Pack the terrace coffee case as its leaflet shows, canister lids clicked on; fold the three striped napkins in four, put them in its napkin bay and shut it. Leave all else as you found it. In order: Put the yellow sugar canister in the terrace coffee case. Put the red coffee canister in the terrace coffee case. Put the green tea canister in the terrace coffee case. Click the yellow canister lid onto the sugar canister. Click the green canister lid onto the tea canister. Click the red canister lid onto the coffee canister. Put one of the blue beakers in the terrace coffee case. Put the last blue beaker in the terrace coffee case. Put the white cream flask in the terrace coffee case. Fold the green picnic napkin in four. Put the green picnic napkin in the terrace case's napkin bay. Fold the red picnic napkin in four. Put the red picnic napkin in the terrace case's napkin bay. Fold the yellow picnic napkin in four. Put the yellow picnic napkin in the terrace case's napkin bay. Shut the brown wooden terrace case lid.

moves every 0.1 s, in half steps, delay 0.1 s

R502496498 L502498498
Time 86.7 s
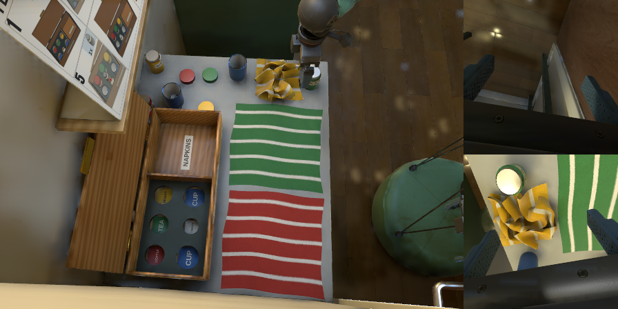C570 R541720397500600500500500400110e637662479 L623723284500600500500500400110e742710283

Le490504486
Le489506464
Le489506460
hold
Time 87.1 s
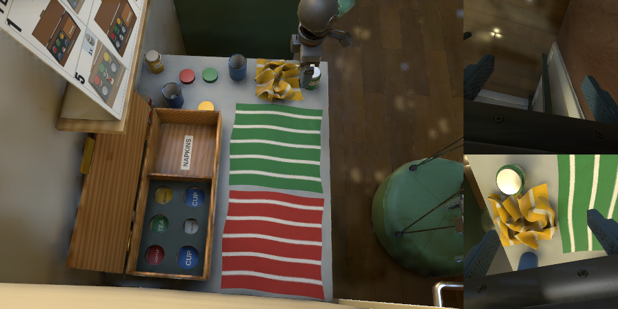C570 R541720397500600500500500400110e637662479 L623723284500600500500500400110e742710280

hold
hold
hold
B502500500
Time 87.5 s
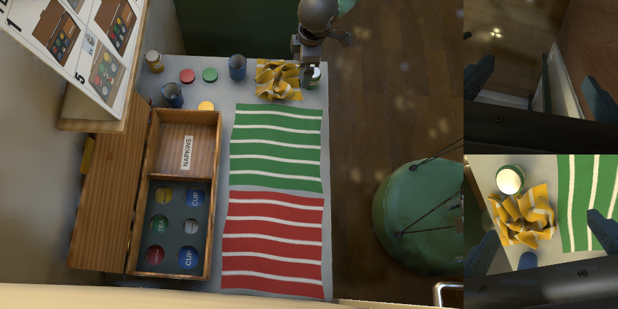C570 R541720397500600500500500400110e637662479 L623723284500600500500500400110e742711277

B508499500
B514497500
B521496500
B526496500
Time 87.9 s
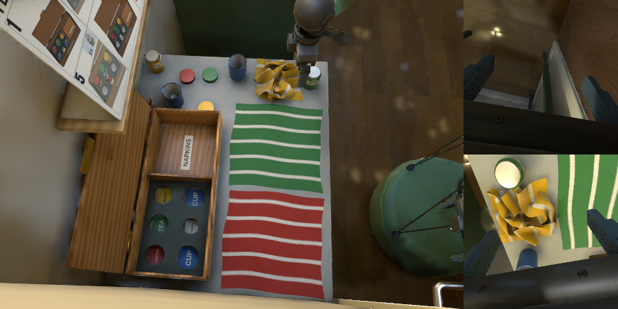C570 R538720398500600500500500400110e633662480 L620723285500600500500500400110e738711278

B532495500
B536493500
B540493500
B542493501
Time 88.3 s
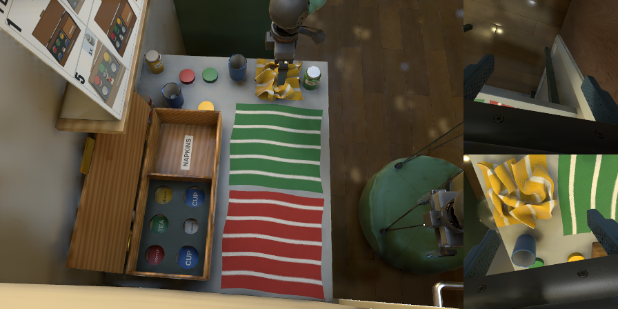C570 R523720400500600500500500400110e621662482 L605723287500600500500500400110e726711280

B544492501
B544492500
B543493500
B542493500
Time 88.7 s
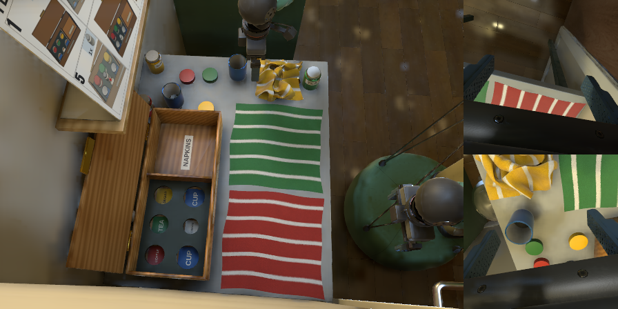C570 R506720404500600500500500400110e603662485 L588723291500600500500500400110e709711283

B538493500
B534494500
B529495500
B524496500
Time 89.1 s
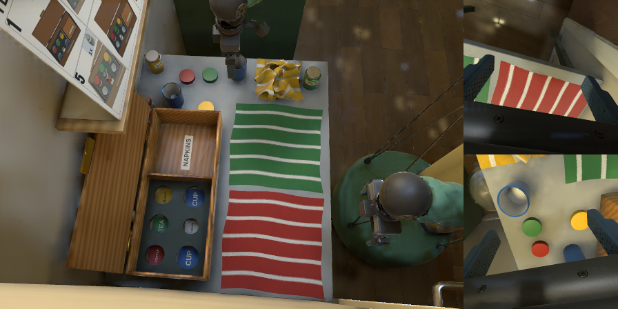C570 R490720406500600500500500400110e587662488 L572723293500600500500500400110e693711286

B518497501
B511498501
hold
hold
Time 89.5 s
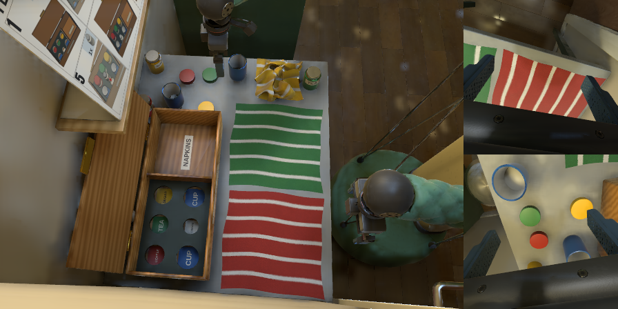C570 R484720407500600500500500400110e579662489 L566723294500600500500500400110e686711287

hold
hold
hold
hold
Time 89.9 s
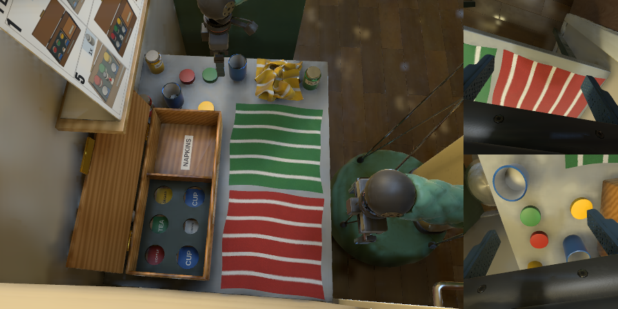C570 R484720407500600500500500400110e579662489 L567723294500600500500500400110e685711287

R492500502500500502500
R484502505500500504496
R470504509500502506500
R456508513500502510495
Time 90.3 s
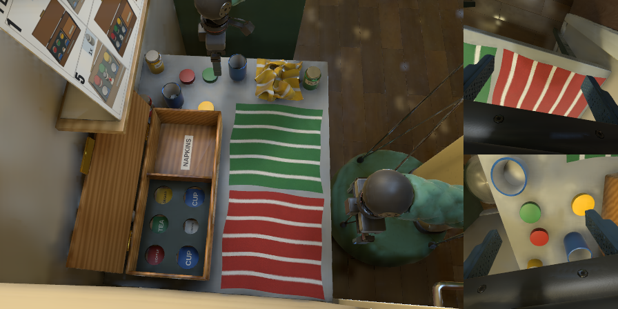C570 R481721408499600500500500400106e579662489 L566723294500600500500500400110e685711287

R439514520500502514500
R427518526503504516494
R417520529501504516500 L502498498
R411522529501504518495
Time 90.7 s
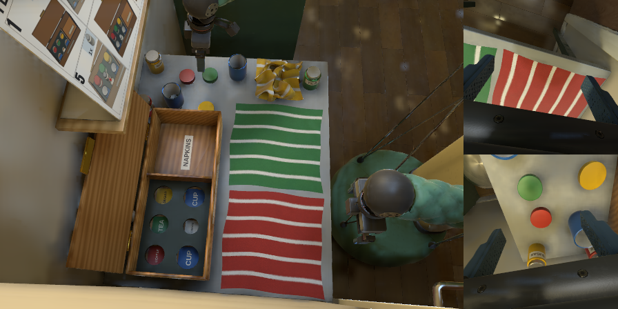C570 R468724413490599501497500400095e576662486 L566723294500600500500500400110e685711287

R409522529501504520500
R411522531503504520495e469498471
R415520529503504520500
R421518527501502518496
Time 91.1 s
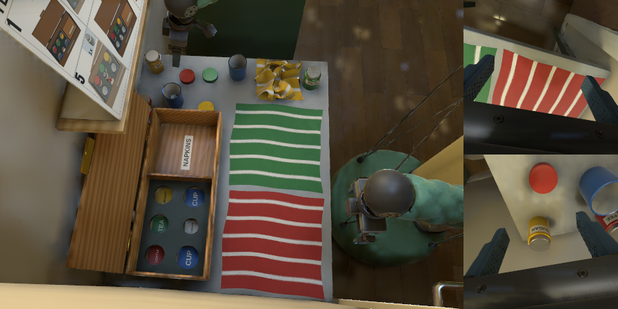C570 R448730419477597501495500400085e571663481 L566723294500600500500500400110e685711287

R433514522501502516500
R447510518500502514500
R462508513500502510500
R476502509500502506500
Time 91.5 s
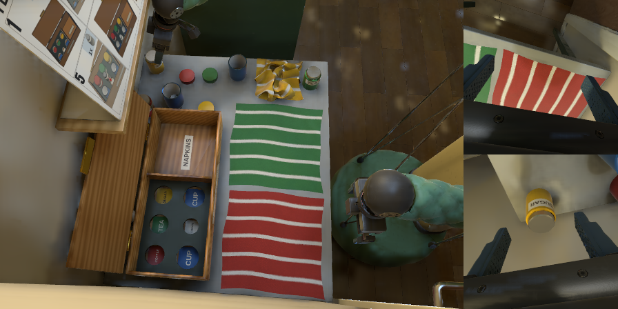C570 R435734424468595502493500400081e566663476 L566723294500600500500500400110e685711287

R490498500
hold
hold
R502496500
hold
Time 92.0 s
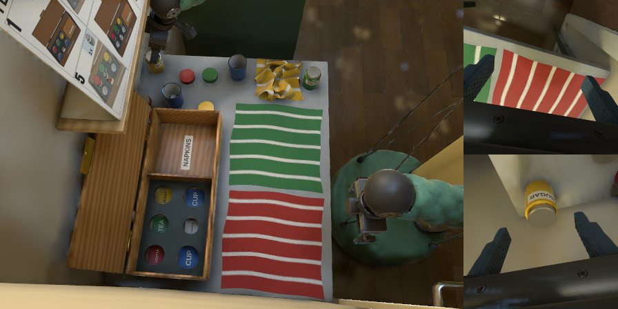C570 R433734425466594502493500400081e565663475 L566723294500600500500500400110e685711287

hold
R502494498
hold
R504494496
hold
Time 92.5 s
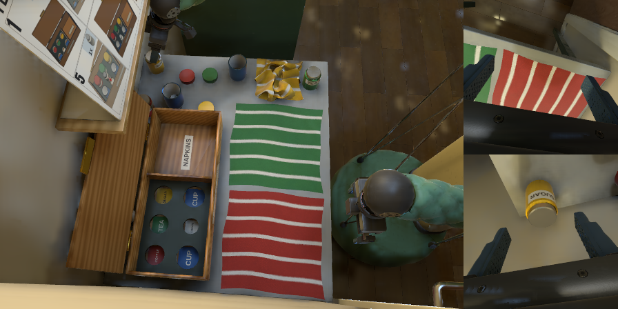C570 R432734425466594502493500400081e565663475 L566723294500600500500500400110e685711287

R502496498
hold
R500498498500500502497
R500504498
R498516498
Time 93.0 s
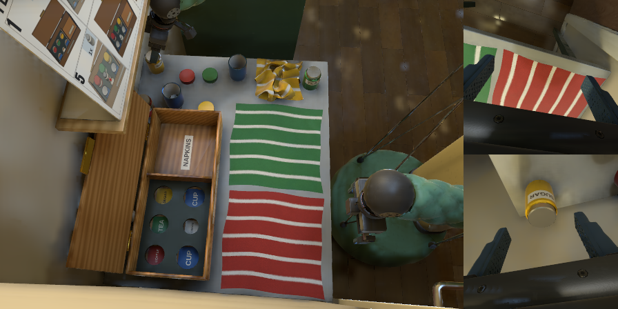C570 R432734425466594502493500400081e565663475 L566723294500600500500500400110e685711287

R494524498502500500500
R492530498502500500494
R490534498
R490536498
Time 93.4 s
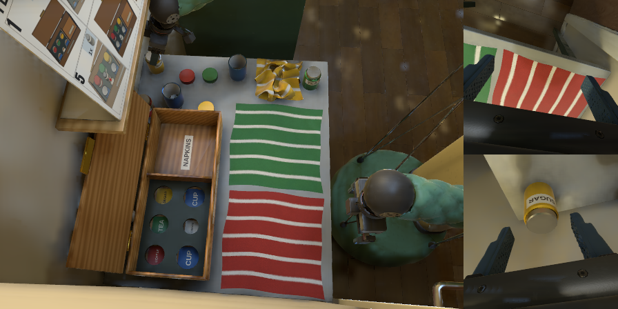C570 R431739425466594503493500400072e564664472 L566723294500600500500500400110e685711287

R492534498
R494526498500500502496
R496518496
R498510498e485498482
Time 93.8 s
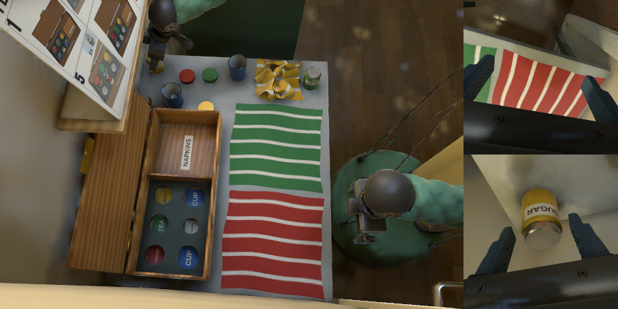C570 R429747425466594503493500400068e563666467 L566723294500600500500500400110e685711287

hold
hold
hold
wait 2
R502496498500500500473
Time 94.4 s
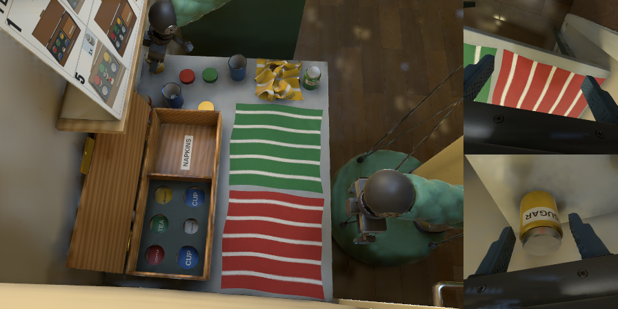C570 R428749425465594503493500400068e562666466 L566723294500600500500500400110e685710287

hold
hold
hold
hold
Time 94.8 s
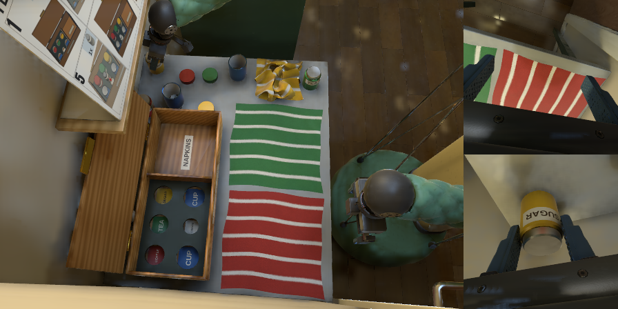C570 R428749425465594503493500400049e562666466 L566723294500600500500500400110e685710287

hold
R506488500
R512478500
R520464497
R528452493
R542442491
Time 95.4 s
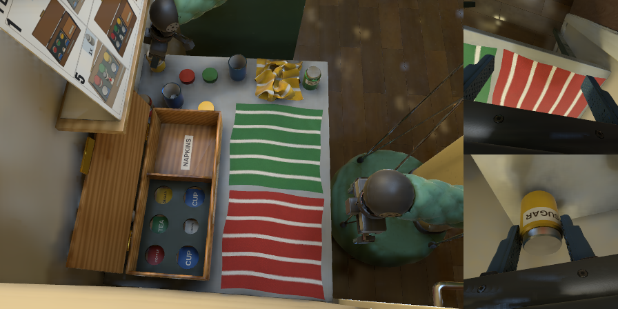C570 R430745425465594503493500400049e564666469 L566723294500600500500500400110e685710287

R554436486
R563432482
R567434476e525488541
R569436468
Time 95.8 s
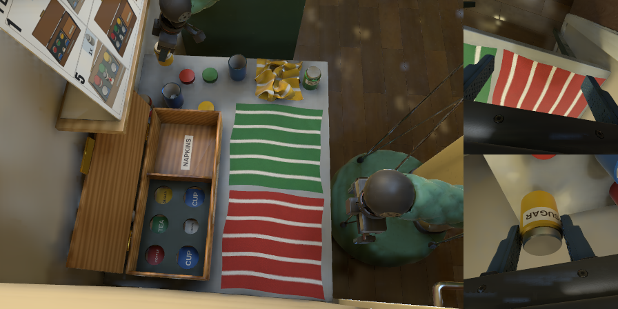C570 R440733422465594503493500400049e571664479 L566723294500600500500500400110e685710287

R569438458500502498500
R558444442500504498500
R546454426500508500500
R529468411500510500500
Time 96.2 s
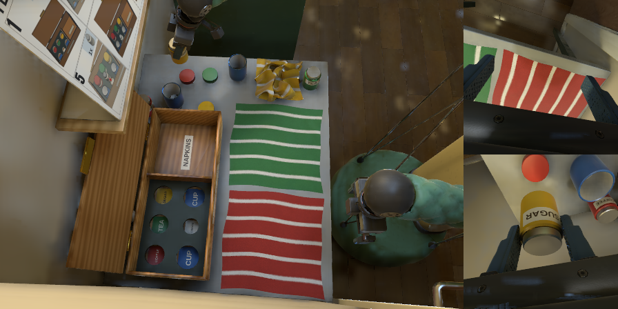C570 R453721414465594503491500400049e575663485 L566723294500600500500500400110e685711287

R517482403502510500500
R507490402502510500500e462520435
R503492402500512500500e460520429
R501492404500512500500e462520425
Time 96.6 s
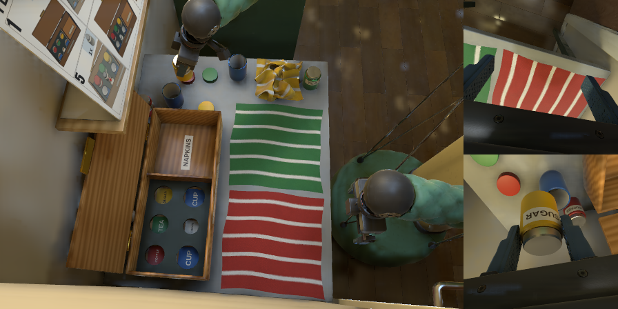C570 R457717395466594506484501401049e571667475 L566723294500600500500500400110e685711287

R501492402500512500500e461522419
R503492400500512500500e463518417
R503494402500512500500e465516417
R501494400500512500500e465514413
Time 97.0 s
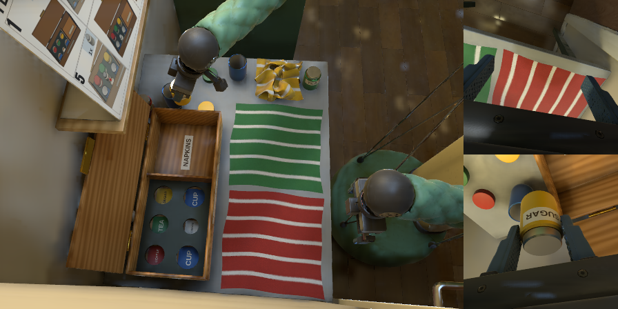C570 R457716376467594509475501403049e564672460 L566723294500600500500500400110e685711287

R499492398500512502500e465512409
R501492402500512502500e469508411
R503494402500512500500e471506407
R499496406500512500500e471504405
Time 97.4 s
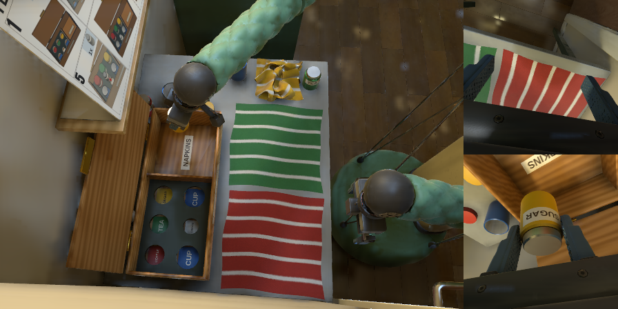C570 R456716355467594512467500406049e557674443 L566723294500600500500500400110e685711287

R495496402500514500500e471502399
R487502404500518500500e470496393
R477510409500520502500e472490391
R465518415500524502500e472484385
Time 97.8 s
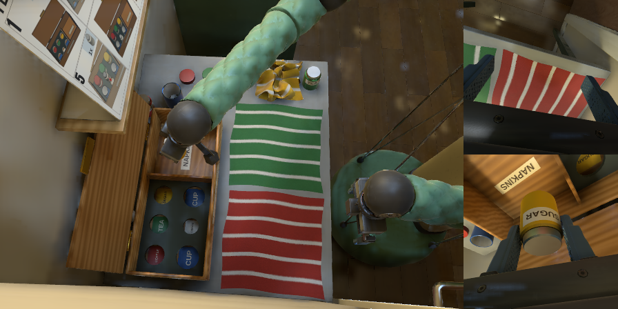C570 R455716335469594516457501410049e552675423 L566723294500600500500500400110e685711287

R460524429500524502500e474478389
R458528443498522500500
R465532455498520500500
R477536473500514502500
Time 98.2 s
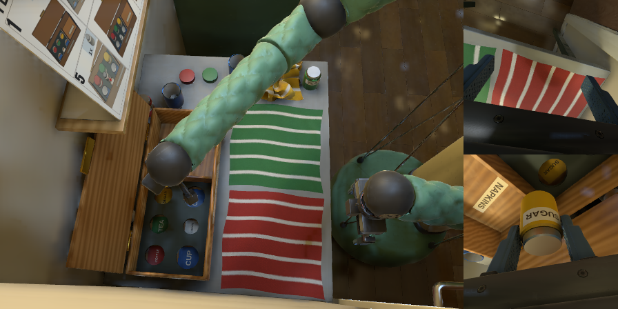C570 R446722319472594521442501418049e547671401 L566723294500600500500500400110e685710287

R488536486500508502500
R496540500
R500540500
R502532502
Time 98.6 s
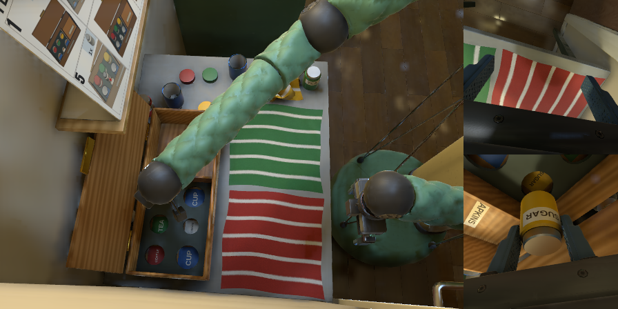C570 R443730315474594523437501423049e547670392 L566723294500600500500500400110e685710287

R502522502
R502510504
R502502502
hold
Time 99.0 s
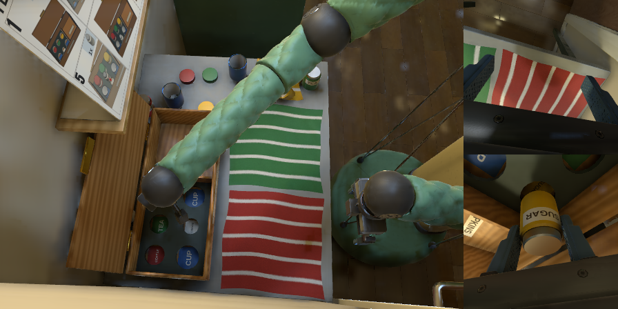C570 R443736315474594523437501423049e548671390 L566723294500600500500500400110e685710287

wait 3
R502496504
hold
R502496504
hold
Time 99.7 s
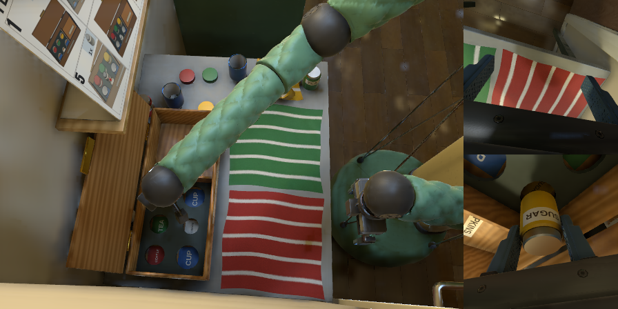C570 R442736315474594522437501423049e548671390 L566723294500600500500500400110e685710287

hold
R504500502
R504504500
R504506500498500502500
R504506500
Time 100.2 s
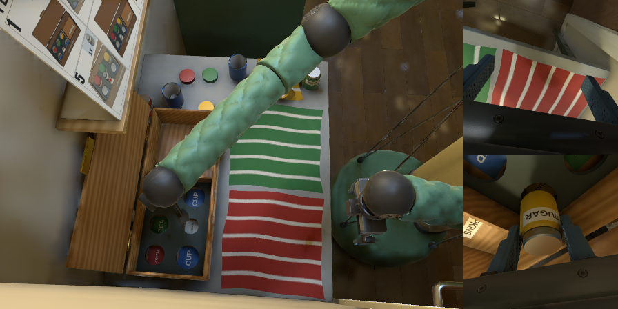C570 R443737315473594522437501423049e548671390 L566723294500600500500500400110e685710287

R504510502
R504510500
R502508502
R502506502
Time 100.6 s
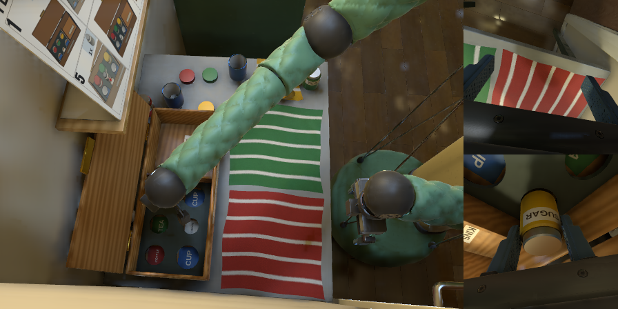C570 R443740315473594522437500423049e549672390 L566723294500600500500500400110e685710287

R502502502
hold
hold
R502500502
R502506502
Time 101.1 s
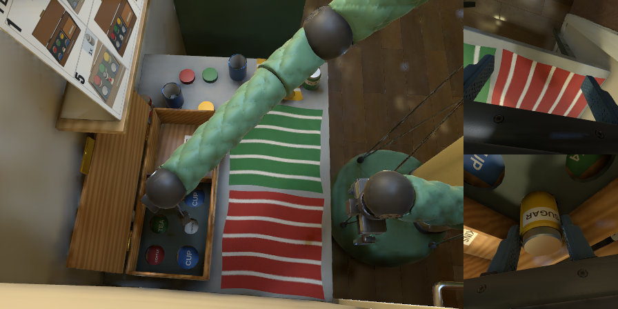C570 R443741315473594522437500423049e549672389 L566723294500600500500500400110e685710287

R502510500
R502512500e494490486
R502512502
R502512504
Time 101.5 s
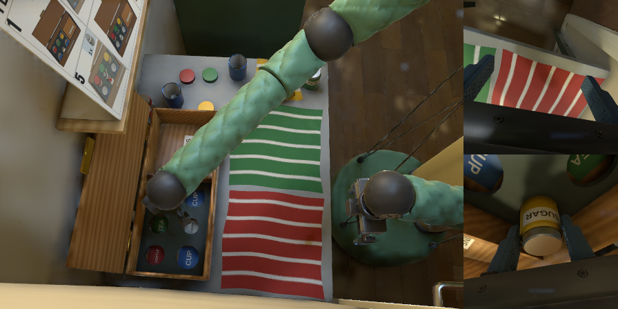C570 R443744314473594522437500423049e549672388 L566723294500600500500500400110e685710287

R504512502
R504508502
R502502502
hold
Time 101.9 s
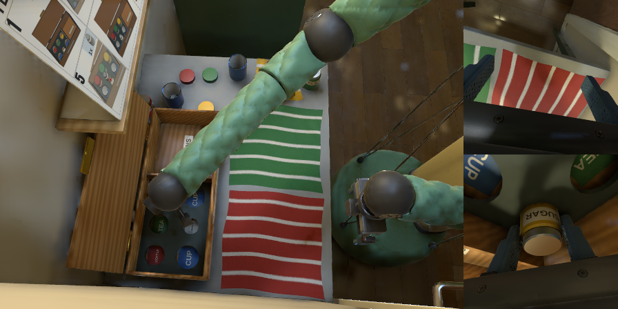C570 R443747315473594522437500423049e549672387 L566723294500600500500500400110e685710287

hold
R502500502500500500510
R502500502500500500509
hold
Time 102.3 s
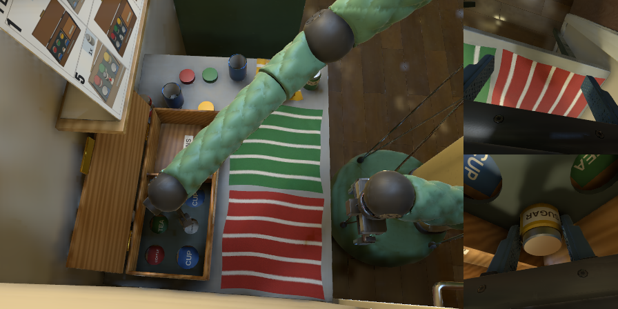C570 R443747315473594522437500423049e549672387 L566723294500600500500500400110e685710287

hold
hold
hold
hold
hold
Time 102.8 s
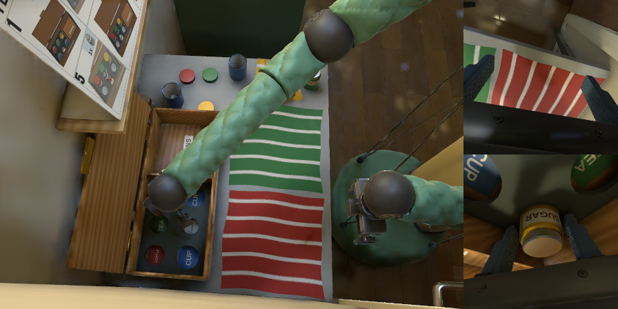C570 R443747315473594522437500423058e549672387 L566723294500600500500500400110e685710287

R504486502
R504476500
R506462498
R510452498
R512444502500498500500
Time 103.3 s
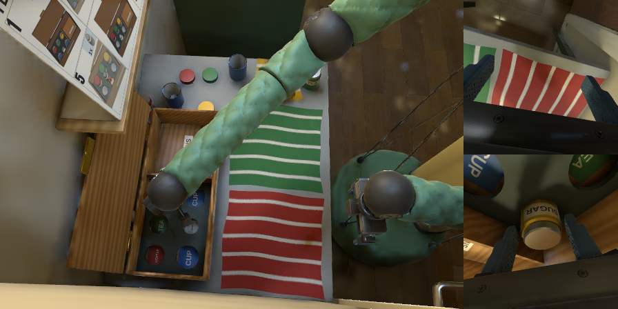C570 R443743314473594522437500423058e549672388 L566723294500600500500500400110e685710287

R512442508500494500500
R513448528500484502500e494500550
R516454548502476502503e497504576
R518458565502468502500e501506594
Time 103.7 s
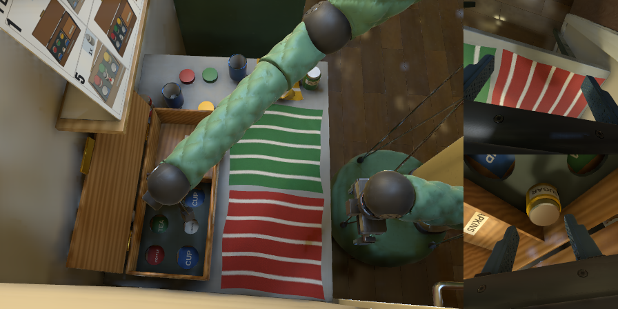C570 R446733316471594520441499419058e549673396 L566723294500600500500500400110e685710287

R518462569500466502504e507506598
R513466580500464504500e509502606
R509474582500462506500e511498604
R503486586500462506500e513492604
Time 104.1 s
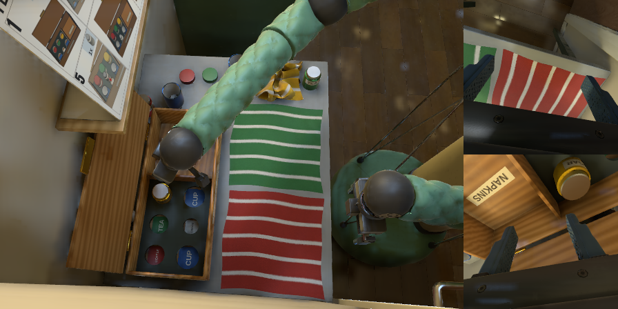C570 R449725330465593513462499408062e551675418 L566723294500600500500500400110e685711287

R499492588500464506500e517490601
R497496588500464508500e519488599
R497496590500464508500e523484601
R497496590498464508500e523480599
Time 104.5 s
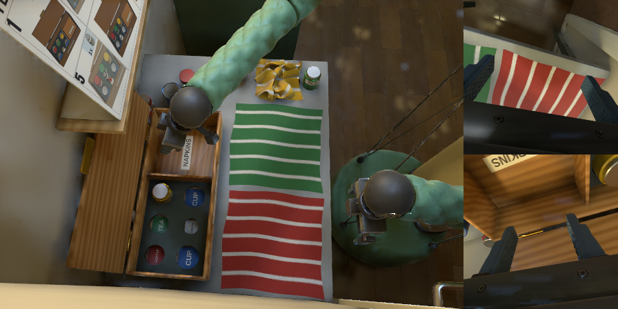C570 R449723347458591504488498401062e555673440 L566723294500600500500500400110e685711287

R497496588498464508500e525476593
R497496588498462508500
R497496586498464508500
R497496588500464508500
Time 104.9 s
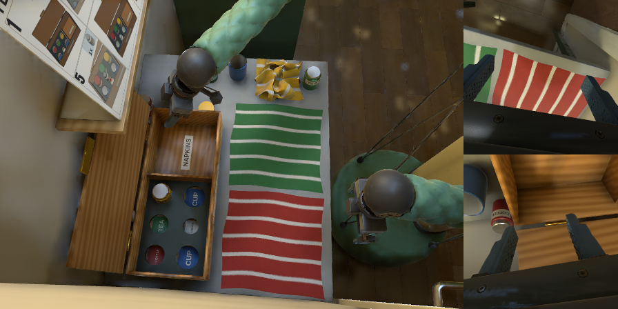C570 R448723366453588491514498401062e561668462 L566723294500600500500500400110e685710287

R497498584500464508500
R493500578498466508500
R486504564498470508500e510468548
R475514545498474506500
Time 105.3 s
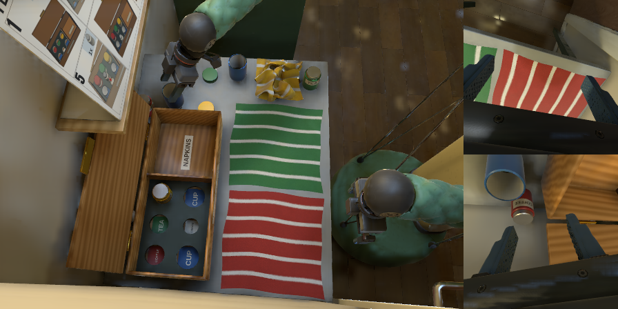C570 R446723384452585478539499408062e567662478 L566723294500600500500500400110e685710287

R465522525498478504500
R460528505498484504500
R458528495500488504500
R460528491500490502500
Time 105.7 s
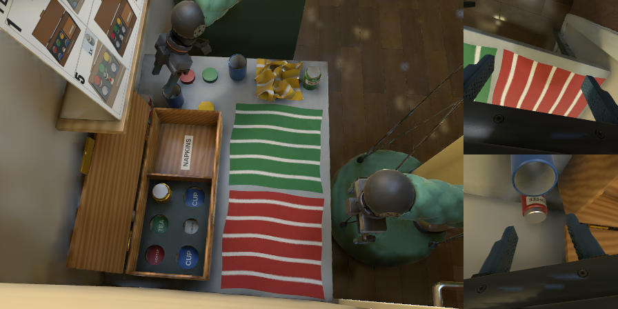C570 R439728391453583470554499416062e566658480 L566723294500600500500500400110e685711287

R462524493498492502500
R472520495498494502500
R482512497500496502500
R492504496
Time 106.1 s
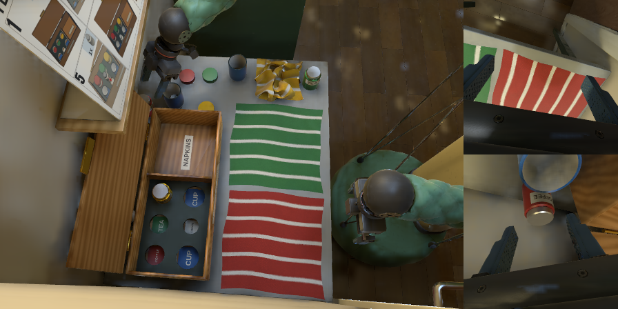C570 R431734390454582466559499419062e561659474 L566723294500600500500500400110e685711287

hold
hold
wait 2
R502496496
R502496494
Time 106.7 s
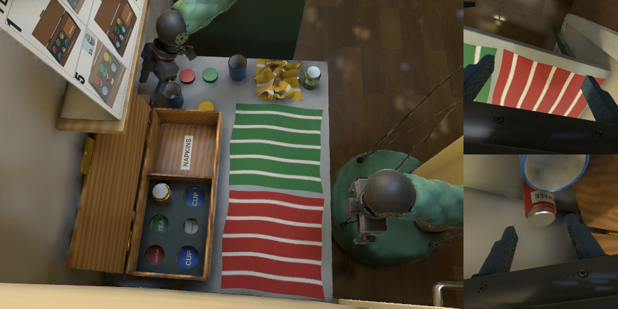C570 R430735390454582466560500420062e560660472 L566723294500600500500500400110e685711287

hold
hold
hold
R500504496
R496510494
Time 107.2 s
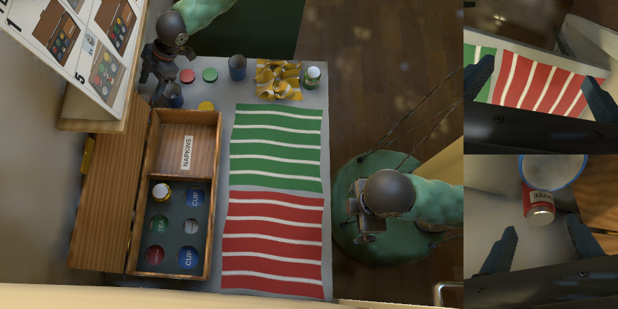C570 R430735389454582466560500420062e560660472 L566723294500600500500500400110e685711287

R492518490
R488524488
R488528486
R488528488500502502500
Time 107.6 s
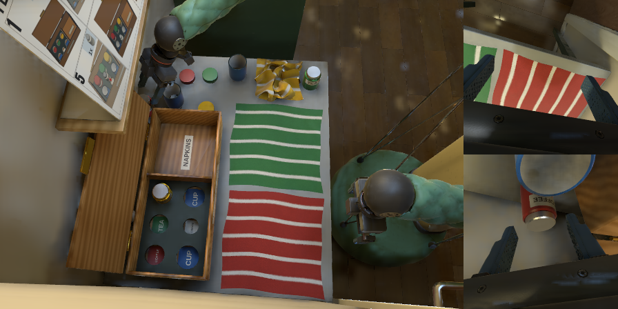C570 R428740388454582466560499420062e558661468 L566723294500600500500500400110e685711287

R490526488
R490526490500502502497
R492520490500500500497
R494516492
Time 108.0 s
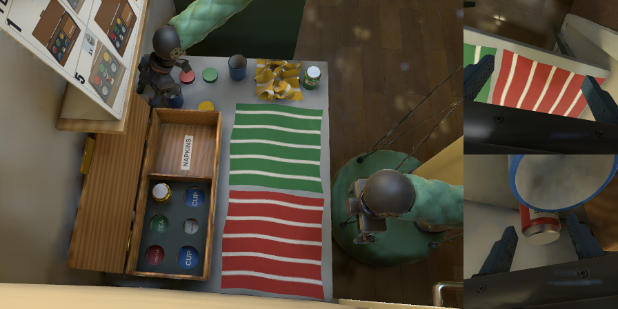C570 R425746386453582466559500419061e557664462 L566723294500600500500500400110e685711287

hold
hold
R502496496
hold
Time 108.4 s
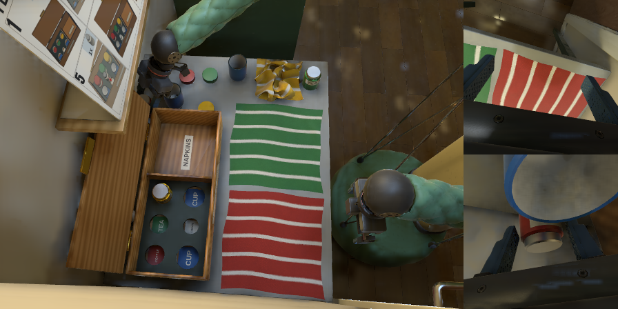C570 R424748385454582466559499419059e556664460 L566723294500600500500500400110e685711287

hold
hold
R502496498502500502482
hold
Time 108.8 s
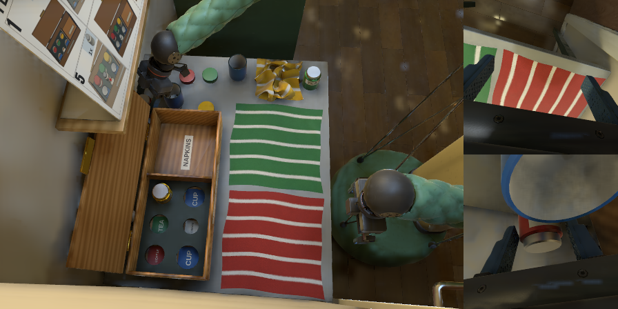C570 R424749385454582466559500419059e556664459 L566723294500600500500500400110e685711287

R504496498500502500500
Re490494492
R502496498500500500500
R502496500
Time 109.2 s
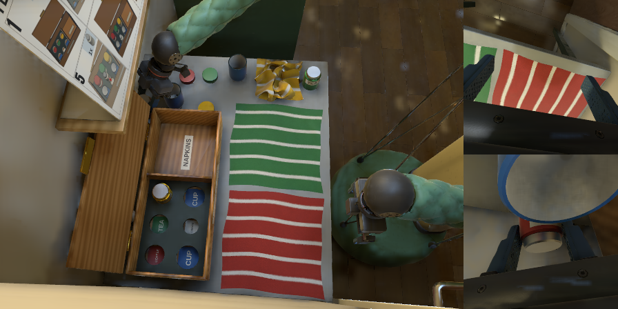C570 R424749385453582466558500419049e556664460 L566723294500600500500500400110e685711287

hold
R502496498500500500490
R502496498
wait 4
R506488500
R508476504
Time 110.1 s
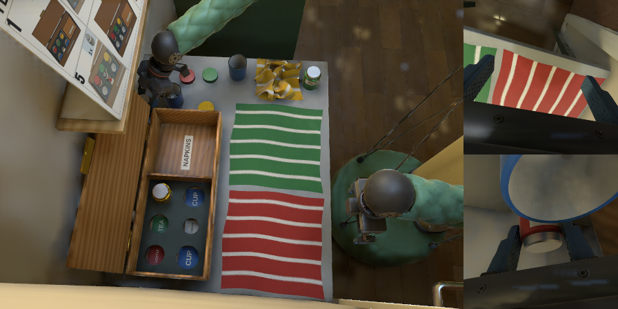C570 R424749385453582466559500419049e555663460 L566723294500600500500500400110e685711287

R512462508
R514452512
R518446509
R518442511
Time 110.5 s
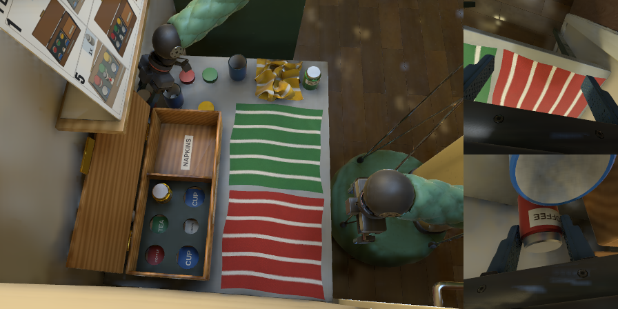C570 R425743386453582466559500419049e557662465 L566723294500600500500500400110e685711287

R520440511
R522434513
R532426505
R544424495
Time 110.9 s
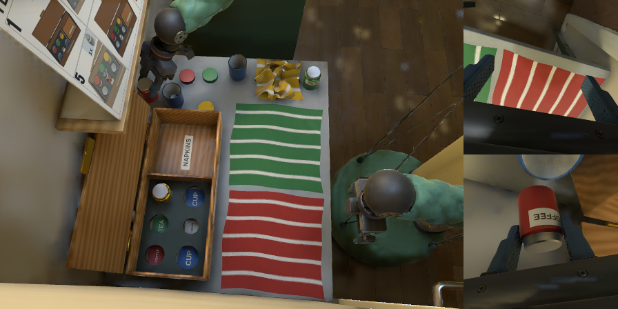C570 R429731389453582466559500419049e560658474 L566723294500600500500500400110e685711287

R559436474e513486532
R569450454
R564464434
R549472420
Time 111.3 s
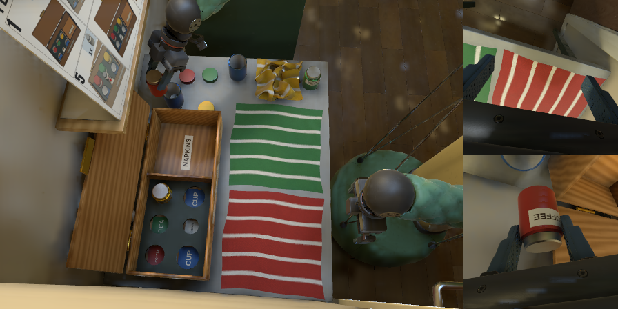C570 R440718385453582466558500419049e564655482 L566723294500600500500500400110e685711287

R531482409500498500500
R517490403
R507494402500498500500
R503496402500498500500e462512431
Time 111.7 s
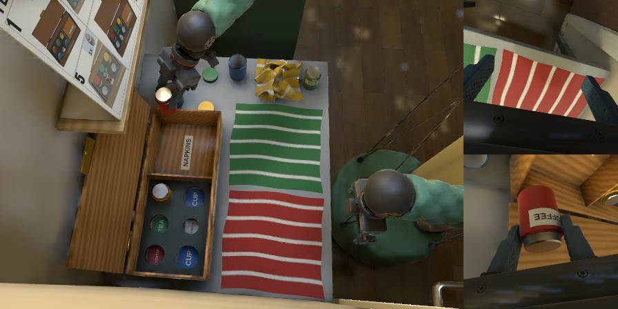C570 R447714368453582466559500419049e562659475 L566723294500600500500500400110e685711287

R501496404500498500500
R501494404500498500500
R503496402500496500500
R501496398
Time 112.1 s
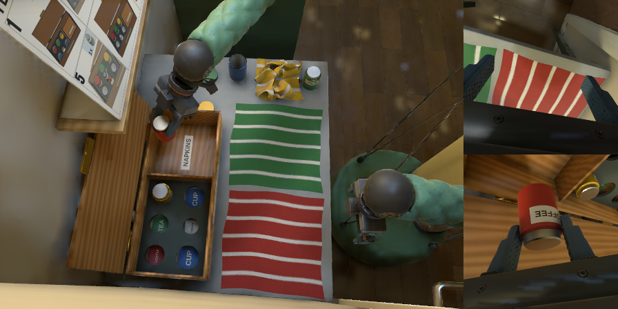C570 R447714348454582465560500420048e555662462 L566723294500600500500500400110e685710287

R501496400
R501496402500498502500e469506419
R503496402e469502419
R503496404500498500500
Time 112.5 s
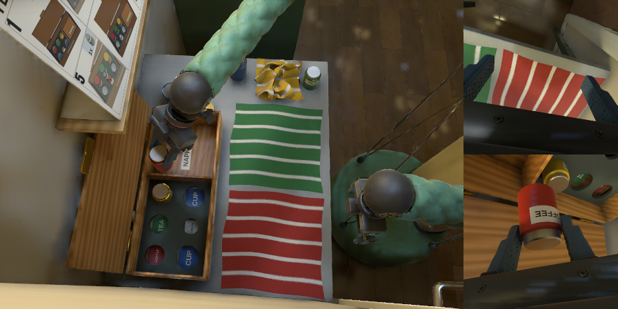C570 R447714327455582464562500421048e549665446 L566723294500600500500500400110e685710287

R503494402
R501494404500498500500
R499498402
R497502406500498500500e479494409
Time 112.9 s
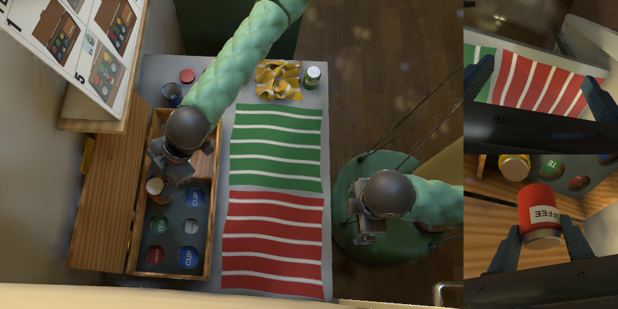C570 R447714306455582464563500422048e545665429 L566723294500600500500500400110e685710287

R493508406e481490407
R489514408e485490400
R483524415e491492398
R480530429500500502500e495490404
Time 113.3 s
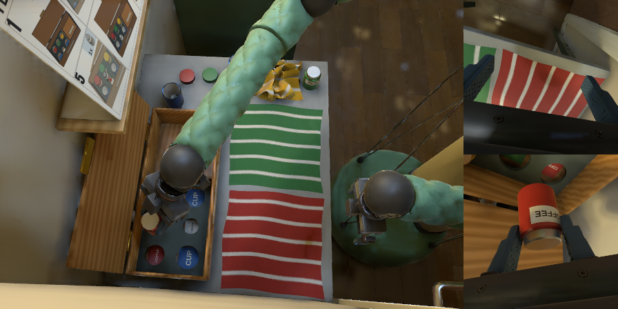C570 R445717286456582463564500423048e541664410 L566723294500600500500500400110e685711287

R484532446
R489534462
R493538480
R498540490
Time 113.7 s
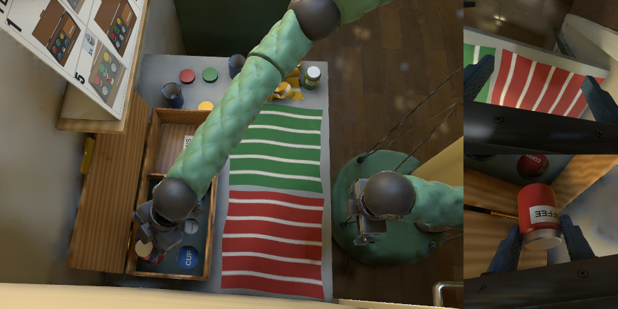C570 R440724274456582464564500423048e541663394 L566723294500600500500500400110e685710287

R500540498
R502540500
R502532502
R504522502
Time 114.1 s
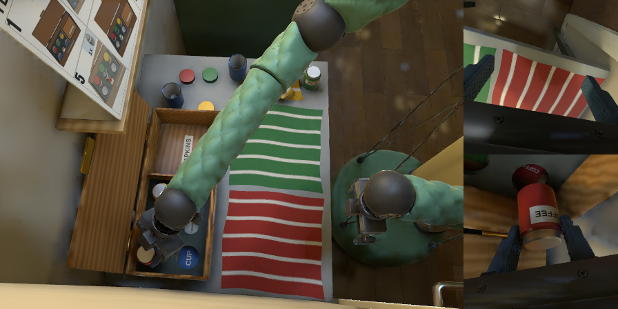C570 R440733272456582464564500423048e543665389 L566723294500600500500500400110e685710287

R504508502
hold
hold
hold
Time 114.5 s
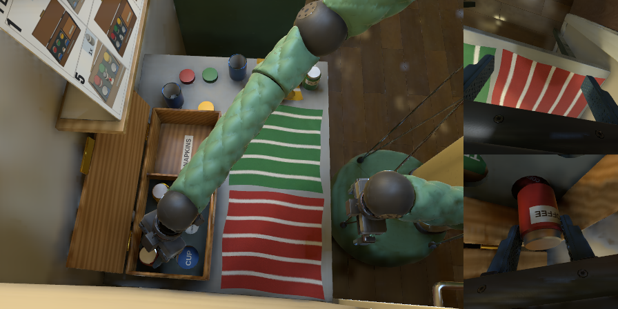C570 R440737272455582464564500423048e544666387 L566723294500600500500500400110e685710287

hold
hold
R502494506
hold
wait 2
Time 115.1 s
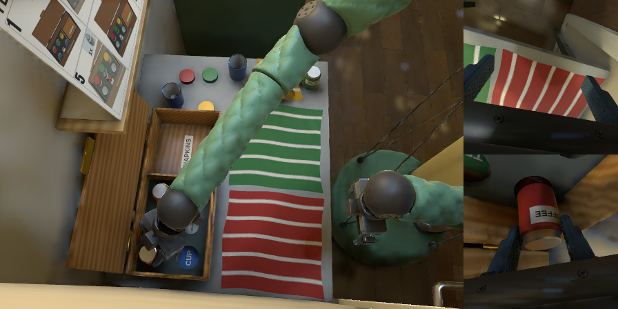C570 R440737272455582464564500423048e544666388 L566723294500600500500500400110e685711287

R502498504
R502500508498500500500
R502502508
R502502506
R504502504
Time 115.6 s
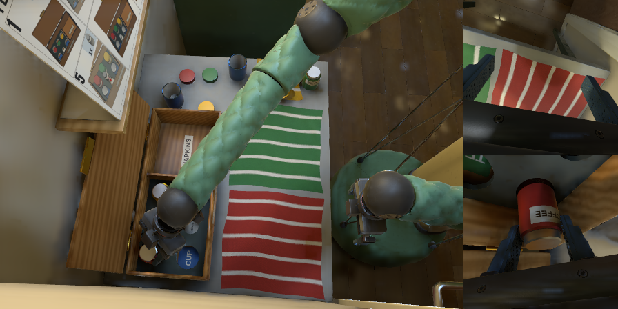C570 R440738273456582463564500423048e544666389 L566723294500600500500500400110e685711287

R504504502
R502506502
R502504502
hold
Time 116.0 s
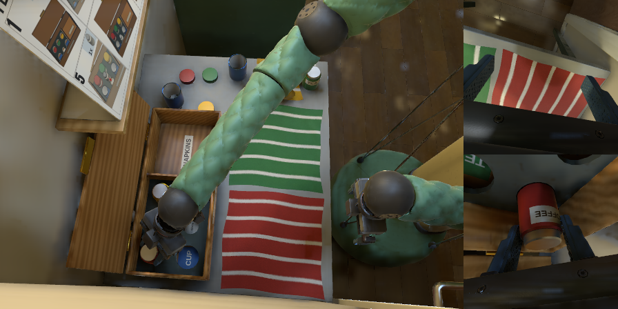C570 R440739273456582463564500423048e544667388 L566723294500600500500500400110e685711287

hold
hold
R504504502
R504512502
R504516502498500502500
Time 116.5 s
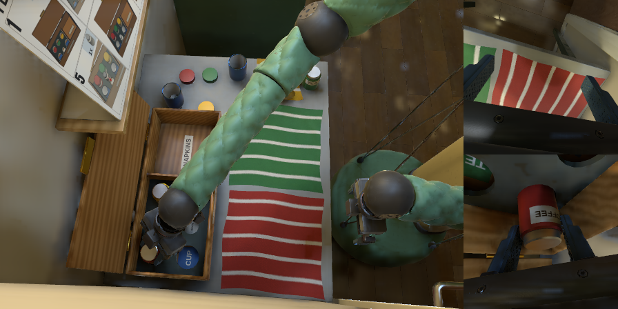C570 R440740274456582463564500423048e545667388 L566723294500600500500500400110e685710287

R502514502
R502516504
R502512502e497492480
R502506502
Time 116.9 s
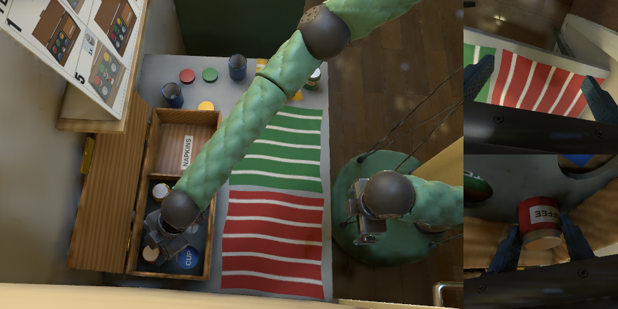C570 R440745273455581462564500423048e546668386 L566723294500600500500500400110e685711287

hold
R502498504
hold
R502498504500500500510
hold
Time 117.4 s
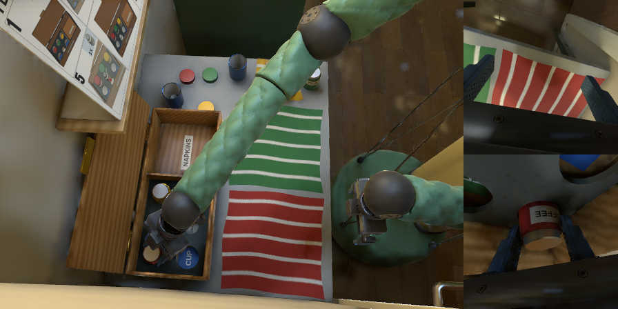C570 R440746273455581462564500423048e546667386 L566723294500600500500500400110e685710287

hold
hold
hold
hold
R504486504
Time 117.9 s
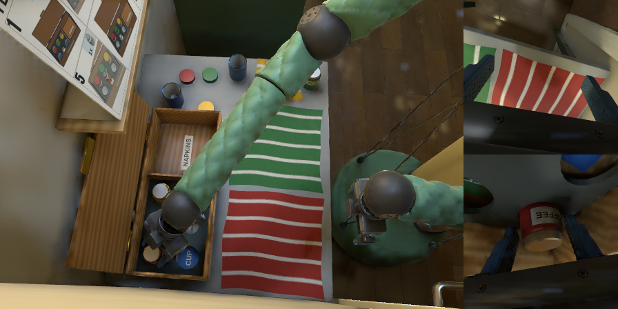C570 R440746274455581462564500423058e546667386 L566723294500600500500500400110e685710287

R506476504
R506460506
R510450508
R514442512502500500500
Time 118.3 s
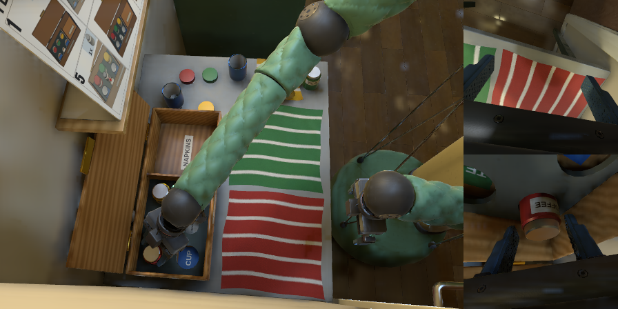C570 R441741274455581462564500423058e545667389 L566723294500600500500500400110e685710287

R521444519502502498500
R529446529502506496500
R541450545504510494504e498502554
R554452556506514492500e500504564
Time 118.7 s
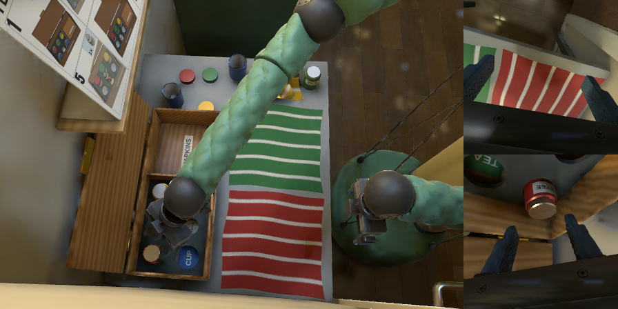C570 R445730279455582465561500421058e544668398 L566723294500600500500500400110e685710287

R560456566508514492503
R564466570506514492500
R564474574506514492500
R567486576504514492500
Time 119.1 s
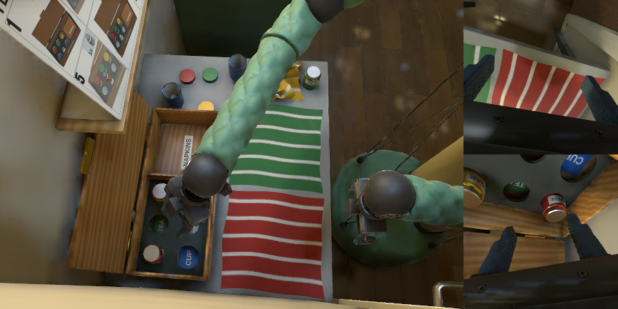C570 R458722292457586473553500415064e546670413 L566723294500600500500500400110e685711287

R569492578502512492500
R567498578502512494500e530516573
R567500580502512494503
R565500578502512494500
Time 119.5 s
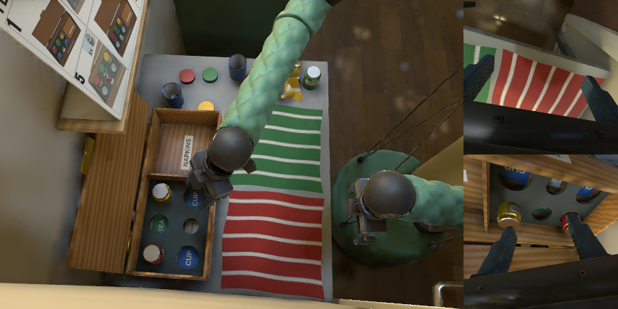C570 R471721308458588479545500411064e553674429 L566723294500600500500500400110e685711287

R567502580502512494500
R567500578502510494500
R569502578502510494500e540506569
R567500576502512494500e538504567
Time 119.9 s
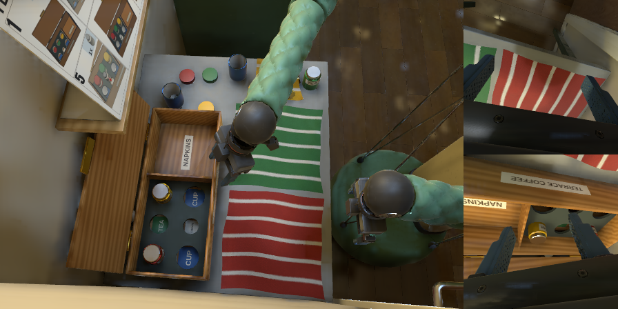C570 R485721325461590482538498407067e562678445 L566723294500600500500500400110e685711287

R567500576502512494500e542504567
R565500576502512494503e544502565
R567500578504512494500
R564500574504512496500
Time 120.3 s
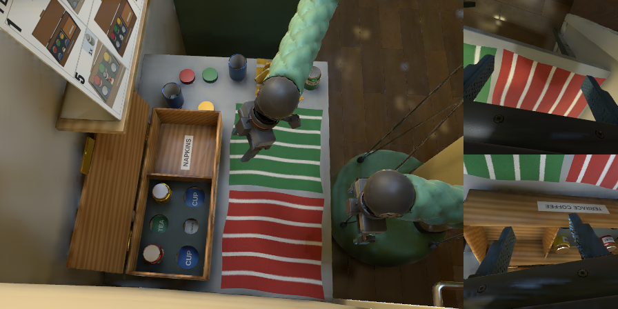C570 R499721341463592487529498404067e571678460 L566723294500600500500500400110e685711287

R567502576502512496500
R567502576502510494500
R567500576502510494500e548486566
R564498574502512494500e546482565
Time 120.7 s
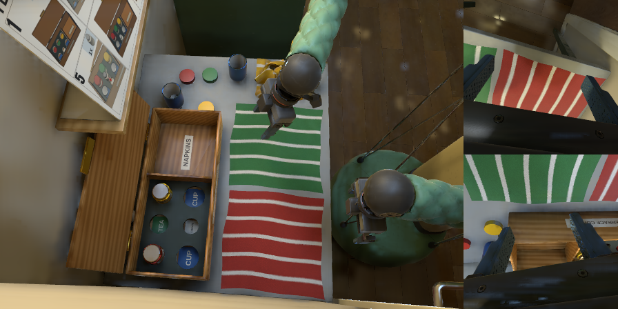C570 R512722357465593491522499402070e583678474 L566723294500600500500500400110e685711287

R567500576502512494500e552480564
R566500574502512494503e554478564
R566500574502512494500
R567498576502512494500
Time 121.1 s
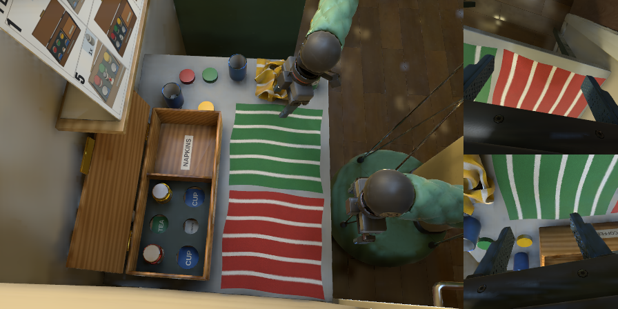C570 R526722373468595495513499401070e594674488 L566723294500600500500500400110e685711287

R569500576504510494503
R568502574504510496500
R566506574502510496500
R560512566502508496500e552454556
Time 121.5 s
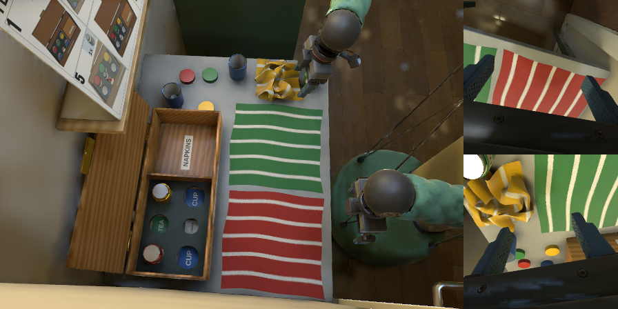C570 R540723389471596498505500400074e607667501 L566723294500600500500500400110e685711287

R554518558502508496500e546458549
R548524550e543464541
R545528545500504498500e541468537
R541528539
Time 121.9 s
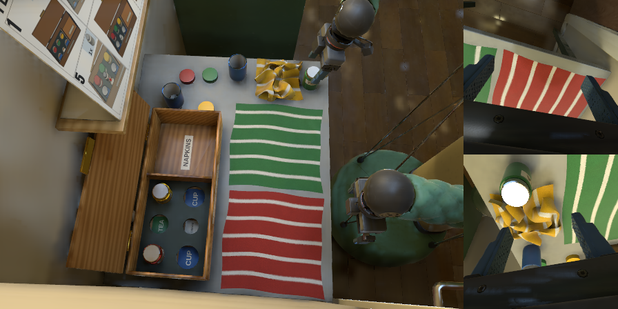C570 R551727401474596500501500400074e618659512 L566723294500600500500500400110e685711287

R535528533
R527522521
R518514513
R510508506
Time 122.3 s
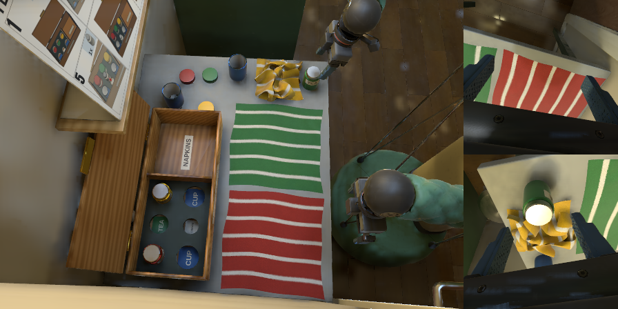C570 R557733408474597500500500400074e625654517 L566723294500600500500500400110e684711287

hold
hold
R502496498
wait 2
R502498496
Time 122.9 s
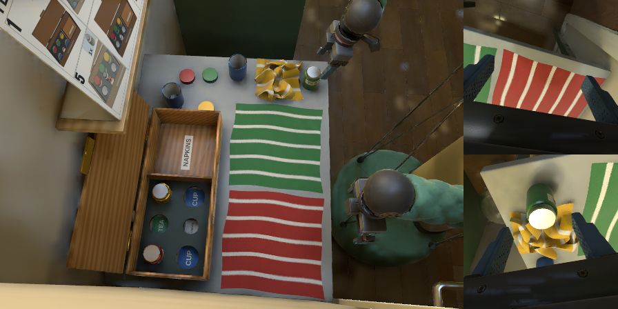C570 R557734408474597500500500400074e626653518 L566723294500600500500500400110e684711287

R502498494
hold
hold
hold
R500504498
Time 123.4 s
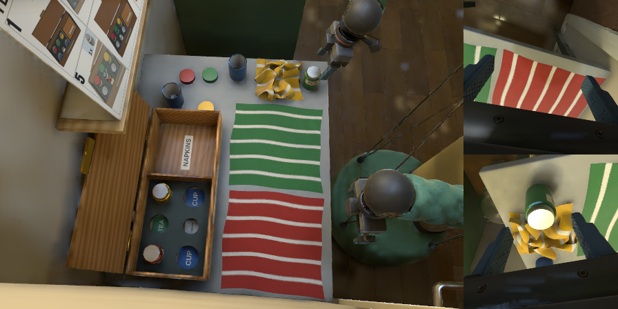C570 R557734408474597500500500400074e626654517 L566723294500600500500500400110e684711287

R498512498500500500496
R496522498
R494530500500500500493
R492534498
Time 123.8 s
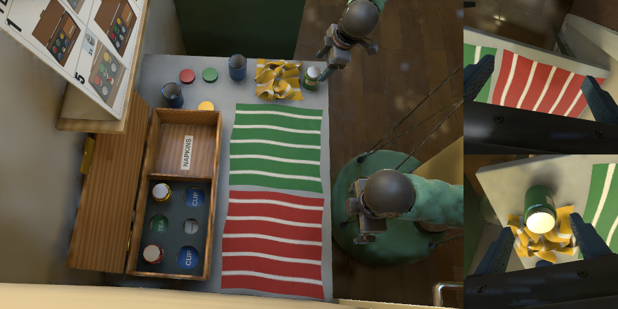C570 R556738408474597500500500400067e626655517 L566723294500600500500500400110e684711287

R490536498
R492536498
R492534500502500500496
R494526498
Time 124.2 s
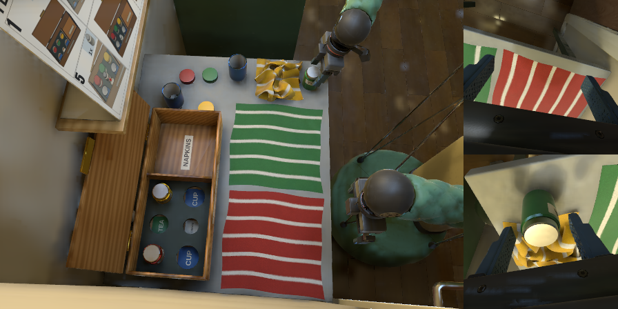C570 R554746408474597500500500400063e626658514 L566723294500600500500500400110e684711287

R496516498
R500506498
hold
hold
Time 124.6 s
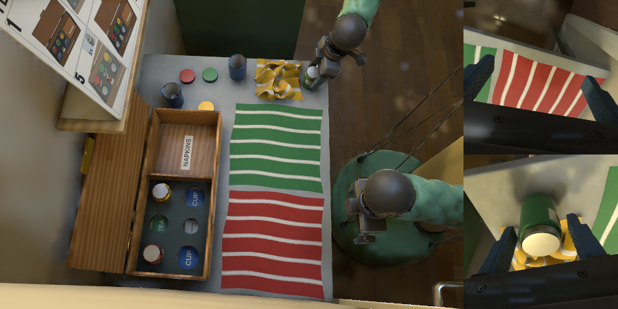C570 R553749408474597501500501400063e625660513 L566723294500600500500500400110e684711287

R502498498500500500477
hold
hold
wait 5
R502488500
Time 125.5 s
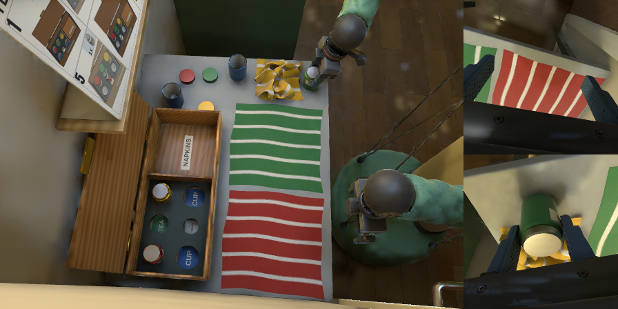C570 R553749408474597500500500400049e625660513 L566723294500600500500500400110e684711287

R504476500e494486508
R504460498e492480512
R504446496e492478514
R500436494
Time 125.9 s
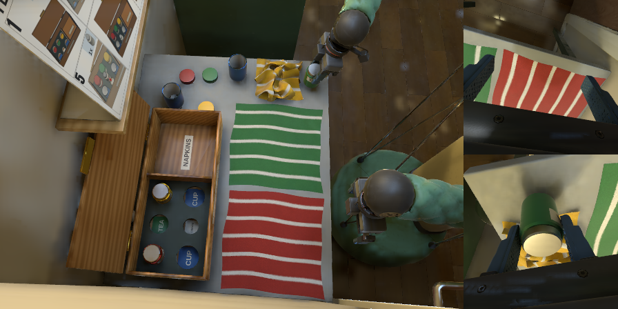C570 R554744408474597500500500400049e625658514 L566723294500600500500500400110e684711287

R494430488
R481434475
R469440461
R454446445
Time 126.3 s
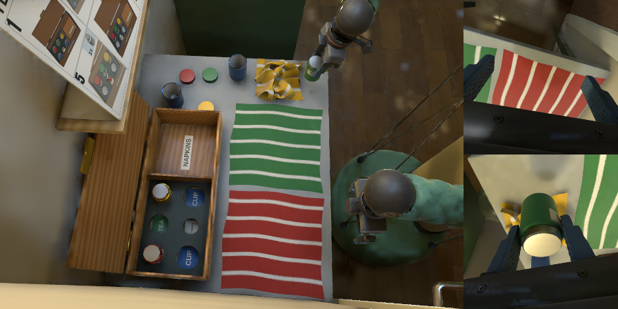C570 R551731405474597500500500400049e622656515 L566723294500600500500500400110e684711287

R444452438
R440458434e432540446
R442458432e430536444
R442464430e432536438
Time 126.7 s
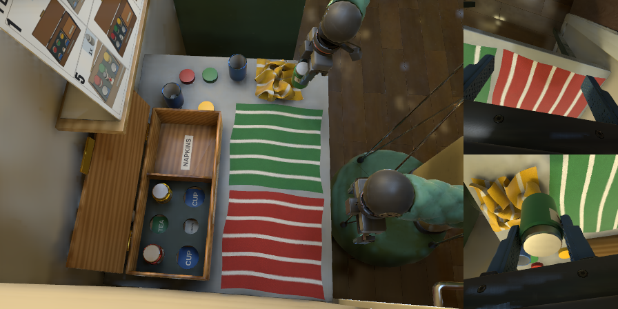C570 R539722392475597501500501400049e610664505 L566723294500600500500500400110e684711287

R440470430500502502500e432534434
R436474426
R436480428
R436488426
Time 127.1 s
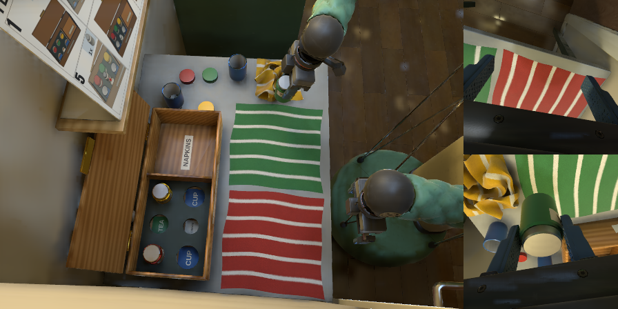C570 R526716378474597501499501400049e596671492 L566723294500600500500500400110e685711287

R436492426498502500500
R436496426
R438496428
R438496426500502502500e437510422
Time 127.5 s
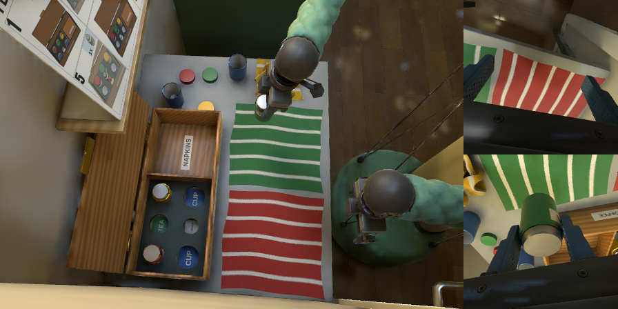C570 R512716363475597500498500400049e583677476 L566723294500600500500500400110e685711287

R436494426
R436496428
R438496428500502500500
R436494426
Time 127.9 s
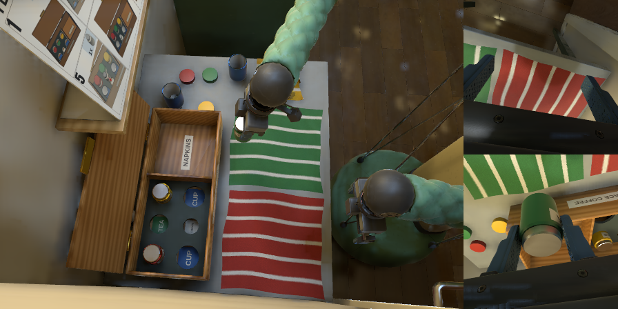C570 R498716348474597501497500400049e571679459 L566723294500600500500500400110e685711287

R435494424
R436496426500502502500e449488418
R436496428
R436494428
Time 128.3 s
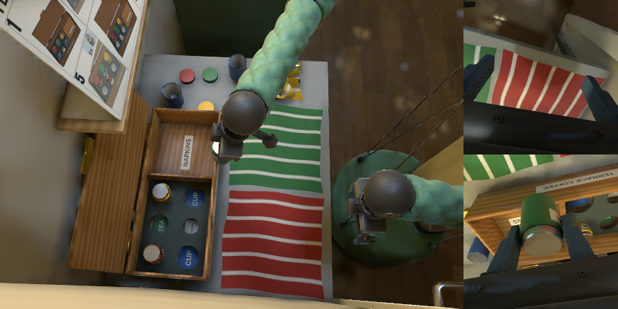C570 R484715332474597502495500400049e561678442 L566723294500600500500500400110e685711287

R436496428
R436496428498502502500
R436496428
R438496430e459470411
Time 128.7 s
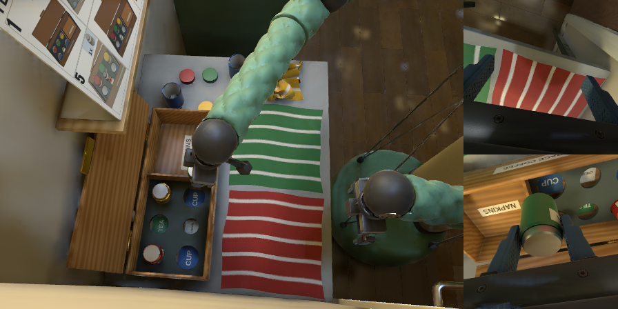C570 R470715317474597501494500400049e552675424 L566723294500600500500500400110e685711287

R436496430500502502500e459464409
R434500432e463462405
R432506434
R434518448
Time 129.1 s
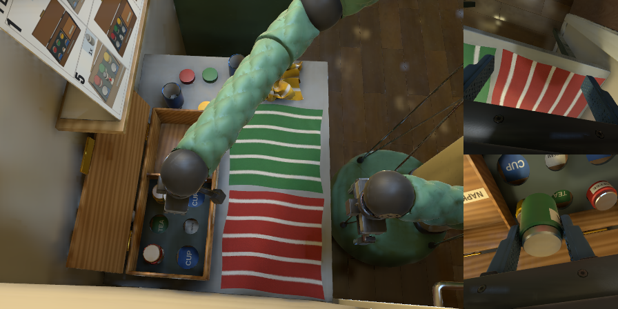C570 R456716302474597502493500400049e544668406 L566723294500600500500500400110e685711287

R441530462
R453540478
R466544489
R482544499
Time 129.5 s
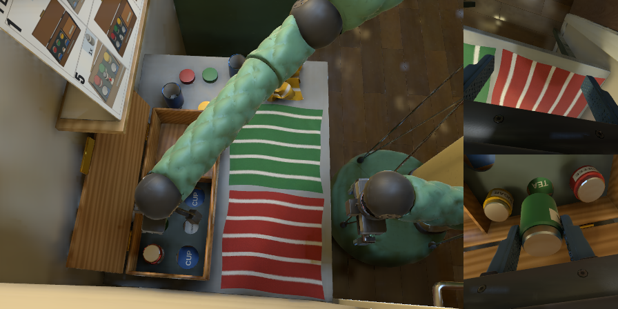C570 R444723294474597502493500400049e541663390 L566723294500600500500500400110e685711287

R490544500
R498544502
R502542502
R504532502
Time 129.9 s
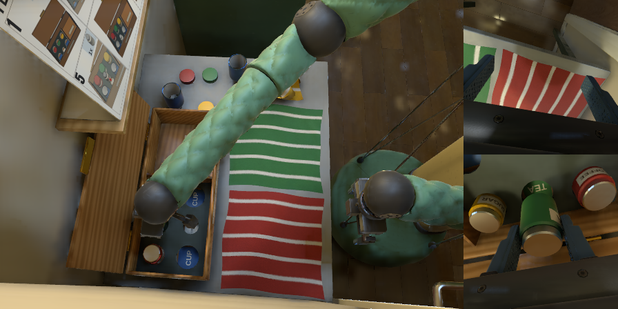C570 R442733294474597502493500400049e542663385 L566723294500600500500500400110e685711287

R502522502
hold
R502500502
R502496504500502500500
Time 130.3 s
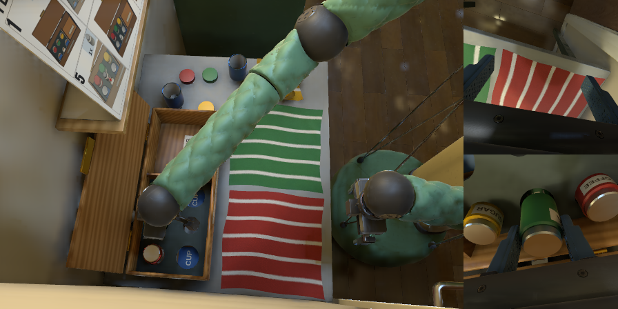C570 R442738294474596502494500400049e543664383 L566723294500600500500500400110e685711287

hold
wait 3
R502496504
R502494506
Re492490494
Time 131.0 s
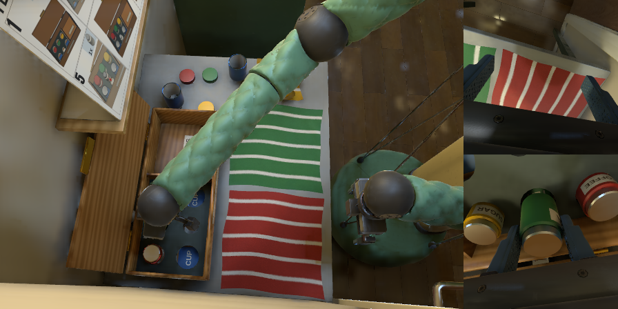C570 R441738294474597502493500400049e543664382 L566723294500600500500500400110e685711287

hold
hold
hold
R504500500498500500500
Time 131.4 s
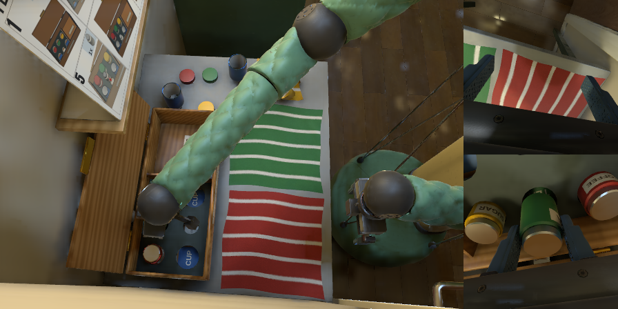C570 R441738294474597502493500400049e542663384 L566723294500600500500500400110e685711287

R504504500
R504506500498500500500
R502504502
R502506502
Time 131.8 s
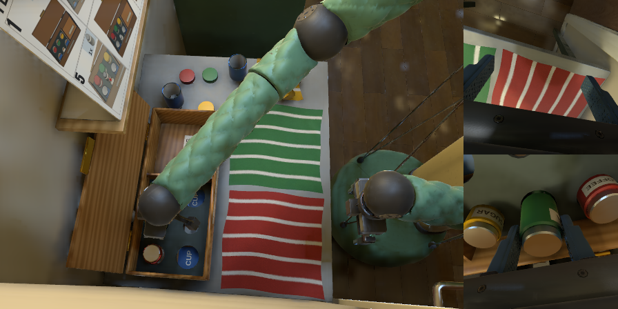C570 R442739294474597501493499400049e543664383 L566723294500600500500500400110e685711287

R502506502
R502508502
R502508504
R502510502
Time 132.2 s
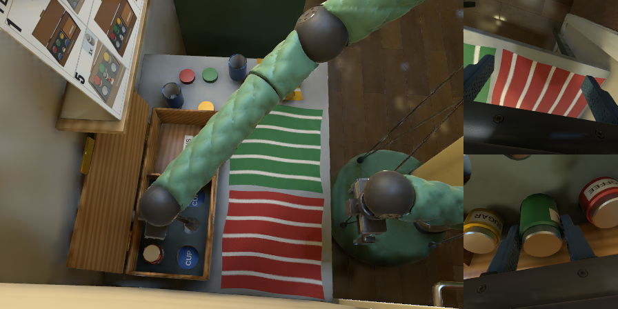C570 R442742294474597501493499400049e543664382 L566723294500600500500500400110e685711287

R502510502
R504512502
R504512502
R502512502
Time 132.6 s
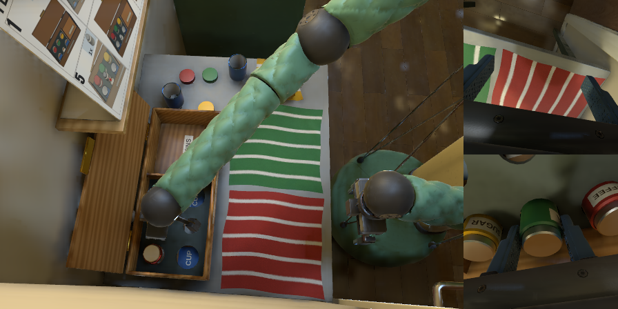C570 R442745294474597501493499400049e544664381 L566723294500600500500500400110e685711287

R502510502
hold
hold
hold
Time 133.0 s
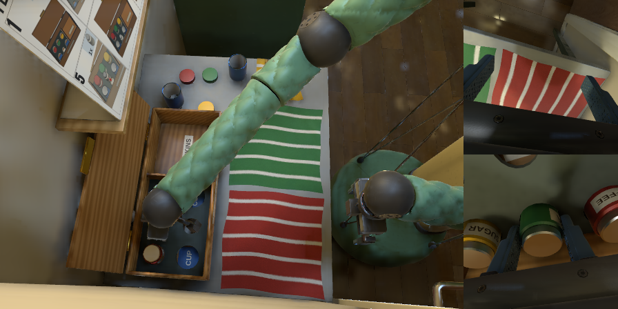C570 R442747294474597501493499400049e544665380 L566723294500600500500500400110e685711287

R502498502498500500511
hold
hold
hold
hold
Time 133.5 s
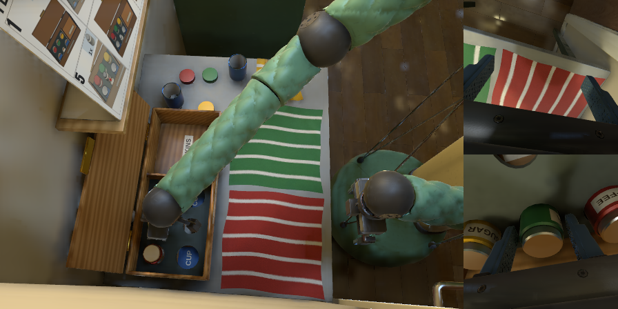C570 R441748294474597500493498400060e545665380 L566723294500600500500500400110e685711287

hold
R504488502
R506476502
R508462502
R508452504
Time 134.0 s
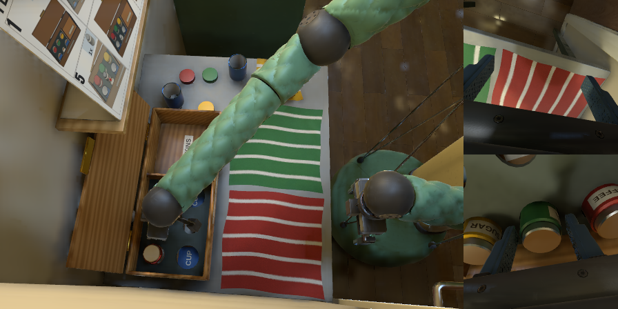C570 R442745294474597500493498400060e544665381 L566723294500600500500500400110e685711287

R510442508500498500500
R513440516502494500503e487490528
R519446533502488498500e490496552
R524456555502480498504e494504574
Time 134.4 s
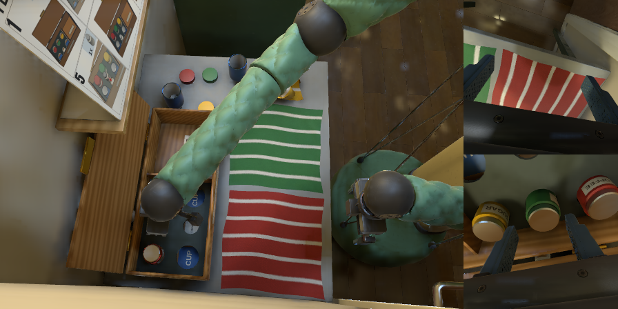C570 R444734296474597500496499400063e543665387 L566723294500600500500500400110e685711287

R528466575500474498500e503512592
R531468583500470498500e505510600
R533472589502468498500e507506604
R531476587502468498500e509502598
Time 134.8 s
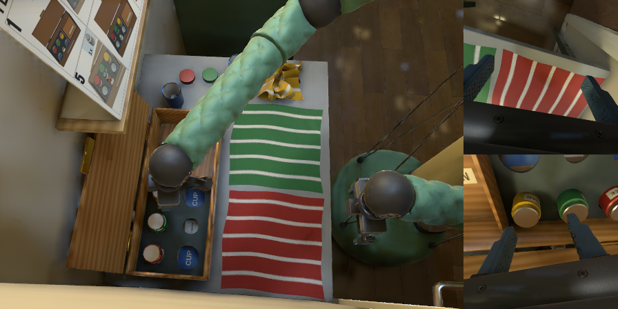C570 R450727311475597496514500401064e544667408 L566723294500600500500500400110e685711287

R529484589502466498500e511496598
R525490587500464498503
R523496587500462498500
R521500585500462498500
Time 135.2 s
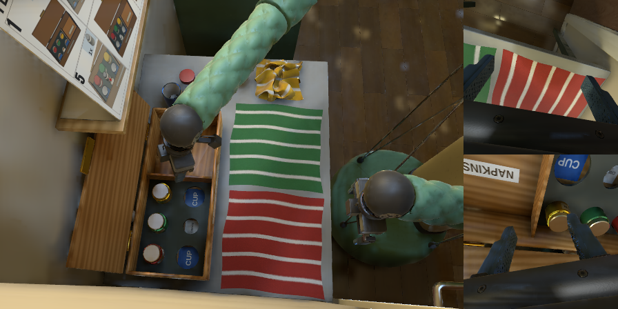C570 R455724329477597491539500408067e547668429 L566723294500600500500500400110e685711287

R521502585500464500500
R523502585500464500500
R523500581502464498500
R523500583502462498500
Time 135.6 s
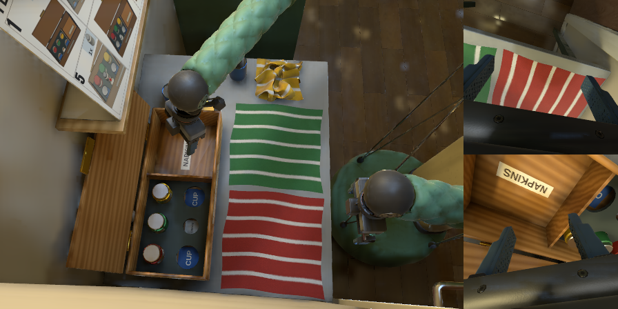C570 R460725346481597486561500421067e551666448 L566723294500600500500500400110e685711287

R521500581500464498500e516474573
R523502583500464500500
R521498581500464500500
R523500581500464498500
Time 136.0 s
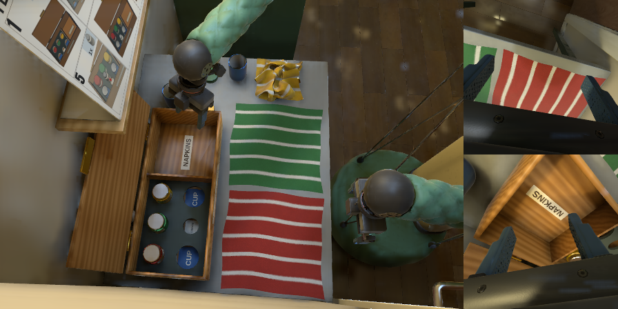C570 R464726364485597482580501440067e556661464 L566723294500600500500500400110e685711287

R523500579500464498500
R523504579502464500500
R522514571502468500500
R520528559500474500500
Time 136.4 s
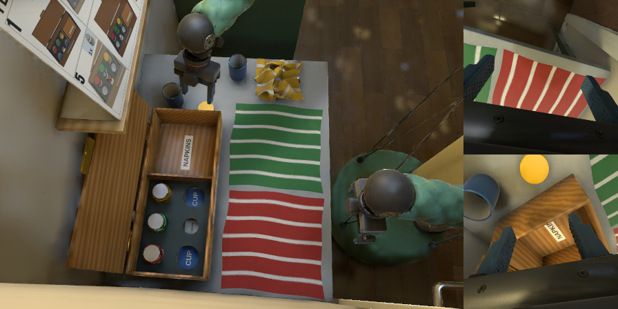C570 R468727381491597479593501463067e562656478 L566723294500600500500500400110e685711287

R515542540500482498500
R511552524500490500500
R506552508500496500500
R506548502
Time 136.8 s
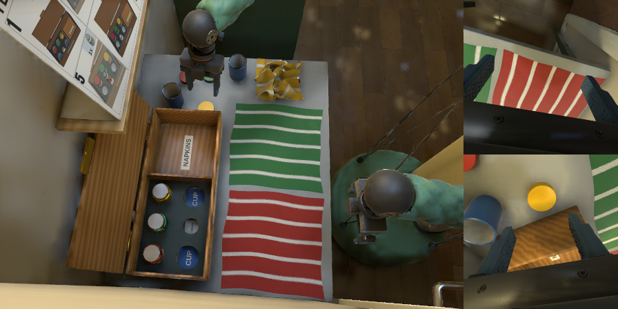C570 R471736389494597478596500474067e566656483 L566723294500600500500500400110e685711287

R504534498
R504522498
R504510498
hold
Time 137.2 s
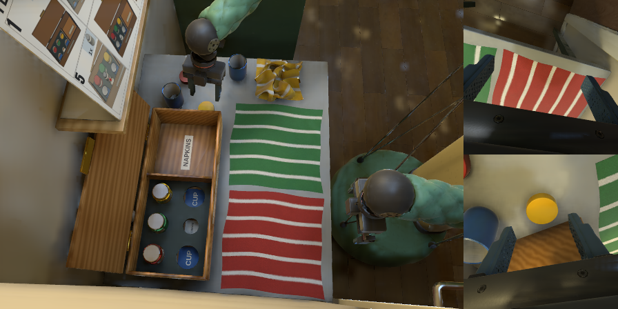C570 R471744389494597478597500474067e567660481 L566723294500600500500500400110e685711287

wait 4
R502496496
R502498494
hold
hold
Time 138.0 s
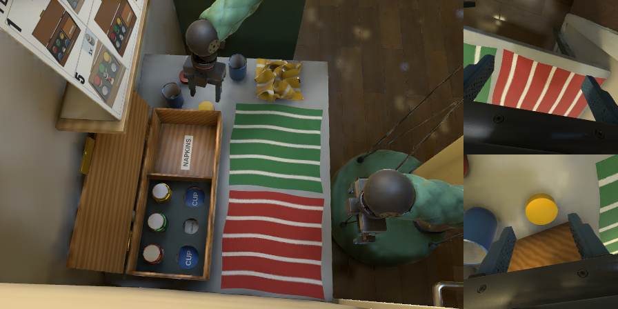C570 R471744388494597478596500474067e567660480 L566723294500600500500500400110e685711287

hold
R502504498
R502514494e490502486
R500528490
R500536490
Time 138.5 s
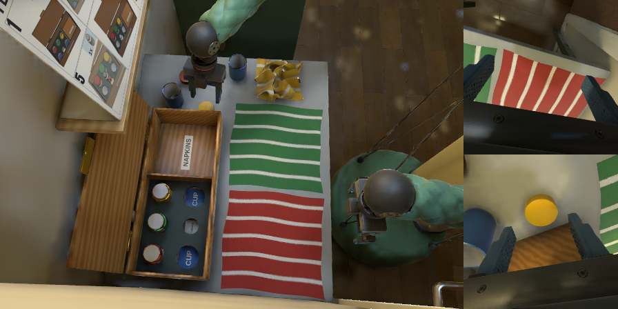C570 R471746388494597478596500474067e567660480 L566723294500600500500500400110e685711287

R502540488502500500500
R502538488502500502497
R500532490
R502522496
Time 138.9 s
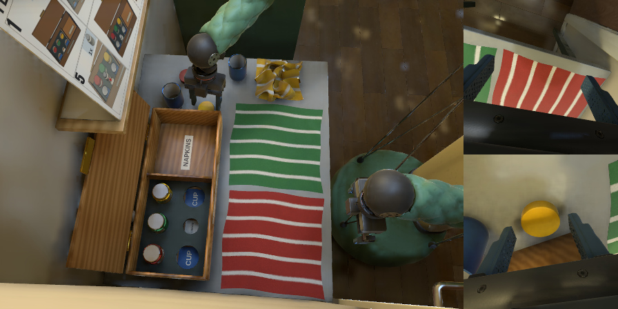C570 R471754386494598479597500474067e566663475 L566723294500600500500500400110e685711287

R502508498500500500500
hold
hold
hold
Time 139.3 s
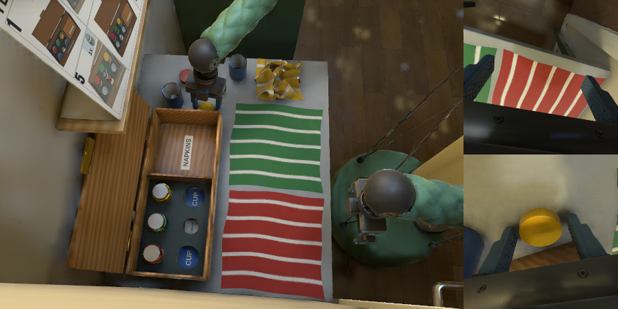C570 R471758385494597479597500474064e566665474 L566723294500600500500500400110e685711287

hold
hold
R502496498500500500478
hold
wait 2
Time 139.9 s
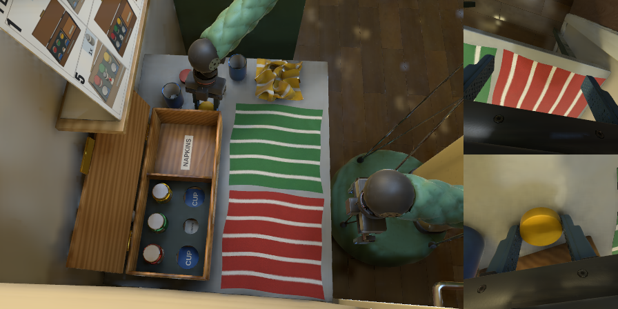C570 R471758385494597478597500474050e566665474 L566723294500600500500500400110e685711287

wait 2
R502488500
R500476500
R500460504
R502450504
R502436504
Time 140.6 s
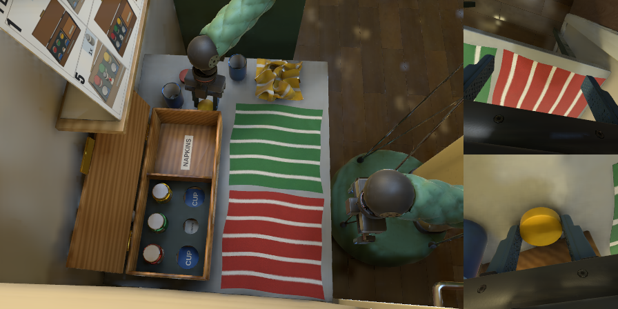C570 R471754386494597479597500474050e566663475 L566723294500600500500500400110e685711287

R500430500
R496422494500500500490
R494418486
R489412472500506500500e470472495
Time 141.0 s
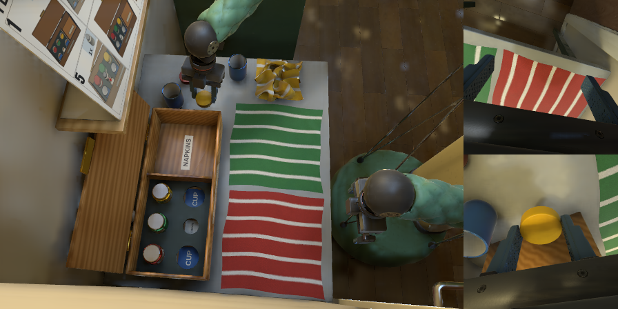C570 R470740386494597479596500474050e566659480 L566723294500600500500500400110e685711287

R485418458500514500500
R482444445500524500500
R484472438500532498500
R484486434500536500500
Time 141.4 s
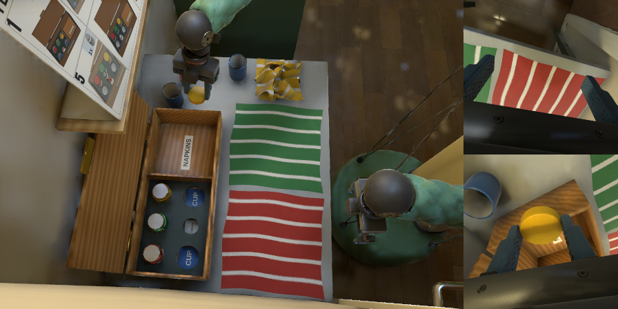C570 R467725379492597479594500465050e561655478 L566723294500600500500500400110e685711287

R482494437502538500500
R484498436500538502500
R484498438500538502500
R484496440500536500500
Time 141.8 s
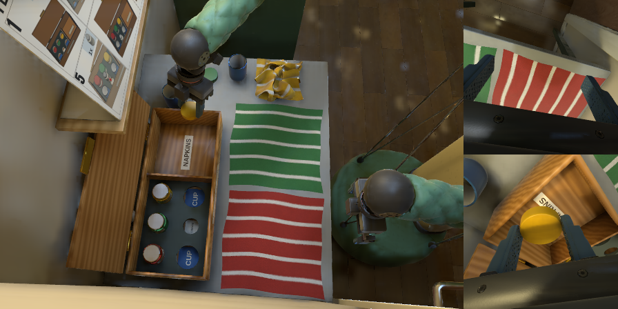C570 R463724366487598482581500441050e556659467 L566723294500600500500500400110e685711287

R484496436500536500500
R484496438500536500500
R486498438500538502500
R484498440502538502500
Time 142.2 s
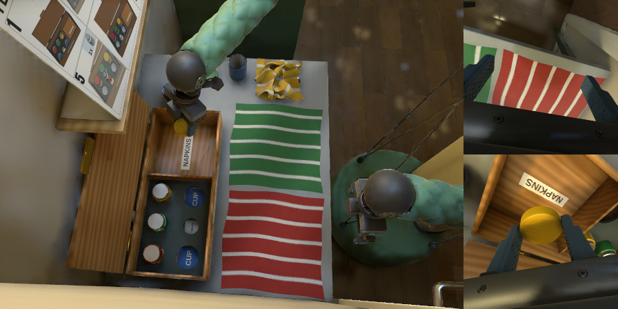C570 R459724353483598486562500422050e553663455 L566723294500600500500500400110e685711287

R486498438502538500500e476508427
R484494438500536500500
R484494440500536502500
R486496440500536500500
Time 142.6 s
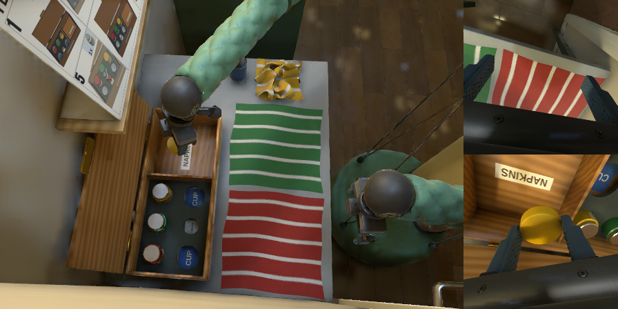C570 R455724341480598492539500408050e549666441 L566723294500600500500500400110e685711287

R486496440500536500500
R486496442500536502500
R486498444500536502500
R484504450500530500500
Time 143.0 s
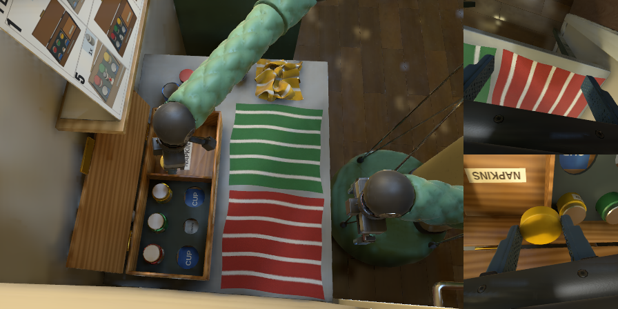C570 R452724328478598497514500401050e546668426 L566723294500600500500500400110e685711287

R482512455500524500500
R481522465500516502500
R481526475500508502500
R481530481500504502500
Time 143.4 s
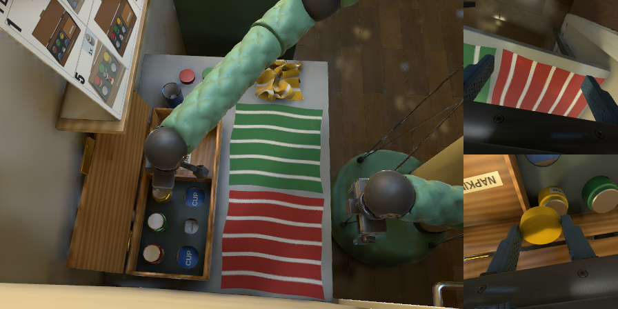C570 R448727319478598501495500400050e544668412 L566723294500600500500500400110e685711287

R483528483
R488526488
R490516492500500500500e491488472
hold
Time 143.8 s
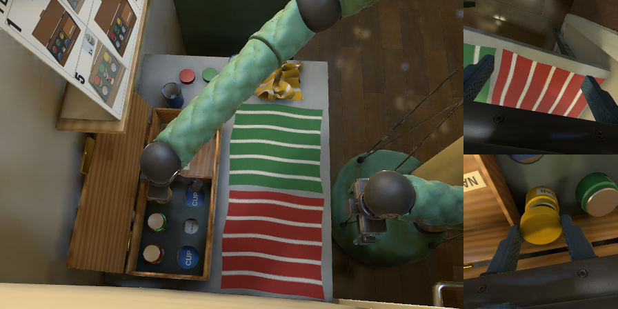C570 R444734315478597502494501400050e544668404 L566723294500600500500500400110e685711287

hold
hold
R502498502
hold
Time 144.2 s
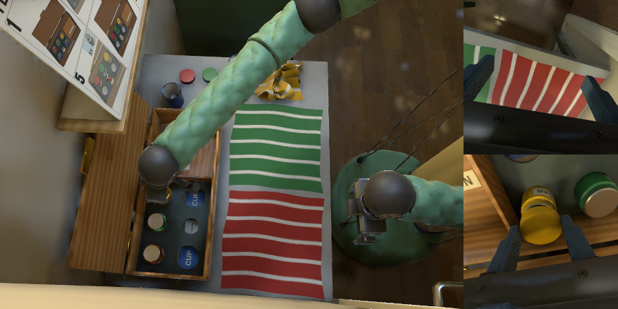C570 R443735314478598502494501400050e543667403 L566723294500600500500500400110e685711287

R502498502
R502500502
R504504504498500502500
R504506504
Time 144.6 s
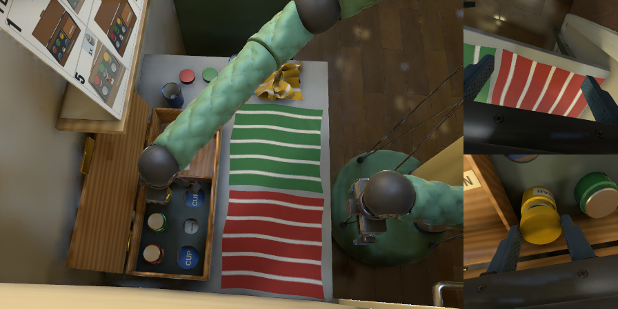C570 R443735314478598502494501400050e543667403 L566723294500600500500500400110e685711287

R502506504500500502500
R502506502
R502506502
R502506502
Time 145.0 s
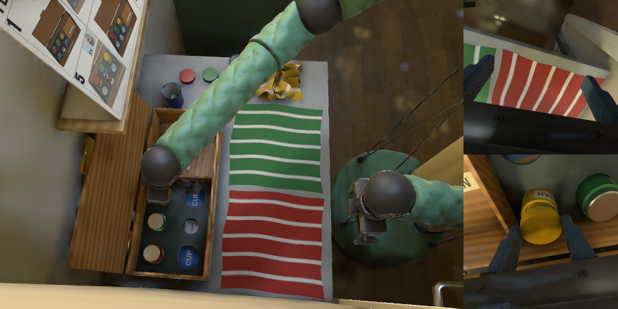C570 R443737314477597502494500400050e544668403 L566723294500600500500500400110e685711287

R502506502
R502508502
R502506502
R502504502
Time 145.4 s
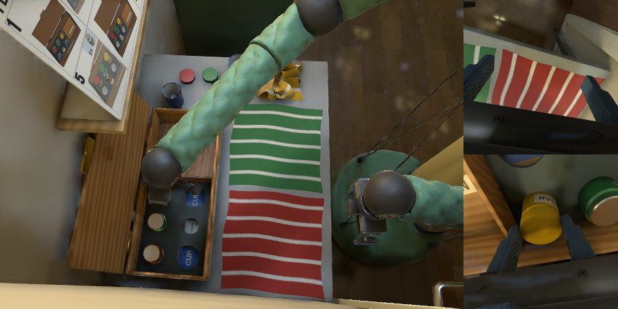C570 R443740315477597502494500400050e544668403 L566723294500600500500500400110e685711287

R502508502
hold
R502508502
hold
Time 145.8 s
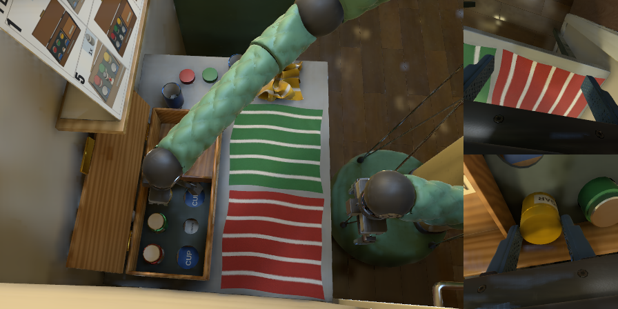C570 R443740314477597502494500400050e544668402 L567723294500600500500500400110e685711287

hold
R502510502
R502512502
R502514502
R502516502
hold
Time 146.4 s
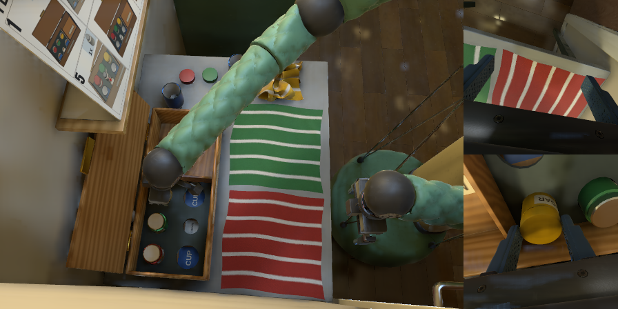C570 R443740314476597502494500400050e544668402 L567723294500600500500500400110e685711287

hold
R502512502
R502506502
R502502502
R502498502
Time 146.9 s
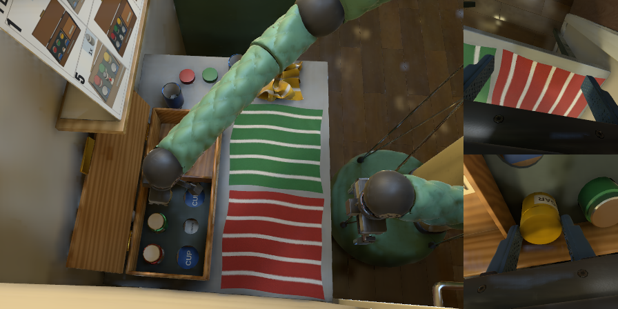C570 R443740314476597502494500400050e544668402 L566723294500600500500500400110e685711287

R502492502
R502488502
R504488502
hold
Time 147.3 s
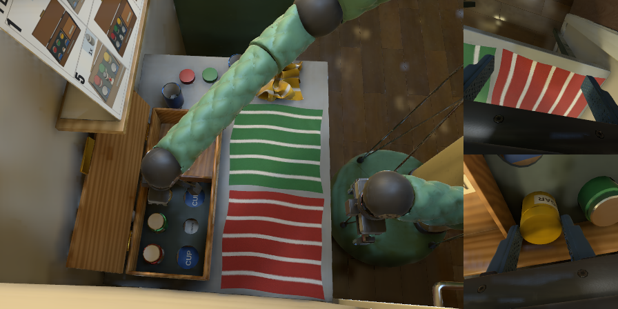C570 R443740314477597502494500400050e544668402 L566723294500600500500500400110e685711287

hold
hold
hold
hold
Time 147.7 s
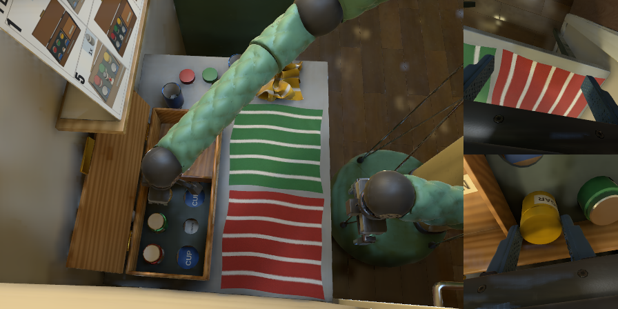C570 R443739315477597502494500400050e544668403 L566723294500600500500500400110e685711287

R502496504
R502494506
hold
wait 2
R502500502
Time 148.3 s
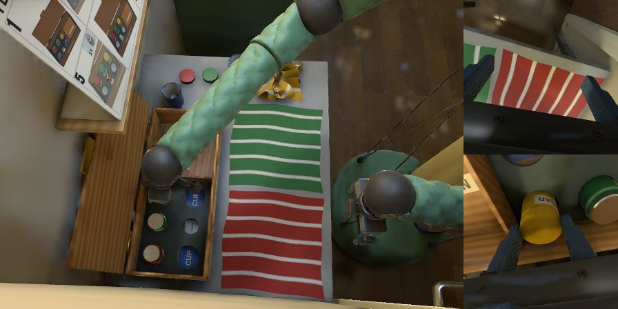C570 R443739315477597502494500400050e544668403 L566723294500600500500500400110e685711287

R502504502
R502504500
R502502500
R502500500
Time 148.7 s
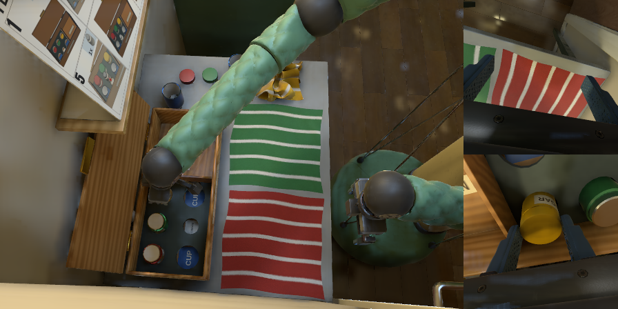C570 R443740315477597502494500400050e544669403 L566723294500600500500500400110e685711287

hold
hold
R502500502500500500510
R502500502500500500508
hold
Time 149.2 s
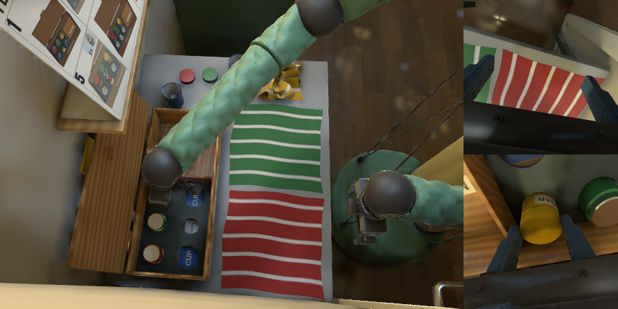C570 R443740315477597502494501400050e544668402 L566723294500600500500500400110e685711287

hold
hold
hold
hold
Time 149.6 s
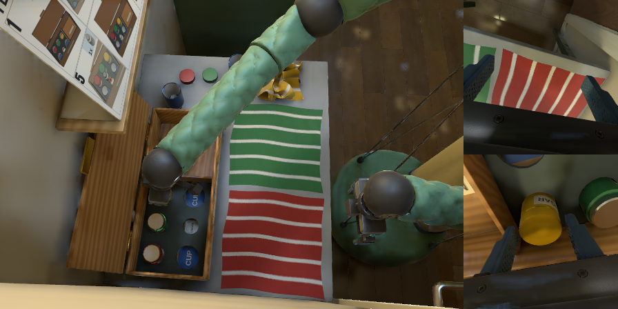C570 R443741315477597502494501400059e545669402 L566723294500600500500500400110e685711287

hold
hold
R504488502
R506476502
R508462504
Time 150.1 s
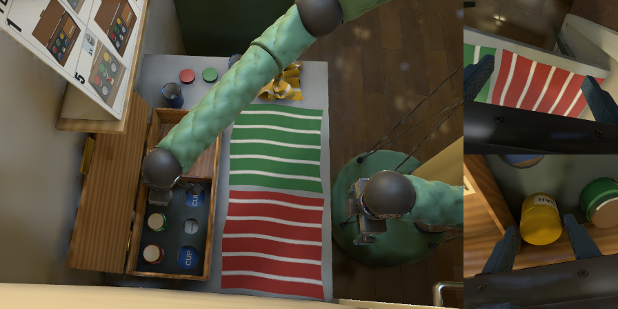C570 R443740315477597502494501400058e545669403 L566723294500600500500500400110e685711287

R510452508500500500503e490488514
R515448522e493490530
R519450537500500500505e500496546
R526462561e508506564
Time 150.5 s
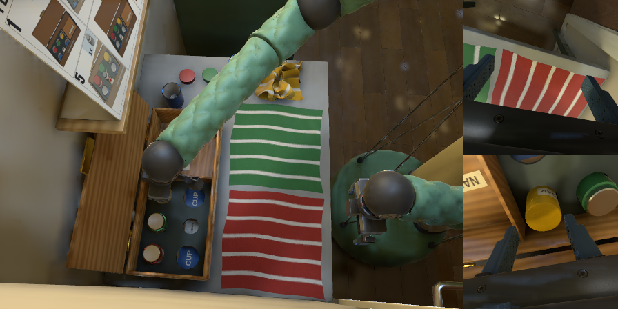C570 R445731316476597502494501400061e544667408 L566723294500600500500500400110e685711287

R529472579498500498503e514508576
R529480591e521508583
R529484593e523506583
R531492593500498500500
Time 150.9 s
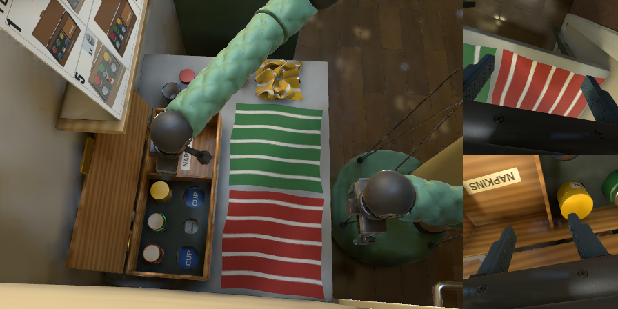C570 R450725331477597501494500400066e547669425 L566723294500600500500500400110e685710287

R529494593
R529498591500498498500
R527498593
R527498593e528494575
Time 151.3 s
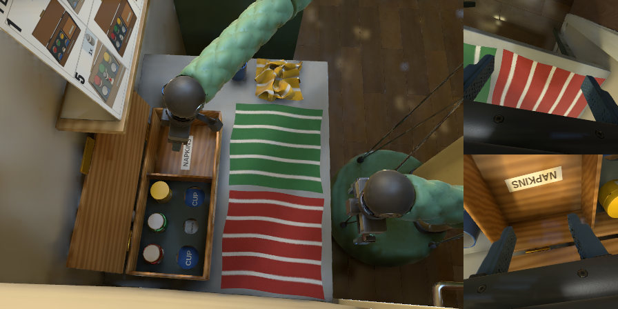C570 R456724350477597501495500400066e554671443 L566723294500600500500500400110e685711287

R527500593500498498500
R527498591
R527500591500498500500
R527500589500498500500
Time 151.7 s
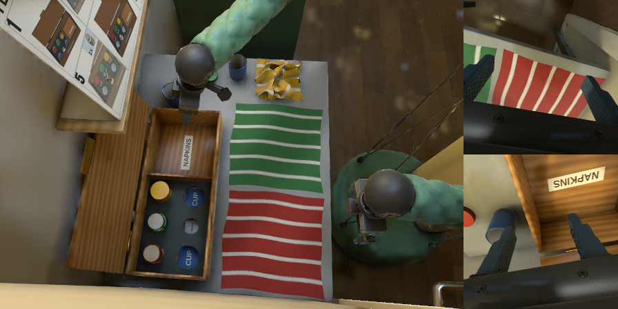C570 R462724370478598500496499400066e562670460 L566723294500600500500500400110e685711287

R527500589502498498500
R529498591502498498500e534480569
R529500591500498498500e536476569
R525504589
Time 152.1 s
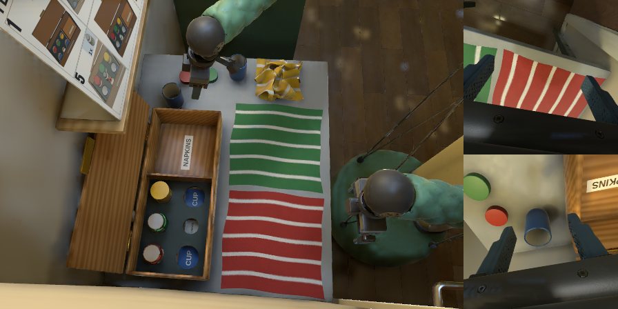C570 R467725389479598500497500400066e571667475 L566723294500600500500500400110e685711287

R525512585500498498500
R522524571
R518532557500498500500
R513542544
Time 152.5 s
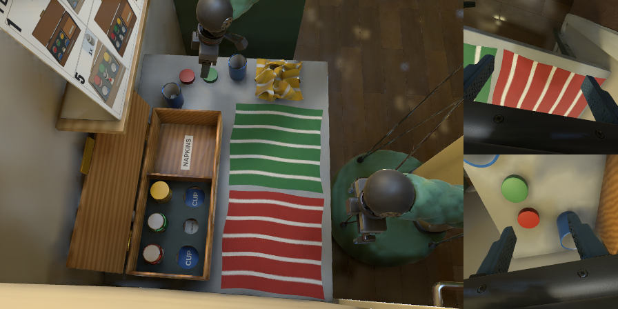C570 R472728407479598500499500400066e579664488 L566723294500600500500500400110e685711287

R511548534
R507550524
R507548518
R504534512
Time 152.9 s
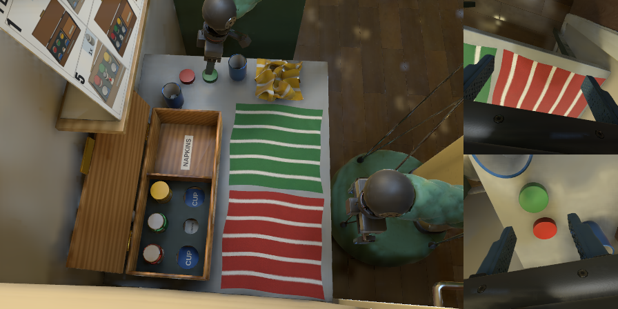C570 R474738415479598499499499400066e584665490 L566723294500600500500500400110e685711287

R504520508
R502508502
hold
R502496498
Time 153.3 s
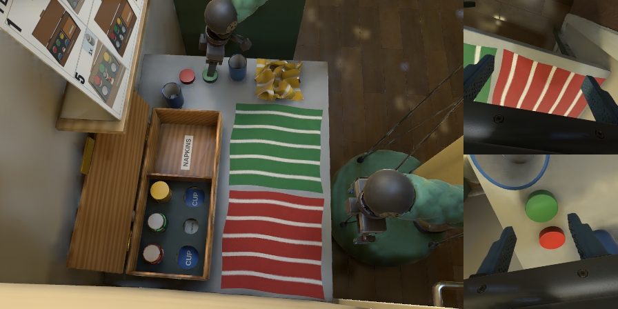C570 R474744417479598499499499400066e586666490 L566723294500600500500500400110e685711287

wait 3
R502498496
R502498494
hold
hold
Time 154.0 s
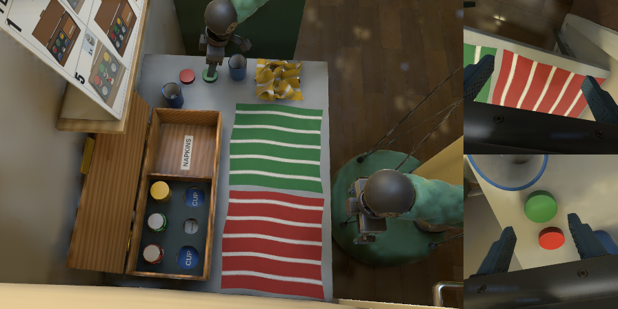C570 R474744416479598499499499400066e586667490 L566723294500600500500500400110e685711287

hold
R502504498
R500514498
R500528498e490508486
R498536498
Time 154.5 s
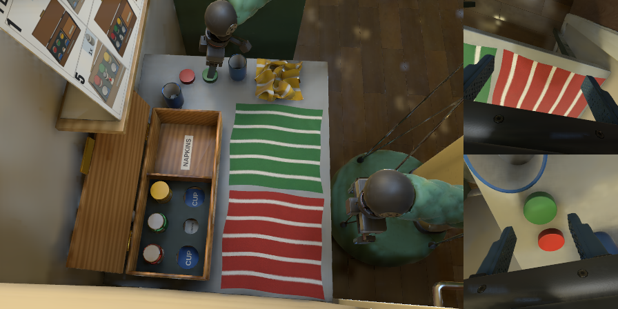C570 R474746416479598499499499400066e586667489 L566723294500600500500500400110e685711287

R498540498502500500500
R498540498
R498532498
R500522498
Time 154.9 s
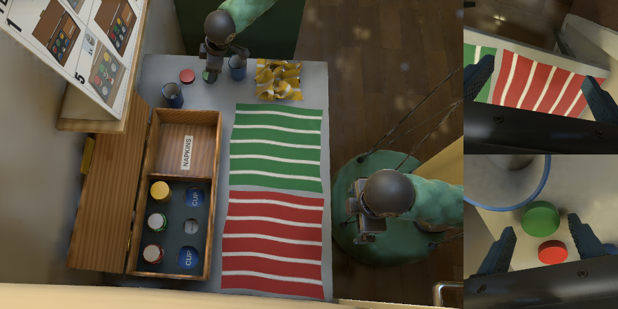C570 R473754416480598500499500400066e585670486 L566723294500600500500500400110e685711287

R502508498
hold
hold
hold
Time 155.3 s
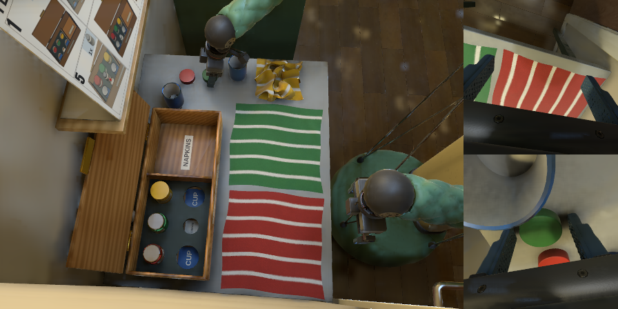C570 R473758416479598500499500400066e585671485 L566723294500600500500500400110e685711287

R500496498500500500476
hold
hold
hold
hold
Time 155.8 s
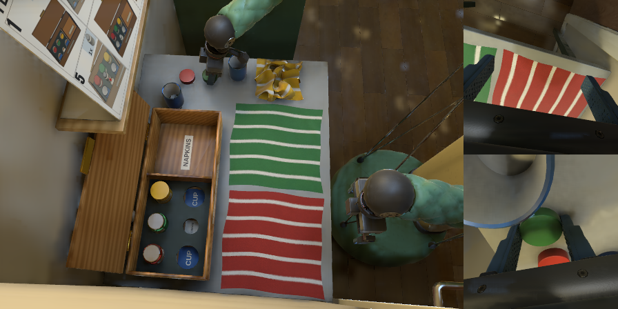C570 R473758416480598500499500400050e585671485 L566723294500600500500500400110e685711287

hold
R502496498500500502490
hold
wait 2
R502488498
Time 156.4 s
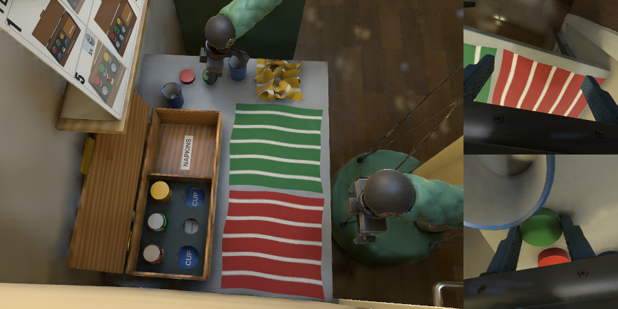C570 R473758416479598500499500400049e585671485 L566723294500600500500500400110e685711287

R502476498
R502460500
R502448498
R502440494
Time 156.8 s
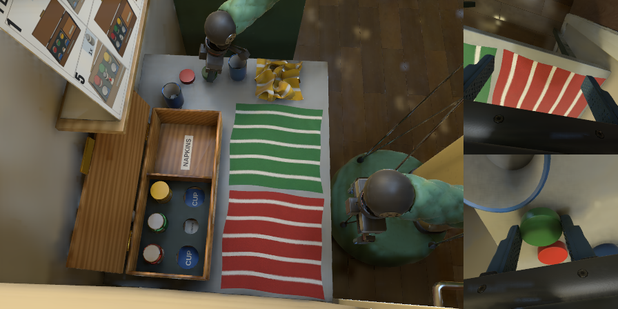C570 R473753416479598500499500400049e585670486 L566723294500600500500500400110e685711287

R500432488
R497426476e476480503
R495424462
R490424446
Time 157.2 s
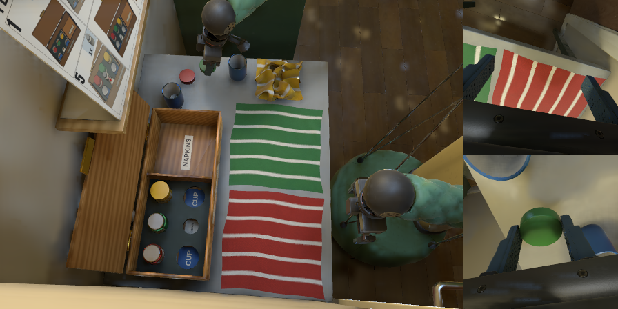C570 R472739413478598500499500400049e583666489 L566723294500600500500500400110e685711287

R490430436
R485442422
R483460413
R481476407
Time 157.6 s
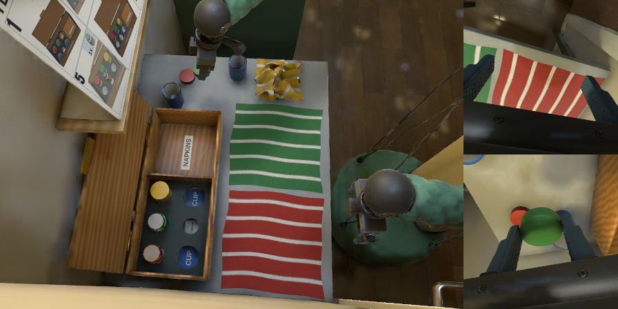C570 R469726399479598500499500400049e576665484 L566723294500600500500500400110e685711287

R481488407500502500500e450512430
R481494405500502500500
R481494403
R483498405500502500500
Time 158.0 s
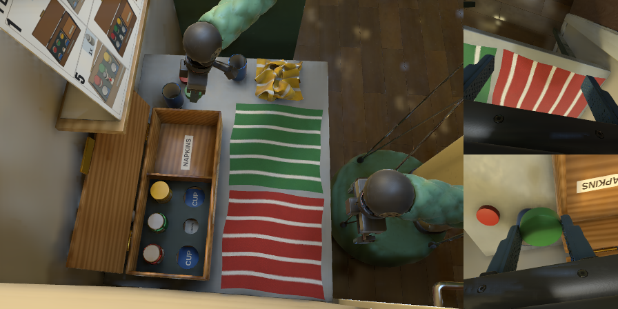C570 R465724380479598500498500400049e567668470 L566723294500600500500500400110e685711287

R481496403
R481498405
R481496403e457502415
R481496405500502502500e459498415
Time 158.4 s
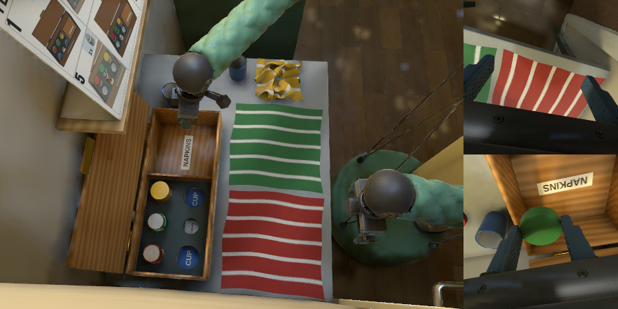C570 R460725360480598500497500400049e559671454 L566723294500600500500500400110e685711287

R481496407e461498411
R483498405500502500500e465498407
R481496407500502500500e465494407
R481496407
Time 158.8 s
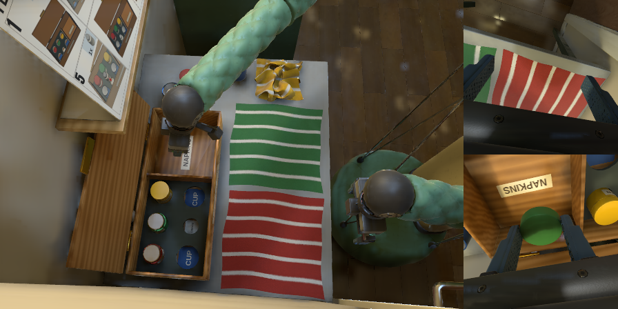C570 R456724340480598501496500400049e551671436 L566723294500600500500500400110e685711287

R481498405
R481496405500502502500
R481496405
R483496411e475476403
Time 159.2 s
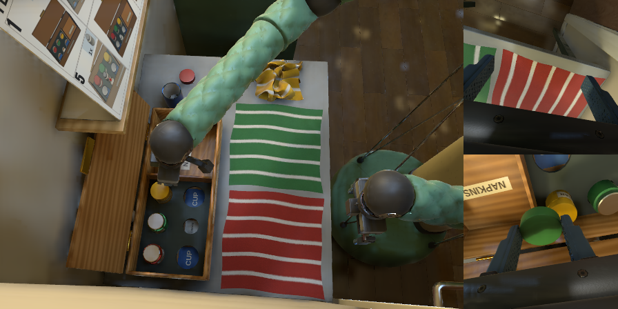C570 R451725320479598501495500400049e546669417 L566723294500600500500500400110e685711287

R481498415500502500500e477472405
R482504429
R484514442
R485516458
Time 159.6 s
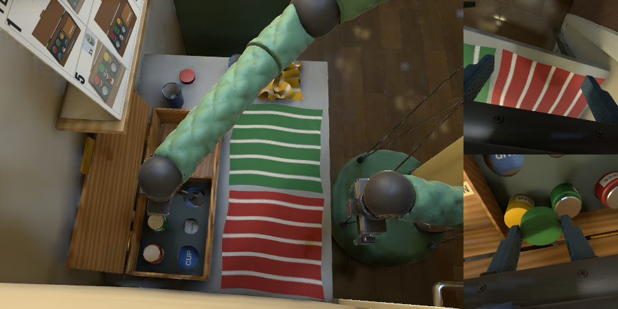C570 R447726303480598502494501400049e542665399 L566723294500600500500500400110e685711287

R487520466
R487526474
R487528478
R489524482
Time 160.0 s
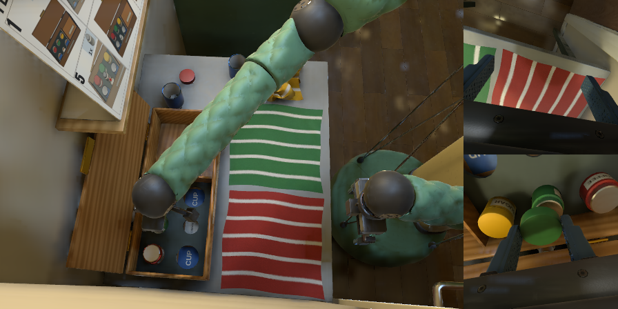C570 R443732296480598502494501400049e541662388 L566723294500600500500500400110e685711287

R492516488
R498506496
hold
R502496504
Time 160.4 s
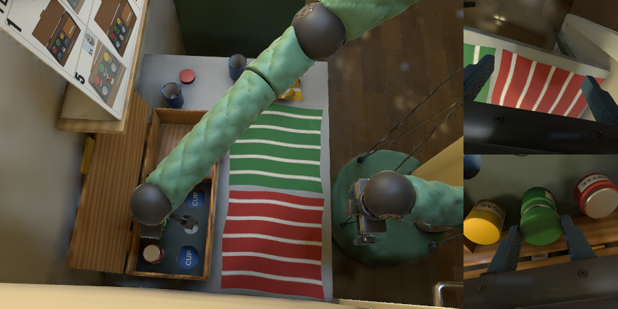C570 R442735294480598502494501400049e541661382 L566723294500600500500500400110e685711287

hold
hold
hold
R502496504
hold
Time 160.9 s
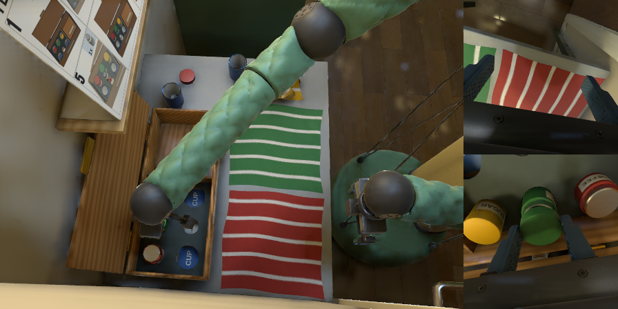C570 R442735294479598502494501400049e541661382 L566723294500600500500500400110e685711287

hold
hold
R502500504
R504504504
R504506504
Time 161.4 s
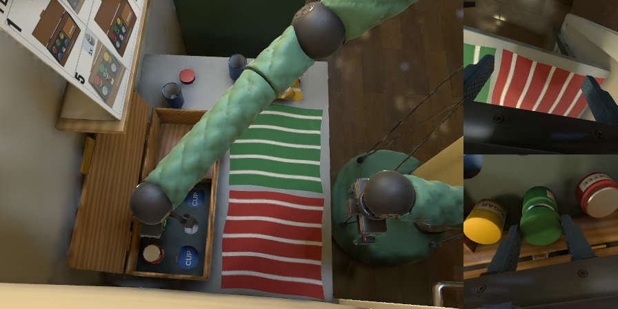C570 R442735294479598502494501400049e541661382 L566723294500600500500500400110e685711287

R502506502498500502500
R502506502
R504508502
R502506502
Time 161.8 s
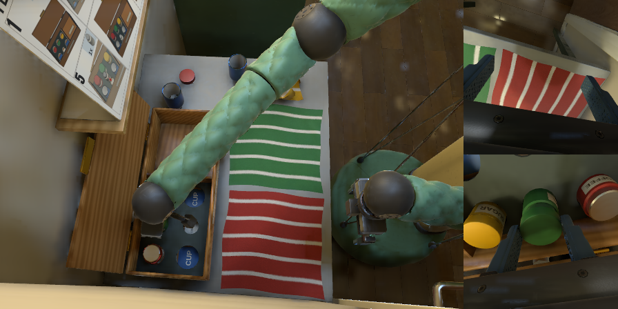C570 R442738294479598501494500400049e542662382 L566723294500600500500500400110e685711287

R502506502
R502508502
R502508502
R502506502
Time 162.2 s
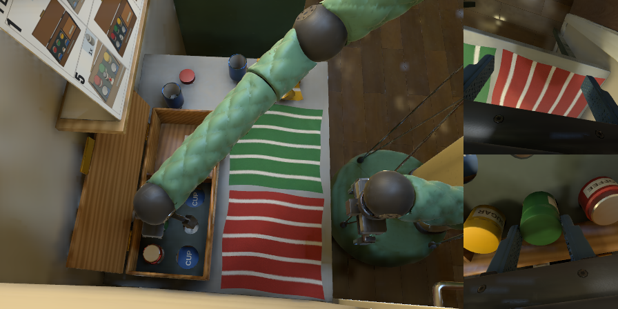C570 R442740294479598501494500400049e542662381 L566723294500600500500500400110e685711287

R504508504
R504512504
R504514504
R502514502
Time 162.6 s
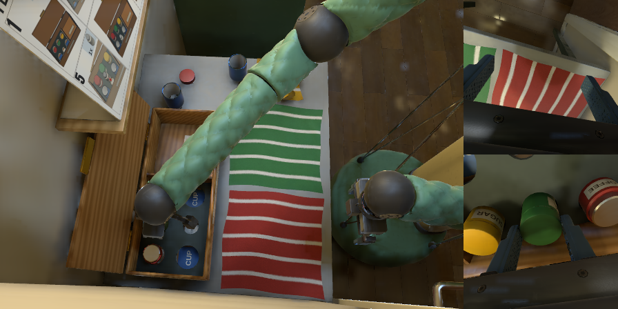C570 R442740294478598501494500400049e542662381 L567723294500600500500500400110e685711287

hold
hold
R502508504
R504504504
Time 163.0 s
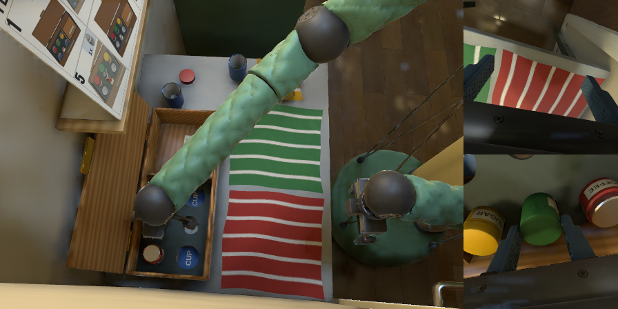C570 R442740294478598501494500400049e542662380 L567723294500600500500500400110e685711287

R504498504
R504494504
R504490504
R504486502
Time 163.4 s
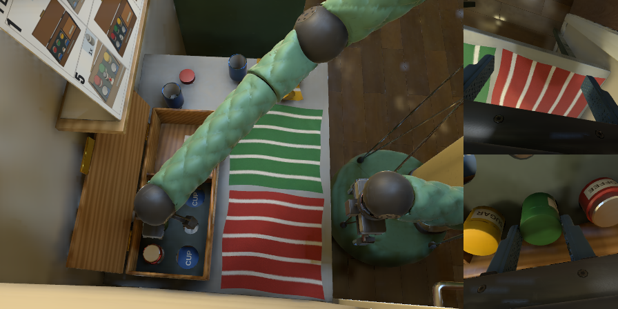C570 R442740294479598501494500400049e542663381 L566723294500600500500500400110e685711287

hold
R502490502
hold
hold
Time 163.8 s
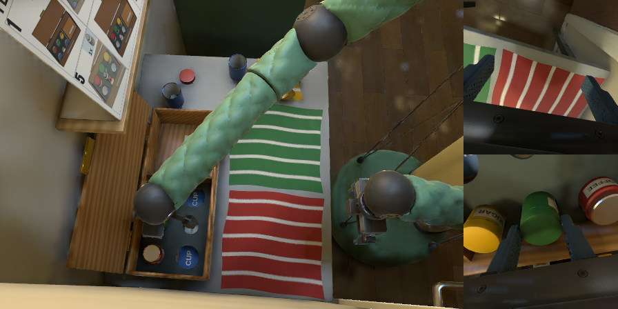C570 R442739294479598501494500400049e542663382 L566723294500600500500500400110e685711287

hold
R502500502
R502502502
R504502502
R504502502
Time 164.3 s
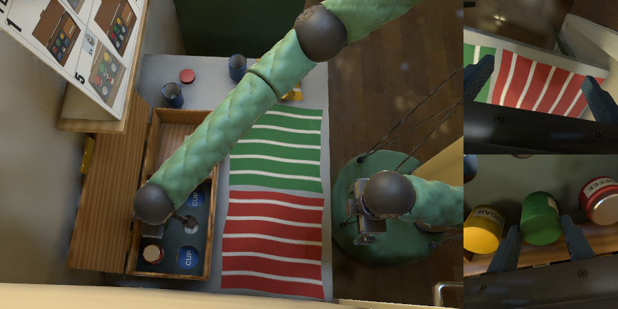C570 R442740294479598501494500400049e542663381 L566723294500600500500500400110e685711287

hold
hold
R502496502500500500511
hold
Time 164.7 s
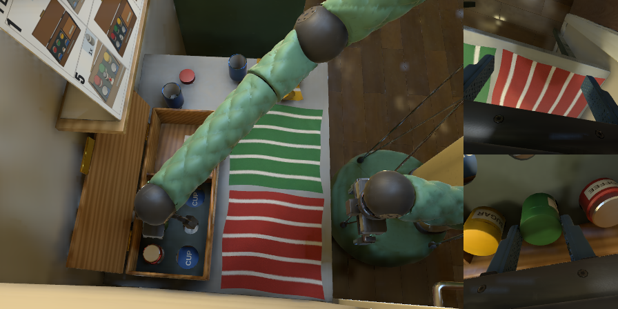C570 R442740294479598501494500400049e543663381 L566723294500600500500500400110e685711287

hold
hold
hold
hold
R504488502e492486490
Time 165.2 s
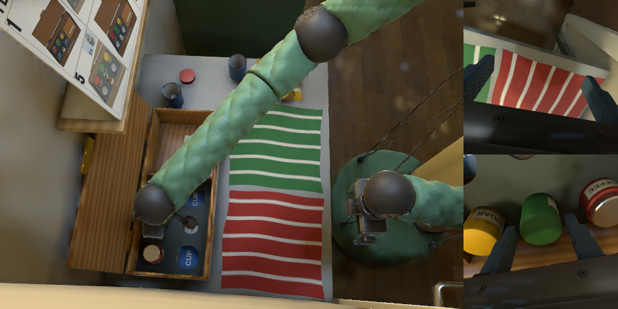C570 R442740294479598501494500400060e543663381 L566723294500600500500500400110e685711287

R506478502e490486496
R508462504
R512454508
R517448519
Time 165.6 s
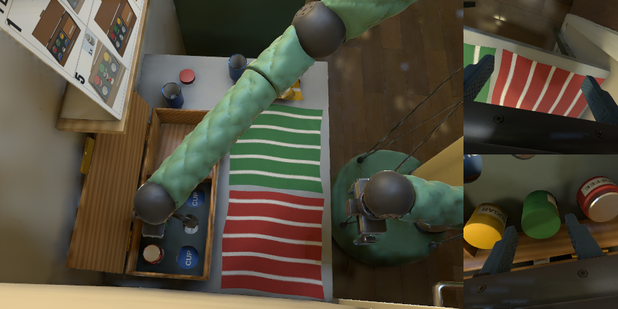C570 R443735295479598501494500400060e542662383 L566723294500600500500500400110e685710287

R521452537500500500503
R526464563
R529474579500500498505
R529482589500498498500e509518588
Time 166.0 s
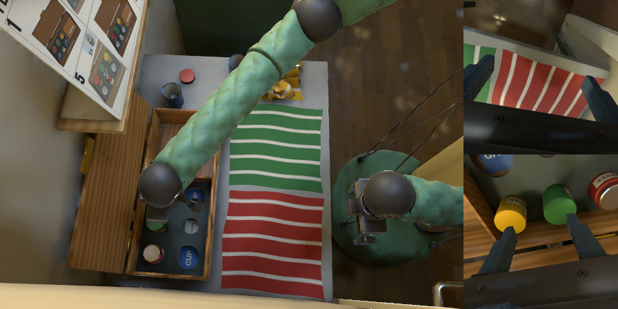C570 R447727304478598501494500400065e542665396 L566723294500600500500500400110e685710287

R525484591500496500500e511514592
R521488595500494502500e513510592
R517490595500492502500
R513496594500488502500
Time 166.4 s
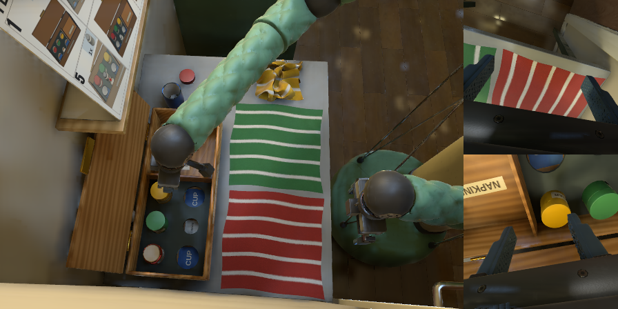C570 R452724322478597501497500400065e545669416 L566723294500600500500500400110e685711287

R509500596500486502500
R507500598500486502500
R505498598498486502500e519494583
R507502596498486502500e521490581
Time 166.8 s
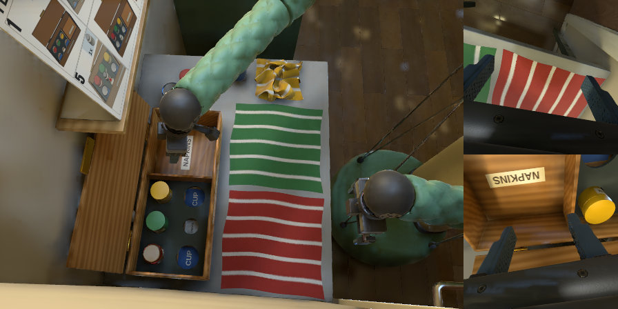C570 R453725342476597498507500400065e550670435 L566723294500600500500500400110e685711287

R507502594500486502500e523490577
R509500596500486502500e524490575
R507500594500486502500e526488573
R507498592500486504500e526486569
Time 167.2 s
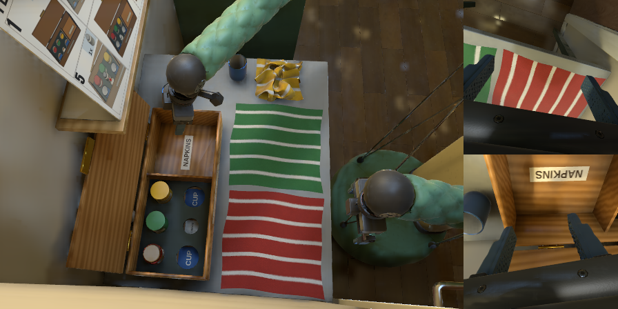C570 R455725362475597495517499401065e556668453 L566723294500600500500500400110e685711287

R507500592500486504500e528484569
R507500594500486502500
R507500592498486502500
R507498592498486502500
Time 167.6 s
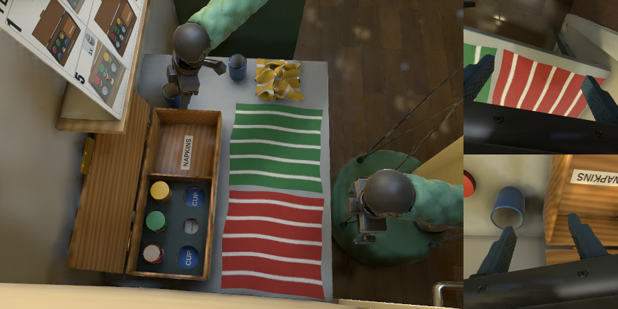C570 R456726382473596492527500404065e562664469 L566723294500600500500500400110e685711287

R507500594500486502500
R507504588500486504500
R507512584500486504500
R504522572500490502500e521484535
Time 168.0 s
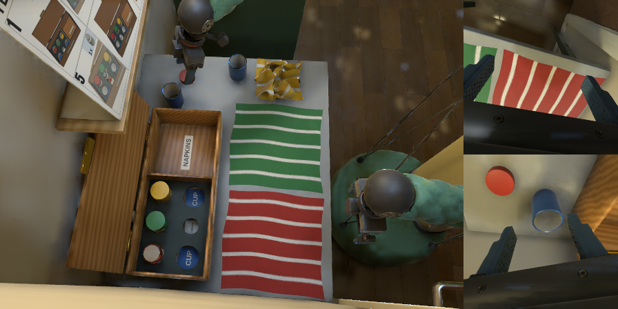C570 R457727401472595489537500407065e570661483 L566723294500600500500500400110e685711287

R502532558500494502500
R499542542500496500500
R499550530500496500500
R499550520
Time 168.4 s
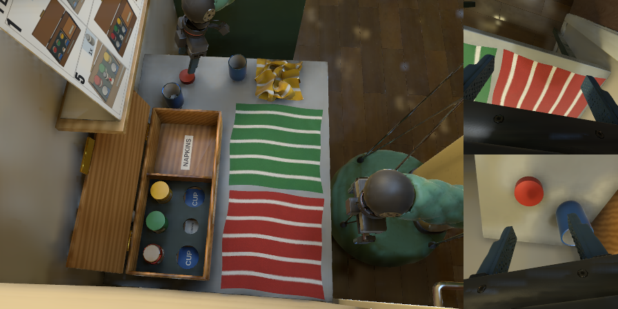C570 R457735413472595487541500409065e575659489 L566723294500600500500500400110e685711287

R500548514
R500534510
R502522506
hold
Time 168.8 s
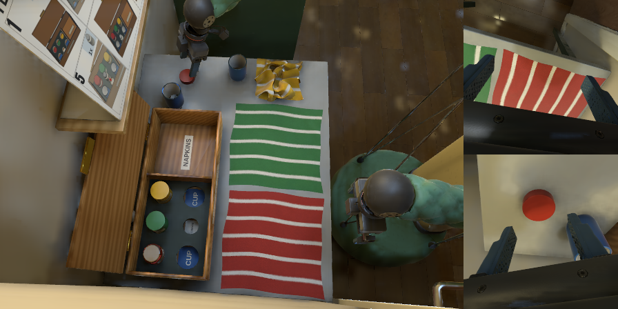C570 R456745416472595487542500409065e576662487 L566723294500600500500500400110e685711287

R502500498
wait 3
R502496500
R502496498
hold
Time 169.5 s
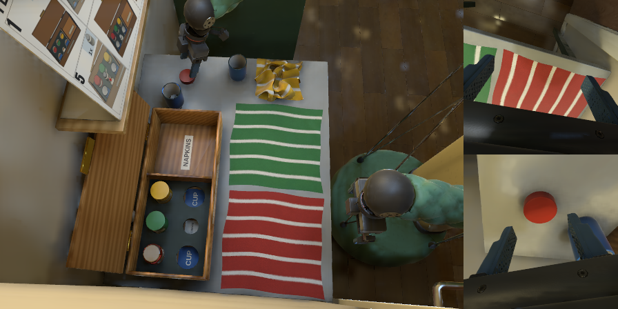C570 R456745416472595487542500409065e576662487 L566723294500600500500500400110e685711287

hold
hold
R500504496
R498512496
R496524494
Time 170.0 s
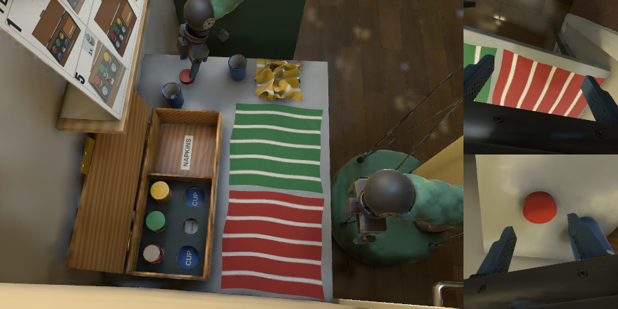C570 R456746416472595487542500409065e576662486 L566723294500600500500500400110e685711287

R496532494
R496538492
R496536496
R498528496
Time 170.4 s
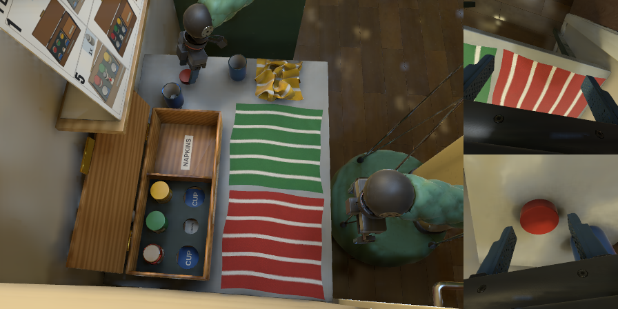C570 R454754415472595487542500409065e575665483 L566723294500600500500500400110e685711287

R500520496
R502508498
R502500500
hold
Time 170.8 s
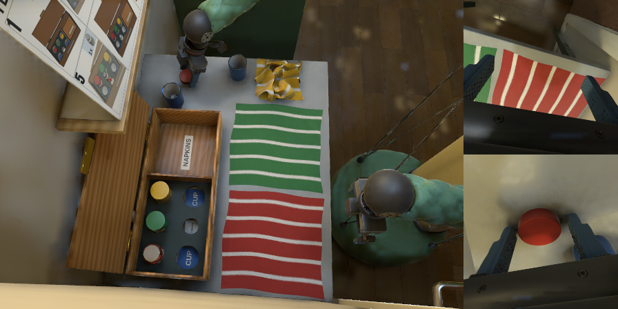C570 R454758415472595487542500409065e575667480 L566723294500600500500500400110e685711287

hold
R502496498500500502477
hold
hold
hold
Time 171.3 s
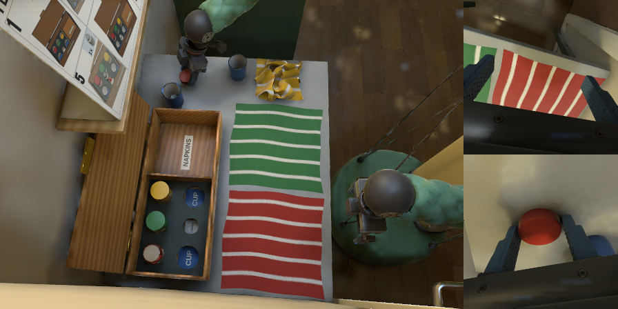C570 R454758415471595487542500409049e575667480 L566723294500600500500500400110e685711287

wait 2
R502486498
R504476498500500500490
R504458500e490484510
R506446498
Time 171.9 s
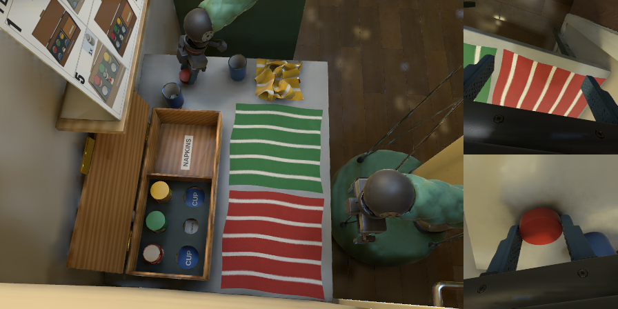C570 R454756415471595487542500409049e575666481 L566723294500600500500500400110e685711287

R506434494
R508428488
R505424474
R507424458
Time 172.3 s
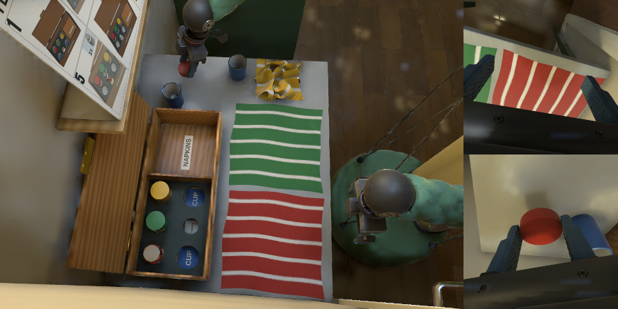C570 R455744414471595487542500409049e575662486 L566723294500600500500500400110e685711287

R506426442
R506432428
R501446414e461498463
R499462406
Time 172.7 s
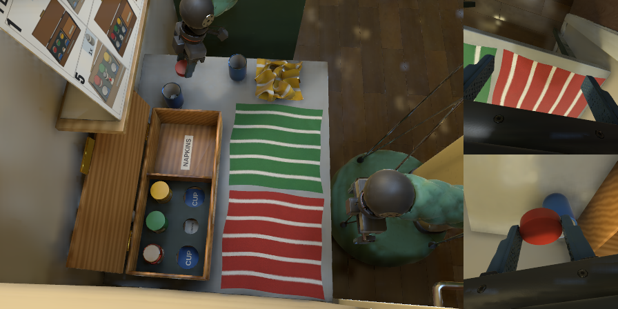C570 R456729403471595487542500409049e572660485 L566723294500600500500500400110e685711287

R497478402
R495490398500498500500
R493494400
R493496396
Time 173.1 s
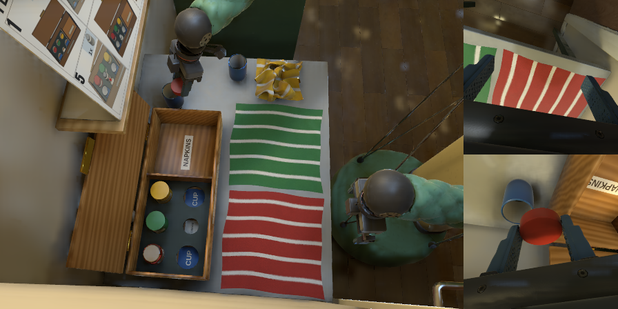C570 R455724383472595487542500409049e564662474 L566723294500600500500500400110e685711287

R495498398e457512423
R495496396502498500500
R493496402
R495496396500498500500
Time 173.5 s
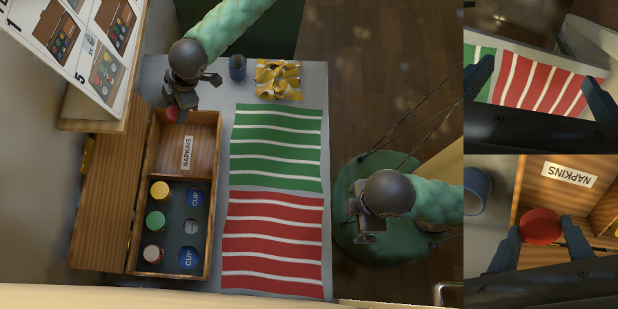C570 R453724363472595487543500410049e556665460 L566723294500600500500500400110e685711287

R495498398
R495496396
R493496400500498502500e467498413
R493496400e467494413
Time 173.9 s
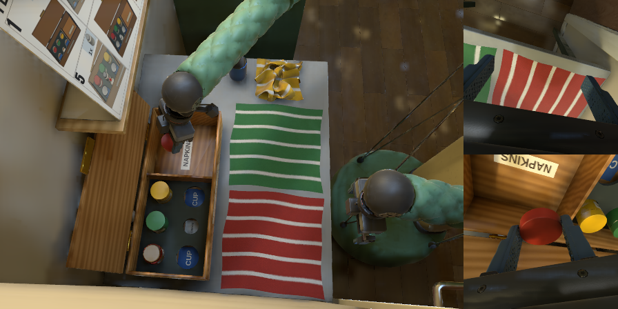C570 R451725341472595487544500410049e550667443 L566723294500600500500500400110e685711287

R493496400
R495498400
R495494398500498500500
R495496400
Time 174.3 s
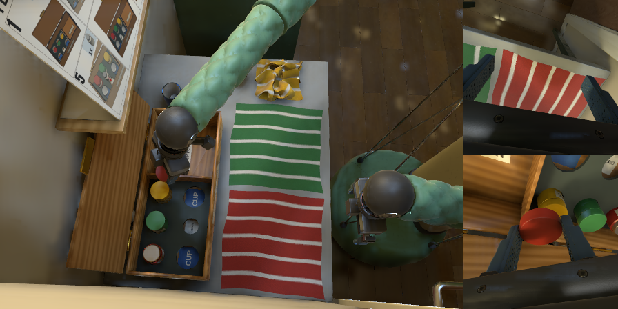C570 R449725320472595486544500410049e545666425 L566723294500600500500500400110e685711287

R495496400
R495496400e481480399
R493496406500498502500
R493498412
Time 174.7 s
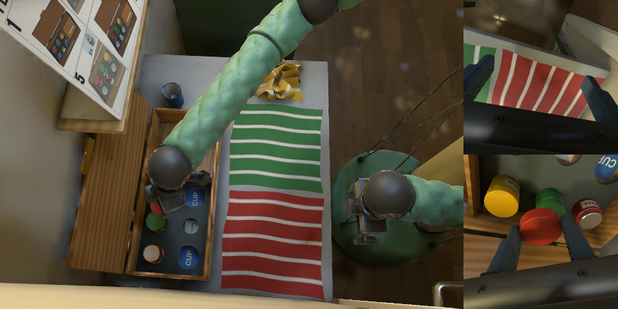C570 R448725299473595487545500411049e541664405 L566723294500600500500500400110e685711287

R494506424
R490510442
R487516456
R487522464
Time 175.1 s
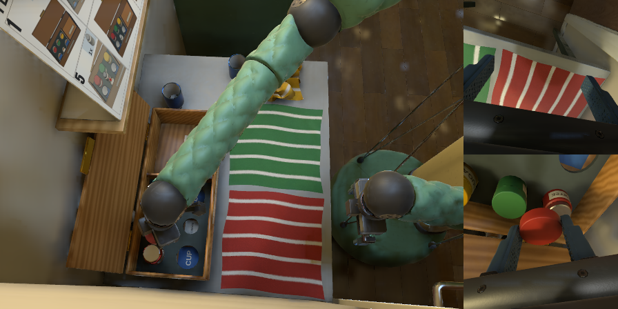C570 R445727283472595486546501411049e540661388 L566723294500600500500500400110e685711287

R487526470
R487526474
R489522480
R492516488
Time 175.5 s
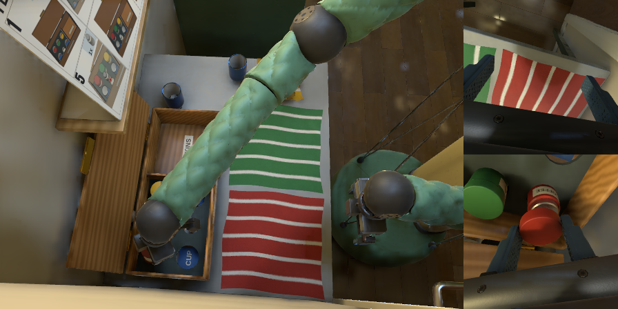C570 R442732275472595486546501411049e540658376 L566723294500600500500500400110e685711287

R498506494
hold
hold
hold
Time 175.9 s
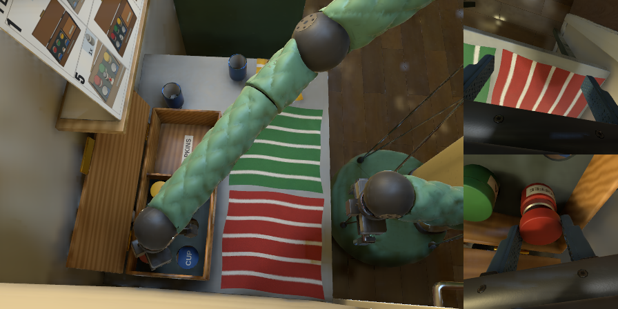C570 R440735273472595486546501411049e541657372 L566723294500600500500500400110e685711287

R502496502
hold
R502498502
R502502502
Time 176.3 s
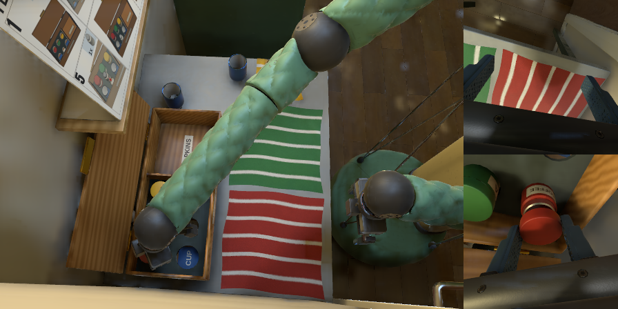C570 R440735273472595486546501411049e541657372 L566723294500600500500500400110e685711287

R502504502
R504506504
R504506504
R504508504
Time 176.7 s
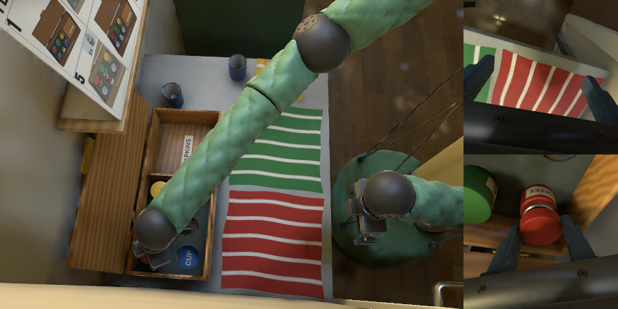C570 R440737273472595486546501411049e541657371 L566723294500600500500500400110e685711287

R502506502
R502508504
R502506502
R504508504
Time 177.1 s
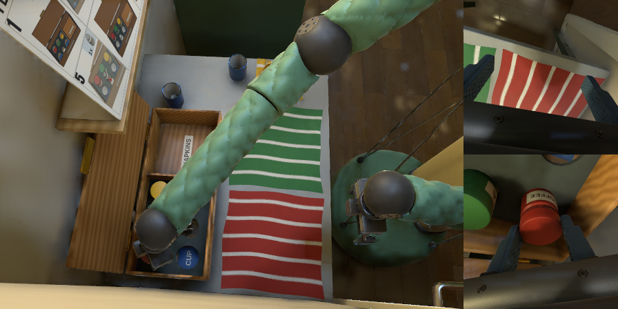C570 R440739274472595486546501411049e542657370 L566723294500600500500500400110e685711287

R502508502
R502508504
R504508504
R504512504
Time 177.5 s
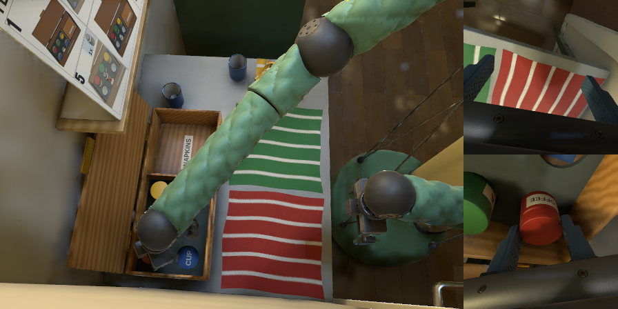C570 R440741273472595486546501411049e542657369 L566723294500600500500500400110e685710287

R502514504
hold
hold
R502508504
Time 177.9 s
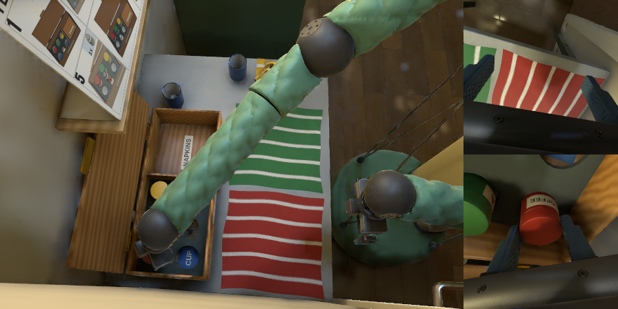C570 R440741274472595486546500411049e542657368 L567723294500600500500500400110e685711287

R502504504
R502498504
R502494504
R504490504
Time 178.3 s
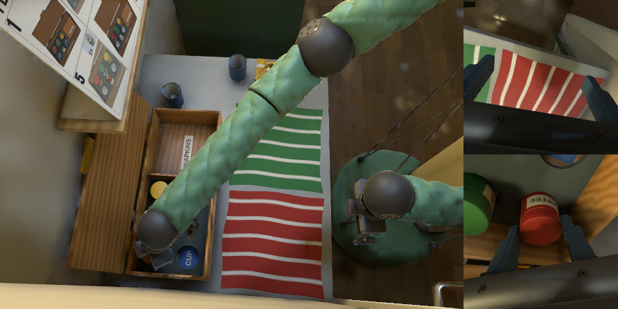C570 R440741274472595486546500411049e542657369 L566723294500600500500500400110e685711287

R504486502
R504486502
hold
hold
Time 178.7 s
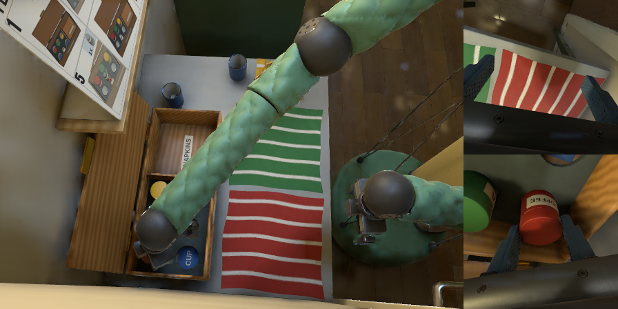C570 R440740274472595486546501411049e542657370 L566723294500600500500500400110e685711287

hold
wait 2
R502494504
R504494506
Re494486488
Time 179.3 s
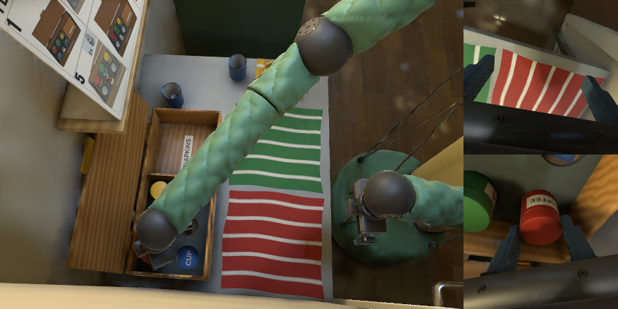C570 R440740274472595486546501411049e542657370 L566723294500600500500500400110e685711287

hold
hold
hold
R502498502
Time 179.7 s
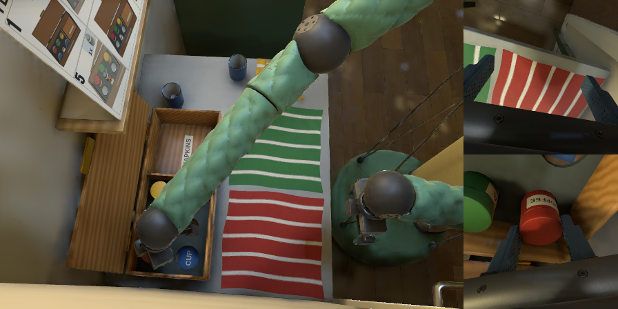C570 R440740274472595486546501411049e541657371 L566723294500600500500500400110e685710287

R502500502
R504502502
R504502502
hold
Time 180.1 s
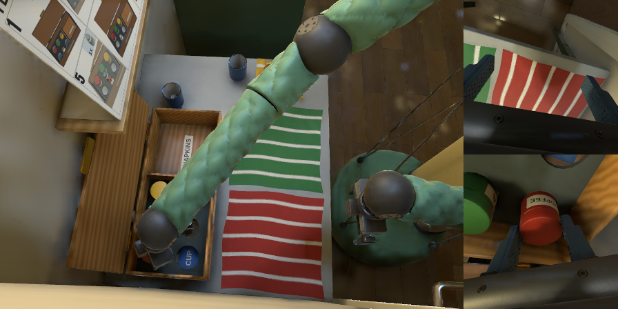C570 R440741274472595486546501411049e541657370 L566723294500600500500500400110e685710287

hold
hold
R502496504500500500510
R502496504500500500509
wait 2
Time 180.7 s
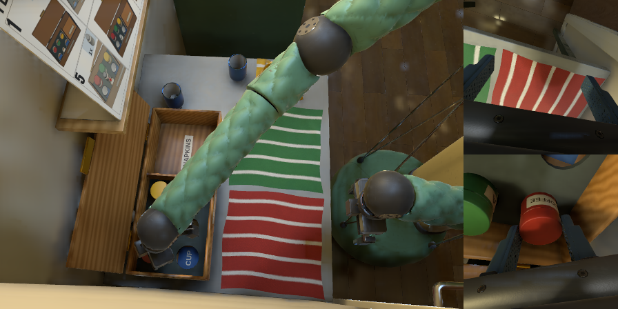C570 R440741274472595486546501411059e542657370 L566723294500600500500500400110e685710287

hold
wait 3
R504486502
R508476504
R510462508
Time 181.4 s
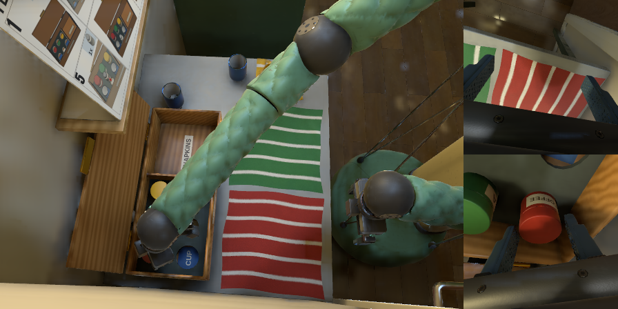C570 R441740274472595486546501411058e541657370 L566723294500600500500500400110e685710287

R514452512500500500503
R519448521
R521450535500500500510
R526458557
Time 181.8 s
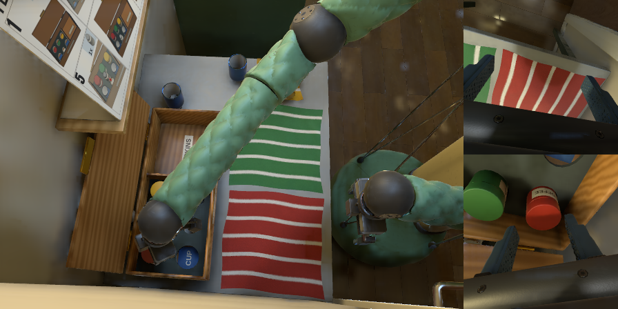C570 R443731277472595487546501411058e540658378 L566723294500600500500500400110e685710287

R530466573498500498515
R531474587e503520596
R527476589500498498500e503514594
R523482595e505510590
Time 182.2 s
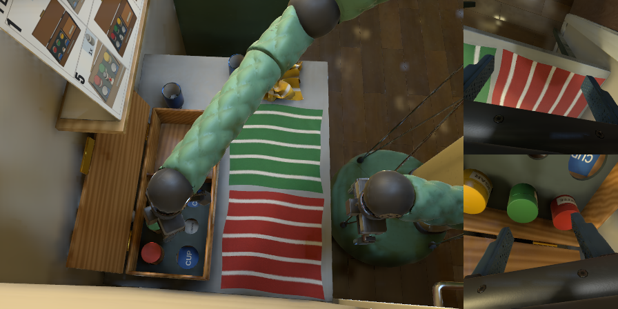C570 R449724292472595486546500411073e541663398 L566723294500600500500500400110e685710287

R517488593502498498500
R511492598502500496500
R507496598502500496503
R505496596502498496500
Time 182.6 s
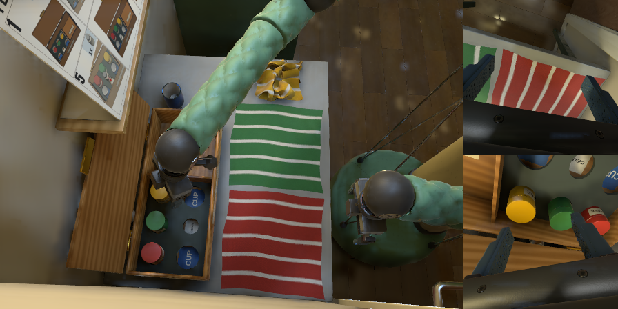C570 R452722312474596487547501412073e543665417 L566723294500600500500500400110e685710287

R505498598502498496500e508494572
R505498598502500494500
R503496596502500496500
R505496596502498496500
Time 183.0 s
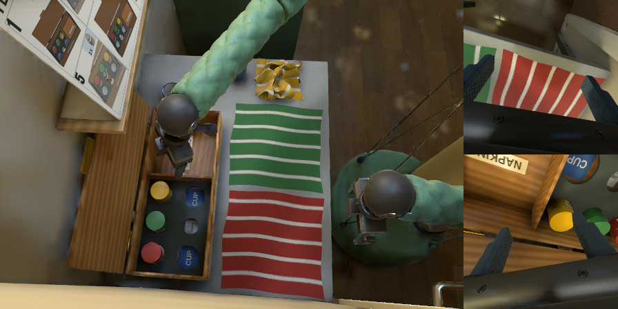C570 R453722332477597488547500412076e546665434 L566723294500600500500500400110e685710287

R505496596502498496500
R505496594502498496500
R503496594502500496500
R505498594502500496500e514484560
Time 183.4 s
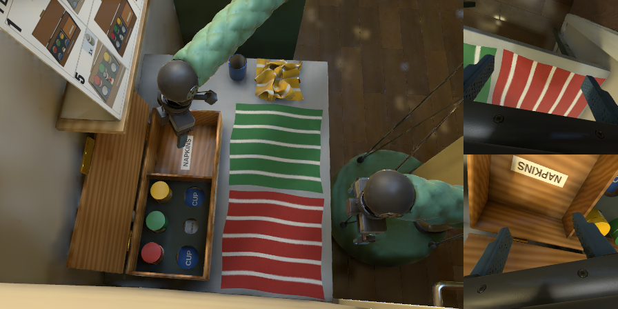C570 R453722352480597489549500413076e550664449 L566723294500600500500500400110e685710287

R505498594502498496500
R505496596504498496500
R505496594502498496500
R503502592502500496500
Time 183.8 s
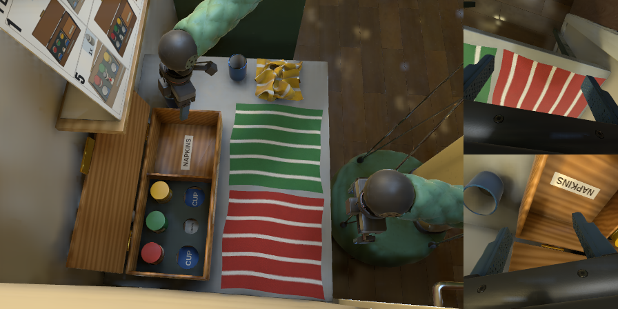C570 R454722372482598490549500413076e555661462 L566723294500600500500500400110e685711287

R499510582502500496500
R494520568
R488528556
R485532539
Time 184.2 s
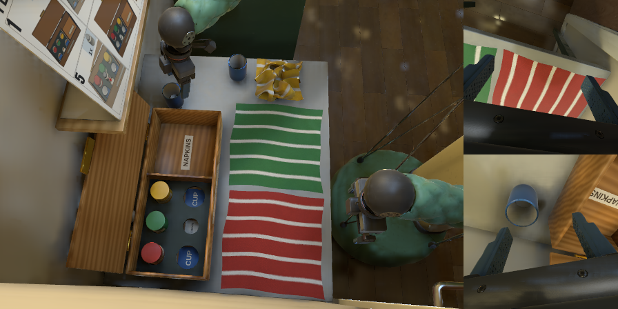C570 R453725389485598491550499413076e559659472 L566723294500600500500500400110e685711287

R485534531502500500500
R491526518
R494518512
R498508506
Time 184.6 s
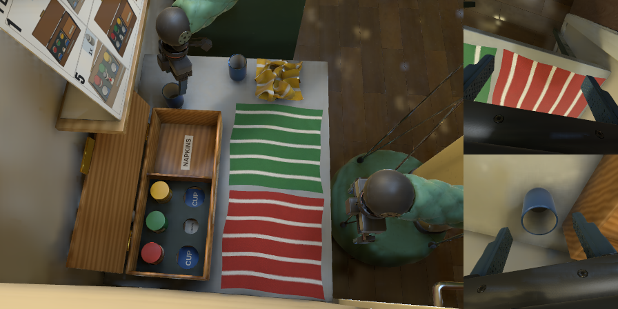C570 R450732395485598491550500413076e560660472 L566723294500600500500500400110e685711287

R500500500
hold
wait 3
R502498496
R502498494
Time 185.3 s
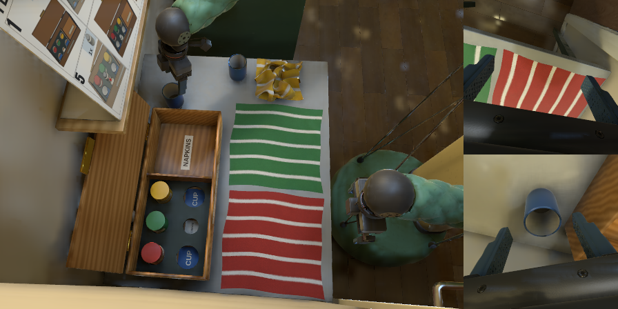C570 R450733395485598491550500413076e560660472 L566723294500600500500500400110e685711287

hold
R502496496
hold
hold
R500502496
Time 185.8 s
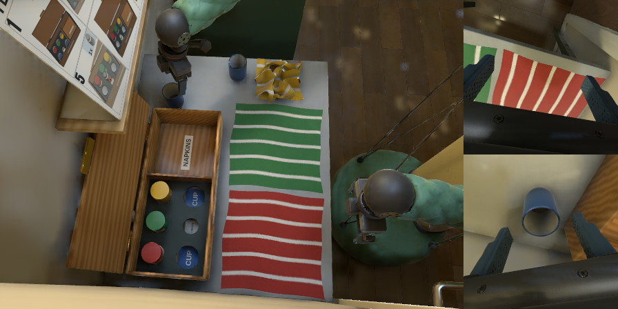C570 R450733394485598491550500413076e560661471 L566723294500600500500500400110e685711287

R496510494e485498482
R490520492500500498500
R486526492502500498497
R490532492
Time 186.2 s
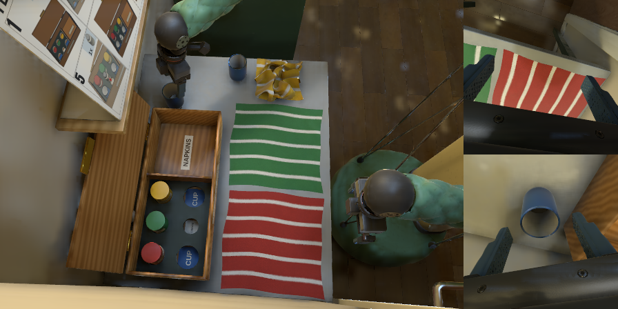C570 R448736394485599491550500413076e559660469 L566723294500600500500500400110e685710287

R492530494
R496524496
R500516498500500500500
hold
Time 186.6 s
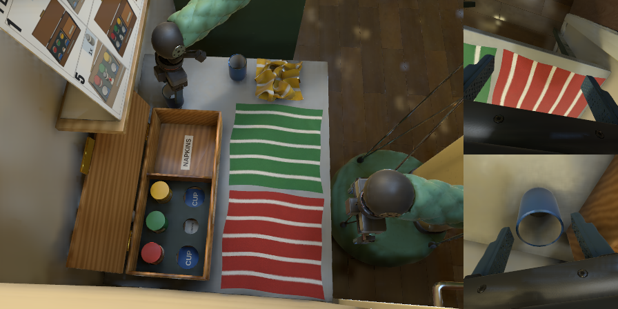C570 R446743393486599492550500413073e557662465 L566723294500600500500500400110e685710287

hold
R502496498
hold
R502498498500500500476
hold
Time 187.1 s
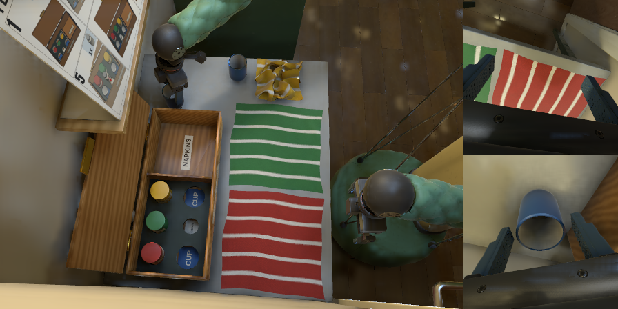C570 R446744393486599492550500413073e558663464 L566723294500600500500500400110e685710287

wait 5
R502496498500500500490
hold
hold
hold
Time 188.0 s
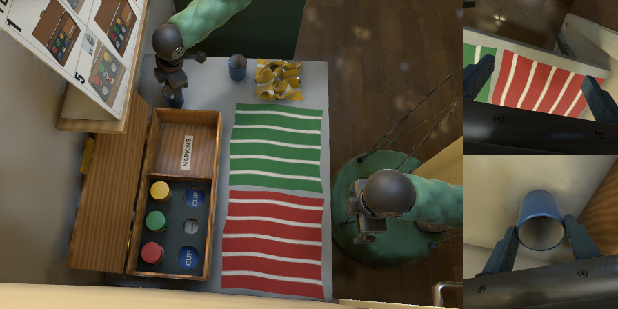C570 R446744393487599492550499413057e558663464 L566723294500600500500500400110e685710287

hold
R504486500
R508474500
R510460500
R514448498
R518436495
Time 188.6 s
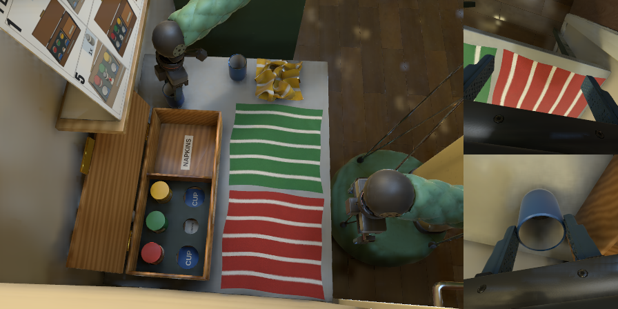C570 R447740393486599492550500413057e558662466 L566723294500600500500500400110e685710287

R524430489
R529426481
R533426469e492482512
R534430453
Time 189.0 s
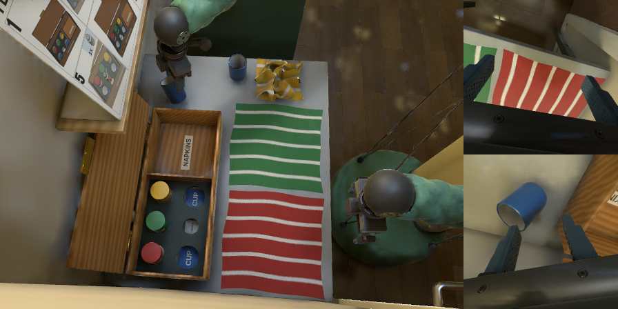C570 R451727391486599492550500413047e559659472 L566723294500600500500500400110e685710287

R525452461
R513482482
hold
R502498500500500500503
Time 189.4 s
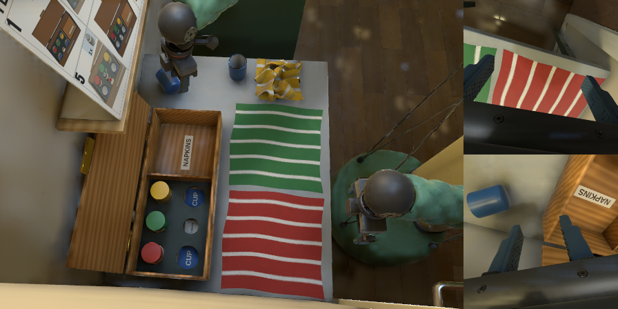C570 R456717384486599492550500413047e558657473 L566723294500600500500500400110e685711287

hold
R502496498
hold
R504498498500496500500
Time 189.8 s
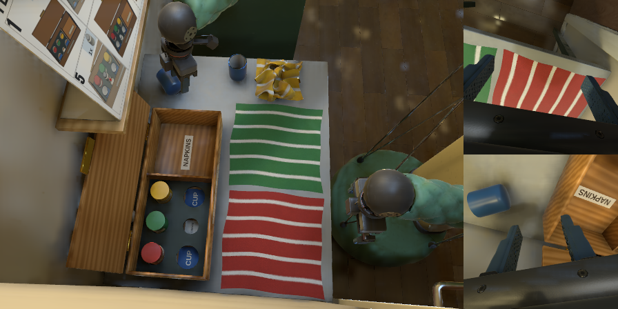C570 R456717385486599492550500413050e558657473 L566723294500600500500500400110e685711287

R504502498500492500503
R504504500498486502500
R504508500498480502504
R506512504498474502500
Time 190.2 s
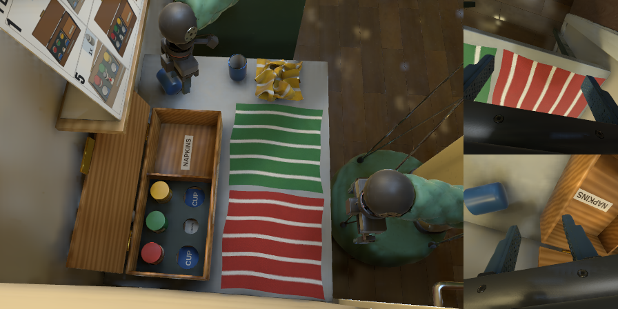C570 R456719385486599490556499417057e558657473 L566723294500600500500500400110e685711287

R506514502498468500504
R506514502498464502500
R506516500496462502504
R506516502496464502500
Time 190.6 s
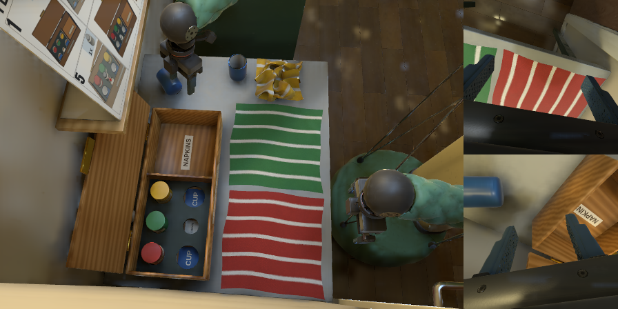C570 R457722386488598485574499433065e559656475 L566723294500600500500500400110e685711287

R506518502496462502505
R506518504498462502500
R508518504498462502505
R506516504496462502500
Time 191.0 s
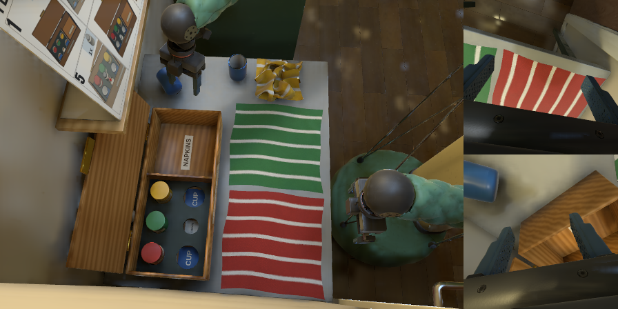C570 R458727386492598480589498455075e560656476 L566723294500600500500500400110e685711287

R506516504496464502504
R508516504498464502500
R508516502498462502504
R506518502496462502500
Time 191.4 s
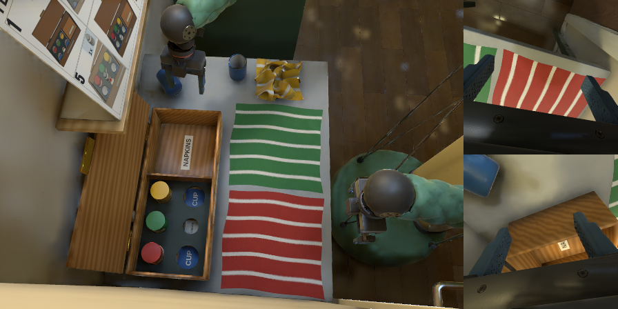C570 R459731387497597477598499481083e560656476 L566723294500600500500500400110e685711287

R504518504496464502503e488496490
R502514506498466502500
R496512508498468500500
R490514506496470500500
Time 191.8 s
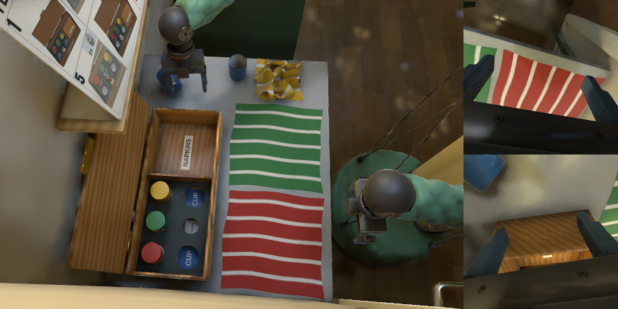C570 R459735389502597474600500507086e559655476 L566723294500600500500500400110e685711287

R484514507496472500500
R480514509496472500500
R480514511496472498500
R480514511496472498500
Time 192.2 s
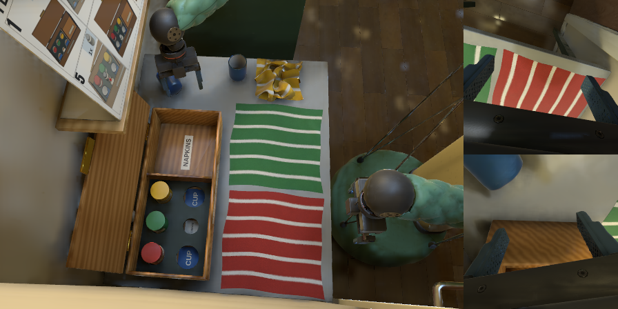C570 R456739391508596472596500528086e556655472 L566723294500600500500500400110e685711287

R478512511496470500500
R476512515498472500500
R477516519498476500500
R477518525498484500500
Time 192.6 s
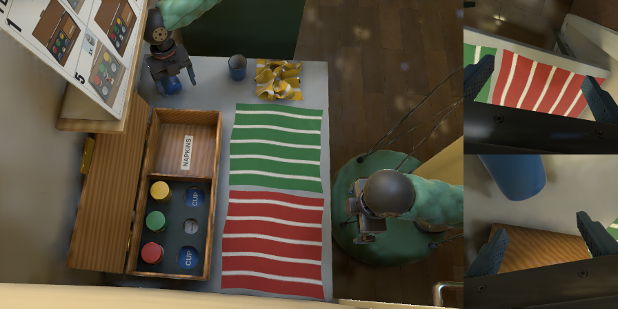C570 R451742394515595472588500547086e551654466 L566723294500600500500500400110e685711287

R477516535500490500500
R475514539500496500500
R479514535
R483510531
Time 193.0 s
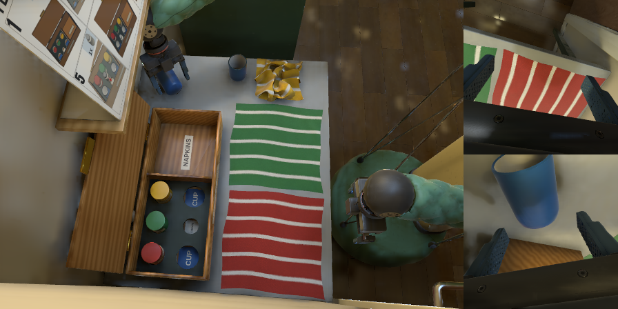C570 R445747401517594472585500552086e548654461 L566723294500600500500500400110e685711287

R491506518
R496500508
hold
hold
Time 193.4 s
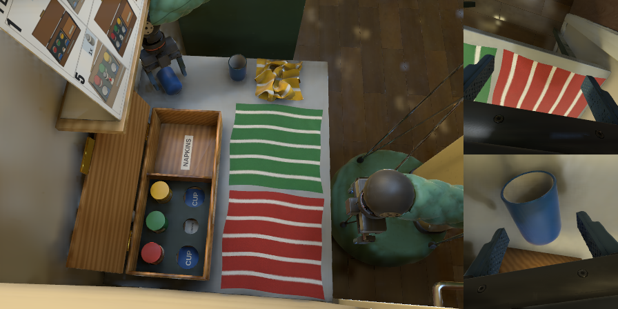C570 R443748405517594472585500552086e547654459 L566723294500600500500500400110e685711287

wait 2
R502498498500500500497
R500506500
R498514502
R496522506502500500496
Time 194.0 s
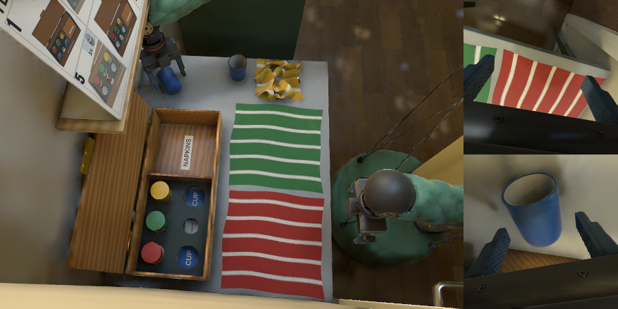C570 R443750405517594472585500552083e547654458 L566723294500600500500500400110e685711287

R496524508502500502493
R496522508
R498518506
R498508502
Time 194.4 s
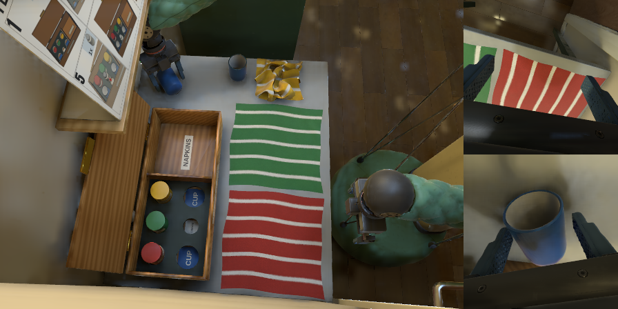C570 R441755407517595472585500552076e546656455 L566723294500600500500500400110e685711287

R502500500
hold
hold
hold
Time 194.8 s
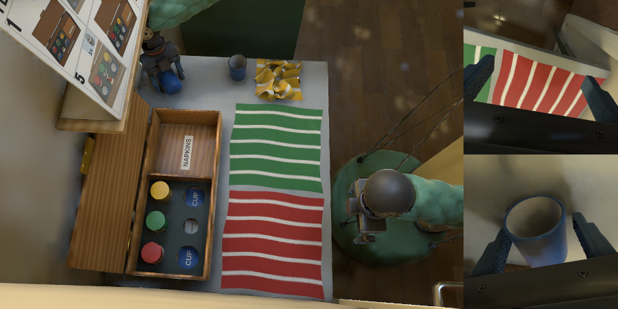C570 R441756407517595472585500552076e546656454 L566723294500600500500500400110e685711287

hold
hold
R502494500
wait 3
R502496498500500500460
R502496498500500500460
R502496498500500500460
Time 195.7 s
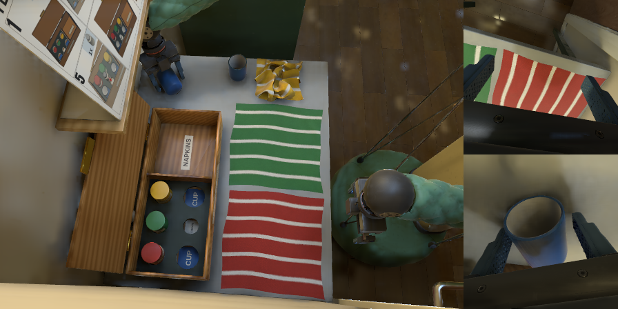C570 R441756408517595472585500552076e546656454 L566723294500600500500500400110e685711287

R504496500500500500460
R504496498500500500490
R502496498500500500490
R502496498500500500490
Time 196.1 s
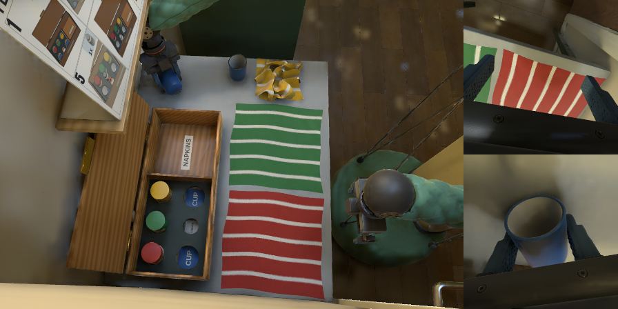C570 R441756408517595472585500552055e546656454 L566723294500600500500500400110e685711287

hold
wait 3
R504492498e490492486
R506486498
R506482498
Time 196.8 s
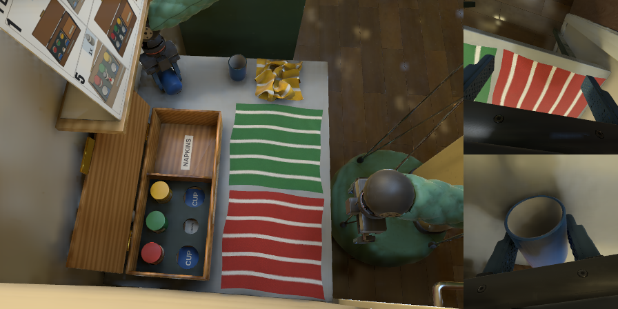C570 R441756407517595472585500552055e546656454 L566723294500600500500500400110e685711287

R508482496
R506480494
R506480496
R506482496
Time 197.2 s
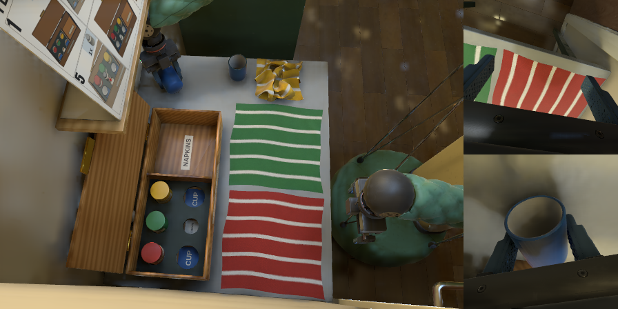C570 R442753407517595472585500552055e546654457 L566723294500600500500500400110e685711287

R506484498
hold
hold
hold
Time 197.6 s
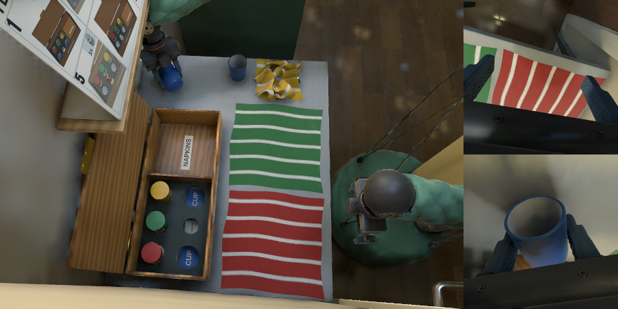C570 R443751407517595472585500552055e547654459 L566723294500600500500500400110e685711287

R508492494502498502500
R514488492506496504500
R520482491510496508500
R526478487514494510500
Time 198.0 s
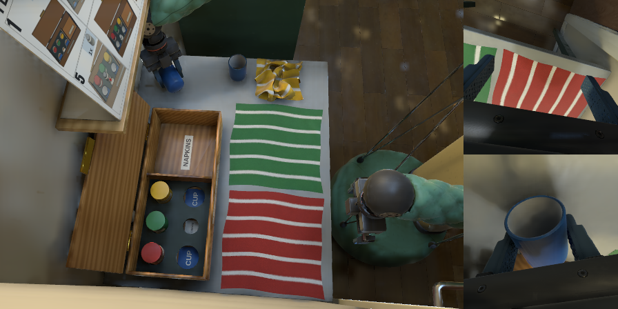C570 R444750406516595474585500553055e548654460 L566723294500600500500500400110e685711287

R530476487516492511500
R530476485518492513500
R524480491518492513500
R518484493521490515500
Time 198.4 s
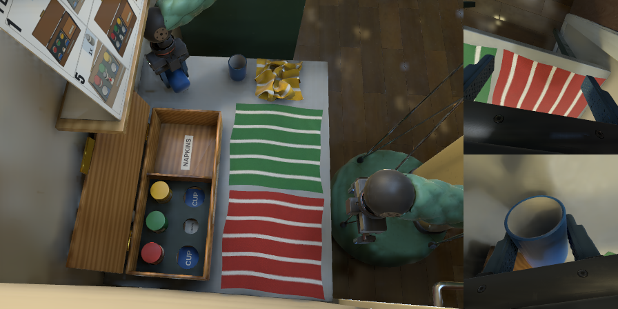C570 R449746404509599486582501557055e551652468 L566723294500600500500500400110e685711287

R512488500521490517500
R508490502521490519500
R506492504523492521500
R506492504523492521500
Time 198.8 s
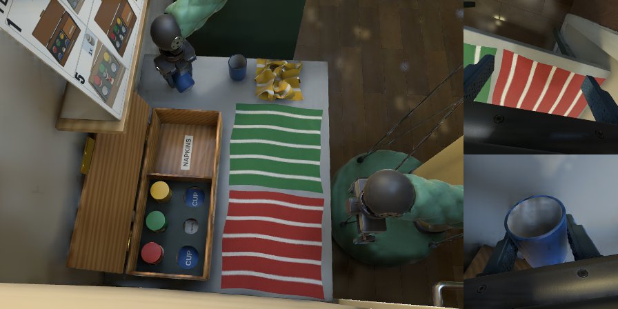C570 R452744404497600501578502563055e552650472 L566723294500600500500500400110e685711287

R506490504523490521500e494488504
R508490504523490521500
R508490502523490519500
R508490502523490519500
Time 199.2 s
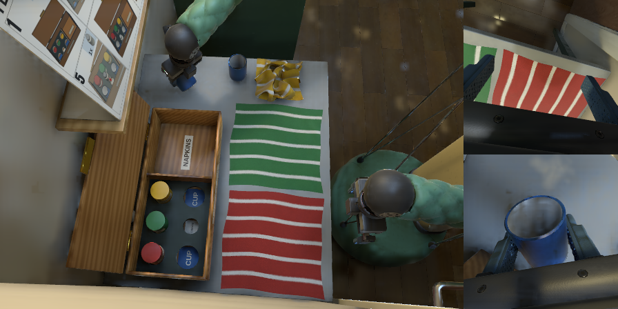C570 R452743405481597516573503568055e552647475 L566723294500600500500500400110e685711287

R506488502523490521500
R506490504523492521500
R506490504523492521500
R504490502521492523500
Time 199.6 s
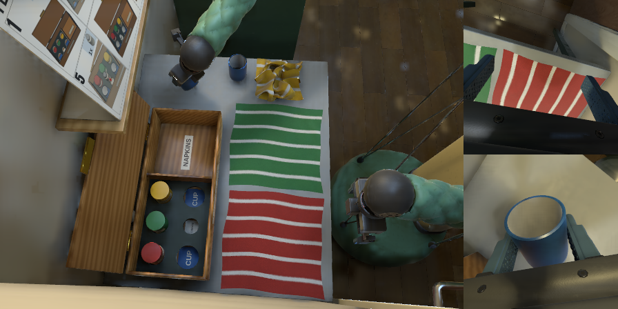C570 R454742406466589529568501574055e552646476 L566723294500600500500500400110e685711287

R504492504521492523500
R504496502521490523500
R502498502519490523500
R500500502519492525500
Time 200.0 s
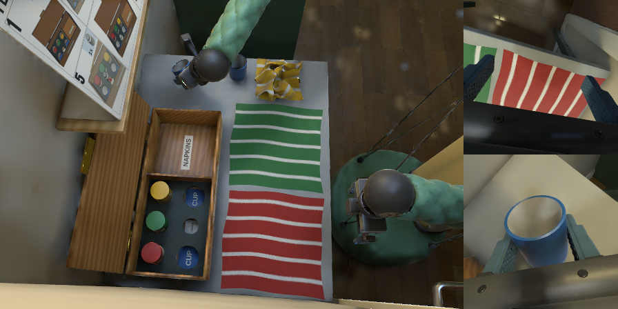C570 R454741407450577539563501578055e553647476 L566723294500600500500500400110e685711287

R500498502519492525500
R502500500519492525500
R500500500519492523500
R502500500519492523500
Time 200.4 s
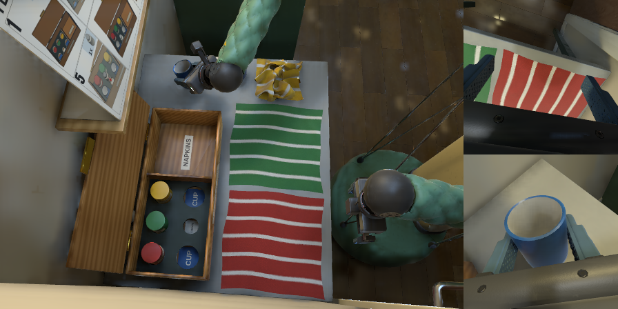C570 R454741407435562545558501582055e554649475 L566723294500600500500500400110e685711287

R500498500517492525500
R502500500517492523500
R500504500515492520500
R502510500513494516500
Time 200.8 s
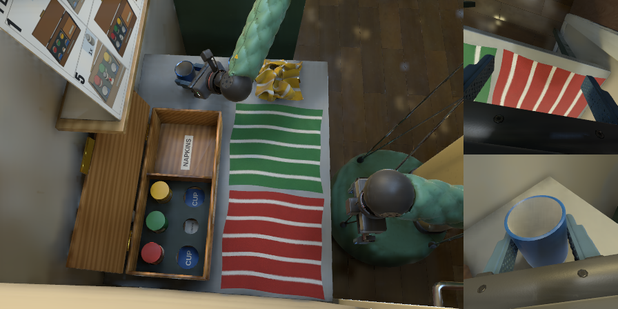C570 R453742408424544548553500585055e554652472 L566723294500600500500500400110e685711287

R502518500508496512500e495514476
R504524498504498508500
R502522498
R504520498
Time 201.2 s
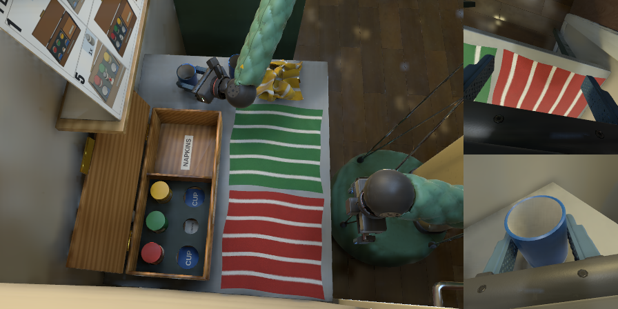C570 R453746408419534547550499587055e554655469 L566723294500600500500500400110e685711287

R502508500
hold
hold
hold
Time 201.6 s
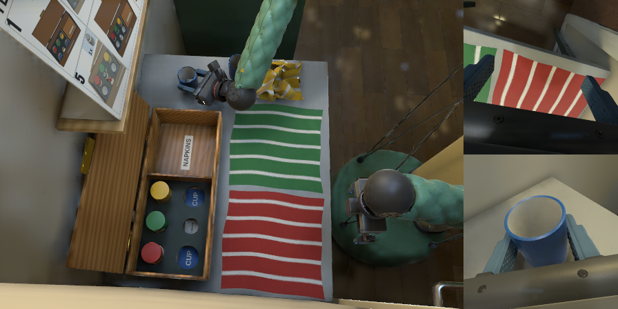C570 R453749408419534547550499587055e554657468 L566723294500600500500500400110e685711287

R502500498
R502502498
R502502498
R502500498
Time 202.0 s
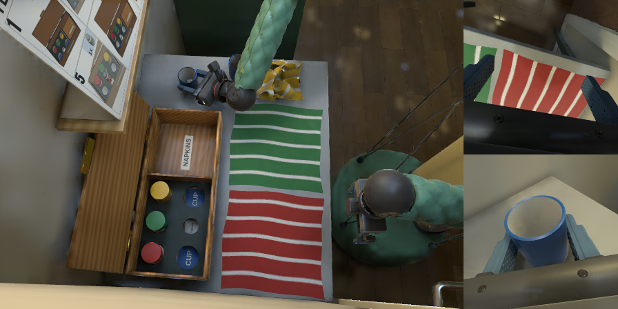C570 R453750408419534547550499586055e554657467 L566723294500600500500500400110e685711287

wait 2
R502496498
hold
R502496498502500500532
hold
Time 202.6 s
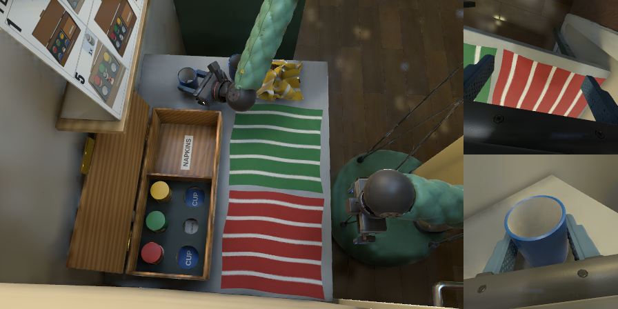C570 R453750408419534547550499587055e554657467 L566723294500600500500500400110e685711287

hold
hold
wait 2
R502494498498500498500
R502490498496502494500
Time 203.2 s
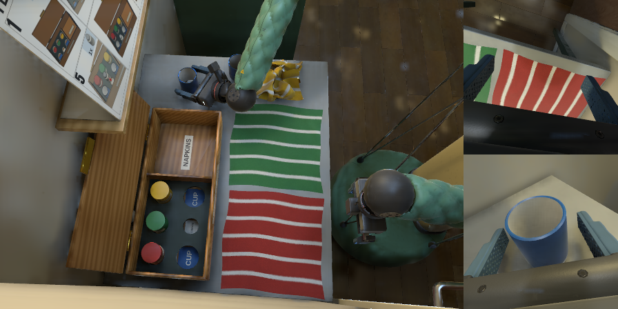C570 R453750408419534548550498586087e554657467 L566723294500600500500500400110e685711287

R504482498492506490500
R504476500490508486500
R504470502485508480500
R506468500481510477500
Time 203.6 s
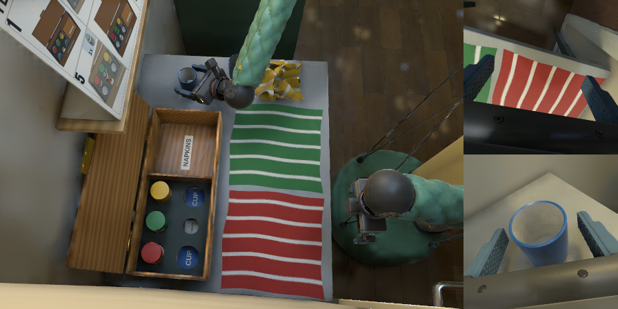C570 R454748408423541548553500585087e554655469 L566723294500600500500500400110e685711287

R506470498479516477500
R508478500479522479500
R508484500477526481500
R508488500477528485500e494500492
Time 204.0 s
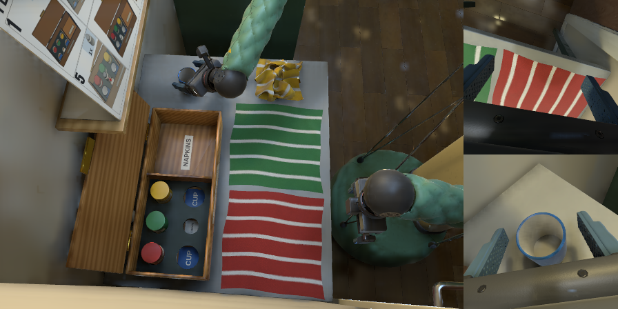C570 R455743408436560549562502578087e554652473 L566723294500600500500500400110e685711287

R508490500480528487500
R508490500480530487500
R510490502480530487500
R510490500478530487500
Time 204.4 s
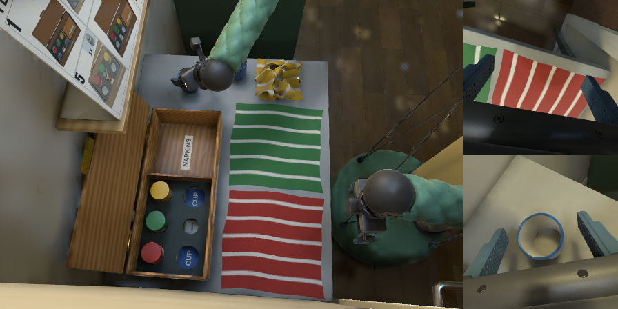C570 R456741409453573550577506564087e554652473 L566723294500600500500500400110e685711287

R508490500480528487500
R508488498480528487500
R508490498479528485500
R508490498478530487500
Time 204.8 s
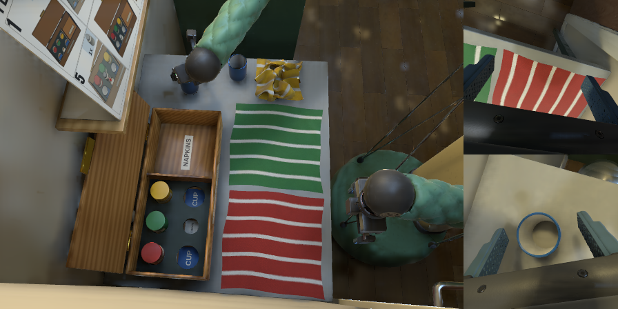C570 R457740409471584545589507545087e555653472 L566723294500600500500500400110e685711287

R508490498478530487500
R508490498480528487500
R506490496480530491500
R506490496482532495500
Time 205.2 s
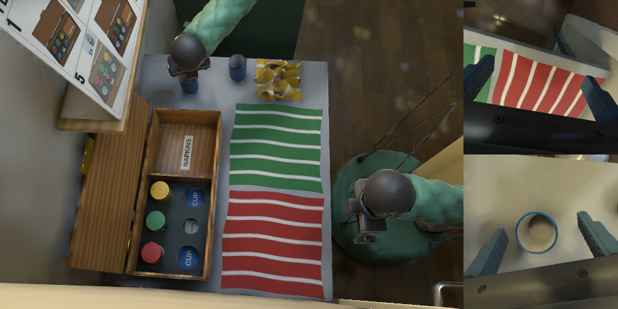C570 R459738409488593535597503525087e556655471 L566723294500600500500500400110e685711287

R504494496482534501500
R504496496484534503497
R502498496484534505500
R500496496486534506500e508512496
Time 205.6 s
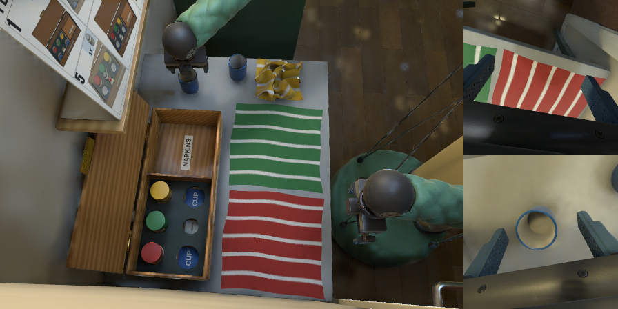C570 R459738408497597525600503500087e558658471 L566723294500600500500500400110e685711287

R502500496486536506500
R500498494484536507500
R500498496484534507500
R502496496486534506497
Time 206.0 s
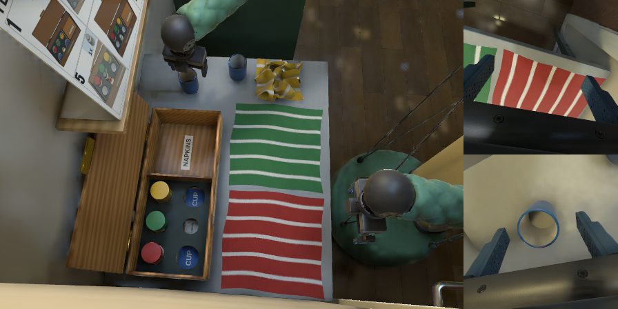C570 R459738407498599515596506474084e561661472 L566723294500600500500500400110e685711287

R500496496486534504500
R500498496484536505500
R500498496486534506500
R500496496486534506497
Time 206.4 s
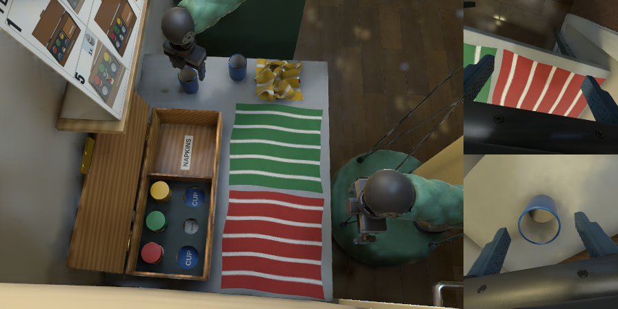C570 R459738407497600505587505450081e565664473 L566723294500600500500500400110e685711287

R500498496486534506500
R498498496486532506500
R500498496488526504500
R500494496490522504500
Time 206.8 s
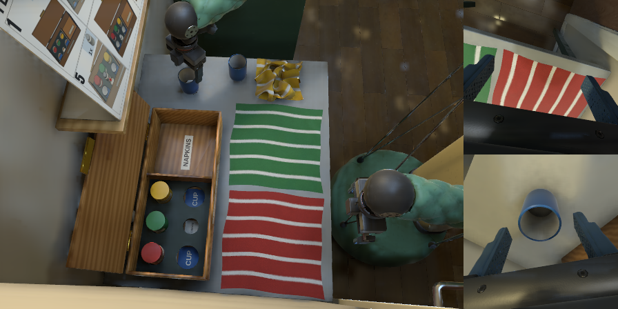C570 R458738406492600496572503431078e570668473 L566723294500600500500500400110e685711287

R502496496494516502500
R502498498496510502500
R500496498
hold
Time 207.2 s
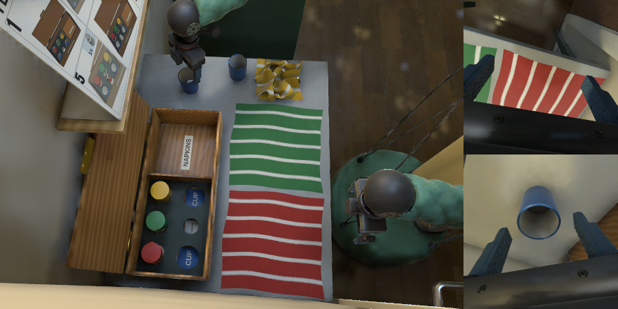C570 R458738406490599492563500422078e572670473 L566723294500600500500500400110e685711287

hold
R500504500
R500514500502498498496
R500524500502496498500e488500486
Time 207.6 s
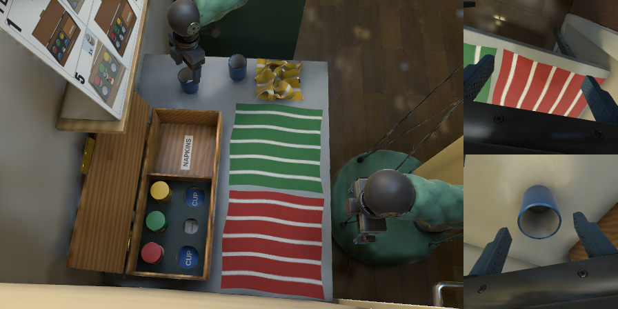C570 R457739406489599492562500422078e572670473 L566723294500600500500500400110e685711287

R500528498502496498496
R502526500
R502518496500500500500
R502508498
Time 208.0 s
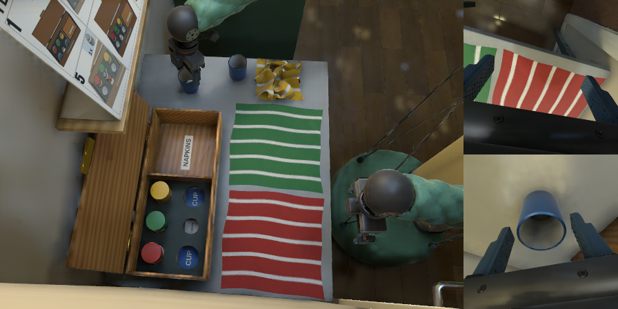C570 R457745406491599492564500423072e571671472 L566723294500600500500500400110e685711287

hold
hold
R502496498500500500460
R502496498500500500460
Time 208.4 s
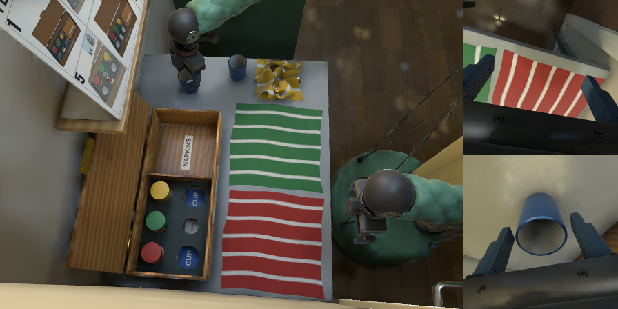C570 R457746406491599492564500423072e572671471 L566723294500600500500500400110e685711287

R502496498500500500460
R502496498500500502460
R502496500500500502490
R502496500500500500490
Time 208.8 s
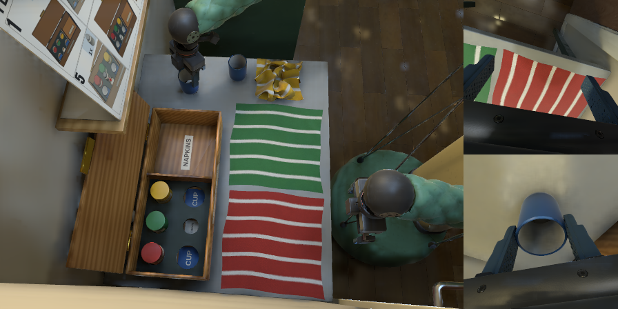C570 R457746406490599492564500423056e572671471 L566723294500600500500500400110e685711287

R502496498500500500490
hold
R502496498
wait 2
R502492498
R502488498
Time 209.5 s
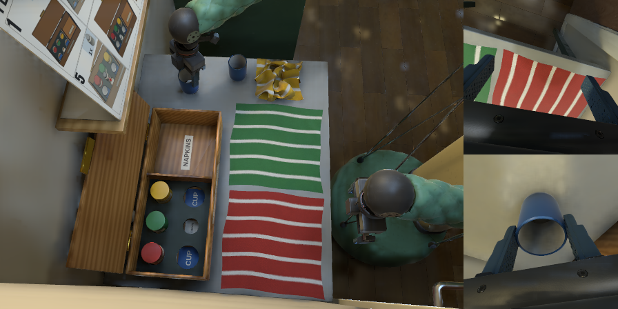C570 R457746406490599492564500423056e572672471 L566723294500600500500500400110e685711287

R502484498
R502484500
R502484498
R502486498
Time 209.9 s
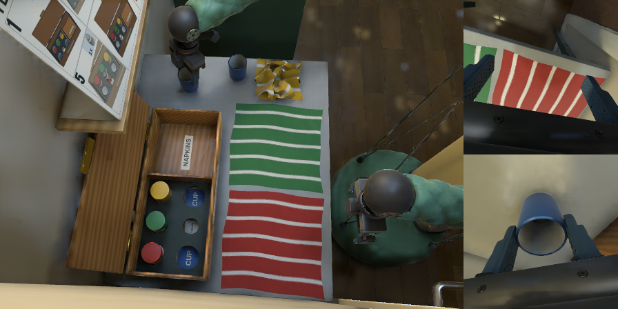C570 R457744406490599492564500423056e572671472 L566723294500600500500500400110e685711287

R502488498
hold
hold
hold
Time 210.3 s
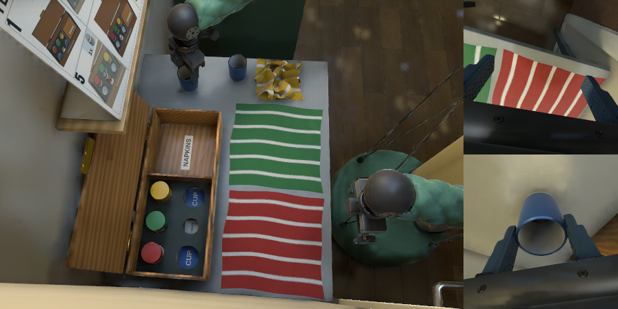C570 R457742406490599492564500423056e572671472 L566723294500600500500500400110e685711287

R502488498
R504476498
R506460498
R508448496
R508440492
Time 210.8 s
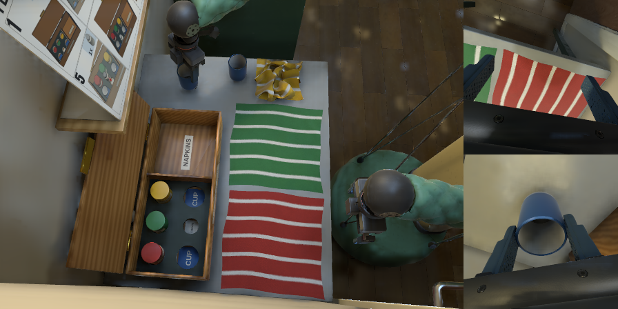C570 R458738406490599492564500423056e572670474 L566723294500600500500500400110e685711287

R507438484
R509438468
R510436452
R512440438
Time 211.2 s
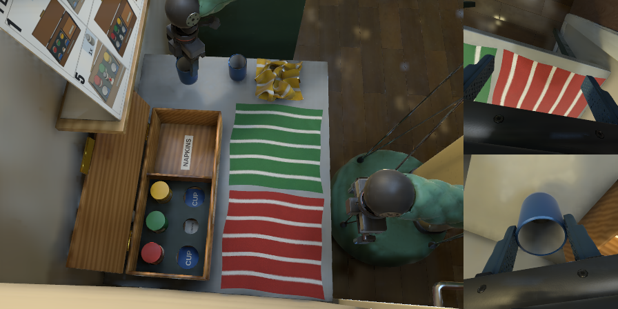C570 R459726403490599492564500423056e571667476 L566723294500600500500500400110e685711287

R510448428
R509460418
R507474412e464502449
R507486410
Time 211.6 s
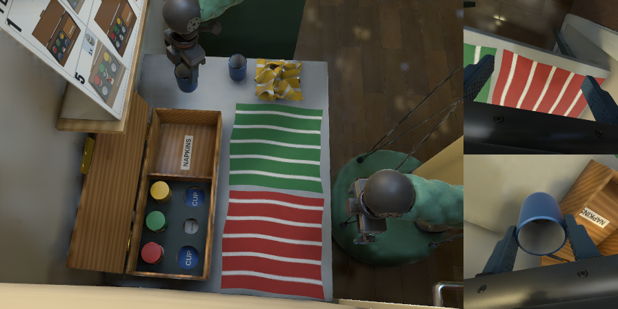C570 R461716389490599492564500423056e566667470 L566723294500600500500500400110e685711287

R505492410
R505496410
R503496408
R503496408500498500500
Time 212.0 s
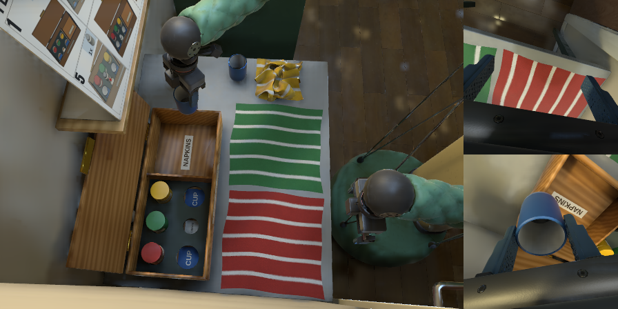C570 R461715370490599492564500423056e560669459 L566723294500600500500500400110e685710287

R503496408
R505496410
R505496410
R505496410
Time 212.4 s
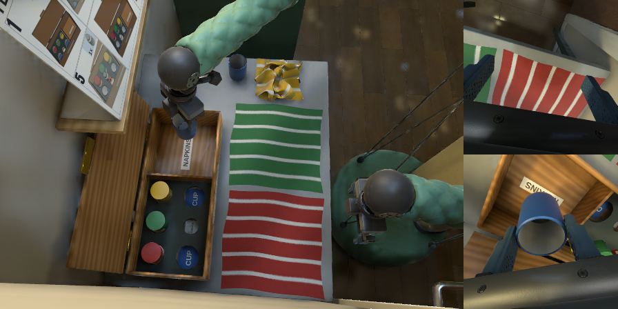C570 R462715351491599492565500424056e555671445 L566723294500600500500500400110e685710287

R505496408
R505496408
R503494410
R503496410e476490425
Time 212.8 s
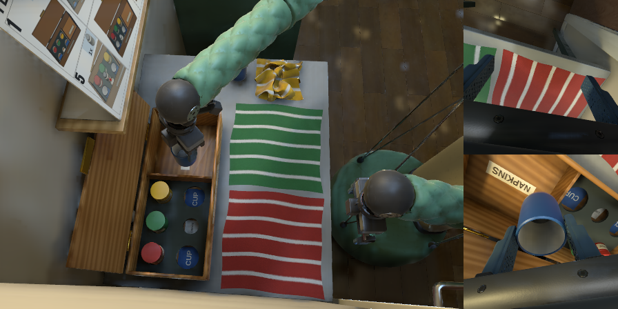C570 R462715332491599492565500424056e551672430 L566723294500600500500500400110e685710287

R503496408
R503496412
R505496412
R505494412
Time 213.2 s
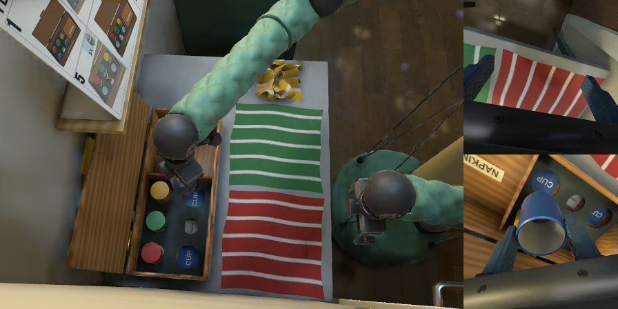C570 R462715313491599492565500424056e547670415 L566723294500600500500500400110e685710287

R505496412500498500500
R505498410
R505502412
R503510418
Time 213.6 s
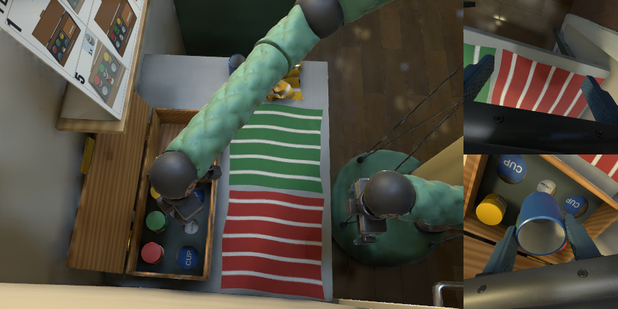C570 R463715294491599492565500424056e544668398 L566723294500600500500500400110e685710287

R503522422
R502534434
R502542448e502486436
R503542466
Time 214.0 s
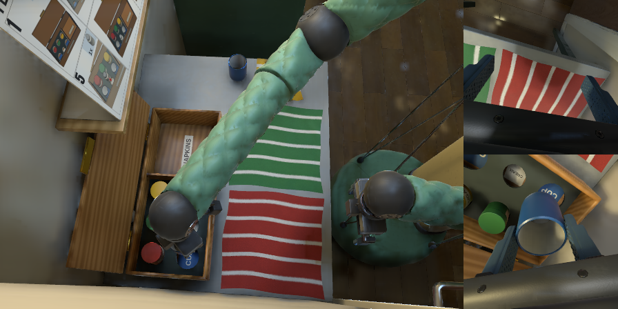C570 R463720278491599493565500424056e545665382 L566723294500600500500500400110e685710287

R503538482
R502538494
R502536498
R504530500
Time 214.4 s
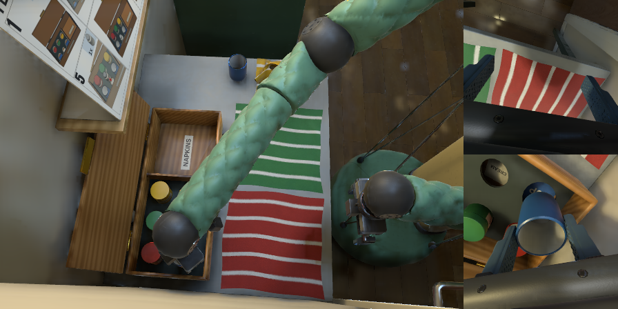C570 R463730272491599492565500424056e546665376 L566723294500600500500500400110e685711287

R504522502
hold
hold
R500496504
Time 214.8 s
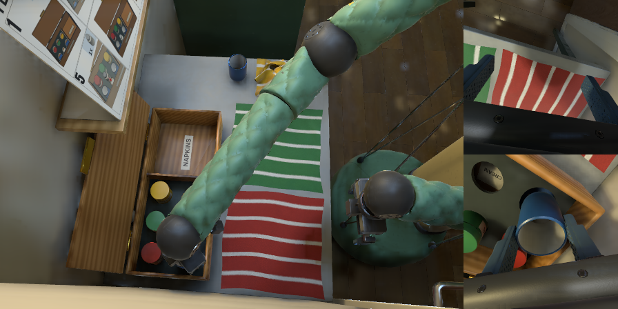C570 R463735272491599492565500424056e547666374 L566723294500600500500500400110e685711287

hold
hold
R502498504
R502502506498500502500
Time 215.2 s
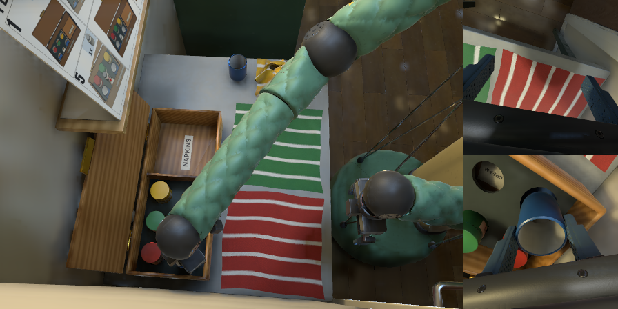C570 R463735272491599492565500424056e547666374 L566723294500600500500500400110e685711287

R500504506
R500506504
R502506502
R504506502
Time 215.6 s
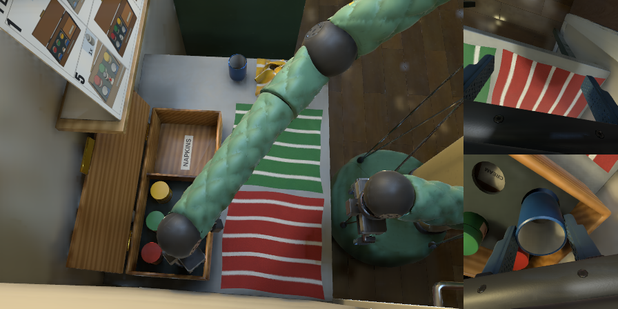C570 R462737273490599492565500424056e548667375 L566723294500600500500500400110e685711287

R502502502
hold
hold
hold
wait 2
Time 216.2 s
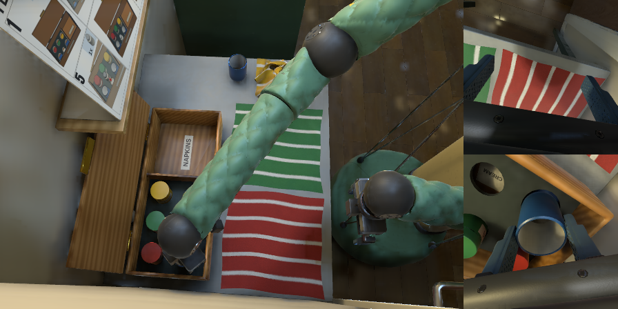C570 R462738273490599492565500424056e548667374 L566723294500600500500500400110e685711287

R504496504
R504496506
hold
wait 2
R502498500
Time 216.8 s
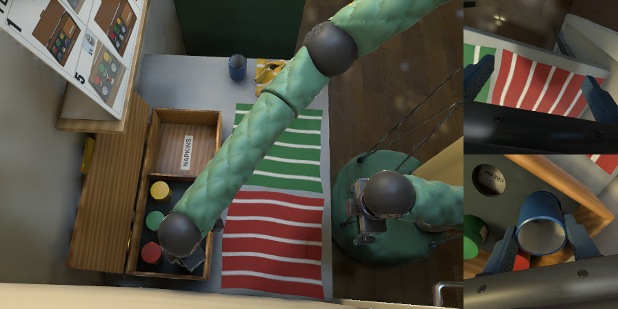C570 R462738273490599492565500424056e548667375 L566723294500600500500500400110e685711287

R502502500
R502504500
R502506502
R502510502
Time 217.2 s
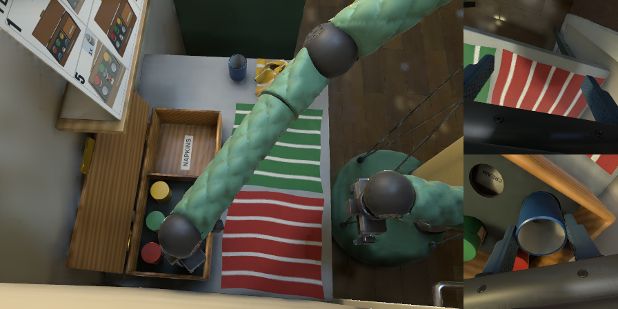C570 R462739273490599492565500424056e548667374 L566723294500600500500500400110e685711287

R502512502
R502512502
R502510502
R504508502
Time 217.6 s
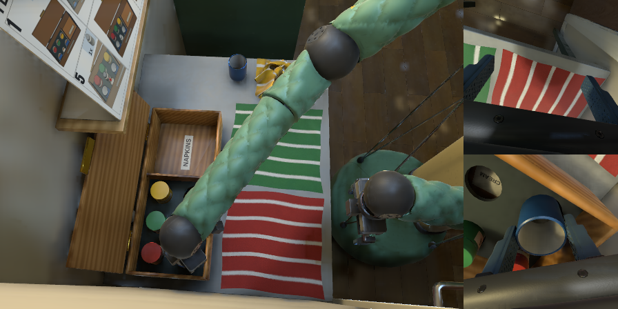C570 R462743273490599492565500424056e549667373 L566723294500600500500500400110e685711287

R504504502
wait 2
R502496502500500500510
R502496502500500500508
hold
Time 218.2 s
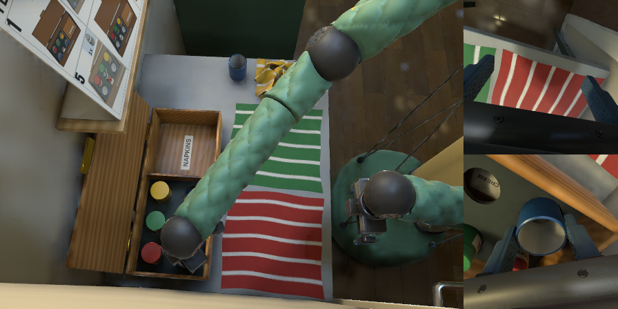C570 R463744273490599492565500424056e549668372 L566723294500600500500500400110e685711287

hold
hold
hold
R502488502
R502476502
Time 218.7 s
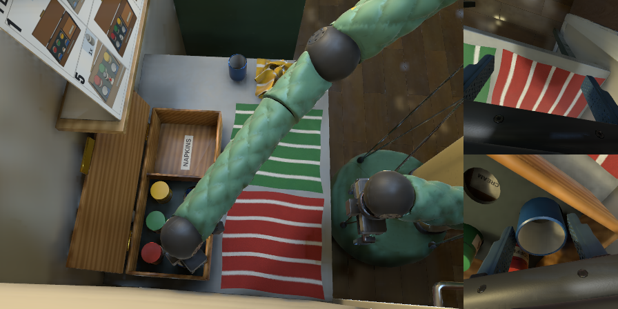C570 R463744273490599492565500424064e549668372 L566723294500600500500500400110e685711287

R502462502
R502454504
R502446506e484484509
R504448512500500500504
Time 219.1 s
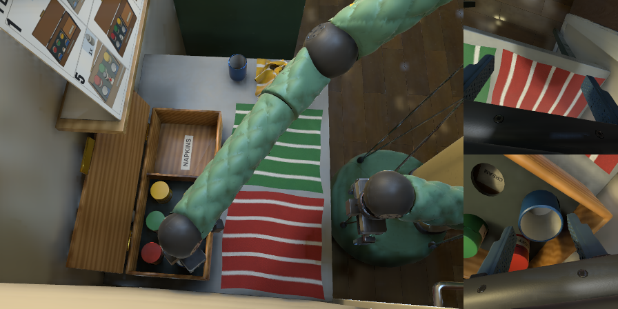C570 R463737273490599492565500424064e548667374 L566723294500600500500500400110e685711287

R509454530
R516464550500500500510
R518470571
R523472583500500500503
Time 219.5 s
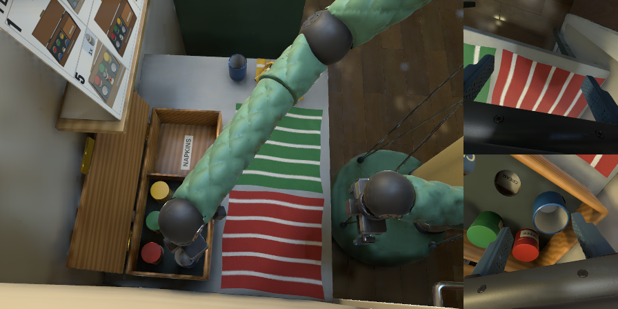C570 R464728280490599492565500424074e547668383 L566723294500600500500500400110e685710287

R525480593
R525484595500502498500e509518588
R525490597
R523494597502502498500
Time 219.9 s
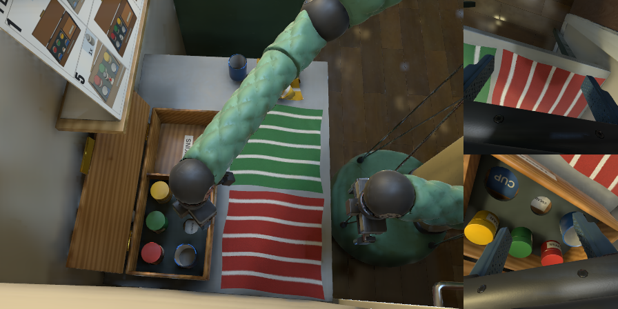C570 R469724299490599492565500424077e549674403 L566723294500600500500500400110e685711287

R523498597502502498500
R523498599
R523498599500502498500
R521496599500504498500
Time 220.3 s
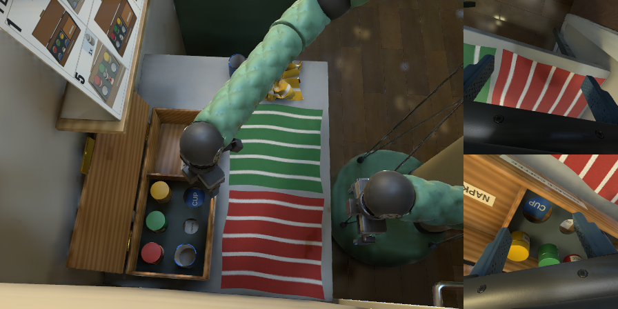C570 R474724319491599493564500423077e554677421 L566723294500600500500500400110e685711287

R523500599
R523498595502502498500e523498579
R523498599502502498500e525494581
R523498597502502498500
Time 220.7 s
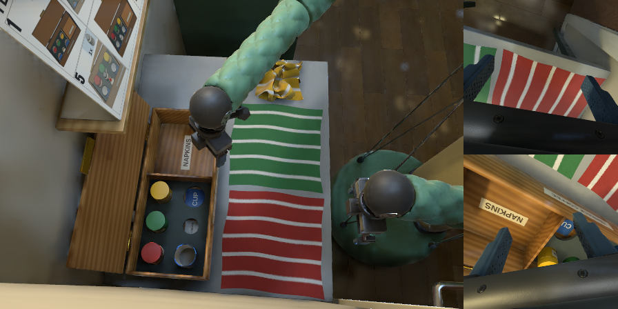C570 R478724339492599493562500422077e560679439 L566723294500600500500500400110e685711287

R523498595502502498500
R523498595502504498500
R523498595
R523498597
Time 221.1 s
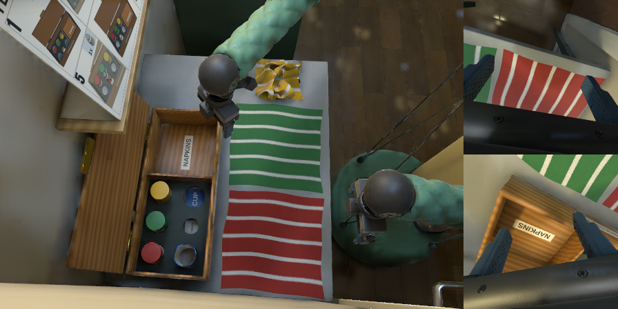C570 R483724359492600494560500420077e568678456 L566723294500600500500500400110e685711287

R523498595502502498500
R523498597
R523496593502502500500
R523498591502504500500
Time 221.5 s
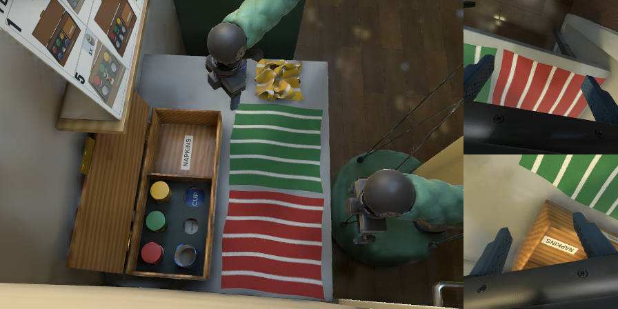C570 R487724380493600495560500420077e577675472 L566723294500600500500500400110e685711287

R523498591500504498500
R523500593e538470565
R521506585502502498500
R518512575
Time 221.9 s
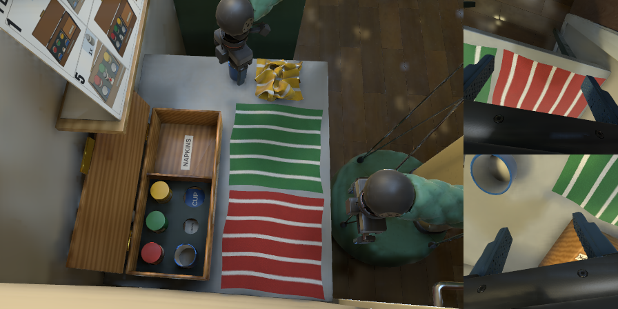C570 R492725399494600495558500418077e586670486 L566723294500600500500500400110e685711287

R518524563
R516528558
R514532546
R513532540
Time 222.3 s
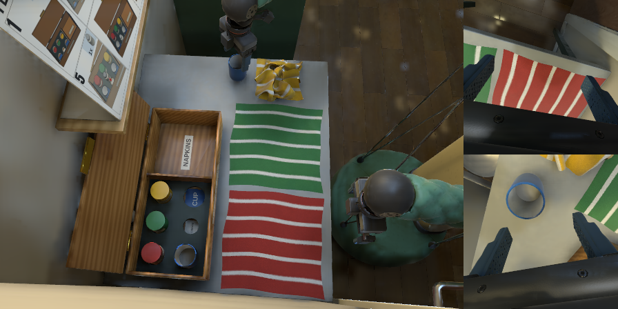C570 R495730413494600496557500418077e593666495 L566723294500600500500500400110e685711287

R511526526
R507514518
R504506508
hold
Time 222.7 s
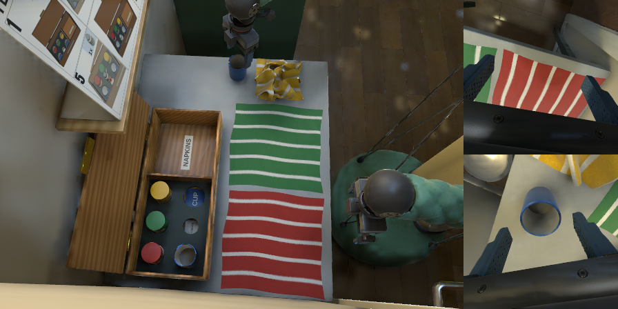C570 R496735418494600496557500418077e597666498 L566723294500600500500500400110e685711287

hold
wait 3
R502496496
R502496494
hold
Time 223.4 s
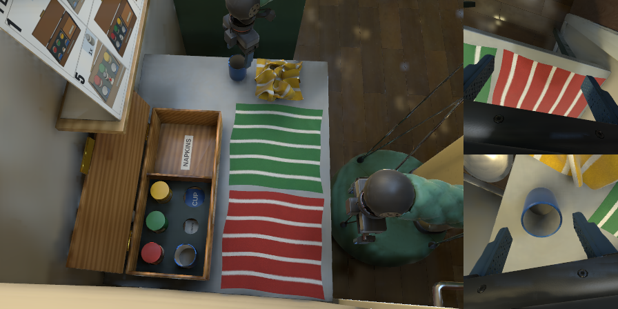C570 R496736418494600496557500418077e598666498 L566723294500600500500500400110e685711287

R502498498
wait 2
R502502498
R500510498
R500520498502502498500
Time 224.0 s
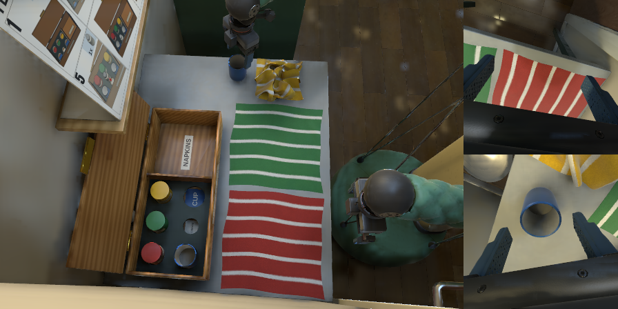C570 R496736418494600496557500418077e597666498 L566723294500600500500500400110e685711287

R500526498502502498496
R500528496
R500530496500500500495
R502524498
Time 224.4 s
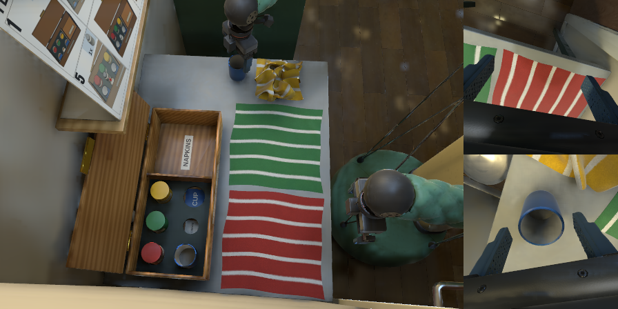C570 R496742418495600497557500418073e597668496 L566723294500600500500500400110e685711287

R502516498
R502508500
hold
hold
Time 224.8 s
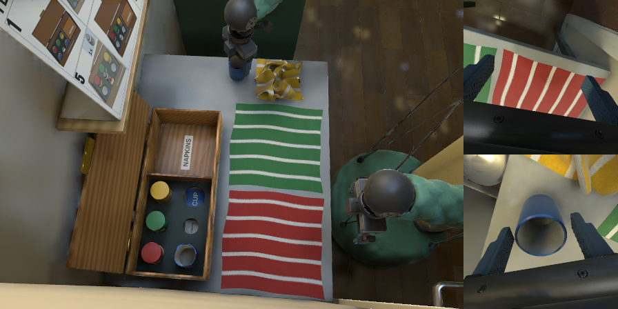C570 R496746418495600497557500418072e597669494 L566723294500600500500500400110e685711287

hold
R502496498500500500460
R502496498500500500460
R500496498500500500460
hold
R502496498502500500490
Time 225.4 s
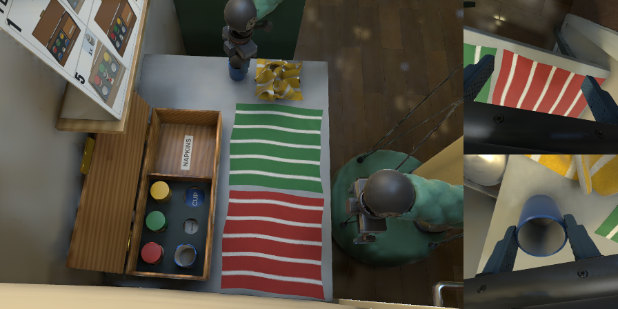C570 R496746418496600497557500418056e597669494 L566723294500600500500500400110e685711287

R502496498502500500490
R502496498500500500490
hold
hold
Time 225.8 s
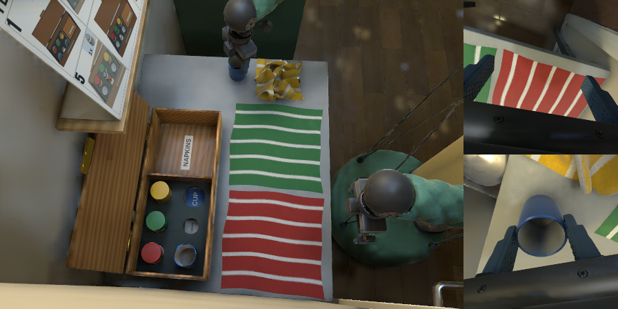C570 R496746418496600497557500418056e597669494 L566723294500600500500500400110e685711287

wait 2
R502490498
R502484498
R502478498
R502476500
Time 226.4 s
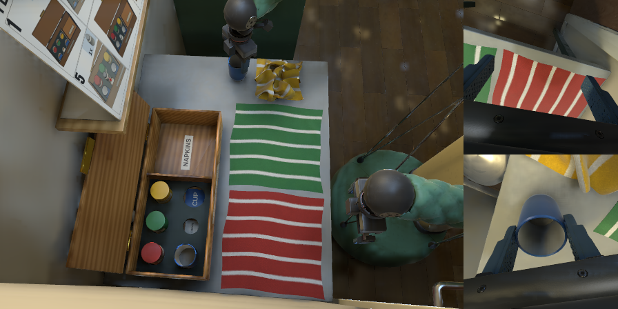C570 R496745418496600497557500418056e597669495 L566723294500600500500500400110e685711287

R502468500
R502460498
R502450496
R500442494
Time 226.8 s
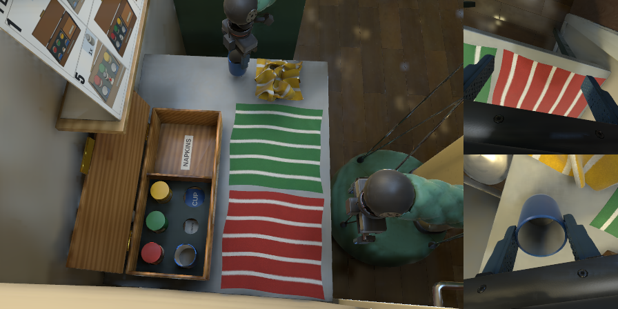C570 R496738418496600497557500418056e597667496 L566723294500600500500500400110e685711287

R498438486
R493440476
R487440458
R482444443
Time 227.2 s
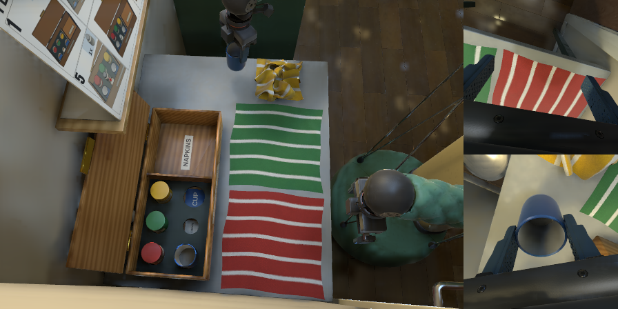C570 R494726415496600497557500418056e594665497 L566723294500600500500500400110e685711287

R480450427
R477458423500498500500
R475466419e442510446
R475474415500496502500
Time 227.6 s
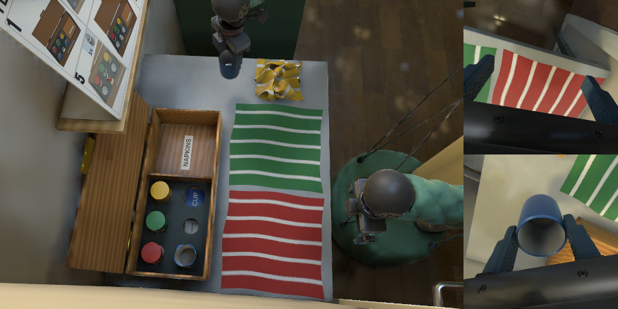C570 R490717400496600497557500418056e585667489 L566723294500600500500500400110e685711287

R477486413500496502500
R477494413500496500500
R477494413500496500500
R477496411500494500500
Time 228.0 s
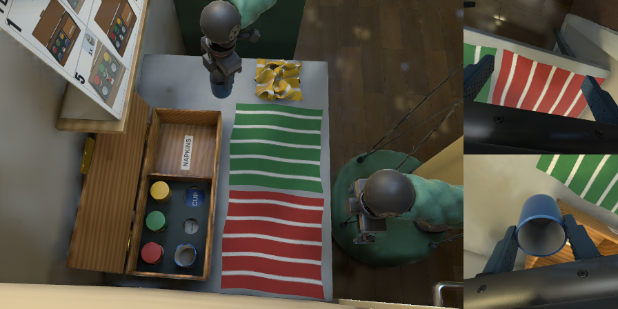C570 R484715382496600497559500420056e575670477 L566723294500600500500500400110e685711287

R477496413500494502500
R477496411500494502500
R479496411
R477494411500496500500
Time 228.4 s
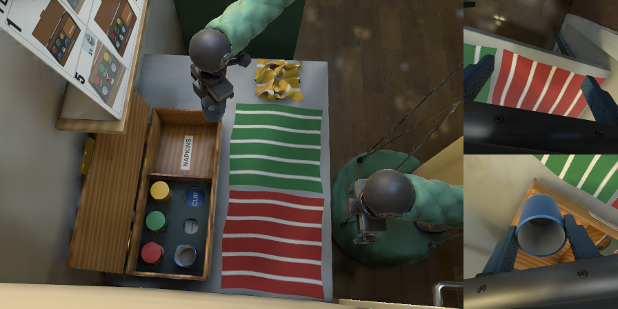C570 R479715364495600497563500422056e566672462 L566723294500600500500500400110e685711287

R477496413500494500500
R477496415500494502500
R479496413500494502500
R479496413
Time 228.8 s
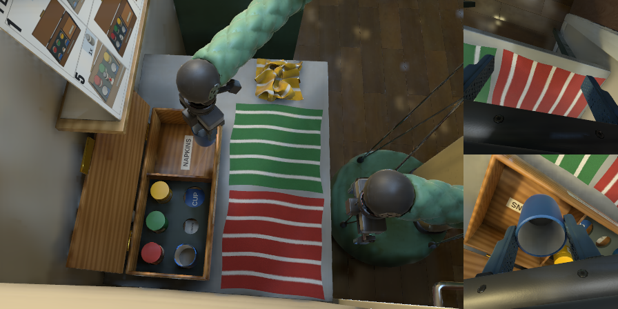C570 R474715346496600497565500424056e557673446 L566723294500600500500500400110e685711287

R477496413500496500500
R479502413500496500500e463486419
R479512419500496502500
R481524419
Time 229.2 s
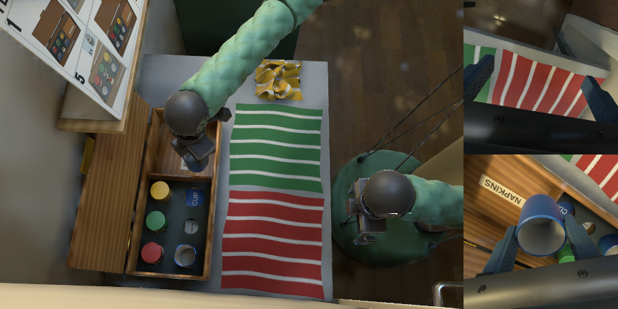C570 R469716328496600497568500426056e550671431 L566723294500600500500500400110e685711287

R488538432500498500500
R492542448
R497542466
R499540480
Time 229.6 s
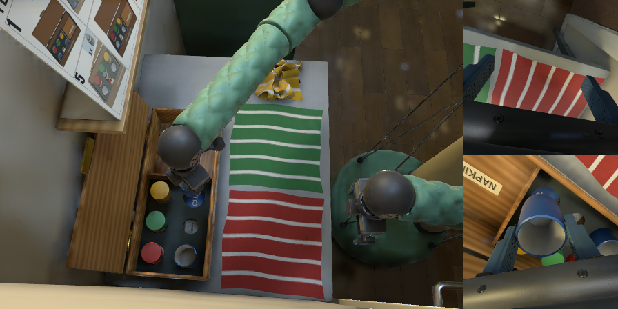C570 R466724315496600497569501427056e547671416 L566723294500600500500500400110e685711287

R500538492
R502538498
R502532502
R502522502
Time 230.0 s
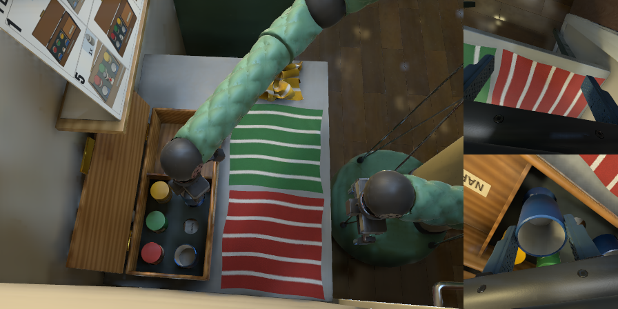C570 R465733313496600497569501427056e548673412 L566723294500600500500500400110e685711287

R502510502
hold
R502496502
hold
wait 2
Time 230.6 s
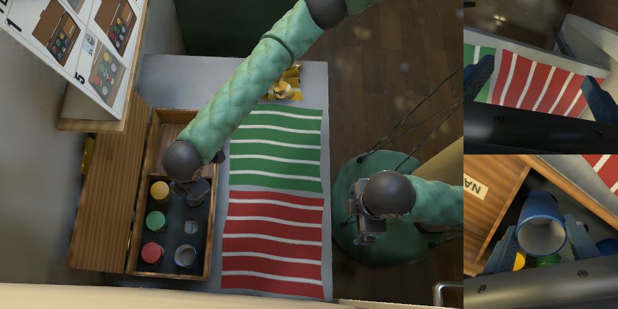C570 R465735313496600497569501427056e549674411 L566723294500600500500500400110e685711287

R502496504
R502496506
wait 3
R502500502
R502504502
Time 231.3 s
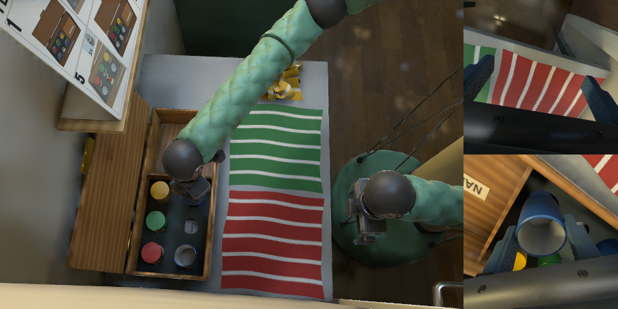C570 R465735314496600497569501427056e549674412 L566723294500600500500500400110e685711287

R502508500
R502508500
R502508502
R502508502
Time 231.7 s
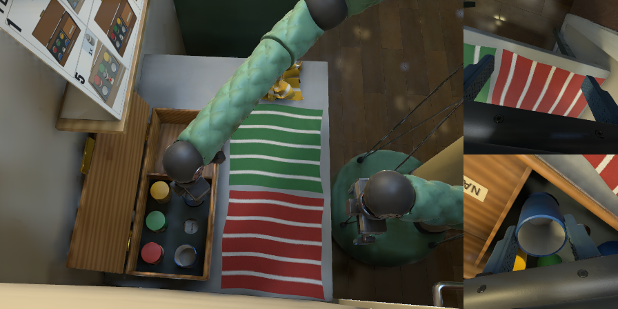C570 R465737313496600497569501427056e550674411 L566723294500600500500500400110e685711287

R502510502
R502512500
R502514502
R502514502
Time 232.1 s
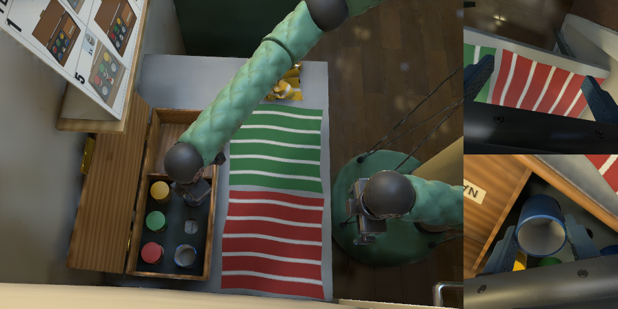C570 R465740314496600497569501427056e550675410 L566723294500600500500500400110e685711287

R502514502
R502512500
hold
R502500502
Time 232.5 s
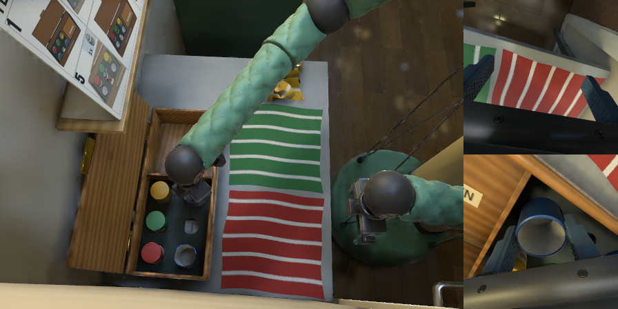C570 R465744314496600497569501427056e551675410 L566723294500600500500500400110e685711287

hold
hold
R502498502500500500510
R502498500500500500507
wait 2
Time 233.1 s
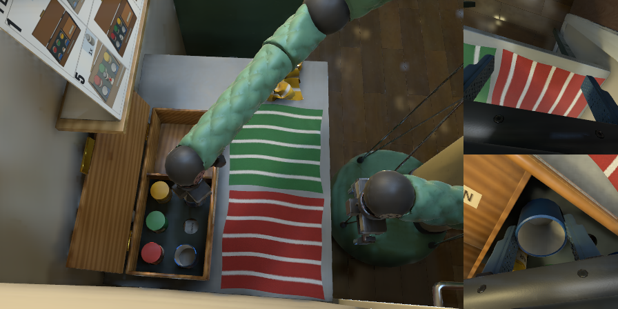C570 R465744314496600497569501427063e551675409 L566723294500600500500500400110e685711287

R502496502
hold
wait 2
R502488502
R502476502
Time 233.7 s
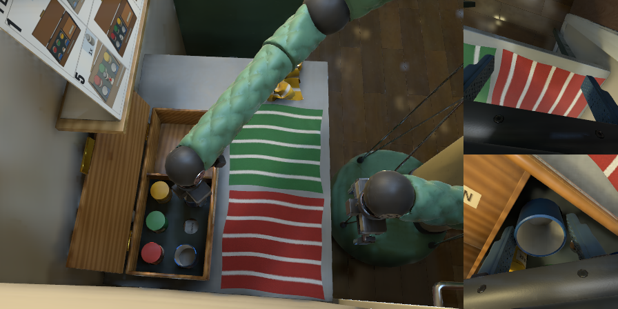C570 R465744313496600497569501427063e551675409 L566723294500600500500500400110e685711287

R502462502
R502452502e486484506
R502446502
R502446506498502498500
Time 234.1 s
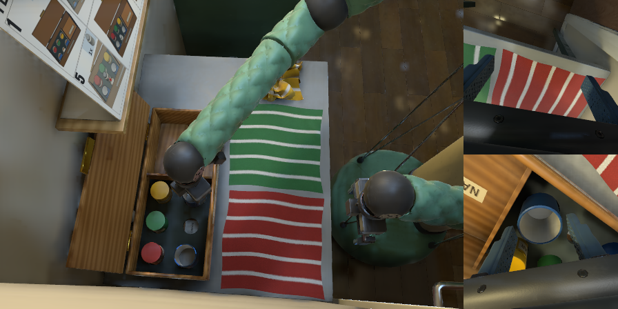C570 R465737314496600497569501427063e550674411 L566723294500600500500500400110e685711287

R510460514496508492500
R517470525494514488496
R525480533491520482500
R525484539489524478494
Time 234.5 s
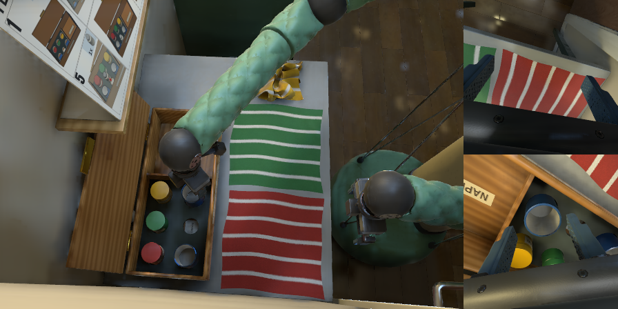C570 R468729317501600494563494423062e550674415 L566723294500600500500500400110e685710287

R527486543489524476500
R529488545489526476497
R529486543489526476500
R531488543489526476500
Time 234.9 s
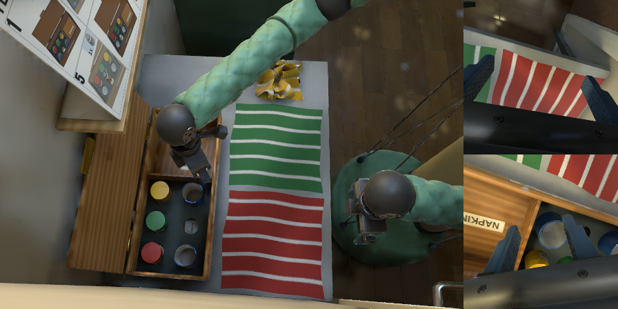C570 R473727325516597484546478414054e555678421 L566723294500600500500500400110e685710287

R529486543489526476500
R529486541489528476496
R523486541487528474500
R521490539487526474500
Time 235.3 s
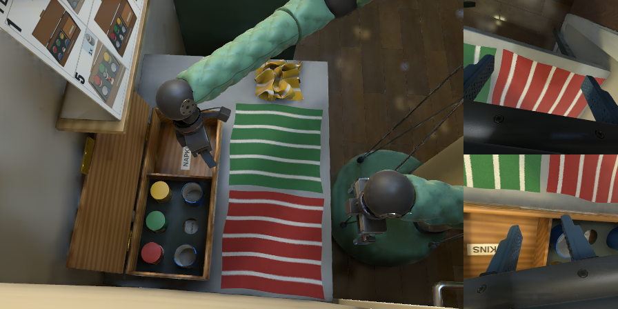C570 R479724334527592472523466409050e561683427 L566723294500600500500500400110e685711287

R513490538487526476500
R507492534489526476500
R501492532489526476500
R497494532489526474497
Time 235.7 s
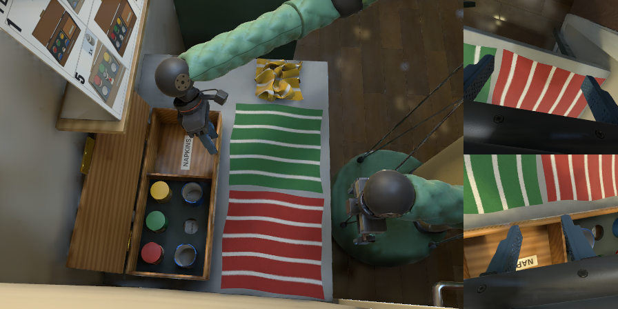C570 R481723342536583458499455410050e567687431 L566723294500600500500500400110e685711287

R495492532489528476500
R497492530489526476500e510506508
R497492532489526476500
R495492532489526476500
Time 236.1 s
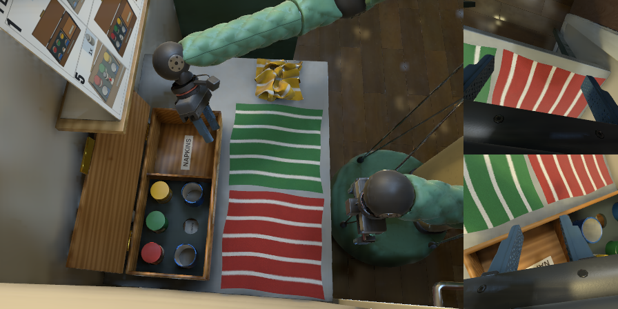C570 R479722348541572444474451417047e571689432 L566723294500600500500500400110e685711287

R495492532487528476500
R495492530487526476500
R495492530489526476497
R493492530489526476500
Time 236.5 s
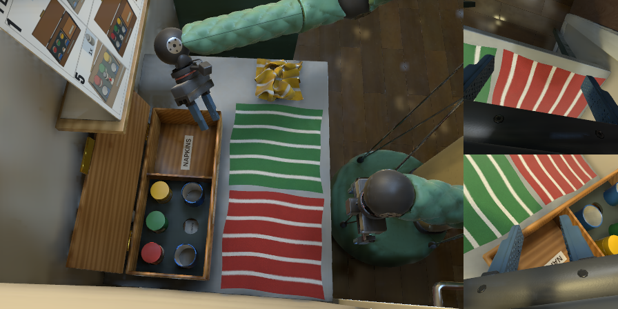C570 R478721355540560431450451429047e575692434 L566723294500600500500500400110e685711287

R495494530489528476500
R493492532489528476500
R493490532489526478500
R493492532489526478500
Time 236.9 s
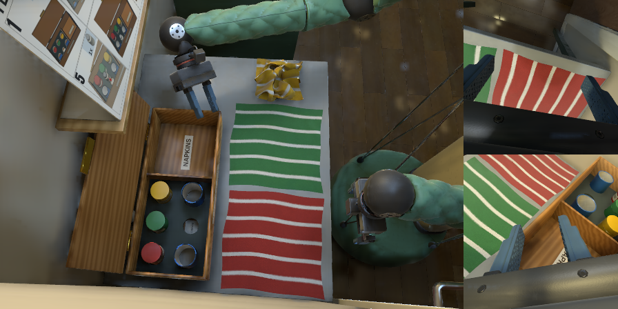C570 R476719362534548419429456444044e580694435 L566723294500600500500500400110e685711287

R493492530487526476500
R491492530487526476497
R491492530489526476500
R491492532489528476500
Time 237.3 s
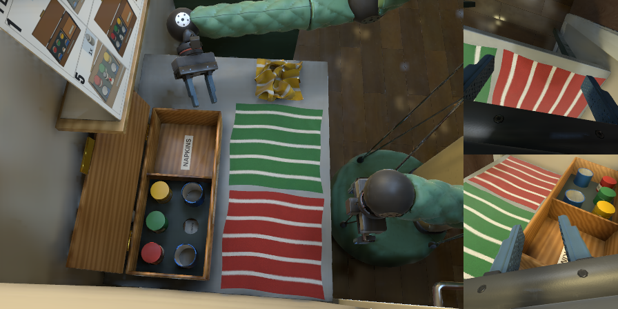C570 R474718369525535410414466463044e585697435 L566723294500600500500500400110e685711287

R491492532489528476500
R489492532489526476500
R481490529489526478500
R475494523489524480500
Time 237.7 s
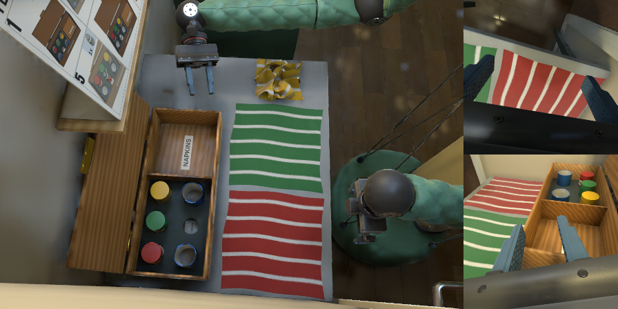C570 R471717376512525404404479482041e590700435 L566723294500600500500500400110e685711287

R466492515489522480500
R460488509491520482500
R452488506493520484500
R446488506493520484500
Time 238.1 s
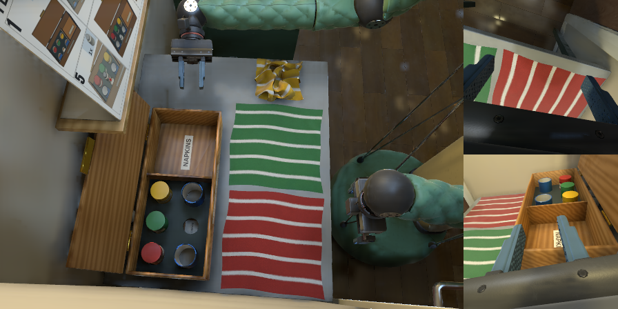C570 R463716380500517401400492499041e590700433 L566723294500600500500500400110e685711287

R442488506491518484500
R440486504491520482500
R440488502493520482500
R440488504493520484500
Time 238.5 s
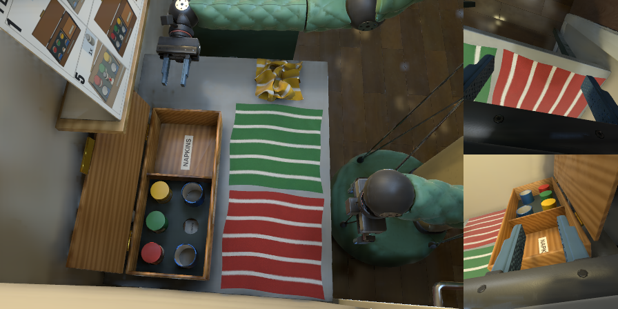C570 R451714381488512401401505513041e584698430 L566723294500600500500500400110e685711287

R440486504491520484500
R442488504491520484500
R446488504493518484500
R452490504496516486500
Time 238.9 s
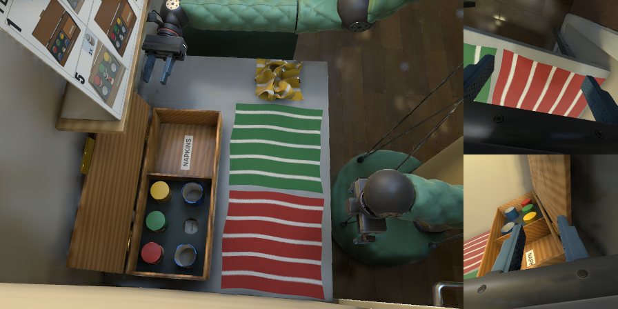C570 R438712383476508403405518525041e578695426 L566723294500600500500500400110e685711287

R464490503496512490500
R476492501498508494500
R490496500
R498494500500502500500
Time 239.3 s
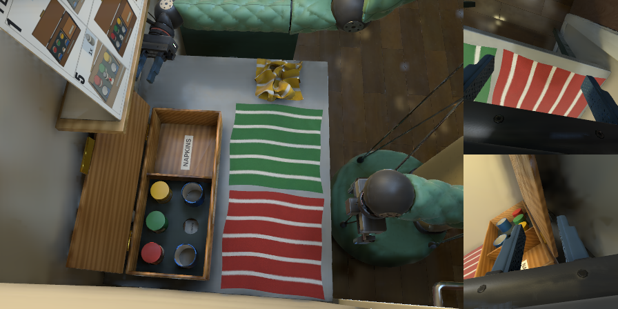C570 R431712383469507405408525531041e573692424 L566723294500600500500500400110e685711287

hold
hold
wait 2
R502496496
R502496494
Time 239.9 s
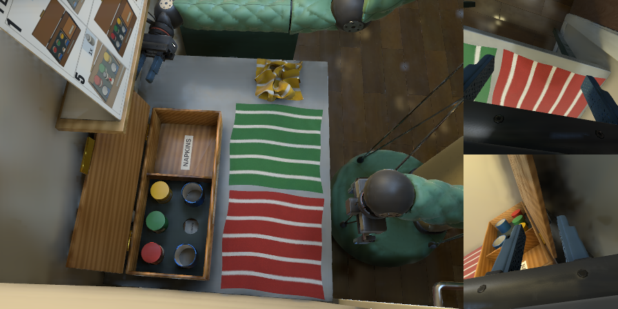C570 R431711383469507405409525532041e573692424 L566723294500600500500500400110e685711287

hold
hold
hold
R500498490
R497498480500500500497
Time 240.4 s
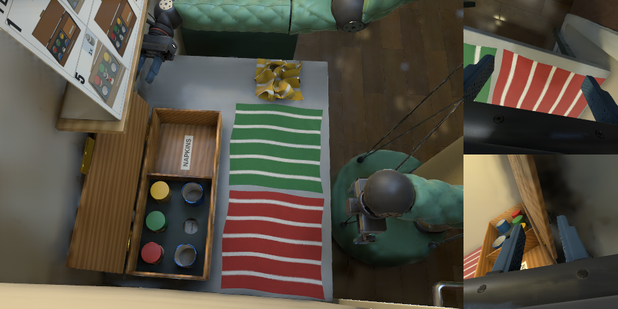C570 R431711383469507405408525532041e573692424 L566723294500600500500500400110e685711287

R493498470
R491500466500502500497
R489500464
R491500466500502500495
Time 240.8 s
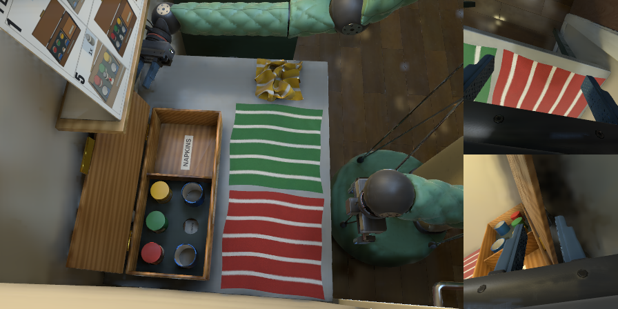C570 R429712378469507405409525532037e571692421 L566723294500600500500500400110e685711287

R493498470
R495498476500500500500
R498496486
hold
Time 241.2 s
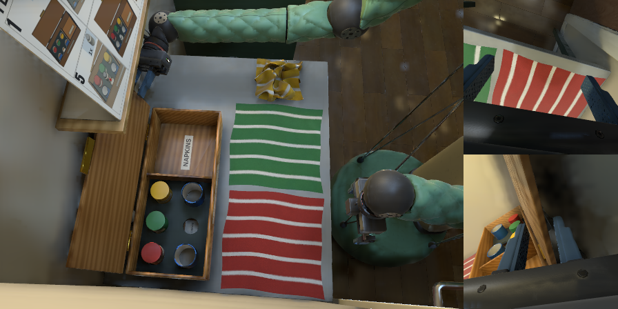C570 R427712372468507405409525533032e570691417 L566723294500600500500500400110e685711287

hold
hold
R502498498500500500486
hold
hold
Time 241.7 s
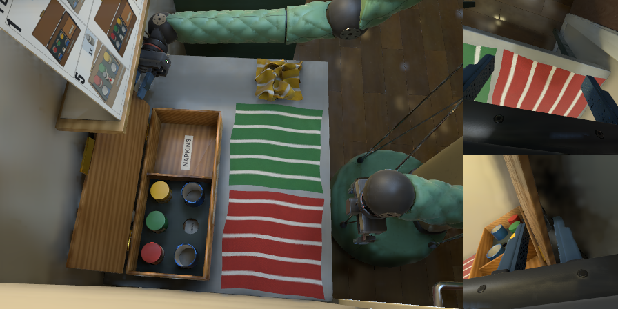C570 R426713371468507405409525532028e569691417 L566723294500600500500500400110e685711287

hold
R504494500
hold
hold
R508494500500496506500
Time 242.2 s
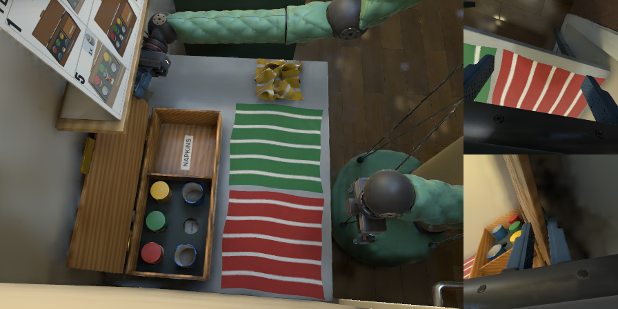C570 R426712371468507405409525533018e569691417 L566723294500600500500500400110e685711287

R512492500498492514500
R516490499499490518500
R518490497499490518500
R520488495501488520500
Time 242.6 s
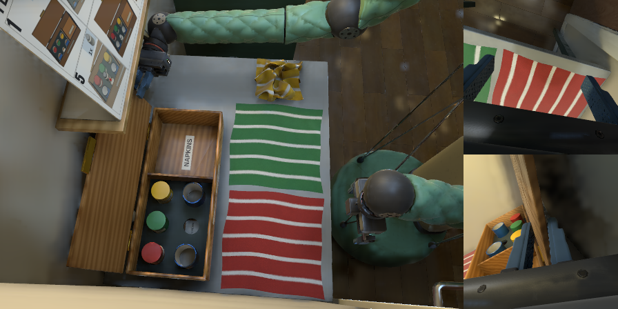C570 R428712372472504404406518528018e569690417 L566723294500600500500500400110e685711287

R520488495501488522500
R522490495501488524500
R524492495501486524500
R526492495501484526500
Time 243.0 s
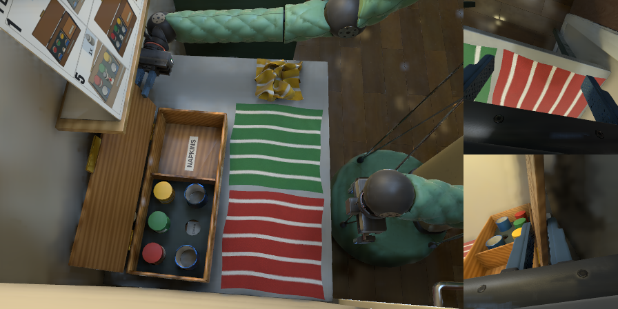C570 R431711371479501402402504521018e568690417 L566723294500600500500500400110e685711287

R528488495503484526500
R530488495503486528500
R532484497505488530495
R534484497503492530500
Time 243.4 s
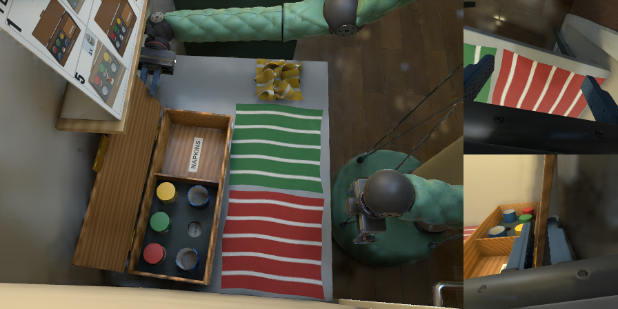C570 R436710371490499401402485510018e567689418 L566723294500600500500500400110e685711287

R536486497503496530500
R538488495501498532500
R538488497501498532500
R540490497501498534500
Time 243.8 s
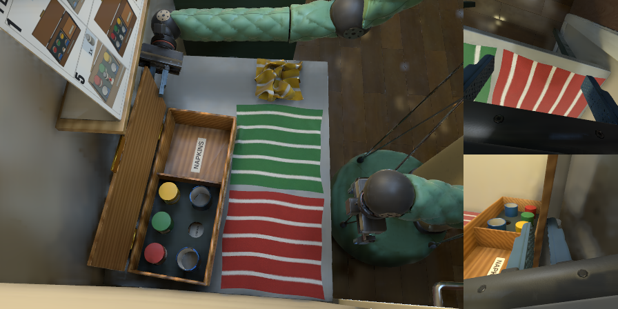C570 R443708370492500400407465507018e573693419 L566723294500600500500500400110e685711287

R542492497501498536500
R542492495501496534500
R542494495501496534500
R542500495499496534500
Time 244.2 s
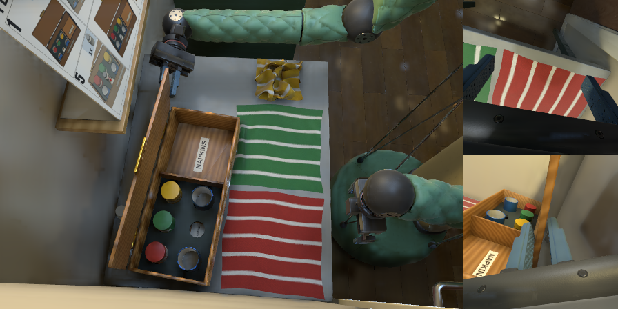C570 R451708370492501400417445506019e582698419 L566723294500600500500500400110e685711287

R544504495499496536500
R542508495501496534500
R542510495501498534500
R540514495501498532500
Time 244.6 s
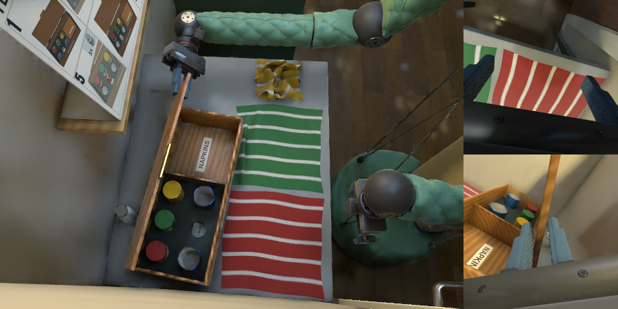C570 R459709369492500400431427505019e590702419 L566723294500600500500500400110e685711287

R540516497503498532500
R538520499503496530500
R536522499503498530500
R532524499503498528500
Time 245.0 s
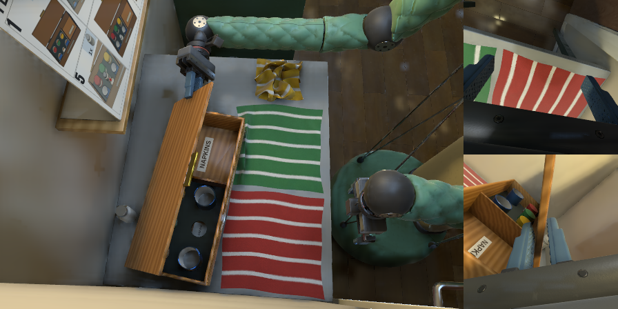C570 R467713368493500400449414504017e597705418 L566723294500600500500500400110e685711287

R530526499503498526500
R524524501503498524500
R522528501503500522500
R518528501503500522500
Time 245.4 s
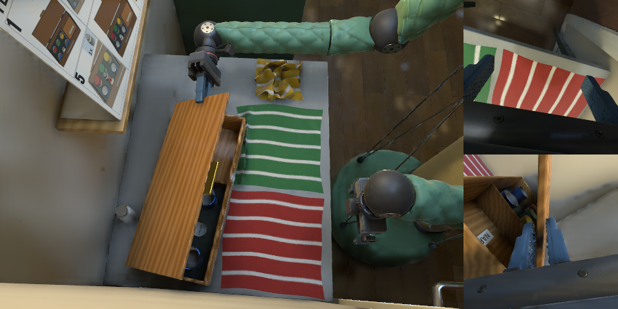C570 R472718368494500400465406502015e601707417 L566723294500600500500500400110e685711287

R514526502501500520500
R510526500501500518500
R506516500
hold
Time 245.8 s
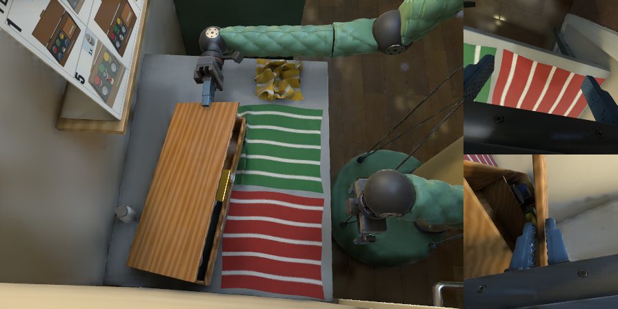C570 R475724368493499400479402502014e603708417 L566723294500600500500500400110e685711287

hold
L500498498
L494494498500500502500
L484490499500500504493
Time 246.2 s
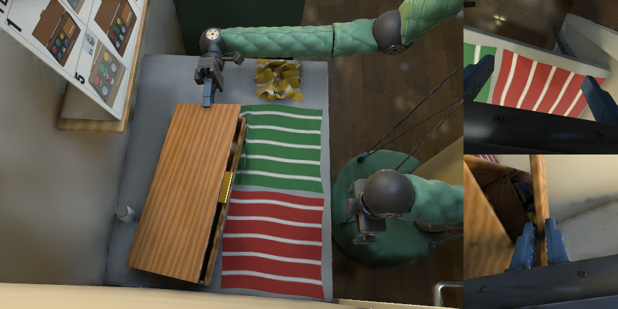C570 R475725368494500400480402502013e604708417 L566723294500600500500500400110e685711287

L468484499500500508500
L452480500500500510489
L436472498500500514500
L424466497501500516492
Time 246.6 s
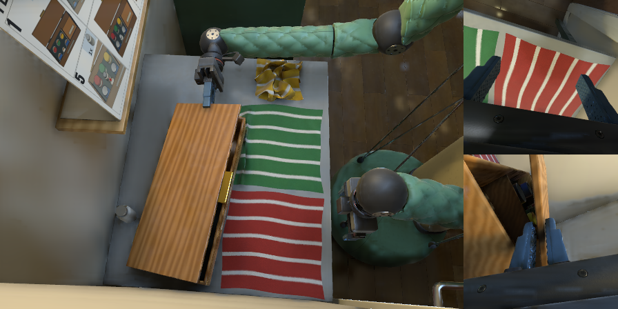C570 R475725368494500400480402502013e604708417 L558720294494600500500500400096e679712287

L414462497501500518500
L406462499501500518494
L406466499501502516500
L404468499498502514496
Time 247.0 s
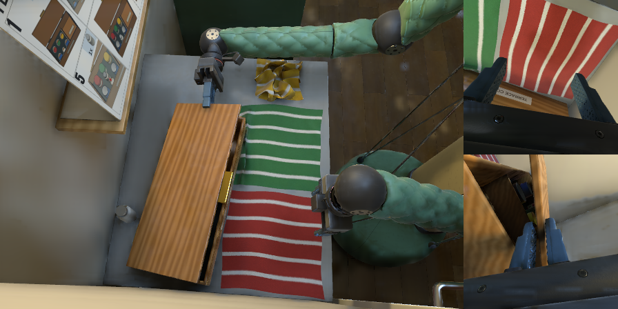C570 R475725368494500400480402502013e604708417 L539713294483598500500500400082e664715287

L404474499498502510500
L404478499500502508497
L404484499
L402488501500502504500
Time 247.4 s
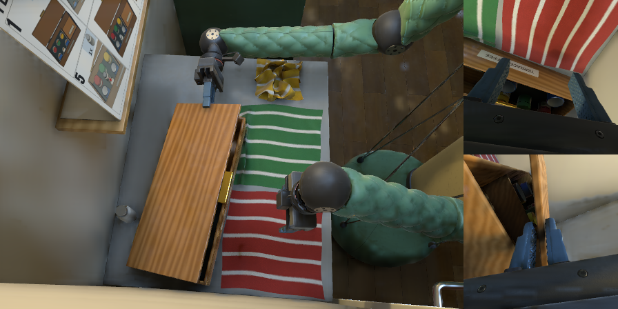C570 R475725368494500400480402502013e604708417 L519708294477597500498500400075e644716287

L404490501
L406490501500502502495
L404490501500502502500
L404492501500502502500
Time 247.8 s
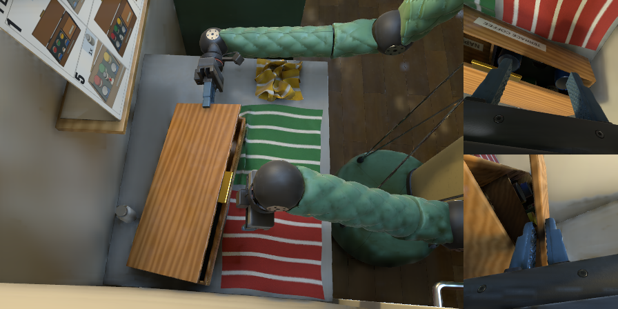C570 R475725368493500400480402502013e604708417 L498707294476597500497500400070e625714287

L406492501500502502500
L404492501500502502495
L406492501500504502500
L404494501
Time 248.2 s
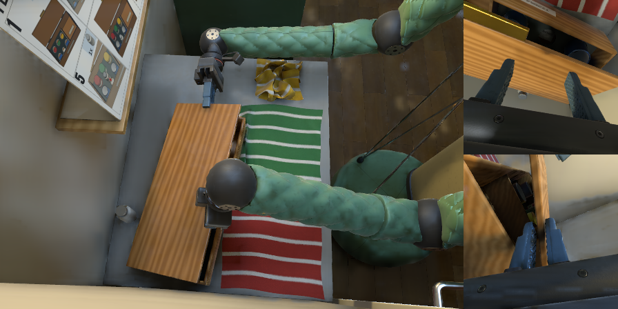C570 R475725368493500400480402502013e604708417 L477706295475597501495500400065e606710287

L406502503
L408510505502502502500
L410518507e426464512
L410526509500502502497
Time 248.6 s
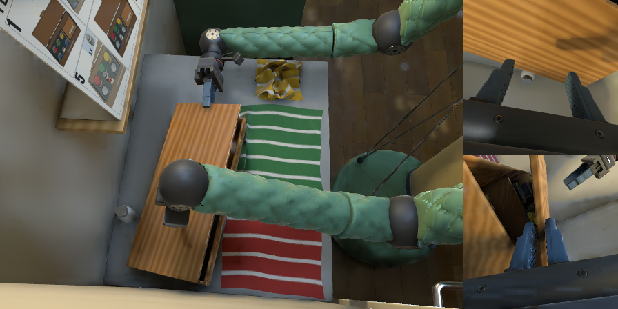C570 R475725368494500400480402502013e604708417 L457707296475597502494500400065e590703287

L412536513
L418542513
L424548514
L426550514
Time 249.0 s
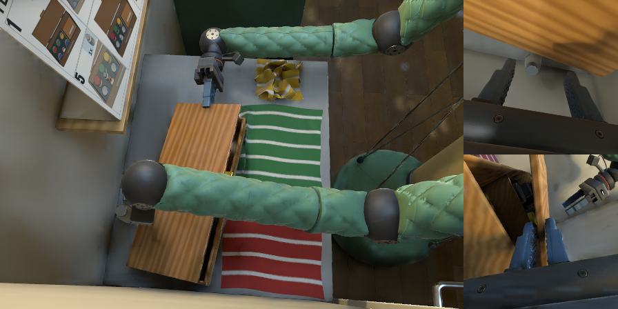C570 R475725368494500400480402502013e604708417 L439716298475597502493500400062e576696289

L432550512
L444546510
L460544505
L474540503
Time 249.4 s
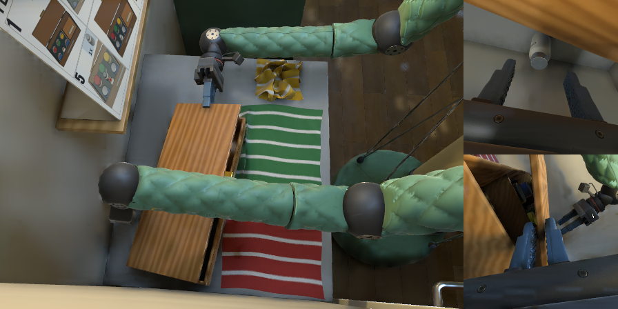C570 R475725368494500400480402502013e605709417 L425727301475597502493500400062e566688290

L484532501
L492524500
L500512498500500502500
hold
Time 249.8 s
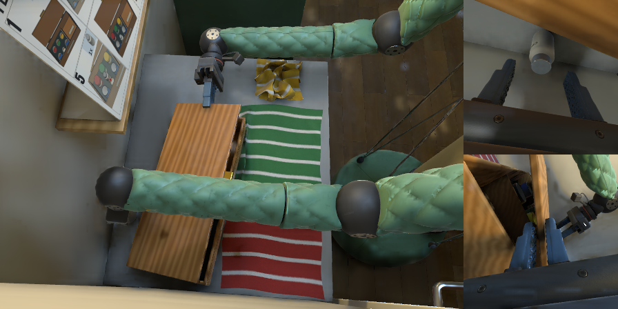C570 R475725368494500400480402502013e605709417 L421733301475597502493500400062e562686291

L502496498
hold
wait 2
L504496498
hold
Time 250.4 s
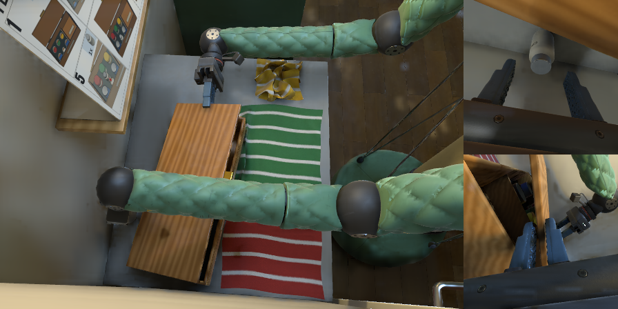C570 R475725368494500400480402502013e605709417 L421733301474597502493500400062e562686291

hold
hold
L502504498
L498512498
L496524498
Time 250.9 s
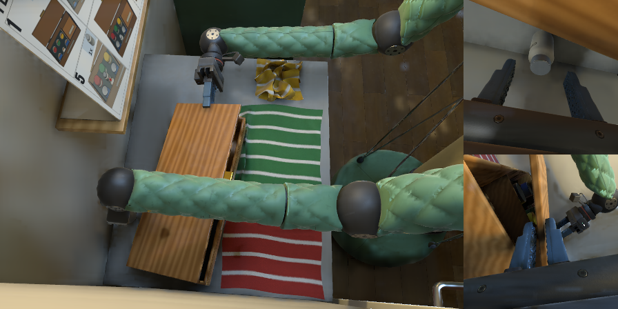C570 R475725368494500400480402502013e605709417 L421734301474597502493500400062e563686291

L494530498
L494534498
L494532498500500500495
L494534500
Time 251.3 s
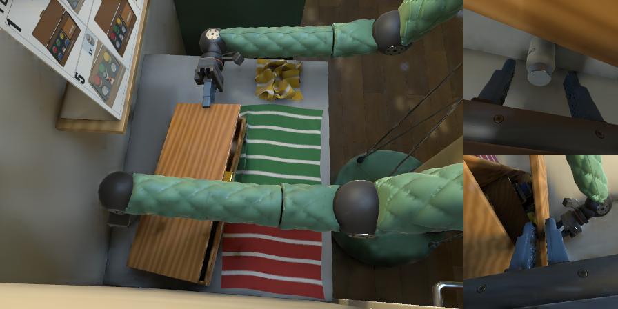C570 R475725368494500400480402502013e605709417 L419741301474597502493500400062e561685290

L496532500500500502492
L500528500
L502520498
L500508498
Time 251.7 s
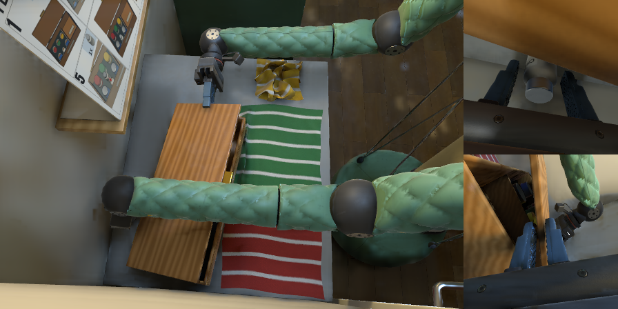C570 R475725368494500400480402502013e605709417 L418748301474596501493500400054e560684291

hold
hold
hold
L504496498502500500460
L504496498502500500460
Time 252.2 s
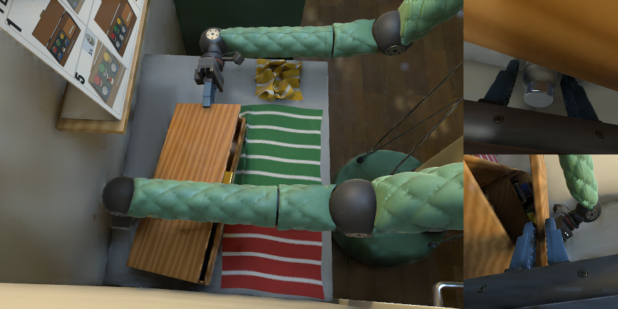C570 R475725368494500400480402502013e605709417 L418749301474596502493500400054e559683291

L502498498500500500460
L502498500500500500461
hold
hold
hold
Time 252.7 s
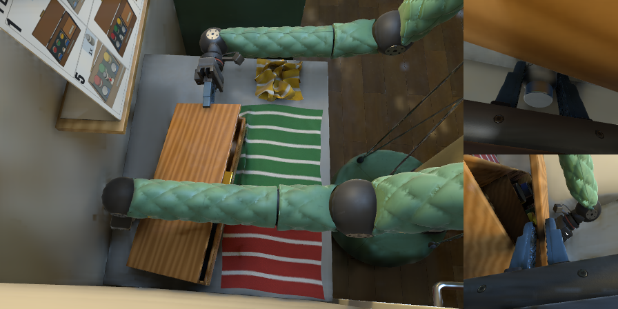C570 R475725368494500400480402502013e605709417 L418749301474596502493500400038e559683290

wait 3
L502490500
L504484500
L502478498
L504476498
L506470498
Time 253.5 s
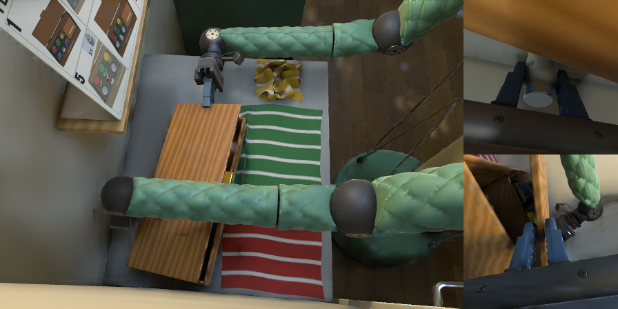C570 R475725368494500400480402502013e605709417 L418747301474597502493500400038e560684291

L508462498
L508452496
L508442496
L510436496
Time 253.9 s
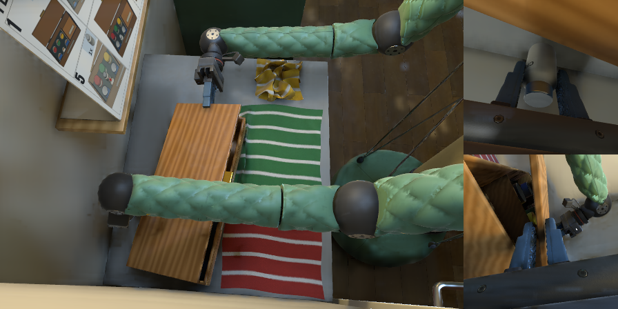C570 R475725368494500400480402502013e605709417 L419739301474596502493500400038e561685290

L512434496
L516436493
L522436491
L534434487
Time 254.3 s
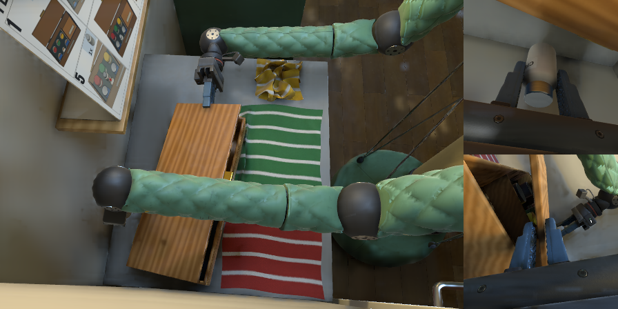C570 R475725368494500400480402502013e605709417 L422726300474596502493500400038e563686290

L544432485
L549432482
L553432482
L559438482
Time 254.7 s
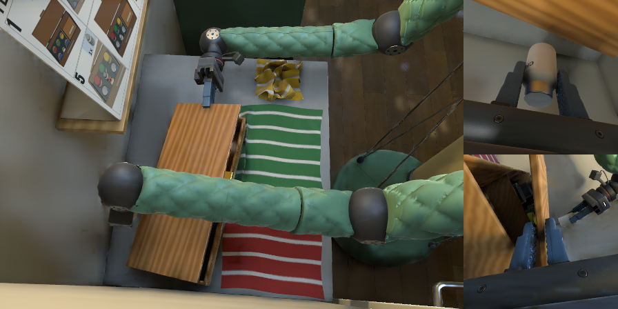C570 R475725368494500400480402502013e605709417 L431712297474596502493500400038e568690288

L565444482
L571454482
L575462484
L584472485
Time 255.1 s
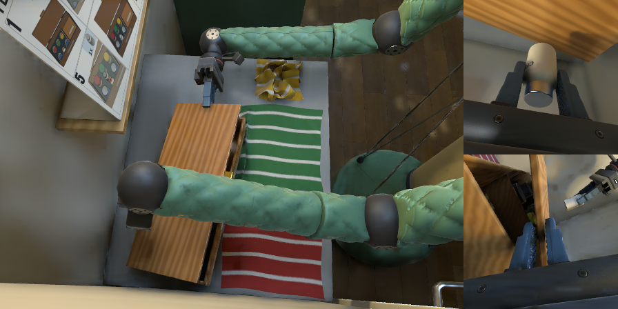C570 R475725368494500400480402502013e605709417 L444702293474596502493500400038e575695286

L588482487e550528500
L590488489
L588492491
L588494491
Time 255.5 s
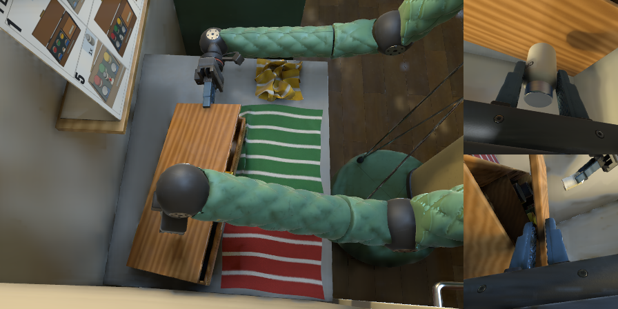C570 R475725368494500400480402502013e604708417 L462698291473596502493500400038e587702285

L586494491
L588494491
L588496493
L588500493
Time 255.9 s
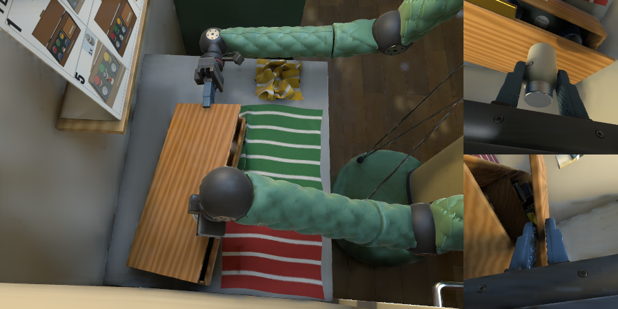C570 R475725368494500400480402502013e604708417 L479697289474596502493500400038e601708284

L590506493
L586512493
L578518495
L566520498
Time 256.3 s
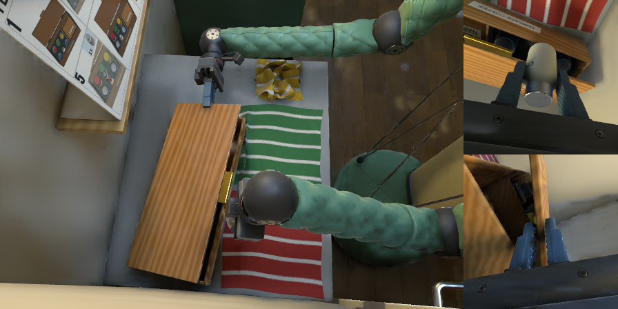C570 R475725368494500400480402502013e604708417 L497699288474596502493500400038e617712283

L554520498
L538516499
L526512499
L512504500
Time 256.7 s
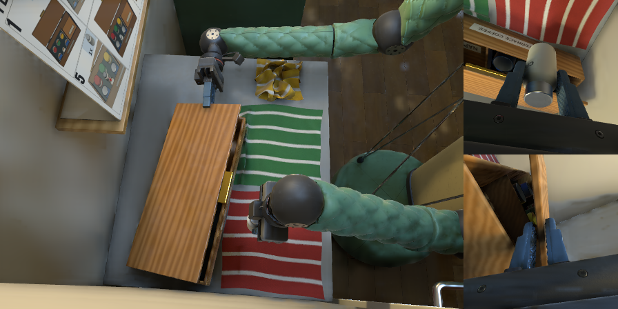C570 R475725368494500400480402502013e604708417 L507703288474596502493500400038e629715282

hold
hold
R502496500500500500518
hold
hold
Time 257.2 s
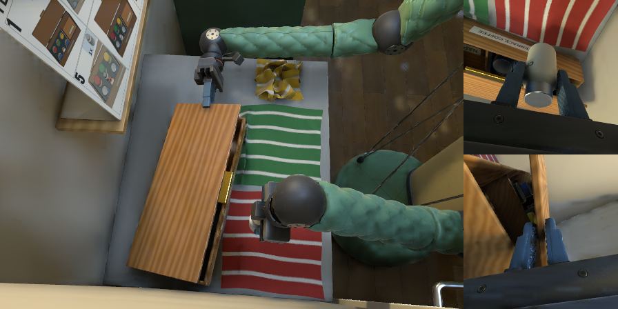C570 R475725368494500400480402502013e604708417 L508704288474597502493500400038e631715282

hold
hold
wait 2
R506496498498498500500
R512494496496494498500
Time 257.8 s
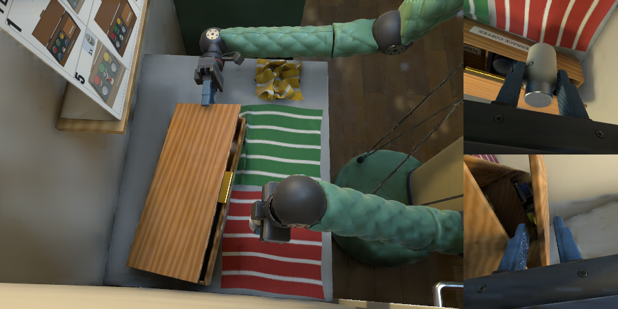C570 R475725368494499400480402502031e604708417 L508704288474597502493500400038e631715282

R520490491496492494500
R524488491494488492500
R528488489492486490500
R528486489492486490500
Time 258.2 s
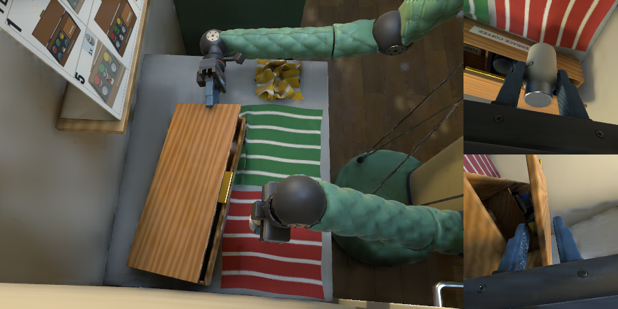C570 R479724367500496400476403504031e604708417 L508704288474597502493500400038e631715282

R528486489492488492500
R526488491494488492500
R522490493494488494500
R514492496496492494500
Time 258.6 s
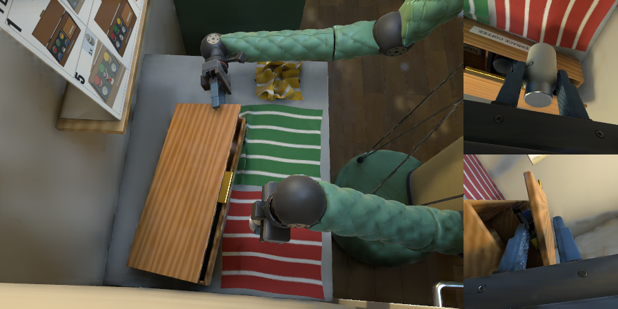C570 R484722365509490401469405507031e604709416 L508704288474597502493500400038e631715282

R508494496
hold
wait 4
R502498502
hold
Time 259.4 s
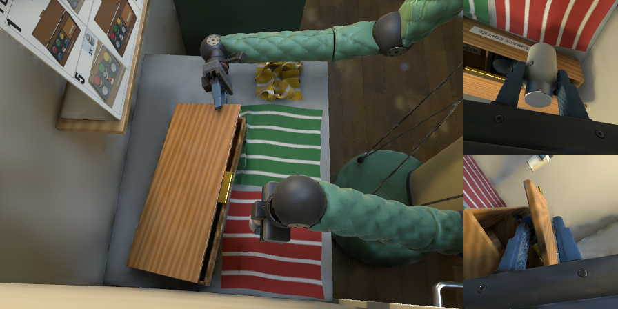C570 R485721364511488401467406507031e604708416 L508704288474597502493500400038e631715282

hold
hold
R502498500500500500468
hold
hold
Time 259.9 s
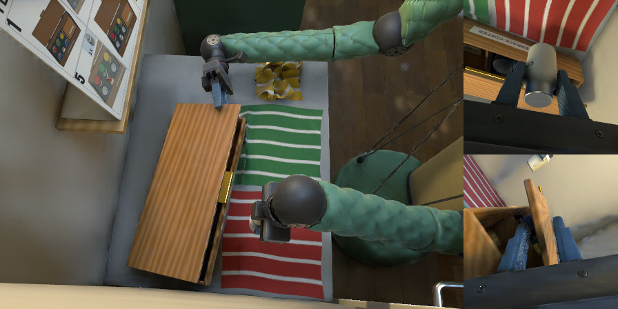C570 R485721365511488401467406507031e604708416 L508704288474597502493500400038e631715282

R502496498
hold
hold
hold
hold
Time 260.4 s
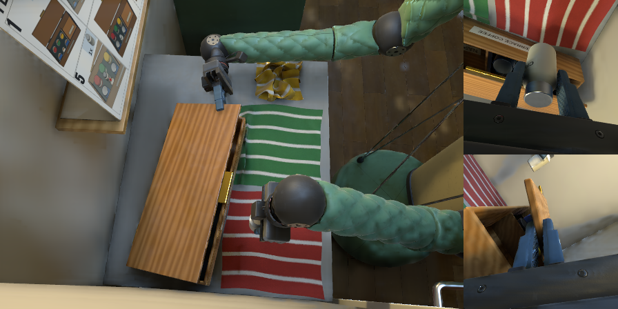C570 R485721365511489401468406507008e604708416 L508704288474597502493500400038e631715282

hold
R498494500498498498500
R492494500498496498500
R486494500498494498500
R484494501498494498500
R480494503498494498500
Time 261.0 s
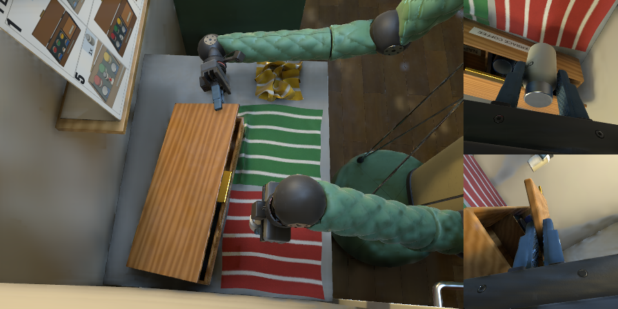C570 R483721365513489401468406507008e601707417 L508704288474597502493500400038e631715282

R478494503498494498500
R476494503498494498500
R476494501500494498500
R476496501500494498500
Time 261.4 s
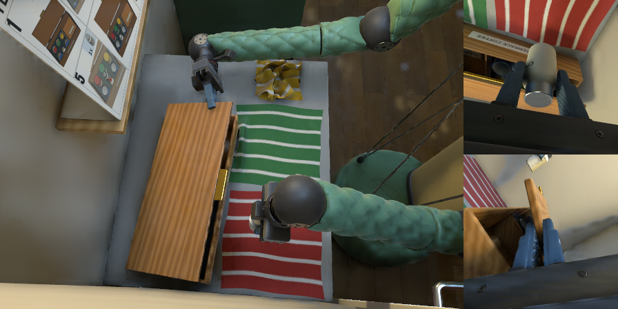C570 R479721366518488402467406506008e594704418 L508704288474597502493500400038e631715282

R474496501500494498500
R476496501500494498500
R476496501500496498500
R480496503500496498500
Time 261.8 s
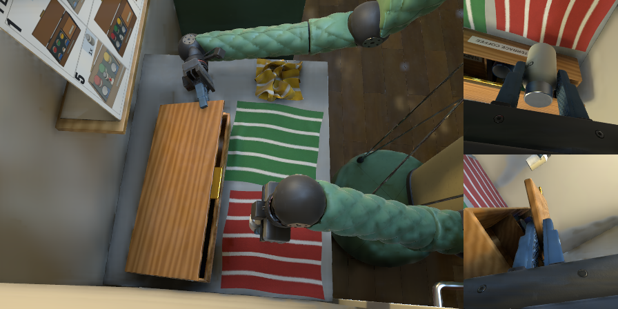C570 R473721367523488403467406504008e585700418 L508704288474597502493500400038e631715282

R480494501500496498500
R484494501
R488496498500498498500
R494496498
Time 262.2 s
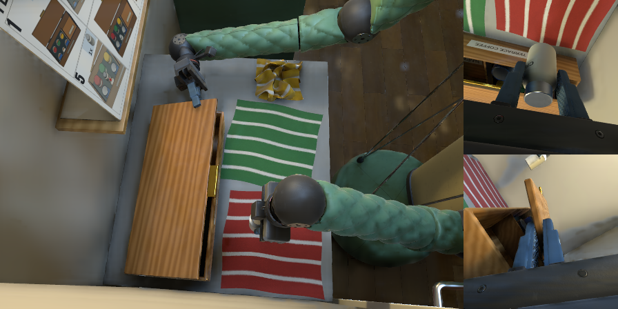C570 R469721367526488404467406502008e578696418 L508704288474597502493500400038e631715282

hold
hold
R498488498500502492500
R496482498498502486500
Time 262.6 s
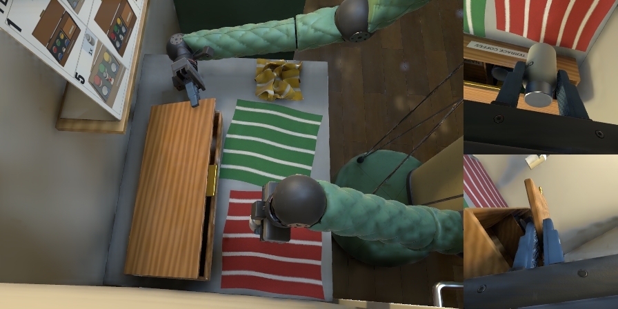C570 R468721368527488404466406502008e576695418 L508704288474597502493500400038e631715282

R492476496497502482500
R490472496497502478500
R488470498497502476500
R486468498497502474500
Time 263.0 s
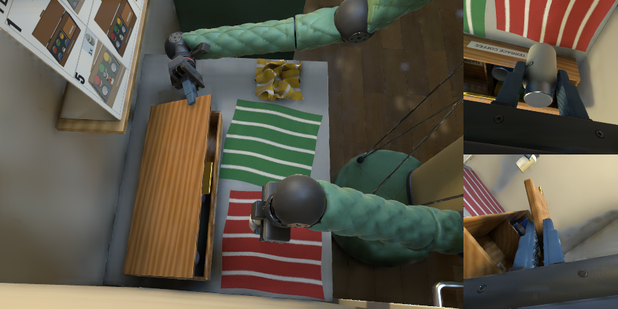C570 R466717368525484405455411503008e576695418 L508704288474597502493500400038e631715282

R484466499497502472500
R482466499497502472500
R480468499497502470500
R478468499497502470500
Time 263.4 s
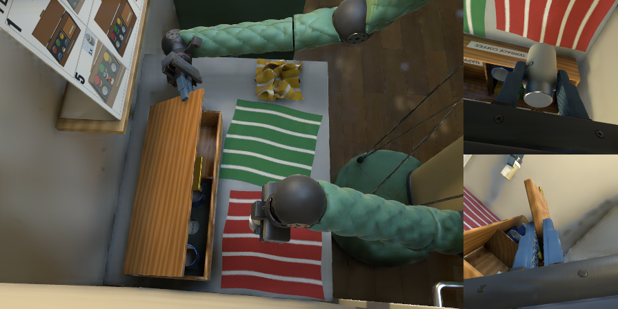C570 R463711368522479405440420504008e575694417 L508704288474597502493500400038e631715282

R476468499497502468500
R474468499497502466500
R472470499497502466500
R470472499497502466500
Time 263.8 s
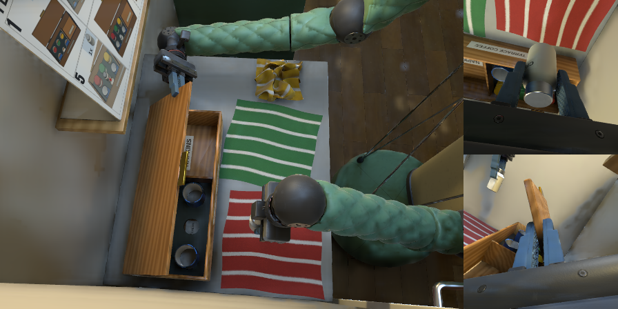C570 R457706368517474405425434505008e572693415 L508704288474597502493500400038e631715282

R468474499497502466500
R468476499499502468500
R468480499499502468500
R468480499499502468500
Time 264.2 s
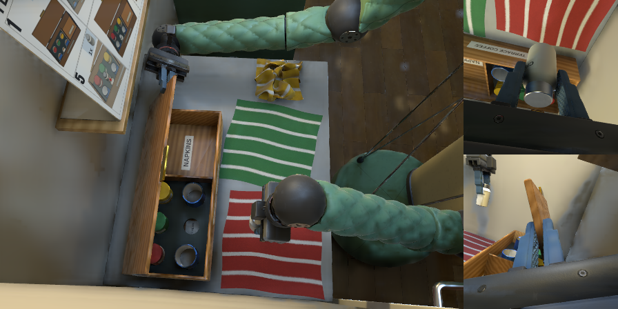C570 R450701369511469405413452505008e569690414 L508704288474597502493500400038e631715282

R468484499499502468500
R470486499499502470500
R470488499499502472500
R472490499499502472500
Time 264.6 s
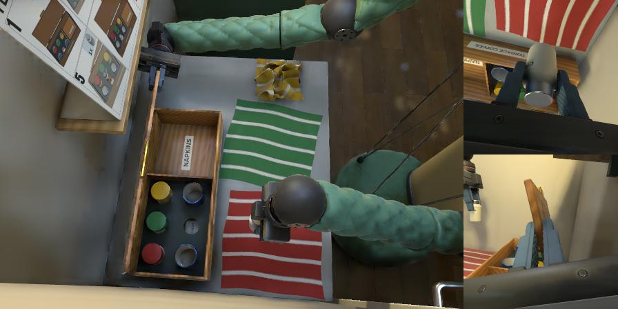C570 R444698369504467406405470506008e565688414 L508704288474597502493500400038e631715282

R474492499499502474500
R476494499499502476500
R480494499499502480500
R484496499499502482500
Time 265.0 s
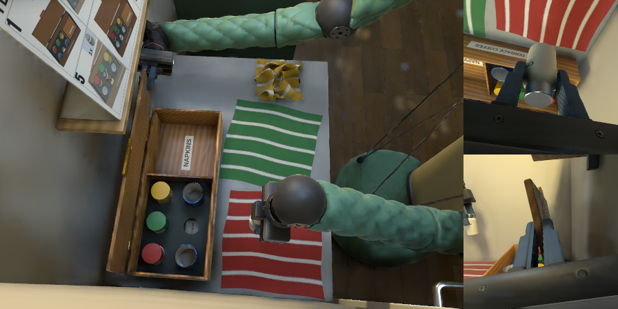C570 R438697369499466406401486506008e562685413 L508704288474597502493500400038e631715282

hold
hold
hold
R502498498 L494498500
L482502501
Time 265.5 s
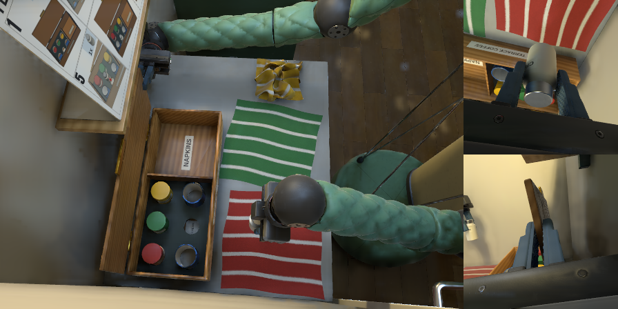C570 R436697370497465406401491506008e561684413 L508704288474597502493500400038e631715282

L466506503
L454512506
L438514506e440490512
L428514506
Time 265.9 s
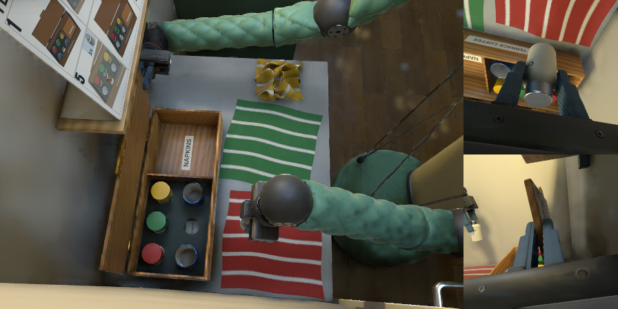C570 R436697370497465406401491506008e560684413 L501706289474597502493500400038e625714282

L420516509
L420518509
L420518509
L420520509
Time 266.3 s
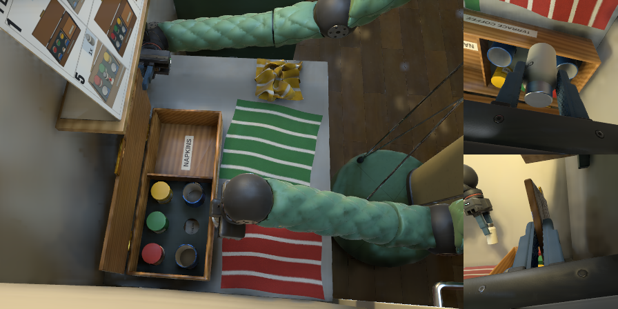C570 R436697370497465406401491506008e561684413 L485710290474597502493500400038e613712284

L428530506
L438542504
L454556504
L472564501
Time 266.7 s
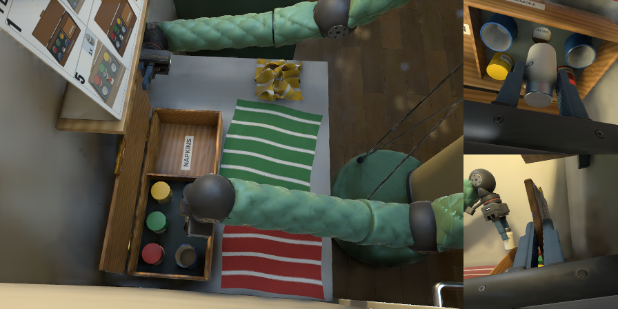C570 R436697370497465406401491506008e561684413 L469717292475597502493500400038e602708285

L488562498
L496552498
L500544498
L502540498
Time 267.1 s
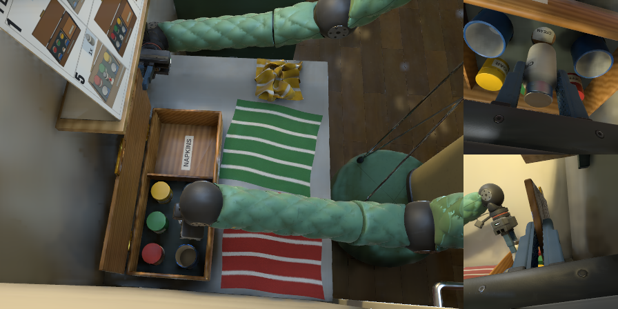C570 R436697370497465406401491506008e561684413 L465730292474597502493500400038e602708285

L502532498
L502522500
L504510500
hold
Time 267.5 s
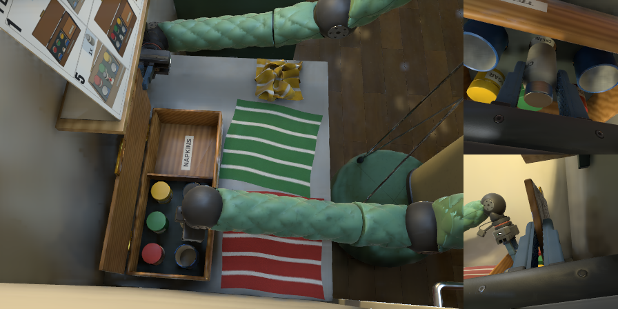C570 R436697370497465406401491506008e561684413 L464737292474597502493500400038e603709285

hold
hold
L502502498
L502506498
L502508498
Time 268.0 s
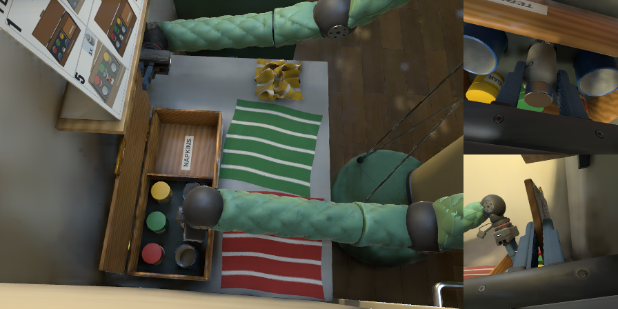C570 R436697370497465406401491506008e561684413 L465738292474597502493500400038e604709285

L502508500
L502508500
L502510500
L502512498
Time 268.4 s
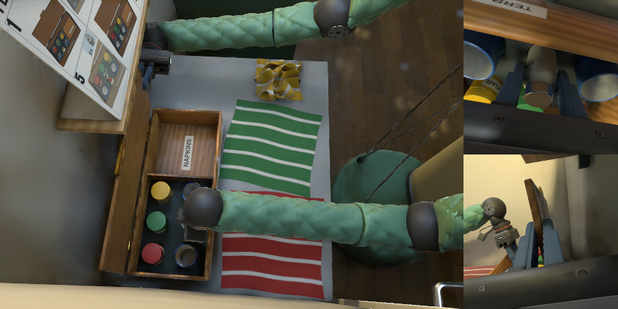C570 R436697370497465406401491506008e561684413 L465741292474597502493500400038e604709285

L502514498
L502514498
L502514500
L502514500
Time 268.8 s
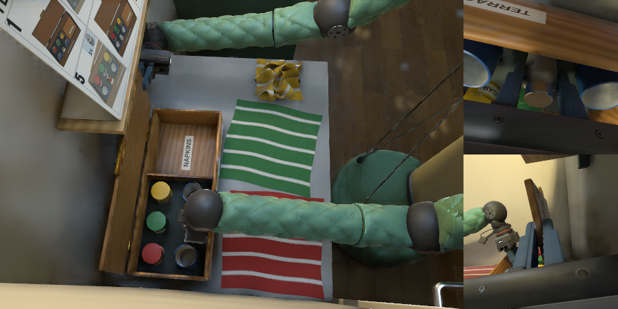C570 R436697370497465406401491506008e561684413 L464744292474597502493500400038e604709285

L502512500
L502506498
hold
hold
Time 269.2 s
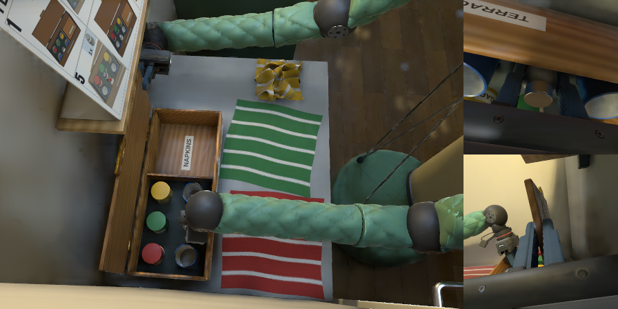C570 R436697370497465406401491506008e561684413 L465747292474597502493500400038e605709285

L502498500
hold
hold
L502498500500500500512
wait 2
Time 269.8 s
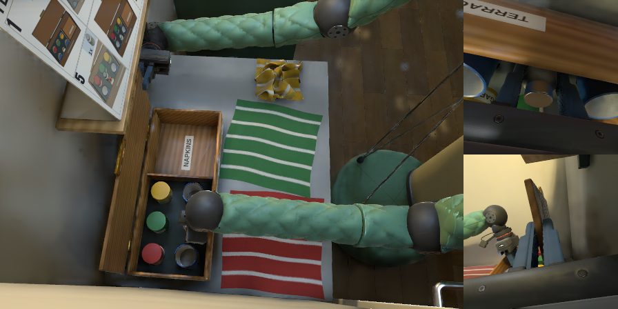C570 R436697370497465406401491506008e561684413 L465747292474597502493500400048e605709285

hold
hold
hold
R504498498500502496526
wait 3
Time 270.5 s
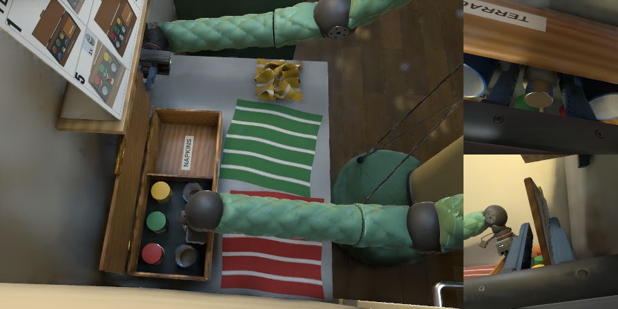C570 R436697369496465406401492507032e561685413 L464747292474597502493500400050e605709285

hold
hold
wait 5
R504494498
hold
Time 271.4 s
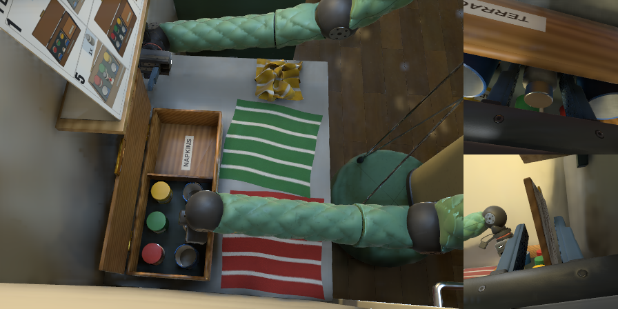C570 R436697369496465406401493507034e562685413 L465747292474597502493500400050e605709285

hold
hold
R502500508 L502494500
R503504520 L502492500
R505508534 L502488500
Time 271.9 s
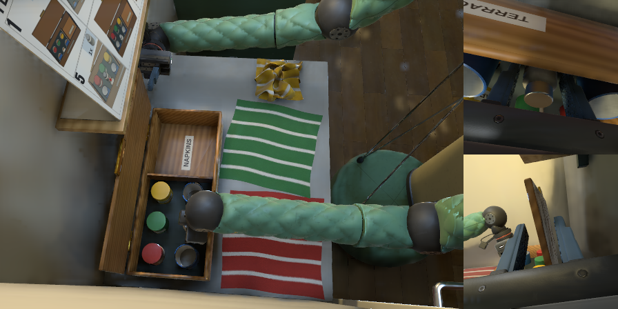C570 R436697370496465406401493507034e562685413 L465747292474597502493500400050e605709285

R507512542 L504484500
R510514548502500500500 L504478500
R514516550506498500500 L504476498
R531514539514496500500 L504474498
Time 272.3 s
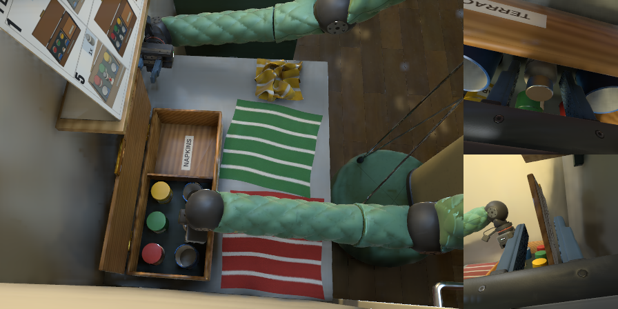C570 R436700378495466406401493507034e561684417 L465744292474597502493500400050e605709285

R549514522520494499500 L506472498
R562512512528492499500e541524545 L506468500
R572510504534490499500 L506468500
R576512503536488499500 L504470500
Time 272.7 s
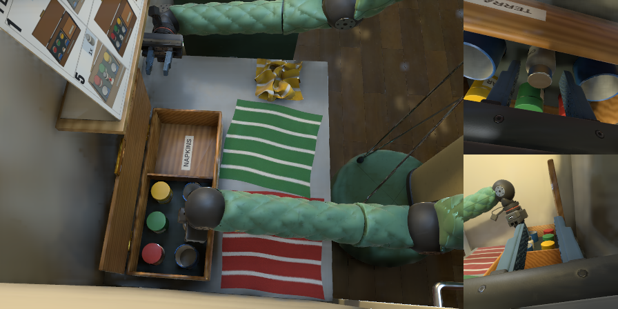C570 R445704384499479402400493502034e570690425 L465739292474597502493500400050e605709285

R578514503536488499500 L504470498
R576512505536488499500 L506470498500498500500
R574512506534488499500 L508472500
R576512505536488499500 L512474502500496500500
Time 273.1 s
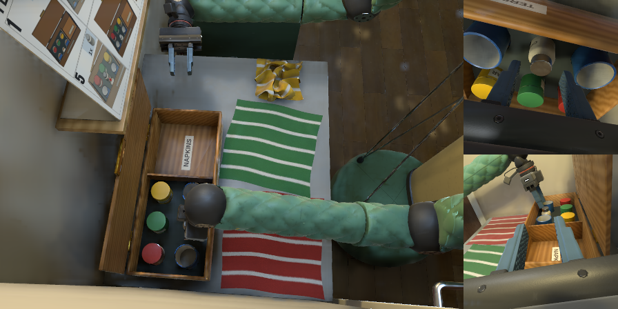C570 R460707385507505400400495493034e584696436 L466733292474596502494500400050e604709285

R574512506534488501500 L516474501500492500497
R572512504534484505500 L524480501500490498500
R566512504530480507500 L528486503500488496500
R554510500526476511500 L532492505500486496500e509502528
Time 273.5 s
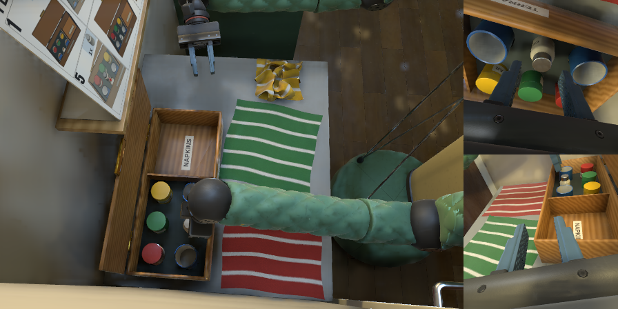C570 R476710386515529406402497483034e594697448 L469728293474597500498500400047e606709287

R546512498522474513500 L534492507502484498500
R540510499521472515500 L536492507502482498500
R536510499519472515500 L536494507500482496497
R534508499519472517500e475472537 L538492507500482496500
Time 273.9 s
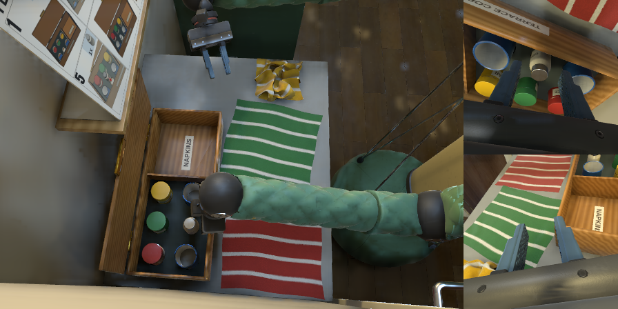C570 R485713387528547416407492465034e595695455 L476727295476597498510501400047e610711292

R536508499519470517500e474464549 L540492509500482496500
R536508501519470517500e475466541 L540492507500482498500
R536510499519472515500e479474527 L538492509500482498500
R534508499519472515500e475470531 L538492507502482496500
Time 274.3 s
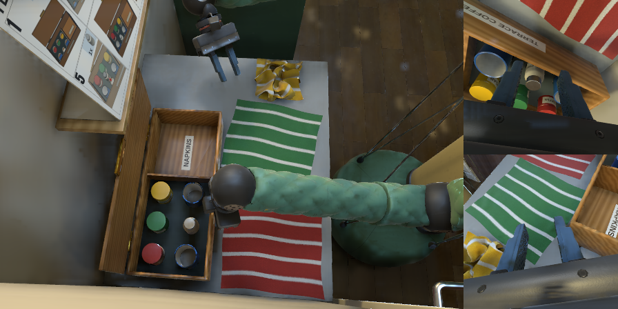C570 R492716387537561430417488445034e593690464 L484726297479598495522500403044e616712297

R532510501519472517500e471462541 L538494507502482496497
R532510501519472517500e475466533 L538496507500482496500e512502506
R532508501519472515500 L536498511500484496500e514504498
R532508499519472515500 L538498509502484498500e514504492
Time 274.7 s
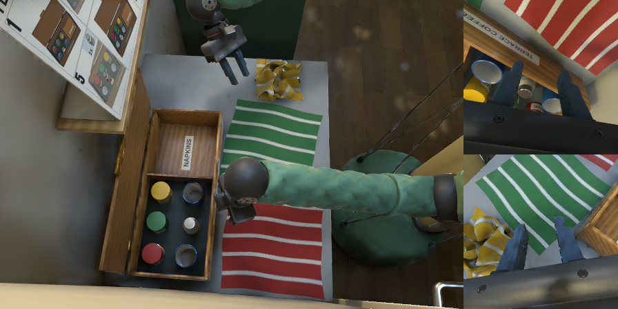C570 R499719387541574447432487428034e590683472 L491725299482598493535500406041e621712302

R530506497519472517500e479474519 L538498513502482498500e516502501
R532508501519470517500e479472523 L536502511502482498500e514502498
R532508503519470517500e483476517 L537504515504482498497e514502504
R532508499517472515500 L537506515504482496500e514504500
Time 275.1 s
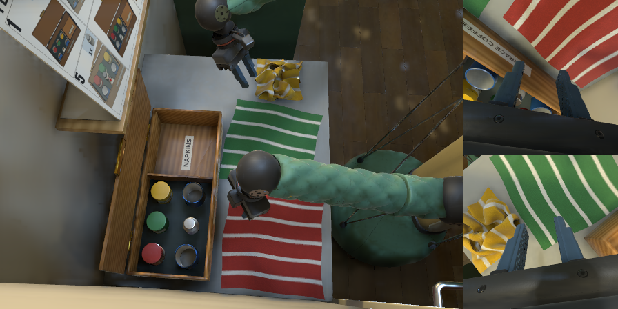C570 R505721388541585467450491414034e587678477 L499725301484598492547500411041e626713301

R530506499517472515500 L537504517502482496500e514500504
R532510499513470516500 L535506515502482498500e516502499
R534508495508466514500 L535508517504482498500e518502503
R534508493502466510500 L535508515504482498500e516502499
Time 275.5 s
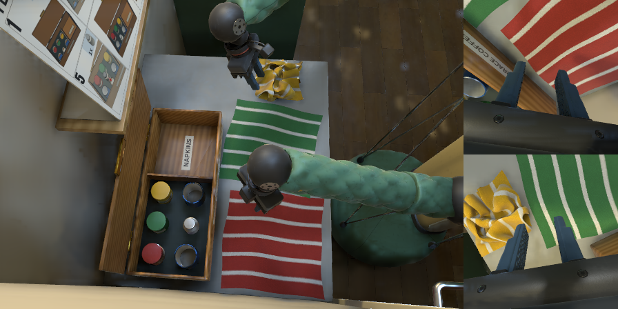C570 R511723388536592485470496405034e586676480 L506727305488599492558501418038e632714301

R534508491498466510500 L537508517504482498500e518500505
R536510489494466508500 L537508517502482498500e518502501
R534508489494466506500 L535508517502482498500e516502505
R534508489492466504500 L535508515502482498500e516502499
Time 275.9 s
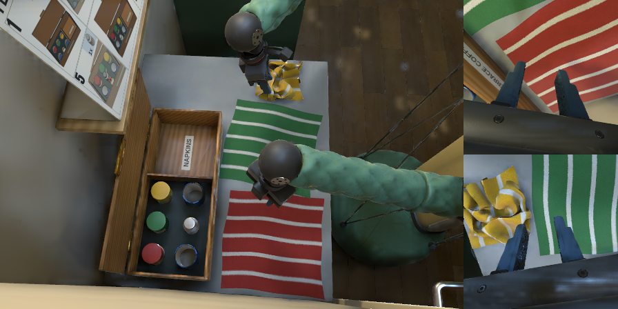C570 R518726386531595493494494400034e587674482 L513729309490599493568502427038e638715301

R534508487492466504500 L535508517504482498497e518500505
R534510487494466506500 L535508515504484498500e518500501
R534508487494464506500 L537508517504482498500e520500505
R534508489494466506500 L535506517502482498500e518500499
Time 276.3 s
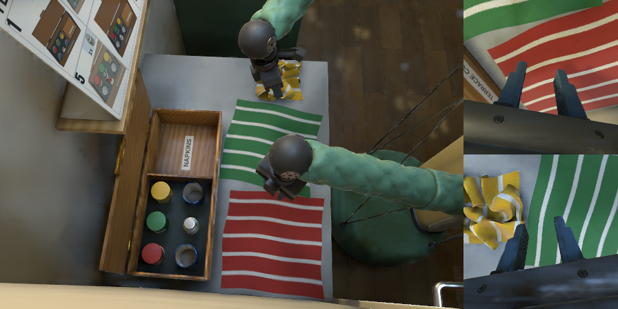C570 R525728384529595495520489403034e588674484 L520731312492599493577502436035e644715302

R534508489492466506500 L535508517504482498500e518500505
R534508487492466506500 L535510515504482498500e518500501
R534508487494464508500 L535508517504482498500e520500505
R532508489496466508500 L535506517502484498500e518498501
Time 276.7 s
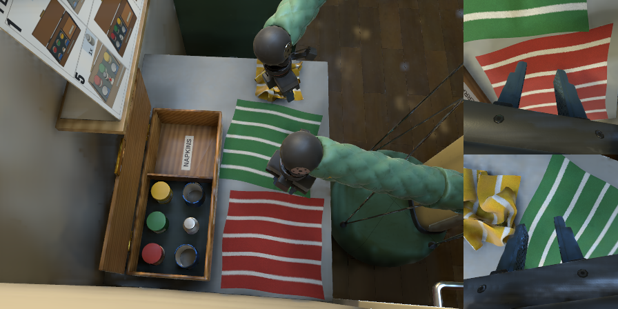C570 R532731382526597497544486411034e590673486 L527733316495600495585502447035e649715302

R534510489494466508500 L537508517502482498500e520498505
R534510489494466508500 L535508515502482498500e518500501
R534508487496466508500 L535508517504482498500e520498505
R532508487496466508500 L535508517504484498500e518498499
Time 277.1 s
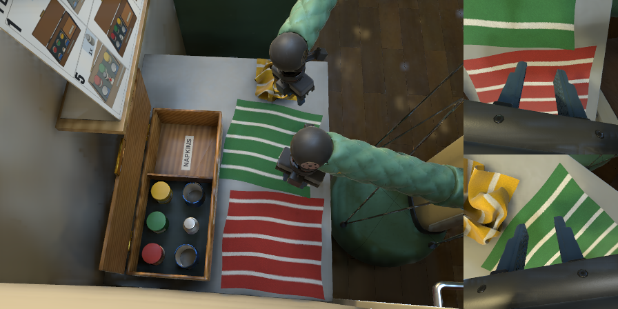C570 R538733380520598500565486425034e591672488 L533735320496600496591501458035e655715302

R530508487496468508500 L531506515504484498500e516498499
R520504491496480506500 L520504507e501504474
Le482508443
R502498498 L502498498500500500500e469510421
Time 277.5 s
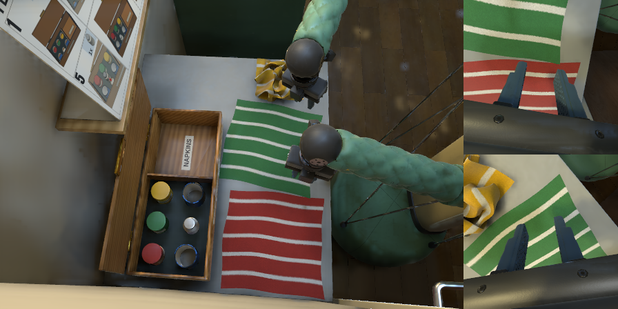C570 R543735378515599501580488441034e591671489 L539737323498600497595501468035e660714300

Le465506417
Le463504419
Le461500421
Le459498423
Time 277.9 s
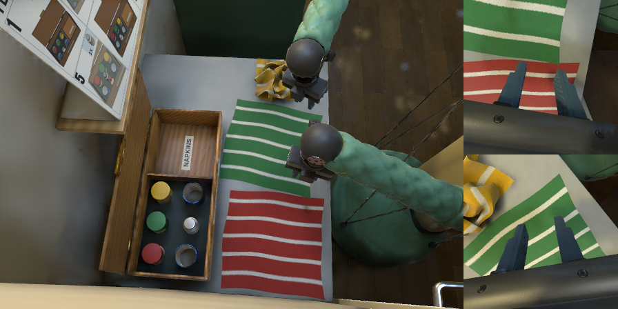C570 R543735378515599500580488441034e592671489 L539737323498600497595501468035e655716283

Le458494425
Le455492423
Le454490427
Le452488428
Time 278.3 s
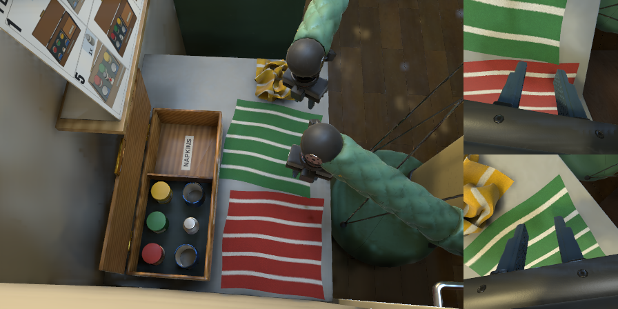C570 R544735378515599500580488441034e592671490 L539737323498600497595501468035e648715267

Le450486430
Le448482432
L502498496
L500500498
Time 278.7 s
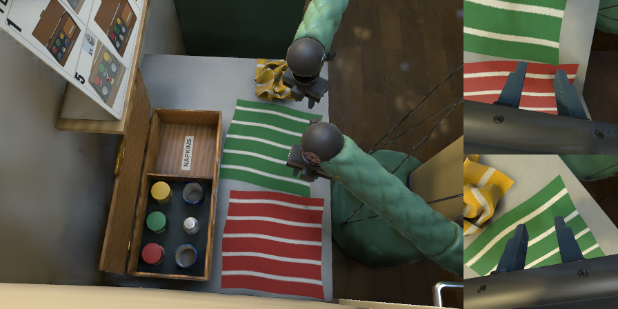C570 R544735378515599500580488441034e592671490 L540736324498600497595501468035e642713256

hold
hold
hold
hold
R502498496 L500498496 B500499500
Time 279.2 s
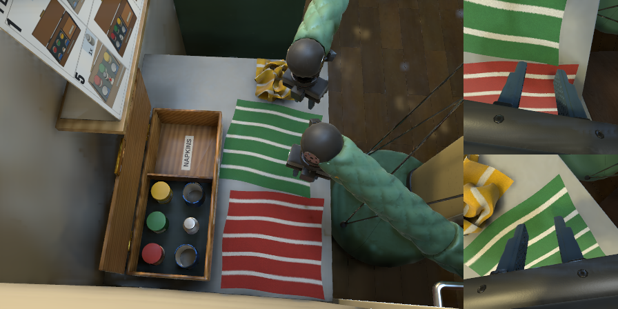C570 R544735378515599500580488441034e592671489 L540737324498600498595501468035e642713257

R500498492 L500498492 B499498500
R500498490 L498498488 B499496500
R500496486 L497498484 B499494500
R499496482 L497496480 B498492501
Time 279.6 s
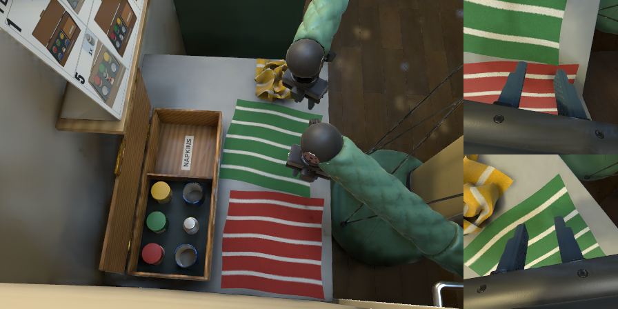C570 R543735378515599500580488441034e592671489 L540737324498600498595501468035e642713257

R497496478 L497496478 B497491501
R497498476 L499498476 B497489500
R497498476 L497498476 B497488500
R495498472 L495498472 B496486501
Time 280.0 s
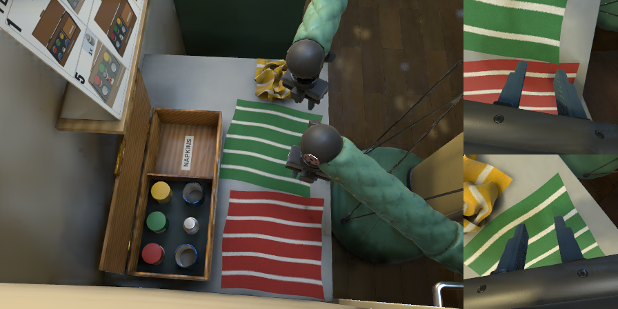C570 R543735377515599500580488441034e590673490 L539737323498600497595501468035e644713258

R493498468 L493498470e491494478 B496485501
R493498468 L495498466 B496485500
R495498466 L493498464 B496484500
R495498466 L495498466 B496484501
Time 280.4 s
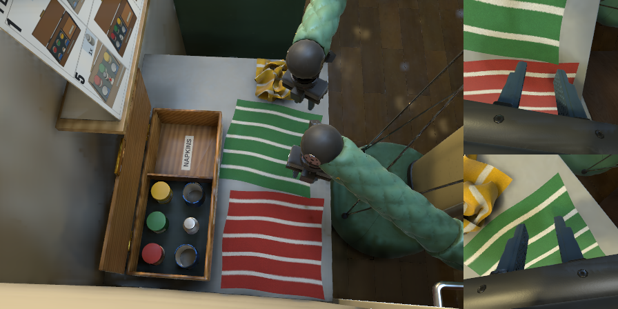C570 R543735377515599500580488441034e589675490 L540737323498600497595501468035e645711260

R493496464 L495498464 B496483501
R493496466 L495498466 B496483500
R495498466 L493498466 B495484500
R495498466 L493496468 B495484501
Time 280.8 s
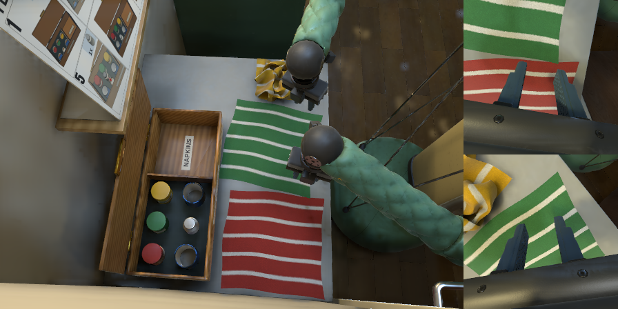C570 R543735377515599501580488441034e587678491 L540737322498600498595501468035e648710263

R495496470 L495496470 B496485501
R495496470 L495498470 B497486500
R495498474 L495498472 B497488500
R495498476 L495498474 B497488500
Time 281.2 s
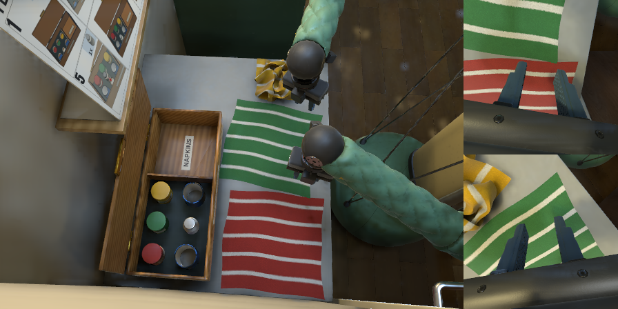C570 R544735377515599500580488441034e586680491 L540737322498600497595501468035e650709266

R497498478 L497498478e489496484 B497489500
R499498482 L497498484 B498491500
R500498486 L500496488 B498493501
R498496490 L500498490 B499495501
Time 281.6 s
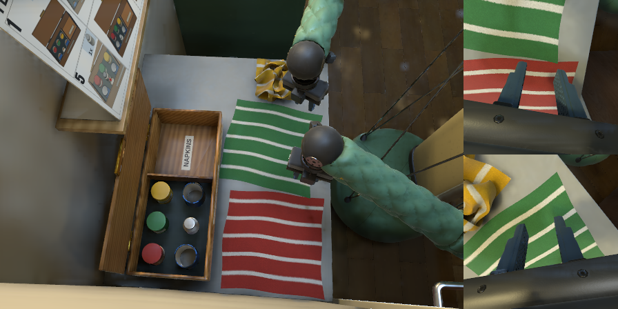C570 R544735377515599501580488442034e585681492 L540737322498600497595501468035e651709267

R500498492 L500498492
hold
R502498498
hold
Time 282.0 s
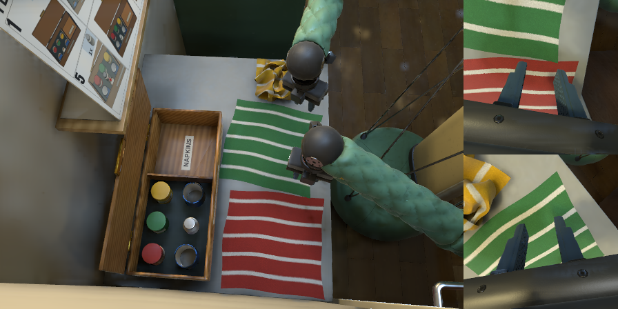C570 R543735376515599501580488442034e585682491 L540737322498600497595501468035e651708268

hold
hold
hold
Le501510528
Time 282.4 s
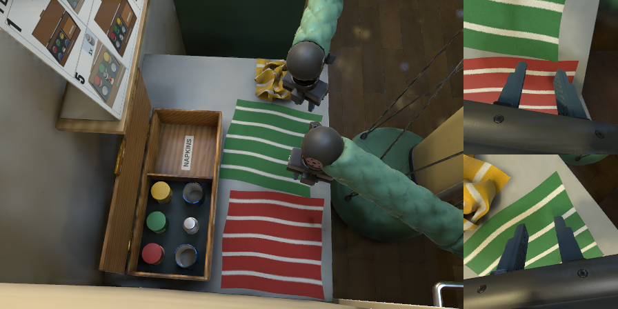C570 R543735376515599501580488442034e585682492 L540737322498600498595501468035e651708268

Le510518554
Le514520568
Le512518568
Le510516564
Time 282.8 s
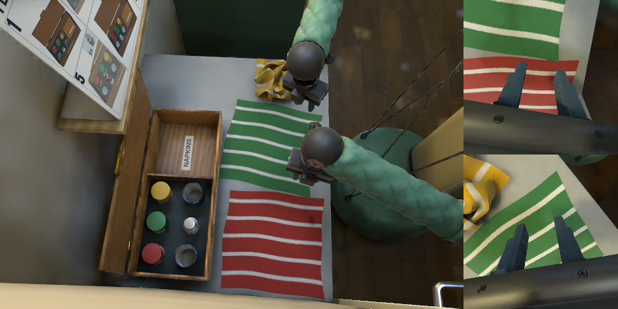C570 R543735376515599501580488442034e585682492 L540737322498600498595501468035e654711276

hold
hold
hold
R504502498500496502500 L502504500500498500500
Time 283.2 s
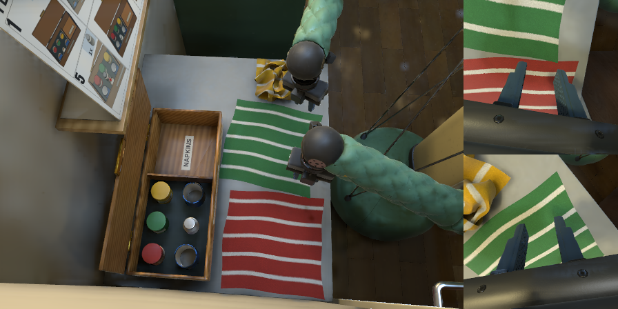C570 R543735376515599501580488442034e585682492 L540737322498600498595501468035e657713284

R508508498500492502500 L504512502
R514516500498488504500 L506522506502494500500
R520524499498484506500 L508530508502492500500
R526532497498478510500 L510538510502490498500
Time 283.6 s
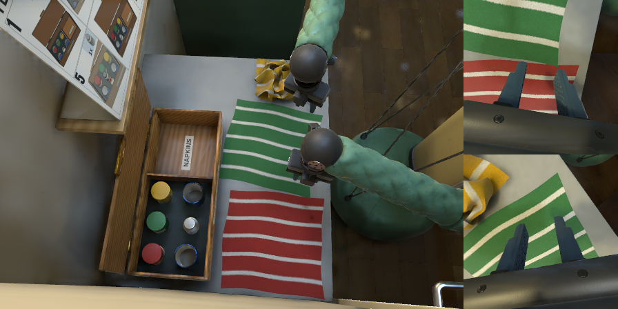C570 R545738376513599501584490447034e585682492 L540740322499600498596501471035e658713285

R526538495498474510500 L510542512502490500500
R528542495496472510500 L508542510502490500500
R528540495496472510500 L506536506500492500500
R526534495498476510500 L504526504500494500500
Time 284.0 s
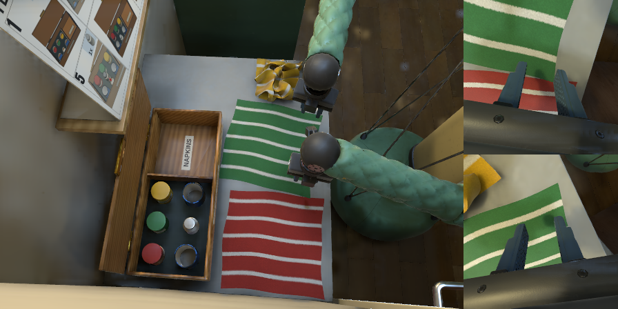C570 R550746375505600501593495464034e587682493 L542749324499600500598500478035e662714289

R520528495498480508500 L504520504
R514524498498486506500 L504514502
R508520500 L504512500
R506518500500498502500 L502512500
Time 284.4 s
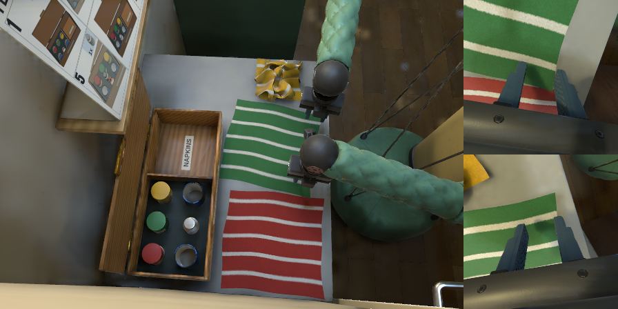C570 R554752374500600500597500476034e588683494 L542754325500600499598500480035e663714291

R504516498500498500500 L502514500500498500500
R502516498 L502514500
R500516500 L502512500
R502516500 L500510498
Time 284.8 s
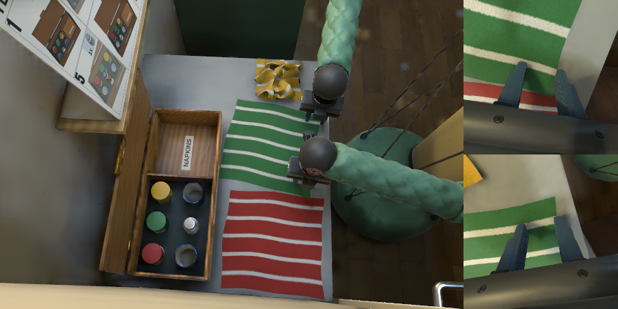C570 R554756374500600500597500477034e589684493 L542757325500600499598500481035e664714292

R502512500 L500508498
R502506500 L502506500
hold
L502498500
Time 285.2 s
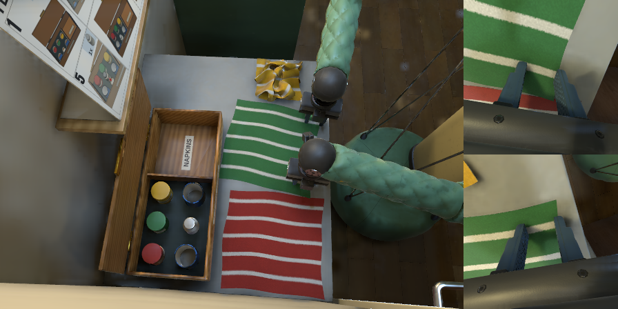C570 R554759374500600500597500477034e590684493 L542759325500600499598500481035e664714292

L502498500502500500497
hold
L502498500500500500500
hold
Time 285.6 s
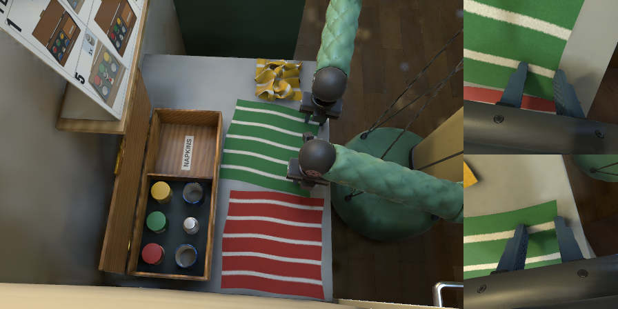C570 R554759374500600500597500477034e590684493 L543759325500600500598500481032e664714292

L500498498
R502500500
L500498498
L500498500500500500503
R500500500
hold
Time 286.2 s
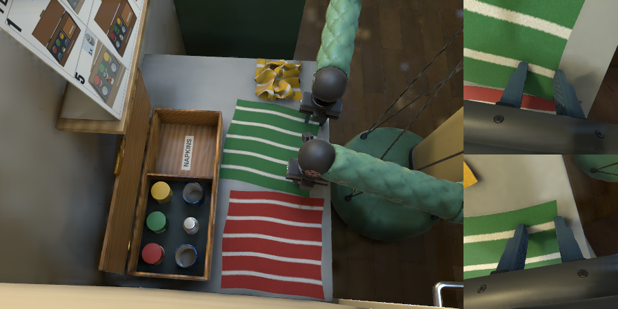C570 R554759374500600500597500477034e590684493 L542759325500600500598500481032e664714292

hold
R502500500 L502498500500500500497
hold
hold
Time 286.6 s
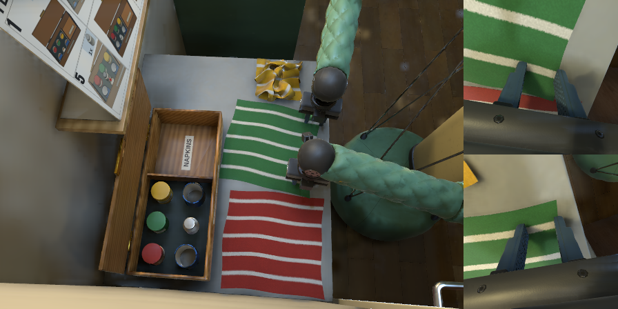C570 R554759374500600500597500477034e590684493 L542759325500600500598500481033e663714292

R502502500 L502500498
R502504500 L502502498
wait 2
L502502500500500500503
R502504500500500500493 L502502500500500500495
hold
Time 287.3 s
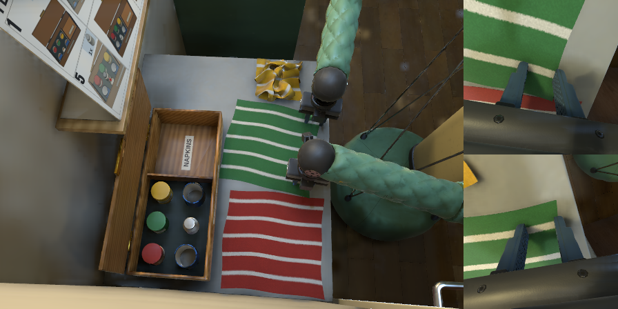C570 R554759374500600500597500477034e590684493 L542759325500600500598500481032e663714292

hold
hold
hold
hold
R502504500500500500495 L502502500500500500494
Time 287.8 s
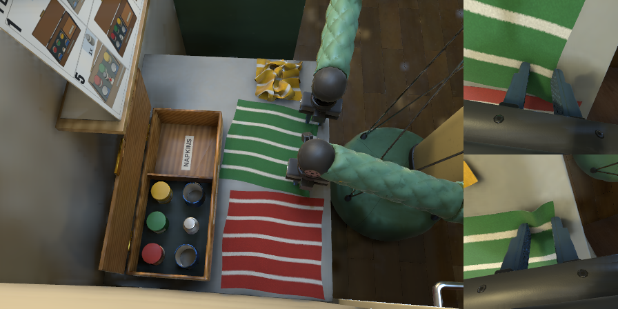C570 R554759374500600500597500477027e590684493 L542759325500600500598500481028e663714292

hold
hold
hold
R502504500500500500495 L502502498500500502495
hold
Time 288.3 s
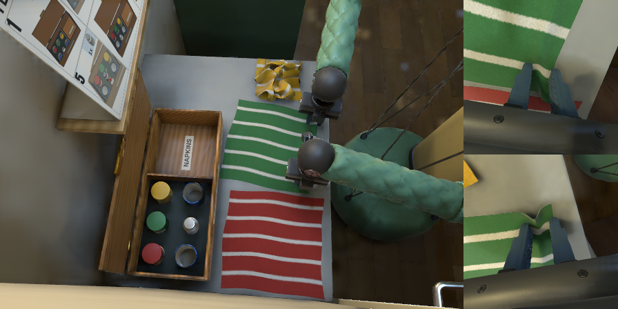C570 R554759374500600500597500477022e590684493 L542759325500600500598500481022e663714292

L502502498500500500500
hold
R502504500500500500494 L502502500500500500495
hold
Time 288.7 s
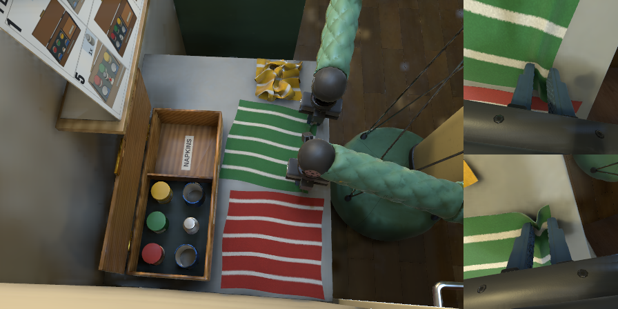C570 R554759374500600500597500477018e590684493 L542759325500600500598500481017e663714292

hold
hold
R502504502500500500494 L502502498500500500494
R502504502500500500494 L502502498500500500494
L502502498500500500495
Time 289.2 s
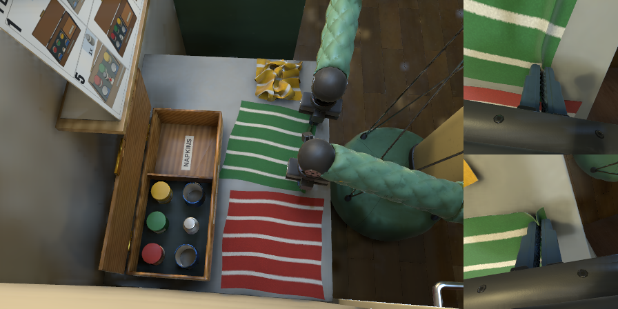C570 R554759374500600500597500477004e590684493 L542759325500600500598500481004e663714292

hold
hold
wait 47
R506498502 L508494500
R508492502 L512486500
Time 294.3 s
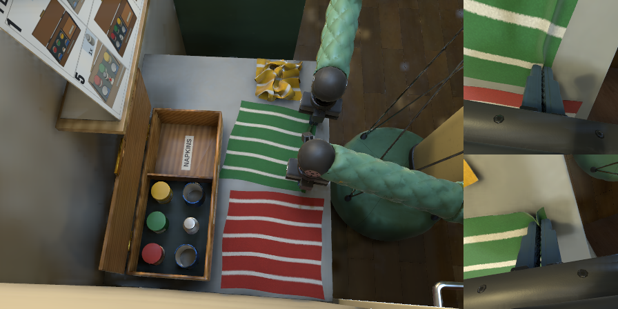C570 R554759374500600499597500477004e590684493 L542759325500600500598500481002e663714292

R510484504500498500495 L520482501500498500500
R512480504500496500500 L526482501500496500500e512498496
R514486504500492500500 L532488503500494500500
R514494504502490500500 L534494501500492500500
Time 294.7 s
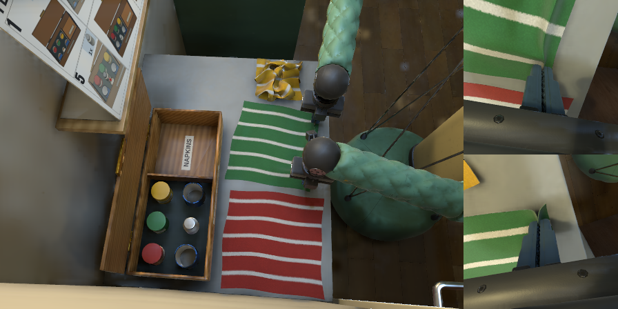C570 R555757375500600499598500479002e590684494 L545756325500600500598500482002e667714292

R514498506500490500500 L534498503500492500500
R514498506500490500500 L534498503500492500500
R512498506500490500500 L530500503500492500500
R510498504500492500500 L524498501498492500500
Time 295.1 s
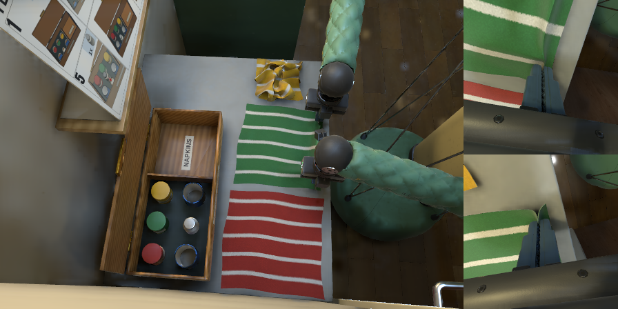C570 R558756376500600500599500485002e590683496 L552756326500600500599500487002e673713293

hold
L506498500
hold
hold
hold
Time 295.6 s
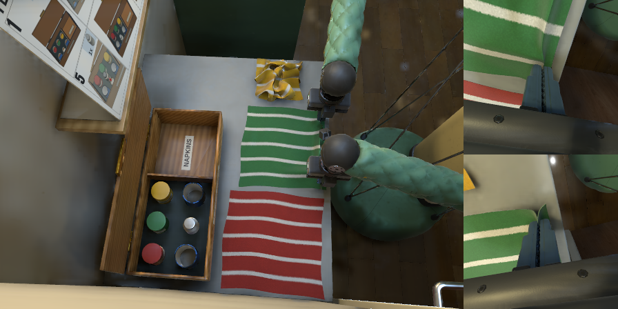C570 R559756376500600500599500489002e590682497 L555756326500600499600500491002e677713294

L502498500
L504498500
hold
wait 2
R498490500 L498490500
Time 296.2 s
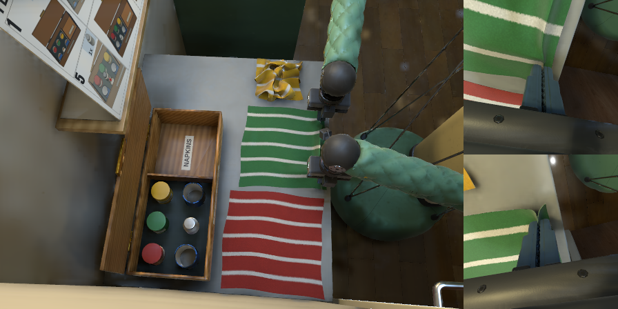C570 R559756376500600500599500489002e590682497 L555756326500600499600500491002e677713294

R494480500 L494480500
R488468500 L488466500
R484460501 L480458501
R478456501 L474456503e456506501
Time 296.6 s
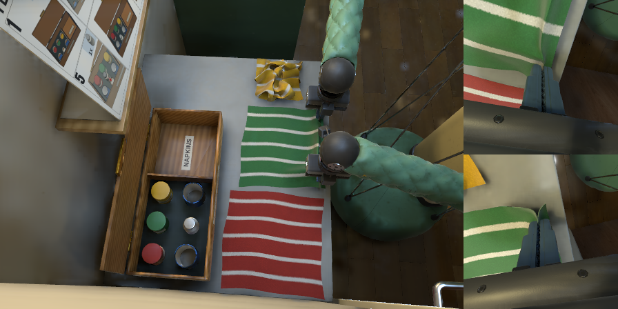C570 R557752376500600499599500489002e589681497 L553751326500600499600500491002e675714295

R472458503 L470460503
R466464503e470480499 L464464501
R460466503 L460468501502500500500
R458472503 L456472501
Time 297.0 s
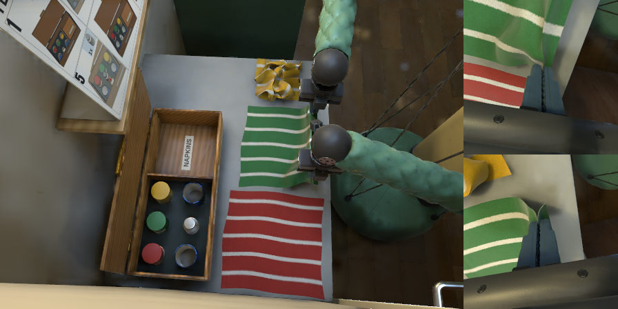C570 R550744377500600500599500489002e584678498 L546743327500600499600500491002e667715295

R456476503 L456478503
R456482503 L452482504
R454486504 L450486504
R452490504 L450492504e438498504
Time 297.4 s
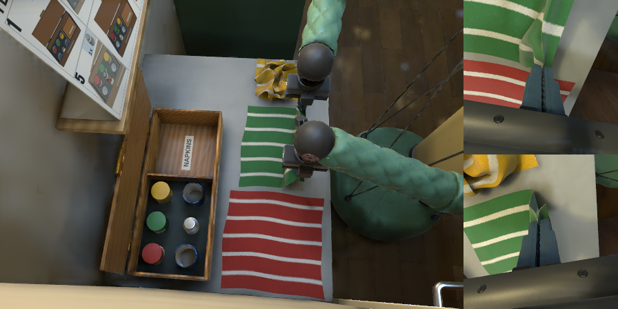C570 R541740378500600500599500489002e580675497 L536739328500600500600500491002e656716298

R452496504 L452496504
R452502502 L452500502
R452506504 L452504504
R454510504 L454510504
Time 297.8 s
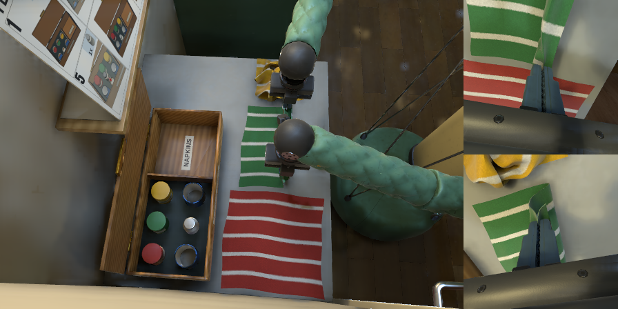C570 R530740379501600500599499489002e576673496 L525739329500600500600500491002e646715299

R456514503500500502500 L454516502
R458520503 L456520501
R460524503 L458524501
R464530503 L464528503
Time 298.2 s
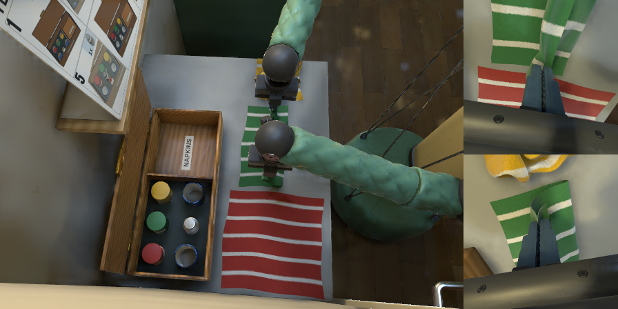C570 R521744380500600500599500489002e574672493 L516744330500600500600500491002e637714301

R468534501 L466534503e462494501
R474538501 L472538501
R480536501 L478538499
R488530500 L486530500
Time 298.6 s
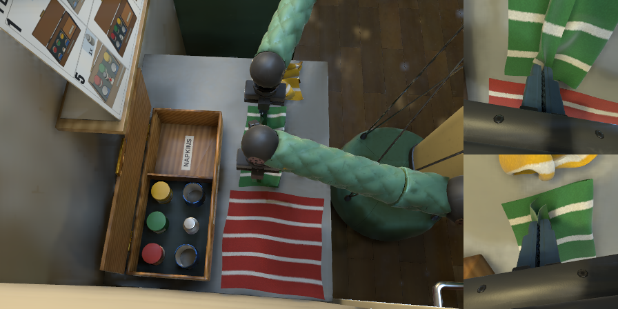C570 R514752380500600500599500489002e572673490 L509752330500600500600500491002e631714302

R494520502 L492520500
R498510502 L496510500
R500502500
hold
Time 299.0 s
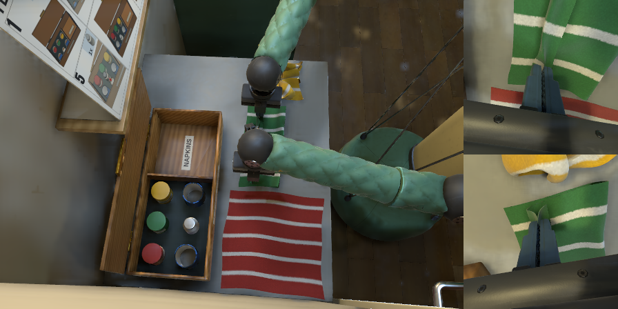C570 R512756380500600500599500489002e573674488 L506756330500600500600500491002e630713302

hold
R498490500 L498492498
R492484500 L492484500
R486482500 L488482500
R486486500 L488486500
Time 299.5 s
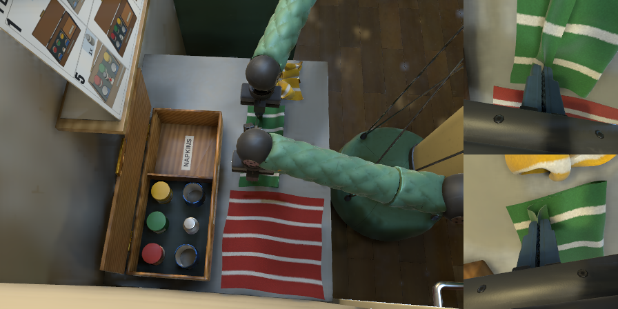C570 R511755380500600500599500489002e572674488 L506754330500600500600500491002e629713303

R492490500 L492490498
hold
R502496500
hold
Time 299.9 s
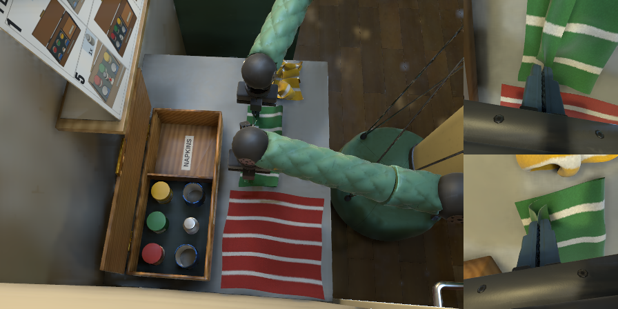C570 R509753381500600500599500489002e571673488 L504753331500600500600500491002e627713303

L502498500
hold
R502498498500500500528 L500498500500500500528
hold
hold
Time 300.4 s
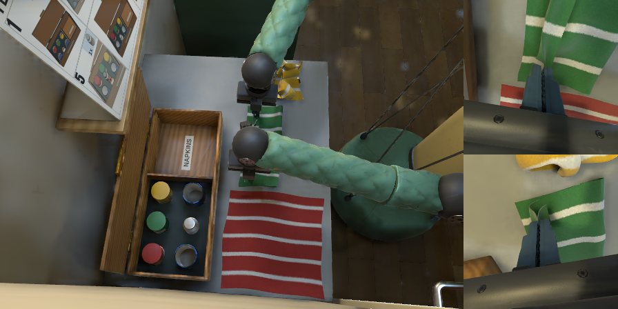C570 R509753381500600499599500489006e571673488 L504753331500600500600500491002e627713303

hold
hold
hold
R500496500502500500506 L500496498500500500506
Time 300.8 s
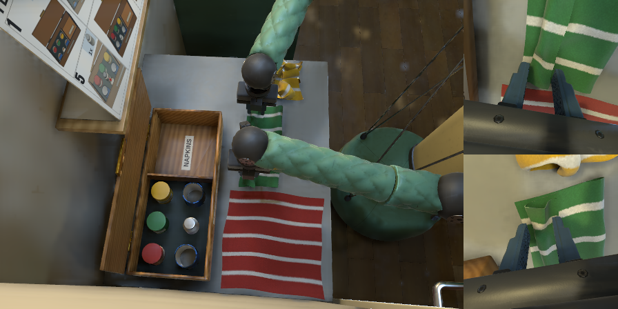C570 R509753381500600499599500489030e571673488 L503753331500600500600500491030e626713303

R496492500 L496494498
R490486498 L492486498
R486478498 L486478500
R486468498 L486468500
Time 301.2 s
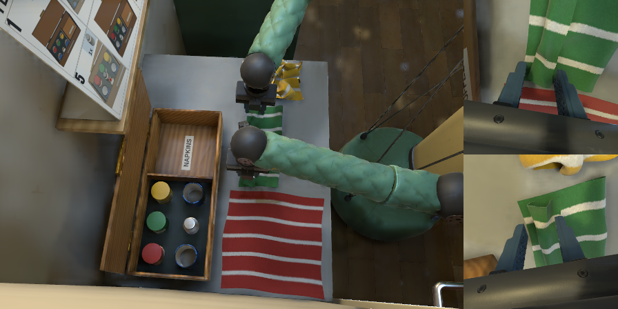C570 R508752381500600500599500489036e570672488 L502752330500600500600500491036e625713303

R490458500 L490458498
R494448500e482480505 L494448498
R502446500e484480507 L502448500
R504458500e488486502 L504458500
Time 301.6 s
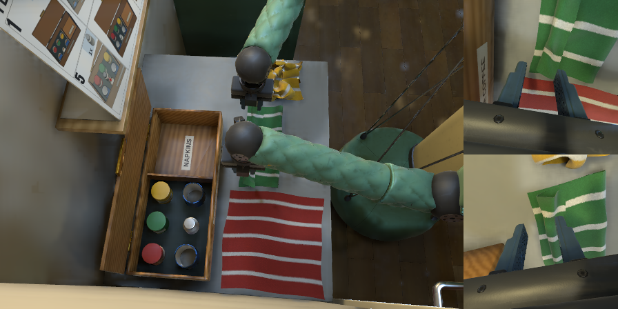C570 R506745381500600500599500489036e568670489 L500744330500600500600500491036e622712304

hold
L502494498
hold
hold
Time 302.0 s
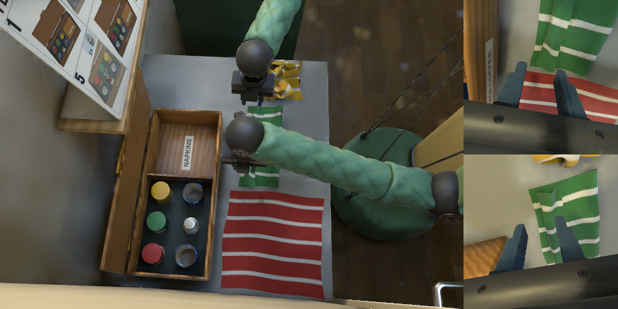C570 R506740381500600500599500489036e567668490 L500739331500600500600500491036e621711304

R506504498500500500503 L506506500500500500503
R510514498500500500507 L510516500500500500507
R516530499 L514530500
R520540499500500500504 L516540499500500502511e508502494
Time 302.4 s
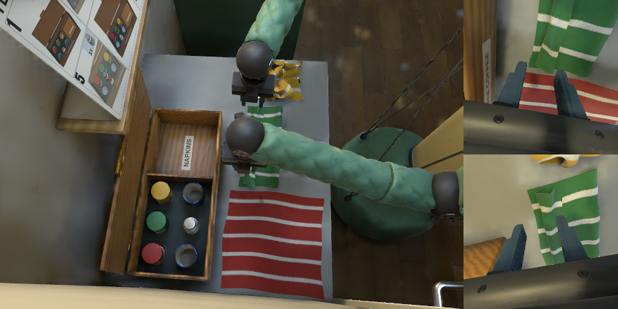C570 R507741380500600500599500489043e567668490 L501741331500600500600500491036e622712304

R520544499 L516544499
R518540497 L516544497500500500512
R512532498 L512534500
R508528498 L506526500
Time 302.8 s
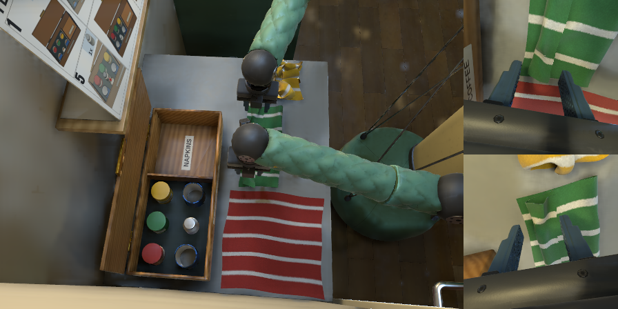C570 R510750380500600500599500489047e570672489 L504750331500600500600500491048e626713303

R504522500 L502520500
R504518500 L502520498
R502516500 L502518498
R502516498 L504516500
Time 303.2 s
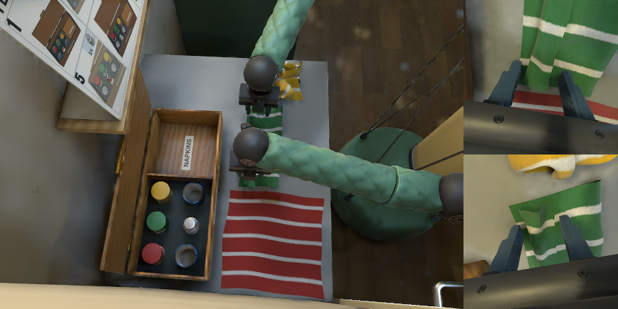C570 R511756380500600500599500489047e572674488 L504756331500600500600500491048e627713303

R502508498 L504508500
hold
hold
hold
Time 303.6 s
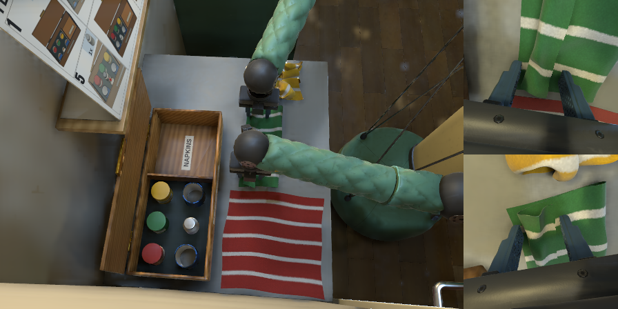C570 R511758380500600500599500489047e572674487 L504758331500600500600500491048e628713303

R502498500500500500477 L500498498500500500476
hold
hold
L502496500
hold
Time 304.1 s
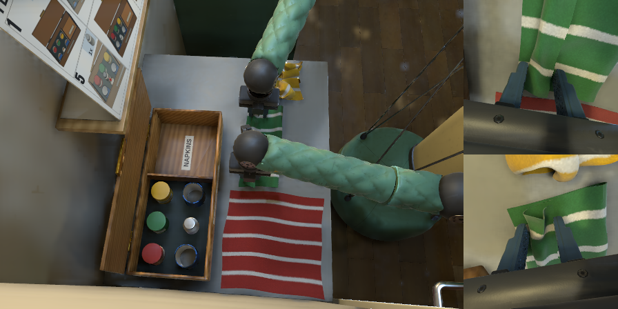C570 R511758380500600500599500489024e572674487 L504758330500600500600500491024e628713303

hold
R502496498500500502490 L502498500500500500490
R502496498500500502490 L502498500500500500490
R502498500500500500493 L502498500500500500493
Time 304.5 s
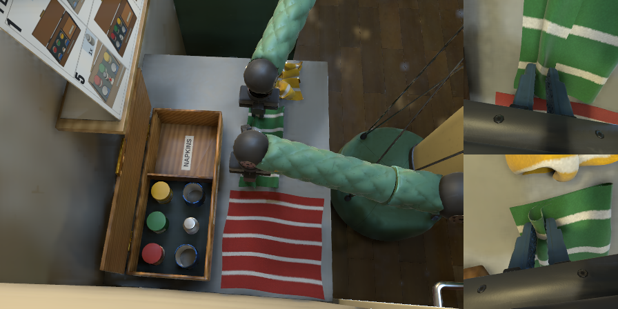C570 R511758380500600500599500489014e572674487 L504758331500600500600500491014e628713303

R502498500500500500493 L502498498500500502493
R502498500500500500493 L502498498500500502493
R502496498500500500494 L502498498500500500495
R502496498500500500495 L502496500
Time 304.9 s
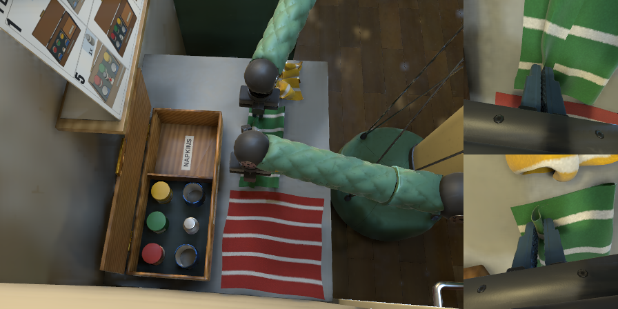C570 R511758380500600500599500489010e572675487 L504758330499600500600501491004e628713303

R502496498500500500495
R502498500
hold
hold
R504492500 L504490500
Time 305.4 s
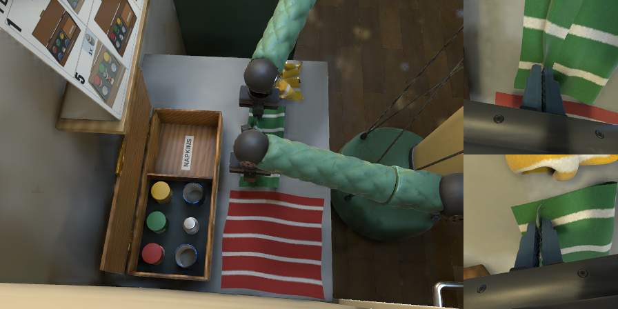C570 R511758380500600500599500489005e572674487 L504758331500600500600500491002e628713303

R506482500 L506482498
R510472498 L510472498
R514466498 L516466497
R520464497 L522464497
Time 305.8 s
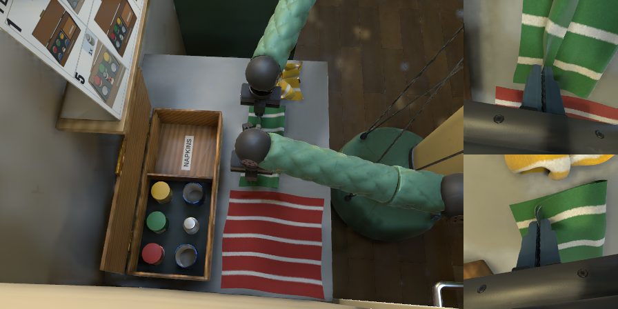C570 R512754380500600500599500489002e572674488 L505754330500600500600500491002e628713303

R522466497 L522468497e502500492
R516478497 L516478497
hold
hold
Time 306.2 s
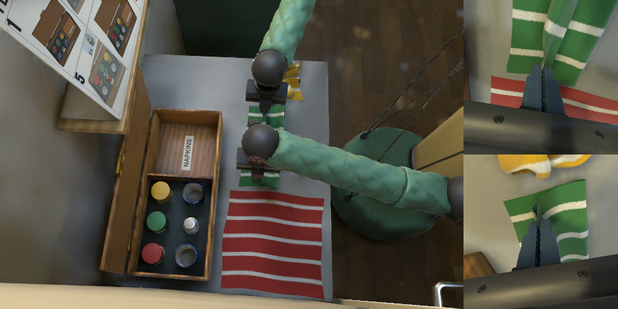C570 R516749380500600500599500489002e572673490 L509749330500600500600500491002e631714302

hold
hold
R508490500 L508490500
R514482500 L516480499
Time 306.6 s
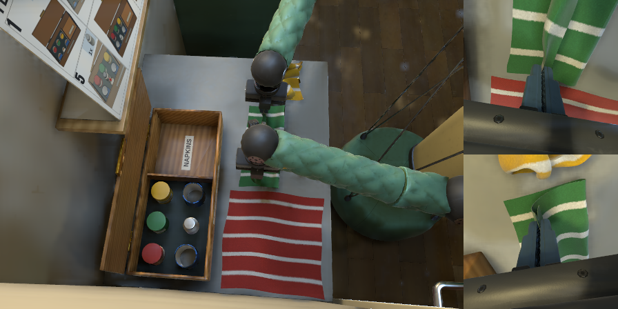C570 R515749380500600500599500489002e572673490 L509749330500600500600500491002e631714302

R524472499 L526470497
R532464497 L534462497
R542462497 L542462497
R548464496e500492512 L548464496
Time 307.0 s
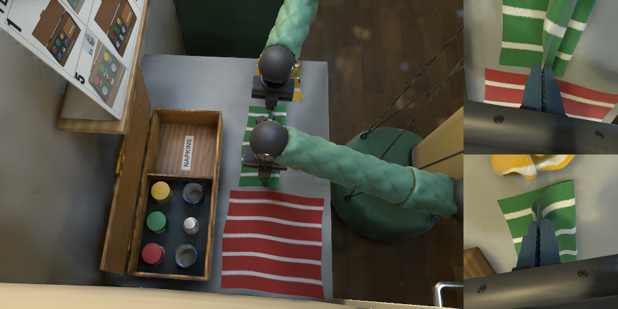C570 R520743379500600500599500489002e573672493 L514743330500600500600500491002e634714301

R552472496 L554472496
R554478494 L558480496
R558488494 L562488494e542502487
R558494496 L562494494
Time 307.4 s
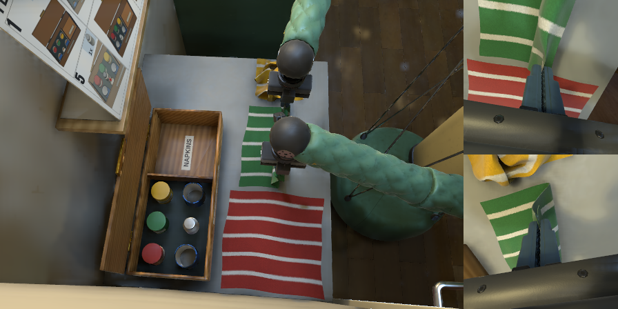C570 R531738379499600500599500489002e575672496 L525738329500600500600500491002e643715300

R560500496 L562502494
R560506494 L560508496
R558516494 L560516494
R554524494 L556524494
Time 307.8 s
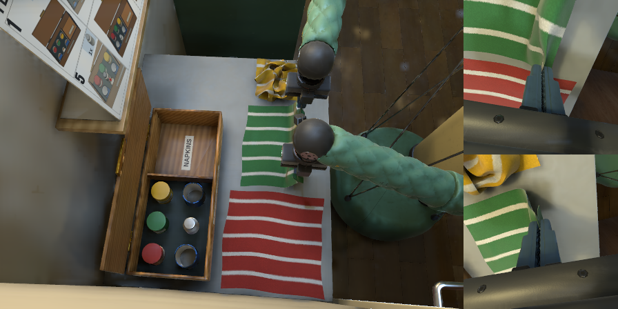C570 R543739378500600500599500489002e579674498 L538739328500600500600500491002e655715298

R548530494 L552530494e548496486
R546534494 L548534494
R544540493 L548540492
R540542495 L544544493
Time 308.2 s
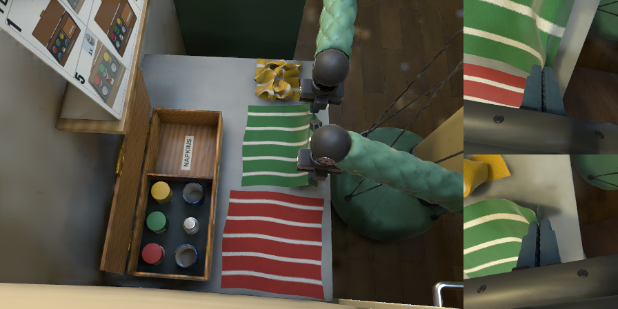C570 R553746377500600500599500489002e584678498 L548745327500600500600500491002e667714295

R532542497 L536544495
R526542499 L528544499
R518536499 L518536499
R512526500 L510526500
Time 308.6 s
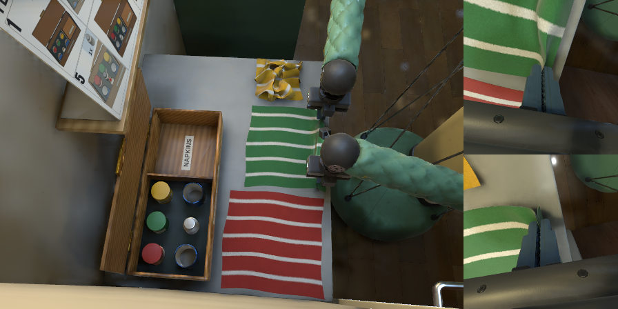C570 R559755376500600500599500489002e589681497 L555755326500600500600500491002e676713295

R504516500 L504516500
R502512498 L504514500
R502506500 L502506500
R502504500
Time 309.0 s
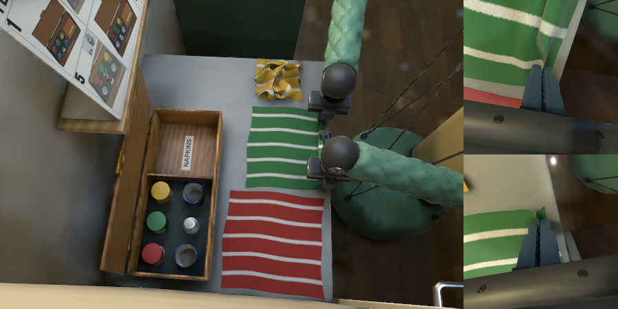C570 R560758376500600500599500489002e590683496 L556758326500600500600500491002e678713295

hold
hold
R508504500500500500528 L508504500500500500528e498500492
R514502500500500500534 L514502500500500500534
R514496500 L514496500
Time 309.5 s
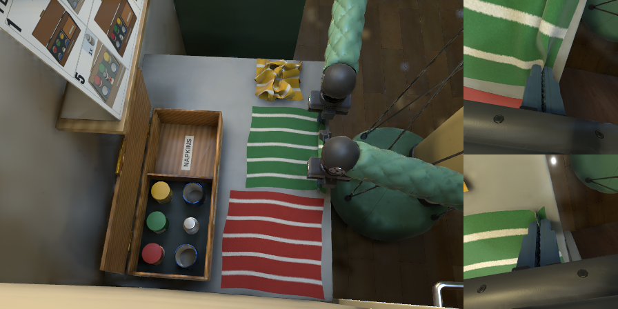C570 R560759376500600500599500489002e590683496 L556758326500600500600500491002e678713294

R510484500 L510484498
R498464500 L498464498
R486452500 L486452500
R466444501 L466444503
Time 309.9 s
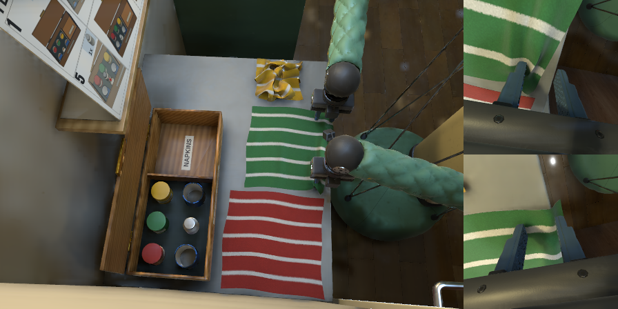C570 R561756376500600500599500489036e591682497 L557755326500600500600500491036e679713294

R448442504 L448442504
R436454504e458472499 L436454504e418510509
R436470506 L436472506e420508507
R458486503 L458486503
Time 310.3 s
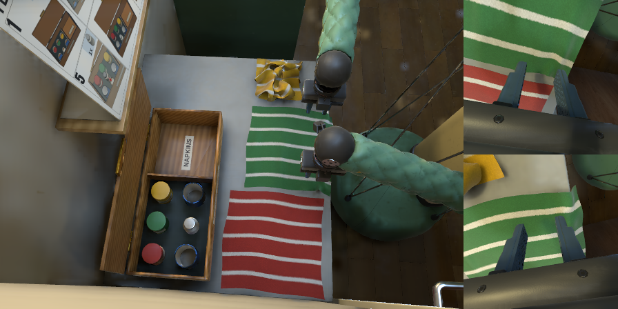C570 R552745377500600500599500489036e584678498 L548745327500600500600500491036e667715296

R488494500
hold
hold
hold
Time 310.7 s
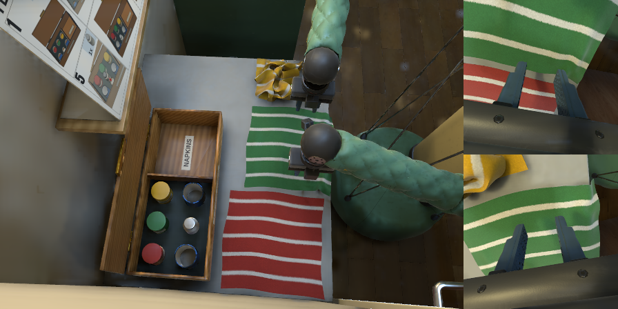C570 R546744378500600500599500489036e582676497 L542743328500600500600500491036e662715296

hold
R498500498 L498500498
L498500498
L500500500
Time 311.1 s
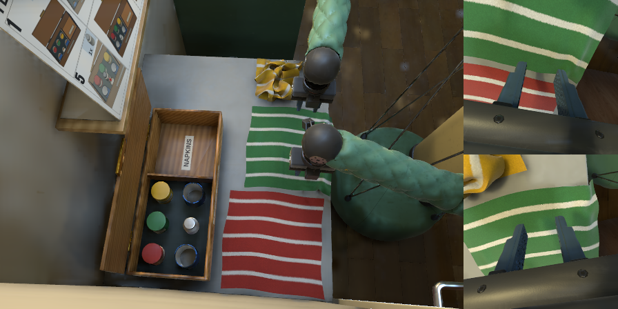C570 R546744378500600500599500489036e582676497 L542743328500600500600500491036e662715296

R502498500
hold
hold
R498506500 L496506500
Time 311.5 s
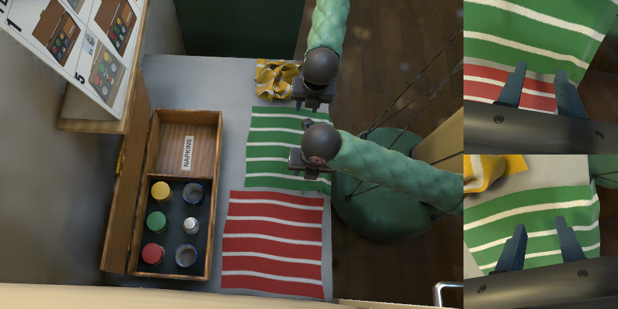C570 R546744378500600500599500489036e582676497 L542744328500600500600500491036e662715296

R492516502500498500500 L490514504
R482528505 L480526509
R476536507500498500497 L474534511500500500497
R478538507 L474538511500500500497
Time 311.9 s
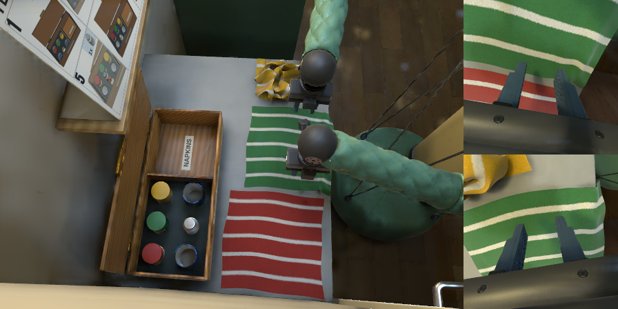C570 R544747378500600500599500490036e582676497 L540747329500600500600500491036e660715297

R482534507500498500500 L478534511
R490526502 L488526506
R496518500 L494520502
R500516498 L498516500
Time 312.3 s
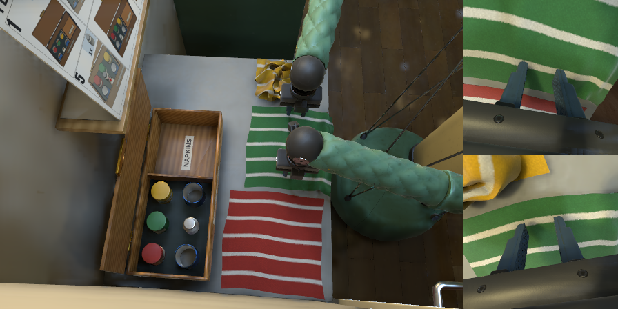C570 R540755379500600500600500491033e582677496 L535754331500600500600500491033e656716300

R500514498 L500516500
R502514500 L500514498
R500514500 L502514498
L502508498
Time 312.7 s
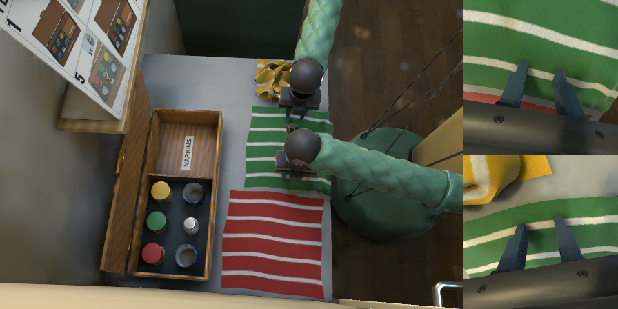C570 R540759379500600500600500491033e583678495 L534758331500600500600500491033e656716300

hold
hold
R502504500500500500490 L502504500500500500490
hold
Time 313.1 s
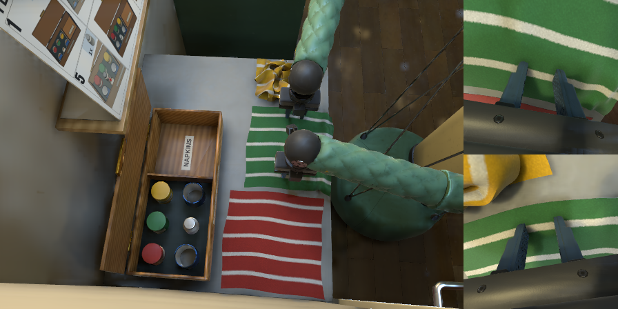C570 R539759379500600500600500491033e583678495 L534759331500600500600500491033e656716300

hold
hold
hold
hold
R502504498500500500490 L502504498500500500490
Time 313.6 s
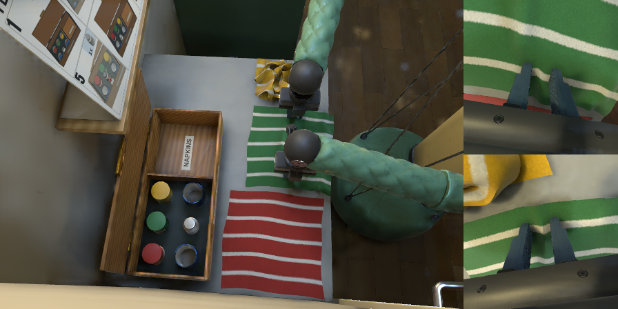C570 R539759379500600500600500491024e583678495 L534759331500600500600500491023e656716300

hold
hold
hold
hold
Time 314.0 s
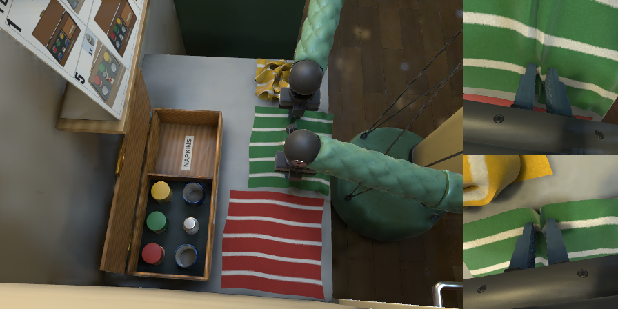C570 R539759379500600500600500491014e582679494 L534759331500600500600500491014e656716300

hold
R502504500500500500493 L502504498500500500493
R502504500500500500493 L502504498500500500493
R502504500500500500495 L502504498500500500493
hold
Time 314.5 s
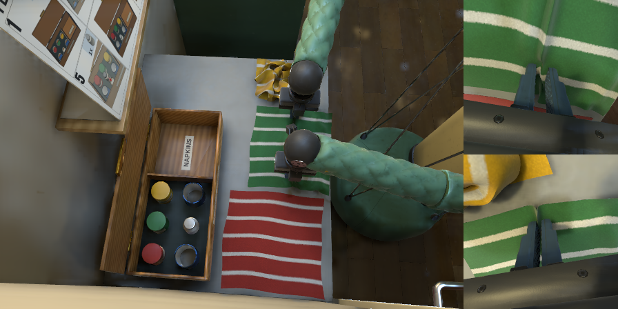C570 R539759379500600500600500491005e582678494 L534759331500600500600500491008e656716300

L504504498500500500495
hold
hold
hold
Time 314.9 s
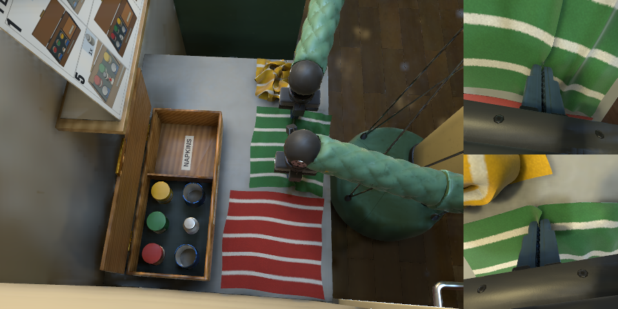C570 R539759379500600500600500491002e582678494 L534759331500600500600500491002e656716300

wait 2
R502496500500500504500 L502494498500500502500
R500486500500500506500 L502484498500500506500e500500492
R498466500500500510500 L500466498500500510500e504498490
R498450500500500514500 L500452498500500512500e506498492
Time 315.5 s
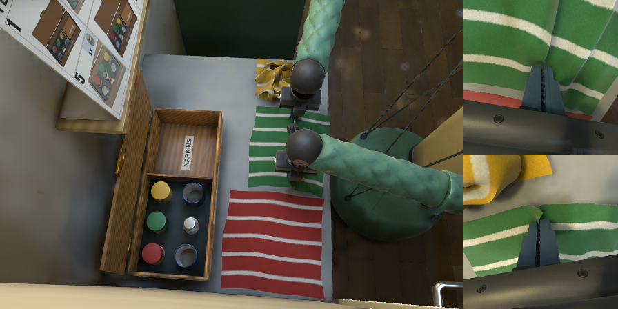C570 R539758379498600500600502491002e583678495 L534757331497600500600503491002e657716299

R498440500503500516500 L500442500503500516500e508498494
R498442500503500516500 L498442500503500516500
R492440500503500518500 L494440498501500518500
R486440500503500518500 L488440498501498518500
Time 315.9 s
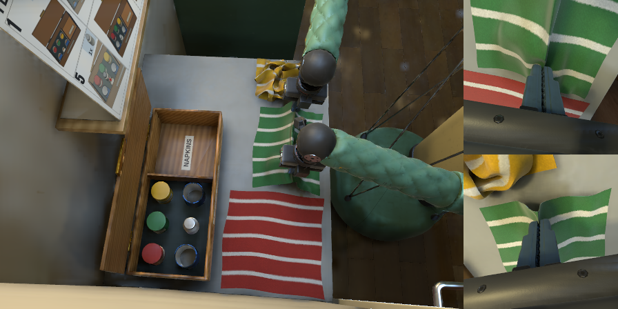C570 R538746380486599501599514491002e582676498 L533746331486599501599514491002e660715298

R480440499503498518500 L482442499501498518500
R474440499503498518500 L478440499503498518500e488500496
R474444501501498518500 L478444499503498518500e486500494
R472446501501498518500 L476444499501498518500e484500499
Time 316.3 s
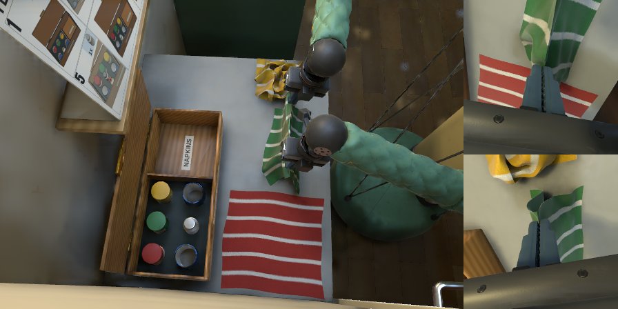C570 R533734380474596502596526492002e579673500 L529734331474597502596526492002e661715297

R464450501503498516500 L468448499501498516500e472500503
R456458501502498514500 L458456499500498514500
R448472502 L448472500500500510500
R444482502500500506500 L444482502500500506500
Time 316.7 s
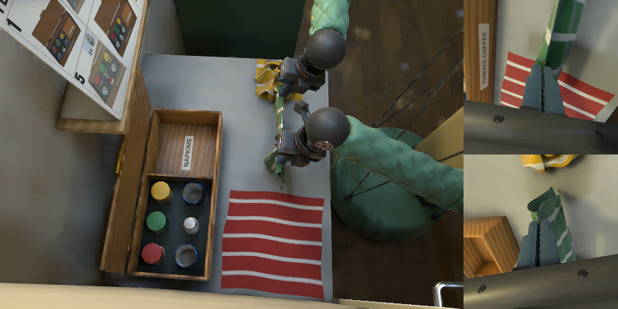C570 R525725380464593502593536494002e576669500 L522724331464593502593536494002e657715297

R442490502e474482491 L444490502
R444494502 L446492500
R448494502 L450496500
R454496500 L452494500e442494502
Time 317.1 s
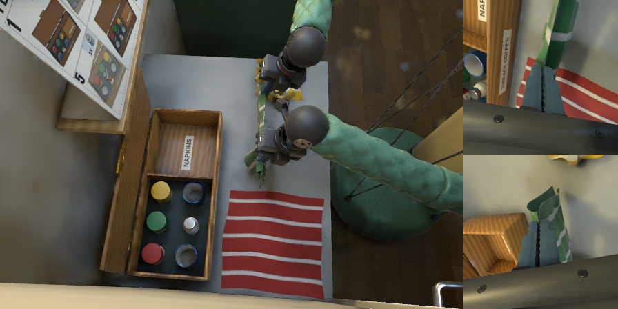C570 R513723381463593502592538494002e571665499 L509723332463593502593537494002e646715300

R464494499 L464496499
R474494499 L476496499
L490496498
R498498500
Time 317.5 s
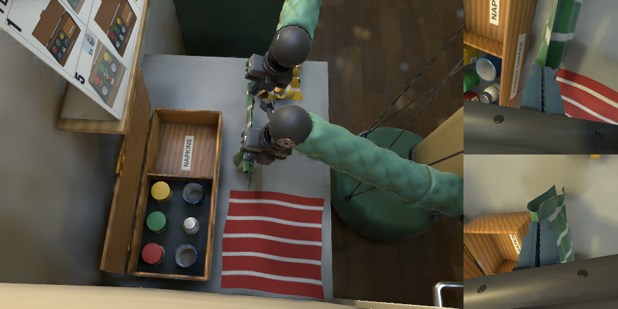C570 R505723381462593502592538494002e568664498 L502723332463593502593537494002e638714300

R502498500
hold
hold
hold
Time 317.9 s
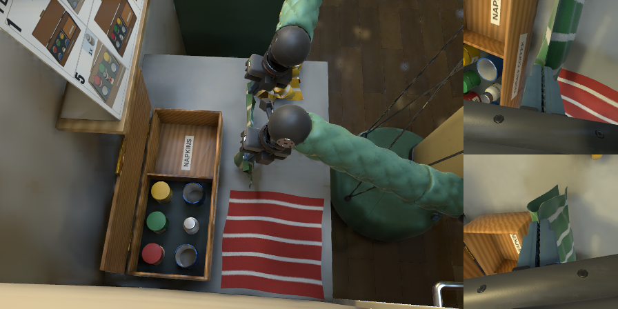C570 R505723381462593502592538494002e568664498 L502722332462593502592538494002e638714300

hold
R504496500 L504498498
hold
hold
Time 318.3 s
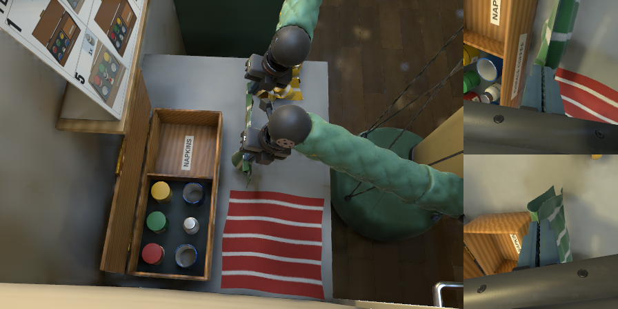C570 R505723381462593502592538494002e568664498 L502722332463593502592538494002e638714300

hold
hold
hold
hold
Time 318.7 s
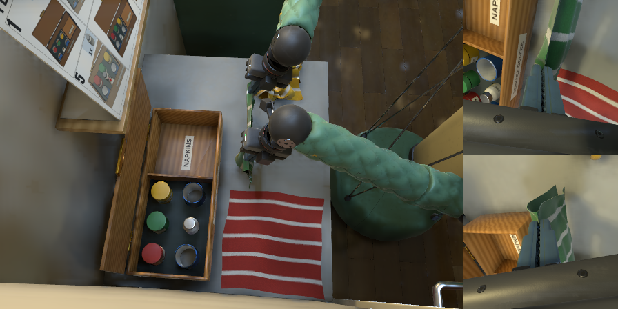C570 R505723381462593502592538494002e568664498 L502722332463593502592538494002e638714300

hold
hold
hold
hold
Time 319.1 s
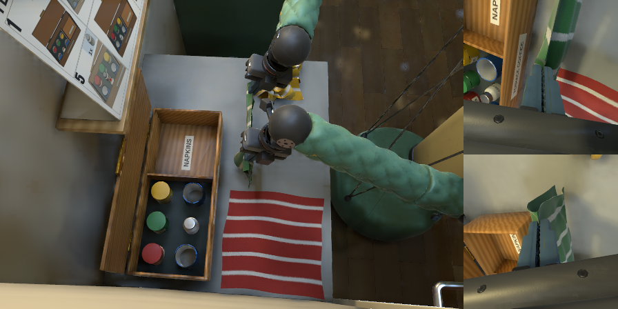C570 R505723381462593502592538494002e568664498 L502722332463593502592538494002e638714300

hold
hold
hold
hold
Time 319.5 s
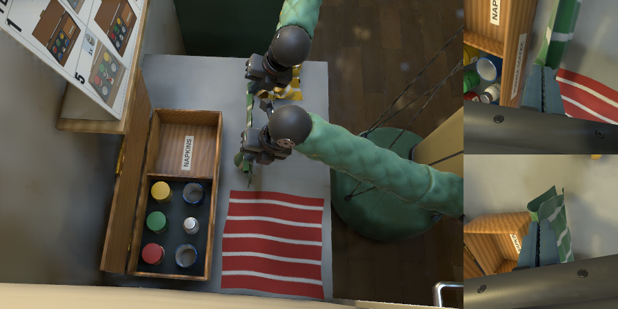C570 R505723381462593502592538494002e568664498 L502722332463593502592538494002e638714300

R508502498500500502500 L508502498500500502500
R516508497500500504500 L516508497500500504500
R526514497500500506500 L526514497500500506500
R530516497502500508500 L530516497500500508500
R530518497502500508500 L530520497500500510500
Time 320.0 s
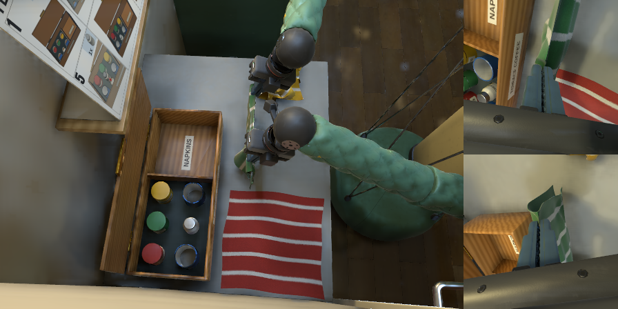C570 R508725381460592502592540494002e570665498 L505724332461592503592540494002e643715300

R530522497500500508500 L528522497500500510500
R528522499500500508500 L526522497500500508500
R526522499500500510500 L528522497500500508500
R526522497502500510500 L526522497500500510500e538500489
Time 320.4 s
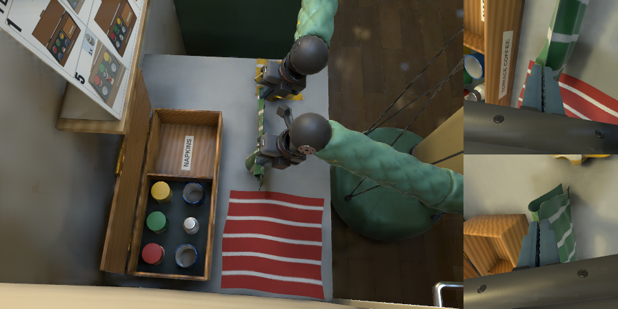C570 R514729380455589502589545494002e574668499 L511729331455589503589545494002e653715298

R528524497502500508500 L528522497500500510500e538498487
R528522497500500508500 L528522495500500508500
R528522497500500508500 L528522495500500508500
R528522497500500508500 L528522497500500508500
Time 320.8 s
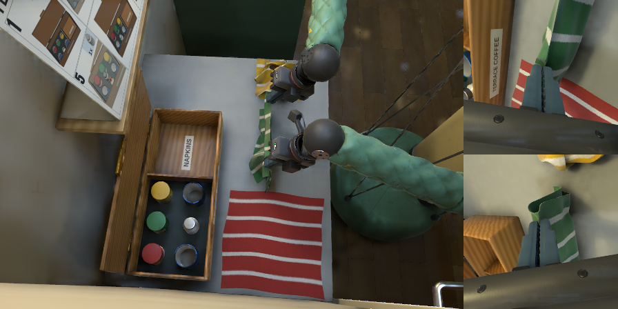C570 R519735380450586503586550494002e577672499 L516734331450586503586550494002e663715296

R528522499500500510500 L528522497500500510500
R528522499500500510500e512512498 L528524497500500510500
R528524497502500510500 L528524497500500510500
R524520497502500508500 L526522497502500510500
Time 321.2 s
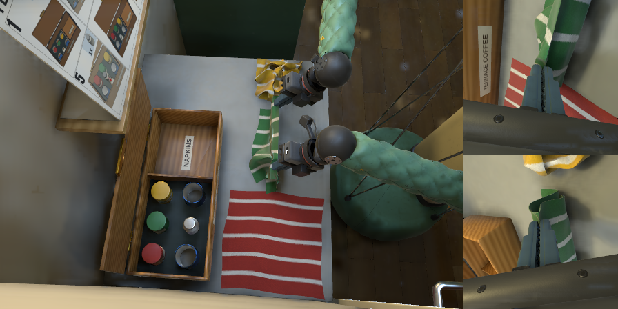C570 R525740379444583503583556494002e581675499 L522739331444583503583556494002e672714295

R526524497500500510500 L526524495502500510500
R526522499500500510500 L526522497500500510500e534492495
R528524499500500510500 L526522497500500510500e534492495
R526522499500500510500 L526522497500500510500e534492499
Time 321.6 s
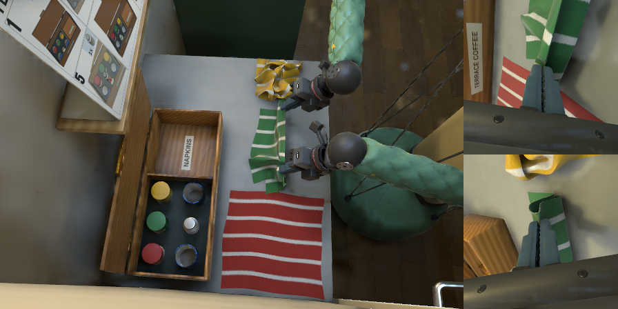C570 R530745379439579504579561495002e585678498 L527745330439579504579561494002e681712294

R526522497502500510500 L526524497500498510500e534492501
R526522497502502510500 L526524497500498510500
R526524497500502510500 L528524497500500510500
R528522499500500510500 L528520497500500510500
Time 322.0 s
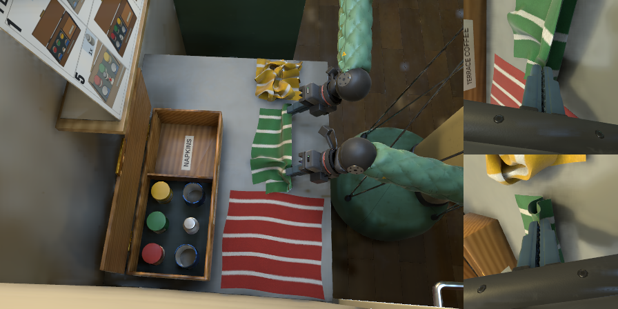C570 R535750379434575504575566495002e589681497 L532750330434575504575566495002e690710294

R530520499500500508500 L528520497500500508500
R526514499500500506500 L526514499500500506500
R522510499 L522510497
R514504500 L514504498
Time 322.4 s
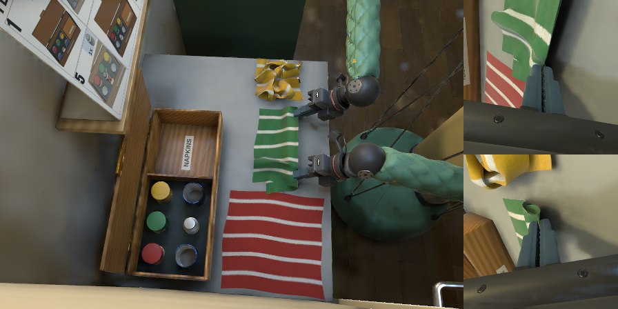C570 R540755378430571504571571495002e593684496 L537754329430571505571570495002e697708294

hold
R502498500
hold
R502496500
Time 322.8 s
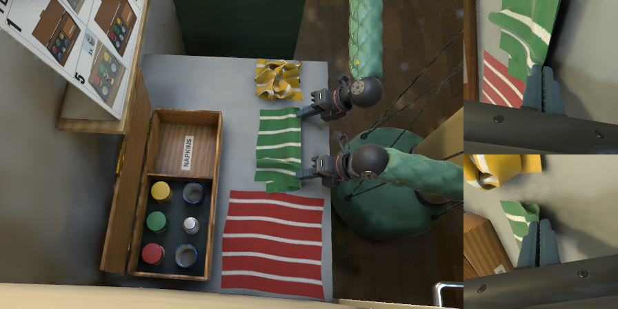C570 R542755378429571504571571495002e594685496 L539755329429571505571571495002e699708295

R498490500500500498500e488492500 L498490500500500498500
R492482500500500496500 L492482500500500496500
R484470503500500492500 L484470501500500492500
R480462503500500490500 L480462499500500490500e456512491
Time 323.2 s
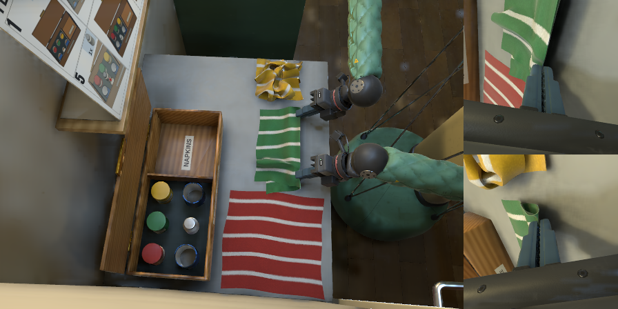C570 R541754378430572504571570495002e592684497 L538753329431572505572570495002e698708294

R474454503500500488500 L476454499500500488500e448514492
R474450501500500486500 L474452499498500486500e442516496
R476448503500500486500 L474446499498500486500e438516500
R478444503500500486500 L478444499500500486500e438514502
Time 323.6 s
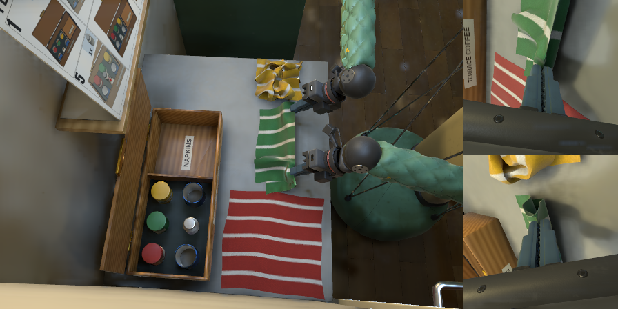C570 R536746379437577504577563495002e588680499 L533745330437577504577563494002e689710293

R486444502500500486500 L486444498499498484500e442512504
R490442500499502484500 L490442498497498484500
R494442500501502484500 L494440498497500484500
R496442500501500484500 L496442498499500484500
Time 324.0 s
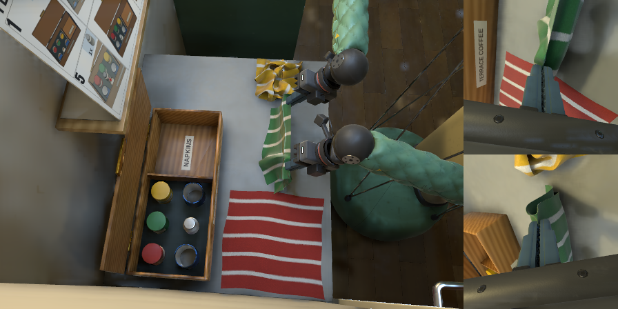C570 R532734379445584503584555494002e583675500 L529734330445584503583555494002e678713294

R498442500499500484500 L498442498499500484500
R498448502499500484500 L498446498497500484500e438508504
R498458502500500488500 L498456498498500486500e442506502
R496470500500500490500 L496470498500500490500e450504504
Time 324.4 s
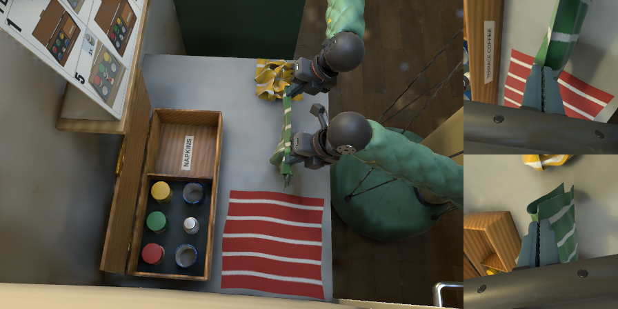C570 R531723379456590503589545494002e579671501 L528723330455589503589545494002e668714295

R494488500 L494488498500500492500
R492502500500502496500 L490502496
R490510500500502496500 L490510498500500496500
R490512500 L490512498
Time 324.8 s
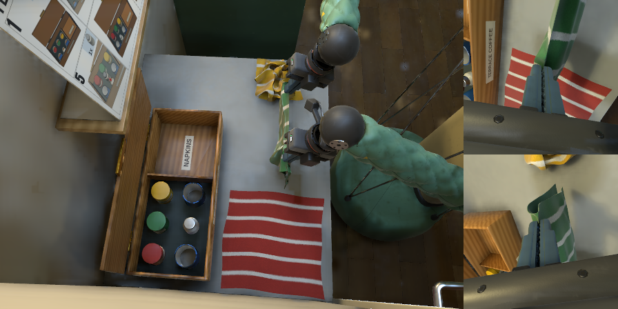C570 R529720379460592502591540494002e577670501 L526720330460592503591540493002e661715296

R490514500502500498500 L490512498498498496500
R488514500502500498500e490494496 L488512498
R486514502500500496500 L486512498500500496500
R484514503500500496500 L486514498500500496500
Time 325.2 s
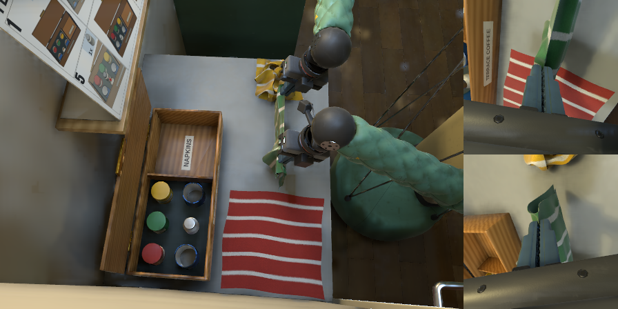C570 R527723379462593503592538494002e576670500 L524723330463593502592538494002e658715297

R484516501500500496500 L484514499500500496500
R484514501500500496500 L484514499498500496500
R484516501500500494500 L484514499500500496500
R484514503 L484514499500500496500
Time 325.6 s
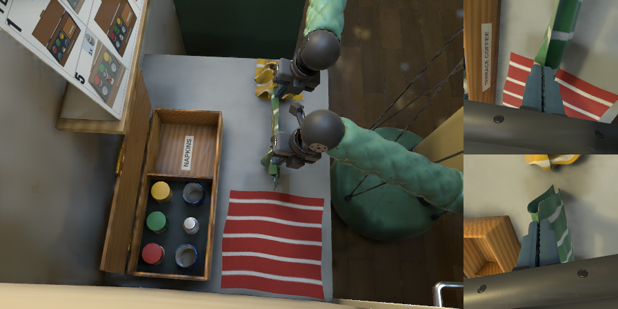C570 R523726380465594502594535493002e575669500 L520726330466594502594534493002e654715298

R484514503500500496500 L486514498500500496500
R488510500500500496500 L488510498498500496500
R494506500 L492506498
hold
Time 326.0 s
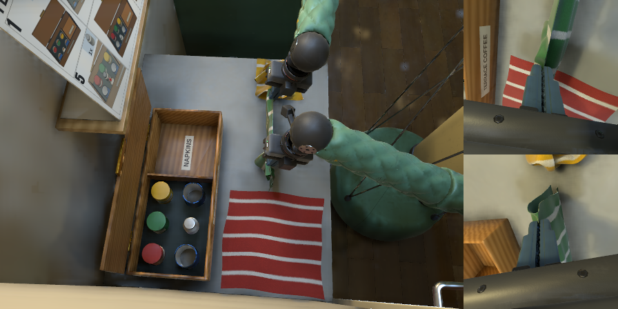C570 R520729380469595501595531494002e575669499 L517729331469595502595532493002e651715299

hold
hold
hold
hold
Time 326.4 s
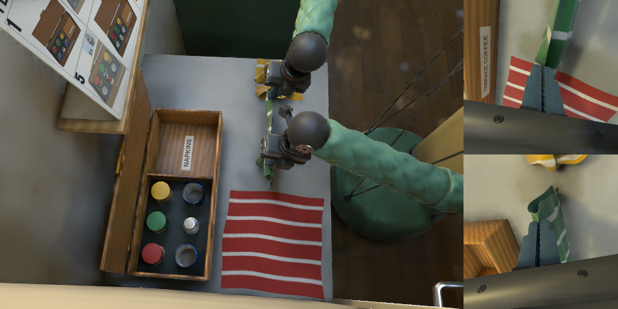C570 R520730380469595501595531493002e575669499 L516730331469595502595531493002e650715299

hold
hold
R510498500502500502500 L512496498
R520496497 L522494495500498502500
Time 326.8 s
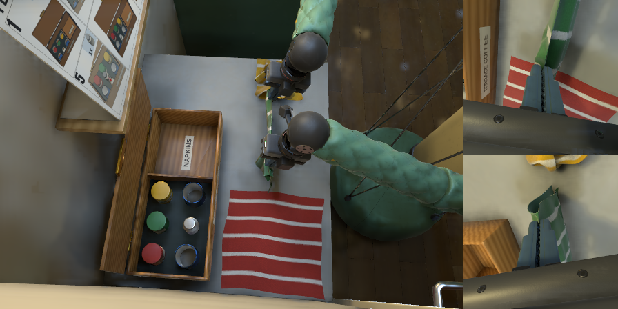C570 R519730380469595501595531494002e575669499 L516730331469595502595531493002e650715299

R532494497502500504500 L534494495500498504500e528500489
R542492497500500506500 L542494495500500506500
R548492496500500508500 L546492494500500506500
R546494498 L546492494500500506500
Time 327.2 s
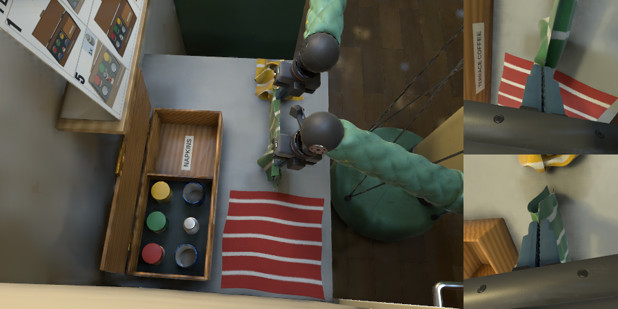C570 R526729380466594501594534494002e576670500 L523729330466594502594534493002e656715297

R540496499502500504500 L542494495500500506500
R532498499502502504500 L532498495
R516502499 L516504497
R502508500500500500500 L502508498
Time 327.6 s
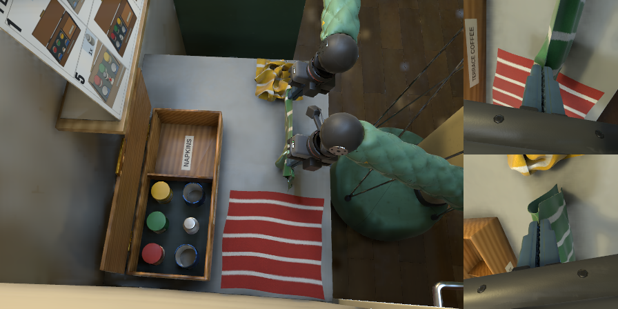C570 R534728379463593502593537493002e580672500 L530728330463593503593537494002e666715296

R492512500500500498500 L494512498498500498500
R490512500500500496500 L492512498498500496500
R488512500500500496500 L490510498500500496500
R490510500500500496500 L490508498500500496500e472502499
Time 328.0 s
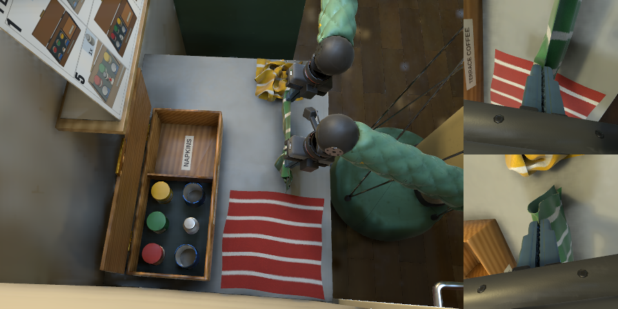C570 R532731379465594502593535493002e580673500 L529731330465594502593535493002e665715297

R488510502500500496500 L488508498500500496500e470502499
R488508502502500496500 L488510498500500496500e470502501
R488508500502500496500 L490510498500500496500
R490510500500500496500 L490510498498500496500
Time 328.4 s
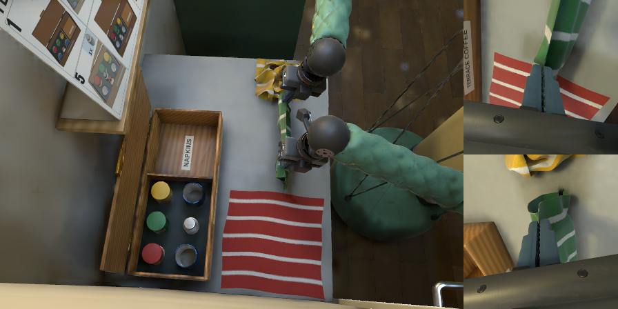C570 R529733379468595502594532494002e579673500 L526733330468595503594532493002e661715297

R492512500500500496500 L492512498498500496500
R496514500500500494500 L496512498500498496500
R498512500 L498514498500498496500
R498512500500500496500 L500512498500500496500
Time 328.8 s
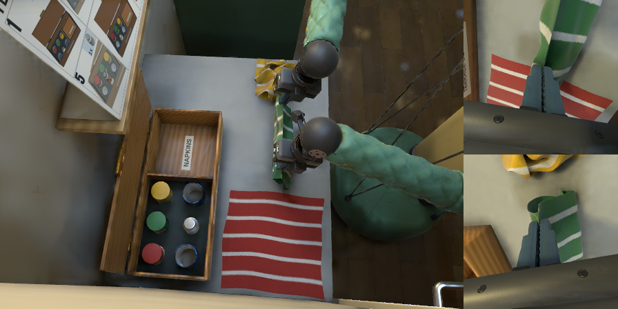C570 R528736379471596502596529494002e579673499 L524736330471596502595529494002e659715298

L500506498
hold
R502498500
hold
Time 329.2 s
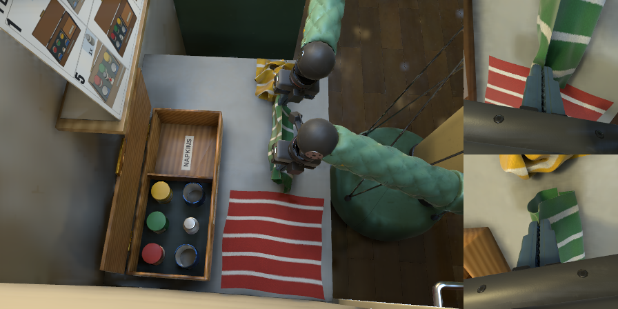C570 R527738379472596501596528494002e579673498 L524737330472596502596528493002e658715298

hold
hold
hold
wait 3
R498494500 L498494498
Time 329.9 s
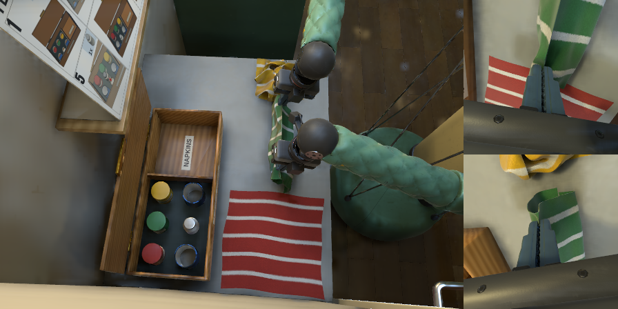C570 R527738380472596501596528494002e579673499 L524737330472596502596528493002e658715298

R492488500 L494488498
R488484500 L490484498
R488482500e484488497 L488484498
R486484500 L486484498
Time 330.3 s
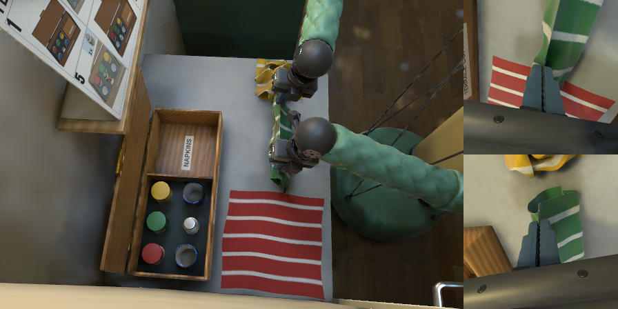C570 R525736380472596501596528494002e578672498 L522735330472596502596528493002e656715298

R484486501 L484484499
R482490501 L482490499498500498500
R480492501500500498500 L480494501
R478496503 L478496501500500498500
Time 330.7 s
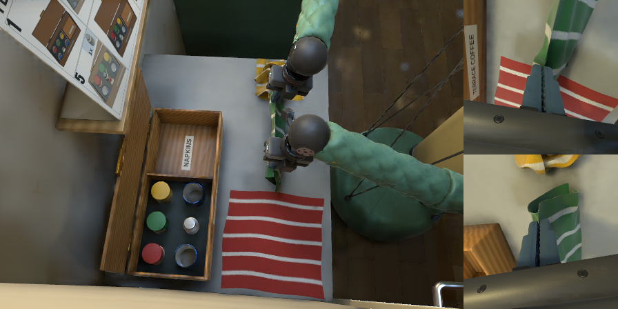C570 R522733380473596501596527494002e576670498 L518733330473596502596527493002e652715299

R476498503502502498500 L478496499500500498500e460498501
R476498501502500498500 L478498499500500498500e460498499
R476496501500500496500 L478498499500498498500e460496501
R478496501 L480498499500498498500e464496505
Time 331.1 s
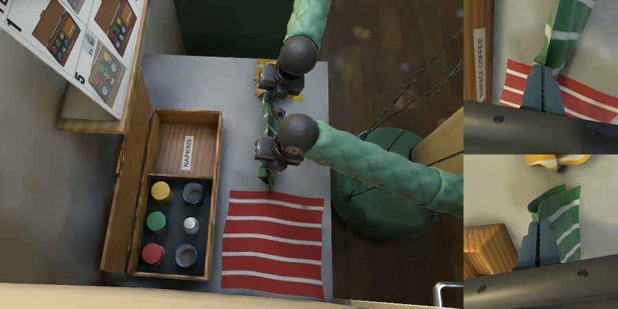C570 R517734380474597502596526494002e574670497 L513733331474597502596526493002e646715300

R484498501 L484496499500500498500
R492498500 L492496498
L498496498
L502498498
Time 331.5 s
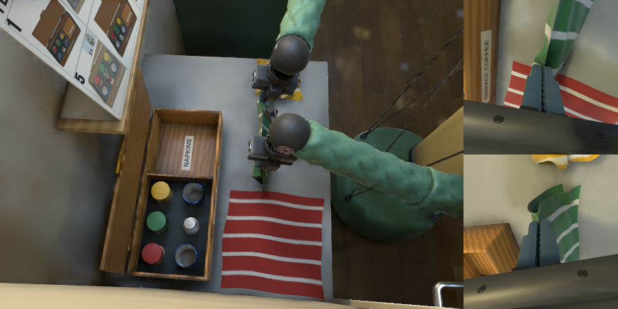C570 R513733380476597501597524493002e572669496 L510733331476597502597524493002e642715300

hold
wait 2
R494494500502500502500 L494492498498500502500
R486486502502500504500 L486486498498500504500
R480482503500500506500 L480482499500500506500
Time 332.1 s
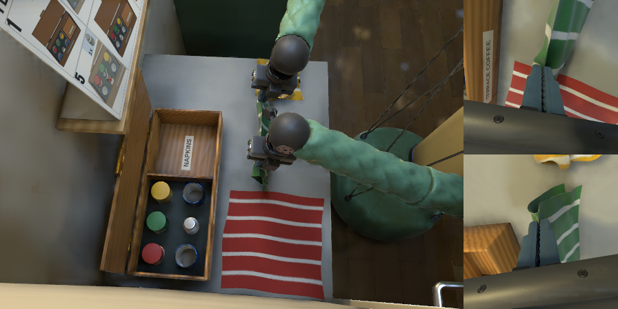C570 R512733380475597502596525494002e572669496 L509732331475597501596525493002e641715300

R476478503500500508500 L476480499500500508500
R474476501500500508500 L474476501500500510500
R474476501502500508500 L474476501500500510500
R478482503502500508500 L478482499500500508500
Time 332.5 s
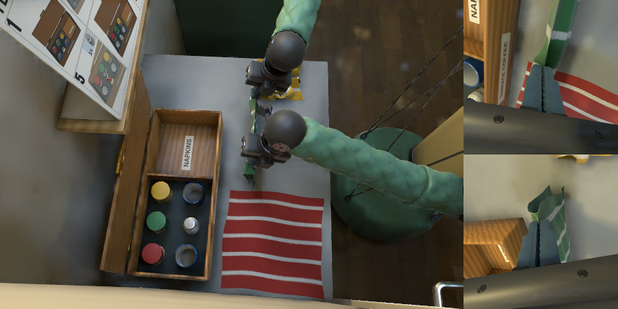C570 R507729381470595501595530494002e570667497 L504729332469595502595531493002e638715301

R484488503500500508500 L484488499500500508500
R496498500500502506500 L496498498
R506506500502502506500 L506506498500500504500
R512512500502500504500 L512510498500500504500
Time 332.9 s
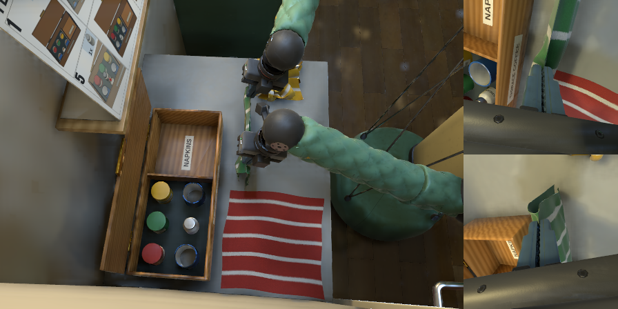C570 R504728381465594502594535493002e570666497 L501727332465594502594535493002e637714301

R512512500 L512512498
R512512500500500502500 L512512498
R512514500 L512514498500500502500
R516512499500500504500 L516510497500500504500
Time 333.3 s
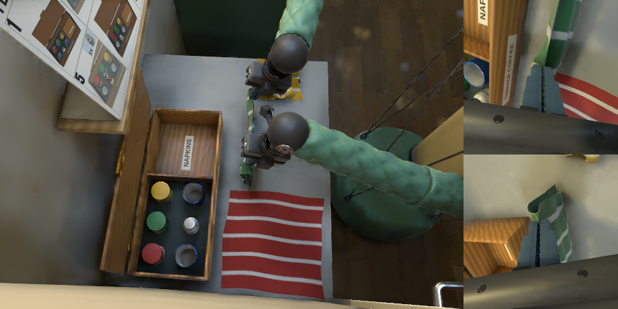C570 R506731381464593502593537494002e571668497 L503730332464593503593536493002e641715301

R520508499 L520508495500498504500e518500491
R526504499500500504500 L526504495500498504500
R530500497500500504500 L528502495500500506500
R532500497502500506500 L532500495
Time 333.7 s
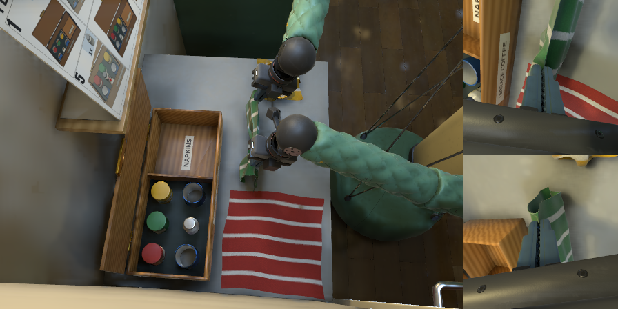C570 R510733381461592502592539494002e573669497 L507732331461592503592539494002e646715299

R530500499502500506500 L530498495498500504500
R530500499e504502502 L530500497498500504500
R530500499500500504500e504502502 L528500497500500506500
R526498497500502504500 L526500497
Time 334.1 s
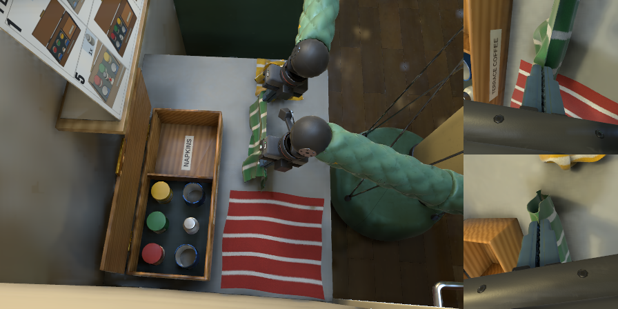C570 R516733380458591502591542494002e576670498 L513732331458591503591542493002e653715298

R524498497500502504500 L522500495500500504500
L514498496
R508500500
R502498500502500500500
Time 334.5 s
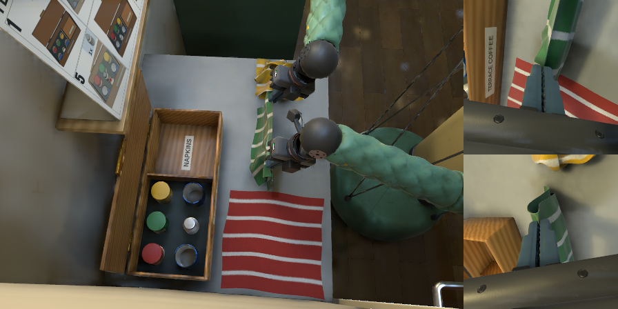C570 R520733380456590502590544493002e577671499 L517733331456590503590544493002e659715297

hold
R502498500
hold
L504498498
R510504500500500502500 L510504498500498502500
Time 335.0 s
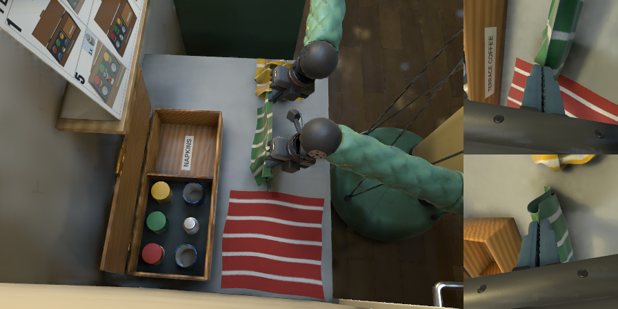C570 R520733380456590503590544494002e577671499 L517733331456590503590544493002e659715297

R516510499500500506500 L516510497500498506500
R522516499500500508500 L520514497500500508500
R526516499502500510500 L524516497500500510500e534498487
R528518497502500510500 L526520495500500510500
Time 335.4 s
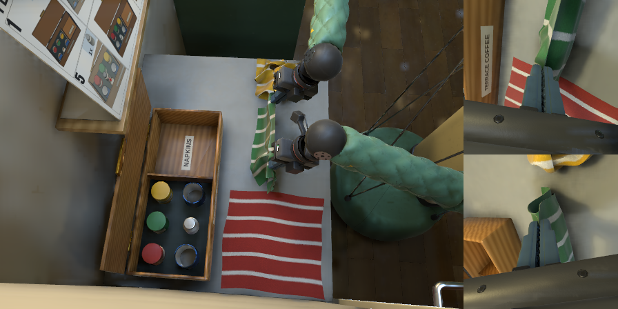C570 R522735380453588502588547494002e579673499 L519735330453588503588547494002e664715297

R528520497502500510500 L528520495500500510500
R528520497500500510500 L528520495500500512500
R526518499500500510500 L526520497500500512500
R526518499500500510500 L526520497500500510500
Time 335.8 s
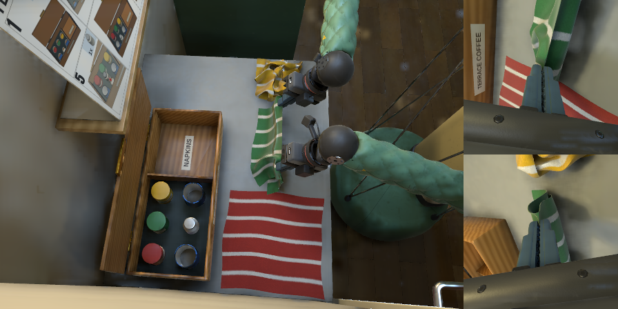C570 R527740379447585503585553495002e583676499 L524739330447585504585553494002e673714295

R528520497502500510500 L526520495500498510500
R528520497502500512500 L526520495500498512500
R526520497500502512500 L526520495500500510500
R526520499500500510500e514510496 L526520497500500510500e534490493
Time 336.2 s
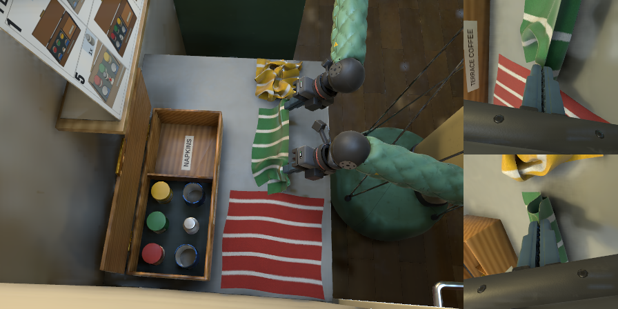C570 R532744379441581504581559495002e587679499 L529744330441581504581559495002e683712295

R526520497500500510500e512510496 L526520497500500510500e536490493
R526520499500500510500e514512496 L526520497500500512500e536490499
R528522497500500510500e516516493 L526520495500500512500e536492501
R526520497502500510500e516514493 L526520495500500510500e534490503
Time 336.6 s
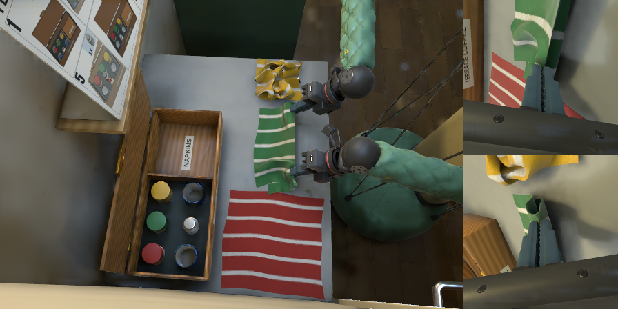C570 R537748379436576504576565495002e590682498 L534748330436576505576564495002e691710293

R526518499502500510500e516514491 L526518495500498510500e532490503
R528520499500500508500e516512493 L528518497500498508500
R530518499500500506500 L528518497500500508500
R528512499500502504500 L526514497
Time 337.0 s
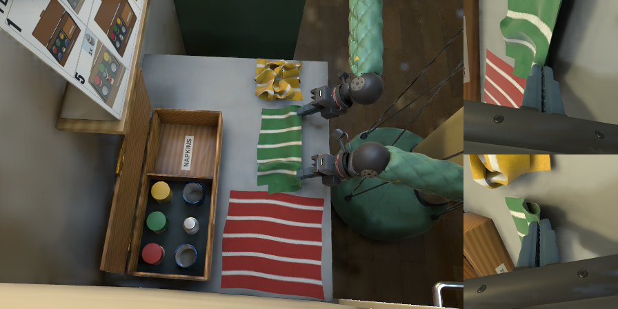C570 R542753378431572504572569495002e594684497 L539752329431572505572569495002e699708293

R524508499 L524510495
R514504500 L514504498
R506502500
hold
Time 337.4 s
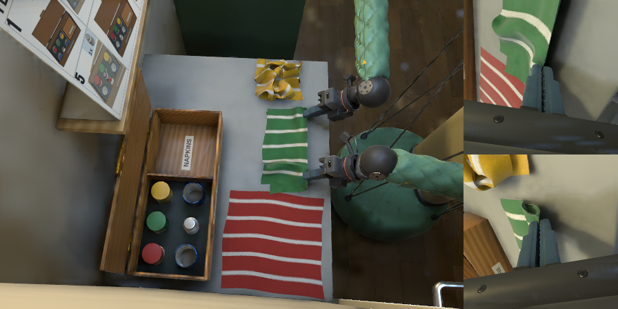C570 R547755378430571504571571495002e597686497 L544755329429571505570571495002e704706293

hold
R502498500500500500514 L502498498498500500514
hold
hold
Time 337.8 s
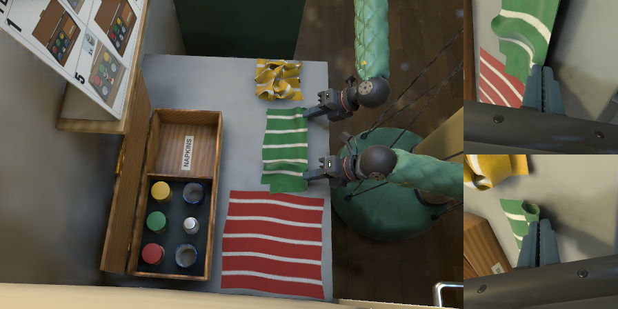C570 R547755378430571504571570495002e597686497 L544755329429571505570571495002e704706294

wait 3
R502498500
hold
hold
L502496502
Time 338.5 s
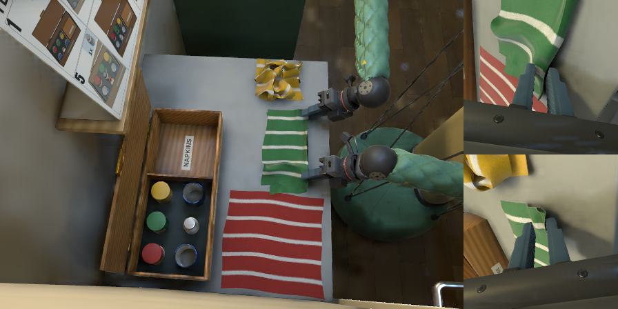C570 R547755378430571504571570495016e597686497 L544755329429571504570571494016e704706294

hold
hold
hold
R508490500 L504496498
R516484497 L506494498
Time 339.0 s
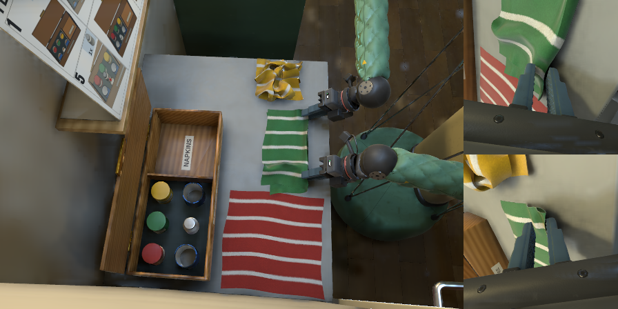C570 R547755378430571504571570495016e597686497 L544755329429571504570571494016e704706294

R522478497 L510490500
R526472497 L512486500
R524472497500504500500 L514484500
R520474497500508496503 L516484497
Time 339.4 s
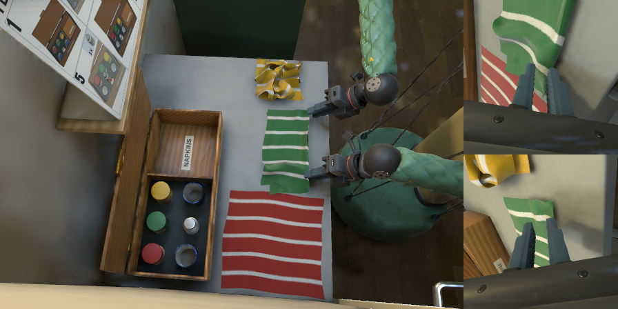C570 R551751378430571505571570495016e598686498 L546753329429571504570571494016e706705294

R508480496498514492500e498508486 L516484497
R498484496496520490500e497510480 L516484497
R492486492494528486500e501516472 L514484496
R492486492493532484503 L510482494500500498503
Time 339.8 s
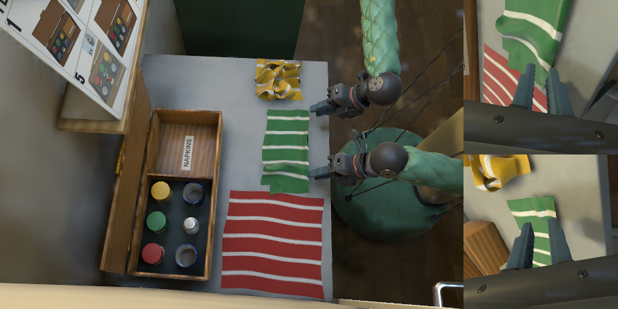C570 R552747377435575511574566485019e599688496 L549750328429571504571571494016e708704293

R492486492493532482500 L506482488500500496500
R490486492493532482500 L501482482500500494504e487502476
R490484492493534484500 L497480478500500492500e479504471
R490484492493534484504 L493480474500500490503e471506471
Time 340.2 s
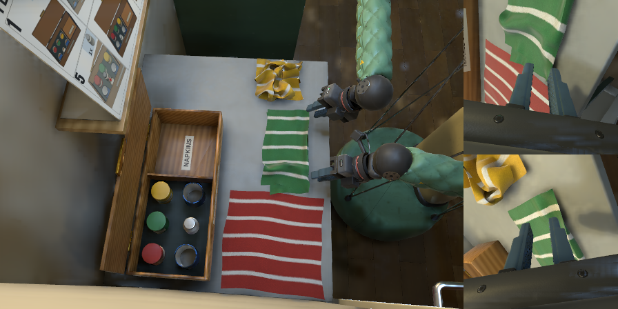C570 R550745376449583520575555464022e600692489 L549747326432573504573568494020e709703291

R490484490493534482500 L491480468500500488500e467508469
R490486488491534484500 L489480464500500488503e463508465
R491490484490534486500 L487478460500500486500e459508463
R489494482490534488500 L485480458500500486500e455506463
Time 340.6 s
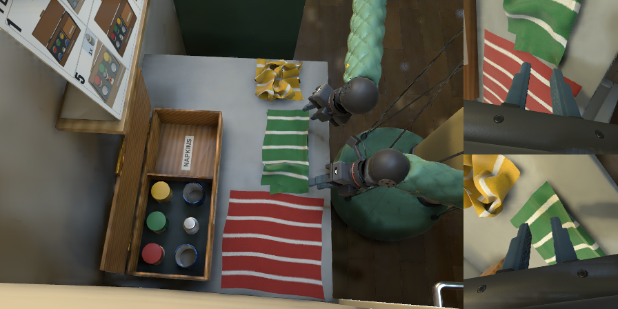C570 R547742374465590526570544443026e602697480 L547743319438578504578562494026e703704284

R485496478488532490500 L485484456498500486500e453506462
R485500474486534492504 L482488455498500486503e451506462
R483502475484534495500 L482492455500500486500e453504464
R483500475484534495500 L480494455500500486500e451502468
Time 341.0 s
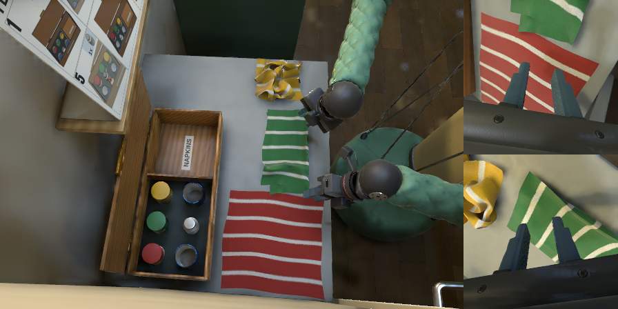C570 R544742369478594524556533424030e605702471 L543741310446584504584554494029e695705276

R485502476486534494500 L480496453498500486500e453502468
R485500472484534495500 L480496455498500488503e453502468
R483502475484534495500 L483496459500500488500e457500469
R483500473484534495504 L485496458500498488500e457500471
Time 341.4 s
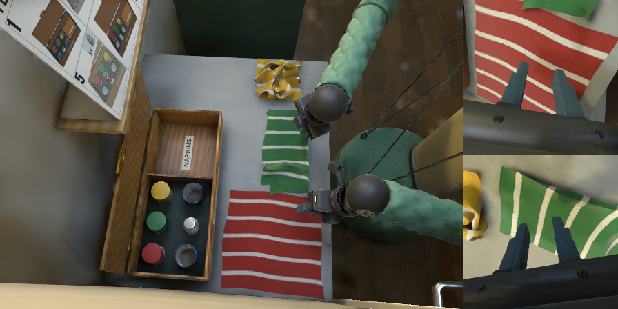C570 R540743363487598518536521409030e610706462 L539740300454589503589546493032e687705269

R483500473484534495500 L487496464500498490500
R483502473484534495505 L487496468500500490500
R483500475486532494500 L489496472500500492500
R485500474486530494500 L491496476498500494500
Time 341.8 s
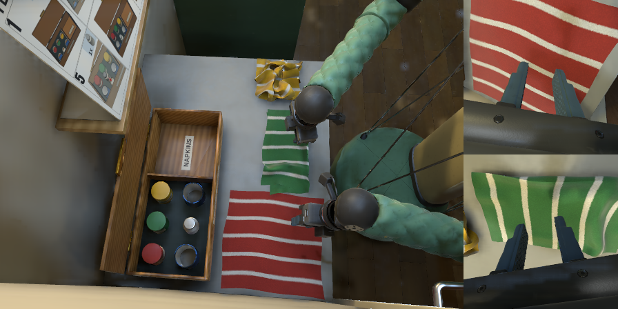C570 R536744357495599509513510401035e614709452 L535740292462592503592539494032e680705264

R489500480488524496500 L493496482498500494500
R491498484490520496500 L494496486500500496503
R492496490494516498500 L496498490500500496500
R496498492496510500500 L498496494
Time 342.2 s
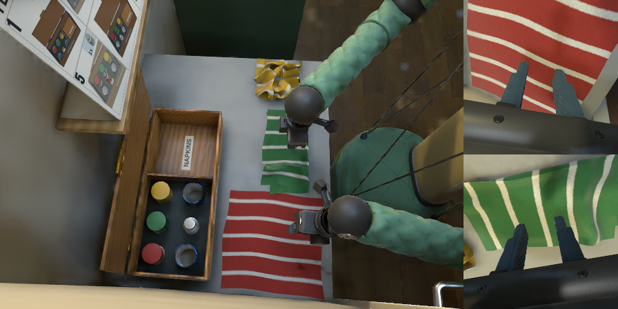C570 R534744353500600502496502400035e617711445 L534740288465594502593535494032e676704262

R498498498498504500500 L500496498
hold
hold
hold
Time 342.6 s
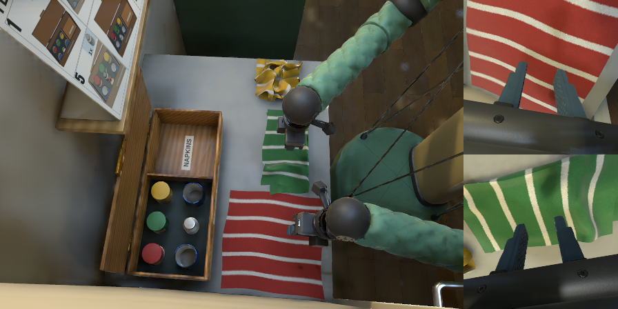C570 R533744352500600500493500400035e618711442 L533740287466594502594534494035e675704261

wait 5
R502496504
hold
hold
L502496502
R502500502
R502506502
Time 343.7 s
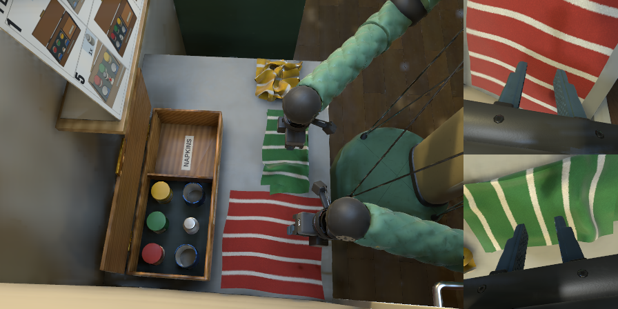C570 R533744352500600500493500400035e618711443 L533740287466594502594534494035e675704261

R500514502
R498526502
R496536502
R496538502
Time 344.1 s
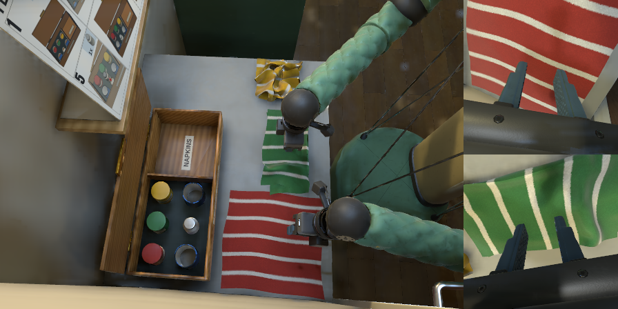C570 R532749352500600500494500400035e618711443 L533740287466594502594534494035e675704261

R496534502
R498522502
R500518504e494498502
R502514502e494498502
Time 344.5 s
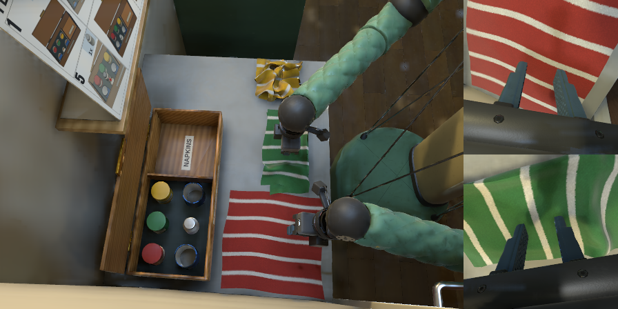C570 R531755352500600500493500400035e619711442 L533740287466594502594534494035e675704261

R502514502
R502514502
R502512502
hold
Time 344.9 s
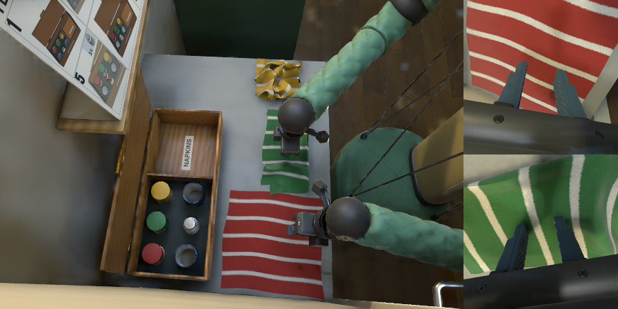C570 R532759352500600500493500400035e619711443 L533740287466594502594534494035e675704261

R502502502500500500497
hold
hold
hold
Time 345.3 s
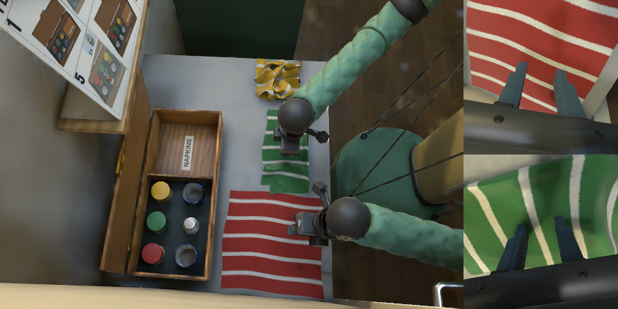C570 R532759352500600500493500400032e619711443 L533740287466594502594534494035e675704261

hold
hold
R502502502500500500490
R502502502500500500490
hold
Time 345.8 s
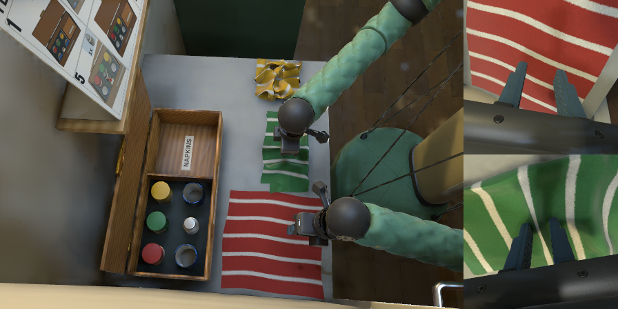C570 R532759352500600500493500400022e619711443 L533740287466594502594534494035e675704261

hold
R502502502500500500490
R502502502500500500490
R502502502500500500490
hold
R502502504500500500494
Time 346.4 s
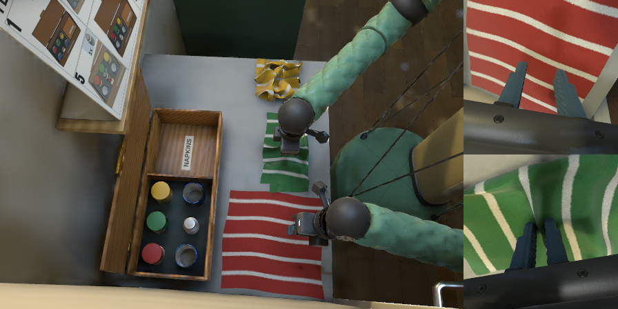C570 R532759352500600500493500400013e619711443 L533740287466594502594534494035e675704261

R502502504500500500494
R502502502500500500495
hold
hold
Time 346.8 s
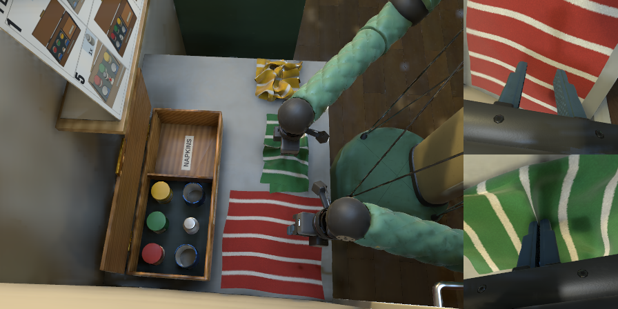C570 R532759352500600500494500400002e619711443 L533740287466594502594534494035e675704261

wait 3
R502498504
R502490504
R502480502
R502470500
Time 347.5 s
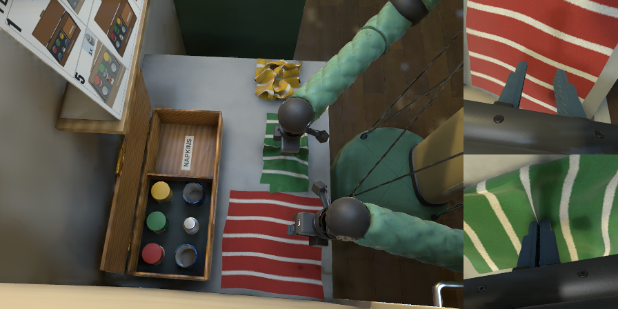C570 R532758352500600500493500400002e619711443 L533740287466594502594534494035e675704261

R502466502
R500466502
R500468502
R502472502
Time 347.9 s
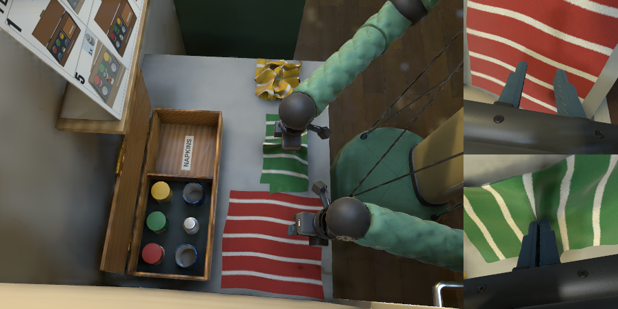C570 R531752352500600500493500400002e618711443 L533740287466594502594534494035e675704261

R502482502
hold
hold
hold
R502514500
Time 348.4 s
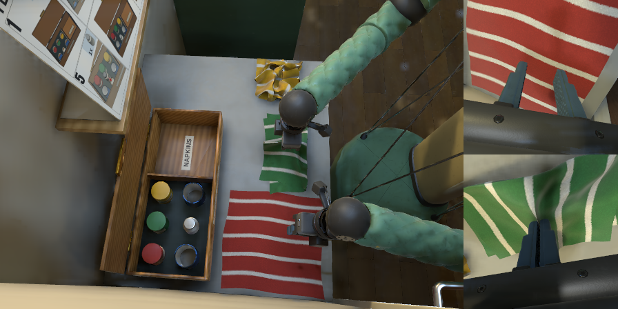C570 R531749352500600500493500400002e618711443 L533740287466594502594534494035e675704261

R502532498
R502540498
R502536500
R502526502
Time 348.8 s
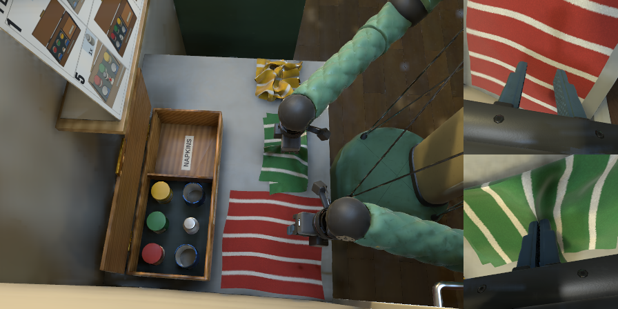C570 R531755352500600500493500400002e618711442 L533740287466594502594534494035e675704261

R502516502
R502508502
R502502502500500500518
R502502502
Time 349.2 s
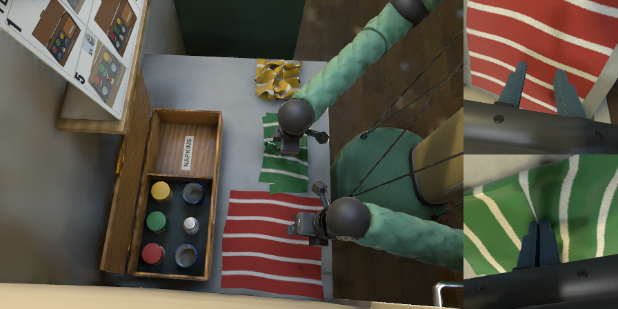C570 R532759352500600500493500400002e619711442 L533740287466594502594534494035e675704261

hold
hold
R502502502500500500521
R502502500
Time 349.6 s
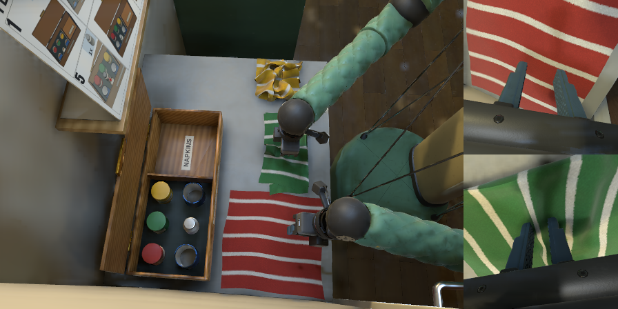C570 R532759352500600500493500400019e619711442 L533740287466594502594534494035e675704261

hold
hold
R502502500500500500520
hold
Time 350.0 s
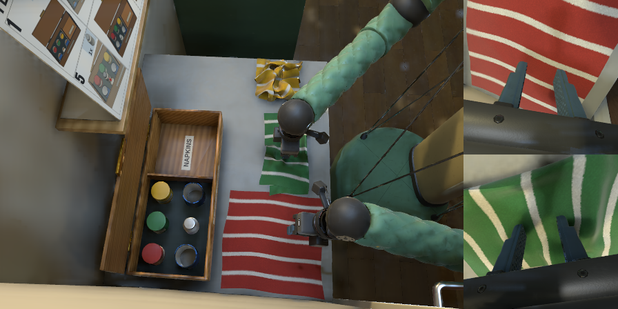C570 R531759352500600500493500400040e619711442 L533740287466594502594534494035e675704261

R502502500500500500521
R502502500
hold
R502502500
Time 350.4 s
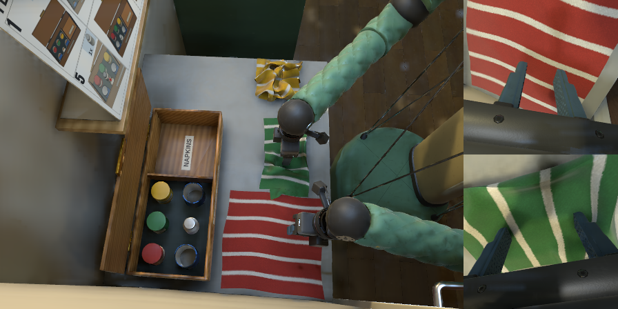C570 R531759351500600500493500400079e619711442 L533740287466594502594534494035e675704261

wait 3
R502494500
R502486500500500500490
R502482492
R501484484500500500480
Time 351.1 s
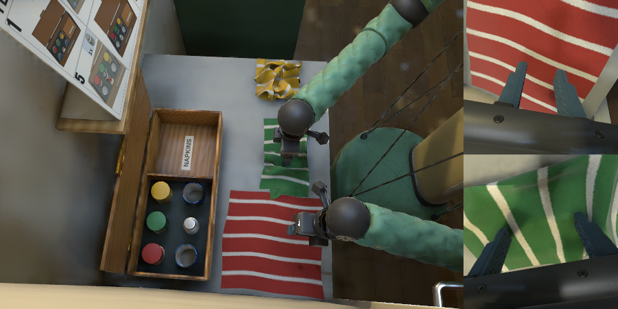C570 R531758351500600500493500400080e619711441 L533740287466594502594534494035e675704261

R501492478e483496483
R501498480
R500506488
R500512494
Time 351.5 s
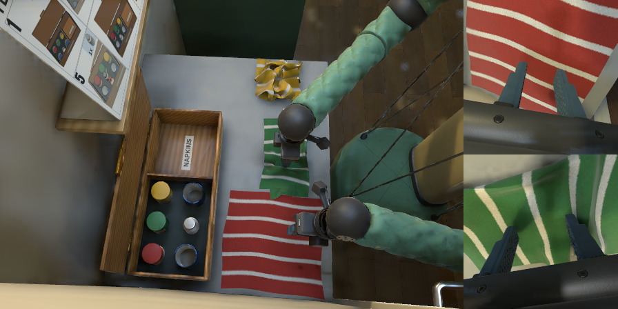C570 R531757346500600500493500400060e617711439 L533740287466594502594534494035e675704261

R502512500
R502510502
R502506502
R502508502
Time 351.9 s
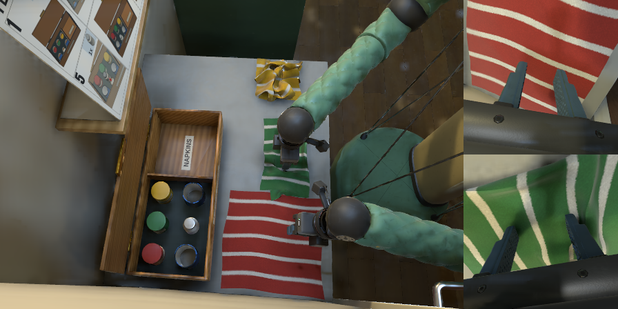C570 R531759346500600500493500400060e617711438 L533740287466594502594534494035e675704261

hold
hold
R502508502500500500490
hold
hold
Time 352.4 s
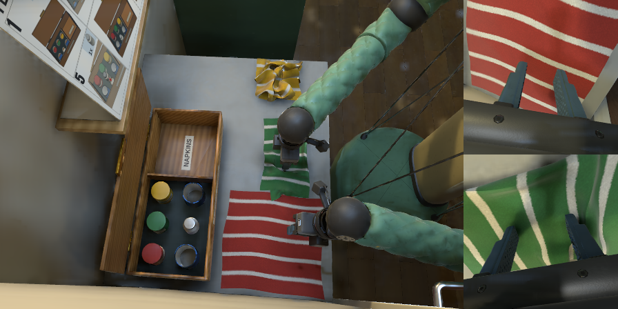C570 R531759346500600500493500400060e617711438 L533740287466594502594534494035e675704261

hold
R504508504500500500490
hold
R502508504500500500497
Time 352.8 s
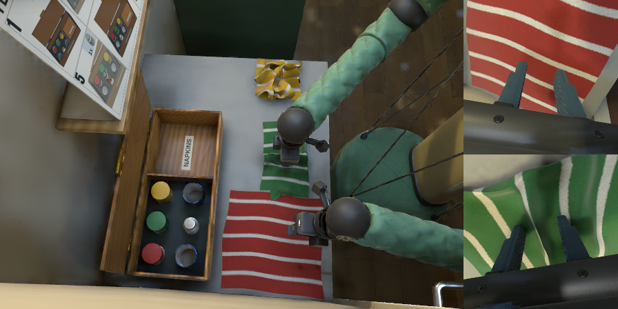C570 R531759346500600500493500400041e617711438 L533740287466594502594534494035e675704261

hold
R504508504500500500490
hold
R504508504500500500497
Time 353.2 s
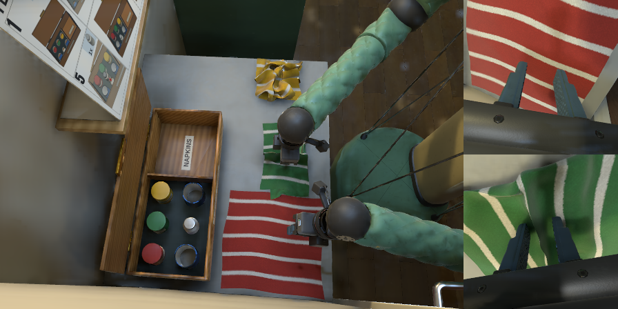C570 R531759346500600500494500400029e617711438 L533740287466594502594534494035e675704261

hold
R502508502500500500490
R502508502500500500490
R504508504500500500496
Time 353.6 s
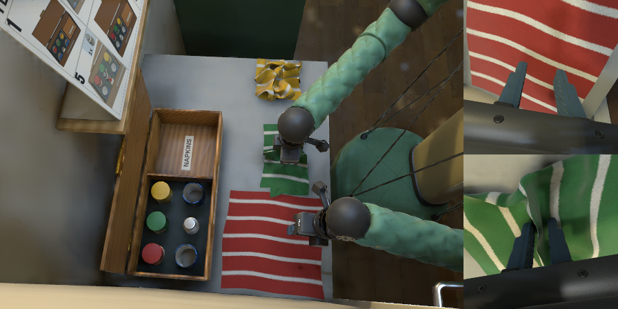C570 R531759346500600500494500400017e617711438 L533740287466594502594534494035e675704261

hold
hold
hold
R502508502500500500493
R502508502500500500493
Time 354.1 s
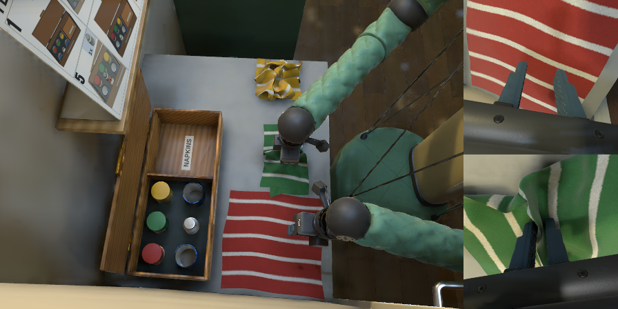C570 R531759346500600500494500400014e617711438 L533740287466594502594534494035e675704261

hold
hold
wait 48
R504500504
R504494504
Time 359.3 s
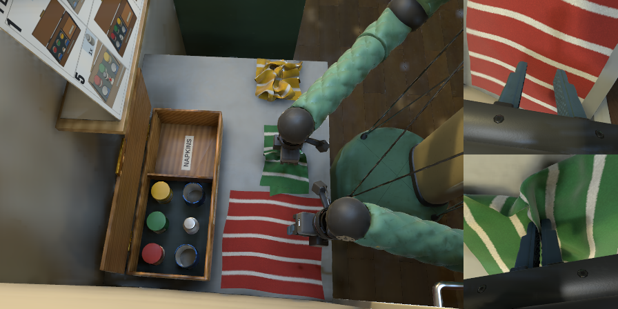C570 R531759346500600500494500400005e617711438 L533740287466594502594534494035e675704261

R502484502500502500495
R502476502
R502472502500500500500
R502470504
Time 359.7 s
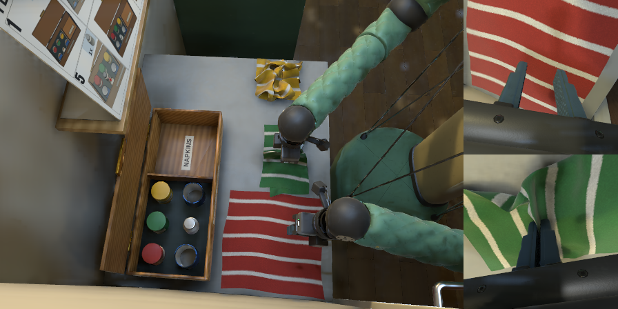C570 R531756346500600500493500400002e617711438 L533740287466594502594534494035e675704261

R498462502
R498456502
R496454502
R496452504
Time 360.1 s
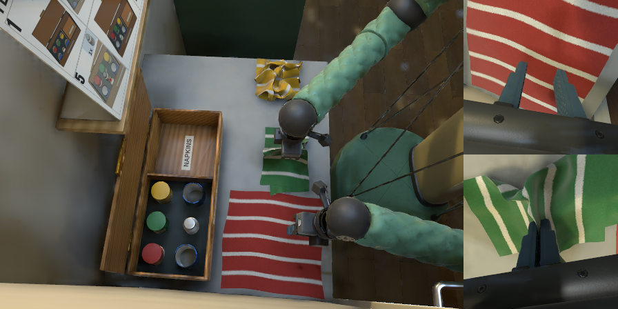C570 R531748346500600500493500400002e616711438 L533740287466594502594534494035e675704261

R496452504
R496452504
R492454504
R488452506e472490497
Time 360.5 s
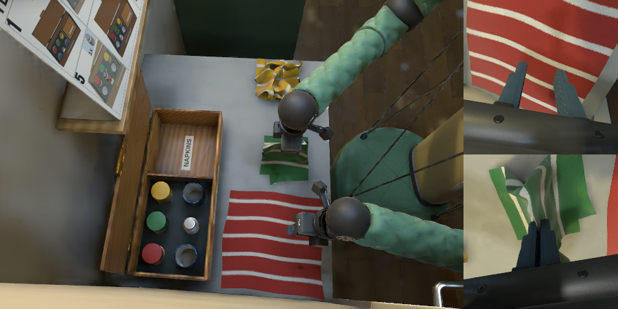C570 R529739347500600500493500400002e614710437 L533740287466594502594534494035e675704261

R484452509
R480452511
R480458511
R480458511
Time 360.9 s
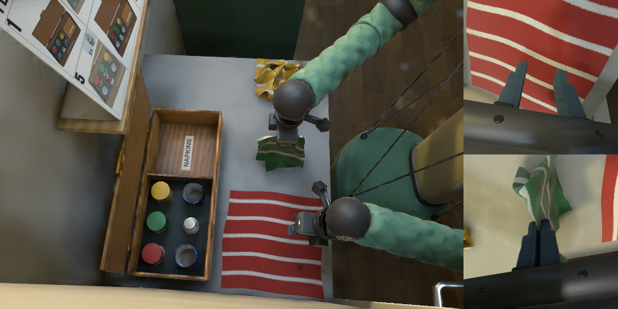C570 R526730348500600500493500400002e609708437 L533740287466594502594534494035e675704261

R484464509
R490474506
R496486504
hold
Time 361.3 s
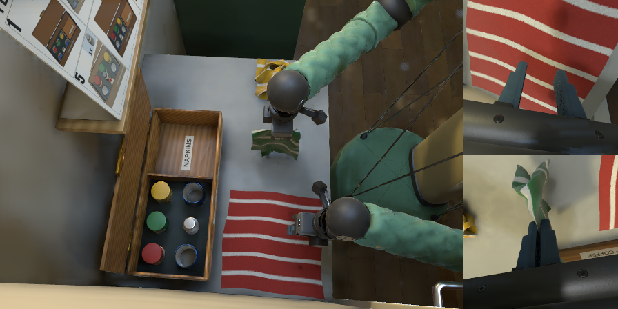C570 R522724350500600500493500400002e605707437 L533740287466594502594534494035e675704261

hold
hold
hold
hold
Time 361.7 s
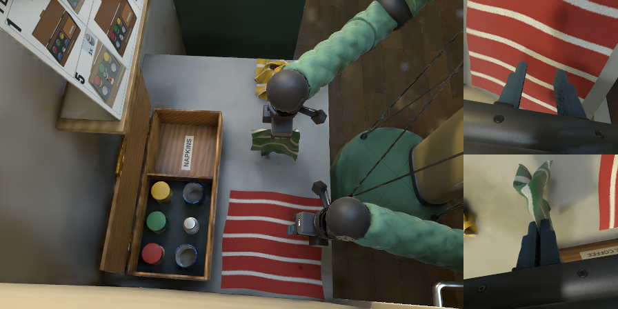C570 R522723350500600500493500400002e605707437 L533740287466594502594534494035e675704261

hold
hold
hold
hold
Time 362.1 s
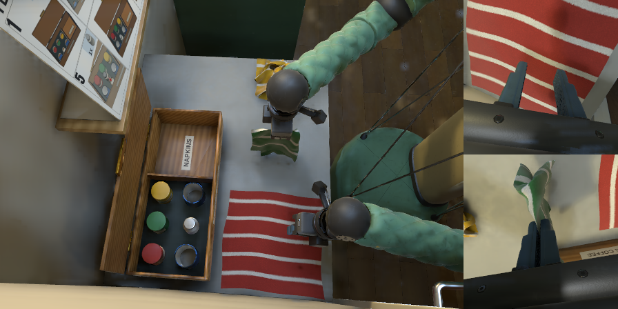C570 R522723350500600500493500400002e605707437 L533740287466594502594534494035e675704261

hold
hold
hold
hold
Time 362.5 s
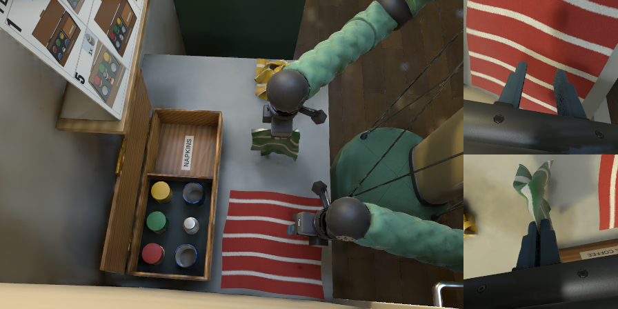C570 R522723350500600500493500400002e605707437 L533740287466594502594534494035e675704261

hold
R498492502500496500500
R496486502502492502500
R492478502504486502500
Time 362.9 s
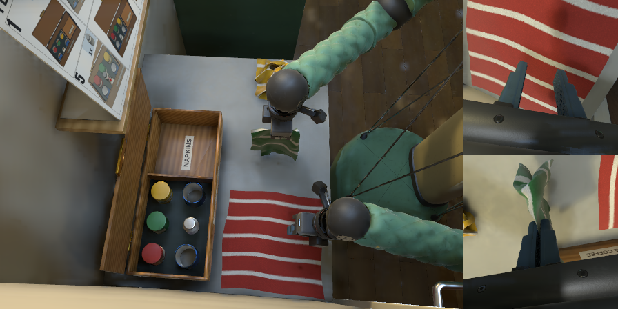C570 R522723350500600500495500400002e605707437 L533740287466594502594534494035e675704261

R490472504504482502500
R486466504506478500500
R484462505506474502500e446474512
R484460503506474502500e433466524
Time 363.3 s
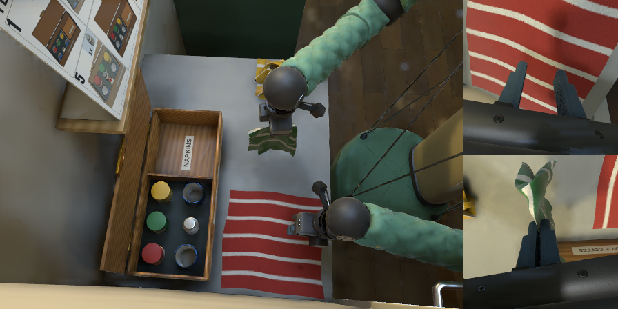C570 R519717350499600504509504401002e599704438 L533740287466594502594534494035e675704261

R484462505506474502500e421456537
R484462505506474502500e419452537
R482460505506474502500e423448533
R484460503506474500500e429450524
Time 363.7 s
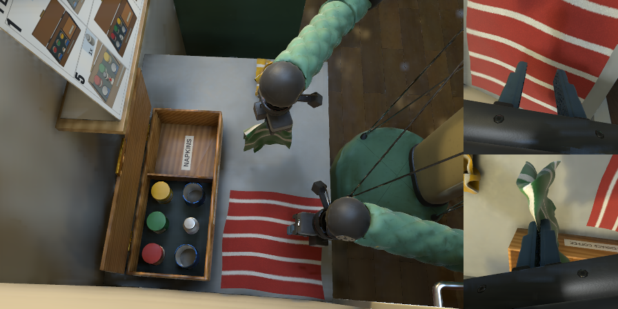C570 R515710350495600509527510404002e584696445 L533740287466594502594534494035e675704261

R484460503506472500500e435450520 L502496502
R484462503506474502500e441454518
R480464503506474504500e439446520
R476468503504474502500e433438524
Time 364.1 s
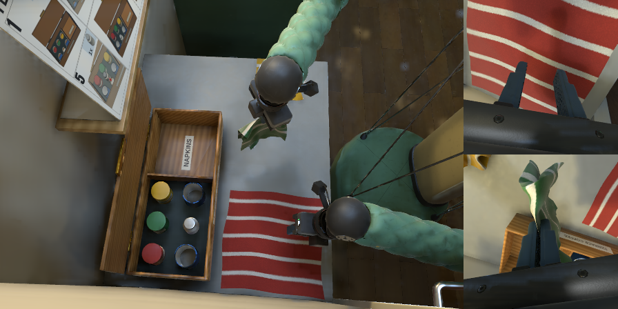C570 R511702350492599513545515412002e571686451 L533740287466594502594534494035e675704261

R472472503504474502500e431430526
R466476503504474504500e431426526
R462480501504472504500e435424522
R458486501504474504500e443428518
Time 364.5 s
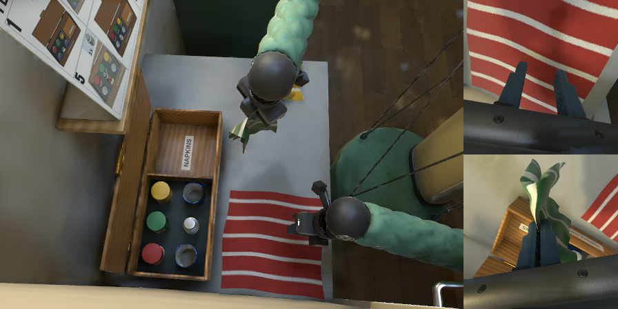C570 R505698350487598514561519423002e557672457 L533740287466594502594534494035e675704261

R454490502502474506500e454440512
R454492500502474506500
R452494500502472506500
R450492500502472506500
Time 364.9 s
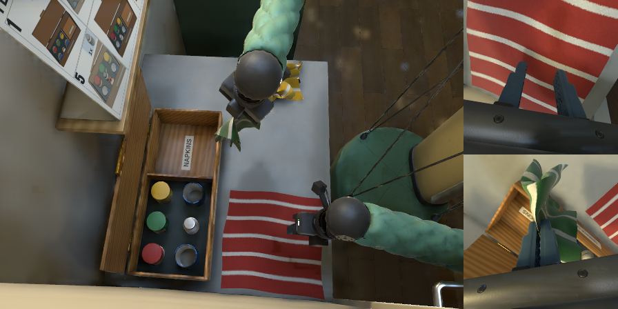C570 R495696350481597514573523436002e548660460 L533740287466594502594534494035e675704261

R450494502502472506500
R452492502502474506500
R452494500502474506500
R452494500502474506500
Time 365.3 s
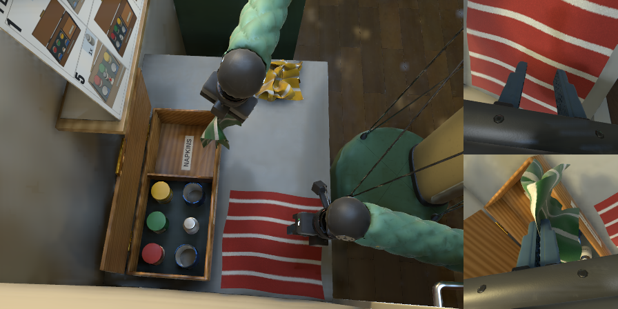C570 R484696350475596512583527452002e544654461 L533740287466594502594534494035e675704261

R450494500502472508500
R452492500502472508500
R452492500502474506500
R452492500504474506500e490486488
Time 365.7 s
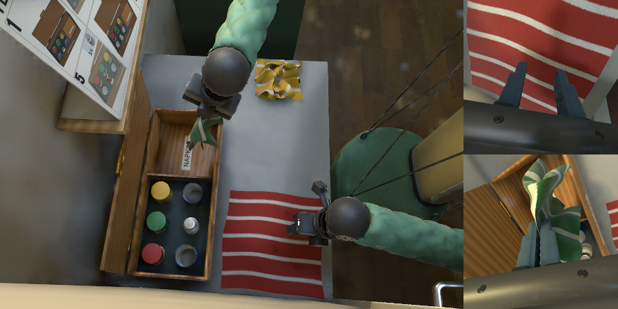C570 R473695349469595508590532470002e541649461 L533740287466594502594534494035e675704261

R452494500504474506500e492490488
R458494499502476506500
R462494499500478506500
R472494499500482504500
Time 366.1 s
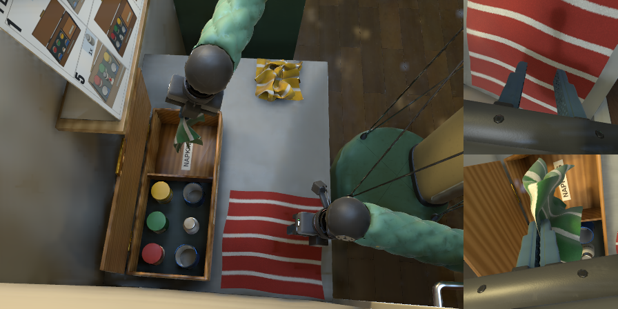C570 R463695349465593505592536487002e539646460 L533740287466594502594534494035e675704261

R482494501502490502500
R492494502500494502500
R500496502500498502500
hold
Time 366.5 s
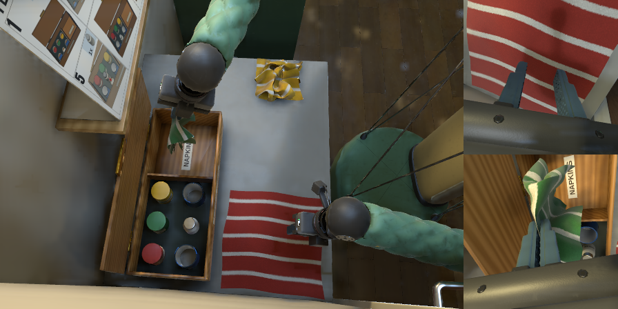C570 R460694349463593502593537494002e537644460 L533740287466594502594534494035e675704261

hold
hold
hold
hold
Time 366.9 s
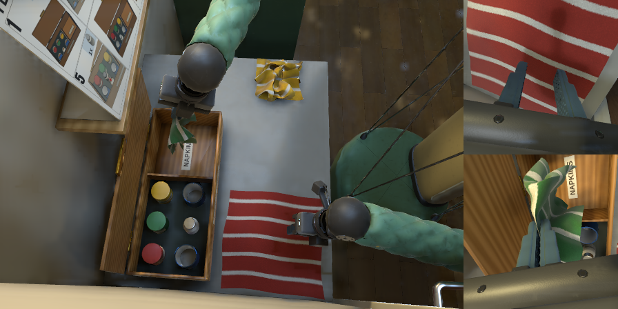C570 R460694348463593503592538494002e538644460 L533740287466594502594534494035e675704261

hold
hold
hold
R502496502498502500500
R502498502498508498500
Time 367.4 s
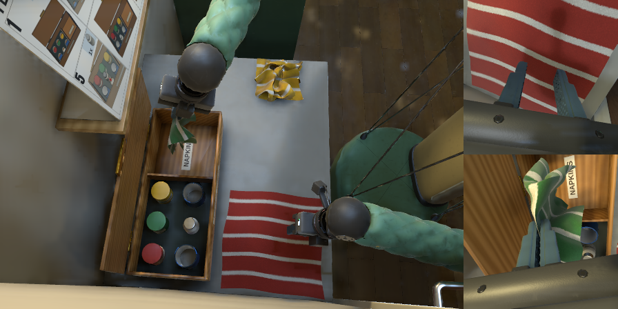C570 R460694348463593503592538493002e537644460 L533740287466594502594534494035e675704261

R502500502498514498500
R500500502496518498500
R500500502496522496500
R502500502494526494500
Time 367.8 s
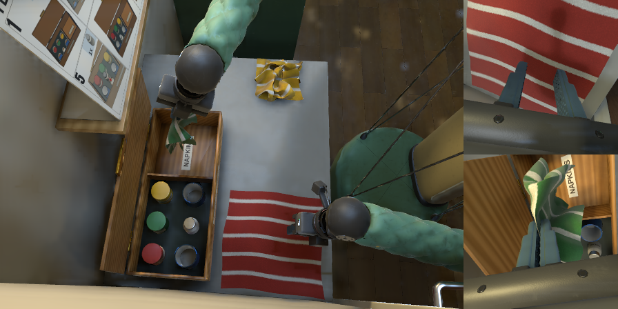C570 R459695349464593504592536483002e538645459 L533740287466594502594534494035e675704261

R502500500494528494500
R500500502494528496500
R500500502494530496500
R502500502494528496500
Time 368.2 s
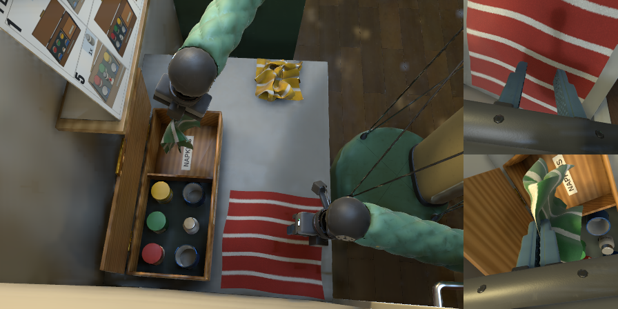C570 R459695348469595507588531463002e539648455 L533740287466594502594534494035e675704261

R502500500496528494500
R500500502494528494500
R502502502494528494500
R502500502494528496500e499504476
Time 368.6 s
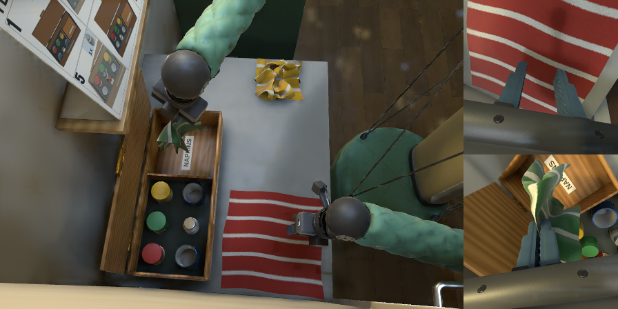C570 R459696348475596509579526445002e540651451 L533740287466594502594534494035e675704261

R502500500494528496500
R500498502494530496500
R502500500494530494500
R500500500494528494500
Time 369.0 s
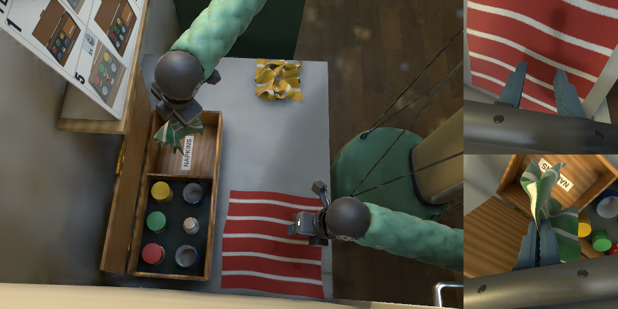C570 R459697348480598509566520428002e540653448 L533740287466594502594534494035e675704261

R500502500494528496500
R502500500494528496500
R502500500494528496500
R500500502494528494500
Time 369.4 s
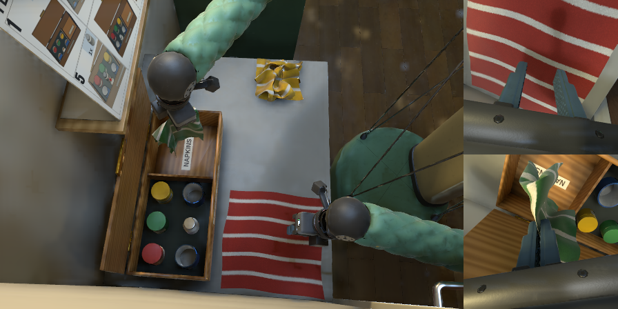C570 R458698347486599508551515415002e542655444 L533740287466594502594534494035e675704261

R502500502496528494500
R502500500496528496500
R502500498494528496500
R500500500494528496500
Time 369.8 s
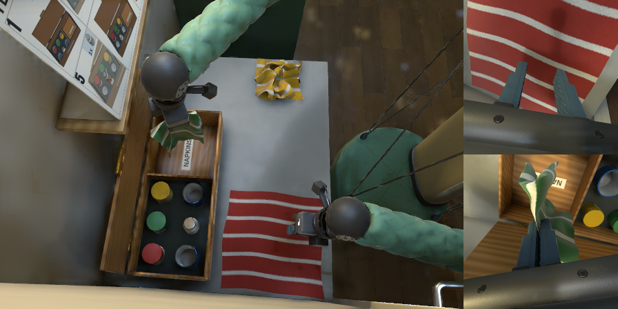C570 R458699347491599507533510406002e543657441 L533740287466594502594534494035e675704261

R500498500494528494500
R502500500494528494500
R502500500494528496500
R502502498494528496500
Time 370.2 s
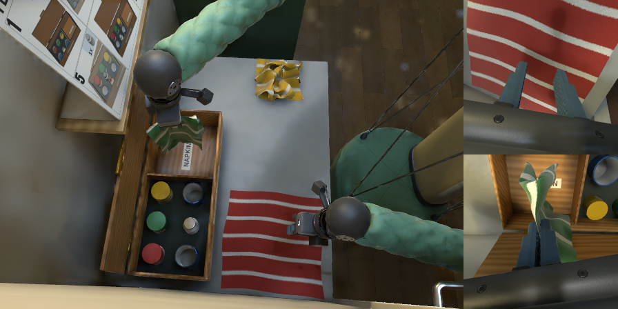C570 R458699347496600504513505401002e544660438 L533740287466594502594534494035e675704261

R500506498494526496500e499500478
R500514496494524496500
R500528496496516498500
R502542492498510498500
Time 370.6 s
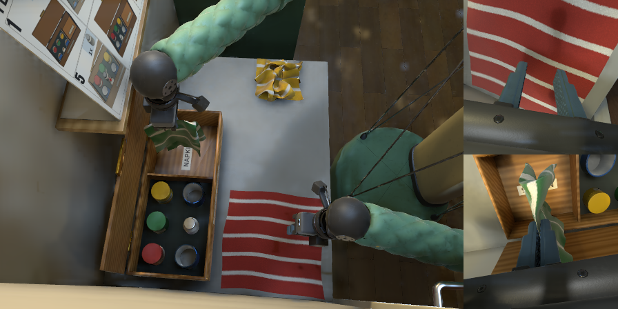C570 R457702346499600500496500400002e546661436 L533740287466594502594534494035e675704261

R502548490
R502548490
R502544490
R502540486
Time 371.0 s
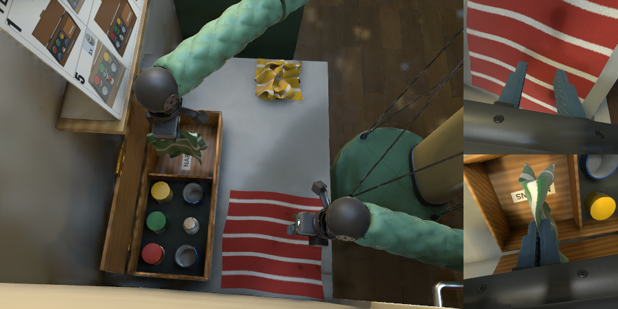C570 R457712343500600500493500400002e548664432 L533740287466594502594534494035e675704261

R501532482
R501522478
R501516476
R501514474
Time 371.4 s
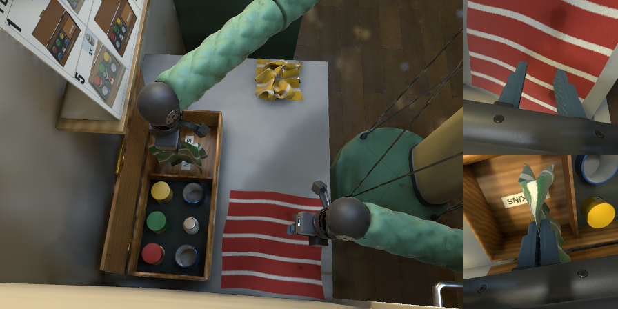C570 R457719339500600500493500400002e549665427 L533740287466594502594534494035e675704261

R501512474
R501512476
R501514484
R502514492
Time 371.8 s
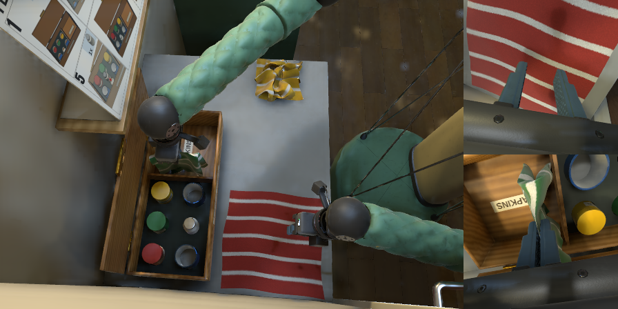C570 R457723333500600500493500400002e549664421 L533740287466594502594534494035e675704261

R502514502
R502512508
R503512516498500500500
R503510522496500500500
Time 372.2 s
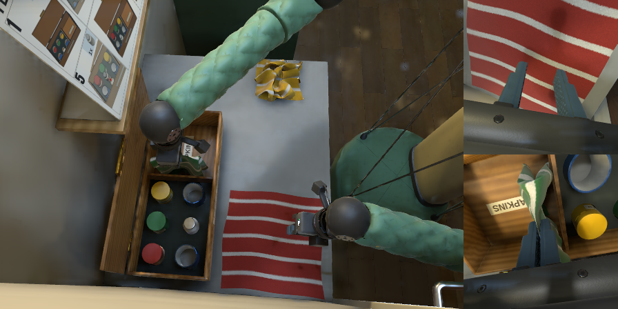C570 R457726333500600500493500400002e549665420 L533740287466594502594534494035e675704261

R505508526
R505504526496500500500e499502516
R505502526496500500500e499500516
R503504528496500500500
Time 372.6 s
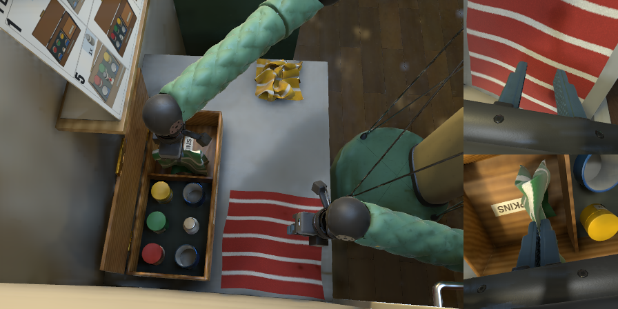C570 R457729338500600498493498400002e551667424 L533740287466594502594534494035e675704261

R503504522496500500500
R503504520496500500500
hold
hold
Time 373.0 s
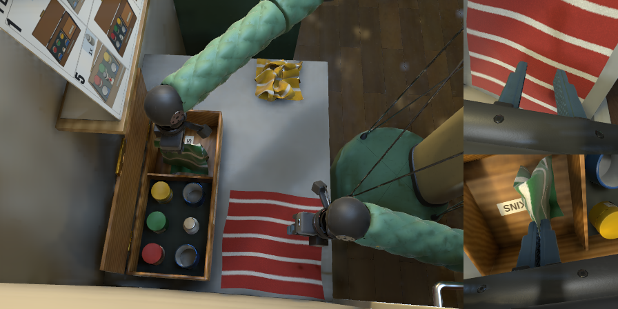C570 R457730342500600495493495400002e552669429 L533740287466594502594534494035e675704261

hold
hold
hold
hold
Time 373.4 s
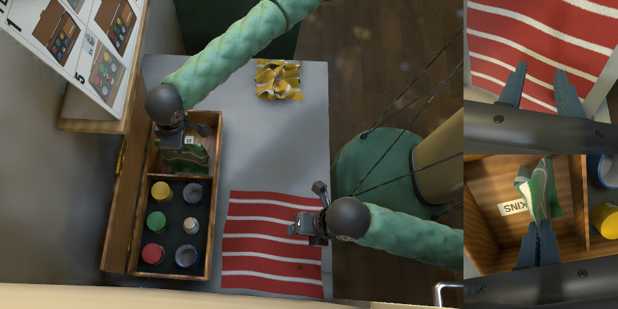C570 R457730342500600495493495400002e552669430 L533740287466594502594534494035e675704261

hold
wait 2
R502492496
R502488486502500502500
R501486478
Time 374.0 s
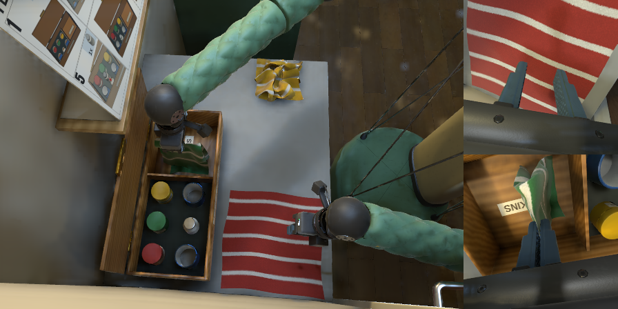C570 R457730342500600495493495400002e552669430 L533740287466594502594534494035e675704261

R501484476504500500500
R499482474
R499480472502500500500
R501482474504500500500
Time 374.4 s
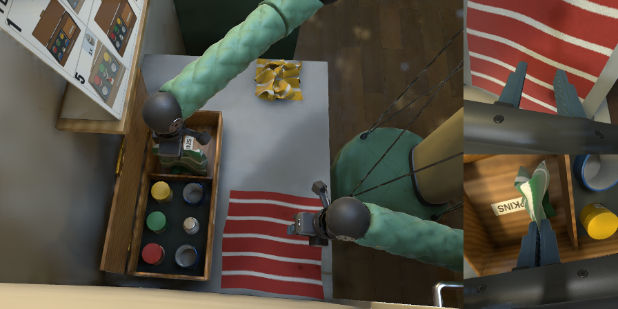C570 R457727337500600497494497400002e550667424 L533740287466594502594534494035e675704261

R501484476
R501488476502500500500
R501494482
R502502488
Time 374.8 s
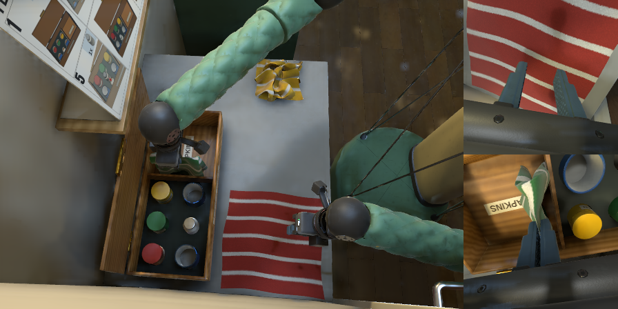C570 R456725331500600500494500400002e549664419 L533740287466594502594534494035e675704261

R502508494
R502514500
R502514504
R502514506
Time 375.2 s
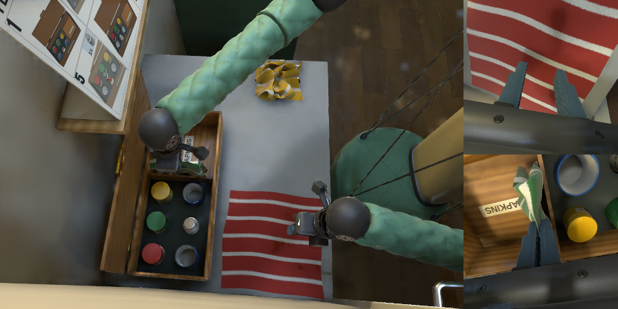C570 R456727329500600500494500400002e549664416 L533740287466594502594534494035e675704261

R502514508
R502514510
R502512512
R505510516
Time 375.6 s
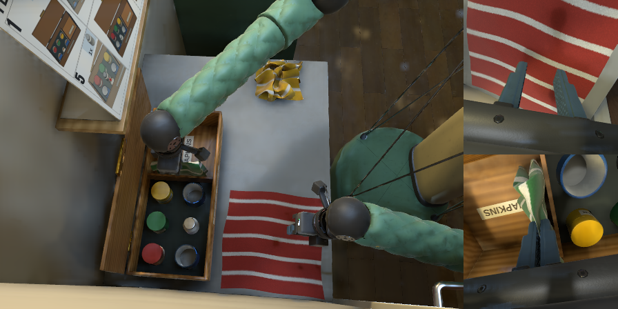C570 R456731330500600500494500400002e550665416 L533740287466594502594534494035e675704261

R505508520498502500500
R505506524496502500500
R505504524494500502500
R503502526494500502500e499502518
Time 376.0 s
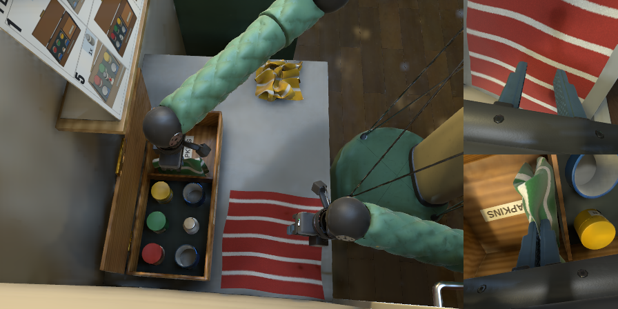C570 R457733334500600499493499400002e551667419 L533740287466594502594534494035e675704261

R503504526494500500500
R503502524494500500500
R505504524494500500500
R503502524494500500500
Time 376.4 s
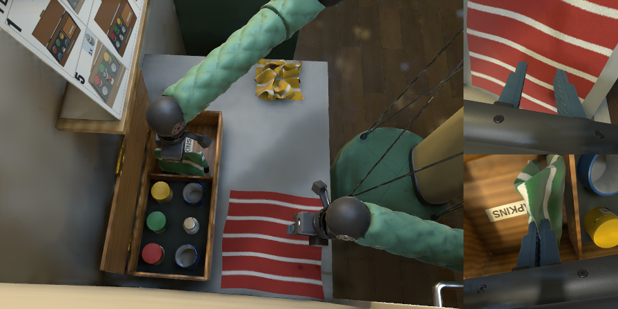C570 R457735338499600494493494400002e552669425 L533740287466594502594534494035e675704261

R505502520
R502500514498500500500
hold
hold
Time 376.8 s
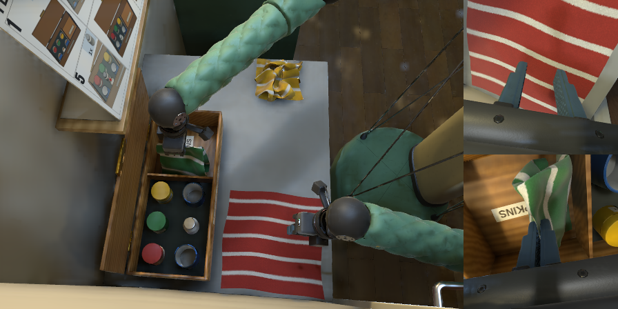C570 R457736342499600492493492401002e554671429 L533740287466594502594534494035e675704261

hold
hold
R502496508498500500500
R505496516496500500500
R505496520494500500500
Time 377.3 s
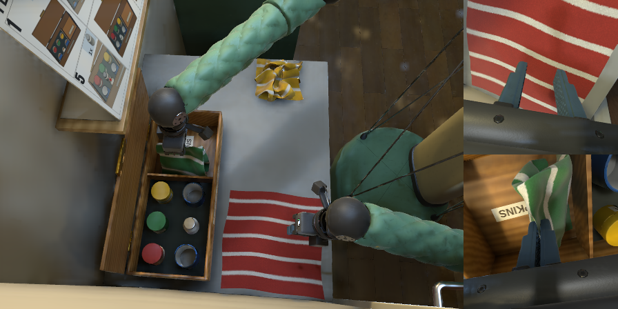C570 R457736342499600491493491401002e554671430 L533740287466594502594534494035e675704261

R505496520494500500500
R503496522494500500500
R503496522
R503496522494500500500
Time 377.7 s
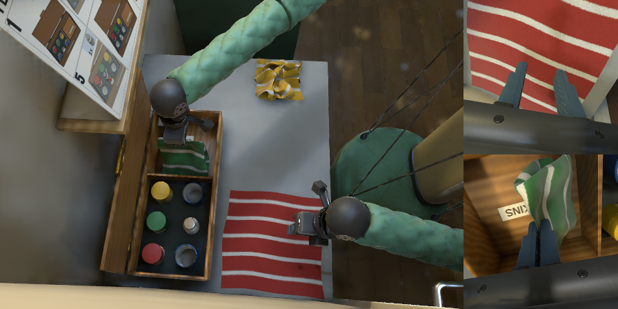C570 R458736346499599487493487401002e555673435 L533740287466594502594534494035e675704261

R503496520
R503496520494500500500
R503496518
hold
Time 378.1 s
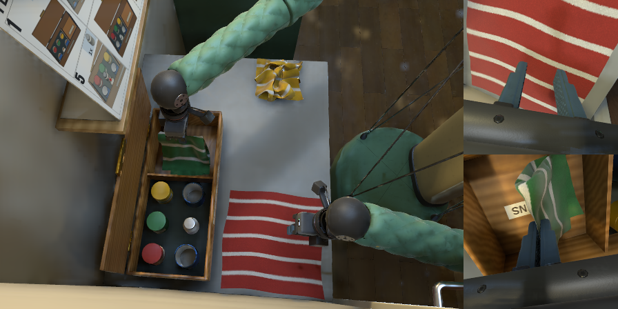C570 R458735350499599484494484401002e557675439 L533740287466594502594534494035e675704261

hold
hold
hold
hold
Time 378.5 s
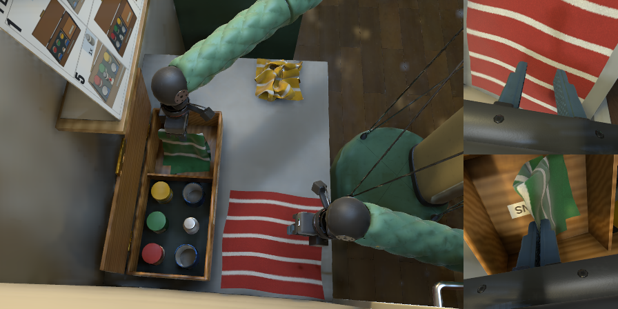C570 R458736351499599483494483402002e557675440 L533740287466594502594534494035e675704261

R504502508496502502500
R504508512494502502500
R503514516494500500500
R500514514494500500500
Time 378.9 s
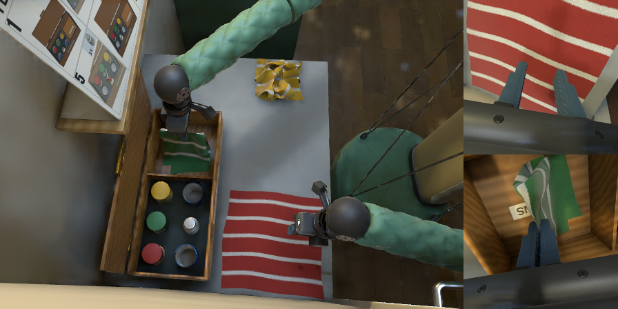C570 R458737353498598481493481402002e559676441 L533740287466594502594534494035e675704261

R503516516494500500500
R505516516494500500500
R503516516492500500500
R502518514492500500500
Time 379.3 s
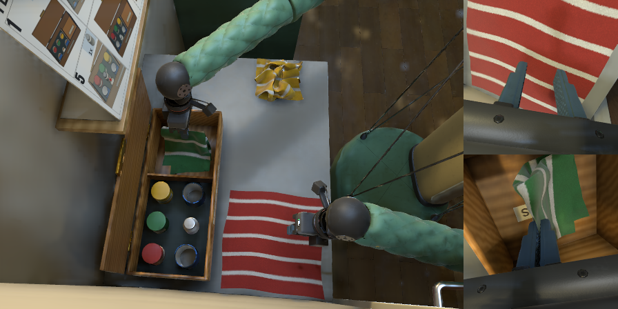C570 R458741356499597477493477403002e561678443 L533740287466594502594534494035e675704261

R502518514494500502500
R502518512496500502500
R504518512496500500500
R504518510496500500500
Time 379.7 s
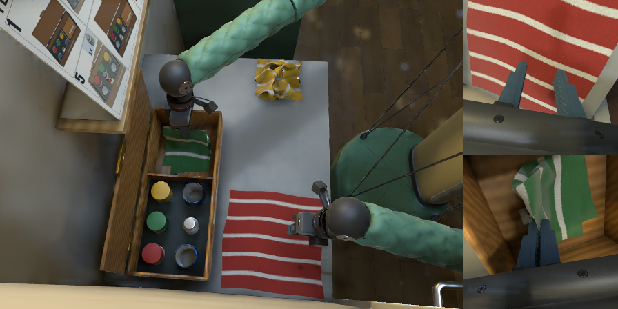C570 R458746358498596473493473404002e563680445 L533740287466594502594534494035e675704261

R502518510
R502514508496500500500
R502506506
hold
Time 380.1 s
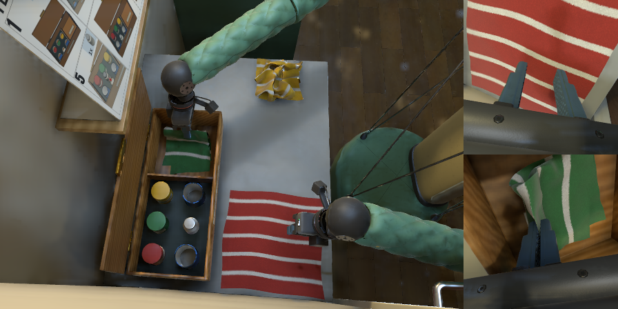C570 R458750359498596471493471405002e564681445 L533740287466594502594534494035e675704261

hold
hold
R502496502500500500512
hold
hold
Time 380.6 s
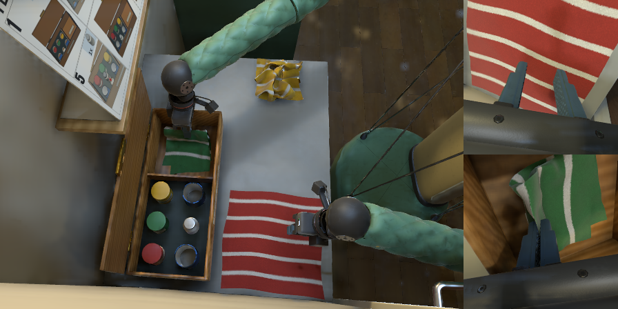C570 R458750360498596471493471405012e564681445 L533740287466594502594534494035e675704261

hold
hold
hold
R502496502504500502500
R502494504506500500500
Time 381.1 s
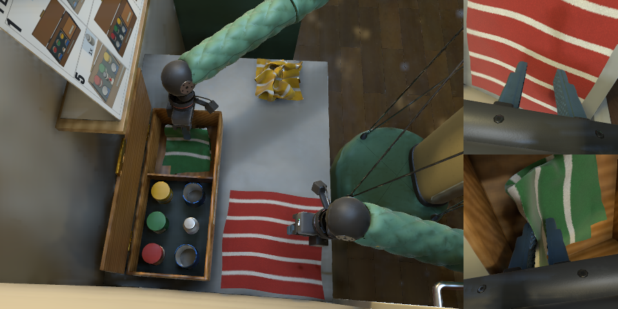C570 R458750360498596471493471405014e564681445 L533740287466594502594534494035e675704261

R502494506508500500500
R502494508508500500500e482484493
R502494506508500500500
R502492508508500500500
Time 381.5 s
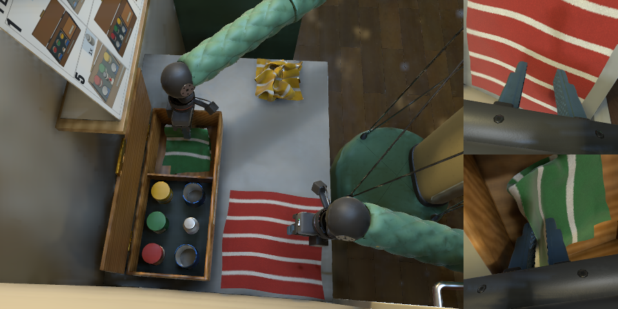C570 R458749360498597477494477403014e563680445 L533740287466594502594534494035e675704261

R502492506508500500500
R502494506508500500500
R502494506508500500500
R502494506508500500500
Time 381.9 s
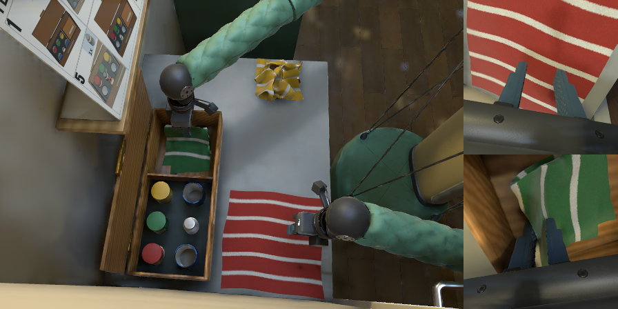C570 R459749361499598482493482402014e561678445 L533740287466594502594534494035e675704261

R502490506508500500500
R502490508508500500500
R502482510508500500500
R504476512510500500500
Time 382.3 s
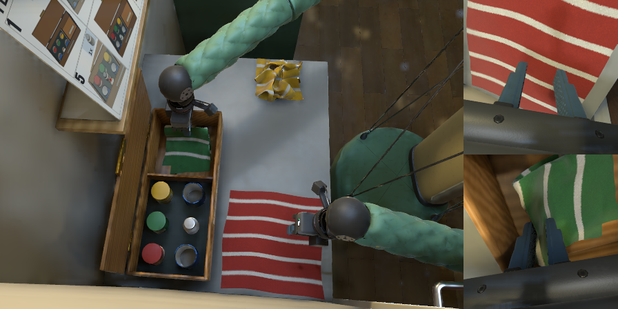C570 R458747363499599488493488401014e560677445 L533740287466594502594534494035e675704261

R504470512510500500500
R502468510508500500500
R500460508508500498500
R502452506508500498503
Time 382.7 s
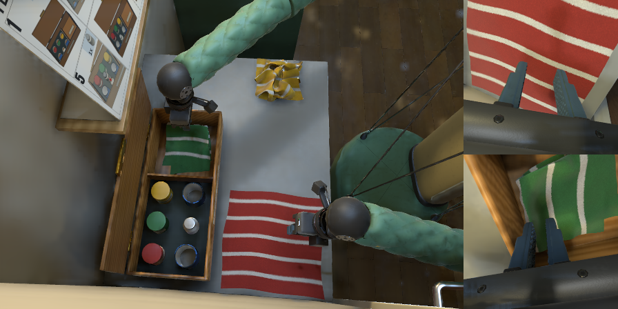C570 R459742364499600495493495400014e559676446 L533740287466594502594534494035e675704261

R504444502508500500500
R508442502506500504505
R514440496504500508500
R520442489502500512503
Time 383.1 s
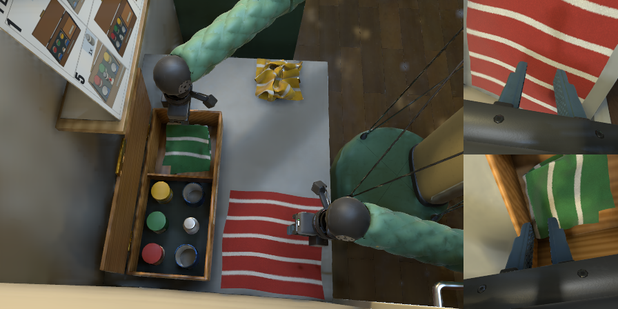C570 R459731365498600500493500400019e557673448 L533740287466594502594534494035e675704261

R524448485500500514500e498498512
R524452487500500514500
R520462489500500510500
R514474492500500506500
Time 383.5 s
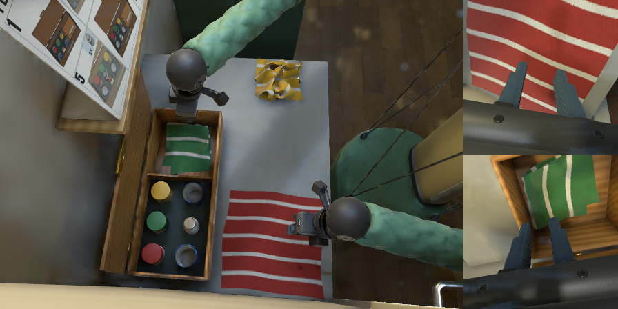C570 R464721362488599501493500400022e558674452 L533740287466594502594534494035e675704261

R506486498
R504494500500500502500
R502496502
hold
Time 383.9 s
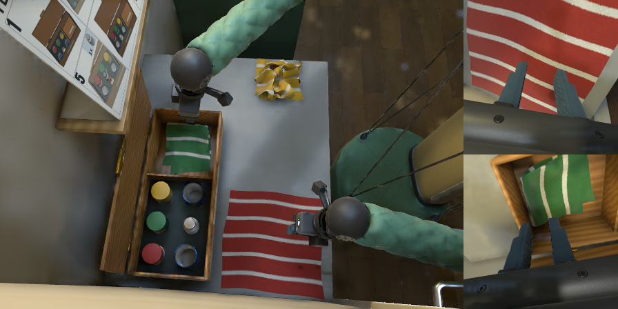C570 R465718360486599501493500400022e558674453 L533740287466594502594534494035e675704261

hold
hold
L498502508500500496506
L495506518500500492522
L487514530500500486500
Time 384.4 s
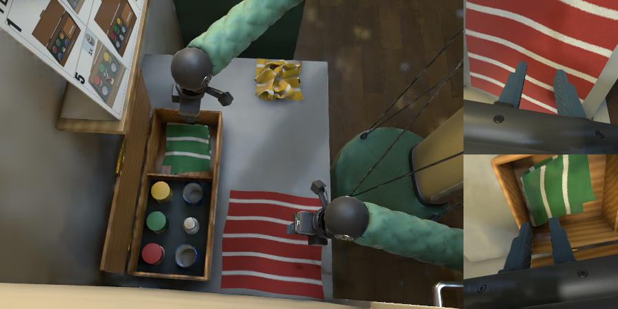C570 R465718361486599501493500400022e558674453 L533741288467595502594533494038e675704261

L481520541497500482529
L474524549497500478500
L472528557497500474521e407516535
L474528557499500474500e407514535
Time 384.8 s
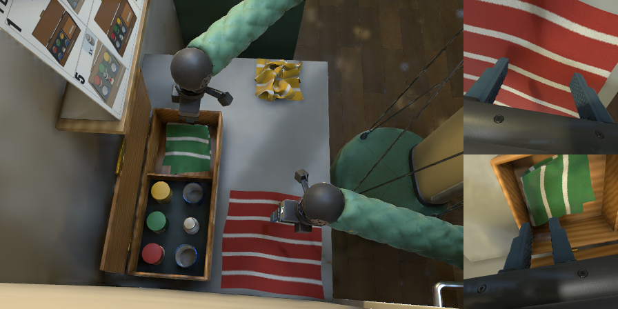C570 R465718361486599501493500400022e558674453 L528746297481598501598519493088e663708266

L476526555499500476510
L481522545499500480500
L487516532500500486500
L493516522500500492500
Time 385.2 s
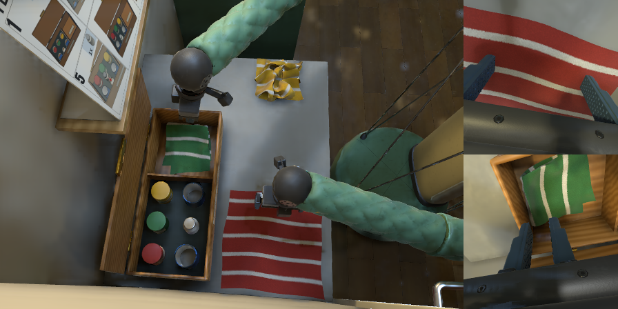C570 R465718361486599501493500400022e558674453 L523752307497600500600503493108e648710274

L496516512500500496500
L500516508
L502514506
L502514506
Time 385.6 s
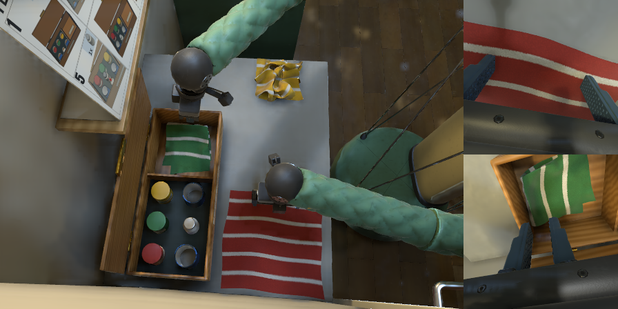C570 R465718361486599501493500400022e558674453 L522756309500600500600500493108e645711277

L500514506
L502512510
L502508512
L503504516
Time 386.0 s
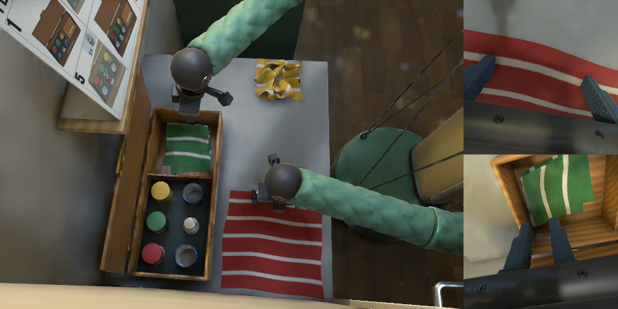C570 R465718361486599501493500400022e558674453 L522759311500600500600500493108e645711278

L503500520
L503500528
L503500534
L505500544e485504521
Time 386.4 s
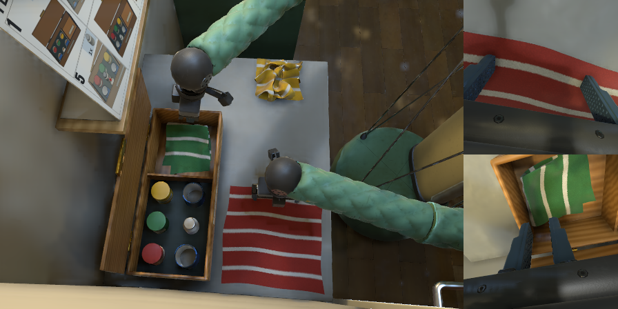C570 R465718361486599501493500400022e558674453 L522759315500600500600500493108e644712280

L506500554
L506500558
L506500562
L506500560
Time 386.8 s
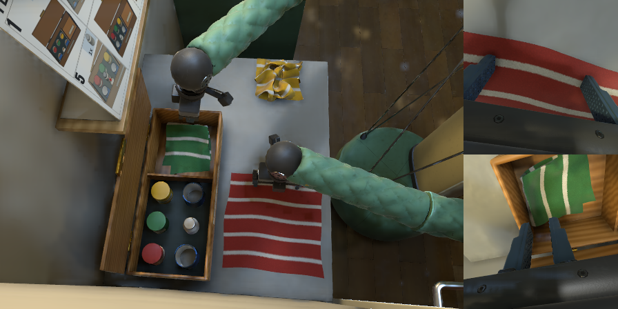C570 R465718361486599501493500400022e558674453 L523759325500600500600500493108e643713285

L506500562
L506500558e481502531
L506500560
L504500560
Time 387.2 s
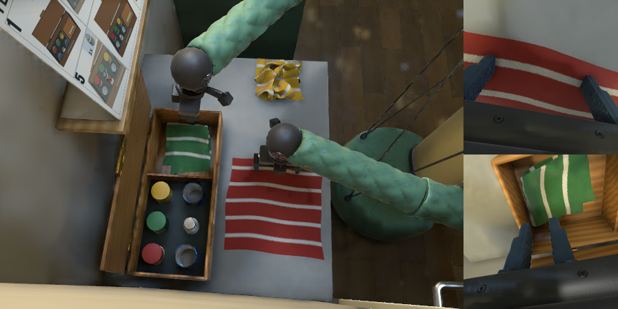C570 R465718361486599501493500400022e558674453 L524759337500600500600500493108e643714292

L506500558
L506500560
L506500558
L506500558
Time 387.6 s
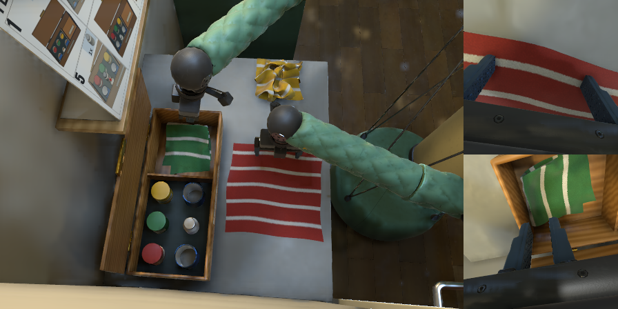C570 R465718361486599501493500400022e558674453 L525759349500600500600500493108e641715299

L506500554e481500531
L505500542
L503500528
L503500518
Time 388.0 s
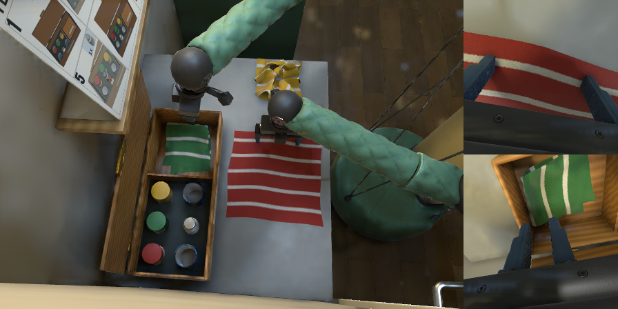C570 R465718361486599501493500400022e558674453 L525759359500600500600500493108e640715305

hold
hold
hold
R506496504502496500500 L502496498
R510496510502492500503 L502492498500500500497
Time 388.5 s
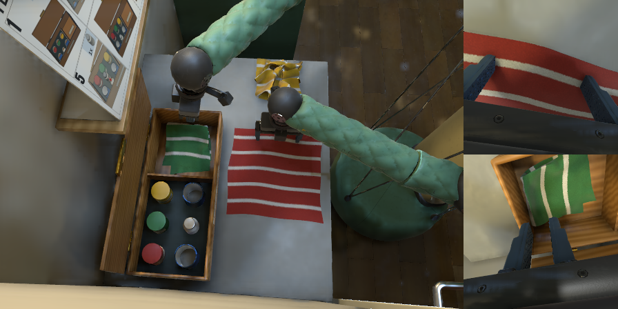C570 R465718361486599501494500400022e558674453 L525759360500600500600500493108e640715307

R517496515502488498500 L502484500500502500496
R523496521504482498500 L502476500
R531494527506476498500 L502470498
R537494535508470496500 L502468496498500500494
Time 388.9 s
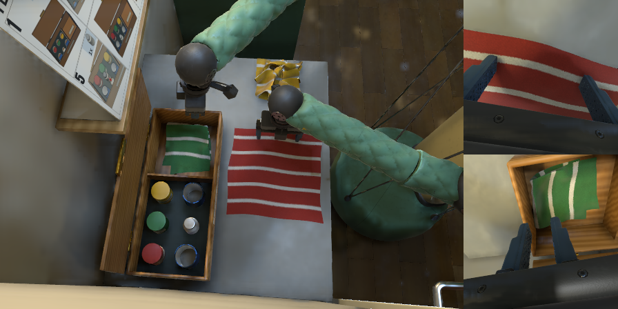C570 R468718364487599502504503400025e559674457 L526756360500600500600500492104e640715306

R539492539508468496500 L502468490
R541492541508466496500 L499470482500500500494
R543494541508464496503 L499478470
R543494541510464494500 L499486462500500500493e489498474
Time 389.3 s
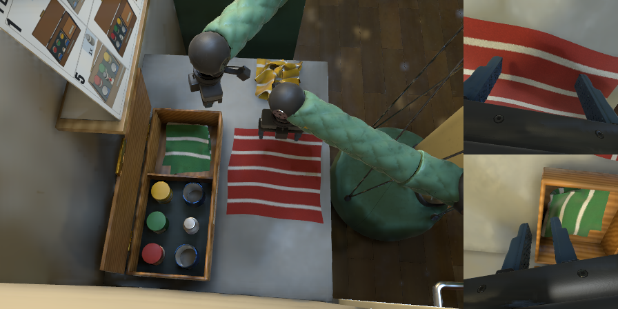C570 R476717372489599505528508404025e560673467 L525750357500600500600500492092e639715306

R541494541510464494500 L498492452e491496468
R541494539510464496500 L498494446500500500492e493496468
R545496535508464496500 L498494442
R547502524506464496500 L498494444500500500493
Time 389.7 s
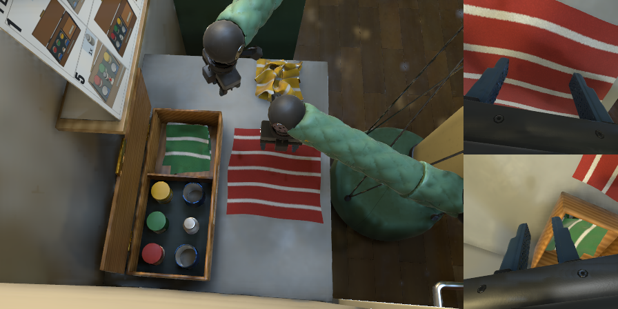C570 R485717381490599509552513416028e562670478 L525749347500600500600500492077e639714299

R550510514504464496500e505488530 L496494440
R554516502504464496503 L498494440500500500492
R560524488502462496500 L498494438
R559530480500464496504 L498496440500500500493
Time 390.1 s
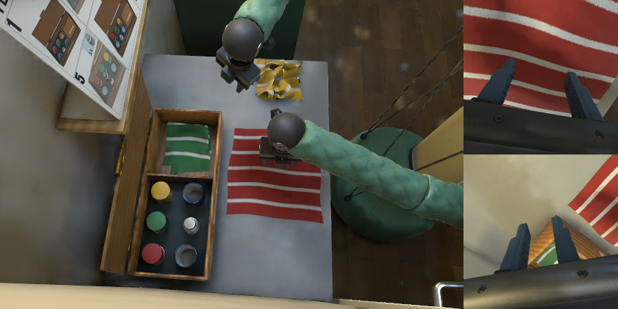C570 R495719383490599509573513433030e564668486 L524748335500600500600500492062e641714293

R561532474498464496500 L498496440e493494462
R563532472498462496500 L498494442500500500493
R563532474498462496500 L498494442
R563534474498462496500 L498494446500500500494
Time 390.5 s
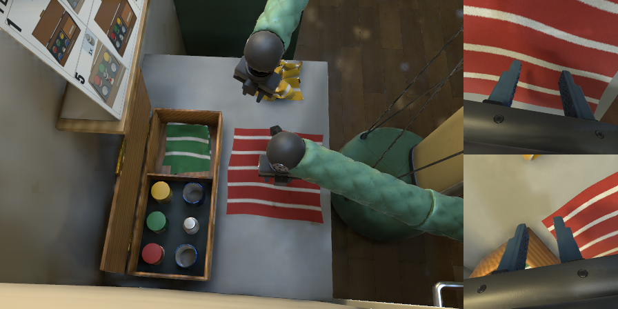C570 R508727378491599505588510454032e567669488 L523747323500600500600500492048e642713285

R561534476498464496500 L498496450
R559538472498466496500 L498494454500500500496
R553546462498468492500 L499496460
R543552455498474492500 L499496466500500500497
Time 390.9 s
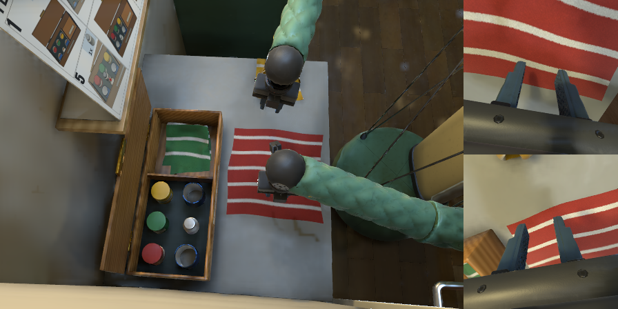C570 R520735372493600502597507478032e570672488 L522746313500600500600500492038e642711280

R529550457498482492500 L499496472
R519540465498488492500 L499496478
R513528474498492494500 L501496484
R509518484 L502496490
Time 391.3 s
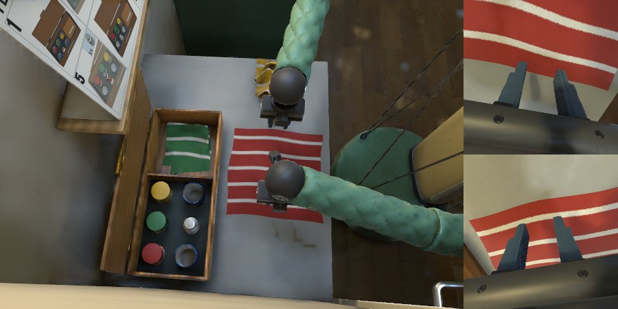C570 R525745364499600500600501491032e570675482 L522746307500600500600500492035e643711277

R506508494500498500500 Le490496492
hold
R502496500
hold
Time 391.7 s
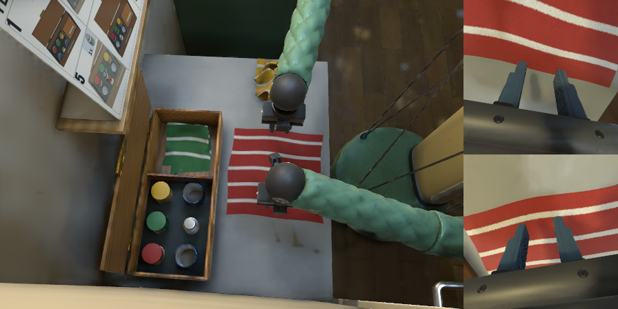C570 R526747362500600500600500492032e570677479 L522746306500600500600500492035e643710275

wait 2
R502504502500500500503 L500504500
R502512502 L500514502
R502524502 L500524502500502502500
R502530502500502500500e500504492 L500530504
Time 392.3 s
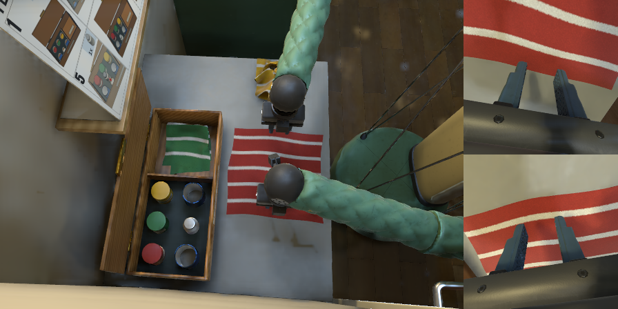C570 R526749362500600500600500492035e570677479 L521749306500600500600500492035e643710275

R502530502 L500528502498502500500
R502524502 L500524502
R502518502 L500518502
R502514502 L500514502
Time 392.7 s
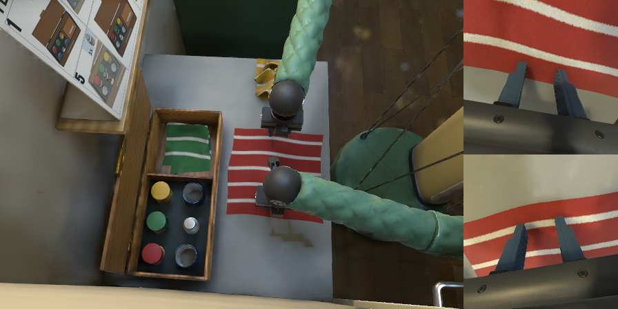C570 R526755362500600500600500491035e571678478 L521755306500600499600500491035e643710276

R502512502 L502512502
R502512502 L502512502
R500512502 L502512502
R500512502 L502510502
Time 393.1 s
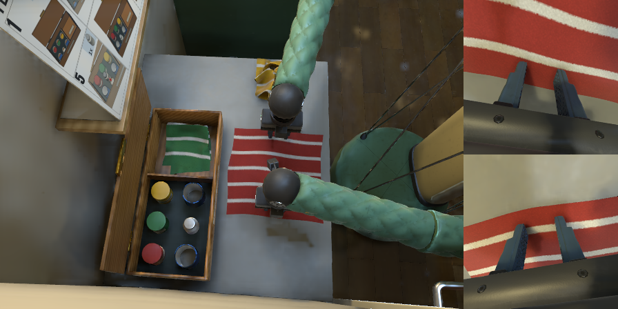C570 R526758362500600500600500491035e572679477 L521758306500600499600500491035e644711276

L502506502
R502504502500502500497
R502504502500502500496
R502504502500500500509
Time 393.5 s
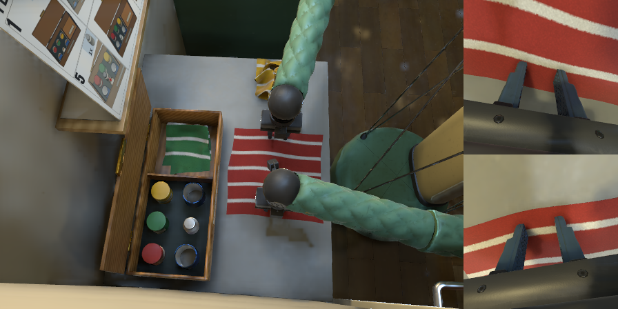C570 R526759362500600500600500491032e572679477 L521759306500600499600500491035e644711277

hold
hold
hold
R502504502498500500490 L502500502500500500490
hold
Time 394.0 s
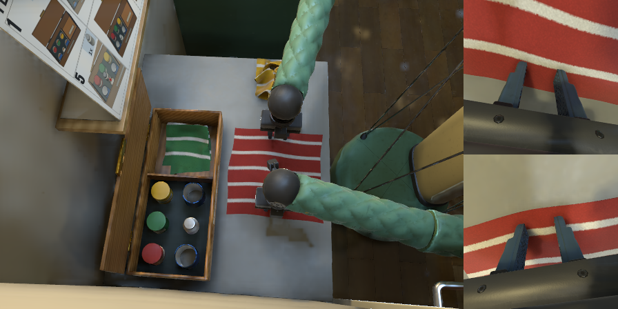C570 R526759362500600500600500491034e572679477 L521759306500600499600500491035e644711277

hold
R502504502500500500497
R502504502500500500490 L502500502502500500497
hold
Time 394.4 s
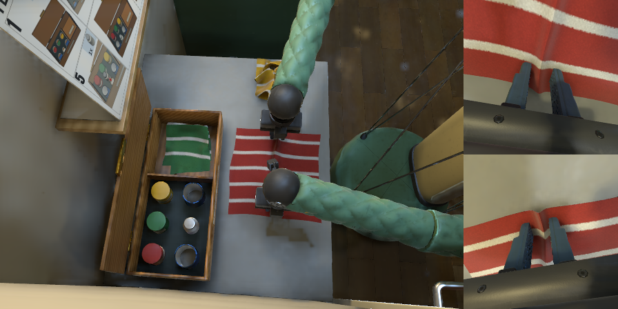C570 R526759362500600500600500491015e572679477 L521759306500600499600500491023e644711277

R504504502500500500497 L502500500500500500490
L502500502500500500490
hold
hold
R502504502500500500494 L502500500500500500494
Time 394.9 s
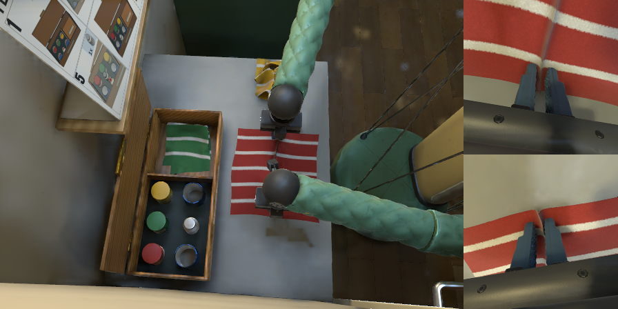C570 R526759362500600500600500491012e572679477 L521759307500600500600500491013e644711277

R502504502500500500494 L502500500500500500494
L502500502500500500494
L502500502500500500495
hold
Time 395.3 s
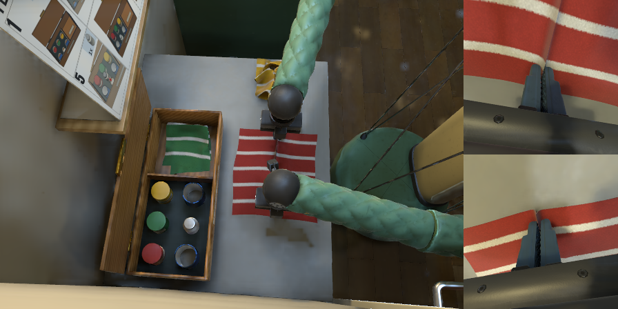C570 R526759362500600500600500491003e572679477 L521759306500600500600500491004e644711277

hold
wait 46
R502496504 L502494502
R502488504 L502486502
R502480502500500502495 L500478502
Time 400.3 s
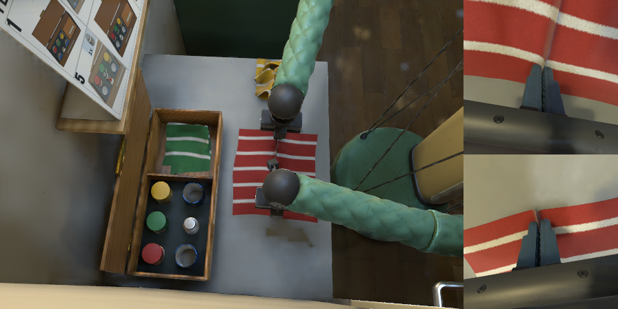C570 R526759362500600500600500491002e572679477 L521759306500600500600500491002e644711277

R502474502 L502472502
R500470502500500504500 L500470502500500504500
R496464504500500506500 L496468504500500506500e490496492
R492460506500500510500 L492460506500500510500
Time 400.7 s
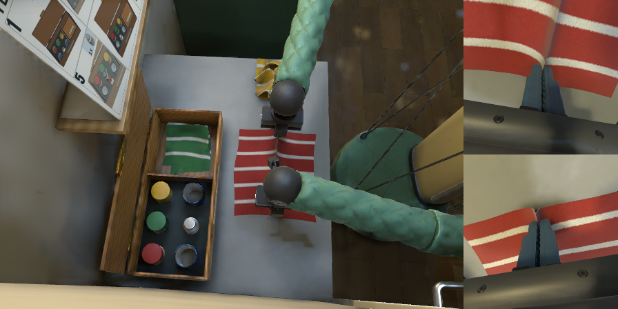C570 R525754362498600500600502491002e571678478 L521753307499600500600502491002e644711276

R488454508500500512500 L488452506500500512500
R488452508500500514500 L488452506500500514500
R486450508502500514500 L486450508501500516500
R484450511502500514500 L486450510501500516500
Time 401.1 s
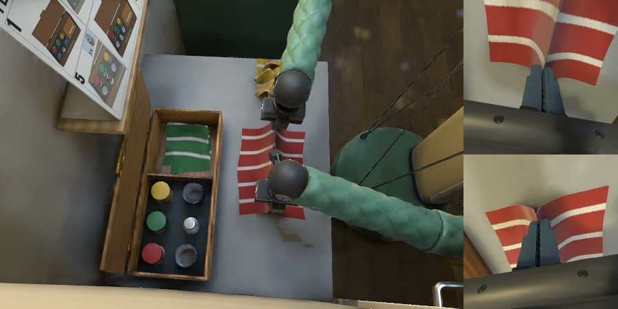C570 R523745364489599501599511491002e570676481 L518744308490599501599510491002e644710275

R482450511502500514500 L484448511500500514500
R480454511500500514500 L480452511500500514500
R476458513500500514500 L476458513502500514500
R472462515500500514500 L472464515502500512500
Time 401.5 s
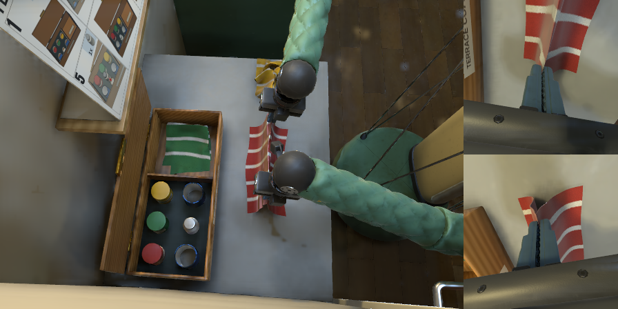C570 R518735366480598502597521491002e568672484 L514735310479598501597521491002e644710276

R469468517502500512500 L468466515500500512500e468498505
R467470517502500510500 L467468517500500512500
R469470517500500510500 L467470517500500512500
R469472517500500512500e486480510 L469472517500500510500
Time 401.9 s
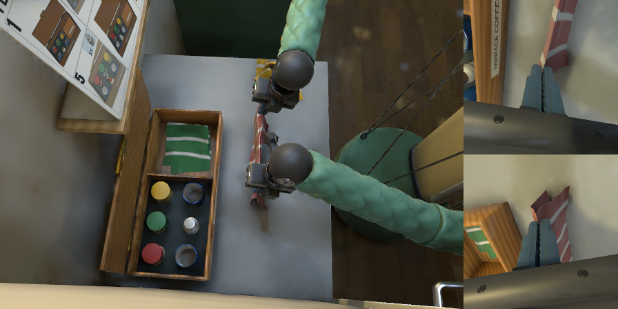C570 R511729369472596503596528492002e566669487 L507728313472596502595528491002e640710277

R474476515500500510500e486482508 L472474515500500510500
R484490511500500508500 L484488511500500508500
R498502506500500506500 L496502506500500506500
R506510502 L506510502500500506500
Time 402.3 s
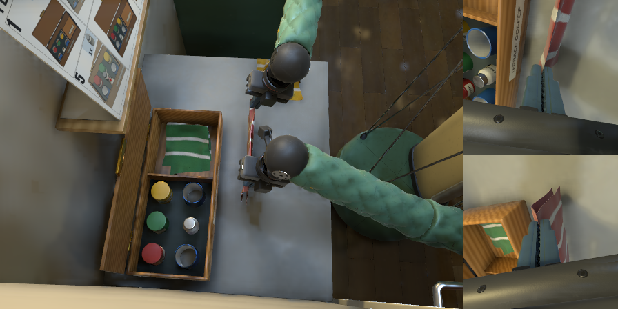C570 R507726371466594503594534492002e564665489 L502725316466594503594534492002e636711279

R508512500500500504500 L510512500
R510514500 L510514498500500504500
R510516500500500504500 L510514498
R512514500 L512512500500500502500
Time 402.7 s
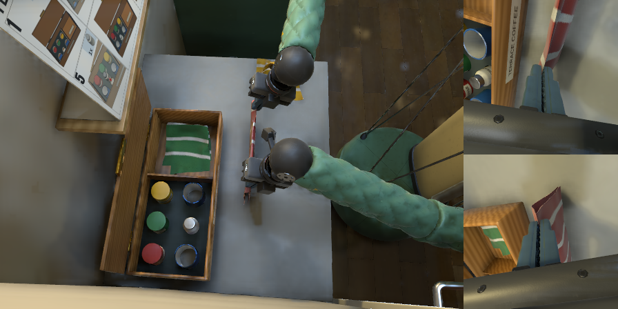C570 R508728371464593503593537492002e565667490 L503728316463593503593537492002e640711279

R518512499500500504500 L516510499500500504500
R522506499500500504500 L522506499
R528502499500500504500 L528504499500500504500
R530500497500500506500 L530502499500500506500e526498491
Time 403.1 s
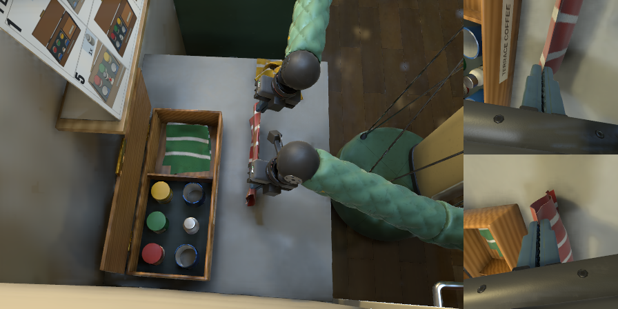C570 R512731371461592503592539492002e567669490 L507730315461592503592539492002e645711278

R530502497 L532504497500500506500
R530502497502500504500 L530502497500500506500
R530502499502500504500 L528502499
R526502499500500506500 L524500499500500504500
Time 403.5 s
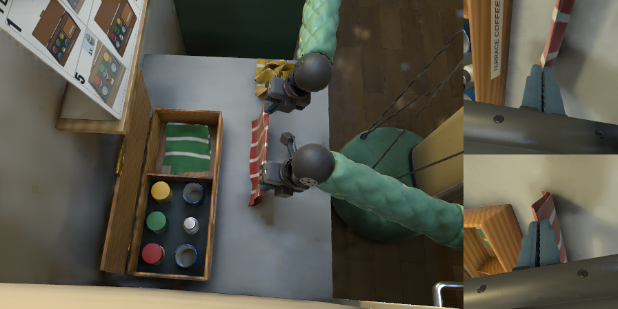C570 R518732370458591504591542492002e570670490 L513731315458591503590542492002e652711277

R520500499 L522500499
R512500500 L514500500500500502500
R506498500
hold
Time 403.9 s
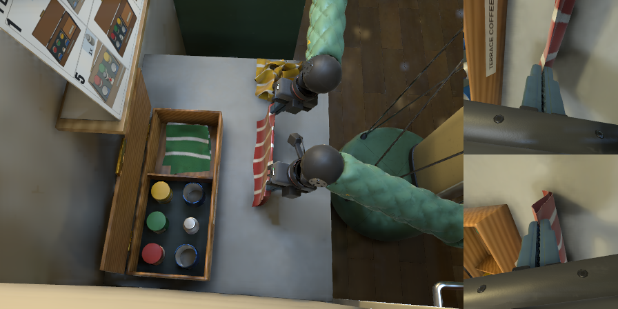C570 R521732370456590504590544492002e571672491 L516732315456590503590544492002e657711276

hold
hold
hold
L504498500
hold
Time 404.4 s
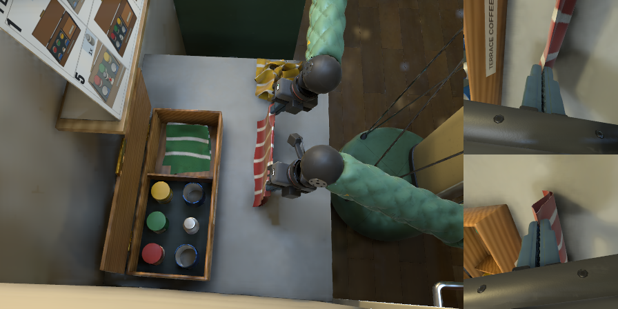C570 R521732370457590504590544492002e571672491 L516732315456590503590544492002e658711276

hold
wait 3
L502498500
R508504500500500504500 L508502500500500504500
R516510499500500506500 L516510499500500506500
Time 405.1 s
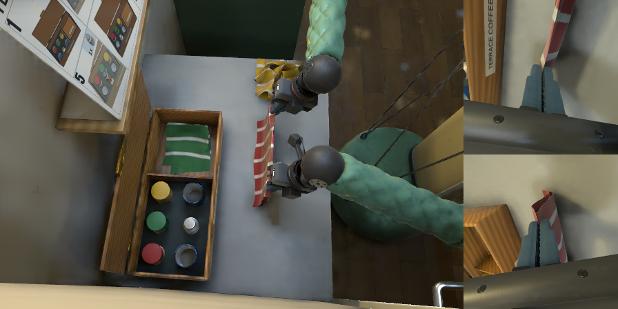C570 R521732370456590504590544492002e571672491 L516732314456590503589544492002e658711276

R524516499500500510500 L524516497500500510500
R528518499502500512500 L526518497500500512500
R528522499502500512500 L528522497502500512500
R528520499500500510500e510510496 L528520497502500512500e540494493
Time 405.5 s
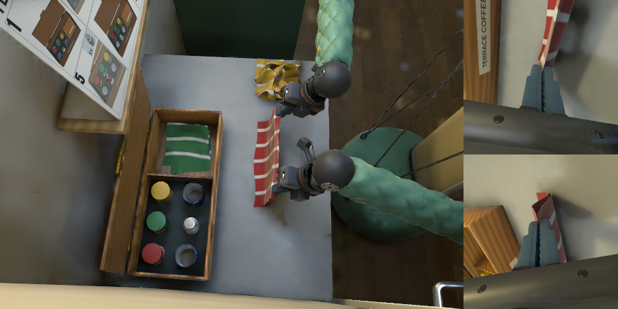C570 R526736370450587504586550492002e574674490 L521736314450587504586550492002e666711276

R528524499500500510500 L528522499500500512500
R526522499500500512500 L526522499500500512500
R526522499502500512500 L526522499500500510500
R528522499500500512500 L528522497500500510500
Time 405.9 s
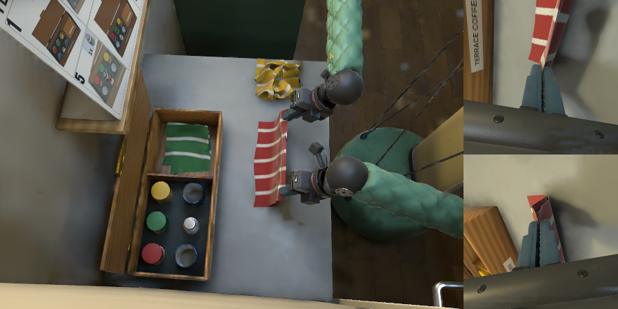C570 R531741369444583505582556493002e577677490 L526741313444582505582557493002e676709275

R528522499500500510500 L528522497500500512500
R528522499500500510500 L526522499500500512500
R526522499502500512500 L528524499500500512500
R526524499502500512500 L526522499500500512500
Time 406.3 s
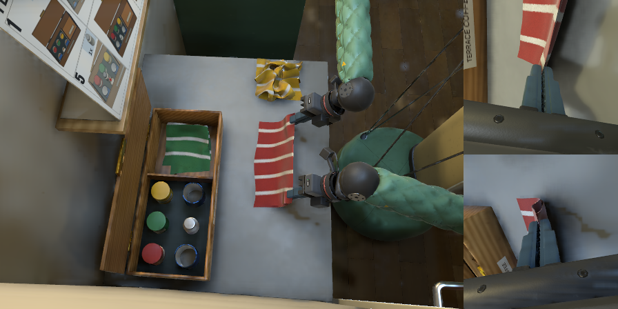C570 R536746369438578505578563493002e581681489 L531746313437578505578563493002e686707275

R526524499500500512500 L526522499500500512500e534490501
R528522499500500512500 L528524499500500510500
R528522499500500510500e512512492 L528522497502500510500
R528520497500500508500e510510490 L528520497500500508500
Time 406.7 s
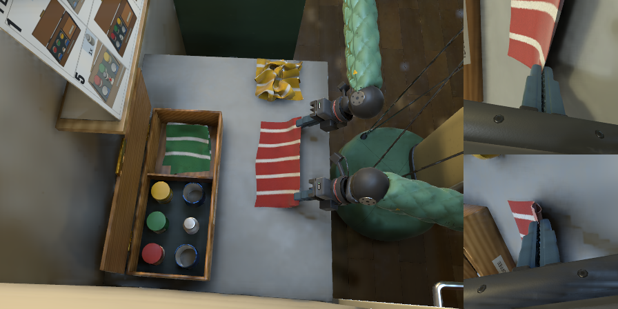C570 R541752368432573506572569494002e585684488 L537751313432573506573568493002e695705276

R526516499 L526516497500500506500
R524512499 L524510499
L514504500
R506500500
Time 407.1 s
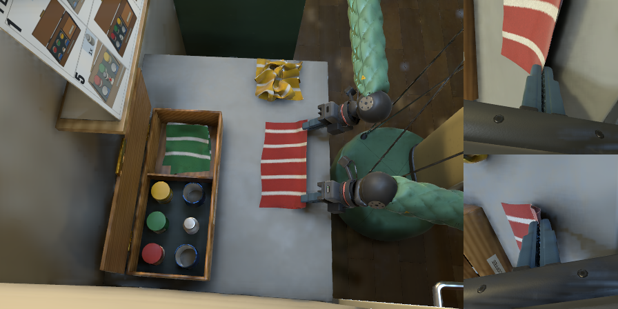C570 R546755368430571506571571494002e588686487 L542755312429571506570571493002e701703276

hold
R502498502
hold
R502496502500500500514 L502496502500500500514
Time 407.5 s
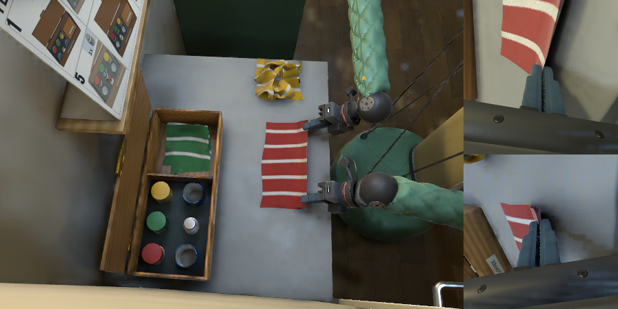C570 R546755368430571506571571494002e588687486 L542755312430571506570571493002e702703277

hold
hold
hold
hold
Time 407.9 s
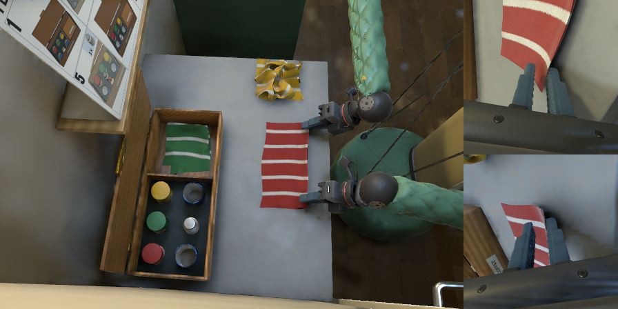C570 R546755368430571506571570494016e588687487 L542755312430571506570571493016e702703277

hold
R508492500 L504496500
R516484499 L506494500
R522478499 L508492500
R526474499 L510490502
R524472497500504500500 L512488500
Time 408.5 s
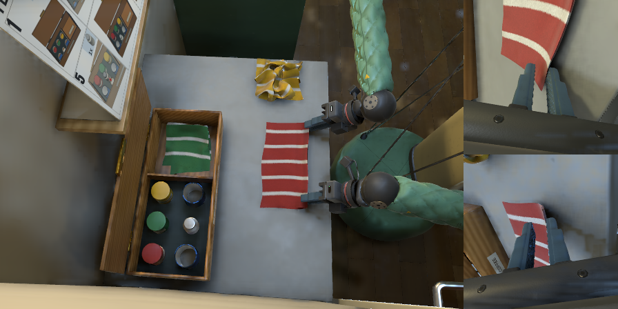C570 R549753368430571506571570494016e589687487 L542754312430571506570571493016e702702276

R518474497498510496504 L512486500
R508478496496514492500 L512486500
R500484496496520490505e499510480 L510486500
R492486496496526486500 L512486500
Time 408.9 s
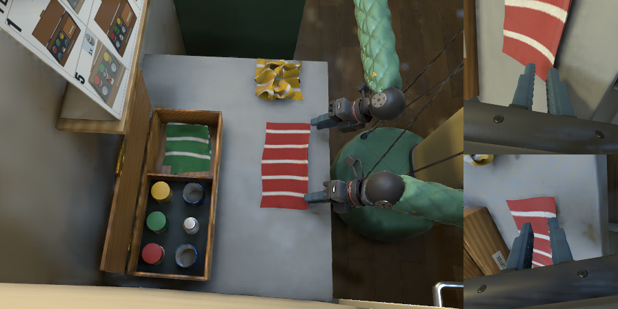C570 R552748367432573509572568489020e590688486 L545752312430571506570571493016e704701276

R490486494493530484504 L512486500
R490486492493532484500 L512486500
R492484492493532482504 L512486498
R492484494493532482500 L510484496500498498500
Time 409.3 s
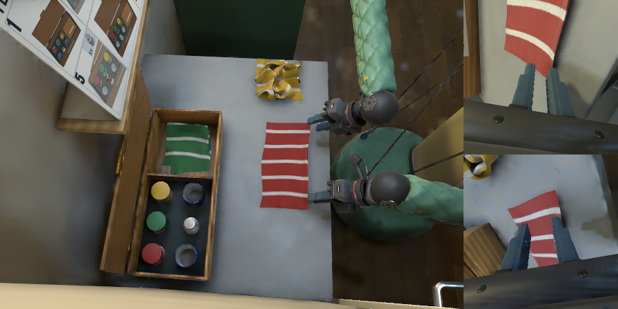C570 R550746365443580518575560471028e592692480 L547750311430571506570571493016e707700276

R492484492493532482503 L506484492500498496503e492498486
R490484490491534484500 L502484490500500496500
R490486488491534484504 L498482486498500494506
R488492486490534486500 L495482484498498492500
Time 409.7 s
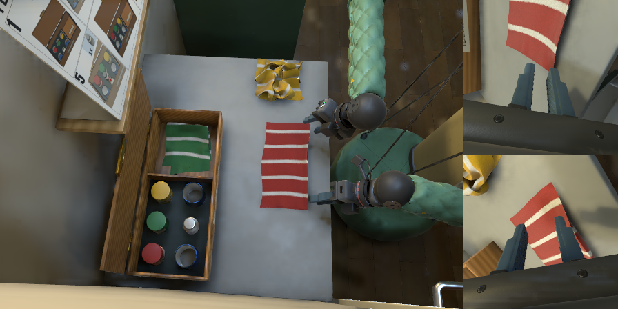C570 R548743364459588525572548450035e595696473 L548747310431572506572569494019e707699273

R485494480488534488500e511518460 L493480480500498492503
R485500478486534492500 L493482478500498492500
R483500475486532494506 L491480474500498490500
R483502475486532494500 L489482472500500488500
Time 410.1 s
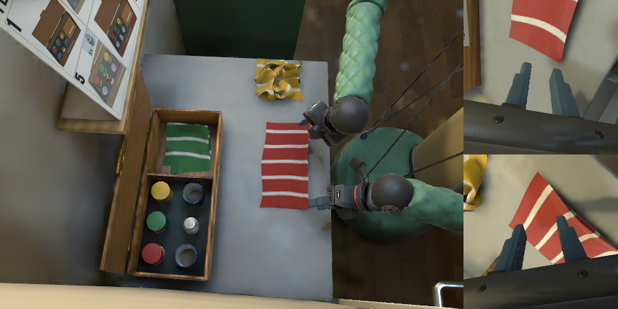C570 R545742359474593526561537430039e598700465 L546744305435576505576565494025e703700269

R483502473484534495500 L487482472498500488505
R483502473484534495500 L485486472498500488500e457502467
R483502473484534495505 L485486474500500490500e457502469
R483502473484534495500 L485488474500500490500e459500471
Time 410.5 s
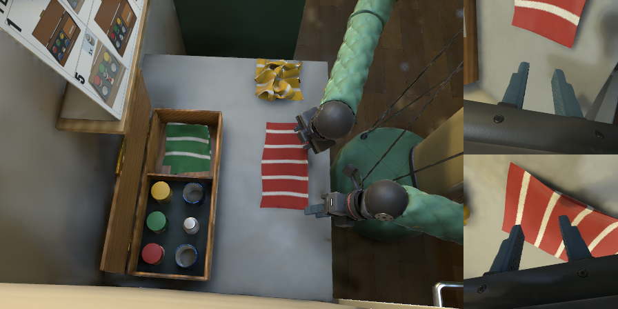C570 R541743353484597520544526414045e603704456 L543741299442581504581558494030e697700263

R483502473484534495503 L487490478500500490500e463500477
R483502473486532494500 L489490480500500492500e465500481
R481500473486534494503 L491492482498500492503e469502483
R483502473484532495500 L491494484498500492500e469502485
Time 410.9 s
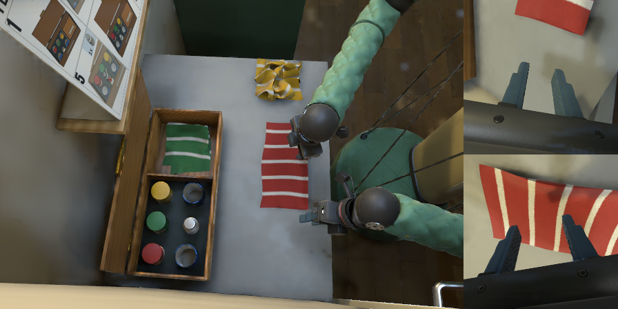C570 R537744347492599513522514404053e607707447 L540739294448585504585553494030e690700258

R485500474486530494500 L492494488500500494504e472500487
R485500478488526496500 L494494490500500496500e478500489
R489498482490520496500 L498494492500500496500e482502491
R494500490492514498500 L498494494e484502493
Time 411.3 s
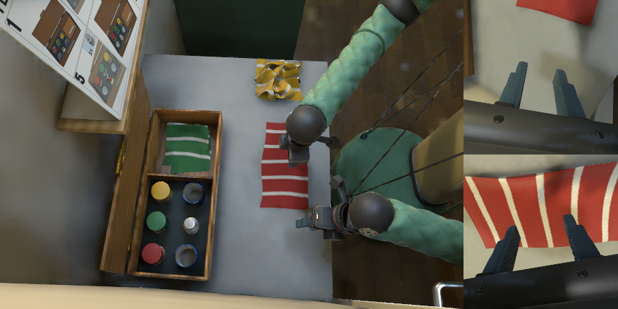C570 R533745342498600504501504400056e611709438 L538739291451587503587549494034e686699256

R496498494496510498503 L498496496500500498500e486502496
Le488500498
hold
R502498500
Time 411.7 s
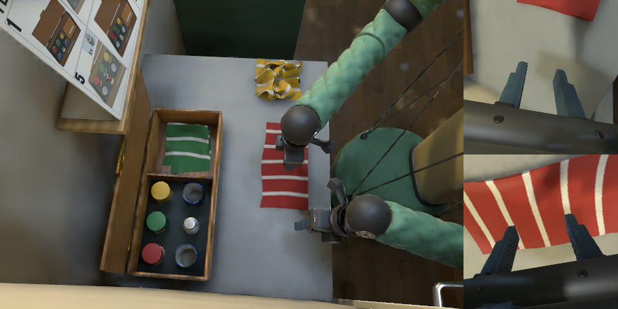C570 R532745340500600501493501400059e612709435 L537738290453588503588547494034e685700255

hold
L502496502
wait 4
L502496504
hold
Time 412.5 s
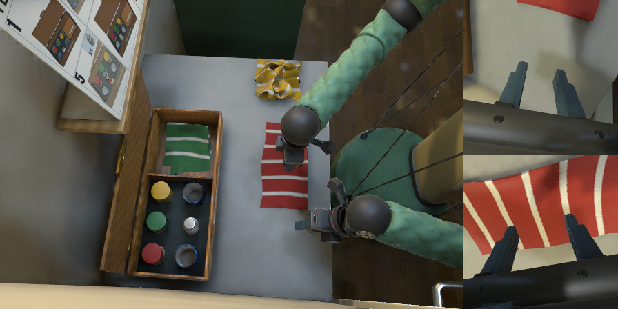C570 R532745340500600501493501400059e612709435 L537738290453588503588547494034e685699255

hold
hold
R500506504
R500518504
R498530504498498500500
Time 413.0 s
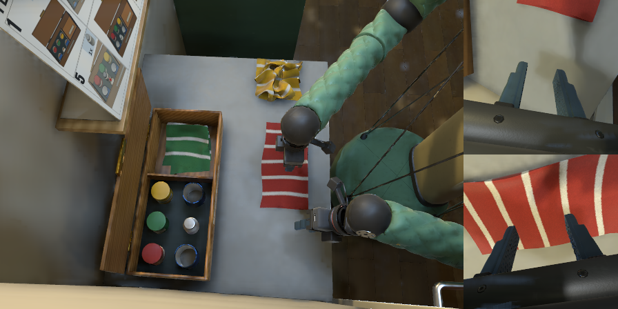C570 R532746340500600501493501400059e612709435 L537738290453588503588547494034e685700255

R496538504498496500503
R496536504500496502500
R498528502
R500520502
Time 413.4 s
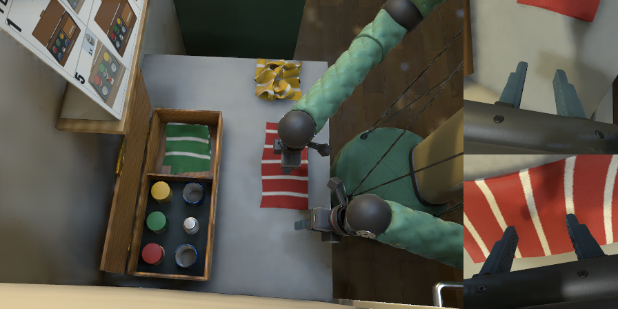C570 R531753340500600500495500400062e612709436 L537738290453588503588547494034e685700255

R502514502
R502512502
R502514502
R500514502
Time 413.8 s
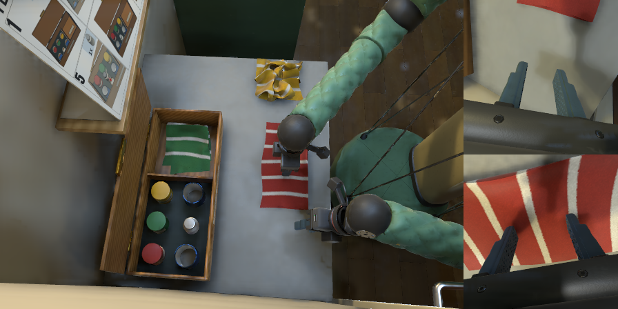C570 R531757340500600500496500400062e613710436 L537738290453588503588547494034e685700255

R502510502
R502508502500500500497
L500498502
hold
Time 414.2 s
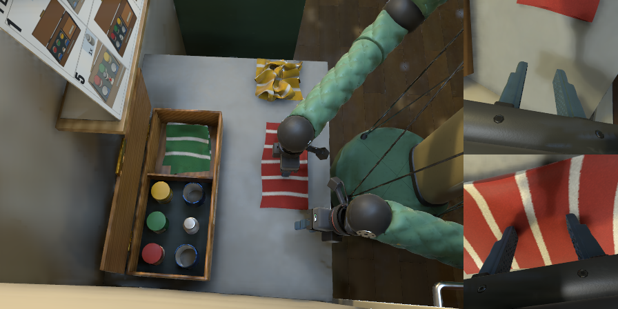C570 R530759340499600500496500400062e613710435 L538738290453588503588547494034e684699255

R502508504
hold
hold
R502508504500500500490
hold
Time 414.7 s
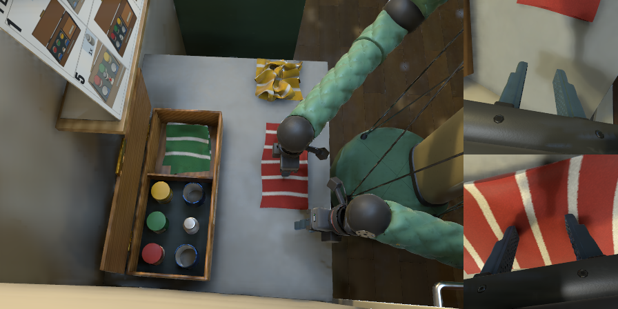C570 R530759340500600500496500400059e613710435 L537738290453588503588547494034e684700255

hold
hold
R502508504500500500490
hold
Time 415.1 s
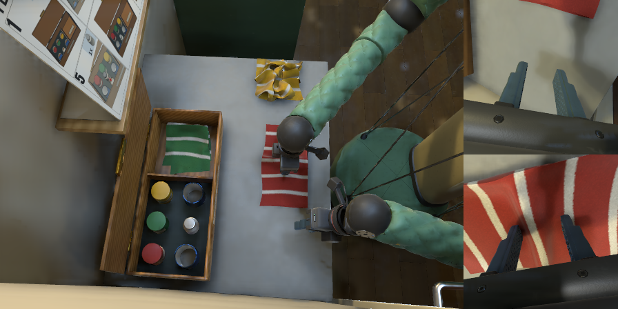C570 R530759340500600500496500400049e613710435 L537738290453588503588547494034e684700255

hold
hold
R504508504500500500490
R502508504500500500490
R502508504500500500497
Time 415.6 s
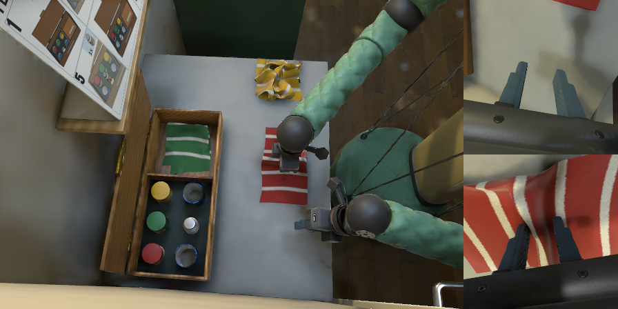C570 R530759340500600500496500400030e613710435 L537738290453588503588547494034e684700255

hold
hold
hold
R504508504500500500490
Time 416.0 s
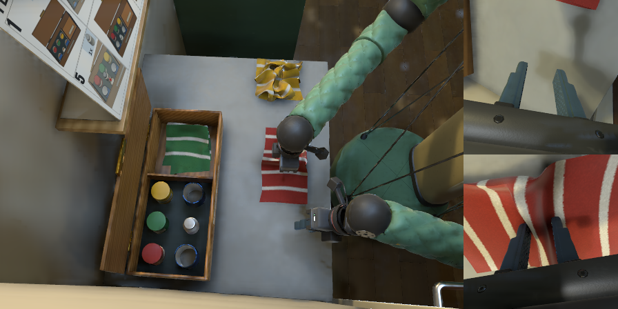C570 R530759340500600500496500400028e613710435 L537738290453588503588547494034e684700255

R504508504500500500490
R504508502500500500495
hold
hold
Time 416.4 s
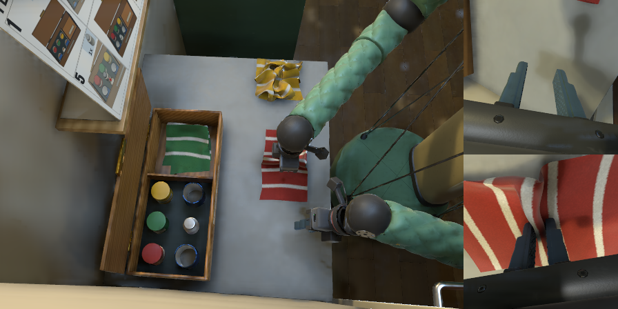C570 R530759340500600500496500400014e613710435 L537738290453588503588547494034e684700255

hold
R504508504500500500493
R504508504500500500493
R504508504500500500494
R504508502500500500494
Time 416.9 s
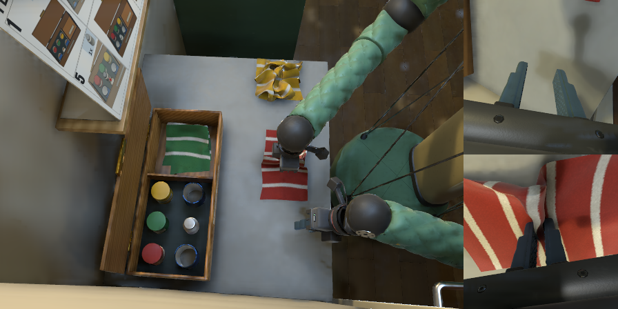C570 R530759340500600500496500400011e613710435 L537738290453588503588547494034e684700255

R504508502500500500495
R504508502500500500495
R504508502500500498495
hold
hold
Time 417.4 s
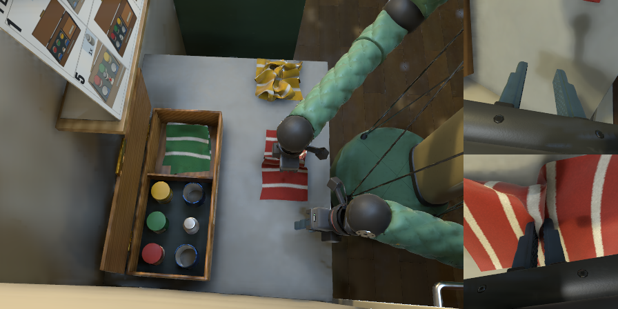C570 R530759340500600500496500400009e613710435 L537738290453588503588547494034e684700255

hold
R504506504
R504504504
R502502502
R504500502
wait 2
R502500502e490496502
hold
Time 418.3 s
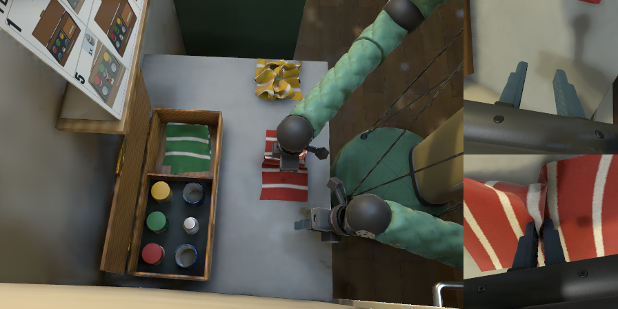C570 R530759340500600500496500400009e613710435 L537738290453588503588547494034e684700255

R502500504
R502500504500500500500
hold
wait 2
R502492502
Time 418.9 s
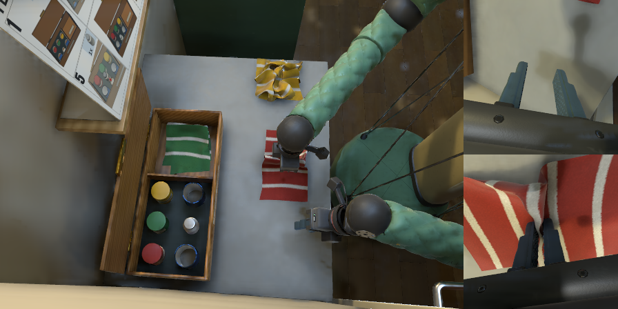C570 R530758340500600500496500400009e612709436 L537738290453588503588547494034e684700255

R502484502
R502478502
R502474502
R500466502
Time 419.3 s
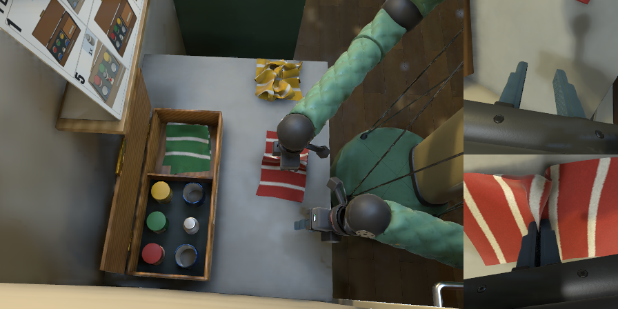C570 R530756340500600500496500400003e612709436 L537738290453588503588547494034e684700255

R498460502
R498452502
R498448504
R498444504
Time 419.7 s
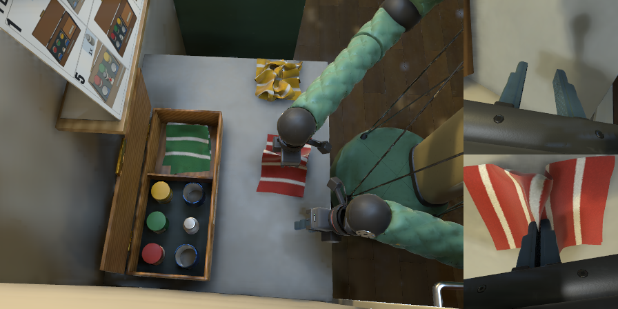C570 R530747341500600500496500400003e611709436 L537738290453588503588547494034e684700255

R498446504
R496444502
R492446502
R488446504
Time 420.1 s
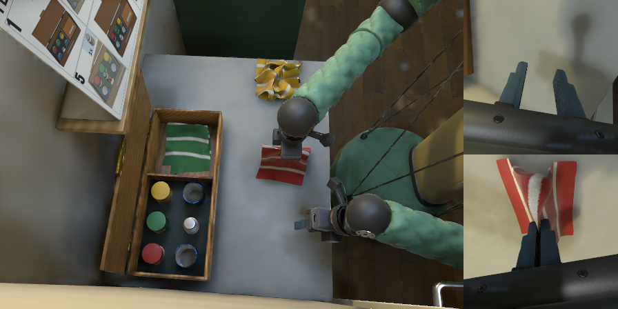C570 R529736341500600500496500400003e609708435 L537738290453588503588547494034e684700255

R484446507500500502500
R478440507
R472440509500500502500e458484493
R462438509500502504500
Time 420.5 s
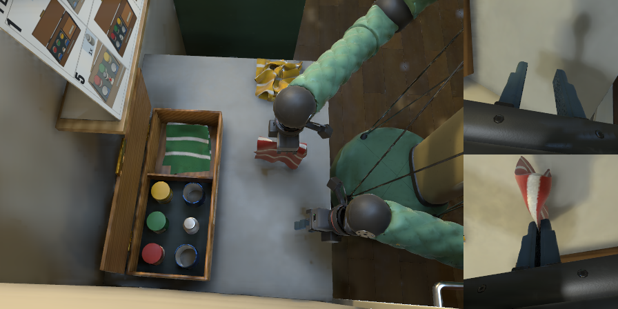C570 R525725342499600500496500400003e604707434 L537738290453588503588547494034e684700255

R460440511
R460440509500502504500
R460440511
R456442511500500504500
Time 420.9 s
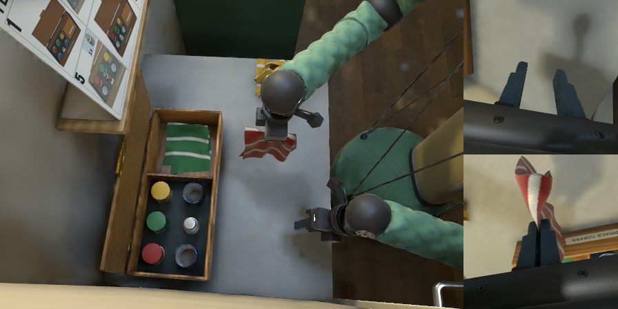C570 R516713343496600500494500400003e596703433 L537738290453588503588547494034e684700255

R452444512500502504500e446470496
R448450510e438464502
R444456510e436462504
R442464512
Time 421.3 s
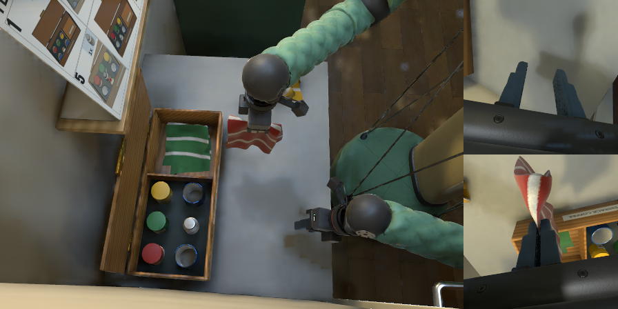C570 R505702345495600500493500400003e586697433 L537738290453588503588547494034e685700255

R436470512
R436478510
R434482510500500500500
R434488510500500498500
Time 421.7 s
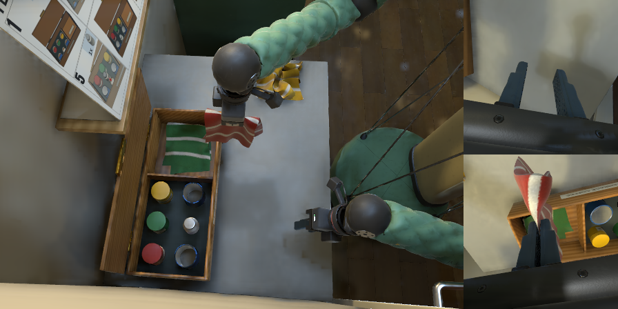C570 R492697347495600501493500400003e576691432 L537738290453588503588547494034e685700255

R432492510
R432496510500500498500
R432494510500500498500
R430494510498500498500
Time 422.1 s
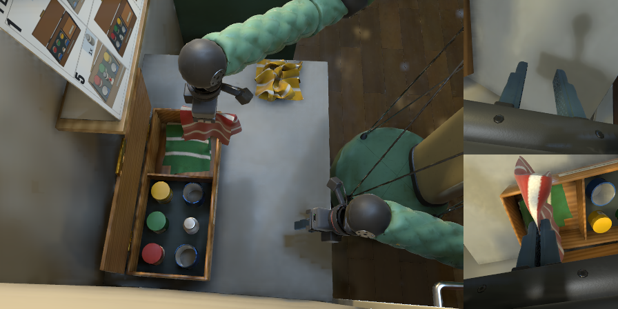C570 R477697349497600501493501400003e567684430 L537738290453588503588547494034e685700255

R432494510498500498500
R436494510500500498500
R446494508
R462494505500500500500
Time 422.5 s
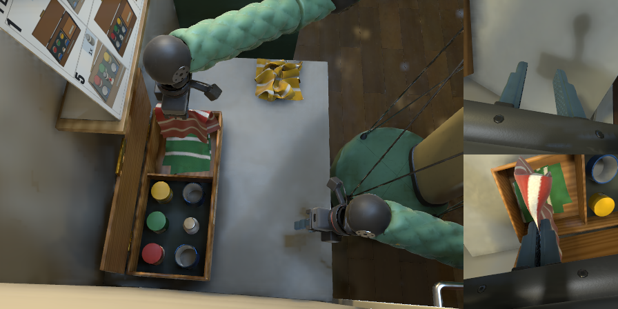C570 R463696350500600501493501400003e559677427 L537738290453588503588547494034e685700255

R474494505
R488496504
hold
hold
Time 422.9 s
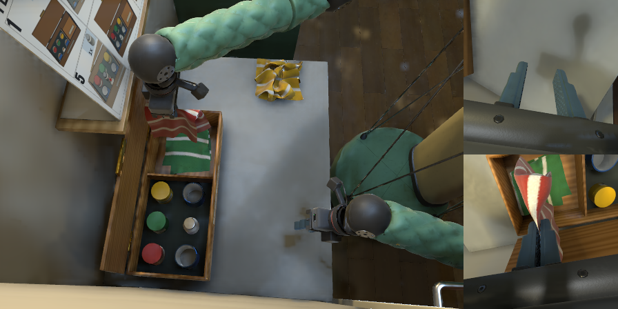C570 R458696351500600501493501400003e556673425 L537738290453588503588547494034e685700255

hold
hold
hold
hold
hold
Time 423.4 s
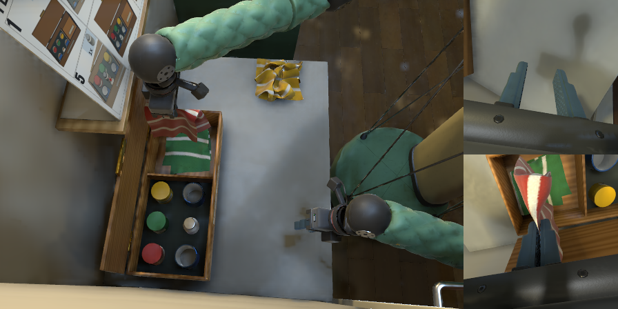C570 R458696351500600501493501400003e556673425 L537738290453588503588547494034e685700255

R502506504
R502516508
R500530512e498498504
R500540514
R501548518
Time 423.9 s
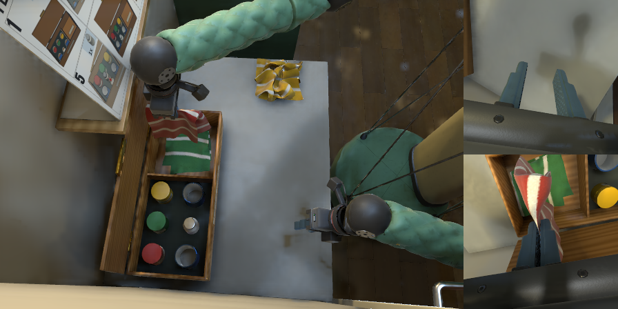C570 R458700352500600501494500400003e556674426 L537738290453588503588547494034e685700255

R503548518
R503538520
R503530524
R503524528
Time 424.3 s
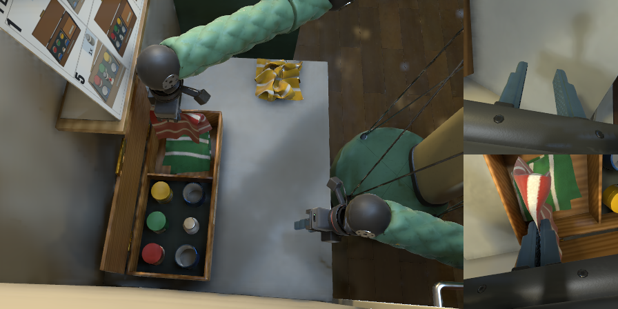C570 R458710355500600501493501400003e559676429 L537738290453588503588547494034e685699255

R503522532
R503518532
R503516534
R505516532
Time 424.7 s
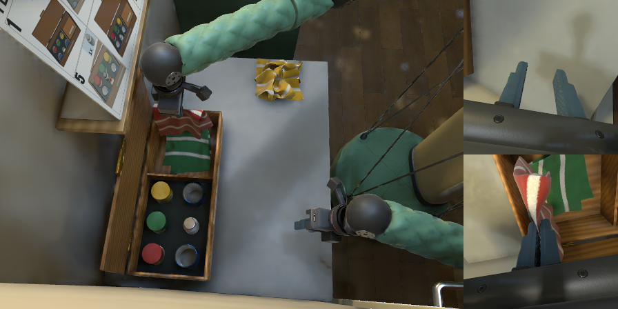C570 R458715361500600501493501400003e561679433 L537738290453588503588547494034e685699255

R505516530
R505516522
R502514514
R502516508
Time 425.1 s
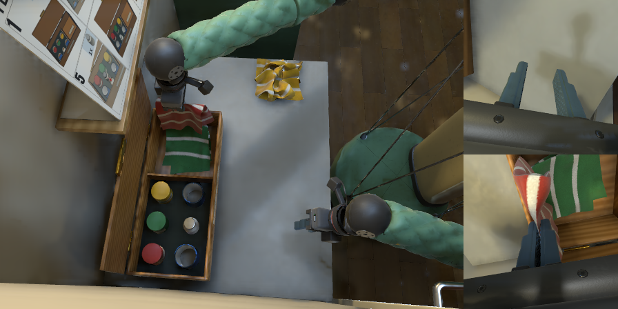C570 R458719367500600500493500400003e563680436 L537738290453588503588547494034e685699255

R502516506
R502514502
R502514498
R502514496
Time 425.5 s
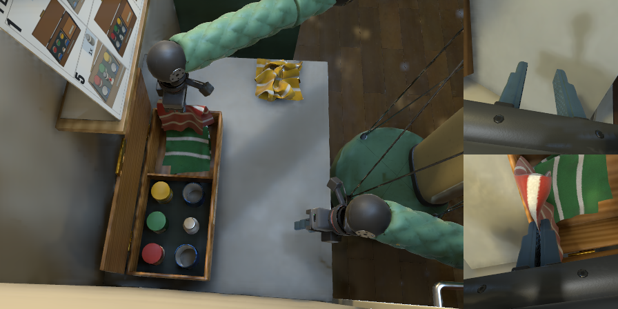C570 R458723368500600501493500400003e564681437 L537738290453588503588547494034e685699255

R502514494
R502512492
R502510492
R502510488502500500500
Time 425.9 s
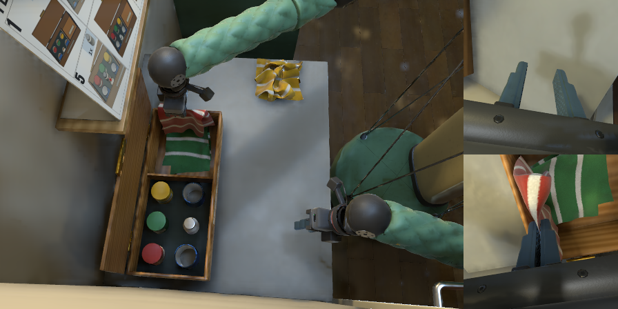C570 R458726366500600501493500400003e564682435 L537738290453588503588547494034e685699255

R501508484504500500500
R499504480504500500500
R499504480504500500500
R501504478504500500500
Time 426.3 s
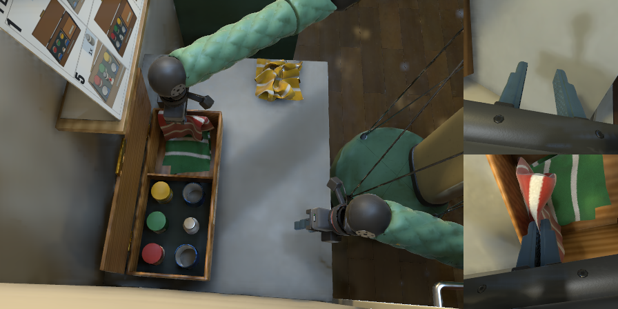C570 R458729363500600503493503400003e563681432 L537738290453588503588547494034e685699255

R503504480504500500500
R501504480504500500500
R501502478506500500500
R499504478506500500500
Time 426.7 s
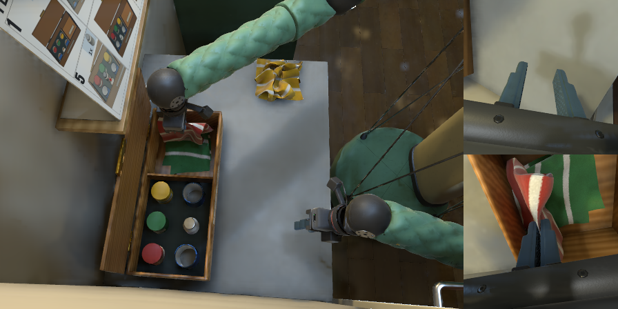C570 R458730358500600506493506400003e562679427 L537738290453588503588547494034e685699255

R499502478504500500500
R501504482504500500500
R501502484
R502500492
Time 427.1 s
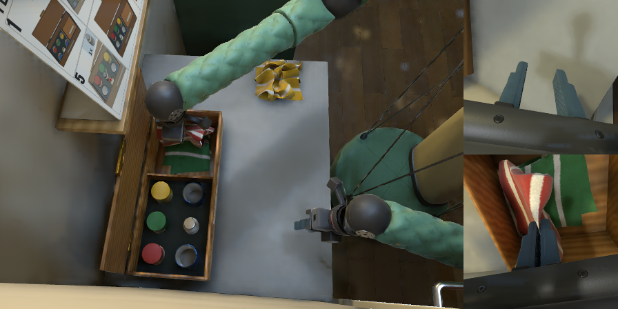C570 R457732353501600510493510401003e560677422 L537738290453588503588547494034e685699255

hold
hold
hold
hold
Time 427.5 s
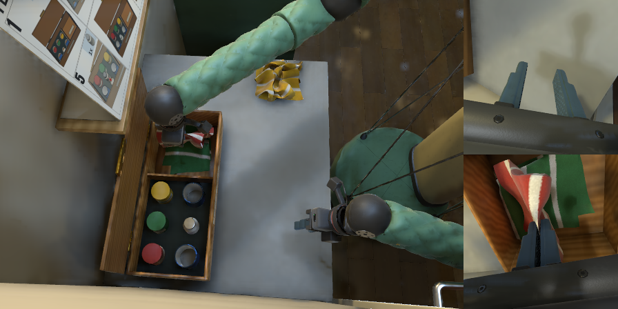C570 R457732352501599510494510401003e560676421 L537738290453588503588547494034e685699255

hold
R502500494504500500500
R502504488506500500500
R501504480508500500500
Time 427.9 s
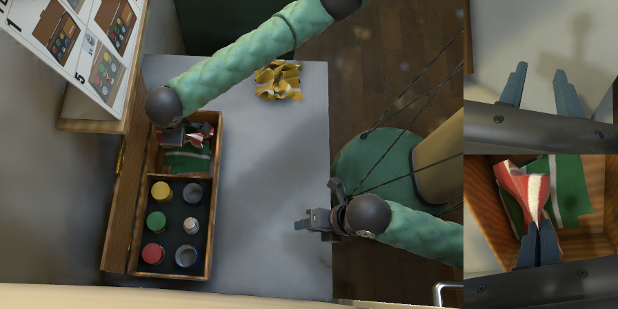C570 R457733351501599512494512401003e559676420 L537738290453588503588547494034e685699255

R501506480508500500500
R501506478510500500500
R501508480510500500500
R501508478508500500500
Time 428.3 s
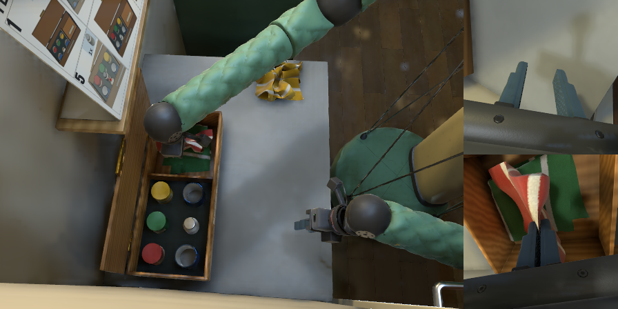C570 R457735346502598518494518402003e557673414 L537738290453588503588547494034e685699255

R501510482508500500500
R501514482508500502500
R502516486508500502500
R502516486508500500500
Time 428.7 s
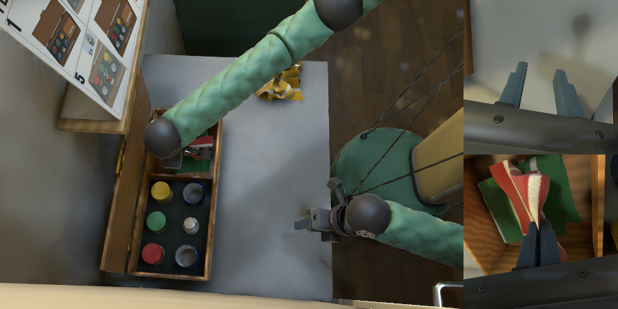C570 R456738342501597524493524403003e556669406 L537738290453588503588547494034e685699255

R502514486508500500500
R502518488506500500500
R504520490506500500500
R502520492
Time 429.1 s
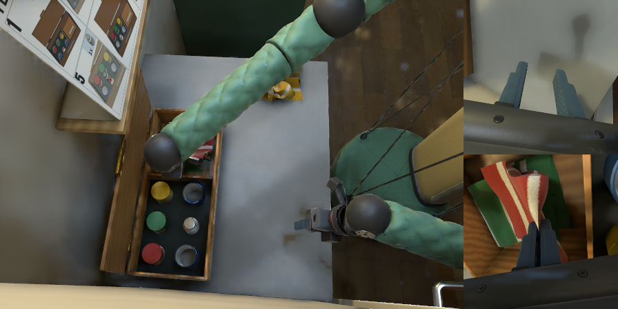C570 R456743339502596529493529405003e554665399 L537738290453588503588547494034e685700255

R502518492504500500500
R502518498504500500500
R504514496
R506506500
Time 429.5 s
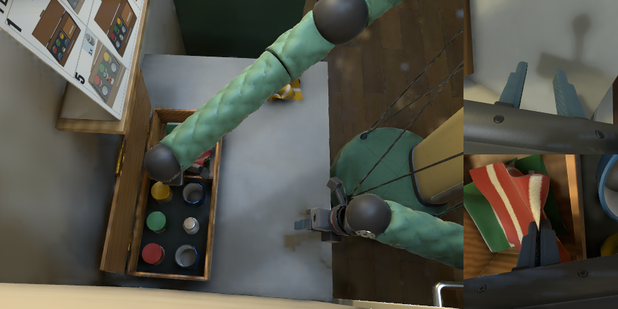C570 R456748337503595532494532406003e553660392 L537738290453588503588547494034e685700255

hold
hold
hold
hold
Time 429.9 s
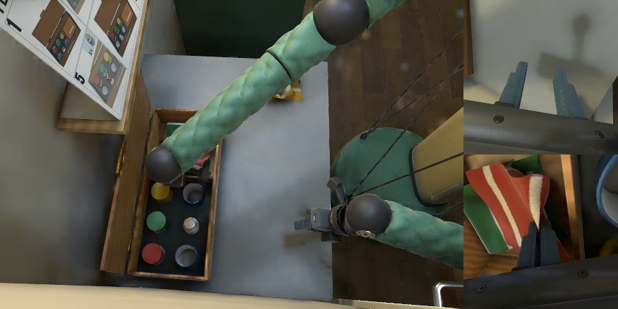C570 R456749336502595532494532406003e553659390 L537738290453588503588547494034e685700255

R504496504500500500511
hold
hold
hold
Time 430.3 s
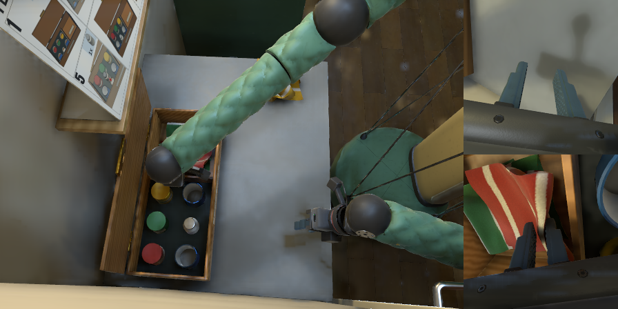C570 R456749336502595532494533406014e553659390 L537738290453588503588547494034e685700255

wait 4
R506492504
hold
hold
R506494504
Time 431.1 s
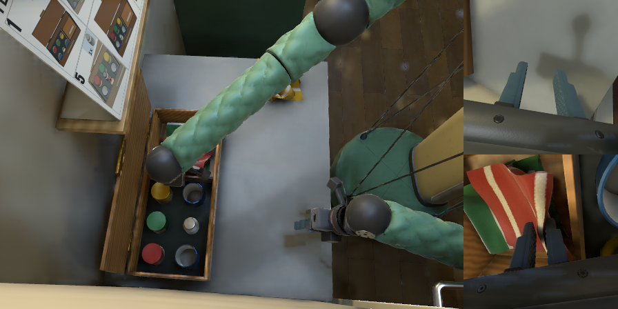C570 R456749337502595532494533406014e554660391 L537738290453588503588547494034e685700255

hold
hold
hold
R504494502498500500500
R504492500494500500500
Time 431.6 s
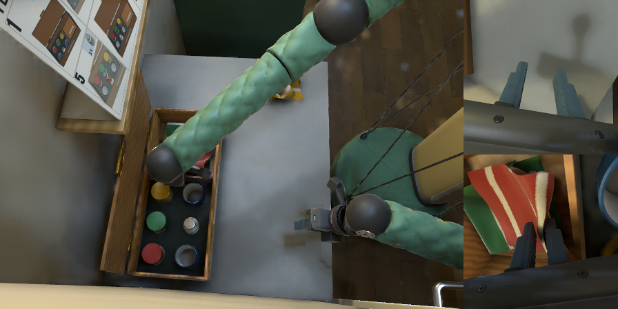C570 R456748337502595532494533406014e554660391 L537738290453588503588547494034e685700255

R504492500492500502500
R504494502492500502500
R502492500492500500500
R502492498492500500500
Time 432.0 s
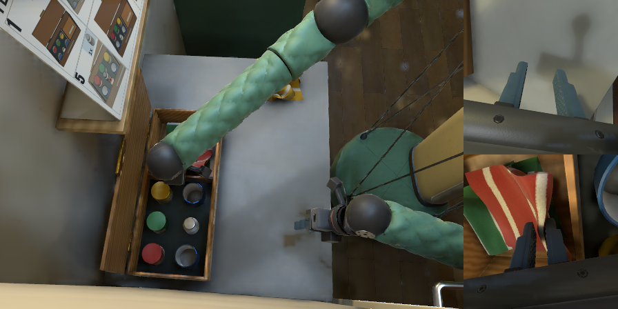C570 R456748336502596528493528404014e555663394 L537738290453588503588547494034e685700255

R504494498492500500500
R504494498492500500500
R502492498492500500500
R502492500492500500500
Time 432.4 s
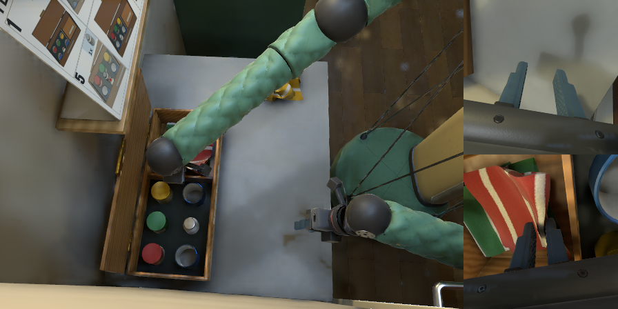C570 R456747335502597523493523403014e555665396 L537738290453588503588547494034e685700255

R504490498492500500500e494490502
R504488496490500502500
R502484496490500502500
R502482496490500500500
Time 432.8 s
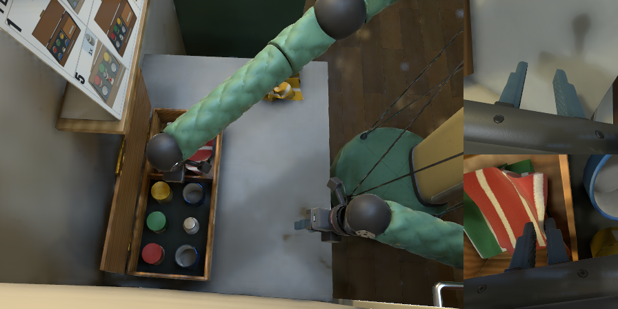C570 R456746334501599517493517402014e556667400 L537738290453588503588547494034e685700255

R502478494490500500500
R502476494488500500500
R502470496488500500500
R504464500490500500500
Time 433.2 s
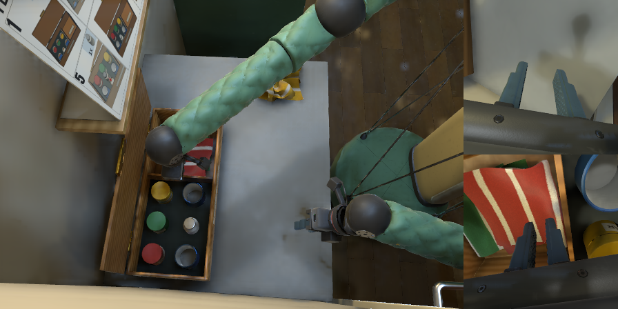C570 R456742333500600510493510401014e557669403 L537738290453588503588547494034e685700255

R504454502492500500500
R504444504492500500503
R508442510492500502500
R517446521494500502505
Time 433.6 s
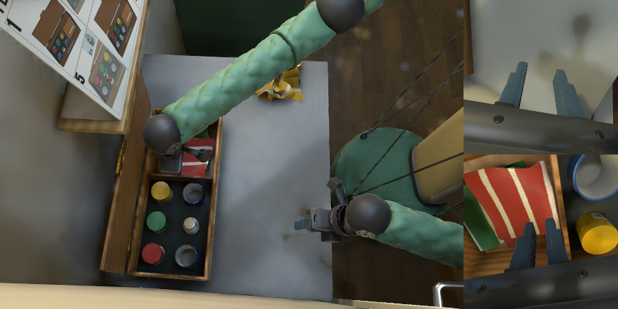C570 R456734332500600503493503400014e558672407 L537738290453588503588547494034e685700255

R529454541496500502500
R540458555498500504500
R548462566500500504500
R552462570500500504505
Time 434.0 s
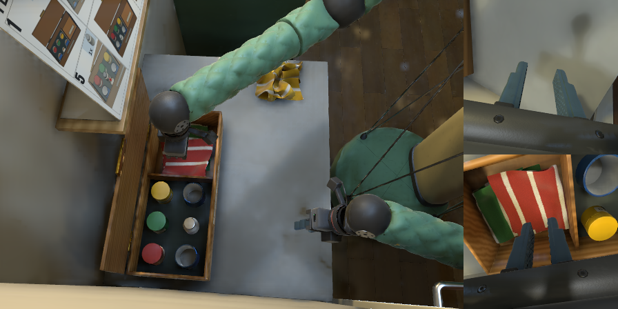C570 R461724340497600500493500400019e562679418 L537738290453588503588547494034e685700255

R556464574500500504500e530532573
R558470574
R558476574502500500500
R562484574502500500504
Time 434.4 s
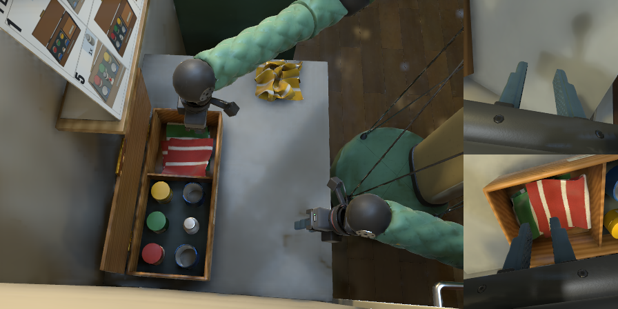C570 R473717354494600500493499400024e571687434 L537738290453588503588547494034e685699255

R564490572
R568496574500500496500
R570498574
R570500574500500496503
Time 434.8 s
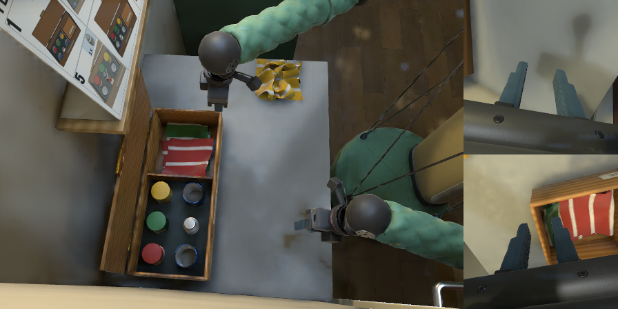C570 R485715369494600500493500400028e581694448 L537738290453588503588547494034e685699255

R568502572500500496500
R568502572500500494500
R564502568
R560502564502502496503e532498573
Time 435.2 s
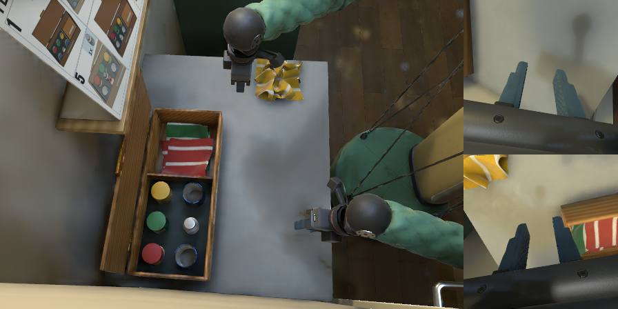C570 R500715383497600500494500400031e593698461 L537738290453588503588547494034e685699255

R552500554502500496500e513482582
R539498545500500496500e501474576
R529500531e498476558
R521500521e495482540
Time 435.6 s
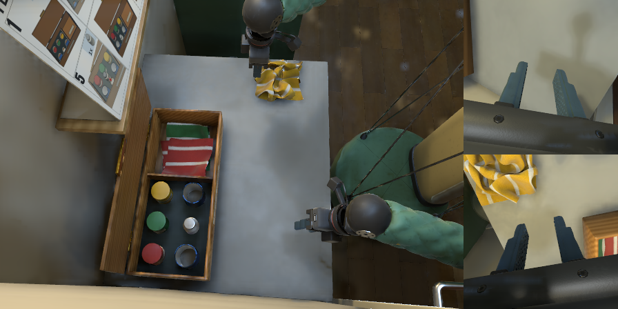C570 R510715395499600500493500400034e598696477 L537738290453588503588547494034e685699255

R512498512e495490520
hold
hold
hold
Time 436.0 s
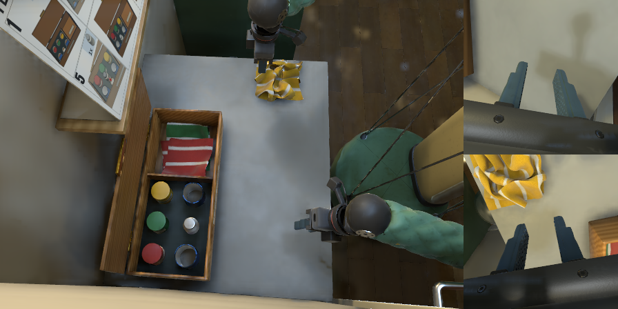C570 R513716397500600500493500400034e599694484 L537738290453588503588547494034e685700255

hold
R500498502
R498500502
hold
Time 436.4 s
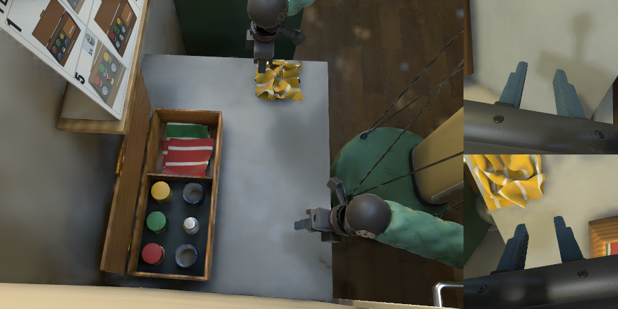C570 R513716397500600500493500400034e599694483 L537738290453588503588547494034e685700255

hold
hold
R506500504e492492508 L502498510
R512502506500498500500e493486518 L505498522500500498500
R516504511e495484528 L505498536500500494500
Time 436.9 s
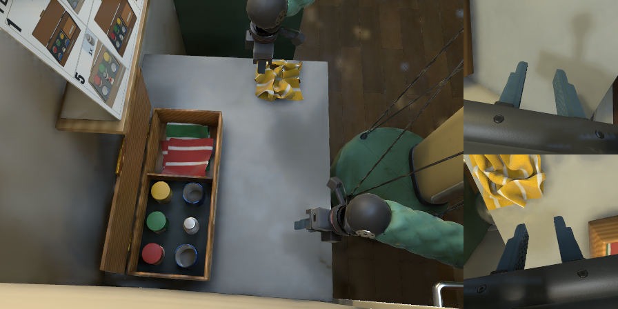C570 R513716397500600500493500400034e598694484 L537738291453588503588547494034e685700255

R523508515500498500500e501486532 L506498550498500492500
R529512519500496500500e511492530 L506498566498500492500
R537514521e523496529 L507498580500500490500
R543518525498496500500e533500529 L509500588500500488500
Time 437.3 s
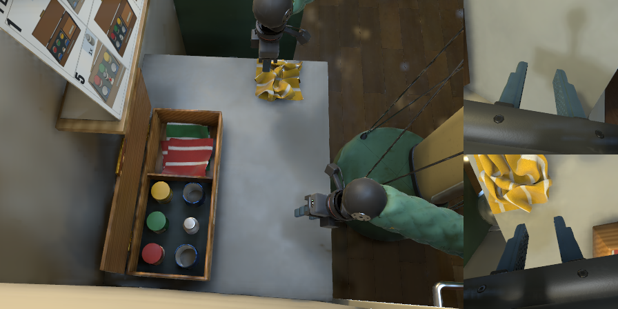C570 R516718400500600501495501400034e599691491 L538739300457590503590543493034e681703261

R547518528500494500500 L509500594500500486500
R553522532500494500500 L509500598500500486500e454530564
R553524532500494500500 L509500594500500488500e456526561
R555526532500492500500 L509500596498500488500e456524565
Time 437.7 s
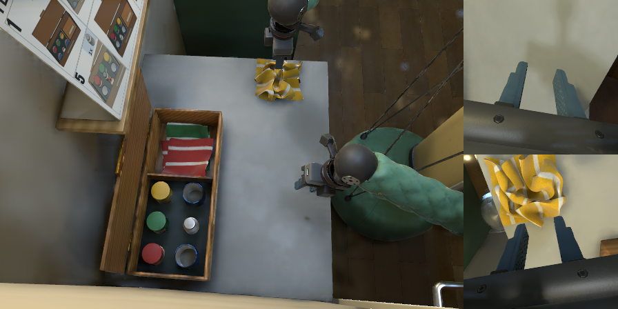C570 R526722405500600500499500400034e608691498 L540739319466594502594534493034e674709272

R555524532500492500500 L509500596500500486500e456522569
R553524530500494500500 L509500596500500486500e456520571
R549520528500494500500 L509500594500500486500e458518569
R543518525 L509500588500500488500e460514567
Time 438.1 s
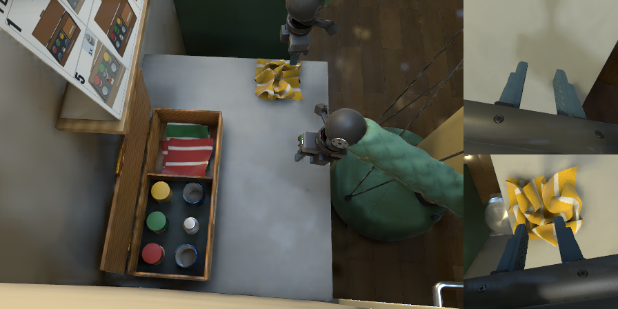C570 R537728412500600500504500400034e618689507 L541740339475597501597525493034e667713286

R539516521500496498500 L509500582500500488500e464512563
R533512515500496500500 L508500570500500490500e470508555
R526508511 L506498554500500492500
R520506507500498500500 L505498538
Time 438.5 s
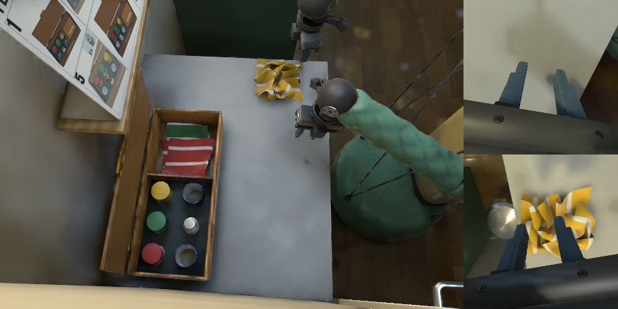C570 R545732417500600500507500400034e625687513 L543740357483599500598517493034e661715299

R512504506 L505500524502500496500
R508500502 L504498512
hold
hold
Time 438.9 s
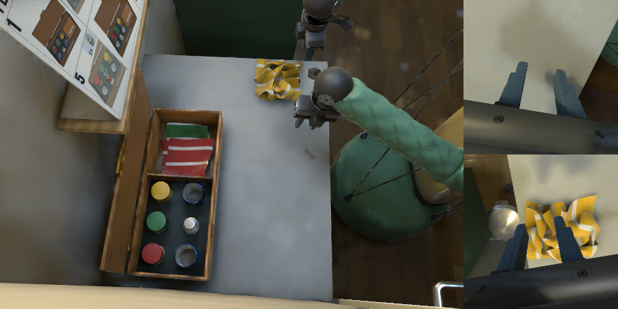C570 R547733419500600500508500400034e627686515 L543740363486599501599514493034e659716304

hold
R502498498
L502498498
R502498494 L502498494
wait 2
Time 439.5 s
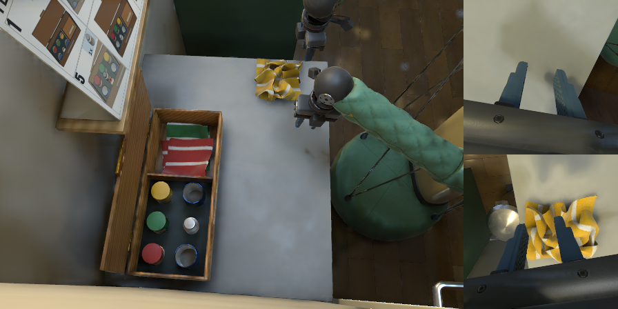C570 R547734419500600500508500400034e627686515 L543740363486599501599514493034e659716304

hold
R498498500 L502500502498504500500
R490500502500500500495 L502500508498508500497
R480504505500502500500 L502502512500512498500
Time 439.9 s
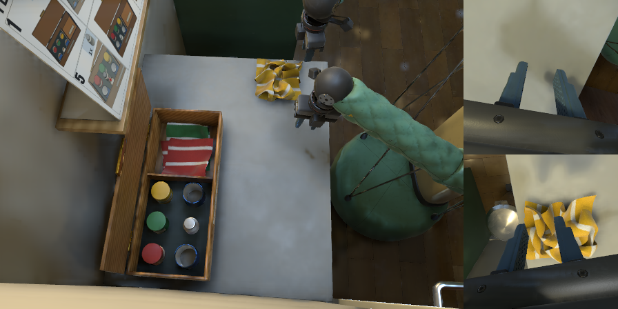C570 R547734418500600500508500400034e627686515 L544741363486599500599514491034e659716304

R474506505500502500489 L503502518500516498500
R464508509500504500500 L503504524498522498496
R456508511500504500492 L503506528498526496492e464500489
R448510514502504500500 L503506530498530496500
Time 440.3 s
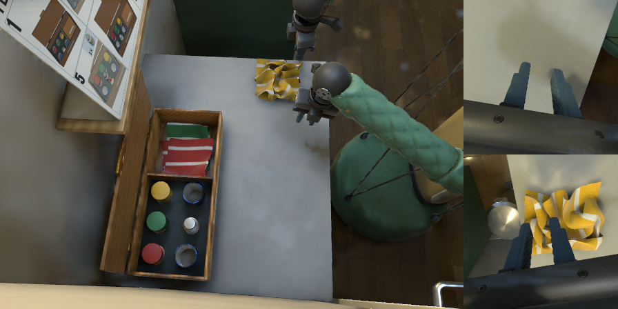C570 R540736420500600500506500400015e625686514 L544742367488599501597512478023e656716303

R444512514502504502494 L503506532498532496496
R444512514500506502500 L503506534500530496500
R446512514500506500500 L503506532500530496497
R452512514500504500500 L505504534498530496500
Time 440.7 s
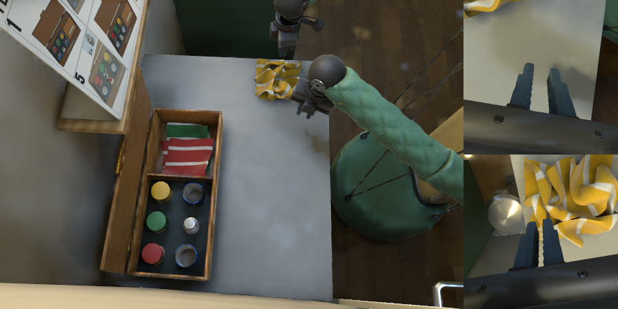C570 R528739423500600500502500400007e619687511 L544744374491600502590509457016e649715300

R460512511500504502493 L503504530498530496496
R470512509 L503506532498530496500
R478514505 L503506532498530496497e456494497
R484516503 L505506532498532496500e454494500
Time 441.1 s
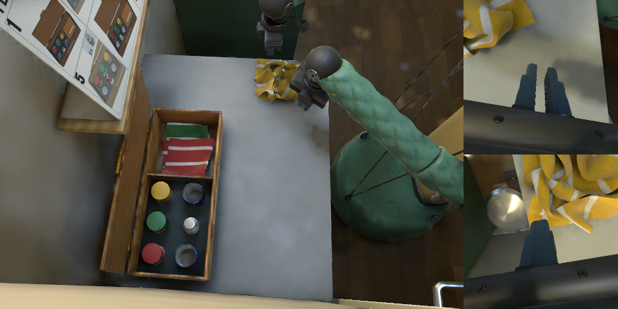C570 R520742426500600500500500400000e615687509 L544745382494600501579505438008e643715300

R488518500 L503506530500530496500e456494501
R490518500500502500500 L503506532500530496500
R492518502 L503504532498530496492
R494520502 L505504528498526496500
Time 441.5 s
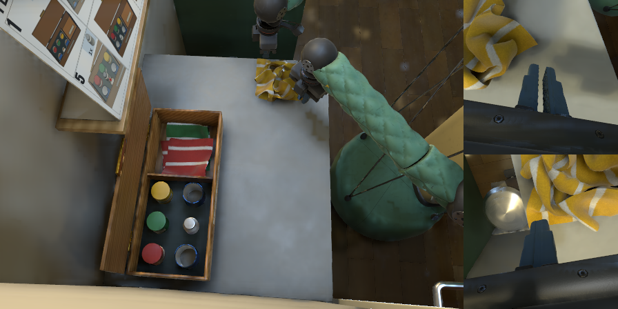C570 R517746426500600500499500400000e614688507 L544747388497600501563502423000e635714299

R494522502 L503504524500522498500
R494520500 L503510518500518498500
R494518498 L502516514500512498500
R494520500 L502522508
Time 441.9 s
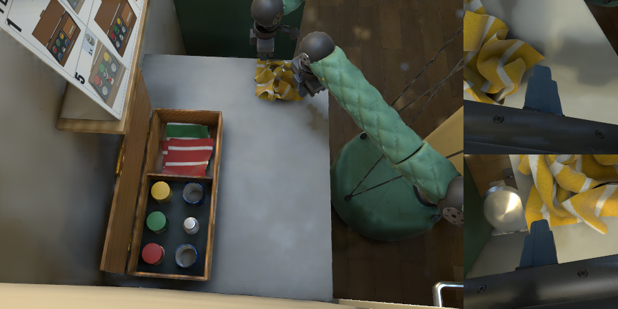C570 R516751427500600500499500400000e614688506 L545749393499600500551500414000e630713301

R494520500 L502522506500502500500
R496518500 L502522504
R498518498 L500522504
R498516498 L500522502
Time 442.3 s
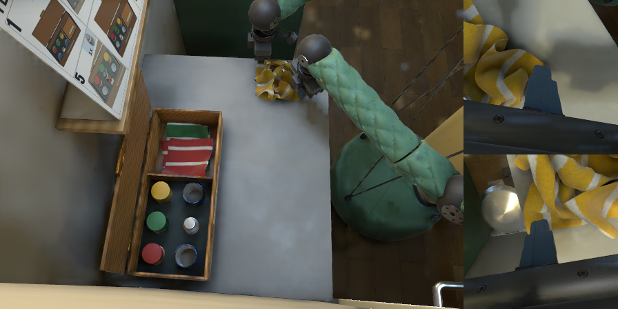C570 R514756428500600500499500400000e614689505 L545755395500600499549500413000e629713302

R500512498 L502518500
R502510500 L502516498
R502508500 L502512500
R502504498 L502506500
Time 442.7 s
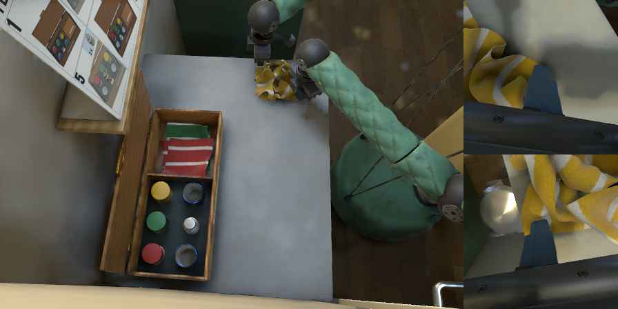C570 R514759427500600500499500400000e614690503 L545759395500600500549500413000e630713302

hold
hold
R500504498 L504502492
R496504496 L505502484
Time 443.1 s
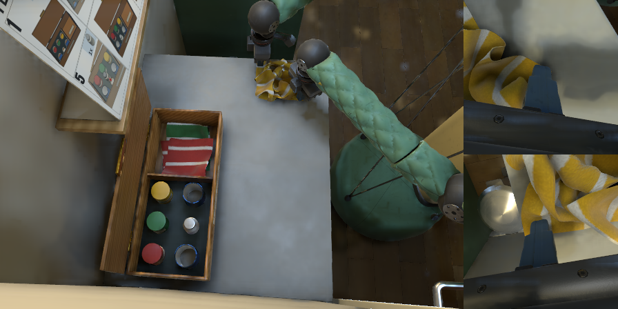C570 R514759427500600500499500400000e614690503 L545759395500600500549500413000e630713302

R492504494 L505502480
R490504494 L507502478
R490504494 L509502472e499498478
R488504492 L509502466
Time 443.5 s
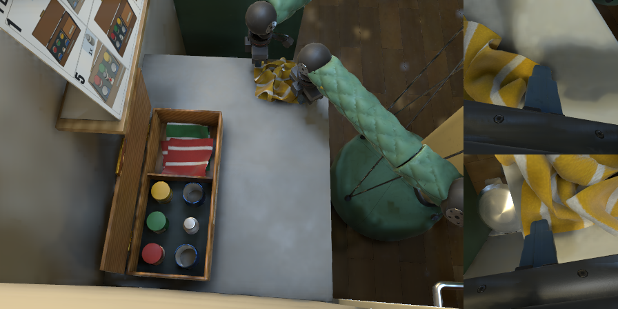C570 R512759427500600500499500400000e612690502 L546759392500600500550500413000e631713300

R484504491 L511502462
R482504489 L513502462
R482504489 L513502460
R480504491 L511502460
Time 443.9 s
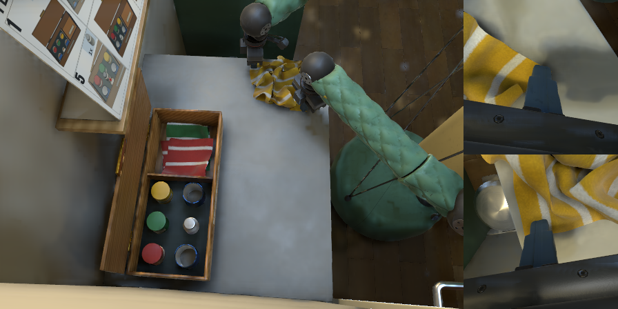C570 R508759425500600500499500400000e609690500 L547759385499600500550500413000e633713294

R480504491 L511502460
R480504491 L511502460
R482504491 L513502460
R482504491 L513502458
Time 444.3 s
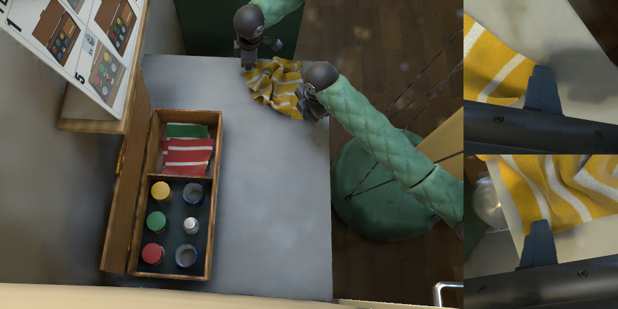C570 R503759423500600500499500400000e606691497 L549759377500600500549500413000e637712288

R480504489 L511502458
R480504489 L511502460
R480504491 L511502460e507492466
R482504491 L513502460
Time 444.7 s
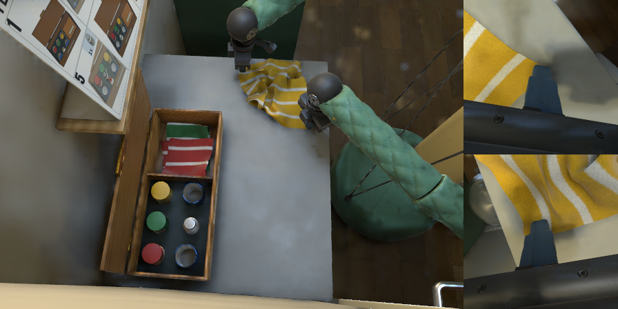C570 R499759422500600500499500400000e602691494 L551759369500600500549500413000e640711281

R482504491 L513502460
R482504491 L511502462
R486504492 L509502466
R492504494 L509502472
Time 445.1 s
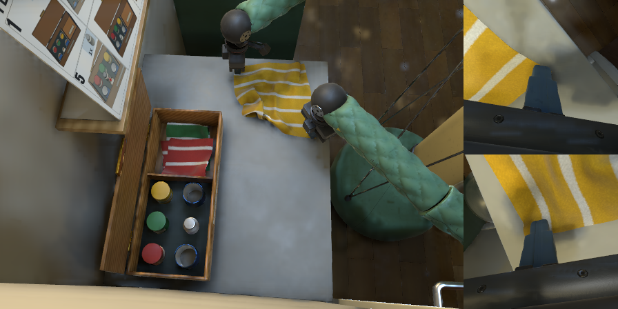C570 R495759420500600500499500400000e599690491 L552759362500600500549500413000e643710275

L507502482
R500504498
hold
hold
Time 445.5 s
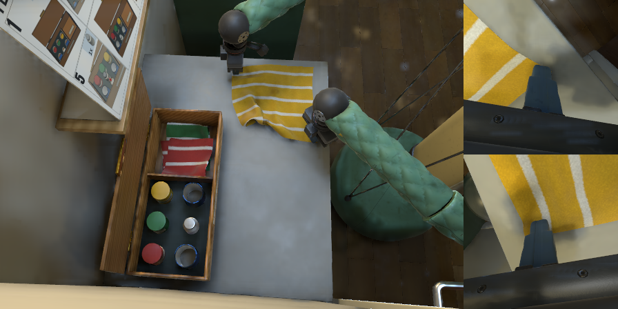C570 R494759420500600500499500400000e598690490 L553759359499600500549500413000e644709272

hold
R502496498e490496500 L502494498
R502484498 L502482496
R502466498 L502466496
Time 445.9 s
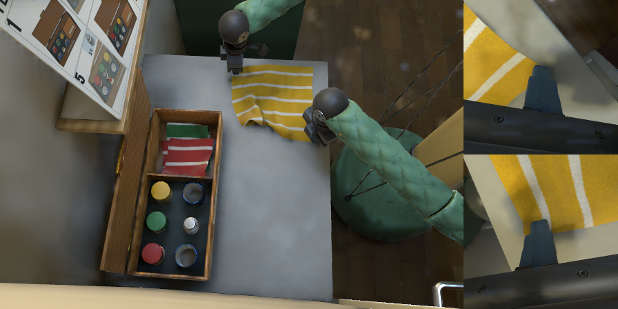C570 R494759419500600500499500400000e597690490 L553758359500600500549500413000e644709272

R506448500 L498454496500502502500
R518444497 L486454498498506506500
R534452495 L466464499498512510500
R558468488 L444480502496518514500e442488490
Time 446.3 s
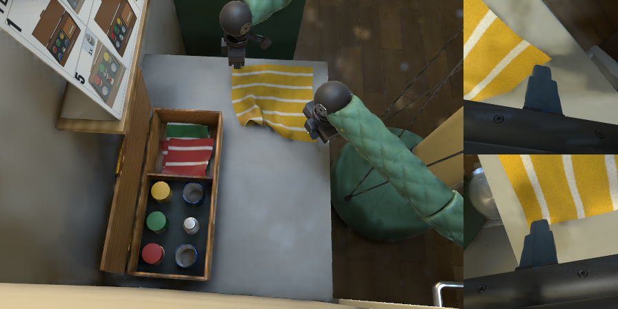C570 R496749419500600500499500400000e598689493 L551750359497600499547501412000e642709271

R578480487 L426494500495524518500
R592488485 L418502503495526522500
R595488483 L416502505495528524500
R599488483 L416502505495528524500
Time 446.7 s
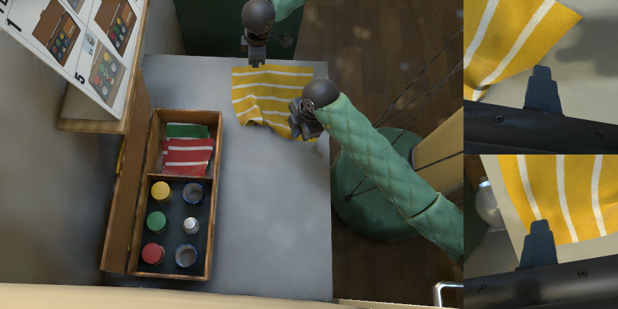C570 R512745416500600500499500400000e606690498 L535750360483599498531503405000e631706268

R598490485 L410498503495528524500
R585494483 L406500501495526522500e436476490
R462506505 L506506498500496496500 B500500500
hold
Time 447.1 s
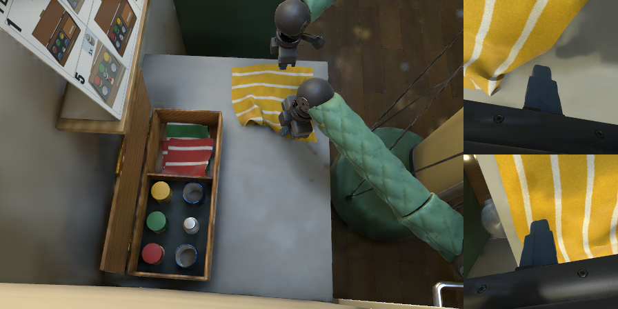C570 R531743413499600500500500400000e618692503 L529750361475597498521503402000e625705268

R454500508500500500500
R508502496
hold
L502498496500500500500e506504510
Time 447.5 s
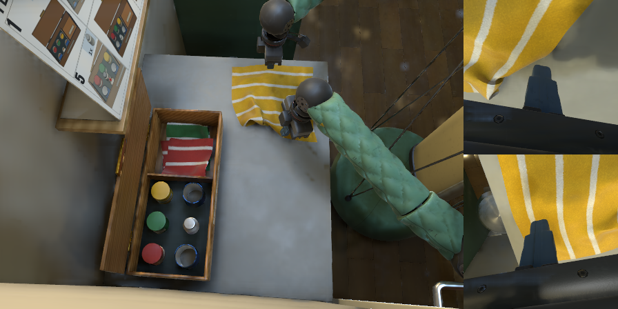C570 R521744415499600500500500400000e613691501 L530750361477597497523503403000e626705269

Le517510519
Le521514525
L506498498e517512521
Le506506514
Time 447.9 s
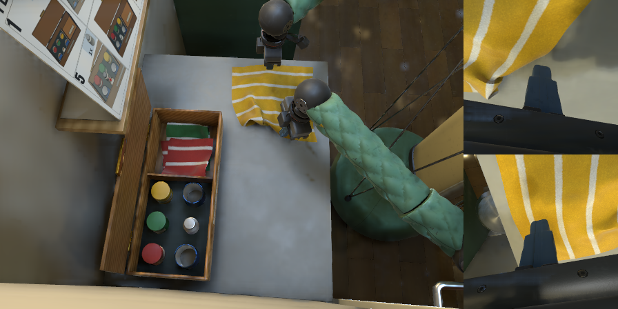C570 R520745415500600500500500400000e613691501 L529751361477597498523503403000e629706271

hold
hold
L500498498
L500498498500498500500
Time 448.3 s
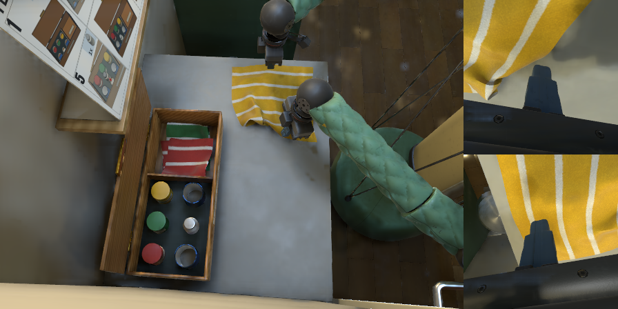C570 R521744415499600500500500400000e613691501 L530751361477597497523503403000e631707272

R502498498 L500498498500496500500
R506496498 L498496500502490498500
R510496498 L496494500502484496500
R512496500 L496492500502480496500
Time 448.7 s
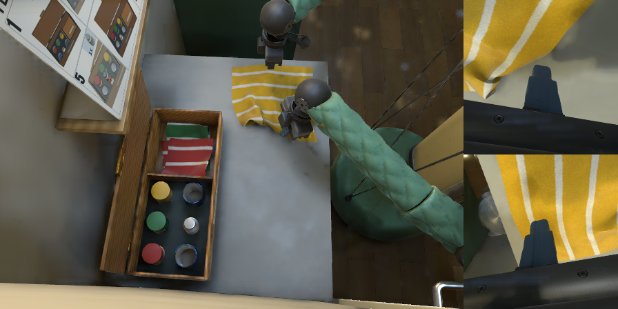C570 R521744415499600500500500400000e614691501 L529751361478598497528503404000e631708274

R512496500 L494492500502476496500
R512496498 L492492500504472494500
R514498498 L490492502504470494500
R516498497 L490492500502468494500
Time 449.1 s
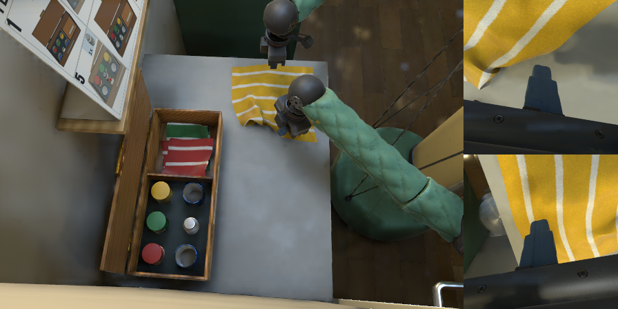C570 R523744415499600500500500400000e615691502 L527750361483598495545503411000e631710280

R518496497 L492492500502468494500
R520496497 L490492500502468494500
R522496499 L492492502504470494500
R524496499 L490492502504470494500e487504540
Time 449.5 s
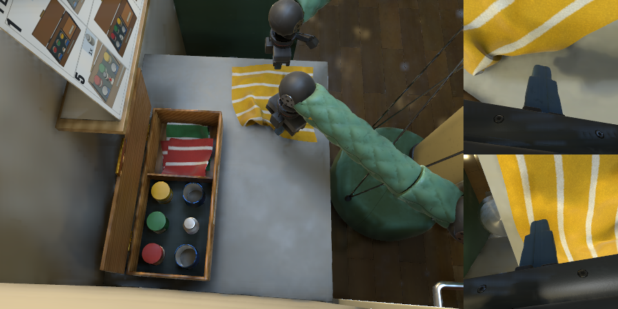C570 R527744415499600500500500400000e617691503 L525748362489599494564502423000e632712289

R526496499 L490494500502470494500e487502538
R528498497 L488492502502468494500e485502543
R528496497 L486494502504468496500
R526496497 L480498503504470498500
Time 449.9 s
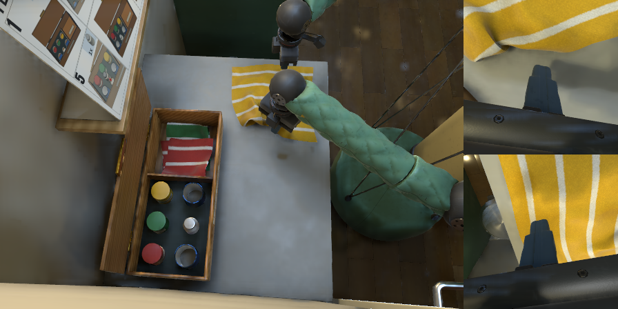C570 R532744415499600500500500400000e620691504 L522747362495600494580500440000e631713297

R526496497 L476502501504470498500
R526498497 L474504503504468498500
R526498497 L472506503502468498500
R524496497 L470504505502468500500
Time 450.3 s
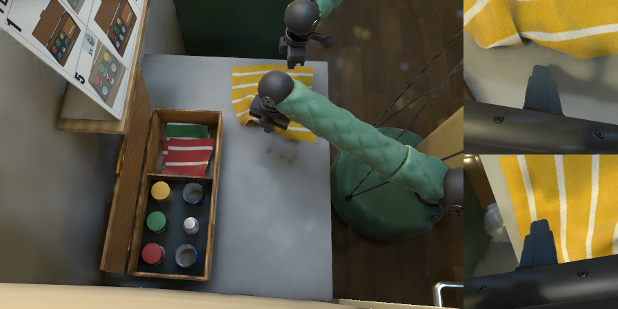C570 R537744414499600500500500400000e624691506 L517749363498600496591500459000e629713306

R520496497 L470504503504470500500
R520496497 L470504503504470500500
R518498497 L472504503504470500500
R516498497 L474504503502472500500
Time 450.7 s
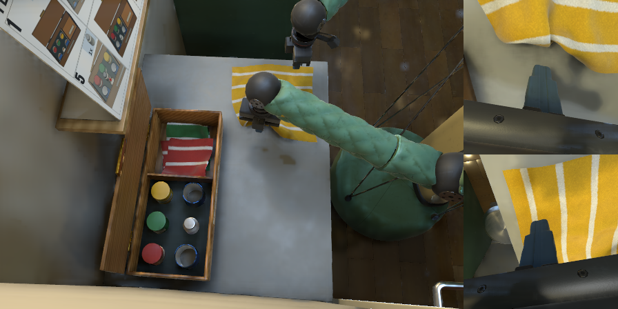C570 R541744414499600500500500400000e626691507 L510750364500600498598500480000e627713315

R514498500 L480504503502478500500
R512496498 L486508504502484500500e483496517
R510496498 L494516506
R510496498 L498520506500496502500
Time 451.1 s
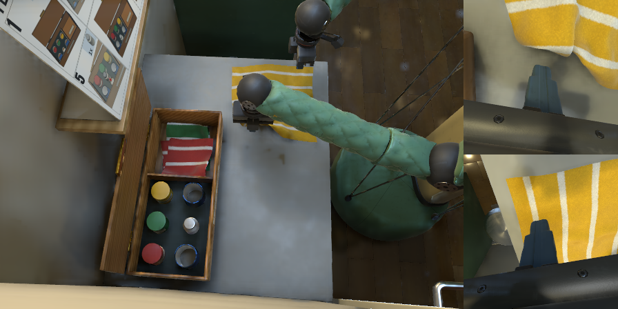C570 R543744414499600500500500400000e628691508 L506752365500600500600500495000e624712321

R508496498 L500518506
R506498498 L502512504
hold
L502500498
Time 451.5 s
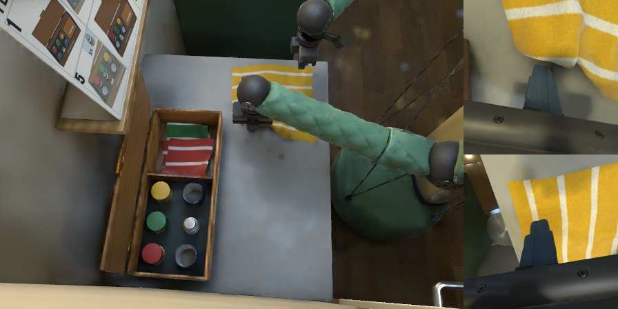C570 R545744414499600500500500400000e629691508 L506756367500600500600500496000e624712322

hold
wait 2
R504504500 L502498504
R506514500 L502498510
R508526502 L500498514
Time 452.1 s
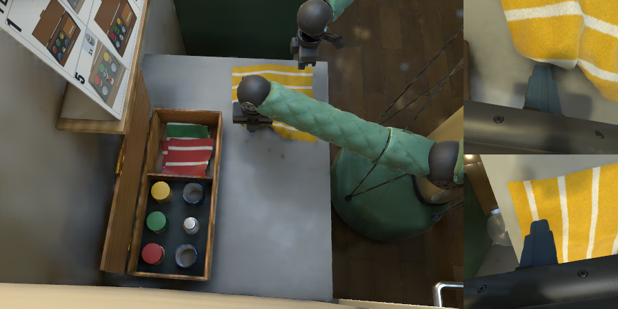C570 R545745414499600500500500400000e629691508 L506756367500600500600500496000e624712323

R510534504 L500498514
R510538504 L502500514
R510536504 L503500516
R508528500500500500500 L503500516
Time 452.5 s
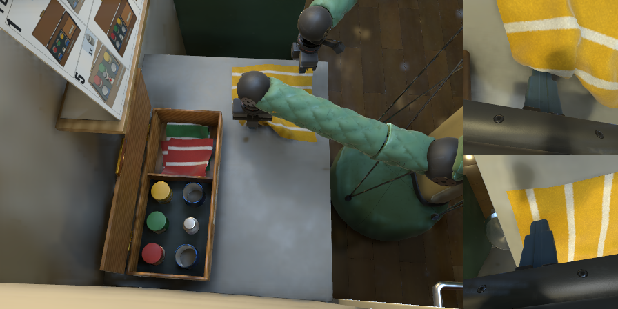C570 R546753415500600500500500400000e631692508 L506757370500600500600500496000e624712325

R506520500 L500500514
R504516500 L502504506
R502514500 L502506500
R502512498 L502508498
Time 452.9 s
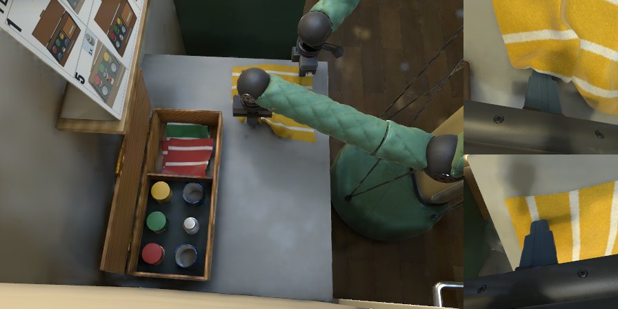C570 R547757416500600500500500400000e633693507 L506758373500600500600500496000e624712326

R502510498 L502508498
hold
hold
hold
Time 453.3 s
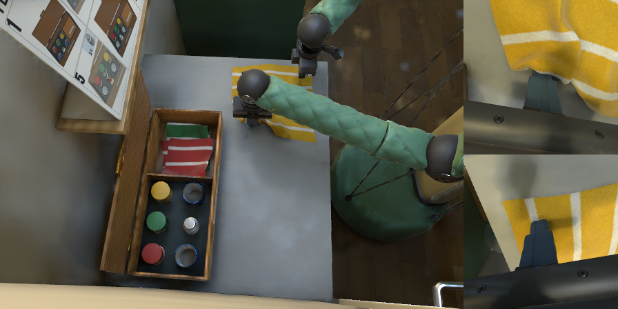C570 R547759416500600500500500400000e633693507 L506759373500600500600500496000e624711327

L500502494
L500502488
L497502482
L497502478
L497502474
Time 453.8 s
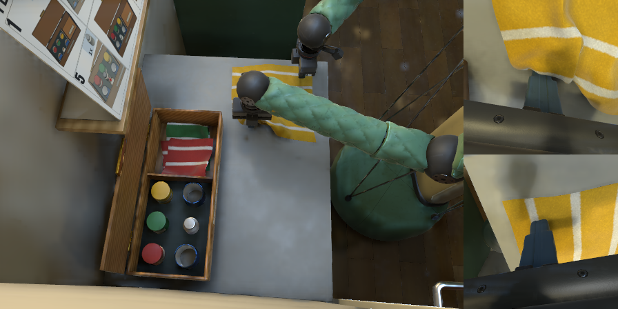C570 R547759416500600500500500400000e633693507 L506759372500600500600500496000e623712326

L499502472e489498482
L499502472
L497502472
L497502470
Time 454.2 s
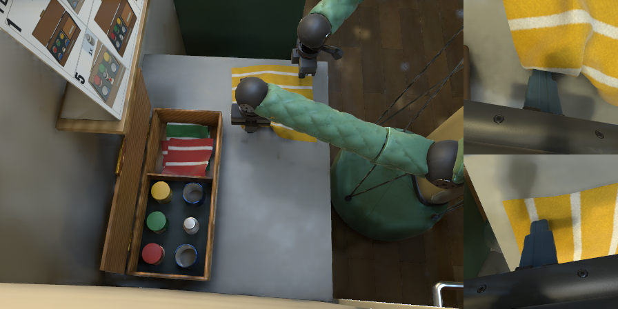C570 R547759416500600500500500400000e633693507 L505759367500600500600500496000e623712322

L497502470
L497502472
L499502478
L502502486
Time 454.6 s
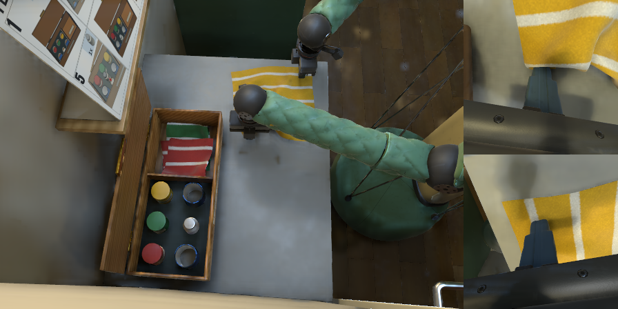C570 R547759416500600500500500400000e633693507 L504759362500600500600500496000e623712320

L502502492
hold
hold
hold
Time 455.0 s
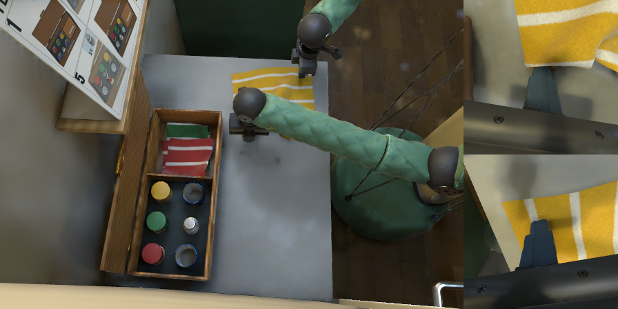C570 R547759416500600500500500400000e633693507 L504759360500600500600500496000e623712319

hold
hold
L502502498500504500500
L504502498500508500500
L504502498500514500500
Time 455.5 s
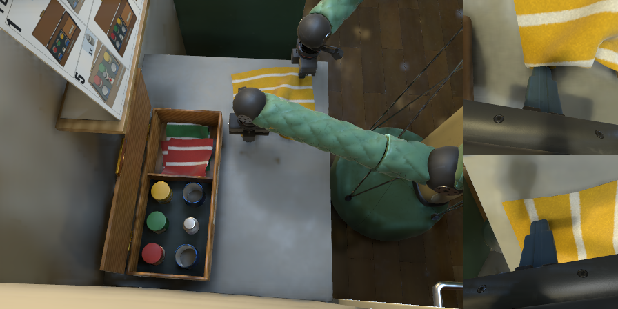C570 R547759416500600500500500400000e633693507 L503759360500600500600500495000e623712319

L506502498500518500500
L506502496500522500500
L506502496500524500500
L506502498500524500500
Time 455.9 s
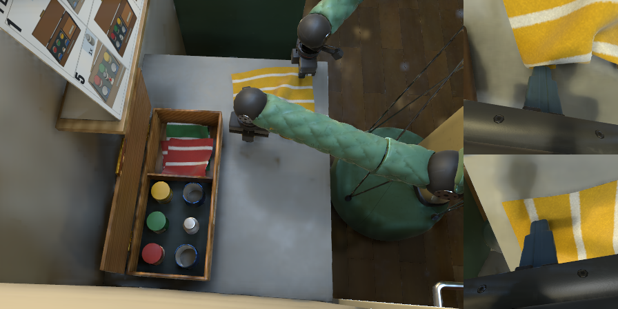C570 R547759416500600500500500400000e633693507 L504759360499600500599501483000e623712316

L506502498500524500500
L506502498500524498500e483496475
L506502498500524498500
L508502498500524500500
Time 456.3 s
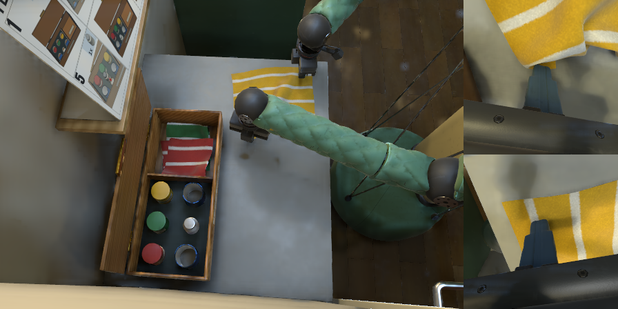C570 R547759416500600500500500400000e633693507 L505759360500600500594500467000e621711311

L508502496500524500500
L506502496500524500500
L504502498500524500500
L502502498500524500500
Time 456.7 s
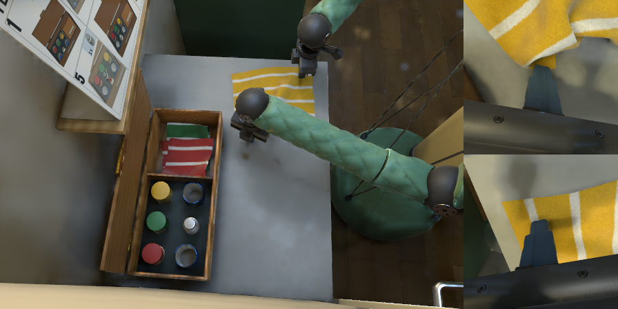C570 R547759416500600500500500400000e633693507 L505759360500600500587500451000e620711306

L502502496500524500500
L502502496500524500500
L502502496500524500500
L502502496500524500500
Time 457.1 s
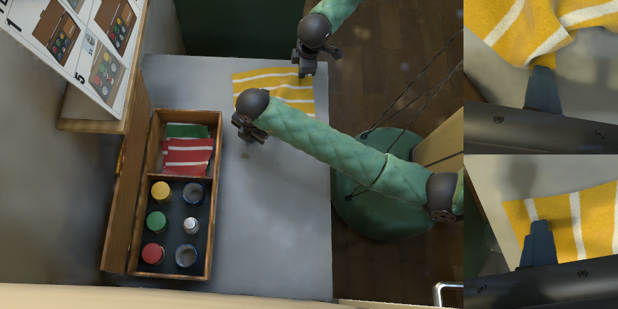C570 R547759416500600500500500400000e633693507 L505759359500600500578500437000e618710302

L502502496500524500500
L502502496500524500500
L502502496500524500500
L500502494500524500500
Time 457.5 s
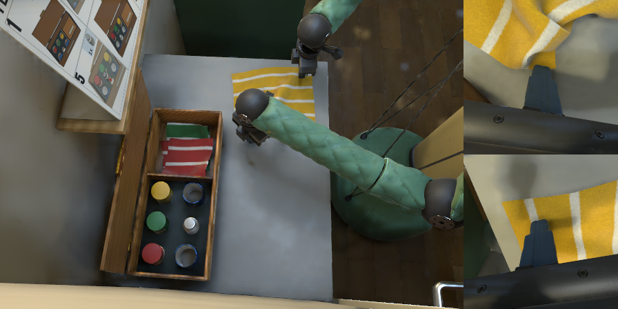C570 R547759416500600500500500400000e633693507 L505759359499600500566500425000e616709298

L500502494500524500500
L500502496500524500500
L502502496500524500500e477488479
L500502496500524500500
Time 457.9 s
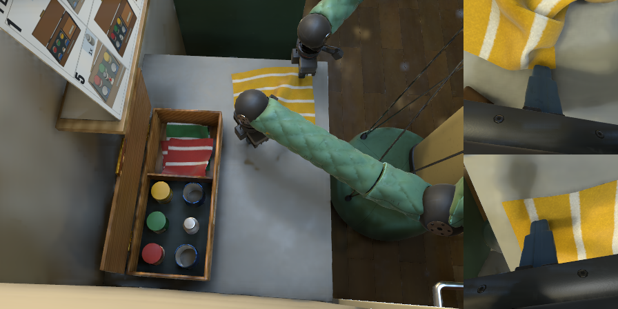C570 R547759416500600500500500400000e633693507 L505759359499600500552500415000e614708294

L498502494500524500500
L496502496500526500500
L492502494500524500500
L492502494500522500500
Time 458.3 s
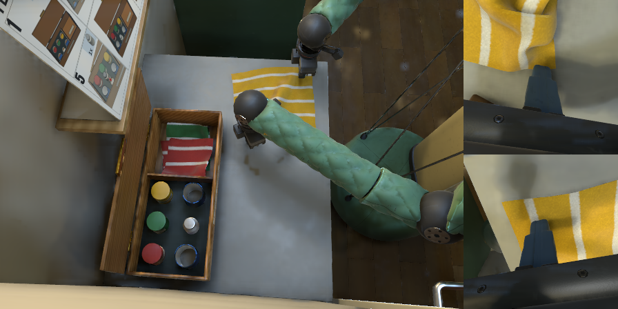C570 R547759416500600500500500400000e633693507 L504759358500600500537500407000e610706290

L492502496500522500500
L494502496500518500500
L496502496500512500500
hold
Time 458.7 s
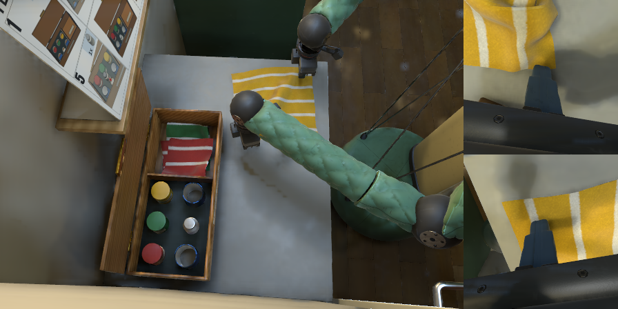C570 R547759416500600500500500400000e633693507 L502759358500600500523500403000e607704287

hold
hold
L502502498500500504500
L500500498500500508500
L498500500500500512500
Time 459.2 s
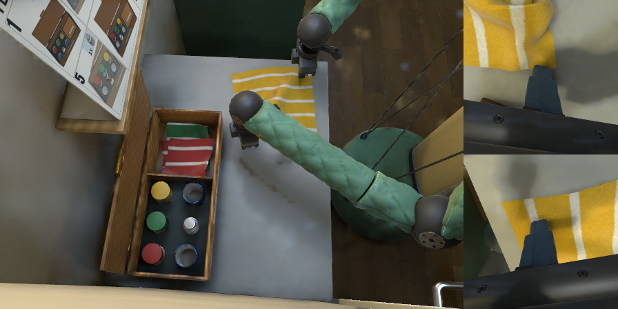C570 R547759416500600500500500400000e633693507 L501759358499600500520500402000e607704287

L496500500500500514500
L498500500500500514500
L496500500501500516500
L494500500501500516500
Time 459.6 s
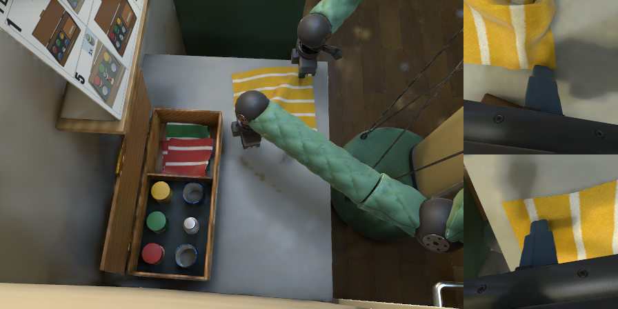C570 R547759416500600500500500400000e633693507 L501759358491600500520502402000e609704285

L494500500500502514500
L492500500500502514500
L492500500501502516500
L492500500499502516500
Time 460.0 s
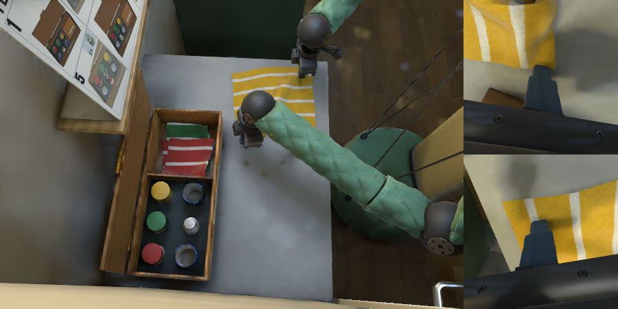C570 R547759416500600500500500400000e633693507 L499758358481598500519504402000e611705284

L490500500499502516500
L490500502501502516500
L490500500500502514500
L488500500500504514500
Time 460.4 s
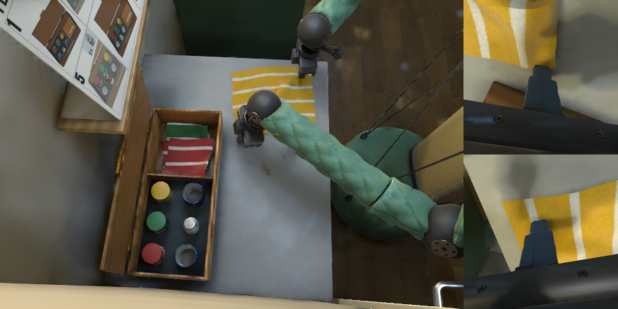C570 R547759416500600500500500400000e633693507 L497758359470595500517505402000e613705282

L484500501499504516500
L480500501499504516500
L476500503498504514500
L476500503498504512500
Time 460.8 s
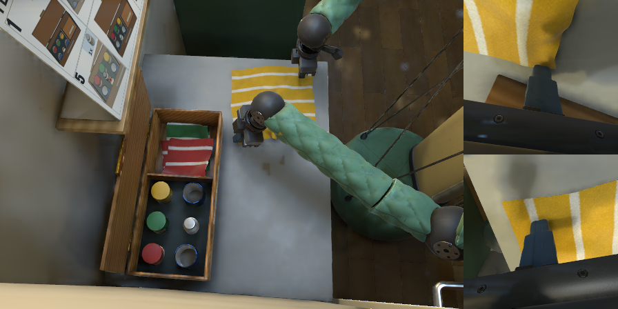C570 R547759416500600500500500400000e633693507 L493758359461592500514506401000e614705281

L482500503498504510500
L490500500
hold
hold
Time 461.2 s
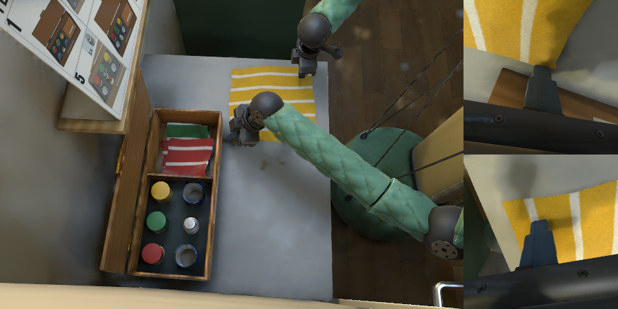C570 R547759416500600500500500400000e633693507 L489758360455589500512506401000e613705282

hold
R502492500 L504492498
R502480500 L510482498
R500464498 L516468497e498498490
R500454498500498500500 L522458499502498500500e500498490
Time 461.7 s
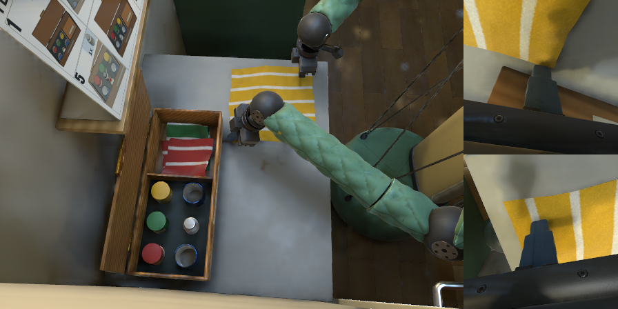C570 R547758416500600500500500400000e633693507 L490757360455589500512506401000e614705281

R498456498500490500500 L526458499504492498500e504500498
R494470500500480500510 L528468499506486494510
R488482500500472500507 L528480501508478490508
R482492503502466500509 L530490503510474486510
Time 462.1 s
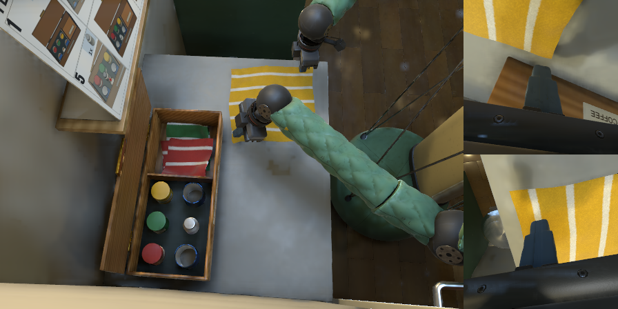C570 R546750416500600500507500400000e630690510 L495749360456590500517508402000e616705280

R482496503502464500500 L530492505512470486500
R482494501500462500504 L530492503514468486507
R482494501500460500500 L532492503514466486500
R482494501500460500503 L532492503513468484504
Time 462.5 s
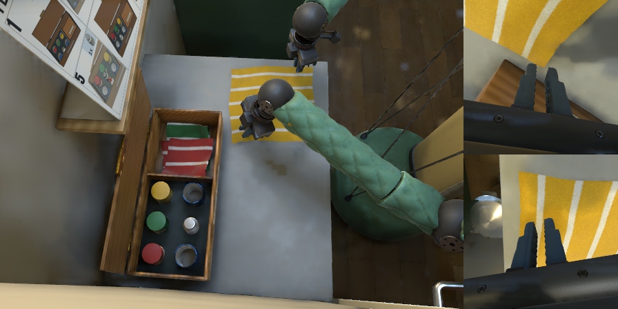C570 R542749416500600500532500405011e624687512 L500747361466594499538513408013e621709287

R482494501500462500500 L532492503513468484500
R482494501500462500503 L534492503513468484504
R482494501500462500500 L532492505512468486500
R484496501500462500504 L532492505512468486503e515508542
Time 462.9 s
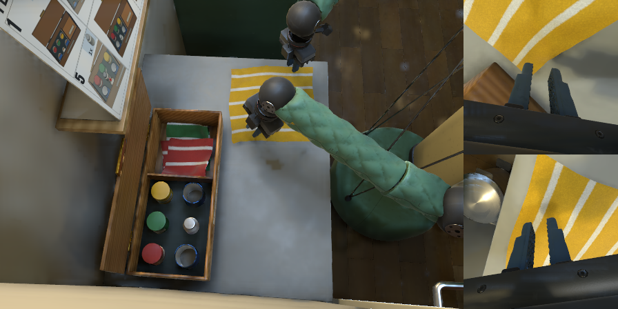C570 R538748417500600500557500418017e617683515 L507746362477597502560516421021e626711295

R482494501500462500500 L532492505512466486500e513508542
R484494501500462500503 L528492503512466486503
R480494501500462500500 L528494503508466486500
R482496503500462500503 L526496501504464490500
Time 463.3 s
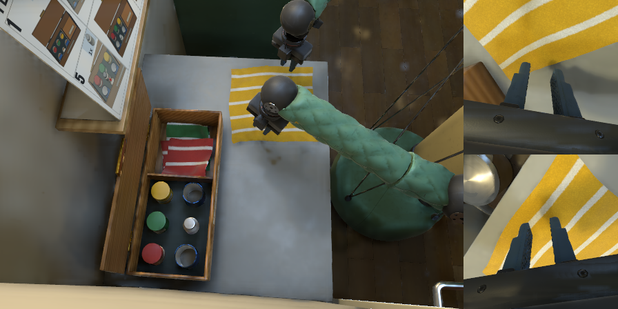C570 R534748417500600500577500436024e611679516 L513745363486599506578515439027e631713303

R482494501500462500500e464478505 L524500501500464492500
R482494501500460500503 L524502499498462492504
R482494501500460500500 L522500499498462492500
R482494501500462500503 L522500499498464492500
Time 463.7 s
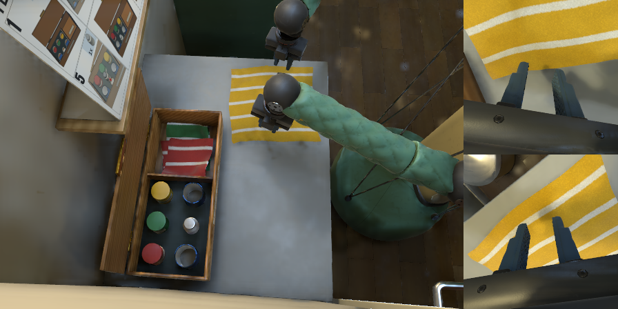C570 R530747418500600500592500460030e605675518 L518745364492600504592509462031e637715312

R484494501500464500500 L522502499496466492500
R484494501500466500500 L522500501496466492503
R488496500500472500500 L518500499498472494500e501498532
R488494500500476500500 L514500500500478494500e499498524
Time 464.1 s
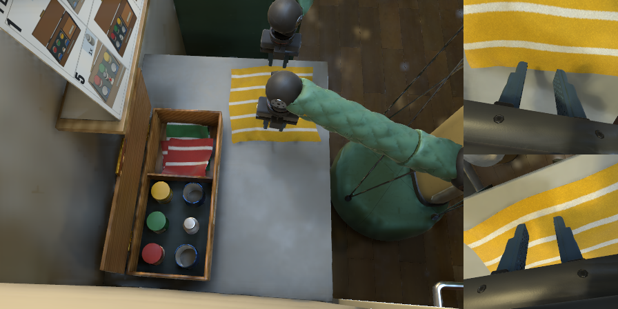C570 R526747418500600500599500486033e600671519 L522746364497600501599503487034e641715322

R494496500500484500500 L510500498498484496500
R496496498500488502503 L508498500498488498500
R500496498
R502496498500498500500
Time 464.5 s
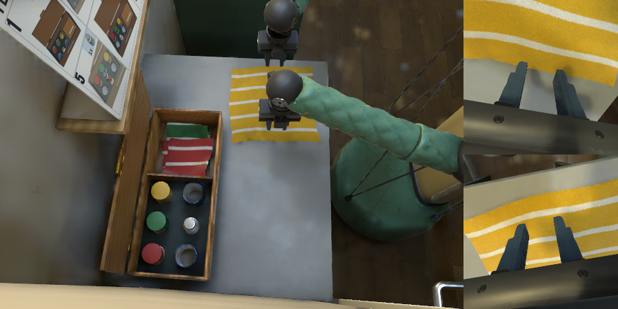C570 R524747419500600500600500500033e597670519 L524746364500600500600500500034e642715326

hold
hold
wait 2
R500504500 L502506498
R498514500 L502514498
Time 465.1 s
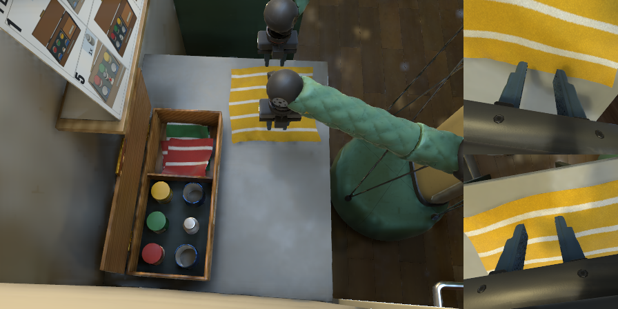C570 R524746419500600500600500500036e597670519 L524746364500600499600500500034e642715326

R498524500 L502524498500498500500
R498528502500498500500 L502530500
R498526502 L502528500
R498522500 L502524500
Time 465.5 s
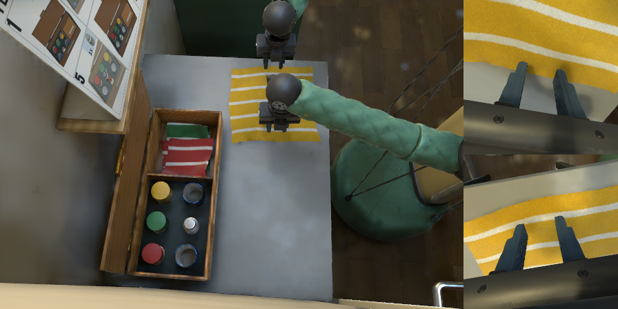C570 R523751419500600500600500501036e597671518 L524751364500600499600500501034e643715326

R500518500 L502518500
R500516500 L502514498502498500500
R502512498 L502512498
R502512498 L502512498
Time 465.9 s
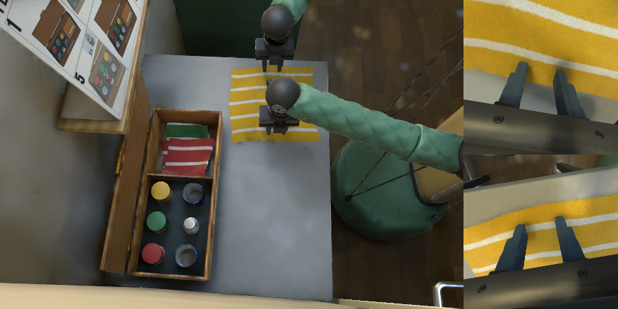C570 R523756420500600500600500501036e598672517 L524756364500600500600500502034e644715326

R502512498 L502514500
R502512498 L502512498
hold
L502500498
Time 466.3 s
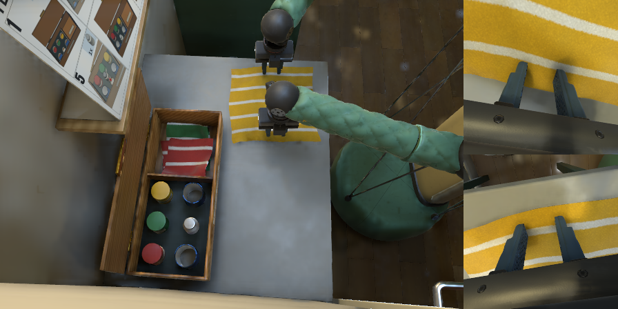C570 R523759419500600500600500501036e598673516 L524759364500600500600500502034e644715327

R502502500500500500497
hold
hold
hold
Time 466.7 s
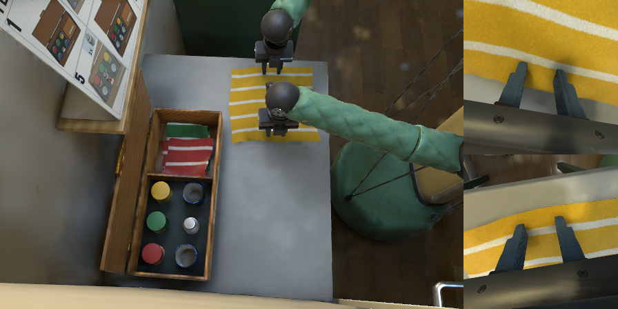C570 R523759420500600500600500501033e598673516 L524759364500600500600500502034e644715327

hold
hold
R502500498500500500490 L502500498500500500490
hold
hold
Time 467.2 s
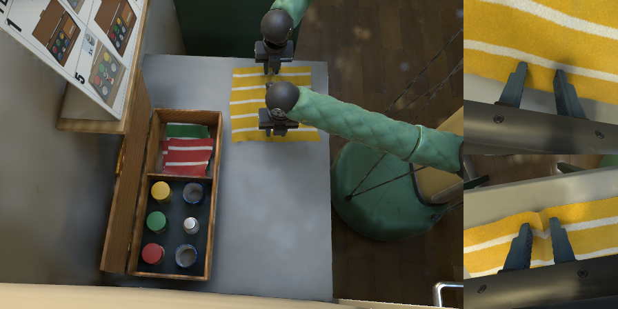C570 R523759419500600500600500501023e598673516 L524759364500600500600500502029e644715327

hold
R504502500500500500490 L502500498500500500490
hold
L502500498500500500497
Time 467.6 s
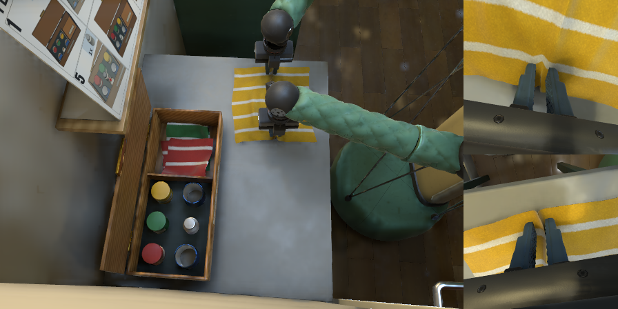C570 R523759420500600500600500501013e598673516 L524759364500600500600500502015e644715327

hold
R504502500500500500493 L502500500500500500494
R504502500500500500493 L502500500500500500494e490500494
R502500500500500500495 L502500498500500500495
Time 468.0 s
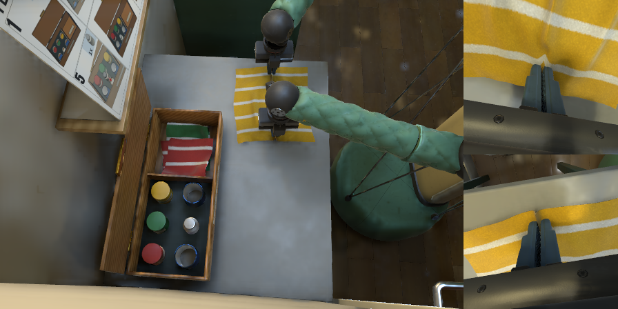C570 R523759420500600500600500501003e598673516 L524759365500600500600500502002e644715327

hold
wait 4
R502494498 L502494498
R502486498 L502486498
R502478498 L502478498
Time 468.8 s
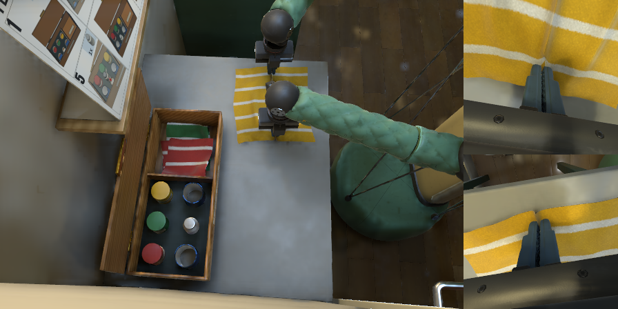C570 R523759420500600499600500501002e598673516 L524759364500600500600500502002e644715326

R502472498 L502472498500500502500
R500470496500500504500 L500470494500500504500
R496466490500500506500 L496468490500500506500
R492460486500500510500 L492462486500500510500
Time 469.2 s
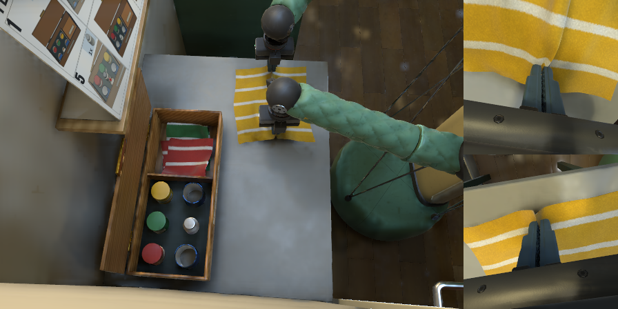C570 R522754419499600499600501501002e598672517 L524754364499600500600501502002e644715326

R489454482500500512500 L489456482500500512500
R487450480500500514500 L487450480498500514500
R487452480500500514500 L487452480498500514500e491500482
R485452480500500514500 L487452480500500514500
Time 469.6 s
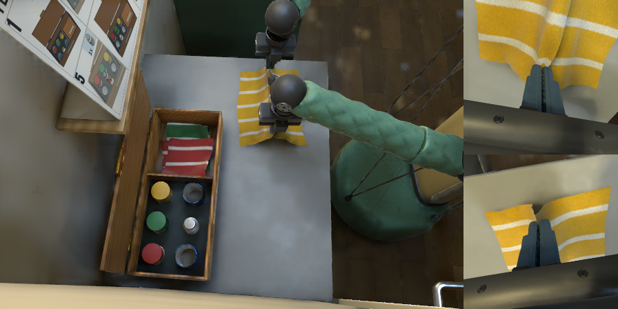C570 R520746416491600499600509501002e597670518 L521746361491600500600509502002e645715324

R487454478500500514500 L485454478500500514500
R485456474500498514500 L483458477500500512500
R481460473500500512500 L481460473498500512500
R477466471500500510500 L479466469500500512500
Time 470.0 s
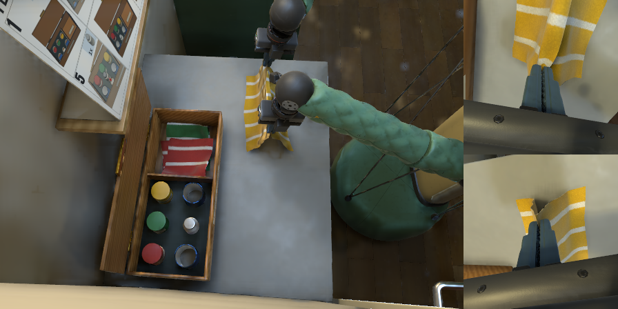C570 R517736412481598499598519502002e595670517 L518736357482598500598518502002e645715320

R475472467500500510500 L477472469500500510500
R475476467500500510500 L475476467500500508500e473498477
R475476465500500508500 L473476465498500508500
R475476465500500508500 L475478465500500508500
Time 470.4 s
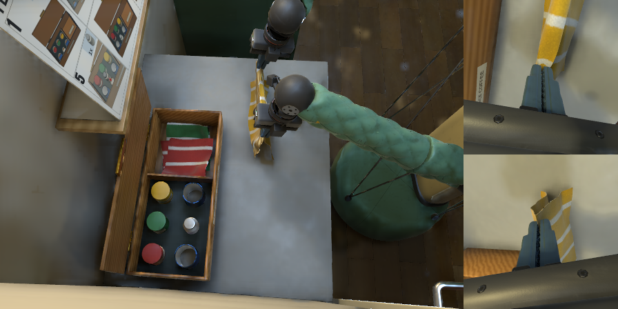C570 R511731406474597500597526502002e591671513 L513730351475597499597525502002e642715317

R475476467500500508500 L475478467500500508500
R475478467500500508500 L475476467500500508500
R477478467500500508500 L475476465498500508500
R481484471500500508500 L481484469500500508500
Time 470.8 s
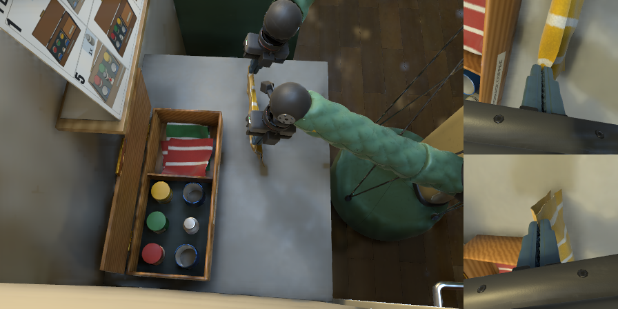C570 R506726399469595500595531502002e586672508 L507726344469595499595531502002e639715313

R487490476498500508500 L487492474500500506500
R498500486 L498502486500500506500
R506508494500500504500 L504508494
R508514498 L508514498
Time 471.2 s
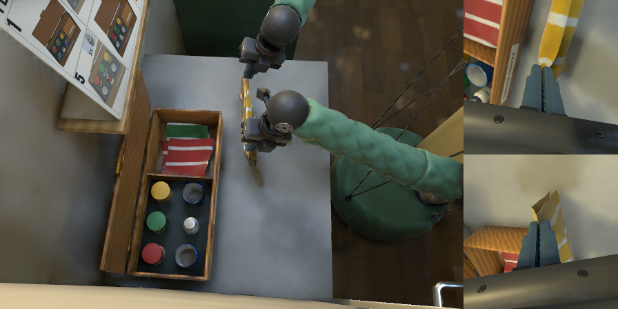C570 R502725394465594499594535501002e584673504 L504725339465594499594535502002e639715310

R510514500500500504500 L508514498500500504500
R508514500 L510514498
R510514498 L512514498
R516512497500500502500 L516512499500500504500e510500490
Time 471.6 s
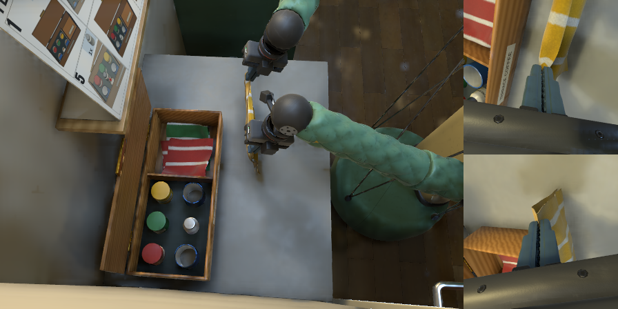C570 R504728394463593499593537501002e586674504 L505728339463593499593537502002e642715310

R522508499500500504500 L520508499e516500489
R526504499500500506500 L526504499500500504500
R530502499500500506500 L530502499500500504500
R530502499 L532502499498500506500
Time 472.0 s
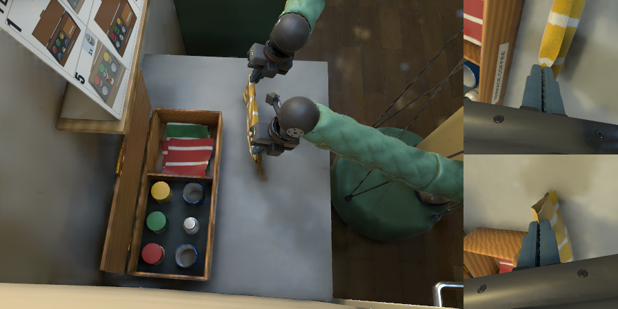C570 R508731394461592499592539501002e589675505 L509730339461592499592539502002e647715308

R530502499500500504500 L530502499500500506500
R530502497500500506500 L530504499500500504500
R530502499 L528502497500500504500
R526502499500500504500 L526502497500500504500
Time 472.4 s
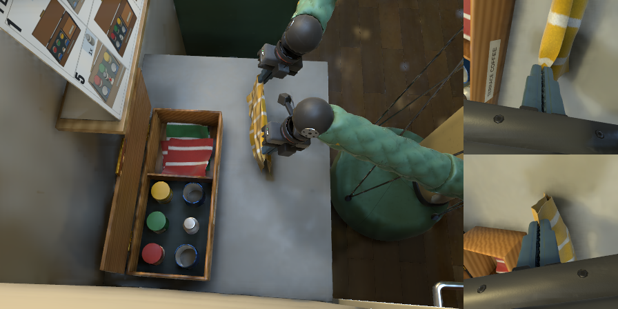C570 R514731394458591499591542501002e593676507 L515731339458591499591542502002e655716307

R522500499 L522500499500500504500
R514498500 L514500500
hold
R502498498
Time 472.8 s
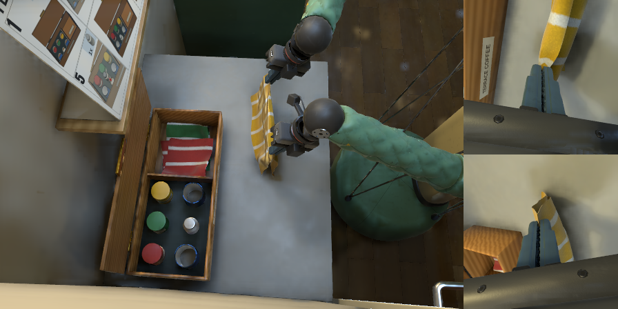C570 R518732394457590499590543501002e595677509 L519732339456590499590544502002e660716307

L502498498
hold
hold
hold
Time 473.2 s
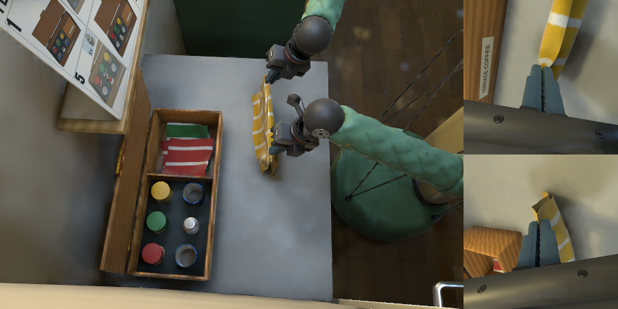C570 R518732394457590499590543501002e595677509 L519732339456590499590544502002e660716307

L502498498
hold
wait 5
R506496500 L504492498e490500494
R510494500 L506488498
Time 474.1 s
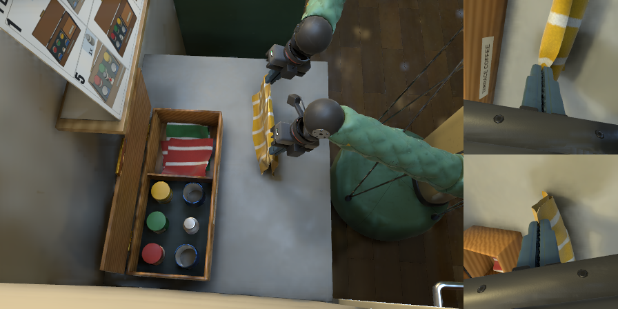C570 R518732394457590499590543501002e595677509 L519732339456590499590544502002e660716307

R514494498500500502500 L506484498
R516496497 L508486498
R518498499502500502500 L512488500
R516498499e498498504 L518494499500500502500
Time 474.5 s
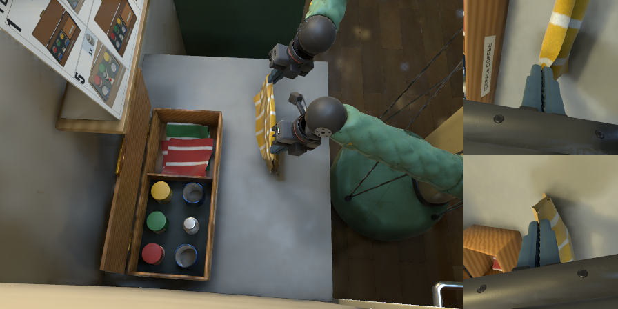C570 R520732394456590499590544501002e596677509 L520730339456590499590544502002e660716306

R516498497500500502500 L520498499
R516498497 L522500497500500502500
R518500497500500502500 L520500497500500502500
R516500499 L520502497500500504500
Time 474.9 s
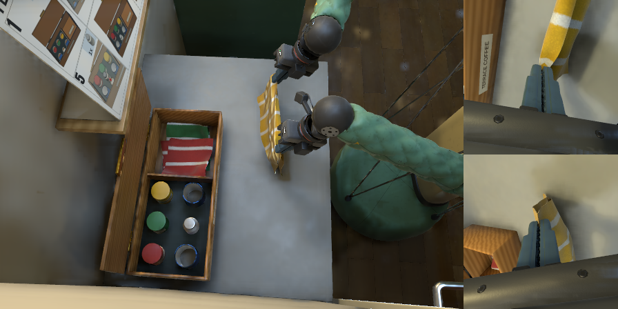C570 R523732395455589499589545501002e597677510 L523729339455590499590545502002e664716306

R516502499500500504500 L518504499500500504500
R514502500500500506500 L518508499500500504500
R514502498 L516508497500500504500
R512502498500500504500 L514506498500500504500
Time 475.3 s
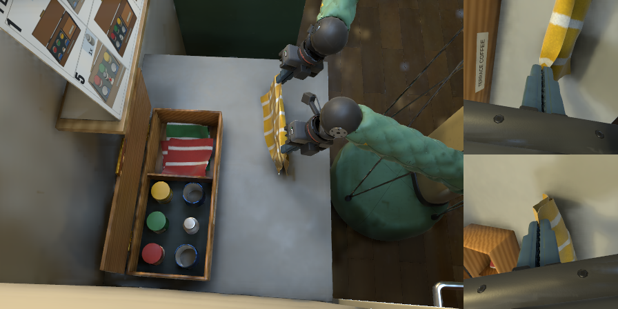C570 R526733395453588499588547501002e600678511 L527730340453588499588547502002e669715305

L508504498500500504500
Le496500492
hold
hold
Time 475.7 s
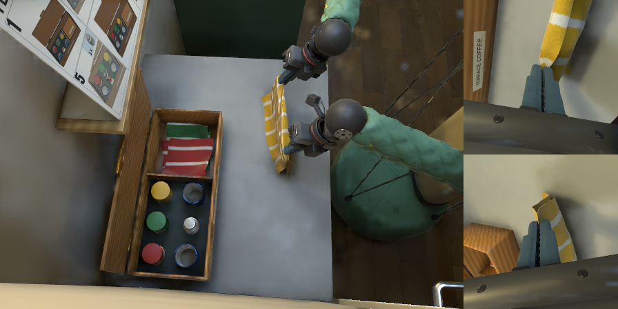C570 R527733395452587499587548501002e601678511 L529732339451587499587549502002e672715304

hold
hold
R508490500 L508490500
R514482500 L514482500500500500500
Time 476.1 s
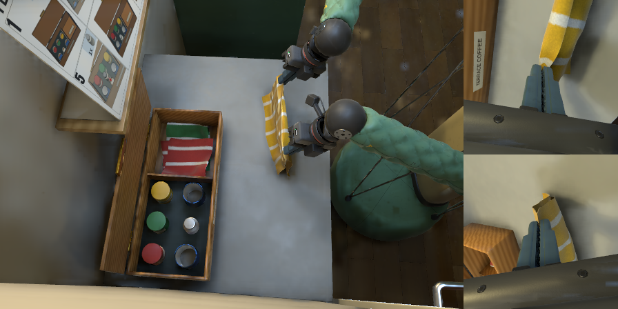C570 R527733395452588499588548501002e601678511 L529732339451587499587549502002e672715304

R518474499 L520476499500500498500
R520472499500500498500 L522476497
R522472499 L524476497500500498500
R524472497502500498500 L526476499500500498500
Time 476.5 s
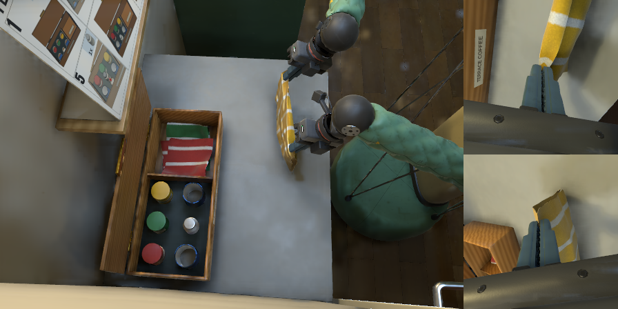C570 R531728395452588499588548501002e601677513 L532727340452588499588548502002e674715304

R530476497502500498500 L532480499
R534480499500500496500 L538484499500500498500e518496495
R540486499 L544490499500500496500e522496493
R542490499500500498500 L542490499500500496500e522496495
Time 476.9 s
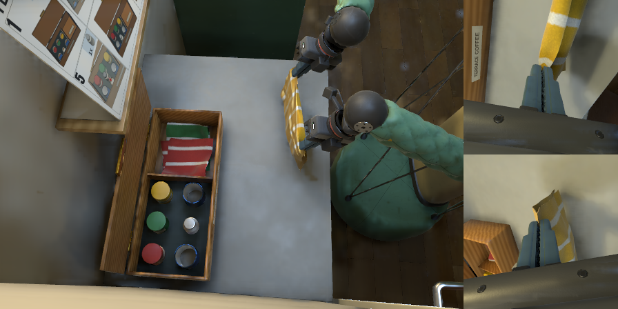C570 R537724395454589499589546501002e602677514 L539724340454589499589546502002e678714304

R542494499502500496500 L538496499500500496500
R536496499 L530498499500500496500
R520504499500500496500 L516506497500500494500
R506512500500500494500 L502514498500500494500
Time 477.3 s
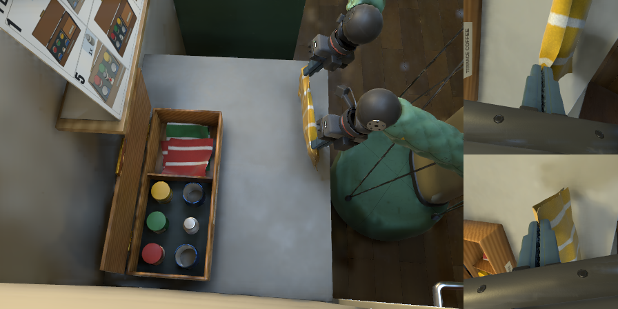C570 R545723395456590499590544502002e605678515 L546723340457590499590543502002e684713303

R496516498500500494500 L494518498500500496500
R494516498502500494500 L494516498500500496500
R496514498 L496514498502500496500
R496514498500500496500 L496514498502500494500
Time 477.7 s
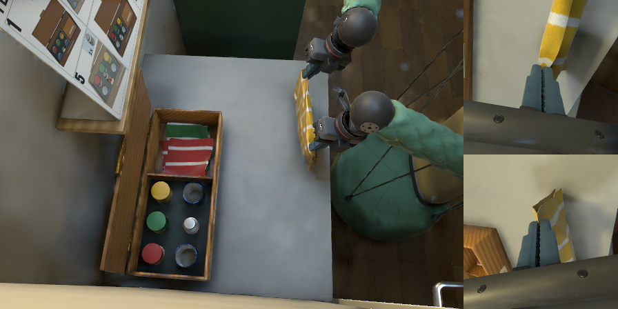C570 R544727395460592499592540502002e605678514 L545727340460592499592540501002e682713304

R492514498500500494500 L492512498500500494500
R486510498500500492500 L486508496500500494500
R480506497500500492500 L480506497500500492500e456506501
R476504497500500492500 L476506497500500490500
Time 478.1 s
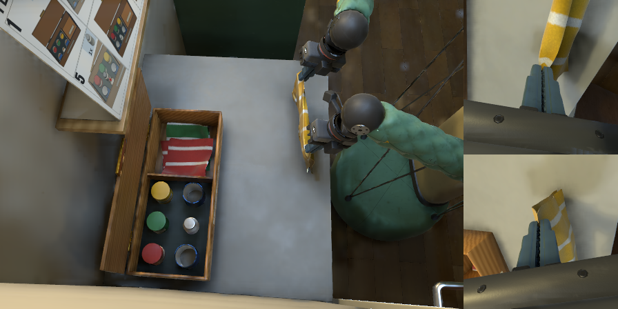C570 R541730395464593499593536502002e604678513 L542730340464593499593536502002e679714306

R474502497500500492500 L474504497500500492500
R474502499502500492500 L474504499502500492500
R474502499502500490500 L474500499502500492500
R476502499500500490500 L476502499500500492500
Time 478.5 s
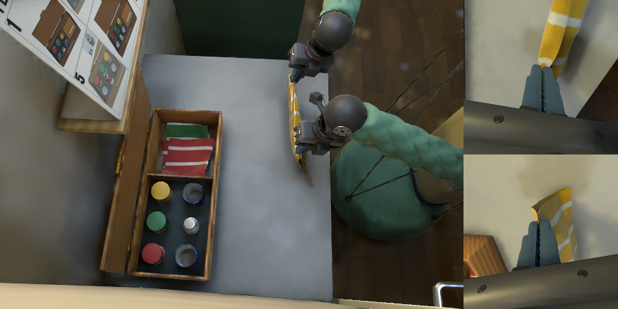C570 R535731395470595499595530502002e600678511 L536731340470596499595530502002e670715307

R476502497500500492500 L478502497500500492500
R482500497500500494500 L482502497500500492500
R490498498
L498498498
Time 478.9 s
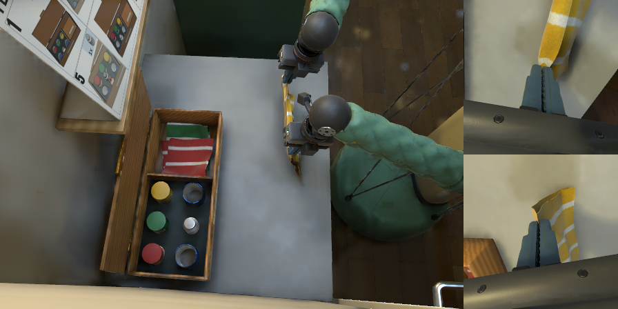C570 R530732395476597499597524501002e597677509 L532732340476597499597524502002e662716309

hold
R504498498
hold
hold
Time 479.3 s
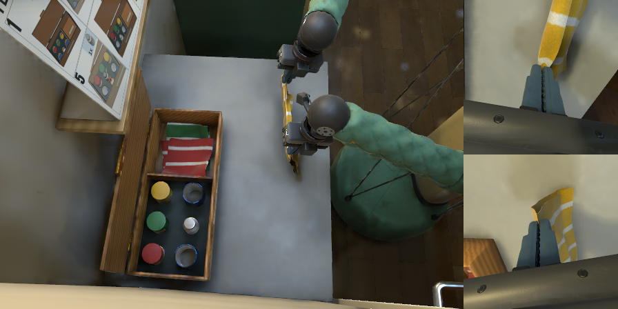C570 R530732395476597499597524501002e596677509 L532732340476597499597524502002e662716309

hold
hold
hold
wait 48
R496502498500500496500 L496502498500500498500
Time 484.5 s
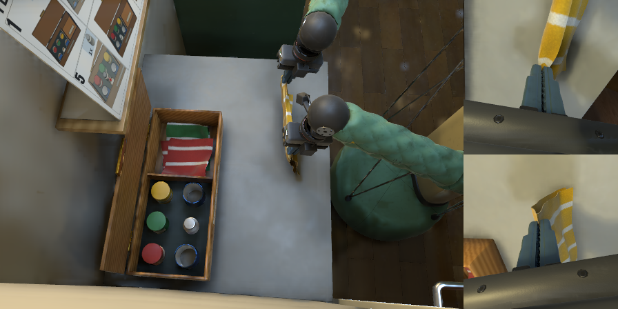C570 R530732395476597499597524501002e596677509 L531732340476597499597524502002e662716309

R490508498502500494500 L490508498500500494500
R482514499502500492500 L482514499502500492500e460502501
R480518499500500490500 L478518497502500490500
R478518499500500490500 L478520497500500490500
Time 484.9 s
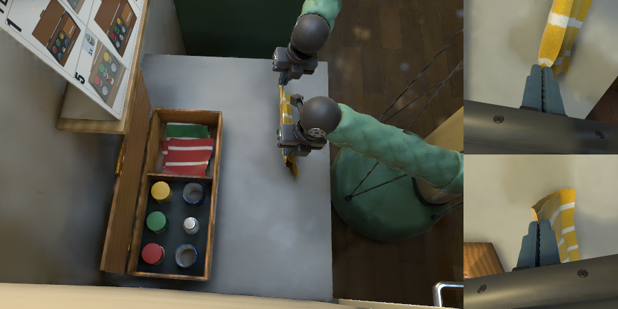C570 R527735395480598500598520502002e595678507 L529735340480598499598520502002e658716309

R478516497500500490500 L480516499500500490500
R478516497502500490500 L480516499500500490500
R478516499502500490500 L480518497502500488500
R480518499500500488500 L478518497502500488500
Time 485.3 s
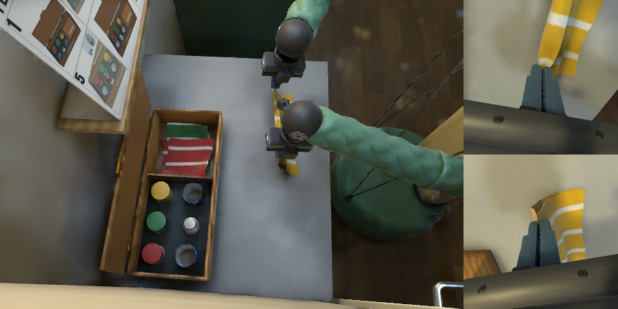C570 R522739394488599500599512502002e592678504 L524739339488599499599512502002e650716311

R480518499500500488500 L478518499500500490500
R478518497502500490500 L478518499500500490500
R478518497502500490500 L480520497500500490500
R480518499500500490500 L480518497502500490500
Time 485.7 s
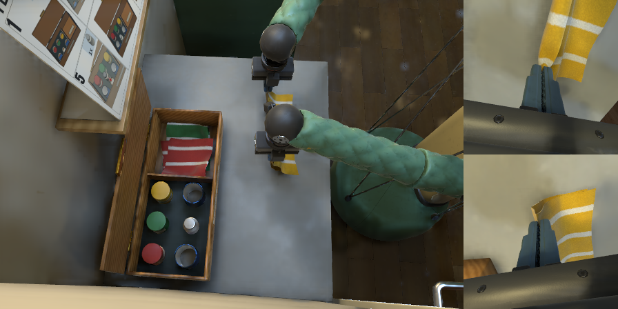C570 R518744394496600500600504502002e588678500 L519744339496600500600504502002e643715313

R480518499500500490500 L482518499502500488500
R480518499500500488500 L480518499500500488500
R480520499502500488500 L480520499500500490500
R480520499502500490500 L480520497500500490500
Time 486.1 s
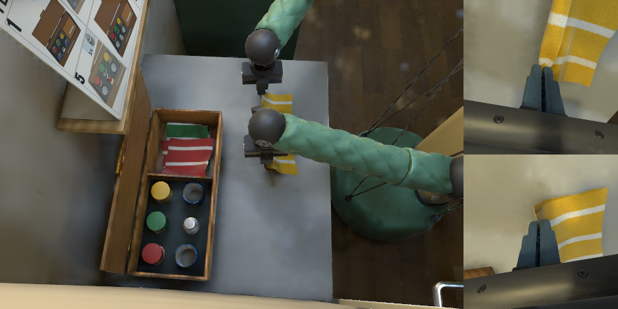C570 R513748394505600500600495502002e585679496 L514748339504600500600496502002e635714314

R480518497500500490500 L480518497502500490500
R478516499500500490500 L478516499502500490500e450490500
R480516499500500490500 L478516499500500490500
R482512497502500492500 L482514497500500492500
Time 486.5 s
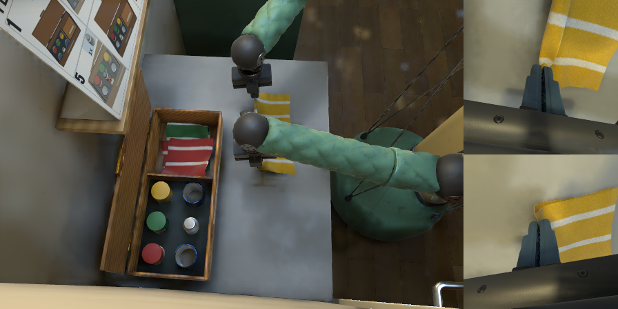C570 R508753394512599500599488502002e581679492 L509752339512599500599488502002e628713315

R486508498502500494500 L484510499500500494500
R492502500
hold
R502496498
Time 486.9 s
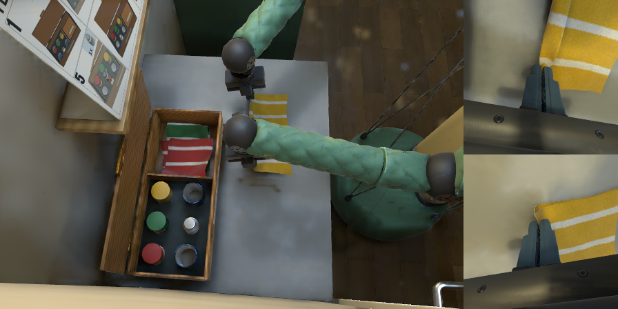C570 R505755394516599500599484502002e579679488 L506755339516599500599484502002e622712315

hold
R502498498500500500516 L502498498500500500516
hold
L500498498
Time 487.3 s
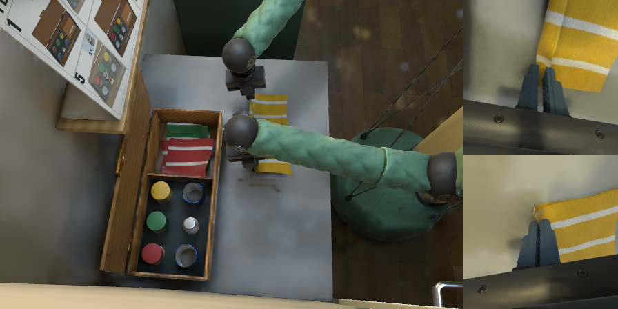C570 R505755394516599500599484502002e579679488 L507755339515599500599485502017e622712315

hold
hold
R502496498
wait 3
R496496498500500502500 L498498498502500502500
R490496498500500506500 L494496498500500504500
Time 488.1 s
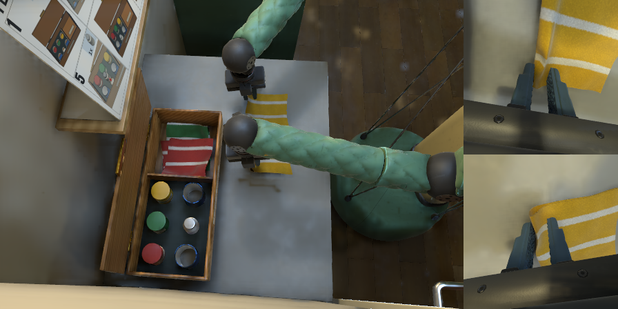C570 R505755394516599500599484502018e579679488 L507755339516599500599484502018e622712315

R484496499500500508500 L490496498500500506500
R484496499500500508500 L488496498500500506500
R484494499500500508500 L490496496500500506500
R486494498500500508500 L490496498500500506500
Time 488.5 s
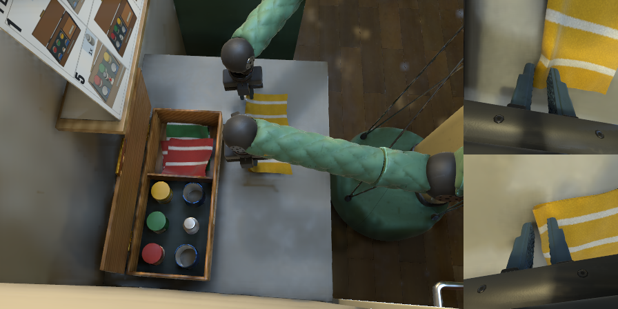C570 R502755394511599500599489502018e578679488 L504754339512599500599488502018e622712315

R488488498500500510500e490492500 L490496498500500506500
R492482498498500512500 L490496498500500506500
R494478498498500512500 L492492498500500506500
R496476498500500512500 L492488498500500508500
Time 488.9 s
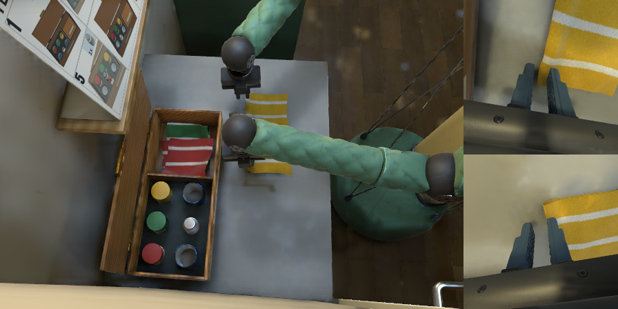C570 R499753394504600500600496502018e578678489 L502754339508600500600492502018e621712315

R498470498500500514500 L494484498500500510500
R504462498500500514506 L496482498500500510500
R512452498501502516500 L496482498500500508500
R518446495501506516509 L496480498500500510500
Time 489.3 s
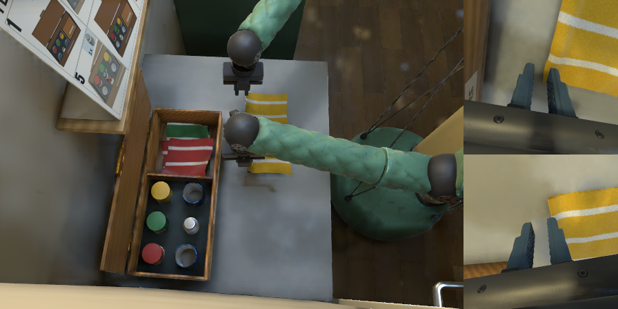C570 R499747394495600500600505502018e579676493 L500752339502600500600498502018e623712315

R520460489498516510500 L498478498500500510500
R519480479498528504503 L504476498500500510504
R517494475498536500500 L508468498498500510500
R515500473498536498503 L512462498498500512506
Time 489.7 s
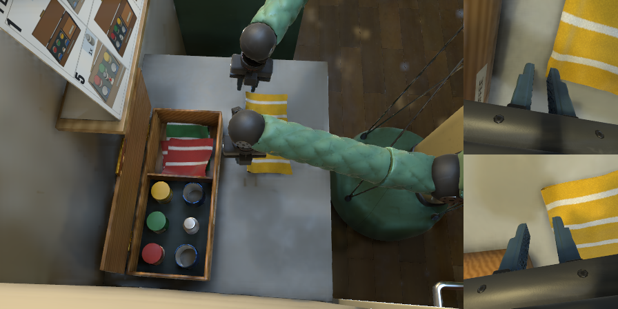C570 R502740392487599500599513490030e582677495 L500747339495600500600505502018e625713314

R515502475498536496500 L518458491498500512500e518502487
R515500475498538496503 L525458483498498514500e525504481
R517502475498538498500 L535464467494496512500
R517502475498536498503 L541474455492496510504
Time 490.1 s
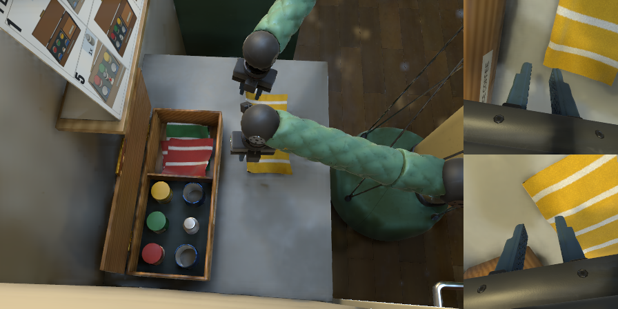C570 R505740387490599501593510464036e584683489 L503739337486599499599514502024e631714312

R517500473498536498500 L546478446490494508500
R515502475498538498503 L546480442490494508500
R515502475498538498500 L546482442490492508500
R515502475498538496500 L546482444488492508500e545500463
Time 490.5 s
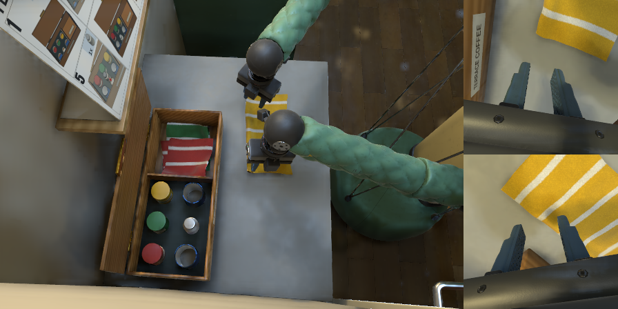C570 R508741382492600502580508440042e588688482 L512735327480598492598521505028e642715306

R515502475498538496500 L550482448486490508500e545500465
R515502475498536498505 L554484452486488506503e545500473
R517502475498536498500 L559486456484486505500
R517502477498536498503 L563486460482484503504
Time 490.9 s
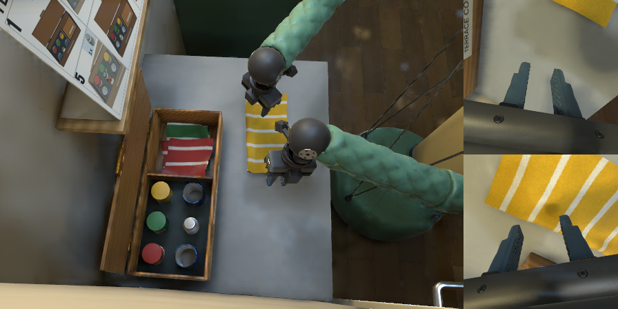C570 R511742377495600502561505421047e592694475 L522732316475595482596527510028e653715299

R515502477498538498500 L565488466482482501500
R515502475498538498503 L567488468482480501500e540496493
R513500476498538498500 L563488470480480501500e536496491
R515502475498536498503 L561490472482482499500e534496491
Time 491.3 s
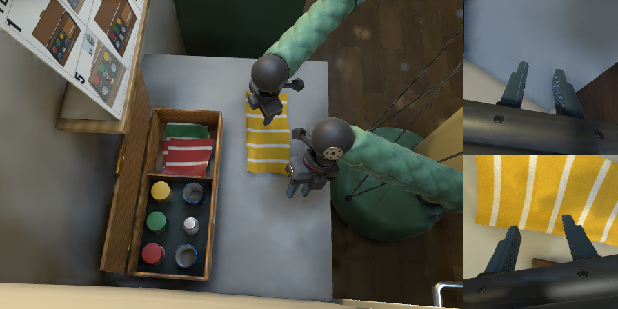C570 R514743372497600502537503407053e597698467 L535729309477592467594530518032e665715297

R515502477498534498500 L555490474484484499500
R513500480498532498500 L547490476486486500500
R513502484498528498500 L539492483488488500500
R510500486500524500500 L532494487490490500500
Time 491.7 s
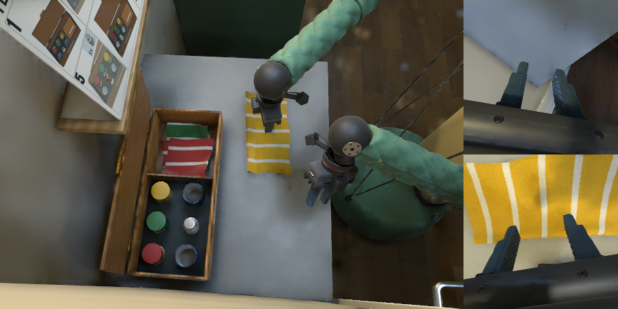C570 R516743367499600501513501401056e601702460 L546727303482587455591533525032e673714295

R508500492500516500500 L524494491492494500500
R506498494500510500503 L518496493496496500500
R504498498 L510496498
R502498500500502500500
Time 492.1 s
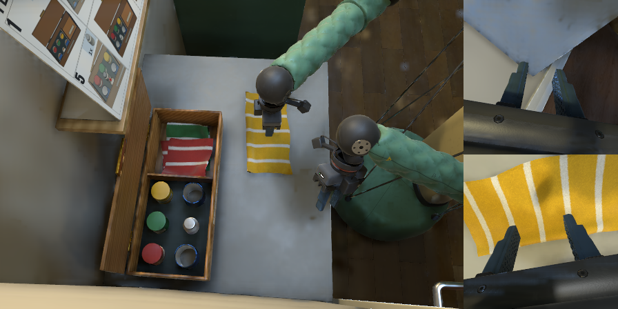C570 R518744365500600500500500400058e604704456 L551727301484585449590534528032e677713295

hold
hold
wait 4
R500496504
L500496504
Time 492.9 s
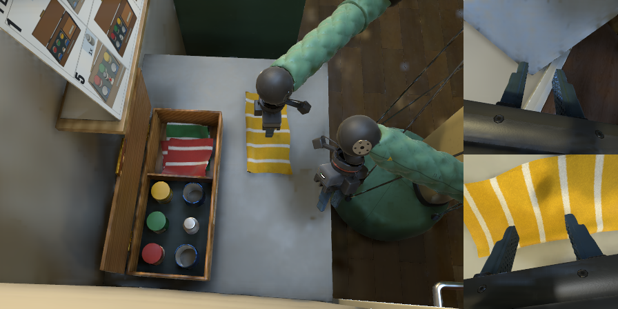C570 R518744365500600500500500400059e604704455 L551727301484585449590534529032e677713295

hold
L502498502
hold
hold
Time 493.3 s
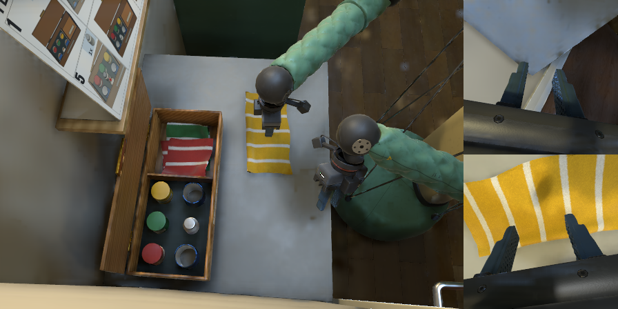C570 R518744365500600500500500400059e604704456 L551727301484585449590534529032e677713295

R504504502
R504514502
R504526502
R502534502
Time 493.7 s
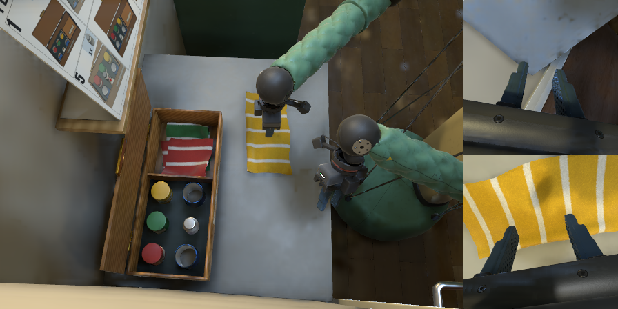C570 R518745365500600500500500400059e605705456 L551727301484585449590534529032e677713295

R504536502e500500502
R504534502
R502526504
R502518502
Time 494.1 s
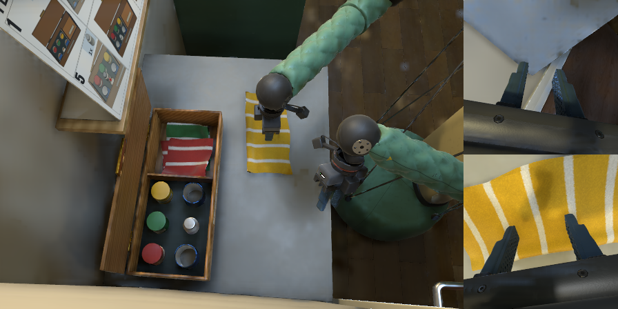C570 R518753366500600501499501400059e606705456 L551727301484585449590534529032e677713295

R502512500
R504512500
R502512500
R502512502
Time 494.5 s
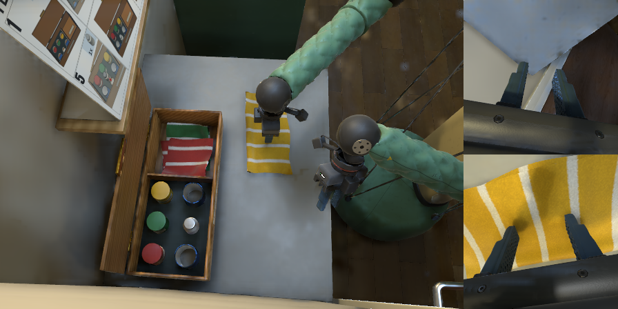C570 R518757366500600500500500400059e606705456 L551727301484585449590534529032e677713295

R502510502
R502510502
hold
R502506502500500500503
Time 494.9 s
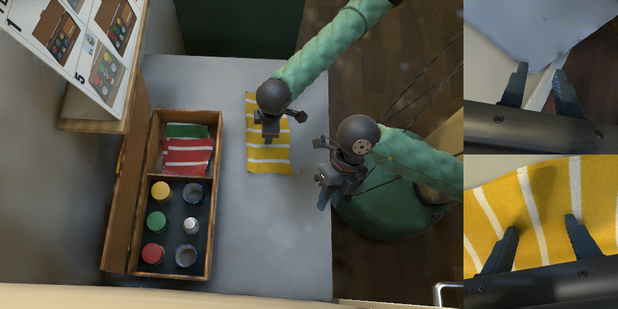C570 R518759366500600500500500400059e607705455 L551727301484585449590534529032e677713295

hold
hold
hold
hold
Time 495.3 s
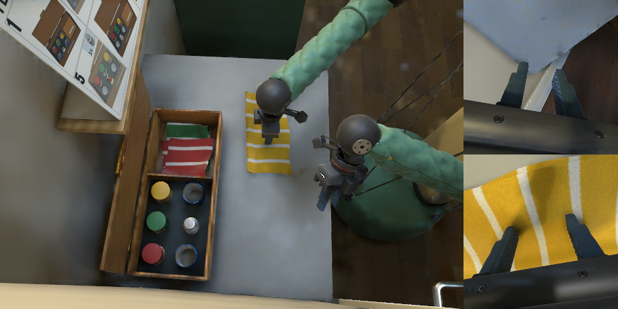C570 R518759366500600500500500400061e607705455 L551727301484585449590534529032e677713295

hold
R502506502500500500490
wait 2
R502506502500500500497
hold
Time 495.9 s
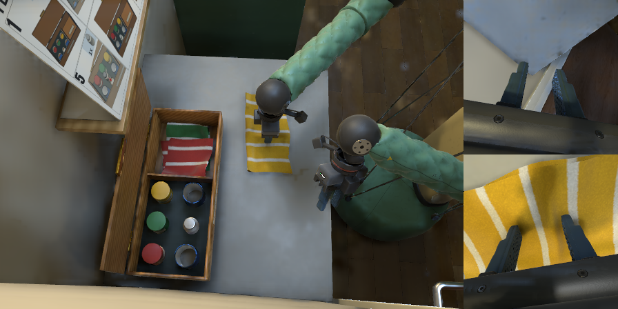C570 R518759366500600500499500400049e607705455 L551727301484585449590534529032e677713295

hold
R504506502500500500490
hold
hold
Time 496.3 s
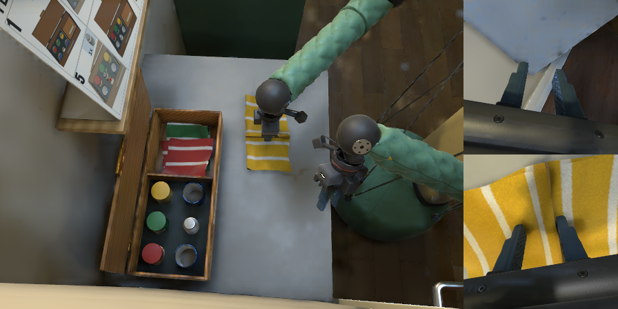C570 R518759366500600500499500400039e607705455 L551727301484585449590534529032e677713295

hold
R504506502500500500490
hold
R504506502500500500497
hold
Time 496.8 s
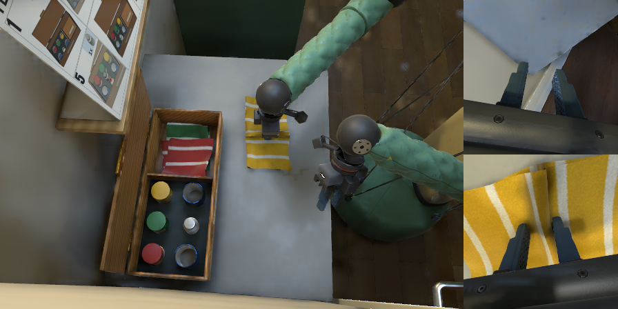C570 R518759366500600500499500400027e607706455 L551727301484585449590534529032e677713295

R502506504500500500490
R502506504500500500490
R504506504500500500495
hold
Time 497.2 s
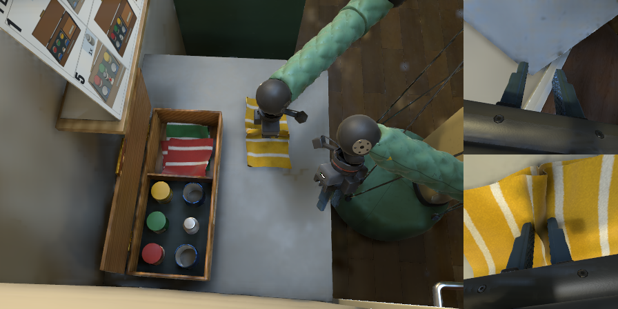C570 R518759366500600500499500400014e607706455 L551727301484585449590534529032e677713295

hold
hold
R504506502500500500493
R504506502500500500493
hold
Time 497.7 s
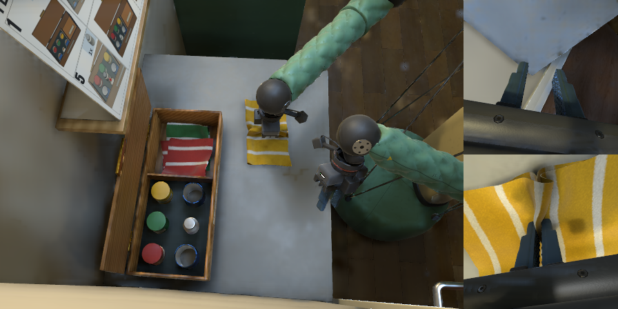C570 R518759366500600500499500400005e607706455 L551727301484585449590534529032e677713295

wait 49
R502502502
R502500502
R502498502500500500495
hold
R504496502
hold
R502496502
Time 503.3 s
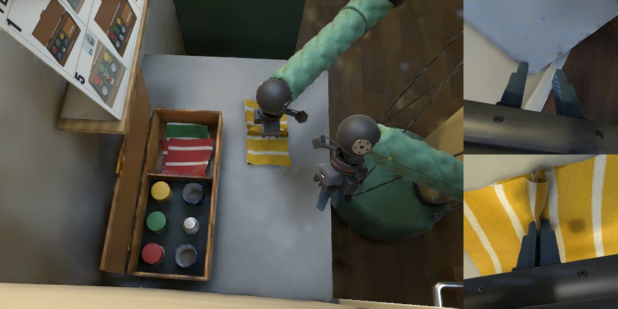C570 R518759366500600500499500400002e607706456 L551727301484585449590534529032e677713295

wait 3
R502490500
R502482500
R502476502
R502474502
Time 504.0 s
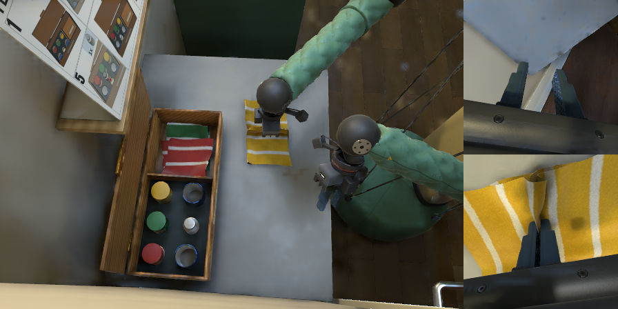C570 R518757366500600500499500400002e607706456 L551727301484585449590534529032e677713295

R500470500
R500466500
R500458500
R498450500
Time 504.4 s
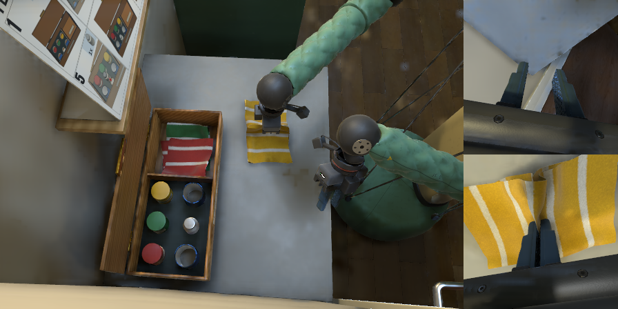C570 R518751366499600500500500400002e606705456 L551727301484585449590534529032e677713295

R498448500
R498448500
R498448500
R498446500
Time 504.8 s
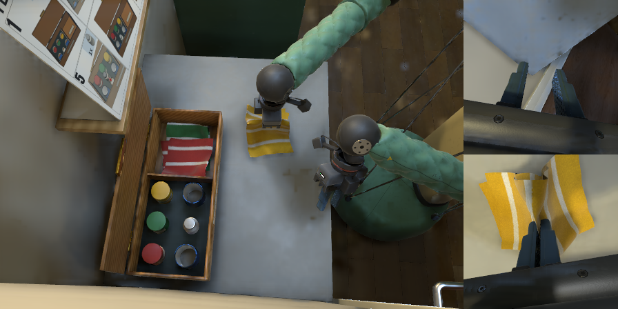C570 R518741366499600500499500400002e604704456 L551727301484585449590534529032e677713295

R496448498e474490497
R492448498
R488448496500502500500
R484446495
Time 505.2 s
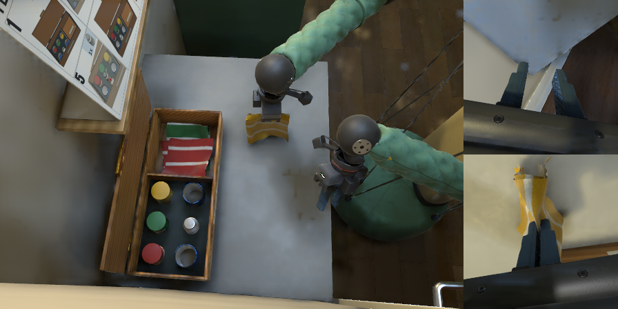C570 R516731365499600500500500400002e600703456 L551727301484585449590534529032e677713295

R476440493500502502500
R470440491500502504500
R468438489500504504500
R468440489500504504500
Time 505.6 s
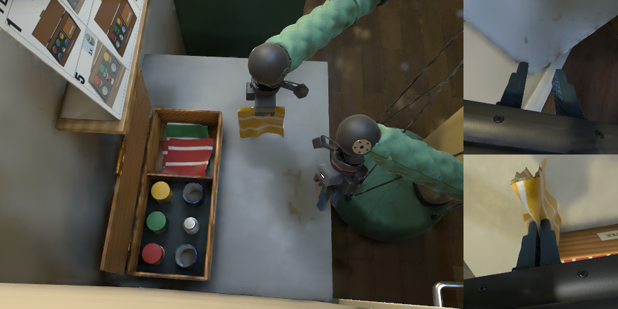C570 R511719364498600500498500400002e594700452 L551727301484585449590534529032e677713295

R466442489
R464446489500502504500
R458446487500504504500
R453450486
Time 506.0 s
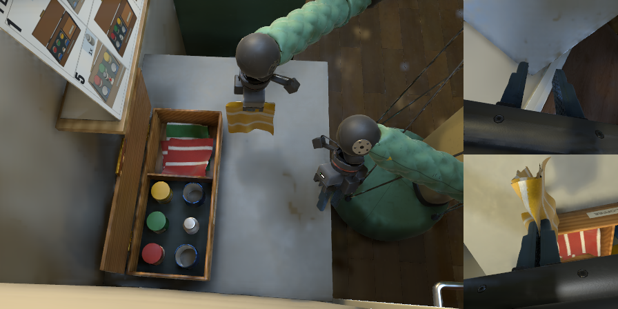C570 R503708361496600500496500400002e586697448 L551727301484585449590534529032e677713295

R449456484500502502500
R447464484
R445472484500502500500
R443478484
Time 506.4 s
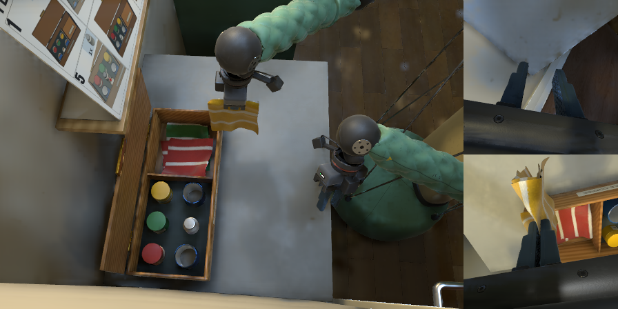C570 R493699357495600501494500400002e577691441 L551727301484585449590534529032e677713295

R439484482
R437488482498500498500e451458472
R437492480 Le486500494
R439494482500500498500
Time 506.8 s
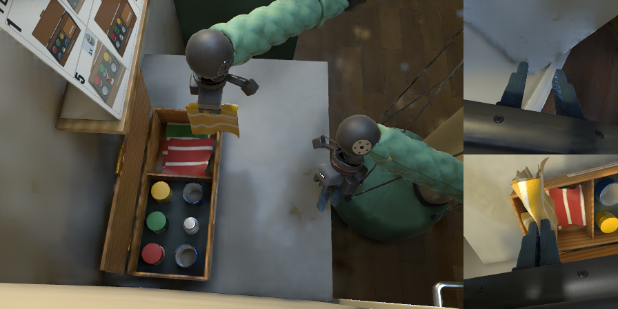C570 R480696353496600500493500400002e568684435 L551727301484585449590534529032e677713295

R439494482500500498500
R437490482500500498500
R446494486500500498500
R452496488
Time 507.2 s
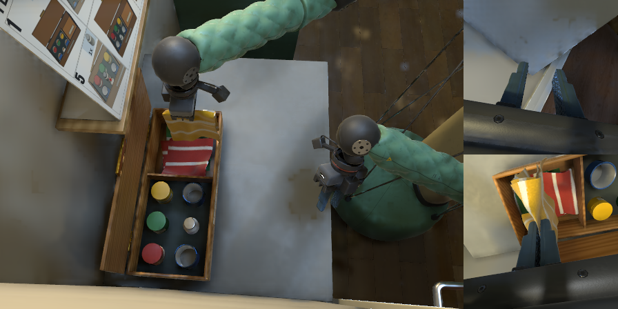C570 R466696349499600501493501400002e559676428 L551727301484585449590534529032e677713294

R468496489498500500500
R478494495
R490494498
R500496500500500500500
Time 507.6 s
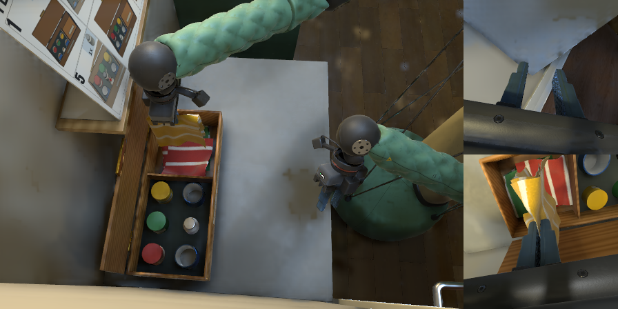C570 R458696346500600500493500400002e554671424 L551727301484585449590534529032e677713294

hold
hold
hold
hold
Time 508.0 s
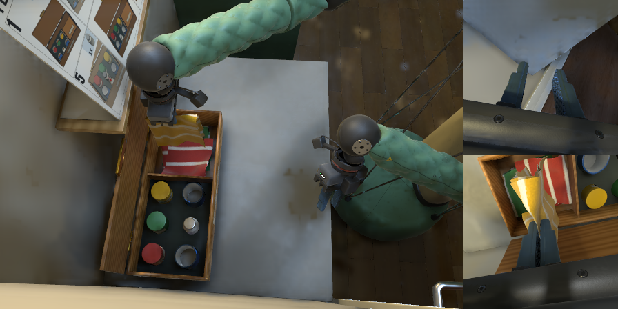C570 R458696346500600500493500400002e554670423 L551727301484585449590534529032e677713294

hold
hold
hold
R502506506
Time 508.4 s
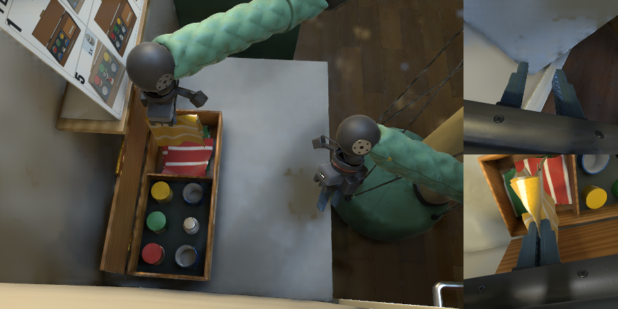C570 R458696346500600500493500400002e554670423 L551727301484585449590534529032e677713294

R502516510
R503532516
R503540518
R505548522
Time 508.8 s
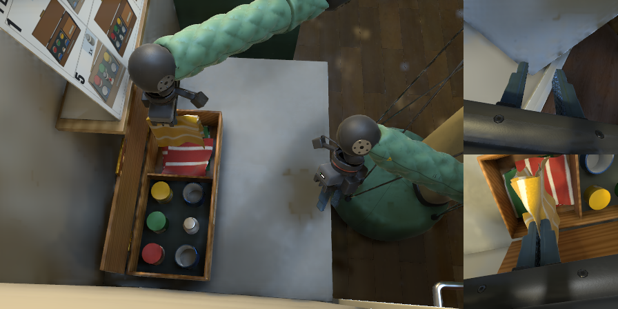C570 R458699347500600500493500400002e555671424 L551727301484585449590534529032e677713294

R503546524
R503538528
R503526528
R505518530
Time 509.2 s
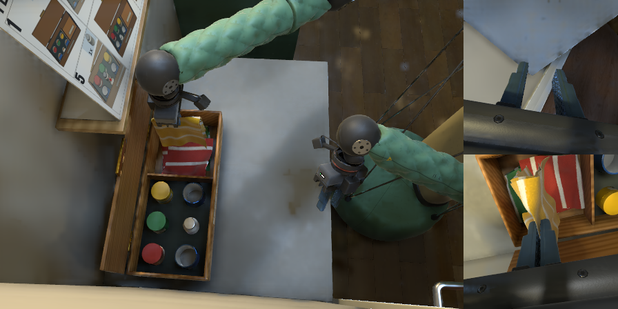C570 R458709352500600500493500400002e558675427 L551727301484585449590534529032e677713294

R505514530
R505512532
R503512532
R503510532
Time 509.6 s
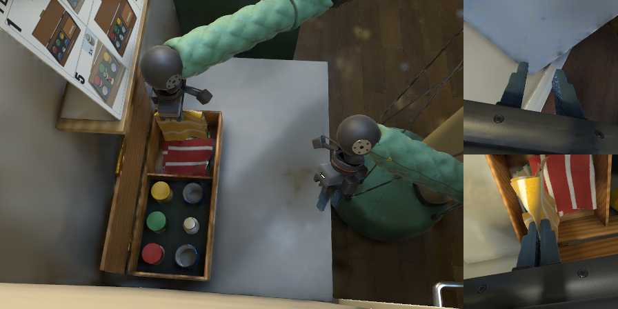C570 R458713358500600500493500400002e560677432 L551727301484585449590534529032e677713294

R503510532
R505510534
R505510530
R505512524e498498514
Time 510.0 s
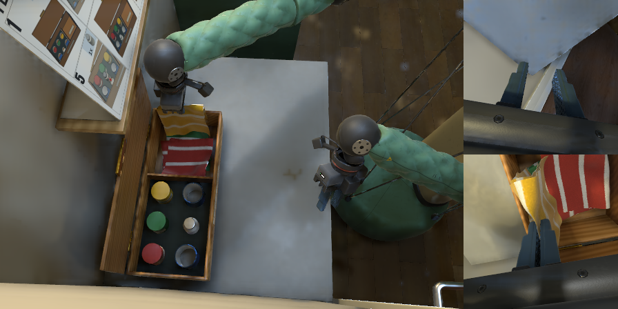C570 R459716364500600500493500400002e562679436 L551727301484585449590534529032e677713294

R503514516
R502514512
R502516506
R502516502
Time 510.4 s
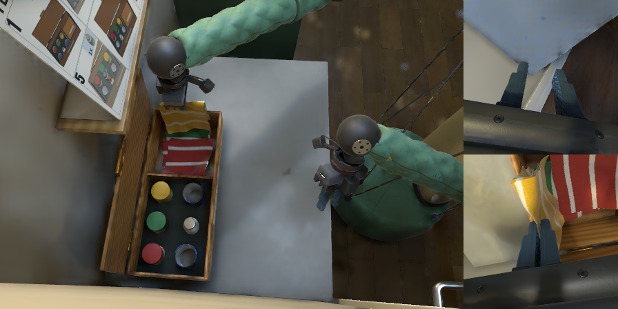C570 R459719368500600500493500400002e563680439 L551727301484585449590534529032e677713294

R502516498
R502514496
R502514494
R502512490
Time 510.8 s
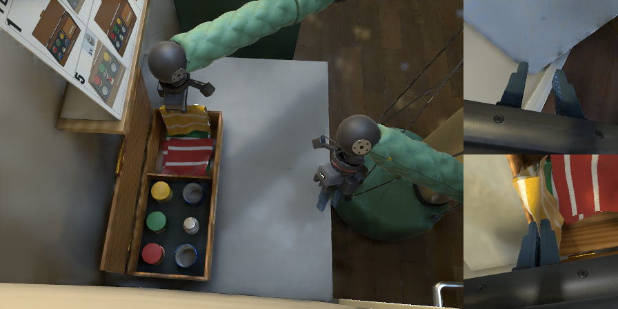C570 R459723367500600500493500400002e563680438 L551727301484585449590534529032e677713294

R502510486502500500500
R501508484504500500500
R501506480504500500500
R501504478504500500500
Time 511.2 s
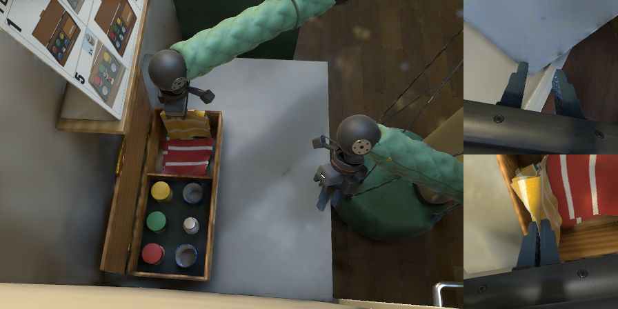C570 R459726364500600502493502400002e563680435 L551727301484585449590534529032e677713294

R501502478506500500500
R501504478506500500500
R499502478504500502500
R499504478504500502500
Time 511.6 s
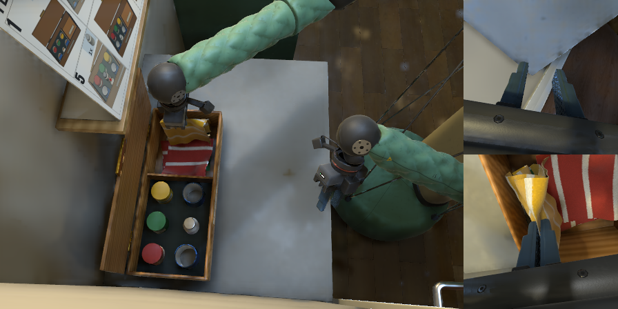C570 R459728359501600506493506400002e561678430 L551727301484585449590534529032e677713294

R499502480506500500500
R501502480
R501502482504500500500
hold
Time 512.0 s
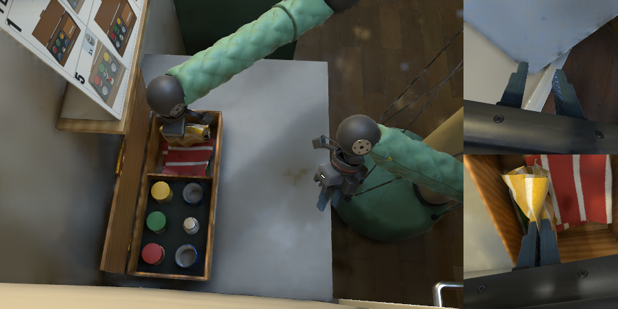C570 R458729355501600509493509401002e559676425 L551727301484585449590534529032e677713294

R502498498
hold
hold
hold
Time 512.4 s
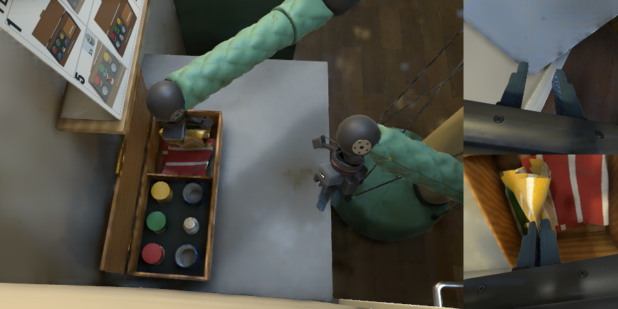C570 R458730353501599510493510401002e559676424 L551727301484585449590534529032e677713294

hold
hold
R502500494502500500500
R502502488506500500500
R501504482508500500500
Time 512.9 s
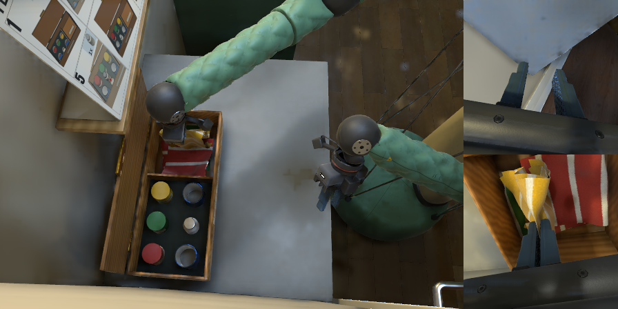C570 R458730352501599511493511401002e559676423 L551727301484585449590534529032e677713294

R501506480508500500500
R501508480506500500500
R501508478506500500500
R501508478508500500500
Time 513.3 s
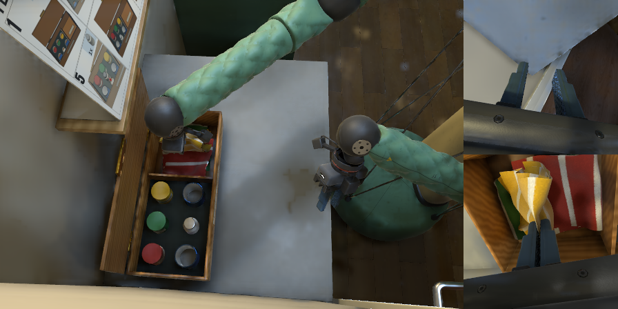C570 R458733348501599517493517402002e557673417 L551727301484585449590534529032e677713294

R501508480508500500500
R501510482508500500500
R501514484508500500500
R501516484508500500500
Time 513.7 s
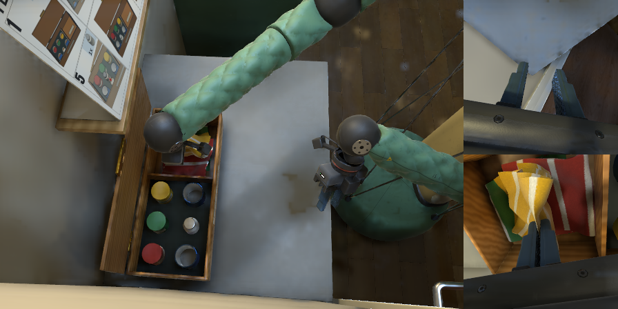C570 R457735343502597523493523403002e556670410 L551727301484585449590534529032e677713294

R501516484508500502500
R500516488508500502500
R502516488508500500500
R502518490506500500500
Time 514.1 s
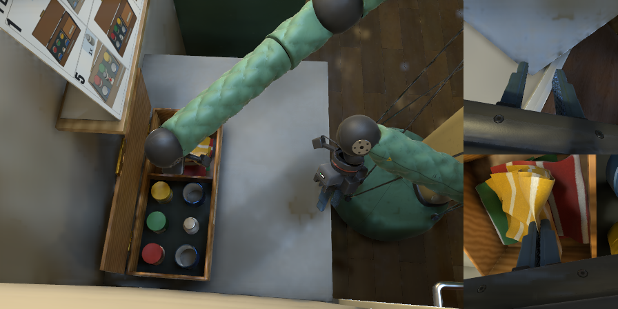C570 R457740340502596529493529404002e554666403 L551727301484585449590534529032e677713294

R504520492504500500500
R504518496504500500500
R504514498
R504506500
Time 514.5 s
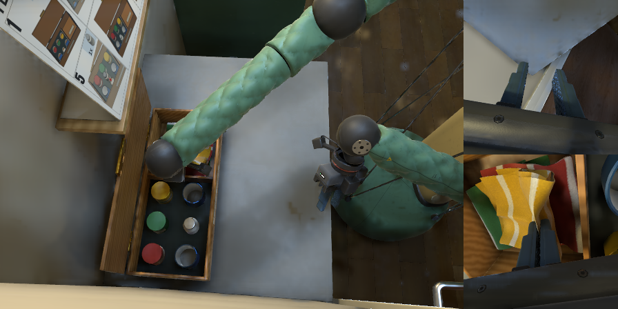C570 R457744338502595532493532406002e554662396 L551727301484585449590534529032e677713294

hold
hold
R502496502502500500500
R502496502
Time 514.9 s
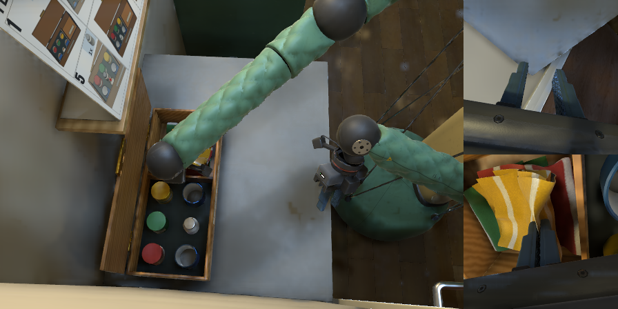C570 R457745338502595532493532406002e554662395 L551727301484585449590534529032e677713294

hold
hold
hold
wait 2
R504496502500500500512
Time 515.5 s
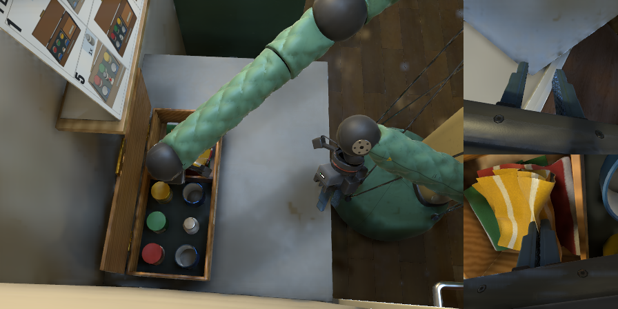C570 R457745337502594533493533406002e554661394 L551727301484585449590534529032e677713294

hold
hold
hold
hold
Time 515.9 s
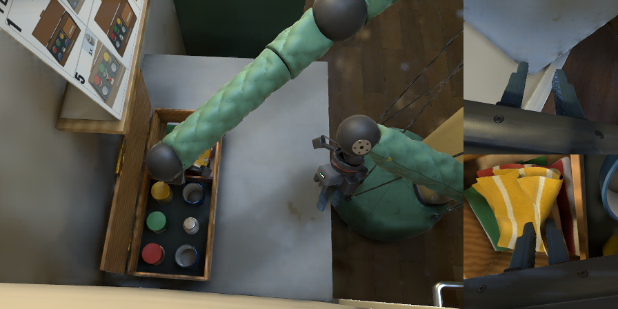C570 R457746337502594533493533406014e553661394 L551727301484585449590534529032e677713294

hold
hold
R504494504
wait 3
R504494502496500500500
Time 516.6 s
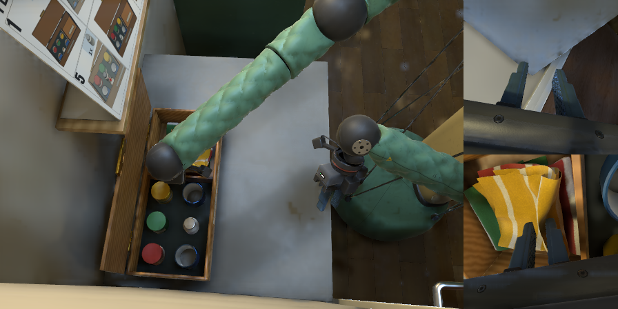C570 R457745337502594533493533406014e554661394 L551727301484585449590534529032e677713294

R504492498492500500500
R504494498490500502500
R502492496488500502500
R502492496488500500500
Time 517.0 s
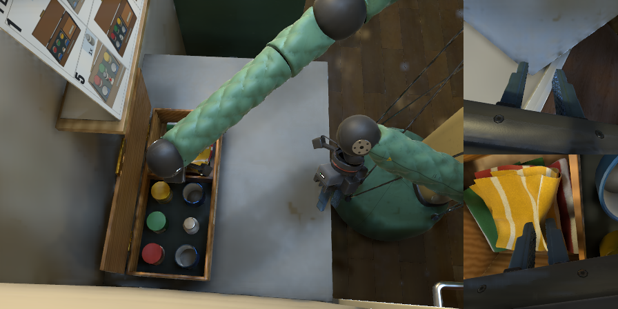C570 R457745337502596528493528404014e554663397 L551727301484585449590534529032e677713294

R502490492488500500500
R504492494488500500500
R502490494486500500500
R502486496488500500500
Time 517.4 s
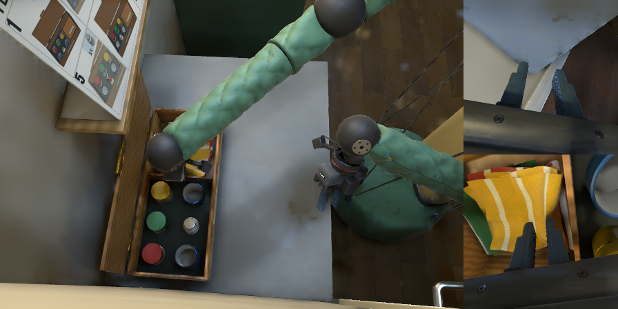C570 R457744335502598519493520402014e555666400 L551727301484585449590534529032e677713294

R502482494488500502500
R502480494488500502500e494496508
R502478494488500500500
R502472496488500500500
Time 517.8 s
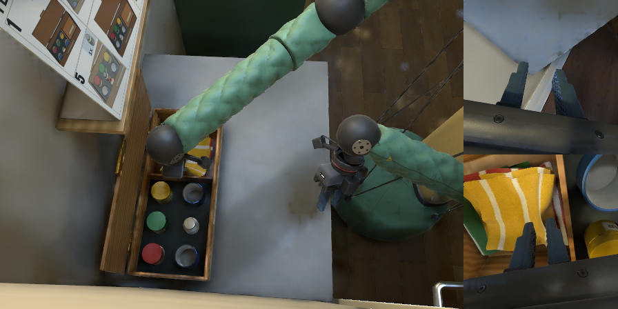C570 R457741333500599511493511401014e557669403 L551727301484585449590534529032e677713294

R504470498490500500500
R504466500492500500500
R502464500494500500500
R500466502494500500500
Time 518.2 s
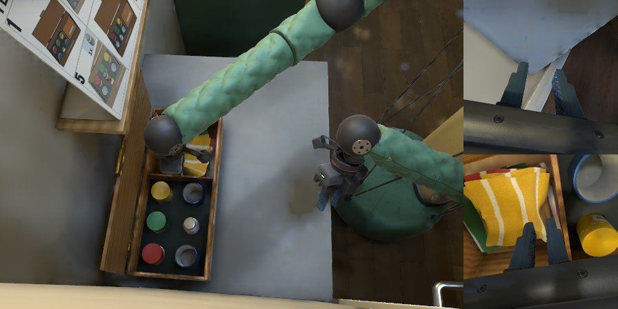C570 R457735332500600504493504400014e557670407 L551727301484585449590534529032e677713294

R500466502494500500500
R502470502494500500500
R504474502
hold
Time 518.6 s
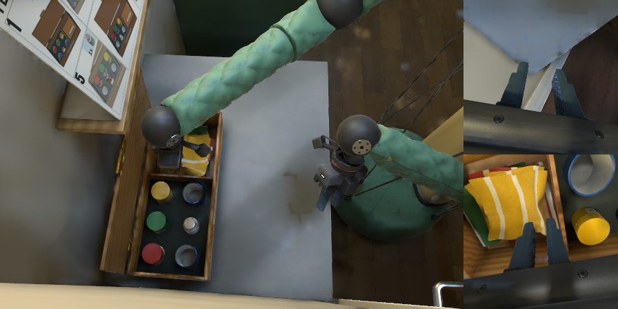C570 R457729332500600500493500400014e557671409 L551727301484585449590534529032e677713294

R502492502
hold
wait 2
R502502508502500500497
R502510514504500500500
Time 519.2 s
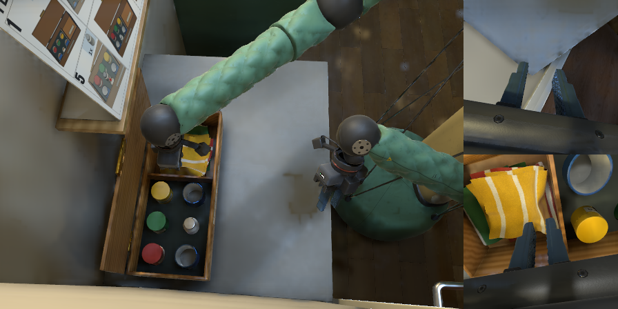C570 R457728332500600500493500400014e557671410 L551727301484585449590534529032e677713294

R501516518508500500500
R501518518508500500496
R501516518508500500500
R503518520510500500495
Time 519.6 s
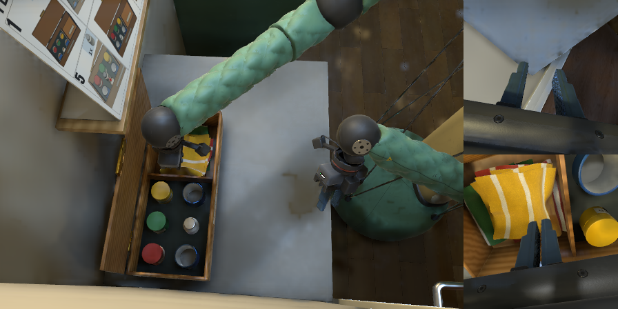C570 R456732335501600505493505400004e557671410 L551727301484585449590534529032e677713294

R503518518510500500500
R501518518508500500500
R501520516506500500500
R502522512506500502500
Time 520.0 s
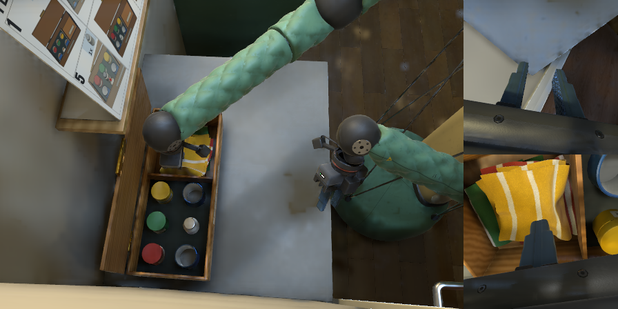C570 R456736339501599511493512401000e556670409 L551727301484585449590534529032e677713294

R504524508506500500500
R504524506504500500500
R502522504502500500500
R502522504502500500500
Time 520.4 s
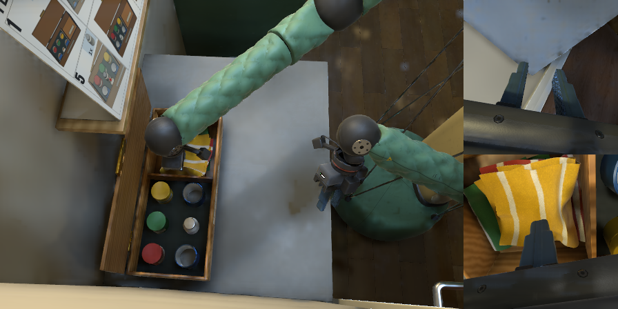C570 R456742340501599515493515401000e556669407 L551727301484585449590534529032e677713294

R502520498
R502516490498500502500
R501512480494500502500
R501506476492500500500
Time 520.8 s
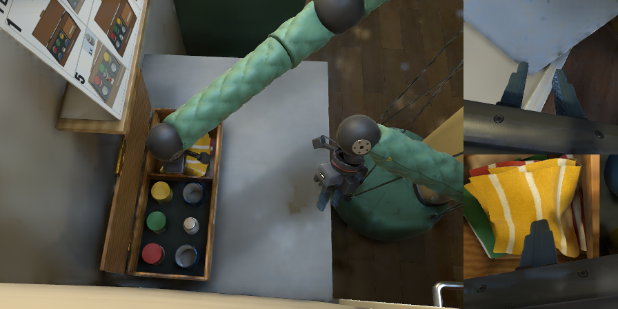C570 R456747339501599516493516402000e556668404 L551727301484585449590534529032e677713294

R501504478490500500500
R501504482488500500500
R502506486488500502500
R502506488490500502500
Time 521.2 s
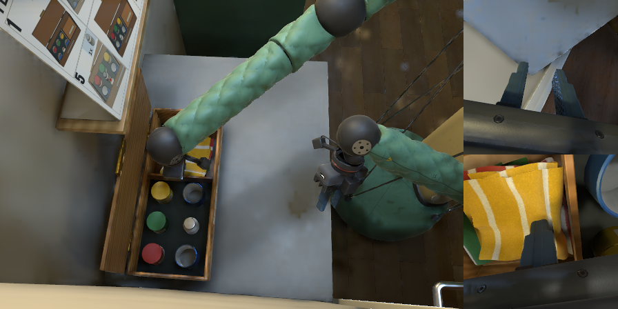C570 R456749334501600509493509401000e557668402 L551727301484585449590534529032e677713294

R502506490490500500500
R504504492492500500500
R504502496
hold
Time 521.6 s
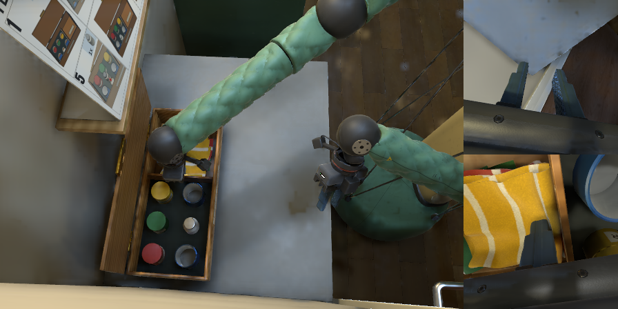C570 R456751332501600503493503400000e557669401 L551727301484585449590534529032e677713294

R502494502498500500500
hold
R502496504
hold
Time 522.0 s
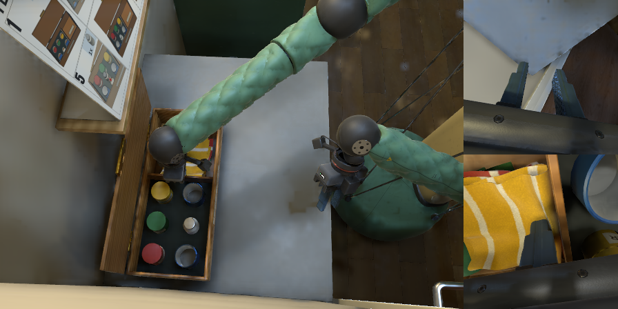C570 R456751331500600502493502400000e558669401 L551727301484585449590534529032e677713294

R502494502
R504488504
R504478508
R504468512
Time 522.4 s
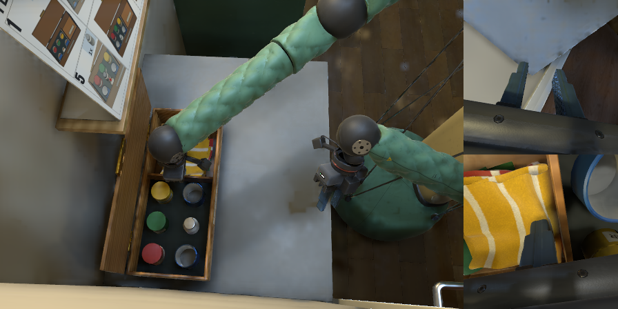C570 R456750332500600502493502400000e558669402 L551727301484585449590534529032e677713294

R504456514498500500500
R505452518496500500500e493502526
R505452520496500500510
R505454520494500500507
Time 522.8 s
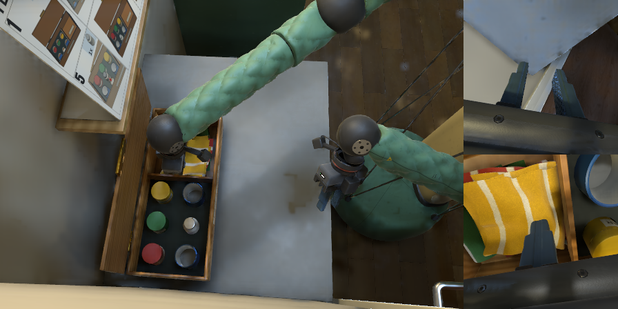C570 R456742334500600500493500400000e558672408 L551727301484585449590534529032e677713294

R507456522492500500510
R507458526490500500500
R505456528488500500507
R505458526488500500500
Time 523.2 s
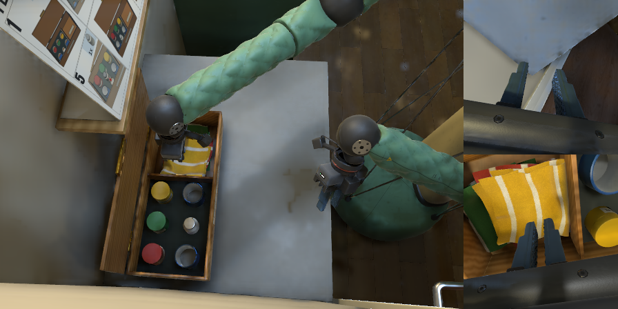C570 R457733339499600494493494400014e560676416 L551727301484585449590534529032e677713294

R505462528490500500500
R505468520492500500500
R502476514494500500500
R502486508496500500500
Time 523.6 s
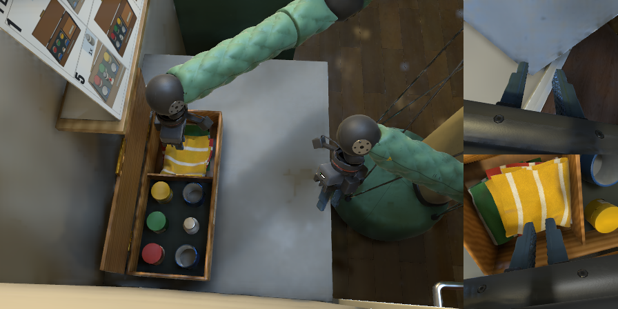C570 R458726343499599487493487401014e562679422 L551727301484585449590534529032e677713294

R502494504498500500503
hold
hold
hold
hold
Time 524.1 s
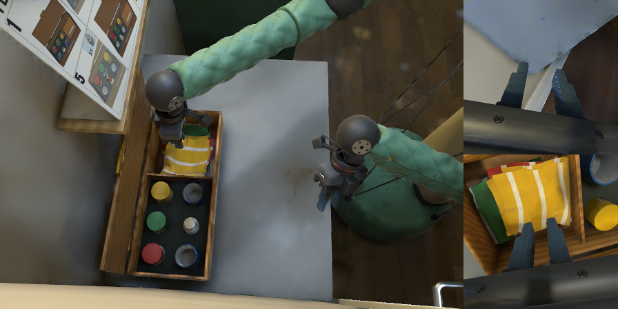C570 R457725344499599486493486401017e562679423 L551727301484585449590534529032e677713294

R504496506496502500500
R504494510494504498500
R505492516488506498500
R505490518484508497503
R507490526478512495500
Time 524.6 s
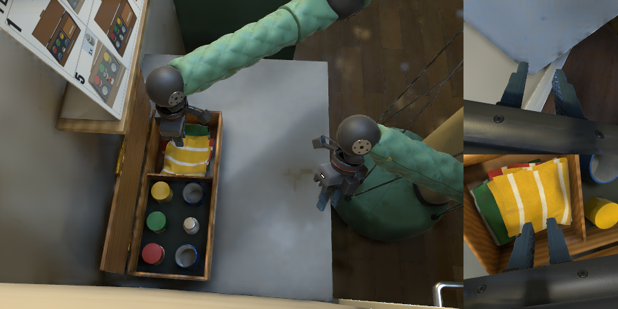C570 R458725345499598482490482402017e564681425 L551727301484585449590534529032e677713294

R507486526474514495505
R509488532470516495500
R507484532468516495500
R507486534468516495500
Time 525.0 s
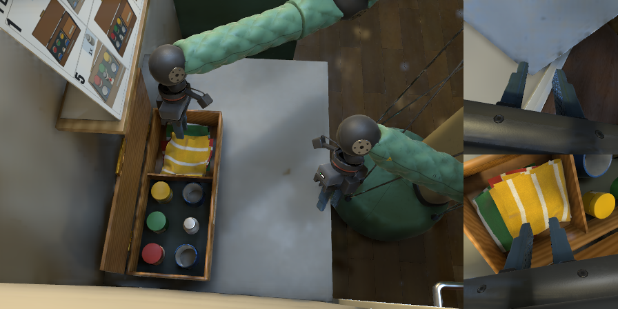C570 R459723350500593464480465408022e570686429 L551727301484585449590534529032e677713294

R507486536468518493503
R507484534468518493500e529520515
R505484534468518493500
R501482534470516491500
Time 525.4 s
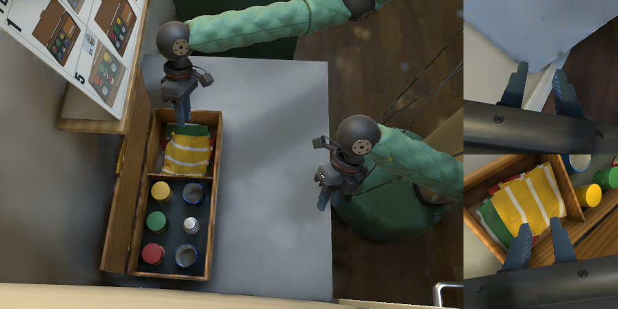C570 R460720357499583444467447422025e578692433 L551727301484585449590534529032e677713294

R501484534470516489504
R497484530469514485500
R495486528469514483500
R491482526471512481500
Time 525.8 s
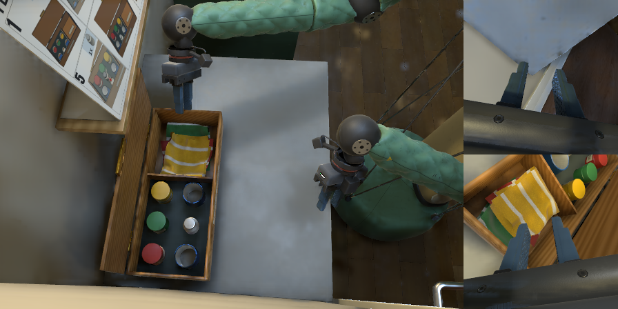C570 R460718364498569427454434440029e583696434 L551727301484585449590534529032e677713294

R493484528473512481503
R491482528471512481500
R493484528471512481500
R493482528471512481500
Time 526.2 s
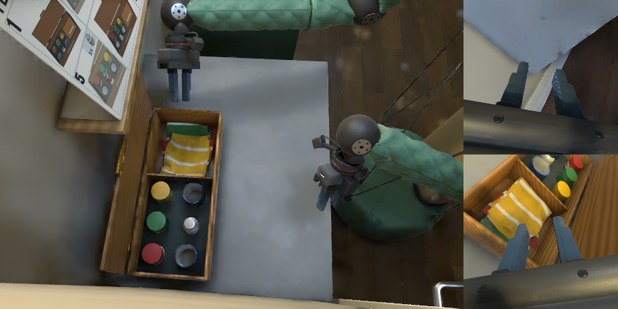C570 R458715370499553415440431458032e584696432 L551727301484585449590534529032e677713294

R491484528473512481503
R491484528471512479500
R489482528471512479500
R487482528471512479500
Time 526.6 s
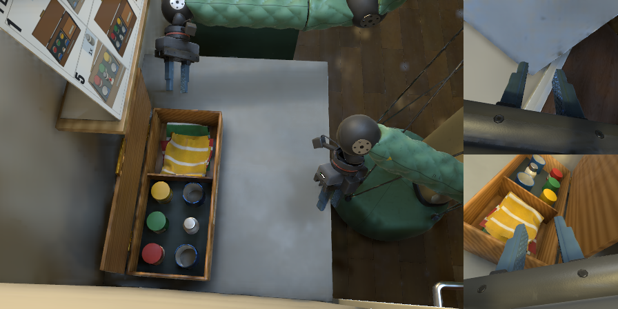C570 R455712375497535406428434478035e583696430 L551727301484585449590534529032e677713294

R485482523473508479500
R483482519473506477500
R478482515473504475503
R478484513473502475500
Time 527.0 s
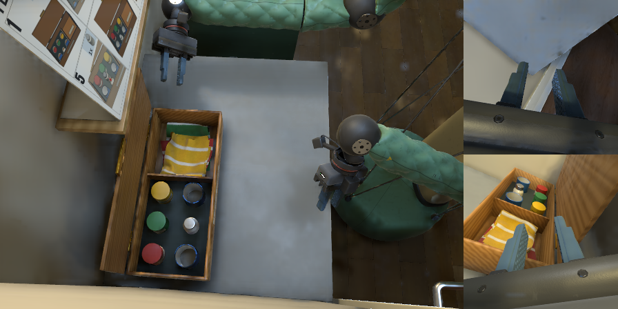C570 R452708380495516401417444495035e581694428 L551727301484585449590534529032e677713294

R476482513475500477504
R474482513473500475500
R474480513473500475500
R476482511475500475500
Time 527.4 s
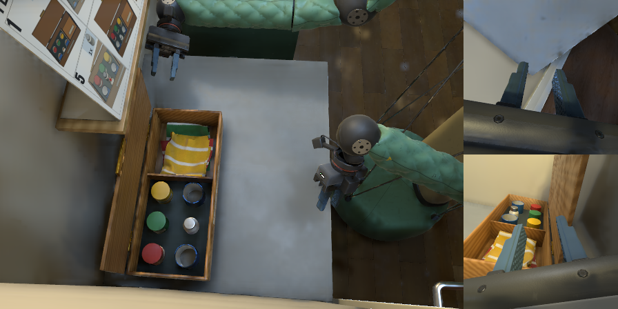C570 R446706383496497400408461505039e574689427 L551727301484585449590534529032e677713294

R476480511475500475500
R478482503475496477500
R480482495475494481500
R484484491479494483500
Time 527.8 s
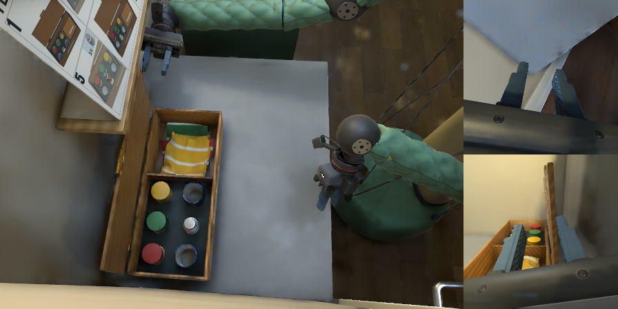C570 R441703384495480402403479509039e566683426 L551727301484585449590534529032e677713294

R488486488484494487500
R492486490488494490500
R498490492492496494500
R502492498
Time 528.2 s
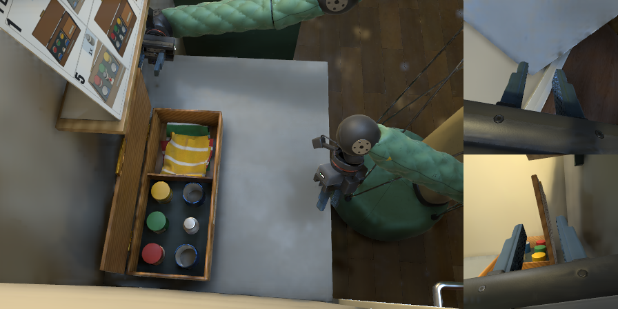C570 R437700382497467405401490507039e559675425 L551727301484585449590534529032e677713294

R504494500
hold
hold
hold
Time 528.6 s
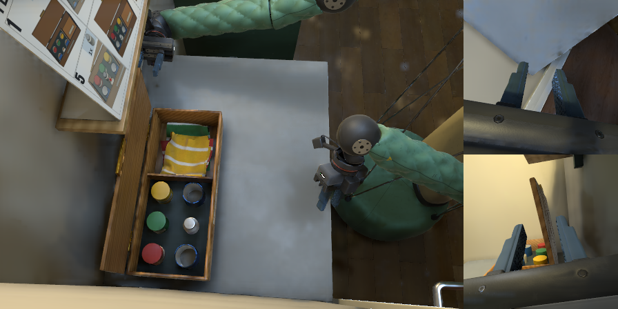C570 R437700382497466406401492506039e558675425 L551727301484585449590534529032e677713294

R504494494
R504490486500500500492
R503486474
R503482464500500500487
R503480460
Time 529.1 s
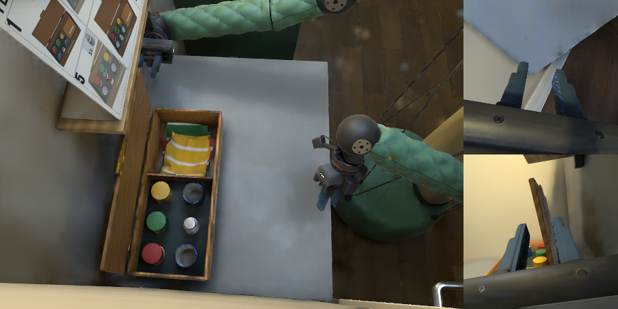C570 R437699379497466406401492506031e558675423 L551727301484585449590534529032e677713294

R503482462
R503486470
R503488478
R504490490
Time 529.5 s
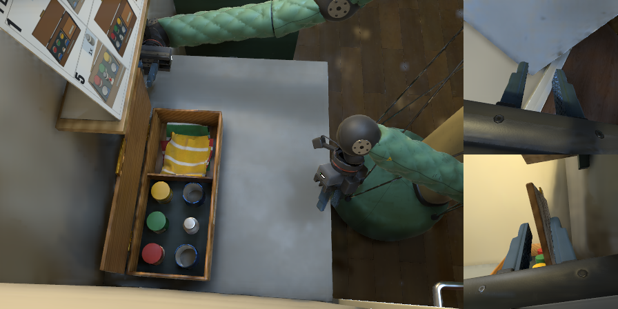C570 R436696371497466406401492506024e559675418 L551727301484585449590534529032e677713294

R504494500500500500497
hold
hold
hold
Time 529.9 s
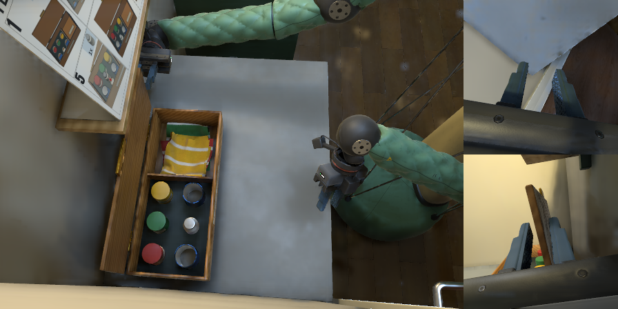C570 R436696369497466406401492506021e559675417 L551727301484585449590534529032e677713294

hold
R502496502500500500478
hold
R504496502
hold
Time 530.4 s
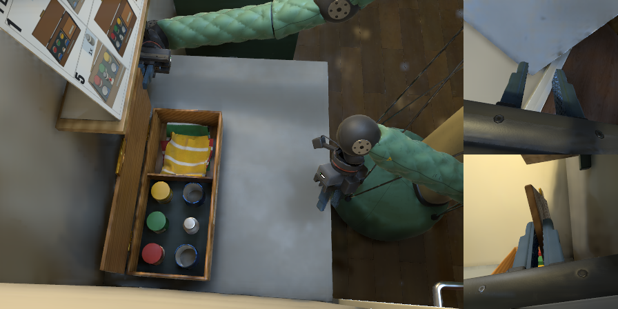C570 R436696369497466406401491506008e559675418 L551727301484585449590534529032e677713294

hold
hold
R508496502500500502500
R514496502500500504500
R520498501500500508500
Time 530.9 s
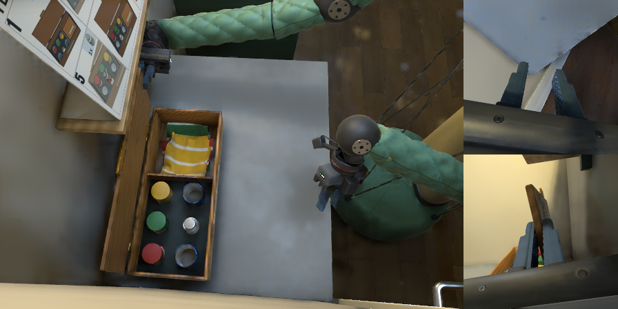C570 R436696369498467406401489506008e559675418 L551727301484585449590534529032e677713294

R522498499500500512500
R524498499500500514500
R526500499500500514500
R528500499501498516500
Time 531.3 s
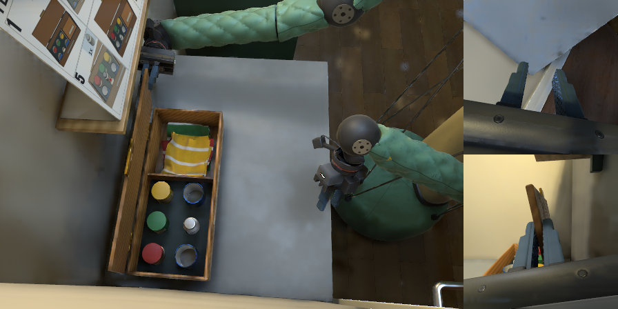C570 R440696369500467406402481507008e562677417 L551727301484585449590534529032e677713294

R528502499501498518500
R528504499501498518500
R528504499501498518500
R528504499501498518500
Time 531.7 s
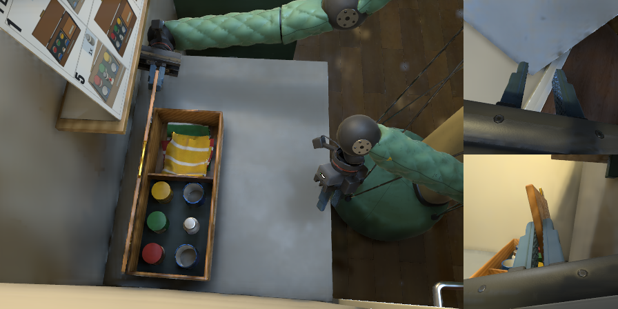C570 R445697369504468405405468506008e565680416 L551727301484585449590534529032e677713294

R528506499501498518500
R526506499501498518500
R524506499501498516500
R522506499500498514500
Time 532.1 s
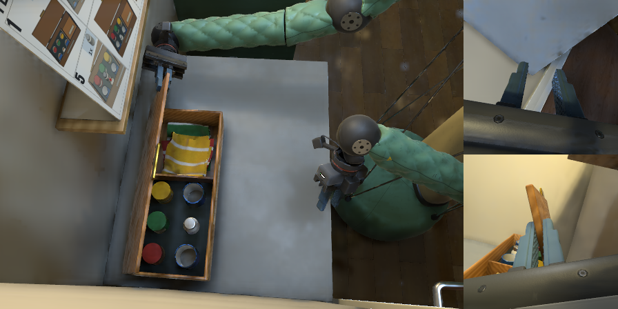C570 R450699369508470405410456506008e568683416 L551727301484585449590534529032e677713294

R520506499500498512500
R516504499500498510500
R514504500500498508500
hold
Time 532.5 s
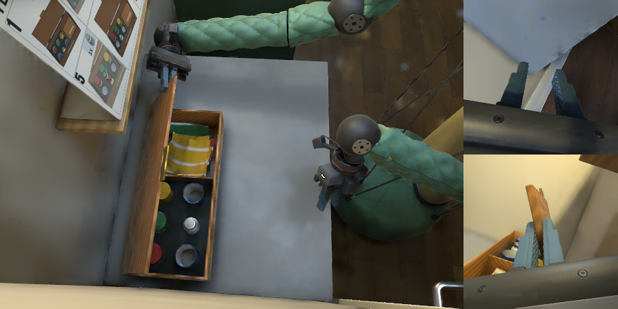C570 R453701368511471405414449506008e569684416 L551727301484585449590534529032e677713294

R506500502500500502500
hold
hold
R506500500500498502500
R512502500500498506500
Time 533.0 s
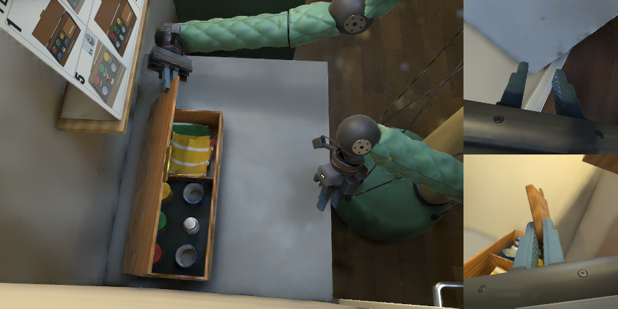C570 R454701368512471405416447506008e570685416 L551727301484585449590534529032e677713294

R516506499500498512500
R518508499500500512500
R520510499500500514500
R520510499501500516500
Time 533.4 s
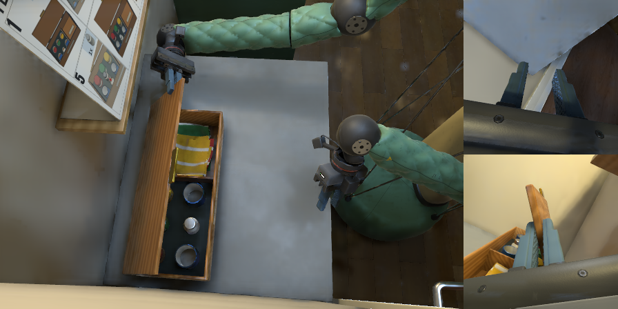C570 R456703368514473405420440505008e571686416 L551727301484585449590534529032e677713294

R520512499501500518500e495498522
R522514499501500518500e495502532
R522518501501498520500
R522518501503498520500
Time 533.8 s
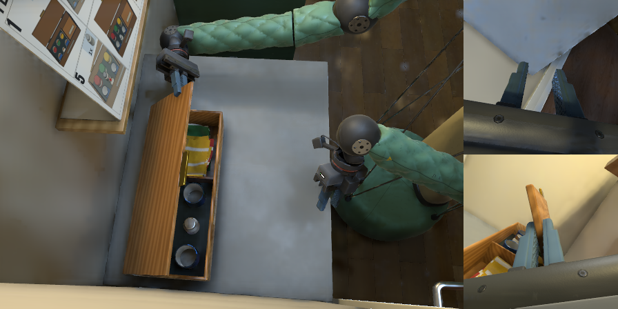C570 R460706368517476405429430505008e573688419 L551727301484585449590534529032e677713294

R522520501503500522500
R522522501503500522500
R520522501503500522500
R520524501503500522500
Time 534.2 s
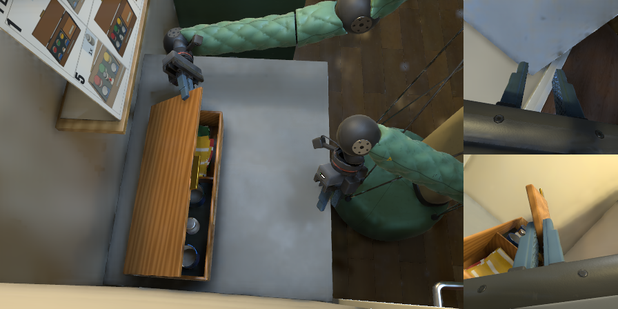C570 R464711367521480404441419504008e575689421 L551727301484585449590534529032e677713294

R518524501501500522500
R516524501501500522500
R514524502501500522500
R514524502503500520500
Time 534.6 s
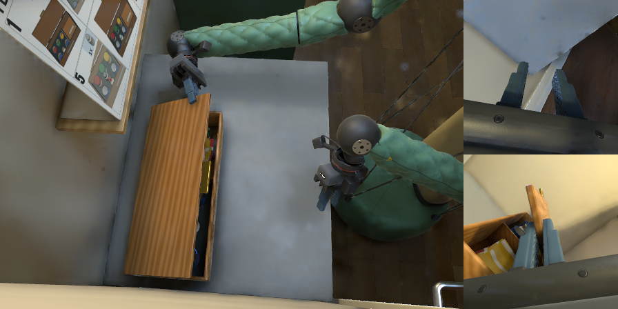C570 R468716367524485404455411503008e577690422 L551727301484585449590534529032e677713294

R512522502503500520500
R510522502503500518500
R508520502501500518500
R508520502501500516500
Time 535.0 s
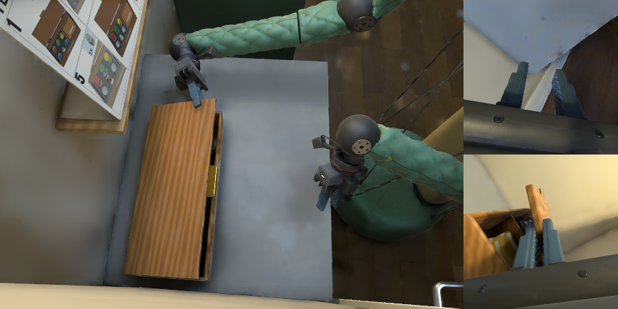C570 R470721367526489404469405502008e577691423 L551727301484585449590534529032e677713294

R506518502500500514500
R506516502500500514500
R504512502500500510500
R502508502500500508500
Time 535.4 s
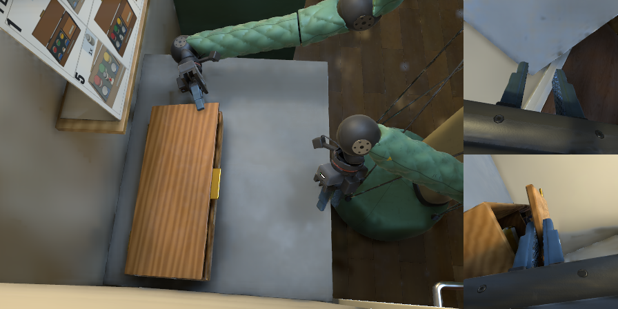C570 R471725367527493404480402501008e577691424 L551727301484585449590534529032e677713294

R502504502
R502500502500500502500
hold
hold
R500496502500500498510
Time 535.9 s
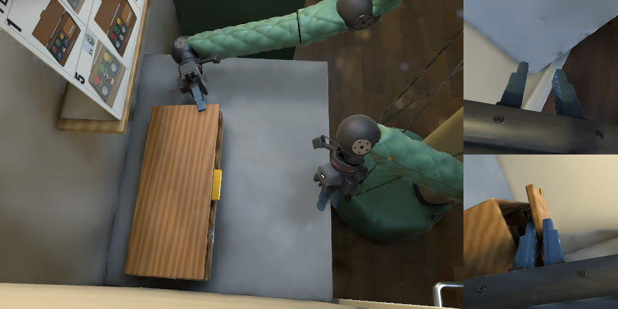C570 R472727367527494404483401501008e577691425 L551727301484585449590534529032e677713294

R500496502500500498507
hold
hold
hold
hold
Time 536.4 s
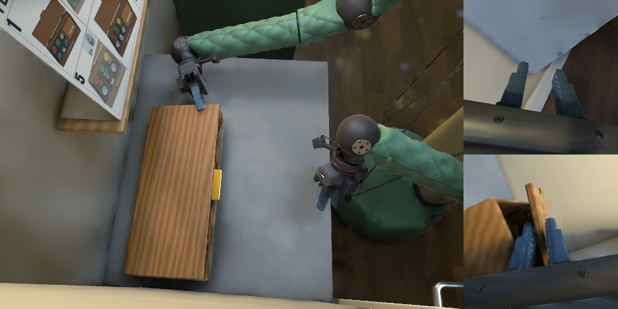C570 R471727367527494404482402501015e577691425 L551727301484585449590534529032e677713294

hold
hold
R504496508
R505496516
R503498526
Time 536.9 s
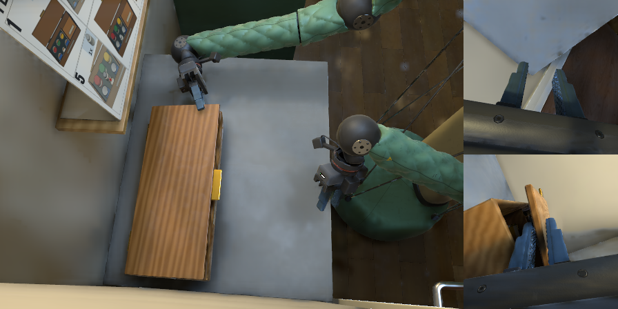C570 R471727368527494404482402501015e577691425 L551727301484585449590534529032e677713294

R503498532
R505496534
R505496534
R505496528
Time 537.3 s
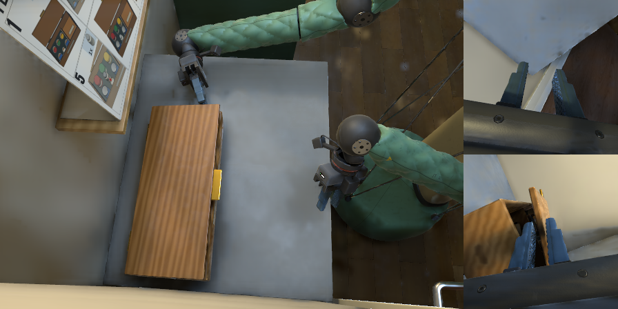C570 R472727374527494404482402501015e578692428 L551727301484585449590534529032e677713294

R505496522
hold
R502496504
R502496500
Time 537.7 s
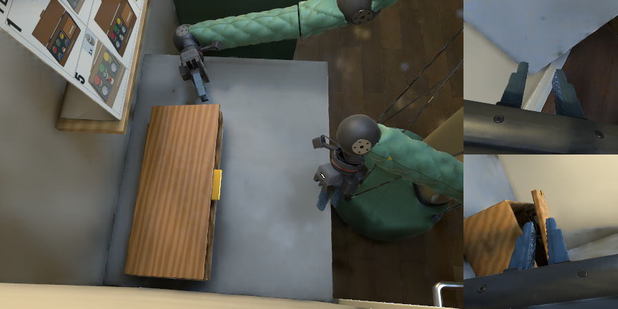C570 R472727378527494404482402501015e578692430 L551727301484585449590534529032e677713294

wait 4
R502498498
hold
R502496500
hold
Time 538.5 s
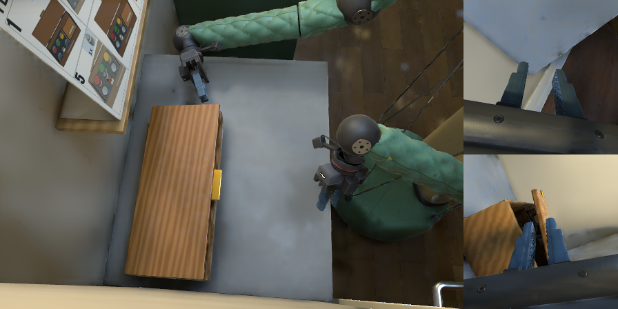C570 R472727377527494404482402501015e578692430 L551727301484585449590534529032e677713294

hold
R504494500504500502500
R508490498508502504500
R510484498514504504500
R512482496518504503500
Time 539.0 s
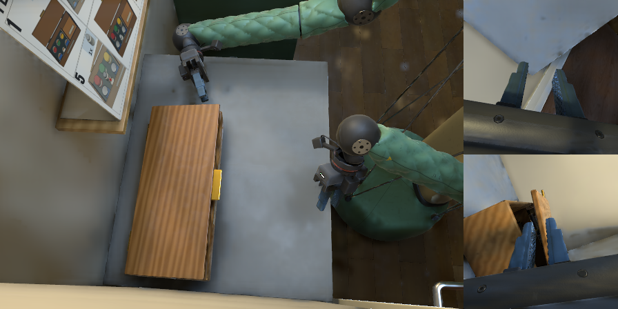C570 R472726377527497404483401498015e580693430 L551727301484585449590534529032e677713294

R512478496522504505500
R514476496522504507500
R514476496524506507500
R514476496524506505500
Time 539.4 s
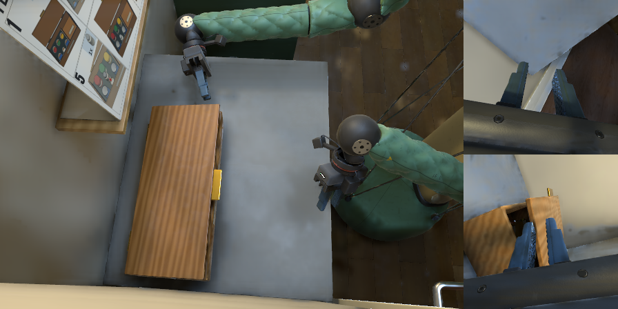C570 R475723376524512404487402484015e587698431 L551727301484585449590534529032e677713294

R514478496524504505500
R512478494522504505500
R509484474516504505500
R504490452510502504500
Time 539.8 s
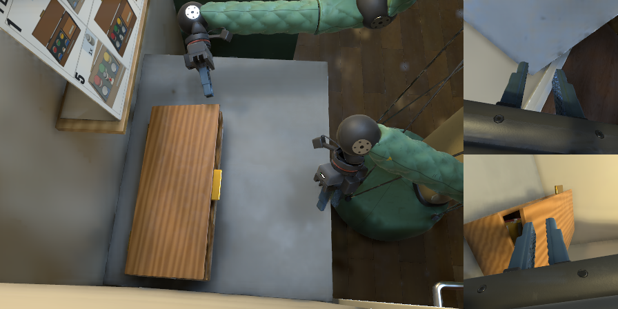C570 R477718375520530407489406468015e592701433 L551727301484585449590534529032e677713294

R502496442
R500500446502500500500
R503508464
R503512482
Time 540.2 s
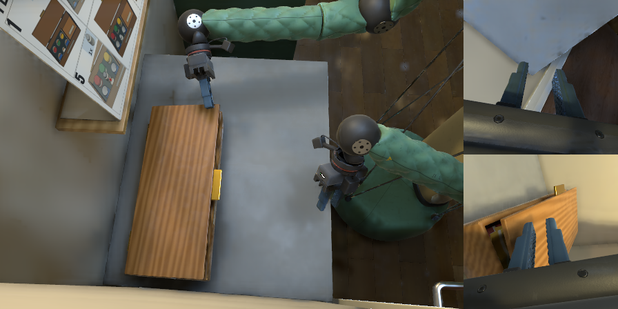C570 R477718364518535408490408463015e593701429 L551727301484585449590534529032e677713294

R506516496
R506516502
R506516502
R504516502
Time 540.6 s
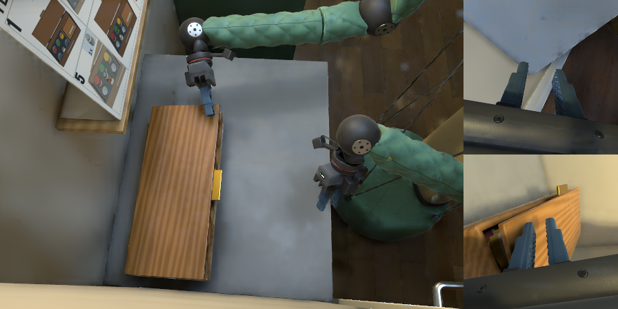C570 R478722362518535408490408463015e593701428 L551727301484585449590534529032e677713294

R504514502
R504514502
R504514502
R504512502
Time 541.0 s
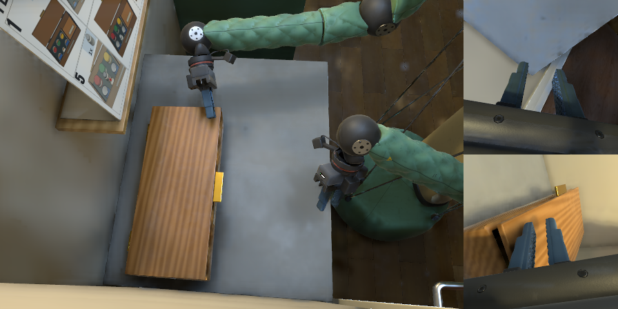C570 R478725362518535408490408463015e594701428 L551727301484585449590534529032e677713294

R504508502
R502506502
R502504502
hold
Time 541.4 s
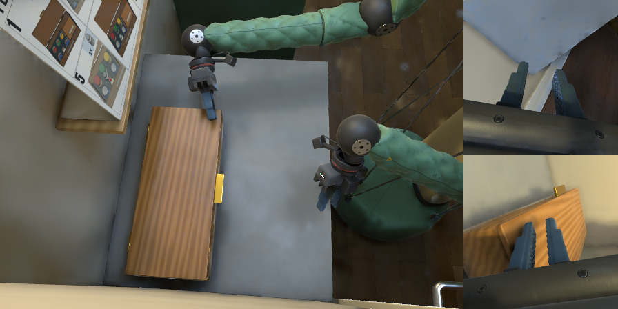C570 R478728362518535408490408463015e594701428 L551727301484585449590534529032e677713294

hold
hold
R502492502500500500503 L500496502498500500507
R504482504500500500505 L502496502498500500512
R508468508500502500500
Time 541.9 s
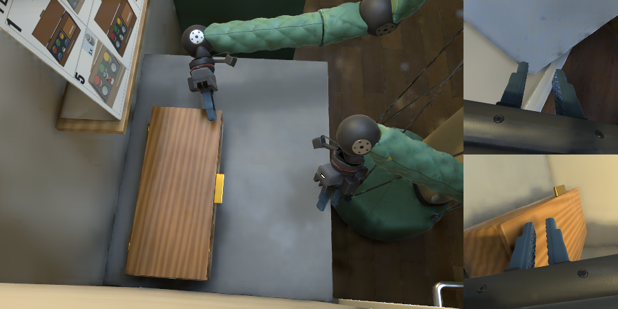C570 R478728362518535408490408463015e594701428 L551727301484584449590534528032e677713294

R514458514500504500509 L502498502500500500516
R529458521500510500500
R543462529500518500511 L502498502500500500505
R557470536500524500500
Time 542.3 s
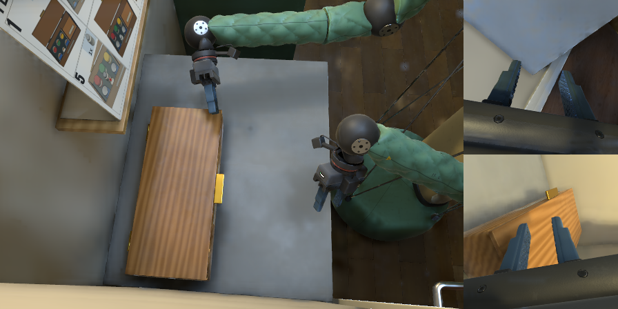C570 R481721364515535408489408463028e599704429 L551727301484584449590534528049e677713294

R563474542498530500511 L504496502500500500506
R567478544498532500500
R567480542498530500512 L500498500500500500505
R567480544500530500500e608522486
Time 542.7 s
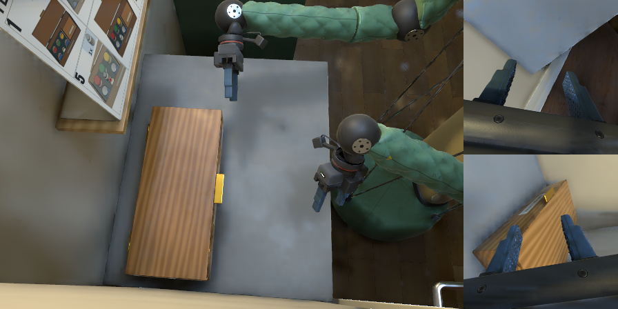C570 R493716372496535406482408466050e620711430 L551727301484584449590534528060e677713294

R565480544500530500509 L500498500500500500505
R561480540498530500500
R559484538498528500506 L502498502500500500505
R551484532498522500500 L502498502
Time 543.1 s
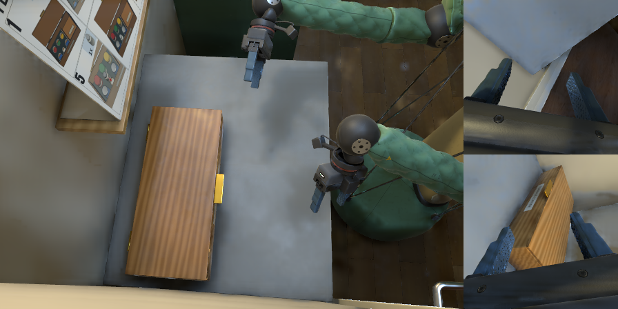C570 R506712381476535410475408471071e643715427 L551727301484584449590534528070e676713294

R541486527500518500503 L502498502500500500505
R529490519500514500500
R520494513500508500500
R510496508500504500500
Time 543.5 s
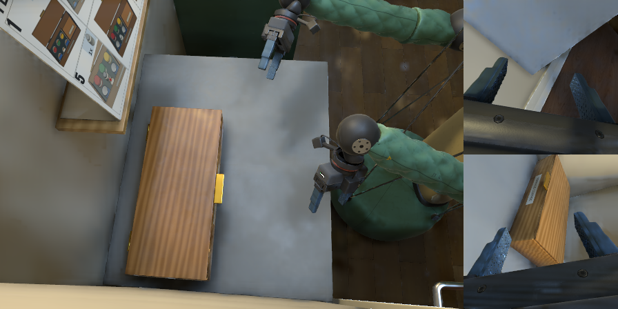C570 R515709386464535414471408475080e658715424 L551727301484584449590534528080e676713295

hold
hold
hold
hold
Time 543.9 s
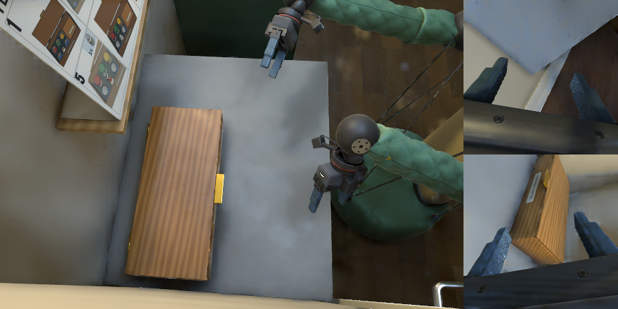C570 R516709387462535414471408475080e660715424 L551727301484584449590534528080e676713295

R502498502
hold
hold
hold
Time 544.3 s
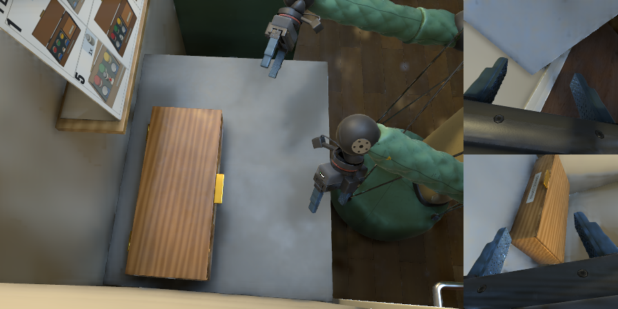C570 R516709387462535414471408475080e660715424 L551727301484584449590534528080e676713295

hold
hold
hold
hold
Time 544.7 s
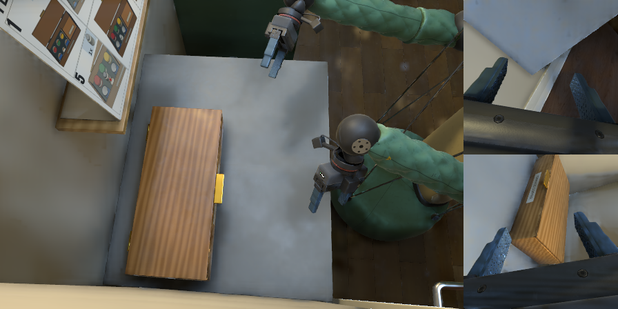C570 R516709387462535414471408475080e660715424 L551727301484584449590534528080e676713295

done
